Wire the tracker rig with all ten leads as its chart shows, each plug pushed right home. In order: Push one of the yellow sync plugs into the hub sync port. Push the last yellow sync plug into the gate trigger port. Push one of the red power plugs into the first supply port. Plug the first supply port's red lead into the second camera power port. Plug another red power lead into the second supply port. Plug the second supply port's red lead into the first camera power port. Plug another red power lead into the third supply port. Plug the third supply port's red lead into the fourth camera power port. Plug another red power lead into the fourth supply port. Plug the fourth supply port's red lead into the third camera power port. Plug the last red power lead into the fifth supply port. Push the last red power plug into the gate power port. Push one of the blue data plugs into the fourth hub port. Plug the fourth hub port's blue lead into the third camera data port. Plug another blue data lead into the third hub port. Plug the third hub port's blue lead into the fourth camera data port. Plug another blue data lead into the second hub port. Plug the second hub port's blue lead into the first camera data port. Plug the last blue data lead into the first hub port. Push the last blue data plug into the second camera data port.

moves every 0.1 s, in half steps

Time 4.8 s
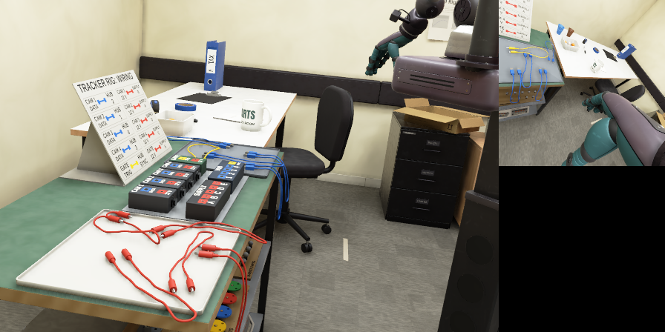C516 R603535650500600500444500583096t515488623i521606624m504606625r487607622l472604602e613409583

R501498498
R501502498
R503514499e500514500
R503530499e500530500
R503546499e500546500
R501558498e499556506
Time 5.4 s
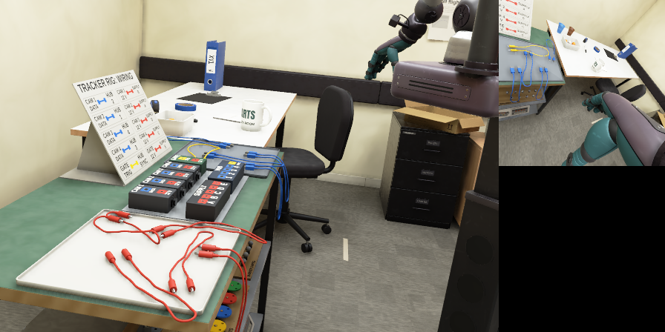C516 R603539650500600500444500583096t515488623i521606624m504606625r487607622l472604602e613413583

R501562498e497558510
R501558498e498556508
R501554498e498552504
R502552496e500552500
R502550496e501552498
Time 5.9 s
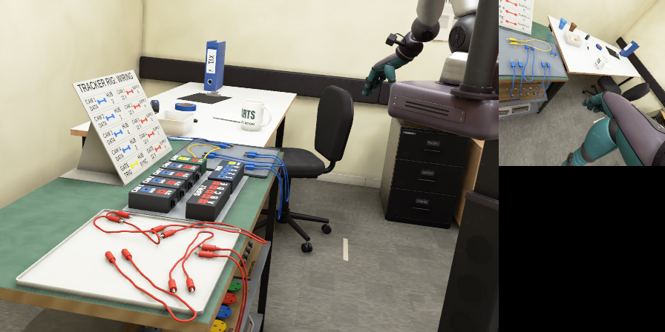C516 R603552650500600500444500583096t515488623i521606624m504606625r487607622l472604602e613425585

R503550499e500552500
R503548499e501550498
R503550499e500552500
R501550498e501552498
R501546498e501550494
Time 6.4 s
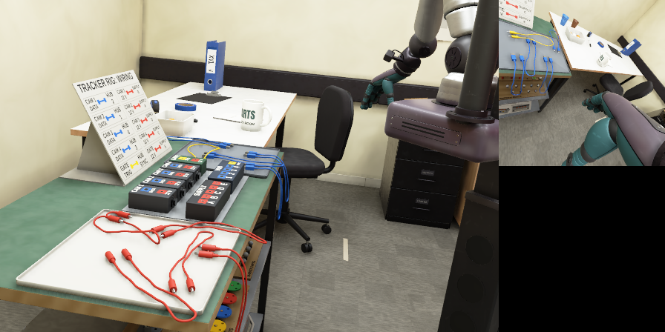C516 R603563650500600500444500583096t515488623i521606624m504606625r487607622l472604602e613436584

R501536498e505544487
R501520498e504528488
hold
hold
hold
hold
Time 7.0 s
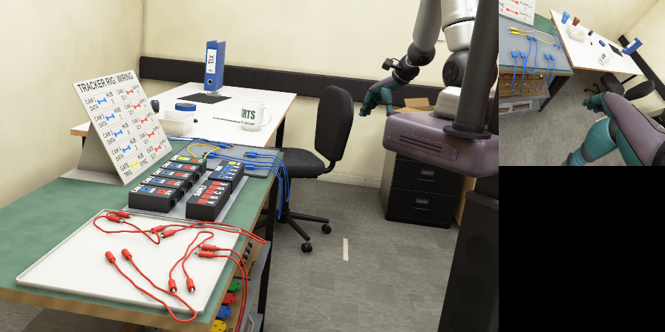C516 R603567650500600500444500583096t515488623i521606624m504606625r487607622l472604602e613441583

Ri499500500m500496500
Ri497500500m500476497r500484501l500495502
Ri496500500m501450480r500456492l502471507
Ri495500500m502446456r502438465l506442491
Rm502467457r503454448l507443463
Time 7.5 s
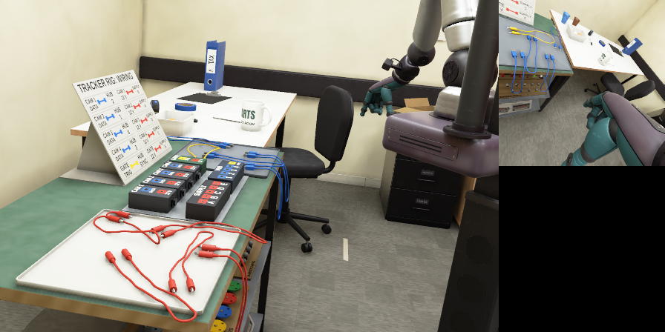C516 R603567650500600500444500583074t515488623i516605624m505548593r489548600l476556602e613441583

Rm501489475l505469455
Rm500498493l501494468
Rm500499495l500500490
Rr500501496l500500495
hold
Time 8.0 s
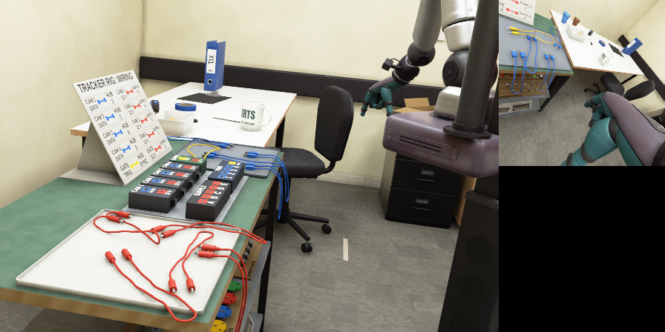C516 R603567650500600500444500583072t515488623i515605624m506544575r490540568l479539561e613441583

Rr500500498l500500498 B501499504
Rr500500499 B505497512
R503500499 B509495524
B513493535
B517491545
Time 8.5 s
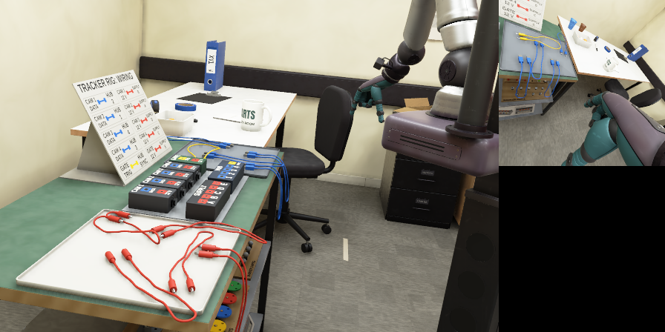C516 R593567652500600500437500578072t515488623i515605624m506544574r490540566l479539560e610441585

B521489553
B524488561
B526487568
B528486573
B529486576
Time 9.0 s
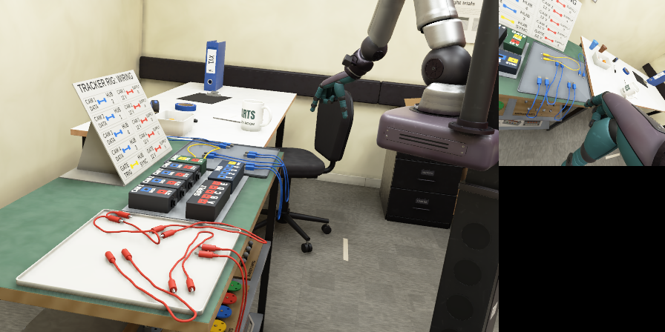C516 R563567653500600500420500559072t515488623i515605624m506544574r490540566l479539560e596441593

B530485578
B530485577
B529486575
B527487572
B525487567
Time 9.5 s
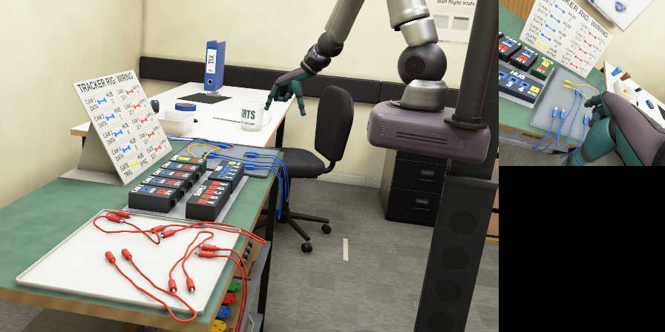C516 R531567647500600500407500537072t515488623i515605624m506544574r490540566l479539560e577441597

B523488560
B520490551
B516491542
B512493533
B508496522
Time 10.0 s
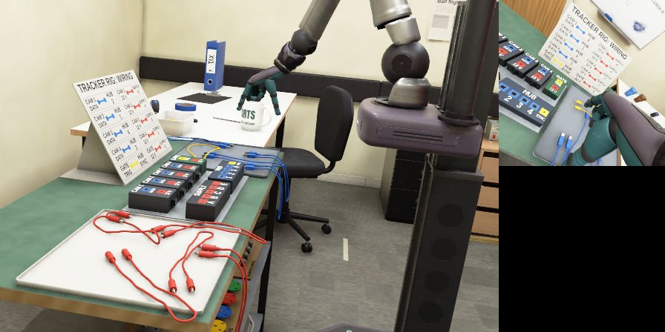C516 R511567637500600500402500519072t515488623i515605624m506544574r490540566l479539560e566441596

B504498510
B504494502
B511484499
B519473499
B523469500
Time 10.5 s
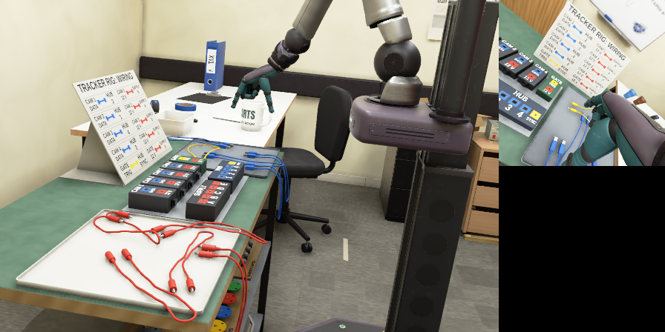C516 R506567642500600500401500517072t515488623i515605624m506544574r490540566l479539560e561441603

B519474500
B510487500
hold
hold
hold
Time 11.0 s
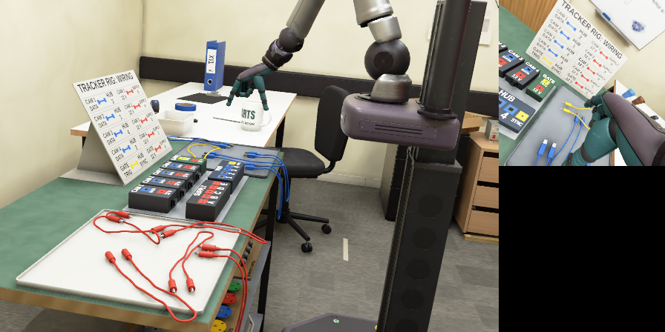C516 R502567650500600500401500517072t515488623i515605624m506544574r490540566l479539560e558441611

hold
hold
hold
hold
hold
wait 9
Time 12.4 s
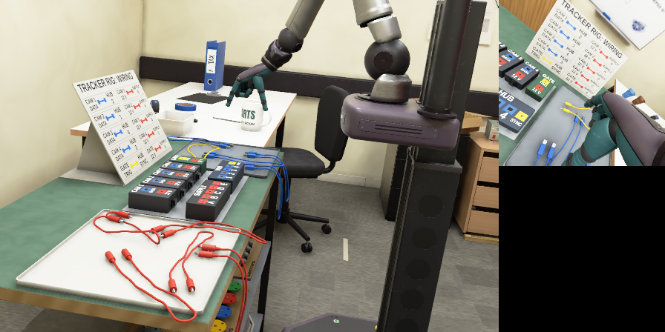C516 R502567650500600500401500517072t515488623i515605624m506544574r490540566l479539560e557441611

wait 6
R497500501
R485500508499498502500
R465502515495494504500
R444504525493492505500
R425510531487490507500e454534544
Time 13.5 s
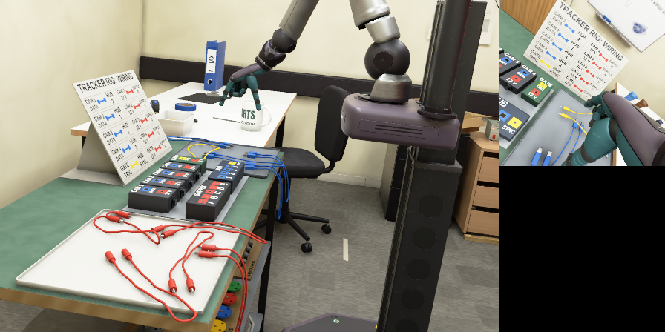C516 R495568653498600497401499514072t515488623i515605624m506544574r490540566l479539560e554443613

R412514535485486508500e449544559
R405520538481486506500e445554571
R404526540478484504500e444564577
R411532541476484503500e448574581
R421536540474486502500e455580582
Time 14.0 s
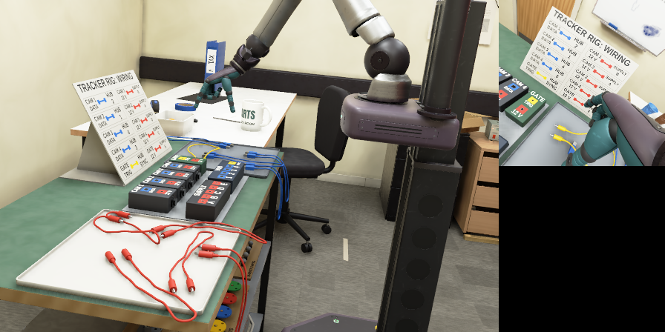C516 R475573661497598482400497503072t515488623i515605624m506544574r490540566l479539560e542455627

R434538540475488500500e464580583
R447538537476492499500e471580577
R461536536479494498500e479574570
R472532533481496497500e487566559
R483524527486496497500e492552545
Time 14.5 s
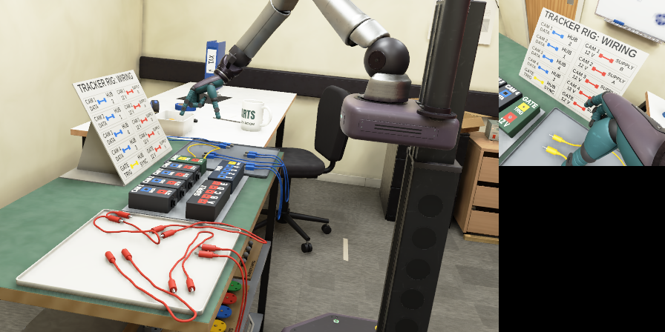C516 R465581668500594465400499497072t515488623i515605624m506544574r490540566l479539560e536471643

R491516518490498497500e495538531
R495508509
hold
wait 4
R504498497
hold
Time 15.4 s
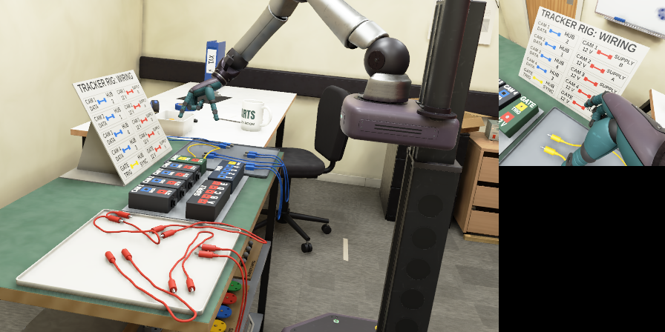C516 R464583670502593462400500497072t515488623i515605624m506544574r490540566l479539560e535476647

R504496497
hold
hold
hold
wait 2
R503526499t500504501i500492501
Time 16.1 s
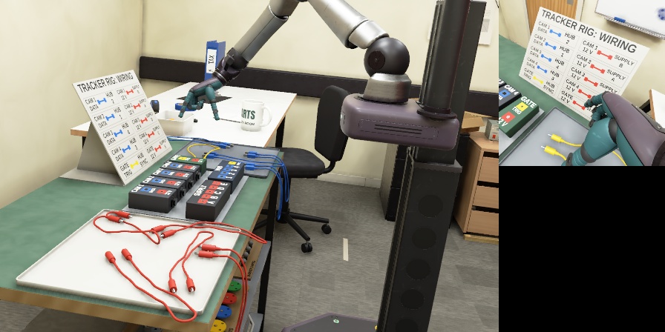C516 R464583669502593463400500497071t515488623i515605624m506544574r490540566l479539560e535476646

R503554499t500512501i500483498
R501580498t500512501i500484496l500501500
R501590498t500511499i500492497
R501586498t500508497e488560528
R503574499t500512501i501488498m500500499r500500498l501500499
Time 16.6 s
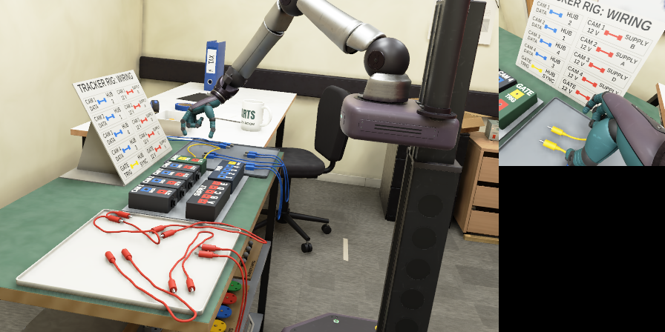C516 R464600669502593462400501497045t515505623i515587621m506544574r490540566l478539560e532486651

R503548499t500498500i500499498m500499500r500500499l501500500
Rt500500496i500502499m500499500
Rt500509499i500496500m500500499r500500499l500500499
Rt500500499i500502500m500501500r500500501l500500501
Rt499498498l500500501
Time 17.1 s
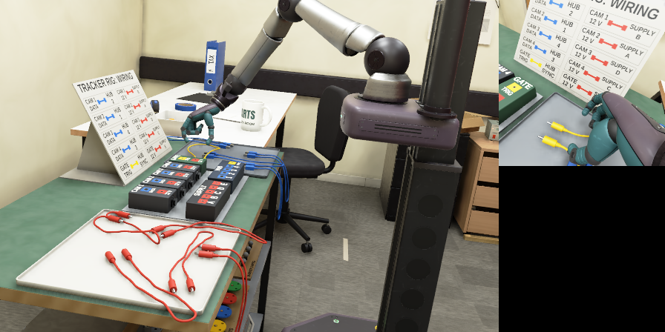C516 R464604669502593462400500497036t515512622i515581620m506544573r490540565l479539559e532490653

Rt498496497m500500501
R496500487502500505500
R485504465501500512500t501499499
R473512448500500518500t501499499
R470520441501500519500
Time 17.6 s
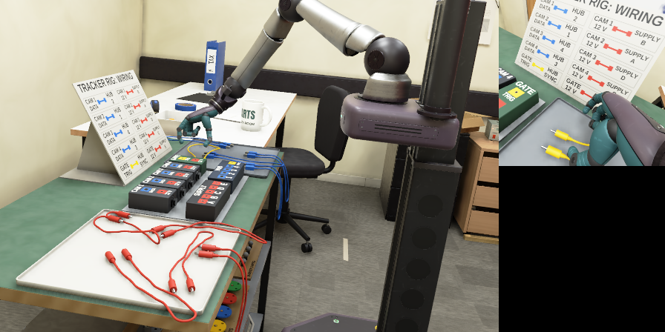C516 R461605665497593463400495497043t515507619i515586620m506544574r490540566l479539560e532490653

R476528451501500516500
R484532469
R494534486
R498530495
R501524498e502526513
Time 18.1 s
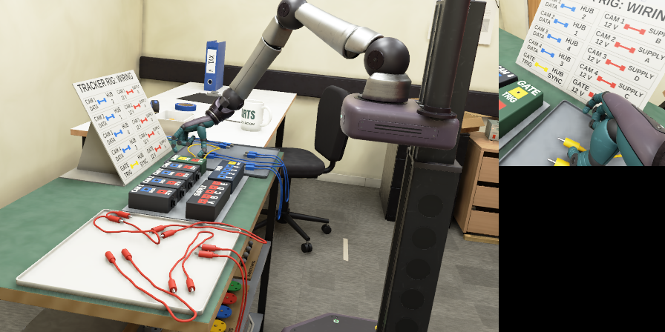C516 R458612659490592463401488496043t515507619i515586620m506544574r490540566l479539560e532496655

R503520499e502524513
R504512502e504514509
R505506498e502508505
R514502498e506500505
R530500500e513492509
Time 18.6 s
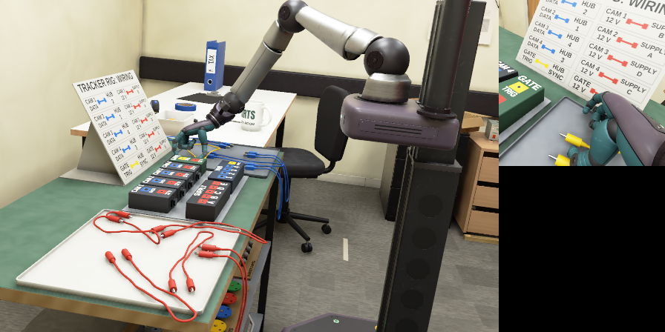C516 R459615659490592463401488497042t515508619i515586620m506544574r490540566l479539560e533498657

R540498501e520486513
R547500500e521488516
R540502501499500502500e519494515
R525498500
hold
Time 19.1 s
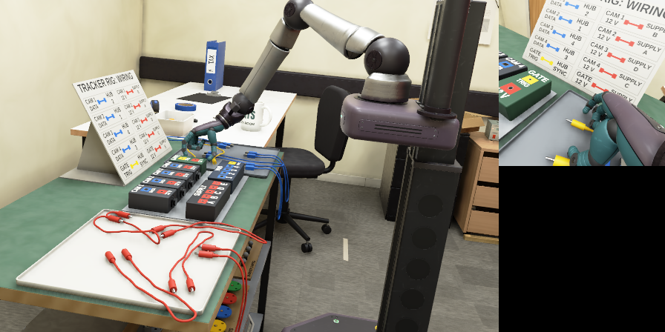C516 R466615659490592463401487497042t515508619i515586620m506544574r490540566l479539560e537496660

hold
hold
hold
R498490499501500498500i500499498
R494484499501500494500t501509491i501488488
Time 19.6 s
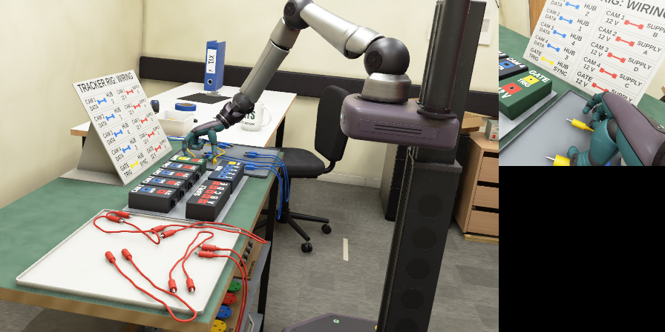C516 R466614659490592463401488497041t515508618i515585618m506544574r490540566l479539560e537495660

R489482499501500489500t501512488
R487488500501500485500t501510490i501491492
R485496499501500485500t501508495i501493498
R488502498501500485500t502510499
R492506498i501495500
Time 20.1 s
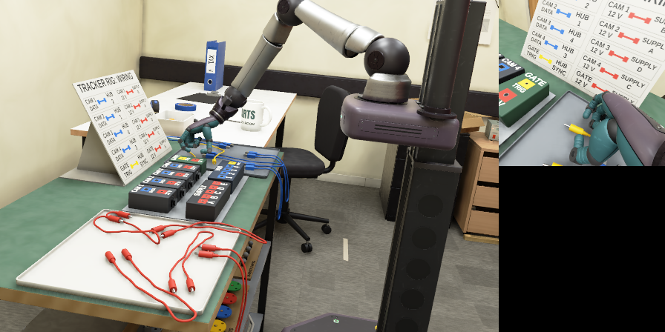C516 R464613659500593463400498496016t517525607i517569608m506544574r490540566l479539560e531493654

R496508498t500502500i500499500
R500510500t499501498i501492497m500500498r500500498l500500499
R500510500t500499500i500497500m501500500r500500499
R503512499t500502500m500500501
R503512499t501508498i501493498m500500499r500500499l500500499
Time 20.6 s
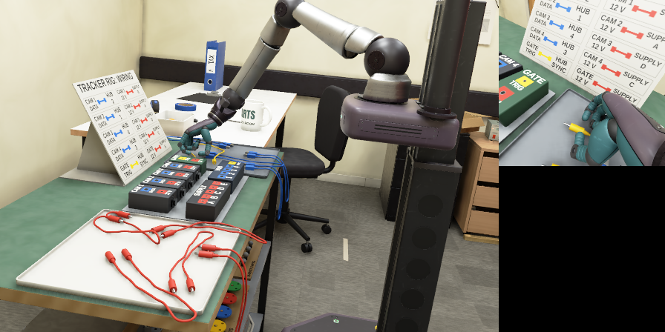C516 R463615659501593463400500496011t517528606i518564608m506543574r490540565l479539559e529495653

R503514499t500501500i500499500m499500500r500500501l500500501
R501512498i500502501
R501512498t500497501m500500501
R500512500
R500512500
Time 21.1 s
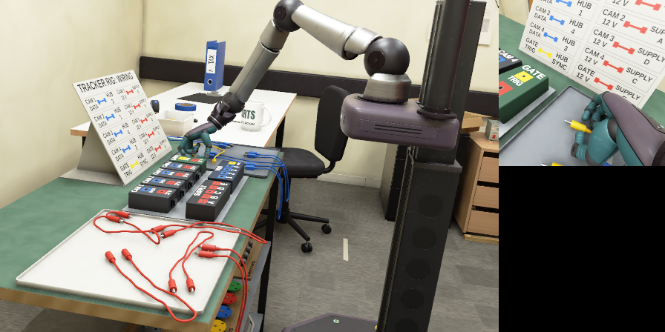C516 R463618659501593463400500496010t517529606i518565608m506543574r490540566l478539560e529497653

R503512499
hold
R503502499
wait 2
Rt500505500i500495500
hold
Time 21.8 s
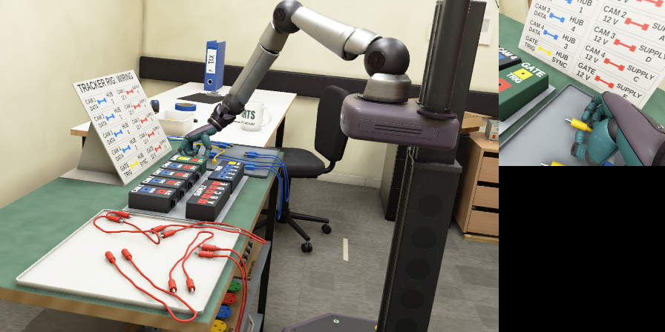C516 R463620659501593463400500496007t518531606i518563608m506543574r490540566l478539560e529499654

Ri501495500
Ri501495500
Ri501495500
Rt500497500i500499499
Rt500502498i500496497m500500499r500500499l500500499
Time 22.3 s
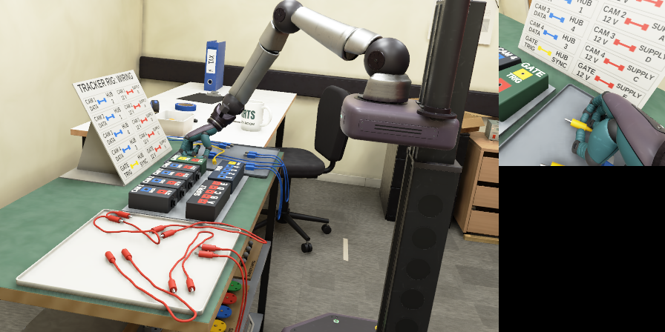C516 R463620659501593463400500497003t518532606i519558608m506543574r490540566l478539560e529499654

Rt501508496i501492495m500500497r500500497l501500497
Rt501512494i502490494
Rt501508496i501493496m500500497r500500497l501501497
Rt501506498i501495498m500500497r500500497l501500498
Rt501504499i501496499m500500497r500500497l500500498
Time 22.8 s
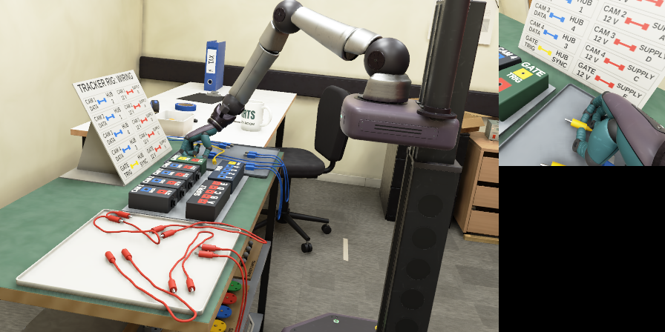C516 R463620659501593463400500497001t518534605i519557607m506543569r490540562l479540556e529499654

Rm500500497r500500497l500500498
Rm500500497r500500497l500500498
Rm500500497l500501498
Rm500500497r500501498l500501498
hold
hold
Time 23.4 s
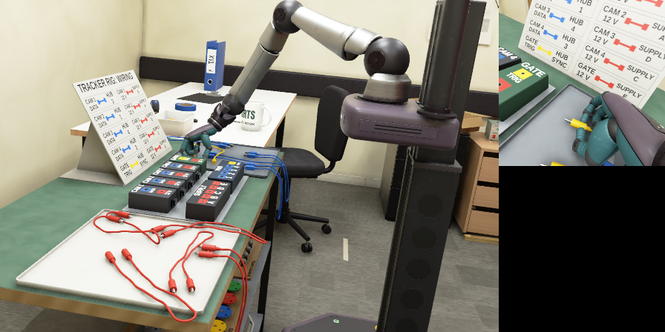C516 R463620659501593463400500497001t518534606i519557608m506543564r491541558l479541552e529499654

R501496498m500501499r499501499l500501499
R501490498
R501482498
R501476498m500501499r500501499l500500499
R501468498
R501458498e507470495
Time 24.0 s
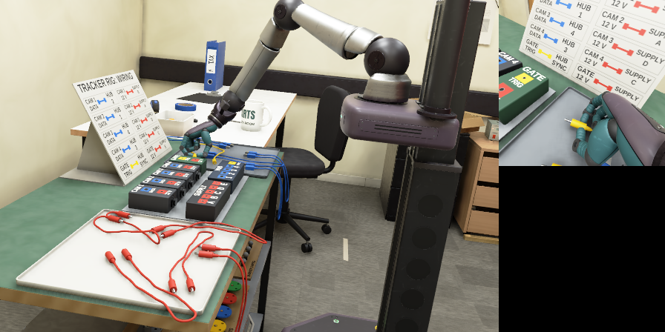C516 R463616659501593463400500497002t518534606i519557608m506545563r490542556l478542551e529496653

R503448499
R503438499
R503444499
R501464498
hold
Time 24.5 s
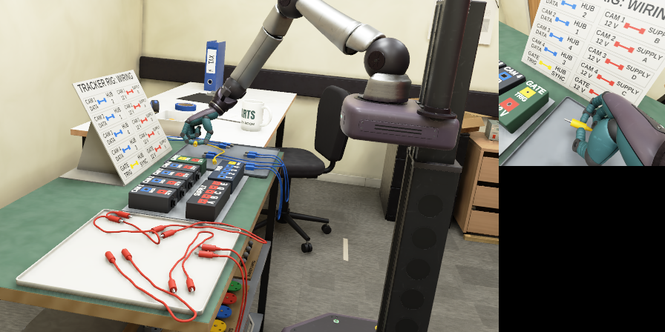C516 R463606659501593464400499497002t518534606i519557608m506545562r490542556l478542551e531487650

hold
hold
R505458494500492500500
R512418486500484500500
R520386474508474502500e523414460
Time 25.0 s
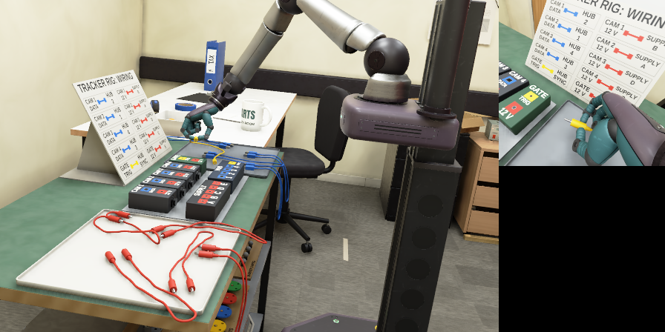C516 R464600658502593463400499493002t518534606i519557608m506545562r490542556l478542551e532483648

R527382465516464504500t500505497i500494497r500501500e530406452
R532400456526456507500t500507497i501493497e531410449
R535426451534452509500t500508496i501492496e531422449
R538452450538450513500t501509495i502491495
R538470450540450519500t501510495i502490494
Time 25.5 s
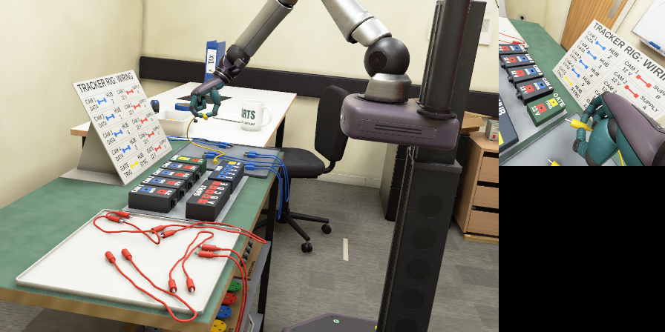C516 R470581650505598483407499463001t518535606i519557608m506545562r490543556l478542551e539464638

R538480452541450521500t501511494i502489493
R538488452539452525500t501509495i502491495
R540492453537452528500t501505498i501494498r500500499
R541498456536452530500t501504498i501496498
R541500456534454534500
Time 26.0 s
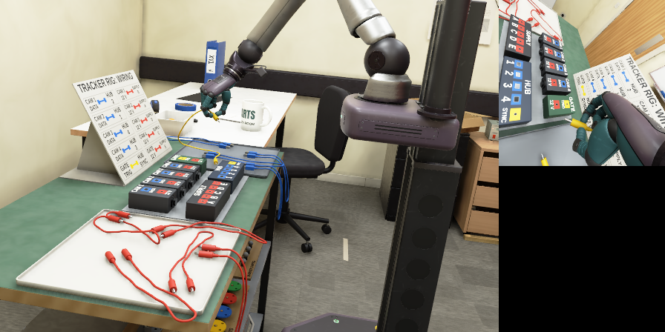C516 R478578641487599511427498432001t518535606i519557608m506545562r490543556l478542551e548455636

R540504458532454537500t500505498i501494497e563496551
R542506459529454540500t500504498i501495497
R541508461528456542500t500505498i501494497
R540512462526456545500t500506497i501493496
R540516462522458548500t501508496i502492495
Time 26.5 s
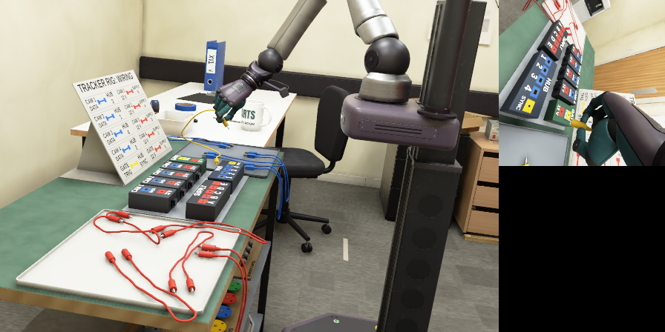C516 R485580633454586522453497412001t518535606i519557608m506545562r490543555l478542550e562457649

R538522466521460551500t501509496i502491495
R535528468519464555500t502510495i502490495
R532540474519470559500t501511494i501489494
R528550476517478563500t501509495i500491495
R525554479514484559500t501508496i501492496
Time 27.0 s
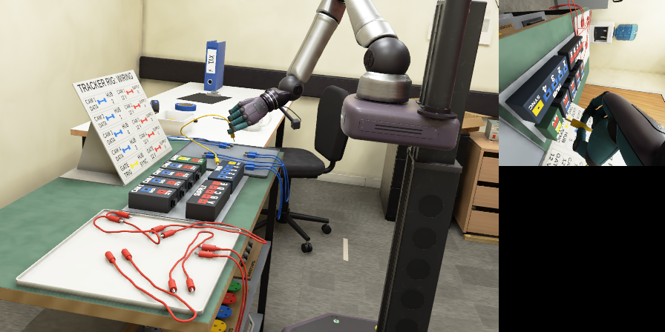C516 R490586626420557516478496403001t518535605i519556607m506545562r490543555l478542550e569476668

R520550483512488551500t501504498i501496498
R513534489509492534500
R508518493504496518500
Rt500504498
hold
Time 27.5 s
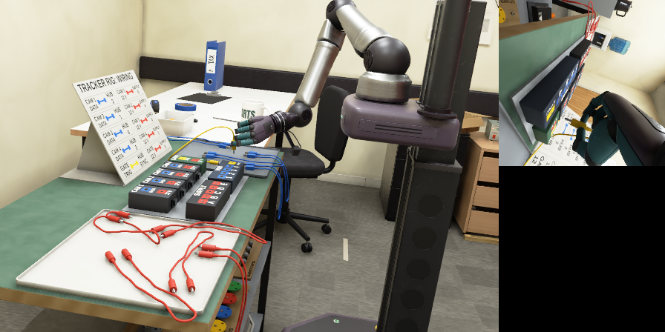C516 R493592624408536514484497401001t518535606i519557608m506545562r490543555l478542550e571494677

R501498498
hold
hold
hold
hold
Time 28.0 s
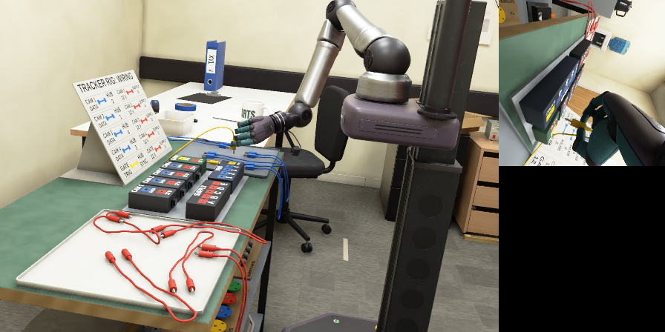C516 R492592624408536514484497401001t518535606i519557608m506545562r490543555l478542550e571493677

hold
hold
hold
hold
R501512498503500504500
R499524497503500506500
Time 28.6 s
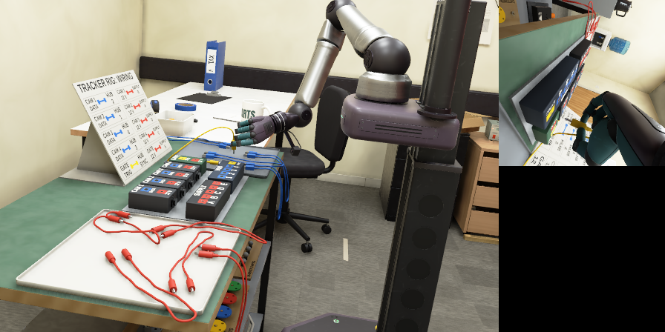C516 R492592624407535514484497401001t518535606i519557608m506545562r490543555l478542550e570494677

R499530497503500506500
R500526500e502540510
R503520499e501526507
R503514499e502518505
R501510498
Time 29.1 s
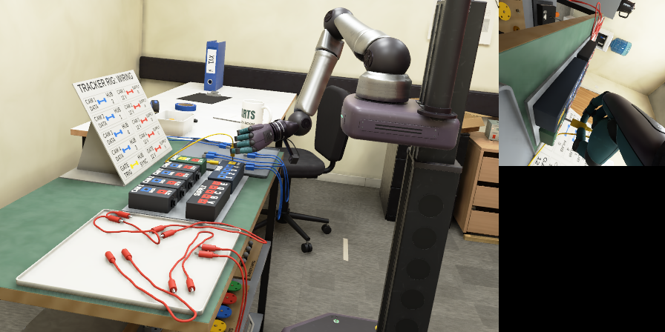C516 R492597624407533514484498401001t518535606i519557608m506545562r490543555l478542550e570501679

R501508498
R501508498
R503508499
R501506498
R501506498
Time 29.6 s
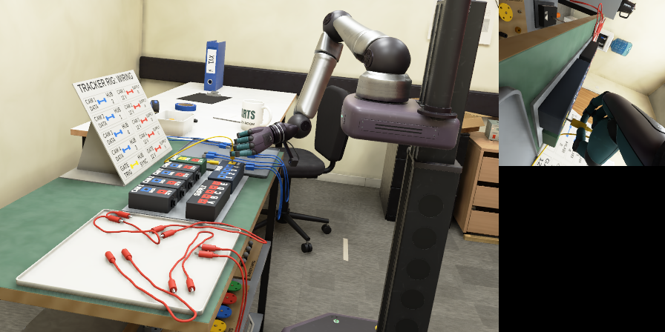C516 R492599624407533514484498401001t518535606i519557608m506545562r490543555l478542550e570503679

hold
hold
Rt501505498i501493497
Rt501507497i501492496
Rt501508496i501491495
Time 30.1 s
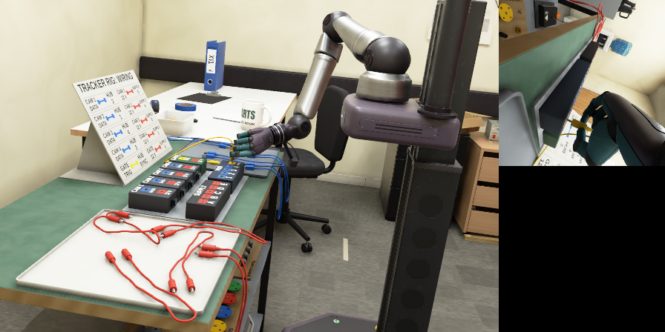C516 R492600624407533514484498401001t517535606i518557608m506545562r490543555l478542550e569504679

Rt501509495i502490494
R502500501t502516492i503484490m500500501r500500501l501500501
R504502502t504523486i505479484
R506502501497500501500t504523485i505479484
R506506501496500500500t504524484i505477483
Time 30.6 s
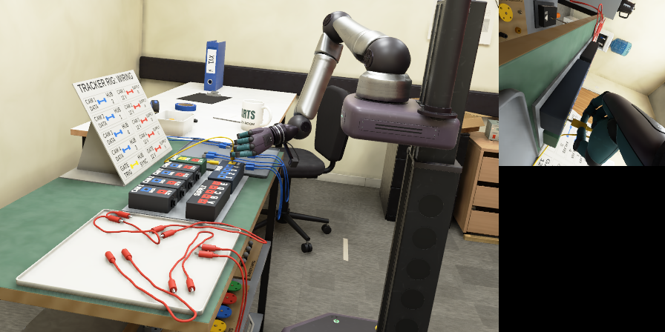C516 R492600624406533514484497401000t517536605i519556607m506545563r490543557l479542551e570504679

R504510500493500501500r499500499
R502512501494502499500m500500499
R502514501492500498500
R503514499492500498500
R504516500491500500500
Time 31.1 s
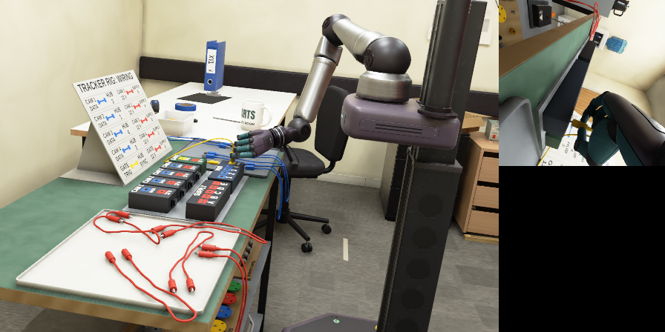C516 R493601624407533512484491402000t516536606i518556608m506545562r489543556l478542551e569506680

R504516502492500498500
R504518502492500498500
R502520501492500498500
R502516501492500498500
hold
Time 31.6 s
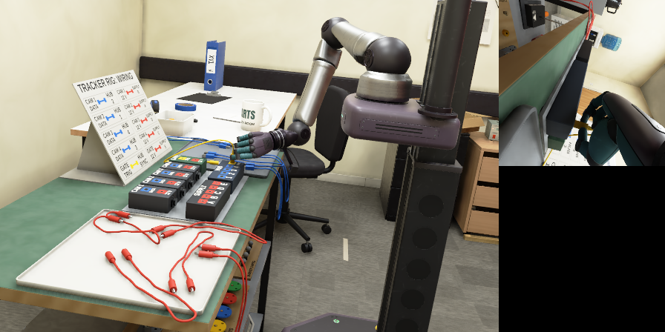C516 R493603624407534510484485402000t515536606i518557608m506545562r489543556l478542551e569508680

R502510501
R502502501
R503500499
hold
R502500501
hold
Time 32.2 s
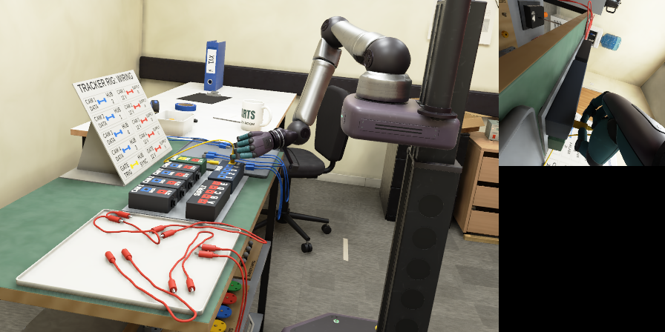C516 R493603624407535510484485402000t515536606i518557608m506545562r489543556l478542551e569508680

hold
Rt504518488i504481487
Rt501507497i501493497
Rt500499500i500501500
Rt500497500i500503500
Rt500495500i499504499
Rt501491501i499508499m500499505r500498503l500499502
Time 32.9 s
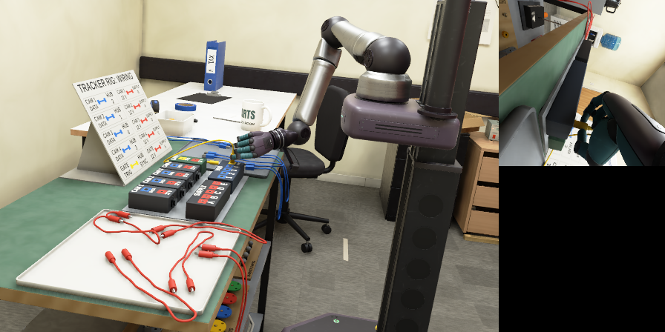C516 R493603624407536510484485402005t515533606i518560608m506545562r489543556l478542551e569508680

Rt502495500i499508499m500498507r501497504l501498505
Rt502498500i500504500m500499508r500498506l500499504
Rm500500506
Ri500498500m500500505l500500502
Rr500500502
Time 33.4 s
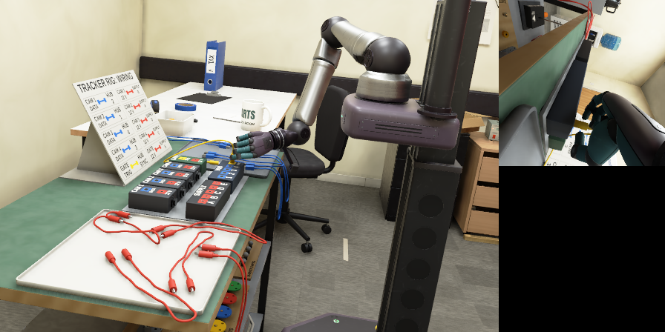C516 R493603624407535510484485402012t517528606i518566608m506544573r490540563l478540556e569508680

Rr500500502l500500502
R504498497r500500502l500500502
R508498497r500500502
R513496496
R521494495
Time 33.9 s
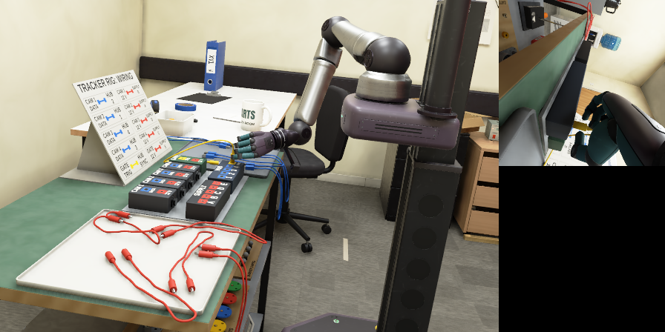C516 R494603624407535510484485402011t517528606i517565608m506543574r490540566l478540559e569507680

R526492493l501499501
R530486495
R527478496
R515460501499498488500e509436487
R501444507496496473500e493390467
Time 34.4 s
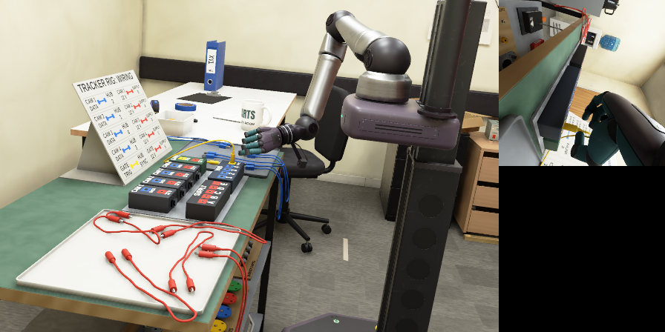C516 R499598624408539509484485402011t517528606i517565608m506543574r490540566l479539560e572503680

R488426514495494457500e474338437
R479416518493492444500e461312403
R472418524494490438500
R466428530495490436500
R460442538495492436500
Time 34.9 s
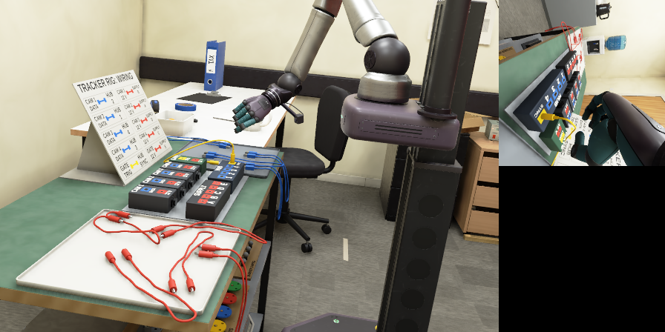C516 R494583628431572501486488402011t517528606i517565608m506543574r490540566l479539560e564468660

R455456542496492435500
R451468546496494435500
R449478550497494433500
R448486552497494433500
R447492554499494434500
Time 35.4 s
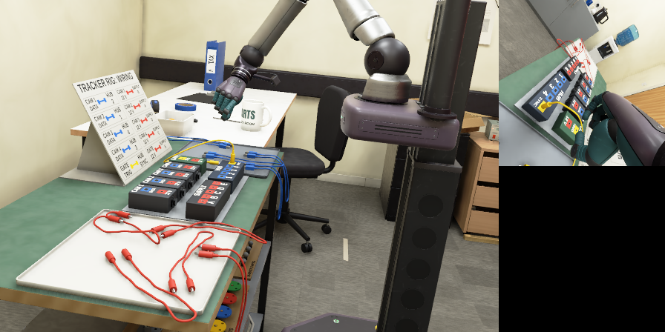C516 R485579638472596495487491401011t517528606i517565608m506543574r490540566l479539560e547460641

R445500553499494434500
R444508554499494434500
R443522556500496435500
R443538556501496437500e392654491
R451566551504496450500e403674492
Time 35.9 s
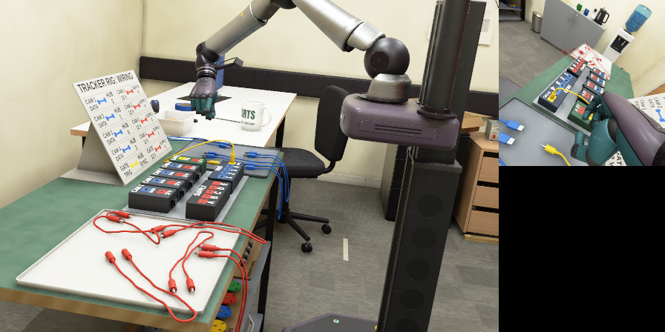C516 R474583651519598494488496401011t517528606i517565608m506543574r490540566l479539560e525482638

R456596540503496463500
R469610529504498479500
R480606521
R489576512
R496542507502500501500
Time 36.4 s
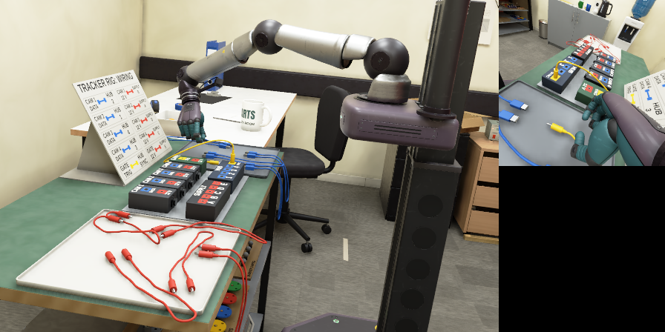C516 R469603656532595496489500401011t517528606i517565608m506543574r490540566l479539560e515514640

R499514502
hold
hold
hold
R523514494t500501500
R544530489500498500500e496474487
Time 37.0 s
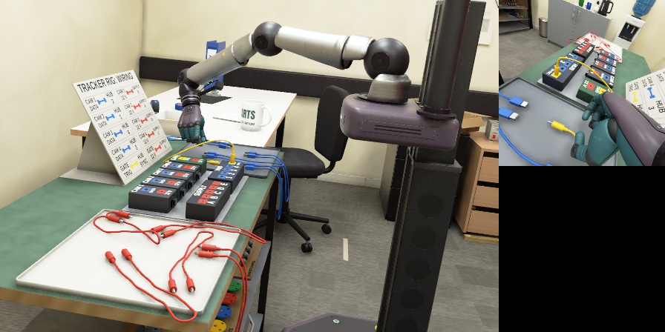C516 R471605656532595497489500401011t517528606i517565608m506543574r490540566l479539560e515516640

R555544486e494478486
R552550487e493492487
R536548492
R520544497
R508536497
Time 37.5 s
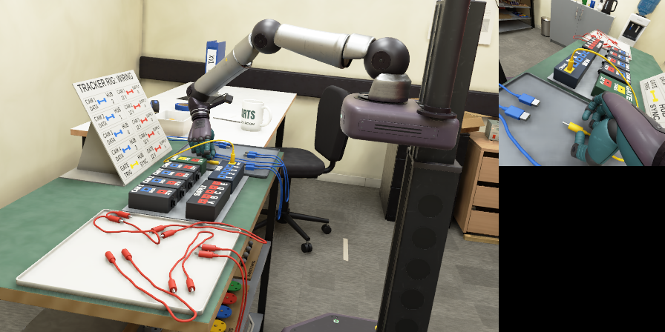C516 R478615654532595497490500401010t517529606i517565608m506543574r490540566l479539560e514514638

R505530498
R503520499
R503516499
hold
hold
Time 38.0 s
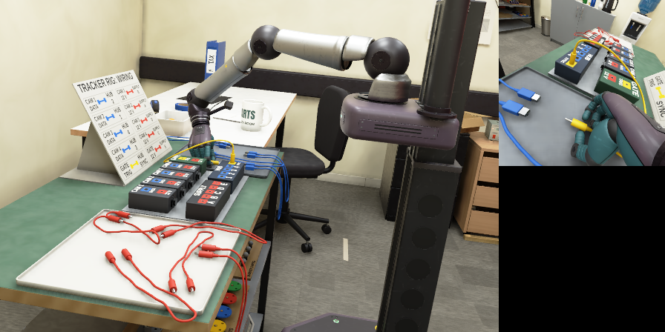C516 R479620654532595497490500401010t517529606i517565608m506543574r490540566l479539560e514518638

R500500500
hold
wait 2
Rt500504500i501495500
hold
Ri501495500
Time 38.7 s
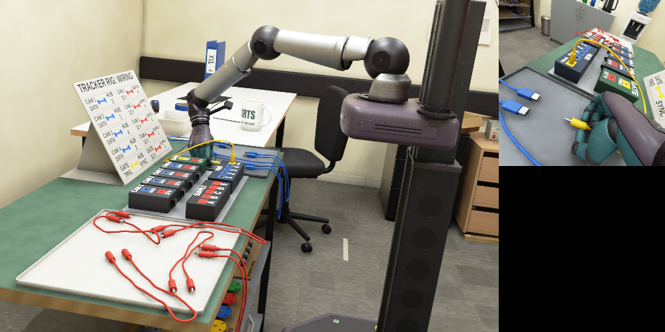C516 R478620654532595497490500401005t518532606i518561608m506543574r490540566l479539560e514518638

Rt499503500i500495500
Rt500502500i500495500
Rt499498500i500495500
Rt500501499i500498499
Rt500506497i501494496m500500497r500500498l500500498
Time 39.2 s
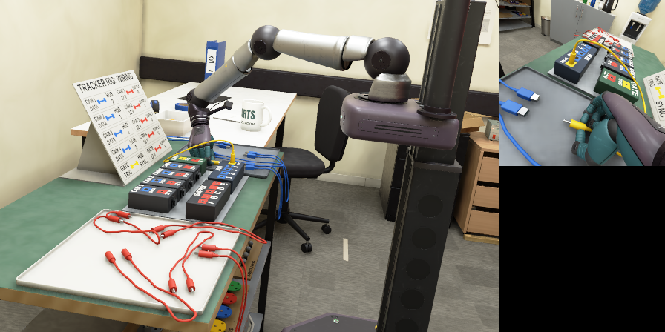C516 R478620654532595497490500401003t517532606i518557608m506543574r490540566l479539560e514518638

Rt501512494i502491494r500500497l501500497
Rm500500497
Rt501508497i501492497m500500497r500500497l501501497
Rt501504499i501495498m500500497r500500497
Rm500500497l500500498
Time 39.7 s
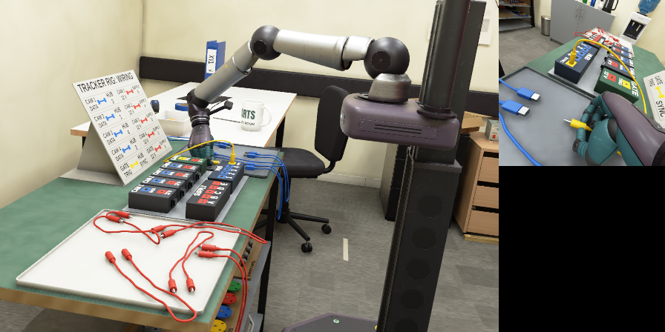C516 R478620654532595497490500401001t518534606i519557608m507543569r490540561l479540555e514518638

Rm500500497r500500497l500500498
Rm500500497l500500498
hold
Rm500500497r500501498l500501498
hold
R503496499
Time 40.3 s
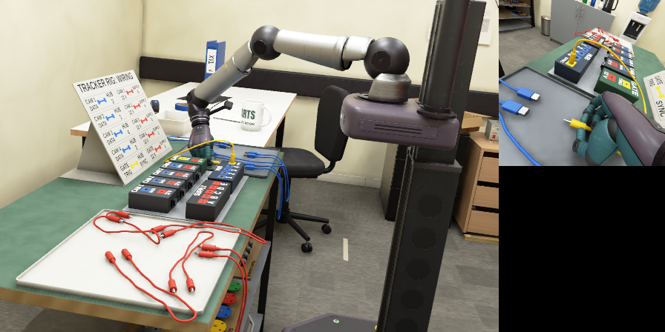C516 R478620654532595497490500401001t518534606i519557608m507544564r490541558l478541552e514518638

R503488499m500502499r500501499l500501499
R503482499
R501474498
R503468499r500501499
R503460499
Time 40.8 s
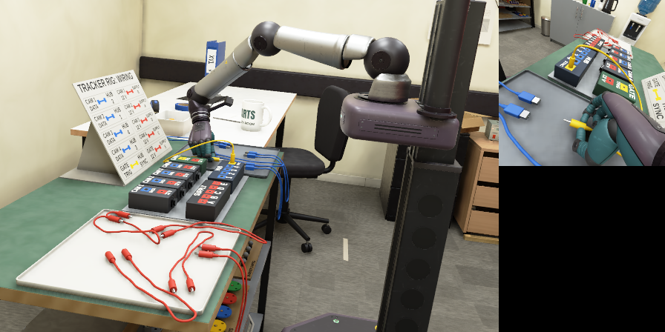C516 R479616654532595497490500401002t518534606i519557608m507545563r490542556l478542551e514515637

R502448501
R501438498
R501444498
R503464499
hold
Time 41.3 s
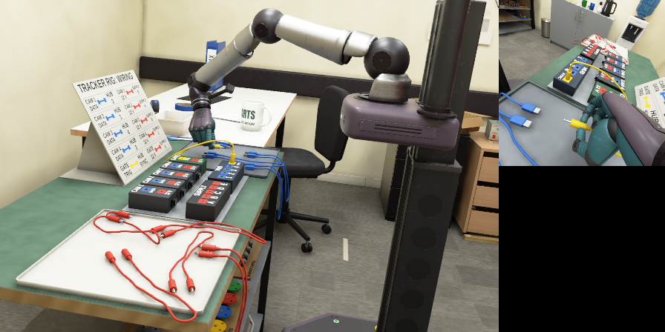C516 R479606654532595497490500401002t518534606i519557608m507545563r490542556l478542551e514506636

hold
hold
R497462494498498499500e506478501
R493424487497498501500
R486388479498496508500
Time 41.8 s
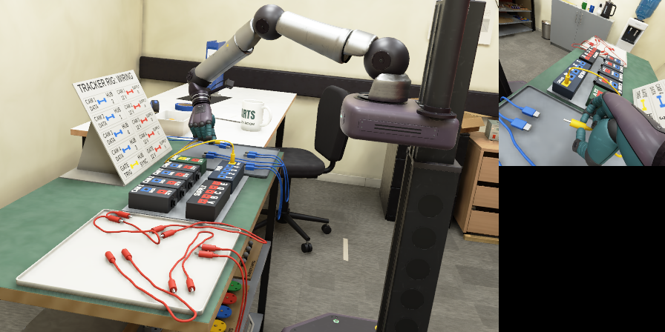C516 R478600653532595497490500400002t518534606i519557608m507545563r490542556l478542551e515502636

R482378470500494518500
R474394459500492534500
R470420453500492547500
R471448448497492557500
R471468451497492562500t501505498i501494497r499501500e548418494
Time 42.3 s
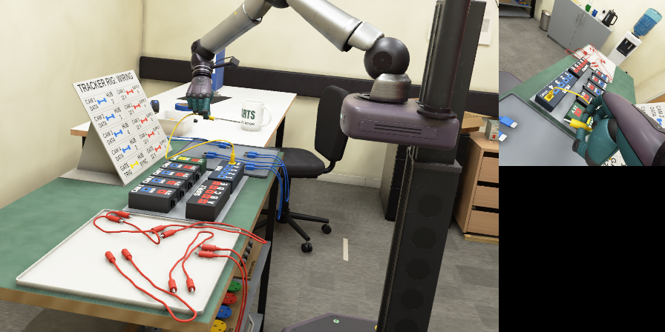C516 R471580645507600497496498400002t518534606i519557608m507545563r490542556l478542551e521480629

R473484452496492563500t501507497i501493496
R472494454496494563500t501508496i502492495
R474500455496494563500t501509496i502491495
R474506455495496565500t501510495i502490494
R477510458495496565500t501511494i501489493
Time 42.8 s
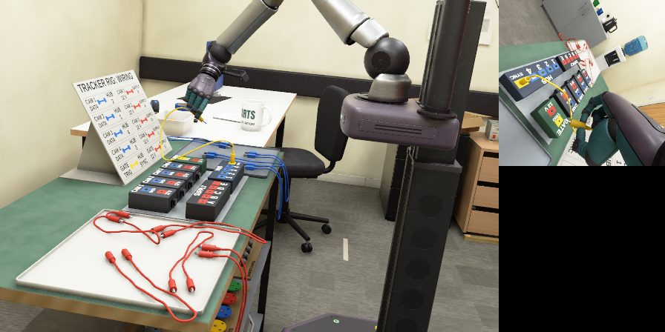C516 R463579635462592493503494400001t518534606i520556607m507545563r490543556l478542551e530469631

R477514461493496564500
R478522464493496564500t502512494i500488493
R482532466493498564500t502511495i500489494
R484544471493500564500t502512495i500488494e517570588
R488552476493500564500t502512494
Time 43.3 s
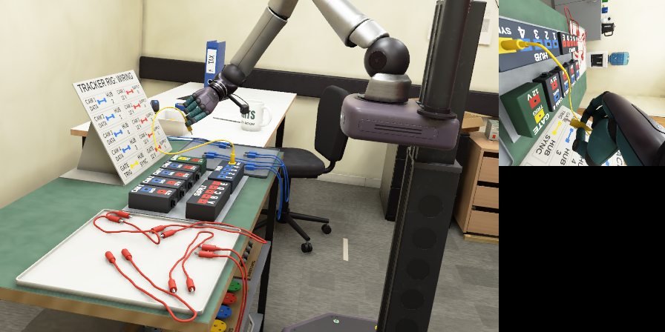C516 R457584627424564488508492401001t518535606i519556608m507545563r490543556l478542551e534475644

R491554482494502560500
R494548486494502551500i500488493
R496532491496502534500t501509496i498491495
Rt501505498i499495497
hold
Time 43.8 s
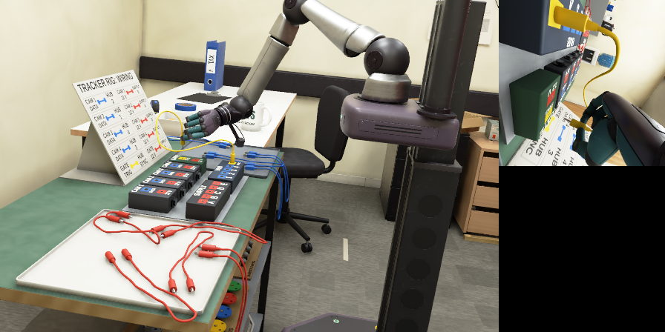C516 R455591624408537487510491401001t518534606i518556608m507545563r490543556l478542551e536492658

hold
hold
hold
hold
hold
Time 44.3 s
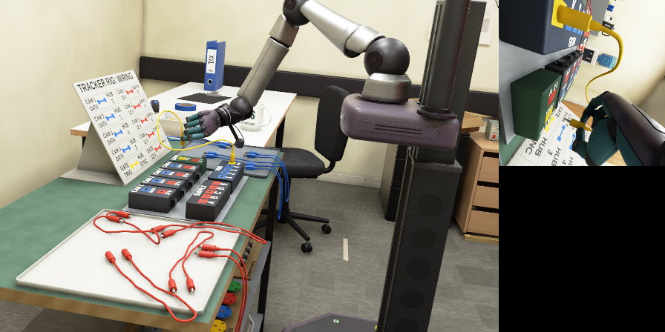C516 R455592624408536487510491401002t519534606i519556608m507545563r490543556l478542551e535492658

hold
hold
hold
hold
hold
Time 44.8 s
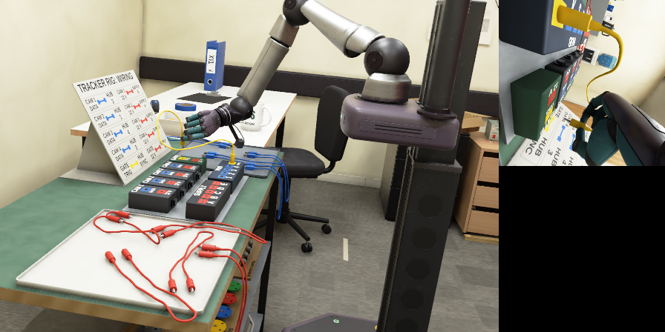C516 R455592624408536487510491401002t519534606i519556608m507545563r490543556l478542551e535492658

hold
R504510497505500503500
R504522497510502503500
R502528496
R501524498
R500518500
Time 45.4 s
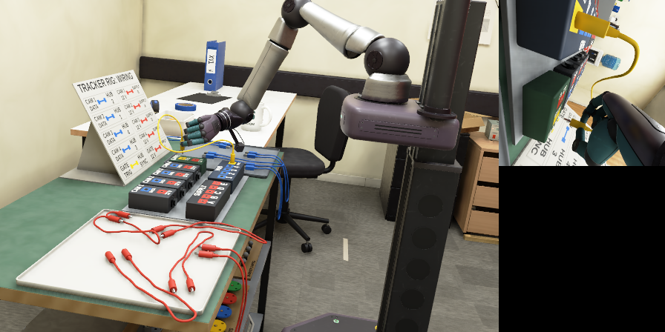C516 R455596624407535489509495401002t519534606i519556608m507545563r490543556l478542551e535495658

R503514499502500501500
R503510499
R503508499
R500506500
R501506498
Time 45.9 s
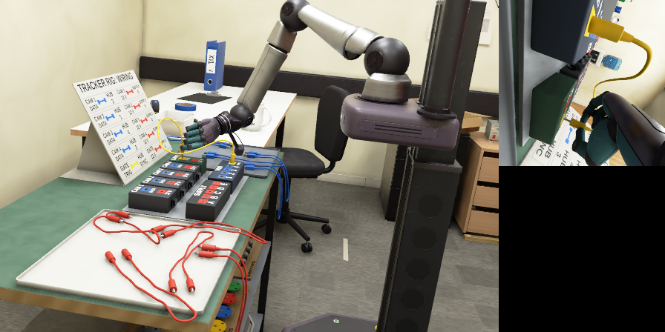C516 R455598624407535490509496401002t519534606i519556608m507545563r490543556l478542551e534497658

R503506499
R503506499
hold
hold
Rt501507497i501493496
Rt501508496i501491495
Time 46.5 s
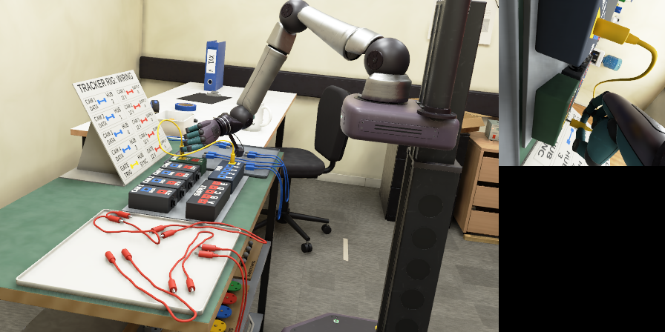C516 R455599624407535490509496401002t518534606i519556608m507545563r490543556l478542551e534498658

Rt501509495
Rt502511495i502490494
Rt502512495i503488493
Rt502512494
Rt503518490i504483488
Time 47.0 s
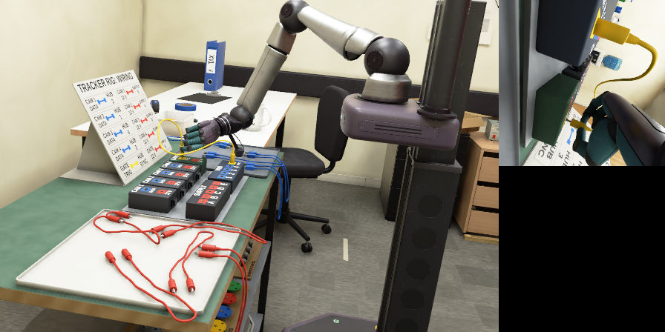C516 R455599624407535490509496401001t518535606i518556608m507545563r490543556l478542551e534498658

R504502500t504524484i506478483
R506502501498500499500
R506506501496500495500t504525484i506477483
R504508500495500493500
R504512500494500490500i506477482
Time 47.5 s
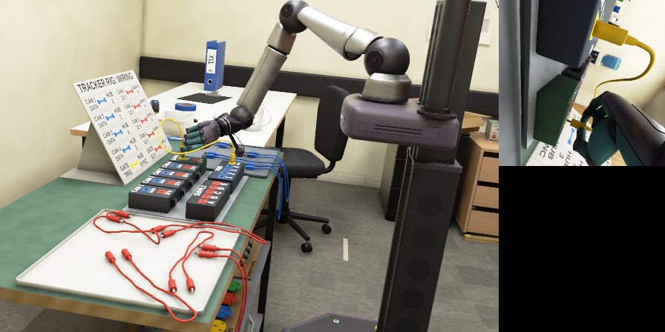C516 R455600624407536489509494401000t518535606i519556608m507545563r490543556l478542551e533498658

R504514500494500490500
R503512499492500489500
R504514500492500489500
R504516502492500489500
R504518502494500490500
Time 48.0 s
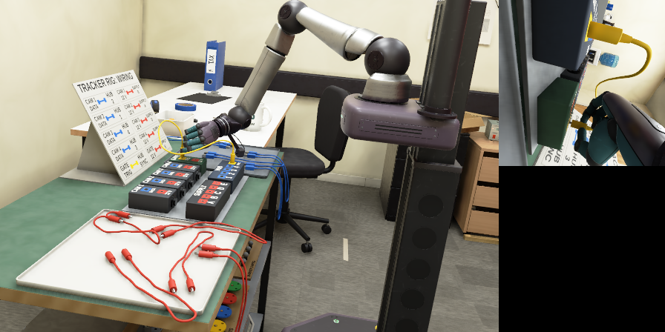C516 R455601624410542487509488401000t516535606i519556608m507545563r490543556l478542551e532499657

R504520502494500490500
R504522500494500490500
Rt506524483
R503510499
R503502499
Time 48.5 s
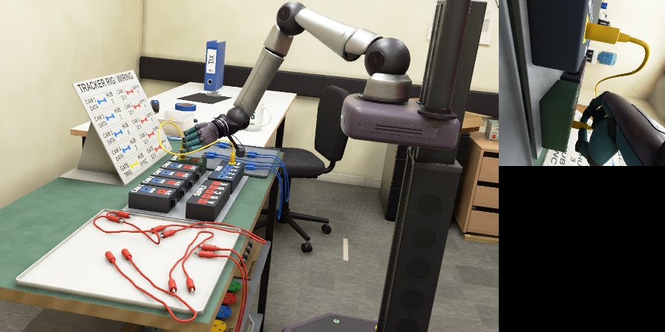C516 R455603624413546485508484402000t514536606i519556608m507545563r490543556l478542551e531500657

R503498499
hold
R503498499
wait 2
Rt503515491i503486491
Rt500501499i500498499
Rt500498500i500502500
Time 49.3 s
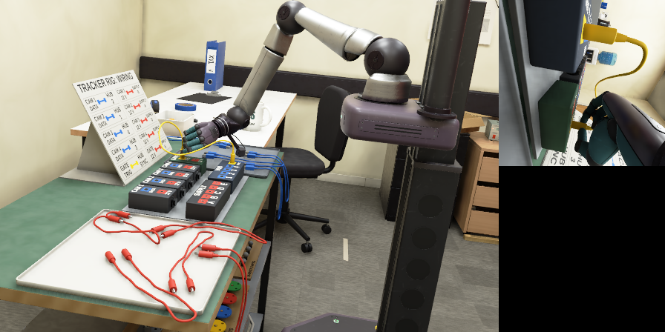C516 R455603624413547485508484402001t515535606i518556608m507545563r490543556l478542551e531499657

Rt500496501i500504500
Rt500492500i499509499m500499502r500499502l500499501
Rt502491501i499509499m500498506l500499504
Rt502497500i499505500m500498507r500498506l500499503
Rt502501500m500499507r500499504l501499505
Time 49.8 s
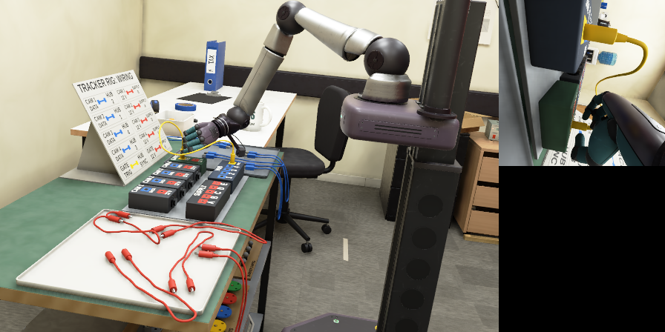C516 R455603624413547485508484402014t516526607i517567608m507543568r490541559l478540554e531499657

Ri500499500m500500505
Rm500500504r500500502l500500503
Rl500500502
Rr500500502
R504496500r500500502
R509492500r500500502l501500501
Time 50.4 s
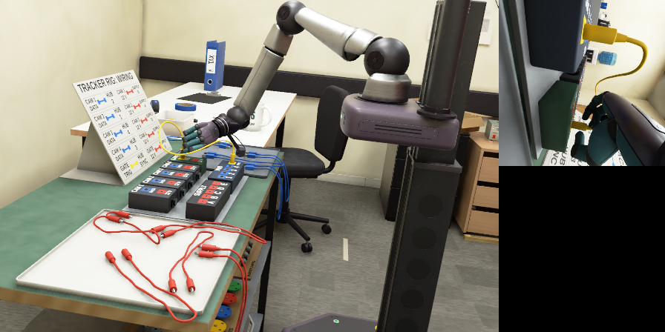C516 R455603624413547485508484402011t517528607i517566608m507543574r490541564l478540558e531499657

R515488501
R521482499r500500501
R522476500
R522470500l500499500
R522456500501500498500
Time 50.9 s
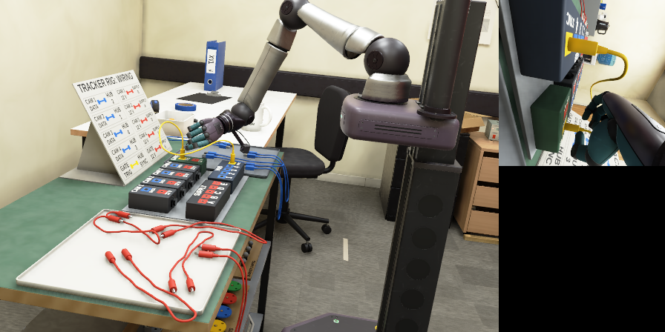C516 R459599624413547485508484402011t517528607i517566608m507543574r490541566l479539559e534495657

R521440499502500492500e522436489
R522418496503500486500
R529396492504500475500
R545388487506502467500
R570400483511506458500
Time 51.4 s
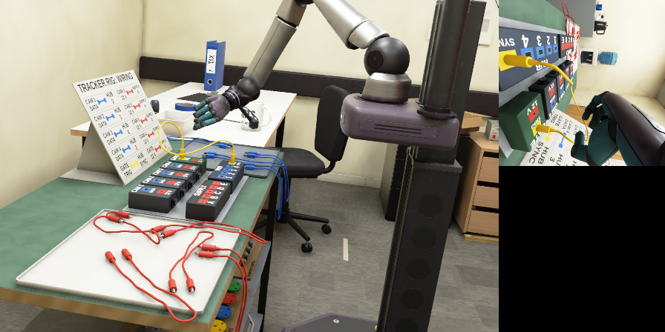C516 R464584624418555486506485401011t517528607i517566608m507543574r490541566l478539559e540474649

R594426475513512450500
R611456473514518447500
R620478470514520447500
R624490470513522453500
R608496475510520464500
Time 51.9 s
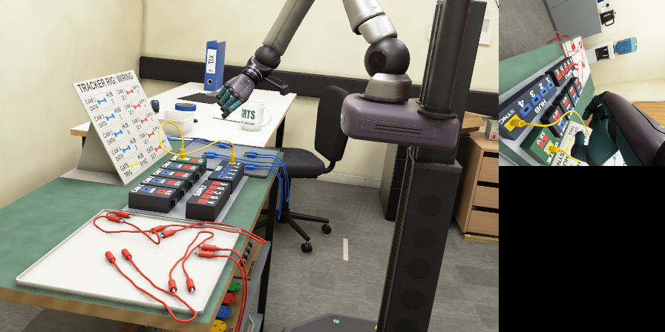C516 R488573619445583502490496401011t517528607i517566608m507543574r490541566l478539559e551450629

R569498484507514479500
hold
hold
hold
hold
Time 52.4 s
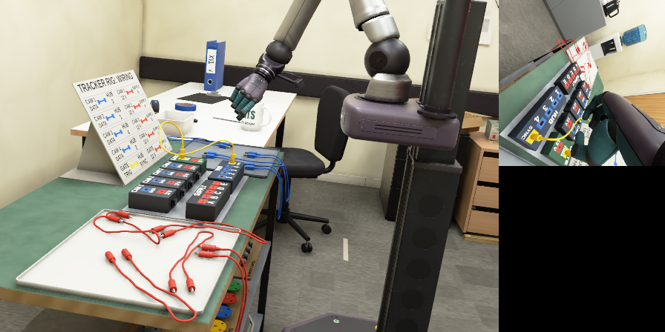C516 R497573617453588508484500401011t517528607i517566608m507543574r490541566l478539559e555446624

hold
B500505500
B502515500
B503527500
R501500494500500500500 B504537500
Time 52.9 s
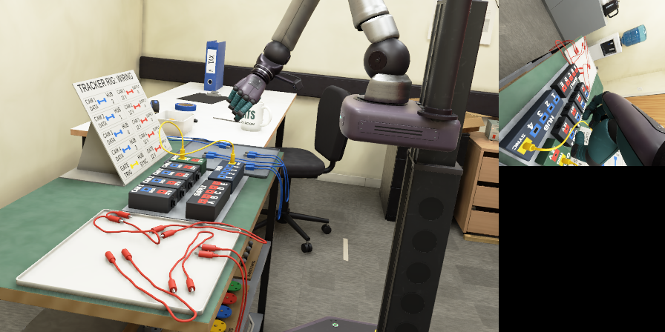C516 R495573610453588508484500401011t517528607i517566608m507543574r490541566l478539559e553446618

B505546500
B507553500
B508559500
B508563500
B507565499
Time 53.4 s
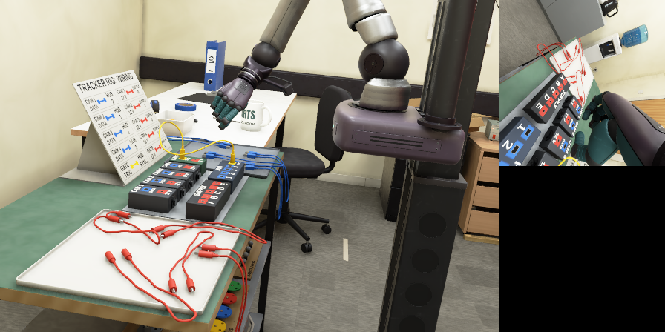C516 R486573579453588507484500401011t517528607i517566608m507543574r490541566l478539559e545446590

B507564499
B507561500
B507557500
R501498503 B506551500
B505544500
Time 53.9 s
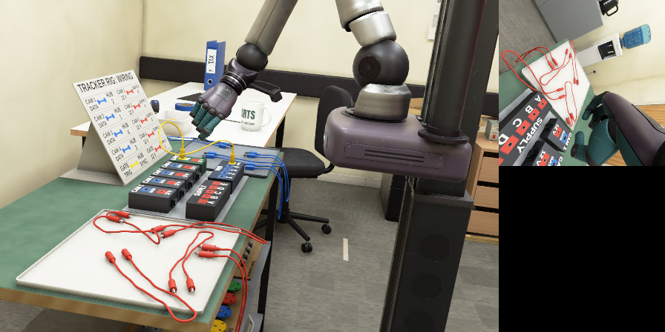C516 R477573548453588508484500401011t517528607i517566608m507543574r490541566l478539559e535446558

B504534500
B503523500
B502512500
hold
hold
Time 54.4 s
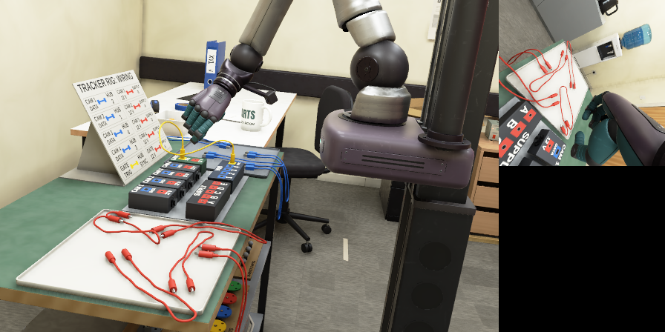C516 R474573540453588508484500401011t517528607i517566608m507543574r490541566l478539559e532446547

hold
hold
hold
hold
hold
R483498498496502482500t499494500i499506500
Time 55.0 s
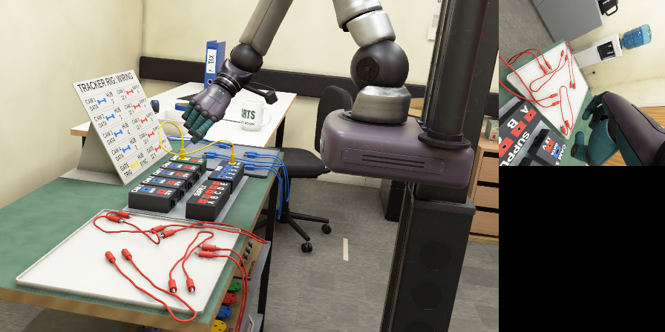C516 R474573540453588508484500401011t517528607i517566608m507543574r490541566l478539559e532446547

R461496493493504462500t498485505i498517507
R428496487489508447500t498480512i498519512
R405496479489512440500t498485511
R384496475488516437500t498493506
R370498473486520436500t498498502
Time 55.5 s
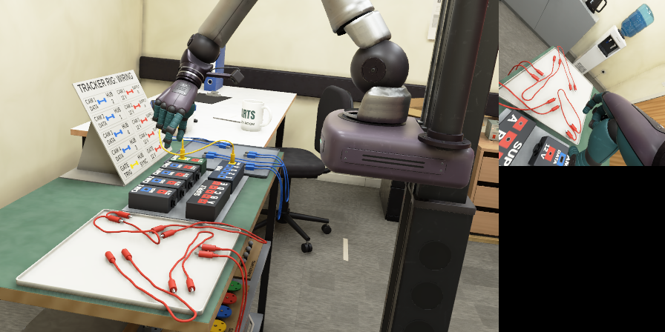C516 R460573537487599502478499402042t514507619i515586620m507543574r490541566l478539559e518452541

R361506472483522437500t499500500
R358518473482522439500t501500500
R369544474484520449500
R385572478486518459500e400670513
R414604482489514474500e424666519
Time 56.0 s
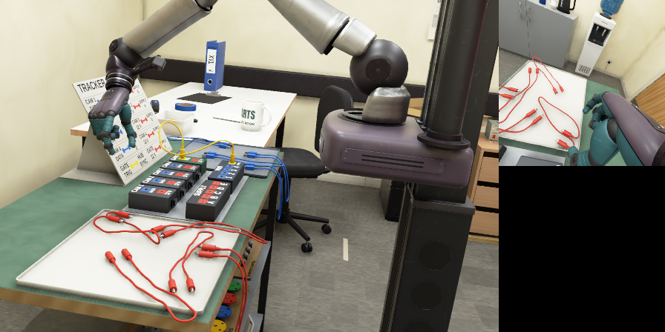C516 R433579531529595489464500407042t514507619i515586620m507543574r490541566l478539559e492480538

R440622489494512486500e443654518
R461624493e464632513
R473608495498506499500
R486572497
R496536500
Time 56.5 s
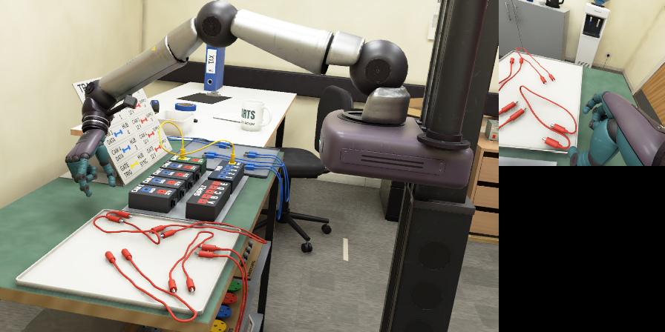C516 R424601529535592485459501409042t515507619i515586620m507543574r490541566l478539559e484508540

hold
hold
hold
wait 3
R501498503
hold
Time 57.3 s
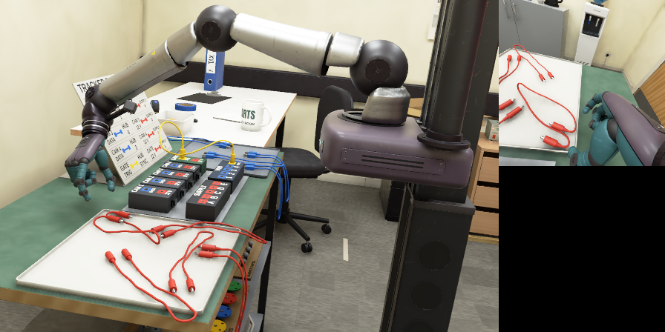C516 R423604529534593484459500409042t515507619i515586620m507543574r490541566l478539559e484509541

hold
hold
R511502488496500503500
R521504473493500505500
R527508462489500508500
R529508458487500507500
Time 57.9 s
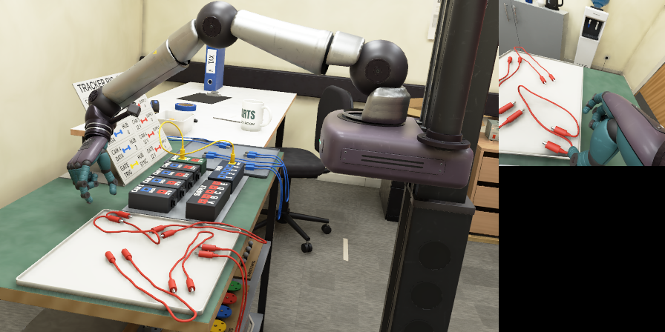C516 R425605525532593481459496409042t515507619i515586620m507543574r490541566l478539559e484506540

R528514460487500507500
R526520464488500505500
R518528474
R511532488495500502500
R505532496
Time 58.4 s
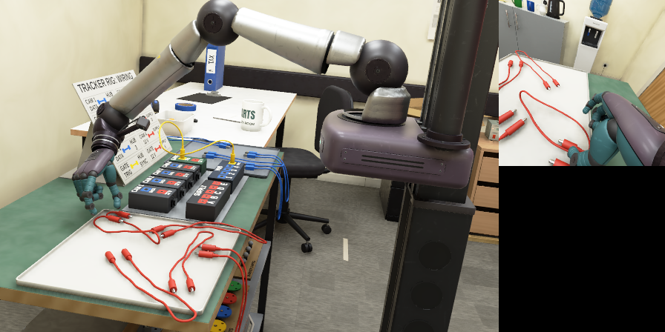C516 R430610518529592475459488410042t515507619i515586620m507543574r490541566l478539559e484506541

R503528499
R503522499
R503516499
R501510498
R498502495
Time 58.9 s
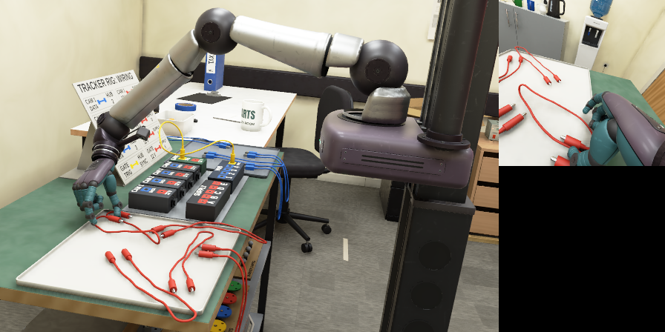C516 R430614518529592474459488410042t515507619i515586620m507543574r490541566l478539559e484510541

R493500483
R488500471
R485500463
R485500463
R491498475e498506495
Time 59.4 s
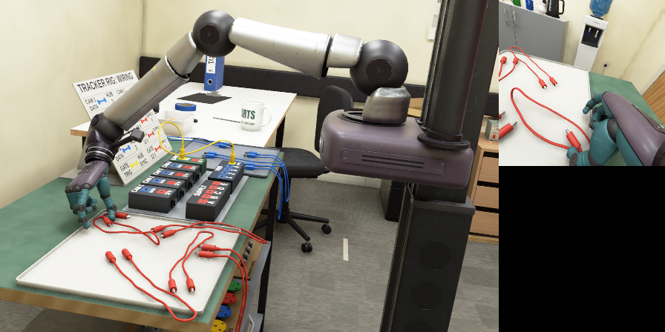C516 R427615513529592474459488410043t516506619i515586620m507543574r490541566l478539559e483512538

R495494488t499501499
R493466510504500500500
R486440531508500497500
R472432553514500494500
R464448565518500491500
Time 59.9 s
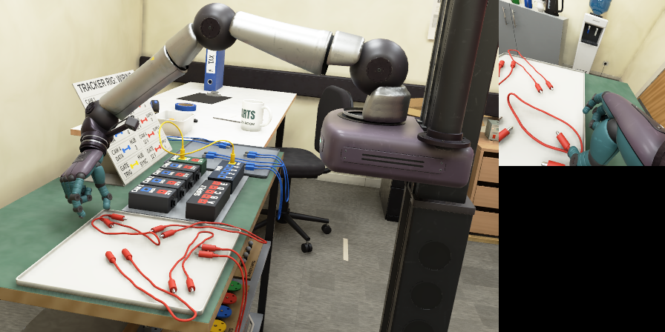C516 R424607515531593478459492409042t515507618i515586620m507543574r490541566l478539559e483507537

R470472550515500492500t500500501
R483488527
hold
hold
hold
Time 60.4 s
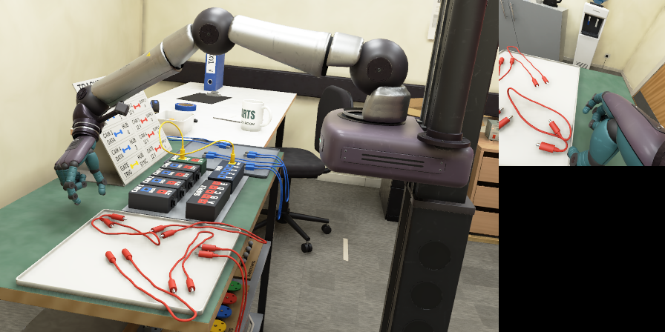C516 R420604522534593484459500409042t515507619i515586620m507543574r490541566l478539559e483510537

hold
R510486507500516500500
R519476512500534500500
R525476517500550500500
R529488518500558500500e527414521
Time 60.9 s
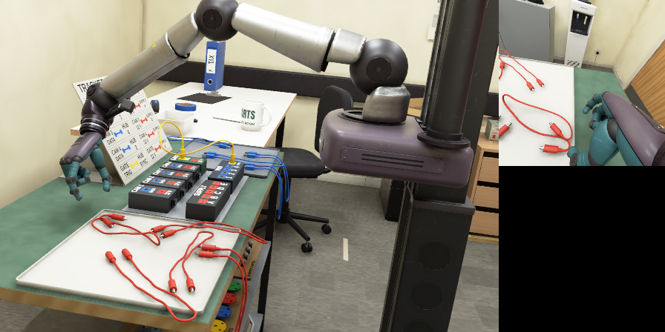C516 R422601523531593479445500417042t515507619i515586620m507543574r490541566l478539559e485501538

R528506519500558500500e525436525
R526518516500550500500e522456523
R519518512500532500500
R511510506500516500500
hold
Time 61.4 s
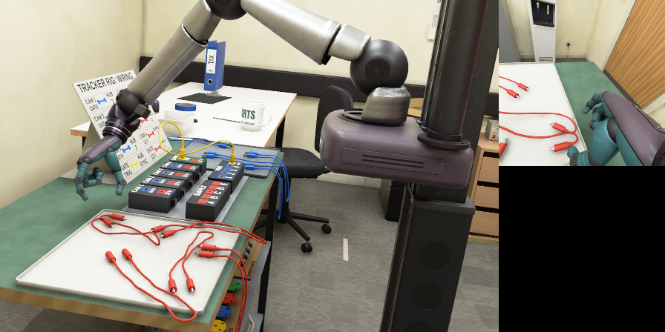C516 R426604526523593470422500438042t515507619i515586620m507543574r490541566l478539559e489491542

hold
hold
R515502492504500497500
R530504486506500492500
R541508478510500489500
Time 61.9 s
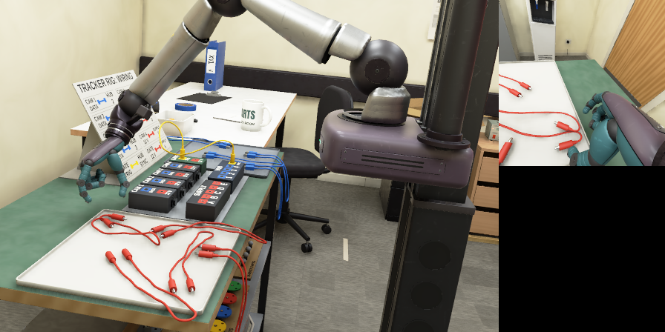C516 R428605524525593473421503438042t515507619i515586620m507543574r490541566l478539559e489490541

R543510478510500489500
R541516478510500489500
R534520482507498490500
R523528490
R514530494
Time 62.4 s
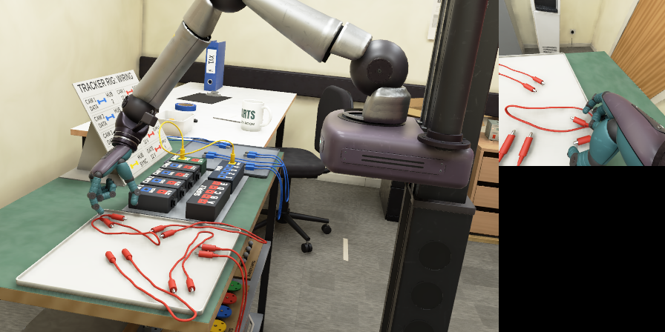C516 R436609521532592478422512438042t515507619i515586620m507543574r490541566l478539559e488488536

R507530499501500498500
R503526499
R502522501
R502518501
R504510502
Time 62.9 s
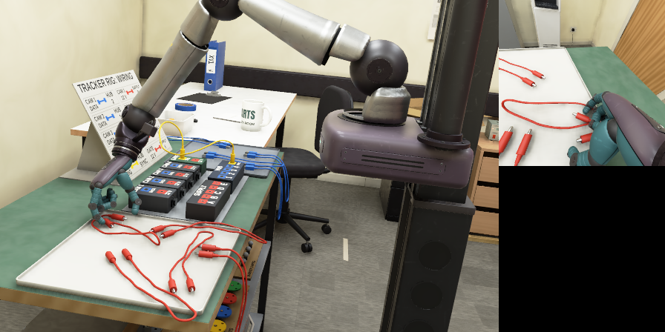C516 R436614521532592478422513438042t515507619i515586620m507543574r490541566l478539559e487492536

R508504506
R518500514e504498518
R526498520
R533498524
R533498527
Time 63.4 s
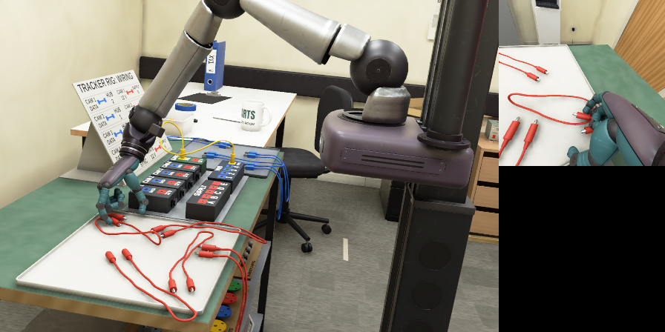C516 R440615524532592478422513439043t515507619i515587620m507543574r490541566l478539559e488491539

R526498520
R512492511
R492466507498500504500
R472440510494500508500
R450436521491500513500
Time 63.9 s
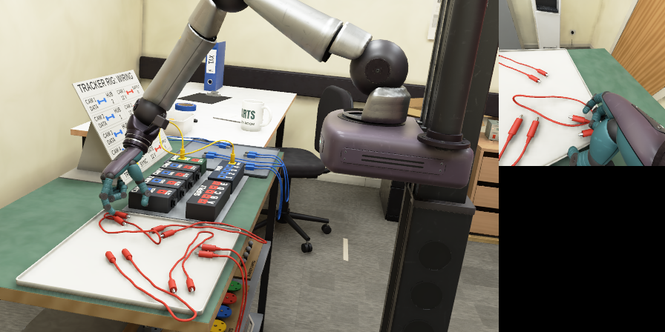C516 R439609527529593476422509438042t515507619i515586620m507543574r490541566l478539559e490487540

R439450531487500516500
R452472527489500512500
R474488516494500508500
hold
hold
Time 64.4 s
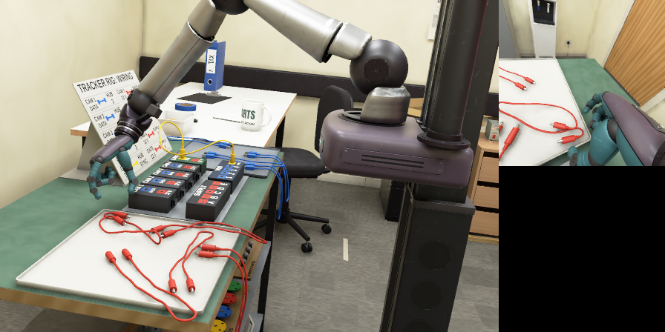C516 R431604530523593472422501438042t515507619i515586620m507543574r490541566l478539559e490488544

hold
R497498496499490502500t501502497i500496494
R493498492497482501500t502512487i501488488
R489498490498474499500i501489489e489528499
R491498491498476499500t501509491i501491494e488530498
R494496495500482500500t501507498i501494499
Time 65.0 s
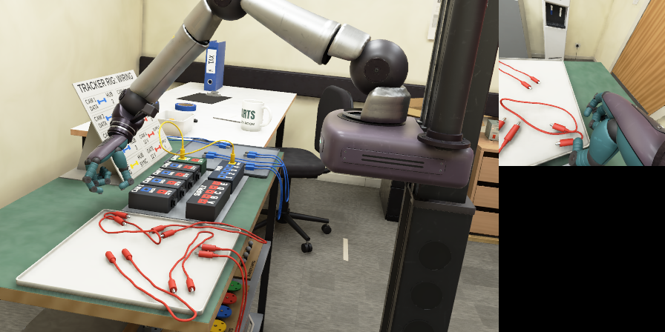C516 R430604529527593474430500429024t517519607i516573608m507543574r490541566l478539559e489492544

R499498497t501510500i501495500
Ri501495500
Rt500501500i500499500
Rt500500498i501493497m500500499r500500499l501501499
Rt500499500i500497500m500501500r500500501l501500500
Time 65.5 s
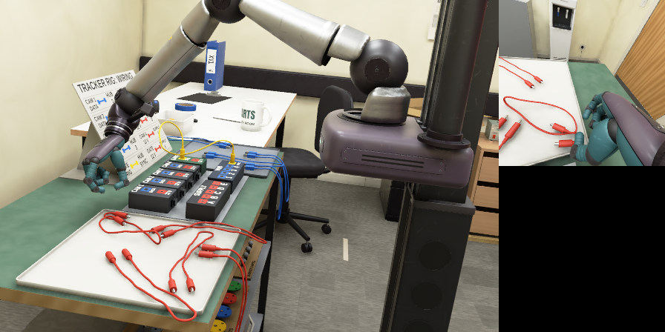C516 R429604528528593475433500426013t517527606i518566607m507543574r490541565l479539559e488493543

Rt500501500i500499500r500500501
Rt501510497i502492497m500500499r500500499l500500499
R508506493t500502499i500498499m499500500r500499500l500501500
R524520476t500499501i499502502m500500501l500500501
R536536462500498500500i499505503m500500501r500500501l500500501
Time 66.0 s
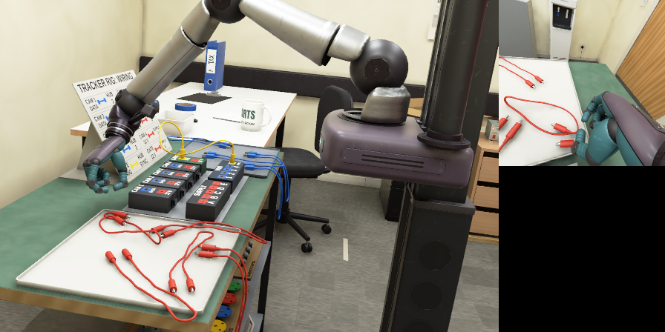C516 R431605527528593475433500426007t518531605i518562606m506544574r490540566l479539559e488493543

R540546458t500498501
R534550466500498500500i500501500
R523548478
R510542489
R505534496
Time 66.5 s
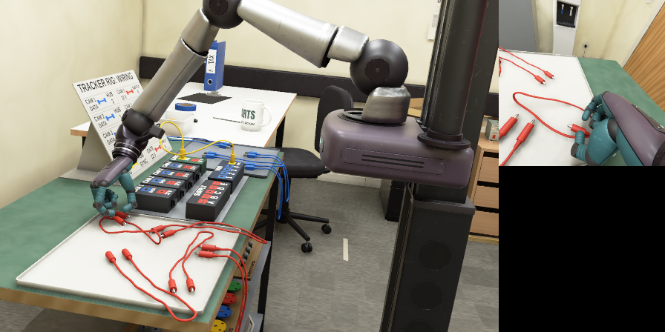C516 R436614521528593475433500425010t517529606i518565608m506544574r490540566l479539560e487497542

R503526499
R503520499
R502512501
hold
hold
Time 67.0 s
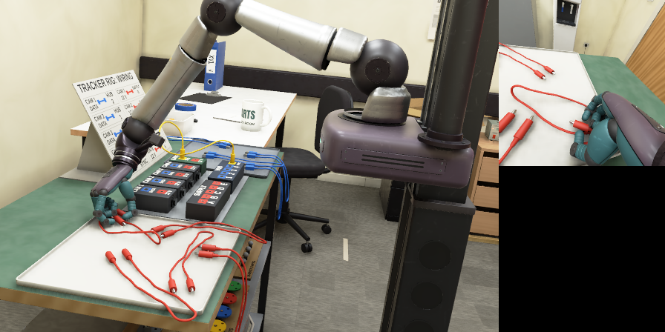C516 R437619520528593475433500425010t519529606i518565608m506544574r490540566l479539560e486500542

hold
Rt498503501i500496500
Rt498505500i500495500
Ri500495500
Rt498503500i500495500
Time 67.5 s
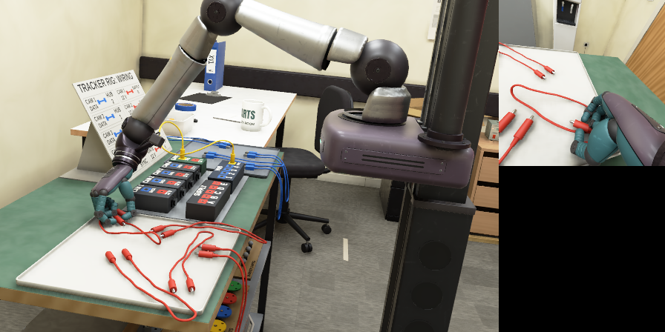C516 R437619521528593475433500425004t519532606i518561608m506543574r490540566l479539560e486500542

Rt498502500i501495500
Rt498502500i500497500
Rt499502499i501496498
Rt499507496i502491495m500500497r500500497l500500498
Rt500512494i503487493l501500497
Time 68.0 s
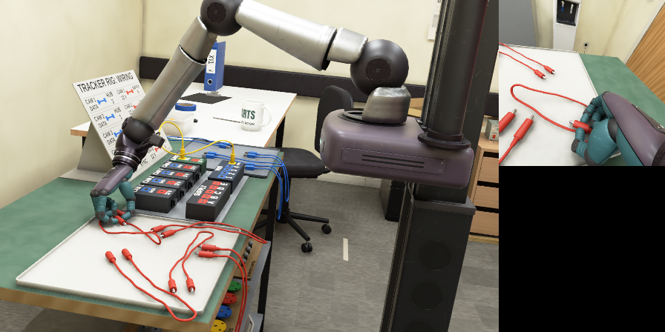C516 R437619521528593475433500425001t519534606i519557608m506543573r490540566l478539559e486500542

Ri502488493m500500497r500500497
R502498501t500513494i502488493m500500497r500500497l501501497
Rm500500497r500500497e502504510
Rm500500497r500500497l500500498
Rm500500497r500500497l500500498
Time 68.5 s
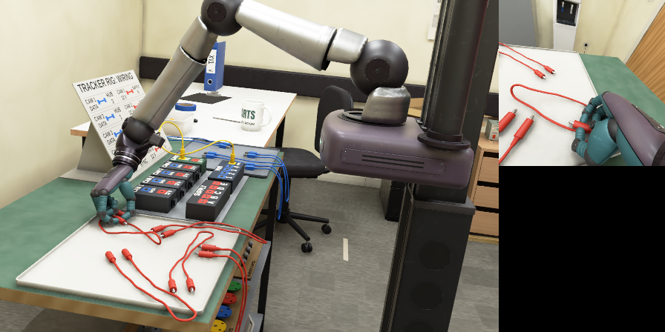C516 R437619521528593475433500425001t519534606i520556608m506544568r490540561l479540555e486500543

hold
Rm500500497r500501497l500501498
hold
R500494500
R500488500m500501498r500501499l500501499
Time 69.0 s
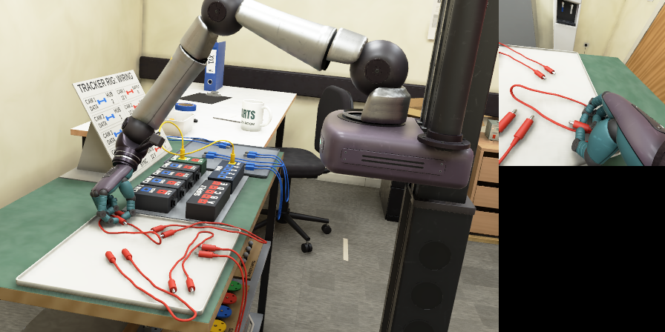C516 R437619521528593475433500425001t519534606i520556608m506544564r490541557l478541552e486500543

R502480501t500512494i501488493
R502474501t500508496i501491495r500501499l500501499
R502464501t500506498i499493497m500501499r500501499
R503456499t500506497
R503446499r499501499
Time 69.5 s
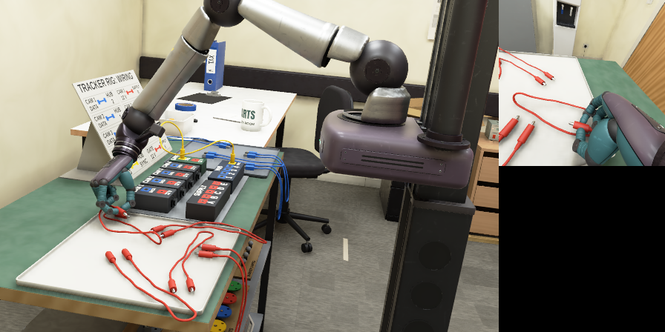C516 R436612521528593475433500425002t518534607i518556609m506545562r490542556l478542551e487495542

R502438501i501493496
R502450501
R502470501
hold
hold
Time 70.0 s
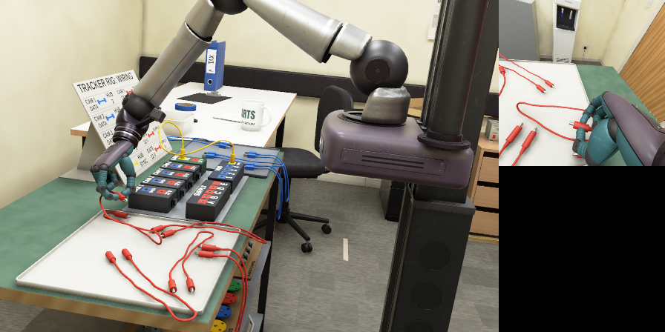C516 R436605521528593475433500425002t518534606i518556609m506545562r489543555l478542551e489488541

hold
R510458503500494500500
R519418508499490502500e526440498
R533384510504480509500e544408494
R548378516510474516500t500507497i502492495m500500501
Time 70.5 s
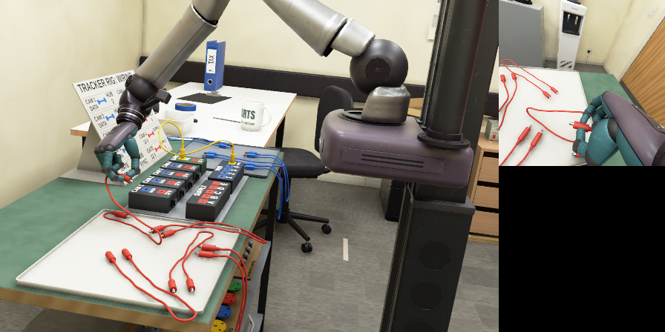C516 R440591522527594478439499421002t518534606i518556609m506545562r489543555l478542551e493480540

R560398518515466528500t499508496i502491494
R569426518519462537500t499509496i502490494
R573456520522460545500t500510495i502489493
R573474520521460550500t502512494i502488493
R573486520518462552500t502511494i502489494
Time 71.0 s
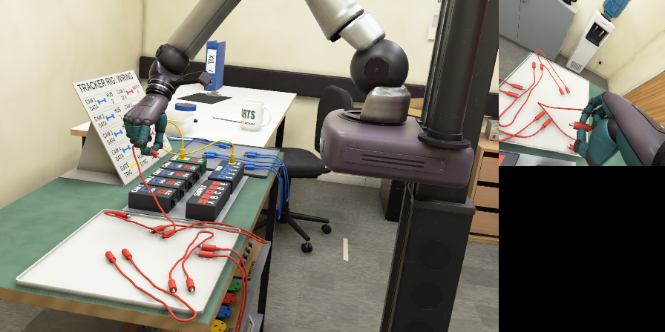C516 R453579527500600496464497407001t516534607i521556608m506545563r489543555l478542551e508459539

R574494523515462553500t502507497i500493497m500500499r500501500
R572500522512462554500e566470555
R571504524510464555500
R568510525506466557500t501507497
R567516524503466558500t501508496i501492495
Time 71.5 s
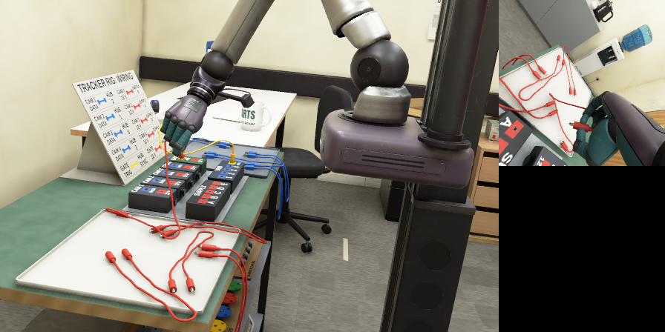C516 R466579532461592499491495401002t517534607i519556609m506545562r490543556l478542551e522453551

R565524523501468559500i501493496
R560534523497472562500t501509496i502492495m500500501
R555548520495478565500t501510495i502490494
R547560518493482564500t501509496i502491495
R538566513493488562500t502510495i502490495
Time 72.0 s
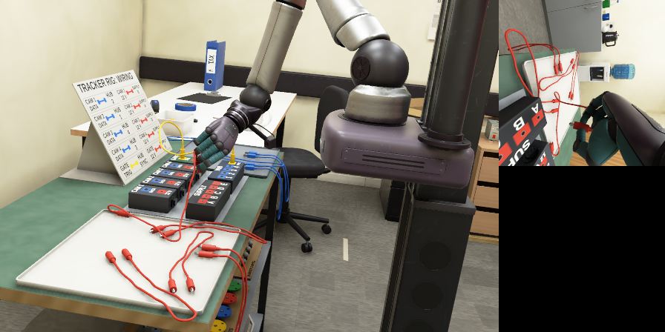C516 R476588536426566486512493401002t517534607i519556608m506545563r490543556l478542551e529466575

R529564509495492554500t501507497i501493497
R520546506497496537500
hold
hold
hold
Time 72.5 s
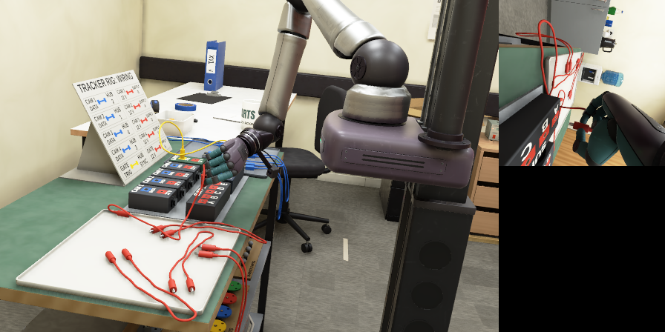C516 R479595537414549483516493401002t517534607i518556609m506545563r490543556l478542551e532483590

hold
R502512496500502500500
R502524496499502502500
R502528496
R502524496
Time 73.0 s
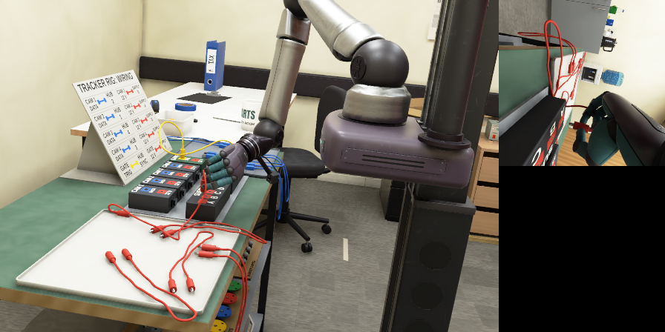C516 R479598536414548483515493401002t517534607i518556609m506545563r490543556l478542551e532487591

R503518499
R503514499e503518508
R503510499
R501508498
R501508498
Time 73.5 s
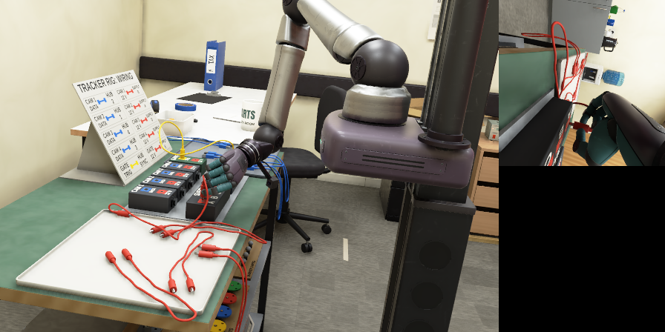C516 R479601536414548483515493401002t517534607i518556609m506545563r490543556l478542551e532491593

R501508498
R501506498
R503506499
Rt502509496i502492495
Rt502510495i502491494
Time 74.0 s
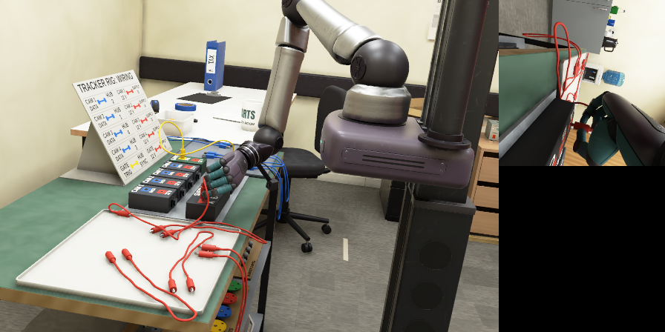C516 R479602536414548483515493401002t517534607i519556609m506545563r490543556l478542551e531492593

R500504500t502511495i502489494
Rt502512494i502488493
Rt503514493
Ri503487492
R502504501498500499500t504520488i504481487r500500501
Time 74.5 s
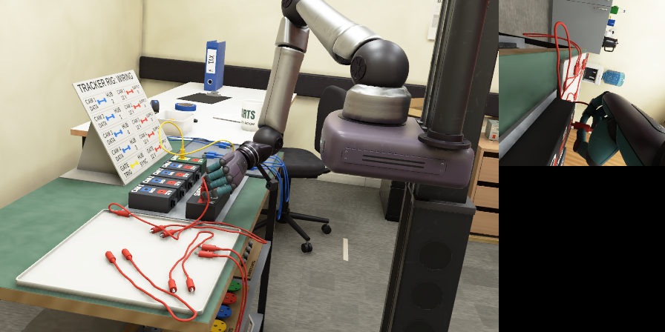C516 R479602536414548483515493401001t517534607i518556608m506545563r490543556l478542551e531492593

R502508501494500499500t504526483i505477482
R502512501492500498500
R502514501492500498500t505526482i506476481
R502516501490500497500r500500499
R502516501489500499500
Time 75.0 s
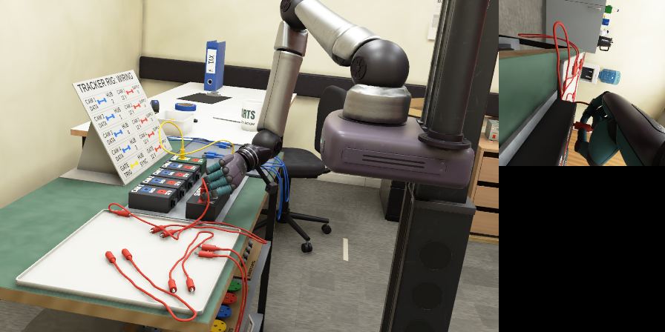C516 R479603536414548480515487402001t515535606i518556609m506545563r490543556l478542551e530495594

R502520501489500499500
R503518499489500499500
R503516499
hold
R501510498
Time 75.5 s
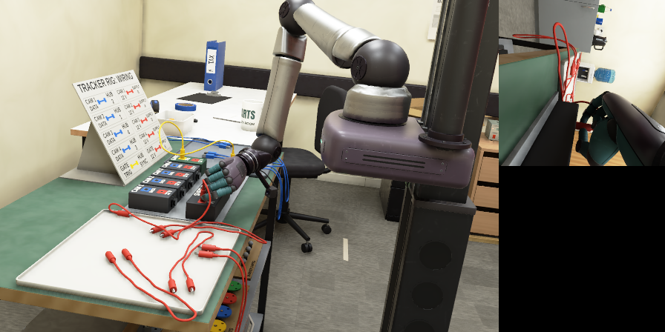C516 R479605537415547477515481403000t513536606i518556609m506545563r490543556l478542551e530498595

R501502498
R501500498
R501500498498500499500
hold
hold
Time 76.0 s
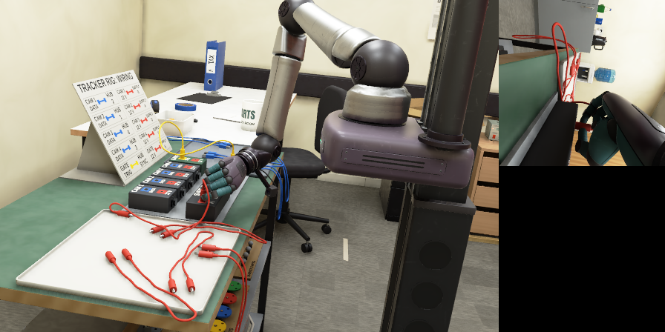C516 R479604536415548477515481403000t514535606i518556609m506545563r490543556l478542551e530497595

hold
hold
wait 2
Rt506521487i505480485m500499501r500499501l501499501
Rt504508495i501494494m500498506r500498504l501498505
Rt503496499i499507498m500499507r500499506
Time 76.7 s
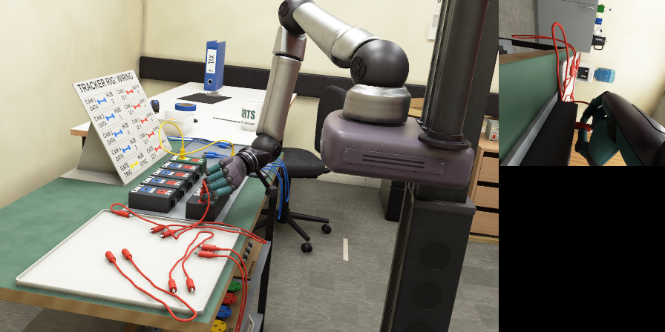C516 R479604537415547477515481403000t515535606i518557608m506544567r490541559l479540554e530497595

Rt503493500i499509499r500498508l501498507
Rt503492501i499510500m500500502r500499507l500499504
Rt501495501i499505501m500500502r500499505
Rt500499500i500501500m500500504r500500504l500500501
hold
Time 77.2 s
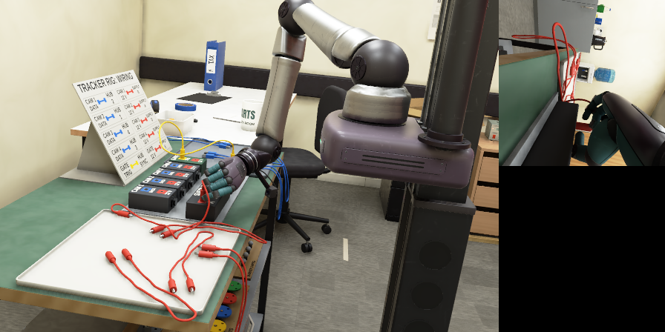C516 R479605536415548477515480403012t517528606i517566607m506544573r490540568l478539559e530498595

Ri500499500
Rm500500502
R501498498
R503498499
R507498499m499500501r500500499
R513498500
R520494501r500501499
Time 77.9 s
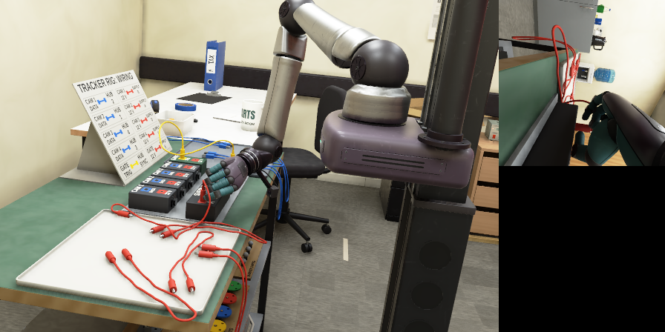C516 R480605537415548477515480403011t517528606i517566608m506543575r490540568l479539559e530498595

R526492502r500501499
R528486503r500500499
R528478503
R520458501502500496500
R512434499503500490500
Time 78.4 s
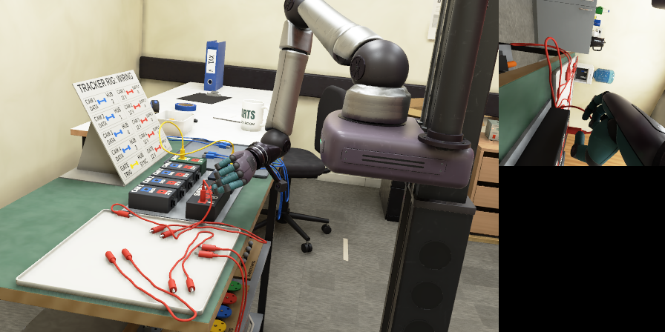C516 R485599537416549477515481403011t517528606i517566608m506543575r490540567l479539559e533493595

R504404497506500485500e514374447
R499380497507502479500e519342415
R497374494510506467500e524326381
R494386490515512458500
R493416487518518453500
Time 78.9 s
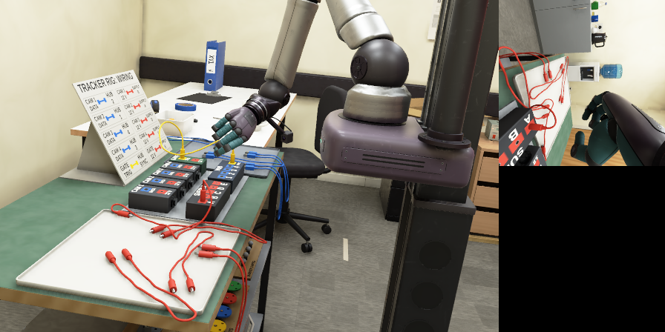C516 R485577537428568485507486401011t517528606i517566608m506543575r490540566l479539559e537461575

R491450486520524449500
R490476488517528450500
R490488488517532455500
R493494492512526468500
hold
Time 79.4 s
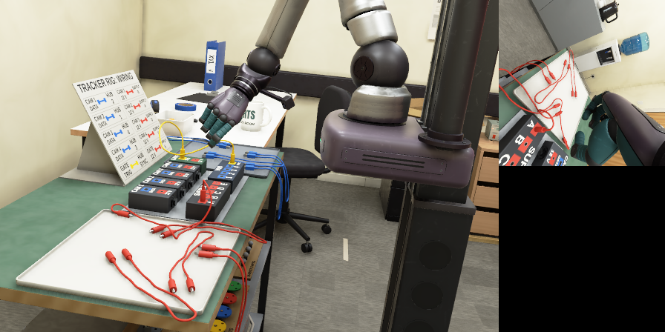C516 R484573535452588506485499401011t517528606i517566608m506543575r490540566l479539559e539445552

R501498498
R502498501501502498500
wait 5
R503500499
hold
R503502499
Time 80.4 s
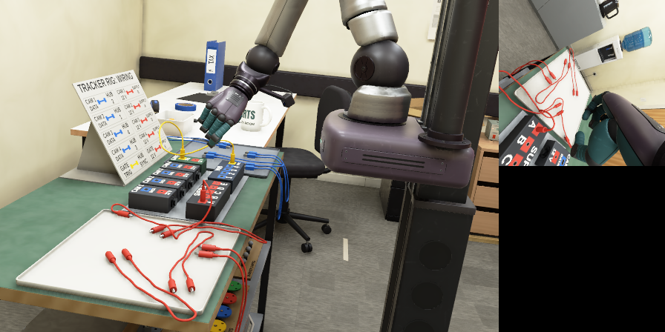C516 R484573535454588508483500401011t517528606i517566608m506543575r490540566l479539559e539444550

hold
hold
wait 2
Rt500499503i499502504
Rt501490512i498513514
Rt501476518i497528517
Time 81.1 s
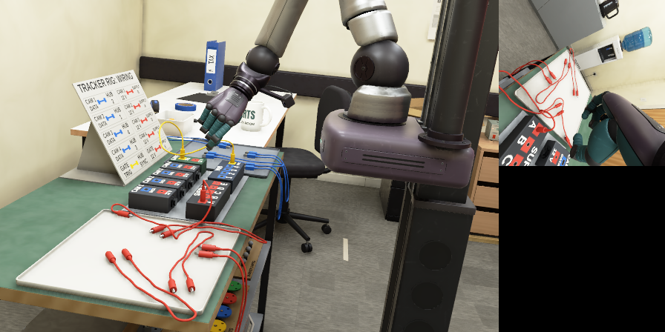C516 R484573535454588508483500401022t518522615i515575619m506543575r490540566l479539559e539444550

Rt499466513i498531510
Rt498471504i501523501m501500500
Rt497483499i501512499
hold
Ri500502500
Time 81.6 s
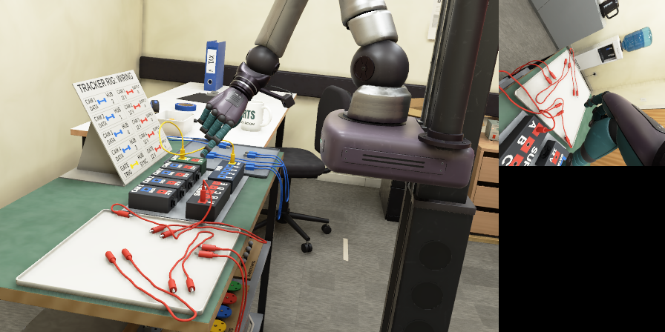C516 R484573535454588508483500401071t515488623i515606623m507543575r490540566l479539559e539444550

hold
hold
R496498498499500497500t500502501i500498501
R475498496498506486500t500516502i500488502
R446496495494512472500t500516501
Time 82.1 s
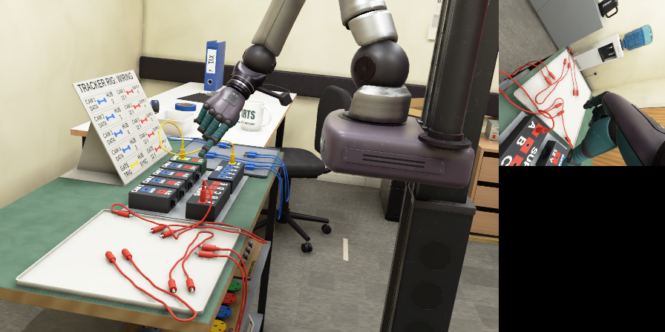C516 R482573535458590508482500402060t515495624i515598626m507543575r490540566l479539559e538444549

R413496493492522464500t500512500i500486500
R387498491489532460500i500489500
R375498489489538460500i500489500
R369500488487540464500t500502498i500488500
R372512490485540468500t500510500i500489500e414552480
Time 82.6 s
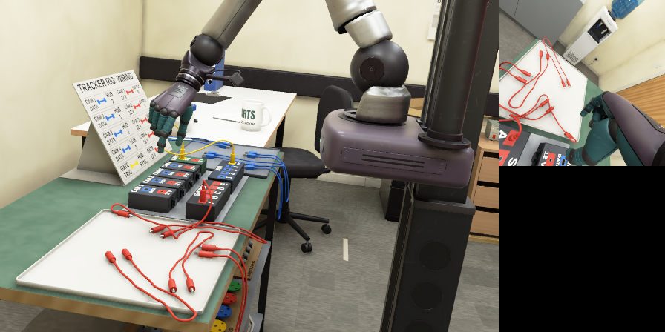C516 R458574533487599506459500409040t515506624i515579626m507543575r490540566l479539559e523449543

R379530491485540472500t500512500i500488500e411564489
R399558495488534480500t500511500i500495500
R421582495491526486500t500510500i500495500
R447594497497518494500t500505500i500498500
R468588497498512499500t501508498i501487497m500500498r500500498l500500499
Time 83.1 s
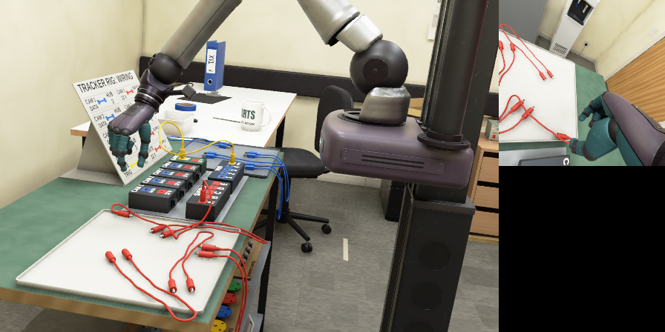C516 R440588531501600500442501419020t515521624i515569626m507543575r490540566l479539559e505464542

R485560499499508502500t500503500i500499500m499500500r500500499l501500500
Rt501511498i501490497m500500499r500500499
Rt502522494i503481493m500500497r500500497l500501498
Rt499499501i499505501m500500501r500500501l500500501
Rt499491502m500500502l500500501
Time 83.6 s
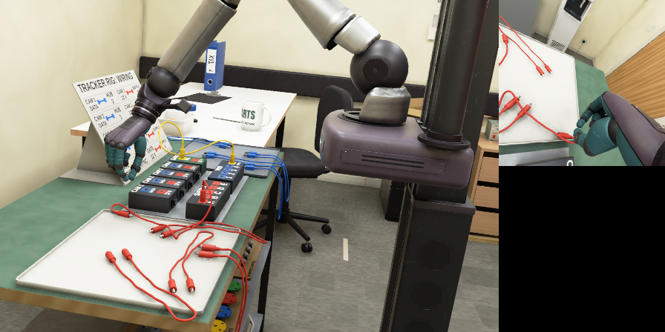C516 R438594531500600500440500420003t516533623i516559623m506543573r490540565l479539559e501470544

Rr500500502
hold
R511508492504502497500t500506499i500496499
R530526477511506492500t502521495i503481494m500500497r500501498l500500498
R541544469515506490500t500504500i500496500m499500500r500501500l500499500e489504478
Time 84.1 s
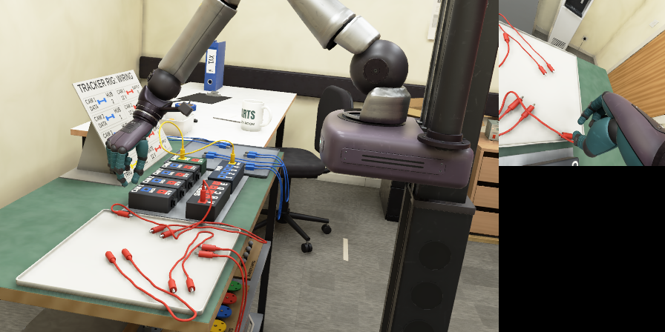C516 R441596529503600503438504422000t516537622i517557622m506543573r490541565l479539559e501470543

R541558474t500504499i500495499m499500500l501500500
R529562484505502496500t502516493i503484493m500500498r500500498l500501499
R516560495t500501500i500498500m501500500r500499500l500501500
R507550499t501510497i501490497m500500498r500500498l500500499
R503542499t499492503i497508503m500500502r500500501l500499501
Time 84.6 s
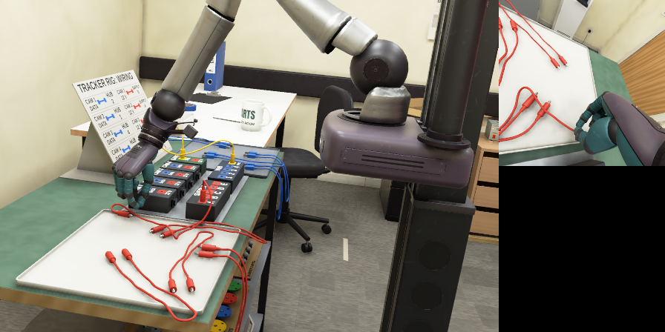C516 R445608526506600507437509423000t516541621i517553622m506543573r490540565l479540558e497475544

R503532499t499490503i498510503r500500501
R502524501
R502518501
R502512501
R502508501
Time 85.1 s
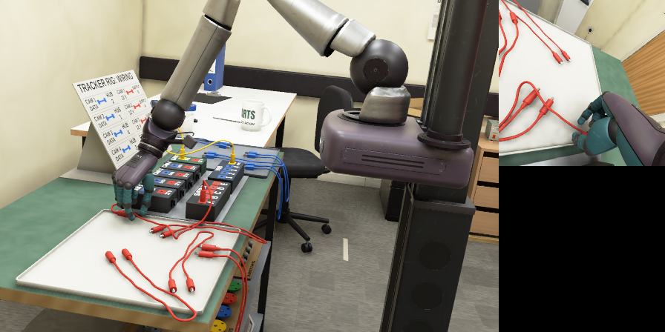C516 R445614526506600507437509423007t515531624i515562625m506544574r490540566l478539559e495480546

hold
hold
hold
Rt500505500i500495500
hold
Ri501495500
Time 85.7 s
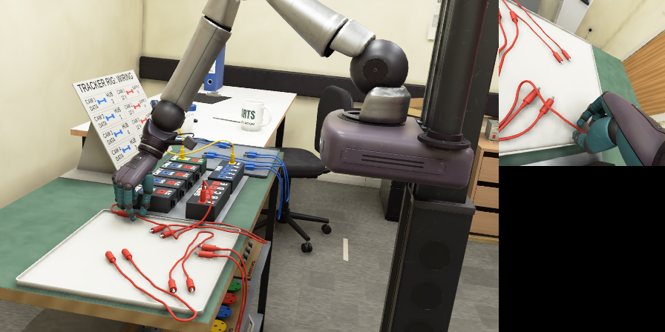C516 R445614526506600507437509423001t515535624i516558626m506544574r490540566l478539559e495481546

Rt500504500i501495500
Rt500504500i501495500
Rt500504500i501495500
Rt500504500i501494499
Rt500505500i501494499
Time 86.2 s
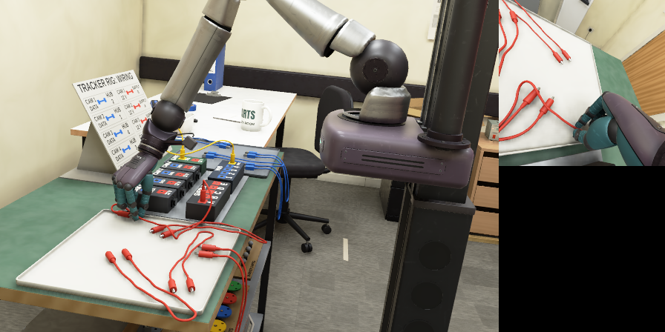C516 R445614526506600507437509423000t515537625i517553626m506544574r490540566l478539559e495480546

Rt500506500i501494498
Rt500508499
Rt500507497i500494498
Rt500512495i501489496m500500497r500500498l501501498
R503498499t501516494i502485494r500500497
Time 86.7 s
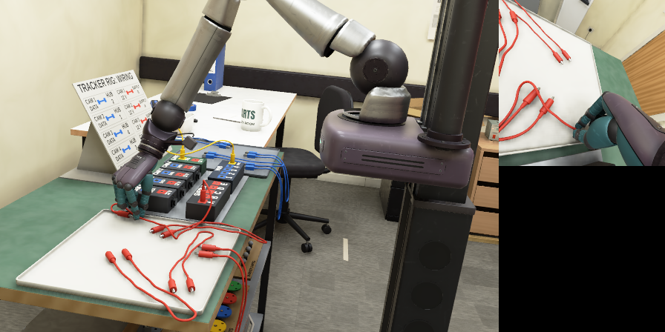C516 R445614526506600507437509423000t515537625i517551625m506544573r490540564l479539558e495480546

R501492498t501518495m500500497l501501497
R501482498m500500497r500500497
R500470496m500500497r500500497l500500498
R498460495i503484494m500500497l500500498
R494448490m500500497r500500497l500500498e515462476
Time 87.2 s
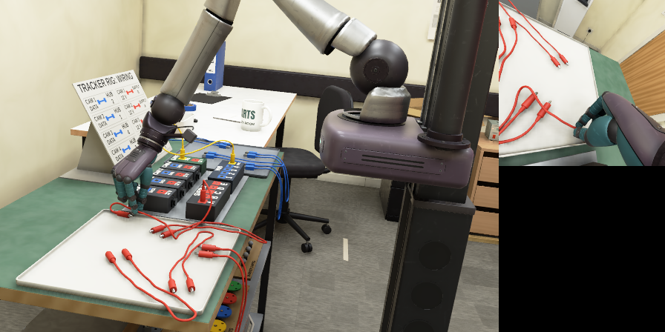C516 R445609526506600507437509423000t515539626i517553626m506544568r491540560l479540555e496477544

R492436489m500500497l500501498e520456470
R488426485m500500497r500501497l500501498e524450463
R488422480m500500497l500501498e525448457
R485420472m500501498e525450452
R484424467m500501498r499501499l500501499
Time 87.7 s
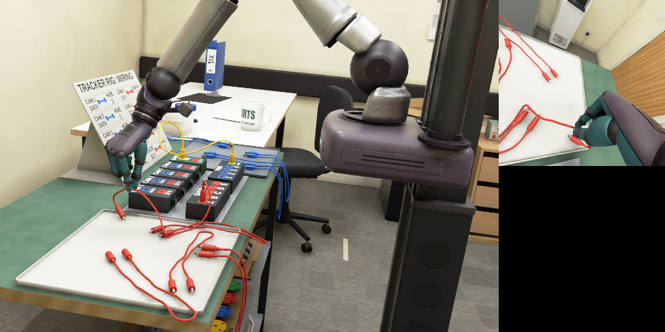C516 R442593521505600507437509423000t516539626i518553626m506544564r491541557l478541552e501467536

R484432462
R485446463r499501499
R493466469r500502499
R499486477
hold
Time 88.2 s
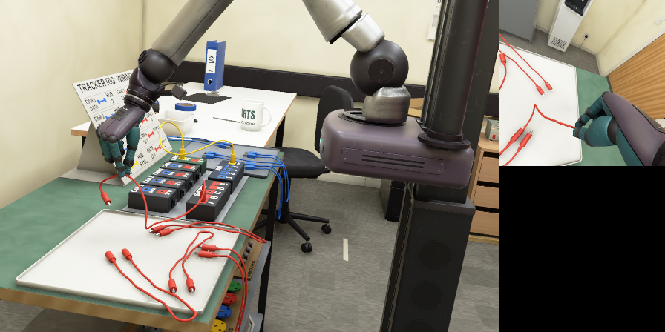C516 R439585514506600507437509423000t516539626i518553626m506545563r490543556l478542551e504461529

hold
hold
hold
hold
hold
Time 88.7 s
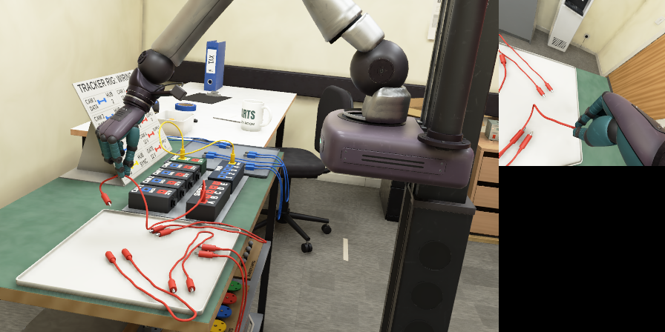C516 R439585514506600507437509423000t516539626i518553626m506545563r490543556l478542551e504461528

hold
R510512489492500507500
R521528477483500516500
R533546468473500522500
R536558465471500525500e495566647
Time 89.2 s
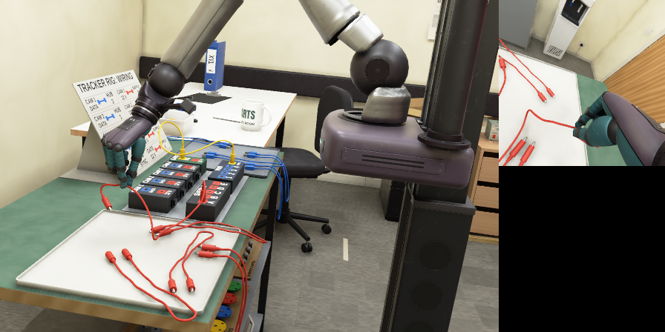C516 R443591509497600496437495422000t516539626i518553626m506545563r490543556l478542551e504464538

R531560471472500524500e495584647
R524560481473500522500
R519556494476502519500
R517554507479502518500
R519552515483500516500
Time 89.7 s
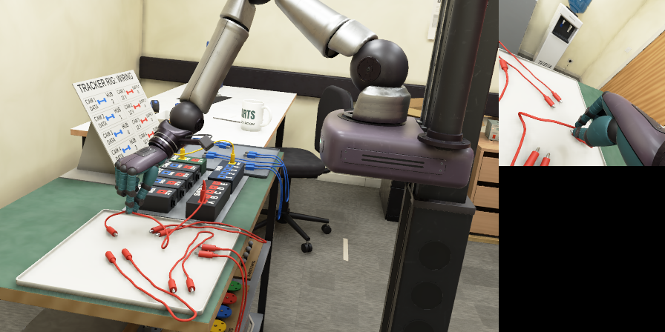C516 R446602506484597480439474425000t516539626i518553626m506545563r490543556l478542551e503482563

R518550521486500513500
R518542521491500509500
R516534517
R511520508
hold
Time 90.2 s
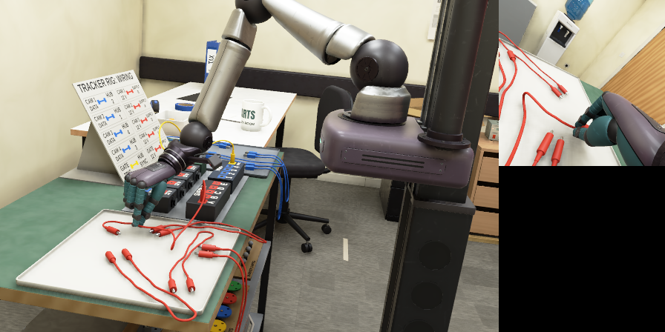C516 R449611509478594474441466427000t516539626i518553626m506545563r490543556l478542551e503492571

hold
R502500501
hold
hold
Rt500513495i501486495m500500501r500500501
Rt500502497i499498498m500499505r500499502l500500502
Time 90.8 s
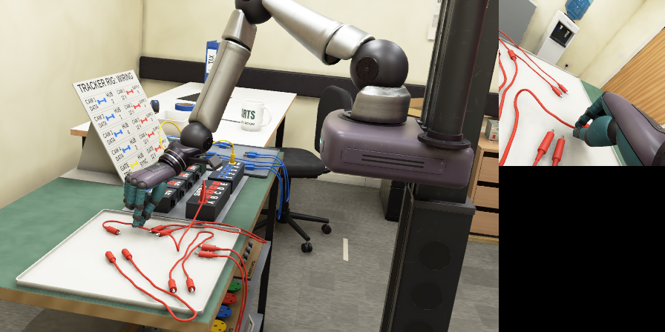C516 R449611510478594474441466427000t516539626i518553626m506545563r490543556l478542551e503493571

Rt500490499i498511500m500498508r500499505l501497505
Rt500487499i498520501m500500506r500498505l501496506
Rt500487500i498519499m500500506r500499504l501498506
Rt499493500i499508499m500500504
Rt500498500m500500502r500500502
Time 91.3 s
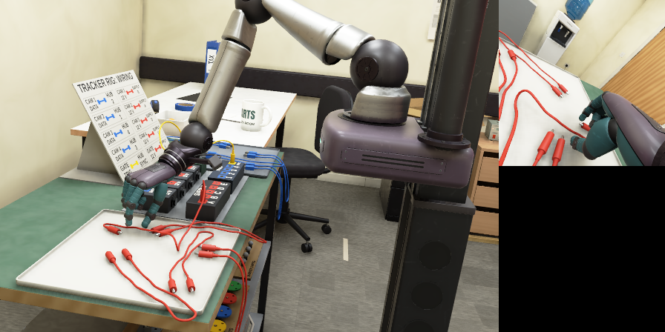C516 R449611510478594474441466427017t515524625i515570626m506543573r490541563l479539559e503493571

Rm500500501r500500502
Rr500500502
Rr500500502
R502496501
R502492501r500499501
R503484499501500498500
R501474498505500496500
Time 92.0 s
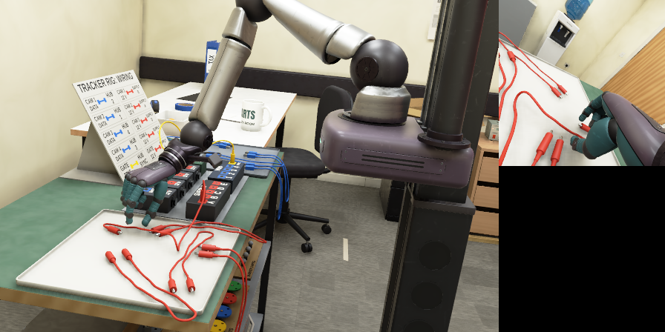C516 R449610510479594474440467427017t515524625i515569626m506543574r490540566l479539559e503492570

R499458497511500492500
R497444496516500486500
R498428495523500483500
R498416495527500478500
R498410495527500478500
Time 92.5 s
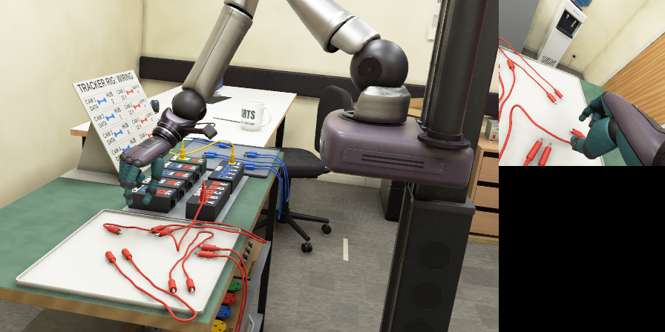C516 R449596509490599488438484423017t515524625i515569626m506543574r490540566l479539559e505474559

R497408494527500478500
R498414495524500481500
R499420497
R501440498
R502466501
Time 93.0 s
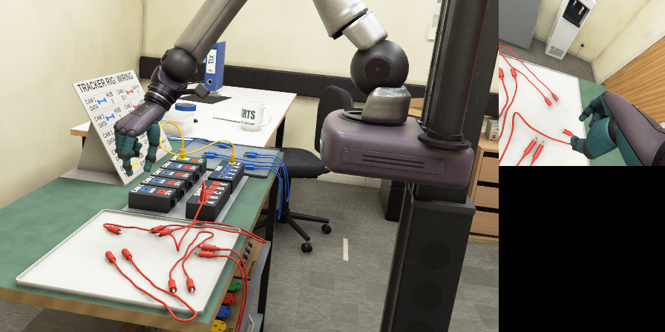C516 R449580509500600500437500422017t515524625i515569626m506543574r490540566l479539559e512456536

hold
hold
hold
R529474497503486506500
R557454491508472511500
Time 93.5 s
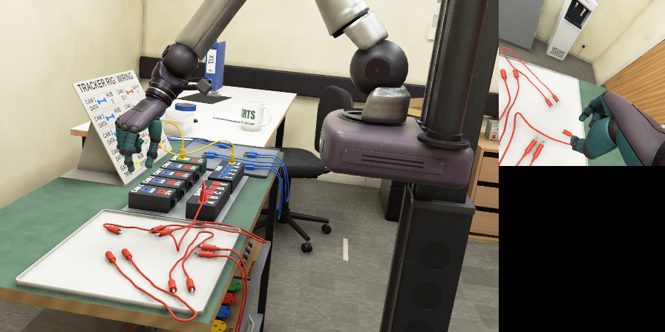C516 R451578509498600501440500420017t515524625i515569626m506543574r490540566l479539559e513454535

R586452486512460520500e572450509
R600470485516452529500
R605488485517450536500
R603498484515450540500
R591500486514458543500
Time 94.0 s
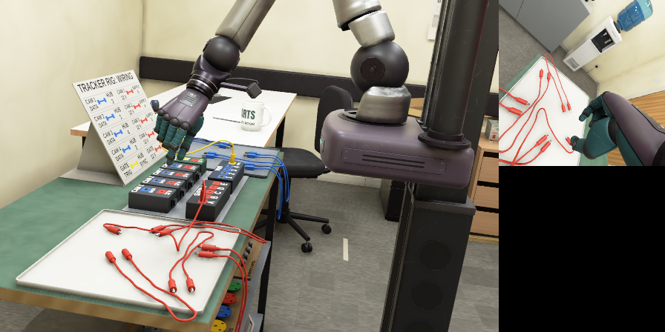C516 R470573505473596508470499404017t515524625i515569626m506543574r490540566l479539559e528445540

R578502489512466542500e536492530
R559502495510476537500e520494508
R536502496506486523500
hold
hold
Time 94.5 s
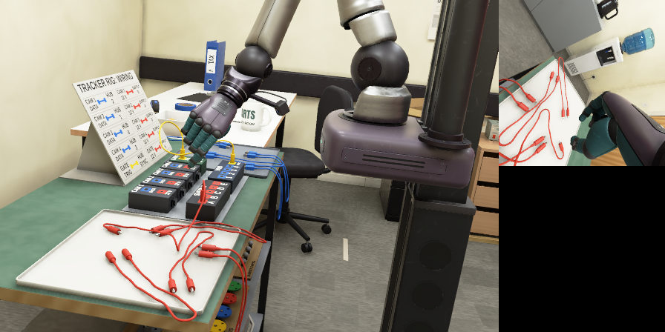C516 R479573504454589507484500401017t515524625i515569626m506543574r490540566l479539559e533444543

hold
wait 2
Rt500497501i500504501
Rt499487502i499515502
Rt500474501i500527500
Rt500469498i500529497
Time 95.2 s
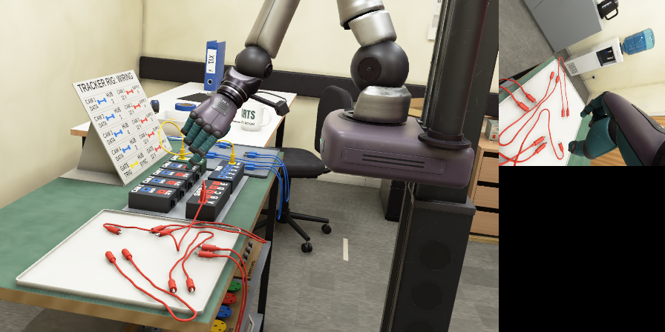C516 R479573504454589507484500401038t514511627i514585627m506543574r490540566l479539559e533444543

Rt501477496i501520496
hold
hold
hold
hold
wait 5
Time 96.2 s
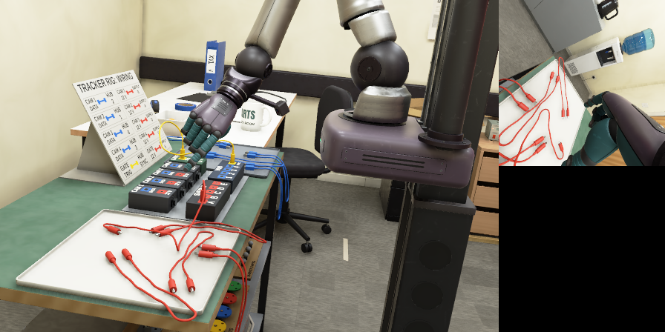C516 R479573504454589507484500401071t515488623i515605623m506543574r490540566l479539559e533444543

R487498502498500487500t500513502i500488502
R472496506495504475500t500517500i500481497e489504492
R451496511493508462500t500516496i500484495e472504467
R433496517491512452500t500512489i501485483e451510443
R416496519489518447500t500511484i501489486e431524441
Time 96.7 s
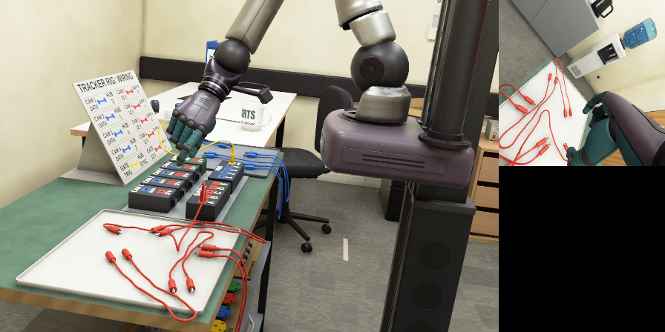C516 R472572505471596504480499402040t516508619i516583617m506543574r490540566l479539559e529445539

R394498526487524443500t501511487i501490490
R380500530484528440500t501513493i501490498
R369506535481530441500t501510498i501490500
R364516535480532442500t501510499i501495500
R371542534481532450500t500502500i500499500
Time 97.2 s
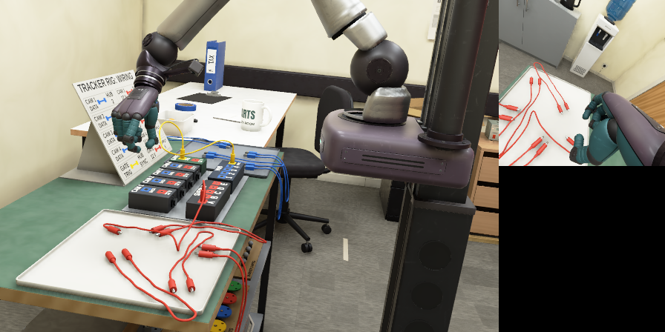C516 R448574511514599493462499408015t517525607i517567608m506543574r490540566l479539559e507459532

R383570529481528458500t499497499i500498499m500500499r500500499l500500499e391644522
R411602523487522473500t500499500i500498500m500500501r500500501l500500501e410646530
R436622518491518486500t500502500m500500501r500500501
R460624513496512495500t501504500l500500501
R472610506497508501500t500501499i500498499l500500499
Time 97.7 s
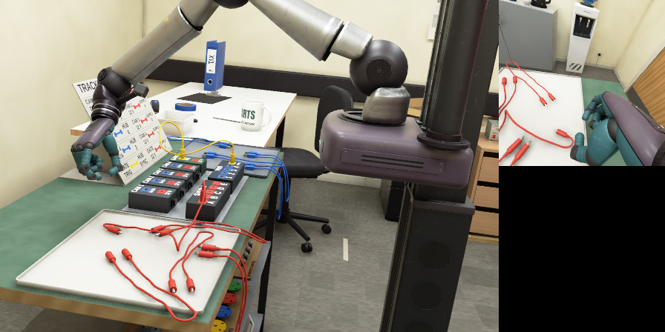C516 R430594515532593481448501415012t517527607i517565608m506543574r490540566l479539560e489488536

R484574505t501503499i501496499m500500498r500500498l500500498
Rt500500499i500499500m500501500r500500499l500500499
R499510502t500503500i500498500m500500499r500500499
Rt500500501i499502501m500500501r500500501l500500501
hold
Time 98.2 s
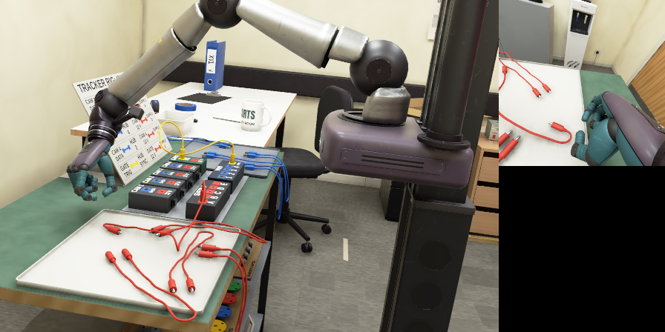C516 R427604515531593480446500416009t517530606i518563607m507543573r490540565l478539559e486496537

hold
Ri500501500
hold
hold
R502496501
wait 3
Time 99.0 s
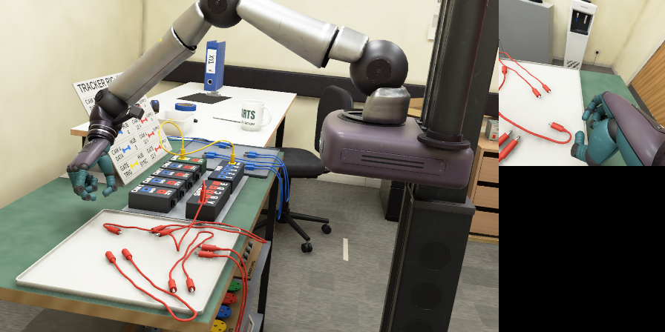C516 R427603515531593480446500416010t517529606i518565608m507543574r490540566l478539560e486496537

R520516488500502500500
R536534474
R546548463498502499500
R545552465e496514500
R533550476e493524505
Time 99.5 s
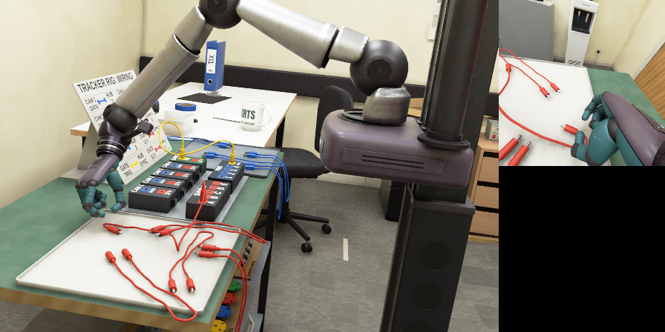C516 R434612509531593479445500416010t517529606i518565608m507543574r490540566l478539560e486496536

R518546487e493530505
R508538497e493530505
R503530499500500500500e494528503
R502520501
R502516501
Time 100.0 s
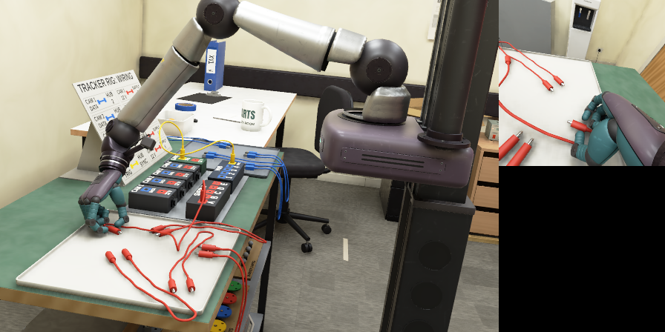C516 R436619508532593479445500416010t517529606i518565608m507543574r490540566l478539560e484501537

R502508501
hold
hold
Rt500505500i501495500
hold
Ri501495500
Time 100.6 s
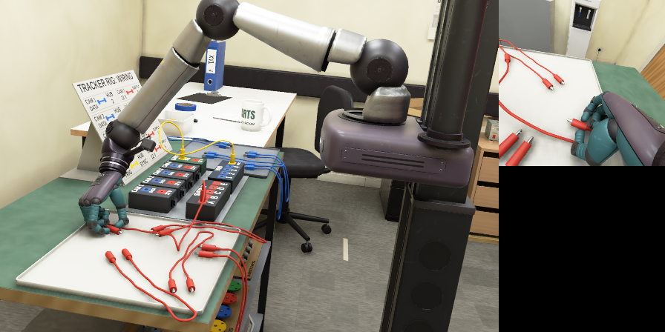C516 R436619509531593480445500416006t518531607i518561608m507543574r490540566l478539560e484502537

Ri500495500
Ri500495500
Rt499503500i500495500
Rt499500499i500499499
Rt500506497i501494497m500500499r500500499l501500499
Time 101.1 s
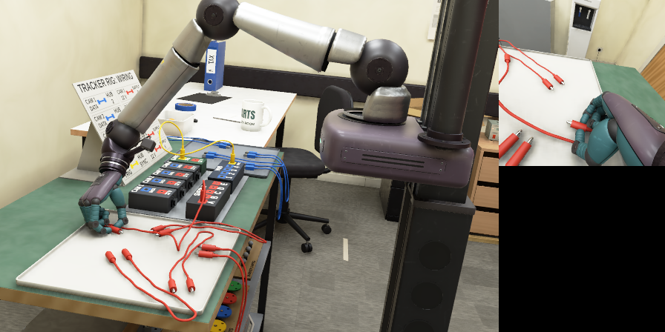C516 R436619509531593480445500416003t518532607i518557608m507543574r490540566l478539560e484502537

Rt501511495i502490494m500500497r500500497l501500497
Rt501514494i502488493
Rt501513494m500500497r500500497l501500497
Ri501488493m500500497r500500497l501500497
Rt501513493i497489494m500500497r500500497
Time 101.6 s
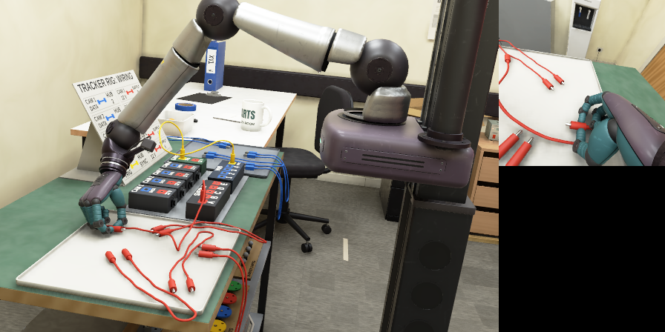C516 R436619508531593479445500416000t517534606i521555607m507543569r491540561l480539555e484502537

Rm500500497r500500497l500500498
hold
Rt502513493i502488493m500500497r500501497l500501498
hold
Rm500500497
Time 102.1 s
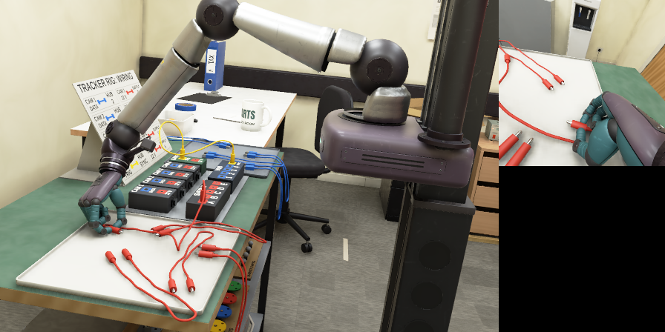C516 R436620508531593479445500416000t518534606i519555608m507543566r491541558l479540552e484502537

Rm500501498r499501499l500501499
R502494501
R502486501
R502478501t501511494i502489494m500501499r500501499l500501499
R502472501t501507497i502493497
R502464501t500506497i500494497r500501499
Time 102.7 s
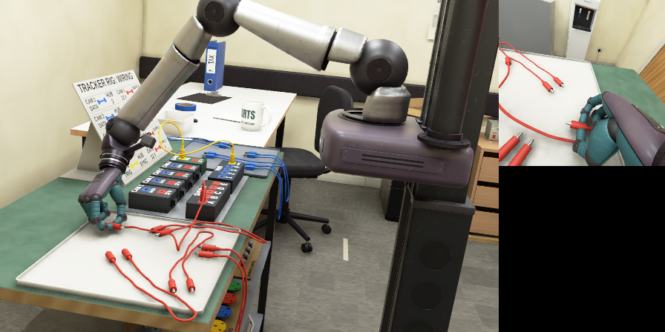C516 R436617508531593479445500416001t517534607i521555608m507545563r490542557l478541551e485500537

R502454501t501506497r500501499
R502442501
R502438501
R502454501
R502474501
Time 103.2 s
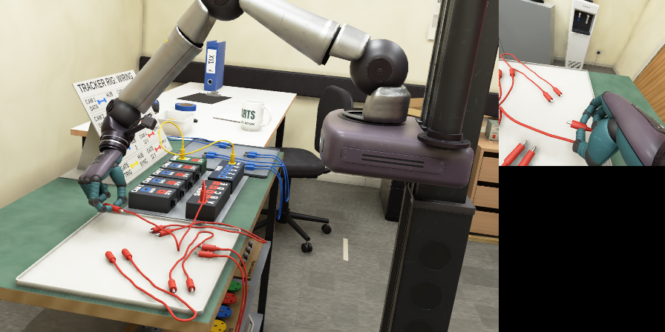C516 R436606508531593479445500416002t517534607i519556608m507545563r490543556l478542551e487491536

hold
hold
hold
R505460512500498500500e511476508
R509420523500496500500
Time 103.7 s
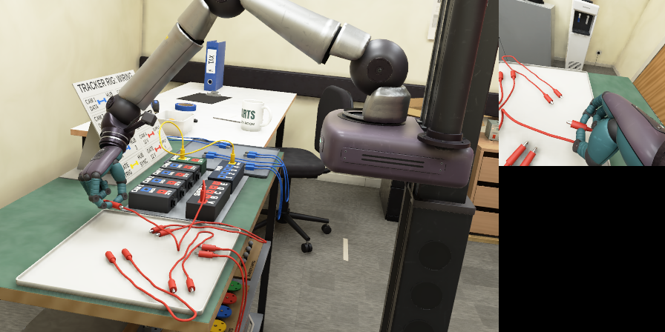C516 R436604509532593479445500416002t517534607i519556608m507545563r490543556l478542551e488490536

R515388540503494506500
R524380553508492515500t500507496i502492496
R533396571514490530500t500508496i502491495
R539420586521488542500t500510495i502490494e580400528
R542448592525488551500t500511494i501489493e583412539
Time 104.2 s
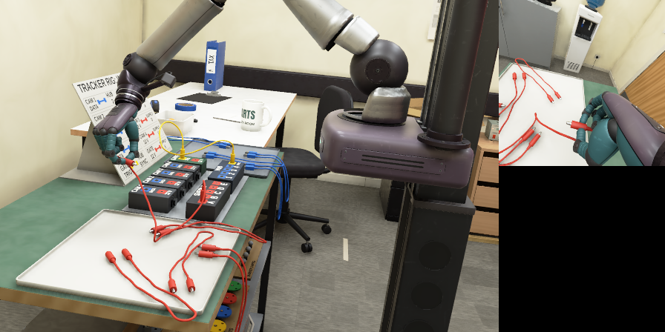C516 R440582521518598488451498413001t517534607i520556608m507545563r490543556l478542551e500469538

R544468593527488557500t501512494i501488493
R543484590526488559500t501511494i499490494
R544494588525488560500t503509495i497493496
R542502588525488560500t503506497i498495498
R543506586525490560500i499494497
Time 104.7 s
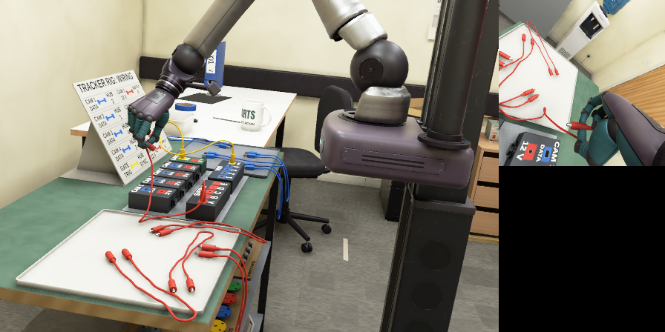C516 R447579541475597506460495409001t515534607i520555608m507545563r490543556l478542551e517457552

R541512582524490562500e580514614
R540516579523492564500i501492496
R536524573523492564500
R533534567523494564500t501508496i502491495
R527546557522496566500t501507496i501492496
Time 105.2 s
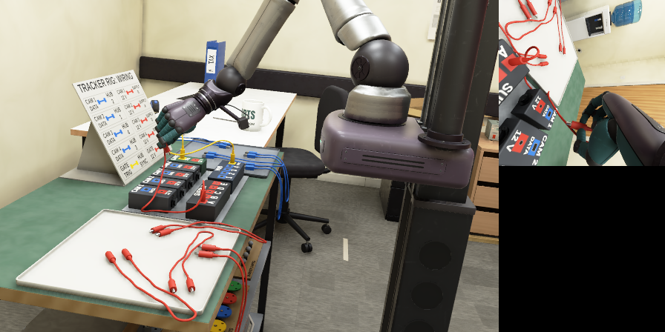C516 R453582558435574517468493406001t516534607i519555608m507545563r490543556l478542551e532465576

R524556549520498565500
R520560540520502560500i501493496
R518556530518502552500t501506497
R511538517514502534500
hold
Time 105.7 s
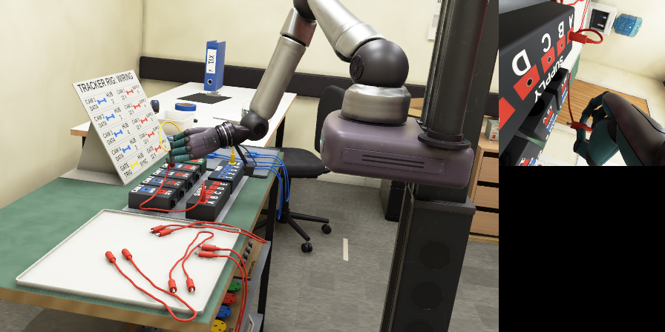C516 R456592566411539524471492405002t516534607i519555608m507545563r490543556l478542551e538489595

hold
R503500499501500503500
hold
hold
hold
hold
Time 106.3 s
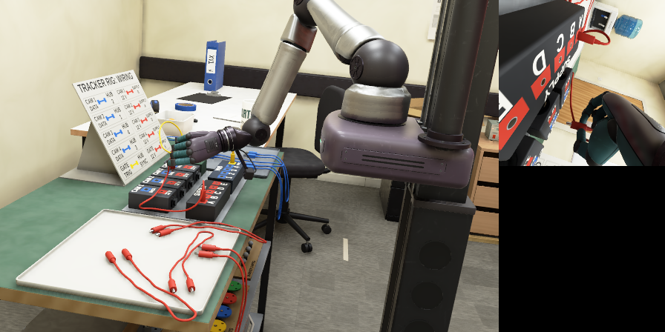C516 R456593567410536525471493405002t516534607i519555608m507545563r490543556l478542551e539491596

R501498498
R500498496
hold
hold
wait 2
R503512499491500504500
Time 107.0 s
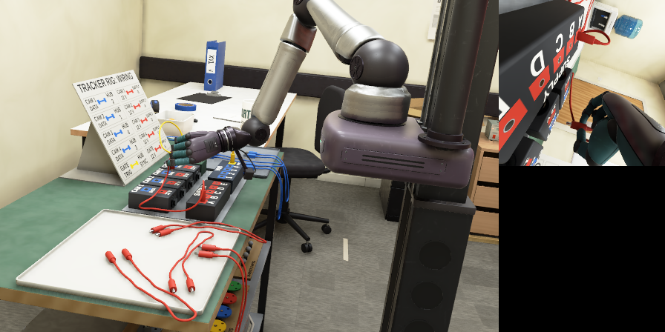C516 R456593566410537525471493405002t516534607i519555608m507545563r490543556l478542551e539491596

R504524500483502507500
R504530500483502507500
R503524499
R503518499
R503514499
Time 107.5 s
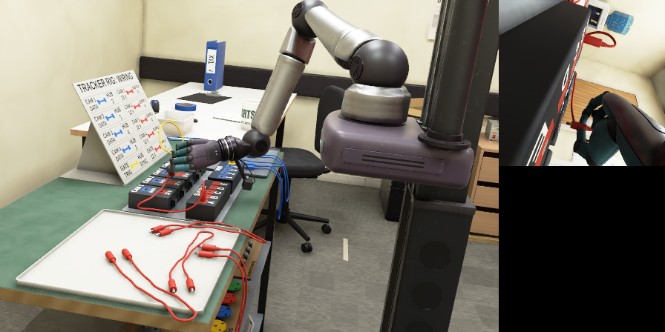C516 R456598566409536523470483406002t516534607i519555608m507545563r490543556l478542551e539499599

R501510498
R501508498
R501508498
R503506499
R503506499
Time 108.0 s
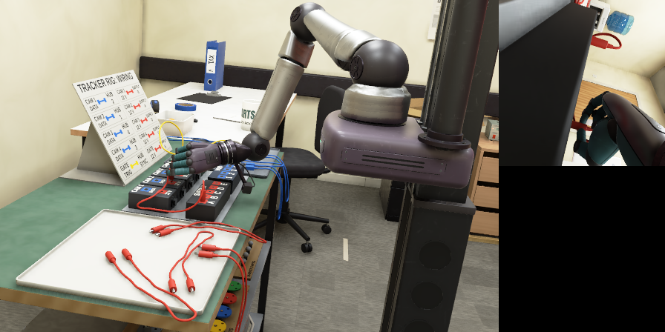C516 R456600566409535522470483406002t516534607i519556608m507545563r490543556l478542551e538502599

R503506499
R501506498t500507497i501492496
Rt500508496i501491495
Rt501509495i501490494
Rt502510494i502489493
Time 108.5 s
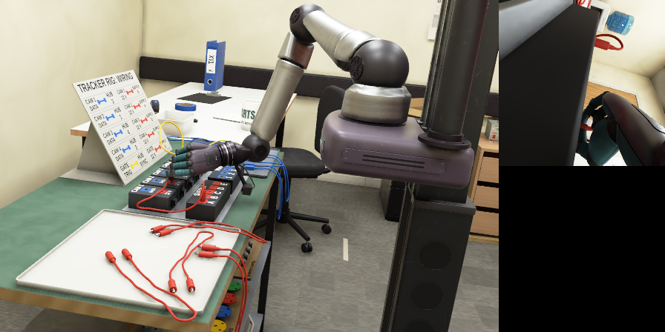C516 R456601566409535522470483406001t515534607i519556608m507545563r490543556l478542551e538502599

Rt502512494i502488492
Rt503513493i503486491
R502502501498500499500t504519489i504481487m500500501r500500501l500500501
R504506502496500495500t505524484i504477482
R504508502489500494500t505525483i505477481
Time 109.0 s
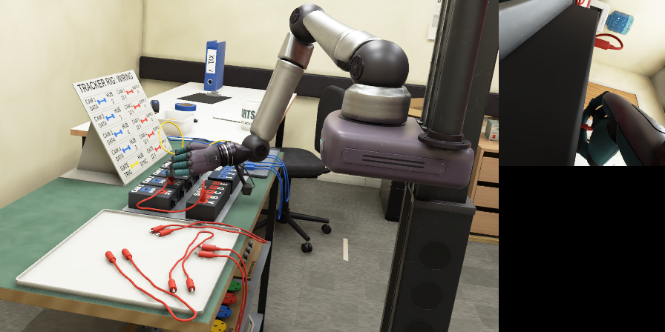C516 R456601566409536522470483406001t514535606i519555608m507545563r490543556l478542551e538502599

R504512502488500494500i505476481m500500499r499500499
R504514502488500494500l500500499
R504514500489500492500t506524484
R504516500487500491500e501510503
R504518502487500491500
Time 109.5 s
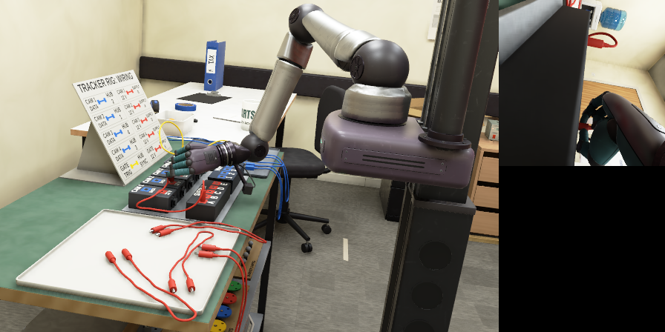C516 R456602566411542518470476408000t512536606i519556608m507545562r489543556l478542551e537502599

R504518502490500493500
R504516502494500495500
R504506502
R504498500
R503494499
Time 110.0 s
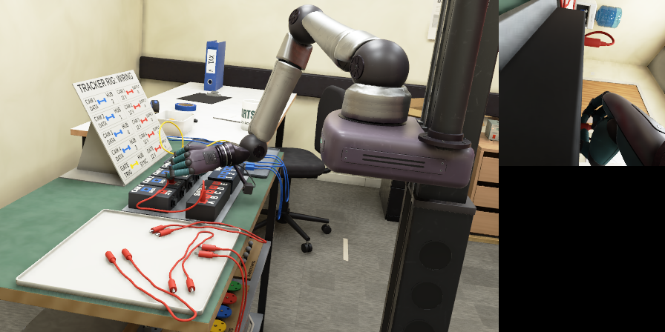C516 R456604566413546516469472409000t511536606i519556608m507545562r489543556l478542551e537503599

hold
hold
hold
Rt504513493i502486491
Rt499500500i500499500
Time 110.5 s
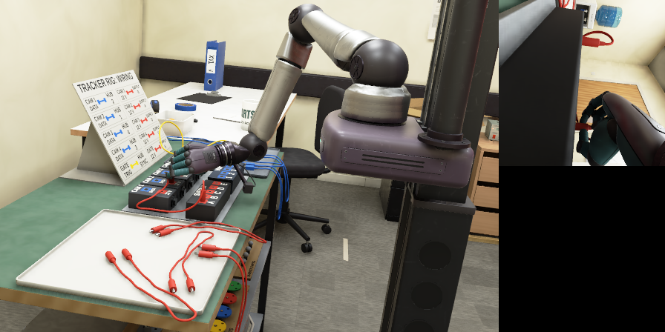C516 R456603566413546516469472409000t513535606i519555608m507545562r489543556l478542551e537502599

Rt500498500i500502500
Rt499496499i499504499
Rt501491499i499510499m500499503r500499502l500499501
Rt503492500i498510499m500499506r500498506l501497503
Rt504498500i498506499r500499505l501499504
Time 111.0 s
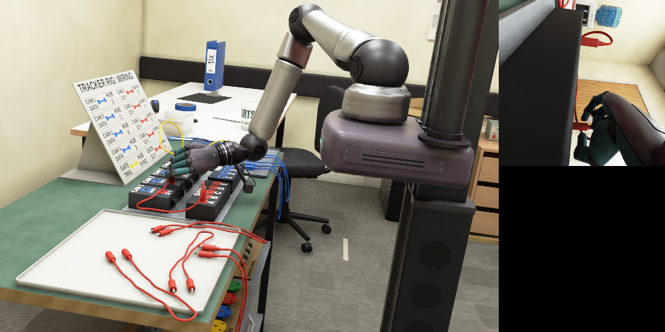C516 R456603566413546516469472409013t513527606i518565608m507544565r490541558l478540552e537502599

Ri499501500m500500506l501499503
Rt502502500i500499500m500500506r500500502l501500505
Rr500500502
R503498499i500499500l500500504
Rt501500500r500500502l500500502
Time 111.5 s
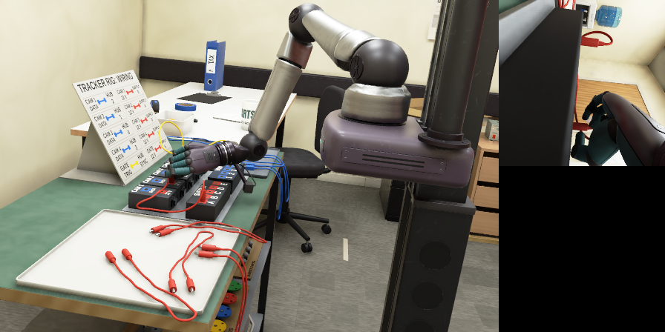C516 R456603566413546516469472409012t517528606i517566608m507544573r490541563l479539558e537502599

R506498497m500500501r500500502
R512498495
R517496493r500500502
R523492491
R525488491r500499501
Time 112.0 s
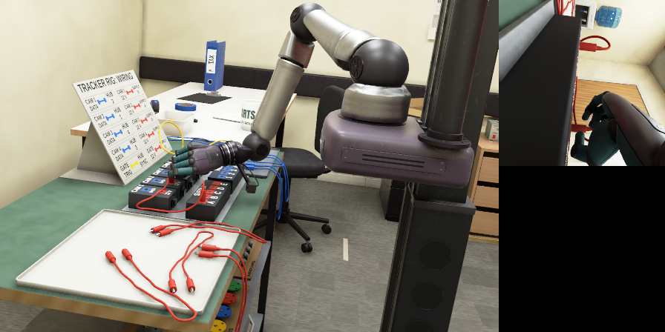C516 R459603566413546516469472409012t517528606i517566608m507544574r490541566l478539559e538501599

R528482490
R523482491
R514486494
hold
hold
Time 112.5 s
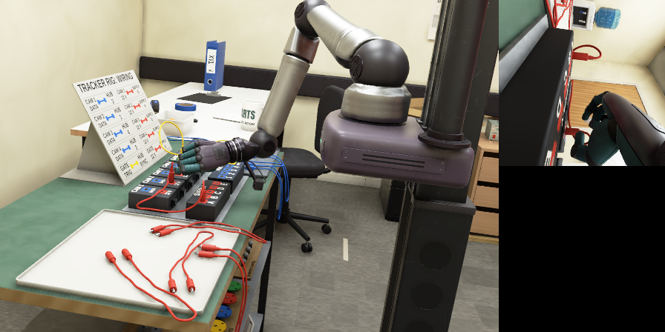C516 R462600564413546516468472409012t517528606i517566608m507544574r490540566l478539559e540498599

hold
R502472492495498484500
R500444487489494465500
R499420481484492449500
R499414479481494441500
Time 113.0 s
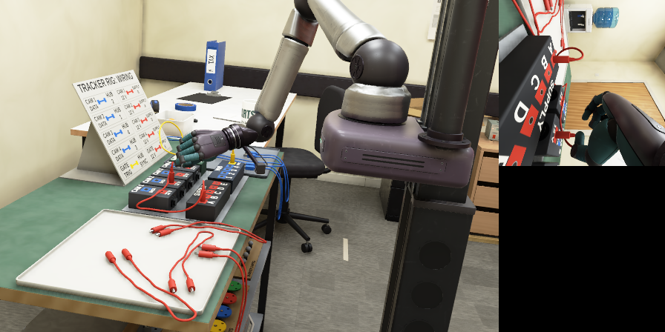C516 R463593563421560511467473410012t517528606i517566608m507544574r490540566l478539559e538484593

R498420478480498440500
R498432478480502440500e479388399
R497448476477506441500
R498460474477510441500
R496472473474512441500
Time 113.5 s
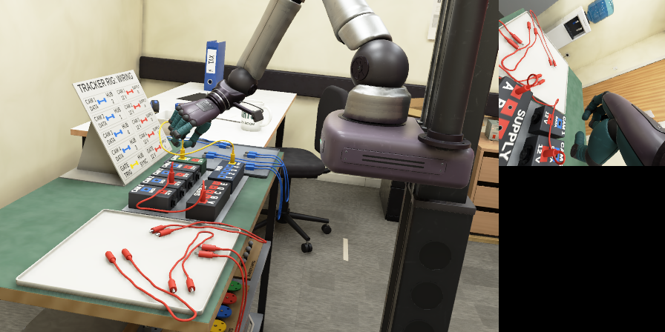C516 R463581557454589499454476414012t517528606i517566608m507544574r490540566l478539559e532461572

R496480473472514445500
R496486473470516446500
R499490472469518448500
R499496472466522448500
R500498470464526452500
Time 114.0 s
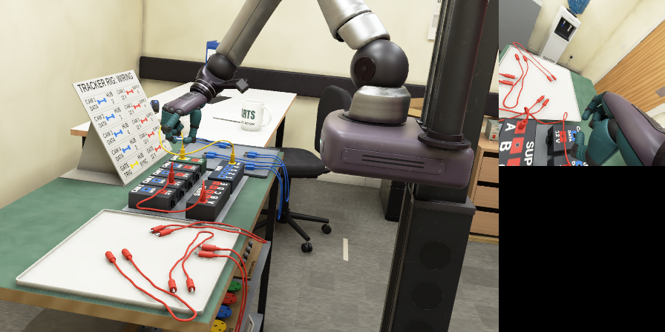C516 R464578551491598482436480426012t517528606i517566608m507544574r490540566l478539559e523459562

R500500470464530456500
R502500470464534461500e480516503
R504502466466540466500
R505502464470548471500
R507502461475554478500
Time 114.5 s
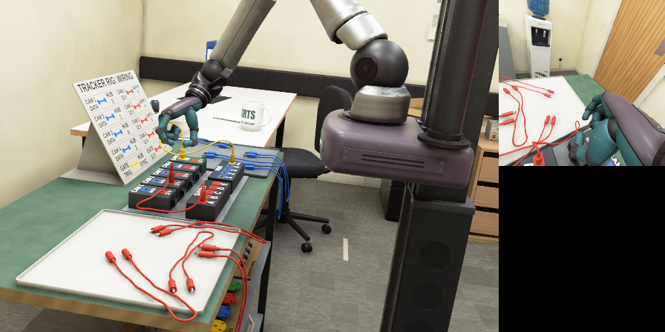C516 R464579543510590457414486450012t517528606i517566608m507544574r490540566l478539559e519461561

R510500460480560483500
R511498458488564489500
R511500458496566491500
R512504459502566492500
R514510460504564493500
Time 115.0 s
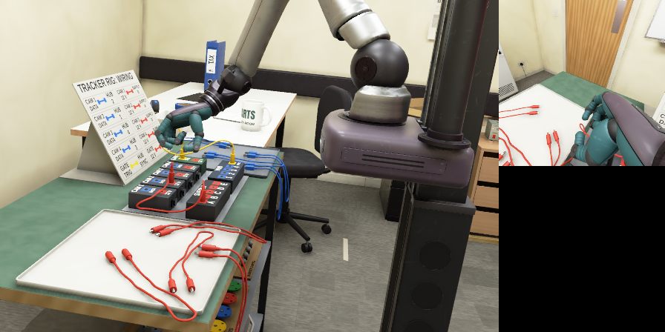C516 R465579534495585447400491496012t517528606i517566608m507544574r490540566l478539559e524456559

R514520460505562491500e479484446
R513532462506562489500e446494413
R510552464510562489500e417512391
R506576467513560489500e395540382
R507596470515558488500e386566382
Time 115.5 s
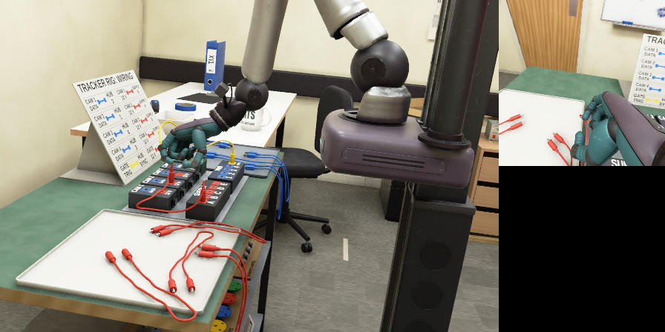C516 R466585526480587455406497535012t517528606i517566608m507544574r490540566l478539559e513457543

R507604474516552486500
R506594480515542488500
R504560488
R502528496505512498500
hold
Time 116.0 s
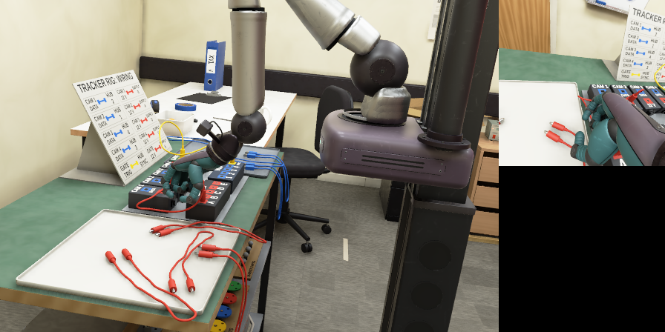C516 R467604522477593470421500562012t517528606i517566608m507544574r490540566l478539559e497470526

hold
hold
hold
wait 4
R483504502504500505500t499491501i499510500
R465508502509500509500t497484508i497520511
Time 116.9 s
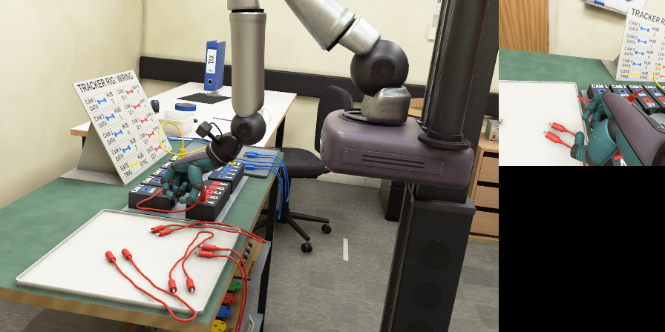C516 R467604522476593471422499562012t517528606i517566608m507544574r490540566l478539559e496471525

R451514499511498513500t496482512i498516511
R451520499510498515500t498488509i499510508
R464530499508498511500t499495504i500503502
R481536501t500498502i500502501
R493534501
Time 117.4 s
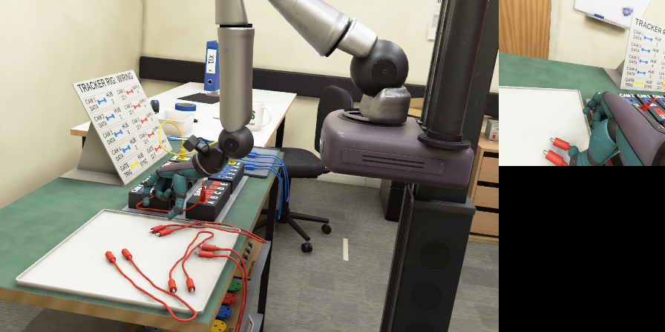C516 R457609522469592477421489561042t514508618i515586620m507544574r490540566l478539559e491479521

R499530502t501499500
R502524501
R502518501
R504510500
R509504496
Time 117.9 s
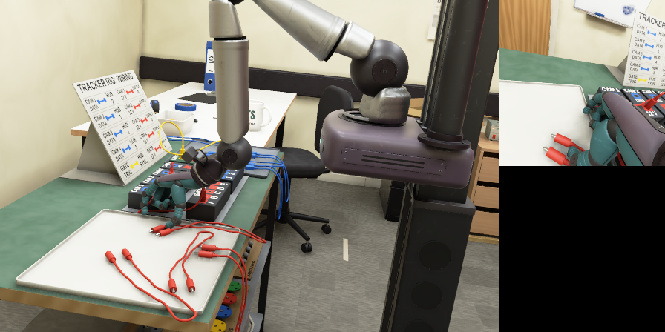C516 R457615523468592477422488561043t515507618i515587620m507544574r490540566l478539559e488485522

R520500488
R529498479
R535498476
R535500476
R525500482
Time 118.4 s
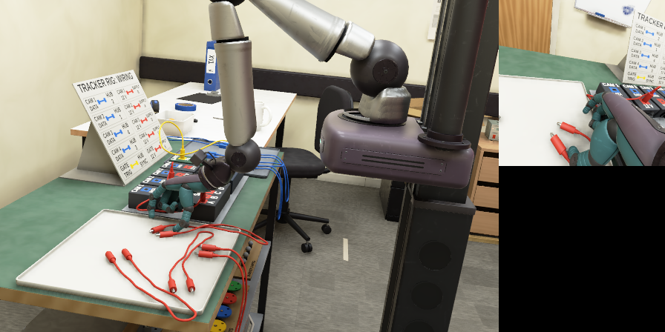C516 R462614519468592477422488561043t515507618i515587620m507544574r490540566l478539559e488485519

hold
R506498497
hold
hold
hold
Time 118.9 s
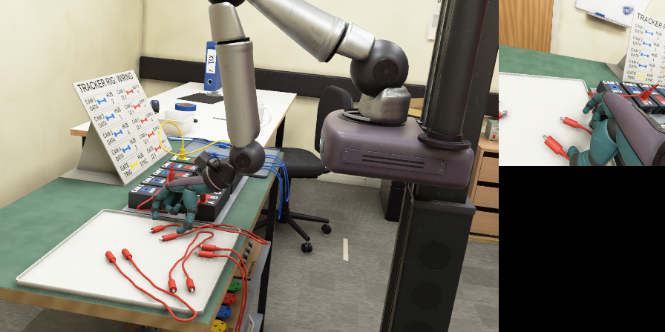C516 R464615517468592477422488561043t515507618i515587620m507544574r490540566l478539559e488486518

hold
R497490501498500499500t500501499i500497496
R492482498496500495500t501510490i501488488
R487482495493500492500t501512488
R483488493490500488500t501510491i501491493
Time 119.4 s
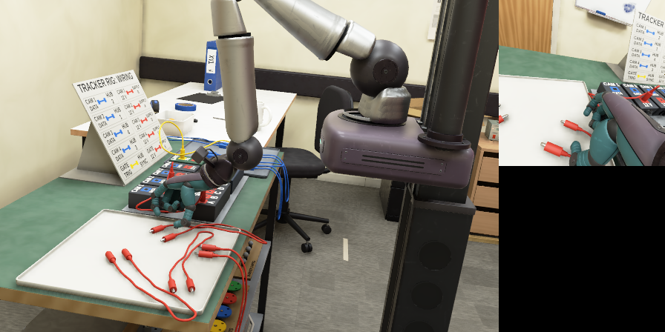C516 R463613517471592475421491561028t516516610i516576609m507544574r490540566l478539559e489482519

R481498492490500488500t501507496i501492498
R485502494492500489500t502510499i501495500
R490506497495500493500t501508500i501495500
R496508500t500502500i500498499
R500510500t500504498i502489496m500500498r500501498l501500498
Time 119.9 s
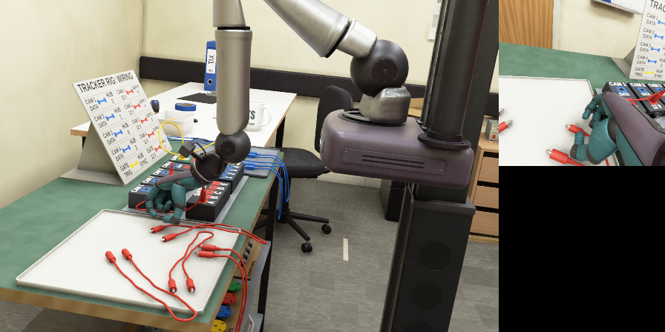C516 R460613515477593471421500561013t517528607i517567608m507544574r490540566l478539559e491480521

R502512501t500499500i500498500m499500500r501500500l501500500
R502512501t500501500r500500501
R502512501t501507497i501494498m500500499r500500499l500500499
R502512501t500501500i499501501m500500501r500500501l500500501
R504512502i499502501m500500501l500500501
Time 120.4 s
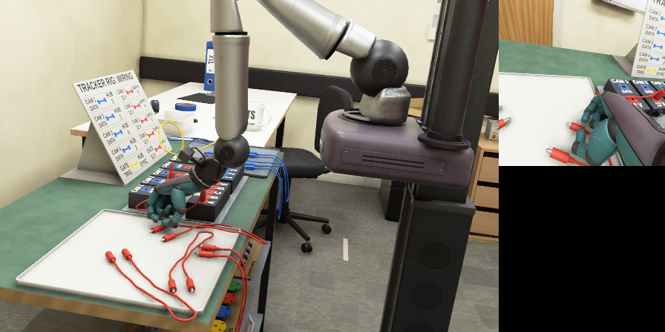C516 R460616515477593471421500561004t518533605i518560606m506544573r490540565l479539559e489482521

R504514502i499505502r500500501
R502514501
R502512501
R502510501
R502506501
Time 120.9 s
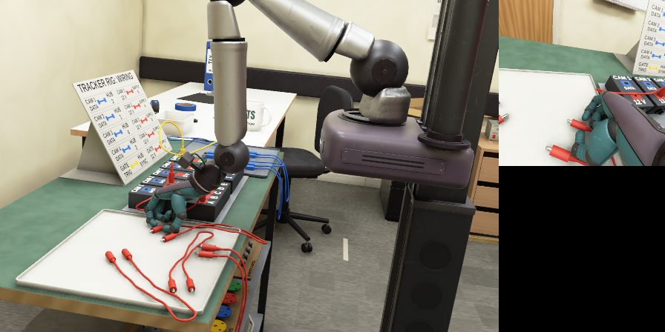C516 R460619515477593471421500561010t517529606i518565608m506544574r490540566l479539560e488486521

hold
hold
Rt500505500i500495500
hold
Ri501495500
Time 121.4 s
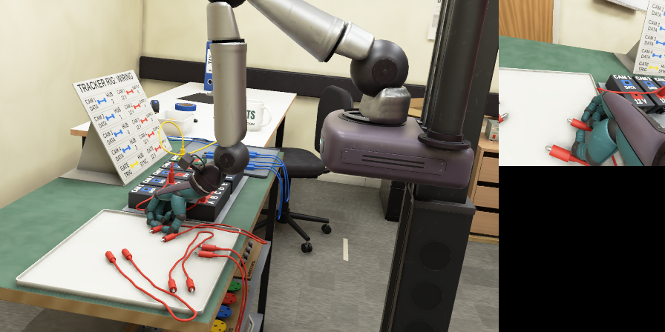C516 R460619515477593471421500561007t517531606i518563608m506544574r490540566l479539560e487486521

Ri501495500
Ri501495500
Rt500497500i500499499
Rt501502498i501496497m500500498r500500498l500500499
R502500501t501508496i501492495m500500497r500500497l500500497
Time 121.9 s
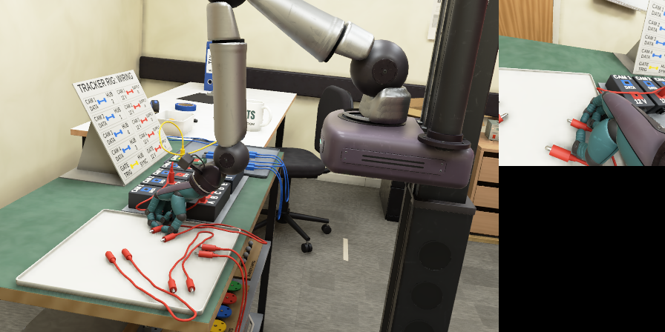C516 R460620515477593471421500561003t517533606i519558607m506544574r490540566l479539560e487486521

Rt502512494i502490494m500500497r500500497l501500497
Rt501508496i501493496m500500497r500500497
Rt501506498i501495499m500500497r500500497l501501498
Rt500504499i500496499m500500497r500500497l500500498
Rm500500497r500500497l500500498
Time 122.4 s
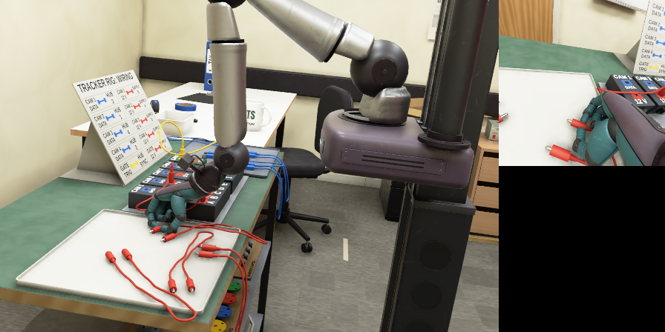C516 R460620515477593471421500561001t518535606i519557608m506544569r490540561l479540555e487486521

Rm500500497r500500497l500500498
Rm500500497l500501498
hold
R502498501i501495498m500500497r500501498l500501498
R502492501
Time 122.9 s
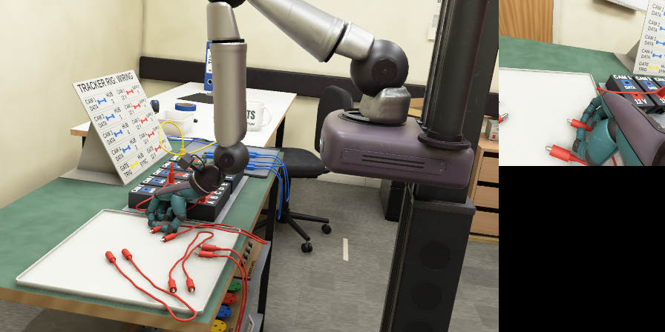C516 R460619515477593471421500561001t518534606i519557608m506544564r490541557l478541552e487486521

R502486501
R502478501m500501499r499501499l500501499
R502474501
R502464501
R502454501r500502499
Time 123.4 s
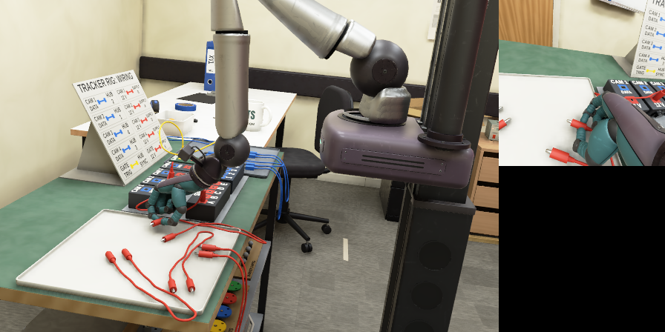C516 R460614515477593471421500561002t517534606i519557608m506545562r490542556l478542551e490481521

R502444501
R502440501
R502454501
hold
hold
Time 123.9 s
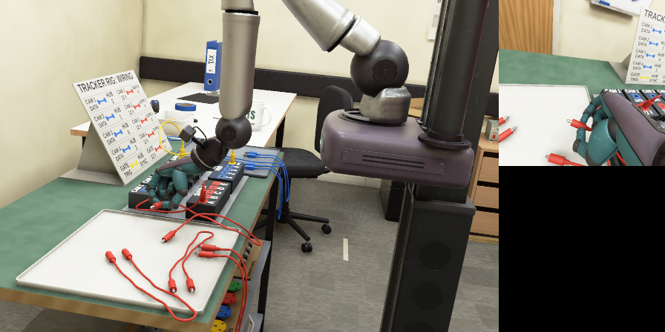C516 R460605515477593471421500561002t517534606i519557608m506545562r490543555l478542551e496471521

hold
hold
R504460509494484503500
R508420515487466507500
R510394523484450510500t501505497i501495497
R514394525484444510500t501507496i501493496
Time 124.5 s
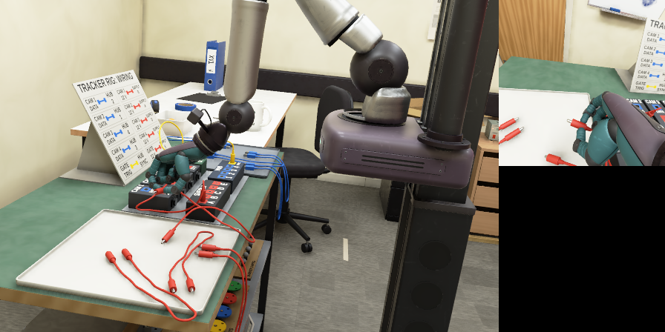C516 R460595516479590462413500549001t518534606i519557608m506545562r490543555l478542551e503463532

R515412524485442508500t501509496i501492496
R515432524487442504500t501509495i502491495e595470624
R512452524489444503500t501511495i502490494e585494626
R510466523492446503500i502489494e576512621
R508474524495450502500t501512494i502488494e557518593
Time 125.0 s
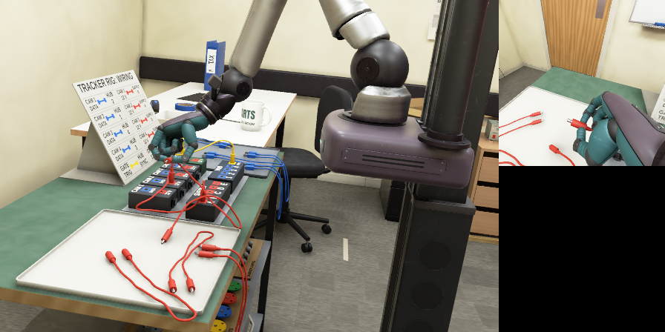C516 R463581520495586449400500509001t517535606i519557607m506545562r490543555l478542551e523456558

R507482526496448503500t502512494e522512543
R509488525495442502500e489506499
R513494523496436500500e467510481
R517498520497432496500t502509495i498492495e460516481
R518498521503432499500t502511495i498491495
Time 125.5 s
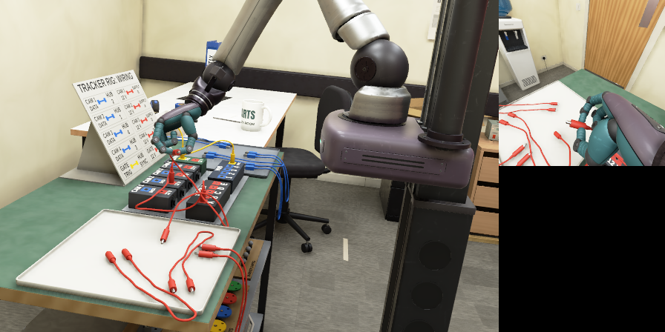C516 R465578524513584448404498472001t517535606i522556608m506545562r490543555l478542551e522459561

R519500524506432501500t502511494i499490494
R517498523512434506500t502507497i501494497
R517498520516436513500
R518496518519440519500t501506497i501495497
R519496519521444525500e504490488
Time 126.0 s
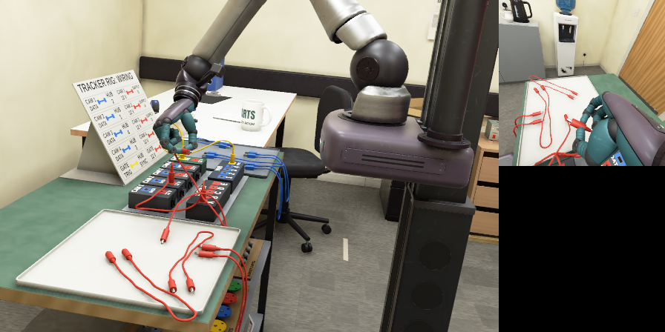C516 R469578530531589468431498427001t518534606i519557608m506545562r490543555l478542551e517461557

R520496517524448533500e515482492
R520496517523452537500i501495498e527476496
R521496516523456542500
R523498517522460545500
R523498517519462550500
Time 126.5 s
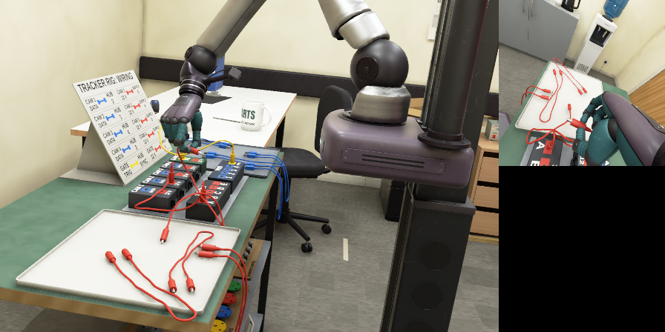C516 R472578535512599493462498408001t518535606i519557608m506545562r490543555l478542551e522456556

R525500517517464554500
R523500517516468556500
R525504517513470557500e568498556
R525508517511470557500
R524512519507470560500i501493496
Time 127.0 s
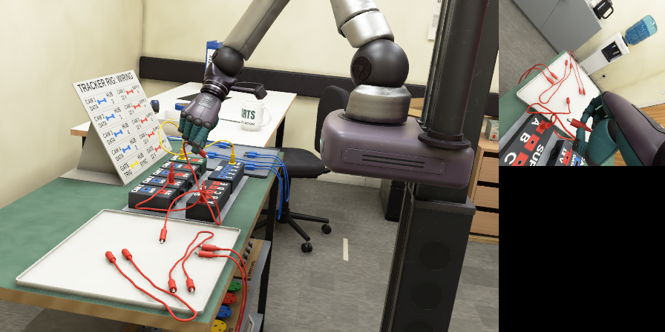C516 R476579539472596502486498401001t518535606i519557608m506545562r490543555l478542551e535454565

R522516518504472561500t500508496i501492495
R521520520502474562500t501509496i502491495
R521526520499476563500t501508496i502493496e601600623
R519532519498480564500t501509496i502491496
R520542517497484566500t501510495i501490495
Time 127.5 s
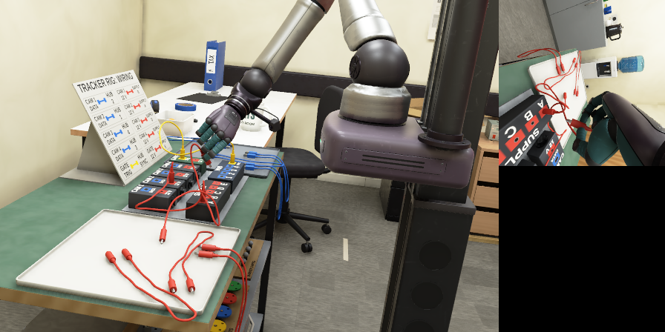C516 R478583543433574494506497400001t518535606i520557608m506545562r490543555l478542551e554470589

R517548516494488567500t501508496i500492496
R515550515494490563500t501507497i501493497
R512548511494492555500t501506497i501495497e567642549
R510536507496494538500e536594526
R505522503498498521500e514548512
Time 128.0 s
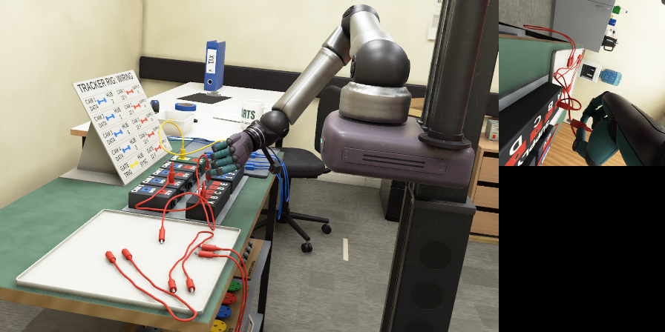C516 R480592545409539485515497401001t518535606i519557608m506545562r490543555l478542551e572501604

R503508499
hold
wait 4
R499500497
hold
hold
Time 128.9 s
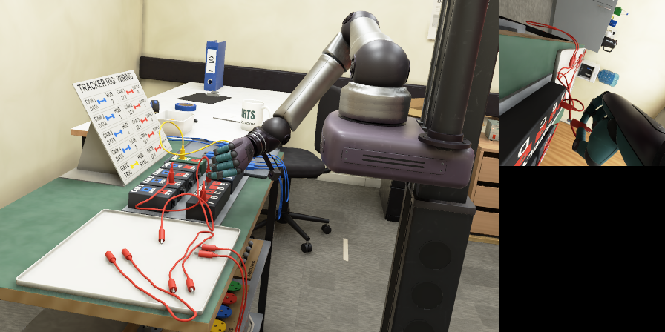C516 R480593545408536485515497401001t518535606i518557608m506545562r490543555l478542551e572504605

hold
R501510498504498505500
R501522498507498508500
R501528498507500508500
R501524498
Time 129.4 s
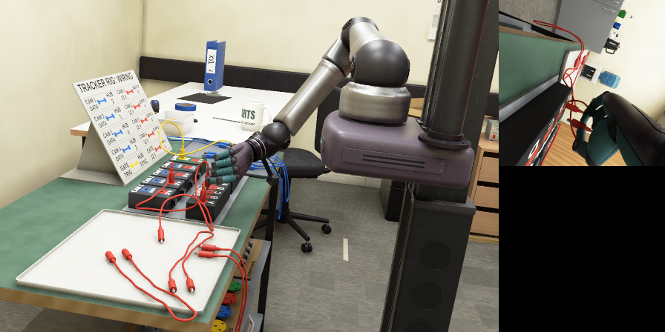C516 R480596545407533486515501401001t518535606i518557608m506545562r490543555l478542551e573507606

R501518498
R501514498e490508502
R501512498e479500501
R500510500e479496501
R500508500
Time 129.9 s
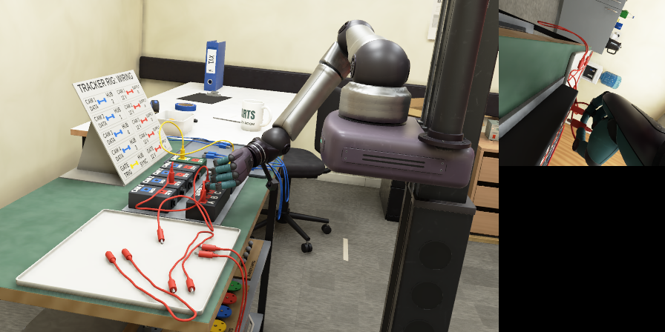C516 R480599545407533486515501401001t518535606i518557608m506545562r490543555l478542551e571509606

R500506500
R501506498
R501506498t500505498i501494497
R501506498
Rt500507497i501493496
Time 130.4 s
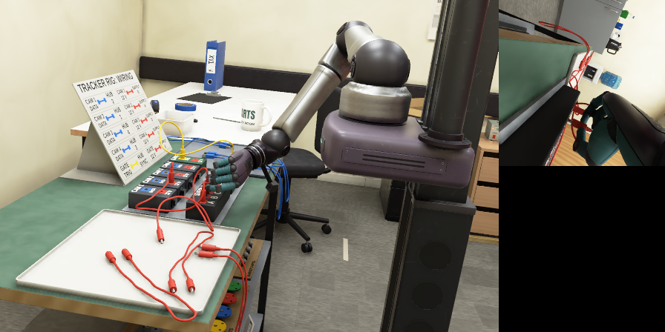C516 R480600545407533486515501401001t517535606i518557608m506545562r490543555l478542551e570510606

Rt501508497i502492496
Rt502509496i502490495
Rt502510495i502489494
Rt502511494i502488493
R500504500498500499500t503518489i504483488m500500501r500500501
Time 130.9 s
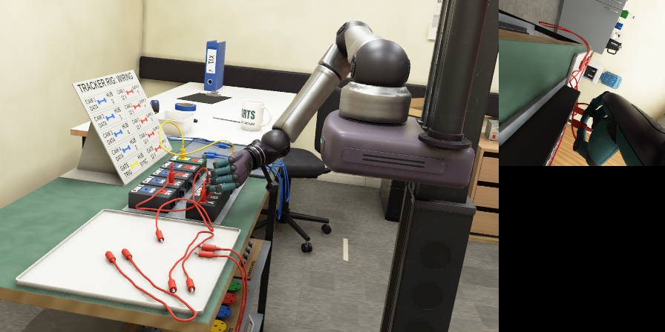C516 R480600545407533486515501401001t517535606i519557608m506545562r490543556l478542551e570510606

R501508503496500498500t504524485i505478484
R501512503493500496500t504524484i505478483
R502514501491500495500i505477483
R502516501491500495500r500500499
R502518501491500495500m500500499
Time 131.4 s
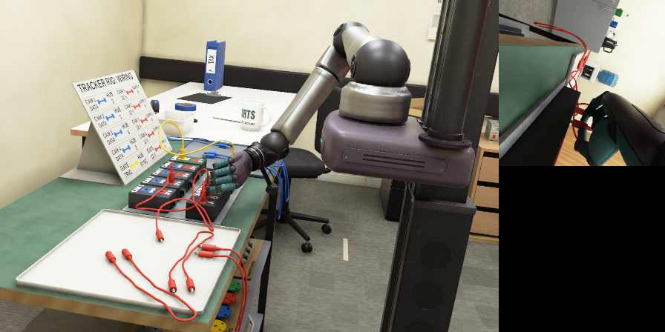C516 R480602545407534484516495401000t516536606i519557608m506545563r490543556l478542551e568511606

R501520503491500495500
R501522503489500494500
R499516502
hold
R502510501
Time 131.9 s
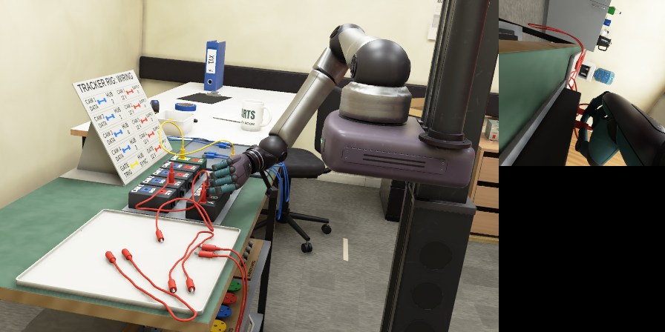C516 R480603546408535481516489402000t514536606i519557608m506545562r490543556l478542551e566512606

R500504500
R501500498
R501500498500500500500
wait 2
Rt504518488i504481487
Rt501507497i501493497
Rt500499500i500501500
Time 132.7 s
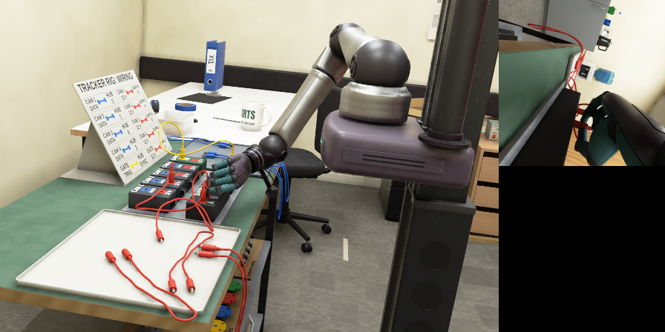C516 R480603545408536481516489402000t515536606i519557608m506545562r490543556l478542551e566512606

Rt500497500i500503500
R500502500t501495502i500505500
R500500500t501492500i499508499m500499505r500498504l500498504
Rt502494500m500499506r500499504l500499503
Rt501498499i499503499m500501507r500498507l501498506
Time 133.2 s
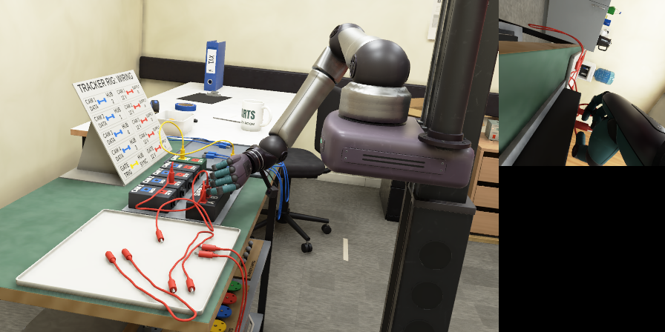C516 R480603546408536481516489402012t516528606i518566608m506544566r490542559l478540553e566512606

Rt501501500m500500506l501500503
Ri500499500m500499505r500500503l500500503
Rm500499504r500500502l500500502
Rm500500502r500500502
R503500499
R507498499r500500502l500500501
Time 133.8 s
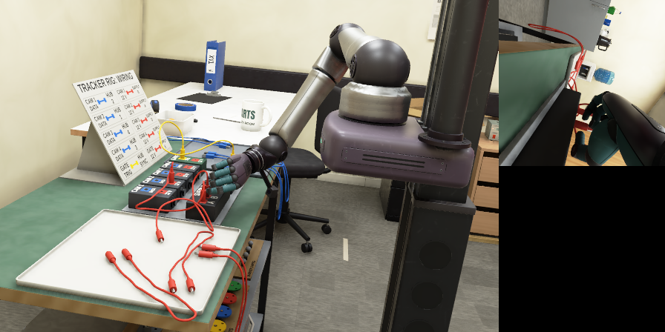C516 R480603546408536481516489402011t517529606i517566607m506544574r490541565l478540558e566512606

R513498500
R521494502
R526492502l501499501
R529486501
R527476501499500497500e521474495
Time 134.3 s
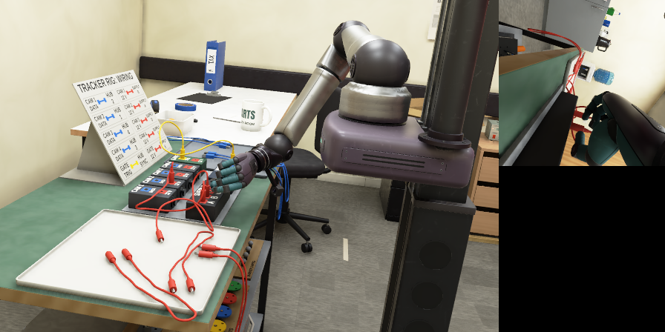C516 R484602546408535481516489402011t517529606i518565607m506544574r490541566l479539560e569510606

R513458498503502486500e508436489
R498436490504504471500
R484418483508510455500
R477410475506514445500
R473418466506522440500
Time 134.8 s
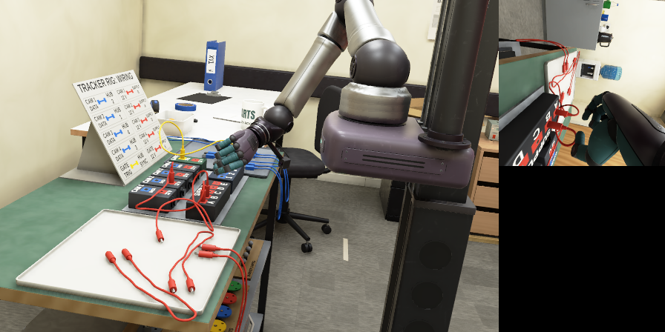C516 R484589545418556487508489401011t517529606i518565607m506544574r490541567l479539560e564486599

R470434462504528441500e434358411
R468452458500534444500e436390415
R465464459497540446500e435412416
R461474459496542448500e431428416
R461480459492544451500e427438415
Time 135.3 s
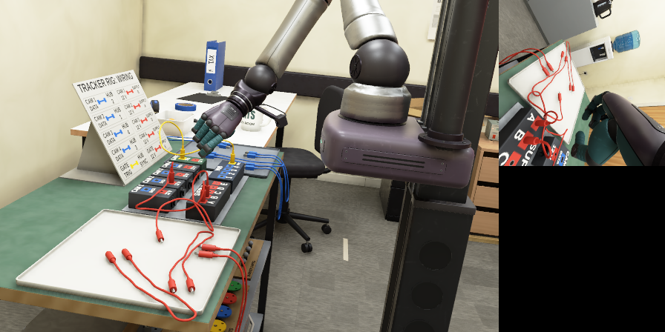C516 R478580537448585504480492402011t517529606i518565607m506544574r490541567l479539560e549461581

R461488459489546451500e426450414
R460492461486548454500
R457494462482548457500
R457496462479548458500
R459502463476550460500
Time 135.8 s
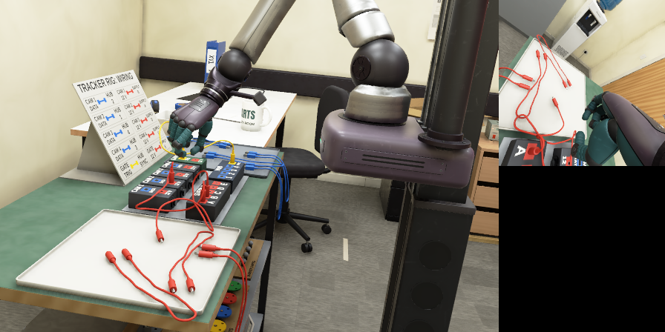C516 R470579529482598505446495416011t517529606i518565607m506544574r490541567l479539560e534453562

R459508463473550461500
R460520463469552464500
R460532463469552468500
R462562464471552474500e440566536
R466588466476550481500e446602582
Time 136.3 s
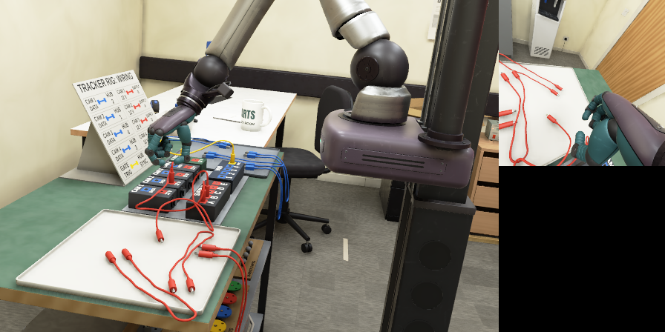C516 R462585520507599486418498443011t517529606i518565607m506544574r490541567l479539560e520458556

R475592475484538487500e458614598
R487582482492526494500e460590560
R493570487499516497500e450556501
R496550491502510501500e455528474
R496528498502506501500e471510474
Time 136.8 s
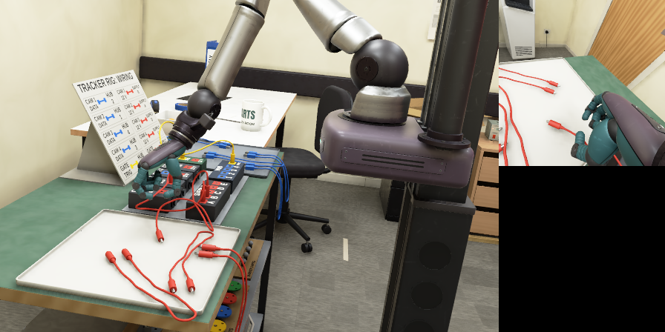C516 R458602515510597478408500461011t517529606i518565607m506544574r490541567l479539560e510474565

R499508502e487502486
Re497500494
hold
hold
hold
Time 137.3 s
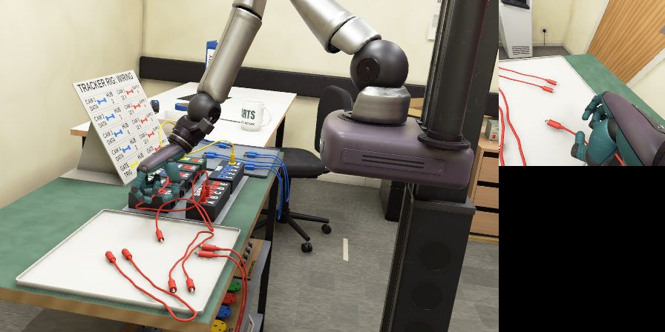C516 R458603516509597478408500462011t517529606i518565607m506544574r490541567l479539560e508475564

hold
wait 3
R509514478
R516528456
R521544443502500501500
R518548448
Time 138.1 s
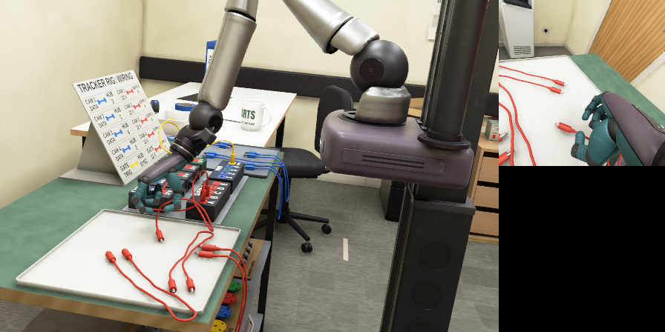C516 R460608509509597478408500462011t517529606i518565607m506544574r490541567l479539560e502475556

R513548466
R507544483
R505536496
R503528499
R502522501
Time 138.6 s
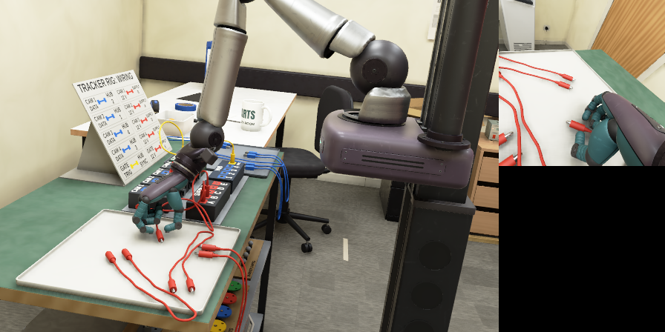C516 R461617505509597478407500462011t517529606i518565607m506544574r490541567l479539560e495482548

R503516499
R503510499
hold
hold
hold
Rt501505500i501495500
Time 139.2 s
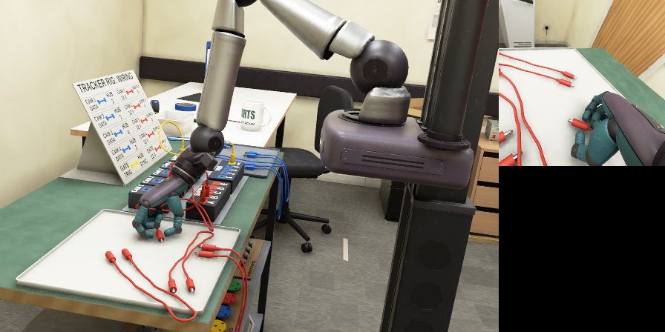C516 R461619505509597478408500462011t517529606i518565607m506544574r490541567l479539560e494484548

hold
Ri500495500
Rt500502500i500495500
Ri500495500
Rt500499500i500499500
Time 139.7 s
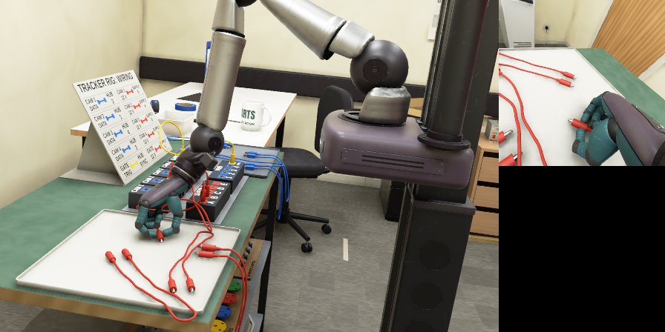C516 R461619505509597478407500462003t518533607i518558608m506544574r490541567l479539560e494484548

Rt500502498i501497498m500500499r500500498l500500499
Rt501507495i502493495m500500497r500500497l500500497
Rt501511494i502490494l501500497
Rt501509495m500500497r500500497
Rt501511496i501489495m500500497r500500497l501501497
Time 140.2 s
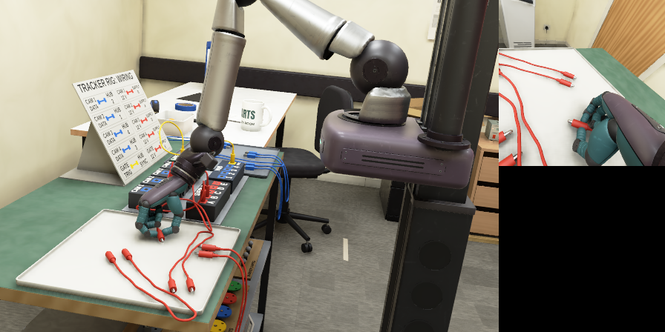C516 R461619505509597478407500462000t518535605i519557606m506544570r490540563l479539557e494484548

Rm500500497
Rt501511495m500500497r500500497l500500498
Rm500500497r500500497l500500498
hold
Ri502489494m500500497r500501497l500501498
R502498501
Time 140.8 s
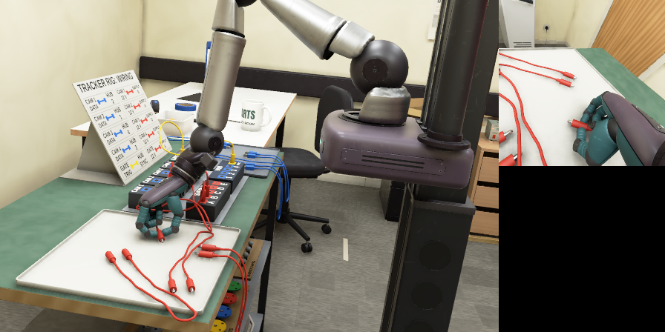C516 R461619505509597478407500462000t517535606i519557607m506544565r491541558l479540553e494484548

R502492501
R502486501m500501498r499501499l500501499
R502478501
R502474501
R502464501r500501499
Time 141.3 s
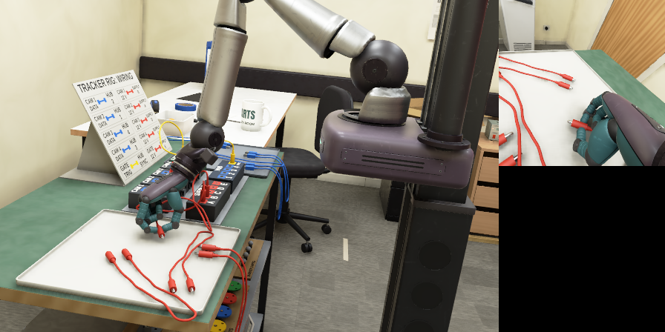C516 R461616505509597478407500462001t517535606i519557607m506545562r490542557l478541551e495481548

R502454501
R502444501
R502440501
R503454499
hold
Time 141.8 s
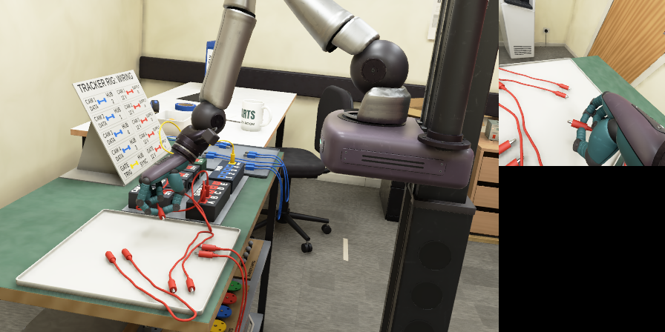C516 R461605506508597479407500462001t517535606i519557607m506545562r490542556l478541551e502472550

hold
hold
hold
R501458507510494512500
R501416516519488524500
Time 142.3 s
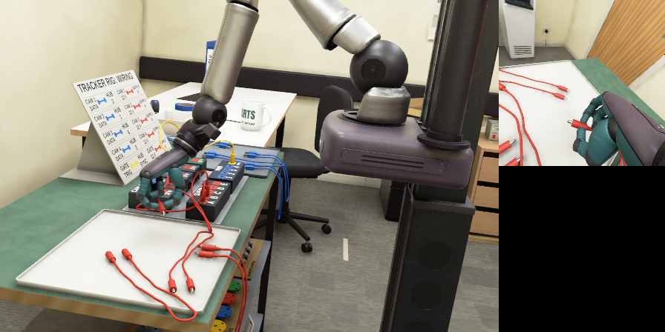C516 R461601506506598481408498460001t517535606i519557607m506545562r490542556l478541551e503470549

R500382525527480534500
R501378532531476541500
R499398545529470544500
R497428557526466545500
R493460569522462543500
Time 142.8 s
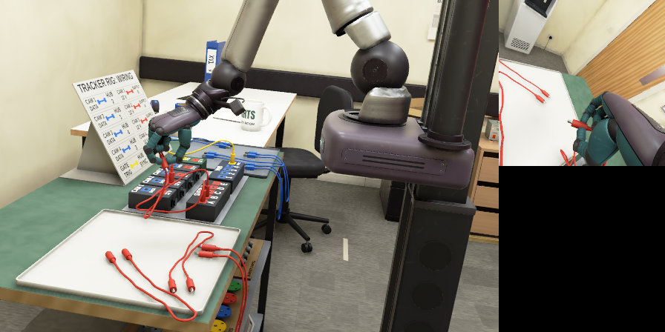C516 R459580516477597500422481441001t518535606i519556607m506545562r490542556l478541551e519452540

R492482575522462541500
R493496578524462540500
R493500573530466538500
R493502569534470538500
R493504566539472538500
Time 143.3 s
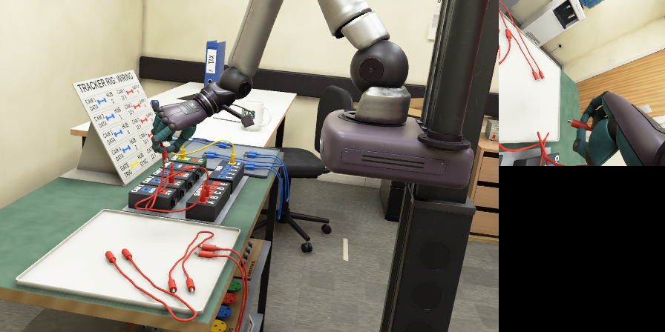C516 R456578531449585509446477419001t518535606i519556607m506545562r490542556l478541551e519454547

R493510564543474538500
R495518561542476540500
R495536556543480543500
R496556555541482546500
R498576546538486547500
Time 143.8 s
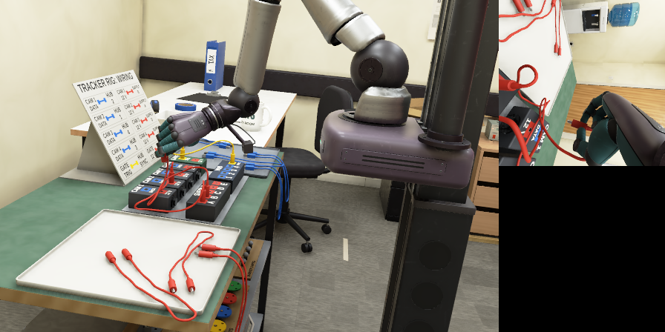C516 R453585544423560522466490406001t518535606i519556607m506545562r490542556l478541551e511464554

R498580538532490542500
R501560523521496529500
R503530511512498515500
Rt501512494i502488494l500501500
hold
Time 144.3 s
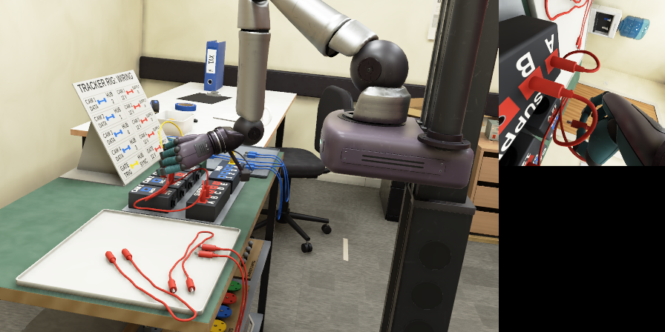C516 R453593548414544525470497405001t517535606i522556608m506545562r490543556l478542551e503480562

R500500500
R500500500
hold
hold
Rt503513493
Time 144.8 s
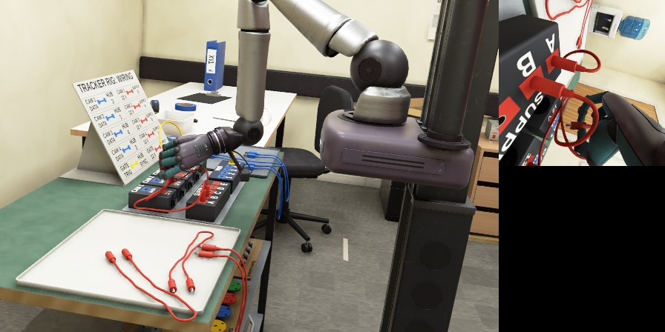C516 R453593548414544525470497405000t516535606i524555608m506545562r490543556l478542551e503480562

hold
hold
hold
hold
hold
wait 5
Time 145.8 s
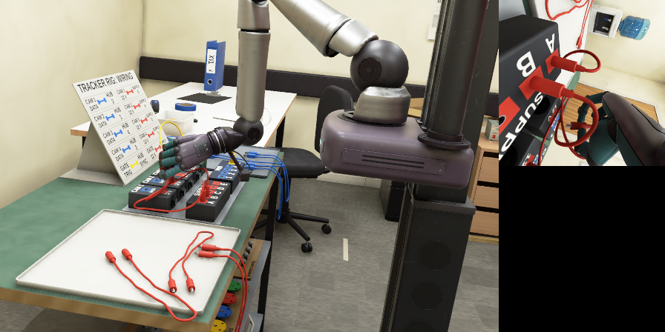C516 R453593548414544525470497405000t515535606i524555608m506545562r490543556l478542551e503480562

hold
Rt503512494
Rt503511495i496491495
Rt503510495
Ri498491495
Rt503510495i502491495
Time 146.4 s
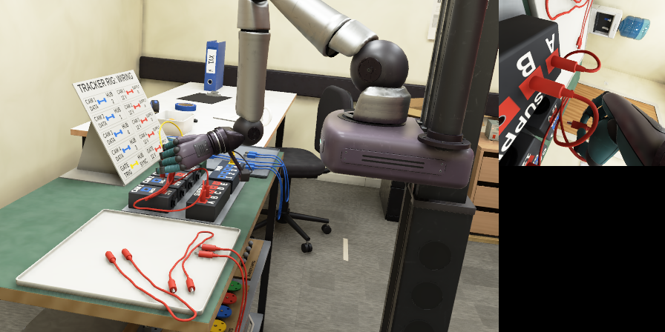C516 R453593548414544525470497405001t516535607i518556608m506545562r490543556l478542551e503480562

Rt502509495
Rt502509496
hold
Ri502492496
hold
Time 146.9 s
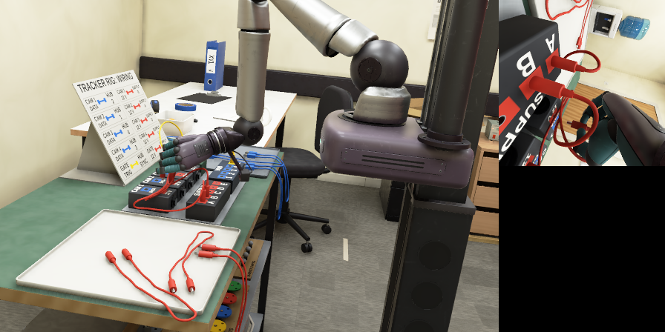C516 R453593548414544525470497405001t517534607i519556608m506545562r490543556l478542551e503480562

hold
R500508500495500504500
R498516499491500509500
R500522500
R503524499
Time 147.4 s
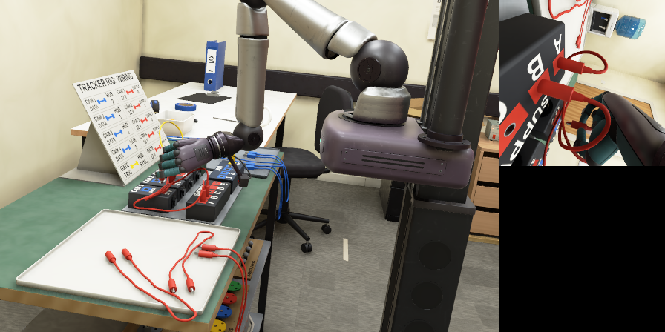C516 R452596548413542524471493405001t517534607i520556609m506545562r490543556l478542551e502485564

R503522499
R503518499499500502500
R502514501
R500508500
R496504500
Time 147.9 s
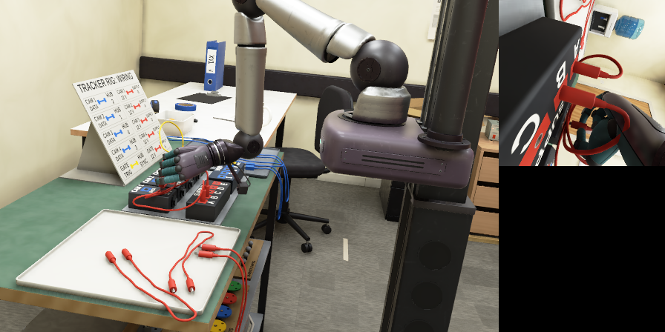C516 R452599548412542523471492405001t517534607i520556609m506545562r490543556l478542551e501489566

R491502500
R487500502
R487500502
R490498502
R497498501
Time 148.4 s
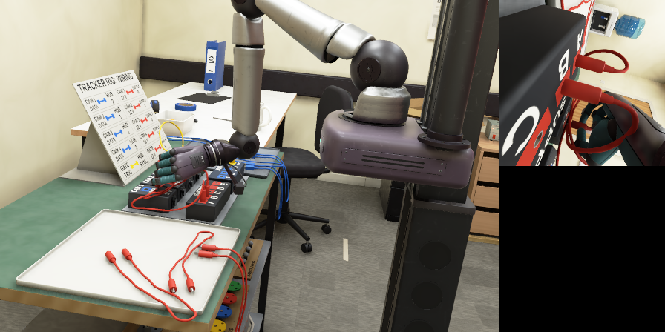C516 R450600548412542523471492405001t517534607i520556609m506545562r490543556l478542551e500490565

R505496498
R514496498
R518496496
R518496496
R513498496
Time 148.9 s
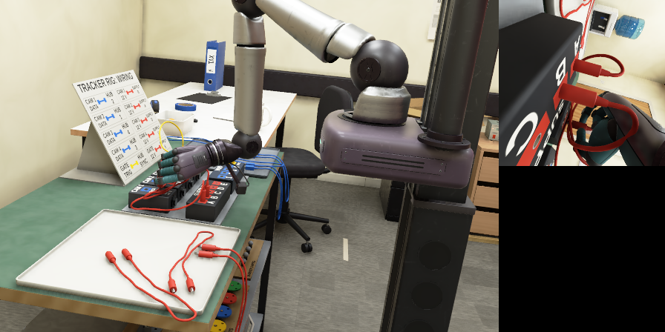C516 R452599548412542523471492405001t517534607i520556609m506545562r490543556l478542551e500489565

hold
hold
hold
R504498500500502504500
R506500501501502507500
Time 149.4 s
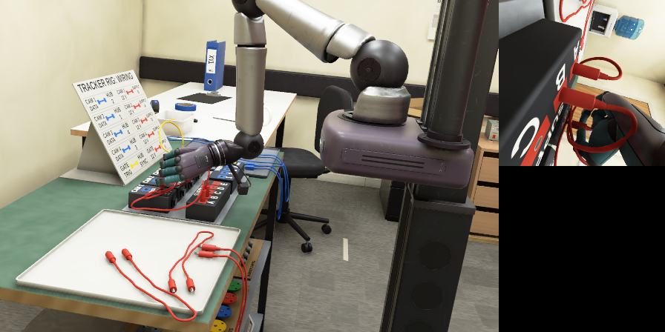C516 R453599548412541523471492405001t517534607i520556609m506545562r490543556l478542551e500489565

R504502500501502507500
R503504499
R500506500
R502506501
R503508499
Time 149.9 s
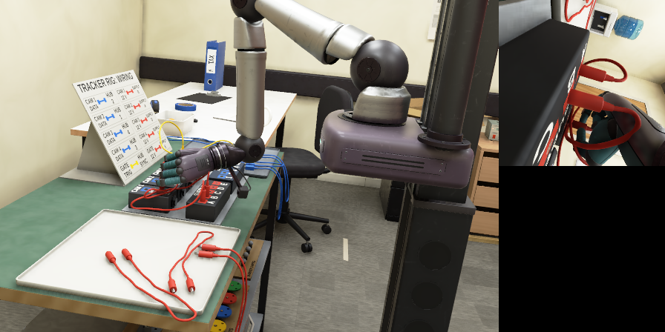C516 R453600548411539524471491405001t517535607i520556609m506545562r490543556l478542551e500492567

R503508499
hold
hold
hold
R502506501496500500500t502511495i501489494m500500501l500499500
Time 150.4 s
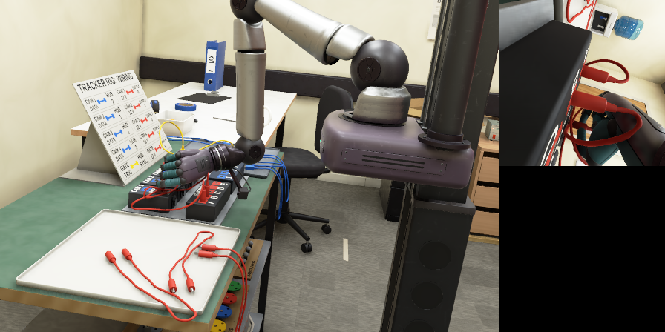C516 R453601548411539524471491405001t516535607i520556609m506545562r490543556l478542551e500493567

R504510502492500498500t503519489i502483488m500500502r500500501l501499501
R504514502490502497500t505526482i504476481
R504516502488502496500m500501500
R504516502488500496500m500500499r500501499
R504516502488500496500l500501499
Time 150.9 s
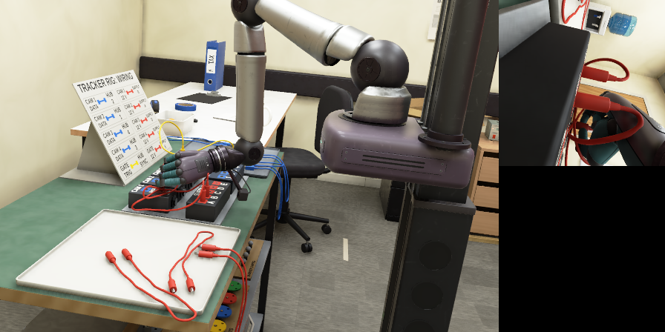C516 R453602548412542520470484406000t514536606i518556608m506545563r490543557l479541552e500494568

R504518500488500496500
R504520500488502496500
hold
R504512500495500497500
R503506499
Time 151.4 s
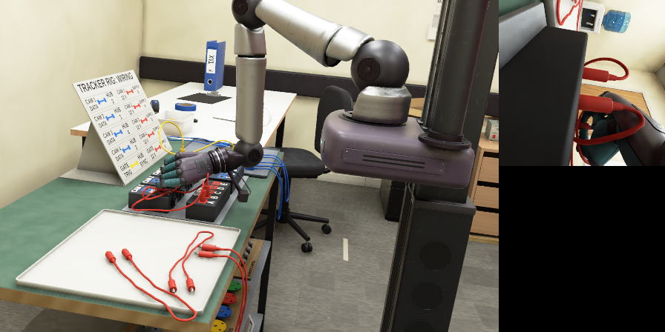C516 R453604548413545518470478407000t513536606i518556608m506545563r490543556l478542551e501496570

R503500499
R503498499
hold
hold
hold
Rt507523484i505478483r500500501l500499501
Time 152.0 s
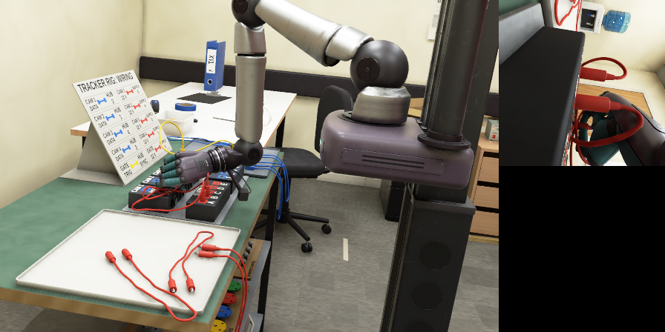C516 R453603548413546518470479407000t514536606i519556608m506545563r490543556l478542551e501495569

Rt505512493i502489492m500499505r499500503l501498502
Rt504499499i500504498m500500506r500496506l500499504
Rt503492501i497509499m500498508r500496506l500498505
Rt503491502i494510499m500500507r500498506
Rt502492501i496507500l500500502
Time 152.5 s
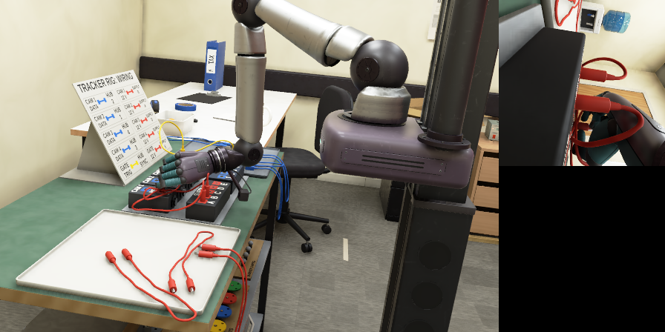C516 R453603548413546518470479407009t517530607i518564607m506543572r490539563l478539556e501495569

Rt501495499i499502500r500501503l501500502
hold
Rt500503499i500498500l501499502
Rt500510498i501494498m500500498r500500498l500500499
Rt501515495i502489495m500500497r500500497l500500498
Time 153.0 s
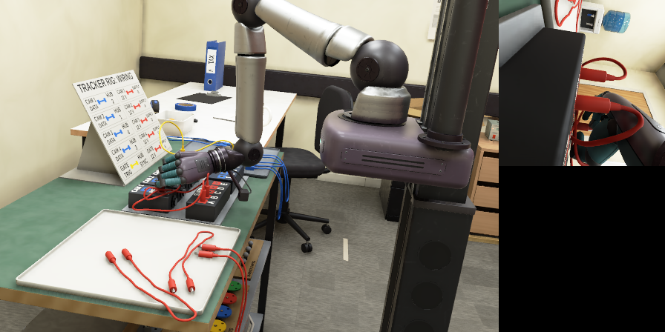C516 R453603548413546518470479407010t518529606i518564607m507544574r490540566l479539558e501495569

R503498499t501514494i502488494m500500497r500500497l501500497
R504496497t501508497i501495498m500500497r500500497l501501498
R507492495t500503499i500498500m500500497r500500497l501501498
R513488493t500499501i500502502m500500497r500500497l500500498
R519480490t499498501m500500497r500500497l500500498
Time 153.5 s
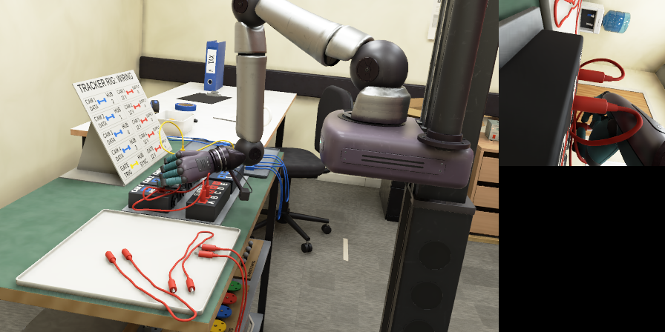C516 R454603548413546518470479407002t518534605i518560606m507544569r490540561l479540555e501494569

R523476487t499499501m500500499r500501499l500501500
R524474483t499494501i499504501m500500506r500500504l500499504
R525470479t500495501l500499504
R525466479t500496500m500500506r500499503
R519458476499500493500r500500502l500500502
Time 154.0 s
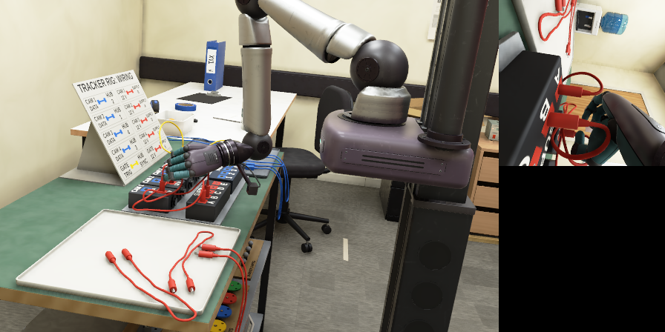C516 R459597544413546518470478407011t517529607i518565608m507544573r490540564l479539557e503489568

R516452474496500482500r500500502
R510442467491500466500l500500502
R511434458486502454500
R513432446483506446500
R516440436482510443500
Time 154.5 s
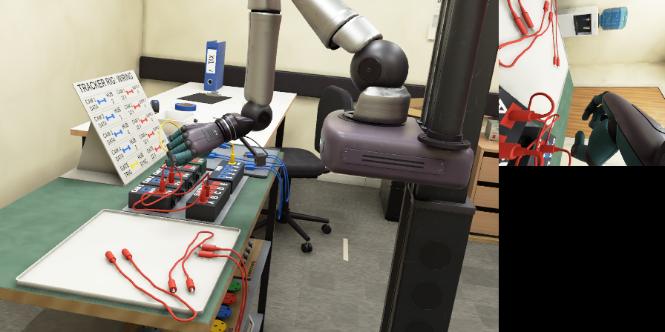C516 R462586536427567514464480409011t517528606i517565608m507544574r490540566l478539560e510467556

R518452426480516444500
R520464418479522446500
R521474412478526448500
R521482407477528449500
R522486406473530452500
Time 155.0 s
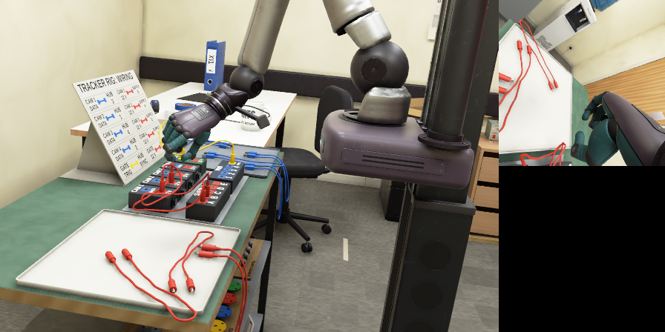C516 R467579519461592510443485419011t517528606i517565608m507544574r490540566l478539560e521450539

R522490406472532454500
R525494405470534457500
R525498405468534458500
R525504405464536461500
R525510405463538463500
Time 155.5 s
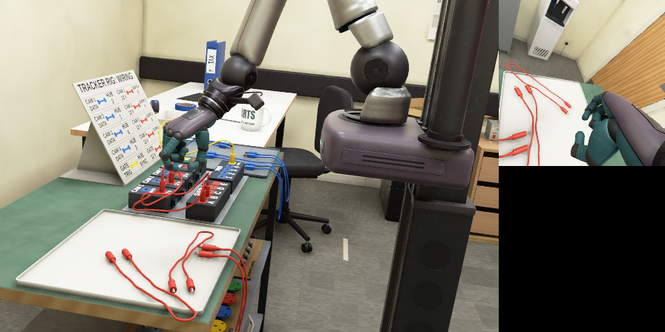C516 R473579498493600494422491439011t517528606i517565608m507544574r490540566l478539560e523448535

R527522401461538466500
R531538399462540469500
R529560402464538474500
R527586415474534482500
R521602434484528487500
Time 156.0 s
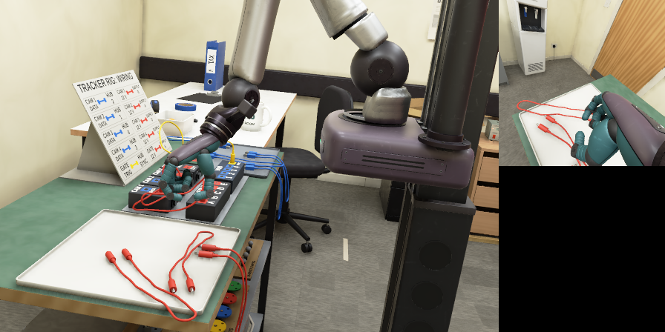C516 R479589476510594467407497465011t517528606i517565608m507544574r490540566l478539560e508458528

R519606451495522493500
R514584469499514497500
R510550485
hold
hold
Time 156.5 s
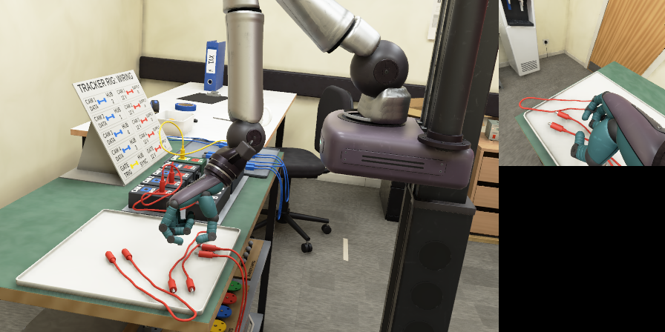C516 R481604468510593464403500474011t517528606i517565608m507544574r490540566l478539560e495472517

hold
hold
R515502485501500494500t499490501i499512500
R527506469502500488500t497483509i497521512
R537510456504500484500t497481513i498518512
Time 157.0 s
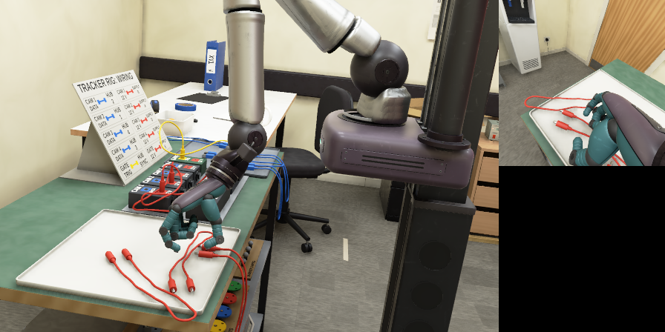C516 R484605465513593465403504474031t516516612i515582616m507544574r490540566l478539560e495472514

R537516456505500482500t497488510
R528526467t498495504
R518536482502500492500t498499501
R508536493t501499500
R503530499t502499500
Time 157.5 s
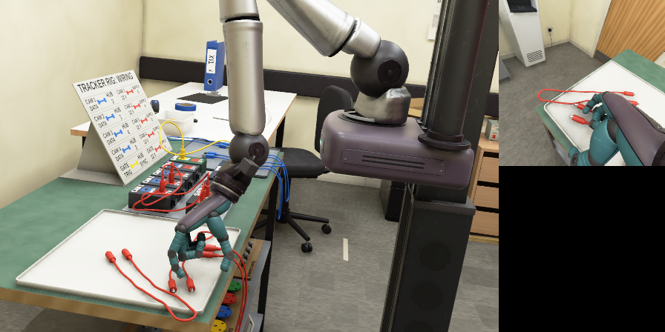C516 R489612460520592467404512475043t514507619i515586620m507544575r490540566l478539560e493476507

R502522501
R504518502
R500510500
R494504499
R480500494
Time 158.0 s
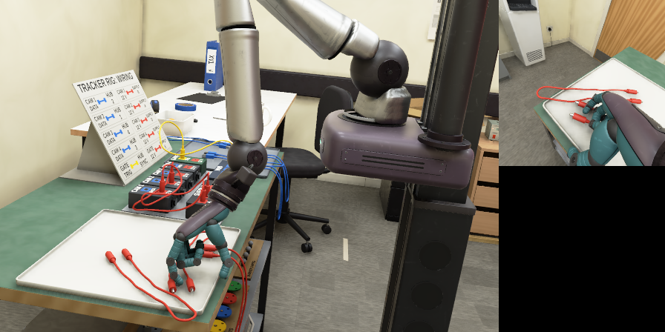C516 R488615460520592467404512475043t515507619i515586620m507544575r490540566l478539560e491480506

R470498493
R460498490
R460498490i500502500
R471500494
R486498497i500502500
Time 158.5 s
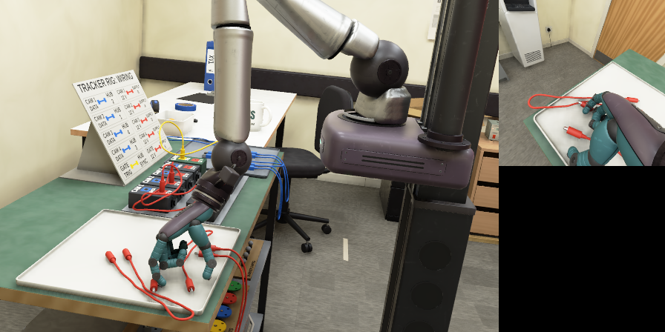C516 R481615458520592467404512474043t515507619i515586620m507544575r490540566l478539560e491480507

hold
hold
hold
Ri499501499
Rt500502497i499497494
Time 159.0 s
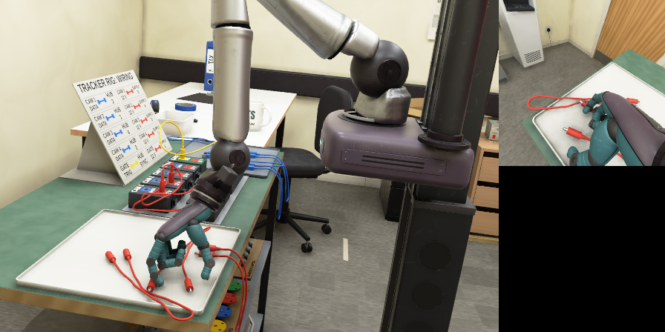C516 R480614458520592467404512475043t515507619i515587619m507544575r490540566l478539560e491480507

R505492503499500502500t501511488i501488488
R509484505499500506500t501512488i502488490
R513482505496500512500t501510491i502490494
R516488504496500516500t501507497i501492499
R516496504496500516500t501510499
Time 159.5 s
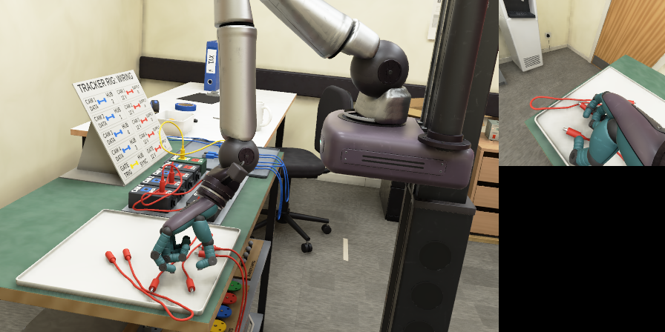C516 R482612458514593465403505474019t516522606i517570608m507544575r490540566l478539560e492479507

R516504504495500513500t501508500i500495500
R512508504t500499500i500498499
R508510502t500504497i502489495m500500498r500501498l501500498
R504510502t501500500i500498500m499500500r499500500l501500500
R502510501t501502500r500500501
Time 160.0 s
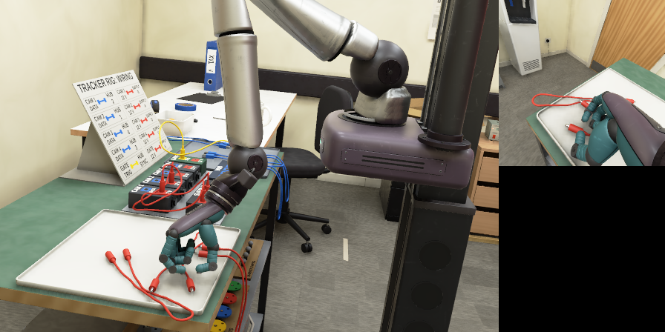C516 R483614458510593464403500474009t517529606i518562606m506544574r490540565l479539559e490483506

R502512501t501505499i501497500m500500499r499500500l500500499
R502512501t500500501i500501500m500500501r500500501l500500501
R502512501m500500501
R502512501m500500501l500500501
R501512503t500499500
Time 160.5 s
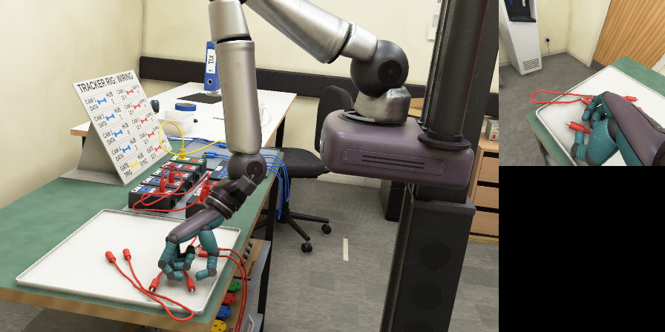C516 R483617458510593463403500474010t518529607i518564607m506544575r490540566l479539560e489486505

R501512503
R502512501
R502512501
hold
hold
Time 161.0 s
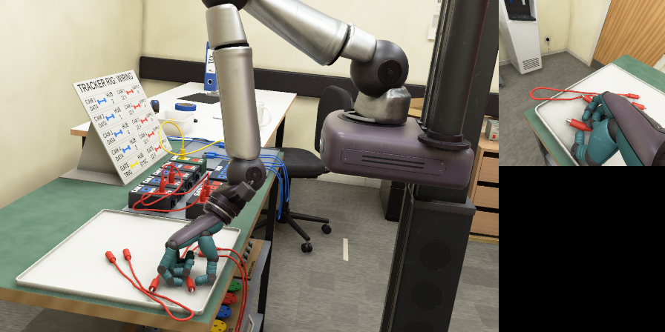C516 R483620458510593464403500474010t518529606i518564607m506544575r490540566l478539560e488489505

R502500501
hold
hold
Rt499505500i500496501
Rt500505500
Ri501495500
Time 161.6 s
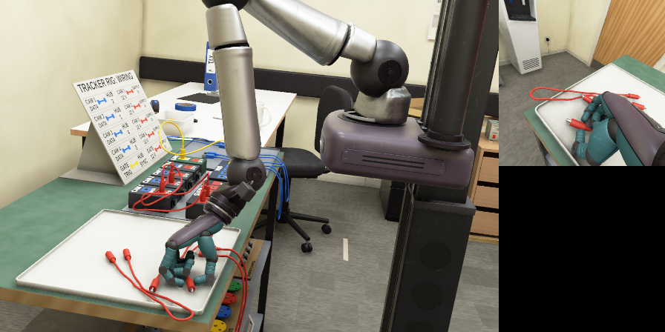C516 R483619458510593463403500474005t518533606i518562608m506543574r490540566l478539560e488489505

Ri501495500
Rt500502500i501495500
Rt500498500i500499500
Rt500502498i500496497m500500499r500500499l500500499
Rt501507496i501492495m500500497r500500497l501500497
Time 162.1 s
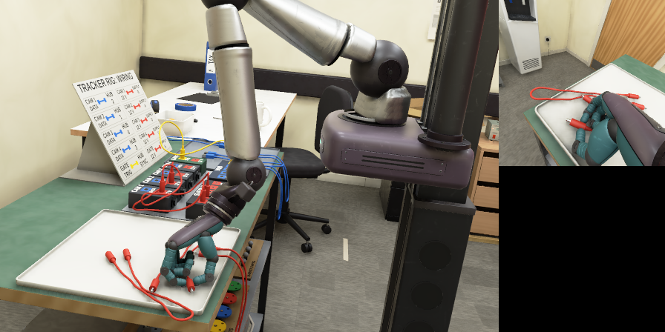C516 R483620458510593464403500474002t518533606i518557607m506543574r490540566l478539559e488489505

Rt501509495i502491495
Rt501505498i501496498m500500497r500500497l501501497
Rt500502499i500498499m500500497r500500497l501500497
Rm500500497r500500497l501500498
Rm500500497r500500497l500500498
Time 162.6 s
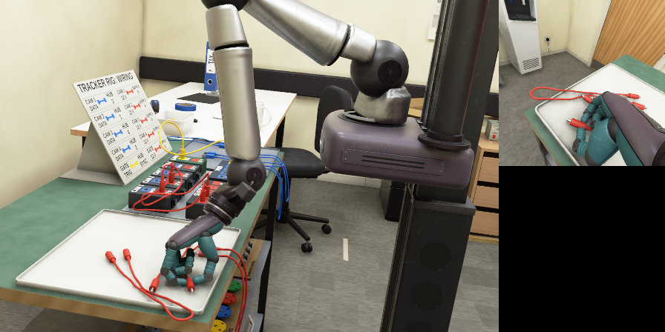C516 R483620458510593464403500474001t518535605i518558607m506544569r490540561l479539555e488489505

Rt500504498i501494498m500500497r500500497l500500498
hold
Rm500500497r500501498l500501498
hold
hold
R502496501m500501498r500501499l500501499
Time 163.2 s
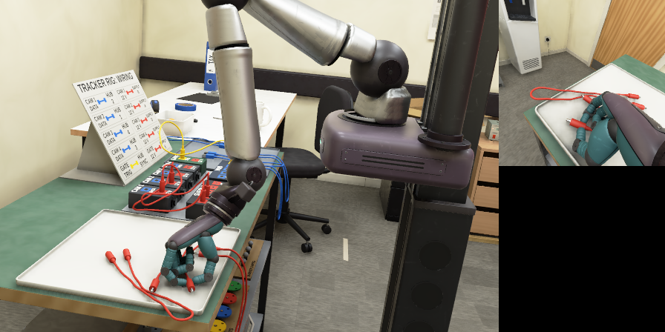C516 R483620458510593464403500474001t518535605i519557607m506544564r490541558l479540552e488489505

R502490501
R502482501
R504476502r499501499l500501499
R504470502
R504460502
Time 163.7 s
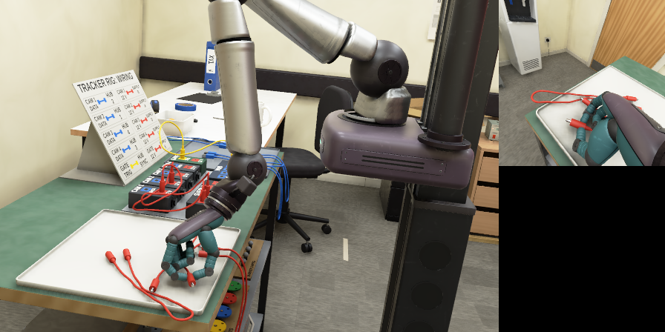C516 R483616458510593464403500474001t518535605i518557608m506545563r490542556l478542551e489485506

R501450503
R501440503
R502444501
R502462501
hold
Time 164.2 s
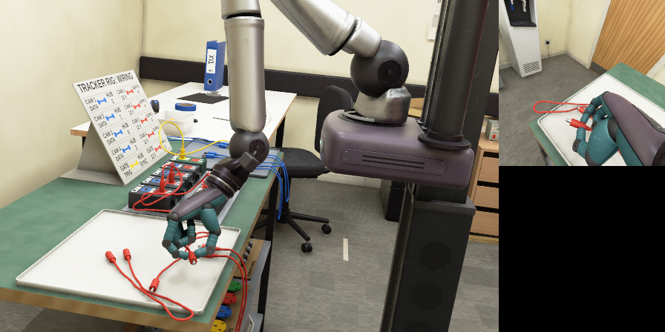C516 R483606458510593464403500474001t518535605i518557608m506545563r490542556l478542551e495474507

R502494501
hold
hold
R503462515512490511500
R503424529524480519500
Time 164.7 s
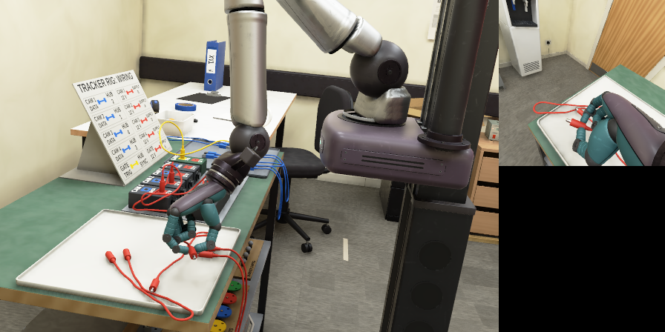C516 R483602460508594467404498472001t518535605i518557608m506545563r490542556l478542551e496472507

R505394543534472529500
R505390555537468533500t500505498i501494497r500501500
R506402566535466536500
R507420578531462536500t500506497i501493496
R505442590526460536500t501508497i502492496
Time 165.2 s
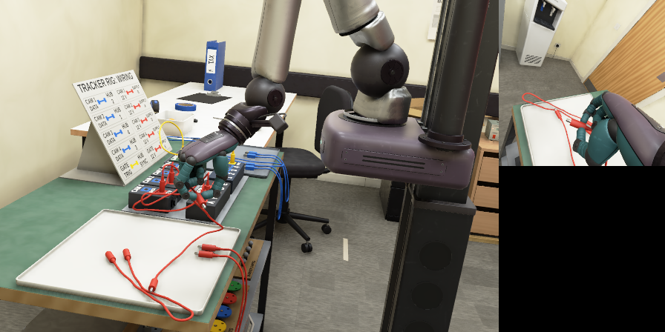C516 R483582473488599491416485447001t517535606i519557607m506545563r490543556l478542551e518450507

R504462599523456534500t501509496i502491495
R503478606520456535500t501510495i502490494
R505490611516454533500t501511494i501489493e484506566
R506498614515454532500i502489494
R507502616515456532500t502512494i503488494
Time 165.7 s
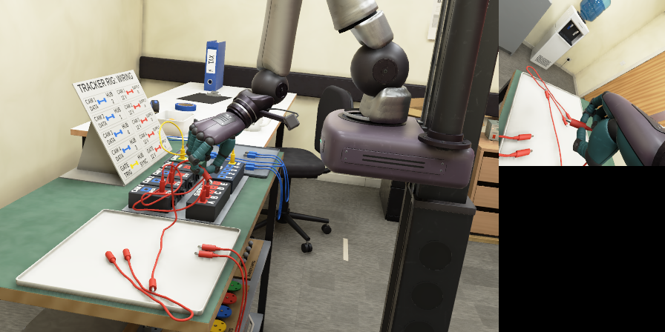C516 R482578497465594497444476421001t517535606i520556607m506545563r490543556l478542551e520448520

R508502615516458533500
R508502615518458534500
R507502612522460536500
R507504612523462537500
R505504611523464537500
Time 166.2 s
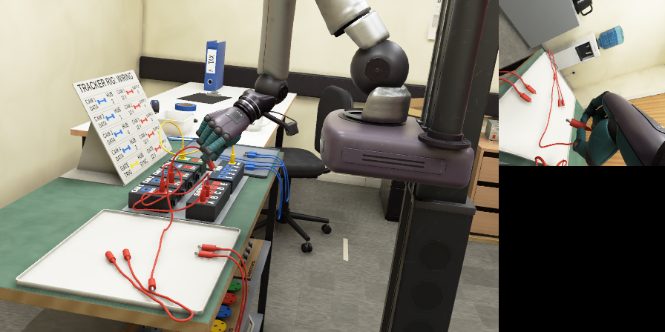C516 R482578518445583496473478406001t518535606i519556608m506545563r490543556l478542551e515453535

R504508608523464539500
R504514608521466542500t501510495i502490494
R505522607519466546500t501506497i501494497r500501499
R506538605516470551500t501505498i501495498
R505554598515474553500
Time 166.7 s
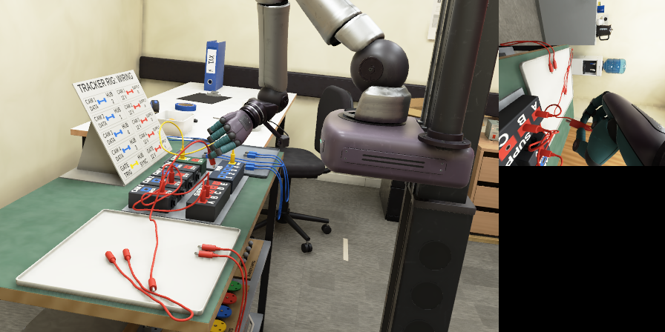C516 R481581541423562490504489401001t518534606i518556608m506545563r490543556l478542550e510465553

R506568584511480553500i501494497
R505570568509486548500
R505550543506492532500
R502526522
R502508505502500505500
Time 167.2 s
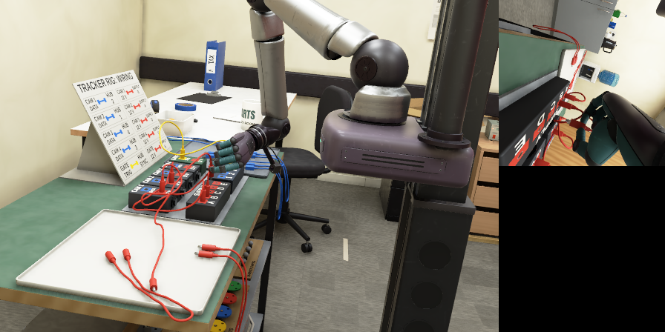C516 R481592554409538484516497401001t518534606i518556608m506545563r490543555l478542550e507485572

hold
hold
hold
hold
hold
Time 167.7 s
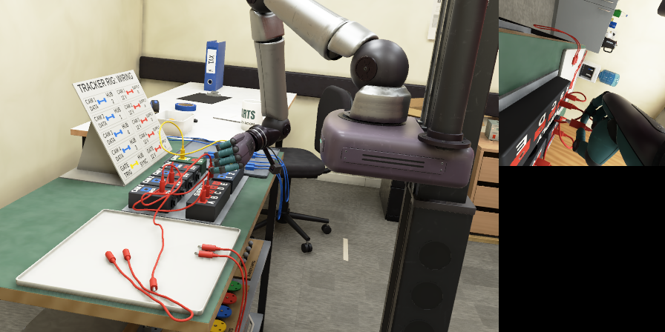C516 R481592554409538485516498401001t518534606i518556608m506545563r490543555l478542550e507486572

hold
hold
hold
hold
R503510499497500505500
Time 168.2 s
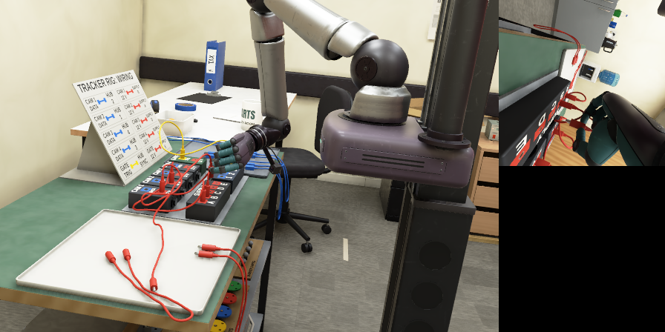C516 R481592554409538485516498401001t518534606i518556608m506545563r490543555l478542550e507486572

R505524498494502511500
R505528498
R505526498
R503518499498500504500
R501514498
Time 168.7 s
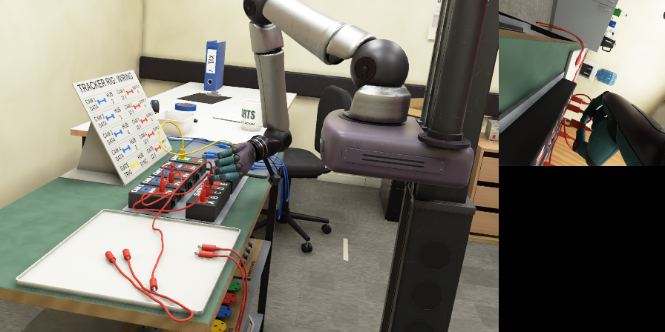C516 R482597554407533484515496401001t518534606i518556608m506545563r490543555l478542550e507493576

R501510498
R501508498
R503508499
R503508499
R502508501
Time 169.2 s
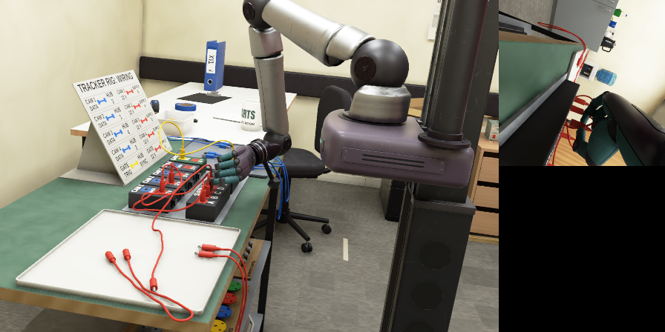C516 R482599554407532484515495401001t518534606i518557608m506545563r490543555l478542550e507495577

R502506501
hold
Rt501507497i501493496
R501502498t501508496i502492495
Rt502510496i502491495
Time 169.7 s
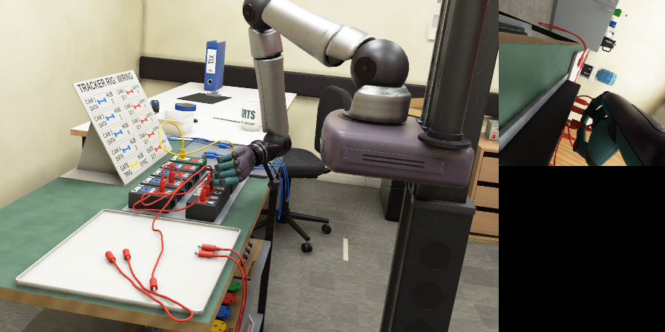C516 R482600554407532484515495401001t517534606i519556608m506545563r490543555l478542550e507496577

Rt502511495i502490494
Rt502512494i502489493
Ri502488493
R502502501498500499500t503518489i504483488r500499501l501499501
R502506501495500497500t504524484i504478483
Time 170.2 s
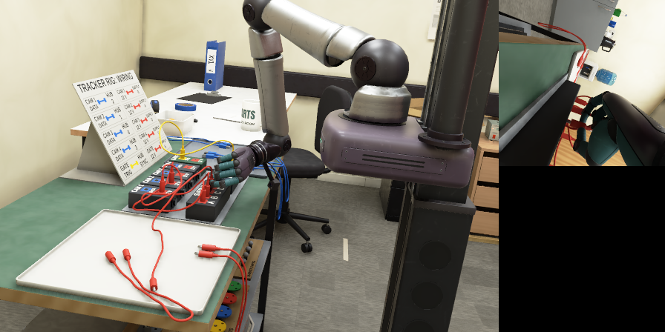C516 R482600554407532484515495401000t517535606i520556608m506545563r490543556l478542551e507496577

R501510503493500496500
R501512503491500495500t505524484i505477483r500501499
R502516501492500494500l500501500
R504516502492500494500
R504518500491500495500
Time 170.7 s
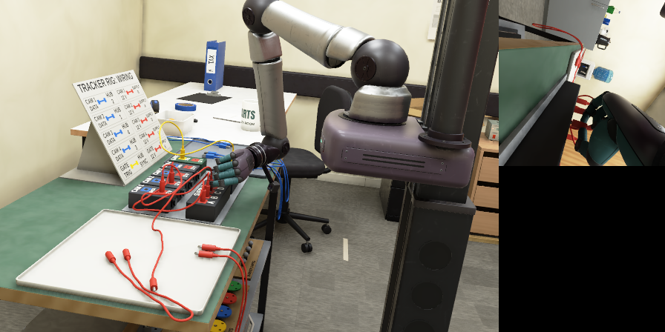C516 R482602555408535482515488402000t515536606i519557608m506545563r490543556l478542551e507498578

R502520501491500495500
R502516501491500495500
hold
R503508499
R503502499
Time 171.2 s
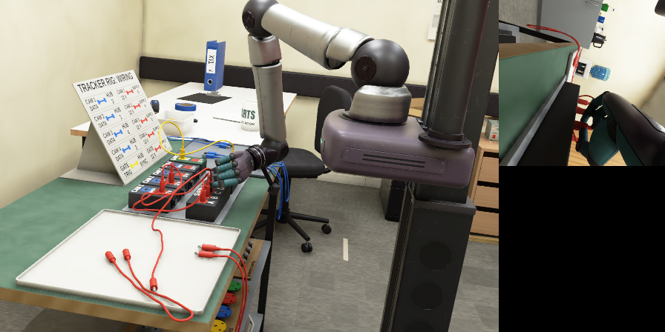C516 R482603554409536480514483402000t514536605i518557608m506545563r490543556l478542551e507501579

R503498499
hold
hold
R503500499
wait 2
Rt503513493i503487493
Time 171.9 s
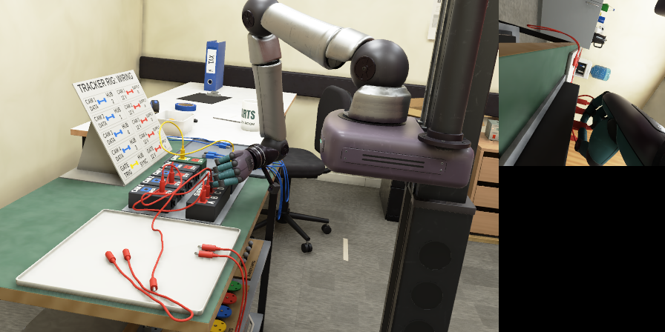C516 R482602554409536480514483402000t515536606i518556608m506545563r490543556l478542551e507500579

Rt499500500i500499500
Rt500498500i500502500
Rt500496501i499504500
Rt501492501i499508499m500499503r500499502l500499501
Rt502492501i499508499m500499506r500498505l501498505
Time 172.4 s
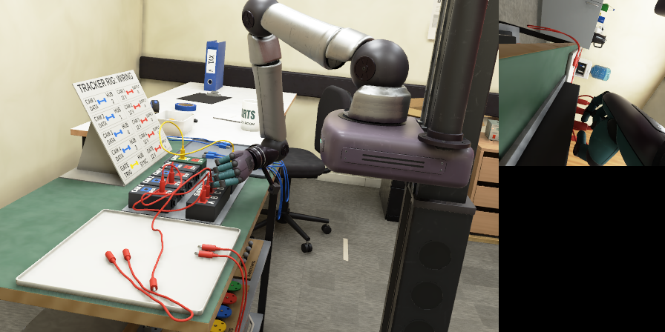C516 R482602555409536480514483402009t515529607i518563608m506544564r490543557l478541552e507500579

Rt502497499i499505499m500500506r500499504l500499503
Rt502501499i500501500m500500506r500497504l501498505
Rm500500505r500498504l500499504
Rm500500504
Rr500500502
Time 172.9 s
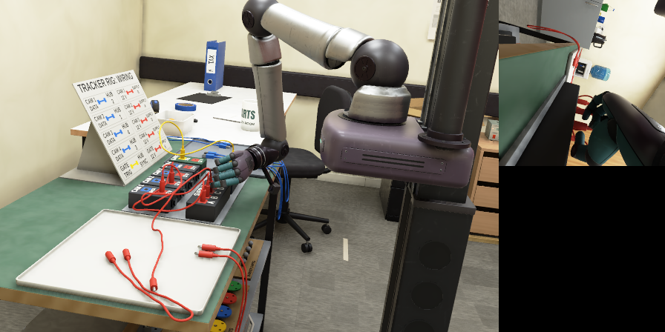C516 R482602554409536480514483402011t517528606i517566608m506544573r490540564l478539558e507500579

Rr500500502l501500501
R504498500m500500501
R511496501
R520496501r500501501l500500501
R526494502
R528488503
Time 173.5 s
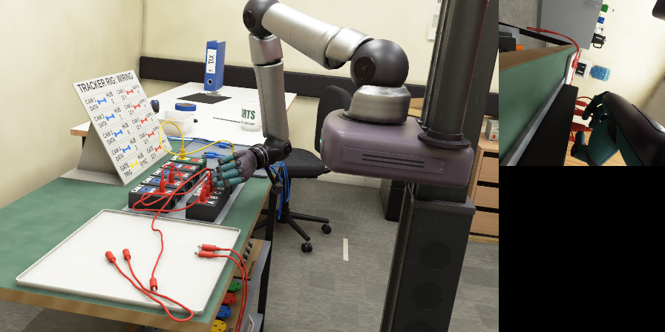C516 R484602555409536480514483402011t517529606i517566608m506544574r490540566l479539560e508500580

R528482503
R522470498501500494500
R510454485503500481500
R498438470506502467500
R488422453509506453500
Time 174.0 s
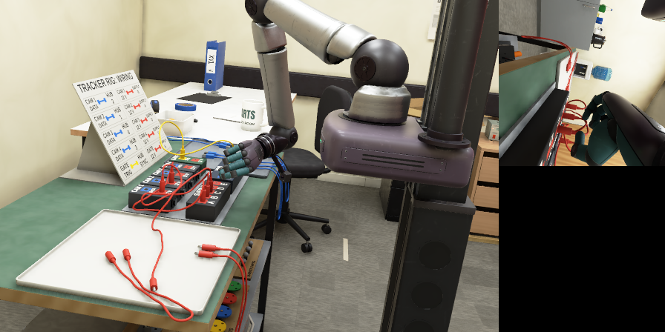C516 R488595553412545481513483402011t517529606i517566608m506544574r490540566l479539560e508490575

R483420442508512446500
R481426429505518444500
R480442422502524445500
R478454416501528446500
R477466411499532450500
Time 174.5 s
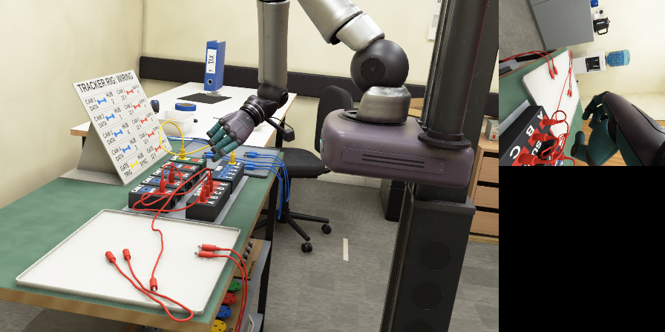C516 R484582539436576494493486401011t517529606i517566608m506544574r490540566l479539560e510461546

R476474408496536451500
R475480406493538453500
R475484406490540454500e542454407
R475488406487540455500
R475490406486542457500
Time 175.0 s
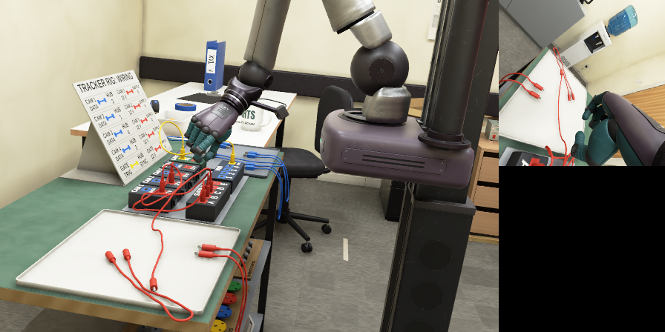C516 R479579520466594503462489408011t517529606i517566608m506544574r490540566l479539560e519448525

R474494407483544459500
R472496406480544460500
R472500406477544463500
R472502406474544464500
R474508407473546466500
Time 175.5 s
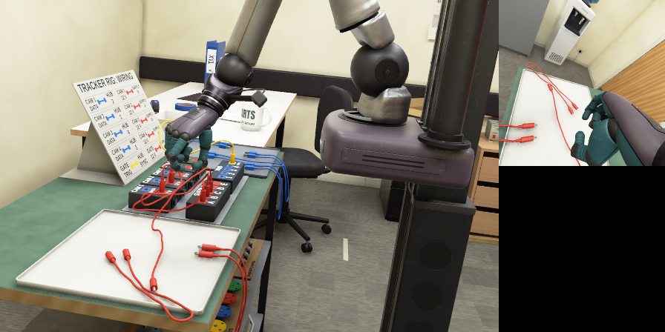C516 R474579499496600495432493427011t517529606i517566608m506544574r490540566l479539560e521447516

R474514407469548468500
R477524407468548470500
R475536406468550474500
R478558409473548479500e437558447
R481582416478544486500e429578424
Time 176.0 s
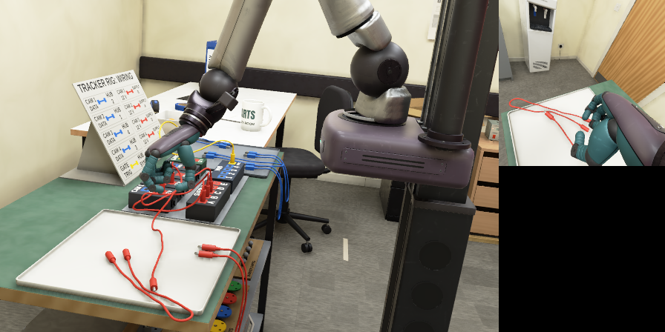C516 R469586478512595472410498456011t517529606i517566608m506544574r490540566l479539560e512454510

R485598429486536493500e431590412
R489602444495528497500e440592412
R493580465498520499500e458574429
R498546483e478544455
R500518496e492520480
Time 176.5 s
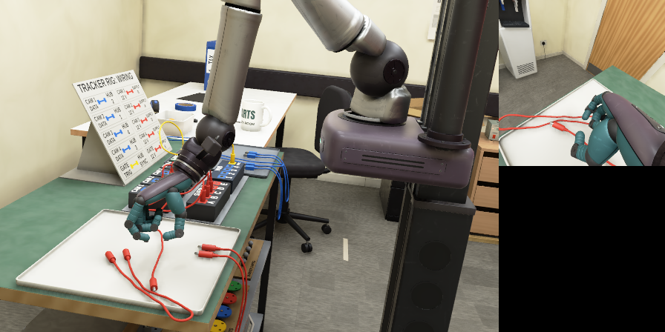C516 R467603466510593464403500474011t517529606i517566608m506544574r490540566l479539560e501470495

hold
R502500501
hold
R504502497i500499500
R504514479
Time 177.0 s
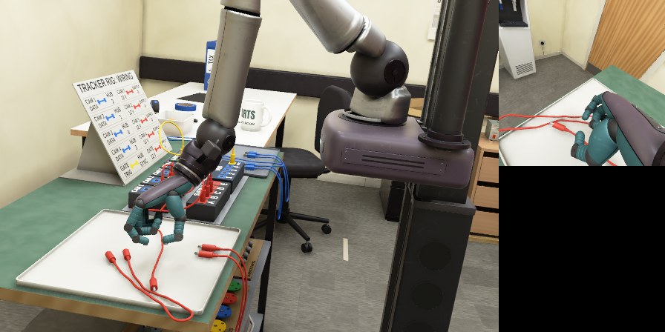C516 R466604465509593464403500475011t517529606i518566608m506544574r490540566l479539560e500471494

R506528458
R507542447
R508550450500502500500
R506548467
R504544484
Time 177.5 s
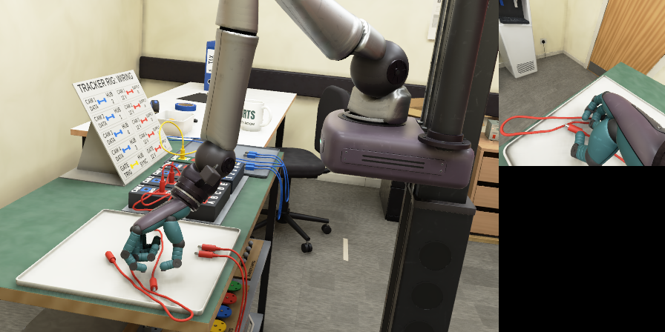C516 R467614456509593464403500476011t517529606i518565608m506544574r490540566l479539560e499479485

R503536495
R503528499500500500500
R502520501
R502514501
hold
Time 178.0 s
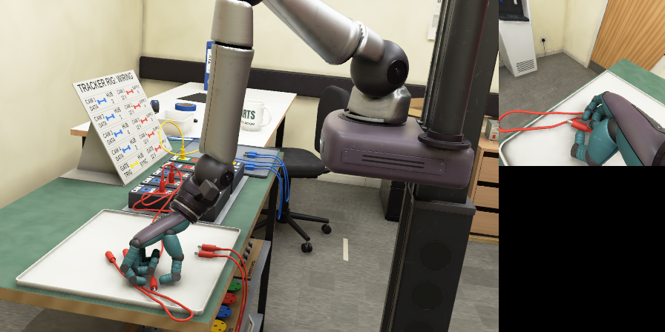C516 R467619456509593464403500476011t517529606i518565607m506544574r490540566l479539560e497485483

R504504502
R504504502
hold
hold
Ri499501502
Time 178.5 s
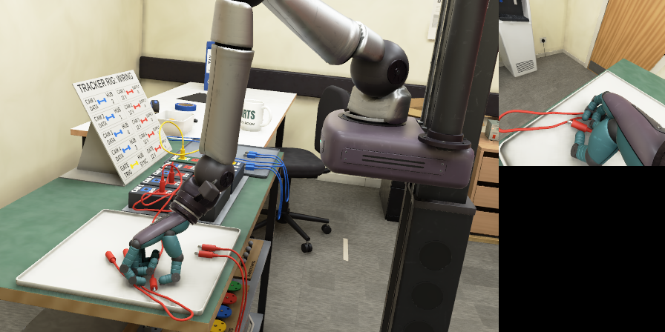C516 R467619456508593464403499476010t517529606i518564607m506544574r490540566l479539560e496485483

Rt500505500i500496501
hold
Ri500496501
Rt500502500i500501500
hold
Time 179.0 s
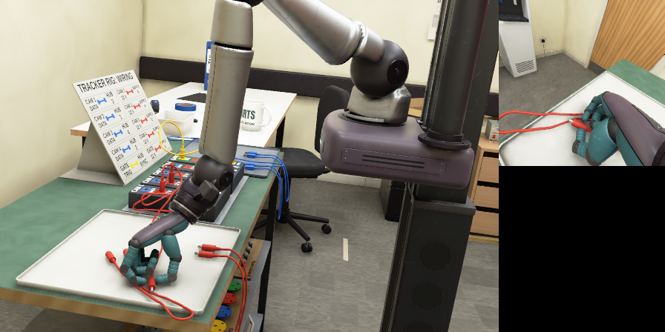C516 R467619456508593464403499476005t517534606i518563607m506544574r490540566l479539560e496485483

Rt500500499i500497499r500500499l500500499
Rt501504497i501492498m500500497r500500497l500500497
R505502503t501508495i502488496l501500497
Rt501509496i502488495m500500497r500500497
Ri502489496m500500497r500500497l501501498
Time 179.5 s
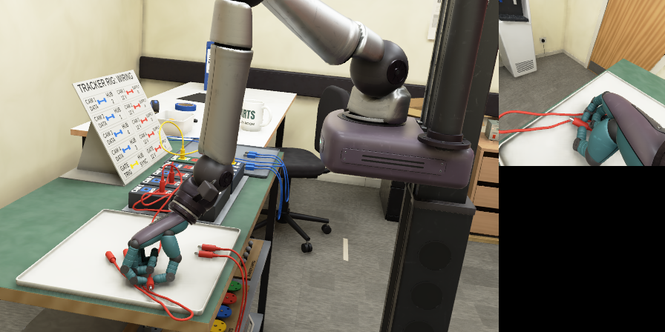C516 R467619456508593464403499476000t518537604i518560606m506544571r490540563l479539557e496485483

Rt501508497m500500497l500500498
Rt501508496i502489495m500500497r500500497l500500498
Rt501509495i502488494m500500497r500500497l500500498
Rm500500497l500501498
Rm500500497r500501497l500501498
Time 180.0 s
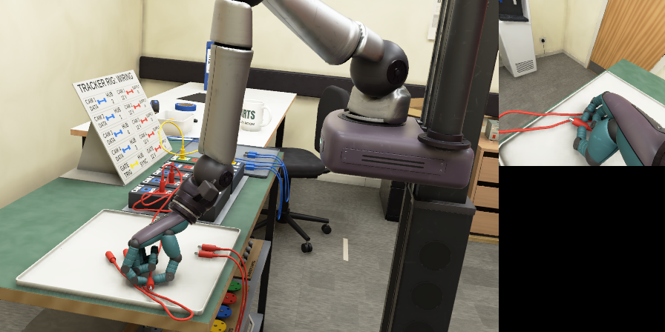C516 R467619456508593464403499476000t518537605i518560607m507544566r490540559l479540553e496485483

Rm500500497l500501498
hold
Rm500501498r499501499l500501499
R508498502
R508492502
R508484502
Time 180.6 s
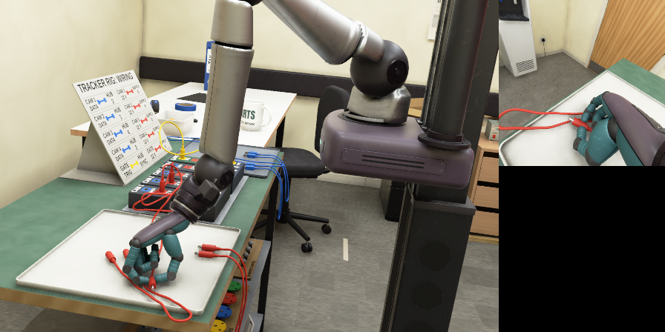C516 R467619456509593464403500476000t518537605i518559607m507545562r490542556l478542551e497485483

R504478502
R502470501
R502460501i502488494r500501499e519464503
R502448501
R502438501
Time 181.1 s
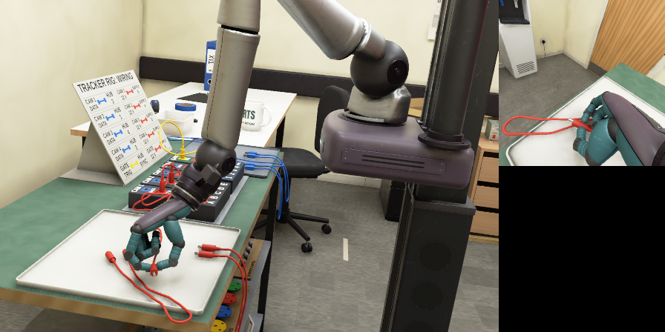C516 R468612456509593464403500476000t518536605i518558607m507545562r490542556l478542551e500478484

R501444503
R502464501
R502484501
hold
hold
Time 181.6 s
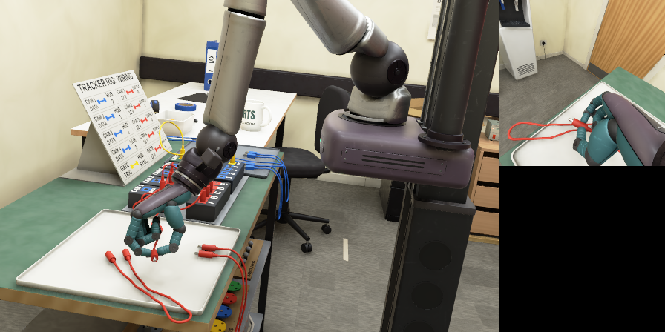C516 R467605456509593464403500476000t518536605i518558607m507545562r490543556l478542551e503472487

R501464523500496500500
R500432547500490500500
R498404573502486501500
R498400589506482501500
R497410605513478505500e553422609
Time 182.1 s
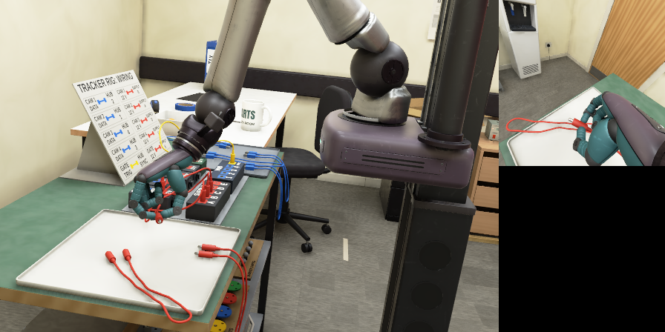C516 R467590468511594467405500468000t518536606i518558607m507545562r490543556l478542551e507460501

R497426618520476506500e555434599
R499444628525472509500e549450582
R497458634528472510500
R498472637531470514500
R500480638532470517500
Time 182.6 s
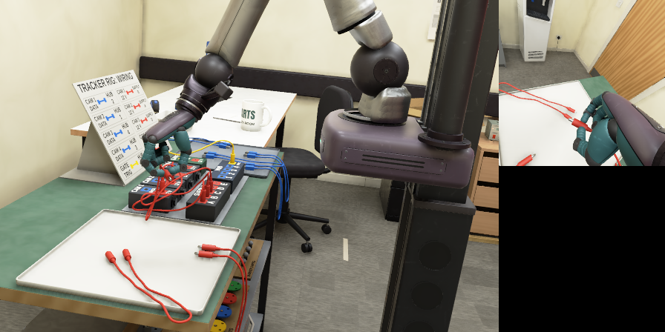C516 R466580496508599487414501450000t518536605i518558607m507545562r490543556l478542551e518449518

R502486639533470519500
R502490639534470522500
R502494639533470524500
R501496640533468524500
R501498640532468526500
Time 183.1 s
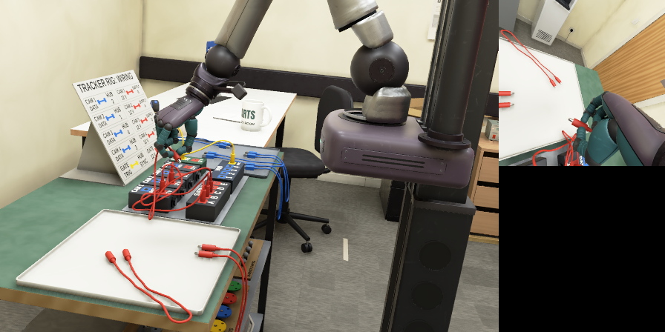C516 R465578526491599511427501431000t518536606i518558607m507545562r490543556l478542551e521447526

R501500640531470527500
R503502641527470530500
R503504641526470532500
R503506641527470534500
R505510642528470537500
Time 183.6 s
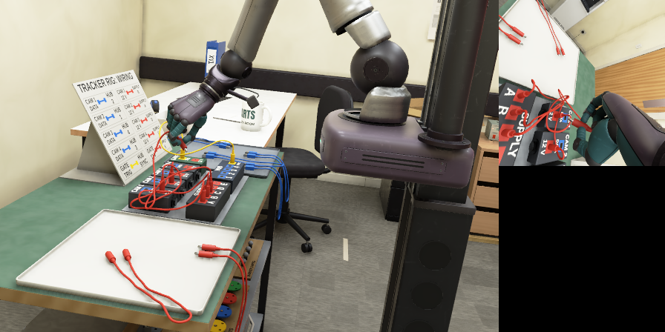C516 R463579557465590526444502417000t518536606i518558607m507545562r490543556l478542551e519450537

R505512642527470539500
R504516644525470543500
R505524642525472547500
R505534638526474550500
R507546625526476554500
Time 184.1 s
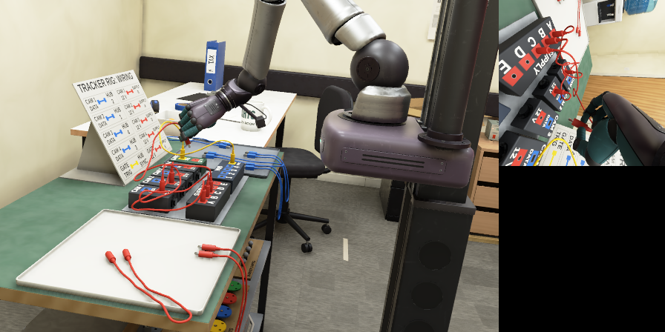C516 R462583587433568530462503408000t518536606i518558607m507545562r490543556l478542551e514464559

R505556611524480558500
R505560593520484556500
R505556573517488550500
R505538543512492533500
R503518520
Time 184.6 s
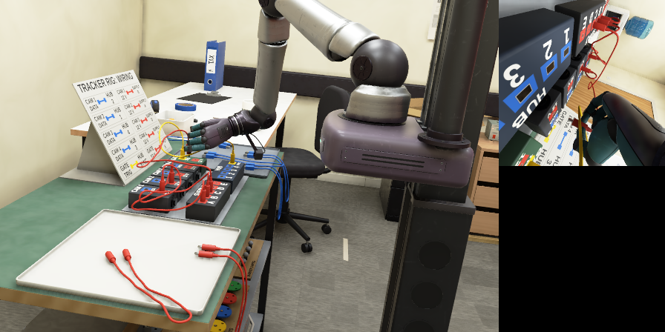C516 R462593604412537528471503404000t518536606i518558607m507545562r490543556l478542551e516488582

R500504504503500506500
hold
hold
hold
Rt501512494i502488494
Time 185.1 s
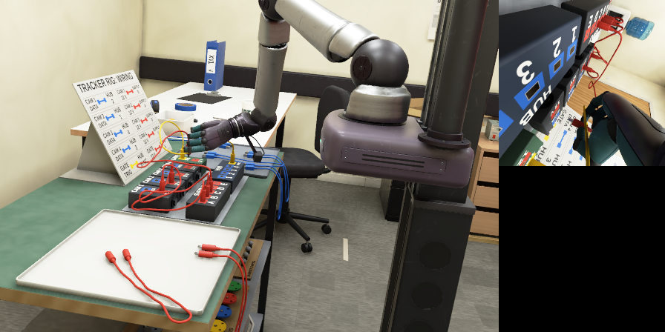C516 R462593604411536529471504404000t518536606i518558607m507545562r490543556l478542551e517489583

hold
R502498496
hold
hold
hold
R502512496
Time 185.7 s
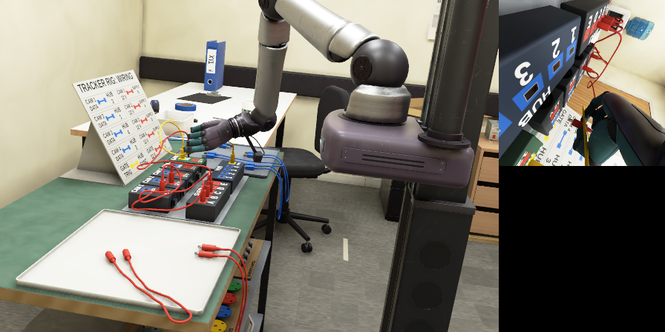C516 R462593604411536529471504405000t518536606i518558608m507545562r490543556l478542551e517489583

R502524496
R502528496
R501524498
R501518498503500499500
R501514498
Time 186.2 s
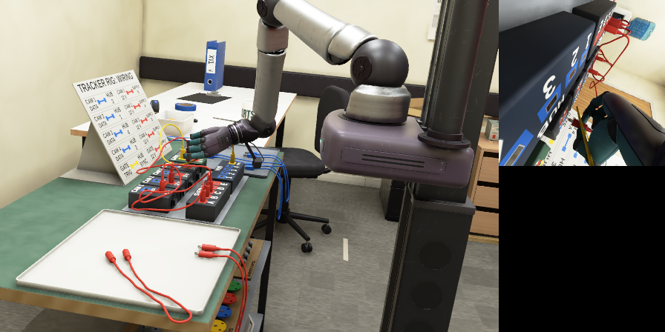C516 R462598604411536529471504404000t518536606i518558608m507545562r490543556l478542551e516493584

R501510498
R501508498500500500500
R501506498
R503506499
R503506499
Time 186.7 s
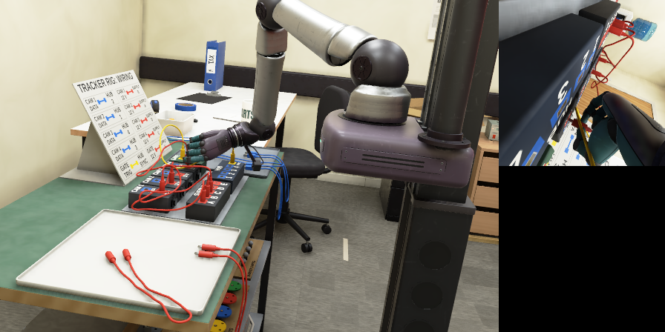C516 R462600604411536529471504404000t518536606i518558608m507545562r490543556l478542551e515495585

R503506499
R501506498
hold
hold
R503502499
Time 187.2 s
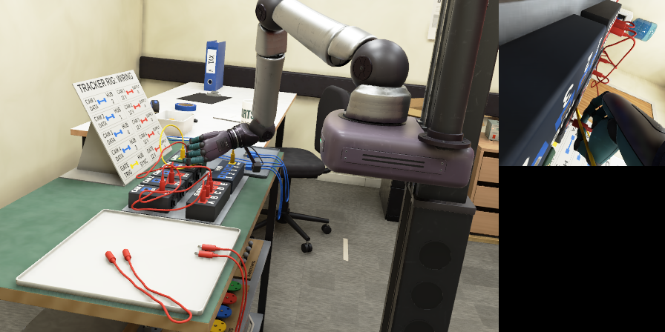C516 R462601604411536529471504404000t517536606i518558608m507545562r490543556l478542551e515496585

hold
hold
R504502500t503519489i504482488m500500501r500500501
R508502502t504524484i505477483
R508506502496500498500t504524483r500501500
R506508501491500495500i506476482
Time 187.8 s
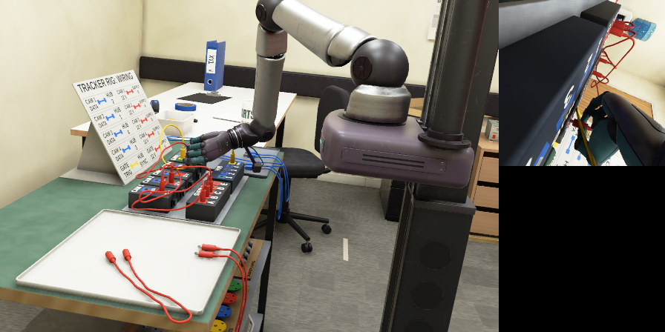C516 R462601604411536528471503404000t516537606i518558609m507545563r490543556l478542551e515496585

R506512501488500494500t505524483
R506514501489500492500m500500499
R506516501489500492500
R506518501487500491500
R506520501487500491500
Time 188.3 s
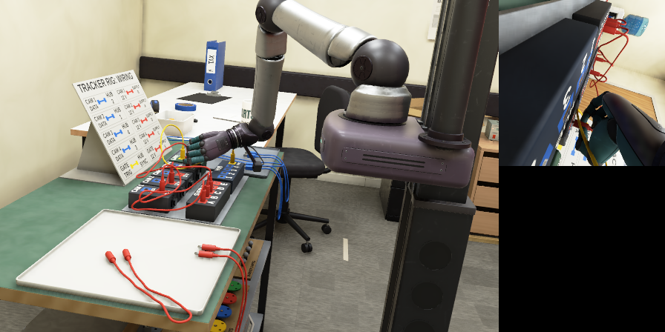C516 R462602604413543525471496404000t515538606i518558609m507545562r490543556l478542551e515497585

R506522501487500491500
hold
hold
R505508498
R504502497
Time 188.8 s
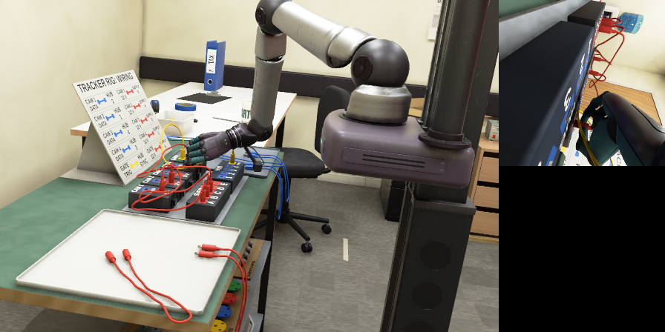C516 R462604604414547523471492405000t514538606i518558609m507545562r490543556l478542551e515498585

R504500497
hold
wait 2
Rt506522485i505477483m500500501
Rt505511493i503488491m500499505r500500503l501499503
Rt503497499i500502497m500498508r500496506l501497505
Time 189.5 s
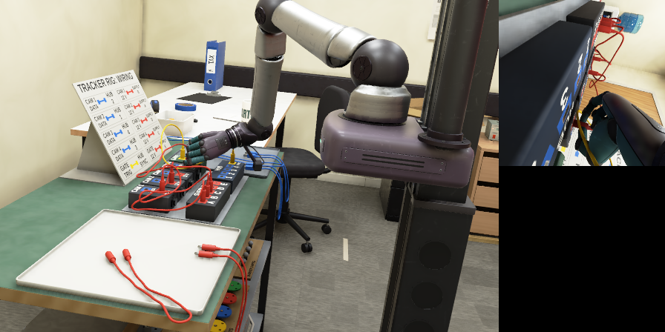C516 R462603604414547523471493405000t516537606i521559609m507544566r490543558l479541553e515497585

Rt502491502i499507499m500500506r500496507l500498504
Rt501489503i497508500m500500506r500498506
Rt501492502i498506501m500500505r500501503l500500502
Rt500498499i499502500r500500502
Ri500499500r500500502
Rt500501499i500499500r500500501l500500502
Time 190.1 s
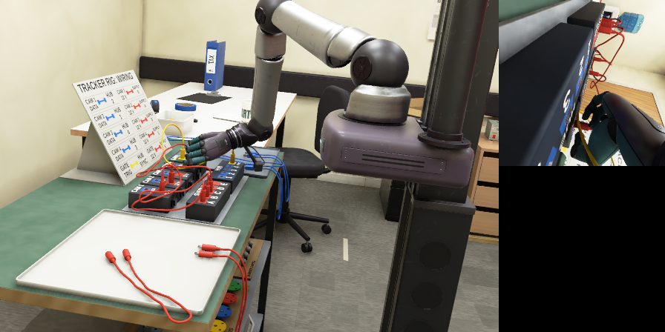C516 R463604604415547523471493405011t517528607i518566608m507543574r490540566l478539558e515498585

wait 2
Rl501500501
R506498497
R512496495
R519494494
R524492492
R527488492
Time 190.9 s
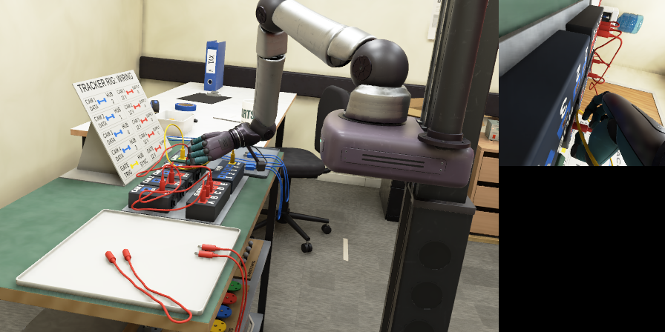C516 R465603603415547523471492405011t518528606i517566608m507543574r490540566l479539560e516497585

R527482492
R520470483497502494500
R509456473492504480500
R499440459488508467500
R492424446484512453500
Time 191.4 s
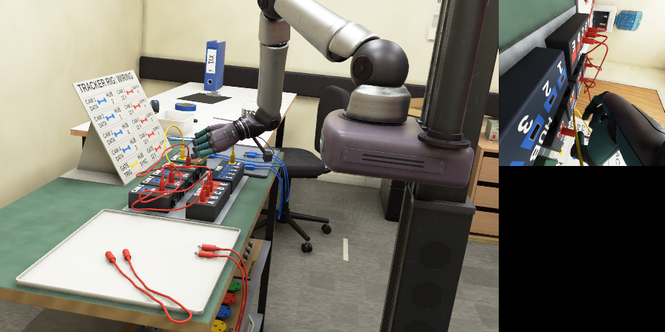C516 R468597599420556523468492406011t518528606i517566608m507543574r490540566l479539560e515486580

R488420437479516446500
R486422432476522442500
R487436430475528444500
R486448427473532448500
R486460427472536454500
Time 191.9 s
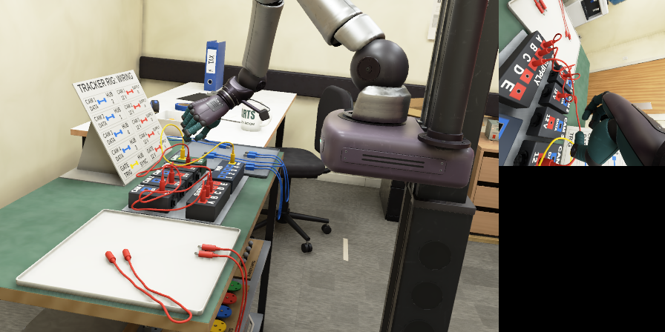C516 R467583585453586521450493414011t518528606i517566608m507543574r490540566l479539560e513464557

R486470427470540457500
R487478430468542458500
R487484430466544462500
R487488430464544465500
R489492431462546469500
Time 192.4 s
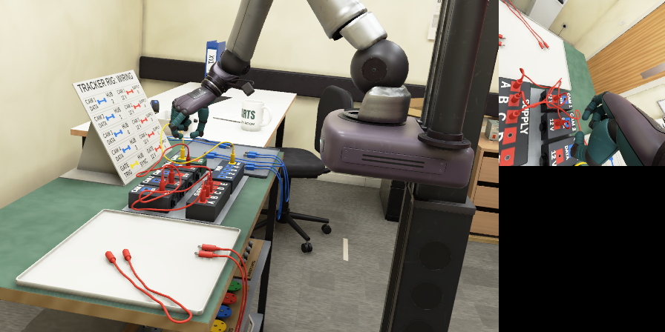C516 R465579569485599508424494435011t518528606i517566608m507543574r490540566l479539560e513457542

R490494434462548473500
R490496434461548475500
R492498433461550480500
R493500431461552484500
R493500431464554488500
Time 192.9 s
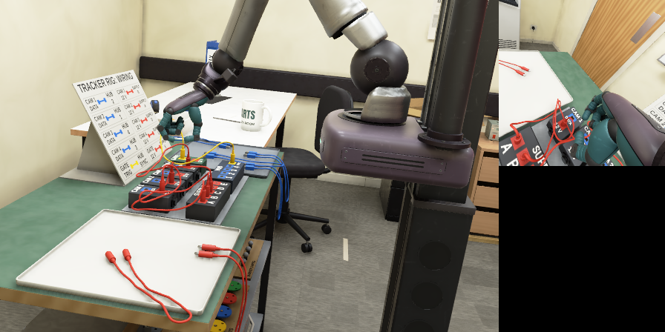C516 R463579554501598482405495468011t518528606i517566608m507543574r490540566l479539560e512455536

R495500432466556491500
R495500432468558497500
R496500430469560499500
R499500429472562501500
R499500429477564501500
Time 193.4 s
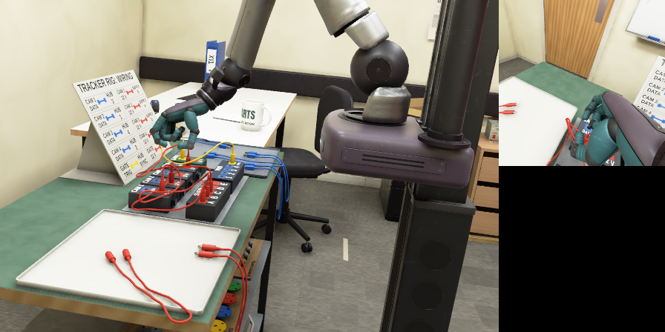C516 R461579538491591460401496512011t518528606i517566608m507543574r490540566l479539560e514453532

R500500430482564504500
R500500430485566503500
R501502433489568503500
R501500433491568504500e503502378
R502500436494568503500e512506362
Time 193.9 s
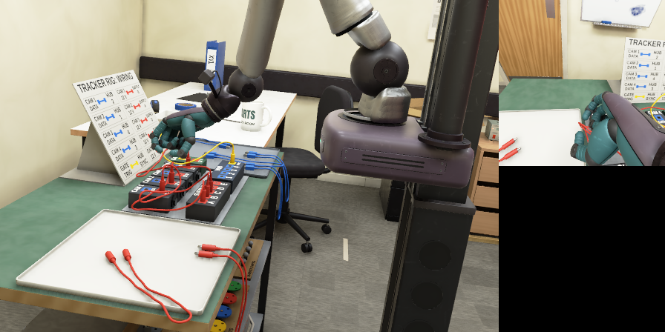C516 R460579523469586459418497557011t518528606i517566608m507543574r490540566l479539560e514451516

R500500439496566503500
R499498441499564502500
R499498445499560502500
R501500446500556500500e564526353
R498500452500552500500e569534355
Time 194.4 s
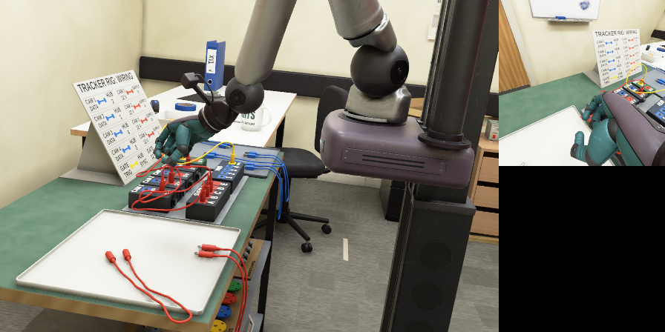C516 R459579512453585477452498588011t518528606i517566608m507543574r490540566l479539560e522454486

R496498453500546500500e564534382
R493496453499542502500e542522429
R493500453498544499500e508510480
R495504450499554497500e479504509
R497508444498562495500
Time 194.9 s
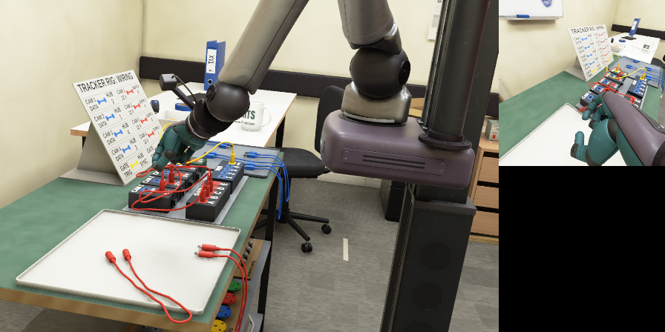C516 R457578503447585491480498598011t518528606i517566608m507543574r490540566l479539560e529458472

R498512438497568494500
R500516435497570494500
R498518436497570494500
R497522437497570494500
R494528438497570494500
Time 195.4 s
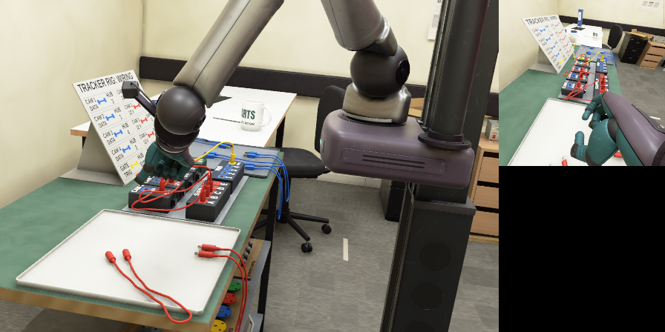C516 R456582489454587518534499594011t518528606i517566608m507543574r490540566l479539560e518466472

R494538438495568493500e423580505
R493548440493568492500e410592521
R491558443492568494500e405602534
R489568447490568493500e407616539
R489572451489566494500e414622543
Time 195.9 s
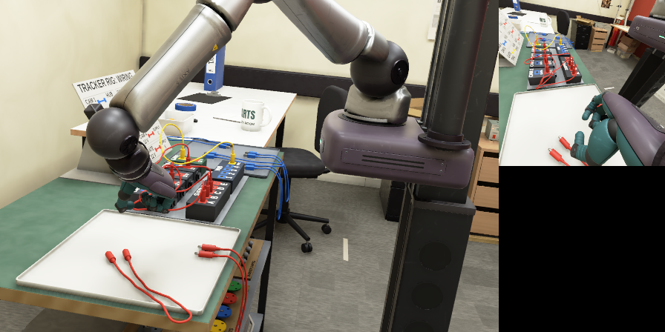C516 R455593476472590533575499566011t518528606i517566608m507543574r490540566l479539560e501485475

R491570457489560494500e427620545
R493558467490550497500e447598540
R496536482e466566525
R498516495497514501500
hold
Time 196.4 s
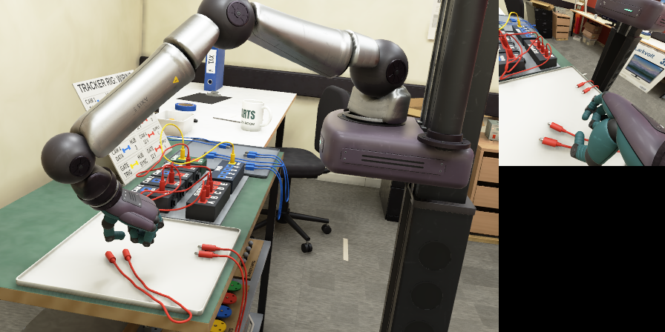C516 R454604469485593534592500540011t518528606i517566608m507543574r490540566l479539560e490503482

hold
hold
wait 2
R502498505
hold
hold
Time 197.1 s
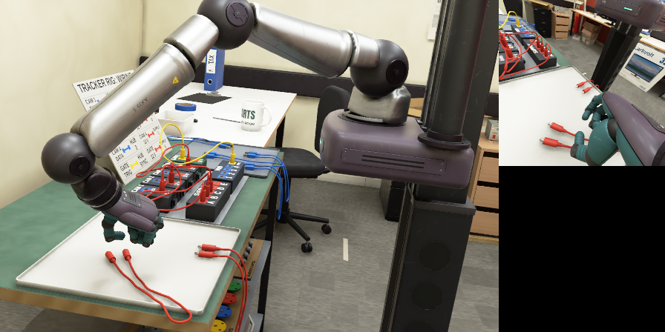C516 R454604470485593534592500539011t518528606i517566608m507543574r490540566l479539560e490503483

hold
R504502518500500496500t499497500i499503500e490510515
R507506535503502490500t498488503i498515503e484516530
R506508548505502487500t497481511i498519511e479524541
R508510549506502488500t497484511e479528541
R507514547506500489500i500507507
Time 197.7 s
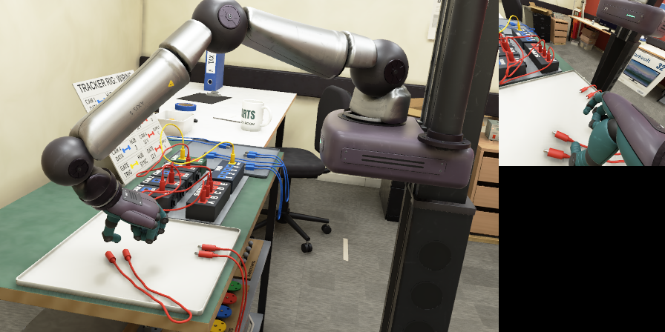C516 R455605476491593537592493539038t515511616i515584618m507543574r490540566l479539560e487506489

R507520542506500489500i500502502
R505526530t499499501
R504532518t501499501
R503532508
R503528504
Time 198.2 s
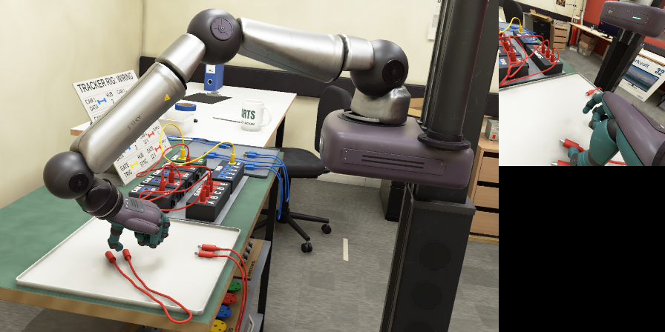C516 R456611482496592539592488538042t514507619i515586620m507543574r490540566l479539560e485512492

R502522501
R502516501500500500500
R498508499
R495504497
R483500493
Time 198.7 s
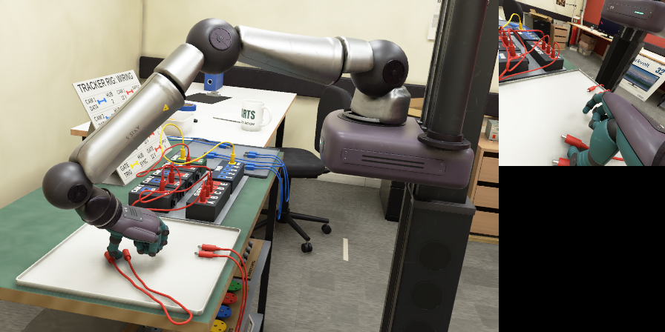C516 R456615482496592539592488538042t515507619i515586620m507543574r490540566l479539560e485515491

R472498490
R464498486t500499499
R463498485
R474498489
hold
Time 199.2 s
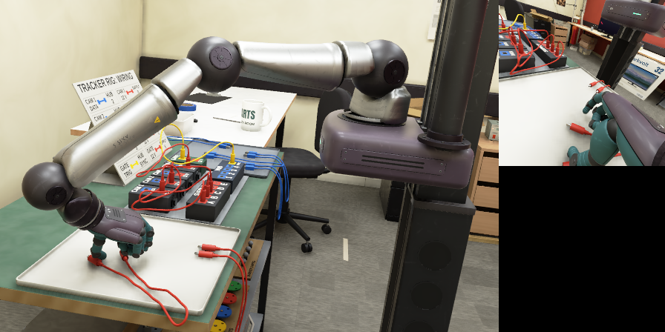C516 R449615479496592539592488538043t515507618i515586620m507543574r490540566l479539560e486524488

hold
hold
hold
hold
R505490503498500504500t500508494i501488488
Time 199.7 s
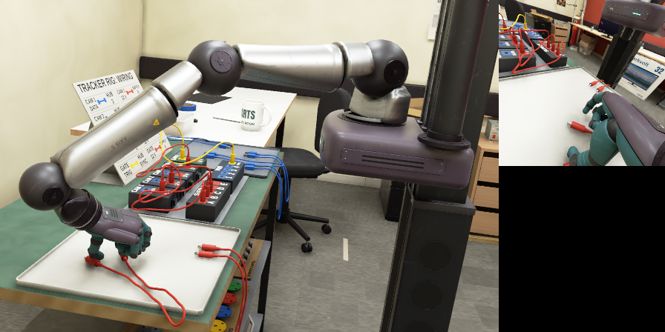C516 R448615479496592539592488538043t515507618i515586620m507543574r490540566l479539560e486524487

R509484505496500507500t501513488
R512482506494500511500i501491490
R516488508495500513500t501508494i501493498
R517496507494500515500t502508498
R515502506494500512500t502509500i501495500
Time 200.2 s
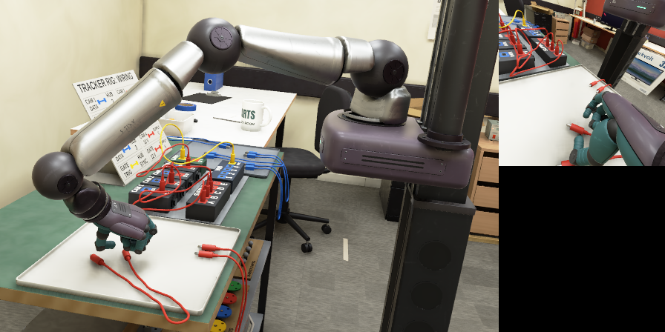C516 R450613479489593536592496539019t517523607i517570608m507543574r490540566l479539560e485514491

R512506504495500509500t500504500i500499499e495484518
R505508503t499501498i501493497m500500499r500500499l500500499e494504515
R504510502t500499500i500497500m499500500r499500500l500499500
R503510504t500501500r500500501l500500501
R502510501t501505499i501496499m500500499r500500499l500500499
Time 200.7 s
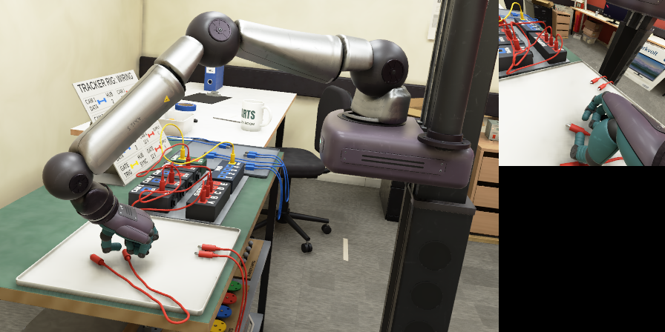C516 R451615480485593535592500539012t517527606i518565607m506543574r490540566l479539560e485512493

R502510501t501514495i502487494m500500497r500500497l500500498
R502512501t500500501i499501501m500500501r500501500l501500500
R502512501t500496502i499505503r500500501l500500501
R504514502
R504512502
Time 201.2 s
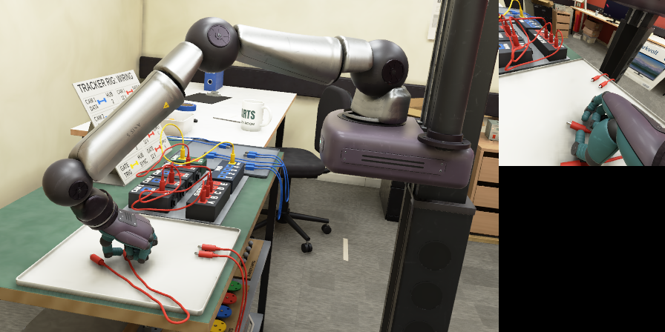C516 R451617480486593535592500539008t517530606i518563608m506543574r490540566l479539559e484515493

R502512501i500501500
R502510501
hold
hold
hold
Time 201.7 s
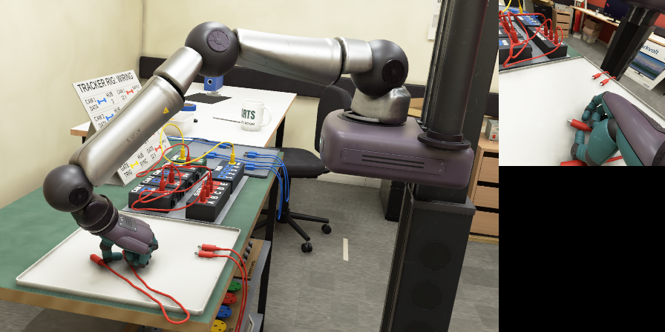C516 R451620480485593535592500539010t518529606i518565608m506543575r490540566l478539559e484517493

Rt500505500i500495500
hold
Ri501495500
Ri501495500
Rt500501500i501495500
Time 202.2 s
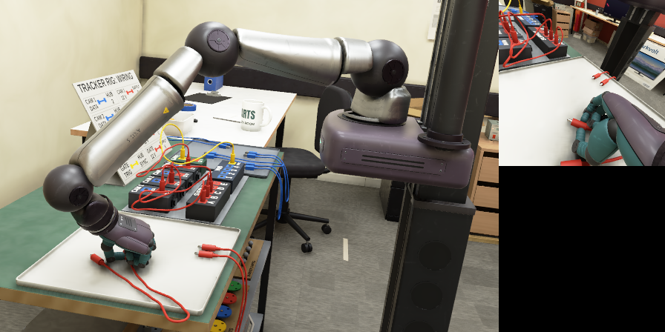C516 R451619480485593534592500539002t518534606i519560608m506543575r490540566l478539559e484517493

Rt500497500i500499500
R501500503t500502498i500496497m500501498r500500499l501500499
Rt501508496i501492495m500500497r500500497l501500497
Rt501511494i502489493m500500497
Rt501506497i501494497m500500497r500500497l501500497
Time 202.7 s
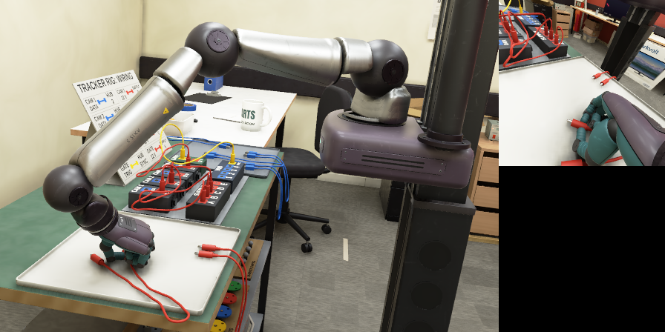C516 R451620480485593534592500539001t518534605i519556607m506543572r490540563l479539557e484517493

Rt500504499i501495499m500500497r500500497l501501497
Rm500500497
Ri501495498m500500497r500500497l500500498
Rm500500497l500500498
Rm500500497r500501497l500500498
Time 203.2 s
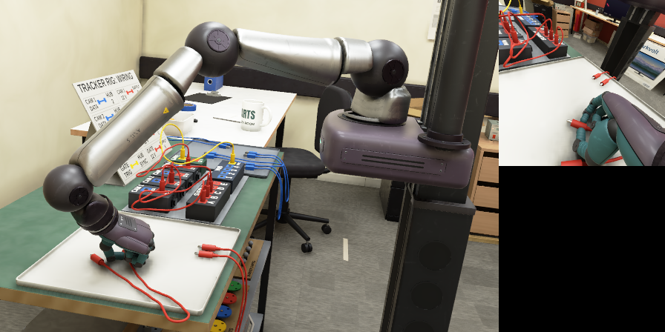C516 R451620480485593535592500539001t518534606i519557608m506543567r490540559l479540553e484517493

hold
R502498501m500501497l500501499
R502492501r500501499
R502486501
R502478501
R502472501m500501499r499501499l500501499
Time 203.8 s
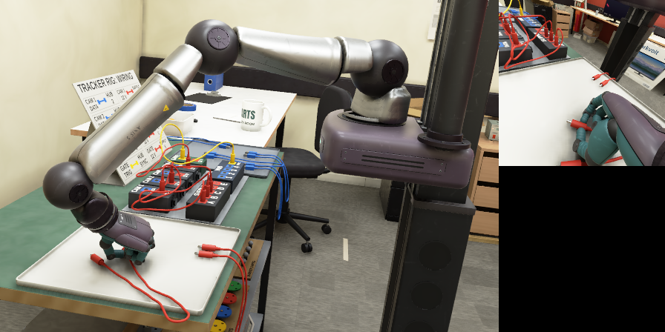C516 R451618480485593534592500539001t517534606i519557608m506544563r490541557l479541552e484515493

R502462501
R504454502
R504444502
R502438501
R502452501
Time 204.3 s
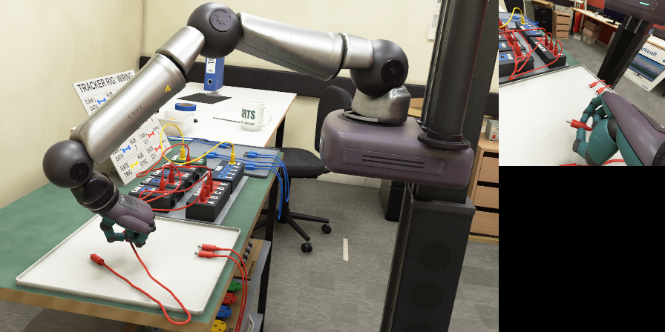C516 R451608480485593534592500539002t517534606i519557608m506545562r490542556l478542551e485507495

hold
hold
hold
hold
R506476510504482502500
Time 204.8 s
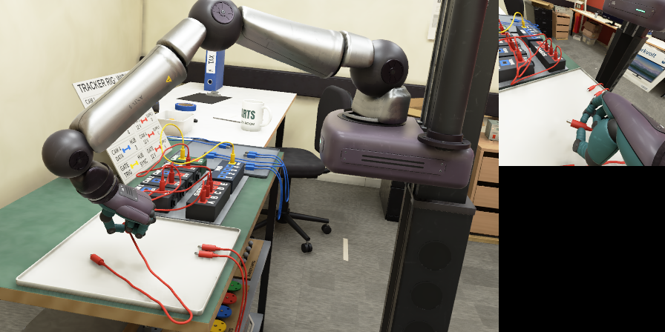C516 R451605480485593534592500539002t517534606i519557608m506545562r490542556l478542551e485505495

R512452520507462504500
R516432526511446506500
R518424530511438506500
R519426533510434507500t501505498i501494497r500501500
R520432535510432507500t501504498i501495497e547394504
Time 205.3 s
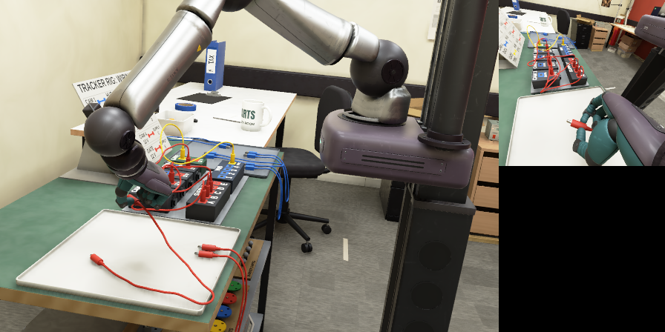C516 R453593485470590532572500569002t517534606i519557608m506545562r490542556l478542551e490487496

R519442537507432508500e550402508
R519450537505432507500
R518460539503432506500t501506497i501494497
R518468539503432506500t500504498i500495498
R517474541504430505500t501506497i501494497
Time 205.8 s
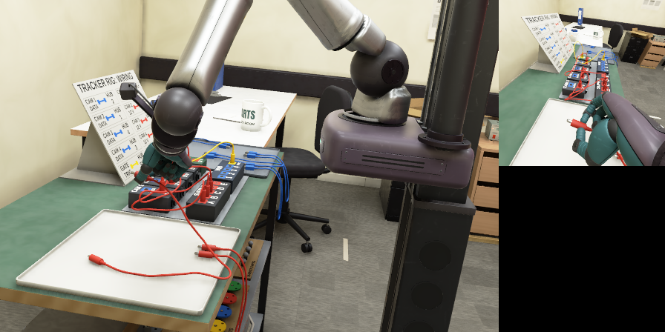C516 R456582492451586512524500597002t518534606i518557608m506545562r490543556l478542551e501468500

R517478541503430504500t500504498i501495497
R517482541503432504500t500505498i501494497
R517486541500432504500t500504498i501495497
R517490541500432504500
R516492542499432502500
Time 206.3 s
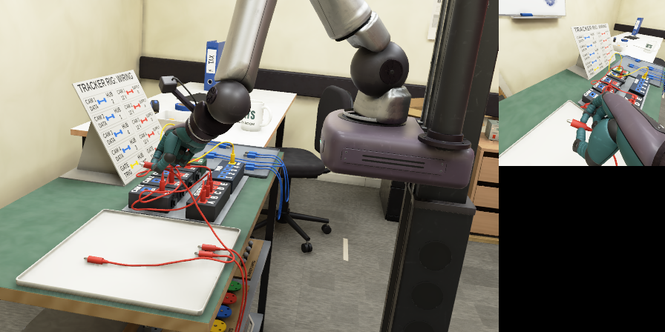C516 R458579500448585487473498596002t518534606i519557608m506545562r490543556l478542551e510456506

R517494541499430502500t501505498i501494497
R515496540499430502500t501506497i501493496
R515498540499430502500t501508496i502492495
R515498540499430502500t501509496i502491495
R514498539500430500500t501510495i502490494
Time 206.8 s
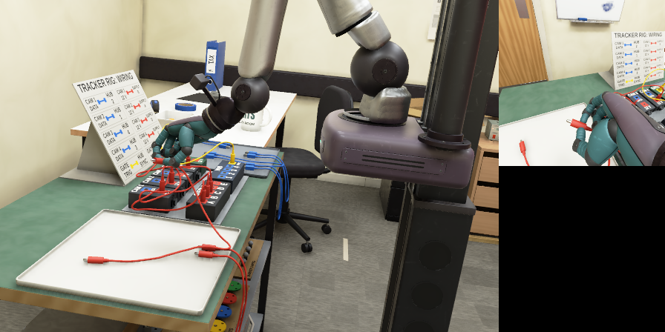C516 R461579507461585463429498571001t518534606i519556607m506545562r490543556l478542551e514452521

R514498539500430500500t501511495i501489494
R513496540503430499500t501511494
R512496542504430500500t501512494i502488494
R510496541507432499500
R510496541510432498500
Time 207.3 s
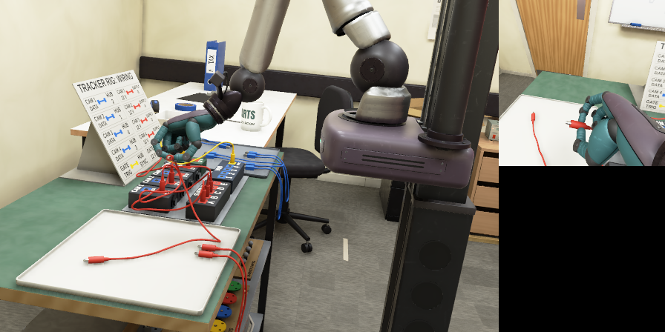C516 R465579515485586452404498527001t517534606i523555608m506545562r490543556l478542551e520452544

R509496539512436499500
R509496539513440500500e558526614
R507496538514444503500e550526594
R505496539518446505500t504513493i497489493e530512547
R507496538520446506500e503496495
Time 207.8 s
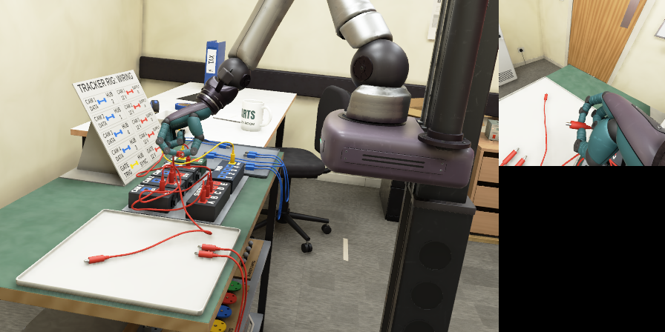C516 R467578523504591459401497484001t517535606i522555608m506545562r490543556l478542551e530455564

R511498535523444508500t504511494i498490494
R516498533525440509500t503507497i499494497r500501499
R520498535528440512500t502506497i499495497
R521498538530440516500
R521498538530442520500
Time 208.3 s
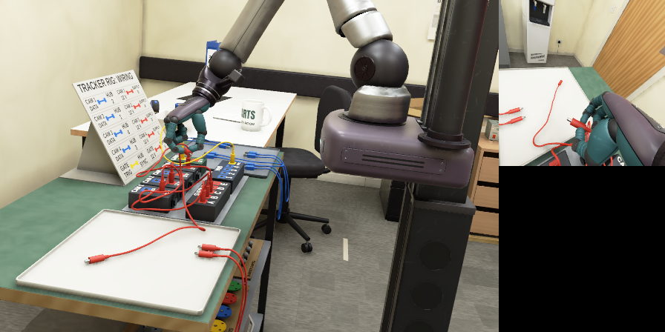C516 R470578530509597478415496448002t519534606i519556608m506545562r490544556l478542551e529453558

R521498538530444525500
R522498536530446529500e525494513
R523498537530448534500
R525500538528450537500
R524502540525452538500
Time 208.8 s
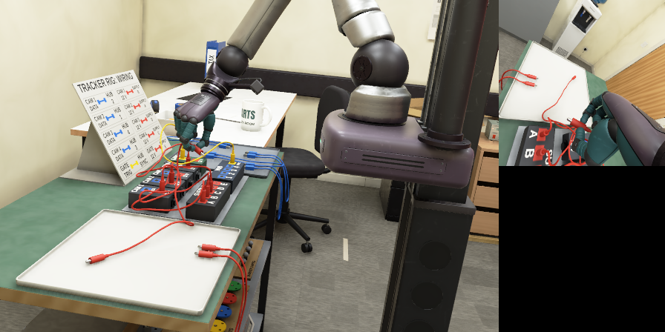C516 R474578540488599503446496416002t519534606i519556608m506545562r490544556l478542551e534451561

R524504540523452542500
R524506540520454544500e554522565
R526508541516454547500
R527512543512456549500t500508496i501493496
R526516545511458553500t500509496i501491495
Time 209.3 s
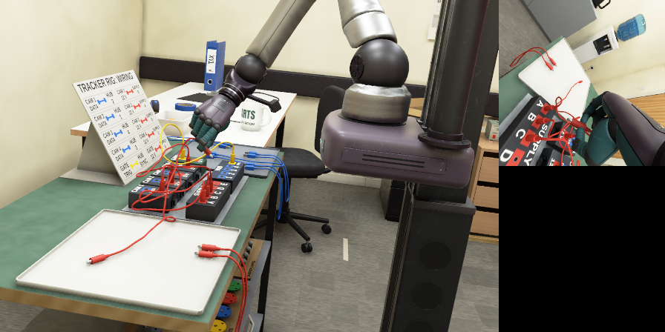C516 R478580549454589505479495402001t519534606i518556608m506545562r490544556l478542551e546456574

R526522545508460554500t501510495
R525528543506464557500t501511495i502489494e577590594
R525536543502468560500t501510495i502490494e583608595
R522546543499474563500t501509496i502492495e584630594
R523552542497478562500t501510495i502491494e579644582
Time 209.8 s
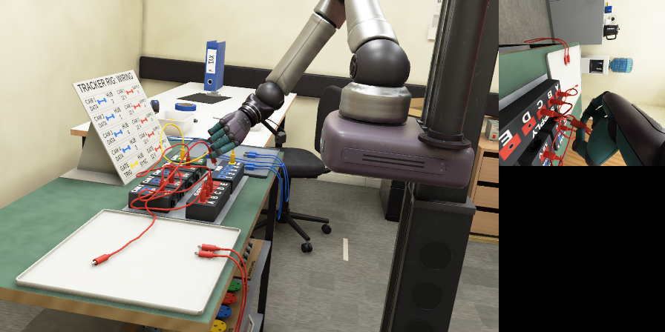C516 R481586558421561492506494400001t519534606i519556608m506545562r490544556l478542551e562476594

R521552538496482559500t501509496i502492496
R516546529496488550500t501505498i501495498e548618546
R511530517497492532500e521574525
R505516507i500494497e508536511
Rt500506497e496510503
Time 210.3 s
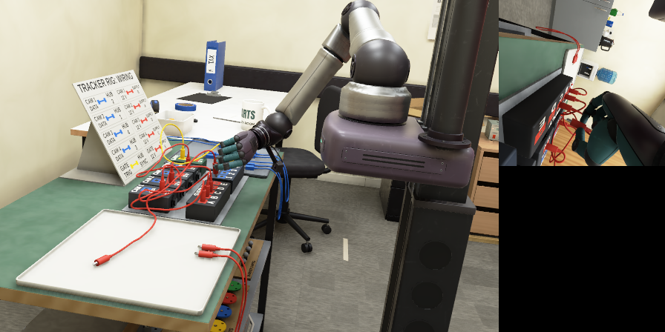C516 R483593563409537484515494401002t519534606i519556608m506545562r490544556l478542551e571497603

hold
hold
hold
hold
hold
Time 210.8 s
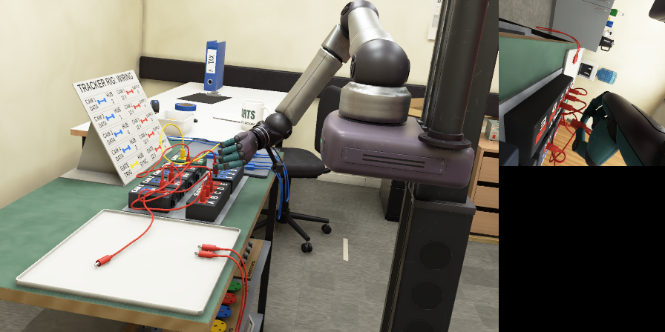C516 R483593563409537484515494401002t518534606i518556608m506545562r490544556l478542551e571497603

hold
R501500498501500503500
R497510496507500508500
R496520495511500513500e503524506
R497526494510500512500e490522506
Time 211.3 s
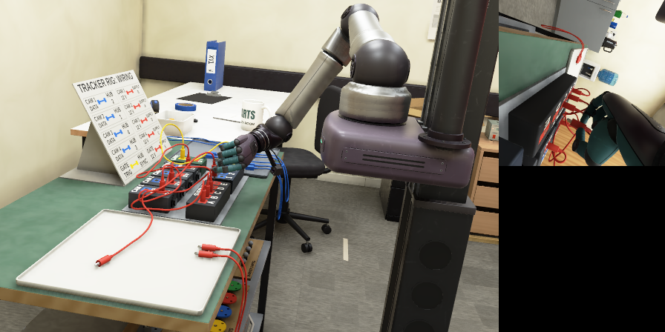C516 R483595563407534485515499401002t518534606i518556608m506545562r490544556l478542551e571499604

R499524497e482516504
R501520498
R501514498
R501510498
R501508498
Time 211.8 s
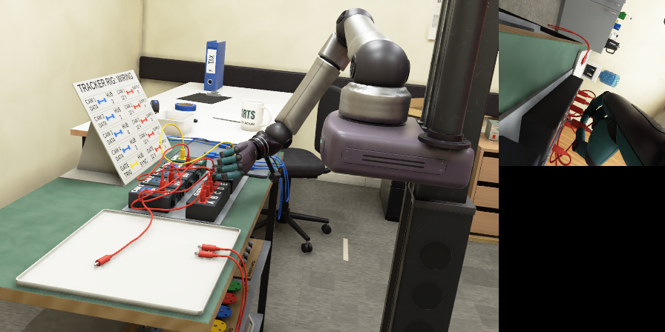C516 R483599563406532486515500401002t518534606i518556608m506545562r490544556l478542551e569502605

R501508498
R501508498
R501508498
R501506498
hold
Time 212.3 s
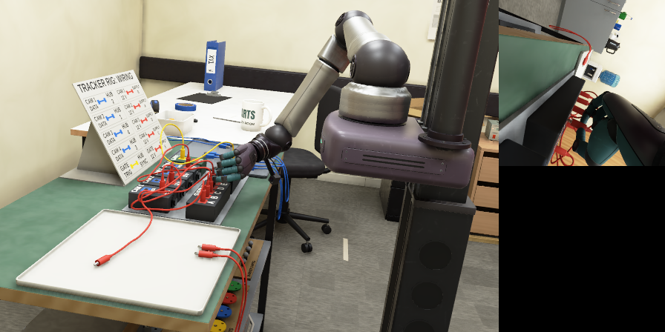C516 R483600563406532486515500401002t518534606i518556608m506545562r490544556l478542551e568504605

Rt501507497i502493495
Rt501508497i502491495
Rt501509496i502490494
Rt501510495
Rt502512494i502488493
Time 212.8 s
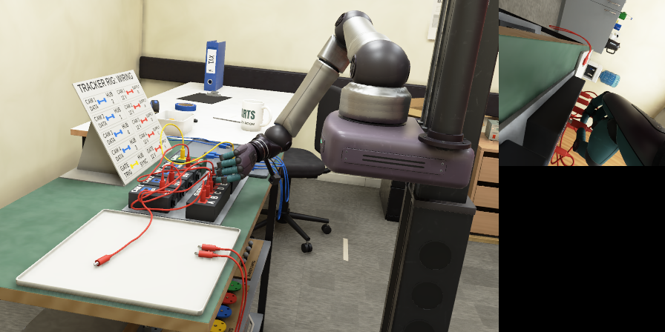C516 R483600563406532486515500401001t517535606i519556608m506545562r490544556l478542551e568504605

R502502501
Rt503518490i504483488m500500501r500499501l500500501
R505502503t503524485i505478483
R505504503t504524485
R505508503496500498500t504524484i506477482r500500499
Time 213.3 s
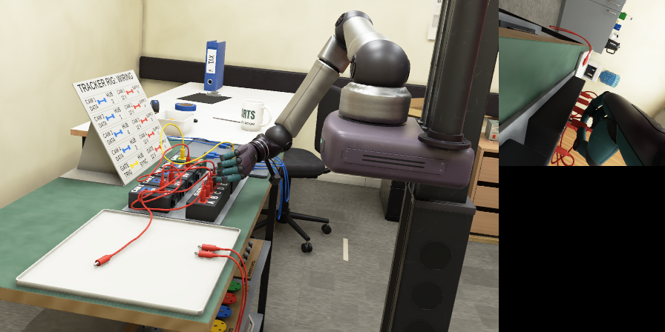C516 R483600563406532486515500401000t517536606i519556608m506545563r490543557l478542551e568504605

R504510502493500496500l501500499
R504514502492500494500r500501499
R504516502492500494500
R504518502492500494500
R504518502489500494500
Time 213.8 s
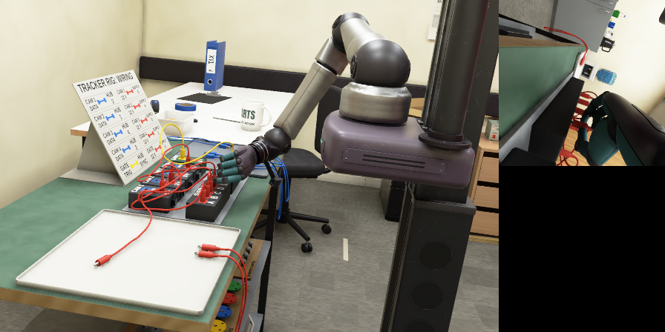C516 R483602563408534483516494401000t516536606i518557608m506545563r490543556l478542550e566505605

R502520501489500494500
R502516501
hold
R502510501499502497500
R503504499
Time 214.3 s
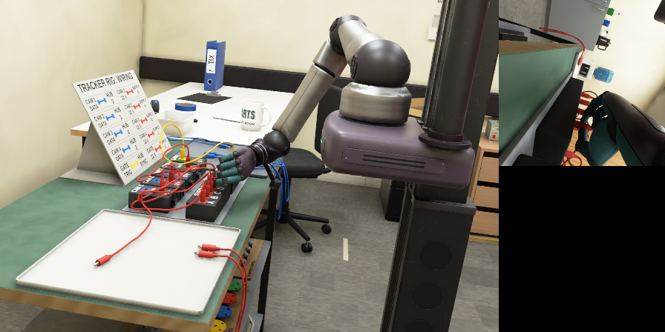C516 R483603563408535482515489402000t515536606i518557608m506545563r490543556l478542550e565507606

R503500499
hold
R503500499
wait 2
Rt503513492i503487492
Rt499500500i500499500
Rt500498500i500502500
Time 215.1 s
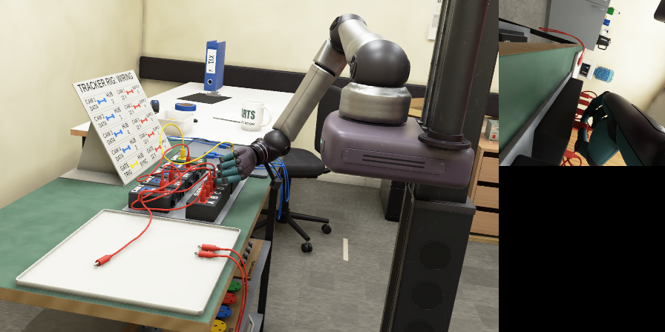C516 R483603563408536482515489402001t515535606i518558609m506545563r490543556l478542550e565506605

Rt500496501i500504500
Rt501492501i499508499m500499503r500499502l500499501
Rt502492501i499508499m500498506r500496504l500498505
Rt502497499i499505499m500498507r500499505l500499504
Ri500501500m500500506r500499503l501498504
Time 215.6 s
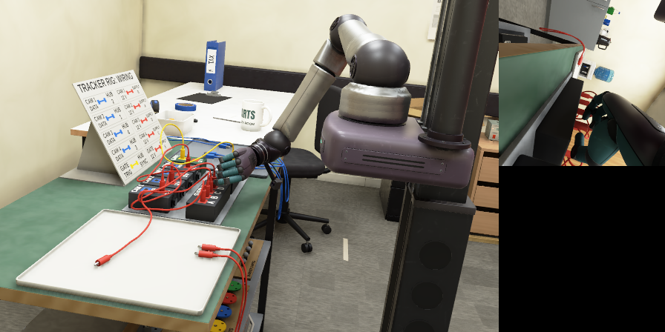C516 R483603563408536482515489402013t517527607i517567607m506543570r490541560l478540555e565506605

Ri500499500m500500505r500501504l501499504
Rt500501500l501499504
Rm500500502r500501503
Rr500500502
R504498500l500500501
R511496501501500498500
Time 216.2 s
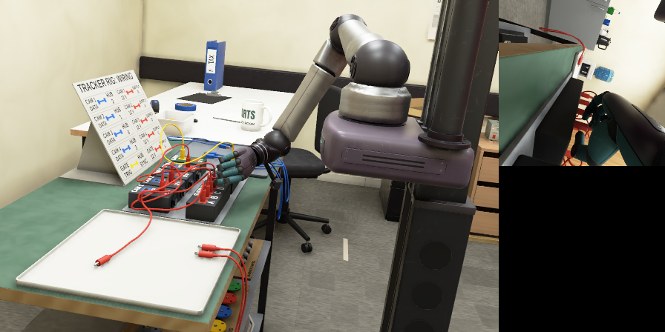C516 R483603563408536482515489402011t517528606i517566608m506543574r490541565l479539559e565506605

R518494500501498494500r500499501
R524492501501498489500
R526488502502498488500
R528480503503498486500e506456489
R521480502e505462491
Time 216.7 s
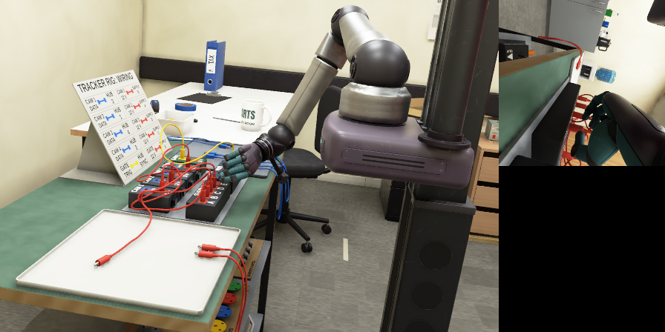C516 R488601564411542482515489402011t517528606i517566608m506543574r490540566l479539560e566500604

R513486500501500494500e501476494
Re499490497
hold
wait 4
R500500496
hold
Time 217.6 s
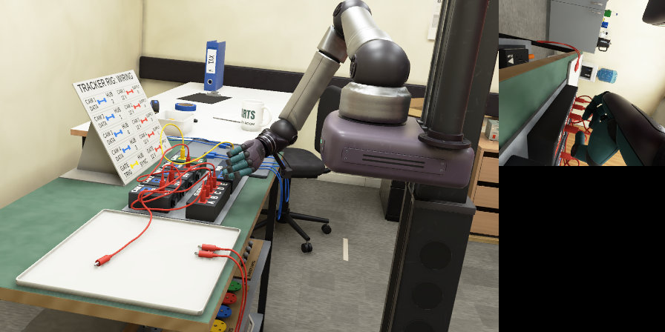C516 R490600564412545482515489402011t517528606i517566608m506543574r490540566l479539560e566497603

hold
hold
hold
R494472486503500481500
R484444474506502463500
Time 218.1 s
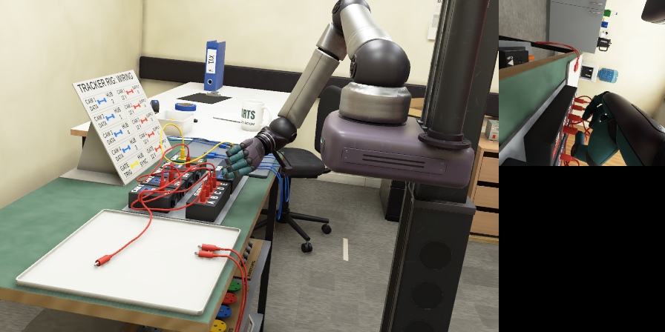C516 R489598563415549482514489402011t517528606i517566608m506543574r490540566l479539560e565495603

R477420463508502446500e426348425
R474416455508504437500e414342401
R471422451507508434500e411356386
R469432448507512434500e412378379
R465448446504516437500
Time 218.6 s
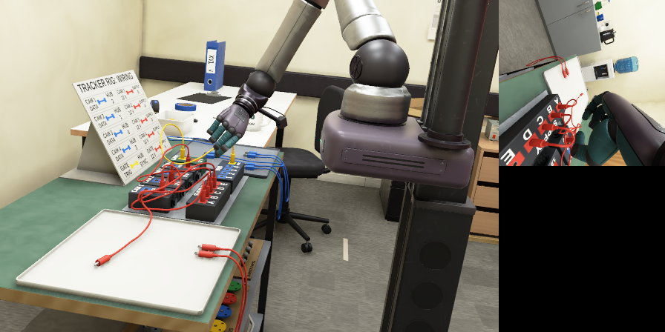C516 R485584555442581488506490401011t517528606i517566608m506543574r490540566l479539560e547464583

R463460445501520437500
R463472445499524436500
R463478445497526437500
R463484445496526439500
R463490445493528440500
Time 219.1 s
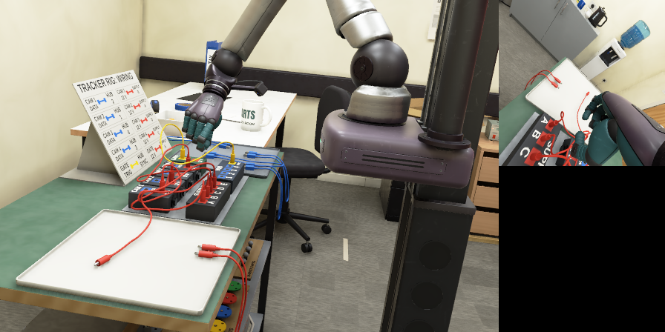C516 R478579543487599494483492402011t517528606i517566608m506543574r490540566l479539560e530454562

R462496444489530443500e431516455
R463498442487532443500e434526467
R463500442483536446500
R462500439481540450500
R461502437480546456500
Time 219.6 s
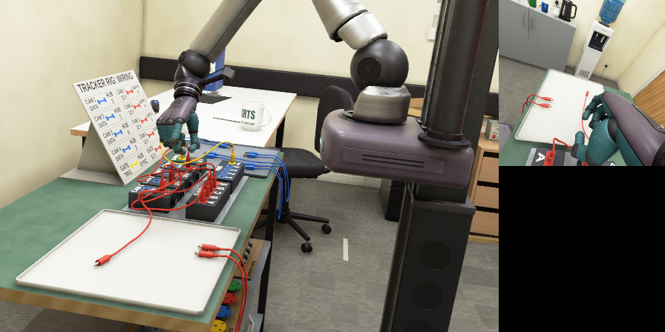C516 R470579529524595481455494411011t517528606i517566608m506543574r490540566l479539560e517459555

R460502434479552462500
R463502433480556469500
R463500433483560476500e492508498
R465500430488564485500
R466500430491568491500
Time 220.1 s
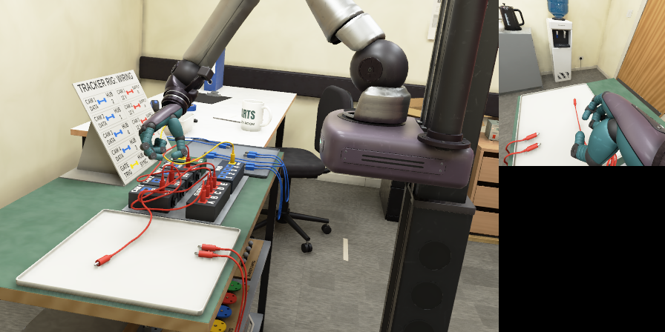C516 R462579514529586457421496439011t517528606i517566608m506543574r490540566l479539560e512462552

R468500431497570496500
R469502434501568498500
R476506442504560500500e516498522
R483508450505552498500e505506521
R489512456505546498500e490498481
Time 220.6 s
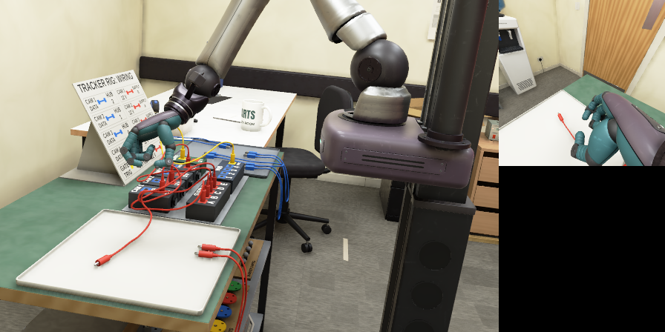C516 R455580500508585449402498480011t517528606i517566608m506543574r490540566l479539560e515461554

R489518456506544497500e469486416
R484528453508546497500e456484364
R479536453510548498500e452492337
R477552454512552499500
R478572452516554499500
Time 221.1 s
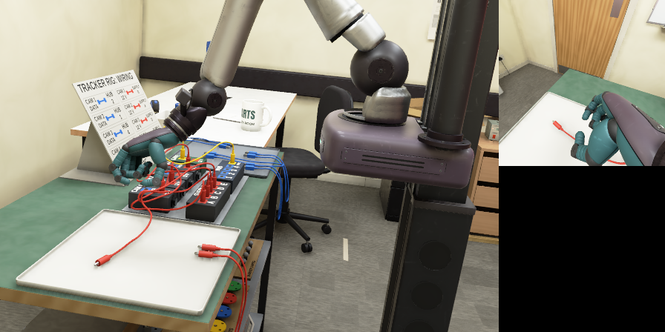C516 R451588490494588453401501514011t517528606i517566608m506543574r490540566l479539560e506459530

R478586452520552497500
R478594455520548497500
R484578467515538497500
R491548482510524498500
R497518494
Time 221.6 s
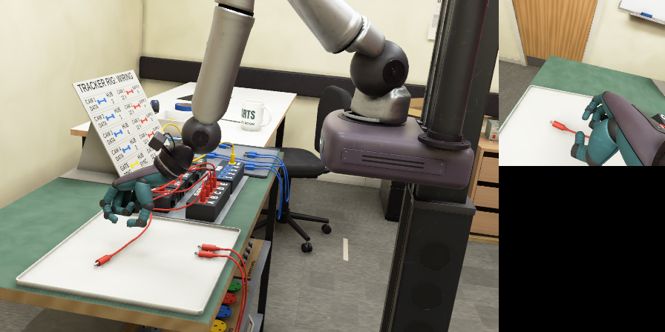C516 R447604483486593466409501541011t517528606i517566608m506543574r490540566l479539560e500471496

hold
hold
hold
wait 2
R501498503
R502498505
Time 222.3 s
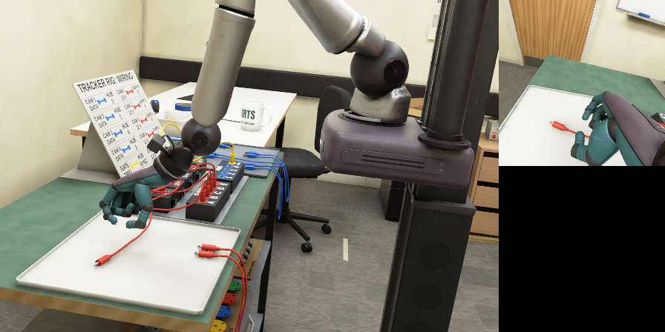C516 R447604483485593466409500541011t517528606i517566608m506543574r490540566l479539560e500472494

hold
hold
hold
hold
R490512481i500499500
R477528461499500502500
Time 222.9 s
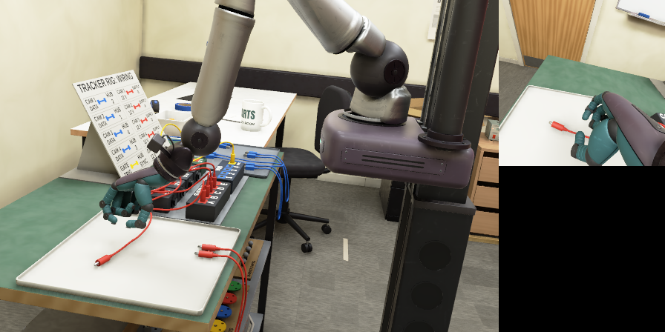C516 R446605483485593466409500541011t517528606i517566608m506543574r490540566l479539560e500472493

R471544451
R474550455499502502500
R484548471
R492542485
R499534497
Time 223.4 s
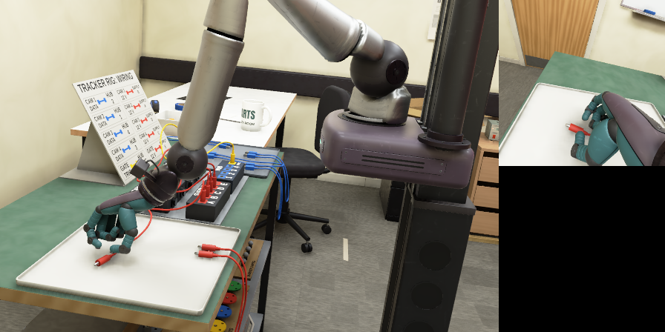C516 R441615474484593466409500542011t517528606i517565608m506543574r490540566l479539560e496482486

R500528500
R502520501
R502516501
R502508501
hold
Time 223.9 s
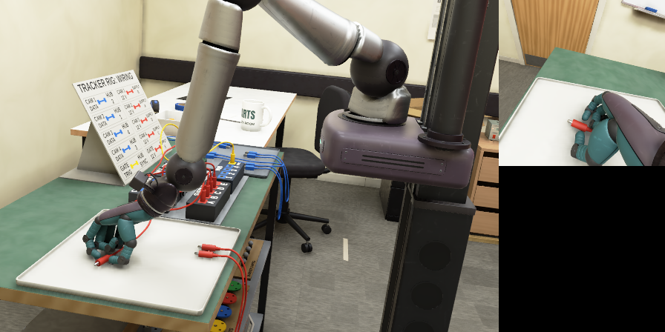C516 R441619474484593466409500542011t517528606i517565608m506543574r490540566l479539560e494487486

hold
hold
hold
Rt500505500i500495500
hold
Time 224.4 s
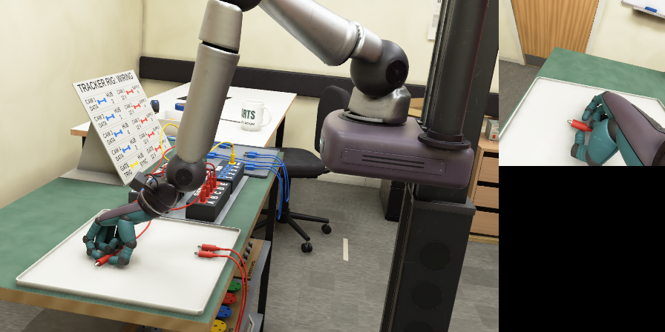C516 R441619474484593466409500542010t517529606i518564608m506543574r490540566l479539560e494487486

Ri500495500
Ri500495500
Rt500502500i501495500
Rt500502500i501495500
Rt500501498i500498498
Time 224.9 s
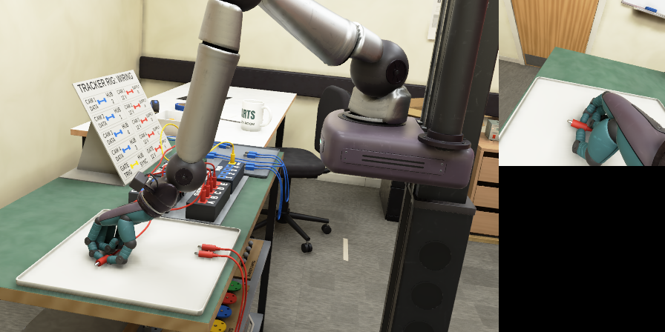C516 R441619474484593466409500542002t517533607i519558609m506543574r490540566l479539560e494487486

Rt501505496i501494495m500500498r500500498l500501498
Rt502510494i502490493m500500497r500500497l501500497
Rt501510495m500500497l501500497
Rt501511496i502489495m500500497r500500497l501500497
Rt501511495m500500497r500500497
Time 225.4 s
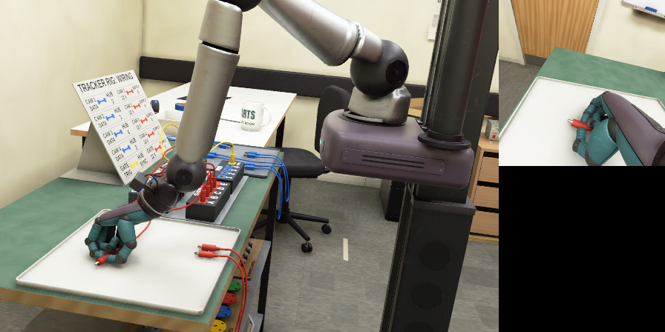C516 R441620474484593466409500542000t518535605i519556607m506543570r491540562l479539556e494487486

Rt501507497i502492497m500500497l500500498
Rt501504498i501495498m500500497r499500497l500500498
Rm500500497l500500498
Rt500504498m500500497r500501497l500501498
Rm500500497r500501498
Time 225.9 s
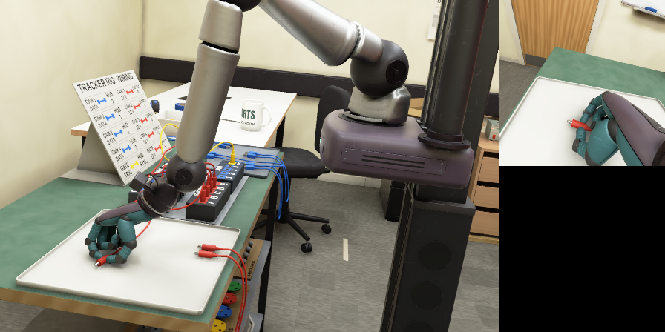C516 R441619474484593466409500542001t518534606i519557608m506544565r490540558l479539553e494487486

hold
Rm500501498r500501499l500501499
R502492501
R502486501
R502478501m500501500r499501499l500501499
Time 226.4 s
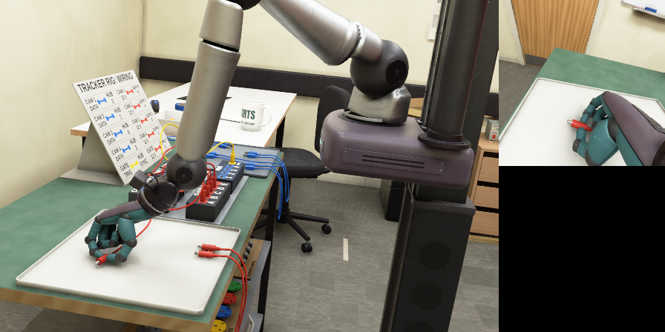C516 R441618474484593466409500542001t518534606i519557608m506545563r490542557l478541551e495486486

R502472501
R502462501
R504454502
R503442504
R501440503
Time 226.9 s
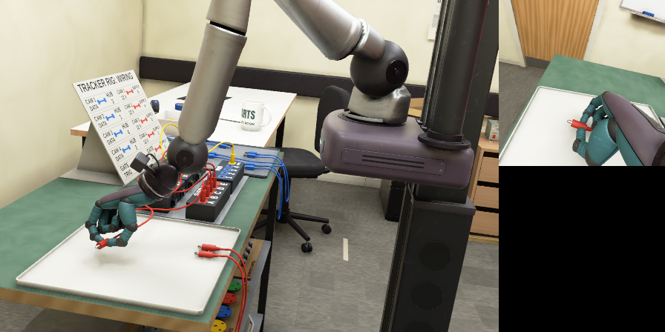C516 R441609474484593466409500542002t518534606i519557608m506545563r490542556l478542551e498479486

R502454501
R502474501
hold
hold
hold
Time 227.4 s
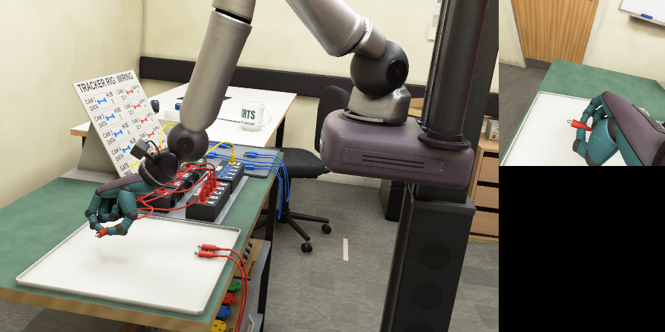C516 R441605474484593466409500542002t518534606i519557608m506545563r490542556l478542551e501474487

R506460519507488504500
R507422538514476507500
R510388562521464511500
R516384578525456513500
R517398597526450516500i501494496r500501500e544420609
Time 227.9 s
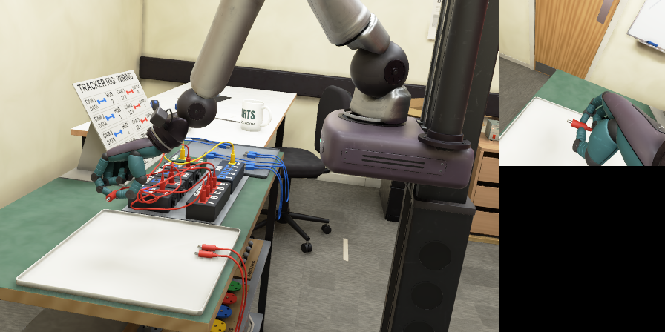C516 R443588485484595475403489521002t518534606i519557608m506545563r490542556l478542551e507461496

R520420612523444517500t501506497i502492495e533440635
R522448627519440519500t501507497i502491495e519464654
R524468635515436519500t501508496i502490494e513484665
R525484637516436517500t501510495i501489493
R527494638516438517500t501511495i501488493
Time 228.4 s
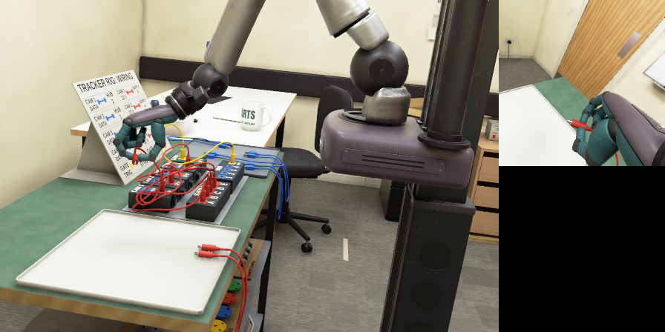C516 R446578512481596481406476475001t518534606i519556608m506545563r490543556l478542551e512453527

R529500635521444516500
R529502630526448516500i502489493
R528502623533452519500
R526502618536458521500t501507496i500492495
R524502610542462524500t501506497i501493496
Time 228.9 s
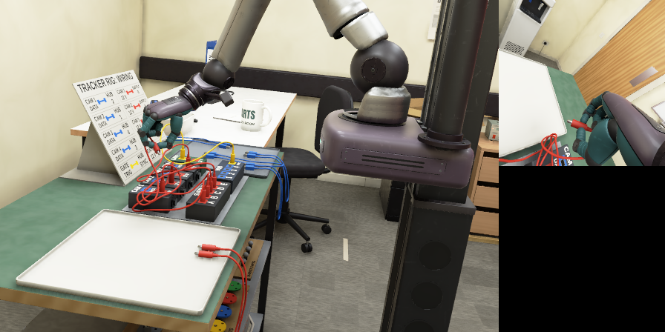C516 R451578539472596494426474438001t518534606i519556608m506545563r490543556l478542551e515455544

R523502602542466527500t501504498i501495497
R523502598542470531500
R524504596543472534500
R523510593543472538500
R522514591541474542500
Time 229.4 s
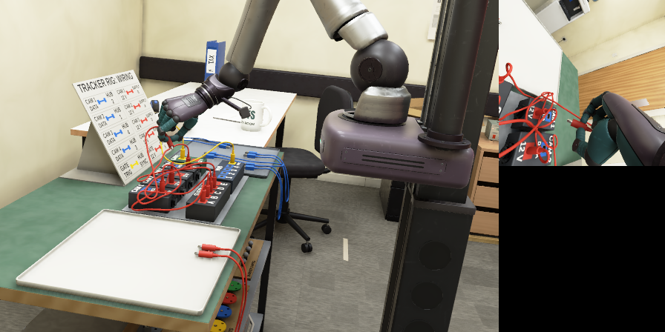C516 R455579561448584514448482417002t518534606i519557608m506545563r490543556l478542551e516458551

R523524589539476545500
R522532588539478550500
R522548584538480552500
R521558576537484555500
R519564567533488553500
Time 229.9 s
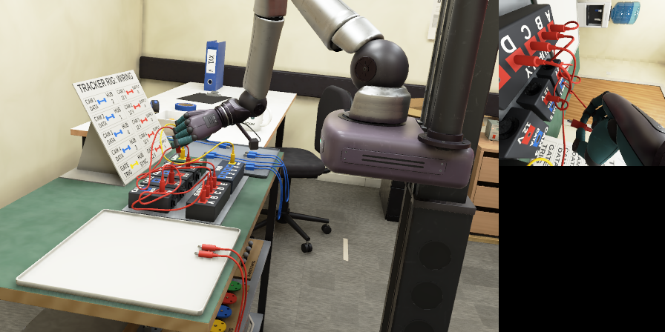C516 R458587579419554524466491406002t518534606i519557608m506545563r490543556l478542551e514472568

R514560555527492548500
R511542535519494533500
hold
hold
hold
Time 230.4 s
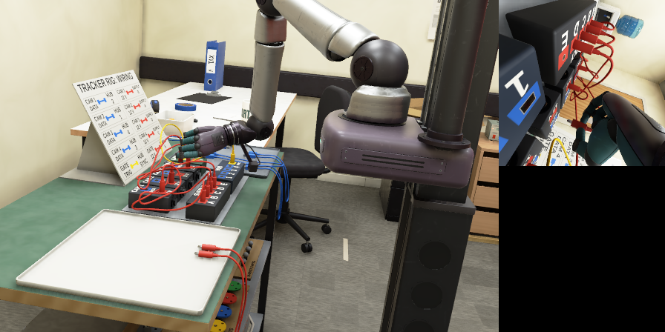C516 R459593585410536525471495404002t518534606i519557608m506545563r490543556l478542551e514487580

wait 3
R501498498
hold
hold
R500510496503500499500
R500522496505502498500
R502526496
R501524498
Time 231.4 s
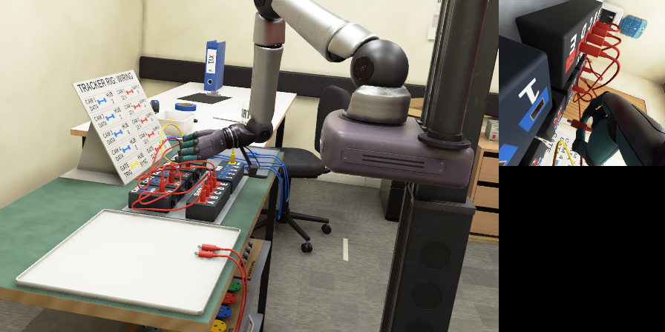C516 R459596585411536527470497405002t518534606i519557608m506545563r490543556l478542551e513489580

R501518498
R501514498
R503508499
R503506499
R503506499
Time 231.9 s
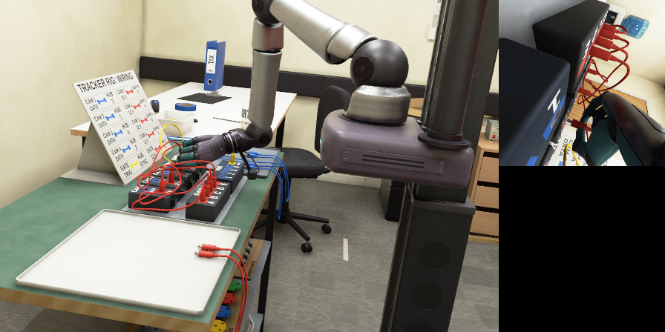C516 R459599585411536527470497405002t518534606i519557608m506545563r490543556l478542551e513492581

R503508499
R501508498
R501508498t500505498
Ri501493496
R501504498501500498500t501507497i502492495
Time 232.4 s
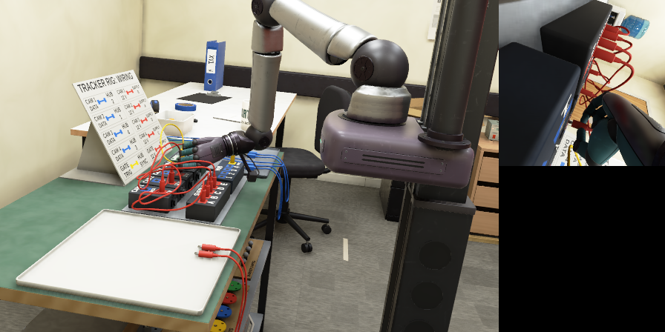C516 R459601585411536527470497405002t517534606i519557608m506545563r490543556l478542551e512494581

Rt502508496i502491495
Rt502509495i502490494
R502500501t502510495i501489494
Rt503511495i502489493
R504500502t503517490i504483489l500500501
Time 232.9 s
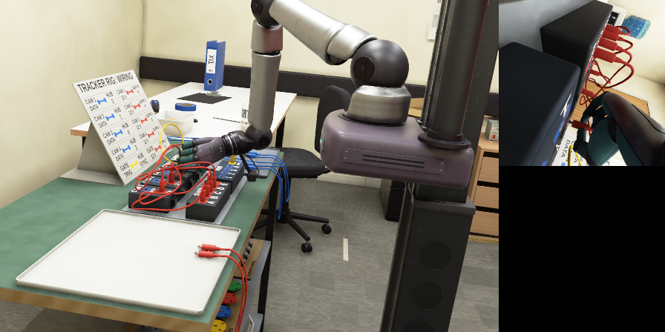C516 R459601585411536527470498405001t517535606i519556607m506545563r490543556l478542551e512493581

R505502503t504523486i505479484
R505504503498500499500t504523485
R505506503495500497500t504524485i505477483l501500500
R504510502491500495500
R504512502488500494500
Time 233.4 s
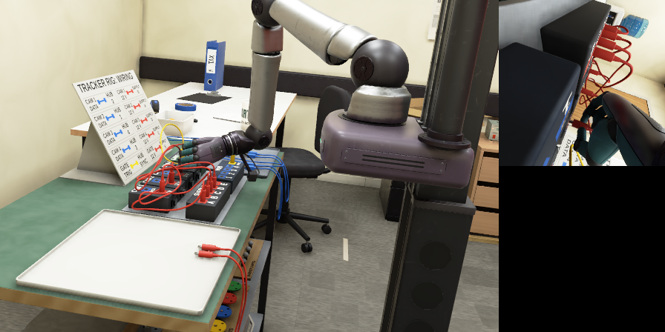C516 R459601585411538526470496405000t517536606i519557608m506545563r490543556l478542551e512494581

R504516502486500493500
R505516503486500493500
R506518501488500494500
R506520501488500494500
R504518500489500494500
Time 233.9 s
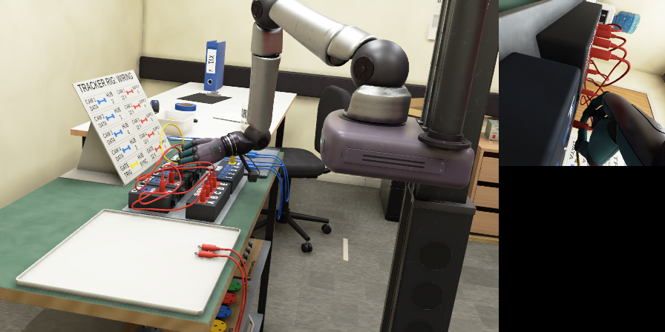C516 R459603585413544522470488405000t515536606i519557608m506545563r490543556l478542551e512495582

hold
R504510500
R503504499
R503500499
hold
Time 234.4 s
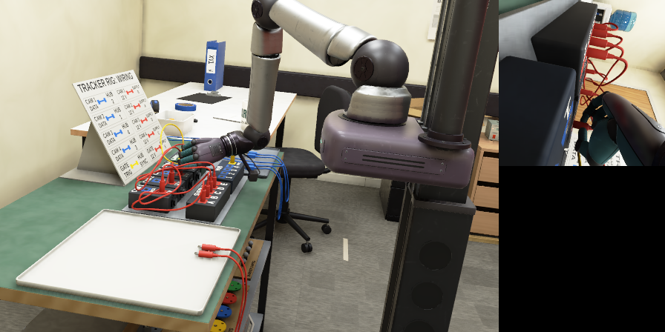C516 R459603585414546521470486406000t515536606i519557608m506545563r490543556l478542551e512495582

R503500499
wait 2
Rt503513493i503487492
Rt499500500i500499500
Rt500498500i500502500
Rt500496500i500504500
Rt501492500i500508499m500499503r500499502l500499501
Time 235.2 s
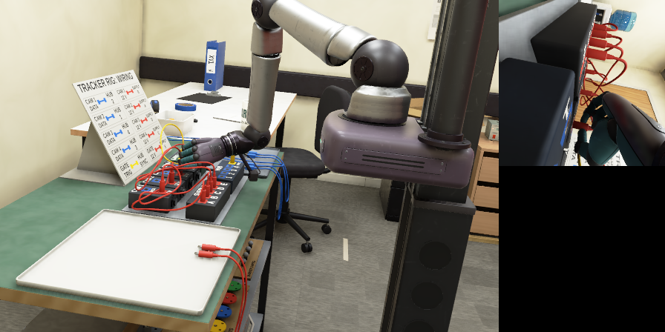C516 R459603585414546521470486406003t515534606i518559608m506545563r490543556l478542551e512495582

Rt502493500i499508499m500499506r500500504l500500503
Rt502497500i499505499r500499504l500499503
Ri499501500m500500506r500499503l501498506
Rt501501500m500500505r500497504
Rm500499505r500498504l500500503
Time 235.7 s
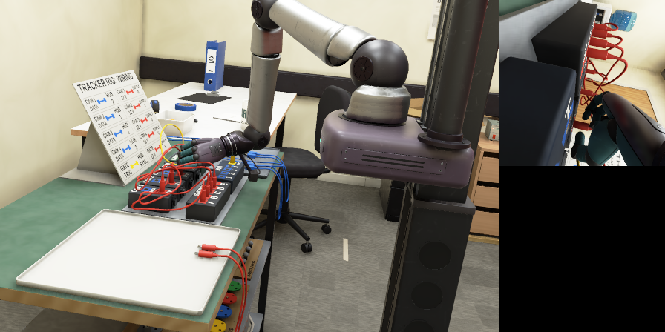C516 R459603585414546521470486406012t517528606i517566608m506544571r490541562l479539557e512495582

Ri500499500l500500502
R503498499r500500502
R505498498r500500502
R511498497
R517496493
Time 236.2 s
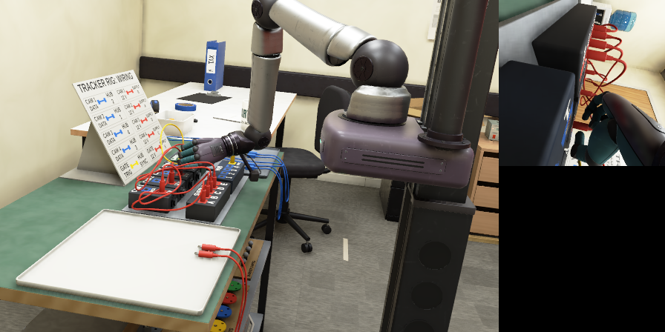C516 R460603585414546521470485406011t517528606i517566608m506543574r490540566l478539559e513495582

R524492492
R528488490
R528482490
R523466491499500497500
R518444496497498492500
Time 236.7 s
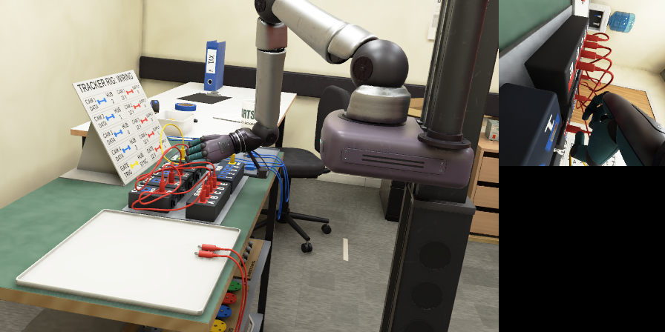C516 R465599583414547521469486406011t517528606i517566608m506543574r490540566l478539559e514491582

R515418497497496485500
R515392497495494479500
R525382495495492470500
R541384495496488460500
R560408493496484451500
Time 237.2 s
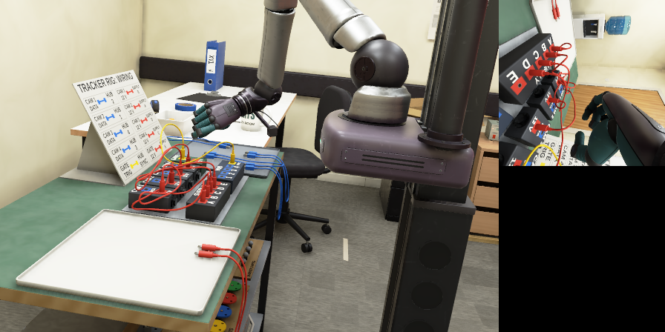C516 R471578583425564514473489404011t517528606i517566608m506543574r490540566l478539559e518468569

R574440492497482444500
R586468491500482444500
R596484489504480445500
R583492492507484456500
R555496495505490473500
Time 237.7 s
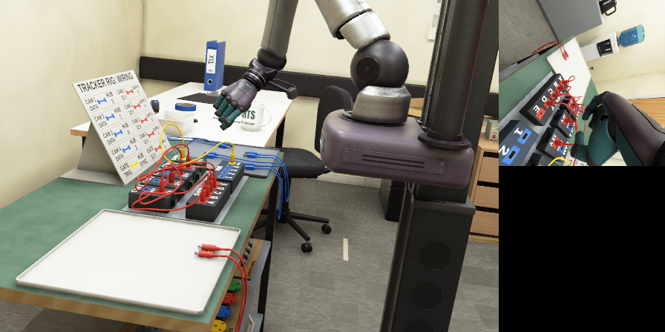C516 R489573580451587508482499402011t517528606i517566608m506543574r490540566l478539559e522455555

hold
hold
hold
hold
hold
B500499500
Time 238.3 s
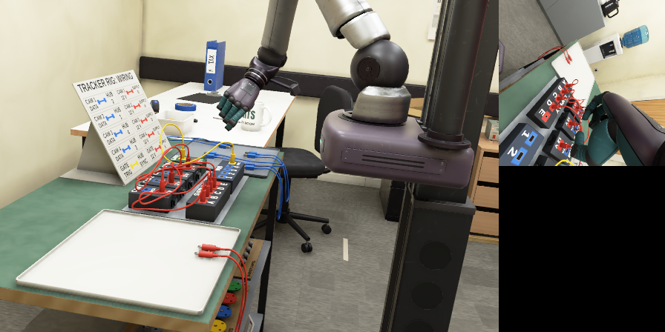C516 R491573580454588508484500401011t517528606i517566608m506543574r490540566l478539559e522455553

B496491500
B488478500
B482466500
B479461499
B481465499
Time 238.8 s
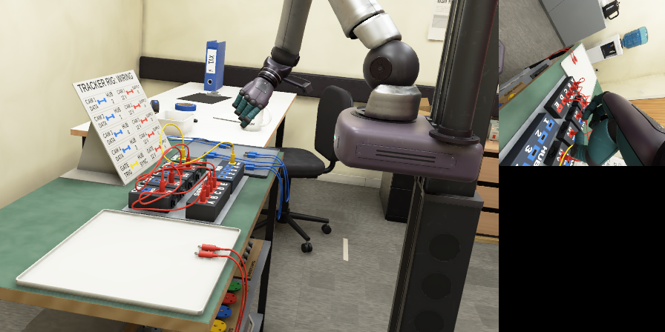C516 R502573594454588508483500401011t517528606i517566608m506543574r490540566l478539559e531455565

B487476500
hold
hold
hold
hold
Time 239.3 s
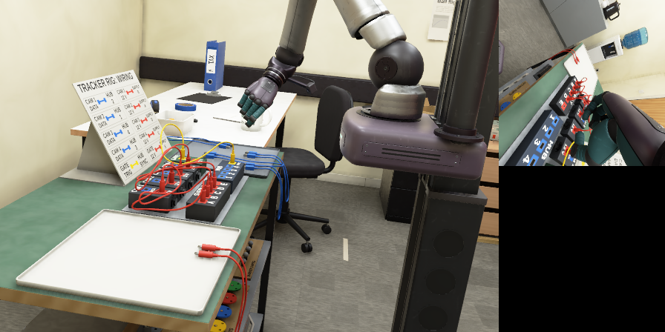C516 R504573597454588508484500401011t517528606i517566608m506543574r490540566l478539559e535454570

hold
hold
hold
hold
R499498472498508483500t499493500i499507500
R496496448493516467500t498485506i498518508
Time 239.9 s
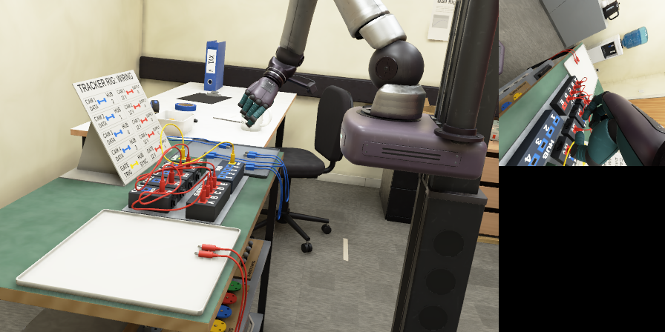C516 R504573597456590508482500402013t517527606i517567608m506543574r490540566l478539559e535454569

R491496423488528453500t496482512i498517511
R489496413485536451500t497487510
R491496409484544453500i499505504
R493496410482550457500t500497502i500503502
R494498413479554462500
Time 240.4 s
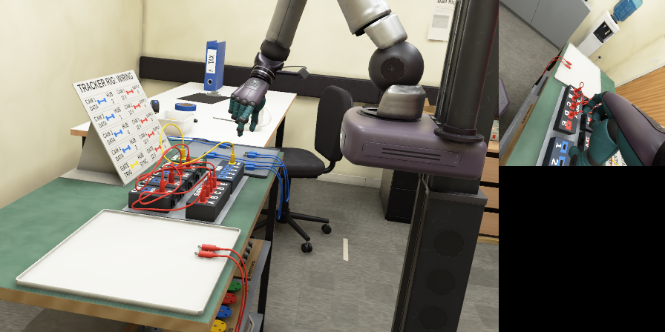C516 R503573579490599505457500410042t514508618i515586619m506543574r490540566l478539559e533450554

R494500416477556466500t501499501
R493500418477558470500
R495500419475558474500
R497498419475560478500
R498498422475562483500
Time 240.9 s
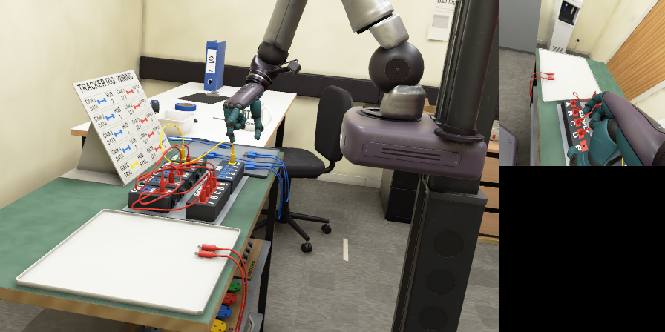C516 R503573560511598487423500436043t515507619i515587620m506543574r490540566l478539559e534448546

R499500425478564486500
R499500425480564492500
R500500428482566495500
R501500428484566496500
R503500429488568498500
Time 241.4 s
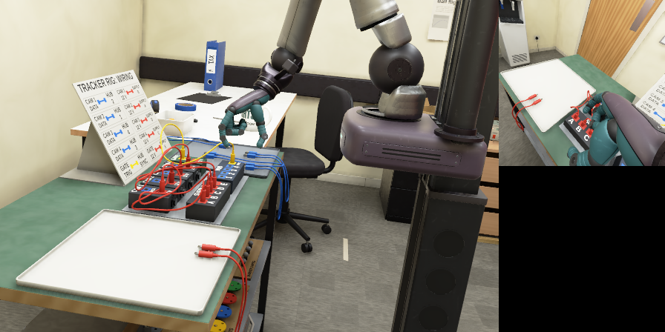C516 R502573543507594467402500479043t515507619i515587620m506543574r490540566l478539559e539444541

R505498430491568500500
R507498436494566499500e533484441
R506500440496564500500e530490425
R505500444497562501500e530494416
R505500448500560500500
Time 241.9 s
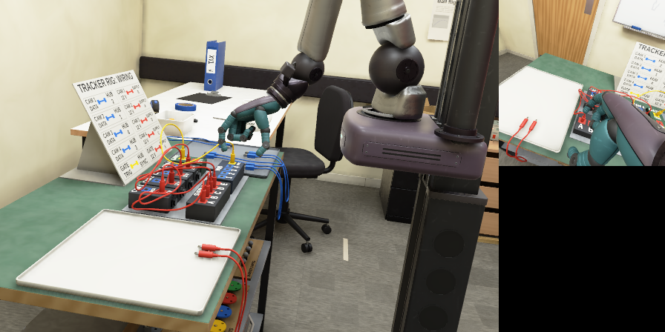C516 R501573529490592463404500526043t515507619i515587620m506543574r490540566l478539559e546441528

R505500451502558501500
R504502453503556499500
R504504453503554499500
R504506454500552500500
R503510456500550500500
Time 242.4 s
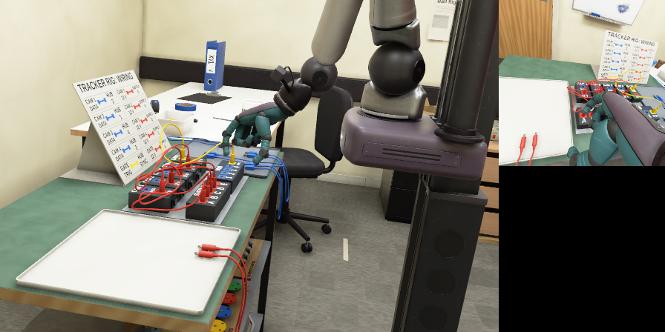C516 R501573519477593471422500562043t515507619i515587620m506543574r490540566l478539559e556442508

R503512459500548500500
R503514459501546498500
R501516460500544500500
R499518459500542500500
R499526459501544498500e484524469
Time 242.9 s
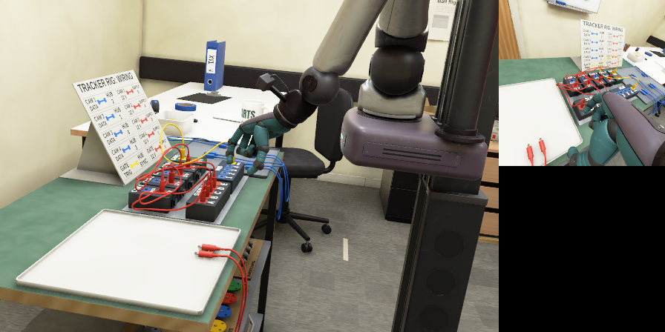C516 R501576510469593481446499584043t515507619i515587620m506543574r490540566l478539559e567449489

R500542453500552496500e445528480
R502564449501562494500
R503590443500566491500
R503608443501566489500
R503612447499562488500
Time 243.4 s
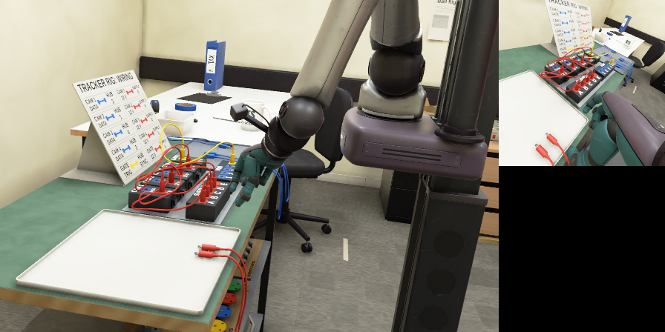C516 R500591499467594496486499599043t515507619i515587620m506543574r490540566l478539559e552460480

R503598459500550491500
R503562477498532495500
R503528490
hold
R502500501
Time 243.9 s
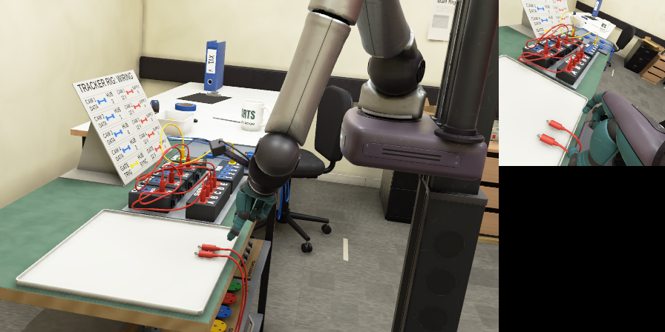C516 R501604494471596503510500600043t515507619i515587620m506543574r490540566l478539559e541472475

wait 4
R503498504
hold
hold
hold
R480504517507500499500
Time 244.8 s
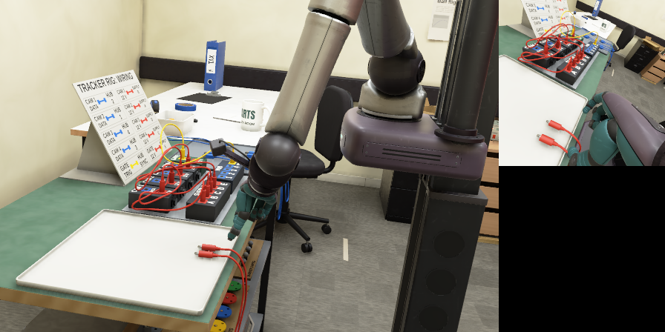C516 R501604494471596503510500600043t515507619i515587620m506543574r490540566l478539559e541472476

R459508531514500498500
R445516541519500499500
R447524537516500499500
R463530528512500499500
R480534517
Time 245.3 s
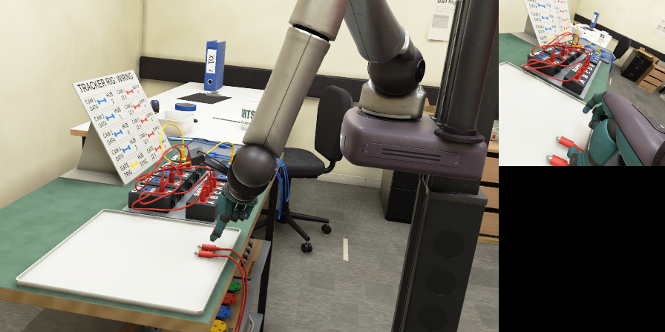C516 R492607500472595512509490599043t515507619i515587620m506543574r490540566l478539559e534480475

R494532508
R501528503502500501500
R504522502
R503516499
R501510498
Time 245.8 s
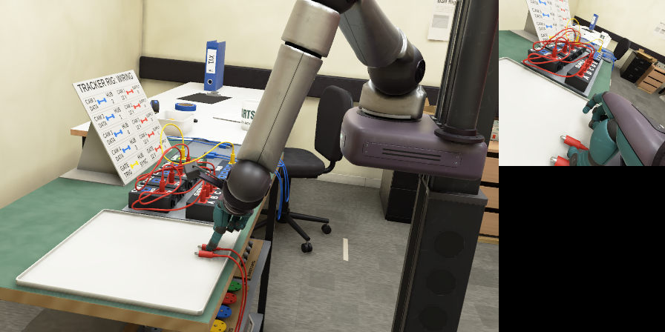C516 R490613502472595515510488599043t515507619i515587620m506543574r490540566l478539559e532486473

R501504494
R500500482e506506492
R499500468e507506490
R497500458
R497500458e496506500
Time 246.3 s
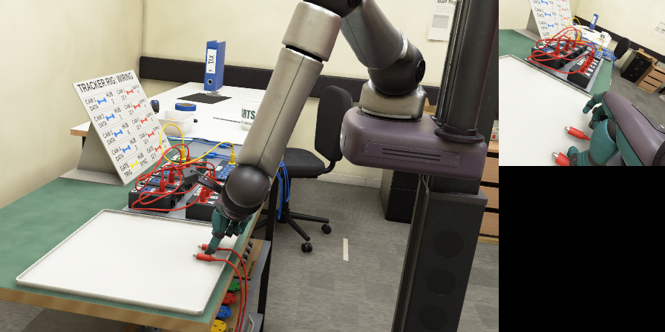C516 R490614497472595515510488599043t515507619i515587620m506543574r490540566l478539559e532487472

R500498470e490504506
Re485500512
hold
hold
hold
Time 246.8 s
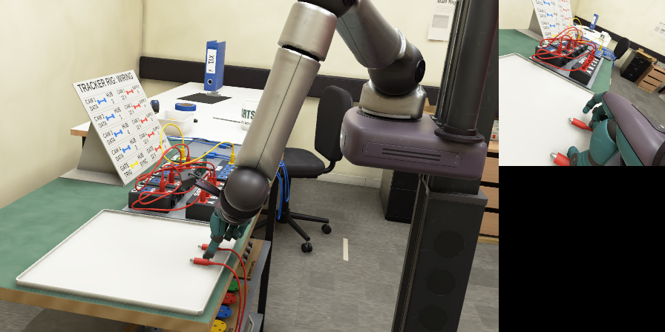C516 R489614493472595515510488599043t515507619i515587620m506543574r490540566l478539559e530487473

hold
hold
R502490505496500500500t501505494i501491488
R503484508493500501500t501512487i501488487
R504482513488500501500i501490490
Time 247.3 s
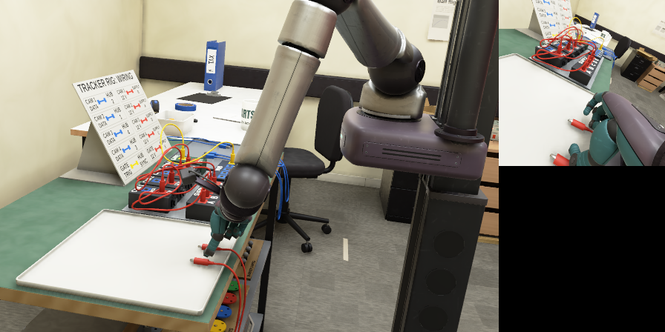C516 R489613494472595513510489599032t516513613i516578610m506543574r490540566l478539559e530486474

R505488516486500502500t501509493i501491497
R505496516485500503500t501509498i501490500
R503502515486500502500t500503499i500498499
R503506511t501509497i501492496m500500498r500501498l501500498
R502508505t501504500i500497500m500501500r500501500l501500500
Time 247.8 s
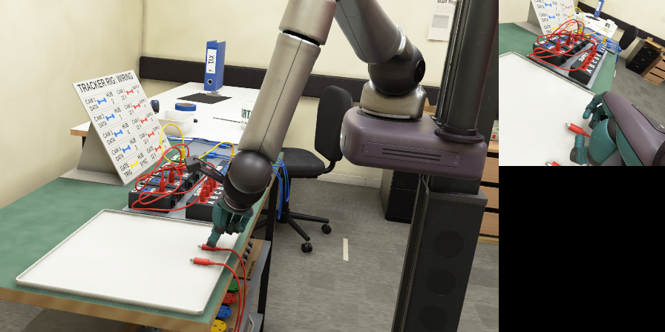C516 R490613496471596504510499600015t516525605i517567606m506543574r490540565l478539559e530481477

R504510502t501502500i501493499m500500499r500500499
R504512502t501511497i502486495m500500498r500500498l500500498
R502512501t500499500i500499500m500500501r500500501l500500501
R502512501t500498501i499506503
R502512501
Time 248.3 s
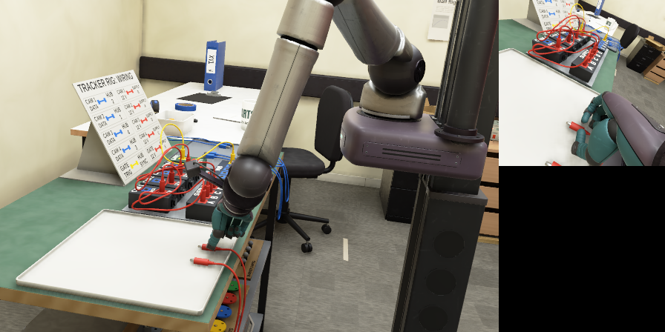C516 R490615496471596503510499600007t517530605i518561606m506543574r490540566l479539559e529483477

R502514501
R502514501t500500501
R502514501
R504512502
R504510502
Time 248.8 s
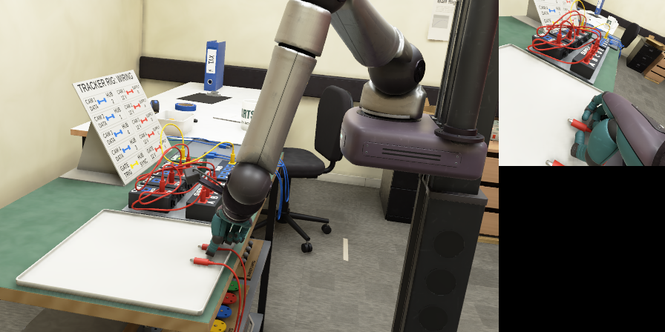C516 R490619496471596503510499600010t518529606i518565607m506544574r490540566l479539560e528486476

R502506501
hold
hold
hold
Rt500505500i500495500
hold
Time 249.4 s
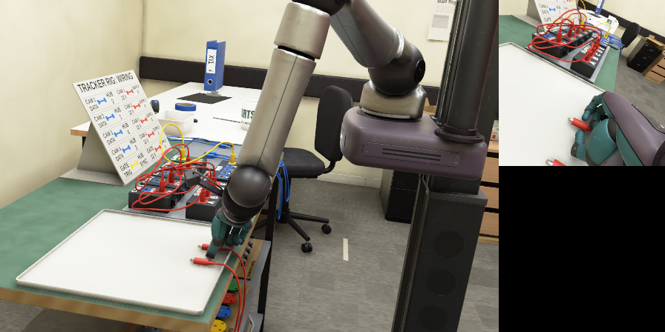C516 R490620496471596503510500600009t517530606i518564608m506544574r490540566l479539560e528487475

Ri500495500
Ri501495500
Ri501495500
Rt500498500i500499500
Rt500503497i500497497m500500499r500500499l500500499
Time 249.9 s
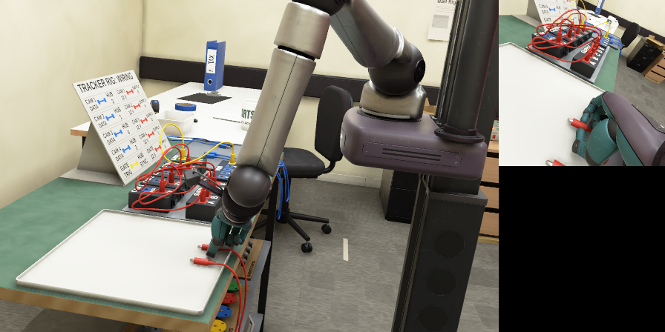C516 R490619496471596503510499600003t518533607i519558608m506544574r490540566l479539560e528487475

Rt501508495i501493495m500500497r500500497l500500497
Rt501511494i502490494l501500497
Rt501509496m500500497r500500497
Rt501511496i502489495m500500497r500500497l501501498
Rm500500497l500500498
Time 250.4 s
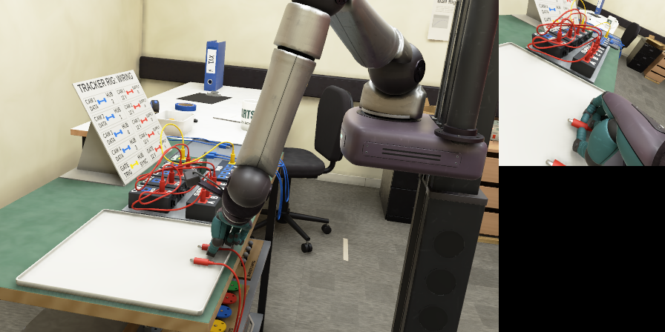C516 R490620496471596503510499600000t518535605i519557607m507544570r490540562l479540556e528487475

Rm500500497r500500497l500500498
Rt502511494m500500497r500500497l500500498
hold
Rm500500497r500501497l500501498
hold
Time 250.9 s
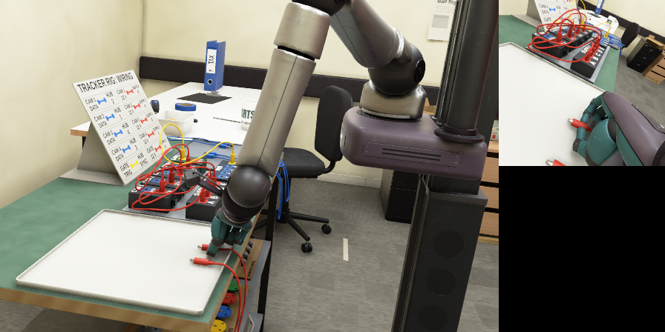C516 R490620496471596503510499600000t518535605i519557607m507544566r490540559l479540553e528487475

hold
R502494501t501511495i502489494m500501498r500501499l500501498
R502488501
R502482501e509486500
R503476504r499501499
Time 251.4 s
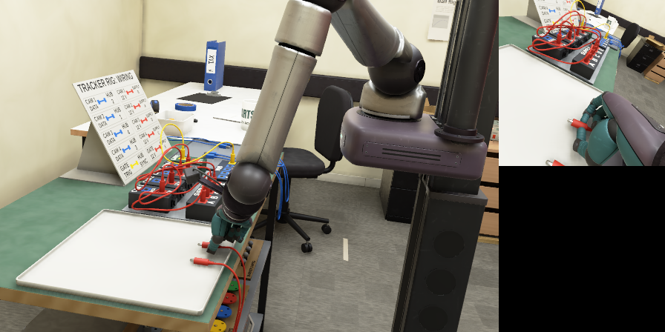C516 R490618496471596503510500600001t517535606i519557607m507545563r490542556l478542551e528486476

R504468502
R503460504
R502448501
R502440501
R502446501
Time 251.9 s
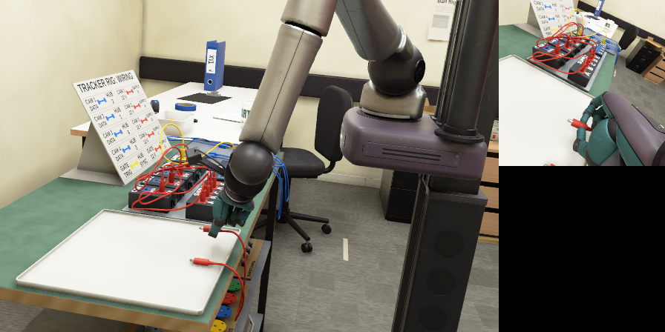C516 R490608496471596503509500600001t517535606i519557607m507545563r490542556l478542551e531478479

R502464501
hold
hold
hold
hold
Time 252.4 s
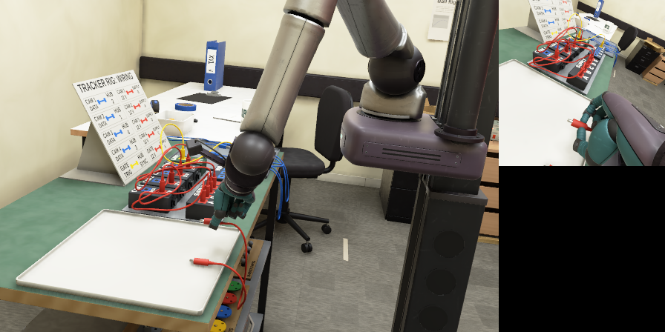C516 R490605496471596503510499600001t517535606i519557607m507545563r490542556l478542550e532474481

hold
hold
R501494503499498502500
R500468513499482506500e533472497
R500440525501462512500
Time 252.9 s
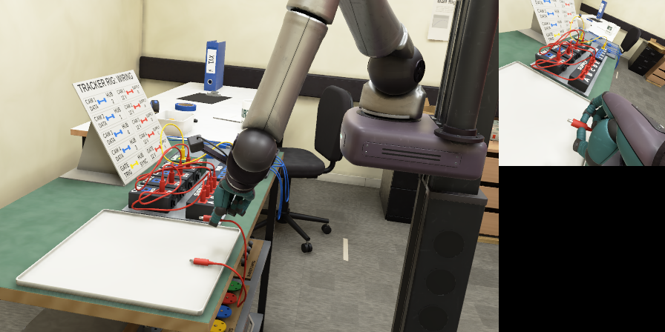C516 R490602497469595501504500600001t517535606i519557607m507545563r490542556l478542551e533473481

R502416535499446515500
R502408539499438515500
R501418541499436515500
R501432541498436512500e600464482
R503450538498444508500e579482478
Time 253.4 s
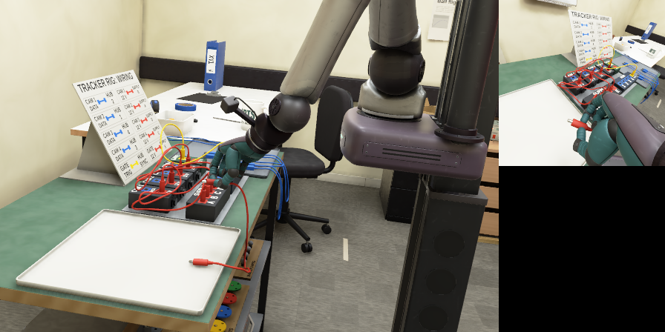C516 R489585505462591484460499591001t517535606i519557607m507545563r490542556l478542550e552459482

R507466535500452504500e535482502
R506478532500458504500e486474540
R502482530498458504500e448464577
R498484530496452503500e425460605
R494482533495444504500e420464618
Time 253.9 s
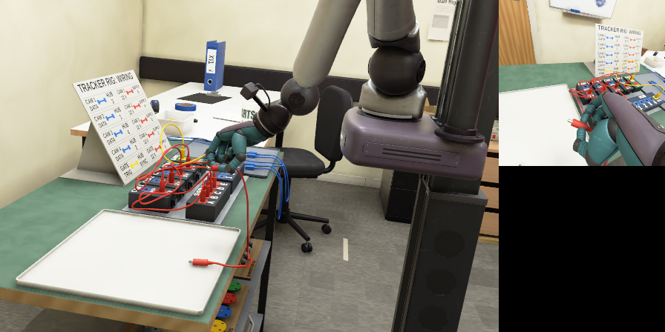C516 R489581511468590472432498573001t517535606i519557607m507545563r490542556l478542550e550453491

R495484536495438504500e422474624
R497488537495434504500
R496490538495432504500
R495494540496430503500
R496496543496428503500
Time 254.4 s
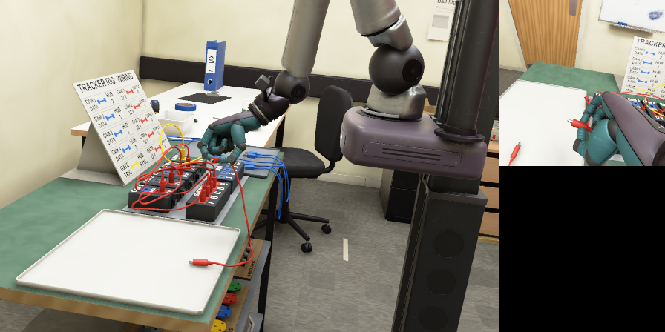C516 R488579518483589458406498534001t517535606i519556607m507545563r490542556l478542550e534449517

R496496547499428502500
R495498549502428501500
R495498549506430501500
R495500549510430503500
R495500549513430505500
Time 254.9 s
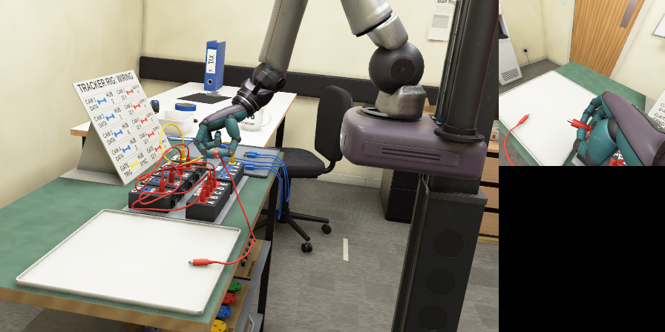C516 R487578528504590457402496483001t517535606i519557607m507545563r490542556l478542550e529451536

R497500548517432507500
R497498548520434508500t503511495i502489493r500501500
R498498546523436512500
R499498545526438516500
R500498543527440521500
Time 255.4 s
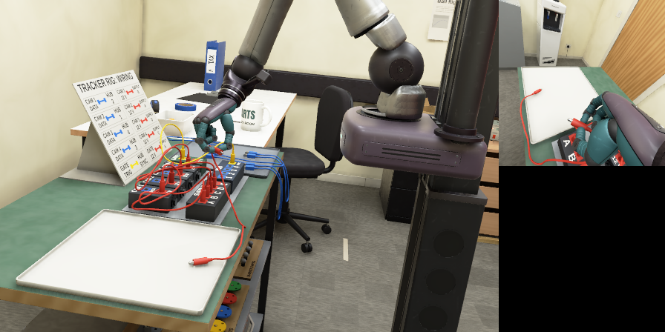C516 R486579538513597477421496438001t519535606i519556607m507545563r490543556l478542551e526453540

R499498545527444526500
R500498543529446531500
R503498542529450535500
R505498543526452541500
R506500544524456544500
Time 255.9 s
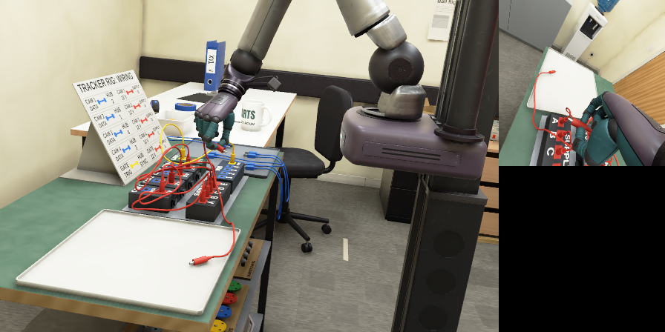C516 R486579548492600499452495413001t519535606i519556607m507545563r490543556l478542551e527452541

R505502543522458548500
R506504544521458551500
R506506544517460554500
R507510547514460555500
R507514547511462556500
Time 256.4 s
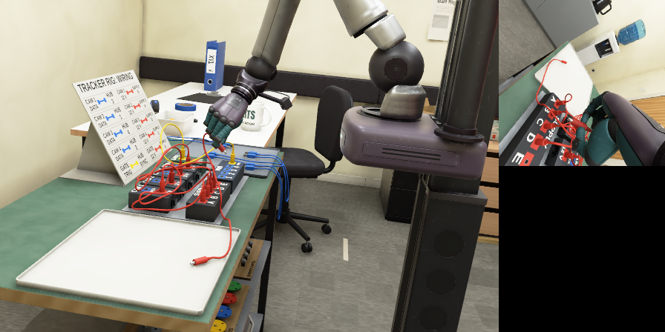C516 R485580558455589504482495402001t519535606i519556607m507545563r490543556l478542551e527453550

R505520546508464558500
R504526547504468561500
R505534546501472564500
R504544545498476564500
R505552543497480566500
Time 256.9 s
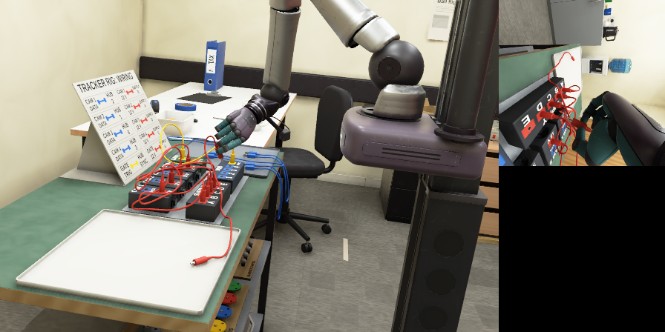C516 R484586567421560491506494400001t519535606i519556607m507545563r490543556l478542551e521467571

R505554539496486563500
R505550534494490558500
R502534522495494540500
R503518511498496521500
hold
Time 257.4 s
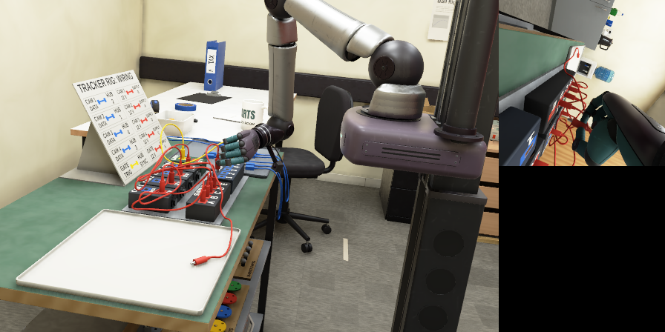C516 R484593572407532484515494401001t519535606i519556607m507545563r490543556l478542551e520488590

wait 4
R501500498
hold
hold
R501498498
hold
R501498498
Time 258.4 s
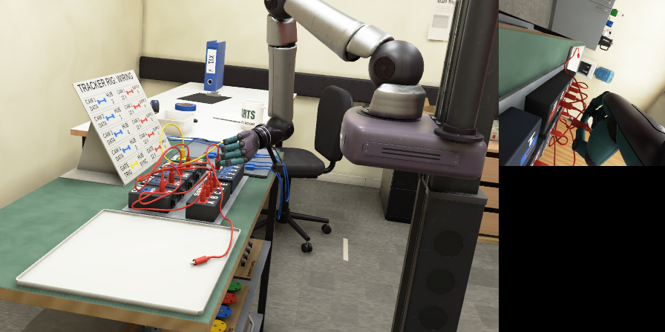C516 R484593572407532484515494401001t519535606i519556607m507545563r490543556l478542551e520489590

hold
R501500498
R501510498506500501500
R503522499512500502500
R503528499515498501500
R503526499
R501520498504500500500t500511495
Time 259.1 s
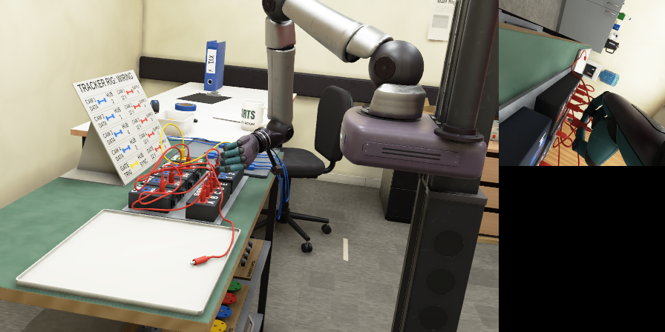C516 R484597572407533486516501401001t519535606i519556607m507545563r490543556l478542551e518491590

R503516499
R503512499
R502508501
R500508500
R500506500
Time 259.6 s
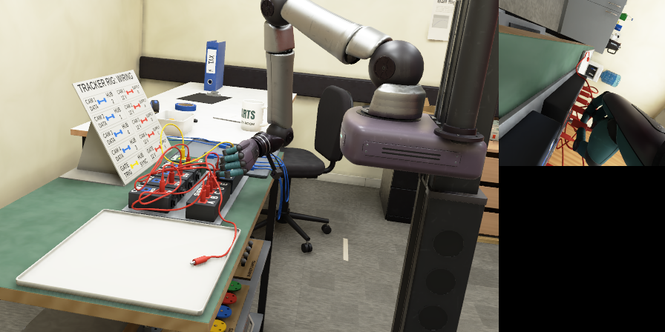C516 R484600572406533486515502401001t518535606i519556607m507545563r490543556l478542551e518493590

R501506498
R503506499
hold
R502504501
hold
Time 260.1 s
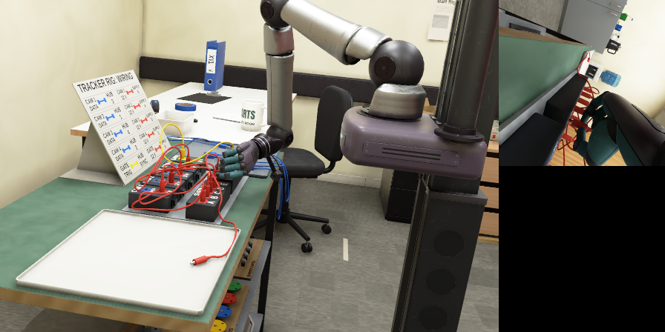C516 R484601572406532486515502401001t517535606i519557607m507545563r490543556l478542551e518494591

hold
R504502502t503514493i503486491l500500501
R505504503t504521487i505480485m500500501
R505506503496500498500t504523486i505479484
R504510502493500496500t504523485i506477483
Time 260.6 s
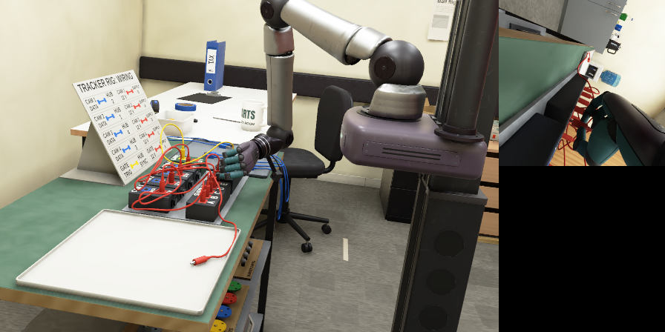C516 R484601572406533486515501401000t518536605i519557607m507545563r490543556l478542551e518494591

R504512502491500495500m500500499l501500500
R504514502491500495500
R504516502491500495500
R504518502491500495500
R504520502491500495500
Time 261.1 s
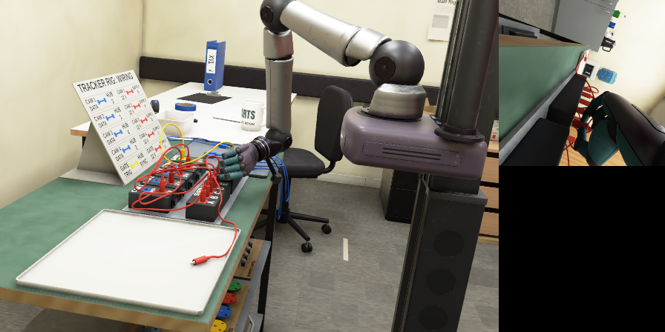C516 R484603572408535484515494401000t517536606i519557608m507545562r490543556l478542551e518497592

R504518502491500495500
hold
R504514502
R502506501t506523485
R503500499
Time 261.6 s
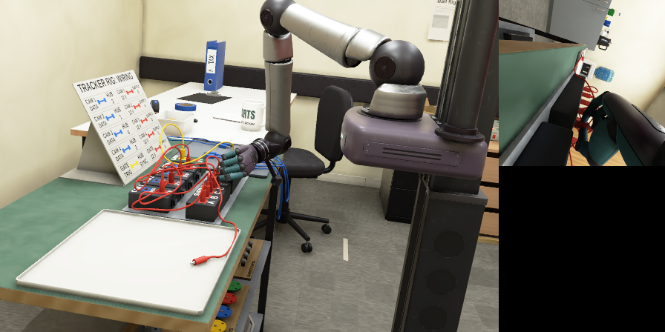C516 R484603572408536482515490402000t515537605i518557608m507545562r490543556l478542551e518499593

hold
R503500499
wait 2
Rt503513493i503487493
Rt499500500i500499500
Rt500498500i500502500
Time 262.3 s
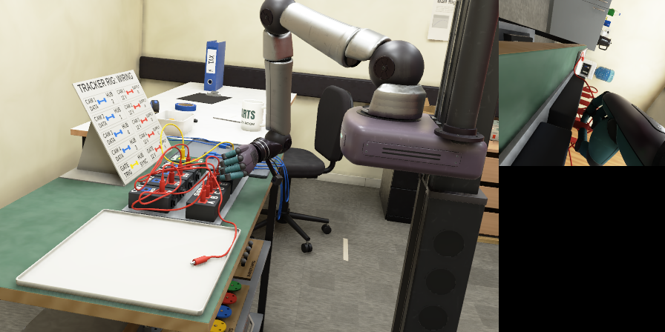C516 R485603572408536482515490402001t515535606i518558608m507545562r490543556l478542551e518498593

Rt500496500i499504499
R500500500t501492500i499508499m500499503r500499502l500499501
Rt502492500i499508499m500499507r500500504l500500503
Rt502497500i499504500m500499508r500499504l500499504
Rm500500506l501497504
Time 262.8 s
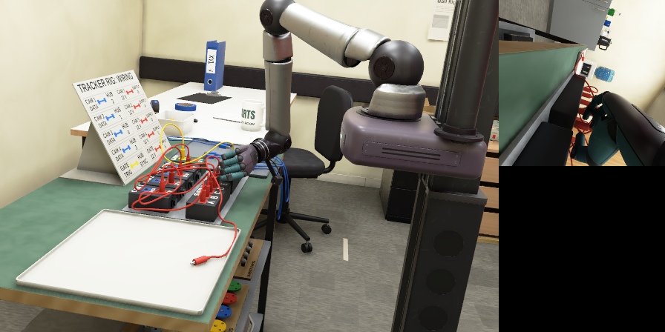C516 R484603572408536482515490402013t517527606i517567607m507543570r490542560l478541555e518498593

Rm500500505r500497504l501498504
Ri500499500r500498504l501499504
Rr500499505
Rr500500502
R506498501r500500502l500500501
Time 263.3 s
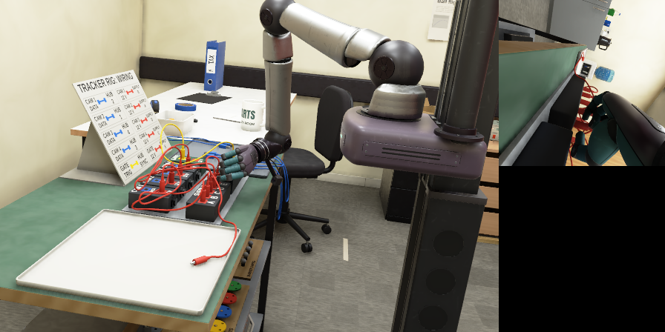C516 R484603572408536482515490402011t517528606i517566608m507543574r490540565l479539559e518498593

R512498502
R519496503
R524494501
R528488503
R528482503
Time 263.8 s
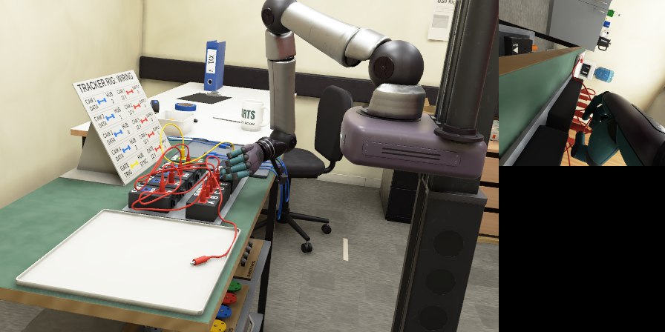C516 R489602573408536482515490402011t517528606i517566608m507543574r490540566l478539560e519498594

R523470499499500493500
R514458487502502479500
R506442476506502463500
R500428466507504447500
R497422458507506438500
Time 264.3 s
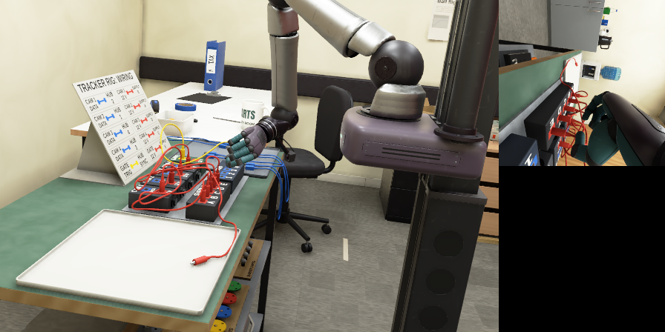C516 R491592570419557485511490401011t517528606i517566608m507543574r490540566l478539560e519482584

R497424453507510436500
R498434452505514435500
R496446451502518436500
R496458448499520436500
R496468448498524438500
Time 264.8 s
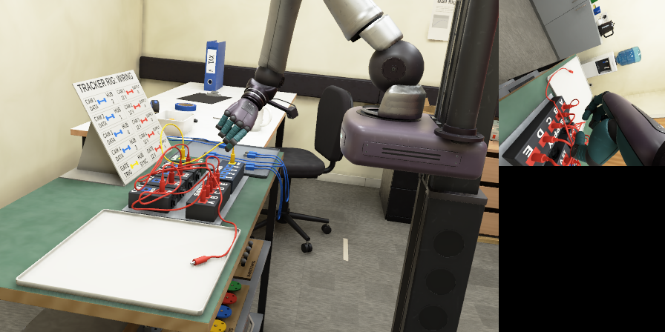C516 R491581559453588494495490401011t517528606i517566608m507543574r490540566l478539560e523458557

R496476448496526439500
R496482448493528440500
R496488448490530441500
R496492448488530442500
R496496448485532442500
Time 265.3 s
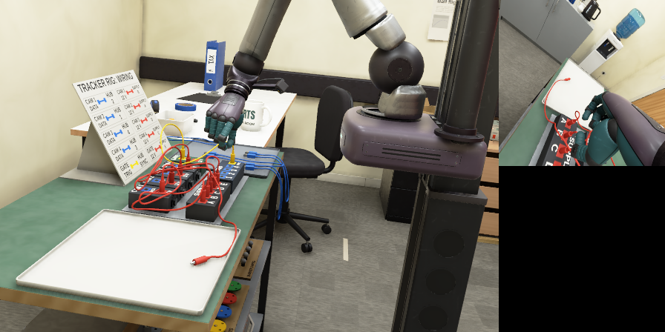C516 R492579548494600494471492405011t517528606i517566608m507543574r490540566l478539560e525454542

R497498446481536445500
R497500446479540449500
R499500445477544454500
R500500444475546457500
R503500443476550465500
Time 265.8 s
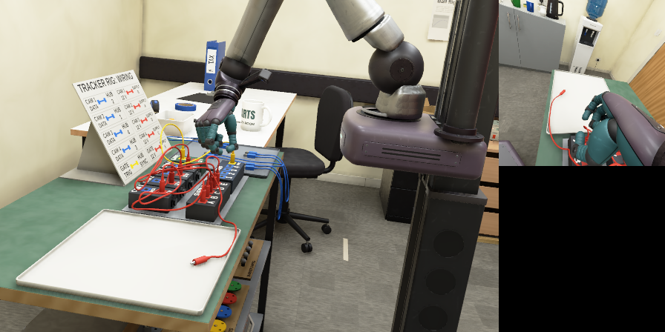C516 R492578536525594475441494420011t517528606i517566608m507543574r490540566l478539560e520458538

R505500439476554469500
R507502438478560477500
R506500437482564484500
R507500438486566488500
R509498439490568493500
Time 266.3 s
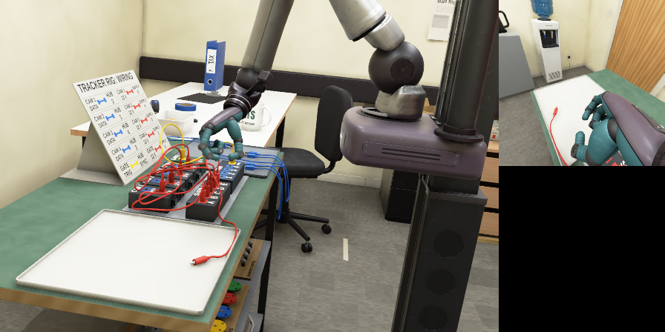C516 R492578521521584451411496455011t517528606i517566608m507543574r490540566l478539560e521457536

R510498438496568495500e531476462
R512500438501568498500e532476447
R512504438504568497500e532482431
R513510441505568498500e530490408
R512516443506568497500e535502376
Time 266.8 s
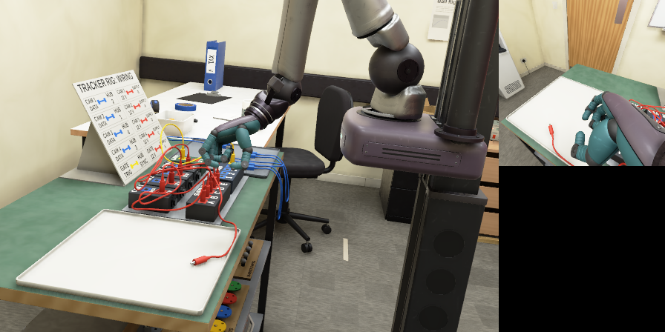C516 R493579507496584447400498503011t517528606i517566608m507543574r490540566l478539560e528452524

R512524443508568497500e539512360
R511534445511566497500e544522356
R511548445512564495500e548534356
R509568444513564493500
R506584445514562491500
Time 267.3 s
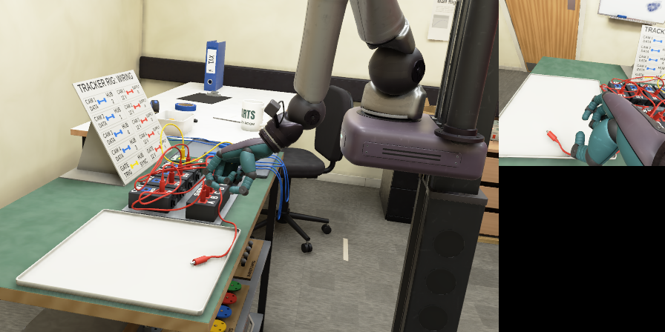C516 R494589496477589460413500549011t517528606i517565608m507543574r490540566l478539560e536457495

R507594447515558490500
R507590452513550489500
R506562467508534493500
R503532481
hold
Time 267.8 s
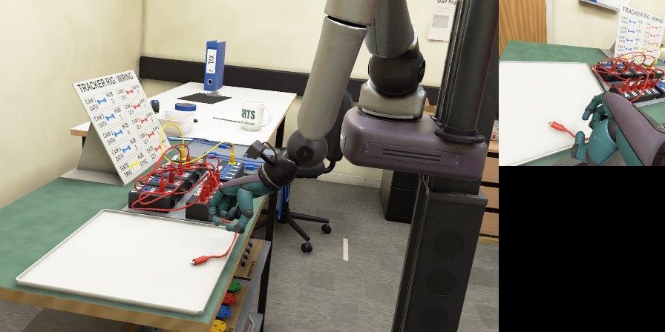C516 R495604489473592473430500571011t517528606i517565608m507543574r490540566l478539560e545471473

hold
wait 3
R501498503
R500498504
hold
hold
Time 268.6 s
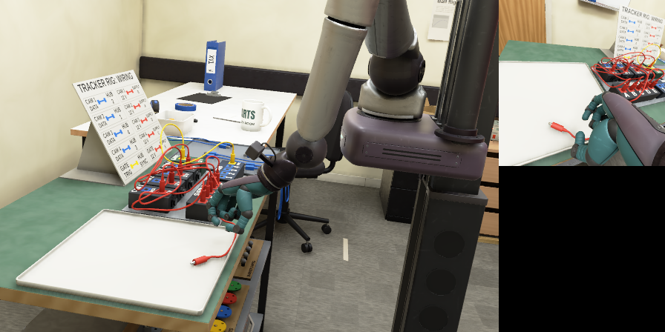C516 R495604489473593473430500571011t517528606i517565608m507543574r490540566l478539560e545472473

hold
R484516487i500499500
R467532472t501503500i501497499m500500499r500500499l500500499
R458546464501500498500t500501500i500499500m499500500
R459550465i500501500l501500500
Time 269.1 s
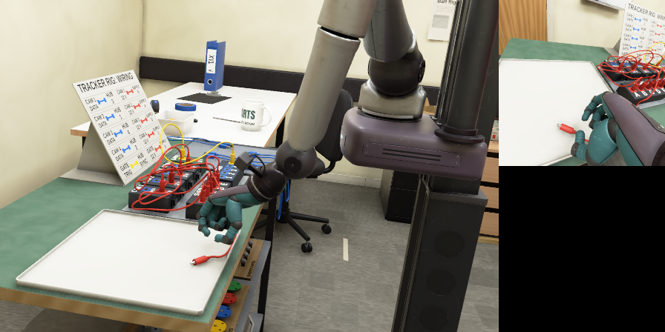C516 R489609484473593474430500571009t517530606i518564607m506543573r490540566l478539559e543476471

R473548479m500500501e485552476
R488546489t500499501r500500501e486548479
R496538498e488540485
R500530500
R500520500
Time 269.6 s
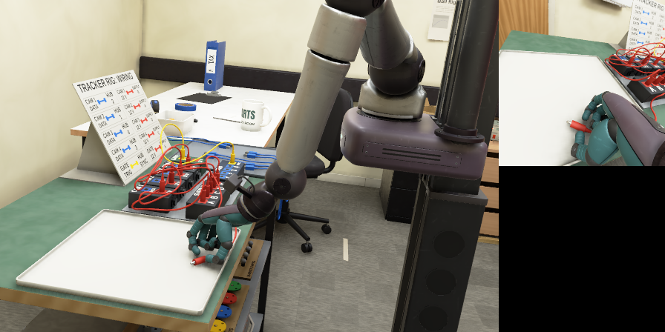C516 R486618482474593474430500571010t517529607i518565607m506543574r490540566l479539560e540486467

R502514501
R502508501
hold
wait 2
Rt500505500i500495501
hold
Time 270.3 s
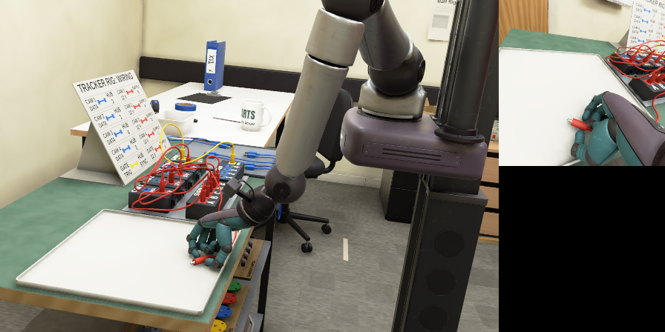C516 R487619482474593474430500571009t518529607i518564608m506543574r490540566l479539560e539487467

Ri501495500
Ri501494500
Rt500501500
Rt500498500i500499500
Rt500502498i500496497m500500499r500501499l500500499
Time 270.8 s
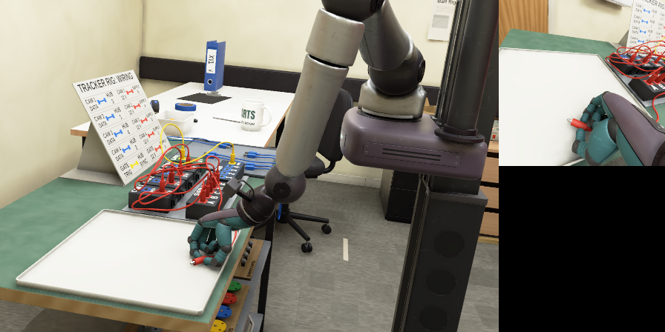C516 R486619482474593474430500571003t518533607i518559609m506543574r490540566l479539560e539487467

Rt501507495i502492494m500500497r500500497l500500497
Rt501511494i502489494
Rt501508496i501493496m500500497r500500497l501500497
Rt500505499i500495499m500500497r500500497l501501497
Rt500504499i500496499m500500497r500500497
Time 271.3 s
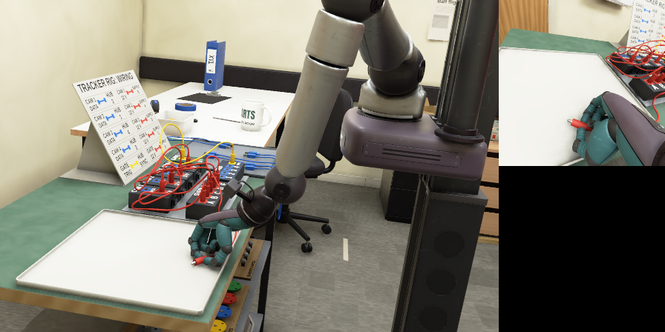C516 R487620482474593474430500571001t518534605i519557607m507543570r490540563l479539556e539488466

Ri501496499m500500497r500500497l500500498
Rm500500497r500501497l500500498
Ri501495498m500500497l500500498
hold
Rm500501497r500501498l500501499
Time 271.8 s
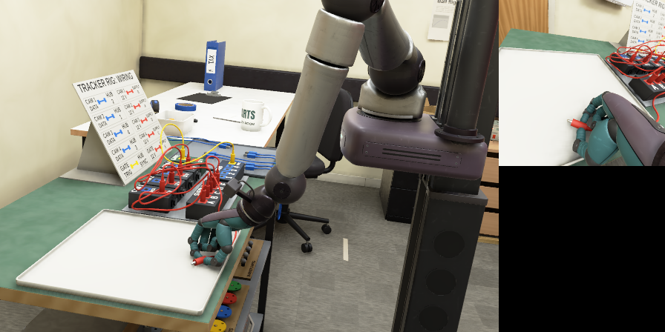C516 R486620482474593474430500571001t517534606i519557608m507543565r490541558l479540552e539488466

hold
R501496503
R501490503t501504498m500501499r499501499l500501499
R501482503
R502476501
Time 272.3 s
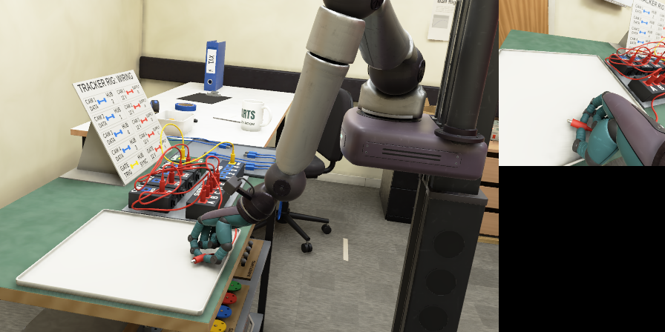C516 R486618482474593474430500571002t518534606i519557608m507545563r490542556l478542551e540486467

R502468501
R502460501
R504450502
R502440501
R504444502
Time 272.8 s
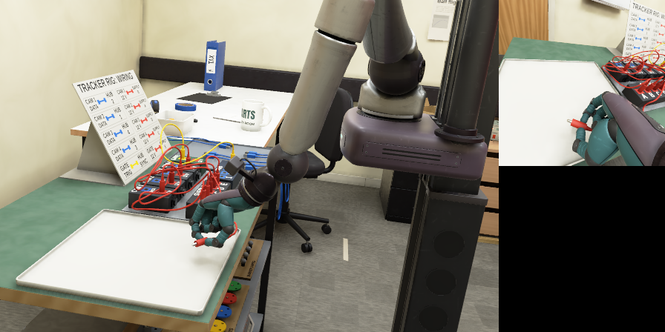C516 R487608482474593474430500571002t518534606i519557608m507545562r490542556l478542551e543478470

hold
R501484503
hold
hold
hold
R497466523495486504500e478468538
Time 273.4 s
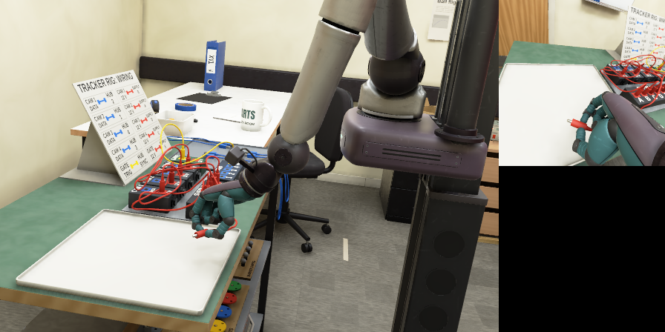C516 R486605482474593474430500571002t518534606i519557608m507545562r490542556l478542551e545474471

R494436546492472507500e457436582
R492412568488458510500
R491406574486452509500t501506497i501494496r500501499
R491414577485448508500t500507497i501493496
R490428579486446506500t501508496i502492495
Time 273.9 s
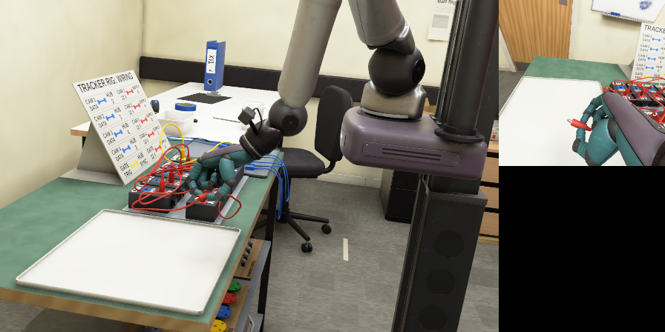C516 R484589494478589461413500549002t518534606i519557607m507545562r490543556l478542551e535458496

R488442584488444505500t501510495i502491495
R487456586491442504500t501511494i502489494
R488468588492442503500e477482653
R486478592493442501500t502512494i502488494e480496638
R486484596495440502500e481506623
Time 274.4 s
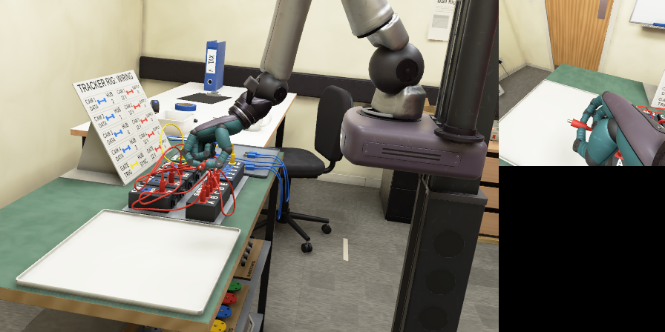C516 R481580511494585448401500510001t518535605i519556607m507545562r490543556l478542551e528452529

R483490602496438500500e478518606
R485496607497436501500
R485500612501434498500
R484500613504432500500
R485500614510432503500
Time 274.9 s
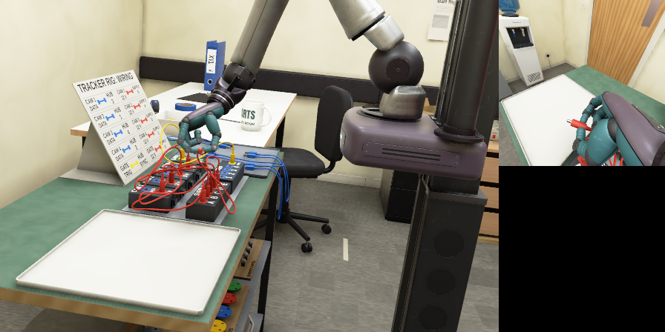C516 R478578533518585450407499464001t518535606i519556608m507545562r490543556l478542551e522457547

R486500612515434506500t501510495i501490494
R487500611520438513500t501506498i501494497
R486498608524440519500t500505498i501495497
R487498606525444525500
R487496602527448530500
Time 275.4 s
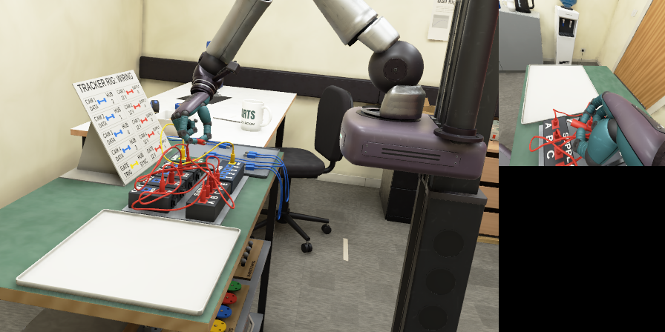C516 R474578557526593474432499426002t518534606i518557608m507545562r490543556l478542551e517464554

R489498598529452535500
R491498595528456542500
R494498594526460545500
R496498590524464549500
R497500588522466552500
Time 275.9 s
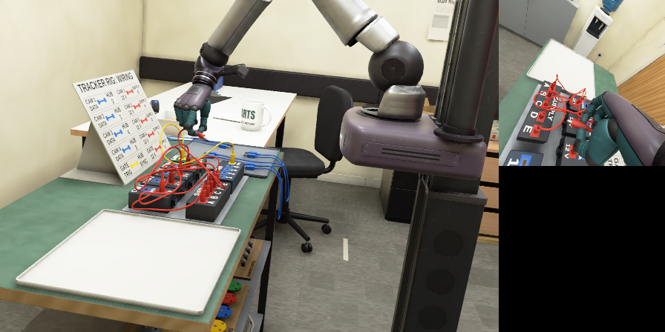C516 R471579579501600498460499408002t517534606i518557608m507545562r490543556l478542551e519464560

R497502587520466556500
R497506587518468557500
R497510587515468558500
R497514587512470558500e531528588
R498518585510472562500
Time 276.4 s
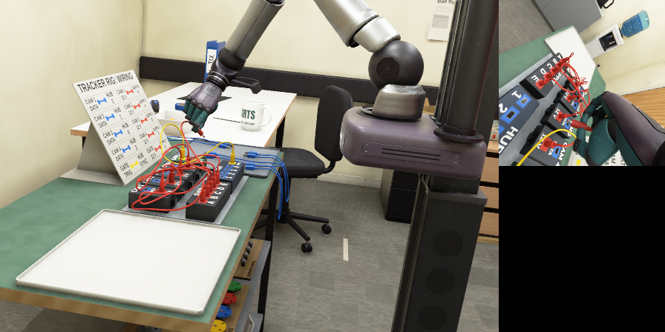C516 R468580598460592506483499401002t517534606i518557608m507545562r490543556l478542551e524467575

R499526583508476563500
R498534580505478564500t502506497
R498544578504482565500
R498552573503484567500
R497554566501488564500
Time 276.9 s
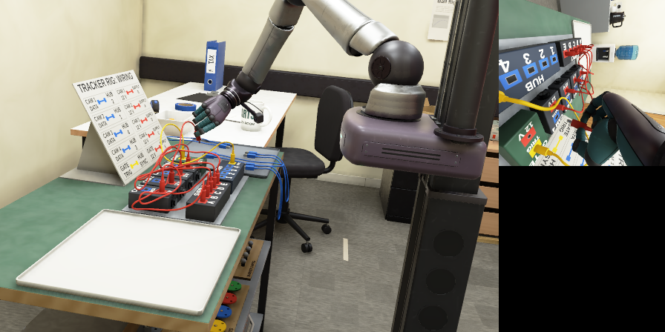C516 R466587615423563499500499400002t518534606i518557608m507545562r490543556l478542551e531482597

R497550557500490556500
R499538540500494543500
hold
hold
hold
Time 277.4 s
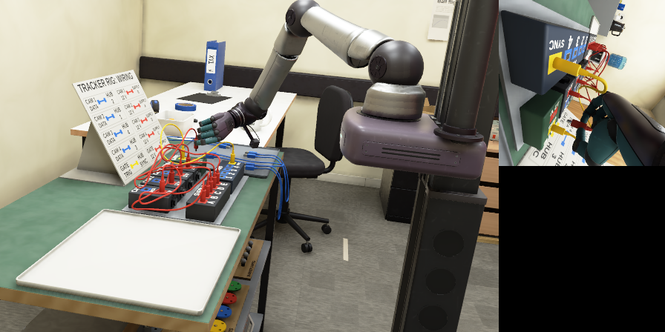C516 R465593623408540495505499400002t518534606i518557608m507545562r490543556l478542551e536499608

hold
hold
hold
hold
R502498496
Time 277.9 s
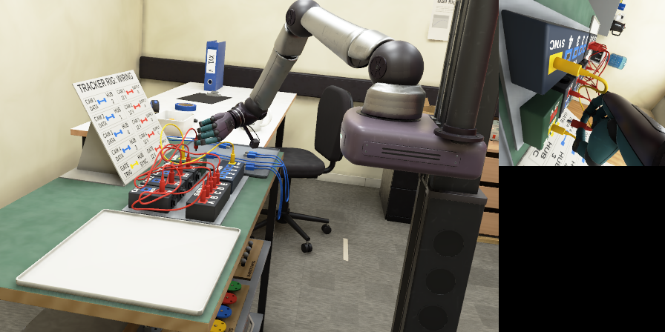C516 R465593623408540495505499400002t518534606i518557608m507545562r490543556l478542551e536499608

hold
hold
hold
R503510499497500501500
R503520499496500500500
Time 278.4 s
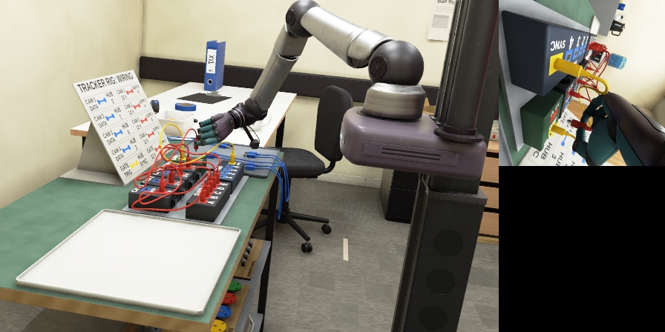C516 R465594622408539495505499400002t518534606i518557608m507545562r490543556l478542551e536499608

R503526499496500500500
R503522499
R503518499
R503514499
R501510498
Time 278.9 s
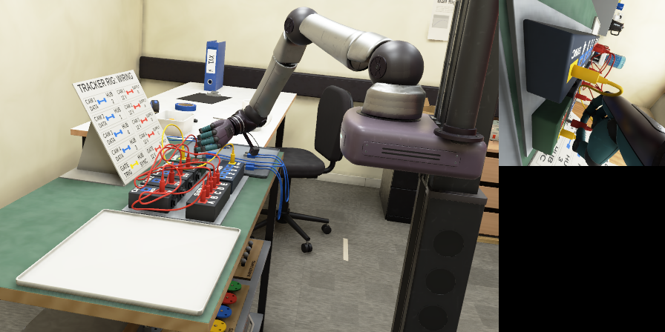C516 R465599622408540494505497400002t518534606i518557608m507545562r490543556l478542551e535504609

R501508498
R501506498
R501506498
R501506498
R501506498
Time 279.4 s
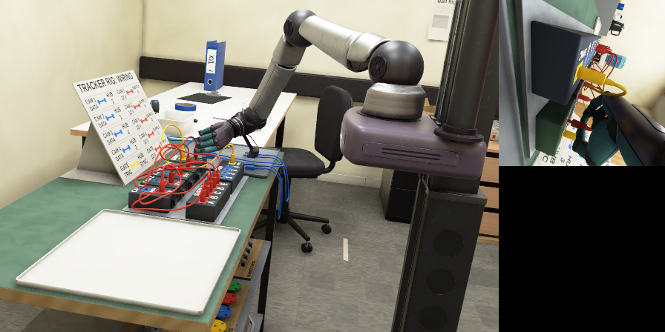C516 R465600622408540494505497400002t518534606i518557608m507545562r490543556l478542551e535506609

R503506499i501494497
Rt501507497i501492496
Rt501509496
Rt502510496i502490495
Rt502511495i502489494
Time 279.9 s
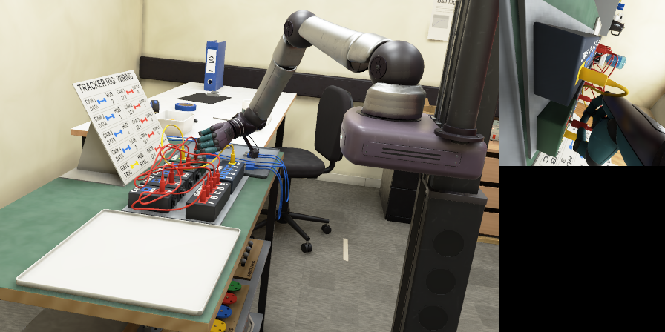C516 R465601622408540494505497400001t517535606i518557608m507545562r490543556l478542551e535506609

Rt502512494i502488493
hold
hold
Ri495486491
hold
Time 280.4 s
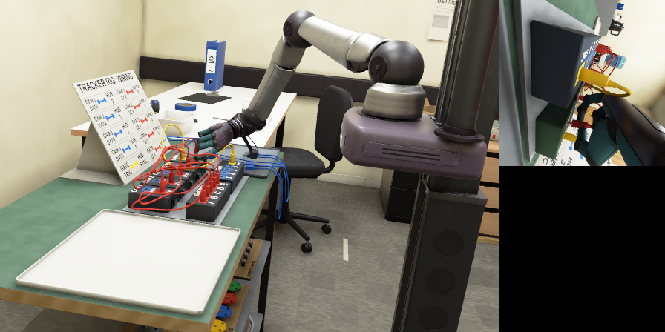C516 R465601622408540494505497400000t516536605i523557609m507545562r490543556l478542551e535506609

Rt504512494i496484489
R502502501498500499500t506520488i502478483m500500501r500500501
R502506501496500495500t506523485i504477481
R502508501492500494500t506524485i505476481
R502512501490500493500r500500499
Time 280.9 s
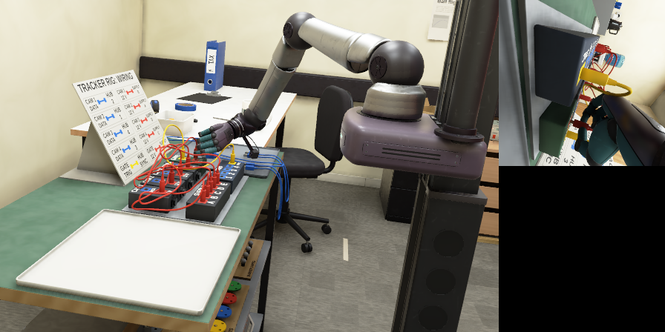C516 R465602623409542493505494400000t516536605i519557608m507545563r490543557l478542551e535508609

R502514501489500492500m500500499
R502516501489500492500
R503516499490500493500
R503518499490500493500
hold
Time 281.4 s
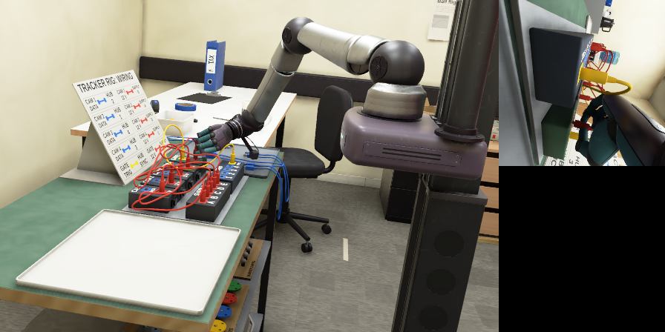C516 R465603623411545490504486401000t514537605i518557608m507545562r490543556l478542551e534511610

hold
R504510497t507523485i506476482
R504502497
hold
R502500496
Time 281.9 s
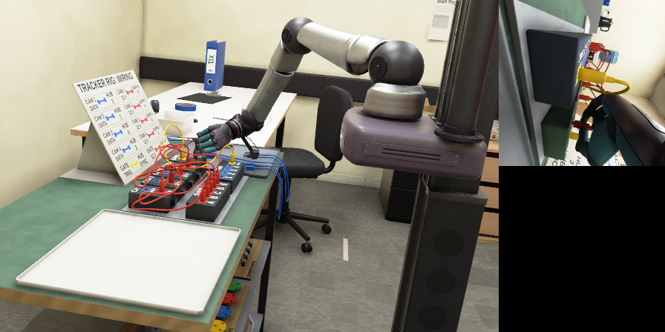C516 R465603623412546490504485401000t514536605i518557608m507545562r490543556l478542551e534511609

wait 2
R504506497
R504510497
R504514497
R504518497
R505520498499498497500
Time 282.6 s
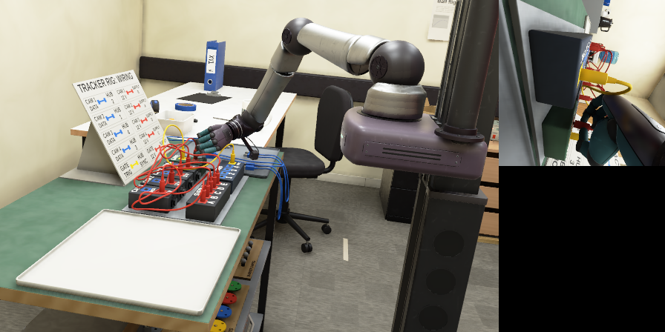C516 R465604623412546490504485401000t514537605i518557608m507545562r490543556l478542551e534511610

R507520499
R508514497
R506514497
R502514496
R499514497
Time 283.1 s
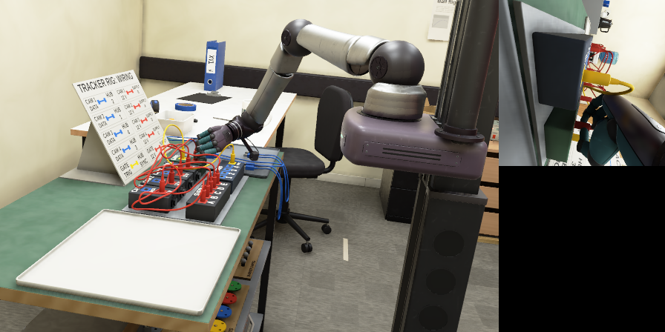C516 R465604623412547489505485401000t512537605i518557608m507545562r490543556l478542551e534512609

R498516499
R499516502
R503516504
R505516503
hold
R503514499e508510506
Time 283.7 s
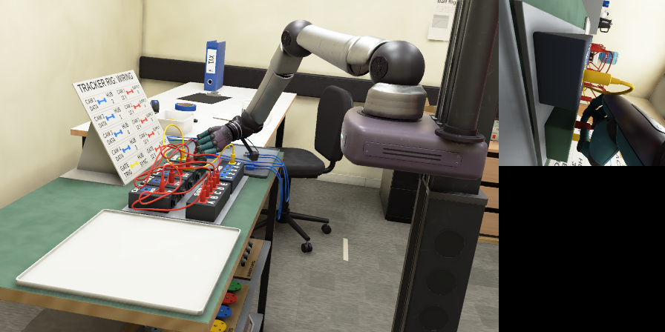C516 R465604623412547489505485401000t512537605i518557608m507545562r490543556l478542551e534513609

R503508499e507502504
R503502499
R503500499
hold
hold
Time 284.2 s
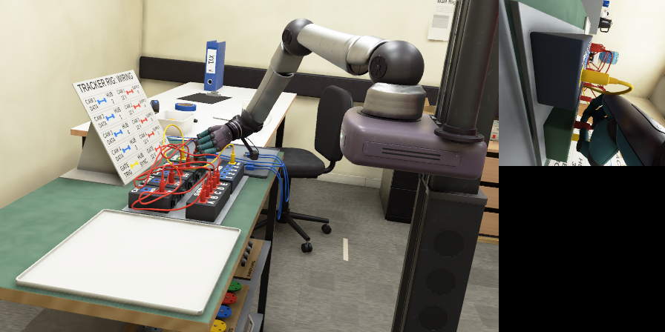C516 R465604623412547489505485401000t513537605i518557608m507545562r490543556l478542551e535512610

R503502499
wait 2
Rt504513493i503486492
Rt499500500i500499500
Rt500498500i500502500
Rt501495501i500503499
Rt502491501i499508499m500499503r500499502l500499501
Rt503492501i499508499m500499506r500497503l501497503
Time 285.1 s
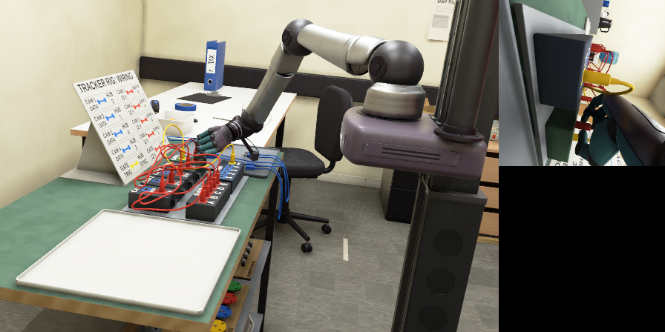C516 R465605623413547489504485401007t513531606i518562608m507545563r490542556l478541551e535512610

Rt503497500i499505500r500498506l501498505
Rt503501500i500501500m500500506r500499504
Ri500499500m500500506l500500502
Rm500499505r500500502l500500502
Ri500499500r500500502
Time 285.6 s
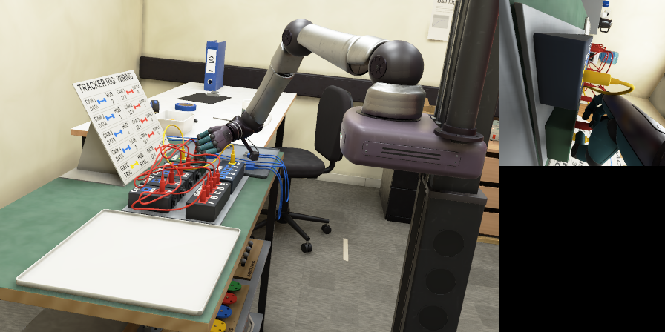C516 R465604623412547489505485401011t517529606i517566608m507543573r490540562l478539557e535512610

Rr500500502
R505498498r500500502l501500502
R512498499r500500502
R519496499r500500502l500500502
R525492500l500500501
R528488499
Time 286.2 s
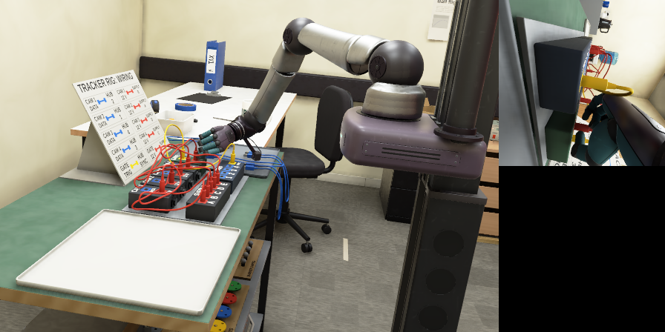C516 R468604623412547489504485401010t517529606i517566608m507543574r490540566l479539559e536511610

R530482500
R526464498501500498500
R519442494501500494500
R515414490503500486500
R513388484502498479500
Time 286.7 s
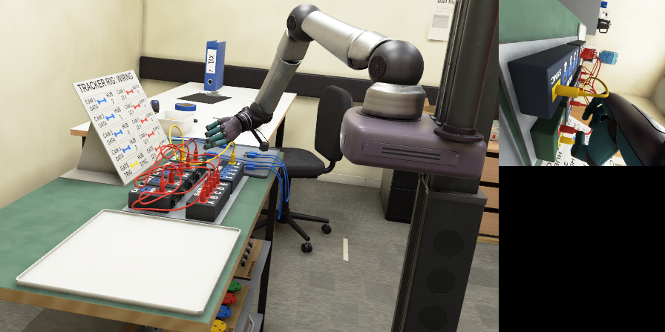C516 R472595623414550490503485401010t517529606i517566608m507543574r490540566l479539559e537500609

R523376474505500469500
R538382457507504461500e503350420
R554406440510510451500
R566438426511514445500
R576466416511516445500
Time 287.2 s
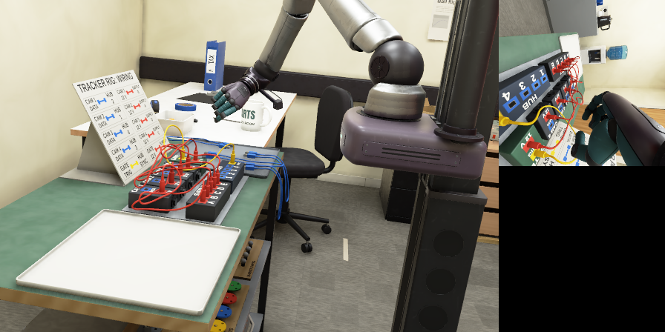C516 R481574614432574497495491400011t517529606i517566608m507543574r490540566l479539559e537469592

R583484410511520449500
R571494424509518462500
R545496453506512476500
R521498482
hold
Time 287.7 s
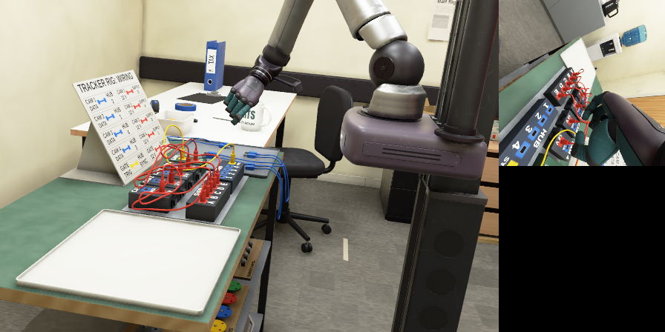C516 R494573601453588508483500401011t517529606i517566608m507543574r490540566l479539559e538456576

R503500499
hold
hold
Rt501497504i499504506
Rt501487514i498516515
Rt501472518i498530516
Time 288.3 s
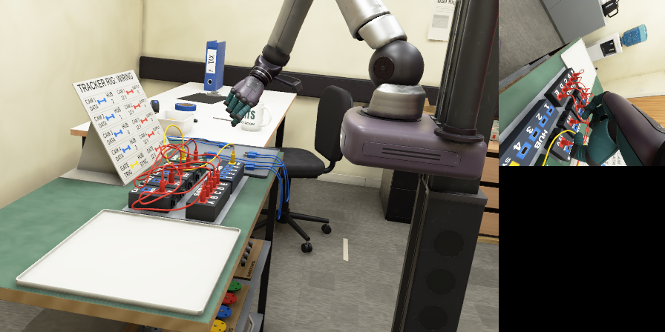C516 R494573601454588508483500401018t518524612i516572616m507543574r490540566l479539559e538456576

Rt499467512i499533508
Rt498473503
Rt497486498
hold
Ri500501500
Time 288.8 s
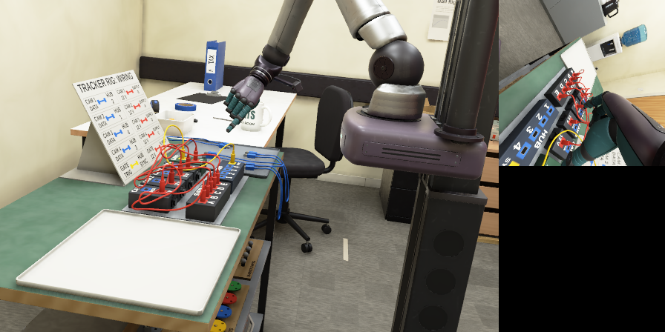C516 R494573601454588508483500401070t515489623i515605624m507543574r490540566l479539559e538456576

R502498501499500497500t500507501i500495501
R504498513498504483500t500511501i500488501
R506496528493510465500t500514501i500485501
R507496542488518449500t500512500i500487500
R510496550485524442500t500511500i500488500
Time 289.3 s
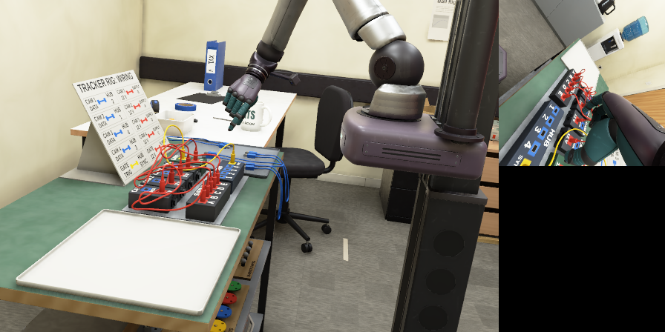C516 R496573605469595506479500402048t515503625i515589625m507543574r490540566l479539559e534458575

R511498556483532442500t500513500i500488500
R514498559481538445500t500512500i500488500
R517498563480544451500t500511500i500488500
R518498566478548455500t500509500i500490500
R519500567477550458500t500509500i500495500
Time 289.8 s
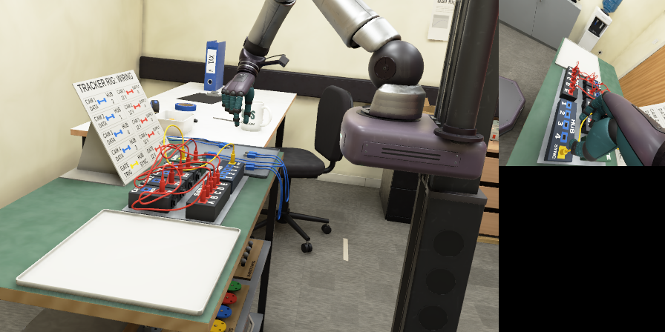C516 R500573617509599495452499412021t515520625i515570625m507543574r490540566l479539559e526469580

R519502567475552462500t500502499i500495499
R519502567472554467500t501517495i503480494m500500498r500500498l500501498
R521502567470556471500t500505499i501494499m499500500r500501500l501500500e521566572
R523502568470558475500t501517495i502486495m500500498r500500498l500500499e532562573
R524502567473560479500t500498501i499505502m500500501r500500501l500500501e538556570
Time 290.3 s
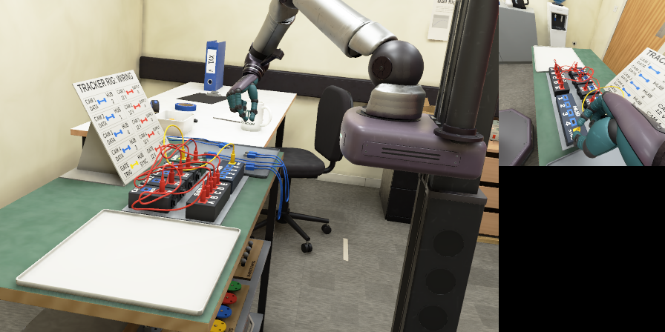C516 R504573631525591467421499438000t516534622i517556622m506543573r490541565l479539559e528483595

R525500565474562484500t499493502i498511503l500500501
R526500563476564490500i498513504
R527500561479566493500
R528500560482566495500m500500501
R527500557485568499500
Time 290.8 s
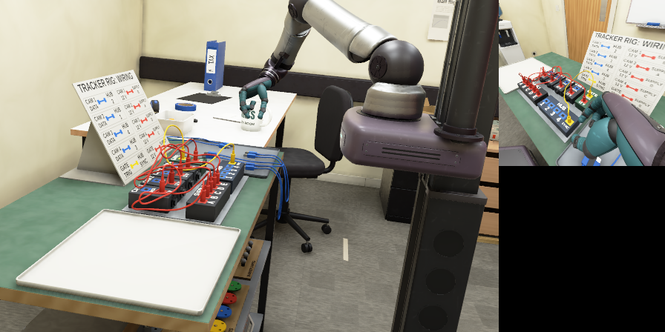C516 R509573644511581443402500481012t515528624i515566625m506543574r490540566l479539560e537490606

R528500555488568501500
R527500552490570502500
R528500551495570502500
R528498546497570501500
R527498543500570500500
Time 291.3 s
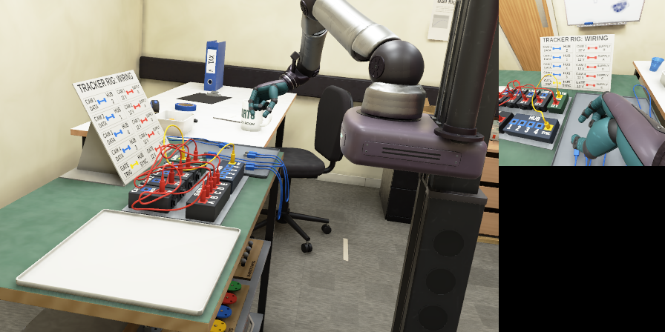C516 R513573656479577439405500532013t515527624i515566625m507543575r490540566l479539560e545487608

R527500543500570500500
R525504543500570500500e516460486
R523508542500570500500
R522512541500570500500
R522518541500570500500
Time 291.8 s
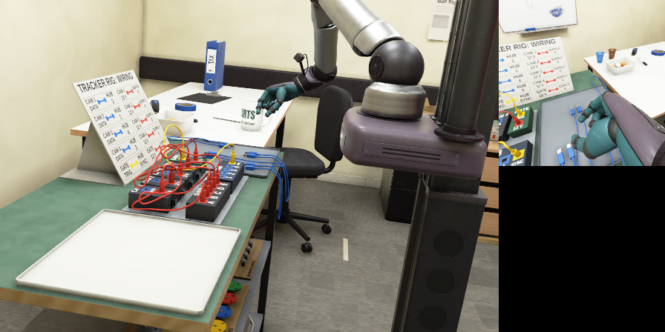C516 R516575666451576457434500575013t515527624i515566625m507543575r490540566l479539560e548479605

R521524538500568500500
R521536538500570500500
R521550538501570498500
R520570535501570498500
R518588534501568498500
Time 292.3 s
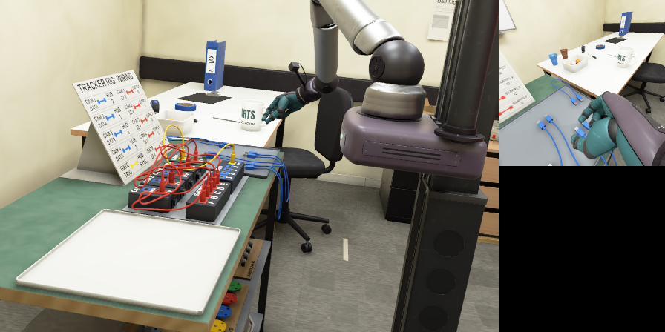C516 R520583676437576487479500598013t515527624i515566625m507543575r490540566l479539560e546478604

R516594531500564500500
R514588525501556498500
R510560516501538498500
R503532506
hold
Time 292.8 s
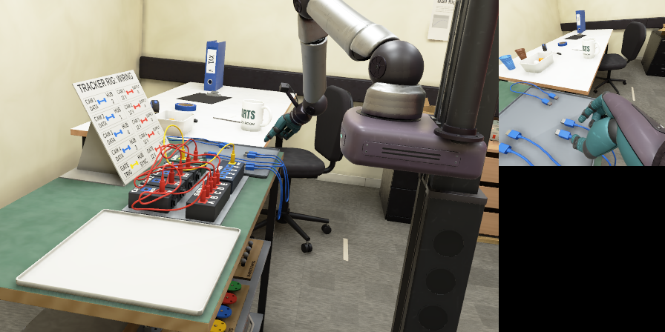C516 R522599682436577509515500599013t515527624i515566625m507543575r490540566l479539560e539487605

hold
hold
hold
R479512501
R458528503502500501500
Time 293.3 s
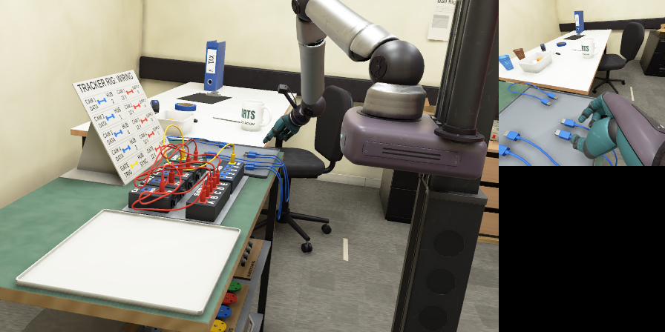C516 R521601683437577510515500599013t515527624i515566625m507543575r490540566l479539560e538488605

R446544503
R450550505e465552498
R467548503
R482542500
R496534498
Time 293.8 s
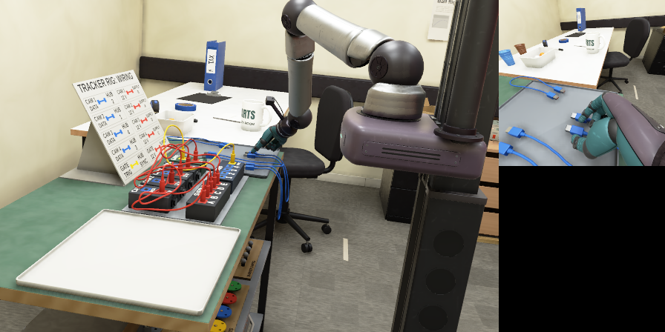C516 R512611684436576510515500599013t515527624i515566625m507543575r490540566l479539560e533498606

R499526497
R501520498
R501516498
hold
hold
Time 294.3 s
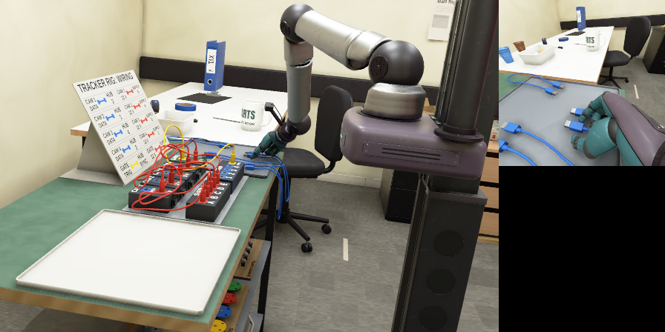C516 R512615684436576510515499599012t515527624i515566625m507543575r490540566l479539560e532502606

hold
hold
R502498501t500504500i500496500
Ri500495500
R503498504t500504500i500495500
R503498504t500503500i500495500
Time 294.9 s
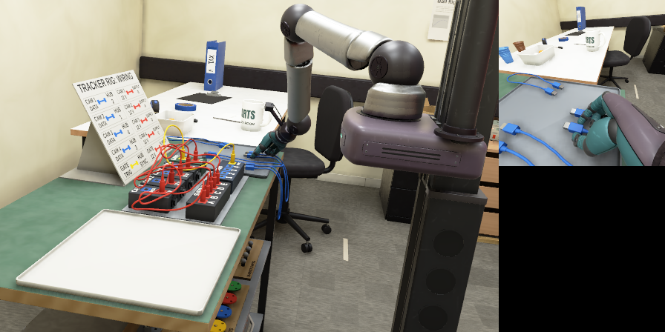C516 R512615684436576510515499599006t515531624i515561626m507543575r490540566l479539560e532503607

Rt500503500i501495500
Rt500498500
Rt501504499i501494498m500500499l500500499
Rt501511497i501489496m500500497r500500497l500500497
Rt502517495i502487495l501500497
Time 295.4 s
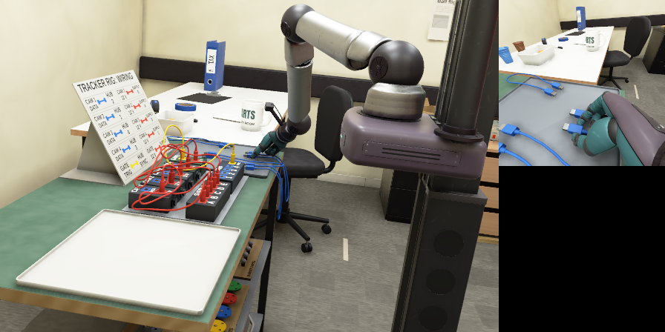C516 R512615685436576510515500599004t515531624i516558625m507543573r490540564l478539558e533503607

Rm500500497r500500497
R501492498t502517495i503486495m500500497r500500497l501501498
R501484498m500500497l501500498
R501478498t501516495m500500497r500500497l500500498
R501472498i501485494m500500497r500500497l500500498
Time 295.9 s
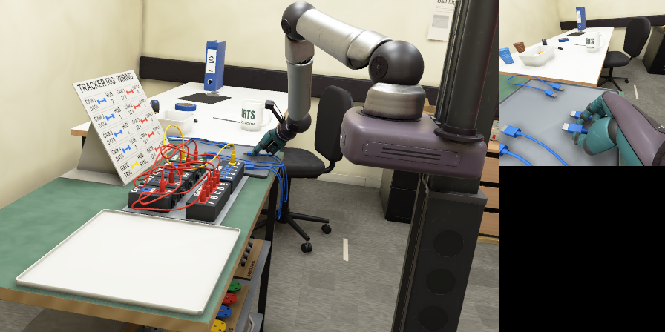C516 R512613685436576510515499599003t515533624i517558626m507543569r490540561l479539555e533501607

R501464498
R501454498t503515495m500500497r500501497l500501498
R501442498e505452487
R504438497m500500497e506450485
R501452498m500501498r499501499l500501499
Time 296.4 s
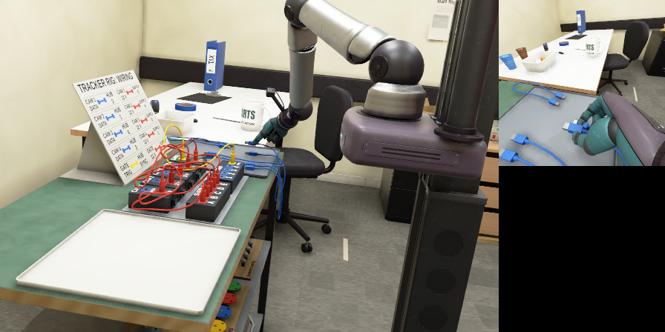C516 R513602685436576510515499599003t515533624i516558625m507544564r490541557l479540552e534493604

hold
R501490498
Rm500501499r500502499
hold
hold
hold
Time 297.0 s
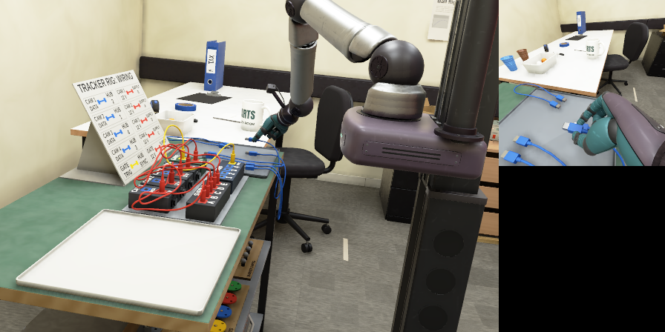C516 R513600685436576510515499599004t515533624i516558625m507545563r490543556l478541551e534490604

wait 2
R502494496500496500500
R498470490500480500500
R496444482500462500500
R495424475502448501500
R493418469500438500500e550454504
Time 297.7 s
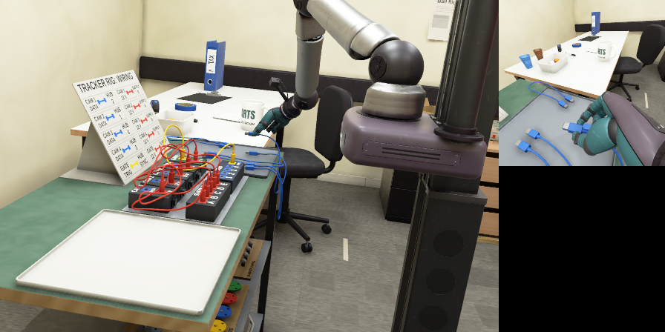C516 R512593682436576499498499600004t515533624i516558625m507545563r490543556l478541551e541484605

R493426465500434500500
R492438464500432500500
R493454462500432500500
R490464463499430502500
R490474463497430501500
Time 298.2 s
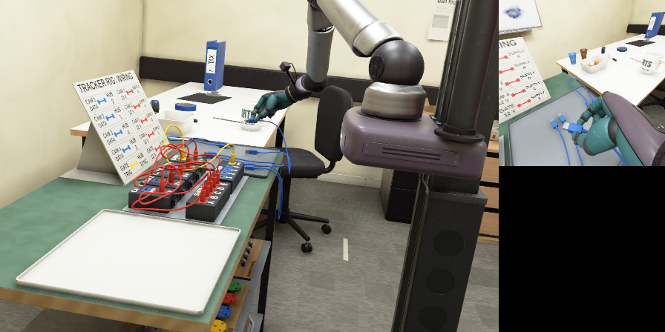C516 R510581674443577470451498587004t516533624i516558625m507545563r490543556l478541551e547481606

R490480463500430500500
R489486460500432500500
R489490460500432500500
R487494460500432500500
R487496460500432500500
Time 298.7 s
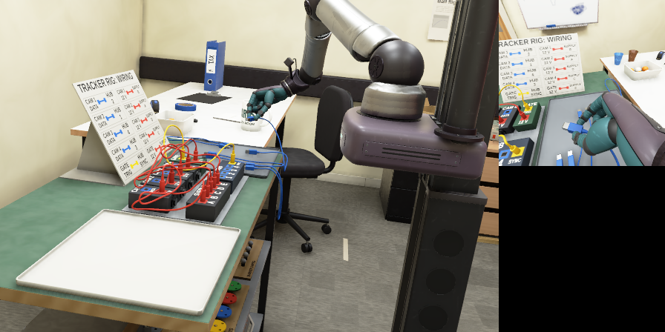C516 R508578665466577446415499552004t516533624i516558625m507545563r490543556l478541551e547489610

R486496459500432500500
R485498456503432499500
R485498456507434499500
R484498453509434500500
R485496451513434500500
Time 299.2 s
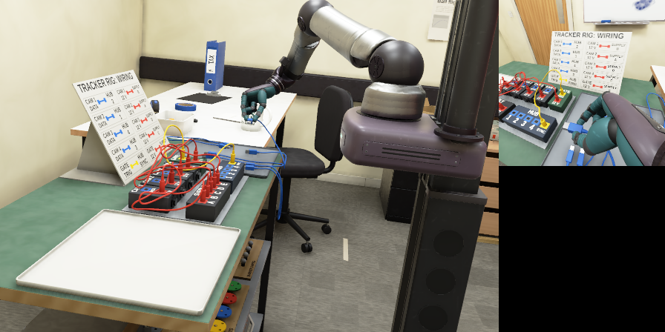C516 R505578656496579439400499505004t516533624i516558625m507545563r490543556l478541551e543499612

R484496449517436502500
R485494447522438505500
R486494445525438509500
R487494443528440512500e458460460
R489496444528442515500e461452455
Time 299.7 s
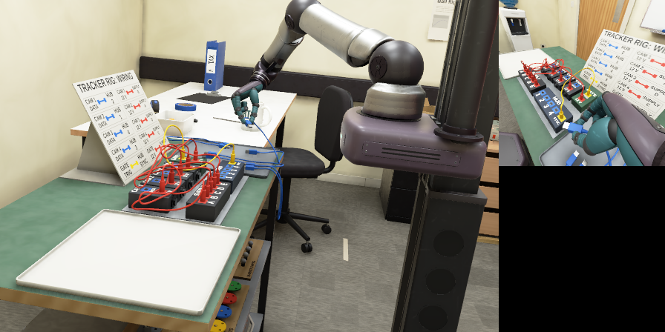C516 R503578647516587453407498464004t516533624i516558625m507545563r490543556l478541551e534496606

R489496444531444518500e466440448
R491496443534446522500
R491494443533450527500
R494496443533452531500t501516495
R495498445532454537500
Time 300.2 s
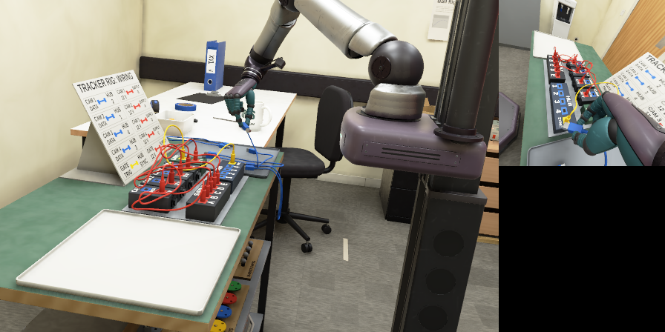C516 R500578636513598485431498427004t516533624i516558625m507545563r490543556l478541551e528482594

R497500446531456541500
R497504449530458543500
R497508449526460545500
R499514450525462547500
R502520454523464551500
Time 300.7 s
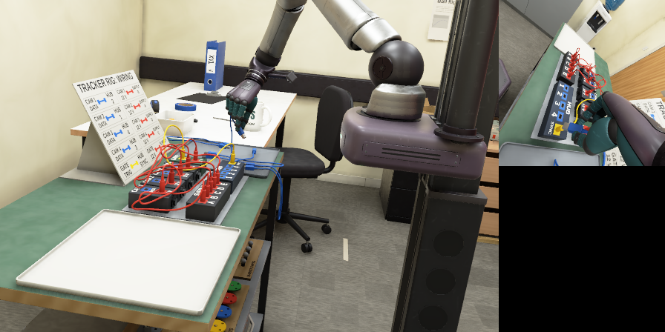C516 R498580626482598506458498409004t515533624i516558625m507545563r490543556l478541551e531470587

R501528455521468554500
R502538458520472558500
R503548461518478561500
R502554465517482563500
R501554469514486559500e544548571
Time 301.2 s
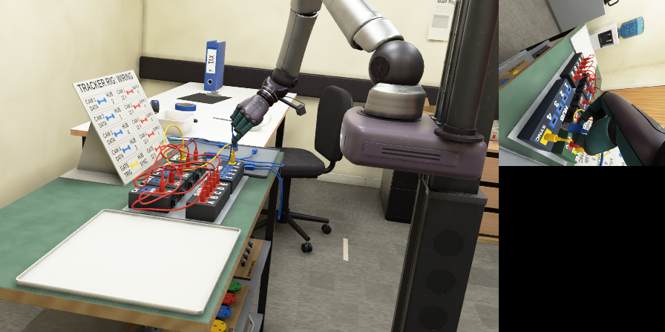C516 R497588617442581511477497403004t515533624i516558625m507545563r490543556l478541551e539470594

R501548473512490551500e542554567
R500532482507494533500
hold
hold
R502500496501500503500
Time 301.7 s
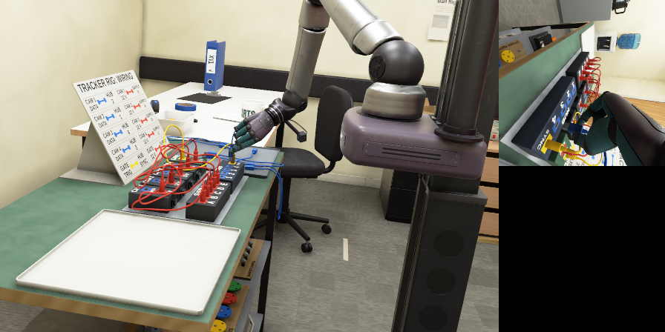C516 R496594614424564512482498402004t515533624i516558625m507545563r490543556l478541551e544477603

hold
hold
hold
R500504500502498496500
R500510500502498492500
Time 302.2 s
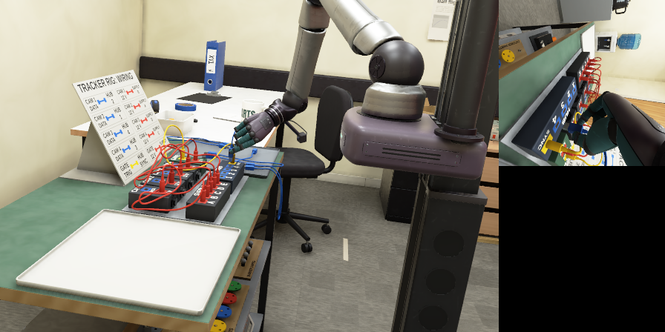C516 R496595614425564512483498402004t515533624i516558625m507545563r490543556l478541551e544478603

R500514500
R501514498
R501510498501500498500
R501508498
R501506498
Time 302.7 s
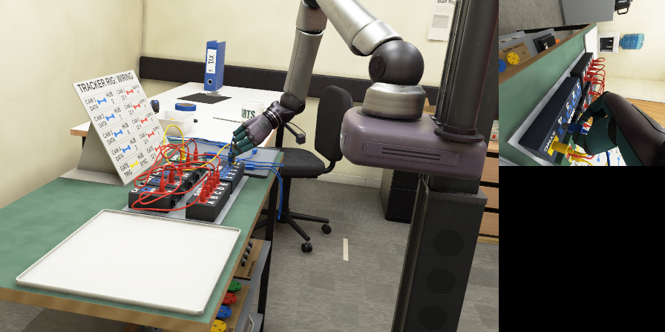C516 R496597614426567512483499401004t515533624i516558625m507545563r490543556l478541551e543479603

R503506499
R502506501
R502506501
hold
hold
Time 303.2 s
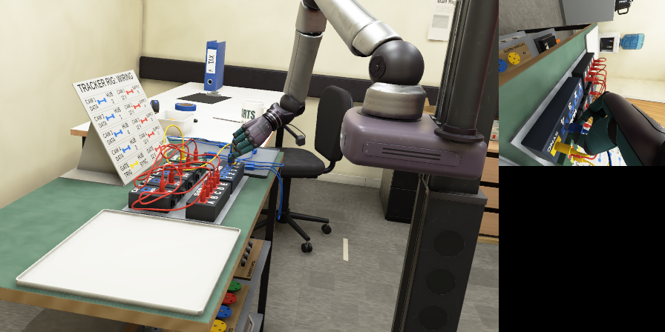C516 R496599614426566512483499401004t515533624i516558625m507545563r490543556l478541551e542480604

hold
R502504501t502525490i504476490m500499501r500500501
R501506503t504536482i507466481
R502508505t505536482i507465480
R503510508t505535482i506463478r500500499
R503512506t506535482m500501499
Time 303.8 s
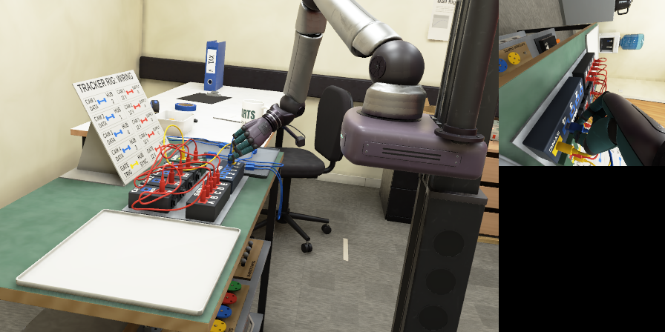C516 R496599614426566512483499401002t514535623i516559626m507544563r490543557l478541551e542481604

R503512506i508463479
R503514506
R503516508
R503518508
R502520510
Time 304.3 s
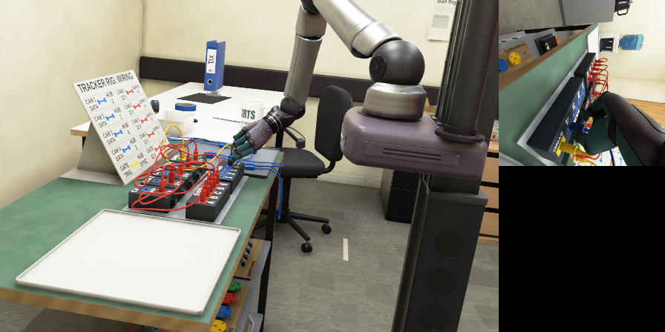C516 R496601615426566511484499401002t514536623i515560626m507545563r490543556l478541551e542483605

R502522510
R500522509
R502520510
R502524510
hold
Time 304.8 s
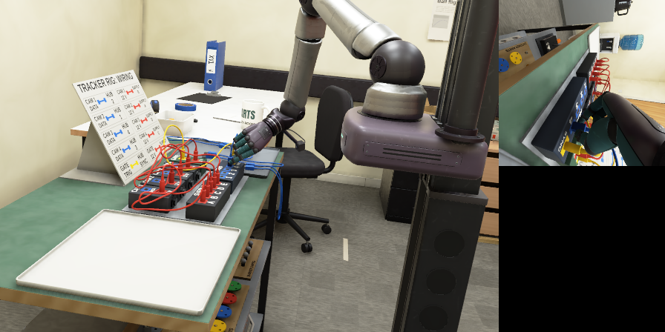C516 R496602615425566511484498401001t511538622i515562626m507545563r490543556l478541551e542485606

R501518507t508531484i509459477
R500506500
R498496495
R498496495
hold
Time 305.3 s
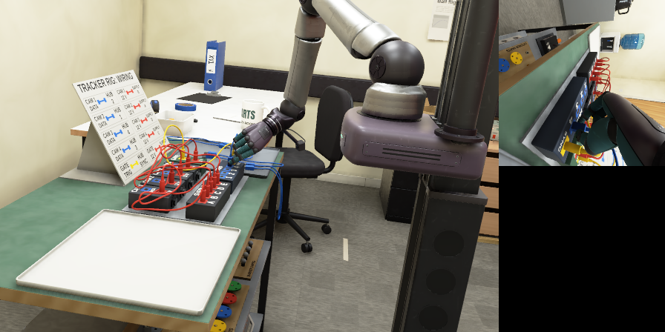C516 R496602615426566512483499401001t511538622i515562626m507545562r490543556l478541551e542484605

hold
hold
Rt504517493i504478492
Rt499500500i500500501
Rt500498500i500502500
Rt500497500i499504499
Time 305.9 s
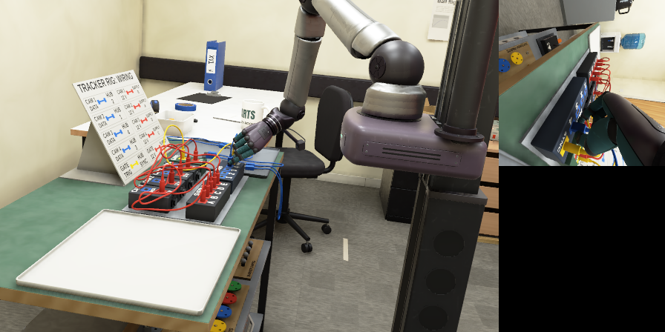C516 R496602615426567512483499401004t511535623i515564627m507545562r490543556l478541551e542484605

Rt500497500i499504499
R501498498
hold
Rt502497501i500499500m500500502r500499502l501498502
Rt503497501m500497505r500498506l500498505
Rt503497501m500498508r500499504l500498505
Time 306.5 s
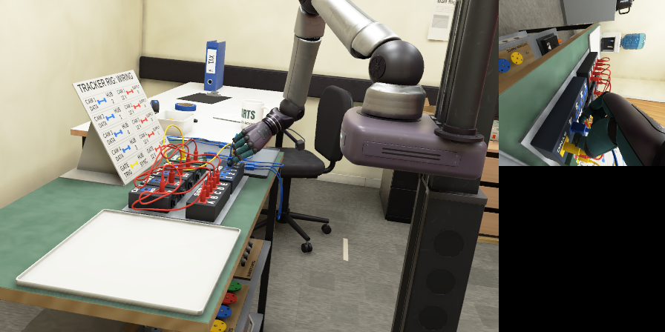C516 R496602615426567512483499401010t513531623i515567626m507544565r490542558l479539553e542484605

Rt502498501i500499500m500499504r500497504
Rt501498501m499500502r500498504l501500502
R505498498m499500502l501500502
R511498497
R519496494i500499499m500500502r500501502l500500502
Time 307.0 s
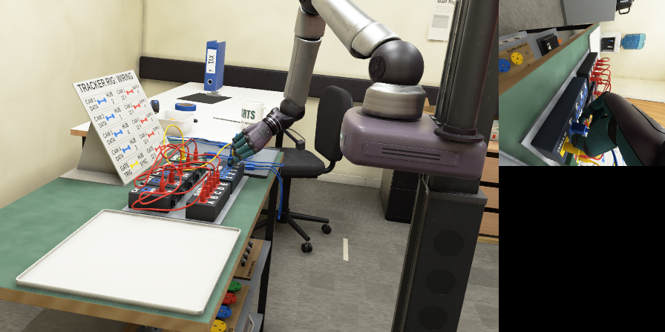C516 R496602615426567512483499401011t514528624i515566626m506543570r490539564l479539558e542483605

R526492493m500500502
R528488494i500499500m500500502
R528482494m500500502
R522468493501500498500m500501502
R513448493500500496500
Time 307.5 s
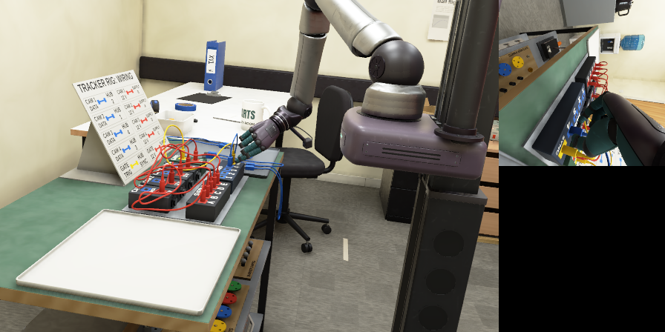C516 R501599614427567512483500401011t515528624i515566626m506543573r490540566l479539559e544480604

R504422493499500493500
R498398490498500487500
R490386481497500480500
R479386467495498470500
R467408451494498463500
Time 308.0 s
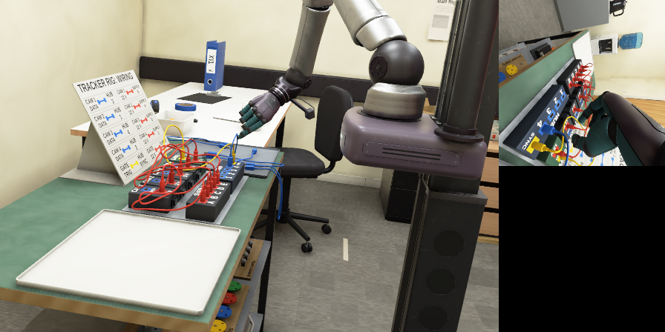C516 R501580611435575511483500401011t515528624i515565626m506543574r490540566l479539559e544462590

R454442433494498456500
R456472437495500461500e472468429
R472490458497500476500e482484461
R491496482e494494486
R500498496499500497500e499498497
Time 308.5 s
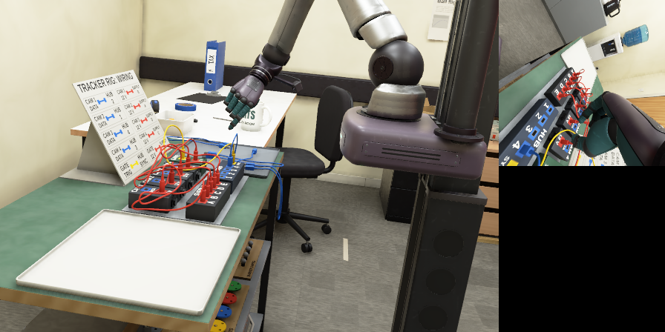C516 R494573601453588508484501401011t515528624i515565626m506543574r490540566l479539559e540455576

hold
hold
B501499500
B506493500
B515484500
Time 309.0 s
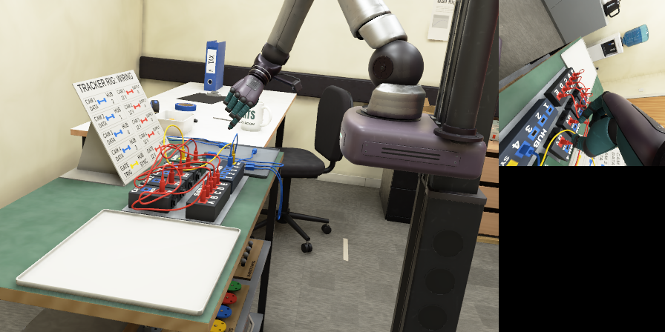C516 R494572601454588509484501401011t515528624i515565626m506543574r490540566l479539559e539455578

B522477500
B522477499
B513485499
hold
hold
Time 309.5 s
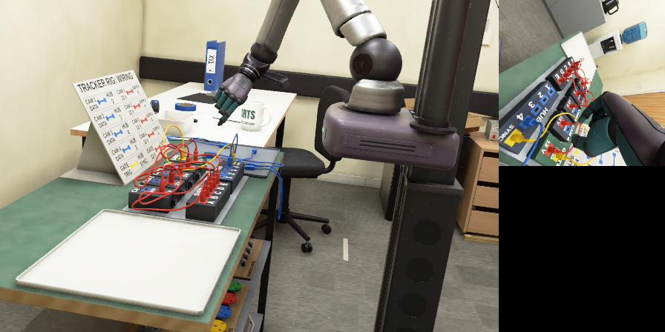C516 R487573613454588508484500401011t515528624i515565626m506543574r490540566l479539559e533455588

hold
hold
hold
hold
hold
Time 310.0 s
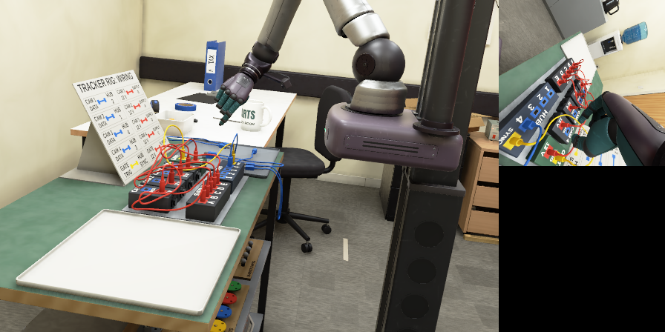C516 R487573612454588508484501401011t515528624i515565626m506543574r490540566l479539559e533455587

R502498501498502499500
R502498513490512488500t500499500i500501500
R505498525481522476500
R507498538472532467500
R511498544467540464500
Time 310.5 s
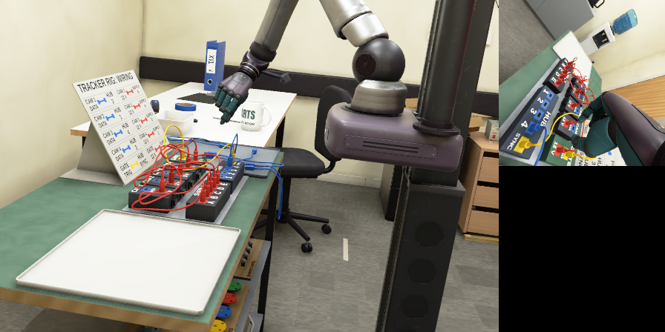C516 R488573616467594503470493405012t514527625i515566626m506543574r490540566l479539559e530457589

R510496546465546468500
R513498545466550475500
R511498544467552481500
R514498543467554485500
R512500542469554490500
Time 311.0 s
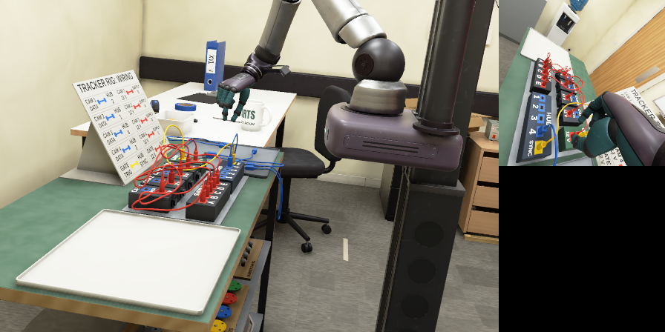C516 R491573625482598487436479427013t514527625i515566626m506543574r490540566l479539559e529464596

R513500540470556493500
R514500541471556496500
R515500540471556499500
R516500538471556503500
R516500538472556506500
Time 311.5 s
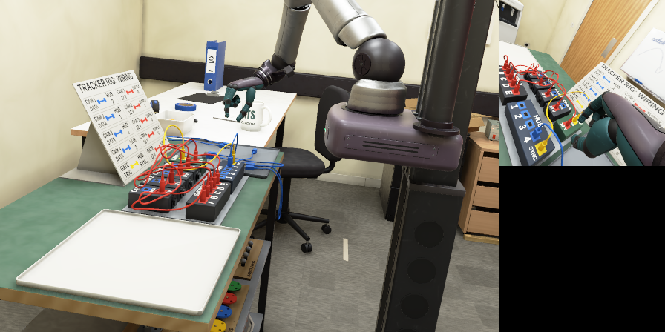C516 R493573634476594474412468465013t514527625i515566626m506543574r490540566l479539559e532467603

R516500538476556508500
R516500538477556510500
R517500536478556511500
R518500534480558512500e535498519
R518500534483558511500e536494514
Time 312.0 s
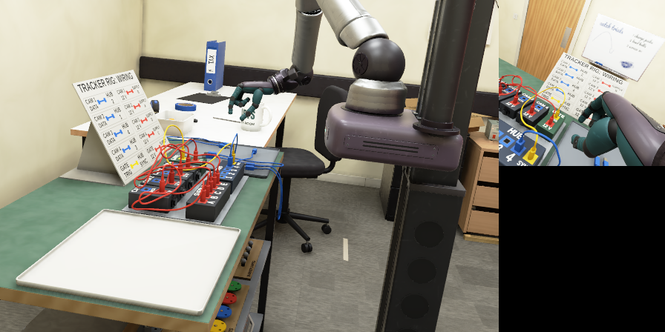C516 R496573642458586473409459510013t514527625i515566626m506543574r490540566l479539559e539468608

R517500532485560510500
R517500532487560511500
R516500531490560511500
R515500532490562511500
R515498532493562510500
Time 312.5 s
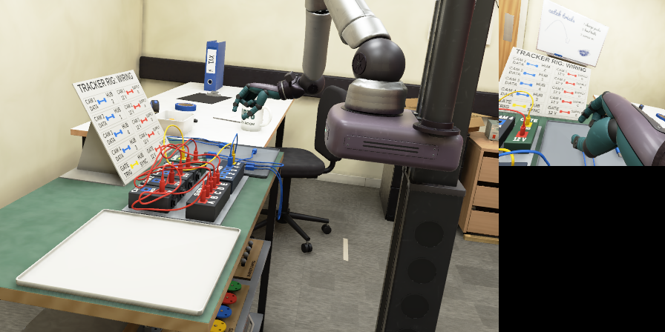C516 R498573650442580488427455551013t514527625i515566626m506543574r490540566l479539559e544466609

R516500531493564510500
R514500530494564508500
R513500527493564505500
R512498529493564505500
R512498529494566503500
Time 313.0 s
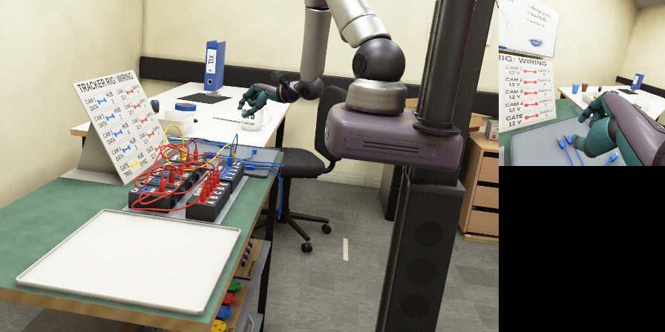C516 R500573658437577512461456581013t514527625i515566626m506543574r490540566l479539559e544463606

R512500529494568503500
R510500528494568503500
R510500528492568503500
R508500529492568503500
R506500528491570504500
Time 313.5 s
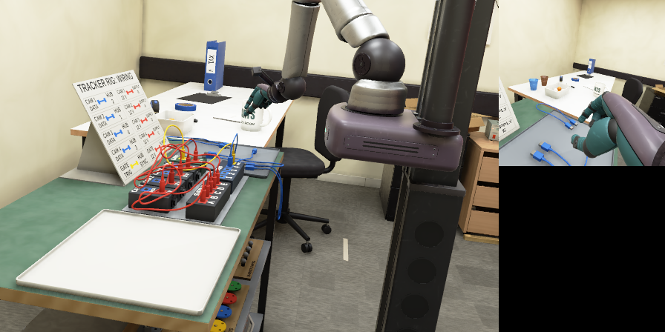C516 R503573665448577537506460592013t514527625i515566626m506543574r490540566l479539559e536462599

R506500528491570504500
R506502528491570504500
R505504530492568507500
R505508530491568509500
R504512531493568510500
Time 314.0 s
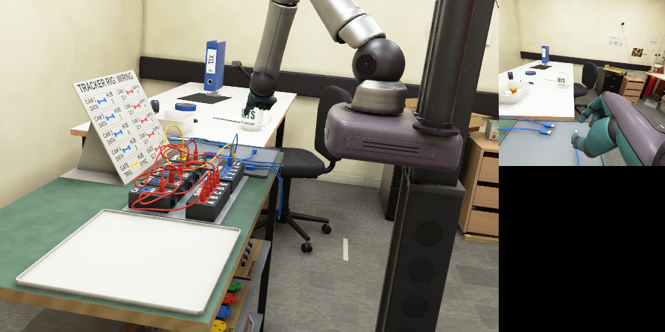C516 R505574673468578553552468579013t514527625i515566626m506543574r490540566l479539559e525463591

R504514531493568510500
R502520530494568512500
R503526529494568515500
R506534528494568515500
R507540526495568518500
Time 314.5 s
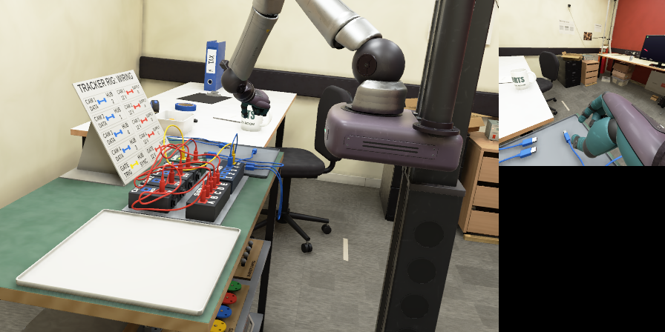C516 R507580680489578561587478545013t514527625i515566626m506543574r490540566l479539559e518472594

R507548526497568519500
R505556525500568522500
R505566525502566522500
R508570524504564522500
R507566522507560522500
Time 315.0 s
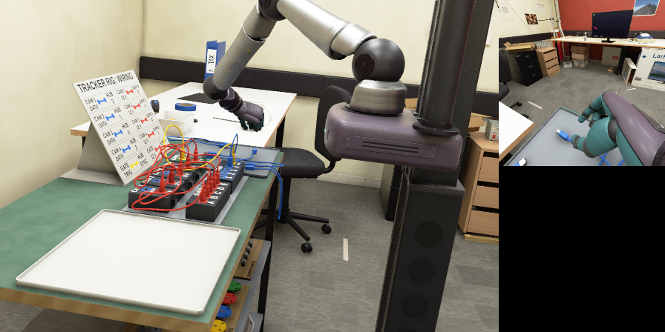C516 R508593685507578563600493498013t514527625i515566626m506543574r490540566l479539559e517490606

R507556517506552519500
R503538511505534512500
hold
hold
hold
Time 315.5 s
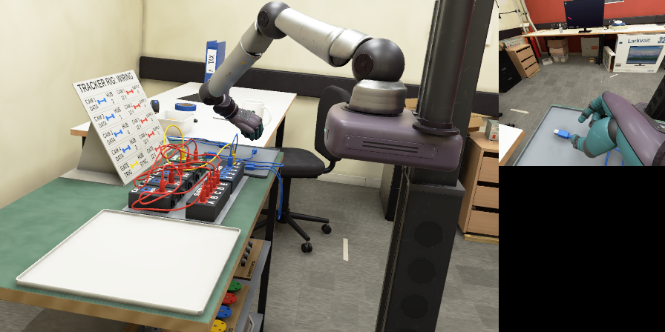C516 R509599688514577563598500478013t514527625i515566626m506543574r490540566l479539559e517502611

hold
R511510522
R522522543
R531534557
R529540556
R521542538
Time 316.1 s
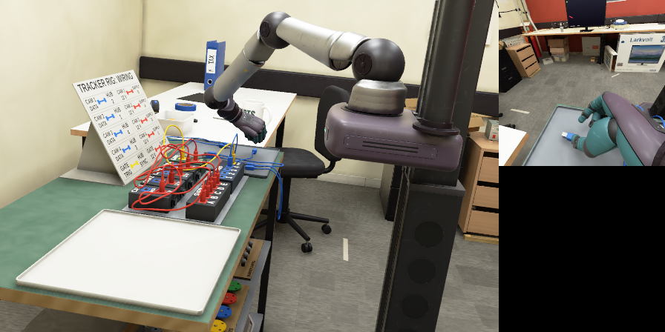C516 R513604696514577563598500478013t514527625i515566626m506543574r490540566l479539559e520510615

R512540520
R506532505502498501500
R507524499
R508516497
R509510496
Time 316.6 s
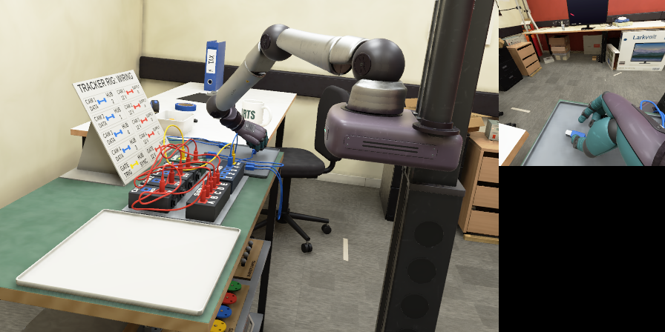C516 R515611699514576563598500479013t514527625i515566626m506543574r490540566l479539559e520517616

R512502495
R514496494
R519494494
R521494495
R521498495
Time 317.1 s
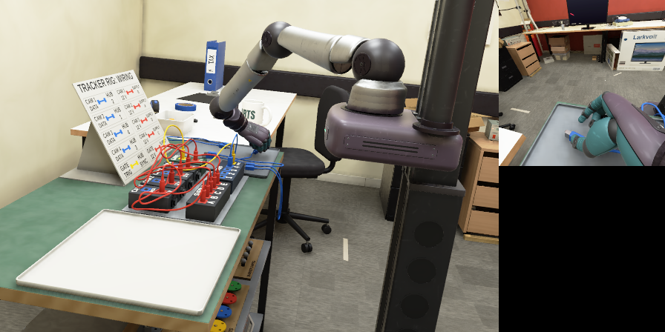C516 R517611698514576563598500479013t515527625i515566626m506543574r490540566l479539559e521514617

R519502494
R519506494
R516504495
R512502495
R508502497
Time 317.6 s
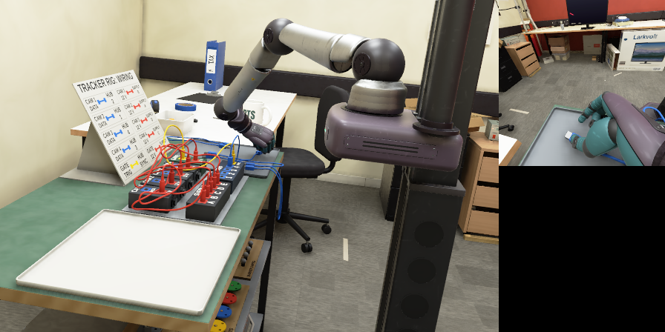C516 R521612697513576563598500479013t516527625i515566626m506543574r490540566l479539559e522513617

R504496497
R500488500
R493474501
R483460502
R476448503
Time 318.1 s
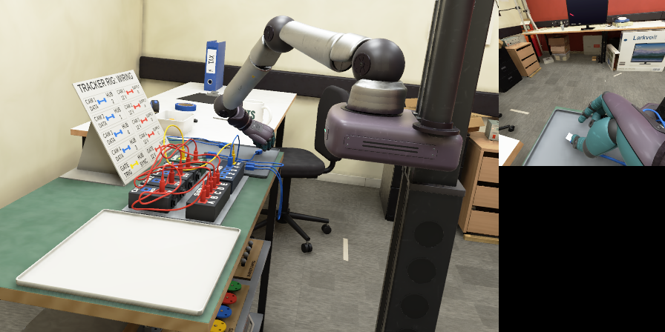C516 R520609697514576563598500479013t515527625i515566626m506543574r490540566l479539559e522510617

R471446503
R478460504
hold
R498492499
R501496498
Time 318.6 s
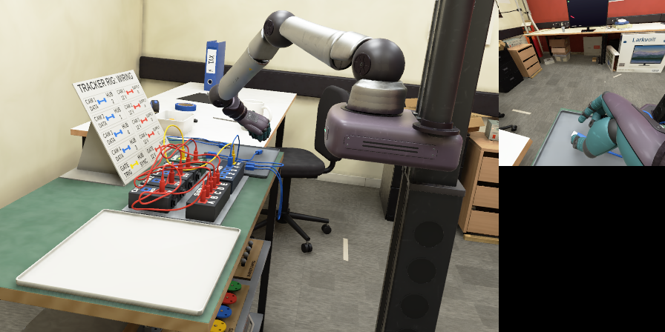C516 R516602698514576563598500479013t515527625i515566626m506543574r490540566l479539559e522507616

hold
hold
R489470478500512500500
R478452457500524500500e482482482
R466466439500532500500
R465502437500532500500
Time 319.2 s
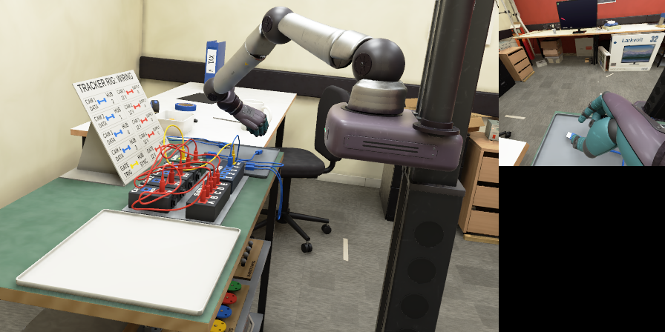C516 R513596693520576561595500469013t515527625i515566626m506543574r490540566l479539559e520505614

R475520453500522500500
R488514476500512500500
R498504490
hold
hold
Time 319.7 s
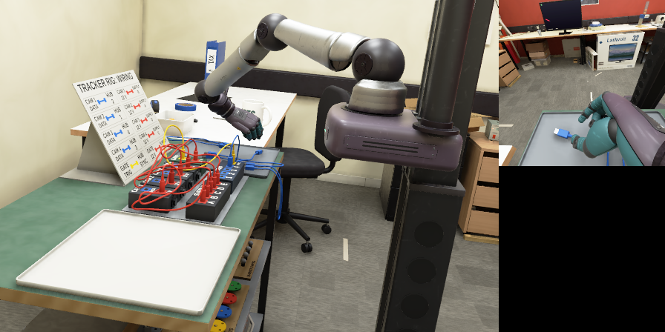C516 R510599687526576559591500459013t515527625i515566626m506543574r490540566l479539559e517510613

hold
R513514518
R525530538
R535546550
R532550546
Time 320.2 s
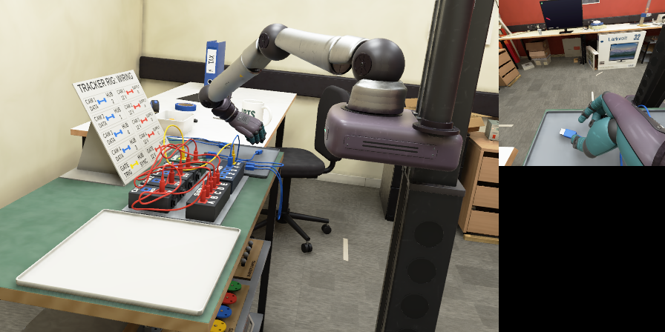C516 R514605693526577559591500459013t515527625i515566626m506543574r490540566l479539559e519516615

R522548532
R512544515
R504536505
R503528499
R501520498
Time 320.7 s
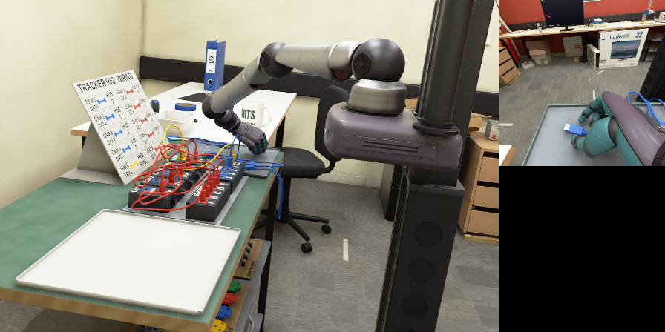C516 R516613696526576559591500459013t515527625i515566626m506543574r490540566l479539559e521529617

R501516498
hold
hold
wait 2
Rt500506500i500494500
hold
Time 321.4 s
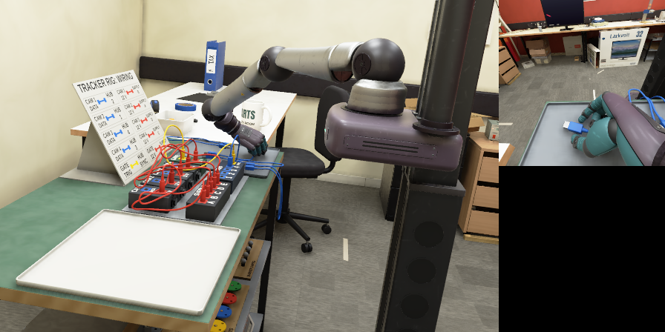C516 R515615696526576559591500459012t515527625i515566626m506543574r490540566l479539559e521531616

Rt500506500i501493500
Rt500505500i501493500
Rt500503499i501496499
Rt500509497i501491497m500500499r500500499l500500499
Rt501513495i502488495m500500497r500500497l501500497
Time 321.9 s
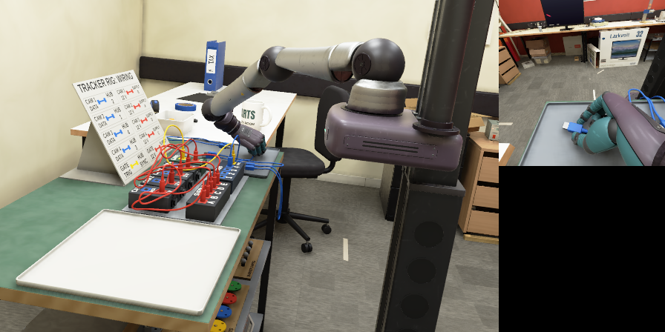C516 R515615696526576559591500459004t515532625i516559626m506544574r490540566l478539559e521531616

Rt500508497i501493497
Rt500507498m500500497r500500497l501501497
Ri501493498m500500497r500500497l501501498
Rm500500497r500500497l500500498
Rm500500497r500500497l500500498
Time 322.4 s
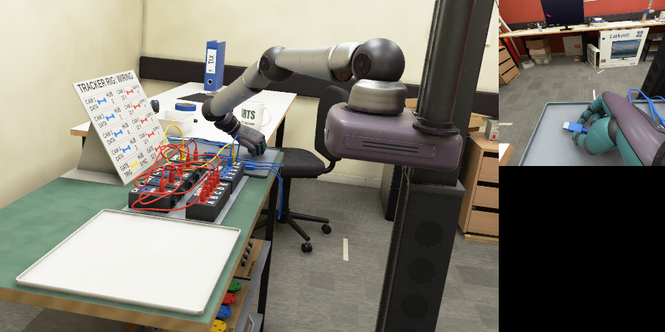C516 R515615696526576559591500459004t515533624i516560626m506544569r490540561l479540555e521531616

hold
Rm500500497r500501498l500501499
hold
hold
R504494497m500501499r499501499l500501499
R504488497
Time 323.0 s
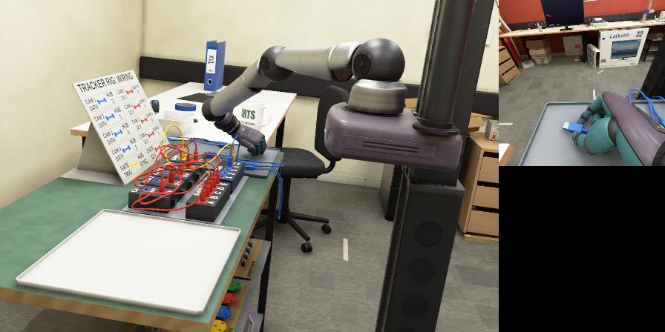C516 R515615696526576559591500459004t515533624i516560626m507544565r490541558l479541553e521531616

R503480499
R501476498
R501468498
R502460496
R502448496
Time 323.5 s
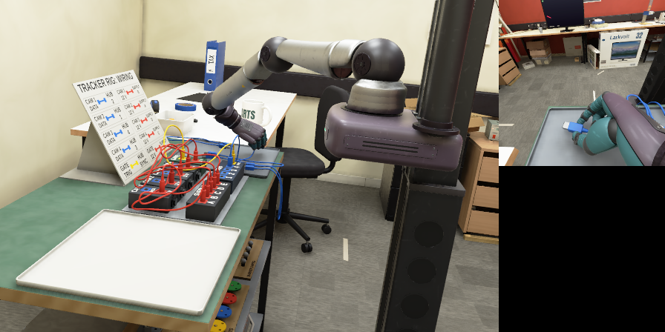C516 R516609696526576559591500459005t515533624i516560626m507545565r490542558l478541552e521525617

R501438498
R501444498
R501464498
hold
Rt502507499r500501500
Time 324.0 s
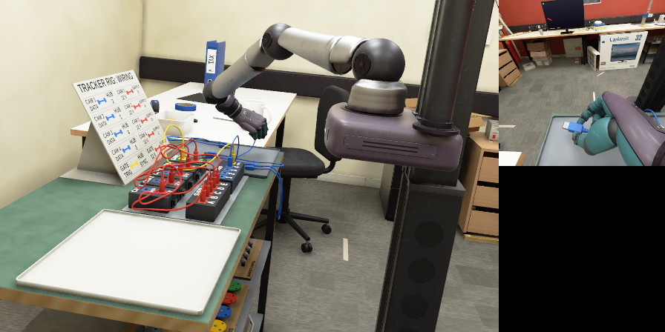C516 R516601696526576559591500459005t515533624i516560626m507545565r490542558l478541552e522516617

hold
hold
hold
R500482491487486502500e500458496
R497468485473472504500
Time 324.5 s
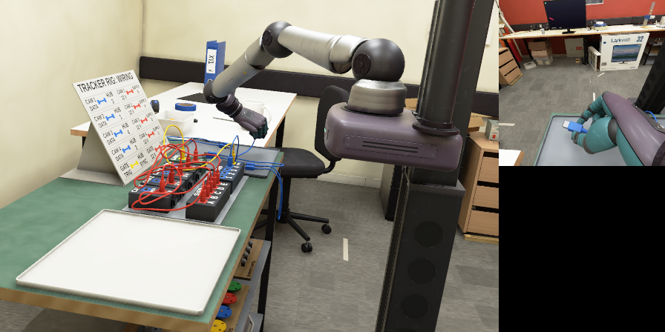C516 R515600696523579557593499463005t516533625i516560626m507545565r490542558l478541552e522515617

R491452477461460505500t500508497i501492497
R491450475457454505500t500509497i501490497m500500499r500500499l500500499
R489448474454450501500t500511496i502489496m500500498r500501499
R487450473454450498500t500513496i502487496
R485452472455450495500t500514496i502486495r500501499
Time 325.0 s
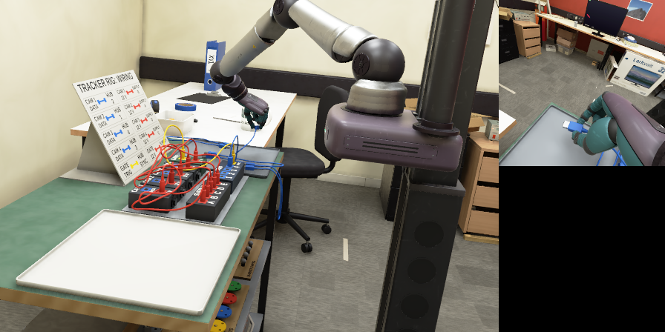C516 R512590690507594534600494498004t516533624i516559626m507545563r490543557l478541551e527494616

R483454473457450491500t501515495i503484494
R482460470460448486500t501513496i502486495
R481464467463448485500t501509498i502491497
R478468464466446482500t500506498i501493498
R478472464469446482500m500500501
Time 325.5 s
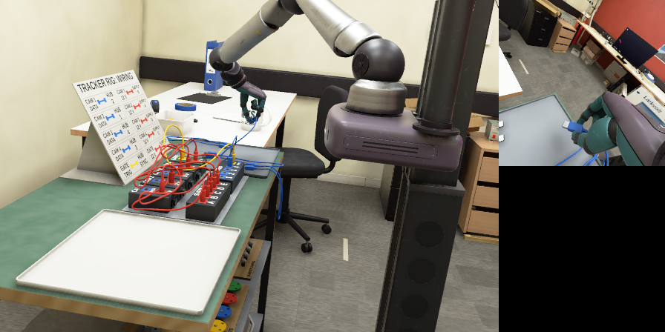C516 R508583683509599509592488538004t516533624i516559626m507545563r490543556l478541551e531485614

R476478460473444479500r500499501
R474482459475444478500l501500501
R473484457481442476500e485470472
R473486457483442476500e483468468
R472490454486442475500
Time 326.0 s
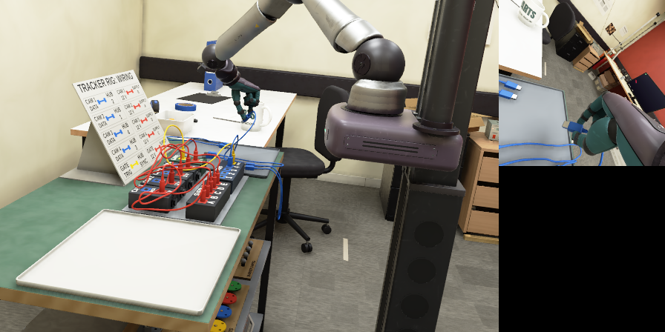C516 R503579674525597500565484575005t516532624i516559626m507545564r490542557l479541552e529478609

R471492451488442476500
R472494449491440475500
R472496449492440476500
R471498448497440476500
R471498447499440477500
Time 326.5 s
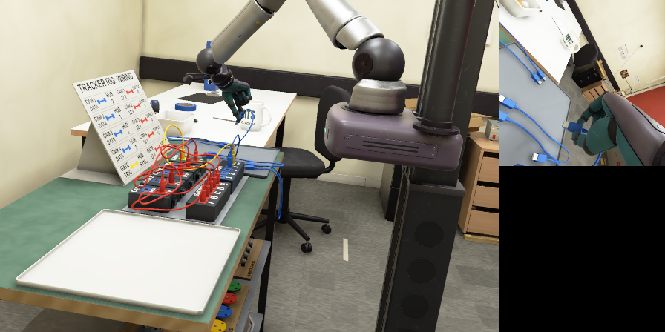C516 R497578664541591509523480595005t516532624i516559626m507545564r490542557l479541552e526472602

R472500445500440478500
R472500445502440479500
R472500445505440478500
R472500445506440480500
R473500443508438481500
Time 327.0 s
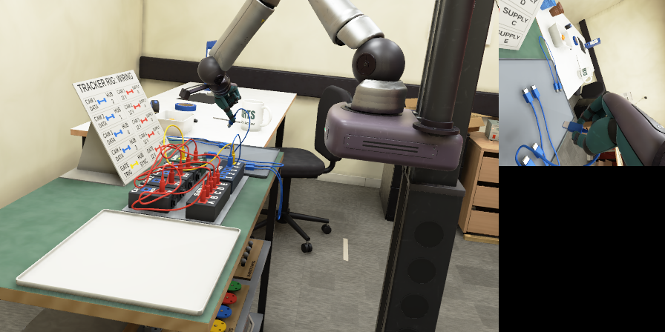C516 R491578653546583531476478594005t516532624i516559626m507545564r490542557l479541552e523467594

R474500441508438484500
R474500441508436484500
R476502442509436487500
R476502442509436487500
R476502442508436489500t500508498
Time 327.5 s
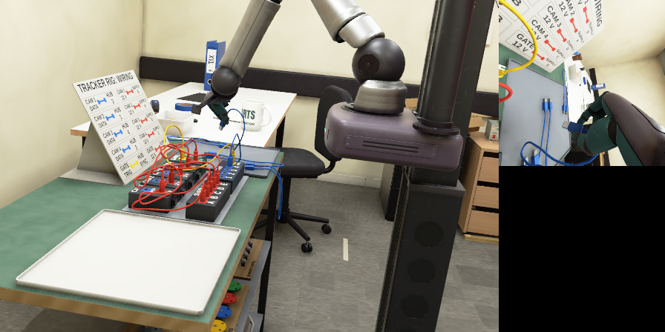C516 R484578642534575556433477571005t516532624i516559626m507545564r490542557l479541552e521463586

R476500442510436489500t500507499e506488489
R476500442509434491500t500508498i501492497e511490497
R477500441508434493500t500509498i501490497r500500499e514492503
R477500441506434492500t501511496i502489496m500500499r500501499l500500499e514492507
R476500442505432494500t501513496i502488496e519492512
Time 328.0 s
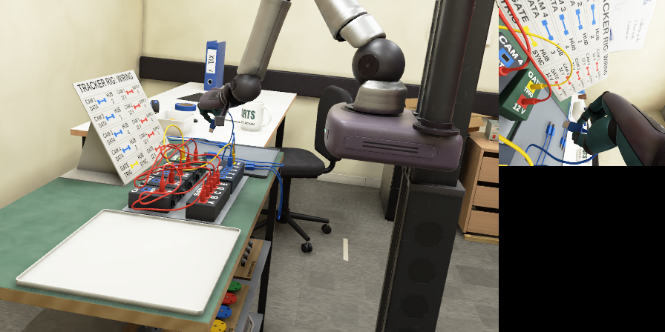C516 R478578630508569572407480530004t516533624i516559625m507545563r490543557l478541551e523460585

R477500445505432494500t501514496i503486495e520494517
R477500445505432494500t501515495i503485494l500501500e526494520
R477500445504432493500e528494524
R475500444504430493500
R475500444503430495500r500500499
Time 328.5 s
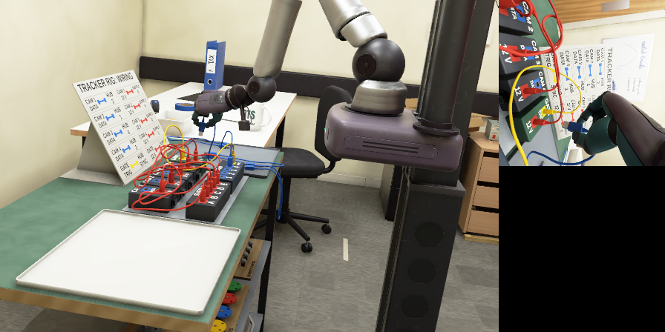C516 R471578618475567570403485480003t516533624i517559625m507545563r490543556l478542551e528459589

R475502444503430495500
R474502446505430494500
R473504448507432495500
R471508447507432495500
R471514444507432495500
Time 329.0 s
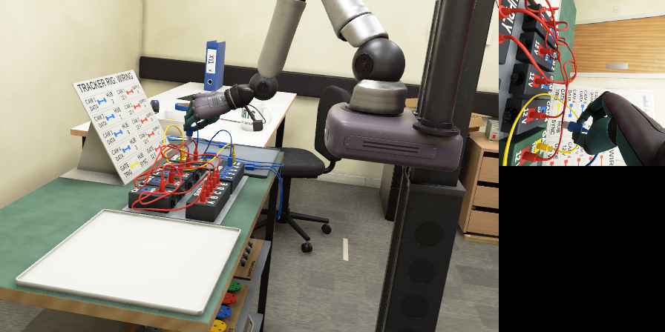C516 R464579605446566552425491435003t516533624i517559625m507545563r490543556l478542551e532460594

R469520443509430496500
R465534437511430497500
R463548433513432496500
R461564432514440498500
R464566436513450500500e448562513
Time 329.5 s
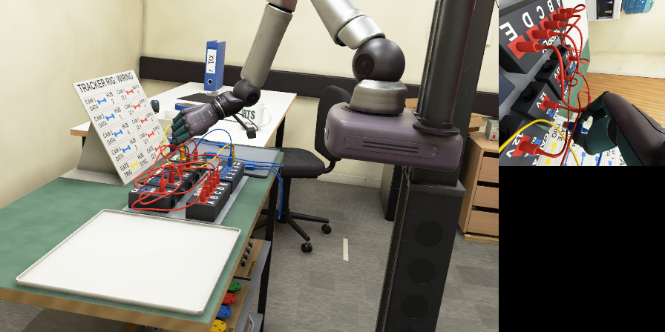C516 R455589590429565527464500407003t516533624i517559625m507545563r490543556l478542551e527467598

R476550456509468500500t501513496i501487495e463546510
Rt500508498i500491498
Rt500506498i500493498
Rm500500501r500500501l501499500
Rt500507498i501492497
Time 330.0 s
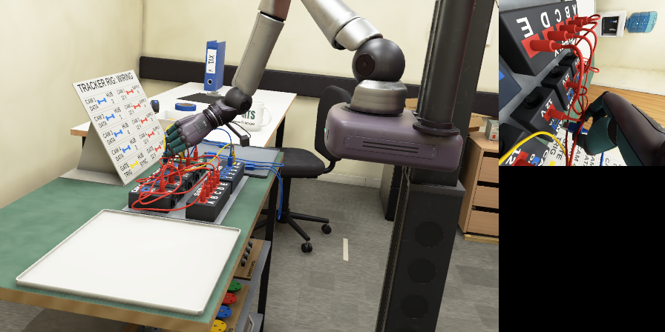C516 R453594586426564522474503404005t515532624i516559625m507545563r490543556l478542551e522473599

Ri501492498l500499501
R503504499497498501500
R504514500494496503500
R504520502493496505500
R504518502
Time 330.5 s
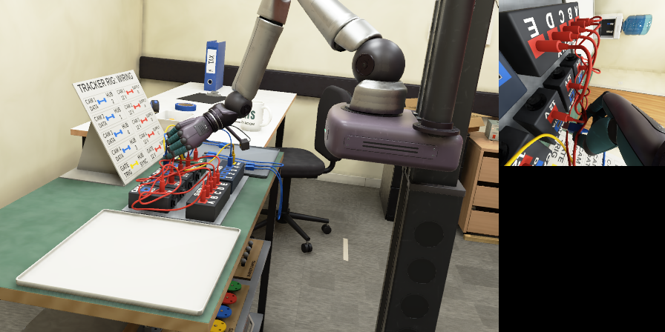C516 R453596586425563518476499403004t514532624i516559626m507545564r490543557l478541552e521476601

R502514501496498503500
R503510499
R503510499t502509498i502491497
R503508499t502511497i502489496l501501499
R503508499t502513497i502487496m500500499r499500499
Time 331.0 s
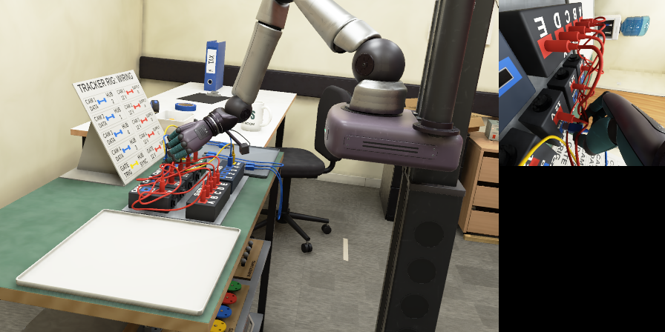C516 R453598586424563517476498403004t514533624i516559626m507545564r490543557l478542552e521479603

R503508499t502514496i502486495
Rt503516495i503485494
R502506501t504516495i503483494
Rt504516495
hold
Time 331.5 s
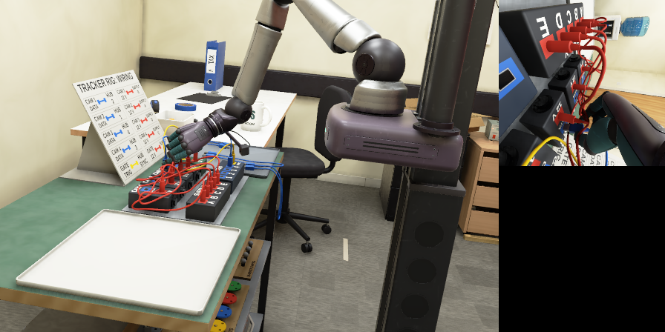C516 R453599585424563517477498403003t512534624i516559626m507545563r490543556l478542551e520479603

hold
R502498501
R502492501
R502488501
R502484501
Rt503511497i502488496
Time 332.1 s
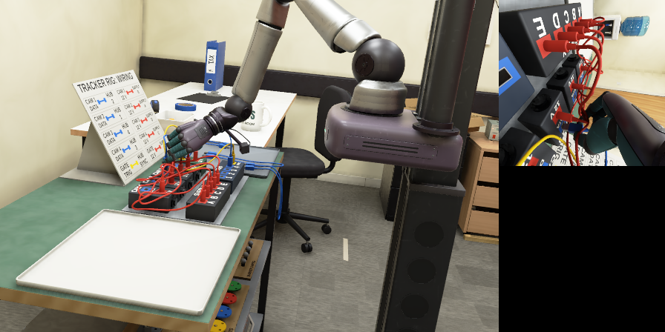C516 R453597586424563517476498403003t513534624i516559626m507545563r490543556l478542551e521478602

Rt502507498i501492497
R501496498m500500501
hold
Rr500500501l500499501
hold
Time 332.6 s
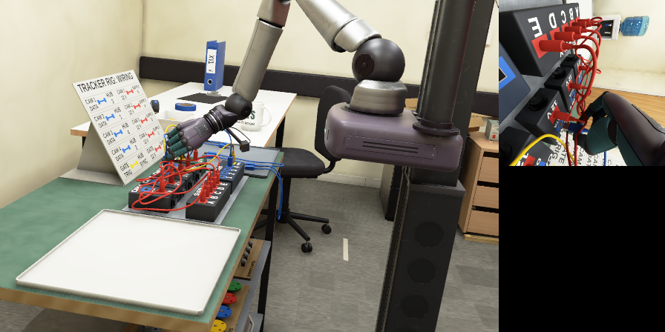C516 R453596586424563517476498403004t514533624i516559626m507545564r490543557l478541552e521477602

R503500499497502501500
R501502498492504503500
R502504496490506502500
R501504498
R501504498
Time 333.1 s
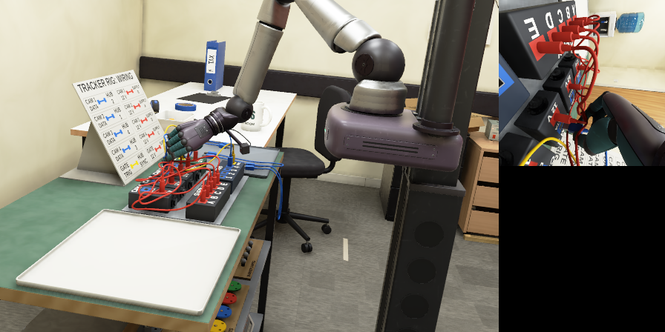C516 R453597585424563516474493404004t514533624i516559626m507545564r490543557l478541552e521479603

R501506498
R503508499499500502500
R503508499
R502508501
R502508501
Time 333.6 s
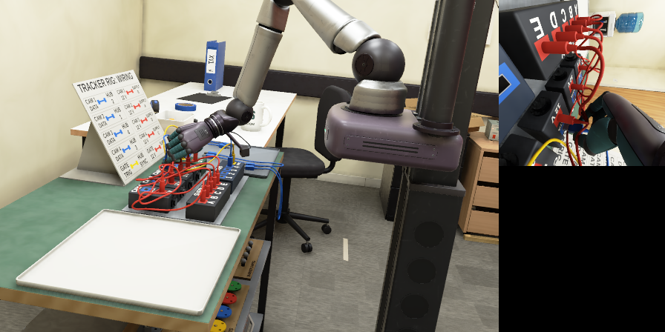C516 R453598586424563516474493404004t514533624i516559625m507545564r490543557l478541552e521480604

hold
Rt502510498i501490497
Rt503511497i502488496r500500499
Rt503513497i502487496l500501499
Rt503514496i502485495m500500499
Rt503516495i503484494
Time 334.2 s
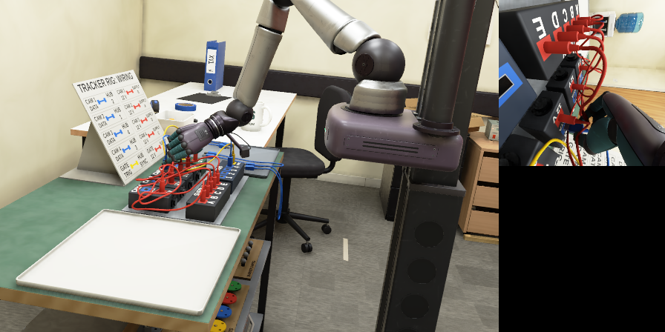C516 R453599586424563516474493404003t513533624i516559626m507545563r490543556l478542551e521481604

Rt503517495i503483494
Rt504520493i504479492l501500500
R504504502t506532486i506469484m500500501
R504506505t507537481i507463478
R504508509t507537481
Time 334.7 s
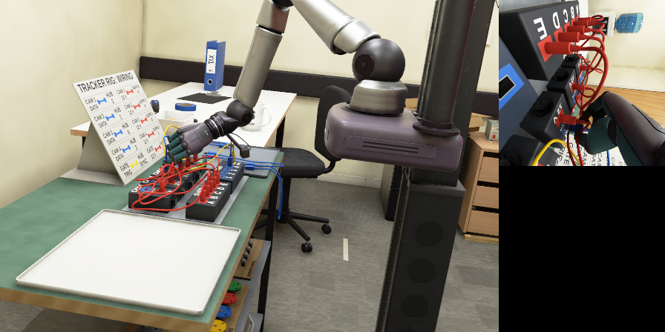C516 R453599586424563516474492404002t512535624i516559626m507545563r490543556l478542551e521481604

R504510509m500500499
R504512509
R503514508501500498500i508462478
R503514508
R505516507
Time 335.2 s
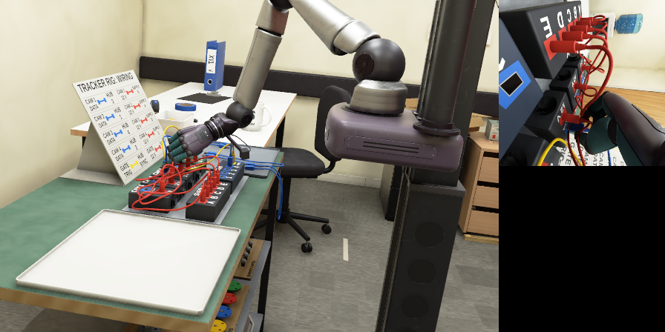C516 R453600586424563515475492404001t512536623i516559626m507545563r490543556l478542551e520482605

R505518507
R504520509502502496500
R504520509
R503522511
R503524511
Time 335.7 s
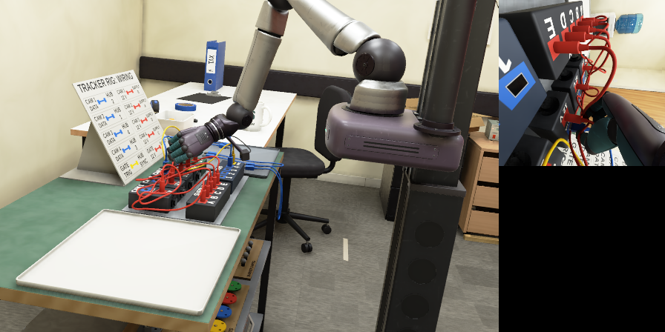C516 R453601586424563515475492404001t510537623i515561626m507545562r490543556l478542551e520483605

R503526511
R505528512502502496500
R503528511
hold
hold
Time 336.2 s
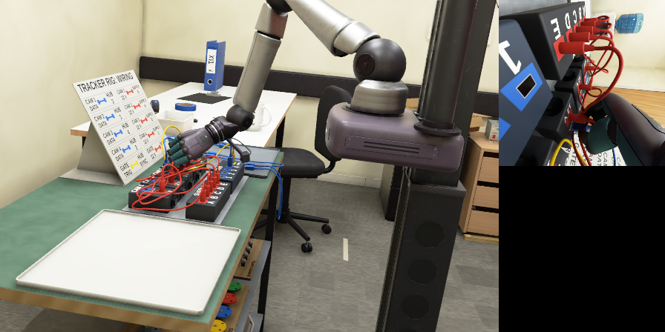C516 R454603586424564515474492404000t507541621i515563626m507545562r490543556l478542551e520485606

R502508505
R500498500
R498496499
hold
hold
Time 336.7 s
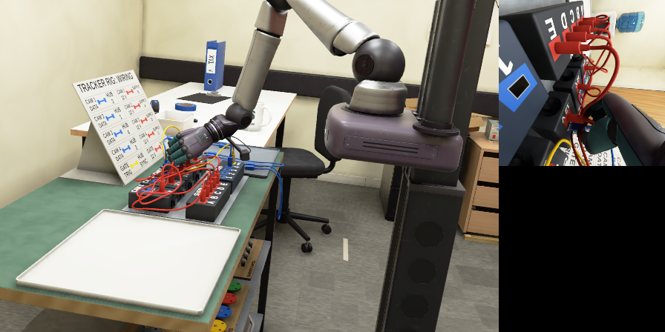C516 R454602586425565516474493404000t509540622i516563626m507545562r490543556l478542551e520483605

hold
Rt509528486i507461480m500500501
Rt507513495i503476490m500498504r500499502l500500502
Rt506495502i500496498m500497507r500498506l501497505
Rt506489502i500504499m499499510r500498508l501498504
R501502503500500500500t506489502i500505500m499501509l500499503
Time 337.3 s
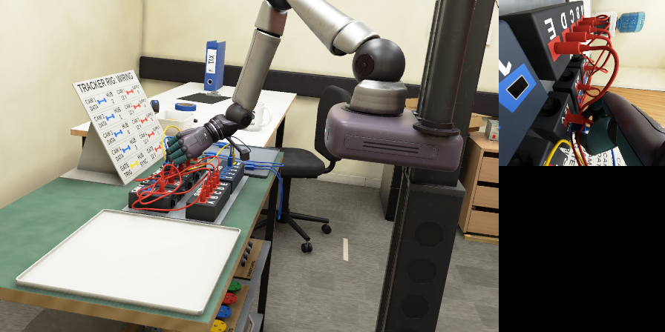C516 R453602586425565516474493404004t513534623i515563625m506542568r490541562l479540555e520483605

Rt504490501i500505500m500502507r500499504l500500502
Rt503492501i500502500m500501505r500500502
Rt502493501i500499500m500501505l500500502
Rm500501504
Rl501500502
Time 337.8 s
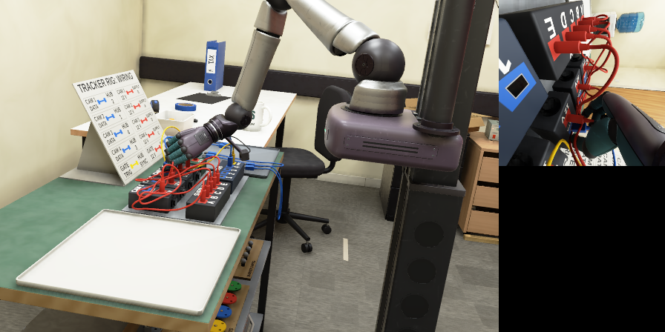C516 R453602586425565515474493404013t516527624i515567626m506543576r490540566l478540558e519483605

Rt501495501m500501501l501500501
Rt500497501
hold
Rt500499500m500500499
Rt500501500
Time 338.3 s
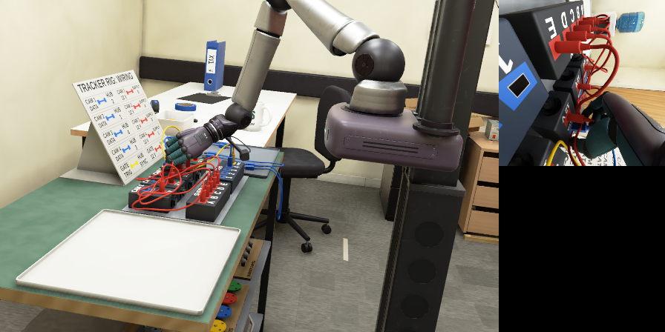C516 R453602586425565515474493404017t515523625i516566626m506544576r490540566l479540559e520483605

Rm500500499
R503500499t501502500m500500499
R503496499504494500500t501502500
R502490496509490500500t501503499
R502486496512484502500
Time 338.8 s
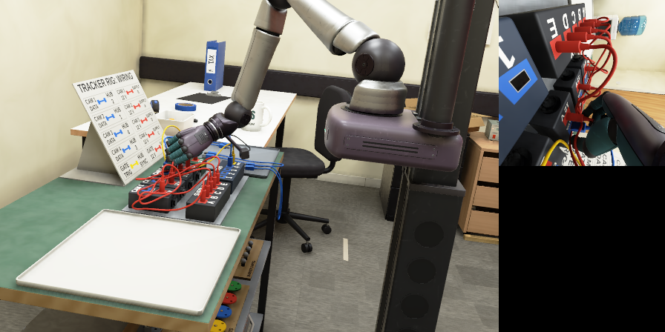C516 R453602586425564515477496403013t515527624i516566626m506544575r490540566l479540559e519482604

R503486495512484502500
Rt500501500m499500499
R501494498504494500500
R502496501502498501500m500499500
Rt500499500
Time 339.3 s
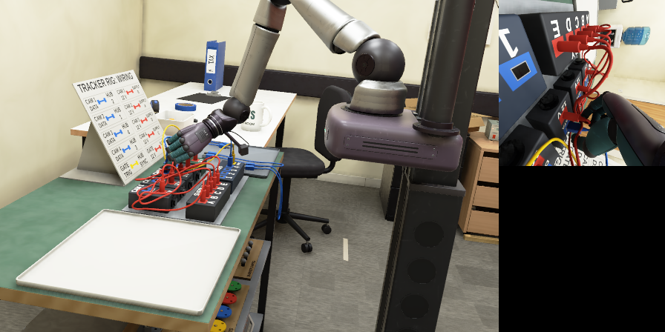C516 R453600586424563513484500401011t516528624i516566626m506544574r490540566l479540559e519480602

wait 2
R501500498t499499500
Rt500504500i500495500
hold
Rt500504500i500494500
Rt500504500i501494500
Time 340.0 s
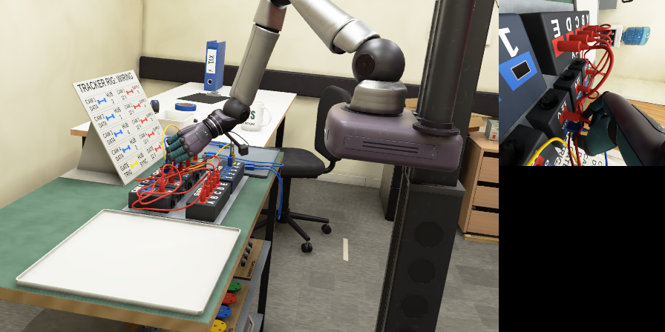C516 R453600586423563513484500401006t515531624i516561626m506543575r490540566l479540559e519480602

Ri500499499
Rt500501500i500497499
Rt501508498i502489497m500500498r500500499
Rt502516495i503481494m500500497r500500497l500500497
Rt502522492i504477491m500500497
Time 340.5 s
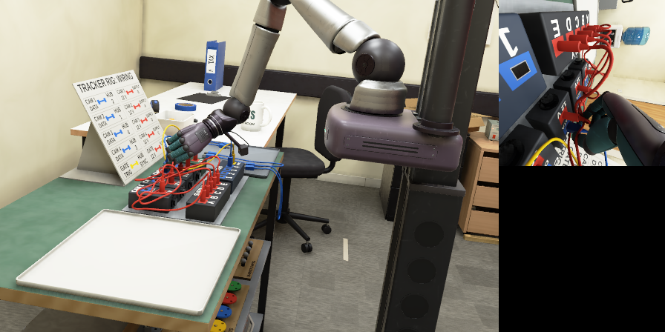C516 R453600586423563513484500401003t515532624i516558626m506543573r490540565l479540558e519480602

Rm500500497r500500497
Ri504478491m500500497r500500497l501501498
Rm500500497l501501498
Rm500500497r500500497l501501498
Ri503477490m500500497l500500498
Rm500500497r500501497l500500498
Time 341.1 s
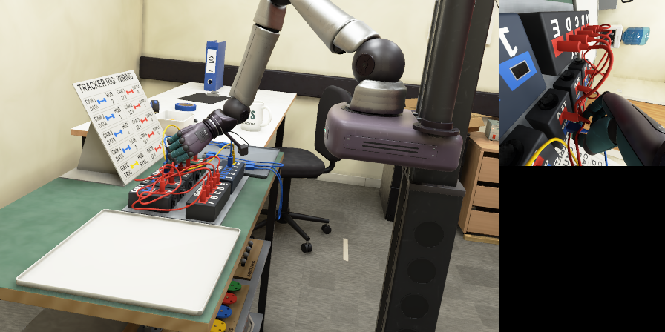C516 R453600586423563513484500401002t515533624i517558626m506543567r490540560l479541554e519480602

hold
Rm500500497r500501498l500501498
hold
hold
Rt503528488i502470485m500502499r500501499
R504500502t503530487i503469484
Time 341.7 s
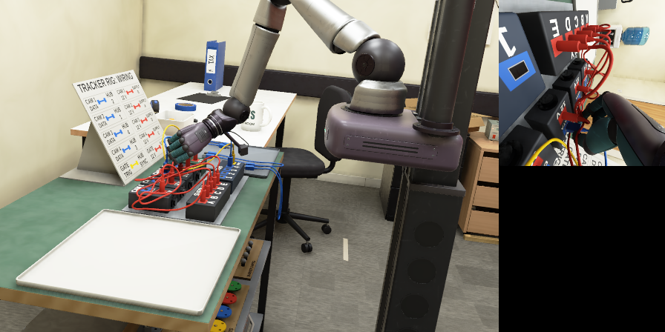C516 R453600585423563513484500401002t515534624i519558626m506544563r490542557l478542551e519480602

R504496502
R502492501i505468484r499501499
R502486501
R503482499
R503478499t503532486
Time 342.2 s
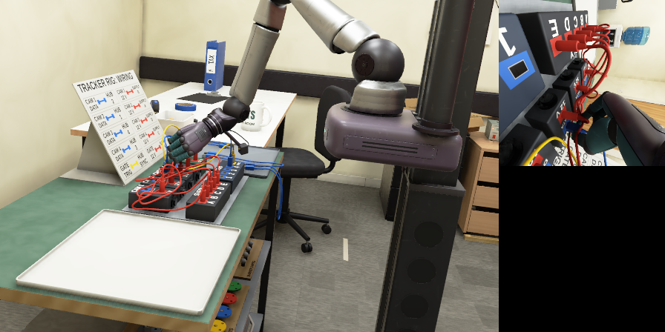C516 R453600586424563513484500401003t516533624i516557626m506545563r490543556l478542551e519479602

R503476499
R503478499
R503484499
R501488498
hold
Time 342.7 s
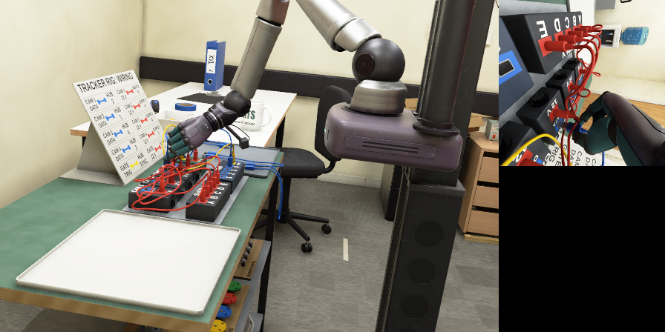C516 R453595586423563513484500401003t515533624i516557626m506545563r489543556l478542551e521476600

hold
hold
R503496499t503530487i505470485
R505494498t503526490i505473488
R510492498t502524491i504475489
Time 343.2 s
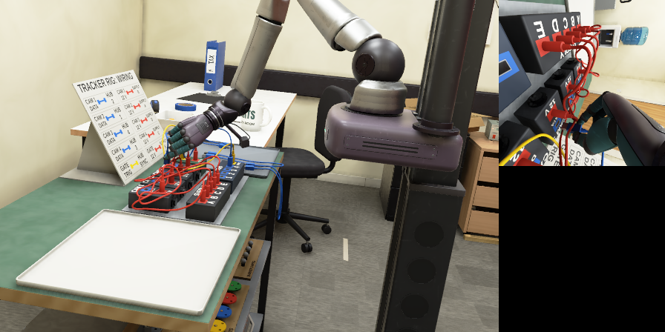C516 R454594586423563513484500401003t515533624i516558626m506545563r489543556l478542551e521475600

R514494498t503522492i504477490
R517496498t502521493i504478491
R520498497t503520493i504479491
Ri504480492
Rt502519494
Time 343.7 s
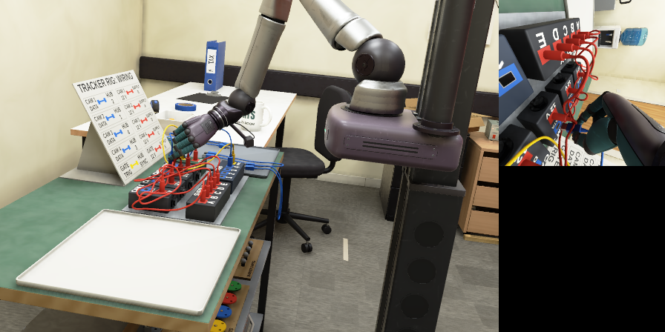C516 R457594585423563513484500401003t515533624i520558626m506545563r489543556l478542551e522474600

Ri502481492
Rt503518494
Rt506517495
Rt507517495
Rt507517495
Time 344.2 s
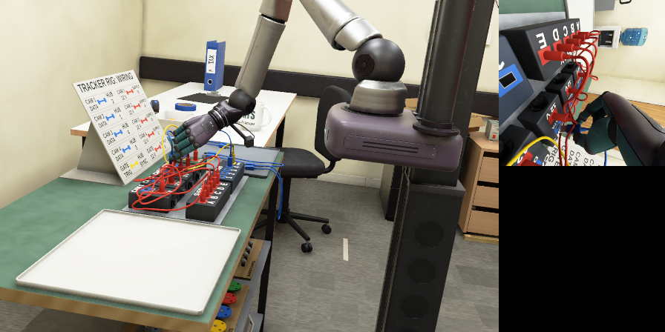C516 R457594585423563513484500401004t514532625i520557626m506545563r489543556l478542551e522474600

Rt507518494i500482493
hold
R503498499
R504500500
Re505502507
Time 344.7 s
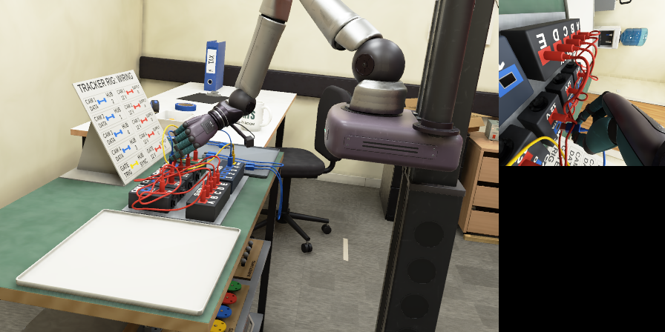C516 R457594585423563513484500401004t516533625i520558626m506545563r489543556l478542551e522474600

hold
hold
hold
R501502503492492503500
R500504504481484506500t505517495i499482493
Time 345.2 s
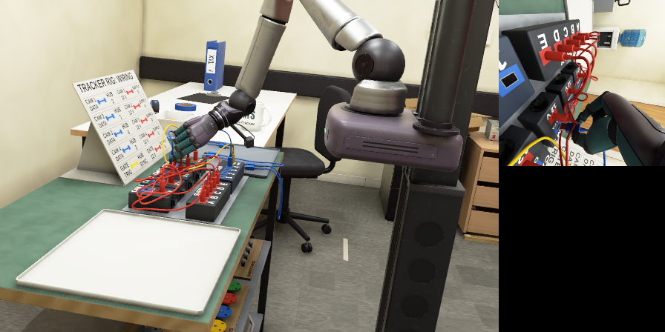C516 R457594585423562510486498401004t516533625i520558626m506545563r489543556l478542551e523475601

R500508509474478507500i499483493
R499508511474478507500t504516495
R492508507481484506500t498516495
R483504502489492503500i503484494
R477502501
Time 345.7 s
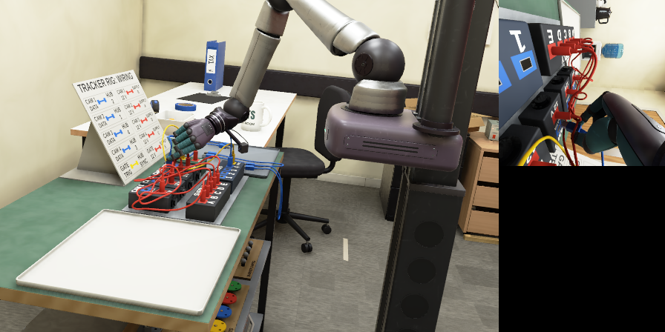C516 R455596586420560492498483401004t517532625i517558626m506545563r489543556l478542551e521484607

R472500501
R471498503
R470498505
R473498504
R478498502
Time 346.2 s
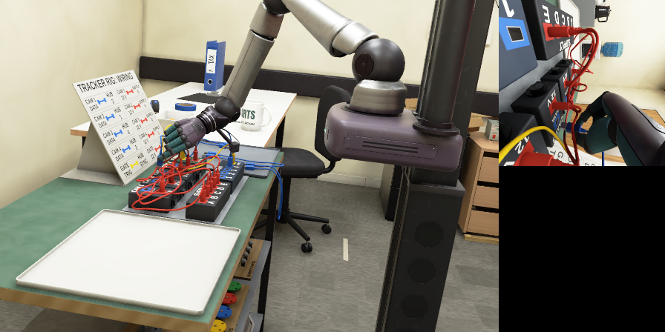C516 R449596587420560491498483402004t515532625i517558626m506545563r489543556l478542551e519486605

R486498502t501515495i501484494
R496498500
R510496498
R524494497
R532494494
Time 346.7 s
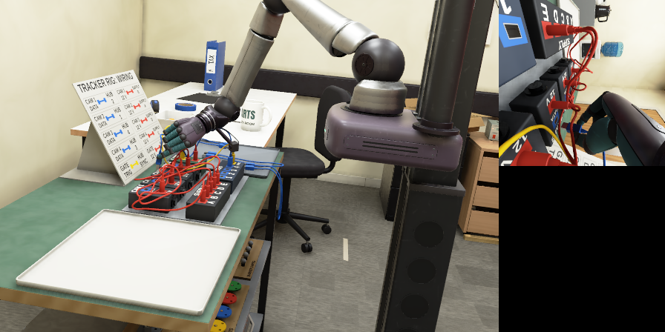C516 R449595587420560492498483402004t515532625i516557626m506545563r489543556l478542551e519485605

R535494493
R528494494
hold
hold
R504498500
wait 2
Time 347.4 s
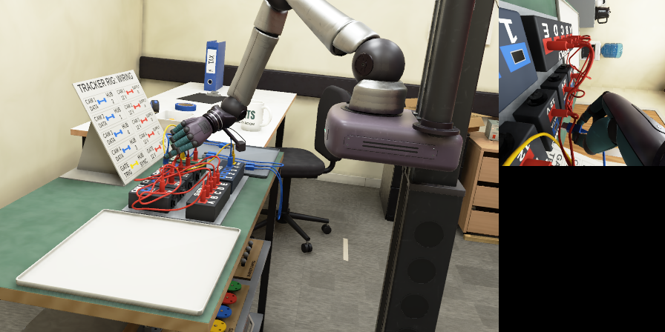C516 R454594586420560492498483401004t515532625i516557626m506545563r489543556l478542551e521483606

hold
R507496495514500498500t500517495i503483494
R511494492524498497500t500518494i503482493
R519494490523498499500
R522498493t502518494i503481493
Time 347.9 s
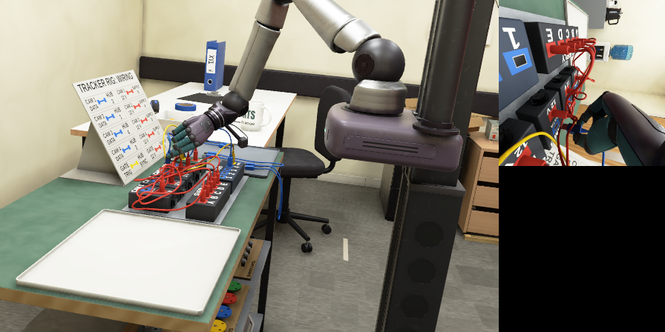C516 R455594585421561498498494400004t513532625i516557626m506545563r489543556l478542551e521479603

R521508495
R513512498
R505516498
R497512501
R488508501
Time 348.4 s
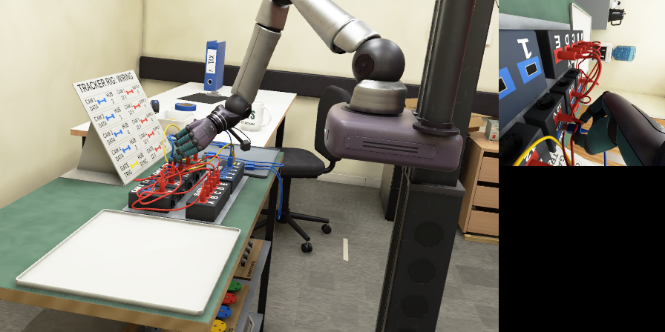C516 R457596585421561498498495400004t513532625i516557626m506545563r489543556l478542551e521480603

R481504501
R474500502e493510501
R469498504
R468498506
R468498506
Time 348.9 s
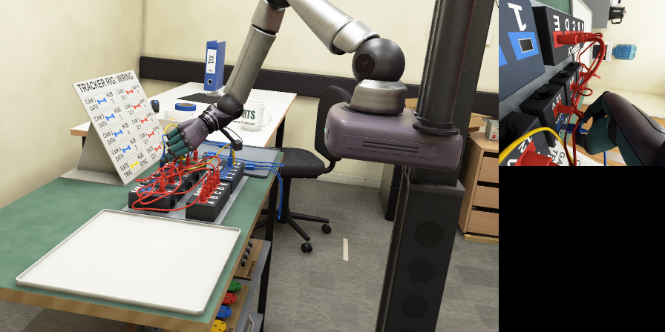C516 R451597586421561498499495400004t513532625i516557626m506545563r489543556l478542551e519482603

R469500504
R473500504
R480500503
R490498502
R507496499
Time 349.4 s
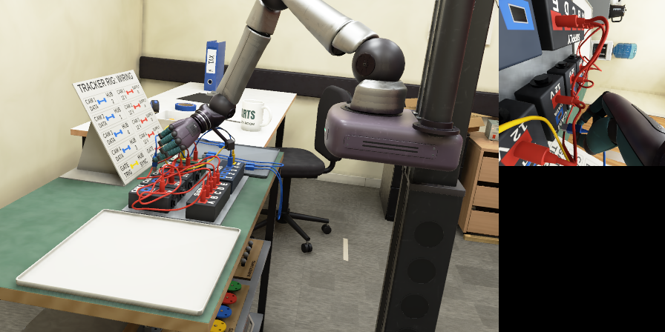C516 R446597587421561498499495400004t513532625i516557626m506545563r489543556l478542551e517484602

R522496496
R534496495
R538496493
R532496494
R528496494
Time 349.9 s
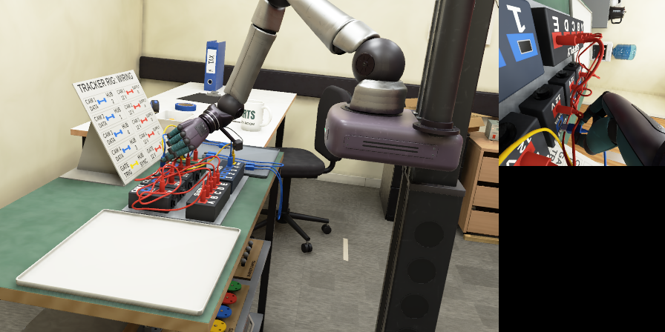C516 R452596586421561498498495400004t513532625i516557626m506545563r489543556l478542551e519481603

hold
hold
hold
hold
R501498498494508495500
R501498498489516492500
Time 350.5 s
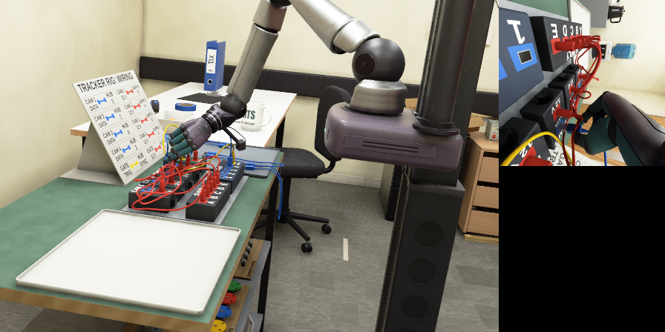C516 R454596586422562499496493400004t513532625i516557626m506545563r489543556l478542551e520481603

R501498498489516492500
R503500499
R503502499
R501506498
R501506498
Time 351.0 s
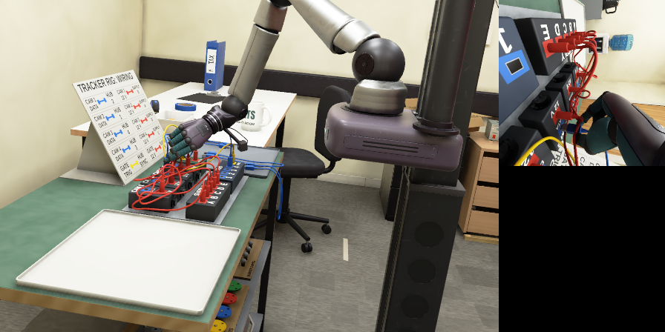C516 R454597586423564501490489401004t513532625i516557626m506545563r489543556l478542551e520481603

R500506500
R502506501
R502506501
hold
hold
R502506501t504522492i504477490
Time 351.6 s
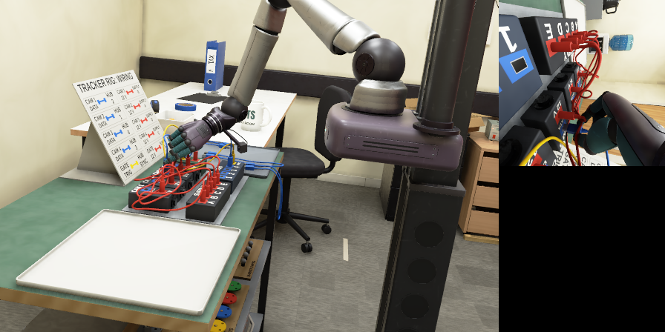C516 R454598586423564501490489401004t513533624i516558626m506545563r489543556l478542551e519482604

R503508504t506533485i507467482m500499501r500500501l500500501
R502510505t507539481i508461477
R503512506i507461476
R503514506t507538481m500500499r500501499l500500499
R503518508i509460476
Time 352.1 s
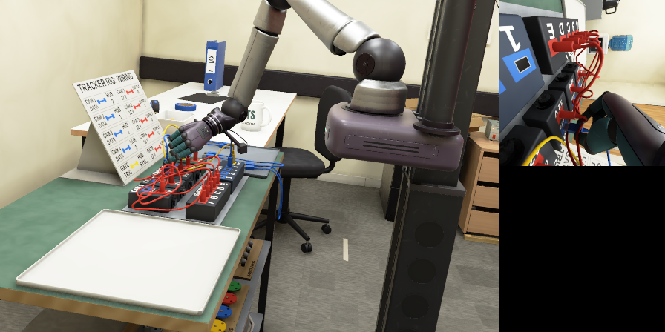C516 R454599586423564500490489401001t512535624i516559626m506544563r490543557l478542552e519483604

R501520507
R501522507
R501524507
R503524508
R501522507
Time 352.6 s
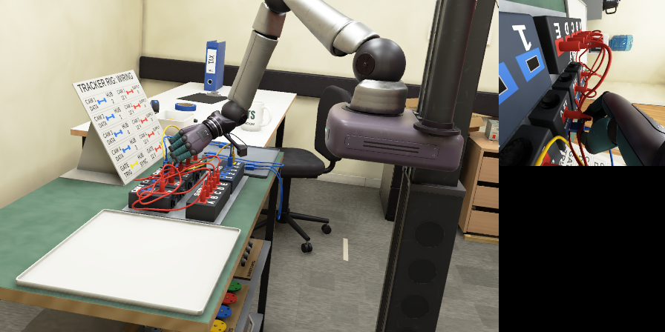C516 R454601587423564500490488401000t509539622i515562627m506545563r490543556l478542551e519485605

R503520508
R503522508
R503524508
R502526510
R502528510
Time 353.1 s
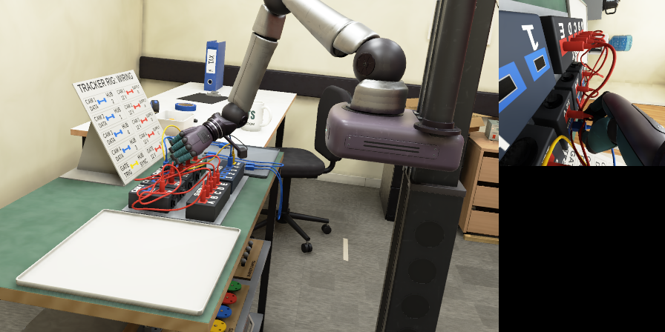C516 R454602587422563500491488401000t507542621i515564627m506545563r490543556l478542551e519486606

hold
R502522505
R500510500
R498500495t513528486
R499498493e504492497
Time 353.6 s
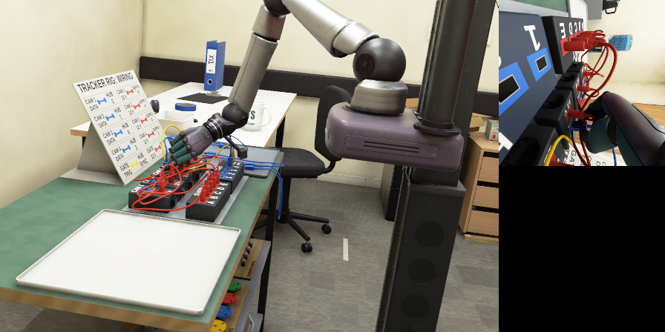C516 R454602587423564500490488401000t507543620i515565627m506545563r490543556l478542551e519486606

hold
hold
hold
hold
Rt510520491i507463483m500500502r500499502l501500501
Rt508502499i502484494m500499505r500497504l501498505
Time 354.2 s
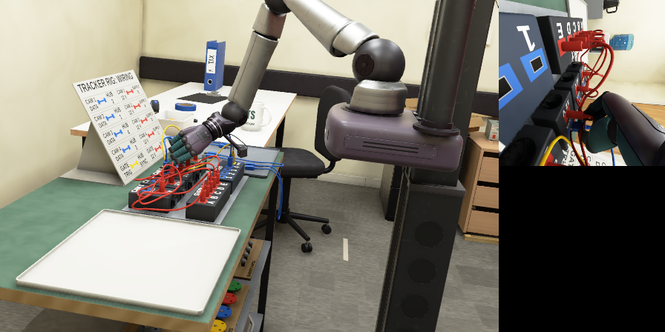C516 R454601587423564501490489401000t508541621i515564627m506544563r490543556l478542551e519485606

Rt507488503i500500498m500499509r500499506l501499505
Rt508487503i500504499m500499507r500499504l501498507
Rt506489502i500505499m500500505
Rt504492501m500500505r500500502
Rm500501505r500500502
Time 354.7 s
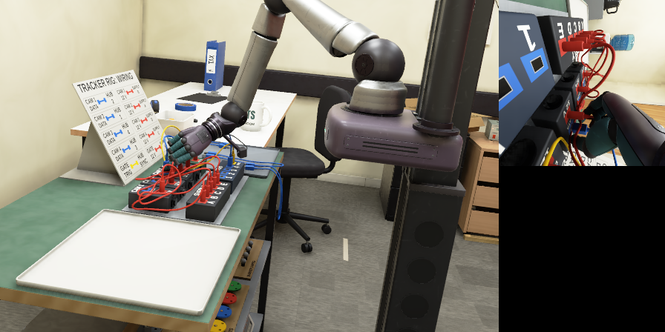C516 R454602587423564501490489401013t516526625i515566625m507543572r490541563l479539559e519485606

Rt501497500m499501506r500500502
Ri500499501m499502505r500500502
Rt500499500
Ri500499500r500499501
Rt499501500r500499501
hold
Rt499501500m500501500
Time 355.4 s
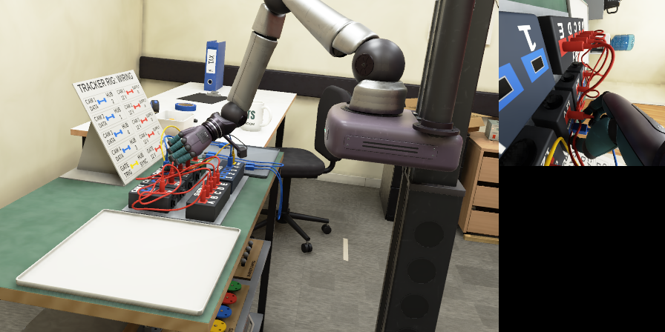C516 R454602587423564501490489401014t515526624i516566625m506545578r490540566l479539559e519485606

Rt499501500m500500499
Rt500504499i500496499m500499497
R501496498504502502500t501510498i501491498m500499497r500500498l500501498
R500492496510506503500t501513497i501488497m500499497r500500497l501500497
R499486493515508501500t500497501i499504501m500500499r500500501l500500501
R500484491518510500500t499493501i499507501r500500502l500500502
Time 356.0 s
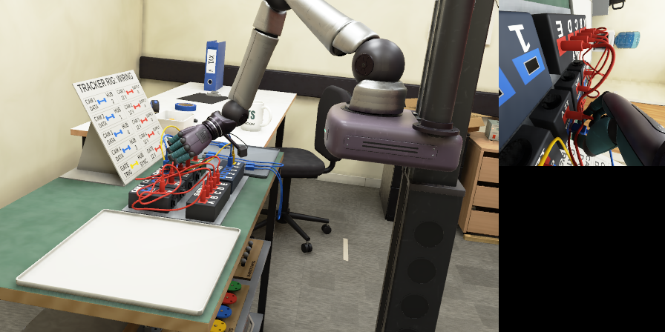C516 R453601586423564507487495401007t515531624i516562625m506544574r490540565l479539559e520483605

R500484491515508501500t499493501i499508501l500500502
Rt500497501i500503501
R501496498
Rt501501500i500499500
Rt500501500
hold
Rt500506500i500494500
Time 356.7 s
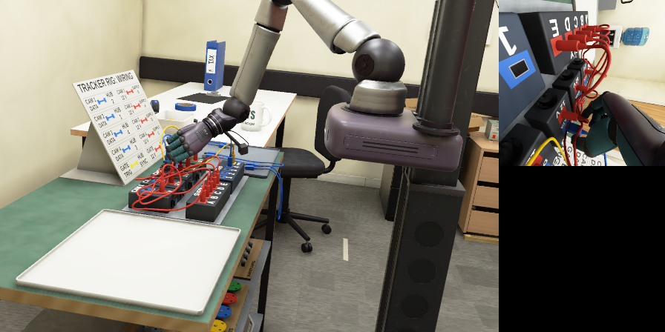C516 R453599586423563512484500401013t515527625i515567626m506544574r490540566l479539560e520480603

hold
Rt500506500i500494500
Rt500506500i500494500
Rt500501500i500494500
Rt501507498i501492498
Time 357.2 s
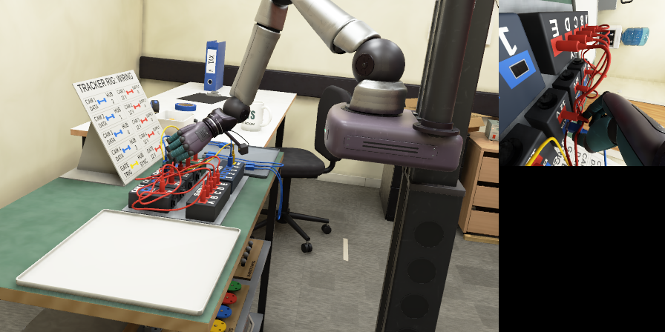C516 R453599586423563512484500401005t514532625i515560627m506544574r490540566l479539560e520480603

Rt502517495i503483494m500500497r500500497l500500498
Rt503526491i504477490l501500497
Rt503526491i505476490m500500497r500500497
Rm500500497r500500497l501501497
Rm500500497r500500497
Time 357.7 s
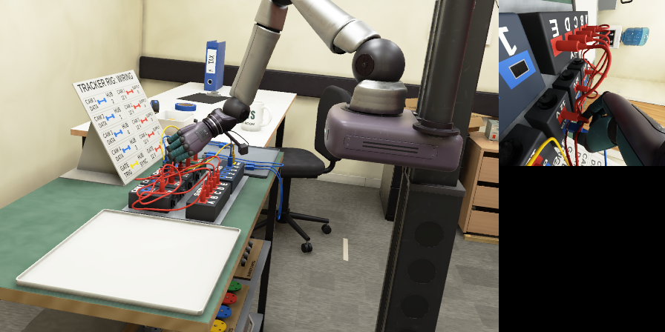C516 R453599586423563512484500401002t514534625i515559626m506544570r490540562l479540556e520480603

Rm500500497r500500497l500500498
Rm500500497r500500497l500500498
hold
Rm500500497r500501498l500501498
hold
Rm500500497r500501498l500501498
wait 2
R504496502t505535484i507467483m500501499r499502500
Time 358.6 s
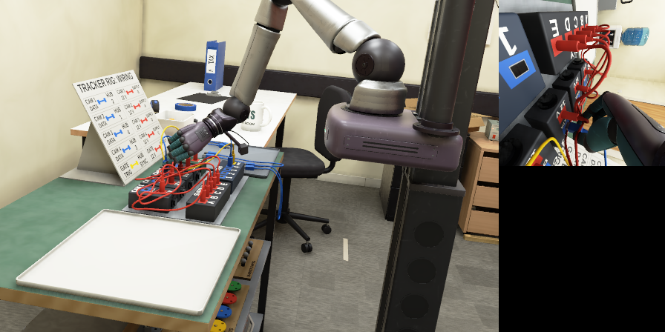C516 R453599586423563512484500401003t514534625i516558626m506544564r490541556l478541551e520480603

R505494503t506540479i508462478l500501500
R504492505t506541479i508461477r500502499
R504492505r500501499
R503496504
R503502504
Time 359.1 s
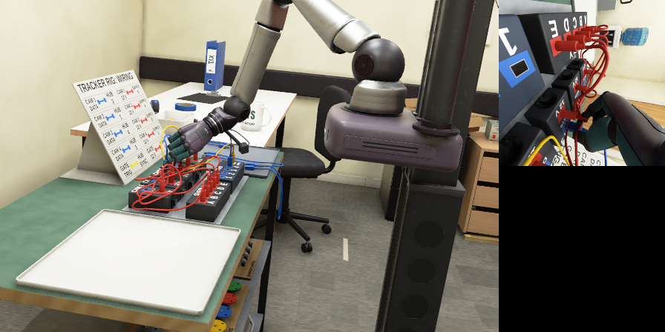C516 R454599586423563512484500401002t515535625i516559626m506545563r490543556l478542551e521479603

R503506506
R503510506
R503512506501500498500
R503514508
R504514509502502496500
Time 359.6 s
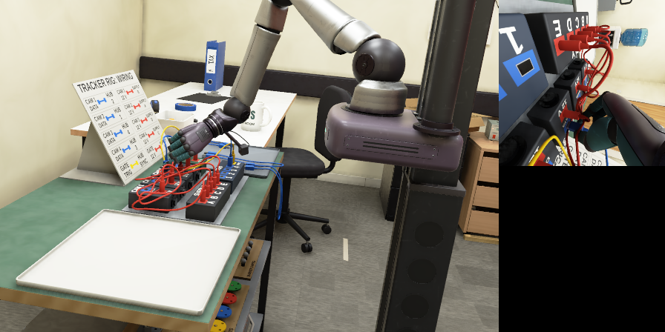C516 R454600587423563511485499401001t514537624i515561626m506545563r490543556l478542551e520481603

R504516509502502496500
R504518509
R504518509
R503520511
R503522511503502495500
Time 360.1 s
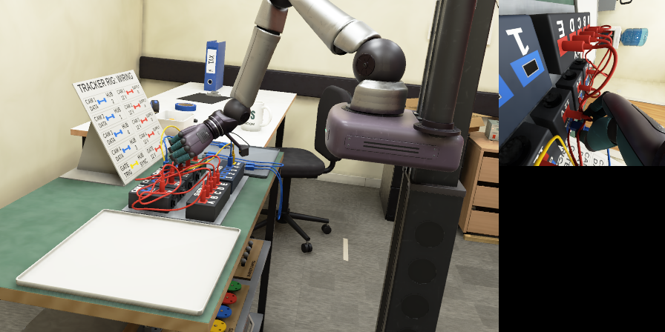C516 R454601587423563511485499401000t512539623i515563627m506545563r490543556l478542551e520482604

hold
R503516508
R501506503i510454475
R499498497
R500496496
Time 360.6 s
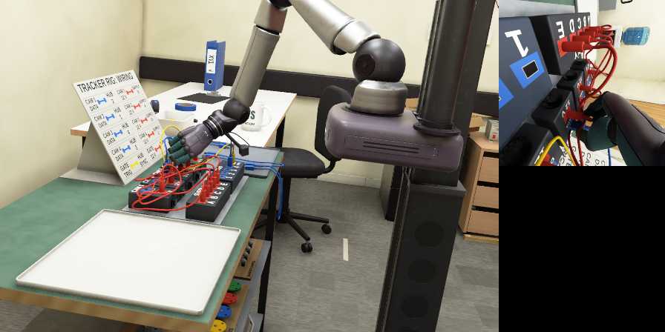C516 R454601587424564512484500401000t512540623i515564627m506545563r490543556l478542551e519481603

R501498498501500498500
hold
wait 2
Rt507534481i509455476
Rt506524488i507464484m500500502r500499502l501499501
Rt504505497i503484494m500497505r500499503l501497503
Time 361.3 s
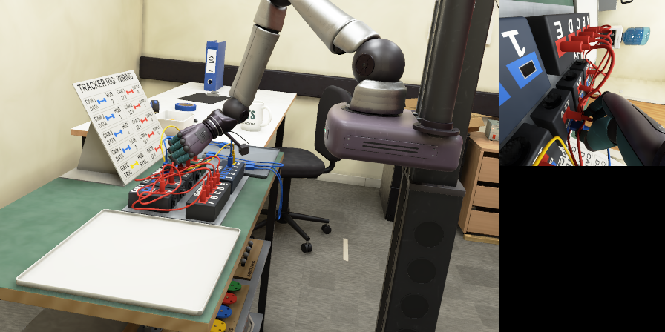C516 R454601586425565512484500401000t512539623i515563627m506545564r490543557l478541552e519481603

R500498500t503490501i500500498m500499507r500498508l500499505
Rt503490501i500503499m500499510r500498507l500499504
R502500501t502490501i499503499m500501508
Rt501492501m500500506r500500502l500500502
Rm500501504r500500502
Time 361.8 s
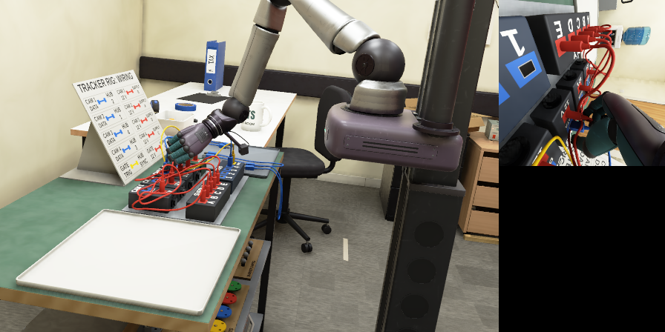C516 R454601587425565512484500401013t515527625i515566625m506543575r490541565l478540557e519481603

Rl500500502
Rt500502500m500501500l501499502
Rt500510498i501494499m500500497r500500499l501499501
Rt501517496i502487497r500500497l501500498
R503498499t502519494i503483495m500500497
R507494499t501511496i502487496m500500497r500500497l501501497
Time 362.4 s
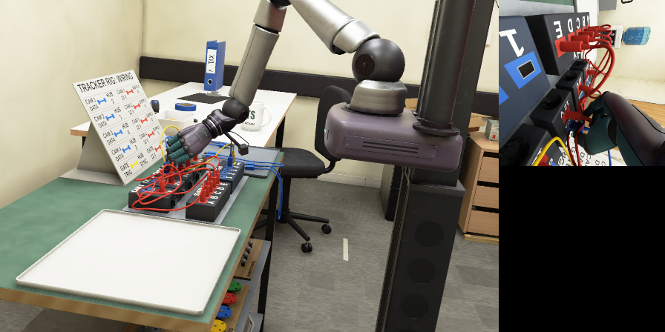C516 R454601586425565512484500401002t516536623i516563625m506544574r490540564l479539558e519481603

R514490498t500502500i500495499m500500497r500500497l501501498
R520484497t499495502i499502501m500500497r500500497l500500498
R524476497m500500497r500501498l500500499
R526470498t500498501i500499500m500500499r500501500l500500501
R522462496t500495500i500501500m500500502r500500502l500499502
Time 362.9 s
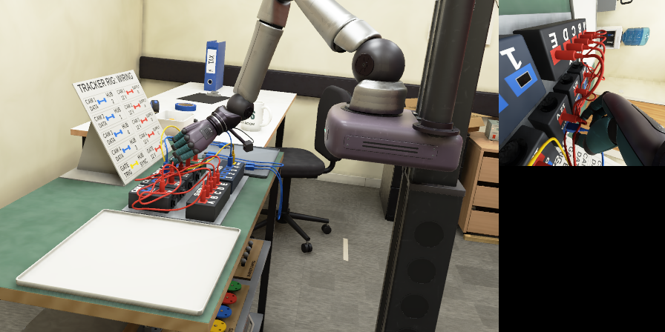C516 R457598586425565512484500401007t515532624i515564625m507544569r490541561l479540555e522477602

R515450497498500495500l500500502
R508434497498500487500r500500502l500500502
R504414497497500476500m499500502r500500502l500500502
R504404497493500465500r500500502
R505418498492500455500m500500502r500500502l500500502
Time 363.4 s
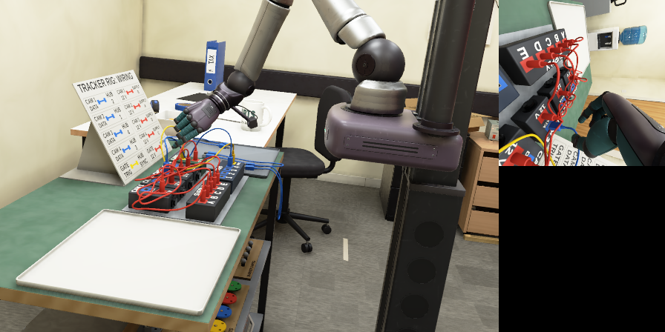C516 R460584586433573511484500401011t515528624i515565626m506544573r490541564l478540558e526462592

R507444499491502448500m500500502r500500502
R509470500493502444500l501500501
R511484501494502447500
R511492501494502463500
hold
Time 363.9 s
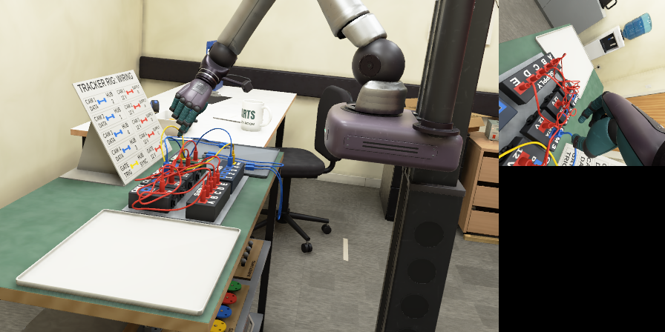C516 R462577585463593507484501401011t515528624i515565626m506544574r490541566l479540560e523457579

R504500500499500493500
hold
hold
R502498501
R495512502497500501500t500499500i500501500
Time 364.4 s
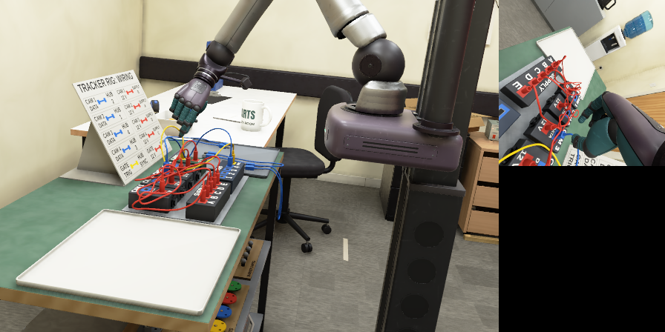C516 R463577585466594506484501401011t515528624i515565626m506544574r490541566l479540560e523457578

R481536501493500501500
R468560501490500502500e462558543
R462572503487500502500
R468570506487500504500
R479564505485500503500
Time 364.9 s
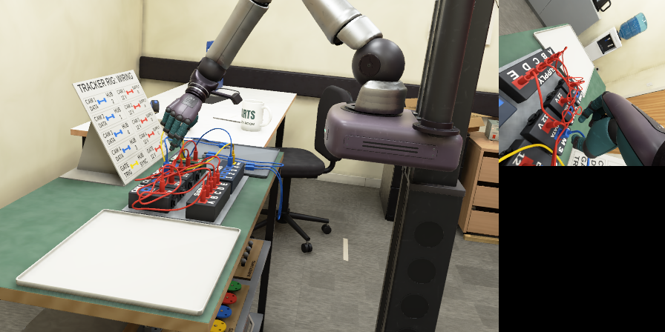C516 R456588586466594500484494401013t515527624i515566626m506544574r490541566l479540560e516468586

R491558504485500503500
R497554501
R500548500493500501500
R503538499
R503530499
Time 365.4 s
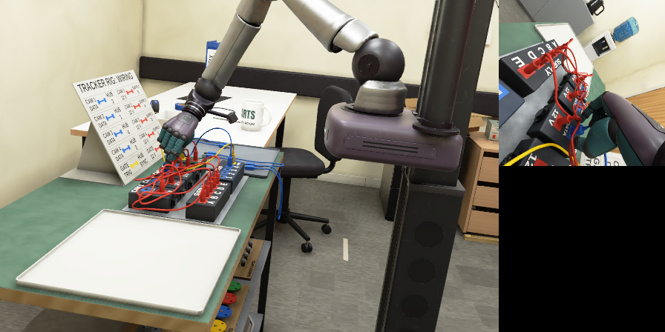C516 R455600586465593492484486402013t515527624i515566626m506544574r490540566l479540560e511479592

R500520500
R493514501
R486508502
R477506501r499500501
R470504505t501499501
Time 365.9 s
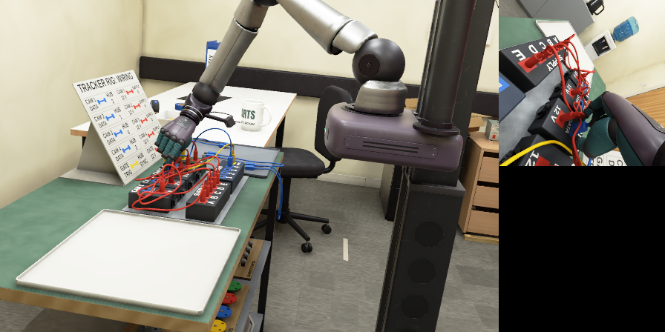C516 R453602586464593492484486402013t515527624i515566626m506544574r490540566l479540559e510482592

R466504505m500499500
R463502506t501500500r500500501
R464498504
R467494503
R474486502504500502500t499500500
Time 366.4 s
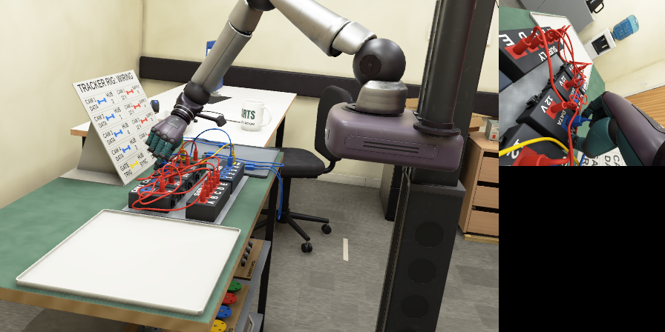C516 R446602588464593492484486402013t516526625i515566626m506543573r490540567l479539560e507485591

R489480499509500500500m500501502r500500499
R507476495514500498500t498501500
R525478491517500498500e514454478
R538484488515500497500
R542490488513500496500
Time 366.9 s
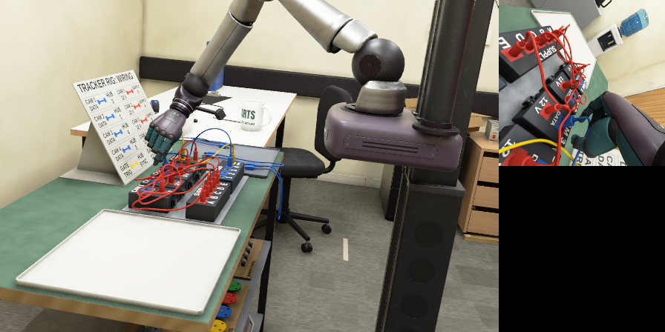C516 R447598587465594501484495401013t515527625i515567626m506543574r490540566l479539560e509478587

R537496490511500497500
hold
hold
hold
hold
R502504496t500505500i500494500
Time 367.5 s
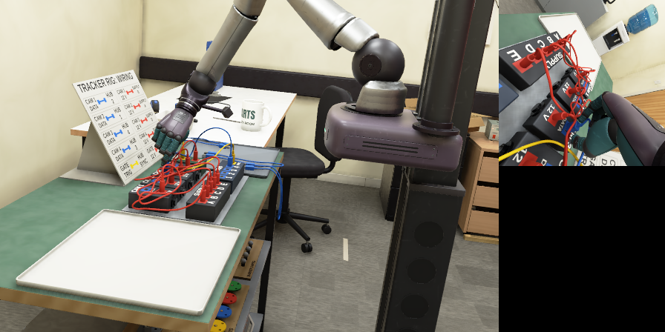C516 R452598586467594505484500401013t515527625i515567626m506543574r490540566l479539560e510474585

R500508496
R501508494t500505500i500494500
R502508496t500505500i500500499
Rt500505500m500500501
Rt500501499i500497499
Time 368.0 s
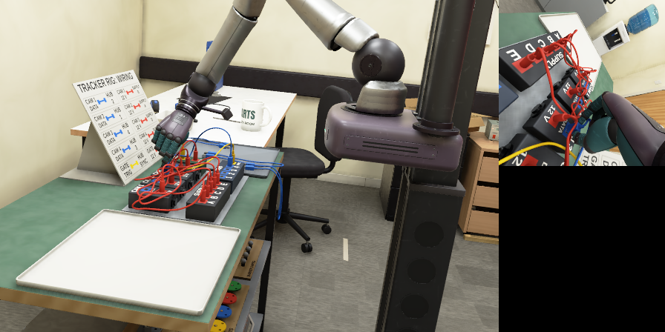C516 R452599585467594505484500401004t514534625i515563625m506543574r490540566l479539560e510475585

Rt502512496i503485496m500500499r500500499l500500499
Rt503524490i505473490m500500497r500500497l500500497
Rt504532485i506467484m500500497
R502502501m500500497r500500497l501500497
R501504503m500500497r500500497
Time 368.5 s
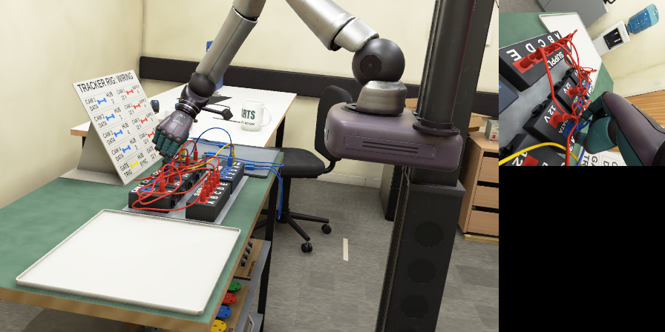C516 R452599585467594505484500401001t514535624i516559625m506543569r490540563l479540556e510475585

R502504505m500500497l501501498
R503508506i506468484m500500497r500500497l500500498
R503512506
R503514506t505531485m500500497r500501497l500500498
R502518505
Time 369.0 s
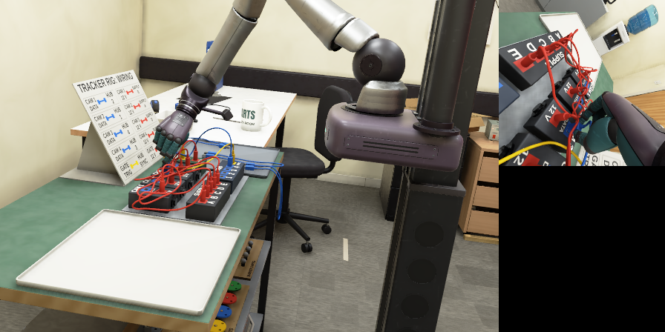C516 R452599586466594505484499401001t514536624i516560625m506543565r490540559l479540553e509476586

R502520505
R503520504m500501499r500501498l500501499
hold
hold
R504512502m500501499r499502499l500501499
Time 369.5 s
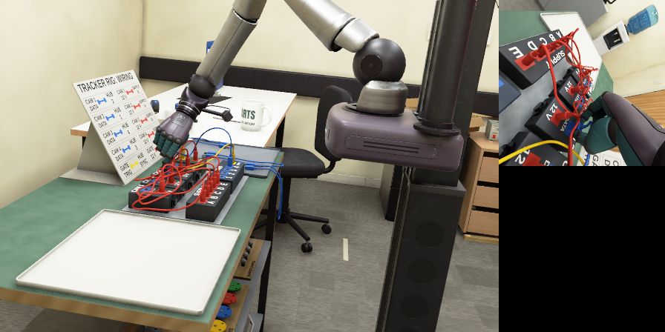C516 R452600586466594505484499401001t513536623i516560625m507544563r490541556l478541552e509476586

R503506499
hold
R503506499
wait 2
Rt505528488i506470486m500500501r500500501l500500501
Rt503514495i503484494m500498504r500499502l500500502
Rt502498500i500501499m500499506r500498505l501497505
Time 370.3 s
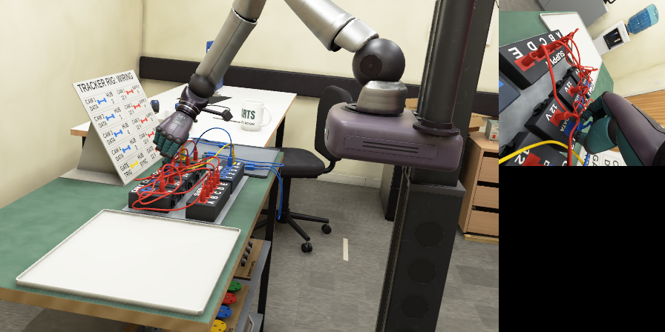C516 R452600586466594505484499401002t514535624i516560625m507545563r490543556l478542551e509476586

Rt501492501i499507500m500499506r500498508l501497507
Rt501491501i499508500m500500506
Rt501492501m500500505r500499505l501500504
Rt501497500i500502500m499500505r500500502
Rt501500500m499501506
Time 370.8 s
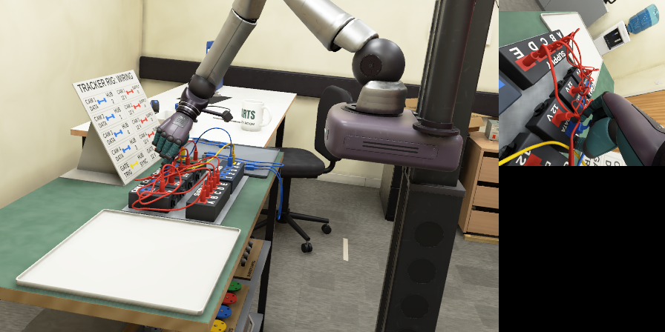C516 R452600586467594505484500401015t515525625i515568625m507543570r490540566l479539560e509476586

Rt500501500m499501507
Ri500499500m500501508
Rm500501507
R502500501
R502496501
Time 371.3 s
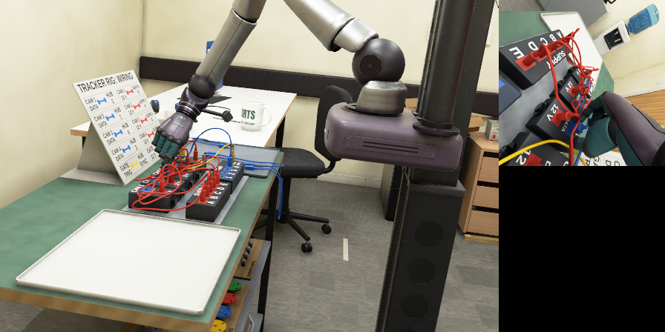C516 R452600586467594505484500401014t515526625i515567625m506544578r490540566l479539560e509476586

R502490501
R502480501
R500470500m500501500
R501460498
R501450498m500501498
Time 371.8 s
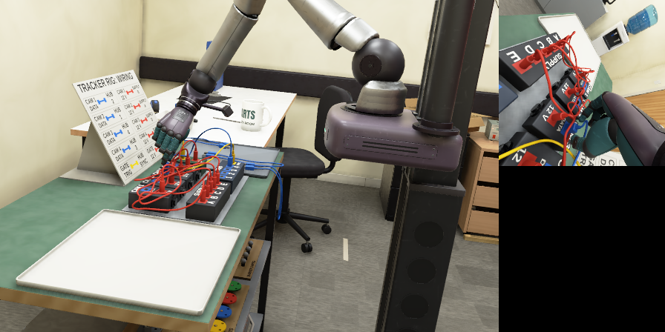C516 R452596586467594505484500401014t515526625i515567625m506544578r490540566l479539560e510473584

R502454501m500500498
Rm500499498
R503488499m500499498
Rm500499498
hold
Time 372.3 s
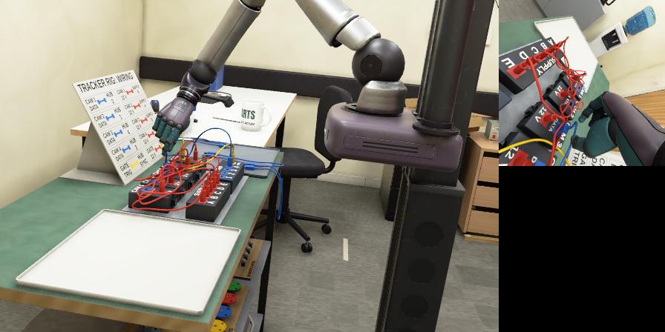C516 R452590586467594505484500401014t515526625i515567625m506544575r490540566l479539560e512469582

hold
R494478472492500498500
R487464443484500496500
R481470416479500498500e499494488
R483494408478500500500
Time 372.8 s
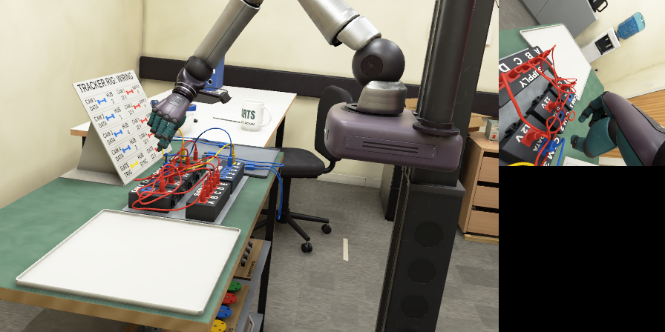C516 R450586576468595497484491402014t515526625i515567625m506544575r490540566l479539560e513468580

R487524417480500503500
R490544434485500503500
R495556457490500502500
R499560477
R499554488
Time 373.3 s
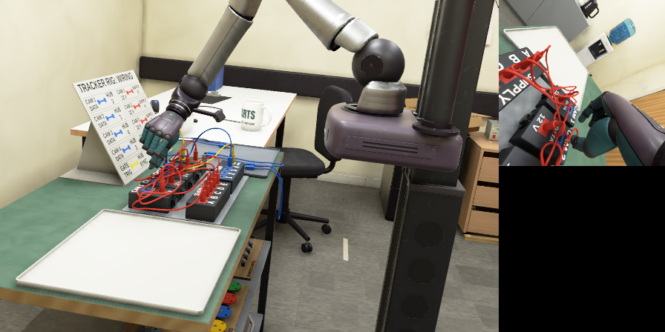C516 R448595565467594489484483403014t515526625i515567625m506544575r490540566l479539560e508475582

R500544496
R502532496
R503522495
R500512487
R499506477
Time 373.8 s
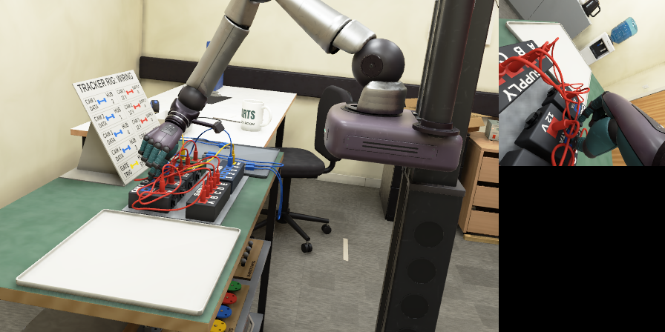C516 R448602563467594489484483403014t515526625i515567625m506544575r490540566l479539560e505480583

R496502464
R495500459
R495498454e496498491
R495500450t500507499e494502490
R494502456t501513498
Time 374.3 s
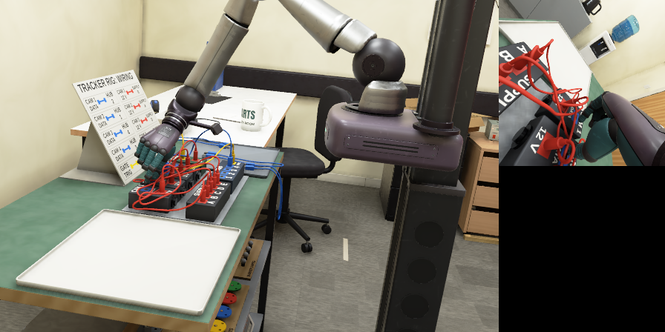C516 R447602556467594490483484403031t514509626i515567625m506544575r490540566l479539560e505479581

R495502466t501521497
R498494478t502528497
R499482488t503533496
R504464505t503524495
R512442520
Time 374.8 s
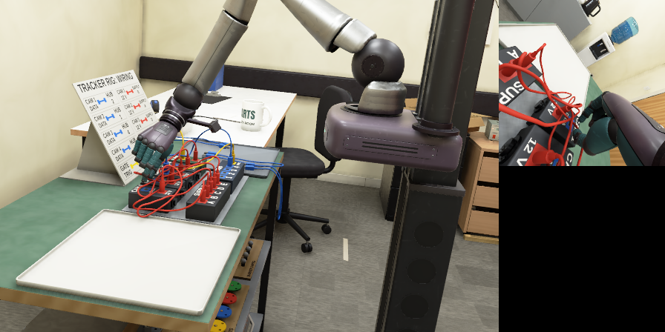C516 R446598553467594489484483403002t517538621i515567625m506544575r490540566l479539560e505477579

R523426525507500499500t500505498
R531416532517500498500t499495502
R549410539525500495500t499487503
R560412545527500496500t499487503
R549438535520500497500t499491502
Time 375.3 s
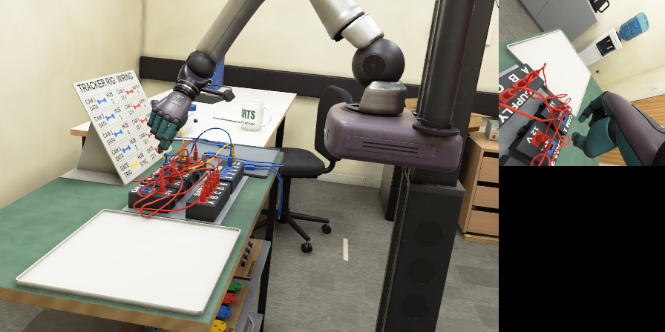C516 R455581562469595502484497401011t516529623i515567625m506544575r490540566l479539560e516460572

R528466519
R510490507
hold
hold
hold
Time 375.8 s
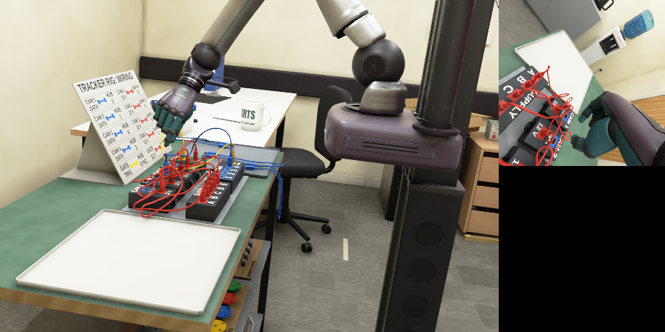C516 R457578564469595505484500401013t515527624i515567625m506544575r490540566l479539560e519456570

R505498521498506483500
R509496543493512465500
R511496565489520451500
R515498575488526446500
R518498582485534447500e466542525
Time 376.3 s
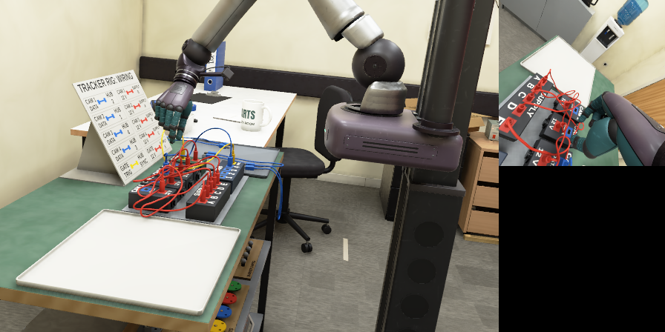C516 R459578574497600500472499404013t515527624i515567625m506544575r490540566l479539560e515460569

R520498587482542452500
R522498591482548457500
R522500591480550460500
R522500591477552466500
R522502591476554469500
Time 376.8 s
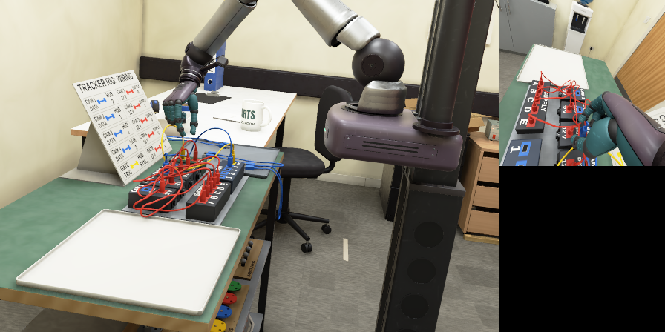C516 R465578592524595481440499420013t515527624i515567625m506544575r490540566l479539560e510469578

R525502590475554474500
R526502588476556476500
R529502587476558481500e521532567
R529500587479560484500e528526567
R528500585479562489500
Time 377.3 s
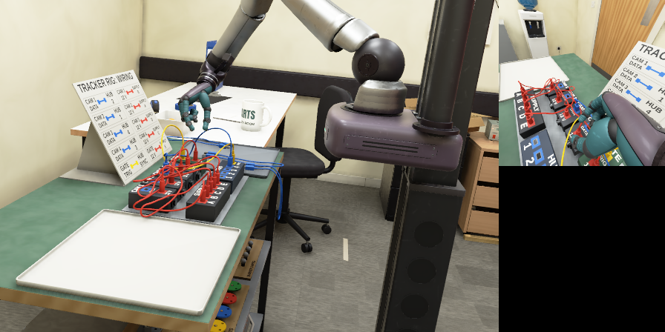C516 R470578610525585454412500452013t515527624i515567625m506544575r490540566l479539560e513477592

R527500582481564492500
R529502578482564495500
R531500575486566497500
R530500572489566499500
R529498569491566500500
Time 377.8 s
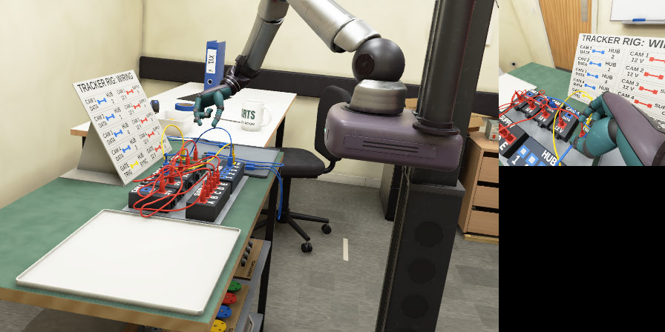C516 R474578625504579438400500494013t515527624i515567625m506544575r490540566l479539560e520478602

R528498567496566500500
R527500564497566501500
R529500560499568502500
R528500560500568500500
R527500557500568500500e530472500
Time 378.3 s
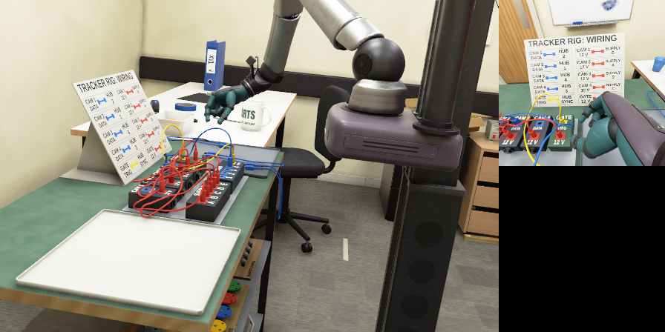C516 R479578640470577443412500547013t515527624i515567625m506544575r490540566l479539560e527473604

R525502556500566500500
R525506556500566500500
R525510556502566501500
R526516554502568501500
R524520553501568498500
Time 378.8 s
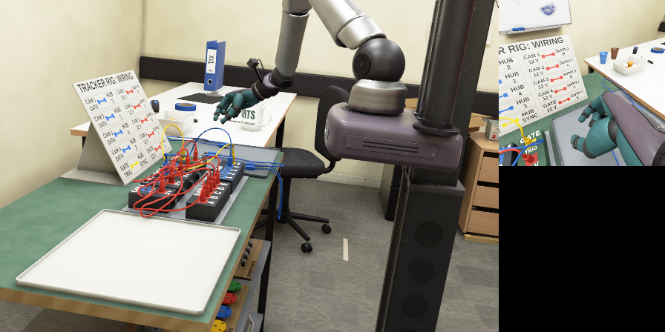C516 R483581654446576465445500583013t515527624i515567625m506544575r490540566l479539560e531469604

R523530551500568500500
R521540550500566500500
R521556550500566500500
R520568549501566498500
R518574543501562498500
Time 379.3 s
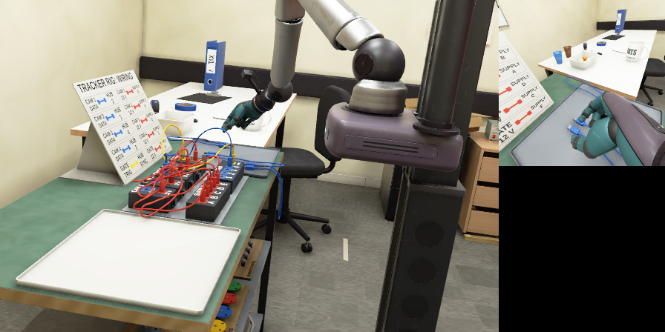C516 R487591666436577493490500600013t515527624i515567625m506544575r490540566l479539560e526474603

R515568535503554499500e426566482
R510546523503536499500e446548483
Re468528488
hold
hold
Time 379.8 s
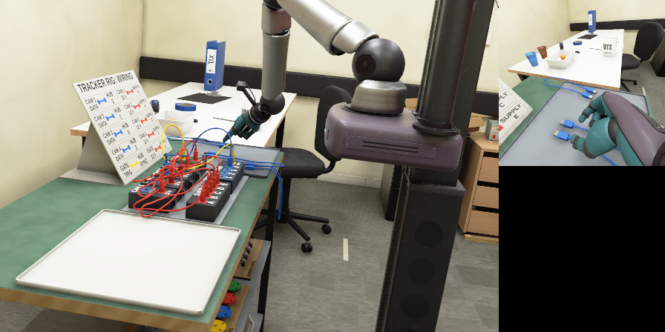C516 R488599671436577507511500599013t515527624i515567625m506544575r490540566l479539560e517482601

R501500498500500500500
hold
R488508498
R466524500
R450540501
R443548502499500502500
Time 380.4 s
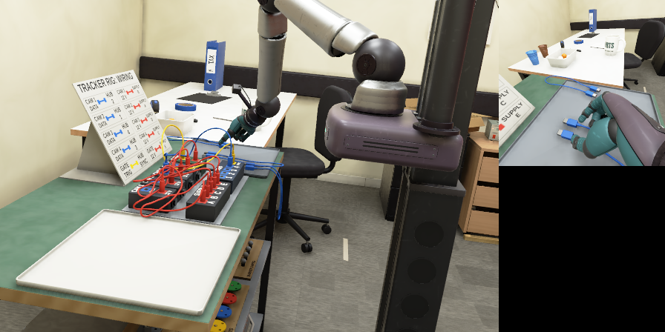C516 R484602671436577507510500599013t515527624i515567625m506544575r490540566l479539560e514486601

R457550500
R473548499
R489542499e480544499
R496532498
R501524498
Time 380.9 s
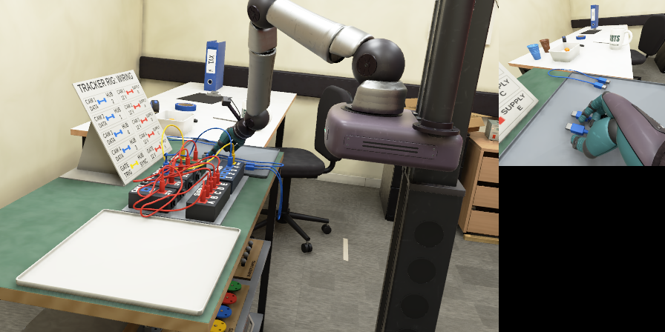C516 R477612671436576506510500599013t515527624i515567625m506544575r490540566l479539560e509496601

R503518499
R503512499
hold
hold
hold
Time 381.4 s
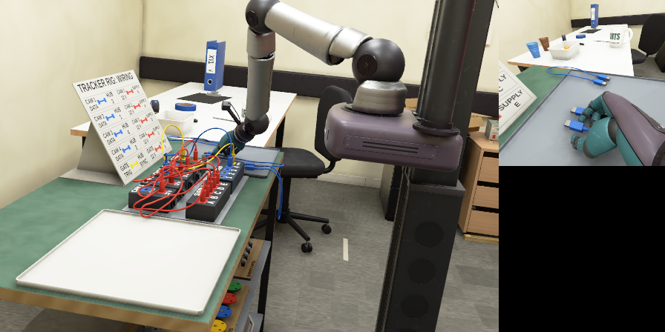C516 R478615671436576507510500599013t515527624i515566625m506544575r490540566l479539560e509499601

R502500501t500505500i500497500
R503500504
R502500505t500506500i500496500
R502500505t499505500i500496500
Rt499505500
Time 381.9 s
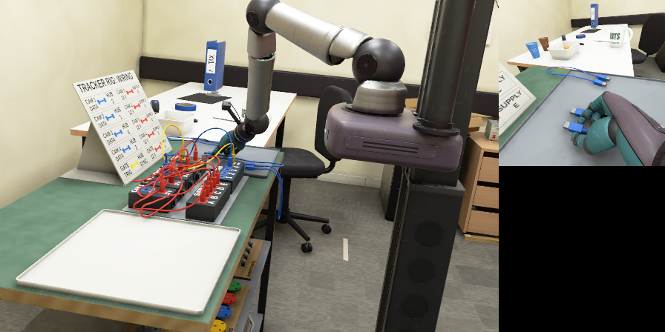C516 R478615672436576506511500599007t516531625i516562625m506543575r490540566l479539560e509499602

Rt499506499i500496500
R502500501t499507499i500496500
Rt499504499i500499500
Rt499509497i501494498m500500499r500500499l500500499
R502498501t500515495i502488496m500500497r500500497l500500497
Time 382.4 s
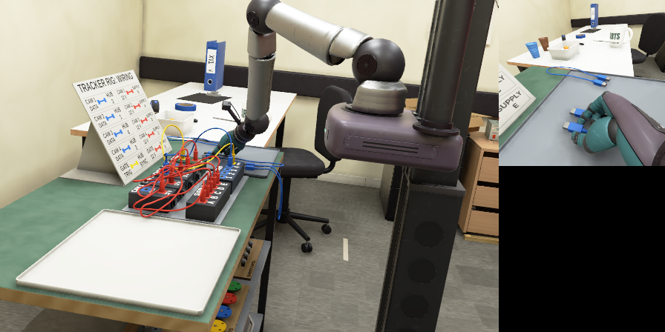C516 R478615672436576506511500599004t516533625i516560625m506544574r490540565l479539559e509499602

R500492500t500518494i502485494
R500484500t500515495i502488495m500500497r500500497l501500497
R501478498t500509497i501492497m500500497r500500497l501501497
R501472498t501507498i501494498m500500497
R501464498m500500497r500500497l500500498
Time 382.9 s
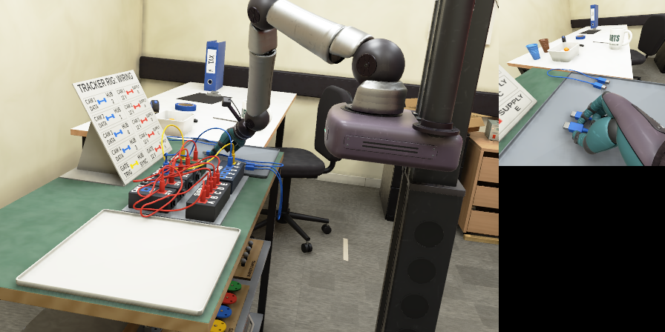C516 R478612672436577507511500599003t515534624i516560625m506544569r490540561l479540555e510496602

R501452498m500500497l500500498
R503442499m500500497r500501498
R503438499
R501454498m500501498r500501499l500501499
hold
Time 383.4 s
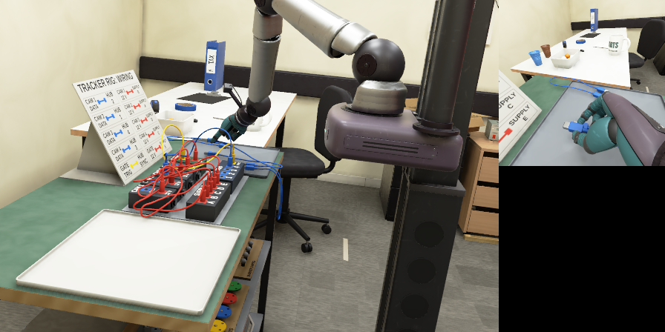C516 R478601672436577507511500599004t516534624i516560625m506545565r490541558l478541553e513487600

R501492498
hold
hold
R505468491500480500500e529472513
R506440480500460500500e565444527
R509418475502442501500t501508498i501492498m500500499r500501499
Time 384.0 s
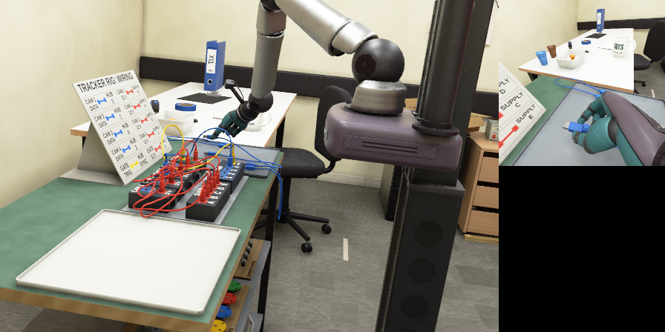C516 R478597671436577501501500600004t516534624i516560625m506545565r490541558l478541552e517482601

R511414470502434501500t501510497i501491497
R510422467502430501500t501511497i502489497m500500498r500501499l500501499
R511436465500428500500t501513496i502488496r500501499
R510454464500428500500t501514495i502486495
R510466464500428500500t502516495i503485494
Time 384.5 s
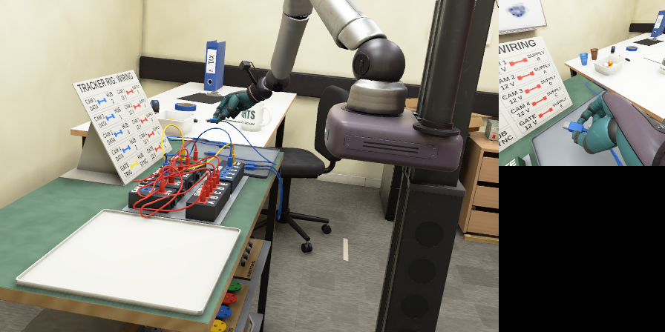C516 R479582663443577471454499589003t516534624i516560625m507545563r490543557l478542551e535471608

R511476463500428500500
R511482463498428499500i502485495
R509488462498428499500
R509494462498428499500
R508496459500428500500
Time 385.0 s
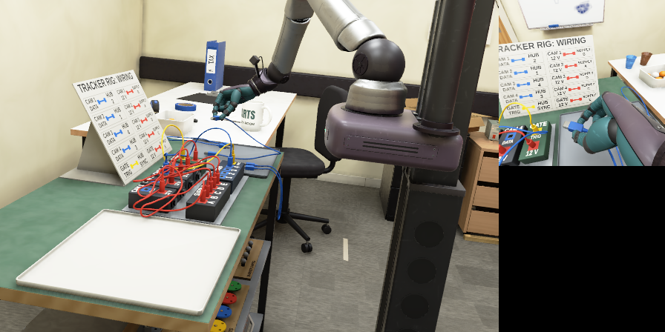C516 R481578655465577446415499553003t516534624i516560625m507545563r490543556l478542551e536476612

R508498459501430498500
R507498456504430500500
R505496455507430499500
R506496454509430500500t501510497i502489496r500500499l500500499
R505496451513432500500t501508498i502491497
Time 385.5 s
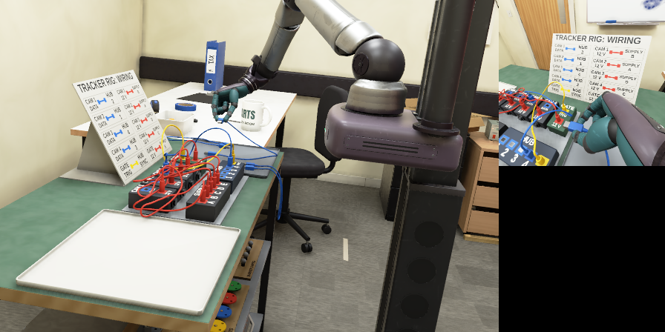C516 R484578646496579439400499504003t516534624i516560625m507545563r490543556l478542551e531483614

R508498450517432502500t501510497i502489496
R507496447522434505500t500509497i501491497
R508496446525436509500t500511497i501490497
R509494444529438513500t500510497i501491497e479462462
R511496445532440517500t501511497i502490497e488452458
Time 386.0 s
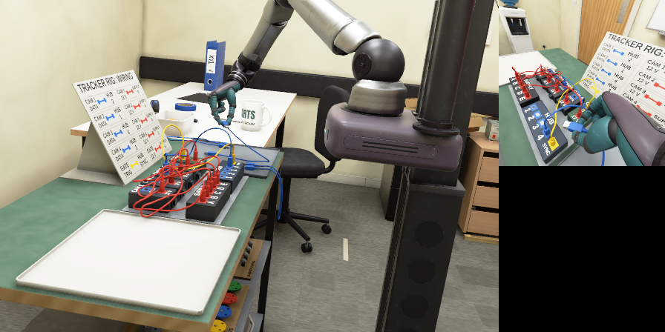C516 R486578635519588457410498457004t516534625i516560625m507545563r490543556l478542550e525481608

R512496443534444522500t500507498i501493498
R515496445535446527500r499500501l501500501
R515496445535448532500m500500501
R517496446533452536500r500500501
R517500446532454537500
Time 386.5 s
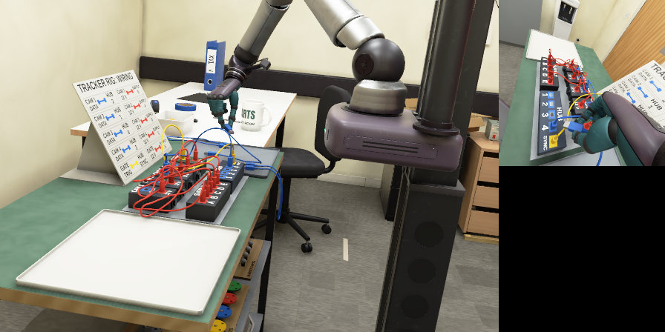C516 R489578625510599488434498425004t516534625i516560625m507545563r490543557l478542551e526468598

R520504449532456542500l500499501
R520508449530456547500t500508498i501494498
R521514452526460550500m500500501
R521518452524462553500t500509498i501493498e555478515
R521528455523466555500t500508498i501493498e558492535
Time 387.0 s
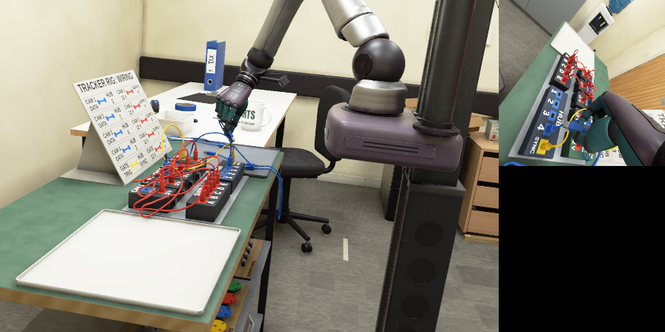C516 R491581615477597507461498408004t516534625i516561625m507545564r490543557l478541552e535459595

R521536459521470559500t500509498i501492498
R520550461519476562500t500510497i501491497m500500499l501500499
R519558465516480565500t500512496i502489496r500500499
R517556468515486562500t500513496i502487496l500501499
R514550473512490554500t501515495i502485495
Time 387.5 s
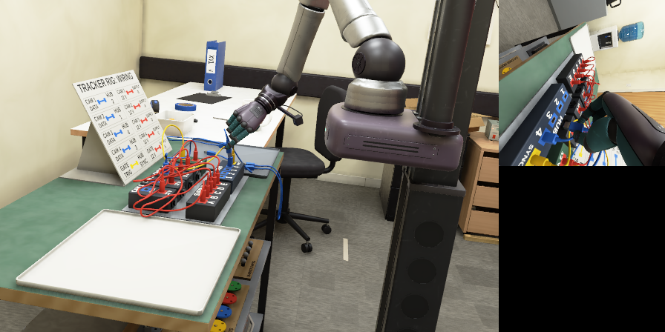C516 R493590608436576512479497402002t514535624i515561625m507545563r490543556l478541551e548466610

R509534482508494536500t503516495i503484495m500500499
Rt502514496i502486496
R502504496503498508500t501509497i501491497
Rt501507498i501492498
Rm500500501
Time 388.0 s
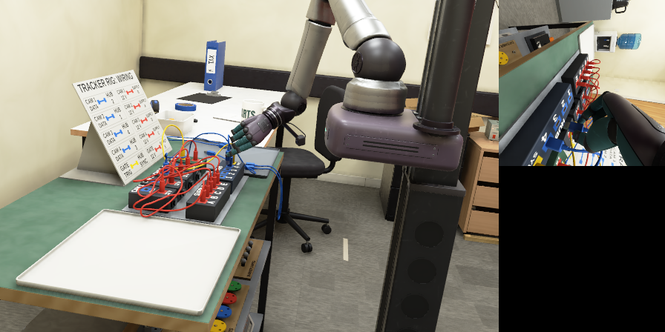C516 R494594606424564513482498402003t515535625i515561625m507545563r490543556l478542551e553474618

Rr500500501l501499501
R503502499498500499500
R504510500496500500500
R504514500495500502500
R504514500
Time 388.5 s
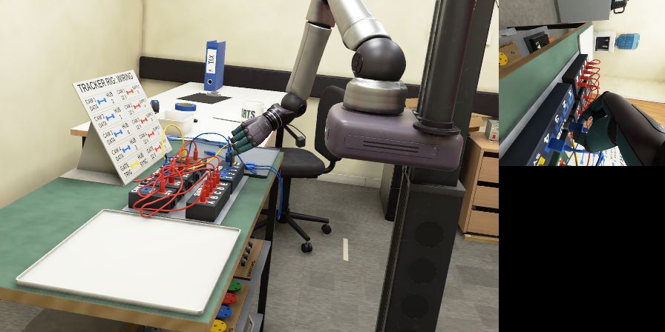C516 R494596606424564511482496402003t515535625i516561626m507545563r490542557l478541552e553475619

R503512499
R503510499
R501508498
R503508499
R502506501
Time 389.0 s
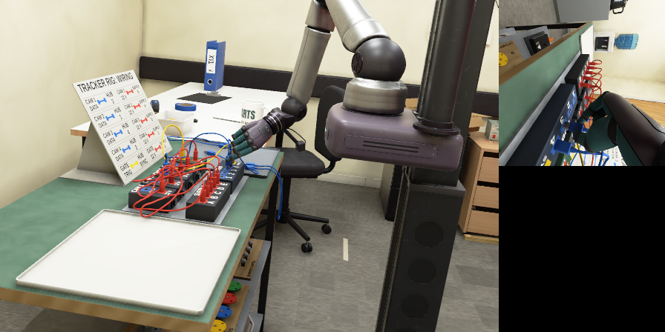C516 R494598606423563511482495402003t515535625i516561626m507545563r490542557l478541552e552478621

R502506501
R500506500
R501504498
Rt501509497i501490497
Rt502511496i502489496r499500499
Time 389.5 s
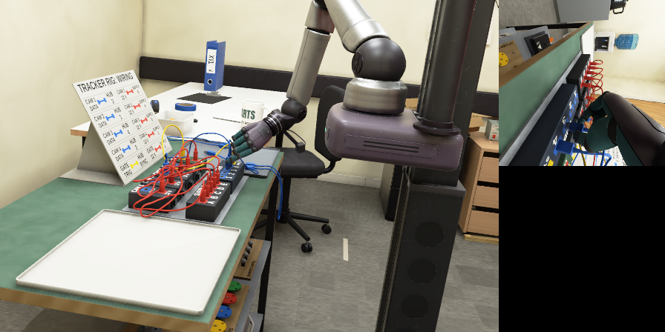C516 R495599606423563511482495402003t514535624i515561626m507545563r490542557l478541552e552479621

Rt502512496i502487496l500501499
Rt502514495i503486495r500501499
Rt502519493i503481493
R501502503t504530487i506470486r500500501l500500501
R500504504t505536481i507464480
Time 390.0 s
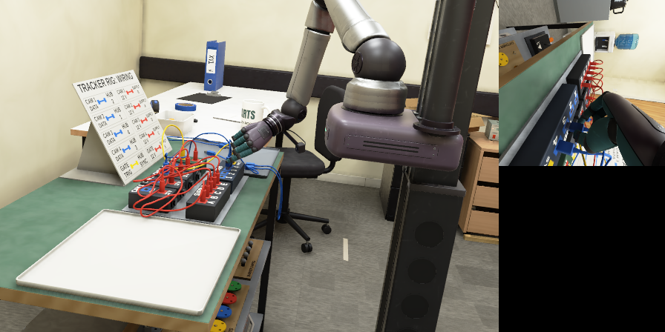C516 R494599606423563511482495402002t514536624i515561625m507545563r490543556l478542551e552479621

R502506505t505533484i507466483r499500500l501500500
R502508505t506536481i508463479m500500499r500500499
R502512505l500500499
R501514507
R501516507i508463480
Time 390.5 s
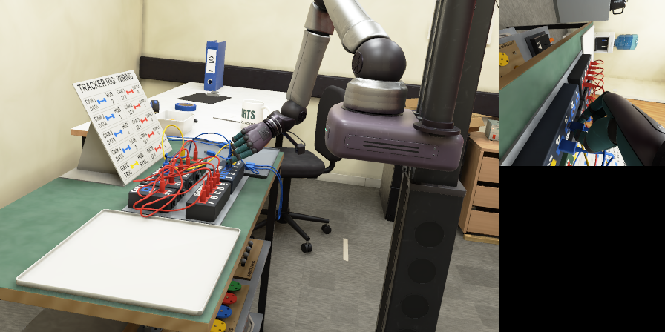C516 R494600606423563510483494402001t514537624i515561625m507545563r490543556l478542551e552480622

R501516507501502498500
R503518508
R502520510
R502522510t507534482
R502524510
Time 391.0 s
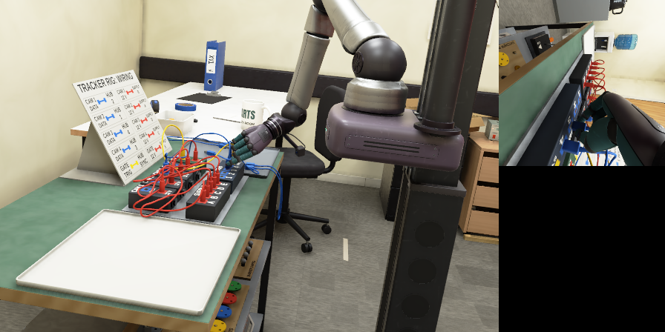C516 R495602607423563510482494402000t512539623i515563626m507545562r490543556l478542551e552482623

R502524510e504520509
R502520510
R502520510
R501516507
R499506502
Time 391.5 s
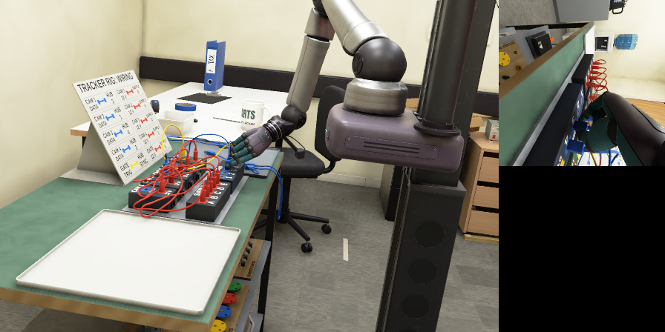C516 R495603607423563510482493402000t509541622i515565626m507545562r490543556l478542551e553484624

R497496496
R498494495
hold
hold
Rt507530485i507463482
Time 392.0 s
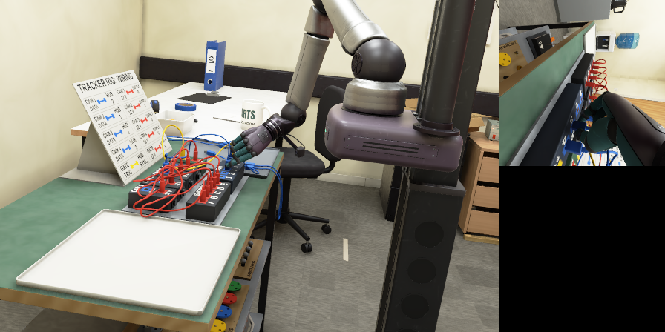C516 R495603607424564511482495402000t511540622i515564626m507545562r490543556l478542551e552482623

Rt506523490i506470488m500501499r500501499
Rt505515494i504478492l500501499
Rt503508497i502489497l500500499
Rt500501500i501500500m500499501r500499501l500500501
Rt500499500i499502500r500499501l500499501
Rt500497500i499504500
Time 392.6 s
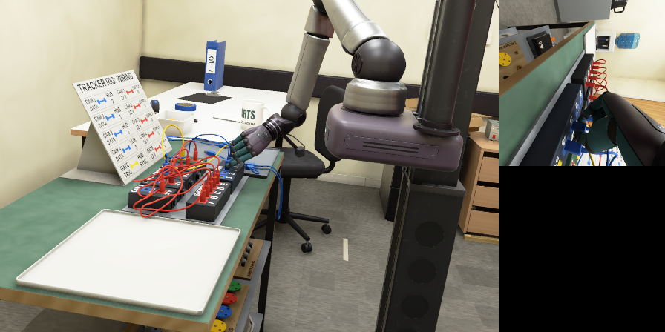C516 R495602607424564511482495402003t511537623i516565626m507545562r490543556l477542551e552482623

Rt500497499i499504499
hold
Rt501495500i500499500m500500502r500499502l501500501
Rt501494501
Rt501494501
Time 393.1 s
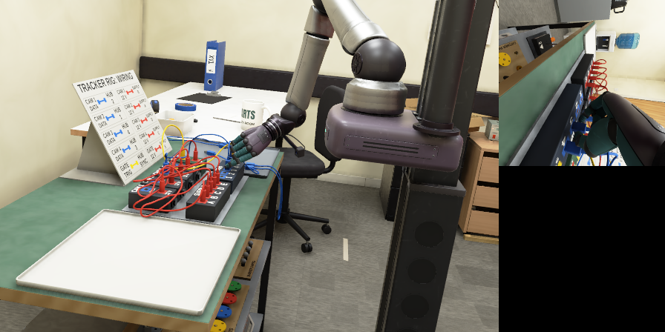C516 R494603606424564511482495402007t512534622i515567626m507544564r490542558l478541552e552482623

Rt500494501
hold
Rt500494501
R504498500
R512498499t499494502
R519496499
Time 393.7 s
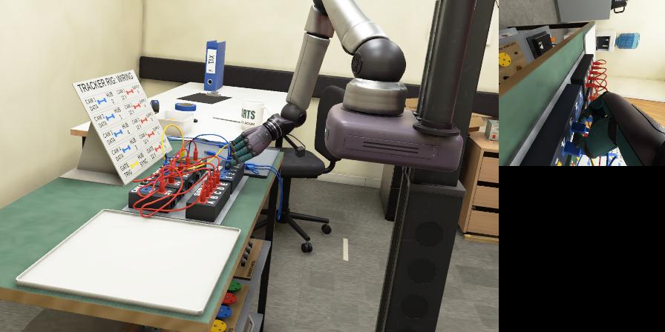C516 R495602606424564511482495402010t513531623i515567626m507544564r490542558l478541552e553482623

R524494497t499495501
R527488496
R528482494t499498500
R522472498499500493500t501502500i500499500m500500502r500500502l501498502
R510460503495502479500t502502500m500497504r500499504l500499503
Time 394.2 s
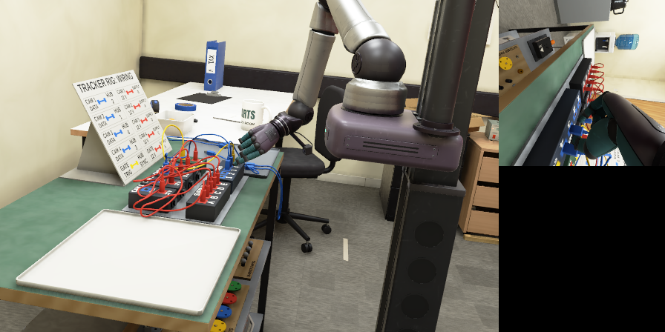C516 R500600606424564511481495402014t512527624i515567626m507544565r490541559l478541553e555479621

R497446514492506464500t503502500m499499507l501499505
R491432522489510451500r500500504
R485426528487514443500m500501504l501499504
R483426532484520440500i500499499r500500502l500500502
R481436535481526441500m500500502r500500502
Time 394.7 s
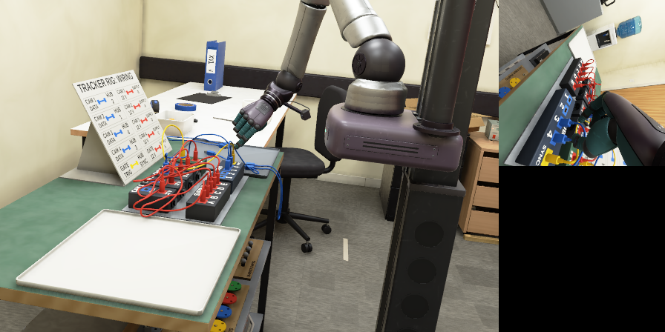C516 R500589610447584510474495404011t515529624i515566626m506543572r490541564l479539559e545461604

R482448538480530442500i500499500m500500502l500500501
R484460539479536446500r500499501e459490465
R485472542477538449500e462506482
R487480543474542455500
R488486545472544458500
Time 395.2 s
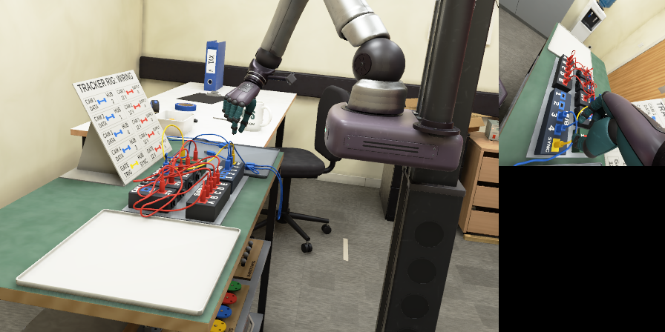C516 R497580619490599501447495415010t515529624i515565626m507543574r490540566l479539560e536459596

R488490545471546460500
R488494545469546464500
R489498546469548468500
R488500548467550472500
R491500547467552476500
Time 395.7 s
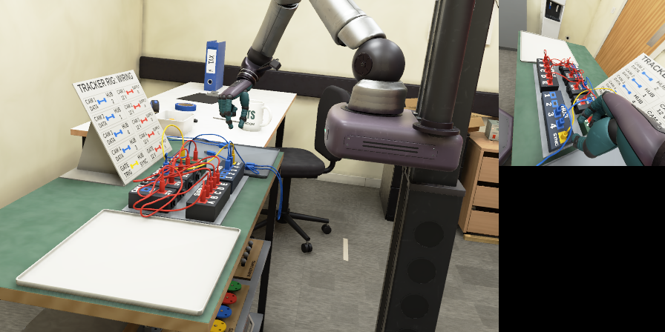C516 R495578628513597478421496439010t515529624i515565626m507543574r490540566l479539560e529468601

R493500548467554481500
R496500547468556483500
R496502547470558489500e517536541
R496502546472560492500e524526535
R497500544475562496500e527516530
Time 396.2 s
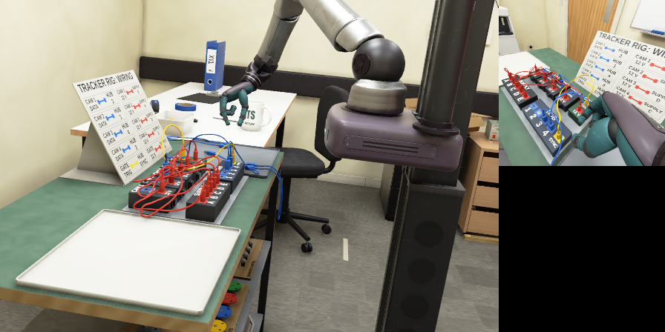C516 R493578638508587451403497478010t515529624i515565626m507543574r490540566l479539560e531477610

R498500542479564498500e527506521
R499500540482566500500e526498516
R498500538484566501500e525490509
R498500538487566502500e526482502
R499500536492566503500
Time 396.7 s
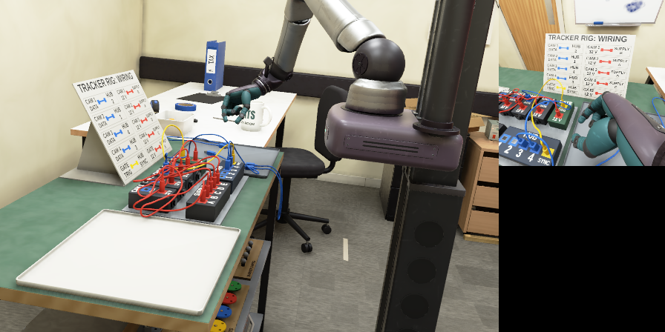C516 R491578646482579441403498526010t515529624i515565626m507543574r490540566l479539560e536477613

R500498534495568502500
R499498531497568501500
R500498530497568501500
R500500530500568500500
R499500529500568500500
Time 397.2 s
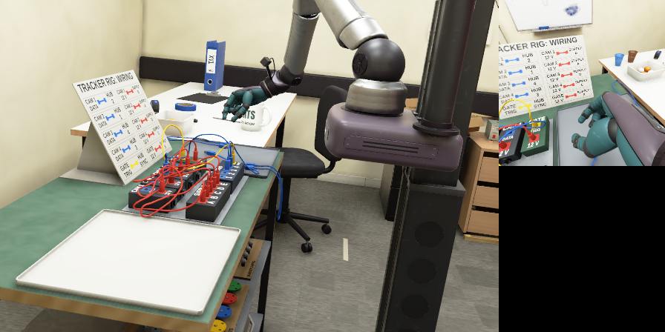C516 R490578655454577455428498569010t515529624i515565626m507543574r490540566l479539560e540470610

R498502526500568500500
R498504526500568500500
R499508524500568500500
R498512526500568500500
R497518523498568499500
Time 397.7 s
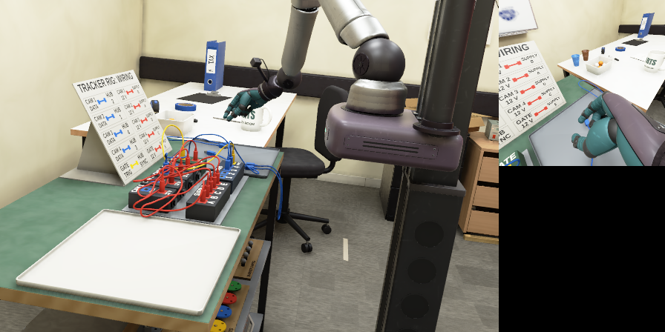C516 R488580662438576482470499596010t515529624i515565626m507543574r490540566l479539560e537466604

R496522525499568497500
R494530524500568500500
R494538524501568498500
R493550526501570498500
R491560527501570498500e361590412
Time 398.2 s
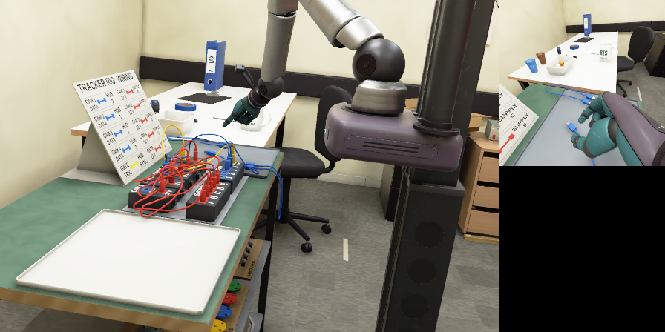C516 R487587669437577513520500598010t515529624i515565626m507543574r490540566l479539560e519471594

R490564524502566501500e363610404
R489562521502558501500
R490546515504544502500
R491526509502526501500
hold
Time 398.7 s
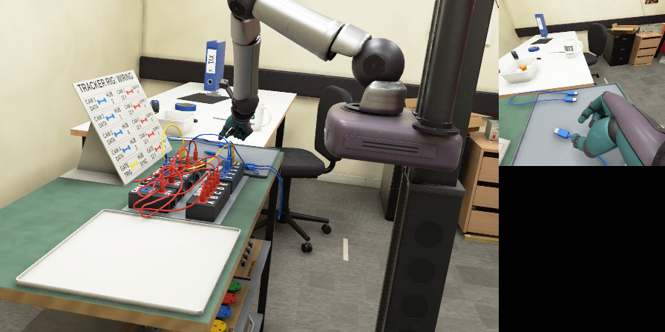C516 R486599674446577535556501583010t515529624i515565626m507543574r490540566l479539560e497492577

hold
hold
hold
R484514514503500499500t501498501i500502500
R466530530
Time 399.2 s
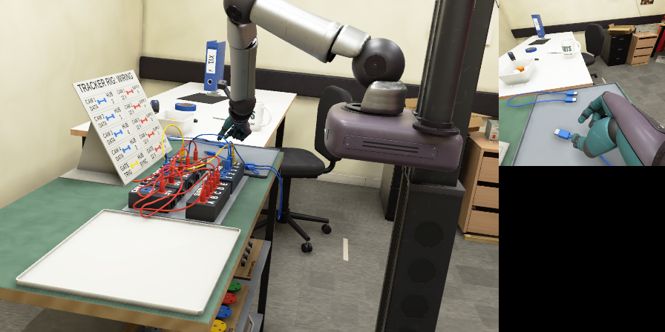C516 R485600675447577537557500582011t515528624i515566626m507543574r490540566l479539560e495494576

R458546537
R459550535
R475550523500502500500
R487544511
R495536504
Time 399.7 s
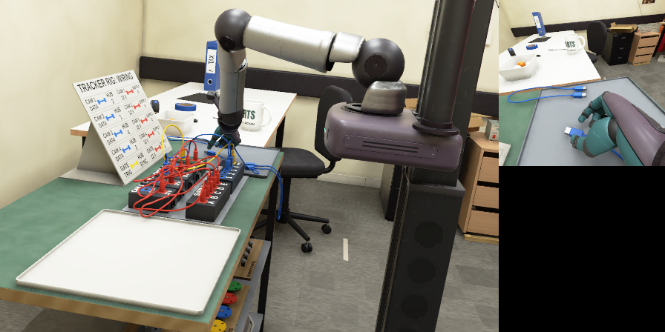C516 R478610681448577537558499582013t515527625i515567626m507543574r490540566l479539560e491511575

R499528502
R502522501
R503516499
hold
hold
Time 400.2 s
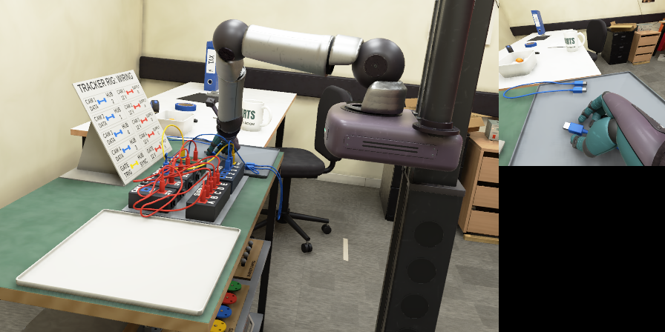C516 R477615681448577538558499582013t515527625i515567626m507543574r490540566l479539560e491516575

hold
Rt499507500i500494500
hold
Rt499507500i500494500
Rt500507499i501493499
Rt500503499i501495500
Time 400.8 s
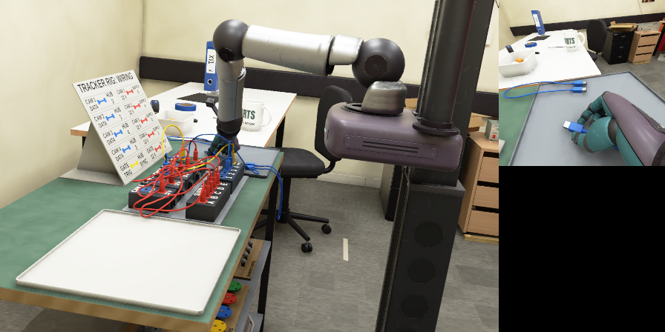C516 R477615681448577538558499582005t515532625i515561626m507543574r490540566l479539560e491516575

Rt500508497i501493498l500500499
Rt500513496i501489496m500500497r500500497l500500497
Rt500510497i501493497l501500497
Rm500500497r500500497
Rm500500497r500500497l501501498
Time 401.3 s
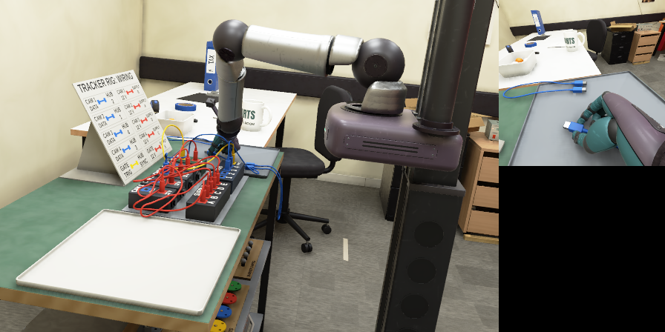C516 R477615681448577538558499582003t515534624i516560626m507543571r490540562l479539557e491516575

Rt500508498i501492498m500500497l500500498
Rm500500497r500500497l500500498
Rm500500497r500501498l500500498
hold
Rm500500497r500501499l500501498
hold
Rt501508498m500501498r499501499l500501499
R503492499
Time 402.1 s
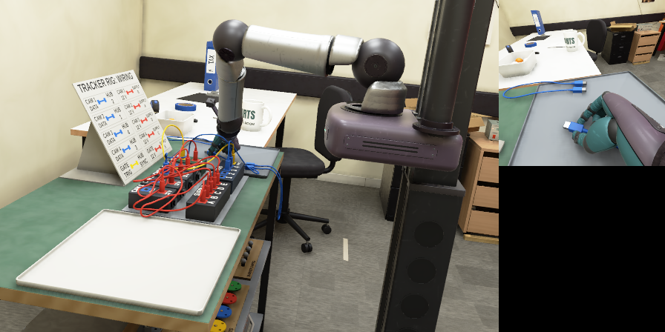C516 R477615681448577538558499582003t515534625i515560626m507544564r490541558l479541552e491516575

R503486499
R502478501
R500472500
R501464498
R501454498
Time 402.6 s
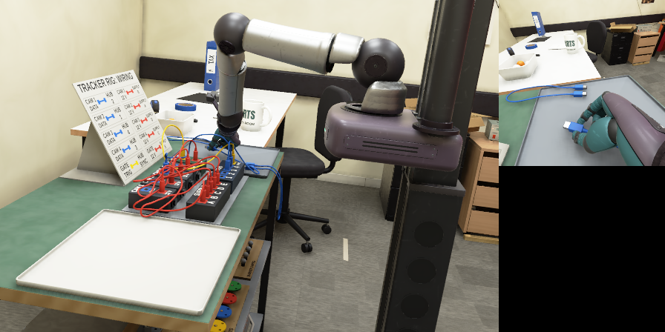C516 R477611681448577538558499582004t515534625i515560626m507545564r490541558l478541552e491512575

R501444498
R503440499
R501454498
R503474499
hold
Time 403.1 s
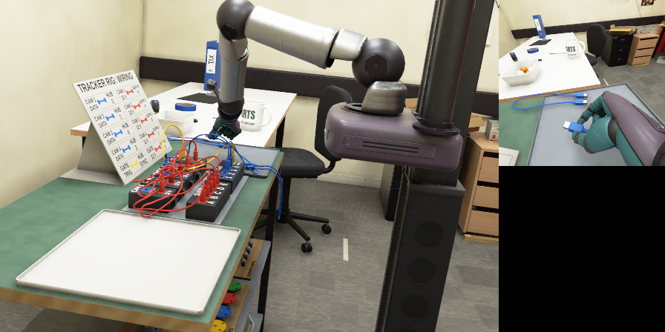C516 R477601681448577538558499582004t515534625i515560626m507545564r490541558l478541552e492503574

hold
hold
R499478493500484491500
R497454485499466481500
R493434478498452474500
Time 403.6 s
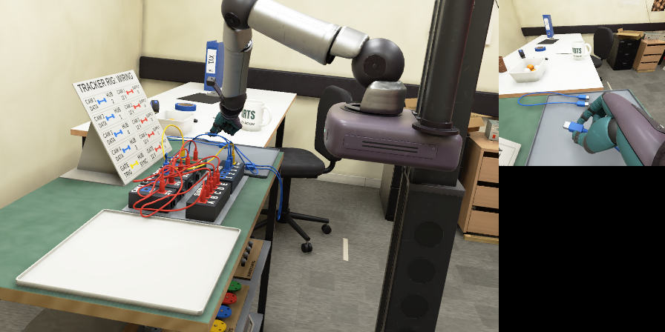C516 R477596679449580532548496588004t515534625i515560626m507545564r490541558l478541552e495497576

R490428472500444470500
R489430469504440471500
R488436467506438471500
R489444465507438474500t501509497i502490496r500501499
R488454462508438477500t501511497i502488496r500501498l500501499
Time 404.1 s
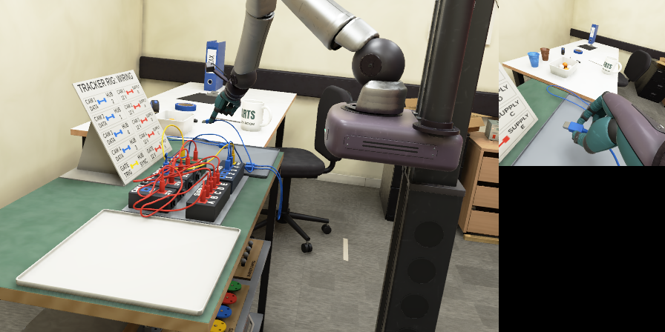C516 R475584672458590514505487599004t515533625i516560625m507545564r490542558l478541552e510474585

R489464460510438481500t501513496i502487496m500500499e574444539
R487472460511436483500t501515495i502487495r500501499e573456541
R488480458512436486500t502516495i503485495r500501499e572466544
R488484458511436488500t502517495i503484494e572472547
R489490456512436490500
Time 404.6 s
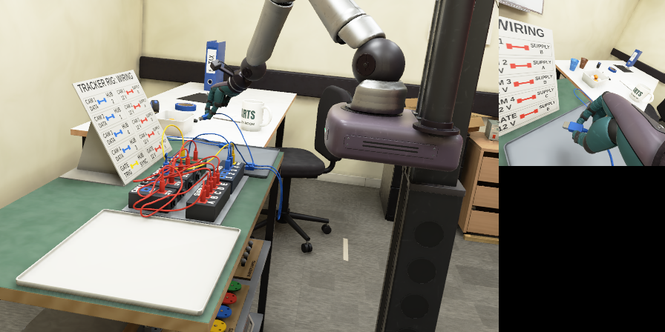C516 R472579663466594504458481589003t515534625i517560626m507545563r490543556l478542551e525464593

R487492455512436490500
R488496453513436493500
R488498453513436493500
R488498453513436493500
R488500453514436494500
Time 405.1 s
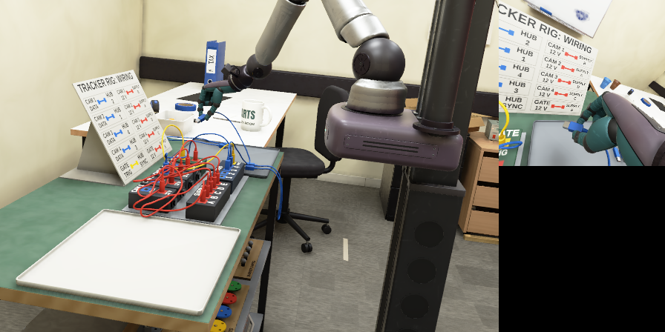C516 R470578653471596498421477557003t515534625i516560626m507545563r490543556l478542551e537462601

R488500453514436494500
R488500451516436495500
R488500449516438495500
R488500449518440496500
R488500449521440495500t502514495i501486495
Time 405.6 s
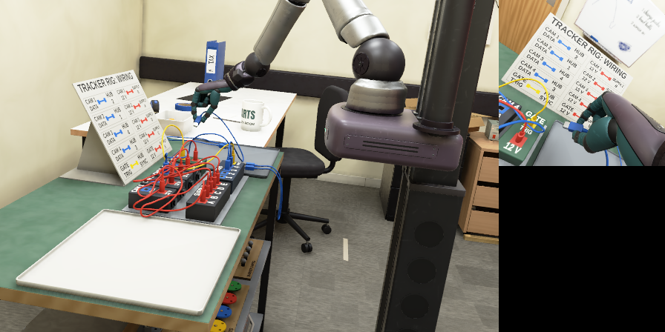C516 R467578643476597499404476513003t516534625i516560626m507545563r490543556l478542551e538463603

R488500449521440495500t502509497i501491497m500501499
R488498449522440496500t502507498i501492498
R488498449523440499500t501508498m500500501
R488498449525442500500r500500501
R489500447526442502500l501499501
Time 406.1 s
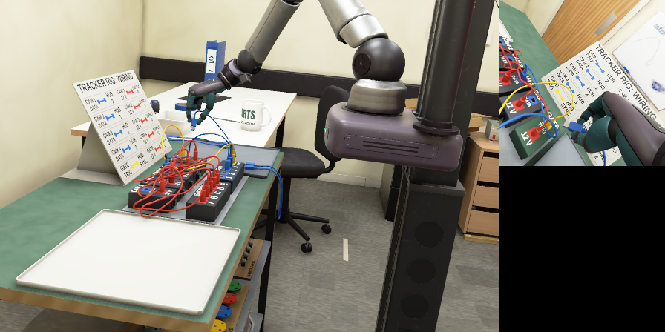C516 R464579633477597506408480467004t517533625i516560626m507545564r490543557l478542551e535464601

R489500447529444504500
R489500447530444507500
R491502448529444509500
R491504448528444512500
R491508448528444515500
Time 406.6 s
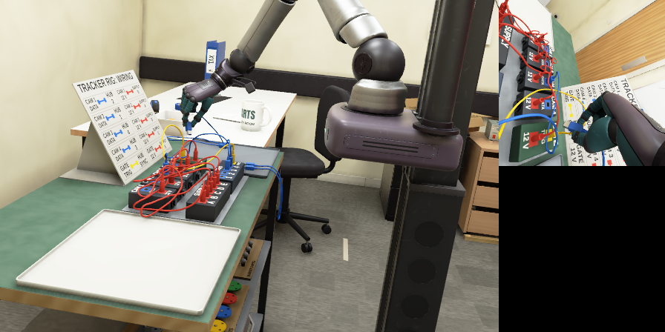C516 R461579622466593515431487429004t517533625i516560626m507545564r490543557l479541552e532463599

R491512448528444519500
R493518449529446522500t500508498e502514517
R493526449529446526500i501491497
R494542447528450533500t500510497i502489496r500500499l500500499
R494556447528454537500t500512496i502488496m500500499
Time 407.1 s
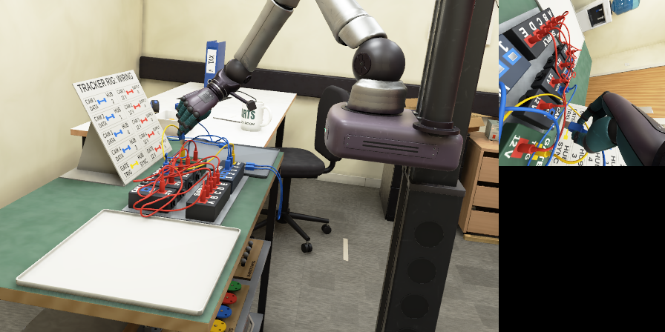C516 R458585611443581517466495406004t516533625i516559625m507545564r490543557l478541552e532466602

R494566452524462540500t500514495i502487495l500501499
R495566459521468538500t500512496i501489496
R497546471515480528500t500508498i501493498
Rm499500501
R501506494l500499501
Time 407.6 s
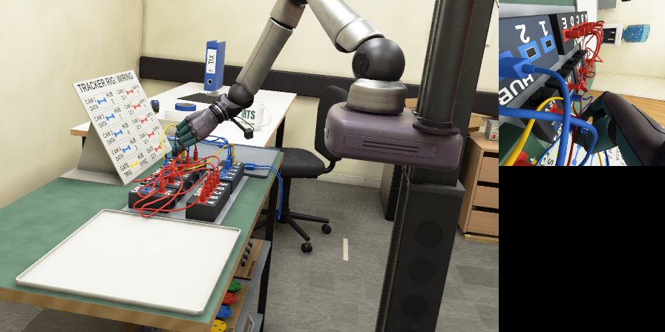C516 R456594604425565514483502401004t516533625i516560626m506545563r490543556l478542551e533478612

Rr500500501
hold
hold
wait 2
R504502497504498497500
R506504497506498497500
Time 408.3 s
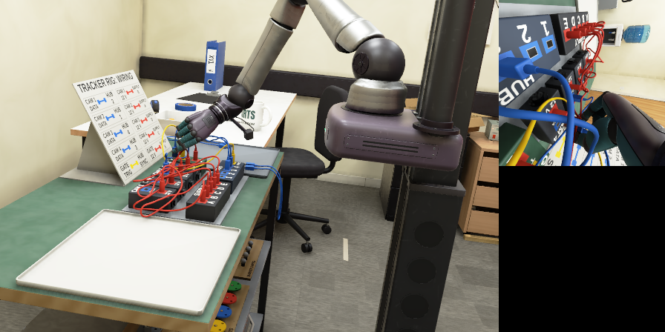C516 R457595604425565514484502401004t516533625i516560626m506545564r490543557l478541552e533478612

R506508497
R505510498
R503512499
R500508500
R498504499
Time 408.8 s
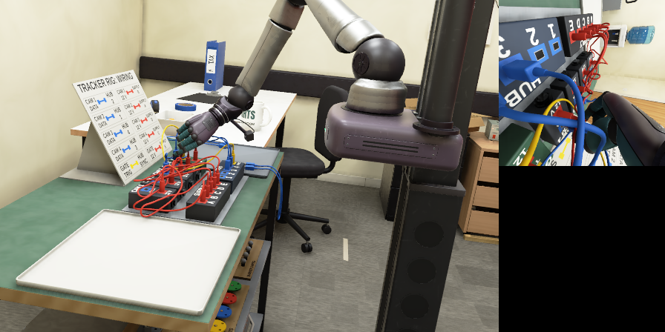C516 R457597604426566515484505401004t516533625i516560626m506545564r490543557l478541552e532479612

R498502499
R498500499
hold
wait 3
R501498498502500501500
R501500498
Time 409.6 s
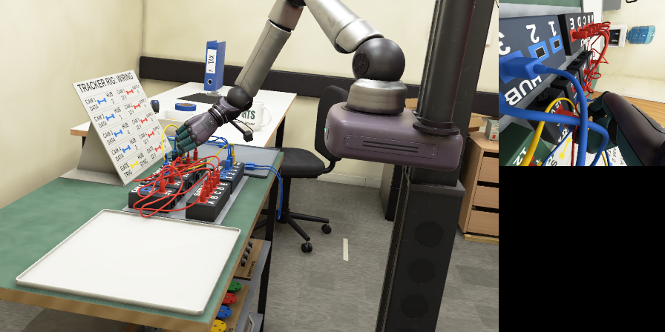C516 R457597604426566515484505401004t516533625i516560626m506545564r490543557l478541552e532479612

R501504498
R501506498
R501508498
R501506498
R503506499
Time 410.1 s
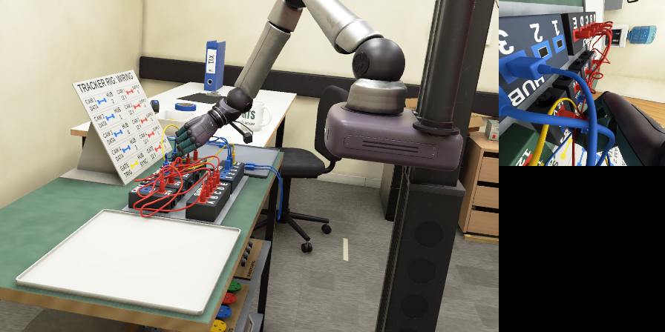C516 R456598604426565515484505401004t515533625i516560626m506545564r490543557l478541552e531480612

R502504501
Rt501510497i502491497
Rt501512496i502489496r500500499
Rt501514496i502487496m500500499l500501499
Rt501515495i502486495
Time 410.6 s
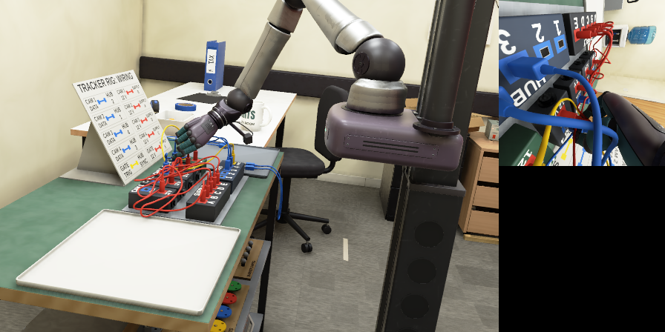C516 R456599604426565515484505401003t515534624i516560625m506545564r490543557l478541552e531481613

Rt502516495i503484495
R502502501t503526490i505475489m500500501l501500500
R503504504t505537481i507464480
R503506506t505537480i508463479
R503508508t506537480m500500499
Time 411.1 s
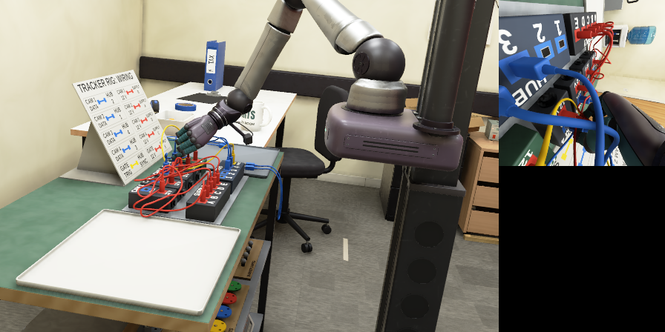C516 R457599604426565515484505401001t515536624i516560625m506545564r490543556l478542551e531481613

R503510508500500500500
R503512508
R503514508
R505514507e504514509
R505516507
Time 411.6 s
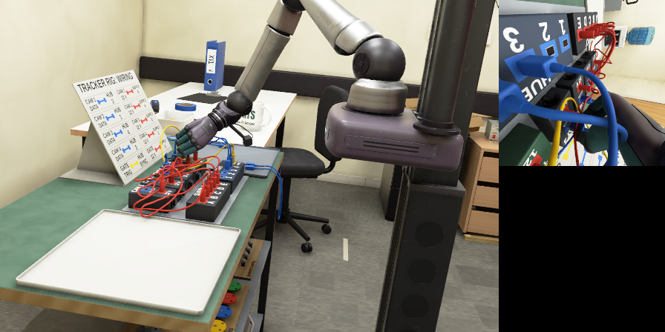C516 R457600605425565514485504401001t515537624i515561626m506545563r490543556l478542551e531483614

R504518509
R502520510
R502522510
R503524511
R503522511
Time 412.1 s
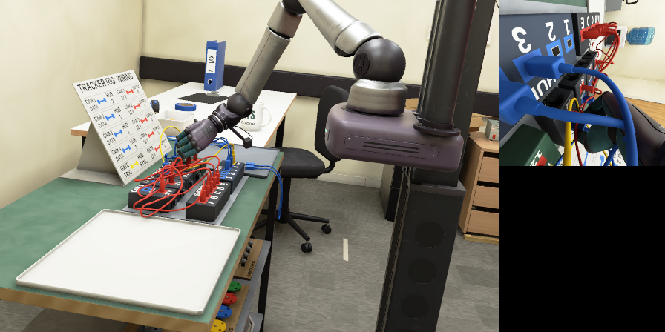C516 R457602605425565514485504401001t514538623i515562626m506545562r490543556l478542551e531485615

R503524511
R503526511
R503526511
hold
R503516506
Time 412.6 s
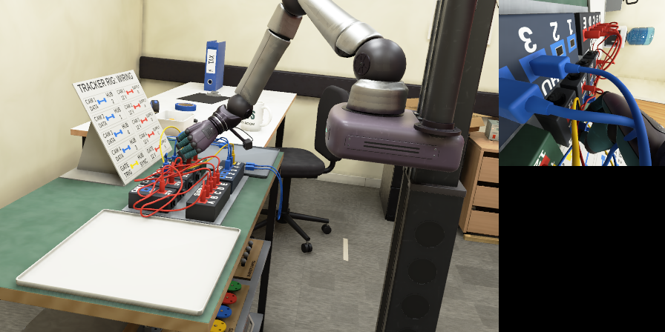C516 R457603606425565514485504401000t511539622i515563626m506545562r490543556l478542551e531486615

R503504499
R502498496
R502498496
hold
hold
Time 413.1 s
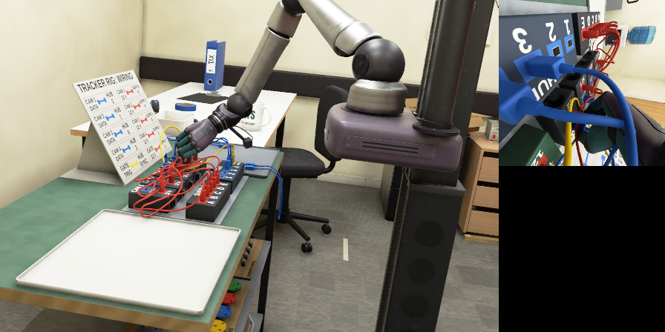C516 R457602605426565515485505401000t513539623i515563626m506545562r490543556l478542551e531484614

hold
Rt506531485i508463481m500500501
Rt504515494i504477491m500500502r500499502l501499503
Rt502497500i501495498m500499507r500498506l501498507
Rt502491501i500503499m500499511r500498508l500498505
Rt502491501m500500510
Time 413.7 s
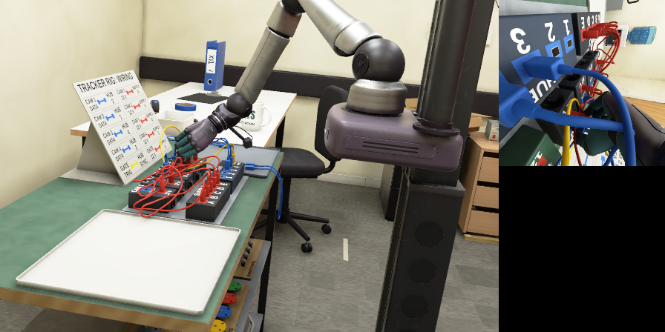C516 R457602605426565515485505401006t514532624i515564625m506543570r490540563l479540557e531484614

Rt502492501i500503500m500501508r500500504l500500502
Rt501494501r500500502
Ri500500501m500501505
Rl500500501
hold
hold
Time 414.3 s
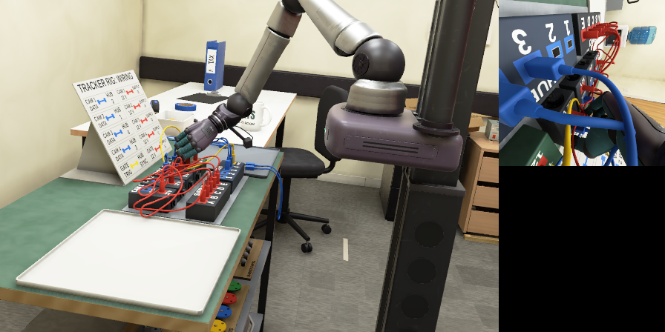C516 R457602605426565515485505401014t515526625i515566626m506544577r490540566l478540559e531484614

Rt500500499i500499499
R504498500t500501500m499500500
R510494498
R515488497m500500499
R520482497t499501500m500500498
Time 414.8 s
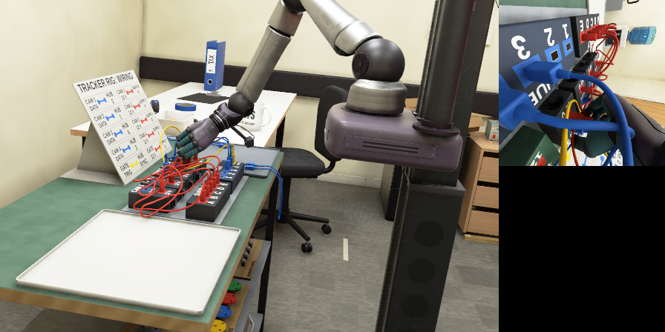C516 R458601605426565515485505401012t515527625i516565625m506544577r490540566l478540559e532483614

R524476497
R524468497t500501500m500500498
R523460499499502493500
R519454503497504480500
R518448509493510462500
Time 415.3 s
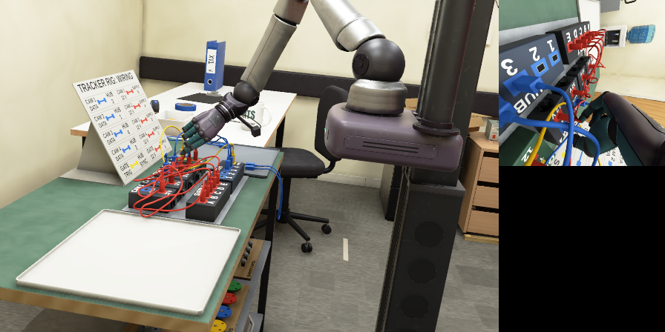C516 R463594605431570515483505402011t515528625i516565625m506544575r490540566l478540559e534475610

R519438515488514449500i499500500
R520434517486520441500
R523438521483524437500
R525448525482530436500
R527458526480534440500e470486450
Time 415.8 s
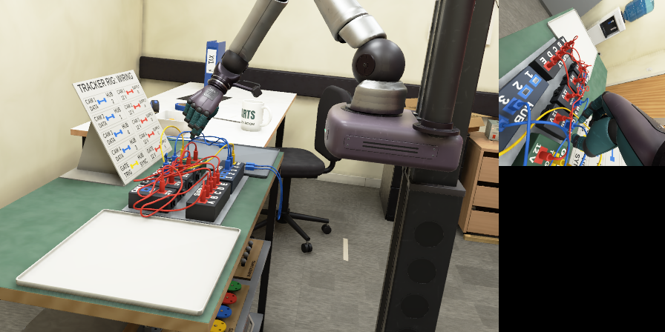C516 R469583609469594514469504405011t515528625i515565625m506544575r490540566l478540559e527462593

R530468529478540443500e473500470
R532476530476542447500e473512486
R533484531474544450500e475522500
R535490532470546453500
R537494533469548456500
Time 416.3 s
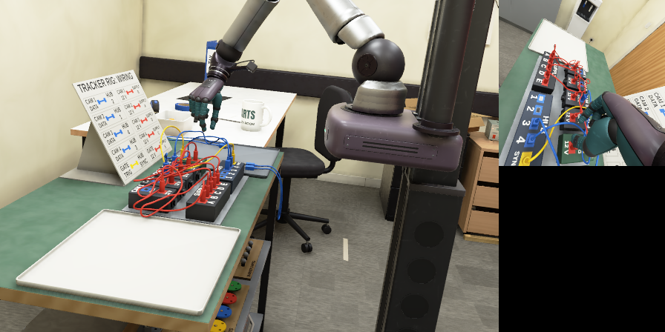C516 R477579615508600498442503418011t515528625i515565625m506544575r490540566l478540559e522465590

R539498534467550460500
R540500537467552464500
R541502537466554471500
R544502537466556475500
R547502536465560480500
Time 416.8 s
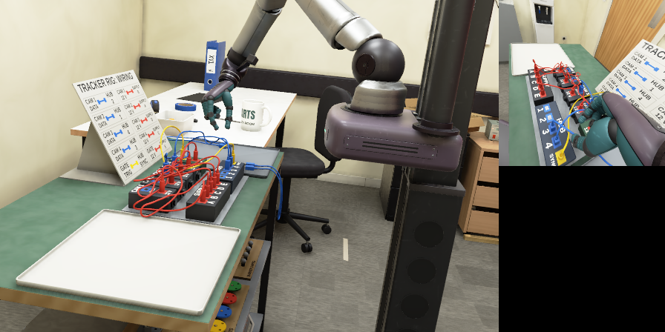C516 R486579622524591466416503446011t515528625i515565625m506544575r490540566l478540559e521472597

R547500536469562486500
R549502535472564490500e540508544
R550500533476564494500e547498540
R550502530479566498500
R550500530484568501500
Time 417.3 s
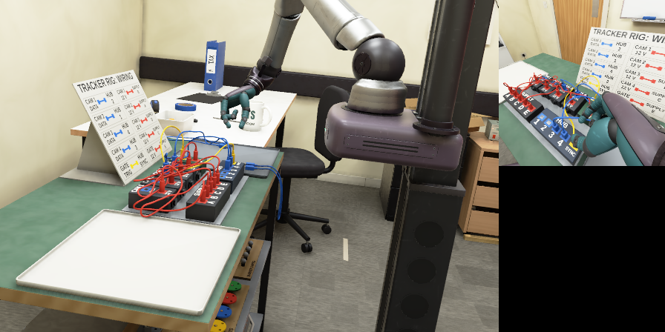C516 R495579629507580441400502491011t515528625i515565625m506544575r490540566l478540559e529474606

R548500530488570501500
R549498528492570503500
R549500523495570502500
R549500523496570503500
R548502521499570502500
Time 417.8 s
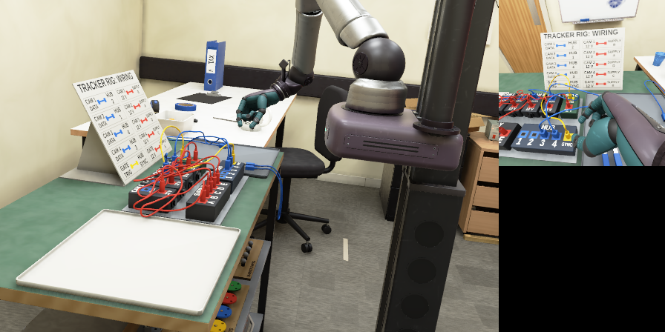C516 R504579635474577441409501542011t515528625i515565625m506544575r490540566l478540559e539468608

R545502521502570501500
R544506519502570501500
R544510519502570501500
R543516518500570500500
R543524518500570500500
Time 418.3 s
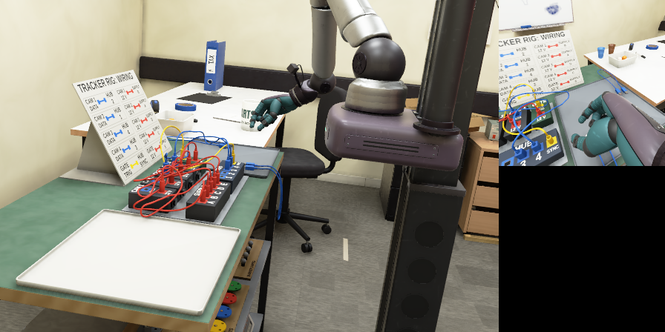C516 R512581640448577463442500581011t515528625i515565625m506544575r490540566l478540559e545463607

R541534517500570500500
R541548517502570501500
R539564516502570501500
R537576515500566500500
R534578513501560498500
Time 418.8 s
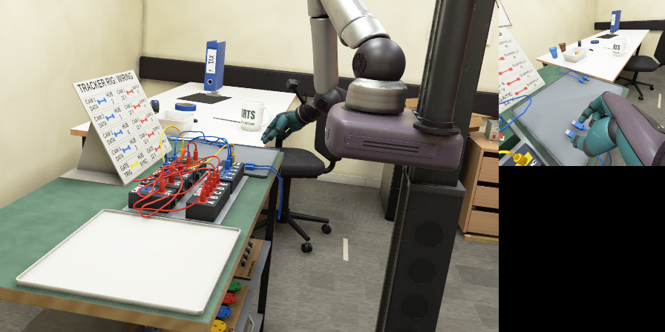C516 R519593645436576493489500599011t515528625i515565625m506544575r490540566l478540559e543469611

R525562509501546498500
R515536506503528499500
R506514501
hold
R501500498
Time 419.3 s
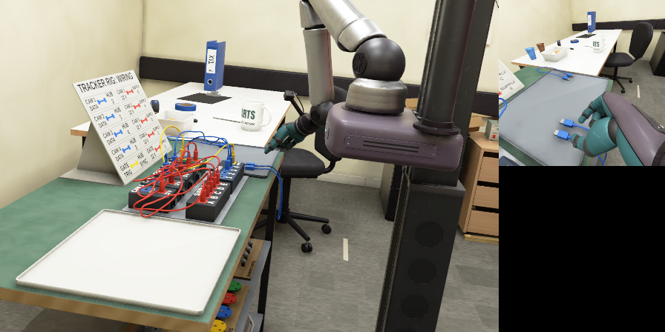C516 R522599647436576504505499600011t515528625i515565625m506544575r490540566l478540559e539477615

hold
R498502499t500499500i500502500
R478514500498500499500
R457530500
R444544500
R445550501497502501500
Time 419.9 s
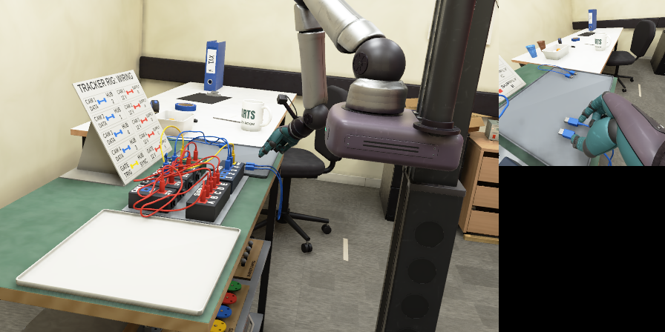C516 R516604647436577503505500600013t515527625i515567625m506544575r490540566l478540559e535480615

R463550501
R482544500
R494536499
R499528497
R501520498
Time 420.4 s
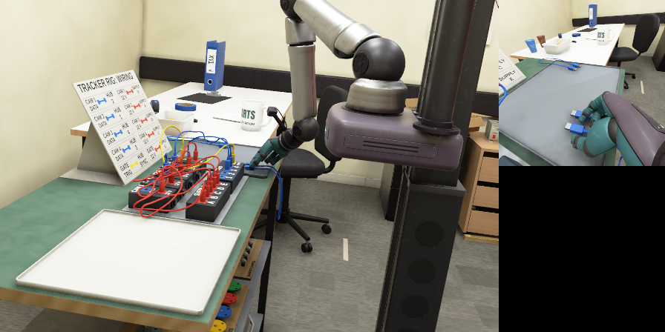C516 R511613647436577503506501600013t515527625i515567625m506544575r490540566l478540559e531489617

R503516499
hold
hold
hold
hold
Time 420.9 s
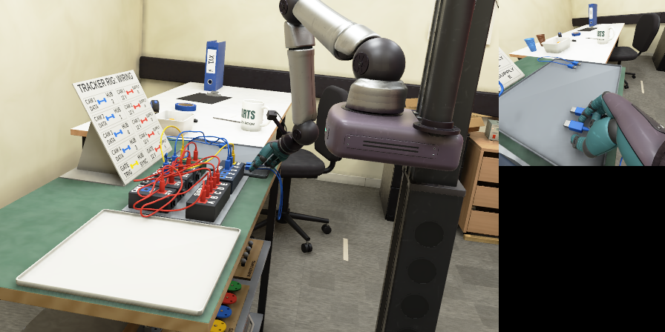C516 R511615647436577503506501600013t515527625i515566625m506544575r490540566l478540559e531491618

hold
R500500500t499505500i499499501
R501500503t500506500i500497501
R500500504t499506500i500495500
R500500504t500506500i501493500
Rt500506500i501493500
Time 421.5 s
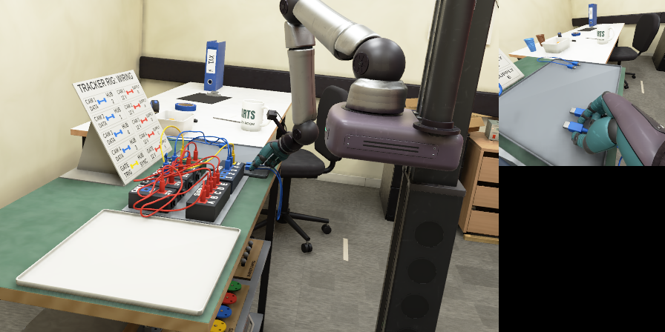C516 R511615648436577503506501600006t516532625i515562626m506544574r490540566l478540559e531491618

Rt499507499
Rt500510497i501492497m500500499
Rt500516495i502485495m500500497r500500497l501500498
Rt501521493i503480493
Ri503481493m500500497r500500497l501500497
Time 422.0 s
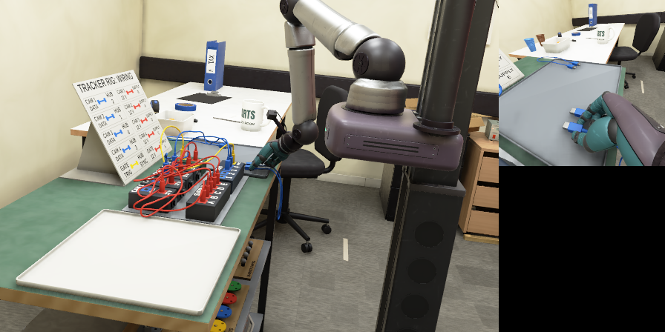C516 R511615648436577503506501600003t516533625i516559626m506544572r490540564l479540558e531491618

R502494501m500500497r500500497
R502486501m500500497l500500498
R501478498t501518494i503484494m500500497r500500497l500500498
R501472498t501513496i502489496m500500497r500500497l500500498
R502464496t501512497i502490497m500500497l500501498
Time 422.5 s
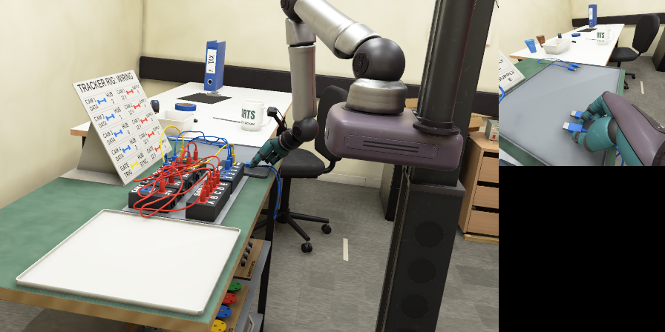C516 R511612648436577503506501600003t515533625i516559626m506544568r491540560l479540554e532488617

R501454498m500500497r499501498l500501498
R501444498t501511497m500500497
R503440499r500501499l500501499
R503454499
hold
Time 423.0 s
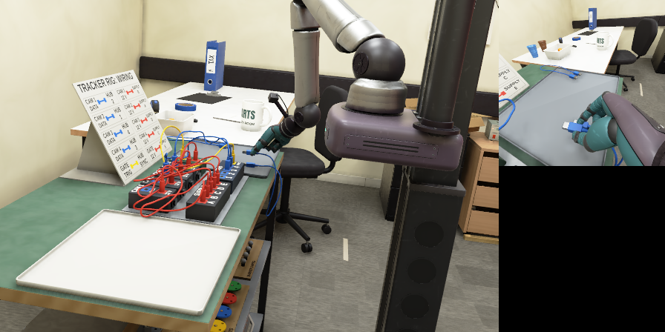C516 R511602648436577503506501600003t515534625i516560626m506544564r490541558l478541552e534478613

hold
hold
R501498498
hold
hold
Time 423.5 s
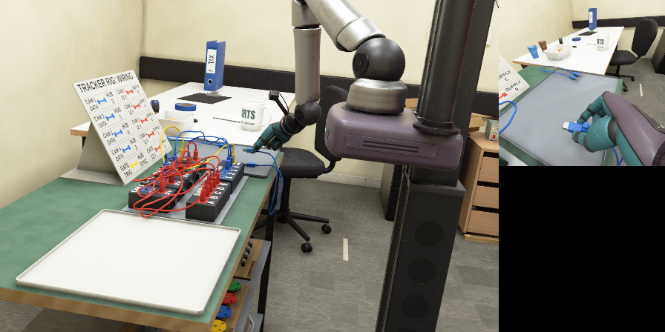C516 R511601648436577503506501600003t515534625i516560626m506544564r490541558l478541552e535477612

hold
hold
hold
hold
hold
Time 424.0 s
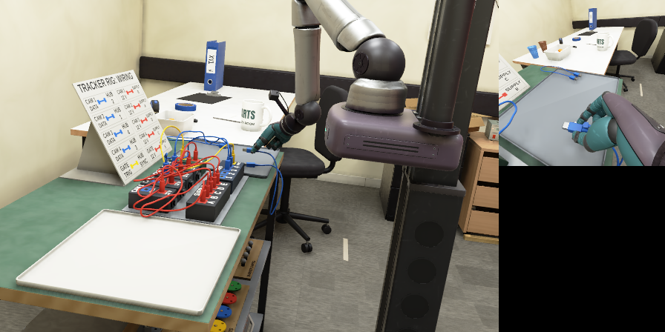C516 R511601648436577503506501600003t515534625i516560626m506544564r490541558l478541552e535477612

hold
hold
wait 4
R497468494502480501500
R493440487502460501500
R494416481502444501500
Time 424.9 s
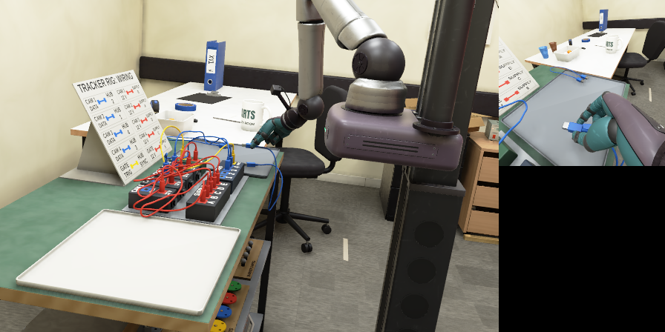C516 R510595647436576495492500600003t515534625i516560626m506544564r490541558l478541552e538473611

R492414476501436498500t502513497i501487496r499501499e560430471
R491424475501432498500t503514496i502485495e552444473
R489438474501430498500t502516495i502484494l500500499e540462480
R491456475500430500500t502518494i503483494m500501499r500501499
R490468472500428500500t501519493i503481493
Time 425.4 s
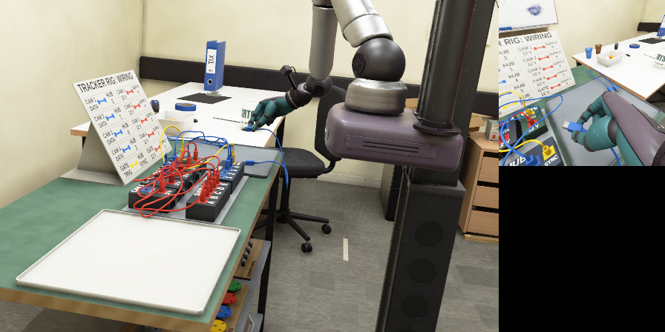C516 R508581640446577466446499584003t516534625i516559626m506545563r490542556l478542551e548462606

R488478471500428500500t501520493
R486484470500430500500
R486488470500430500500
R486492470500430500500t501514495i502486495
R484494469500430500500t501513496i502487496
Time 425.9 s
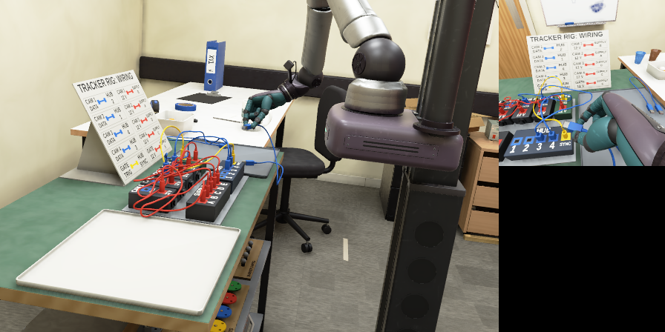C516 R506578634470577444411499546004t516534625i515559626m506545563r490543556l478542551e546464608

R483498468502430501500t501510497i502490497
R483498468504432500500t501511497i502489497
R482498466507432499500m500499501l501500501
R483498464512432499500r500500501
R483496459515432501500
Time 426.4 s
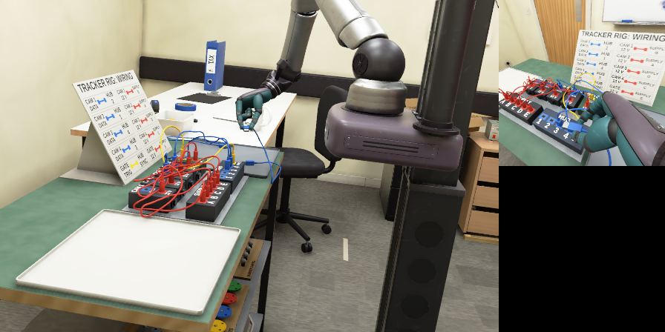C516 R503578627501580441400499496003t516533625i516560627m506545564r490543557l479542552e538470609

R483496459519434503500e468500479
R484496458521436507500e473492474
R485496456526438511500e476482467
R486496454529440513500e479474462
R486496454533444519500
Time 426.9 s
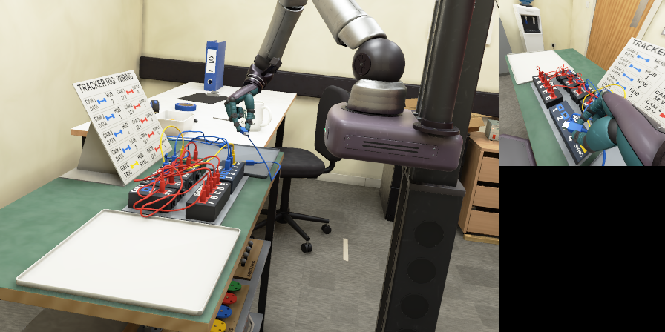C516 R500578619518589458411498455003t516533625i516560627m506544564r490543557l479542552e532467603

R487496455534446522500
R491496457535450527500
R492496455535452532500
R494498456535454536500
R495500457533456540500
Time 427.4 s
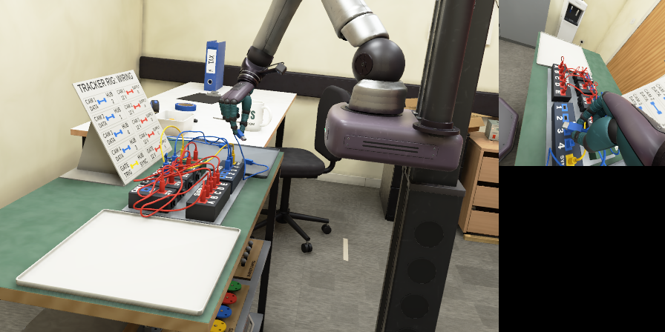C516 R497579610506599491437497423003t516533625i516560627m506544564r490543557l479542552e534459594

R496504460531458544500
R497508462528460546500i501488496
R497514462526462550500t500511497e544488514
R498520465524464553500
R500530466522468557500
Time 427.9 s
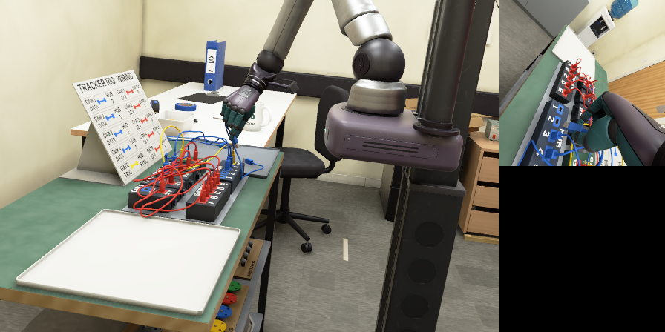C516 R495581603470595508462496407004t516533625i516559626m506544564r490543557l479542552e542454594

R501538469521472559500t500513497i502488496r500500499
R501548471519478562500t501515496i503486495l500500499
R501554473518484564500t501516495i503484494m500501499
R501554476516488560500t501514495i502486495
R501548480512490554500t501513496i501488496r500501499e558598596
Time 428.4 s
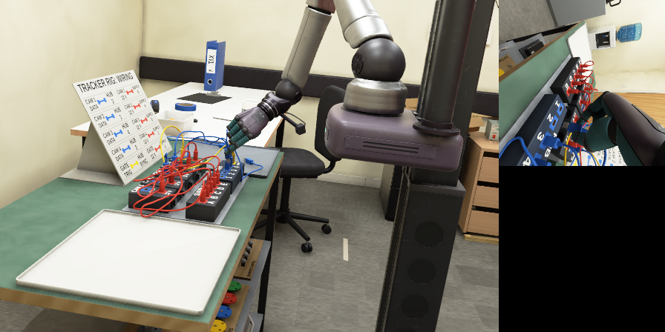C516 R493591597432572513478496403004t516533625i516559626m506545563r490543557l478542551e552466612

R500532487510494537500t500511497i501489497
hold
Rm500499501r500500501l500500501
Rt501511497r500499501
hold
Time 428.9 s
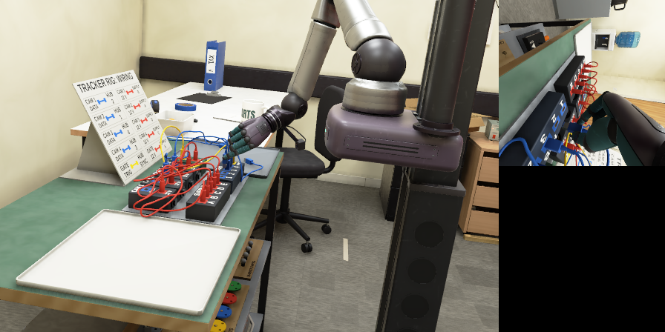C516 R493594596423563514480496402004t515533625i515559627m506544564r490543557l478542552e557475620

hold
R503506499500494496500
R503512499502490492500
R500516500
R500514500
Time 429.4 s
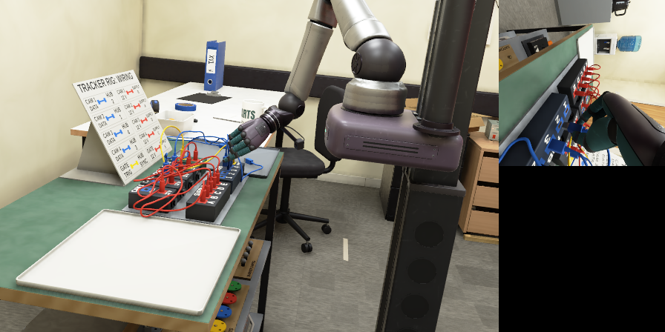C516 R493596596425565511484498401004t516533625i515559627m506544564r490542557l478542552e555475619

R501510498
R501508498
R501508498
R502508501
R502506501
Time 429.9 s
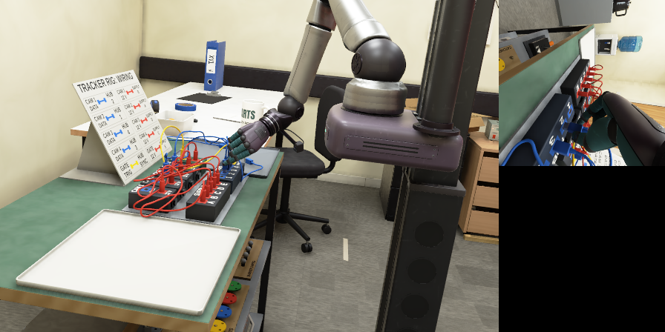C516 R493598596425565511484498401004t515533625i515559627m506544564r490542557l478542552e554477620

R502506501
hold
Rt501513496i502487495
Rt501514496i502485495
Rt502516495i503484494m500501499r500501499l500500499
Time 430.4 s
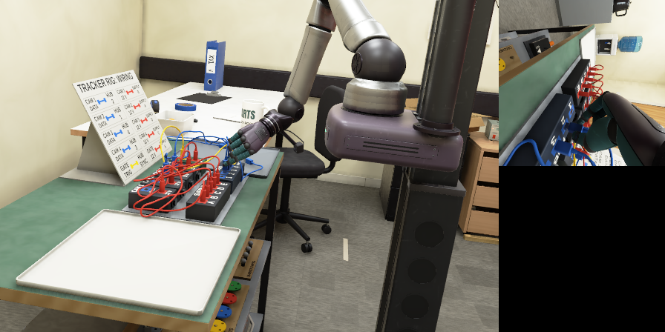C516 R493599596425565511484498401003t515533625i515559626m506544564r490542557l478542552e554478621

Rt502517495i503482494
Rt502519494i503481493
R500502500t504529489i506471487m500499501l501500500
R501504503t506540480i509461477
R500506504t506540479i509460476m500499500
R502508505t506540479m500501499
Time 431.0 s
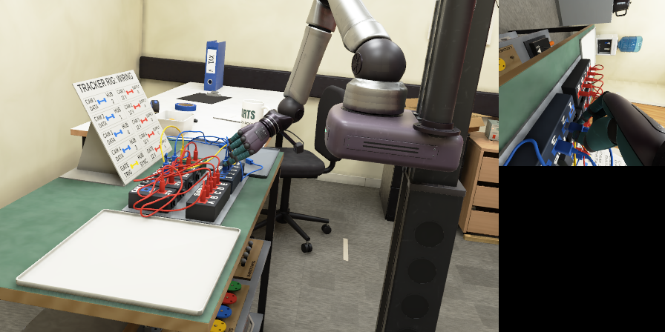C516 R493599597425565510484498401001t515535625i516559626m507544564r490543556l478542551e554478621

R502510505
R502514505t506539480
R502514505
R502516505
R501518507
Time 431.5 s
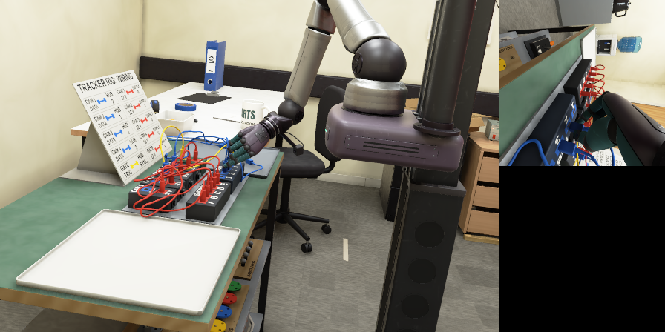C516 R493600597424565510484497401001t514536625i515560626m507545563r490543556l478542551e554480622

R500520509
R500520509
R500518509t506536481
R502520510
R500524509t507538479
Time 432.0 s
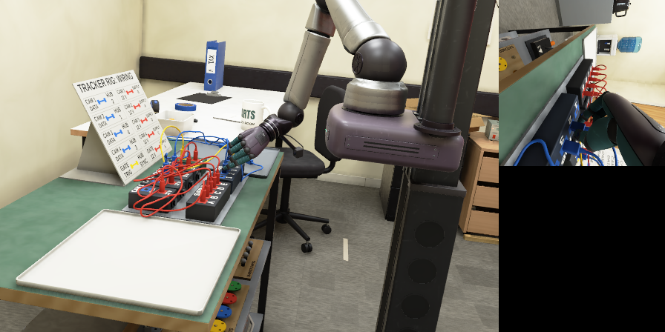C516 R493602598424564510484497401000t512539624i515562627m507545563r490543556l478542551e554481623

R500522509
hold
R499512502t510535481
R498500495
R497494492
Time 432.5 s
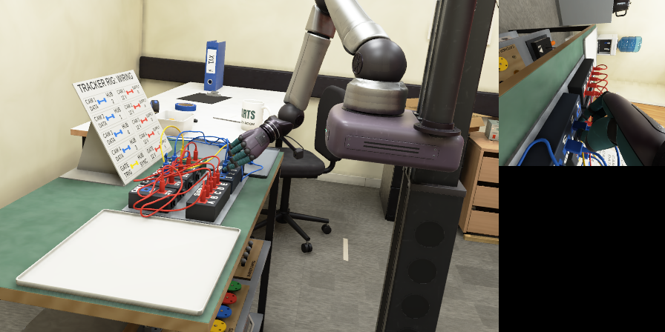C516 R493603598424565510484497401000t510541623i515564627m507545563r490543556l478542551e554482623

hold
R497498494
hold
hold
Rt504519493i504476492
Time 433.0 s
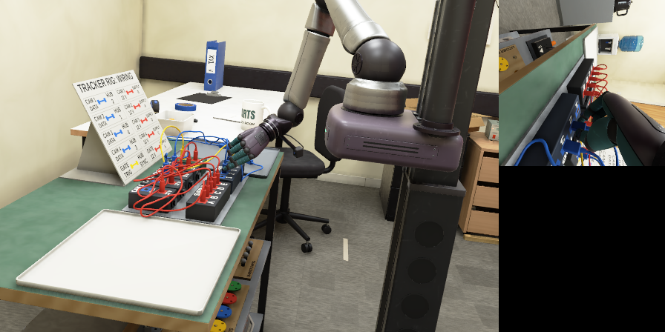C516 R493602598425565511484498401000t511540623i515563627m507545563r490543556l478542551e553481622

Rt499500500i499500500
R499500497t500498500i499503500
Rt500497499i499505499
Rt502492500i500506499m500500502r500499502l500499501
Rt503491500i500502499m500498506r500500504l501497503
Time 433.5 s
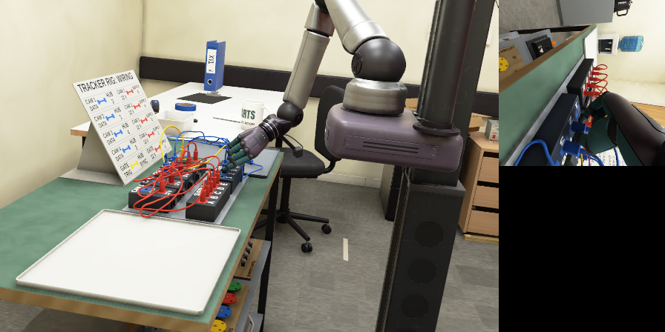C516 R493602597425565511484498401007t511534623i515568626m507545563r490543557l478541551e553481622

Rt504492501i500499500m500499504r500499504l500498505
Rt503493501i500497500m500499506l500499503
Rt503494501m500500505r500497504l500500502
Rt502494501i500498499m500500505r500498504l500500502
Rt501494501
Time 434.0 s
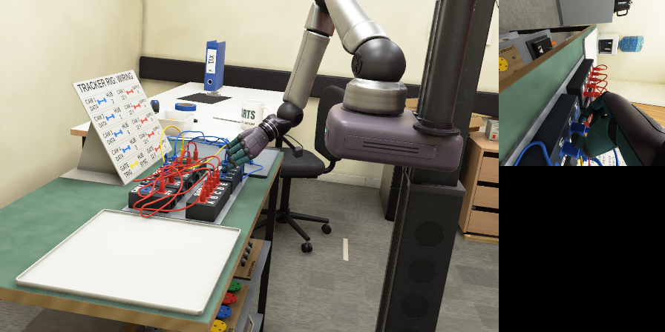C516 R493602597425565511484498401010t517530624i515566626m507544572r490540563l478539556e553481622

Rm499500502r500500502l500500502
R506498501t499494501r500500502
R512498499m500500501l501500502
R519496499
R524494497t498495501
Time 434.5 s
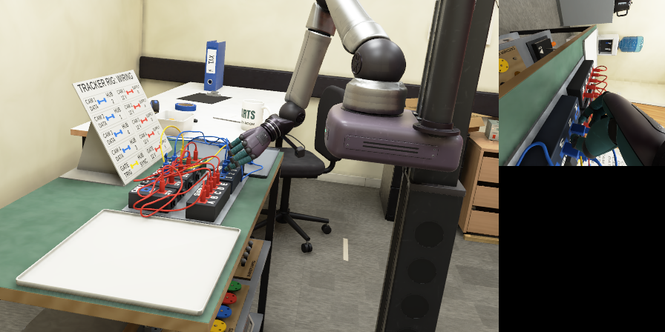C516 R495602597425565511484498401013t516527624i515566625m506543574r490540566l479539559e554480622

R527488496t498496501
R528482494t498498501e522482496
R523472499499502493500t499503500
R515458506495504479500t500505499
R505444512493508462500
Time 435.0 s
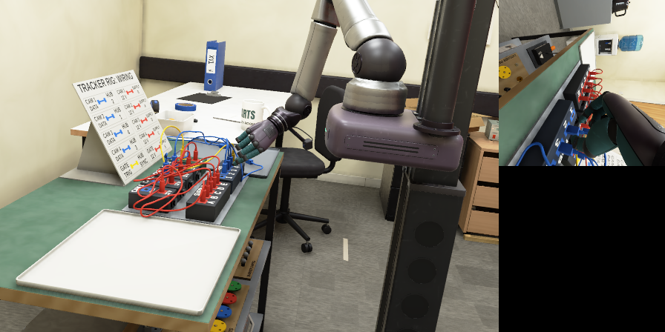C516 R499596597430570511482497402013t515527625i515566625m507543574r490540566l479539559e556474619

R500432518488514449500
R499426524488520442500
R499428529484524440500
R499438531481530441500
R499450531480536444500
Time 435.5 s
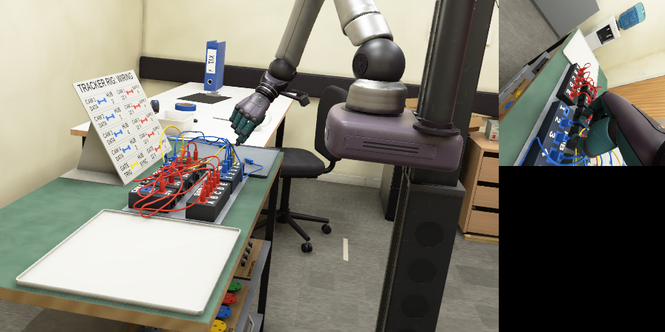C516 R500583603466594510466498406011t515528624i515566625m507543574r490540566l479539559e545455598

R500464534478542448500
R502474535476546451500
R503480538474548455500
R506486537471550460500e477516506
R506492539469550464500e480522517
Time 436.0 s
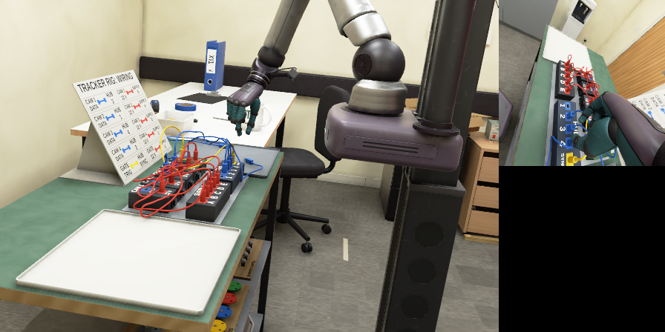C516 R502579610501600496436498423011t515528624i515566625m507543574r490540566l479539559e538454592

R508496540468552467500e482528526
R508498540468554470500e484530530
R509500539467554473500
R509500539466556478500
R513500540468558483500
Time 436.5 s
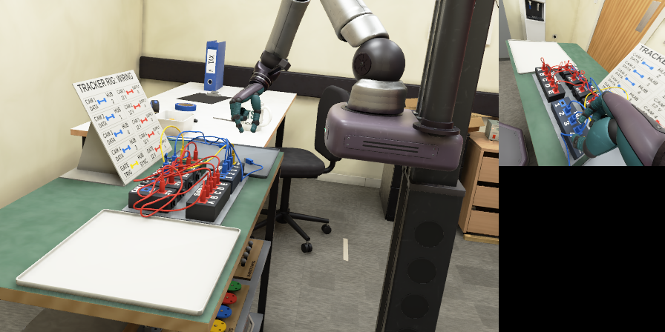C516 R504578618514594468411499455011t515528624i515566625m507543574r490540566l479539559e535461598

R513500540470560489500
R514502539471562491500
R515502537473564495500
R515502535476566499500
R518500534479566501500e538502522
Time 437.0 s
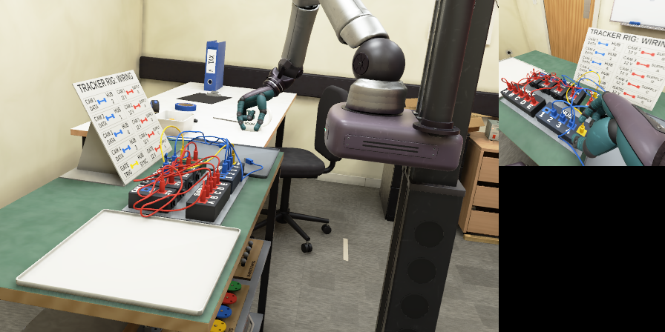C516 R506578625498584446400499501011t515528624i515566625m507543574r490540566l479539559e538465605

R517500532481566501500
R518500530485568503500
R516500529488568505500
R517500527491570504500
R516500526494570503500
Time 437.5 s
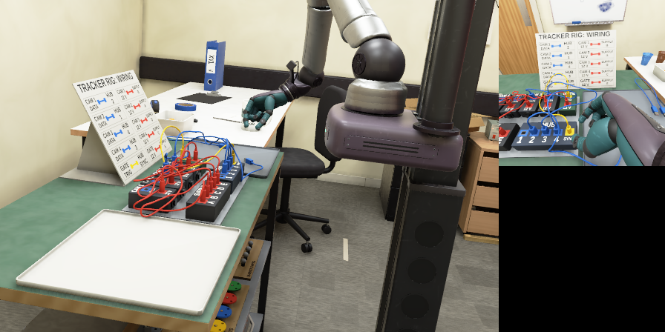C516 R508578632468578446413499550011t515528624i515566625m507543574r490540566l479539559e546464607

R515498524496570503500
R514498521499570502500
R514498521499570502500
R515500519500570500500
R513502518500570500500
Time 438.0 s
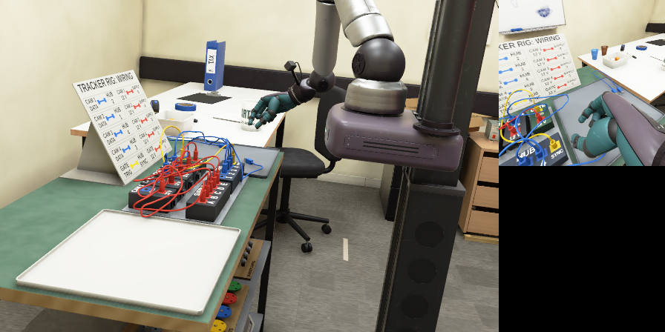C516 R510578638444577468449499586011t515528624i515566625m507543574r490540566l479539559e550459604

R511504517500570500500
R510506519500570500500
R510508519500570500500
R510510519500570500500
R509512518500570500500
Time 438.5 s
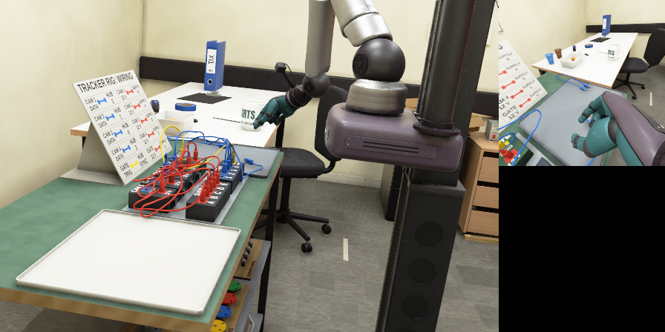C516 R511580644435576499498500600011t515528624i515566625m507543574r490540566l479539559e544457599

R508516520501570498500
R508522520501570498500
R506530519501572498500
R504540518500572500500
R501550519502572501500
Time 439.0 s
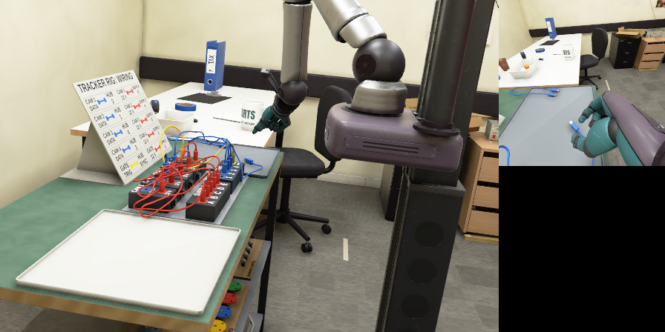C516 R513586649444577531548500588011t515528624i515566625m507543574r490540566l479539559e527462592

R503558520502570501500
R501562519502568501500
R501560516500562500500
R498548512500546500500
R499528506500528500500
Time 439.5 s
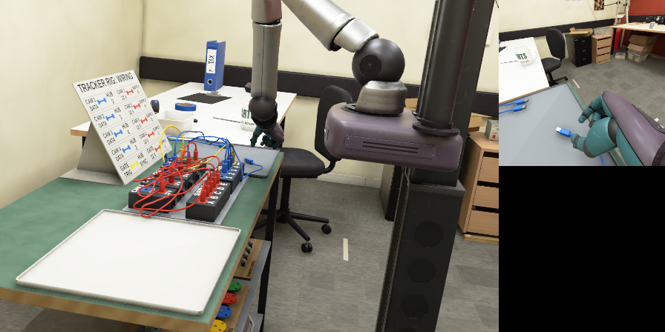C516 R514598653462577552581500559011t515528624i515566625m507543574r490540566l479539559e510475586

hold
hold
hold
hold
R493512526500498500500t500499500i500501500
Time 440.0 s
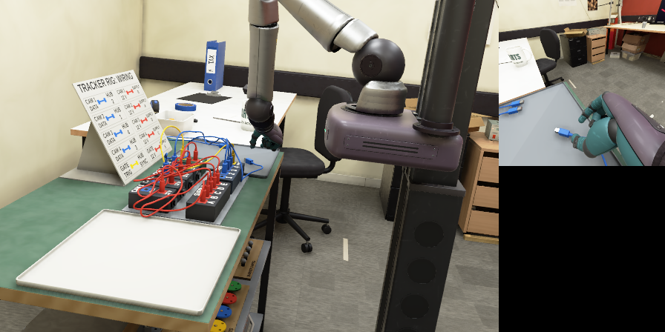C516 R514599654464577553583500556011t515528624i515566625m507543574r490540566l479539559e508477585

R486524549
R482536565500496500500
R484540561
R488542544
R496542525
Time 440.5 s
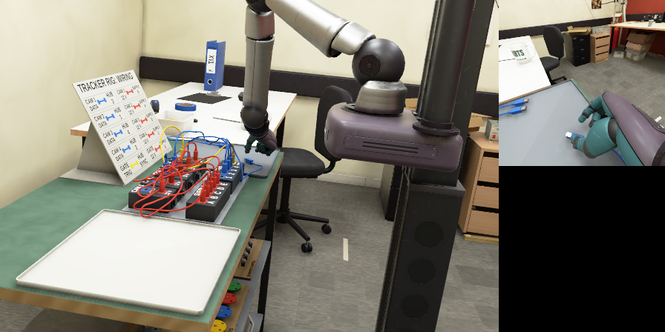C516 R510607665463577552582500558013t515527624i515567625m507544574r490540566l479539559e507486591

R502534510
R503526504
R505516503
R508510502
R511502506
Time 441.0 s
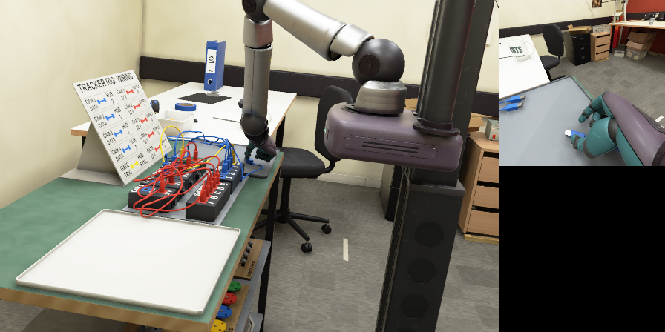C516 R511612666463577552582500558013t515527624i515567625m507544574r490540566l479539559e506491594

R512496506
R516494508
R518494509
R517498511
R517502511
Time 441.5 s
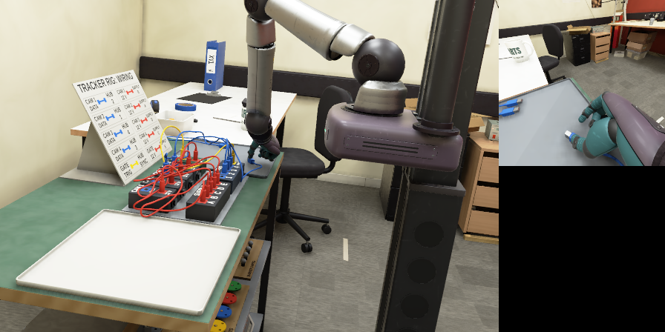C516 R514611669463577552582500558013t515527624i515567625m507544574r490540566l479539559e507491595

R516506508
R516506508
R514506507
hold
R504496500t498503500
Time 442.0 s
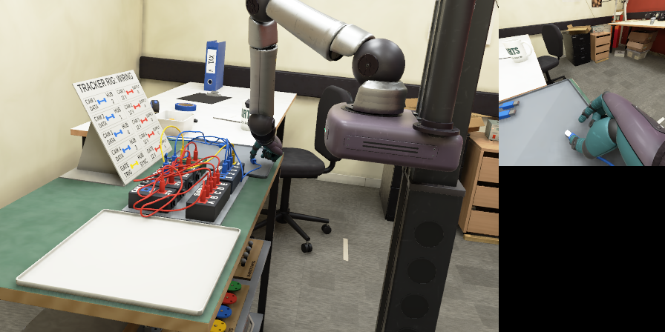C516 R516612670463577552581500558015t517525625i515567625m507544574r490540566l479539559e508491597

R503486495t497504500
R501464473
R501446451
R504448437t500499500
R509464435t501498500
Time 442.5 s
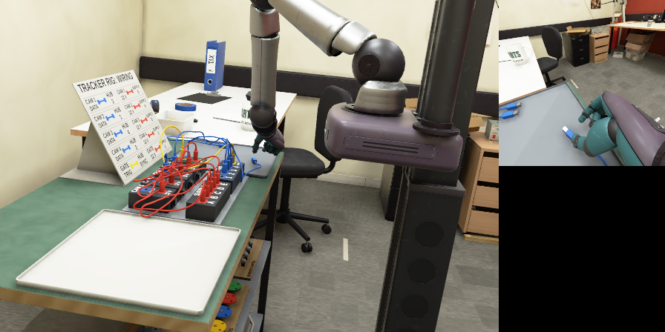C516 R516604662463577552582500558012t514528625i515567625m507544574r490540566l479539559e509484593

R508482455
hold
hold
hold
hold
R494504511502512501500
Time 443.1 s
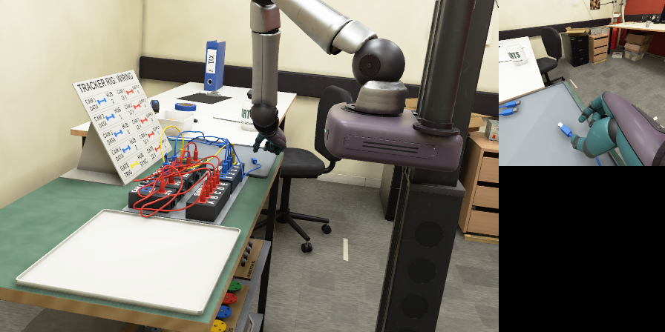C516 R517603658463577552582500558013t515527625i515567625m507544574r490540566l479539559e509481590

R488508523502528501500
R482512531500538500500
R479514532500542500500
R479518532499542502500
R482524529499540502500
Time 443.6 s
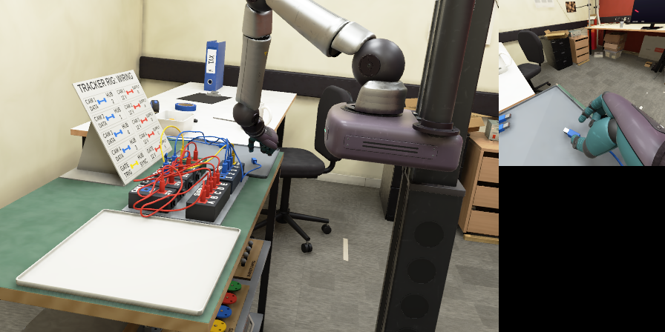C516 R514605664477576561593500536013t515527625i515567625m507544574r490540566l479539559e507486592

R487532520499530502500
R494536511
R498534504
R500528500500502500500
R496518498
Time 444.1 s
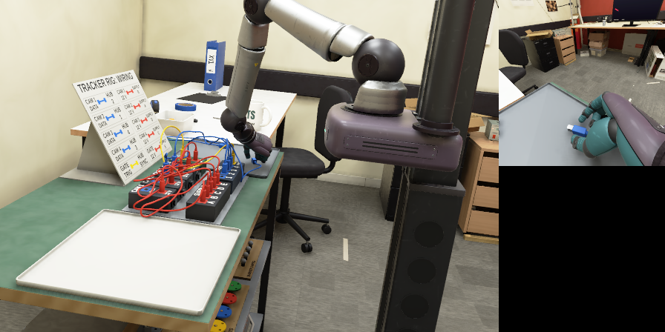C516 R512612667485576563597500523013t515527625i515567625m507544574r490540566l479539559e507493597

R492510498
R488502496
R487498495
R485494494
R482492495
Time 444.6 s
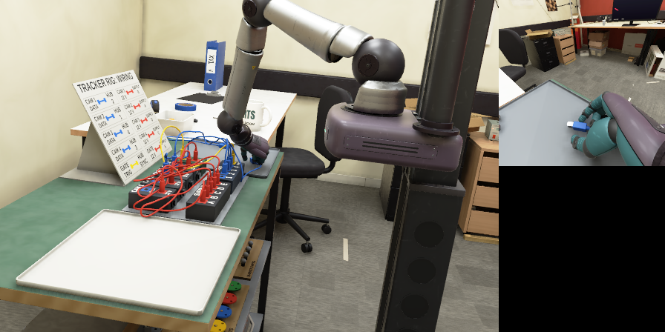C516 R510613667485576563597500523013t515527625i515567625m507544574r490540566l479539559e507495597

R480490494
R480492494e494498490
R480494494
R482498495
R487498495
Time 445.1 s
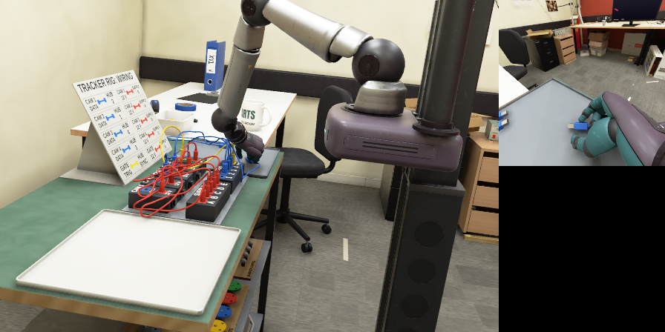C516 R505612666485576563597500523014t515527625i515567625m507544574r490540566l479539559e506494595

hold
R498492499
R502482496
R515462481
R528446463
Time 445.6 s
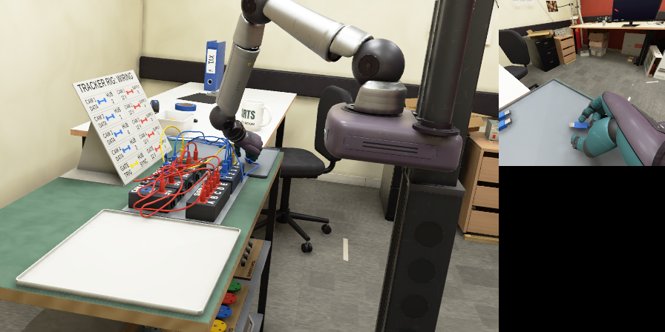C516 R505610665485576563597500523014t515527625i515567625m507544574r490540566l479539559e506492594

R536450449
R535466446
R525484461
hold
R505498494
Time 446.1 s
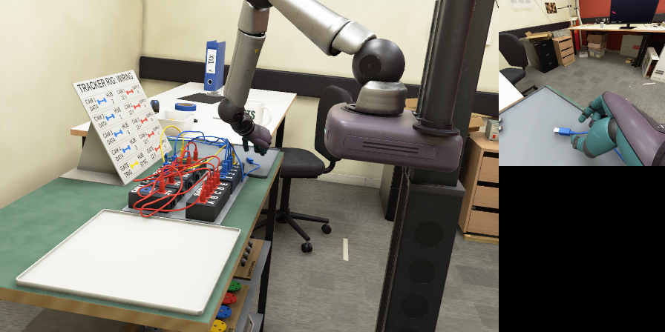C516 R511603656485576563597500523014t515527625i515567625m507544574r490540566l479539559e507483589

hold
hold
R499512531500486500500
R499526563498472499500
R501542564498472499500
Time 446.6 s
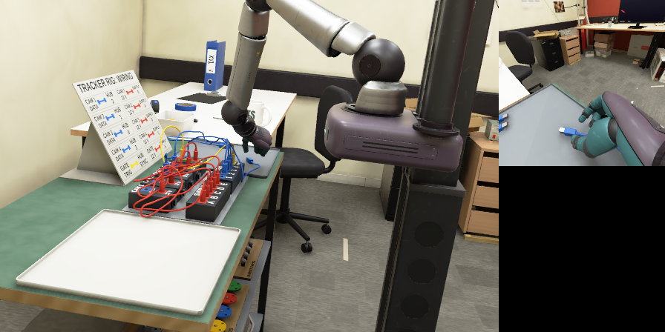C516 R510605660481576562595500530014t515527625i515567625m507544574r490540566l479539559e507485590

R502550539498480499500
R502544517
R502534505
R502522501
R503516499
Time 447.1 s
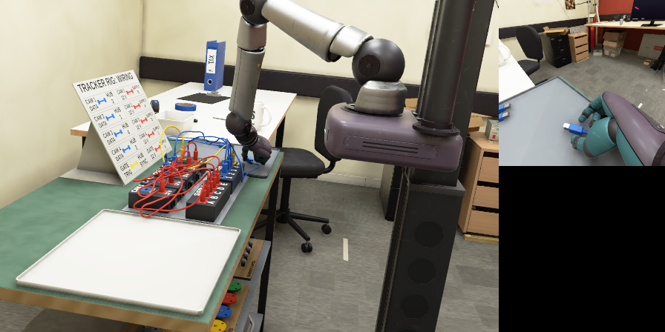C516 R510614665476577559592500538014t515527625i515567625m507544574r490540566l479539559e505493593

R503510499
hold
hold
hold
Rt500506500i500496500
R501498498
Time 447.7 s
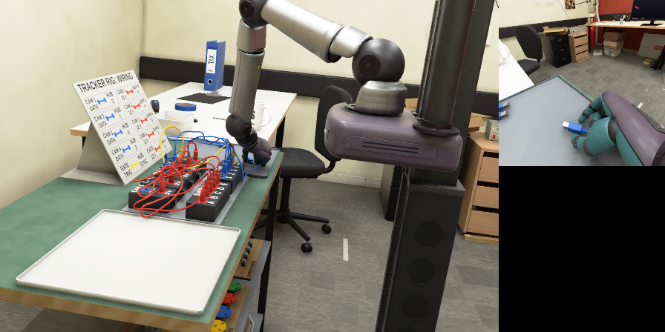C516 R510615665476577559593500538010t515529625i515565625m507544574r490540566l479539559e505495594

Rt500506500i500496500
Rt500505500i500495500
Rt500505500
Rt500505500i501495500
Rt500502499i500498499
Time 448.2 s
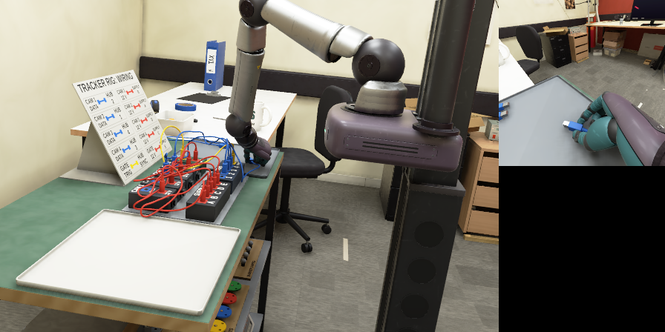C516 R510615665476577559592500538002t515535625i516560626m507544574r490540566l479539559e504494594

Rt500507497i501492497m500500499r500500498l500500499
Rt501513495i502488495m500500497r500500497l500500497
Rt501515495i502487495
Rm500500497r500500497l501501497
Rt502514495i502488496m500500497r500500497
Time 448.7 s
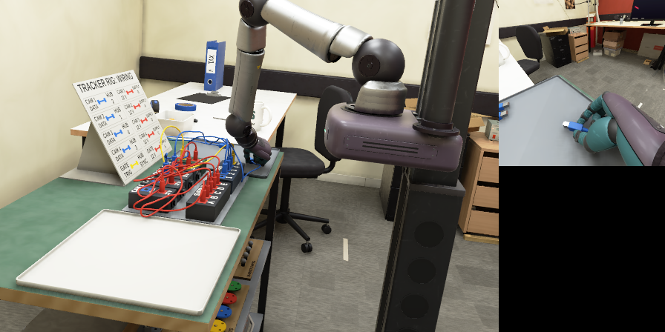C516 R510615665476577559593500538000t515536624i516559625m507544571r491540563l479539556e504494594

Rm500500497l501501498
Rm500500497r500500497l500500498
hold
Ri502487496m500500497r499500497l500500498
hold
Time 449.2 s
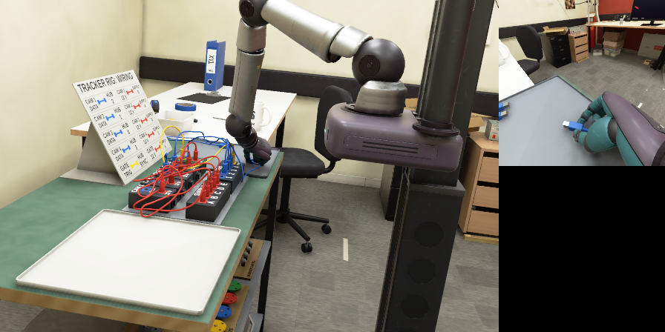C516 R510615665476577559592500538000t515537624i516560625m507544567r490540559l479540553e504494594

Rm500500497r500501498l500501498
hold
R501492498
R501486498i502486495m500501498r499501499l500501499
R501478498
R503474499
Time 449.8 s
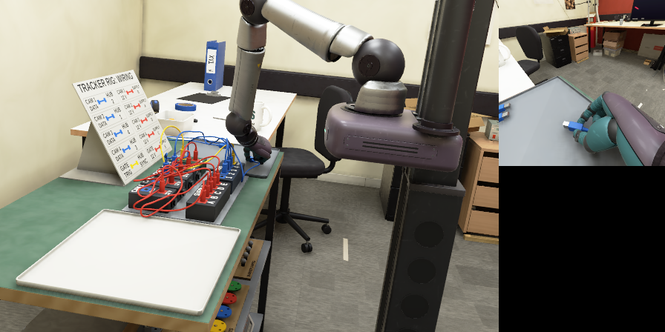C516 R510613665476577559592500538000t515537624i516559625m507545563r490541556l478542551e505493593

R503464499r500502499
R502454501
R500442500
R503440499
R501454498e510464485
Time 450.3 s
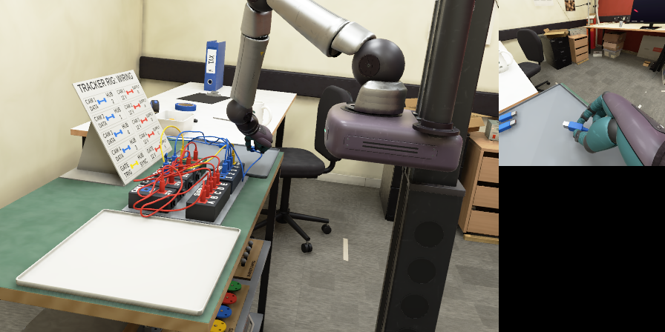C516 R510603665476577559592500538000t515537624i516559625m507545562r490543556l478542550e508484592

hold
hold
hold
hold
R499482493502480501500
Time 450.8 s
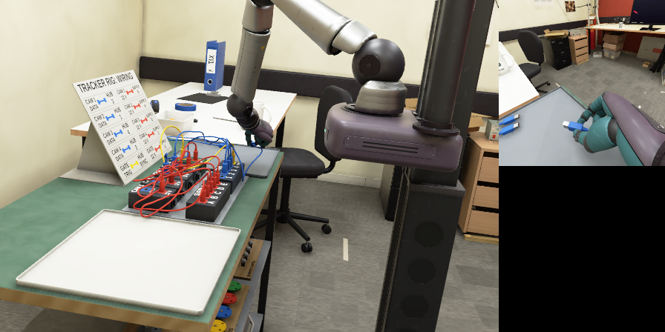C516 R510600665476577559593500538000t515537624i516559625m507545562r490543556l478542550e508482590

R495466484502460501500
R492454473501444498500
R492450469501436498500e525444479
R490450468498434499500
R489454469498432499500
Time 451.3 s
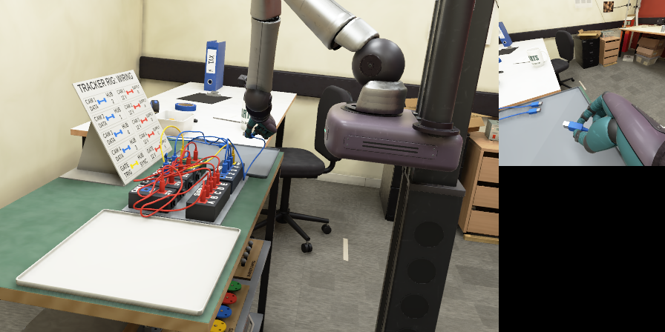C516 R507591660456577547572499569000t515537624i516559625m507545562r490543556l478542550e511472585

R485458468500430500500
R483462468500428500500
R481466467499428502500
R481470467499428502500
R481474467501428503500
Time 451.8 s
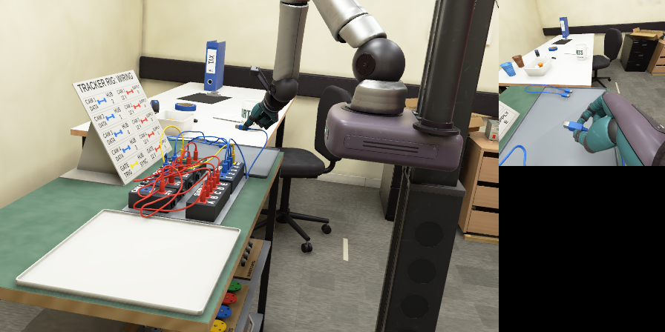C516 R503584653440577519529499596000t515537624i516559625m507545562r490543556l478542550e529462594

R482476470502428501500
R482480470502428501500
R482482470502428501500
R479486471500428500500
R479488471500428500500
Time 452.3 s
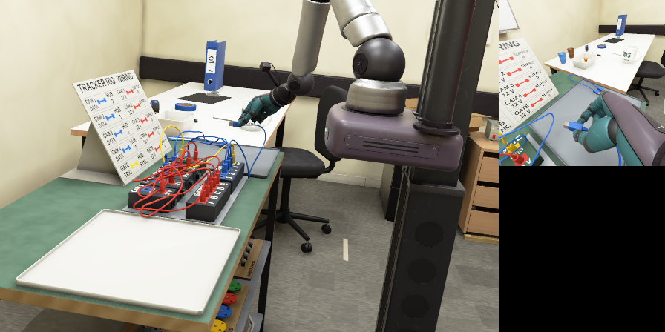C516 R498580645438577487477499597000t515537624i516559625m507545562r490543556l478542550e545459602

R479490471500428500500e542510529
R477492470502428501500
R477492470502428501500
R476494469502430501500
R476496467500430500500
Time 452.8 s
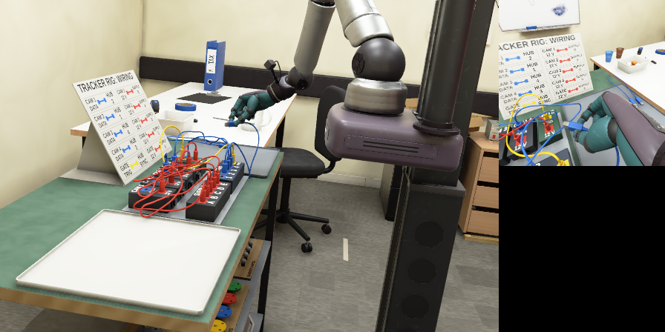C516 R494579637453578458432498573000t515537624i516559625m507545562r490543556l478542550e550461607

R476498467500430500500
R476498465500428500500
R476498465500428500500
R475500462500430500500
R475500462500430500500
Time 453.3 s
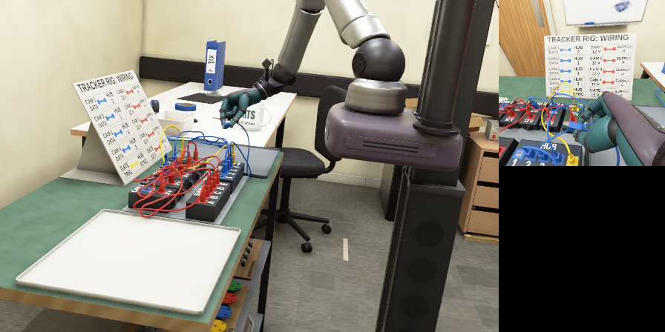C516 R489579629480578440404498529000t515537624i516559625m507545562r490543556l478542550e543468610

R473498461501430498500
R474498459503430499500
R472498458504430500500e454534498
R473498457504432500500
R473498457505432503500
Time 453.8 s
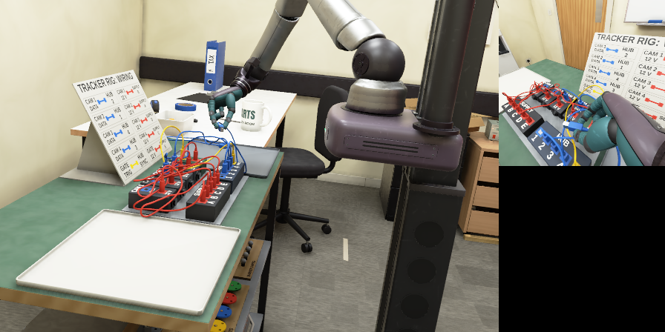C516 R484579621512579440402499478000t515537624i516559625m507545562r490543556l478542550e533475610

R472498454505432503500
R471498451507430504500
R472498449509430505500
R472496449510432507500e452518470
R472496449509432509500e454514467
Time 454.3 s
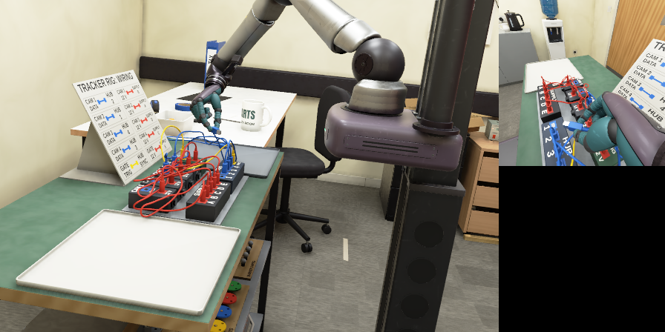C516 R479579612537583458426498433000t515537624i516559625m507545562r490543556l478542550e521480604

R473496448508432511500e445512453
R473498448509432514500e435508434
R474498446508434515500e436504424
R474498446507434517500e442502422
R477496445506434519500e448498419
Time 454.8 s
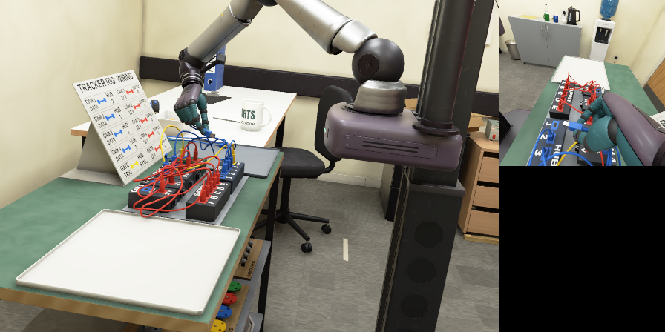C516 R474579602543589483467498406000t515537624i516559625m507545562r490543556l478542550e509481592

R477496445504434522500e454494415
R477496445501436523500e463492420
R477496445499436527500e469490421
R477498445497438528500e477488427
R477498445493438530500e481488429
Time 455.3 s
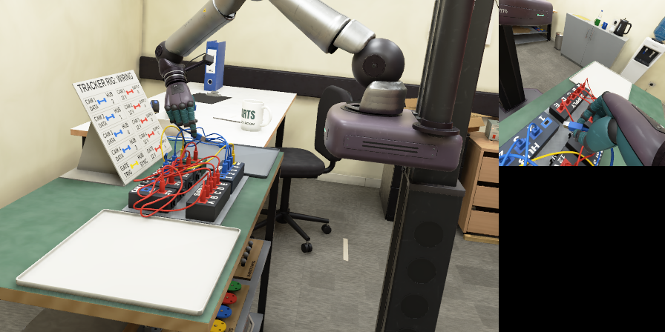C516 R468579591529596502515498401000t515537624i516559625m507545562r490543556l478542550e502479574

R477498445490440531500e486488436
R478498448488440532500e490490438
R478500448484442530500e494492452
R477502449482442531500e493496458
R477504449478444529500e492502464
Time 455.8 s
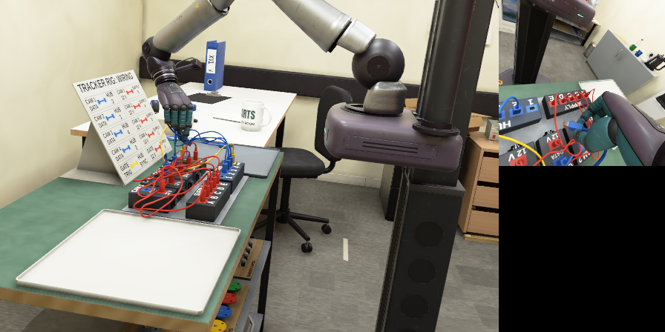C516 R461579579505600500557497418000t515537624i516559625m507545562r490543556l478542550e500477562

R476504451474444529500
R476508451470444527500
R473510452466446525500
R473516452463448523500
R472520454461450523500
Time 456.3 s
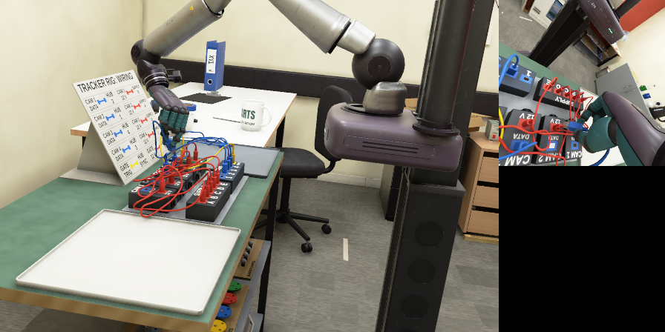C516 R455581568490597477585496448000t515537624i516559625m507545562r490543556l478542550e498479560

R472528454455454522500
R472536454449460521500
R471546456443466518500
R472552458442472517500
R474554459443476513500
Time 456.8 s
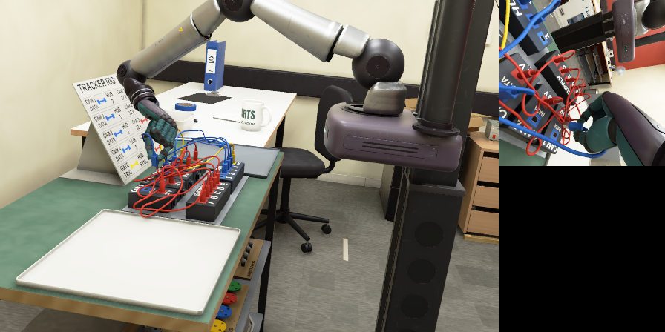C516 R448588556489579440597495477000t515537624i516559625m507545562r490543556l478542550e493495567

R479548467451482512500
R487532477467488507500
hold
hold
hold
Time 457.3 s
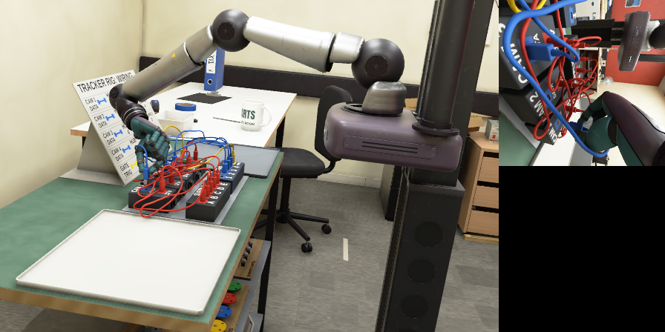C516 R445594551492563423599496487000t515537624i516559625m507545562r490543556l478542550e490510571

hold
R498504504499500502500
R495508504
R495512504
R499514502
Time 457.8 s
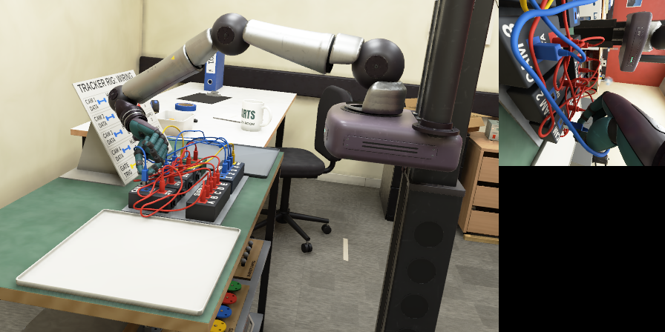C516 R444596552492563423599496487000t515537624i516559625m507545562r490543556l478542550e490512572

R503512499498500499500
R505508496
R506504488
R511502479
R512498472
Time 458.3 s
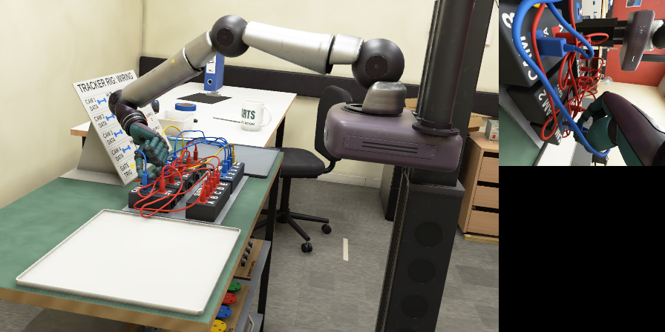C516 R445598549492562422599496487000t515537624i516559625m507545562r490543556l478542550e490513571

R513498471
R513498471
R512498472
R509498478
hold
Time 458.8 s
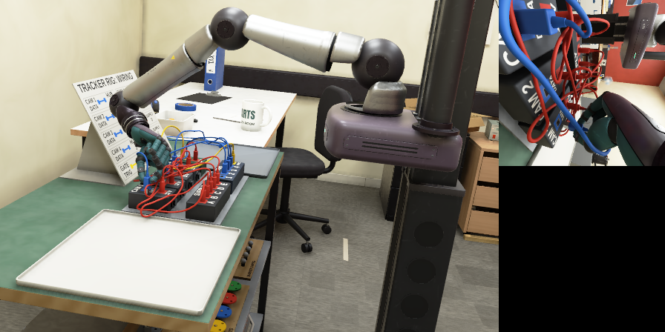C516 R447598544492562422599496487000t515537624i516559625m507545562r490543556l478542550e490509568

R498498504
R492498519
R489498530
R490498536e502528522
R496496534e504520522
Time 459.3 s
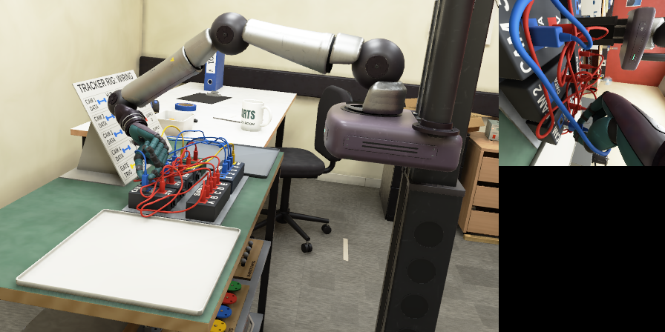C516 R445597548492562422599496487000t515537624i516559625m507545562r490543556l478542550e490512570

R501496528
R502496517
hold
hold
hold
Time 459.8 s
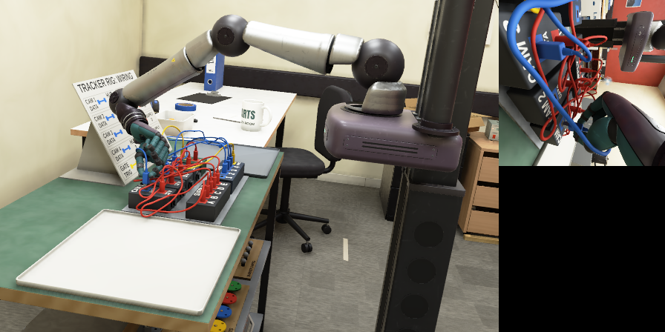C516 R445597551492562422599496487000t515537624i516559625m507545562r490543556l478542550e490513572

hold
hold
R504498502504500502500
R504496502504498502500
R504498500504498502500
R503502499
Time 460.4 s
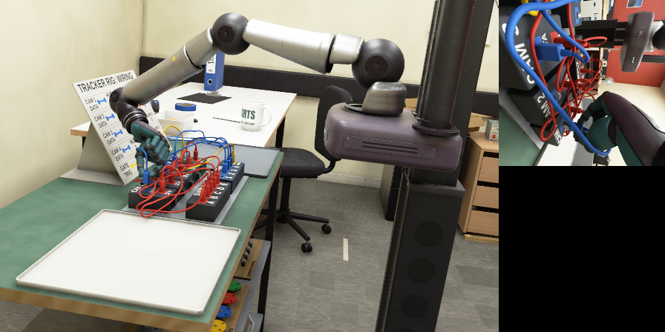C516 R445597551492563423599497487000t515537624i516559625m507545562r490543556l478542550e490512572

R503506499
R502508501
R502506501
R502506501
hold
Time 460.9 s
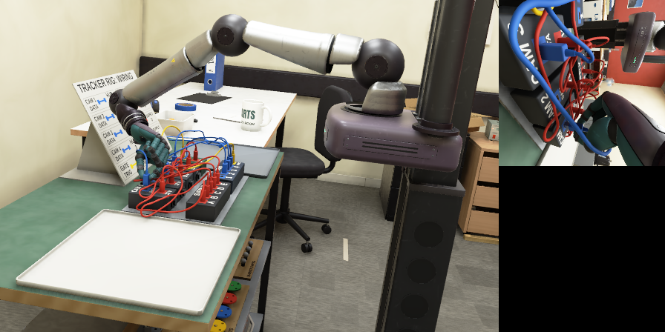C516 R445598551492564423599497487000t515537624i516560625m507545562r490543556l478542550e490513571

hold
hold
R498504499t502517494i503482493m500500501r500500501l500500501
R498506499t504528487i506472486
R496508500t505535481i507465480
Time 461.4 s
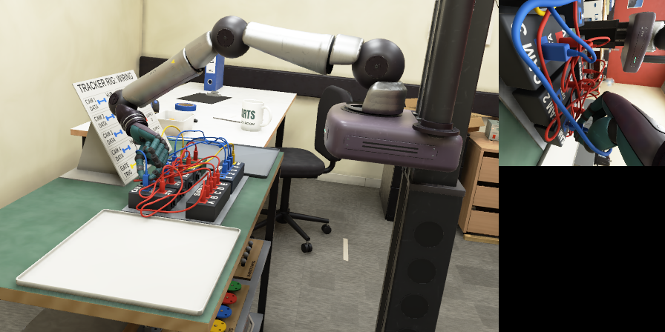C516 R445599551492564423599497487000t515537624i516559625m507545563r490543556l478542551e490514571

R496508500t505535481
R496510500r500500499
R496510500i507464480
R496514500m500500499
R496516500
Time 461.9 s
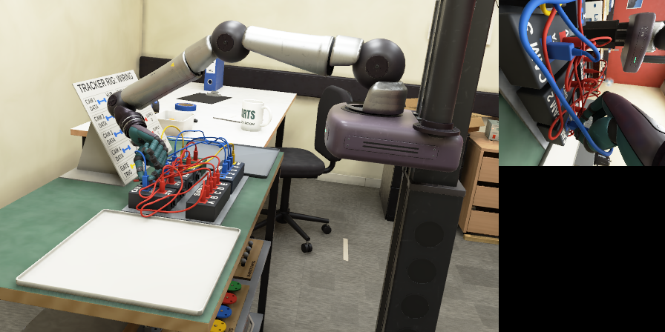C516 R444600551493563423599496488000t515539623i516560625m507545563r490543556l478542551e490517571

R496518500
R496520498
R495522497504502502500
R495524497
R495524497
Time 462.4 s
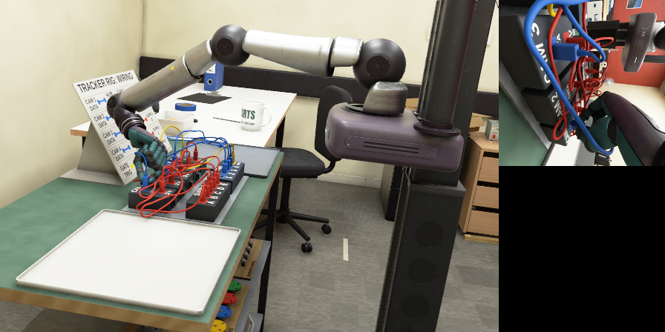C516 R444601552493563423599496488000t512542622i515563626m507545562r490543556l478542551e490519572

R495526497
R495526497
R495524497
hold
R496518498
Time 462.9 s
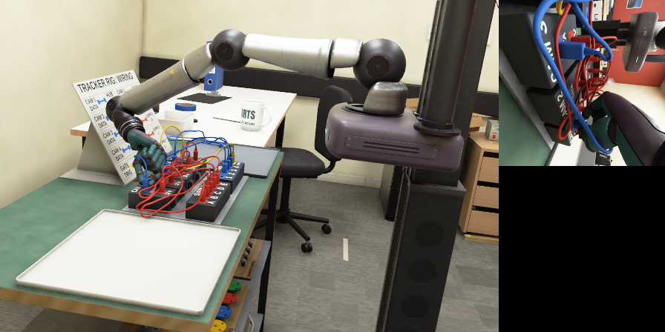C516 R444603552493564423599496488000t510545621i515566626m507545562r490543556l478542551e490522571

R504506497
R508496497
R508494497
R508496497
hold
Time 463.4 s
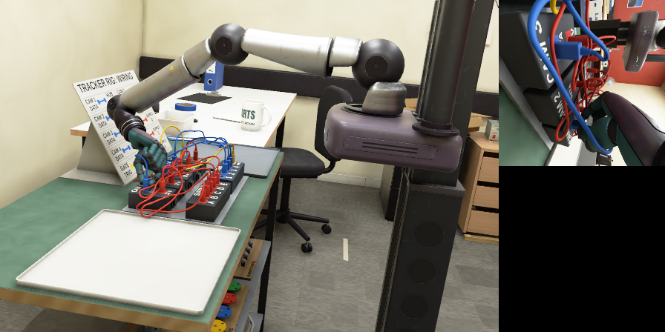C516 R444602551492564424599496487000t511543621i516564626m507545562r490543556l478542551e490518571

hold
hold
hold
Rt507526486i506463481m500500501r500500501
Rt505511495i503477491m499499505r500498503l500499501
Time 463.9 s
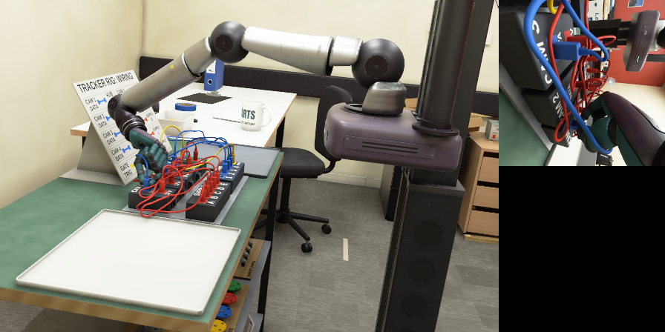C516 R445602551492564424599497487000t512542622i516563626m507545563r490543556l478542551e490517571

R502500501t504493501i500495498m499499506r500498505l501499504
Rt503487503i499502500m500499509r500498508l501498505
Rt504487503i500504500m500500507
Rm500500505r500500504
Rt500497500r500500502l500500502
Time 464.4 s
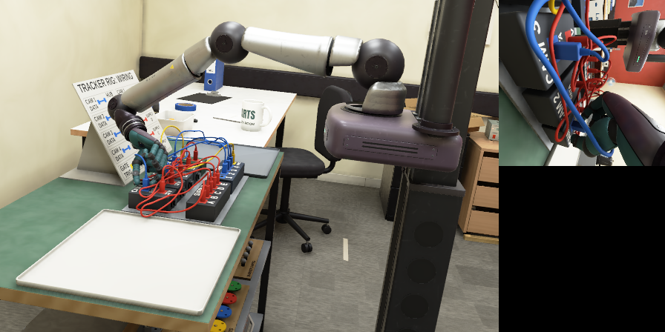C516 R444602551492564424599497487012t516527625i516566625m506544573r490540565l479540557e490517571

Rt499501500m500500501
Ri499499500l500500502
Rt500501500
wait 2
R503496504l501499501
R504492509
R505486516
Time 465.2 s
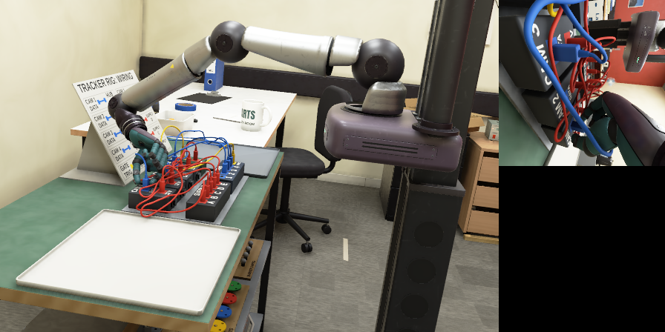C516 R445602552492564424599497487011t515529625i515565626m506543574r490540566l479539560e490517571

R505480521
R507474526
R507466533
R511458544
R512450554
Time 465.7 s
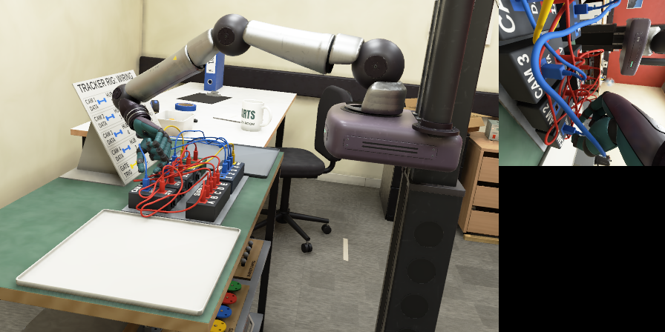C516 R446595559492564424599497487011t515529625i515565626m506543574r490540566l479539560e491513574

R514442559
R517440563e517468532
R518440557e516466529
R521444547e516466526
R517456532e514470516
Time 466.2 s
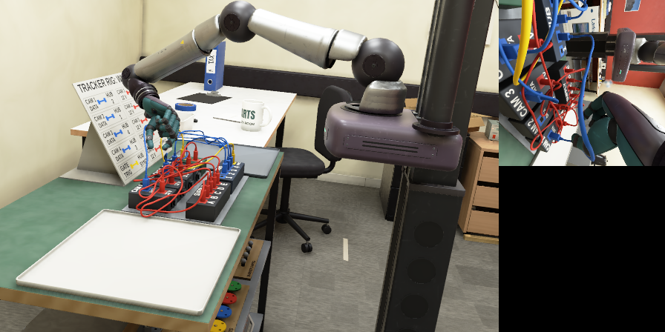C516 R449583571492564424599497487011t515529625i515565626m506543574r490540566l479539560e494505579

Re510484512
R508490506
hold
hold
R503498499
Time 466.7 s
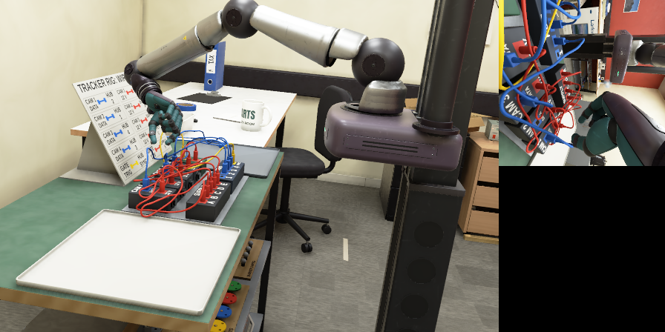C516 R450581572492564424599497487011t515529625i515565626m506543574r490540566l479539560e495502581

R503494499503500499500
R511480497517506498500
R523464491531516496500
R535456489540528492500
R545458487543538491500
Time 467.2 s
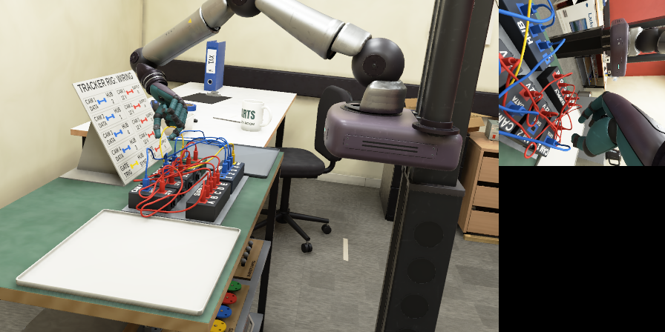C516 R453577571488575434598497479011t515529625i515565626m506543574r490540566l479539560e498489577

R549468488540546487500
R549476488536550487500
R549484488531552484500
R549488488529554484500
R548492487525556482500
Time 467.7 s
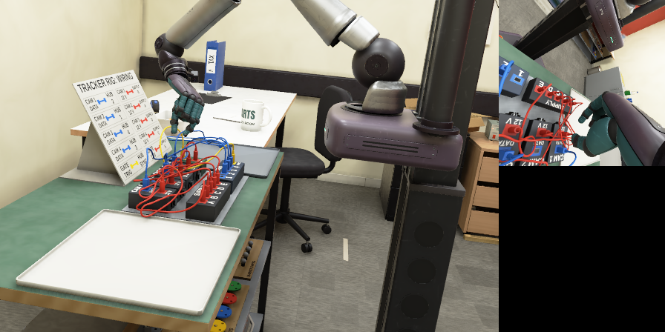C516 R463573570477591466581498441011t515529625i515565626m506543574r490540566l479539560e506469567

R548494487524558481500
R547494488522558480500e534456473
R547496488518556478500
R547496488517556477500
R547498488515558476500
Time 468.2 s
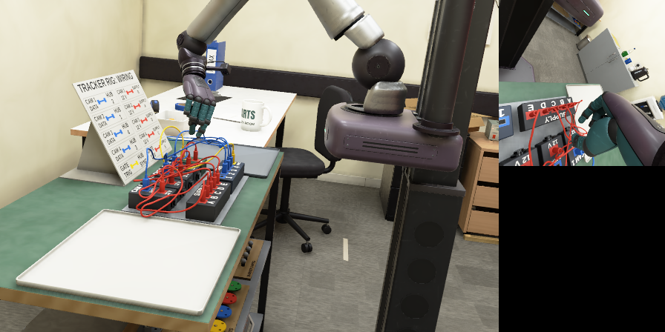C516 R473573568483598489549499413011t515529625i515565626m506543574r490540566l479539560e513459561

R546498490513558475500
R546498490509558473500
R545498492507560474500
R545498492505560478500
R547498493503560481500
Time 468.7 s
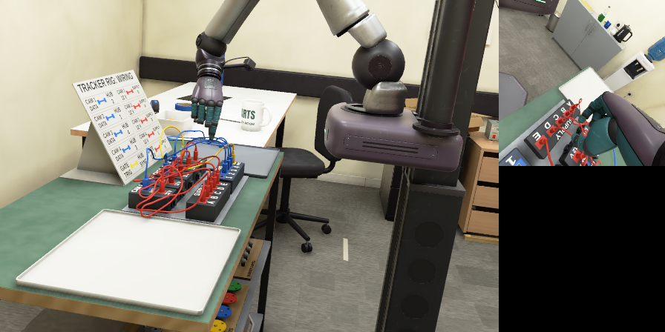C516 R483573566499600500507500400011t515529625i515565626m506543574r490540566l479539560e518454556

R547498493502556488500
R534498495501540494500
R520500497499522497500
hold
hold
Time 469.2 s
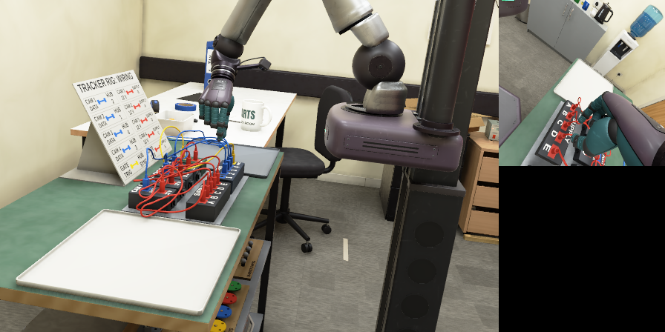C516 R488573565504600500484500401011t515529625i515565626m506543574r490540566l479539560e522451555

hold
hold
B500498500
R502498501 B500493500
B500486500
B500478500
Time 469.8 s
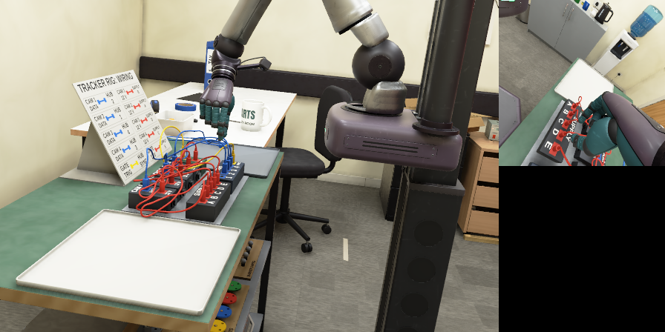C516 R489573568504600500484500401011t515529625i515565626m506543574r490540566l479539560e523451558

B500470499
B500463499
B501457499
B501452500
B501446500
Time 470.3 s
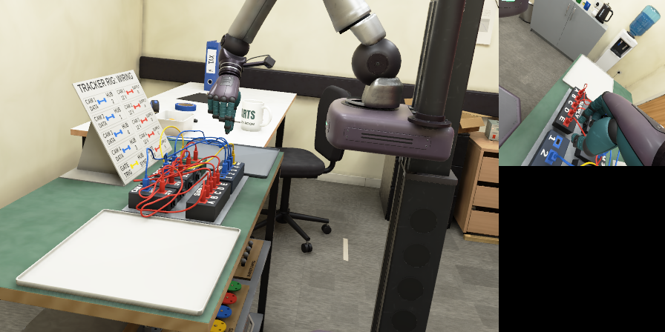C516 R492573589504600500484500401011t515529625i515565626m506543574r490540566l479539560e526451579

B500441499
B500438499
B501435499
B501432499
B501430499
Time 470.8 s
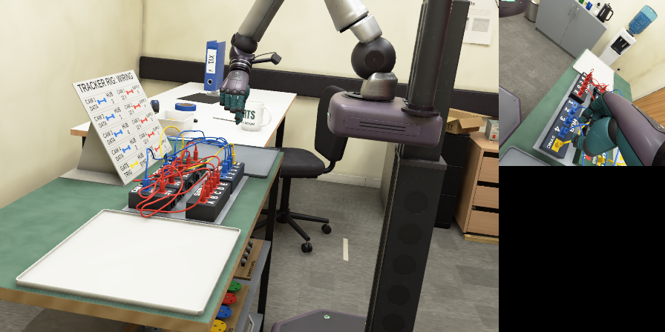C516 R498573624504600500484500401011t515529625i515565626m506543574r490540566l479539560e532451614

B501429499
B501429499
B500431499
B500433499
B501435499
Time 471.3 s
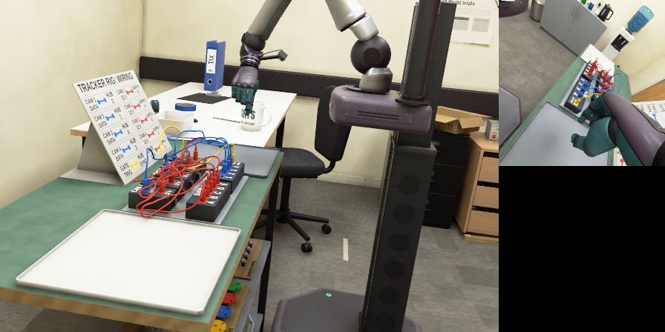C516 R505572663504600499483500401011t515529625i515565626m506543574r490540566l479539560e539451652

B501438499
B501442499
B501447500
B501452500
B500458499
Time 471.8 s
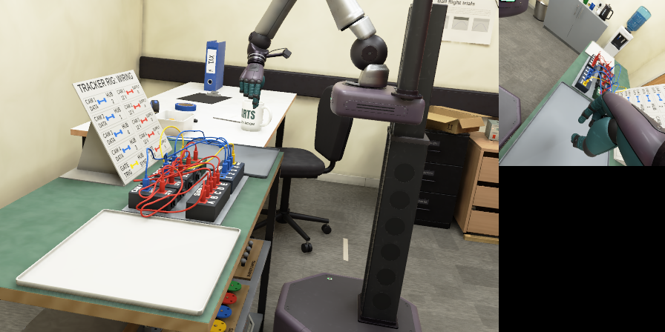C516 R510573693504600499483500401011t515529625i515565626m506543574r490540566l479539560e544451683

B500465499
B500472500
B500479500
B500486500
hold
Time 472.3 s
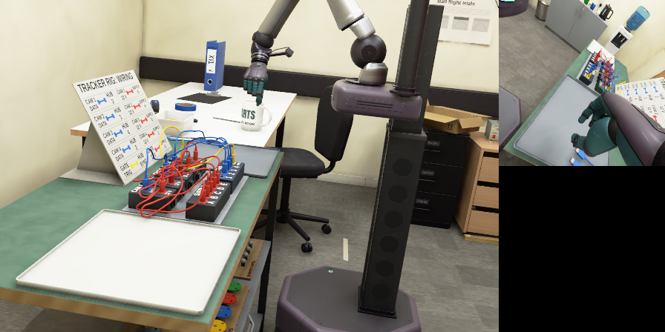C516 R513572708504600499483500401011t515529625i515565626m506543574r490540566l479539560e547451697

hold
hold
hold
hold
R481500506498502483500t500498500i500502500
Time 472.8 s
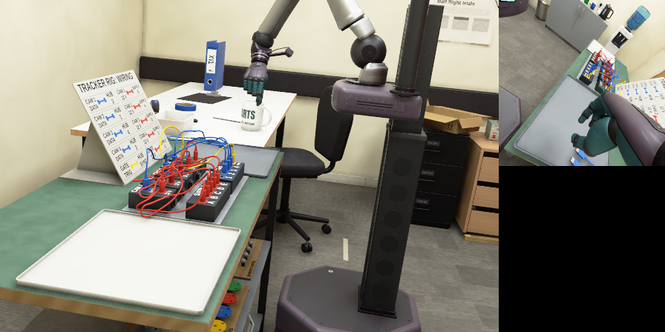C516 R513573707504600500483500401011t515529625i515565626m506543574r490540566l479539560e547451697

R459500510493504465500
R424502516490510450500
R399502521487514443500
R379504529485518442500
R371510532484520444500
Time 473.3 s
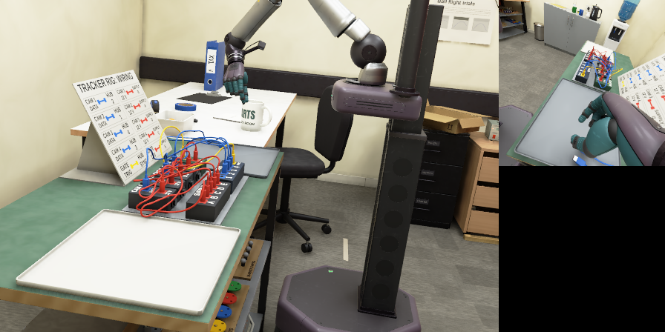C516 R497573711536593491476500403013t515527625i515567626m506544574r490540566l479539560e530467699

R376532530486520450500
R387556527486518457500
R413586520489514469500
R441608514493512483500
R464614508495508493500
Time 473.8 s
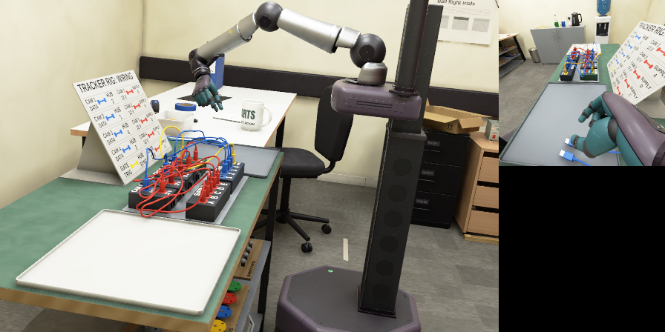C516 R477582715559578479465501406013t515527625i515567626m506544574r490540566l479539560e516503712

R477606506498506499500
R487574502
R495538502
hold
hold
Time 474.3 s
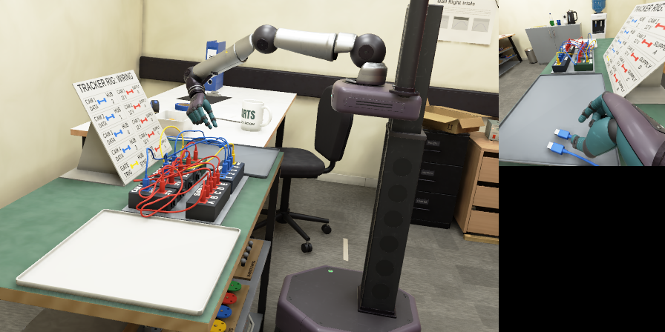C516 R472599716560577476462500407013t515527625i515567626m506544574r490540566l479539560e515519716

hold
R523516487
R541532474e494474486
R552544466e494472481
R548548469e495486484
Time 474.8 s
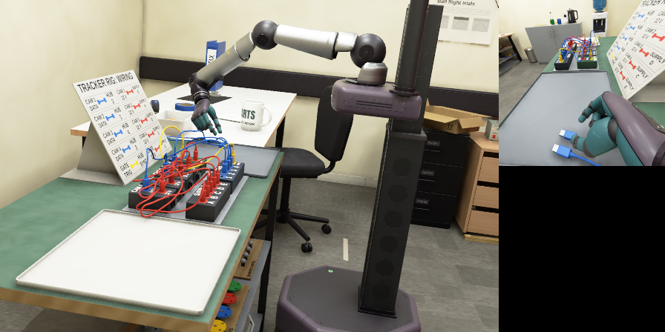C516 R478605712560577476462500407013t515527625i515567626m506544574r490540566l479539560e515515713

R533550479
R517546489
R506538497
R503528499
R503520499
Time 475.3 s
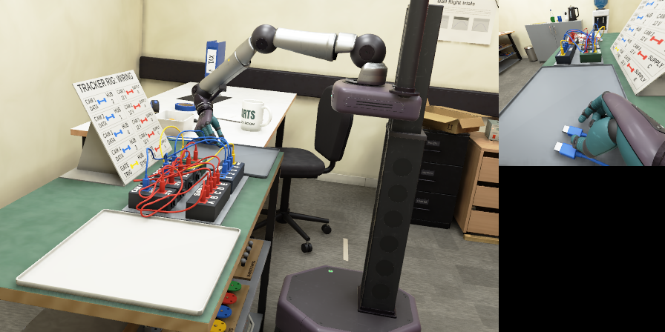C516 R481614710560577476462500407013t515527625i515567626m506544574r490540566l479539560e514519712

R503516499
hold
hold
hold
R504500502t499506500i500494500
R504500505
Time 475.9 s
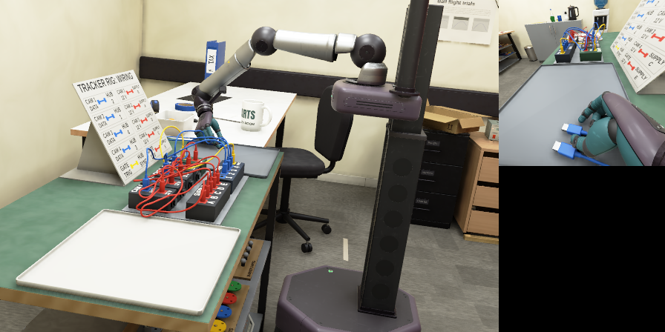C516 R481615710560577476462500407011t516529625i515566626m506544574r490540566l479539560e514521712

R505500507t499506500i500493500
R505502507t500506499i501492499
Rt499506500i501493500
Rt499503499
R504502502500500500500t500506498i501492497r500500499l500500499
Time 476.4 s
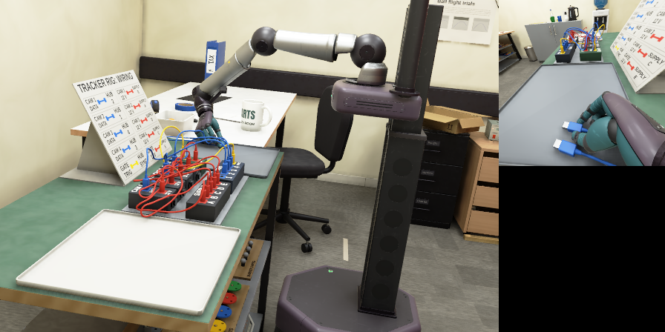C516 R481615711559577476462500407004t516533625i516561627m506544574r490540566l479539560e514521713

Rt500512496i502486495m500500497r500500497l500500498
Rt501516494i503482492l501500497
R504500500i503483493m500500497r500500497
R504494500t501516495i503482494m500500497r500500497l501500497
R504486500i503483494m500500497r500500497
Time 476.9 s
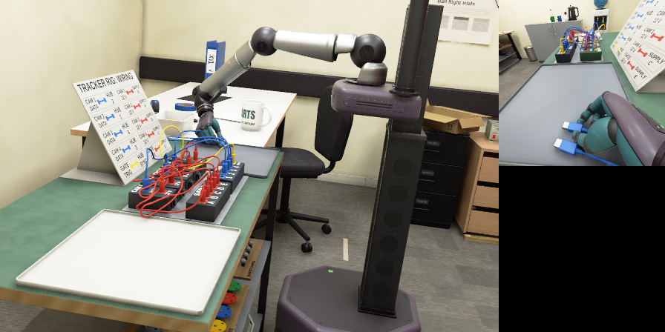C516 R482615711560577476462500407003t516534624i516559626m506544570r490540562l480539556e514521713

R502478501t501514496i502485495m500500497r500500497l500500498
R502472501t501510497i501490497m500500497r500500497l500500498
R502464501t500508498i500492498m500500497l500501498
R503454499m500500497r499501498
R503442499i501491497m500501498l500501499
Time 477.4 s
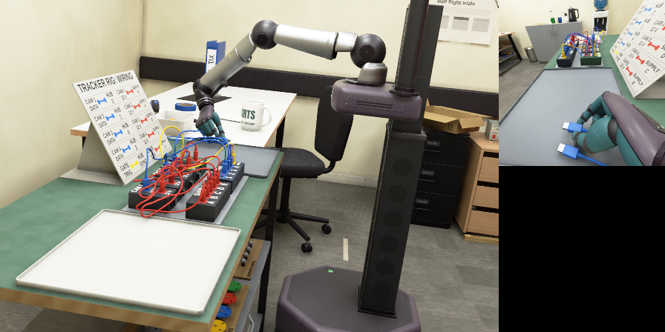C516 R482608711559577476462500407004t515533625i515560626m507544565r490540558l479540553e514515712

R503438499t501509498r500502499l500501499
R502454501
hold
hold
hold
hold
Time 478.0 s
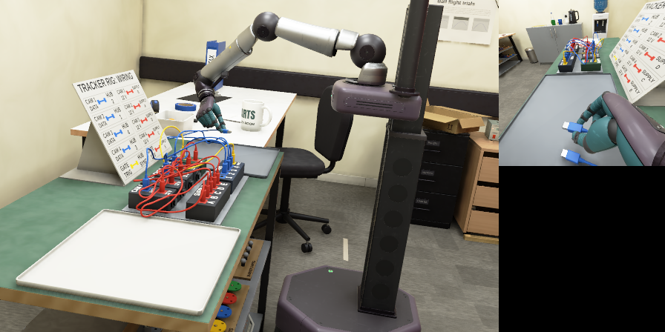C516 R482601711559577476462500407004t515533625i516559626m507545565r491542557l479541552e515508711

R504464479
R505432455500498500500
R506406424502496505500
R509406405503496511500t501510497r499501500l500501500e520386431
R512420387506494519500e532380422
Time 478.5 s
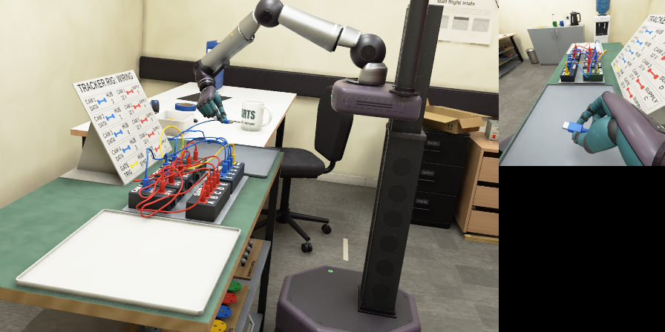C516 R482588701558578477464500407004t515533625i516559626m507545565r490542557l479541552e516494702

R515436372508494527500t501509497
R516454362511494535500
R518466358514494539500
R518478358514494541500
R519484356514494543500t502510497i502490497
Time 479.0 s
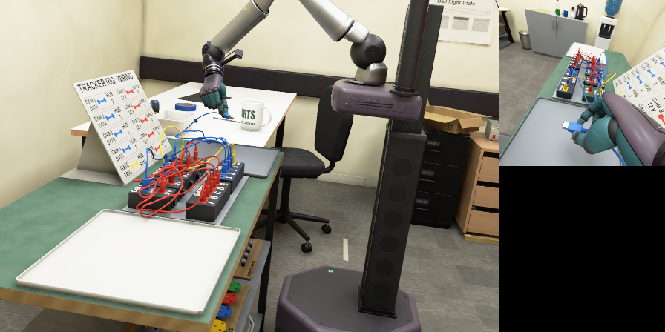C516 R484579672538592487468499405004t516533624i515560626m507545565r490542557l478542552e527470683

R519488356513494545500m500500499
R521490357513494545500t501511497i502489497r500501499
R521494357512494547500t500513497i501487496l500500499
R521496357513494548500t500514496i502486495m500500499
R521500357512494549500t501516495i503484494r500500499
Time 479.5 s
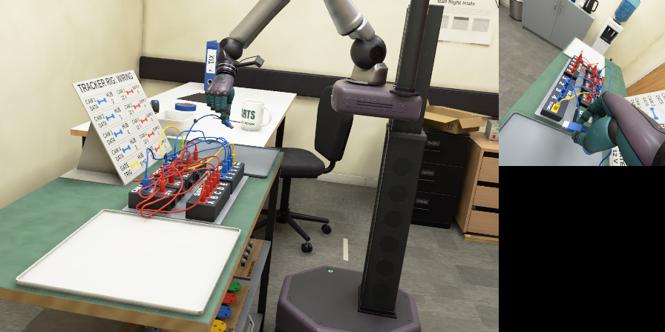C516 R487578641506600497473498404003t516534625i515560626m507545564r490543557l478542551e541458668

R521502360512494549500t501517494i503482493
R519506377510496546500i503483494e526486475
R518506392510496541500e516496479
R515510406509498539500e513504462
R517516412510498537500
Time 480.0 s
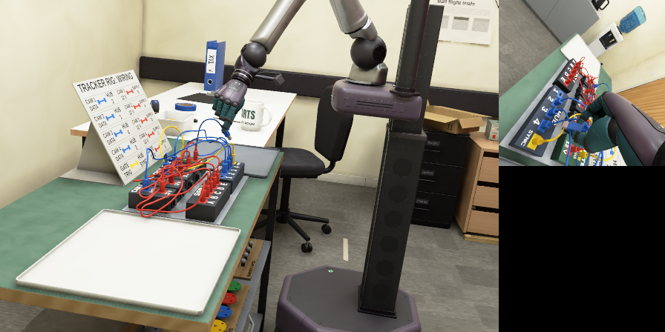C516 R488579617476597503476497403003t516534625i517559626m507545563r490543556l478542551e548455661

R516522414509498539500
R513522414510496541500e574540354
R513532414509498548500e587562342
R511544418510498555500e605590329
R510554424511500557500e622618327
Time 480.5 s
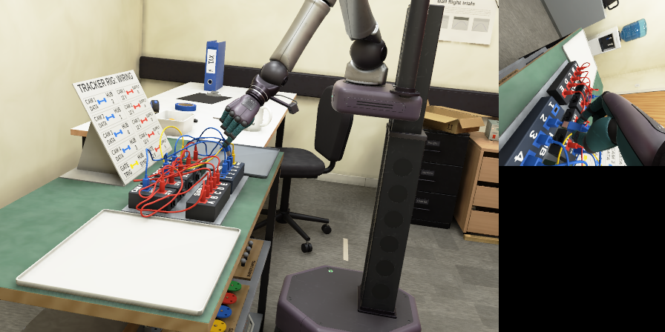C516 R491586597446584510479498402003t516534625i517559626m507545563r490543556l478542551e562464632

R507554434511498557500i502481493e629636344
R504540453507498547500e606618388
R502520474e566576438
Re532536474
R497498496499500506500t501515495i502484494
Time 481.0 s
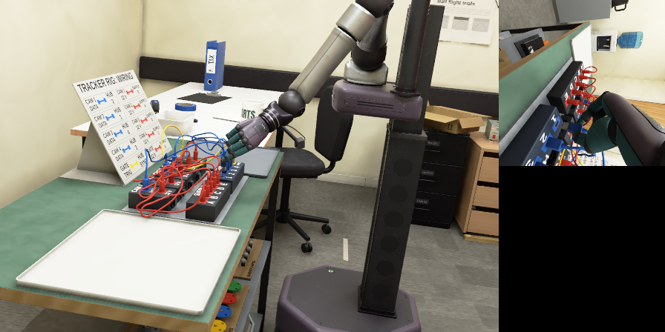C516 R492594588426566513480498402003t515533625i516559626m507545563r490543556l478542551e580483611

Rt501510497i502489496
Rt500509498i501491497
Rm500500501r500500501
Rl501500501
hold
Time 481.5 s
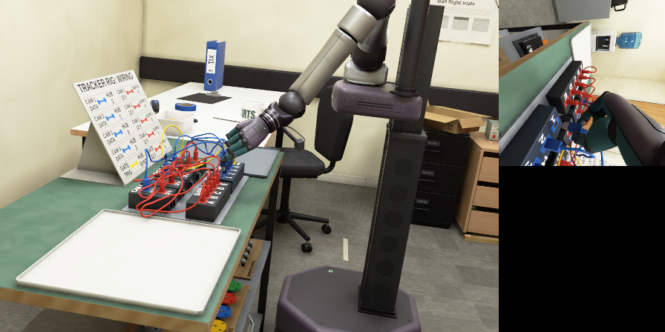C516 R491593587425565513480497402004t515533625i516559626m507545564r490543557l478542551e581484611

R500498504
hold
hold
R499498502
hold
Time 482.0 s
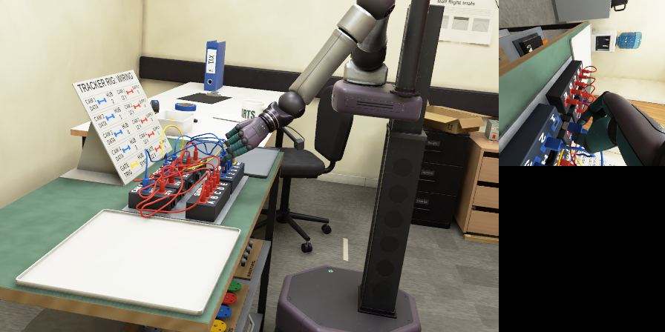C516 R491593588425565513480497402004t515533625i516559626m507545564r490543557l479542552e581484611

hold
hold
R504510502503502506500
R504518500505502512500
R504522500503502511500
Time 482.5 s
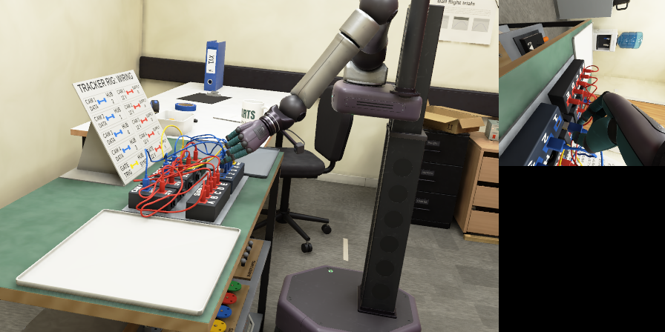C516 R491595587423562515480498402004t515533625i516559626m507545564r490543557l479542552e583487609

R504516500
R501510503
R501508503
R501508503
R501506503
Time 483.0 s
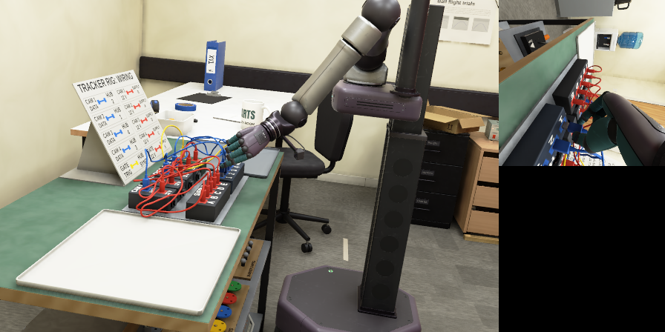C516 R491598588422560515479498402004t515533625i516559626m507545564r490543557l479542552e585491607

R501506503
R501506503
hold
Rt502511497i502490497
Rt502512496i502488496
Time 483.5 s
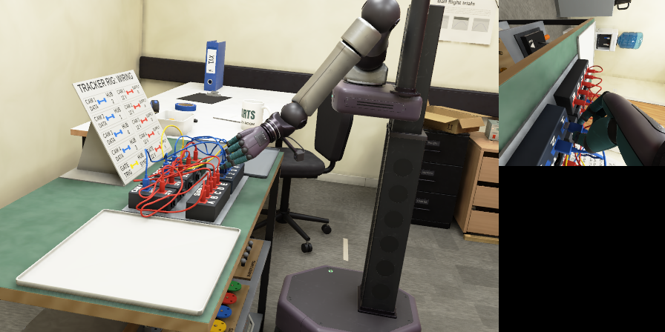C516 R491599588422560515479498402004t515533625i516559626m507545564r490543557l479542552e584492607

Rt502514496i502487496m500500499r500500499
Rt502515495i502485495l500500499
Rt503516494i503483494
R503502504t504526489i505474488m500500501
R503504506t506537481i508463479l500500501
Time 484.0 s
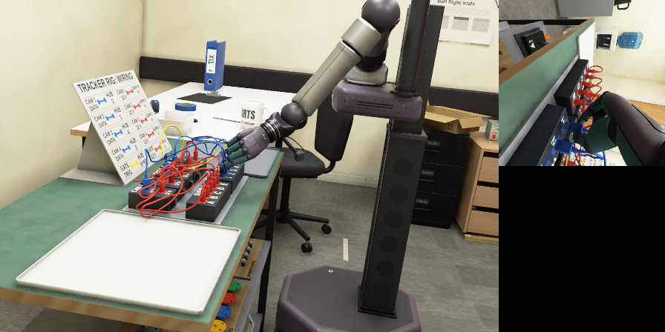C516 R491599588422560515479498402002t515534624i516559626m507545563r490543556l478542551e584492607

R503506508t505538481i508462478
R502508510i508462478m500500499l501500500
R503510511t506537481l500500499
R503514511
R502516510
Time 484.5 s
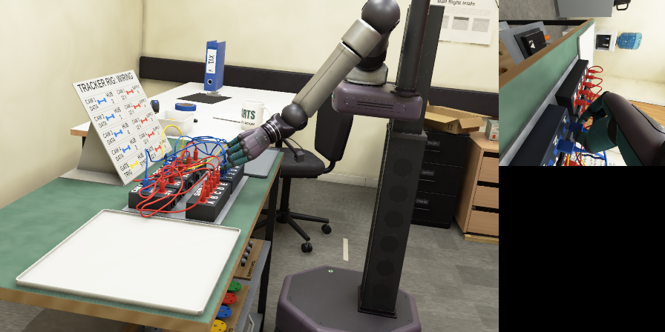C516 R492600588421560514480497402002t515535624i516559626m507545563r490543556l478542551e584493606

R501518512
R501520512
R502522513503502499500
R502524513
R502524514
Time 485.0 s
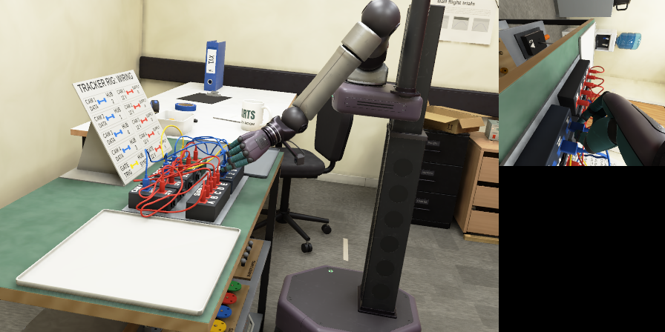C516 R492601588421559514480496402001t512537623i515561626m507545563r490543556l478542551e584495606

R502526514
R501528516
R502526514
R502522514
R502514510
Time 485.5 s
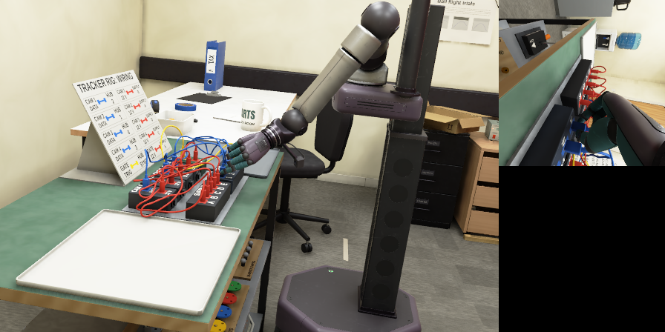C516 R492602589420559514480496402000t511538623i515562626m507545563r490543556l478542551e584497605

R500502504t509534482i509458477
R499498502
R499498502
hold
hold
Rt505527487i506468485
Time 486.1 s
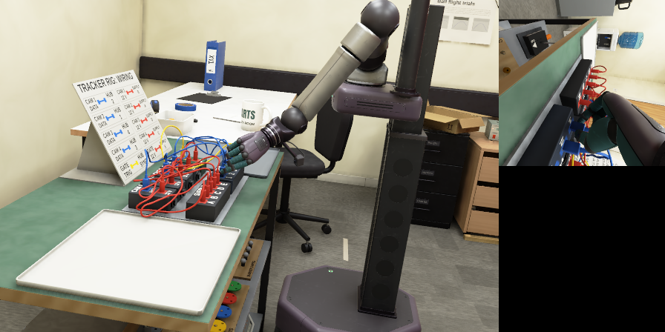C516 R492602588421560515479498402001t512538623i515562626m507545563r490543556l478542551e584495606

Rt502510497i502488497
Rt500499500i500501500
Rt500497500i499503500
Rt500496500i499505500
Rt502493500i500504499m500499505r500499502l501499504
Ri500502499m500499504r500498506l500499503
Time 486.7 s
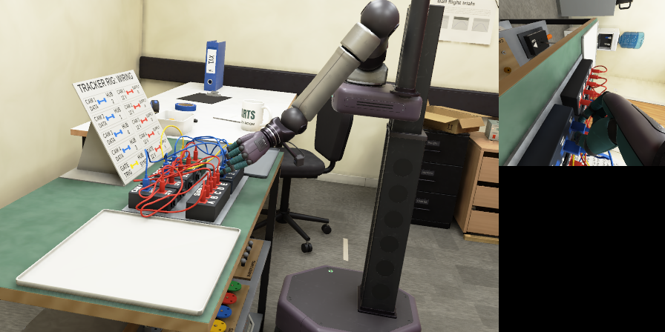C516 R492602588421560516479498402008t512533623i515567626m507544564r490543557l478541552e584495606

Rt503494501i500499499m499499507r500499504l501498505
Rl500499503
Rt502495502i500498500m500501504r500500502l500500503
Rm500501503l500500503
Rt501495501m500500502r500500502l501500502
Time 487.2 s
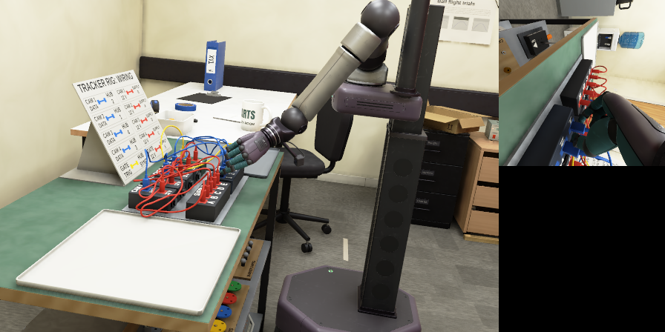C516 R492602588421560516479498402010t515530624i515566626m506544571r490541562l478540557e584495606

R501500503m500500502r500500502
R506498501m500500502r500500502l501500501
R513498500t500495501r500500502
R522494498
R527492496r500499501
R528484494r500499501
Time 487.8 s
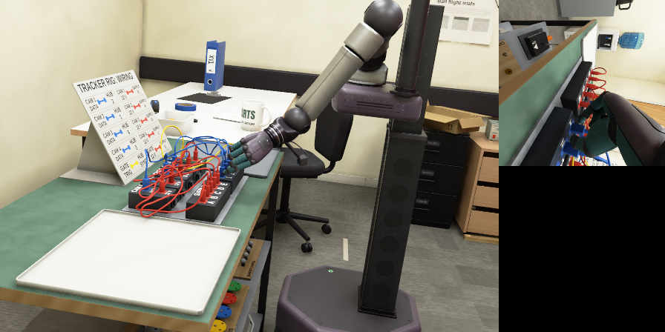C516 R494602588422560516479498402014t516525625i515565626m506544574r490541565l479539559e587495606

R526476498499498497500t499502500
R516462508496496487500t499503499
R502448522494492472500t499503499
R491434538493488458500
R486424549491482448500t500501500
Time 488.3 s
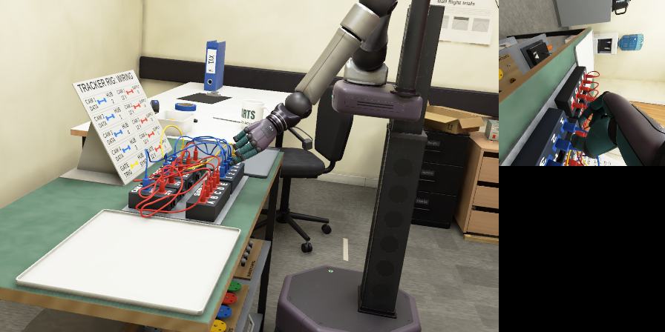C516 R498594590430570511482498402012t515528624i515565626m506544574r490540566l479539559e579479614

R486428553493480449500
R485440555495478454500
R487452552496476460500
R487462552498476465500
R483468550498476470500e419476638
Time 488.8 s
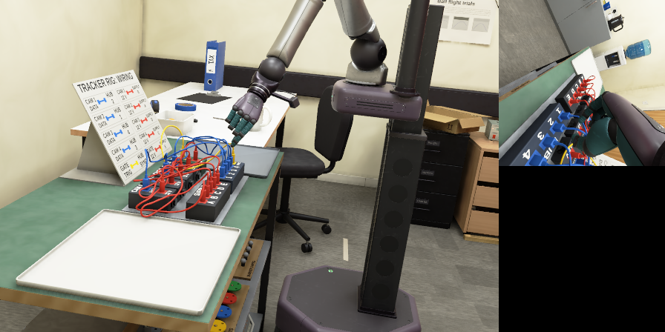C516 R496584600455590500498499400011t515528624i515565626m506544574r490540566l479539559e552458649

R483474550499476472500e445490597
R484480552502474470500e467500555
R484484564505468464500e474510525
R482486581509460457500
R483490593513456453500
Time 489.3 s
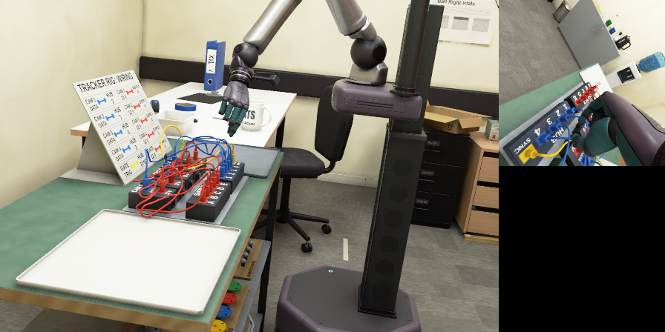C516 R493579611478597493519498402011t515528624i515565626m506544574r490540566l479539559e544458661

R482494599516452452500
R480496598520452454500
R481496596521450455500
R482498594524450458500
R483500593528450460500
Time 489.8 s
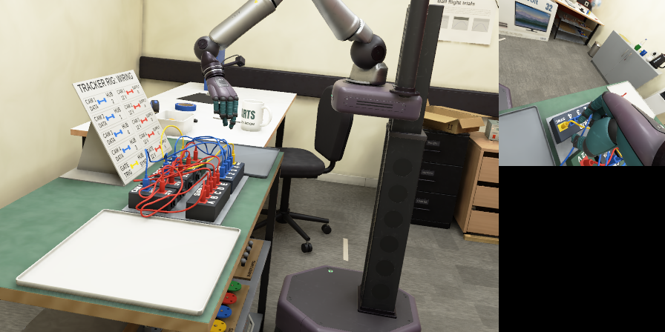C516 R489578632511599505552499414011t515528624i515565626m506544574r490540566l479539559e532470661

R481504592530450464500
R482506590532448465500
R484510591533448468500
R487514590534448470500e468604465
R487522590535448476500e480606451
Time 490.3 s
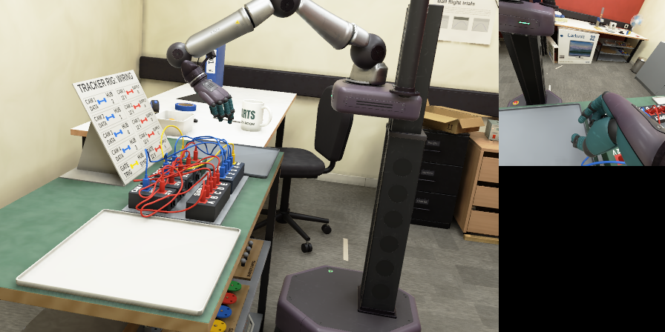C516 R486580652527590535579500439011t515528624i515565626m506544574r490540566l479539559e522490657

R488534591535446480500e490608441
R489556589531446484500e498614438
R490576587524448488500e506616442
R494590576515456492500e510610451
R496586559508468497500e510594464
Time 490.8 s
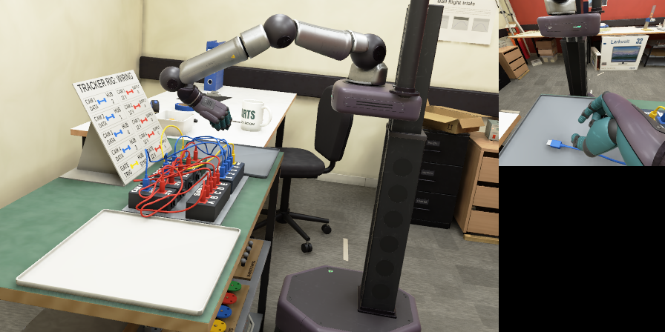C516 R483592672519577561596499471011t515528624i515565626m506544574r490540566l479539559e522512646

R499558536503480499500e508564477
R501528516
hold
hold
hold
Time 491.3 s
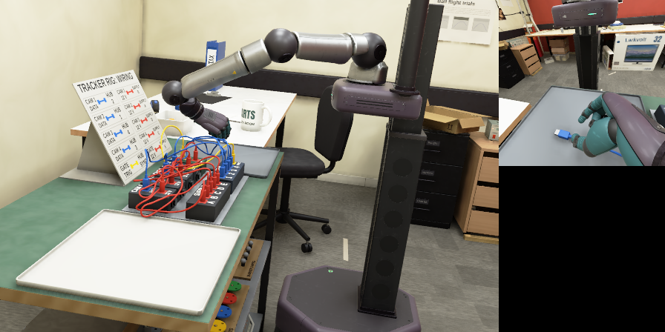C516 R482599676514576563598499480011t515528624i515565626m506544574r490540566l479539559e523520643

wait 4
R504500500
hold
hold
hold
R503500506t500499500i500501500
R509514525499500502500t500498500e503510495
R515528544e505520494
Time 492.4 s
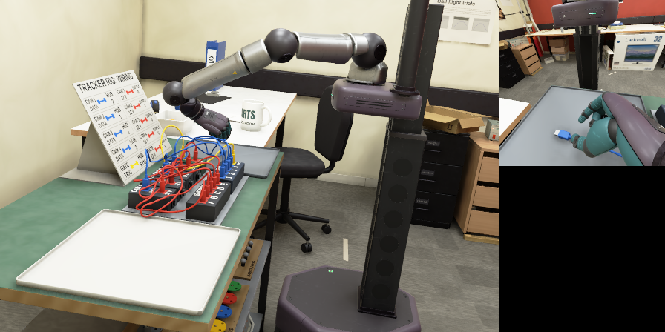C516 R482600677514576563598499480012t515528624i515566626m506544574r490540566l479539559e524520642

R519544555499498502500t500499500
R518548552
R513550536
R508544520
R504536509
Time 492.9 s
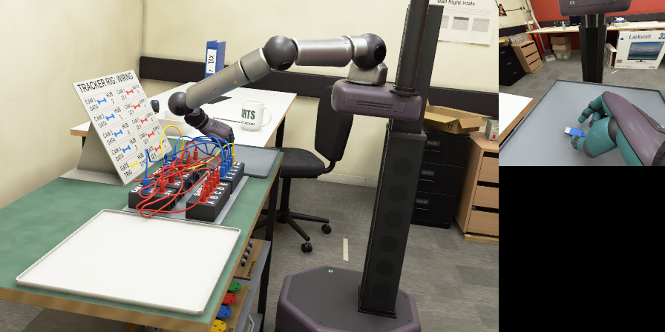C516 R485610686513577563598500481013t515527624i515566626m506544574r490540566l479539559e524526643

R503528504
R502522501
R502516501
R502510501499500502500
hold
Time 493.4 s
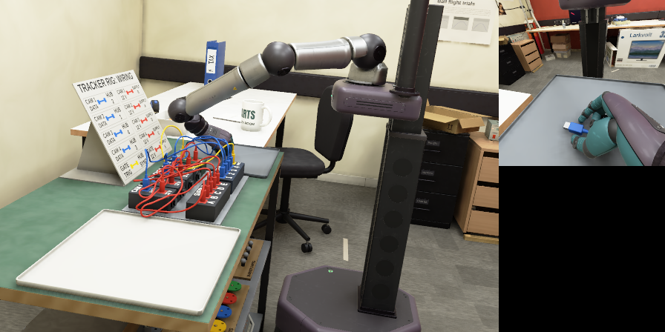C516 R485615686512577563598500481013t515527624i515566626m506544574r490540566l479539559e523530644

hold
hold
Rt500505500i500494500
hold
Rt500506500i501493500
Rt500505500i501492500
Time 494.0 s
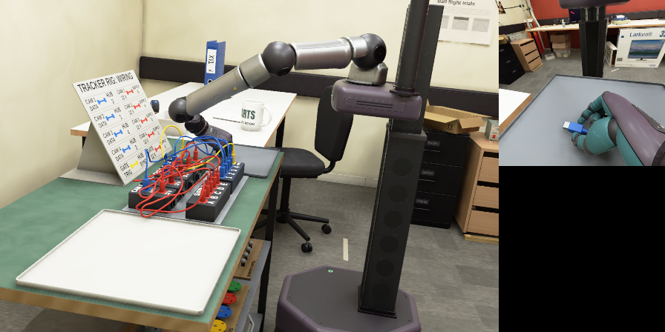C516 R485615686512577563598500481006t516531625i516562626m506544574r490540566l479539559e523529644

Rt500505500i501493500
Rt500503499i501495498
Rt500509497i501490496m500500498r500500498l500500499
Rt501515494i502485493m500500497r500500497l500500497
Rt500512496i501489496m500500497r500500497
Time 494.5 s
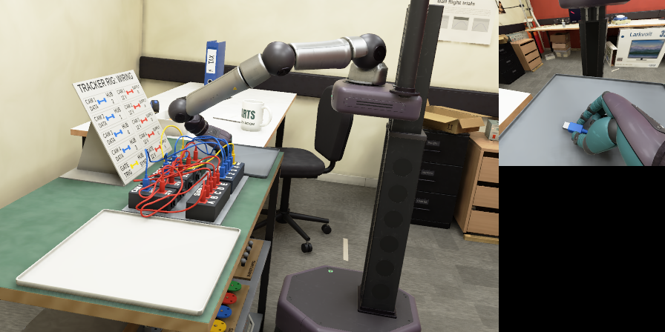C516 R485615686512577563598501481004t516532624i516558626m506544572r490540564l479539558e523529644

Rt500508498i501494498m500500497r500500497l501500497
Rm500500497r500500497
Rm500500497r500500497l500501498
Rm500500497r500500497l500500498
hold
Rm500500497r500501498l500501498
hold
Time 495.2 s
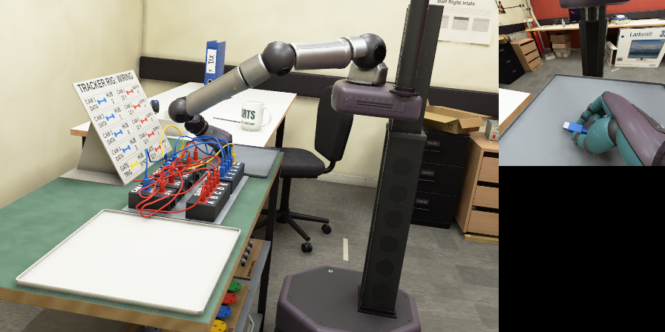C516 R485615686512577563598501481004t516532624i516559626m507544566r490540558l479540553e523529644

R504494502
R504488502m500500499r499502499
R502482501
R502476501
R502468501
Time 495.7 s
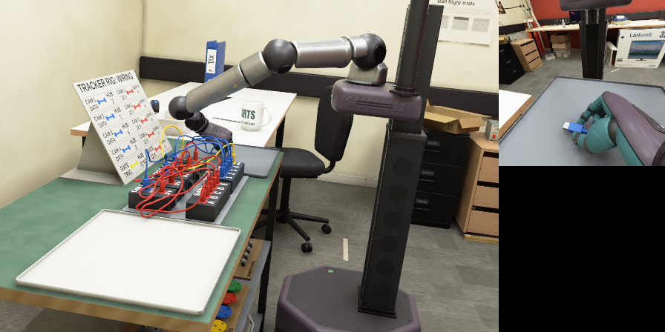C516 R485613686512577563598500481004t515532624i516559626m507544565r490542557l478541552e523528644

R504458502
R504448502
R504438502
R502446501
R502464501
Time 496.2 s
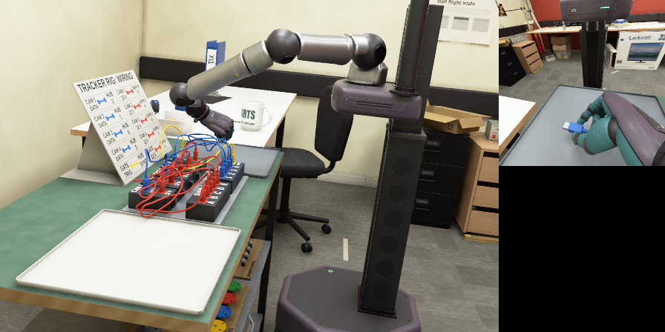C516 R485601686512577563598501481004t515532624i516559626m507544565r490542557l478541552e525520641

hold
hold
hold
R494464481500508500500
R486432459500516500500
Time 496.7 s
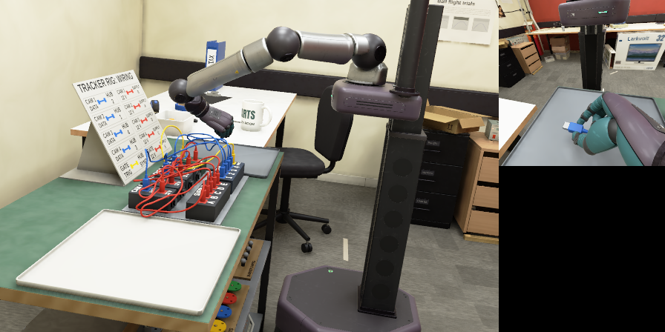C516 R485598685514577563598500478004t515532624i516559626m507544565r490542557l478541552e525518640

R475404435497524501500
R473400423495530502500e482450538
R473414418489532503500t501509497i501491497m500500499e469436567
R475434419486534506500t501511497i501490497e462428598
R474446421482534509500t501512496i502488496r500501499l500501499e460442606
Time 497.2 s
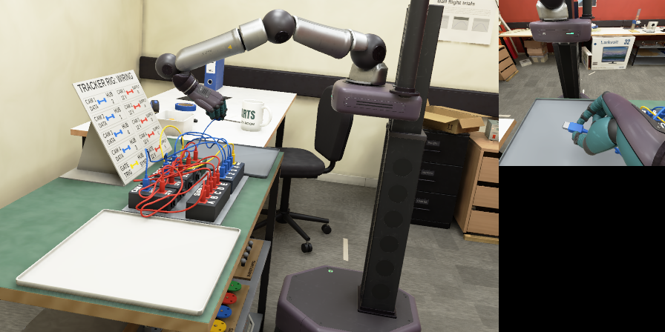C516 R479581667525581554591500458004t515533624i516559626m507545564r490542557l478541552e521507650

R470452407475540514500t501514496i502487496m500500499e473464578
R466460392469546520500t502515495i503485495
R466470380466550525500t502516495i503484494
R466478376466552527500
R467484374468552531500
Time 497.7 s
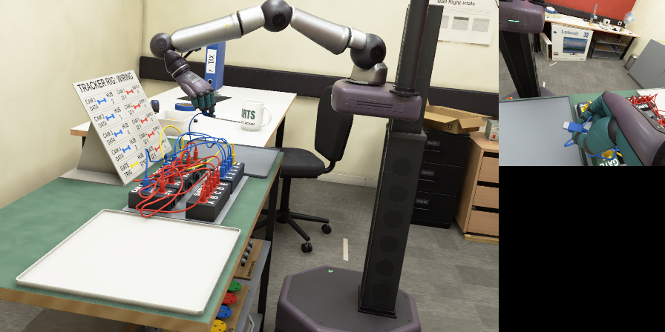C516 R472574643525593526571501430003t516533624i516558626m507545563r490543556l478542551e518499660

R468490375469552533500
R470494376472550537500
R472496377472550540500
R471500379477550544500
R474502378479550545500e545434470
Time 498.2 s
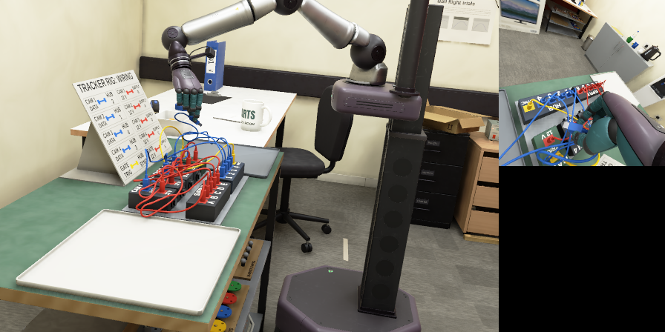C516 R464574615503600502541501409003t516533624i516558626m507545563r490543556l478542551e525486656

R474506378482550547500e547444466
R475510379486550549500e548454460
R474514381490548549500
R475518383494546551500
R476528386497544553500
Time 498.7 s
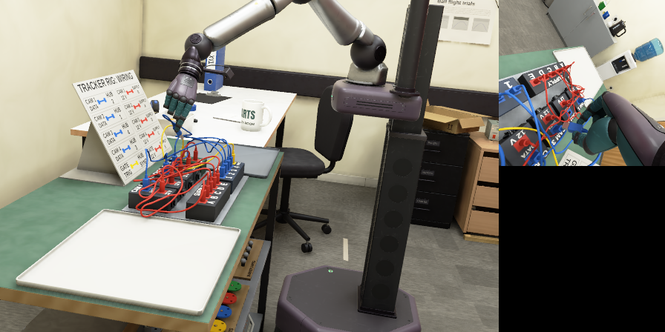C516 R457575591472596497510500401003t516533624i516558626m507545563r490543556l478542551e534477647

R479538394501542555500
R484544415503534551500e502532467
R489550440505526543500
R493550458507518538500e439556538
R492556464508516536500e428578546
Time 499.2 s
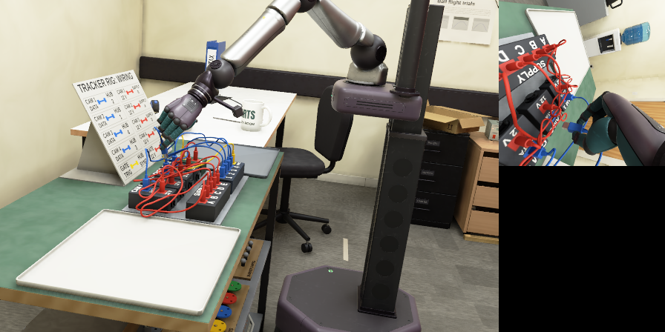C516 R452585572441580509486500401003t516533624i516558626m507545563r490543556l478542551e534483642

R492564464508514540500e433602533
R491564466505512541500e454608505
R496544473502508530500
hold
Rt502513496i501488496m500501499r500500499
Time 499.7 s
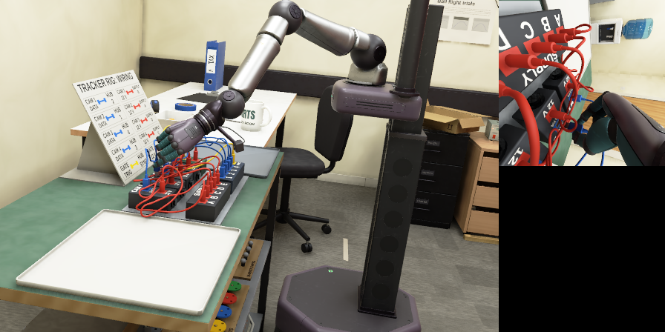C516 R450595567427566516478500402003t516533624i516558626m507545563r490543556l478542551e525500645

Rt502508498i501493498
Rt502507498i501494498m500500501
Rt501507498i501493498r500500501
Rt500507498l501499501
R502500501502498501500
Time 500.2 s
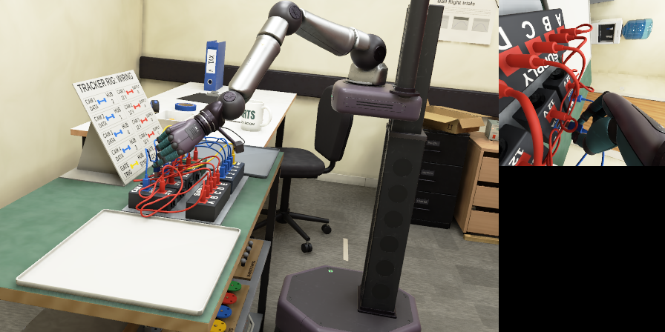C516 R450595567426566516479500402004t517533624i516560626m507545564r490543557l478542551e525500645

R504506502507498499500
R505512503510498498500
R505510503
R504506502
R504504502
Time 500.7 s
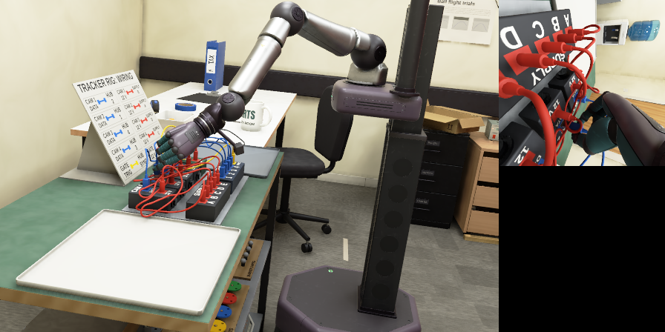C516 R450597567427565518480505402004t517533624i516560626m507545564r490543557l479541552e526501643

R504506502
R504506502
R501506503
R501504503
R503506504
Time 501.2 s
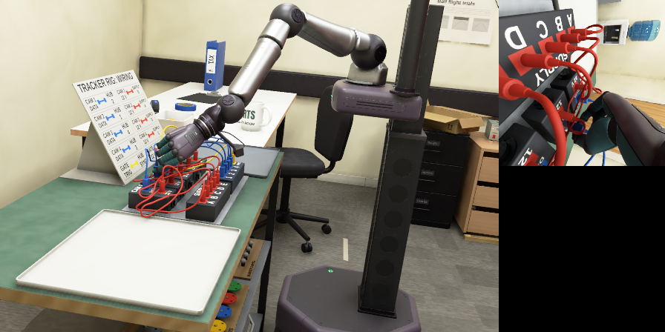C516 R450598567427566518480505402004t516533624i516560626m507545564r490543557l479541552e526502642

Rt500507498i502490497
hold
Rt500509498i502489497
Rt500510497i502487496m500500499r500500499l500501499
Rt500512496i502486495
Rt501515495i503483494
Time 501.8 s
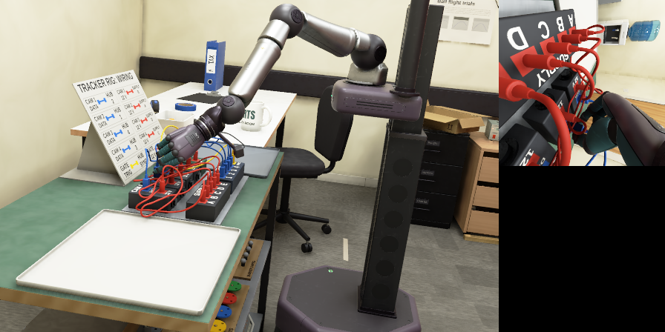C516 R450599567427565518480505402004t515533624i516559626m507545563r490543556l478542551e526502642

R502502505t502526490i505473488m500500501l500499501
R503502508t505537482i508462479
R502504510i508462478
R503506511t504536481m500500499l500501499
R503508511t504536481
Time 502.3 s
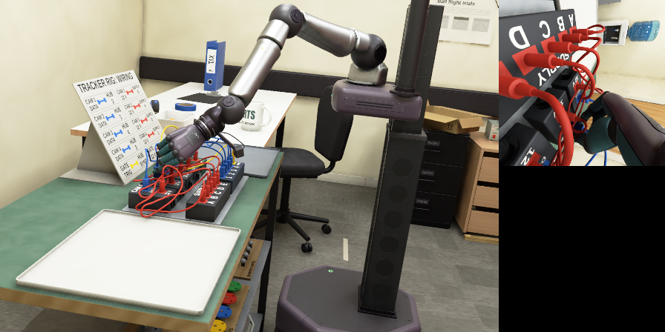C516 R450599568426565518480504402002t516535624i516559626m507545564r490543556l478541552e526502643

R503512511i508461477
R503516511
R503518511
R502520513
R502524513
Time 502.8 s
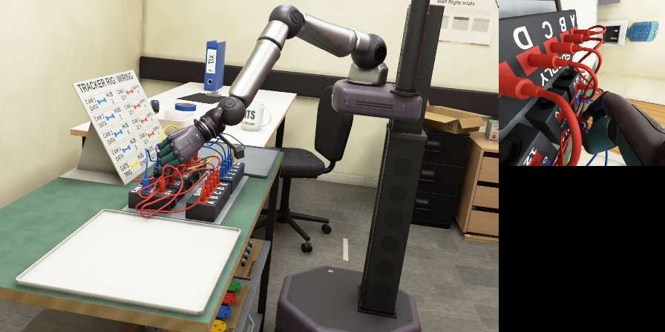C516 R451599568426565517480504402001t514537623i515561626m507545563r490543556l478542551e525503644

R502526513
R502524513
R503524515
R503526515
R503530515
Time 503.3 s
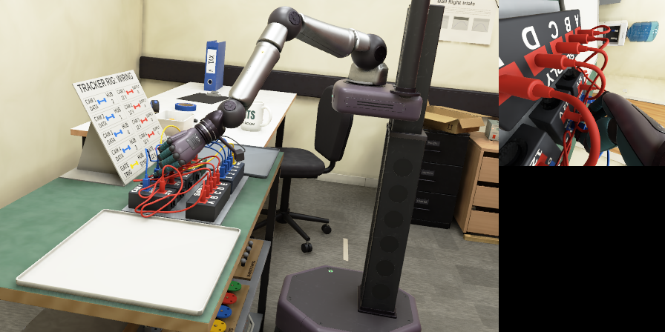C516 R451601568426565517480503402001t512538623i515562626m507545563r490543556l478542551e525505644

R502528514
hold
hold
R503512508
R501500503
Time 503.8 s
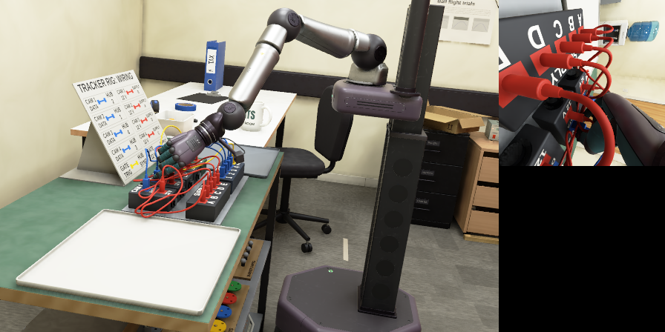C516 R451602568426565517480503402000t512538623i515562626m507545562r490543556l478542551e524505644

R500496500
hold
R501498503
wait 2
Rt506532484i508459478
Rt504521491i505471487m500500502r500499502l500499501
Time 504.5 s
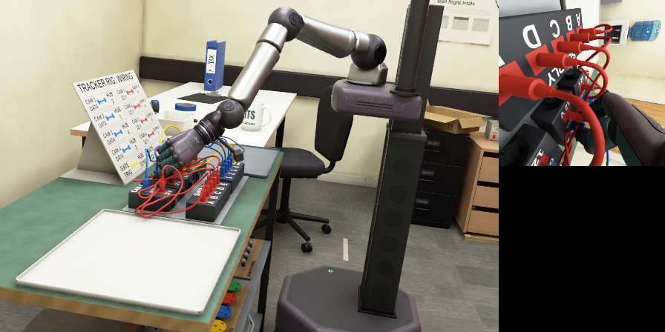C516 R451602568427566518480504402001t514538623i516562626m507545563r490543556l478542551e525505643

Rt502503499i501491496m500499507r500498506l501498505
Rt501492501i499503499
Rt501491501i499504499m499499508r500499507
Rt502491501i500504500l500500502
Rt501496501r500499503
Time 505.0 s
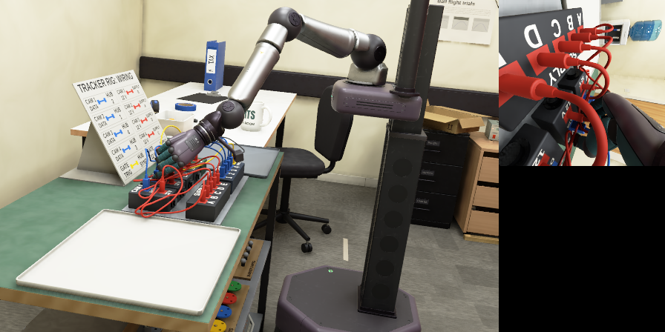C516 R450602568427566518480505402011t515528624i515565625m506543572r490540565l478540556e525505643

Rt500500501i500501500m500500502l500500502
Rt500502500i500499500r500500501
hold
Rl500500501
hold
R504496500
R509492500l501499501
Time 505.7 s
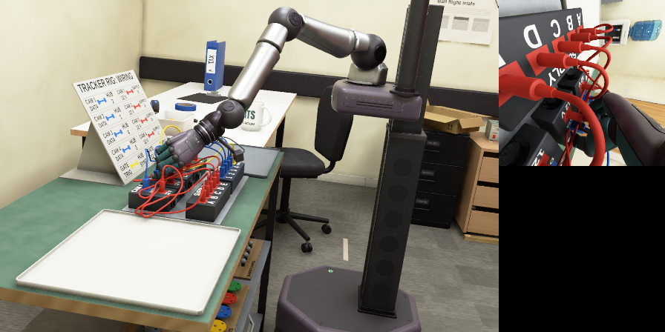C516 R451602568427566518480505402011t515529624i515565625m506543574r490540566l478540559e525504643

R514488498
R519482499
R523478499
R524470497
R523458499
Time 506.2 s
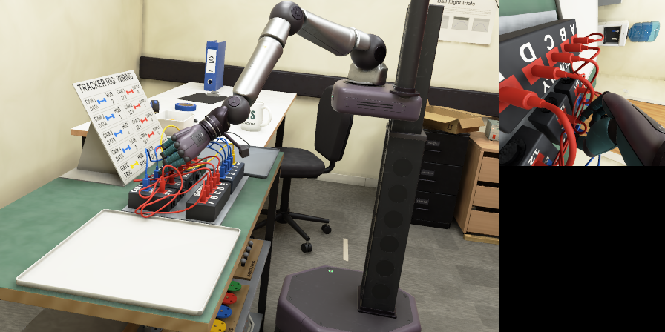C516 R454597567427565518480505402010t516529624i515565625m506543574r490540566l479539559e526500643

R523444503499500497500
R526428511
R534408522498500495500
R549400532497500492500
R570412548497498489500
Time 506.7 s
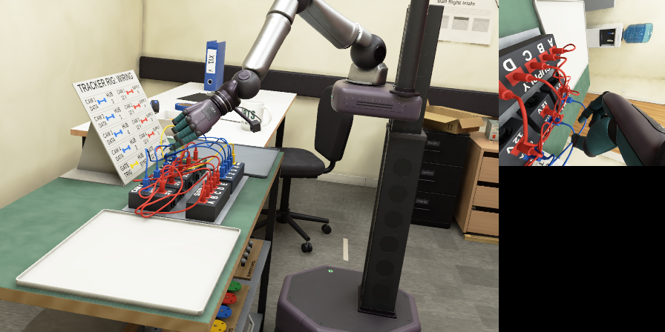C516 R461581571429568517480504402010t516529624i515565625m506543574r490540566l479539559e530485648

R588434560497498489500
R603460570495498488500
R610478574495498488500
R612492575495498488500
R612496575496498491500
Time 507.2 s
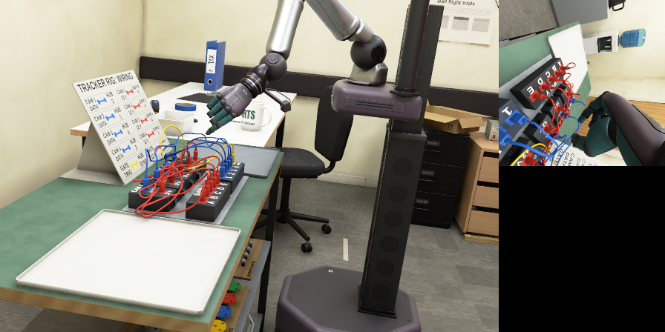C516 R483574585434574513482502402010t516529624i515565625m506543574r490540566l479539559e533468663

R612498575497498492500
R601498566497498494500e516468542
R567500544497498496500
R534500522
hold
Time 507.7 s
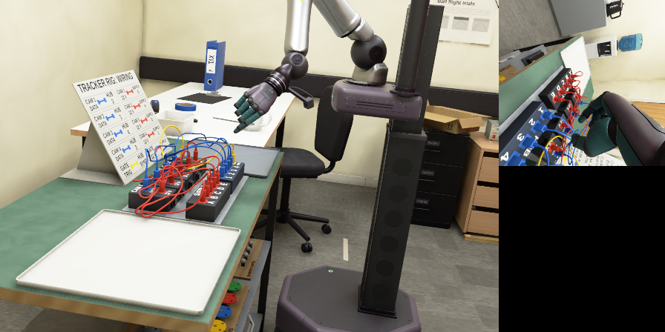C516 R498574595436576510484500401010t516529624i515565625m506543574r490540566l479539559e536462671

hold
R504500502
hold
R515500497502496510500
R532502487505490525500
R551504477505484539500
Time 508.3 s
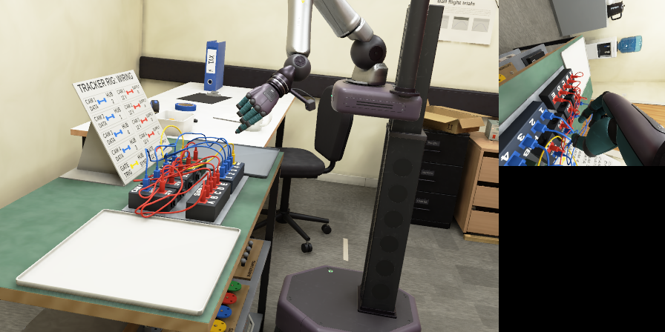C516 R500574594432573510486501401010t516529624i515565625m506543574r490540566l479539559e535463670

R559506470504482547500
R561516464504480552500
R561526457502480553500
R547548453500484543500
R529570450499490529500
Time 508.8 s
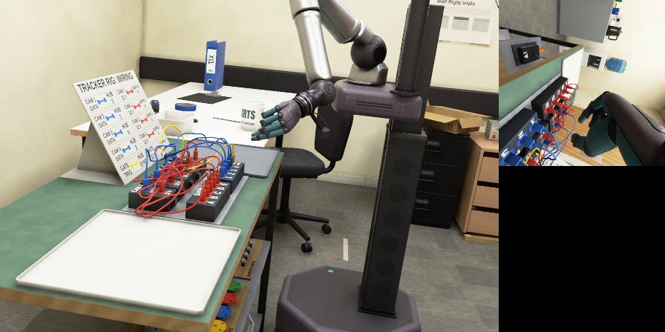C516 R511578586411545501500500400010t516529624i515565625m506543574r490540566l479539559e533475652

R513564462
R506540480
R504514493
hold
hold
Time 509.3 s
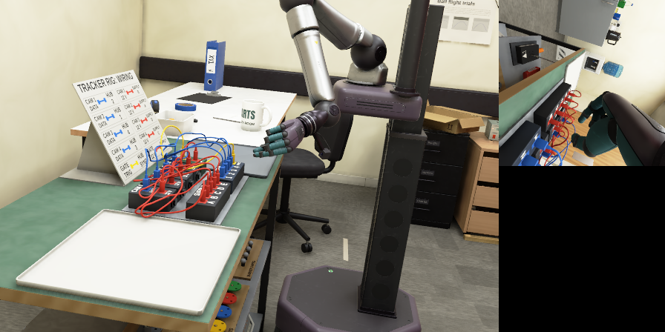C516 R512586580408540499501500400010t516529624i515565625m506543574r490540566l479539559e532486644

R513480505502500496500t500497500i500502500
R527460509502500492500t500485500i500514500
R538444513499500488500t500480500i500520500
R540440514500500487500
R540442514500500487500
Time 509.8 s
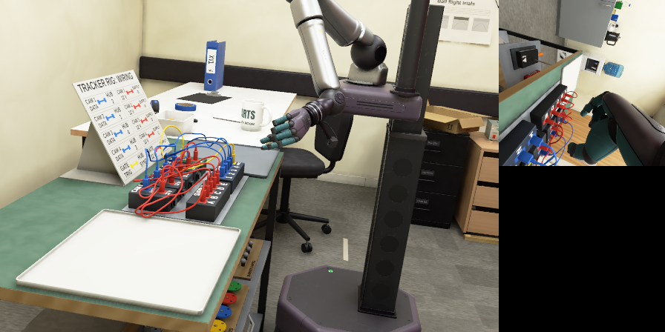C516 R517579582411545499501500400037t515511625i515583625m506543574r490540566l479539559e534477648

R538446513500500487500
R528462510
R515478506
hold
hold
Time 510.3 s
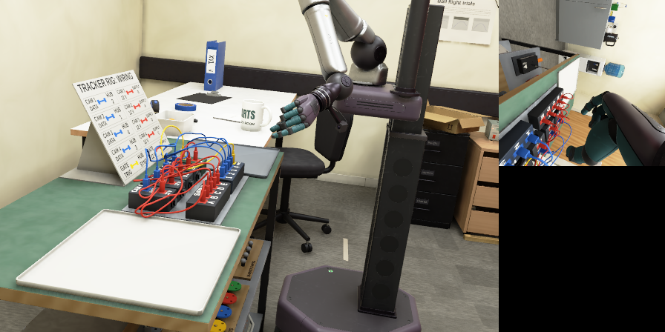C516 R522572584413550499501500400041t516508624i515585625m506543574r490540566l479539559e537469652

hold
hold
hold
hold
hold
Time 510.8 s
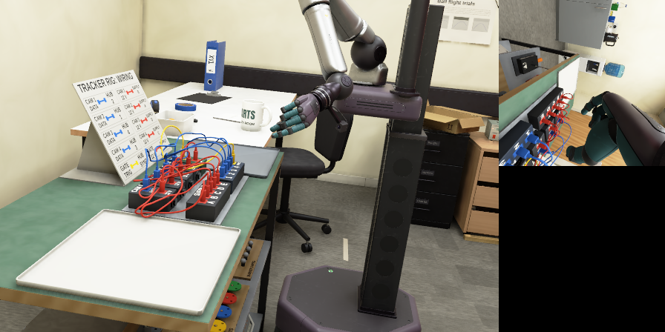C516 R522572584413550499501500400041t516508624i515585625m506543574r490540566l479539559e537469652

hold
hold
hold
hold
hold
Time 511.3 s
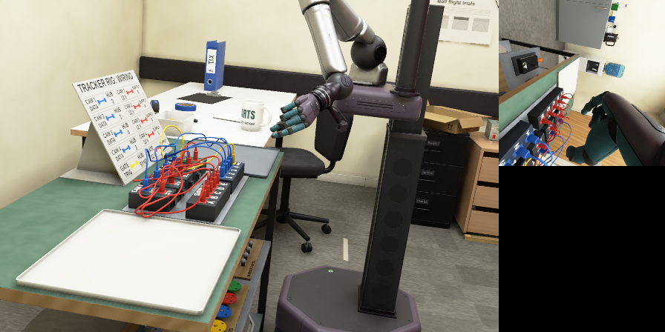C516 R522572584413550499501500400041t516508624i515585625m506543574r490540566l479539559e537469652

done
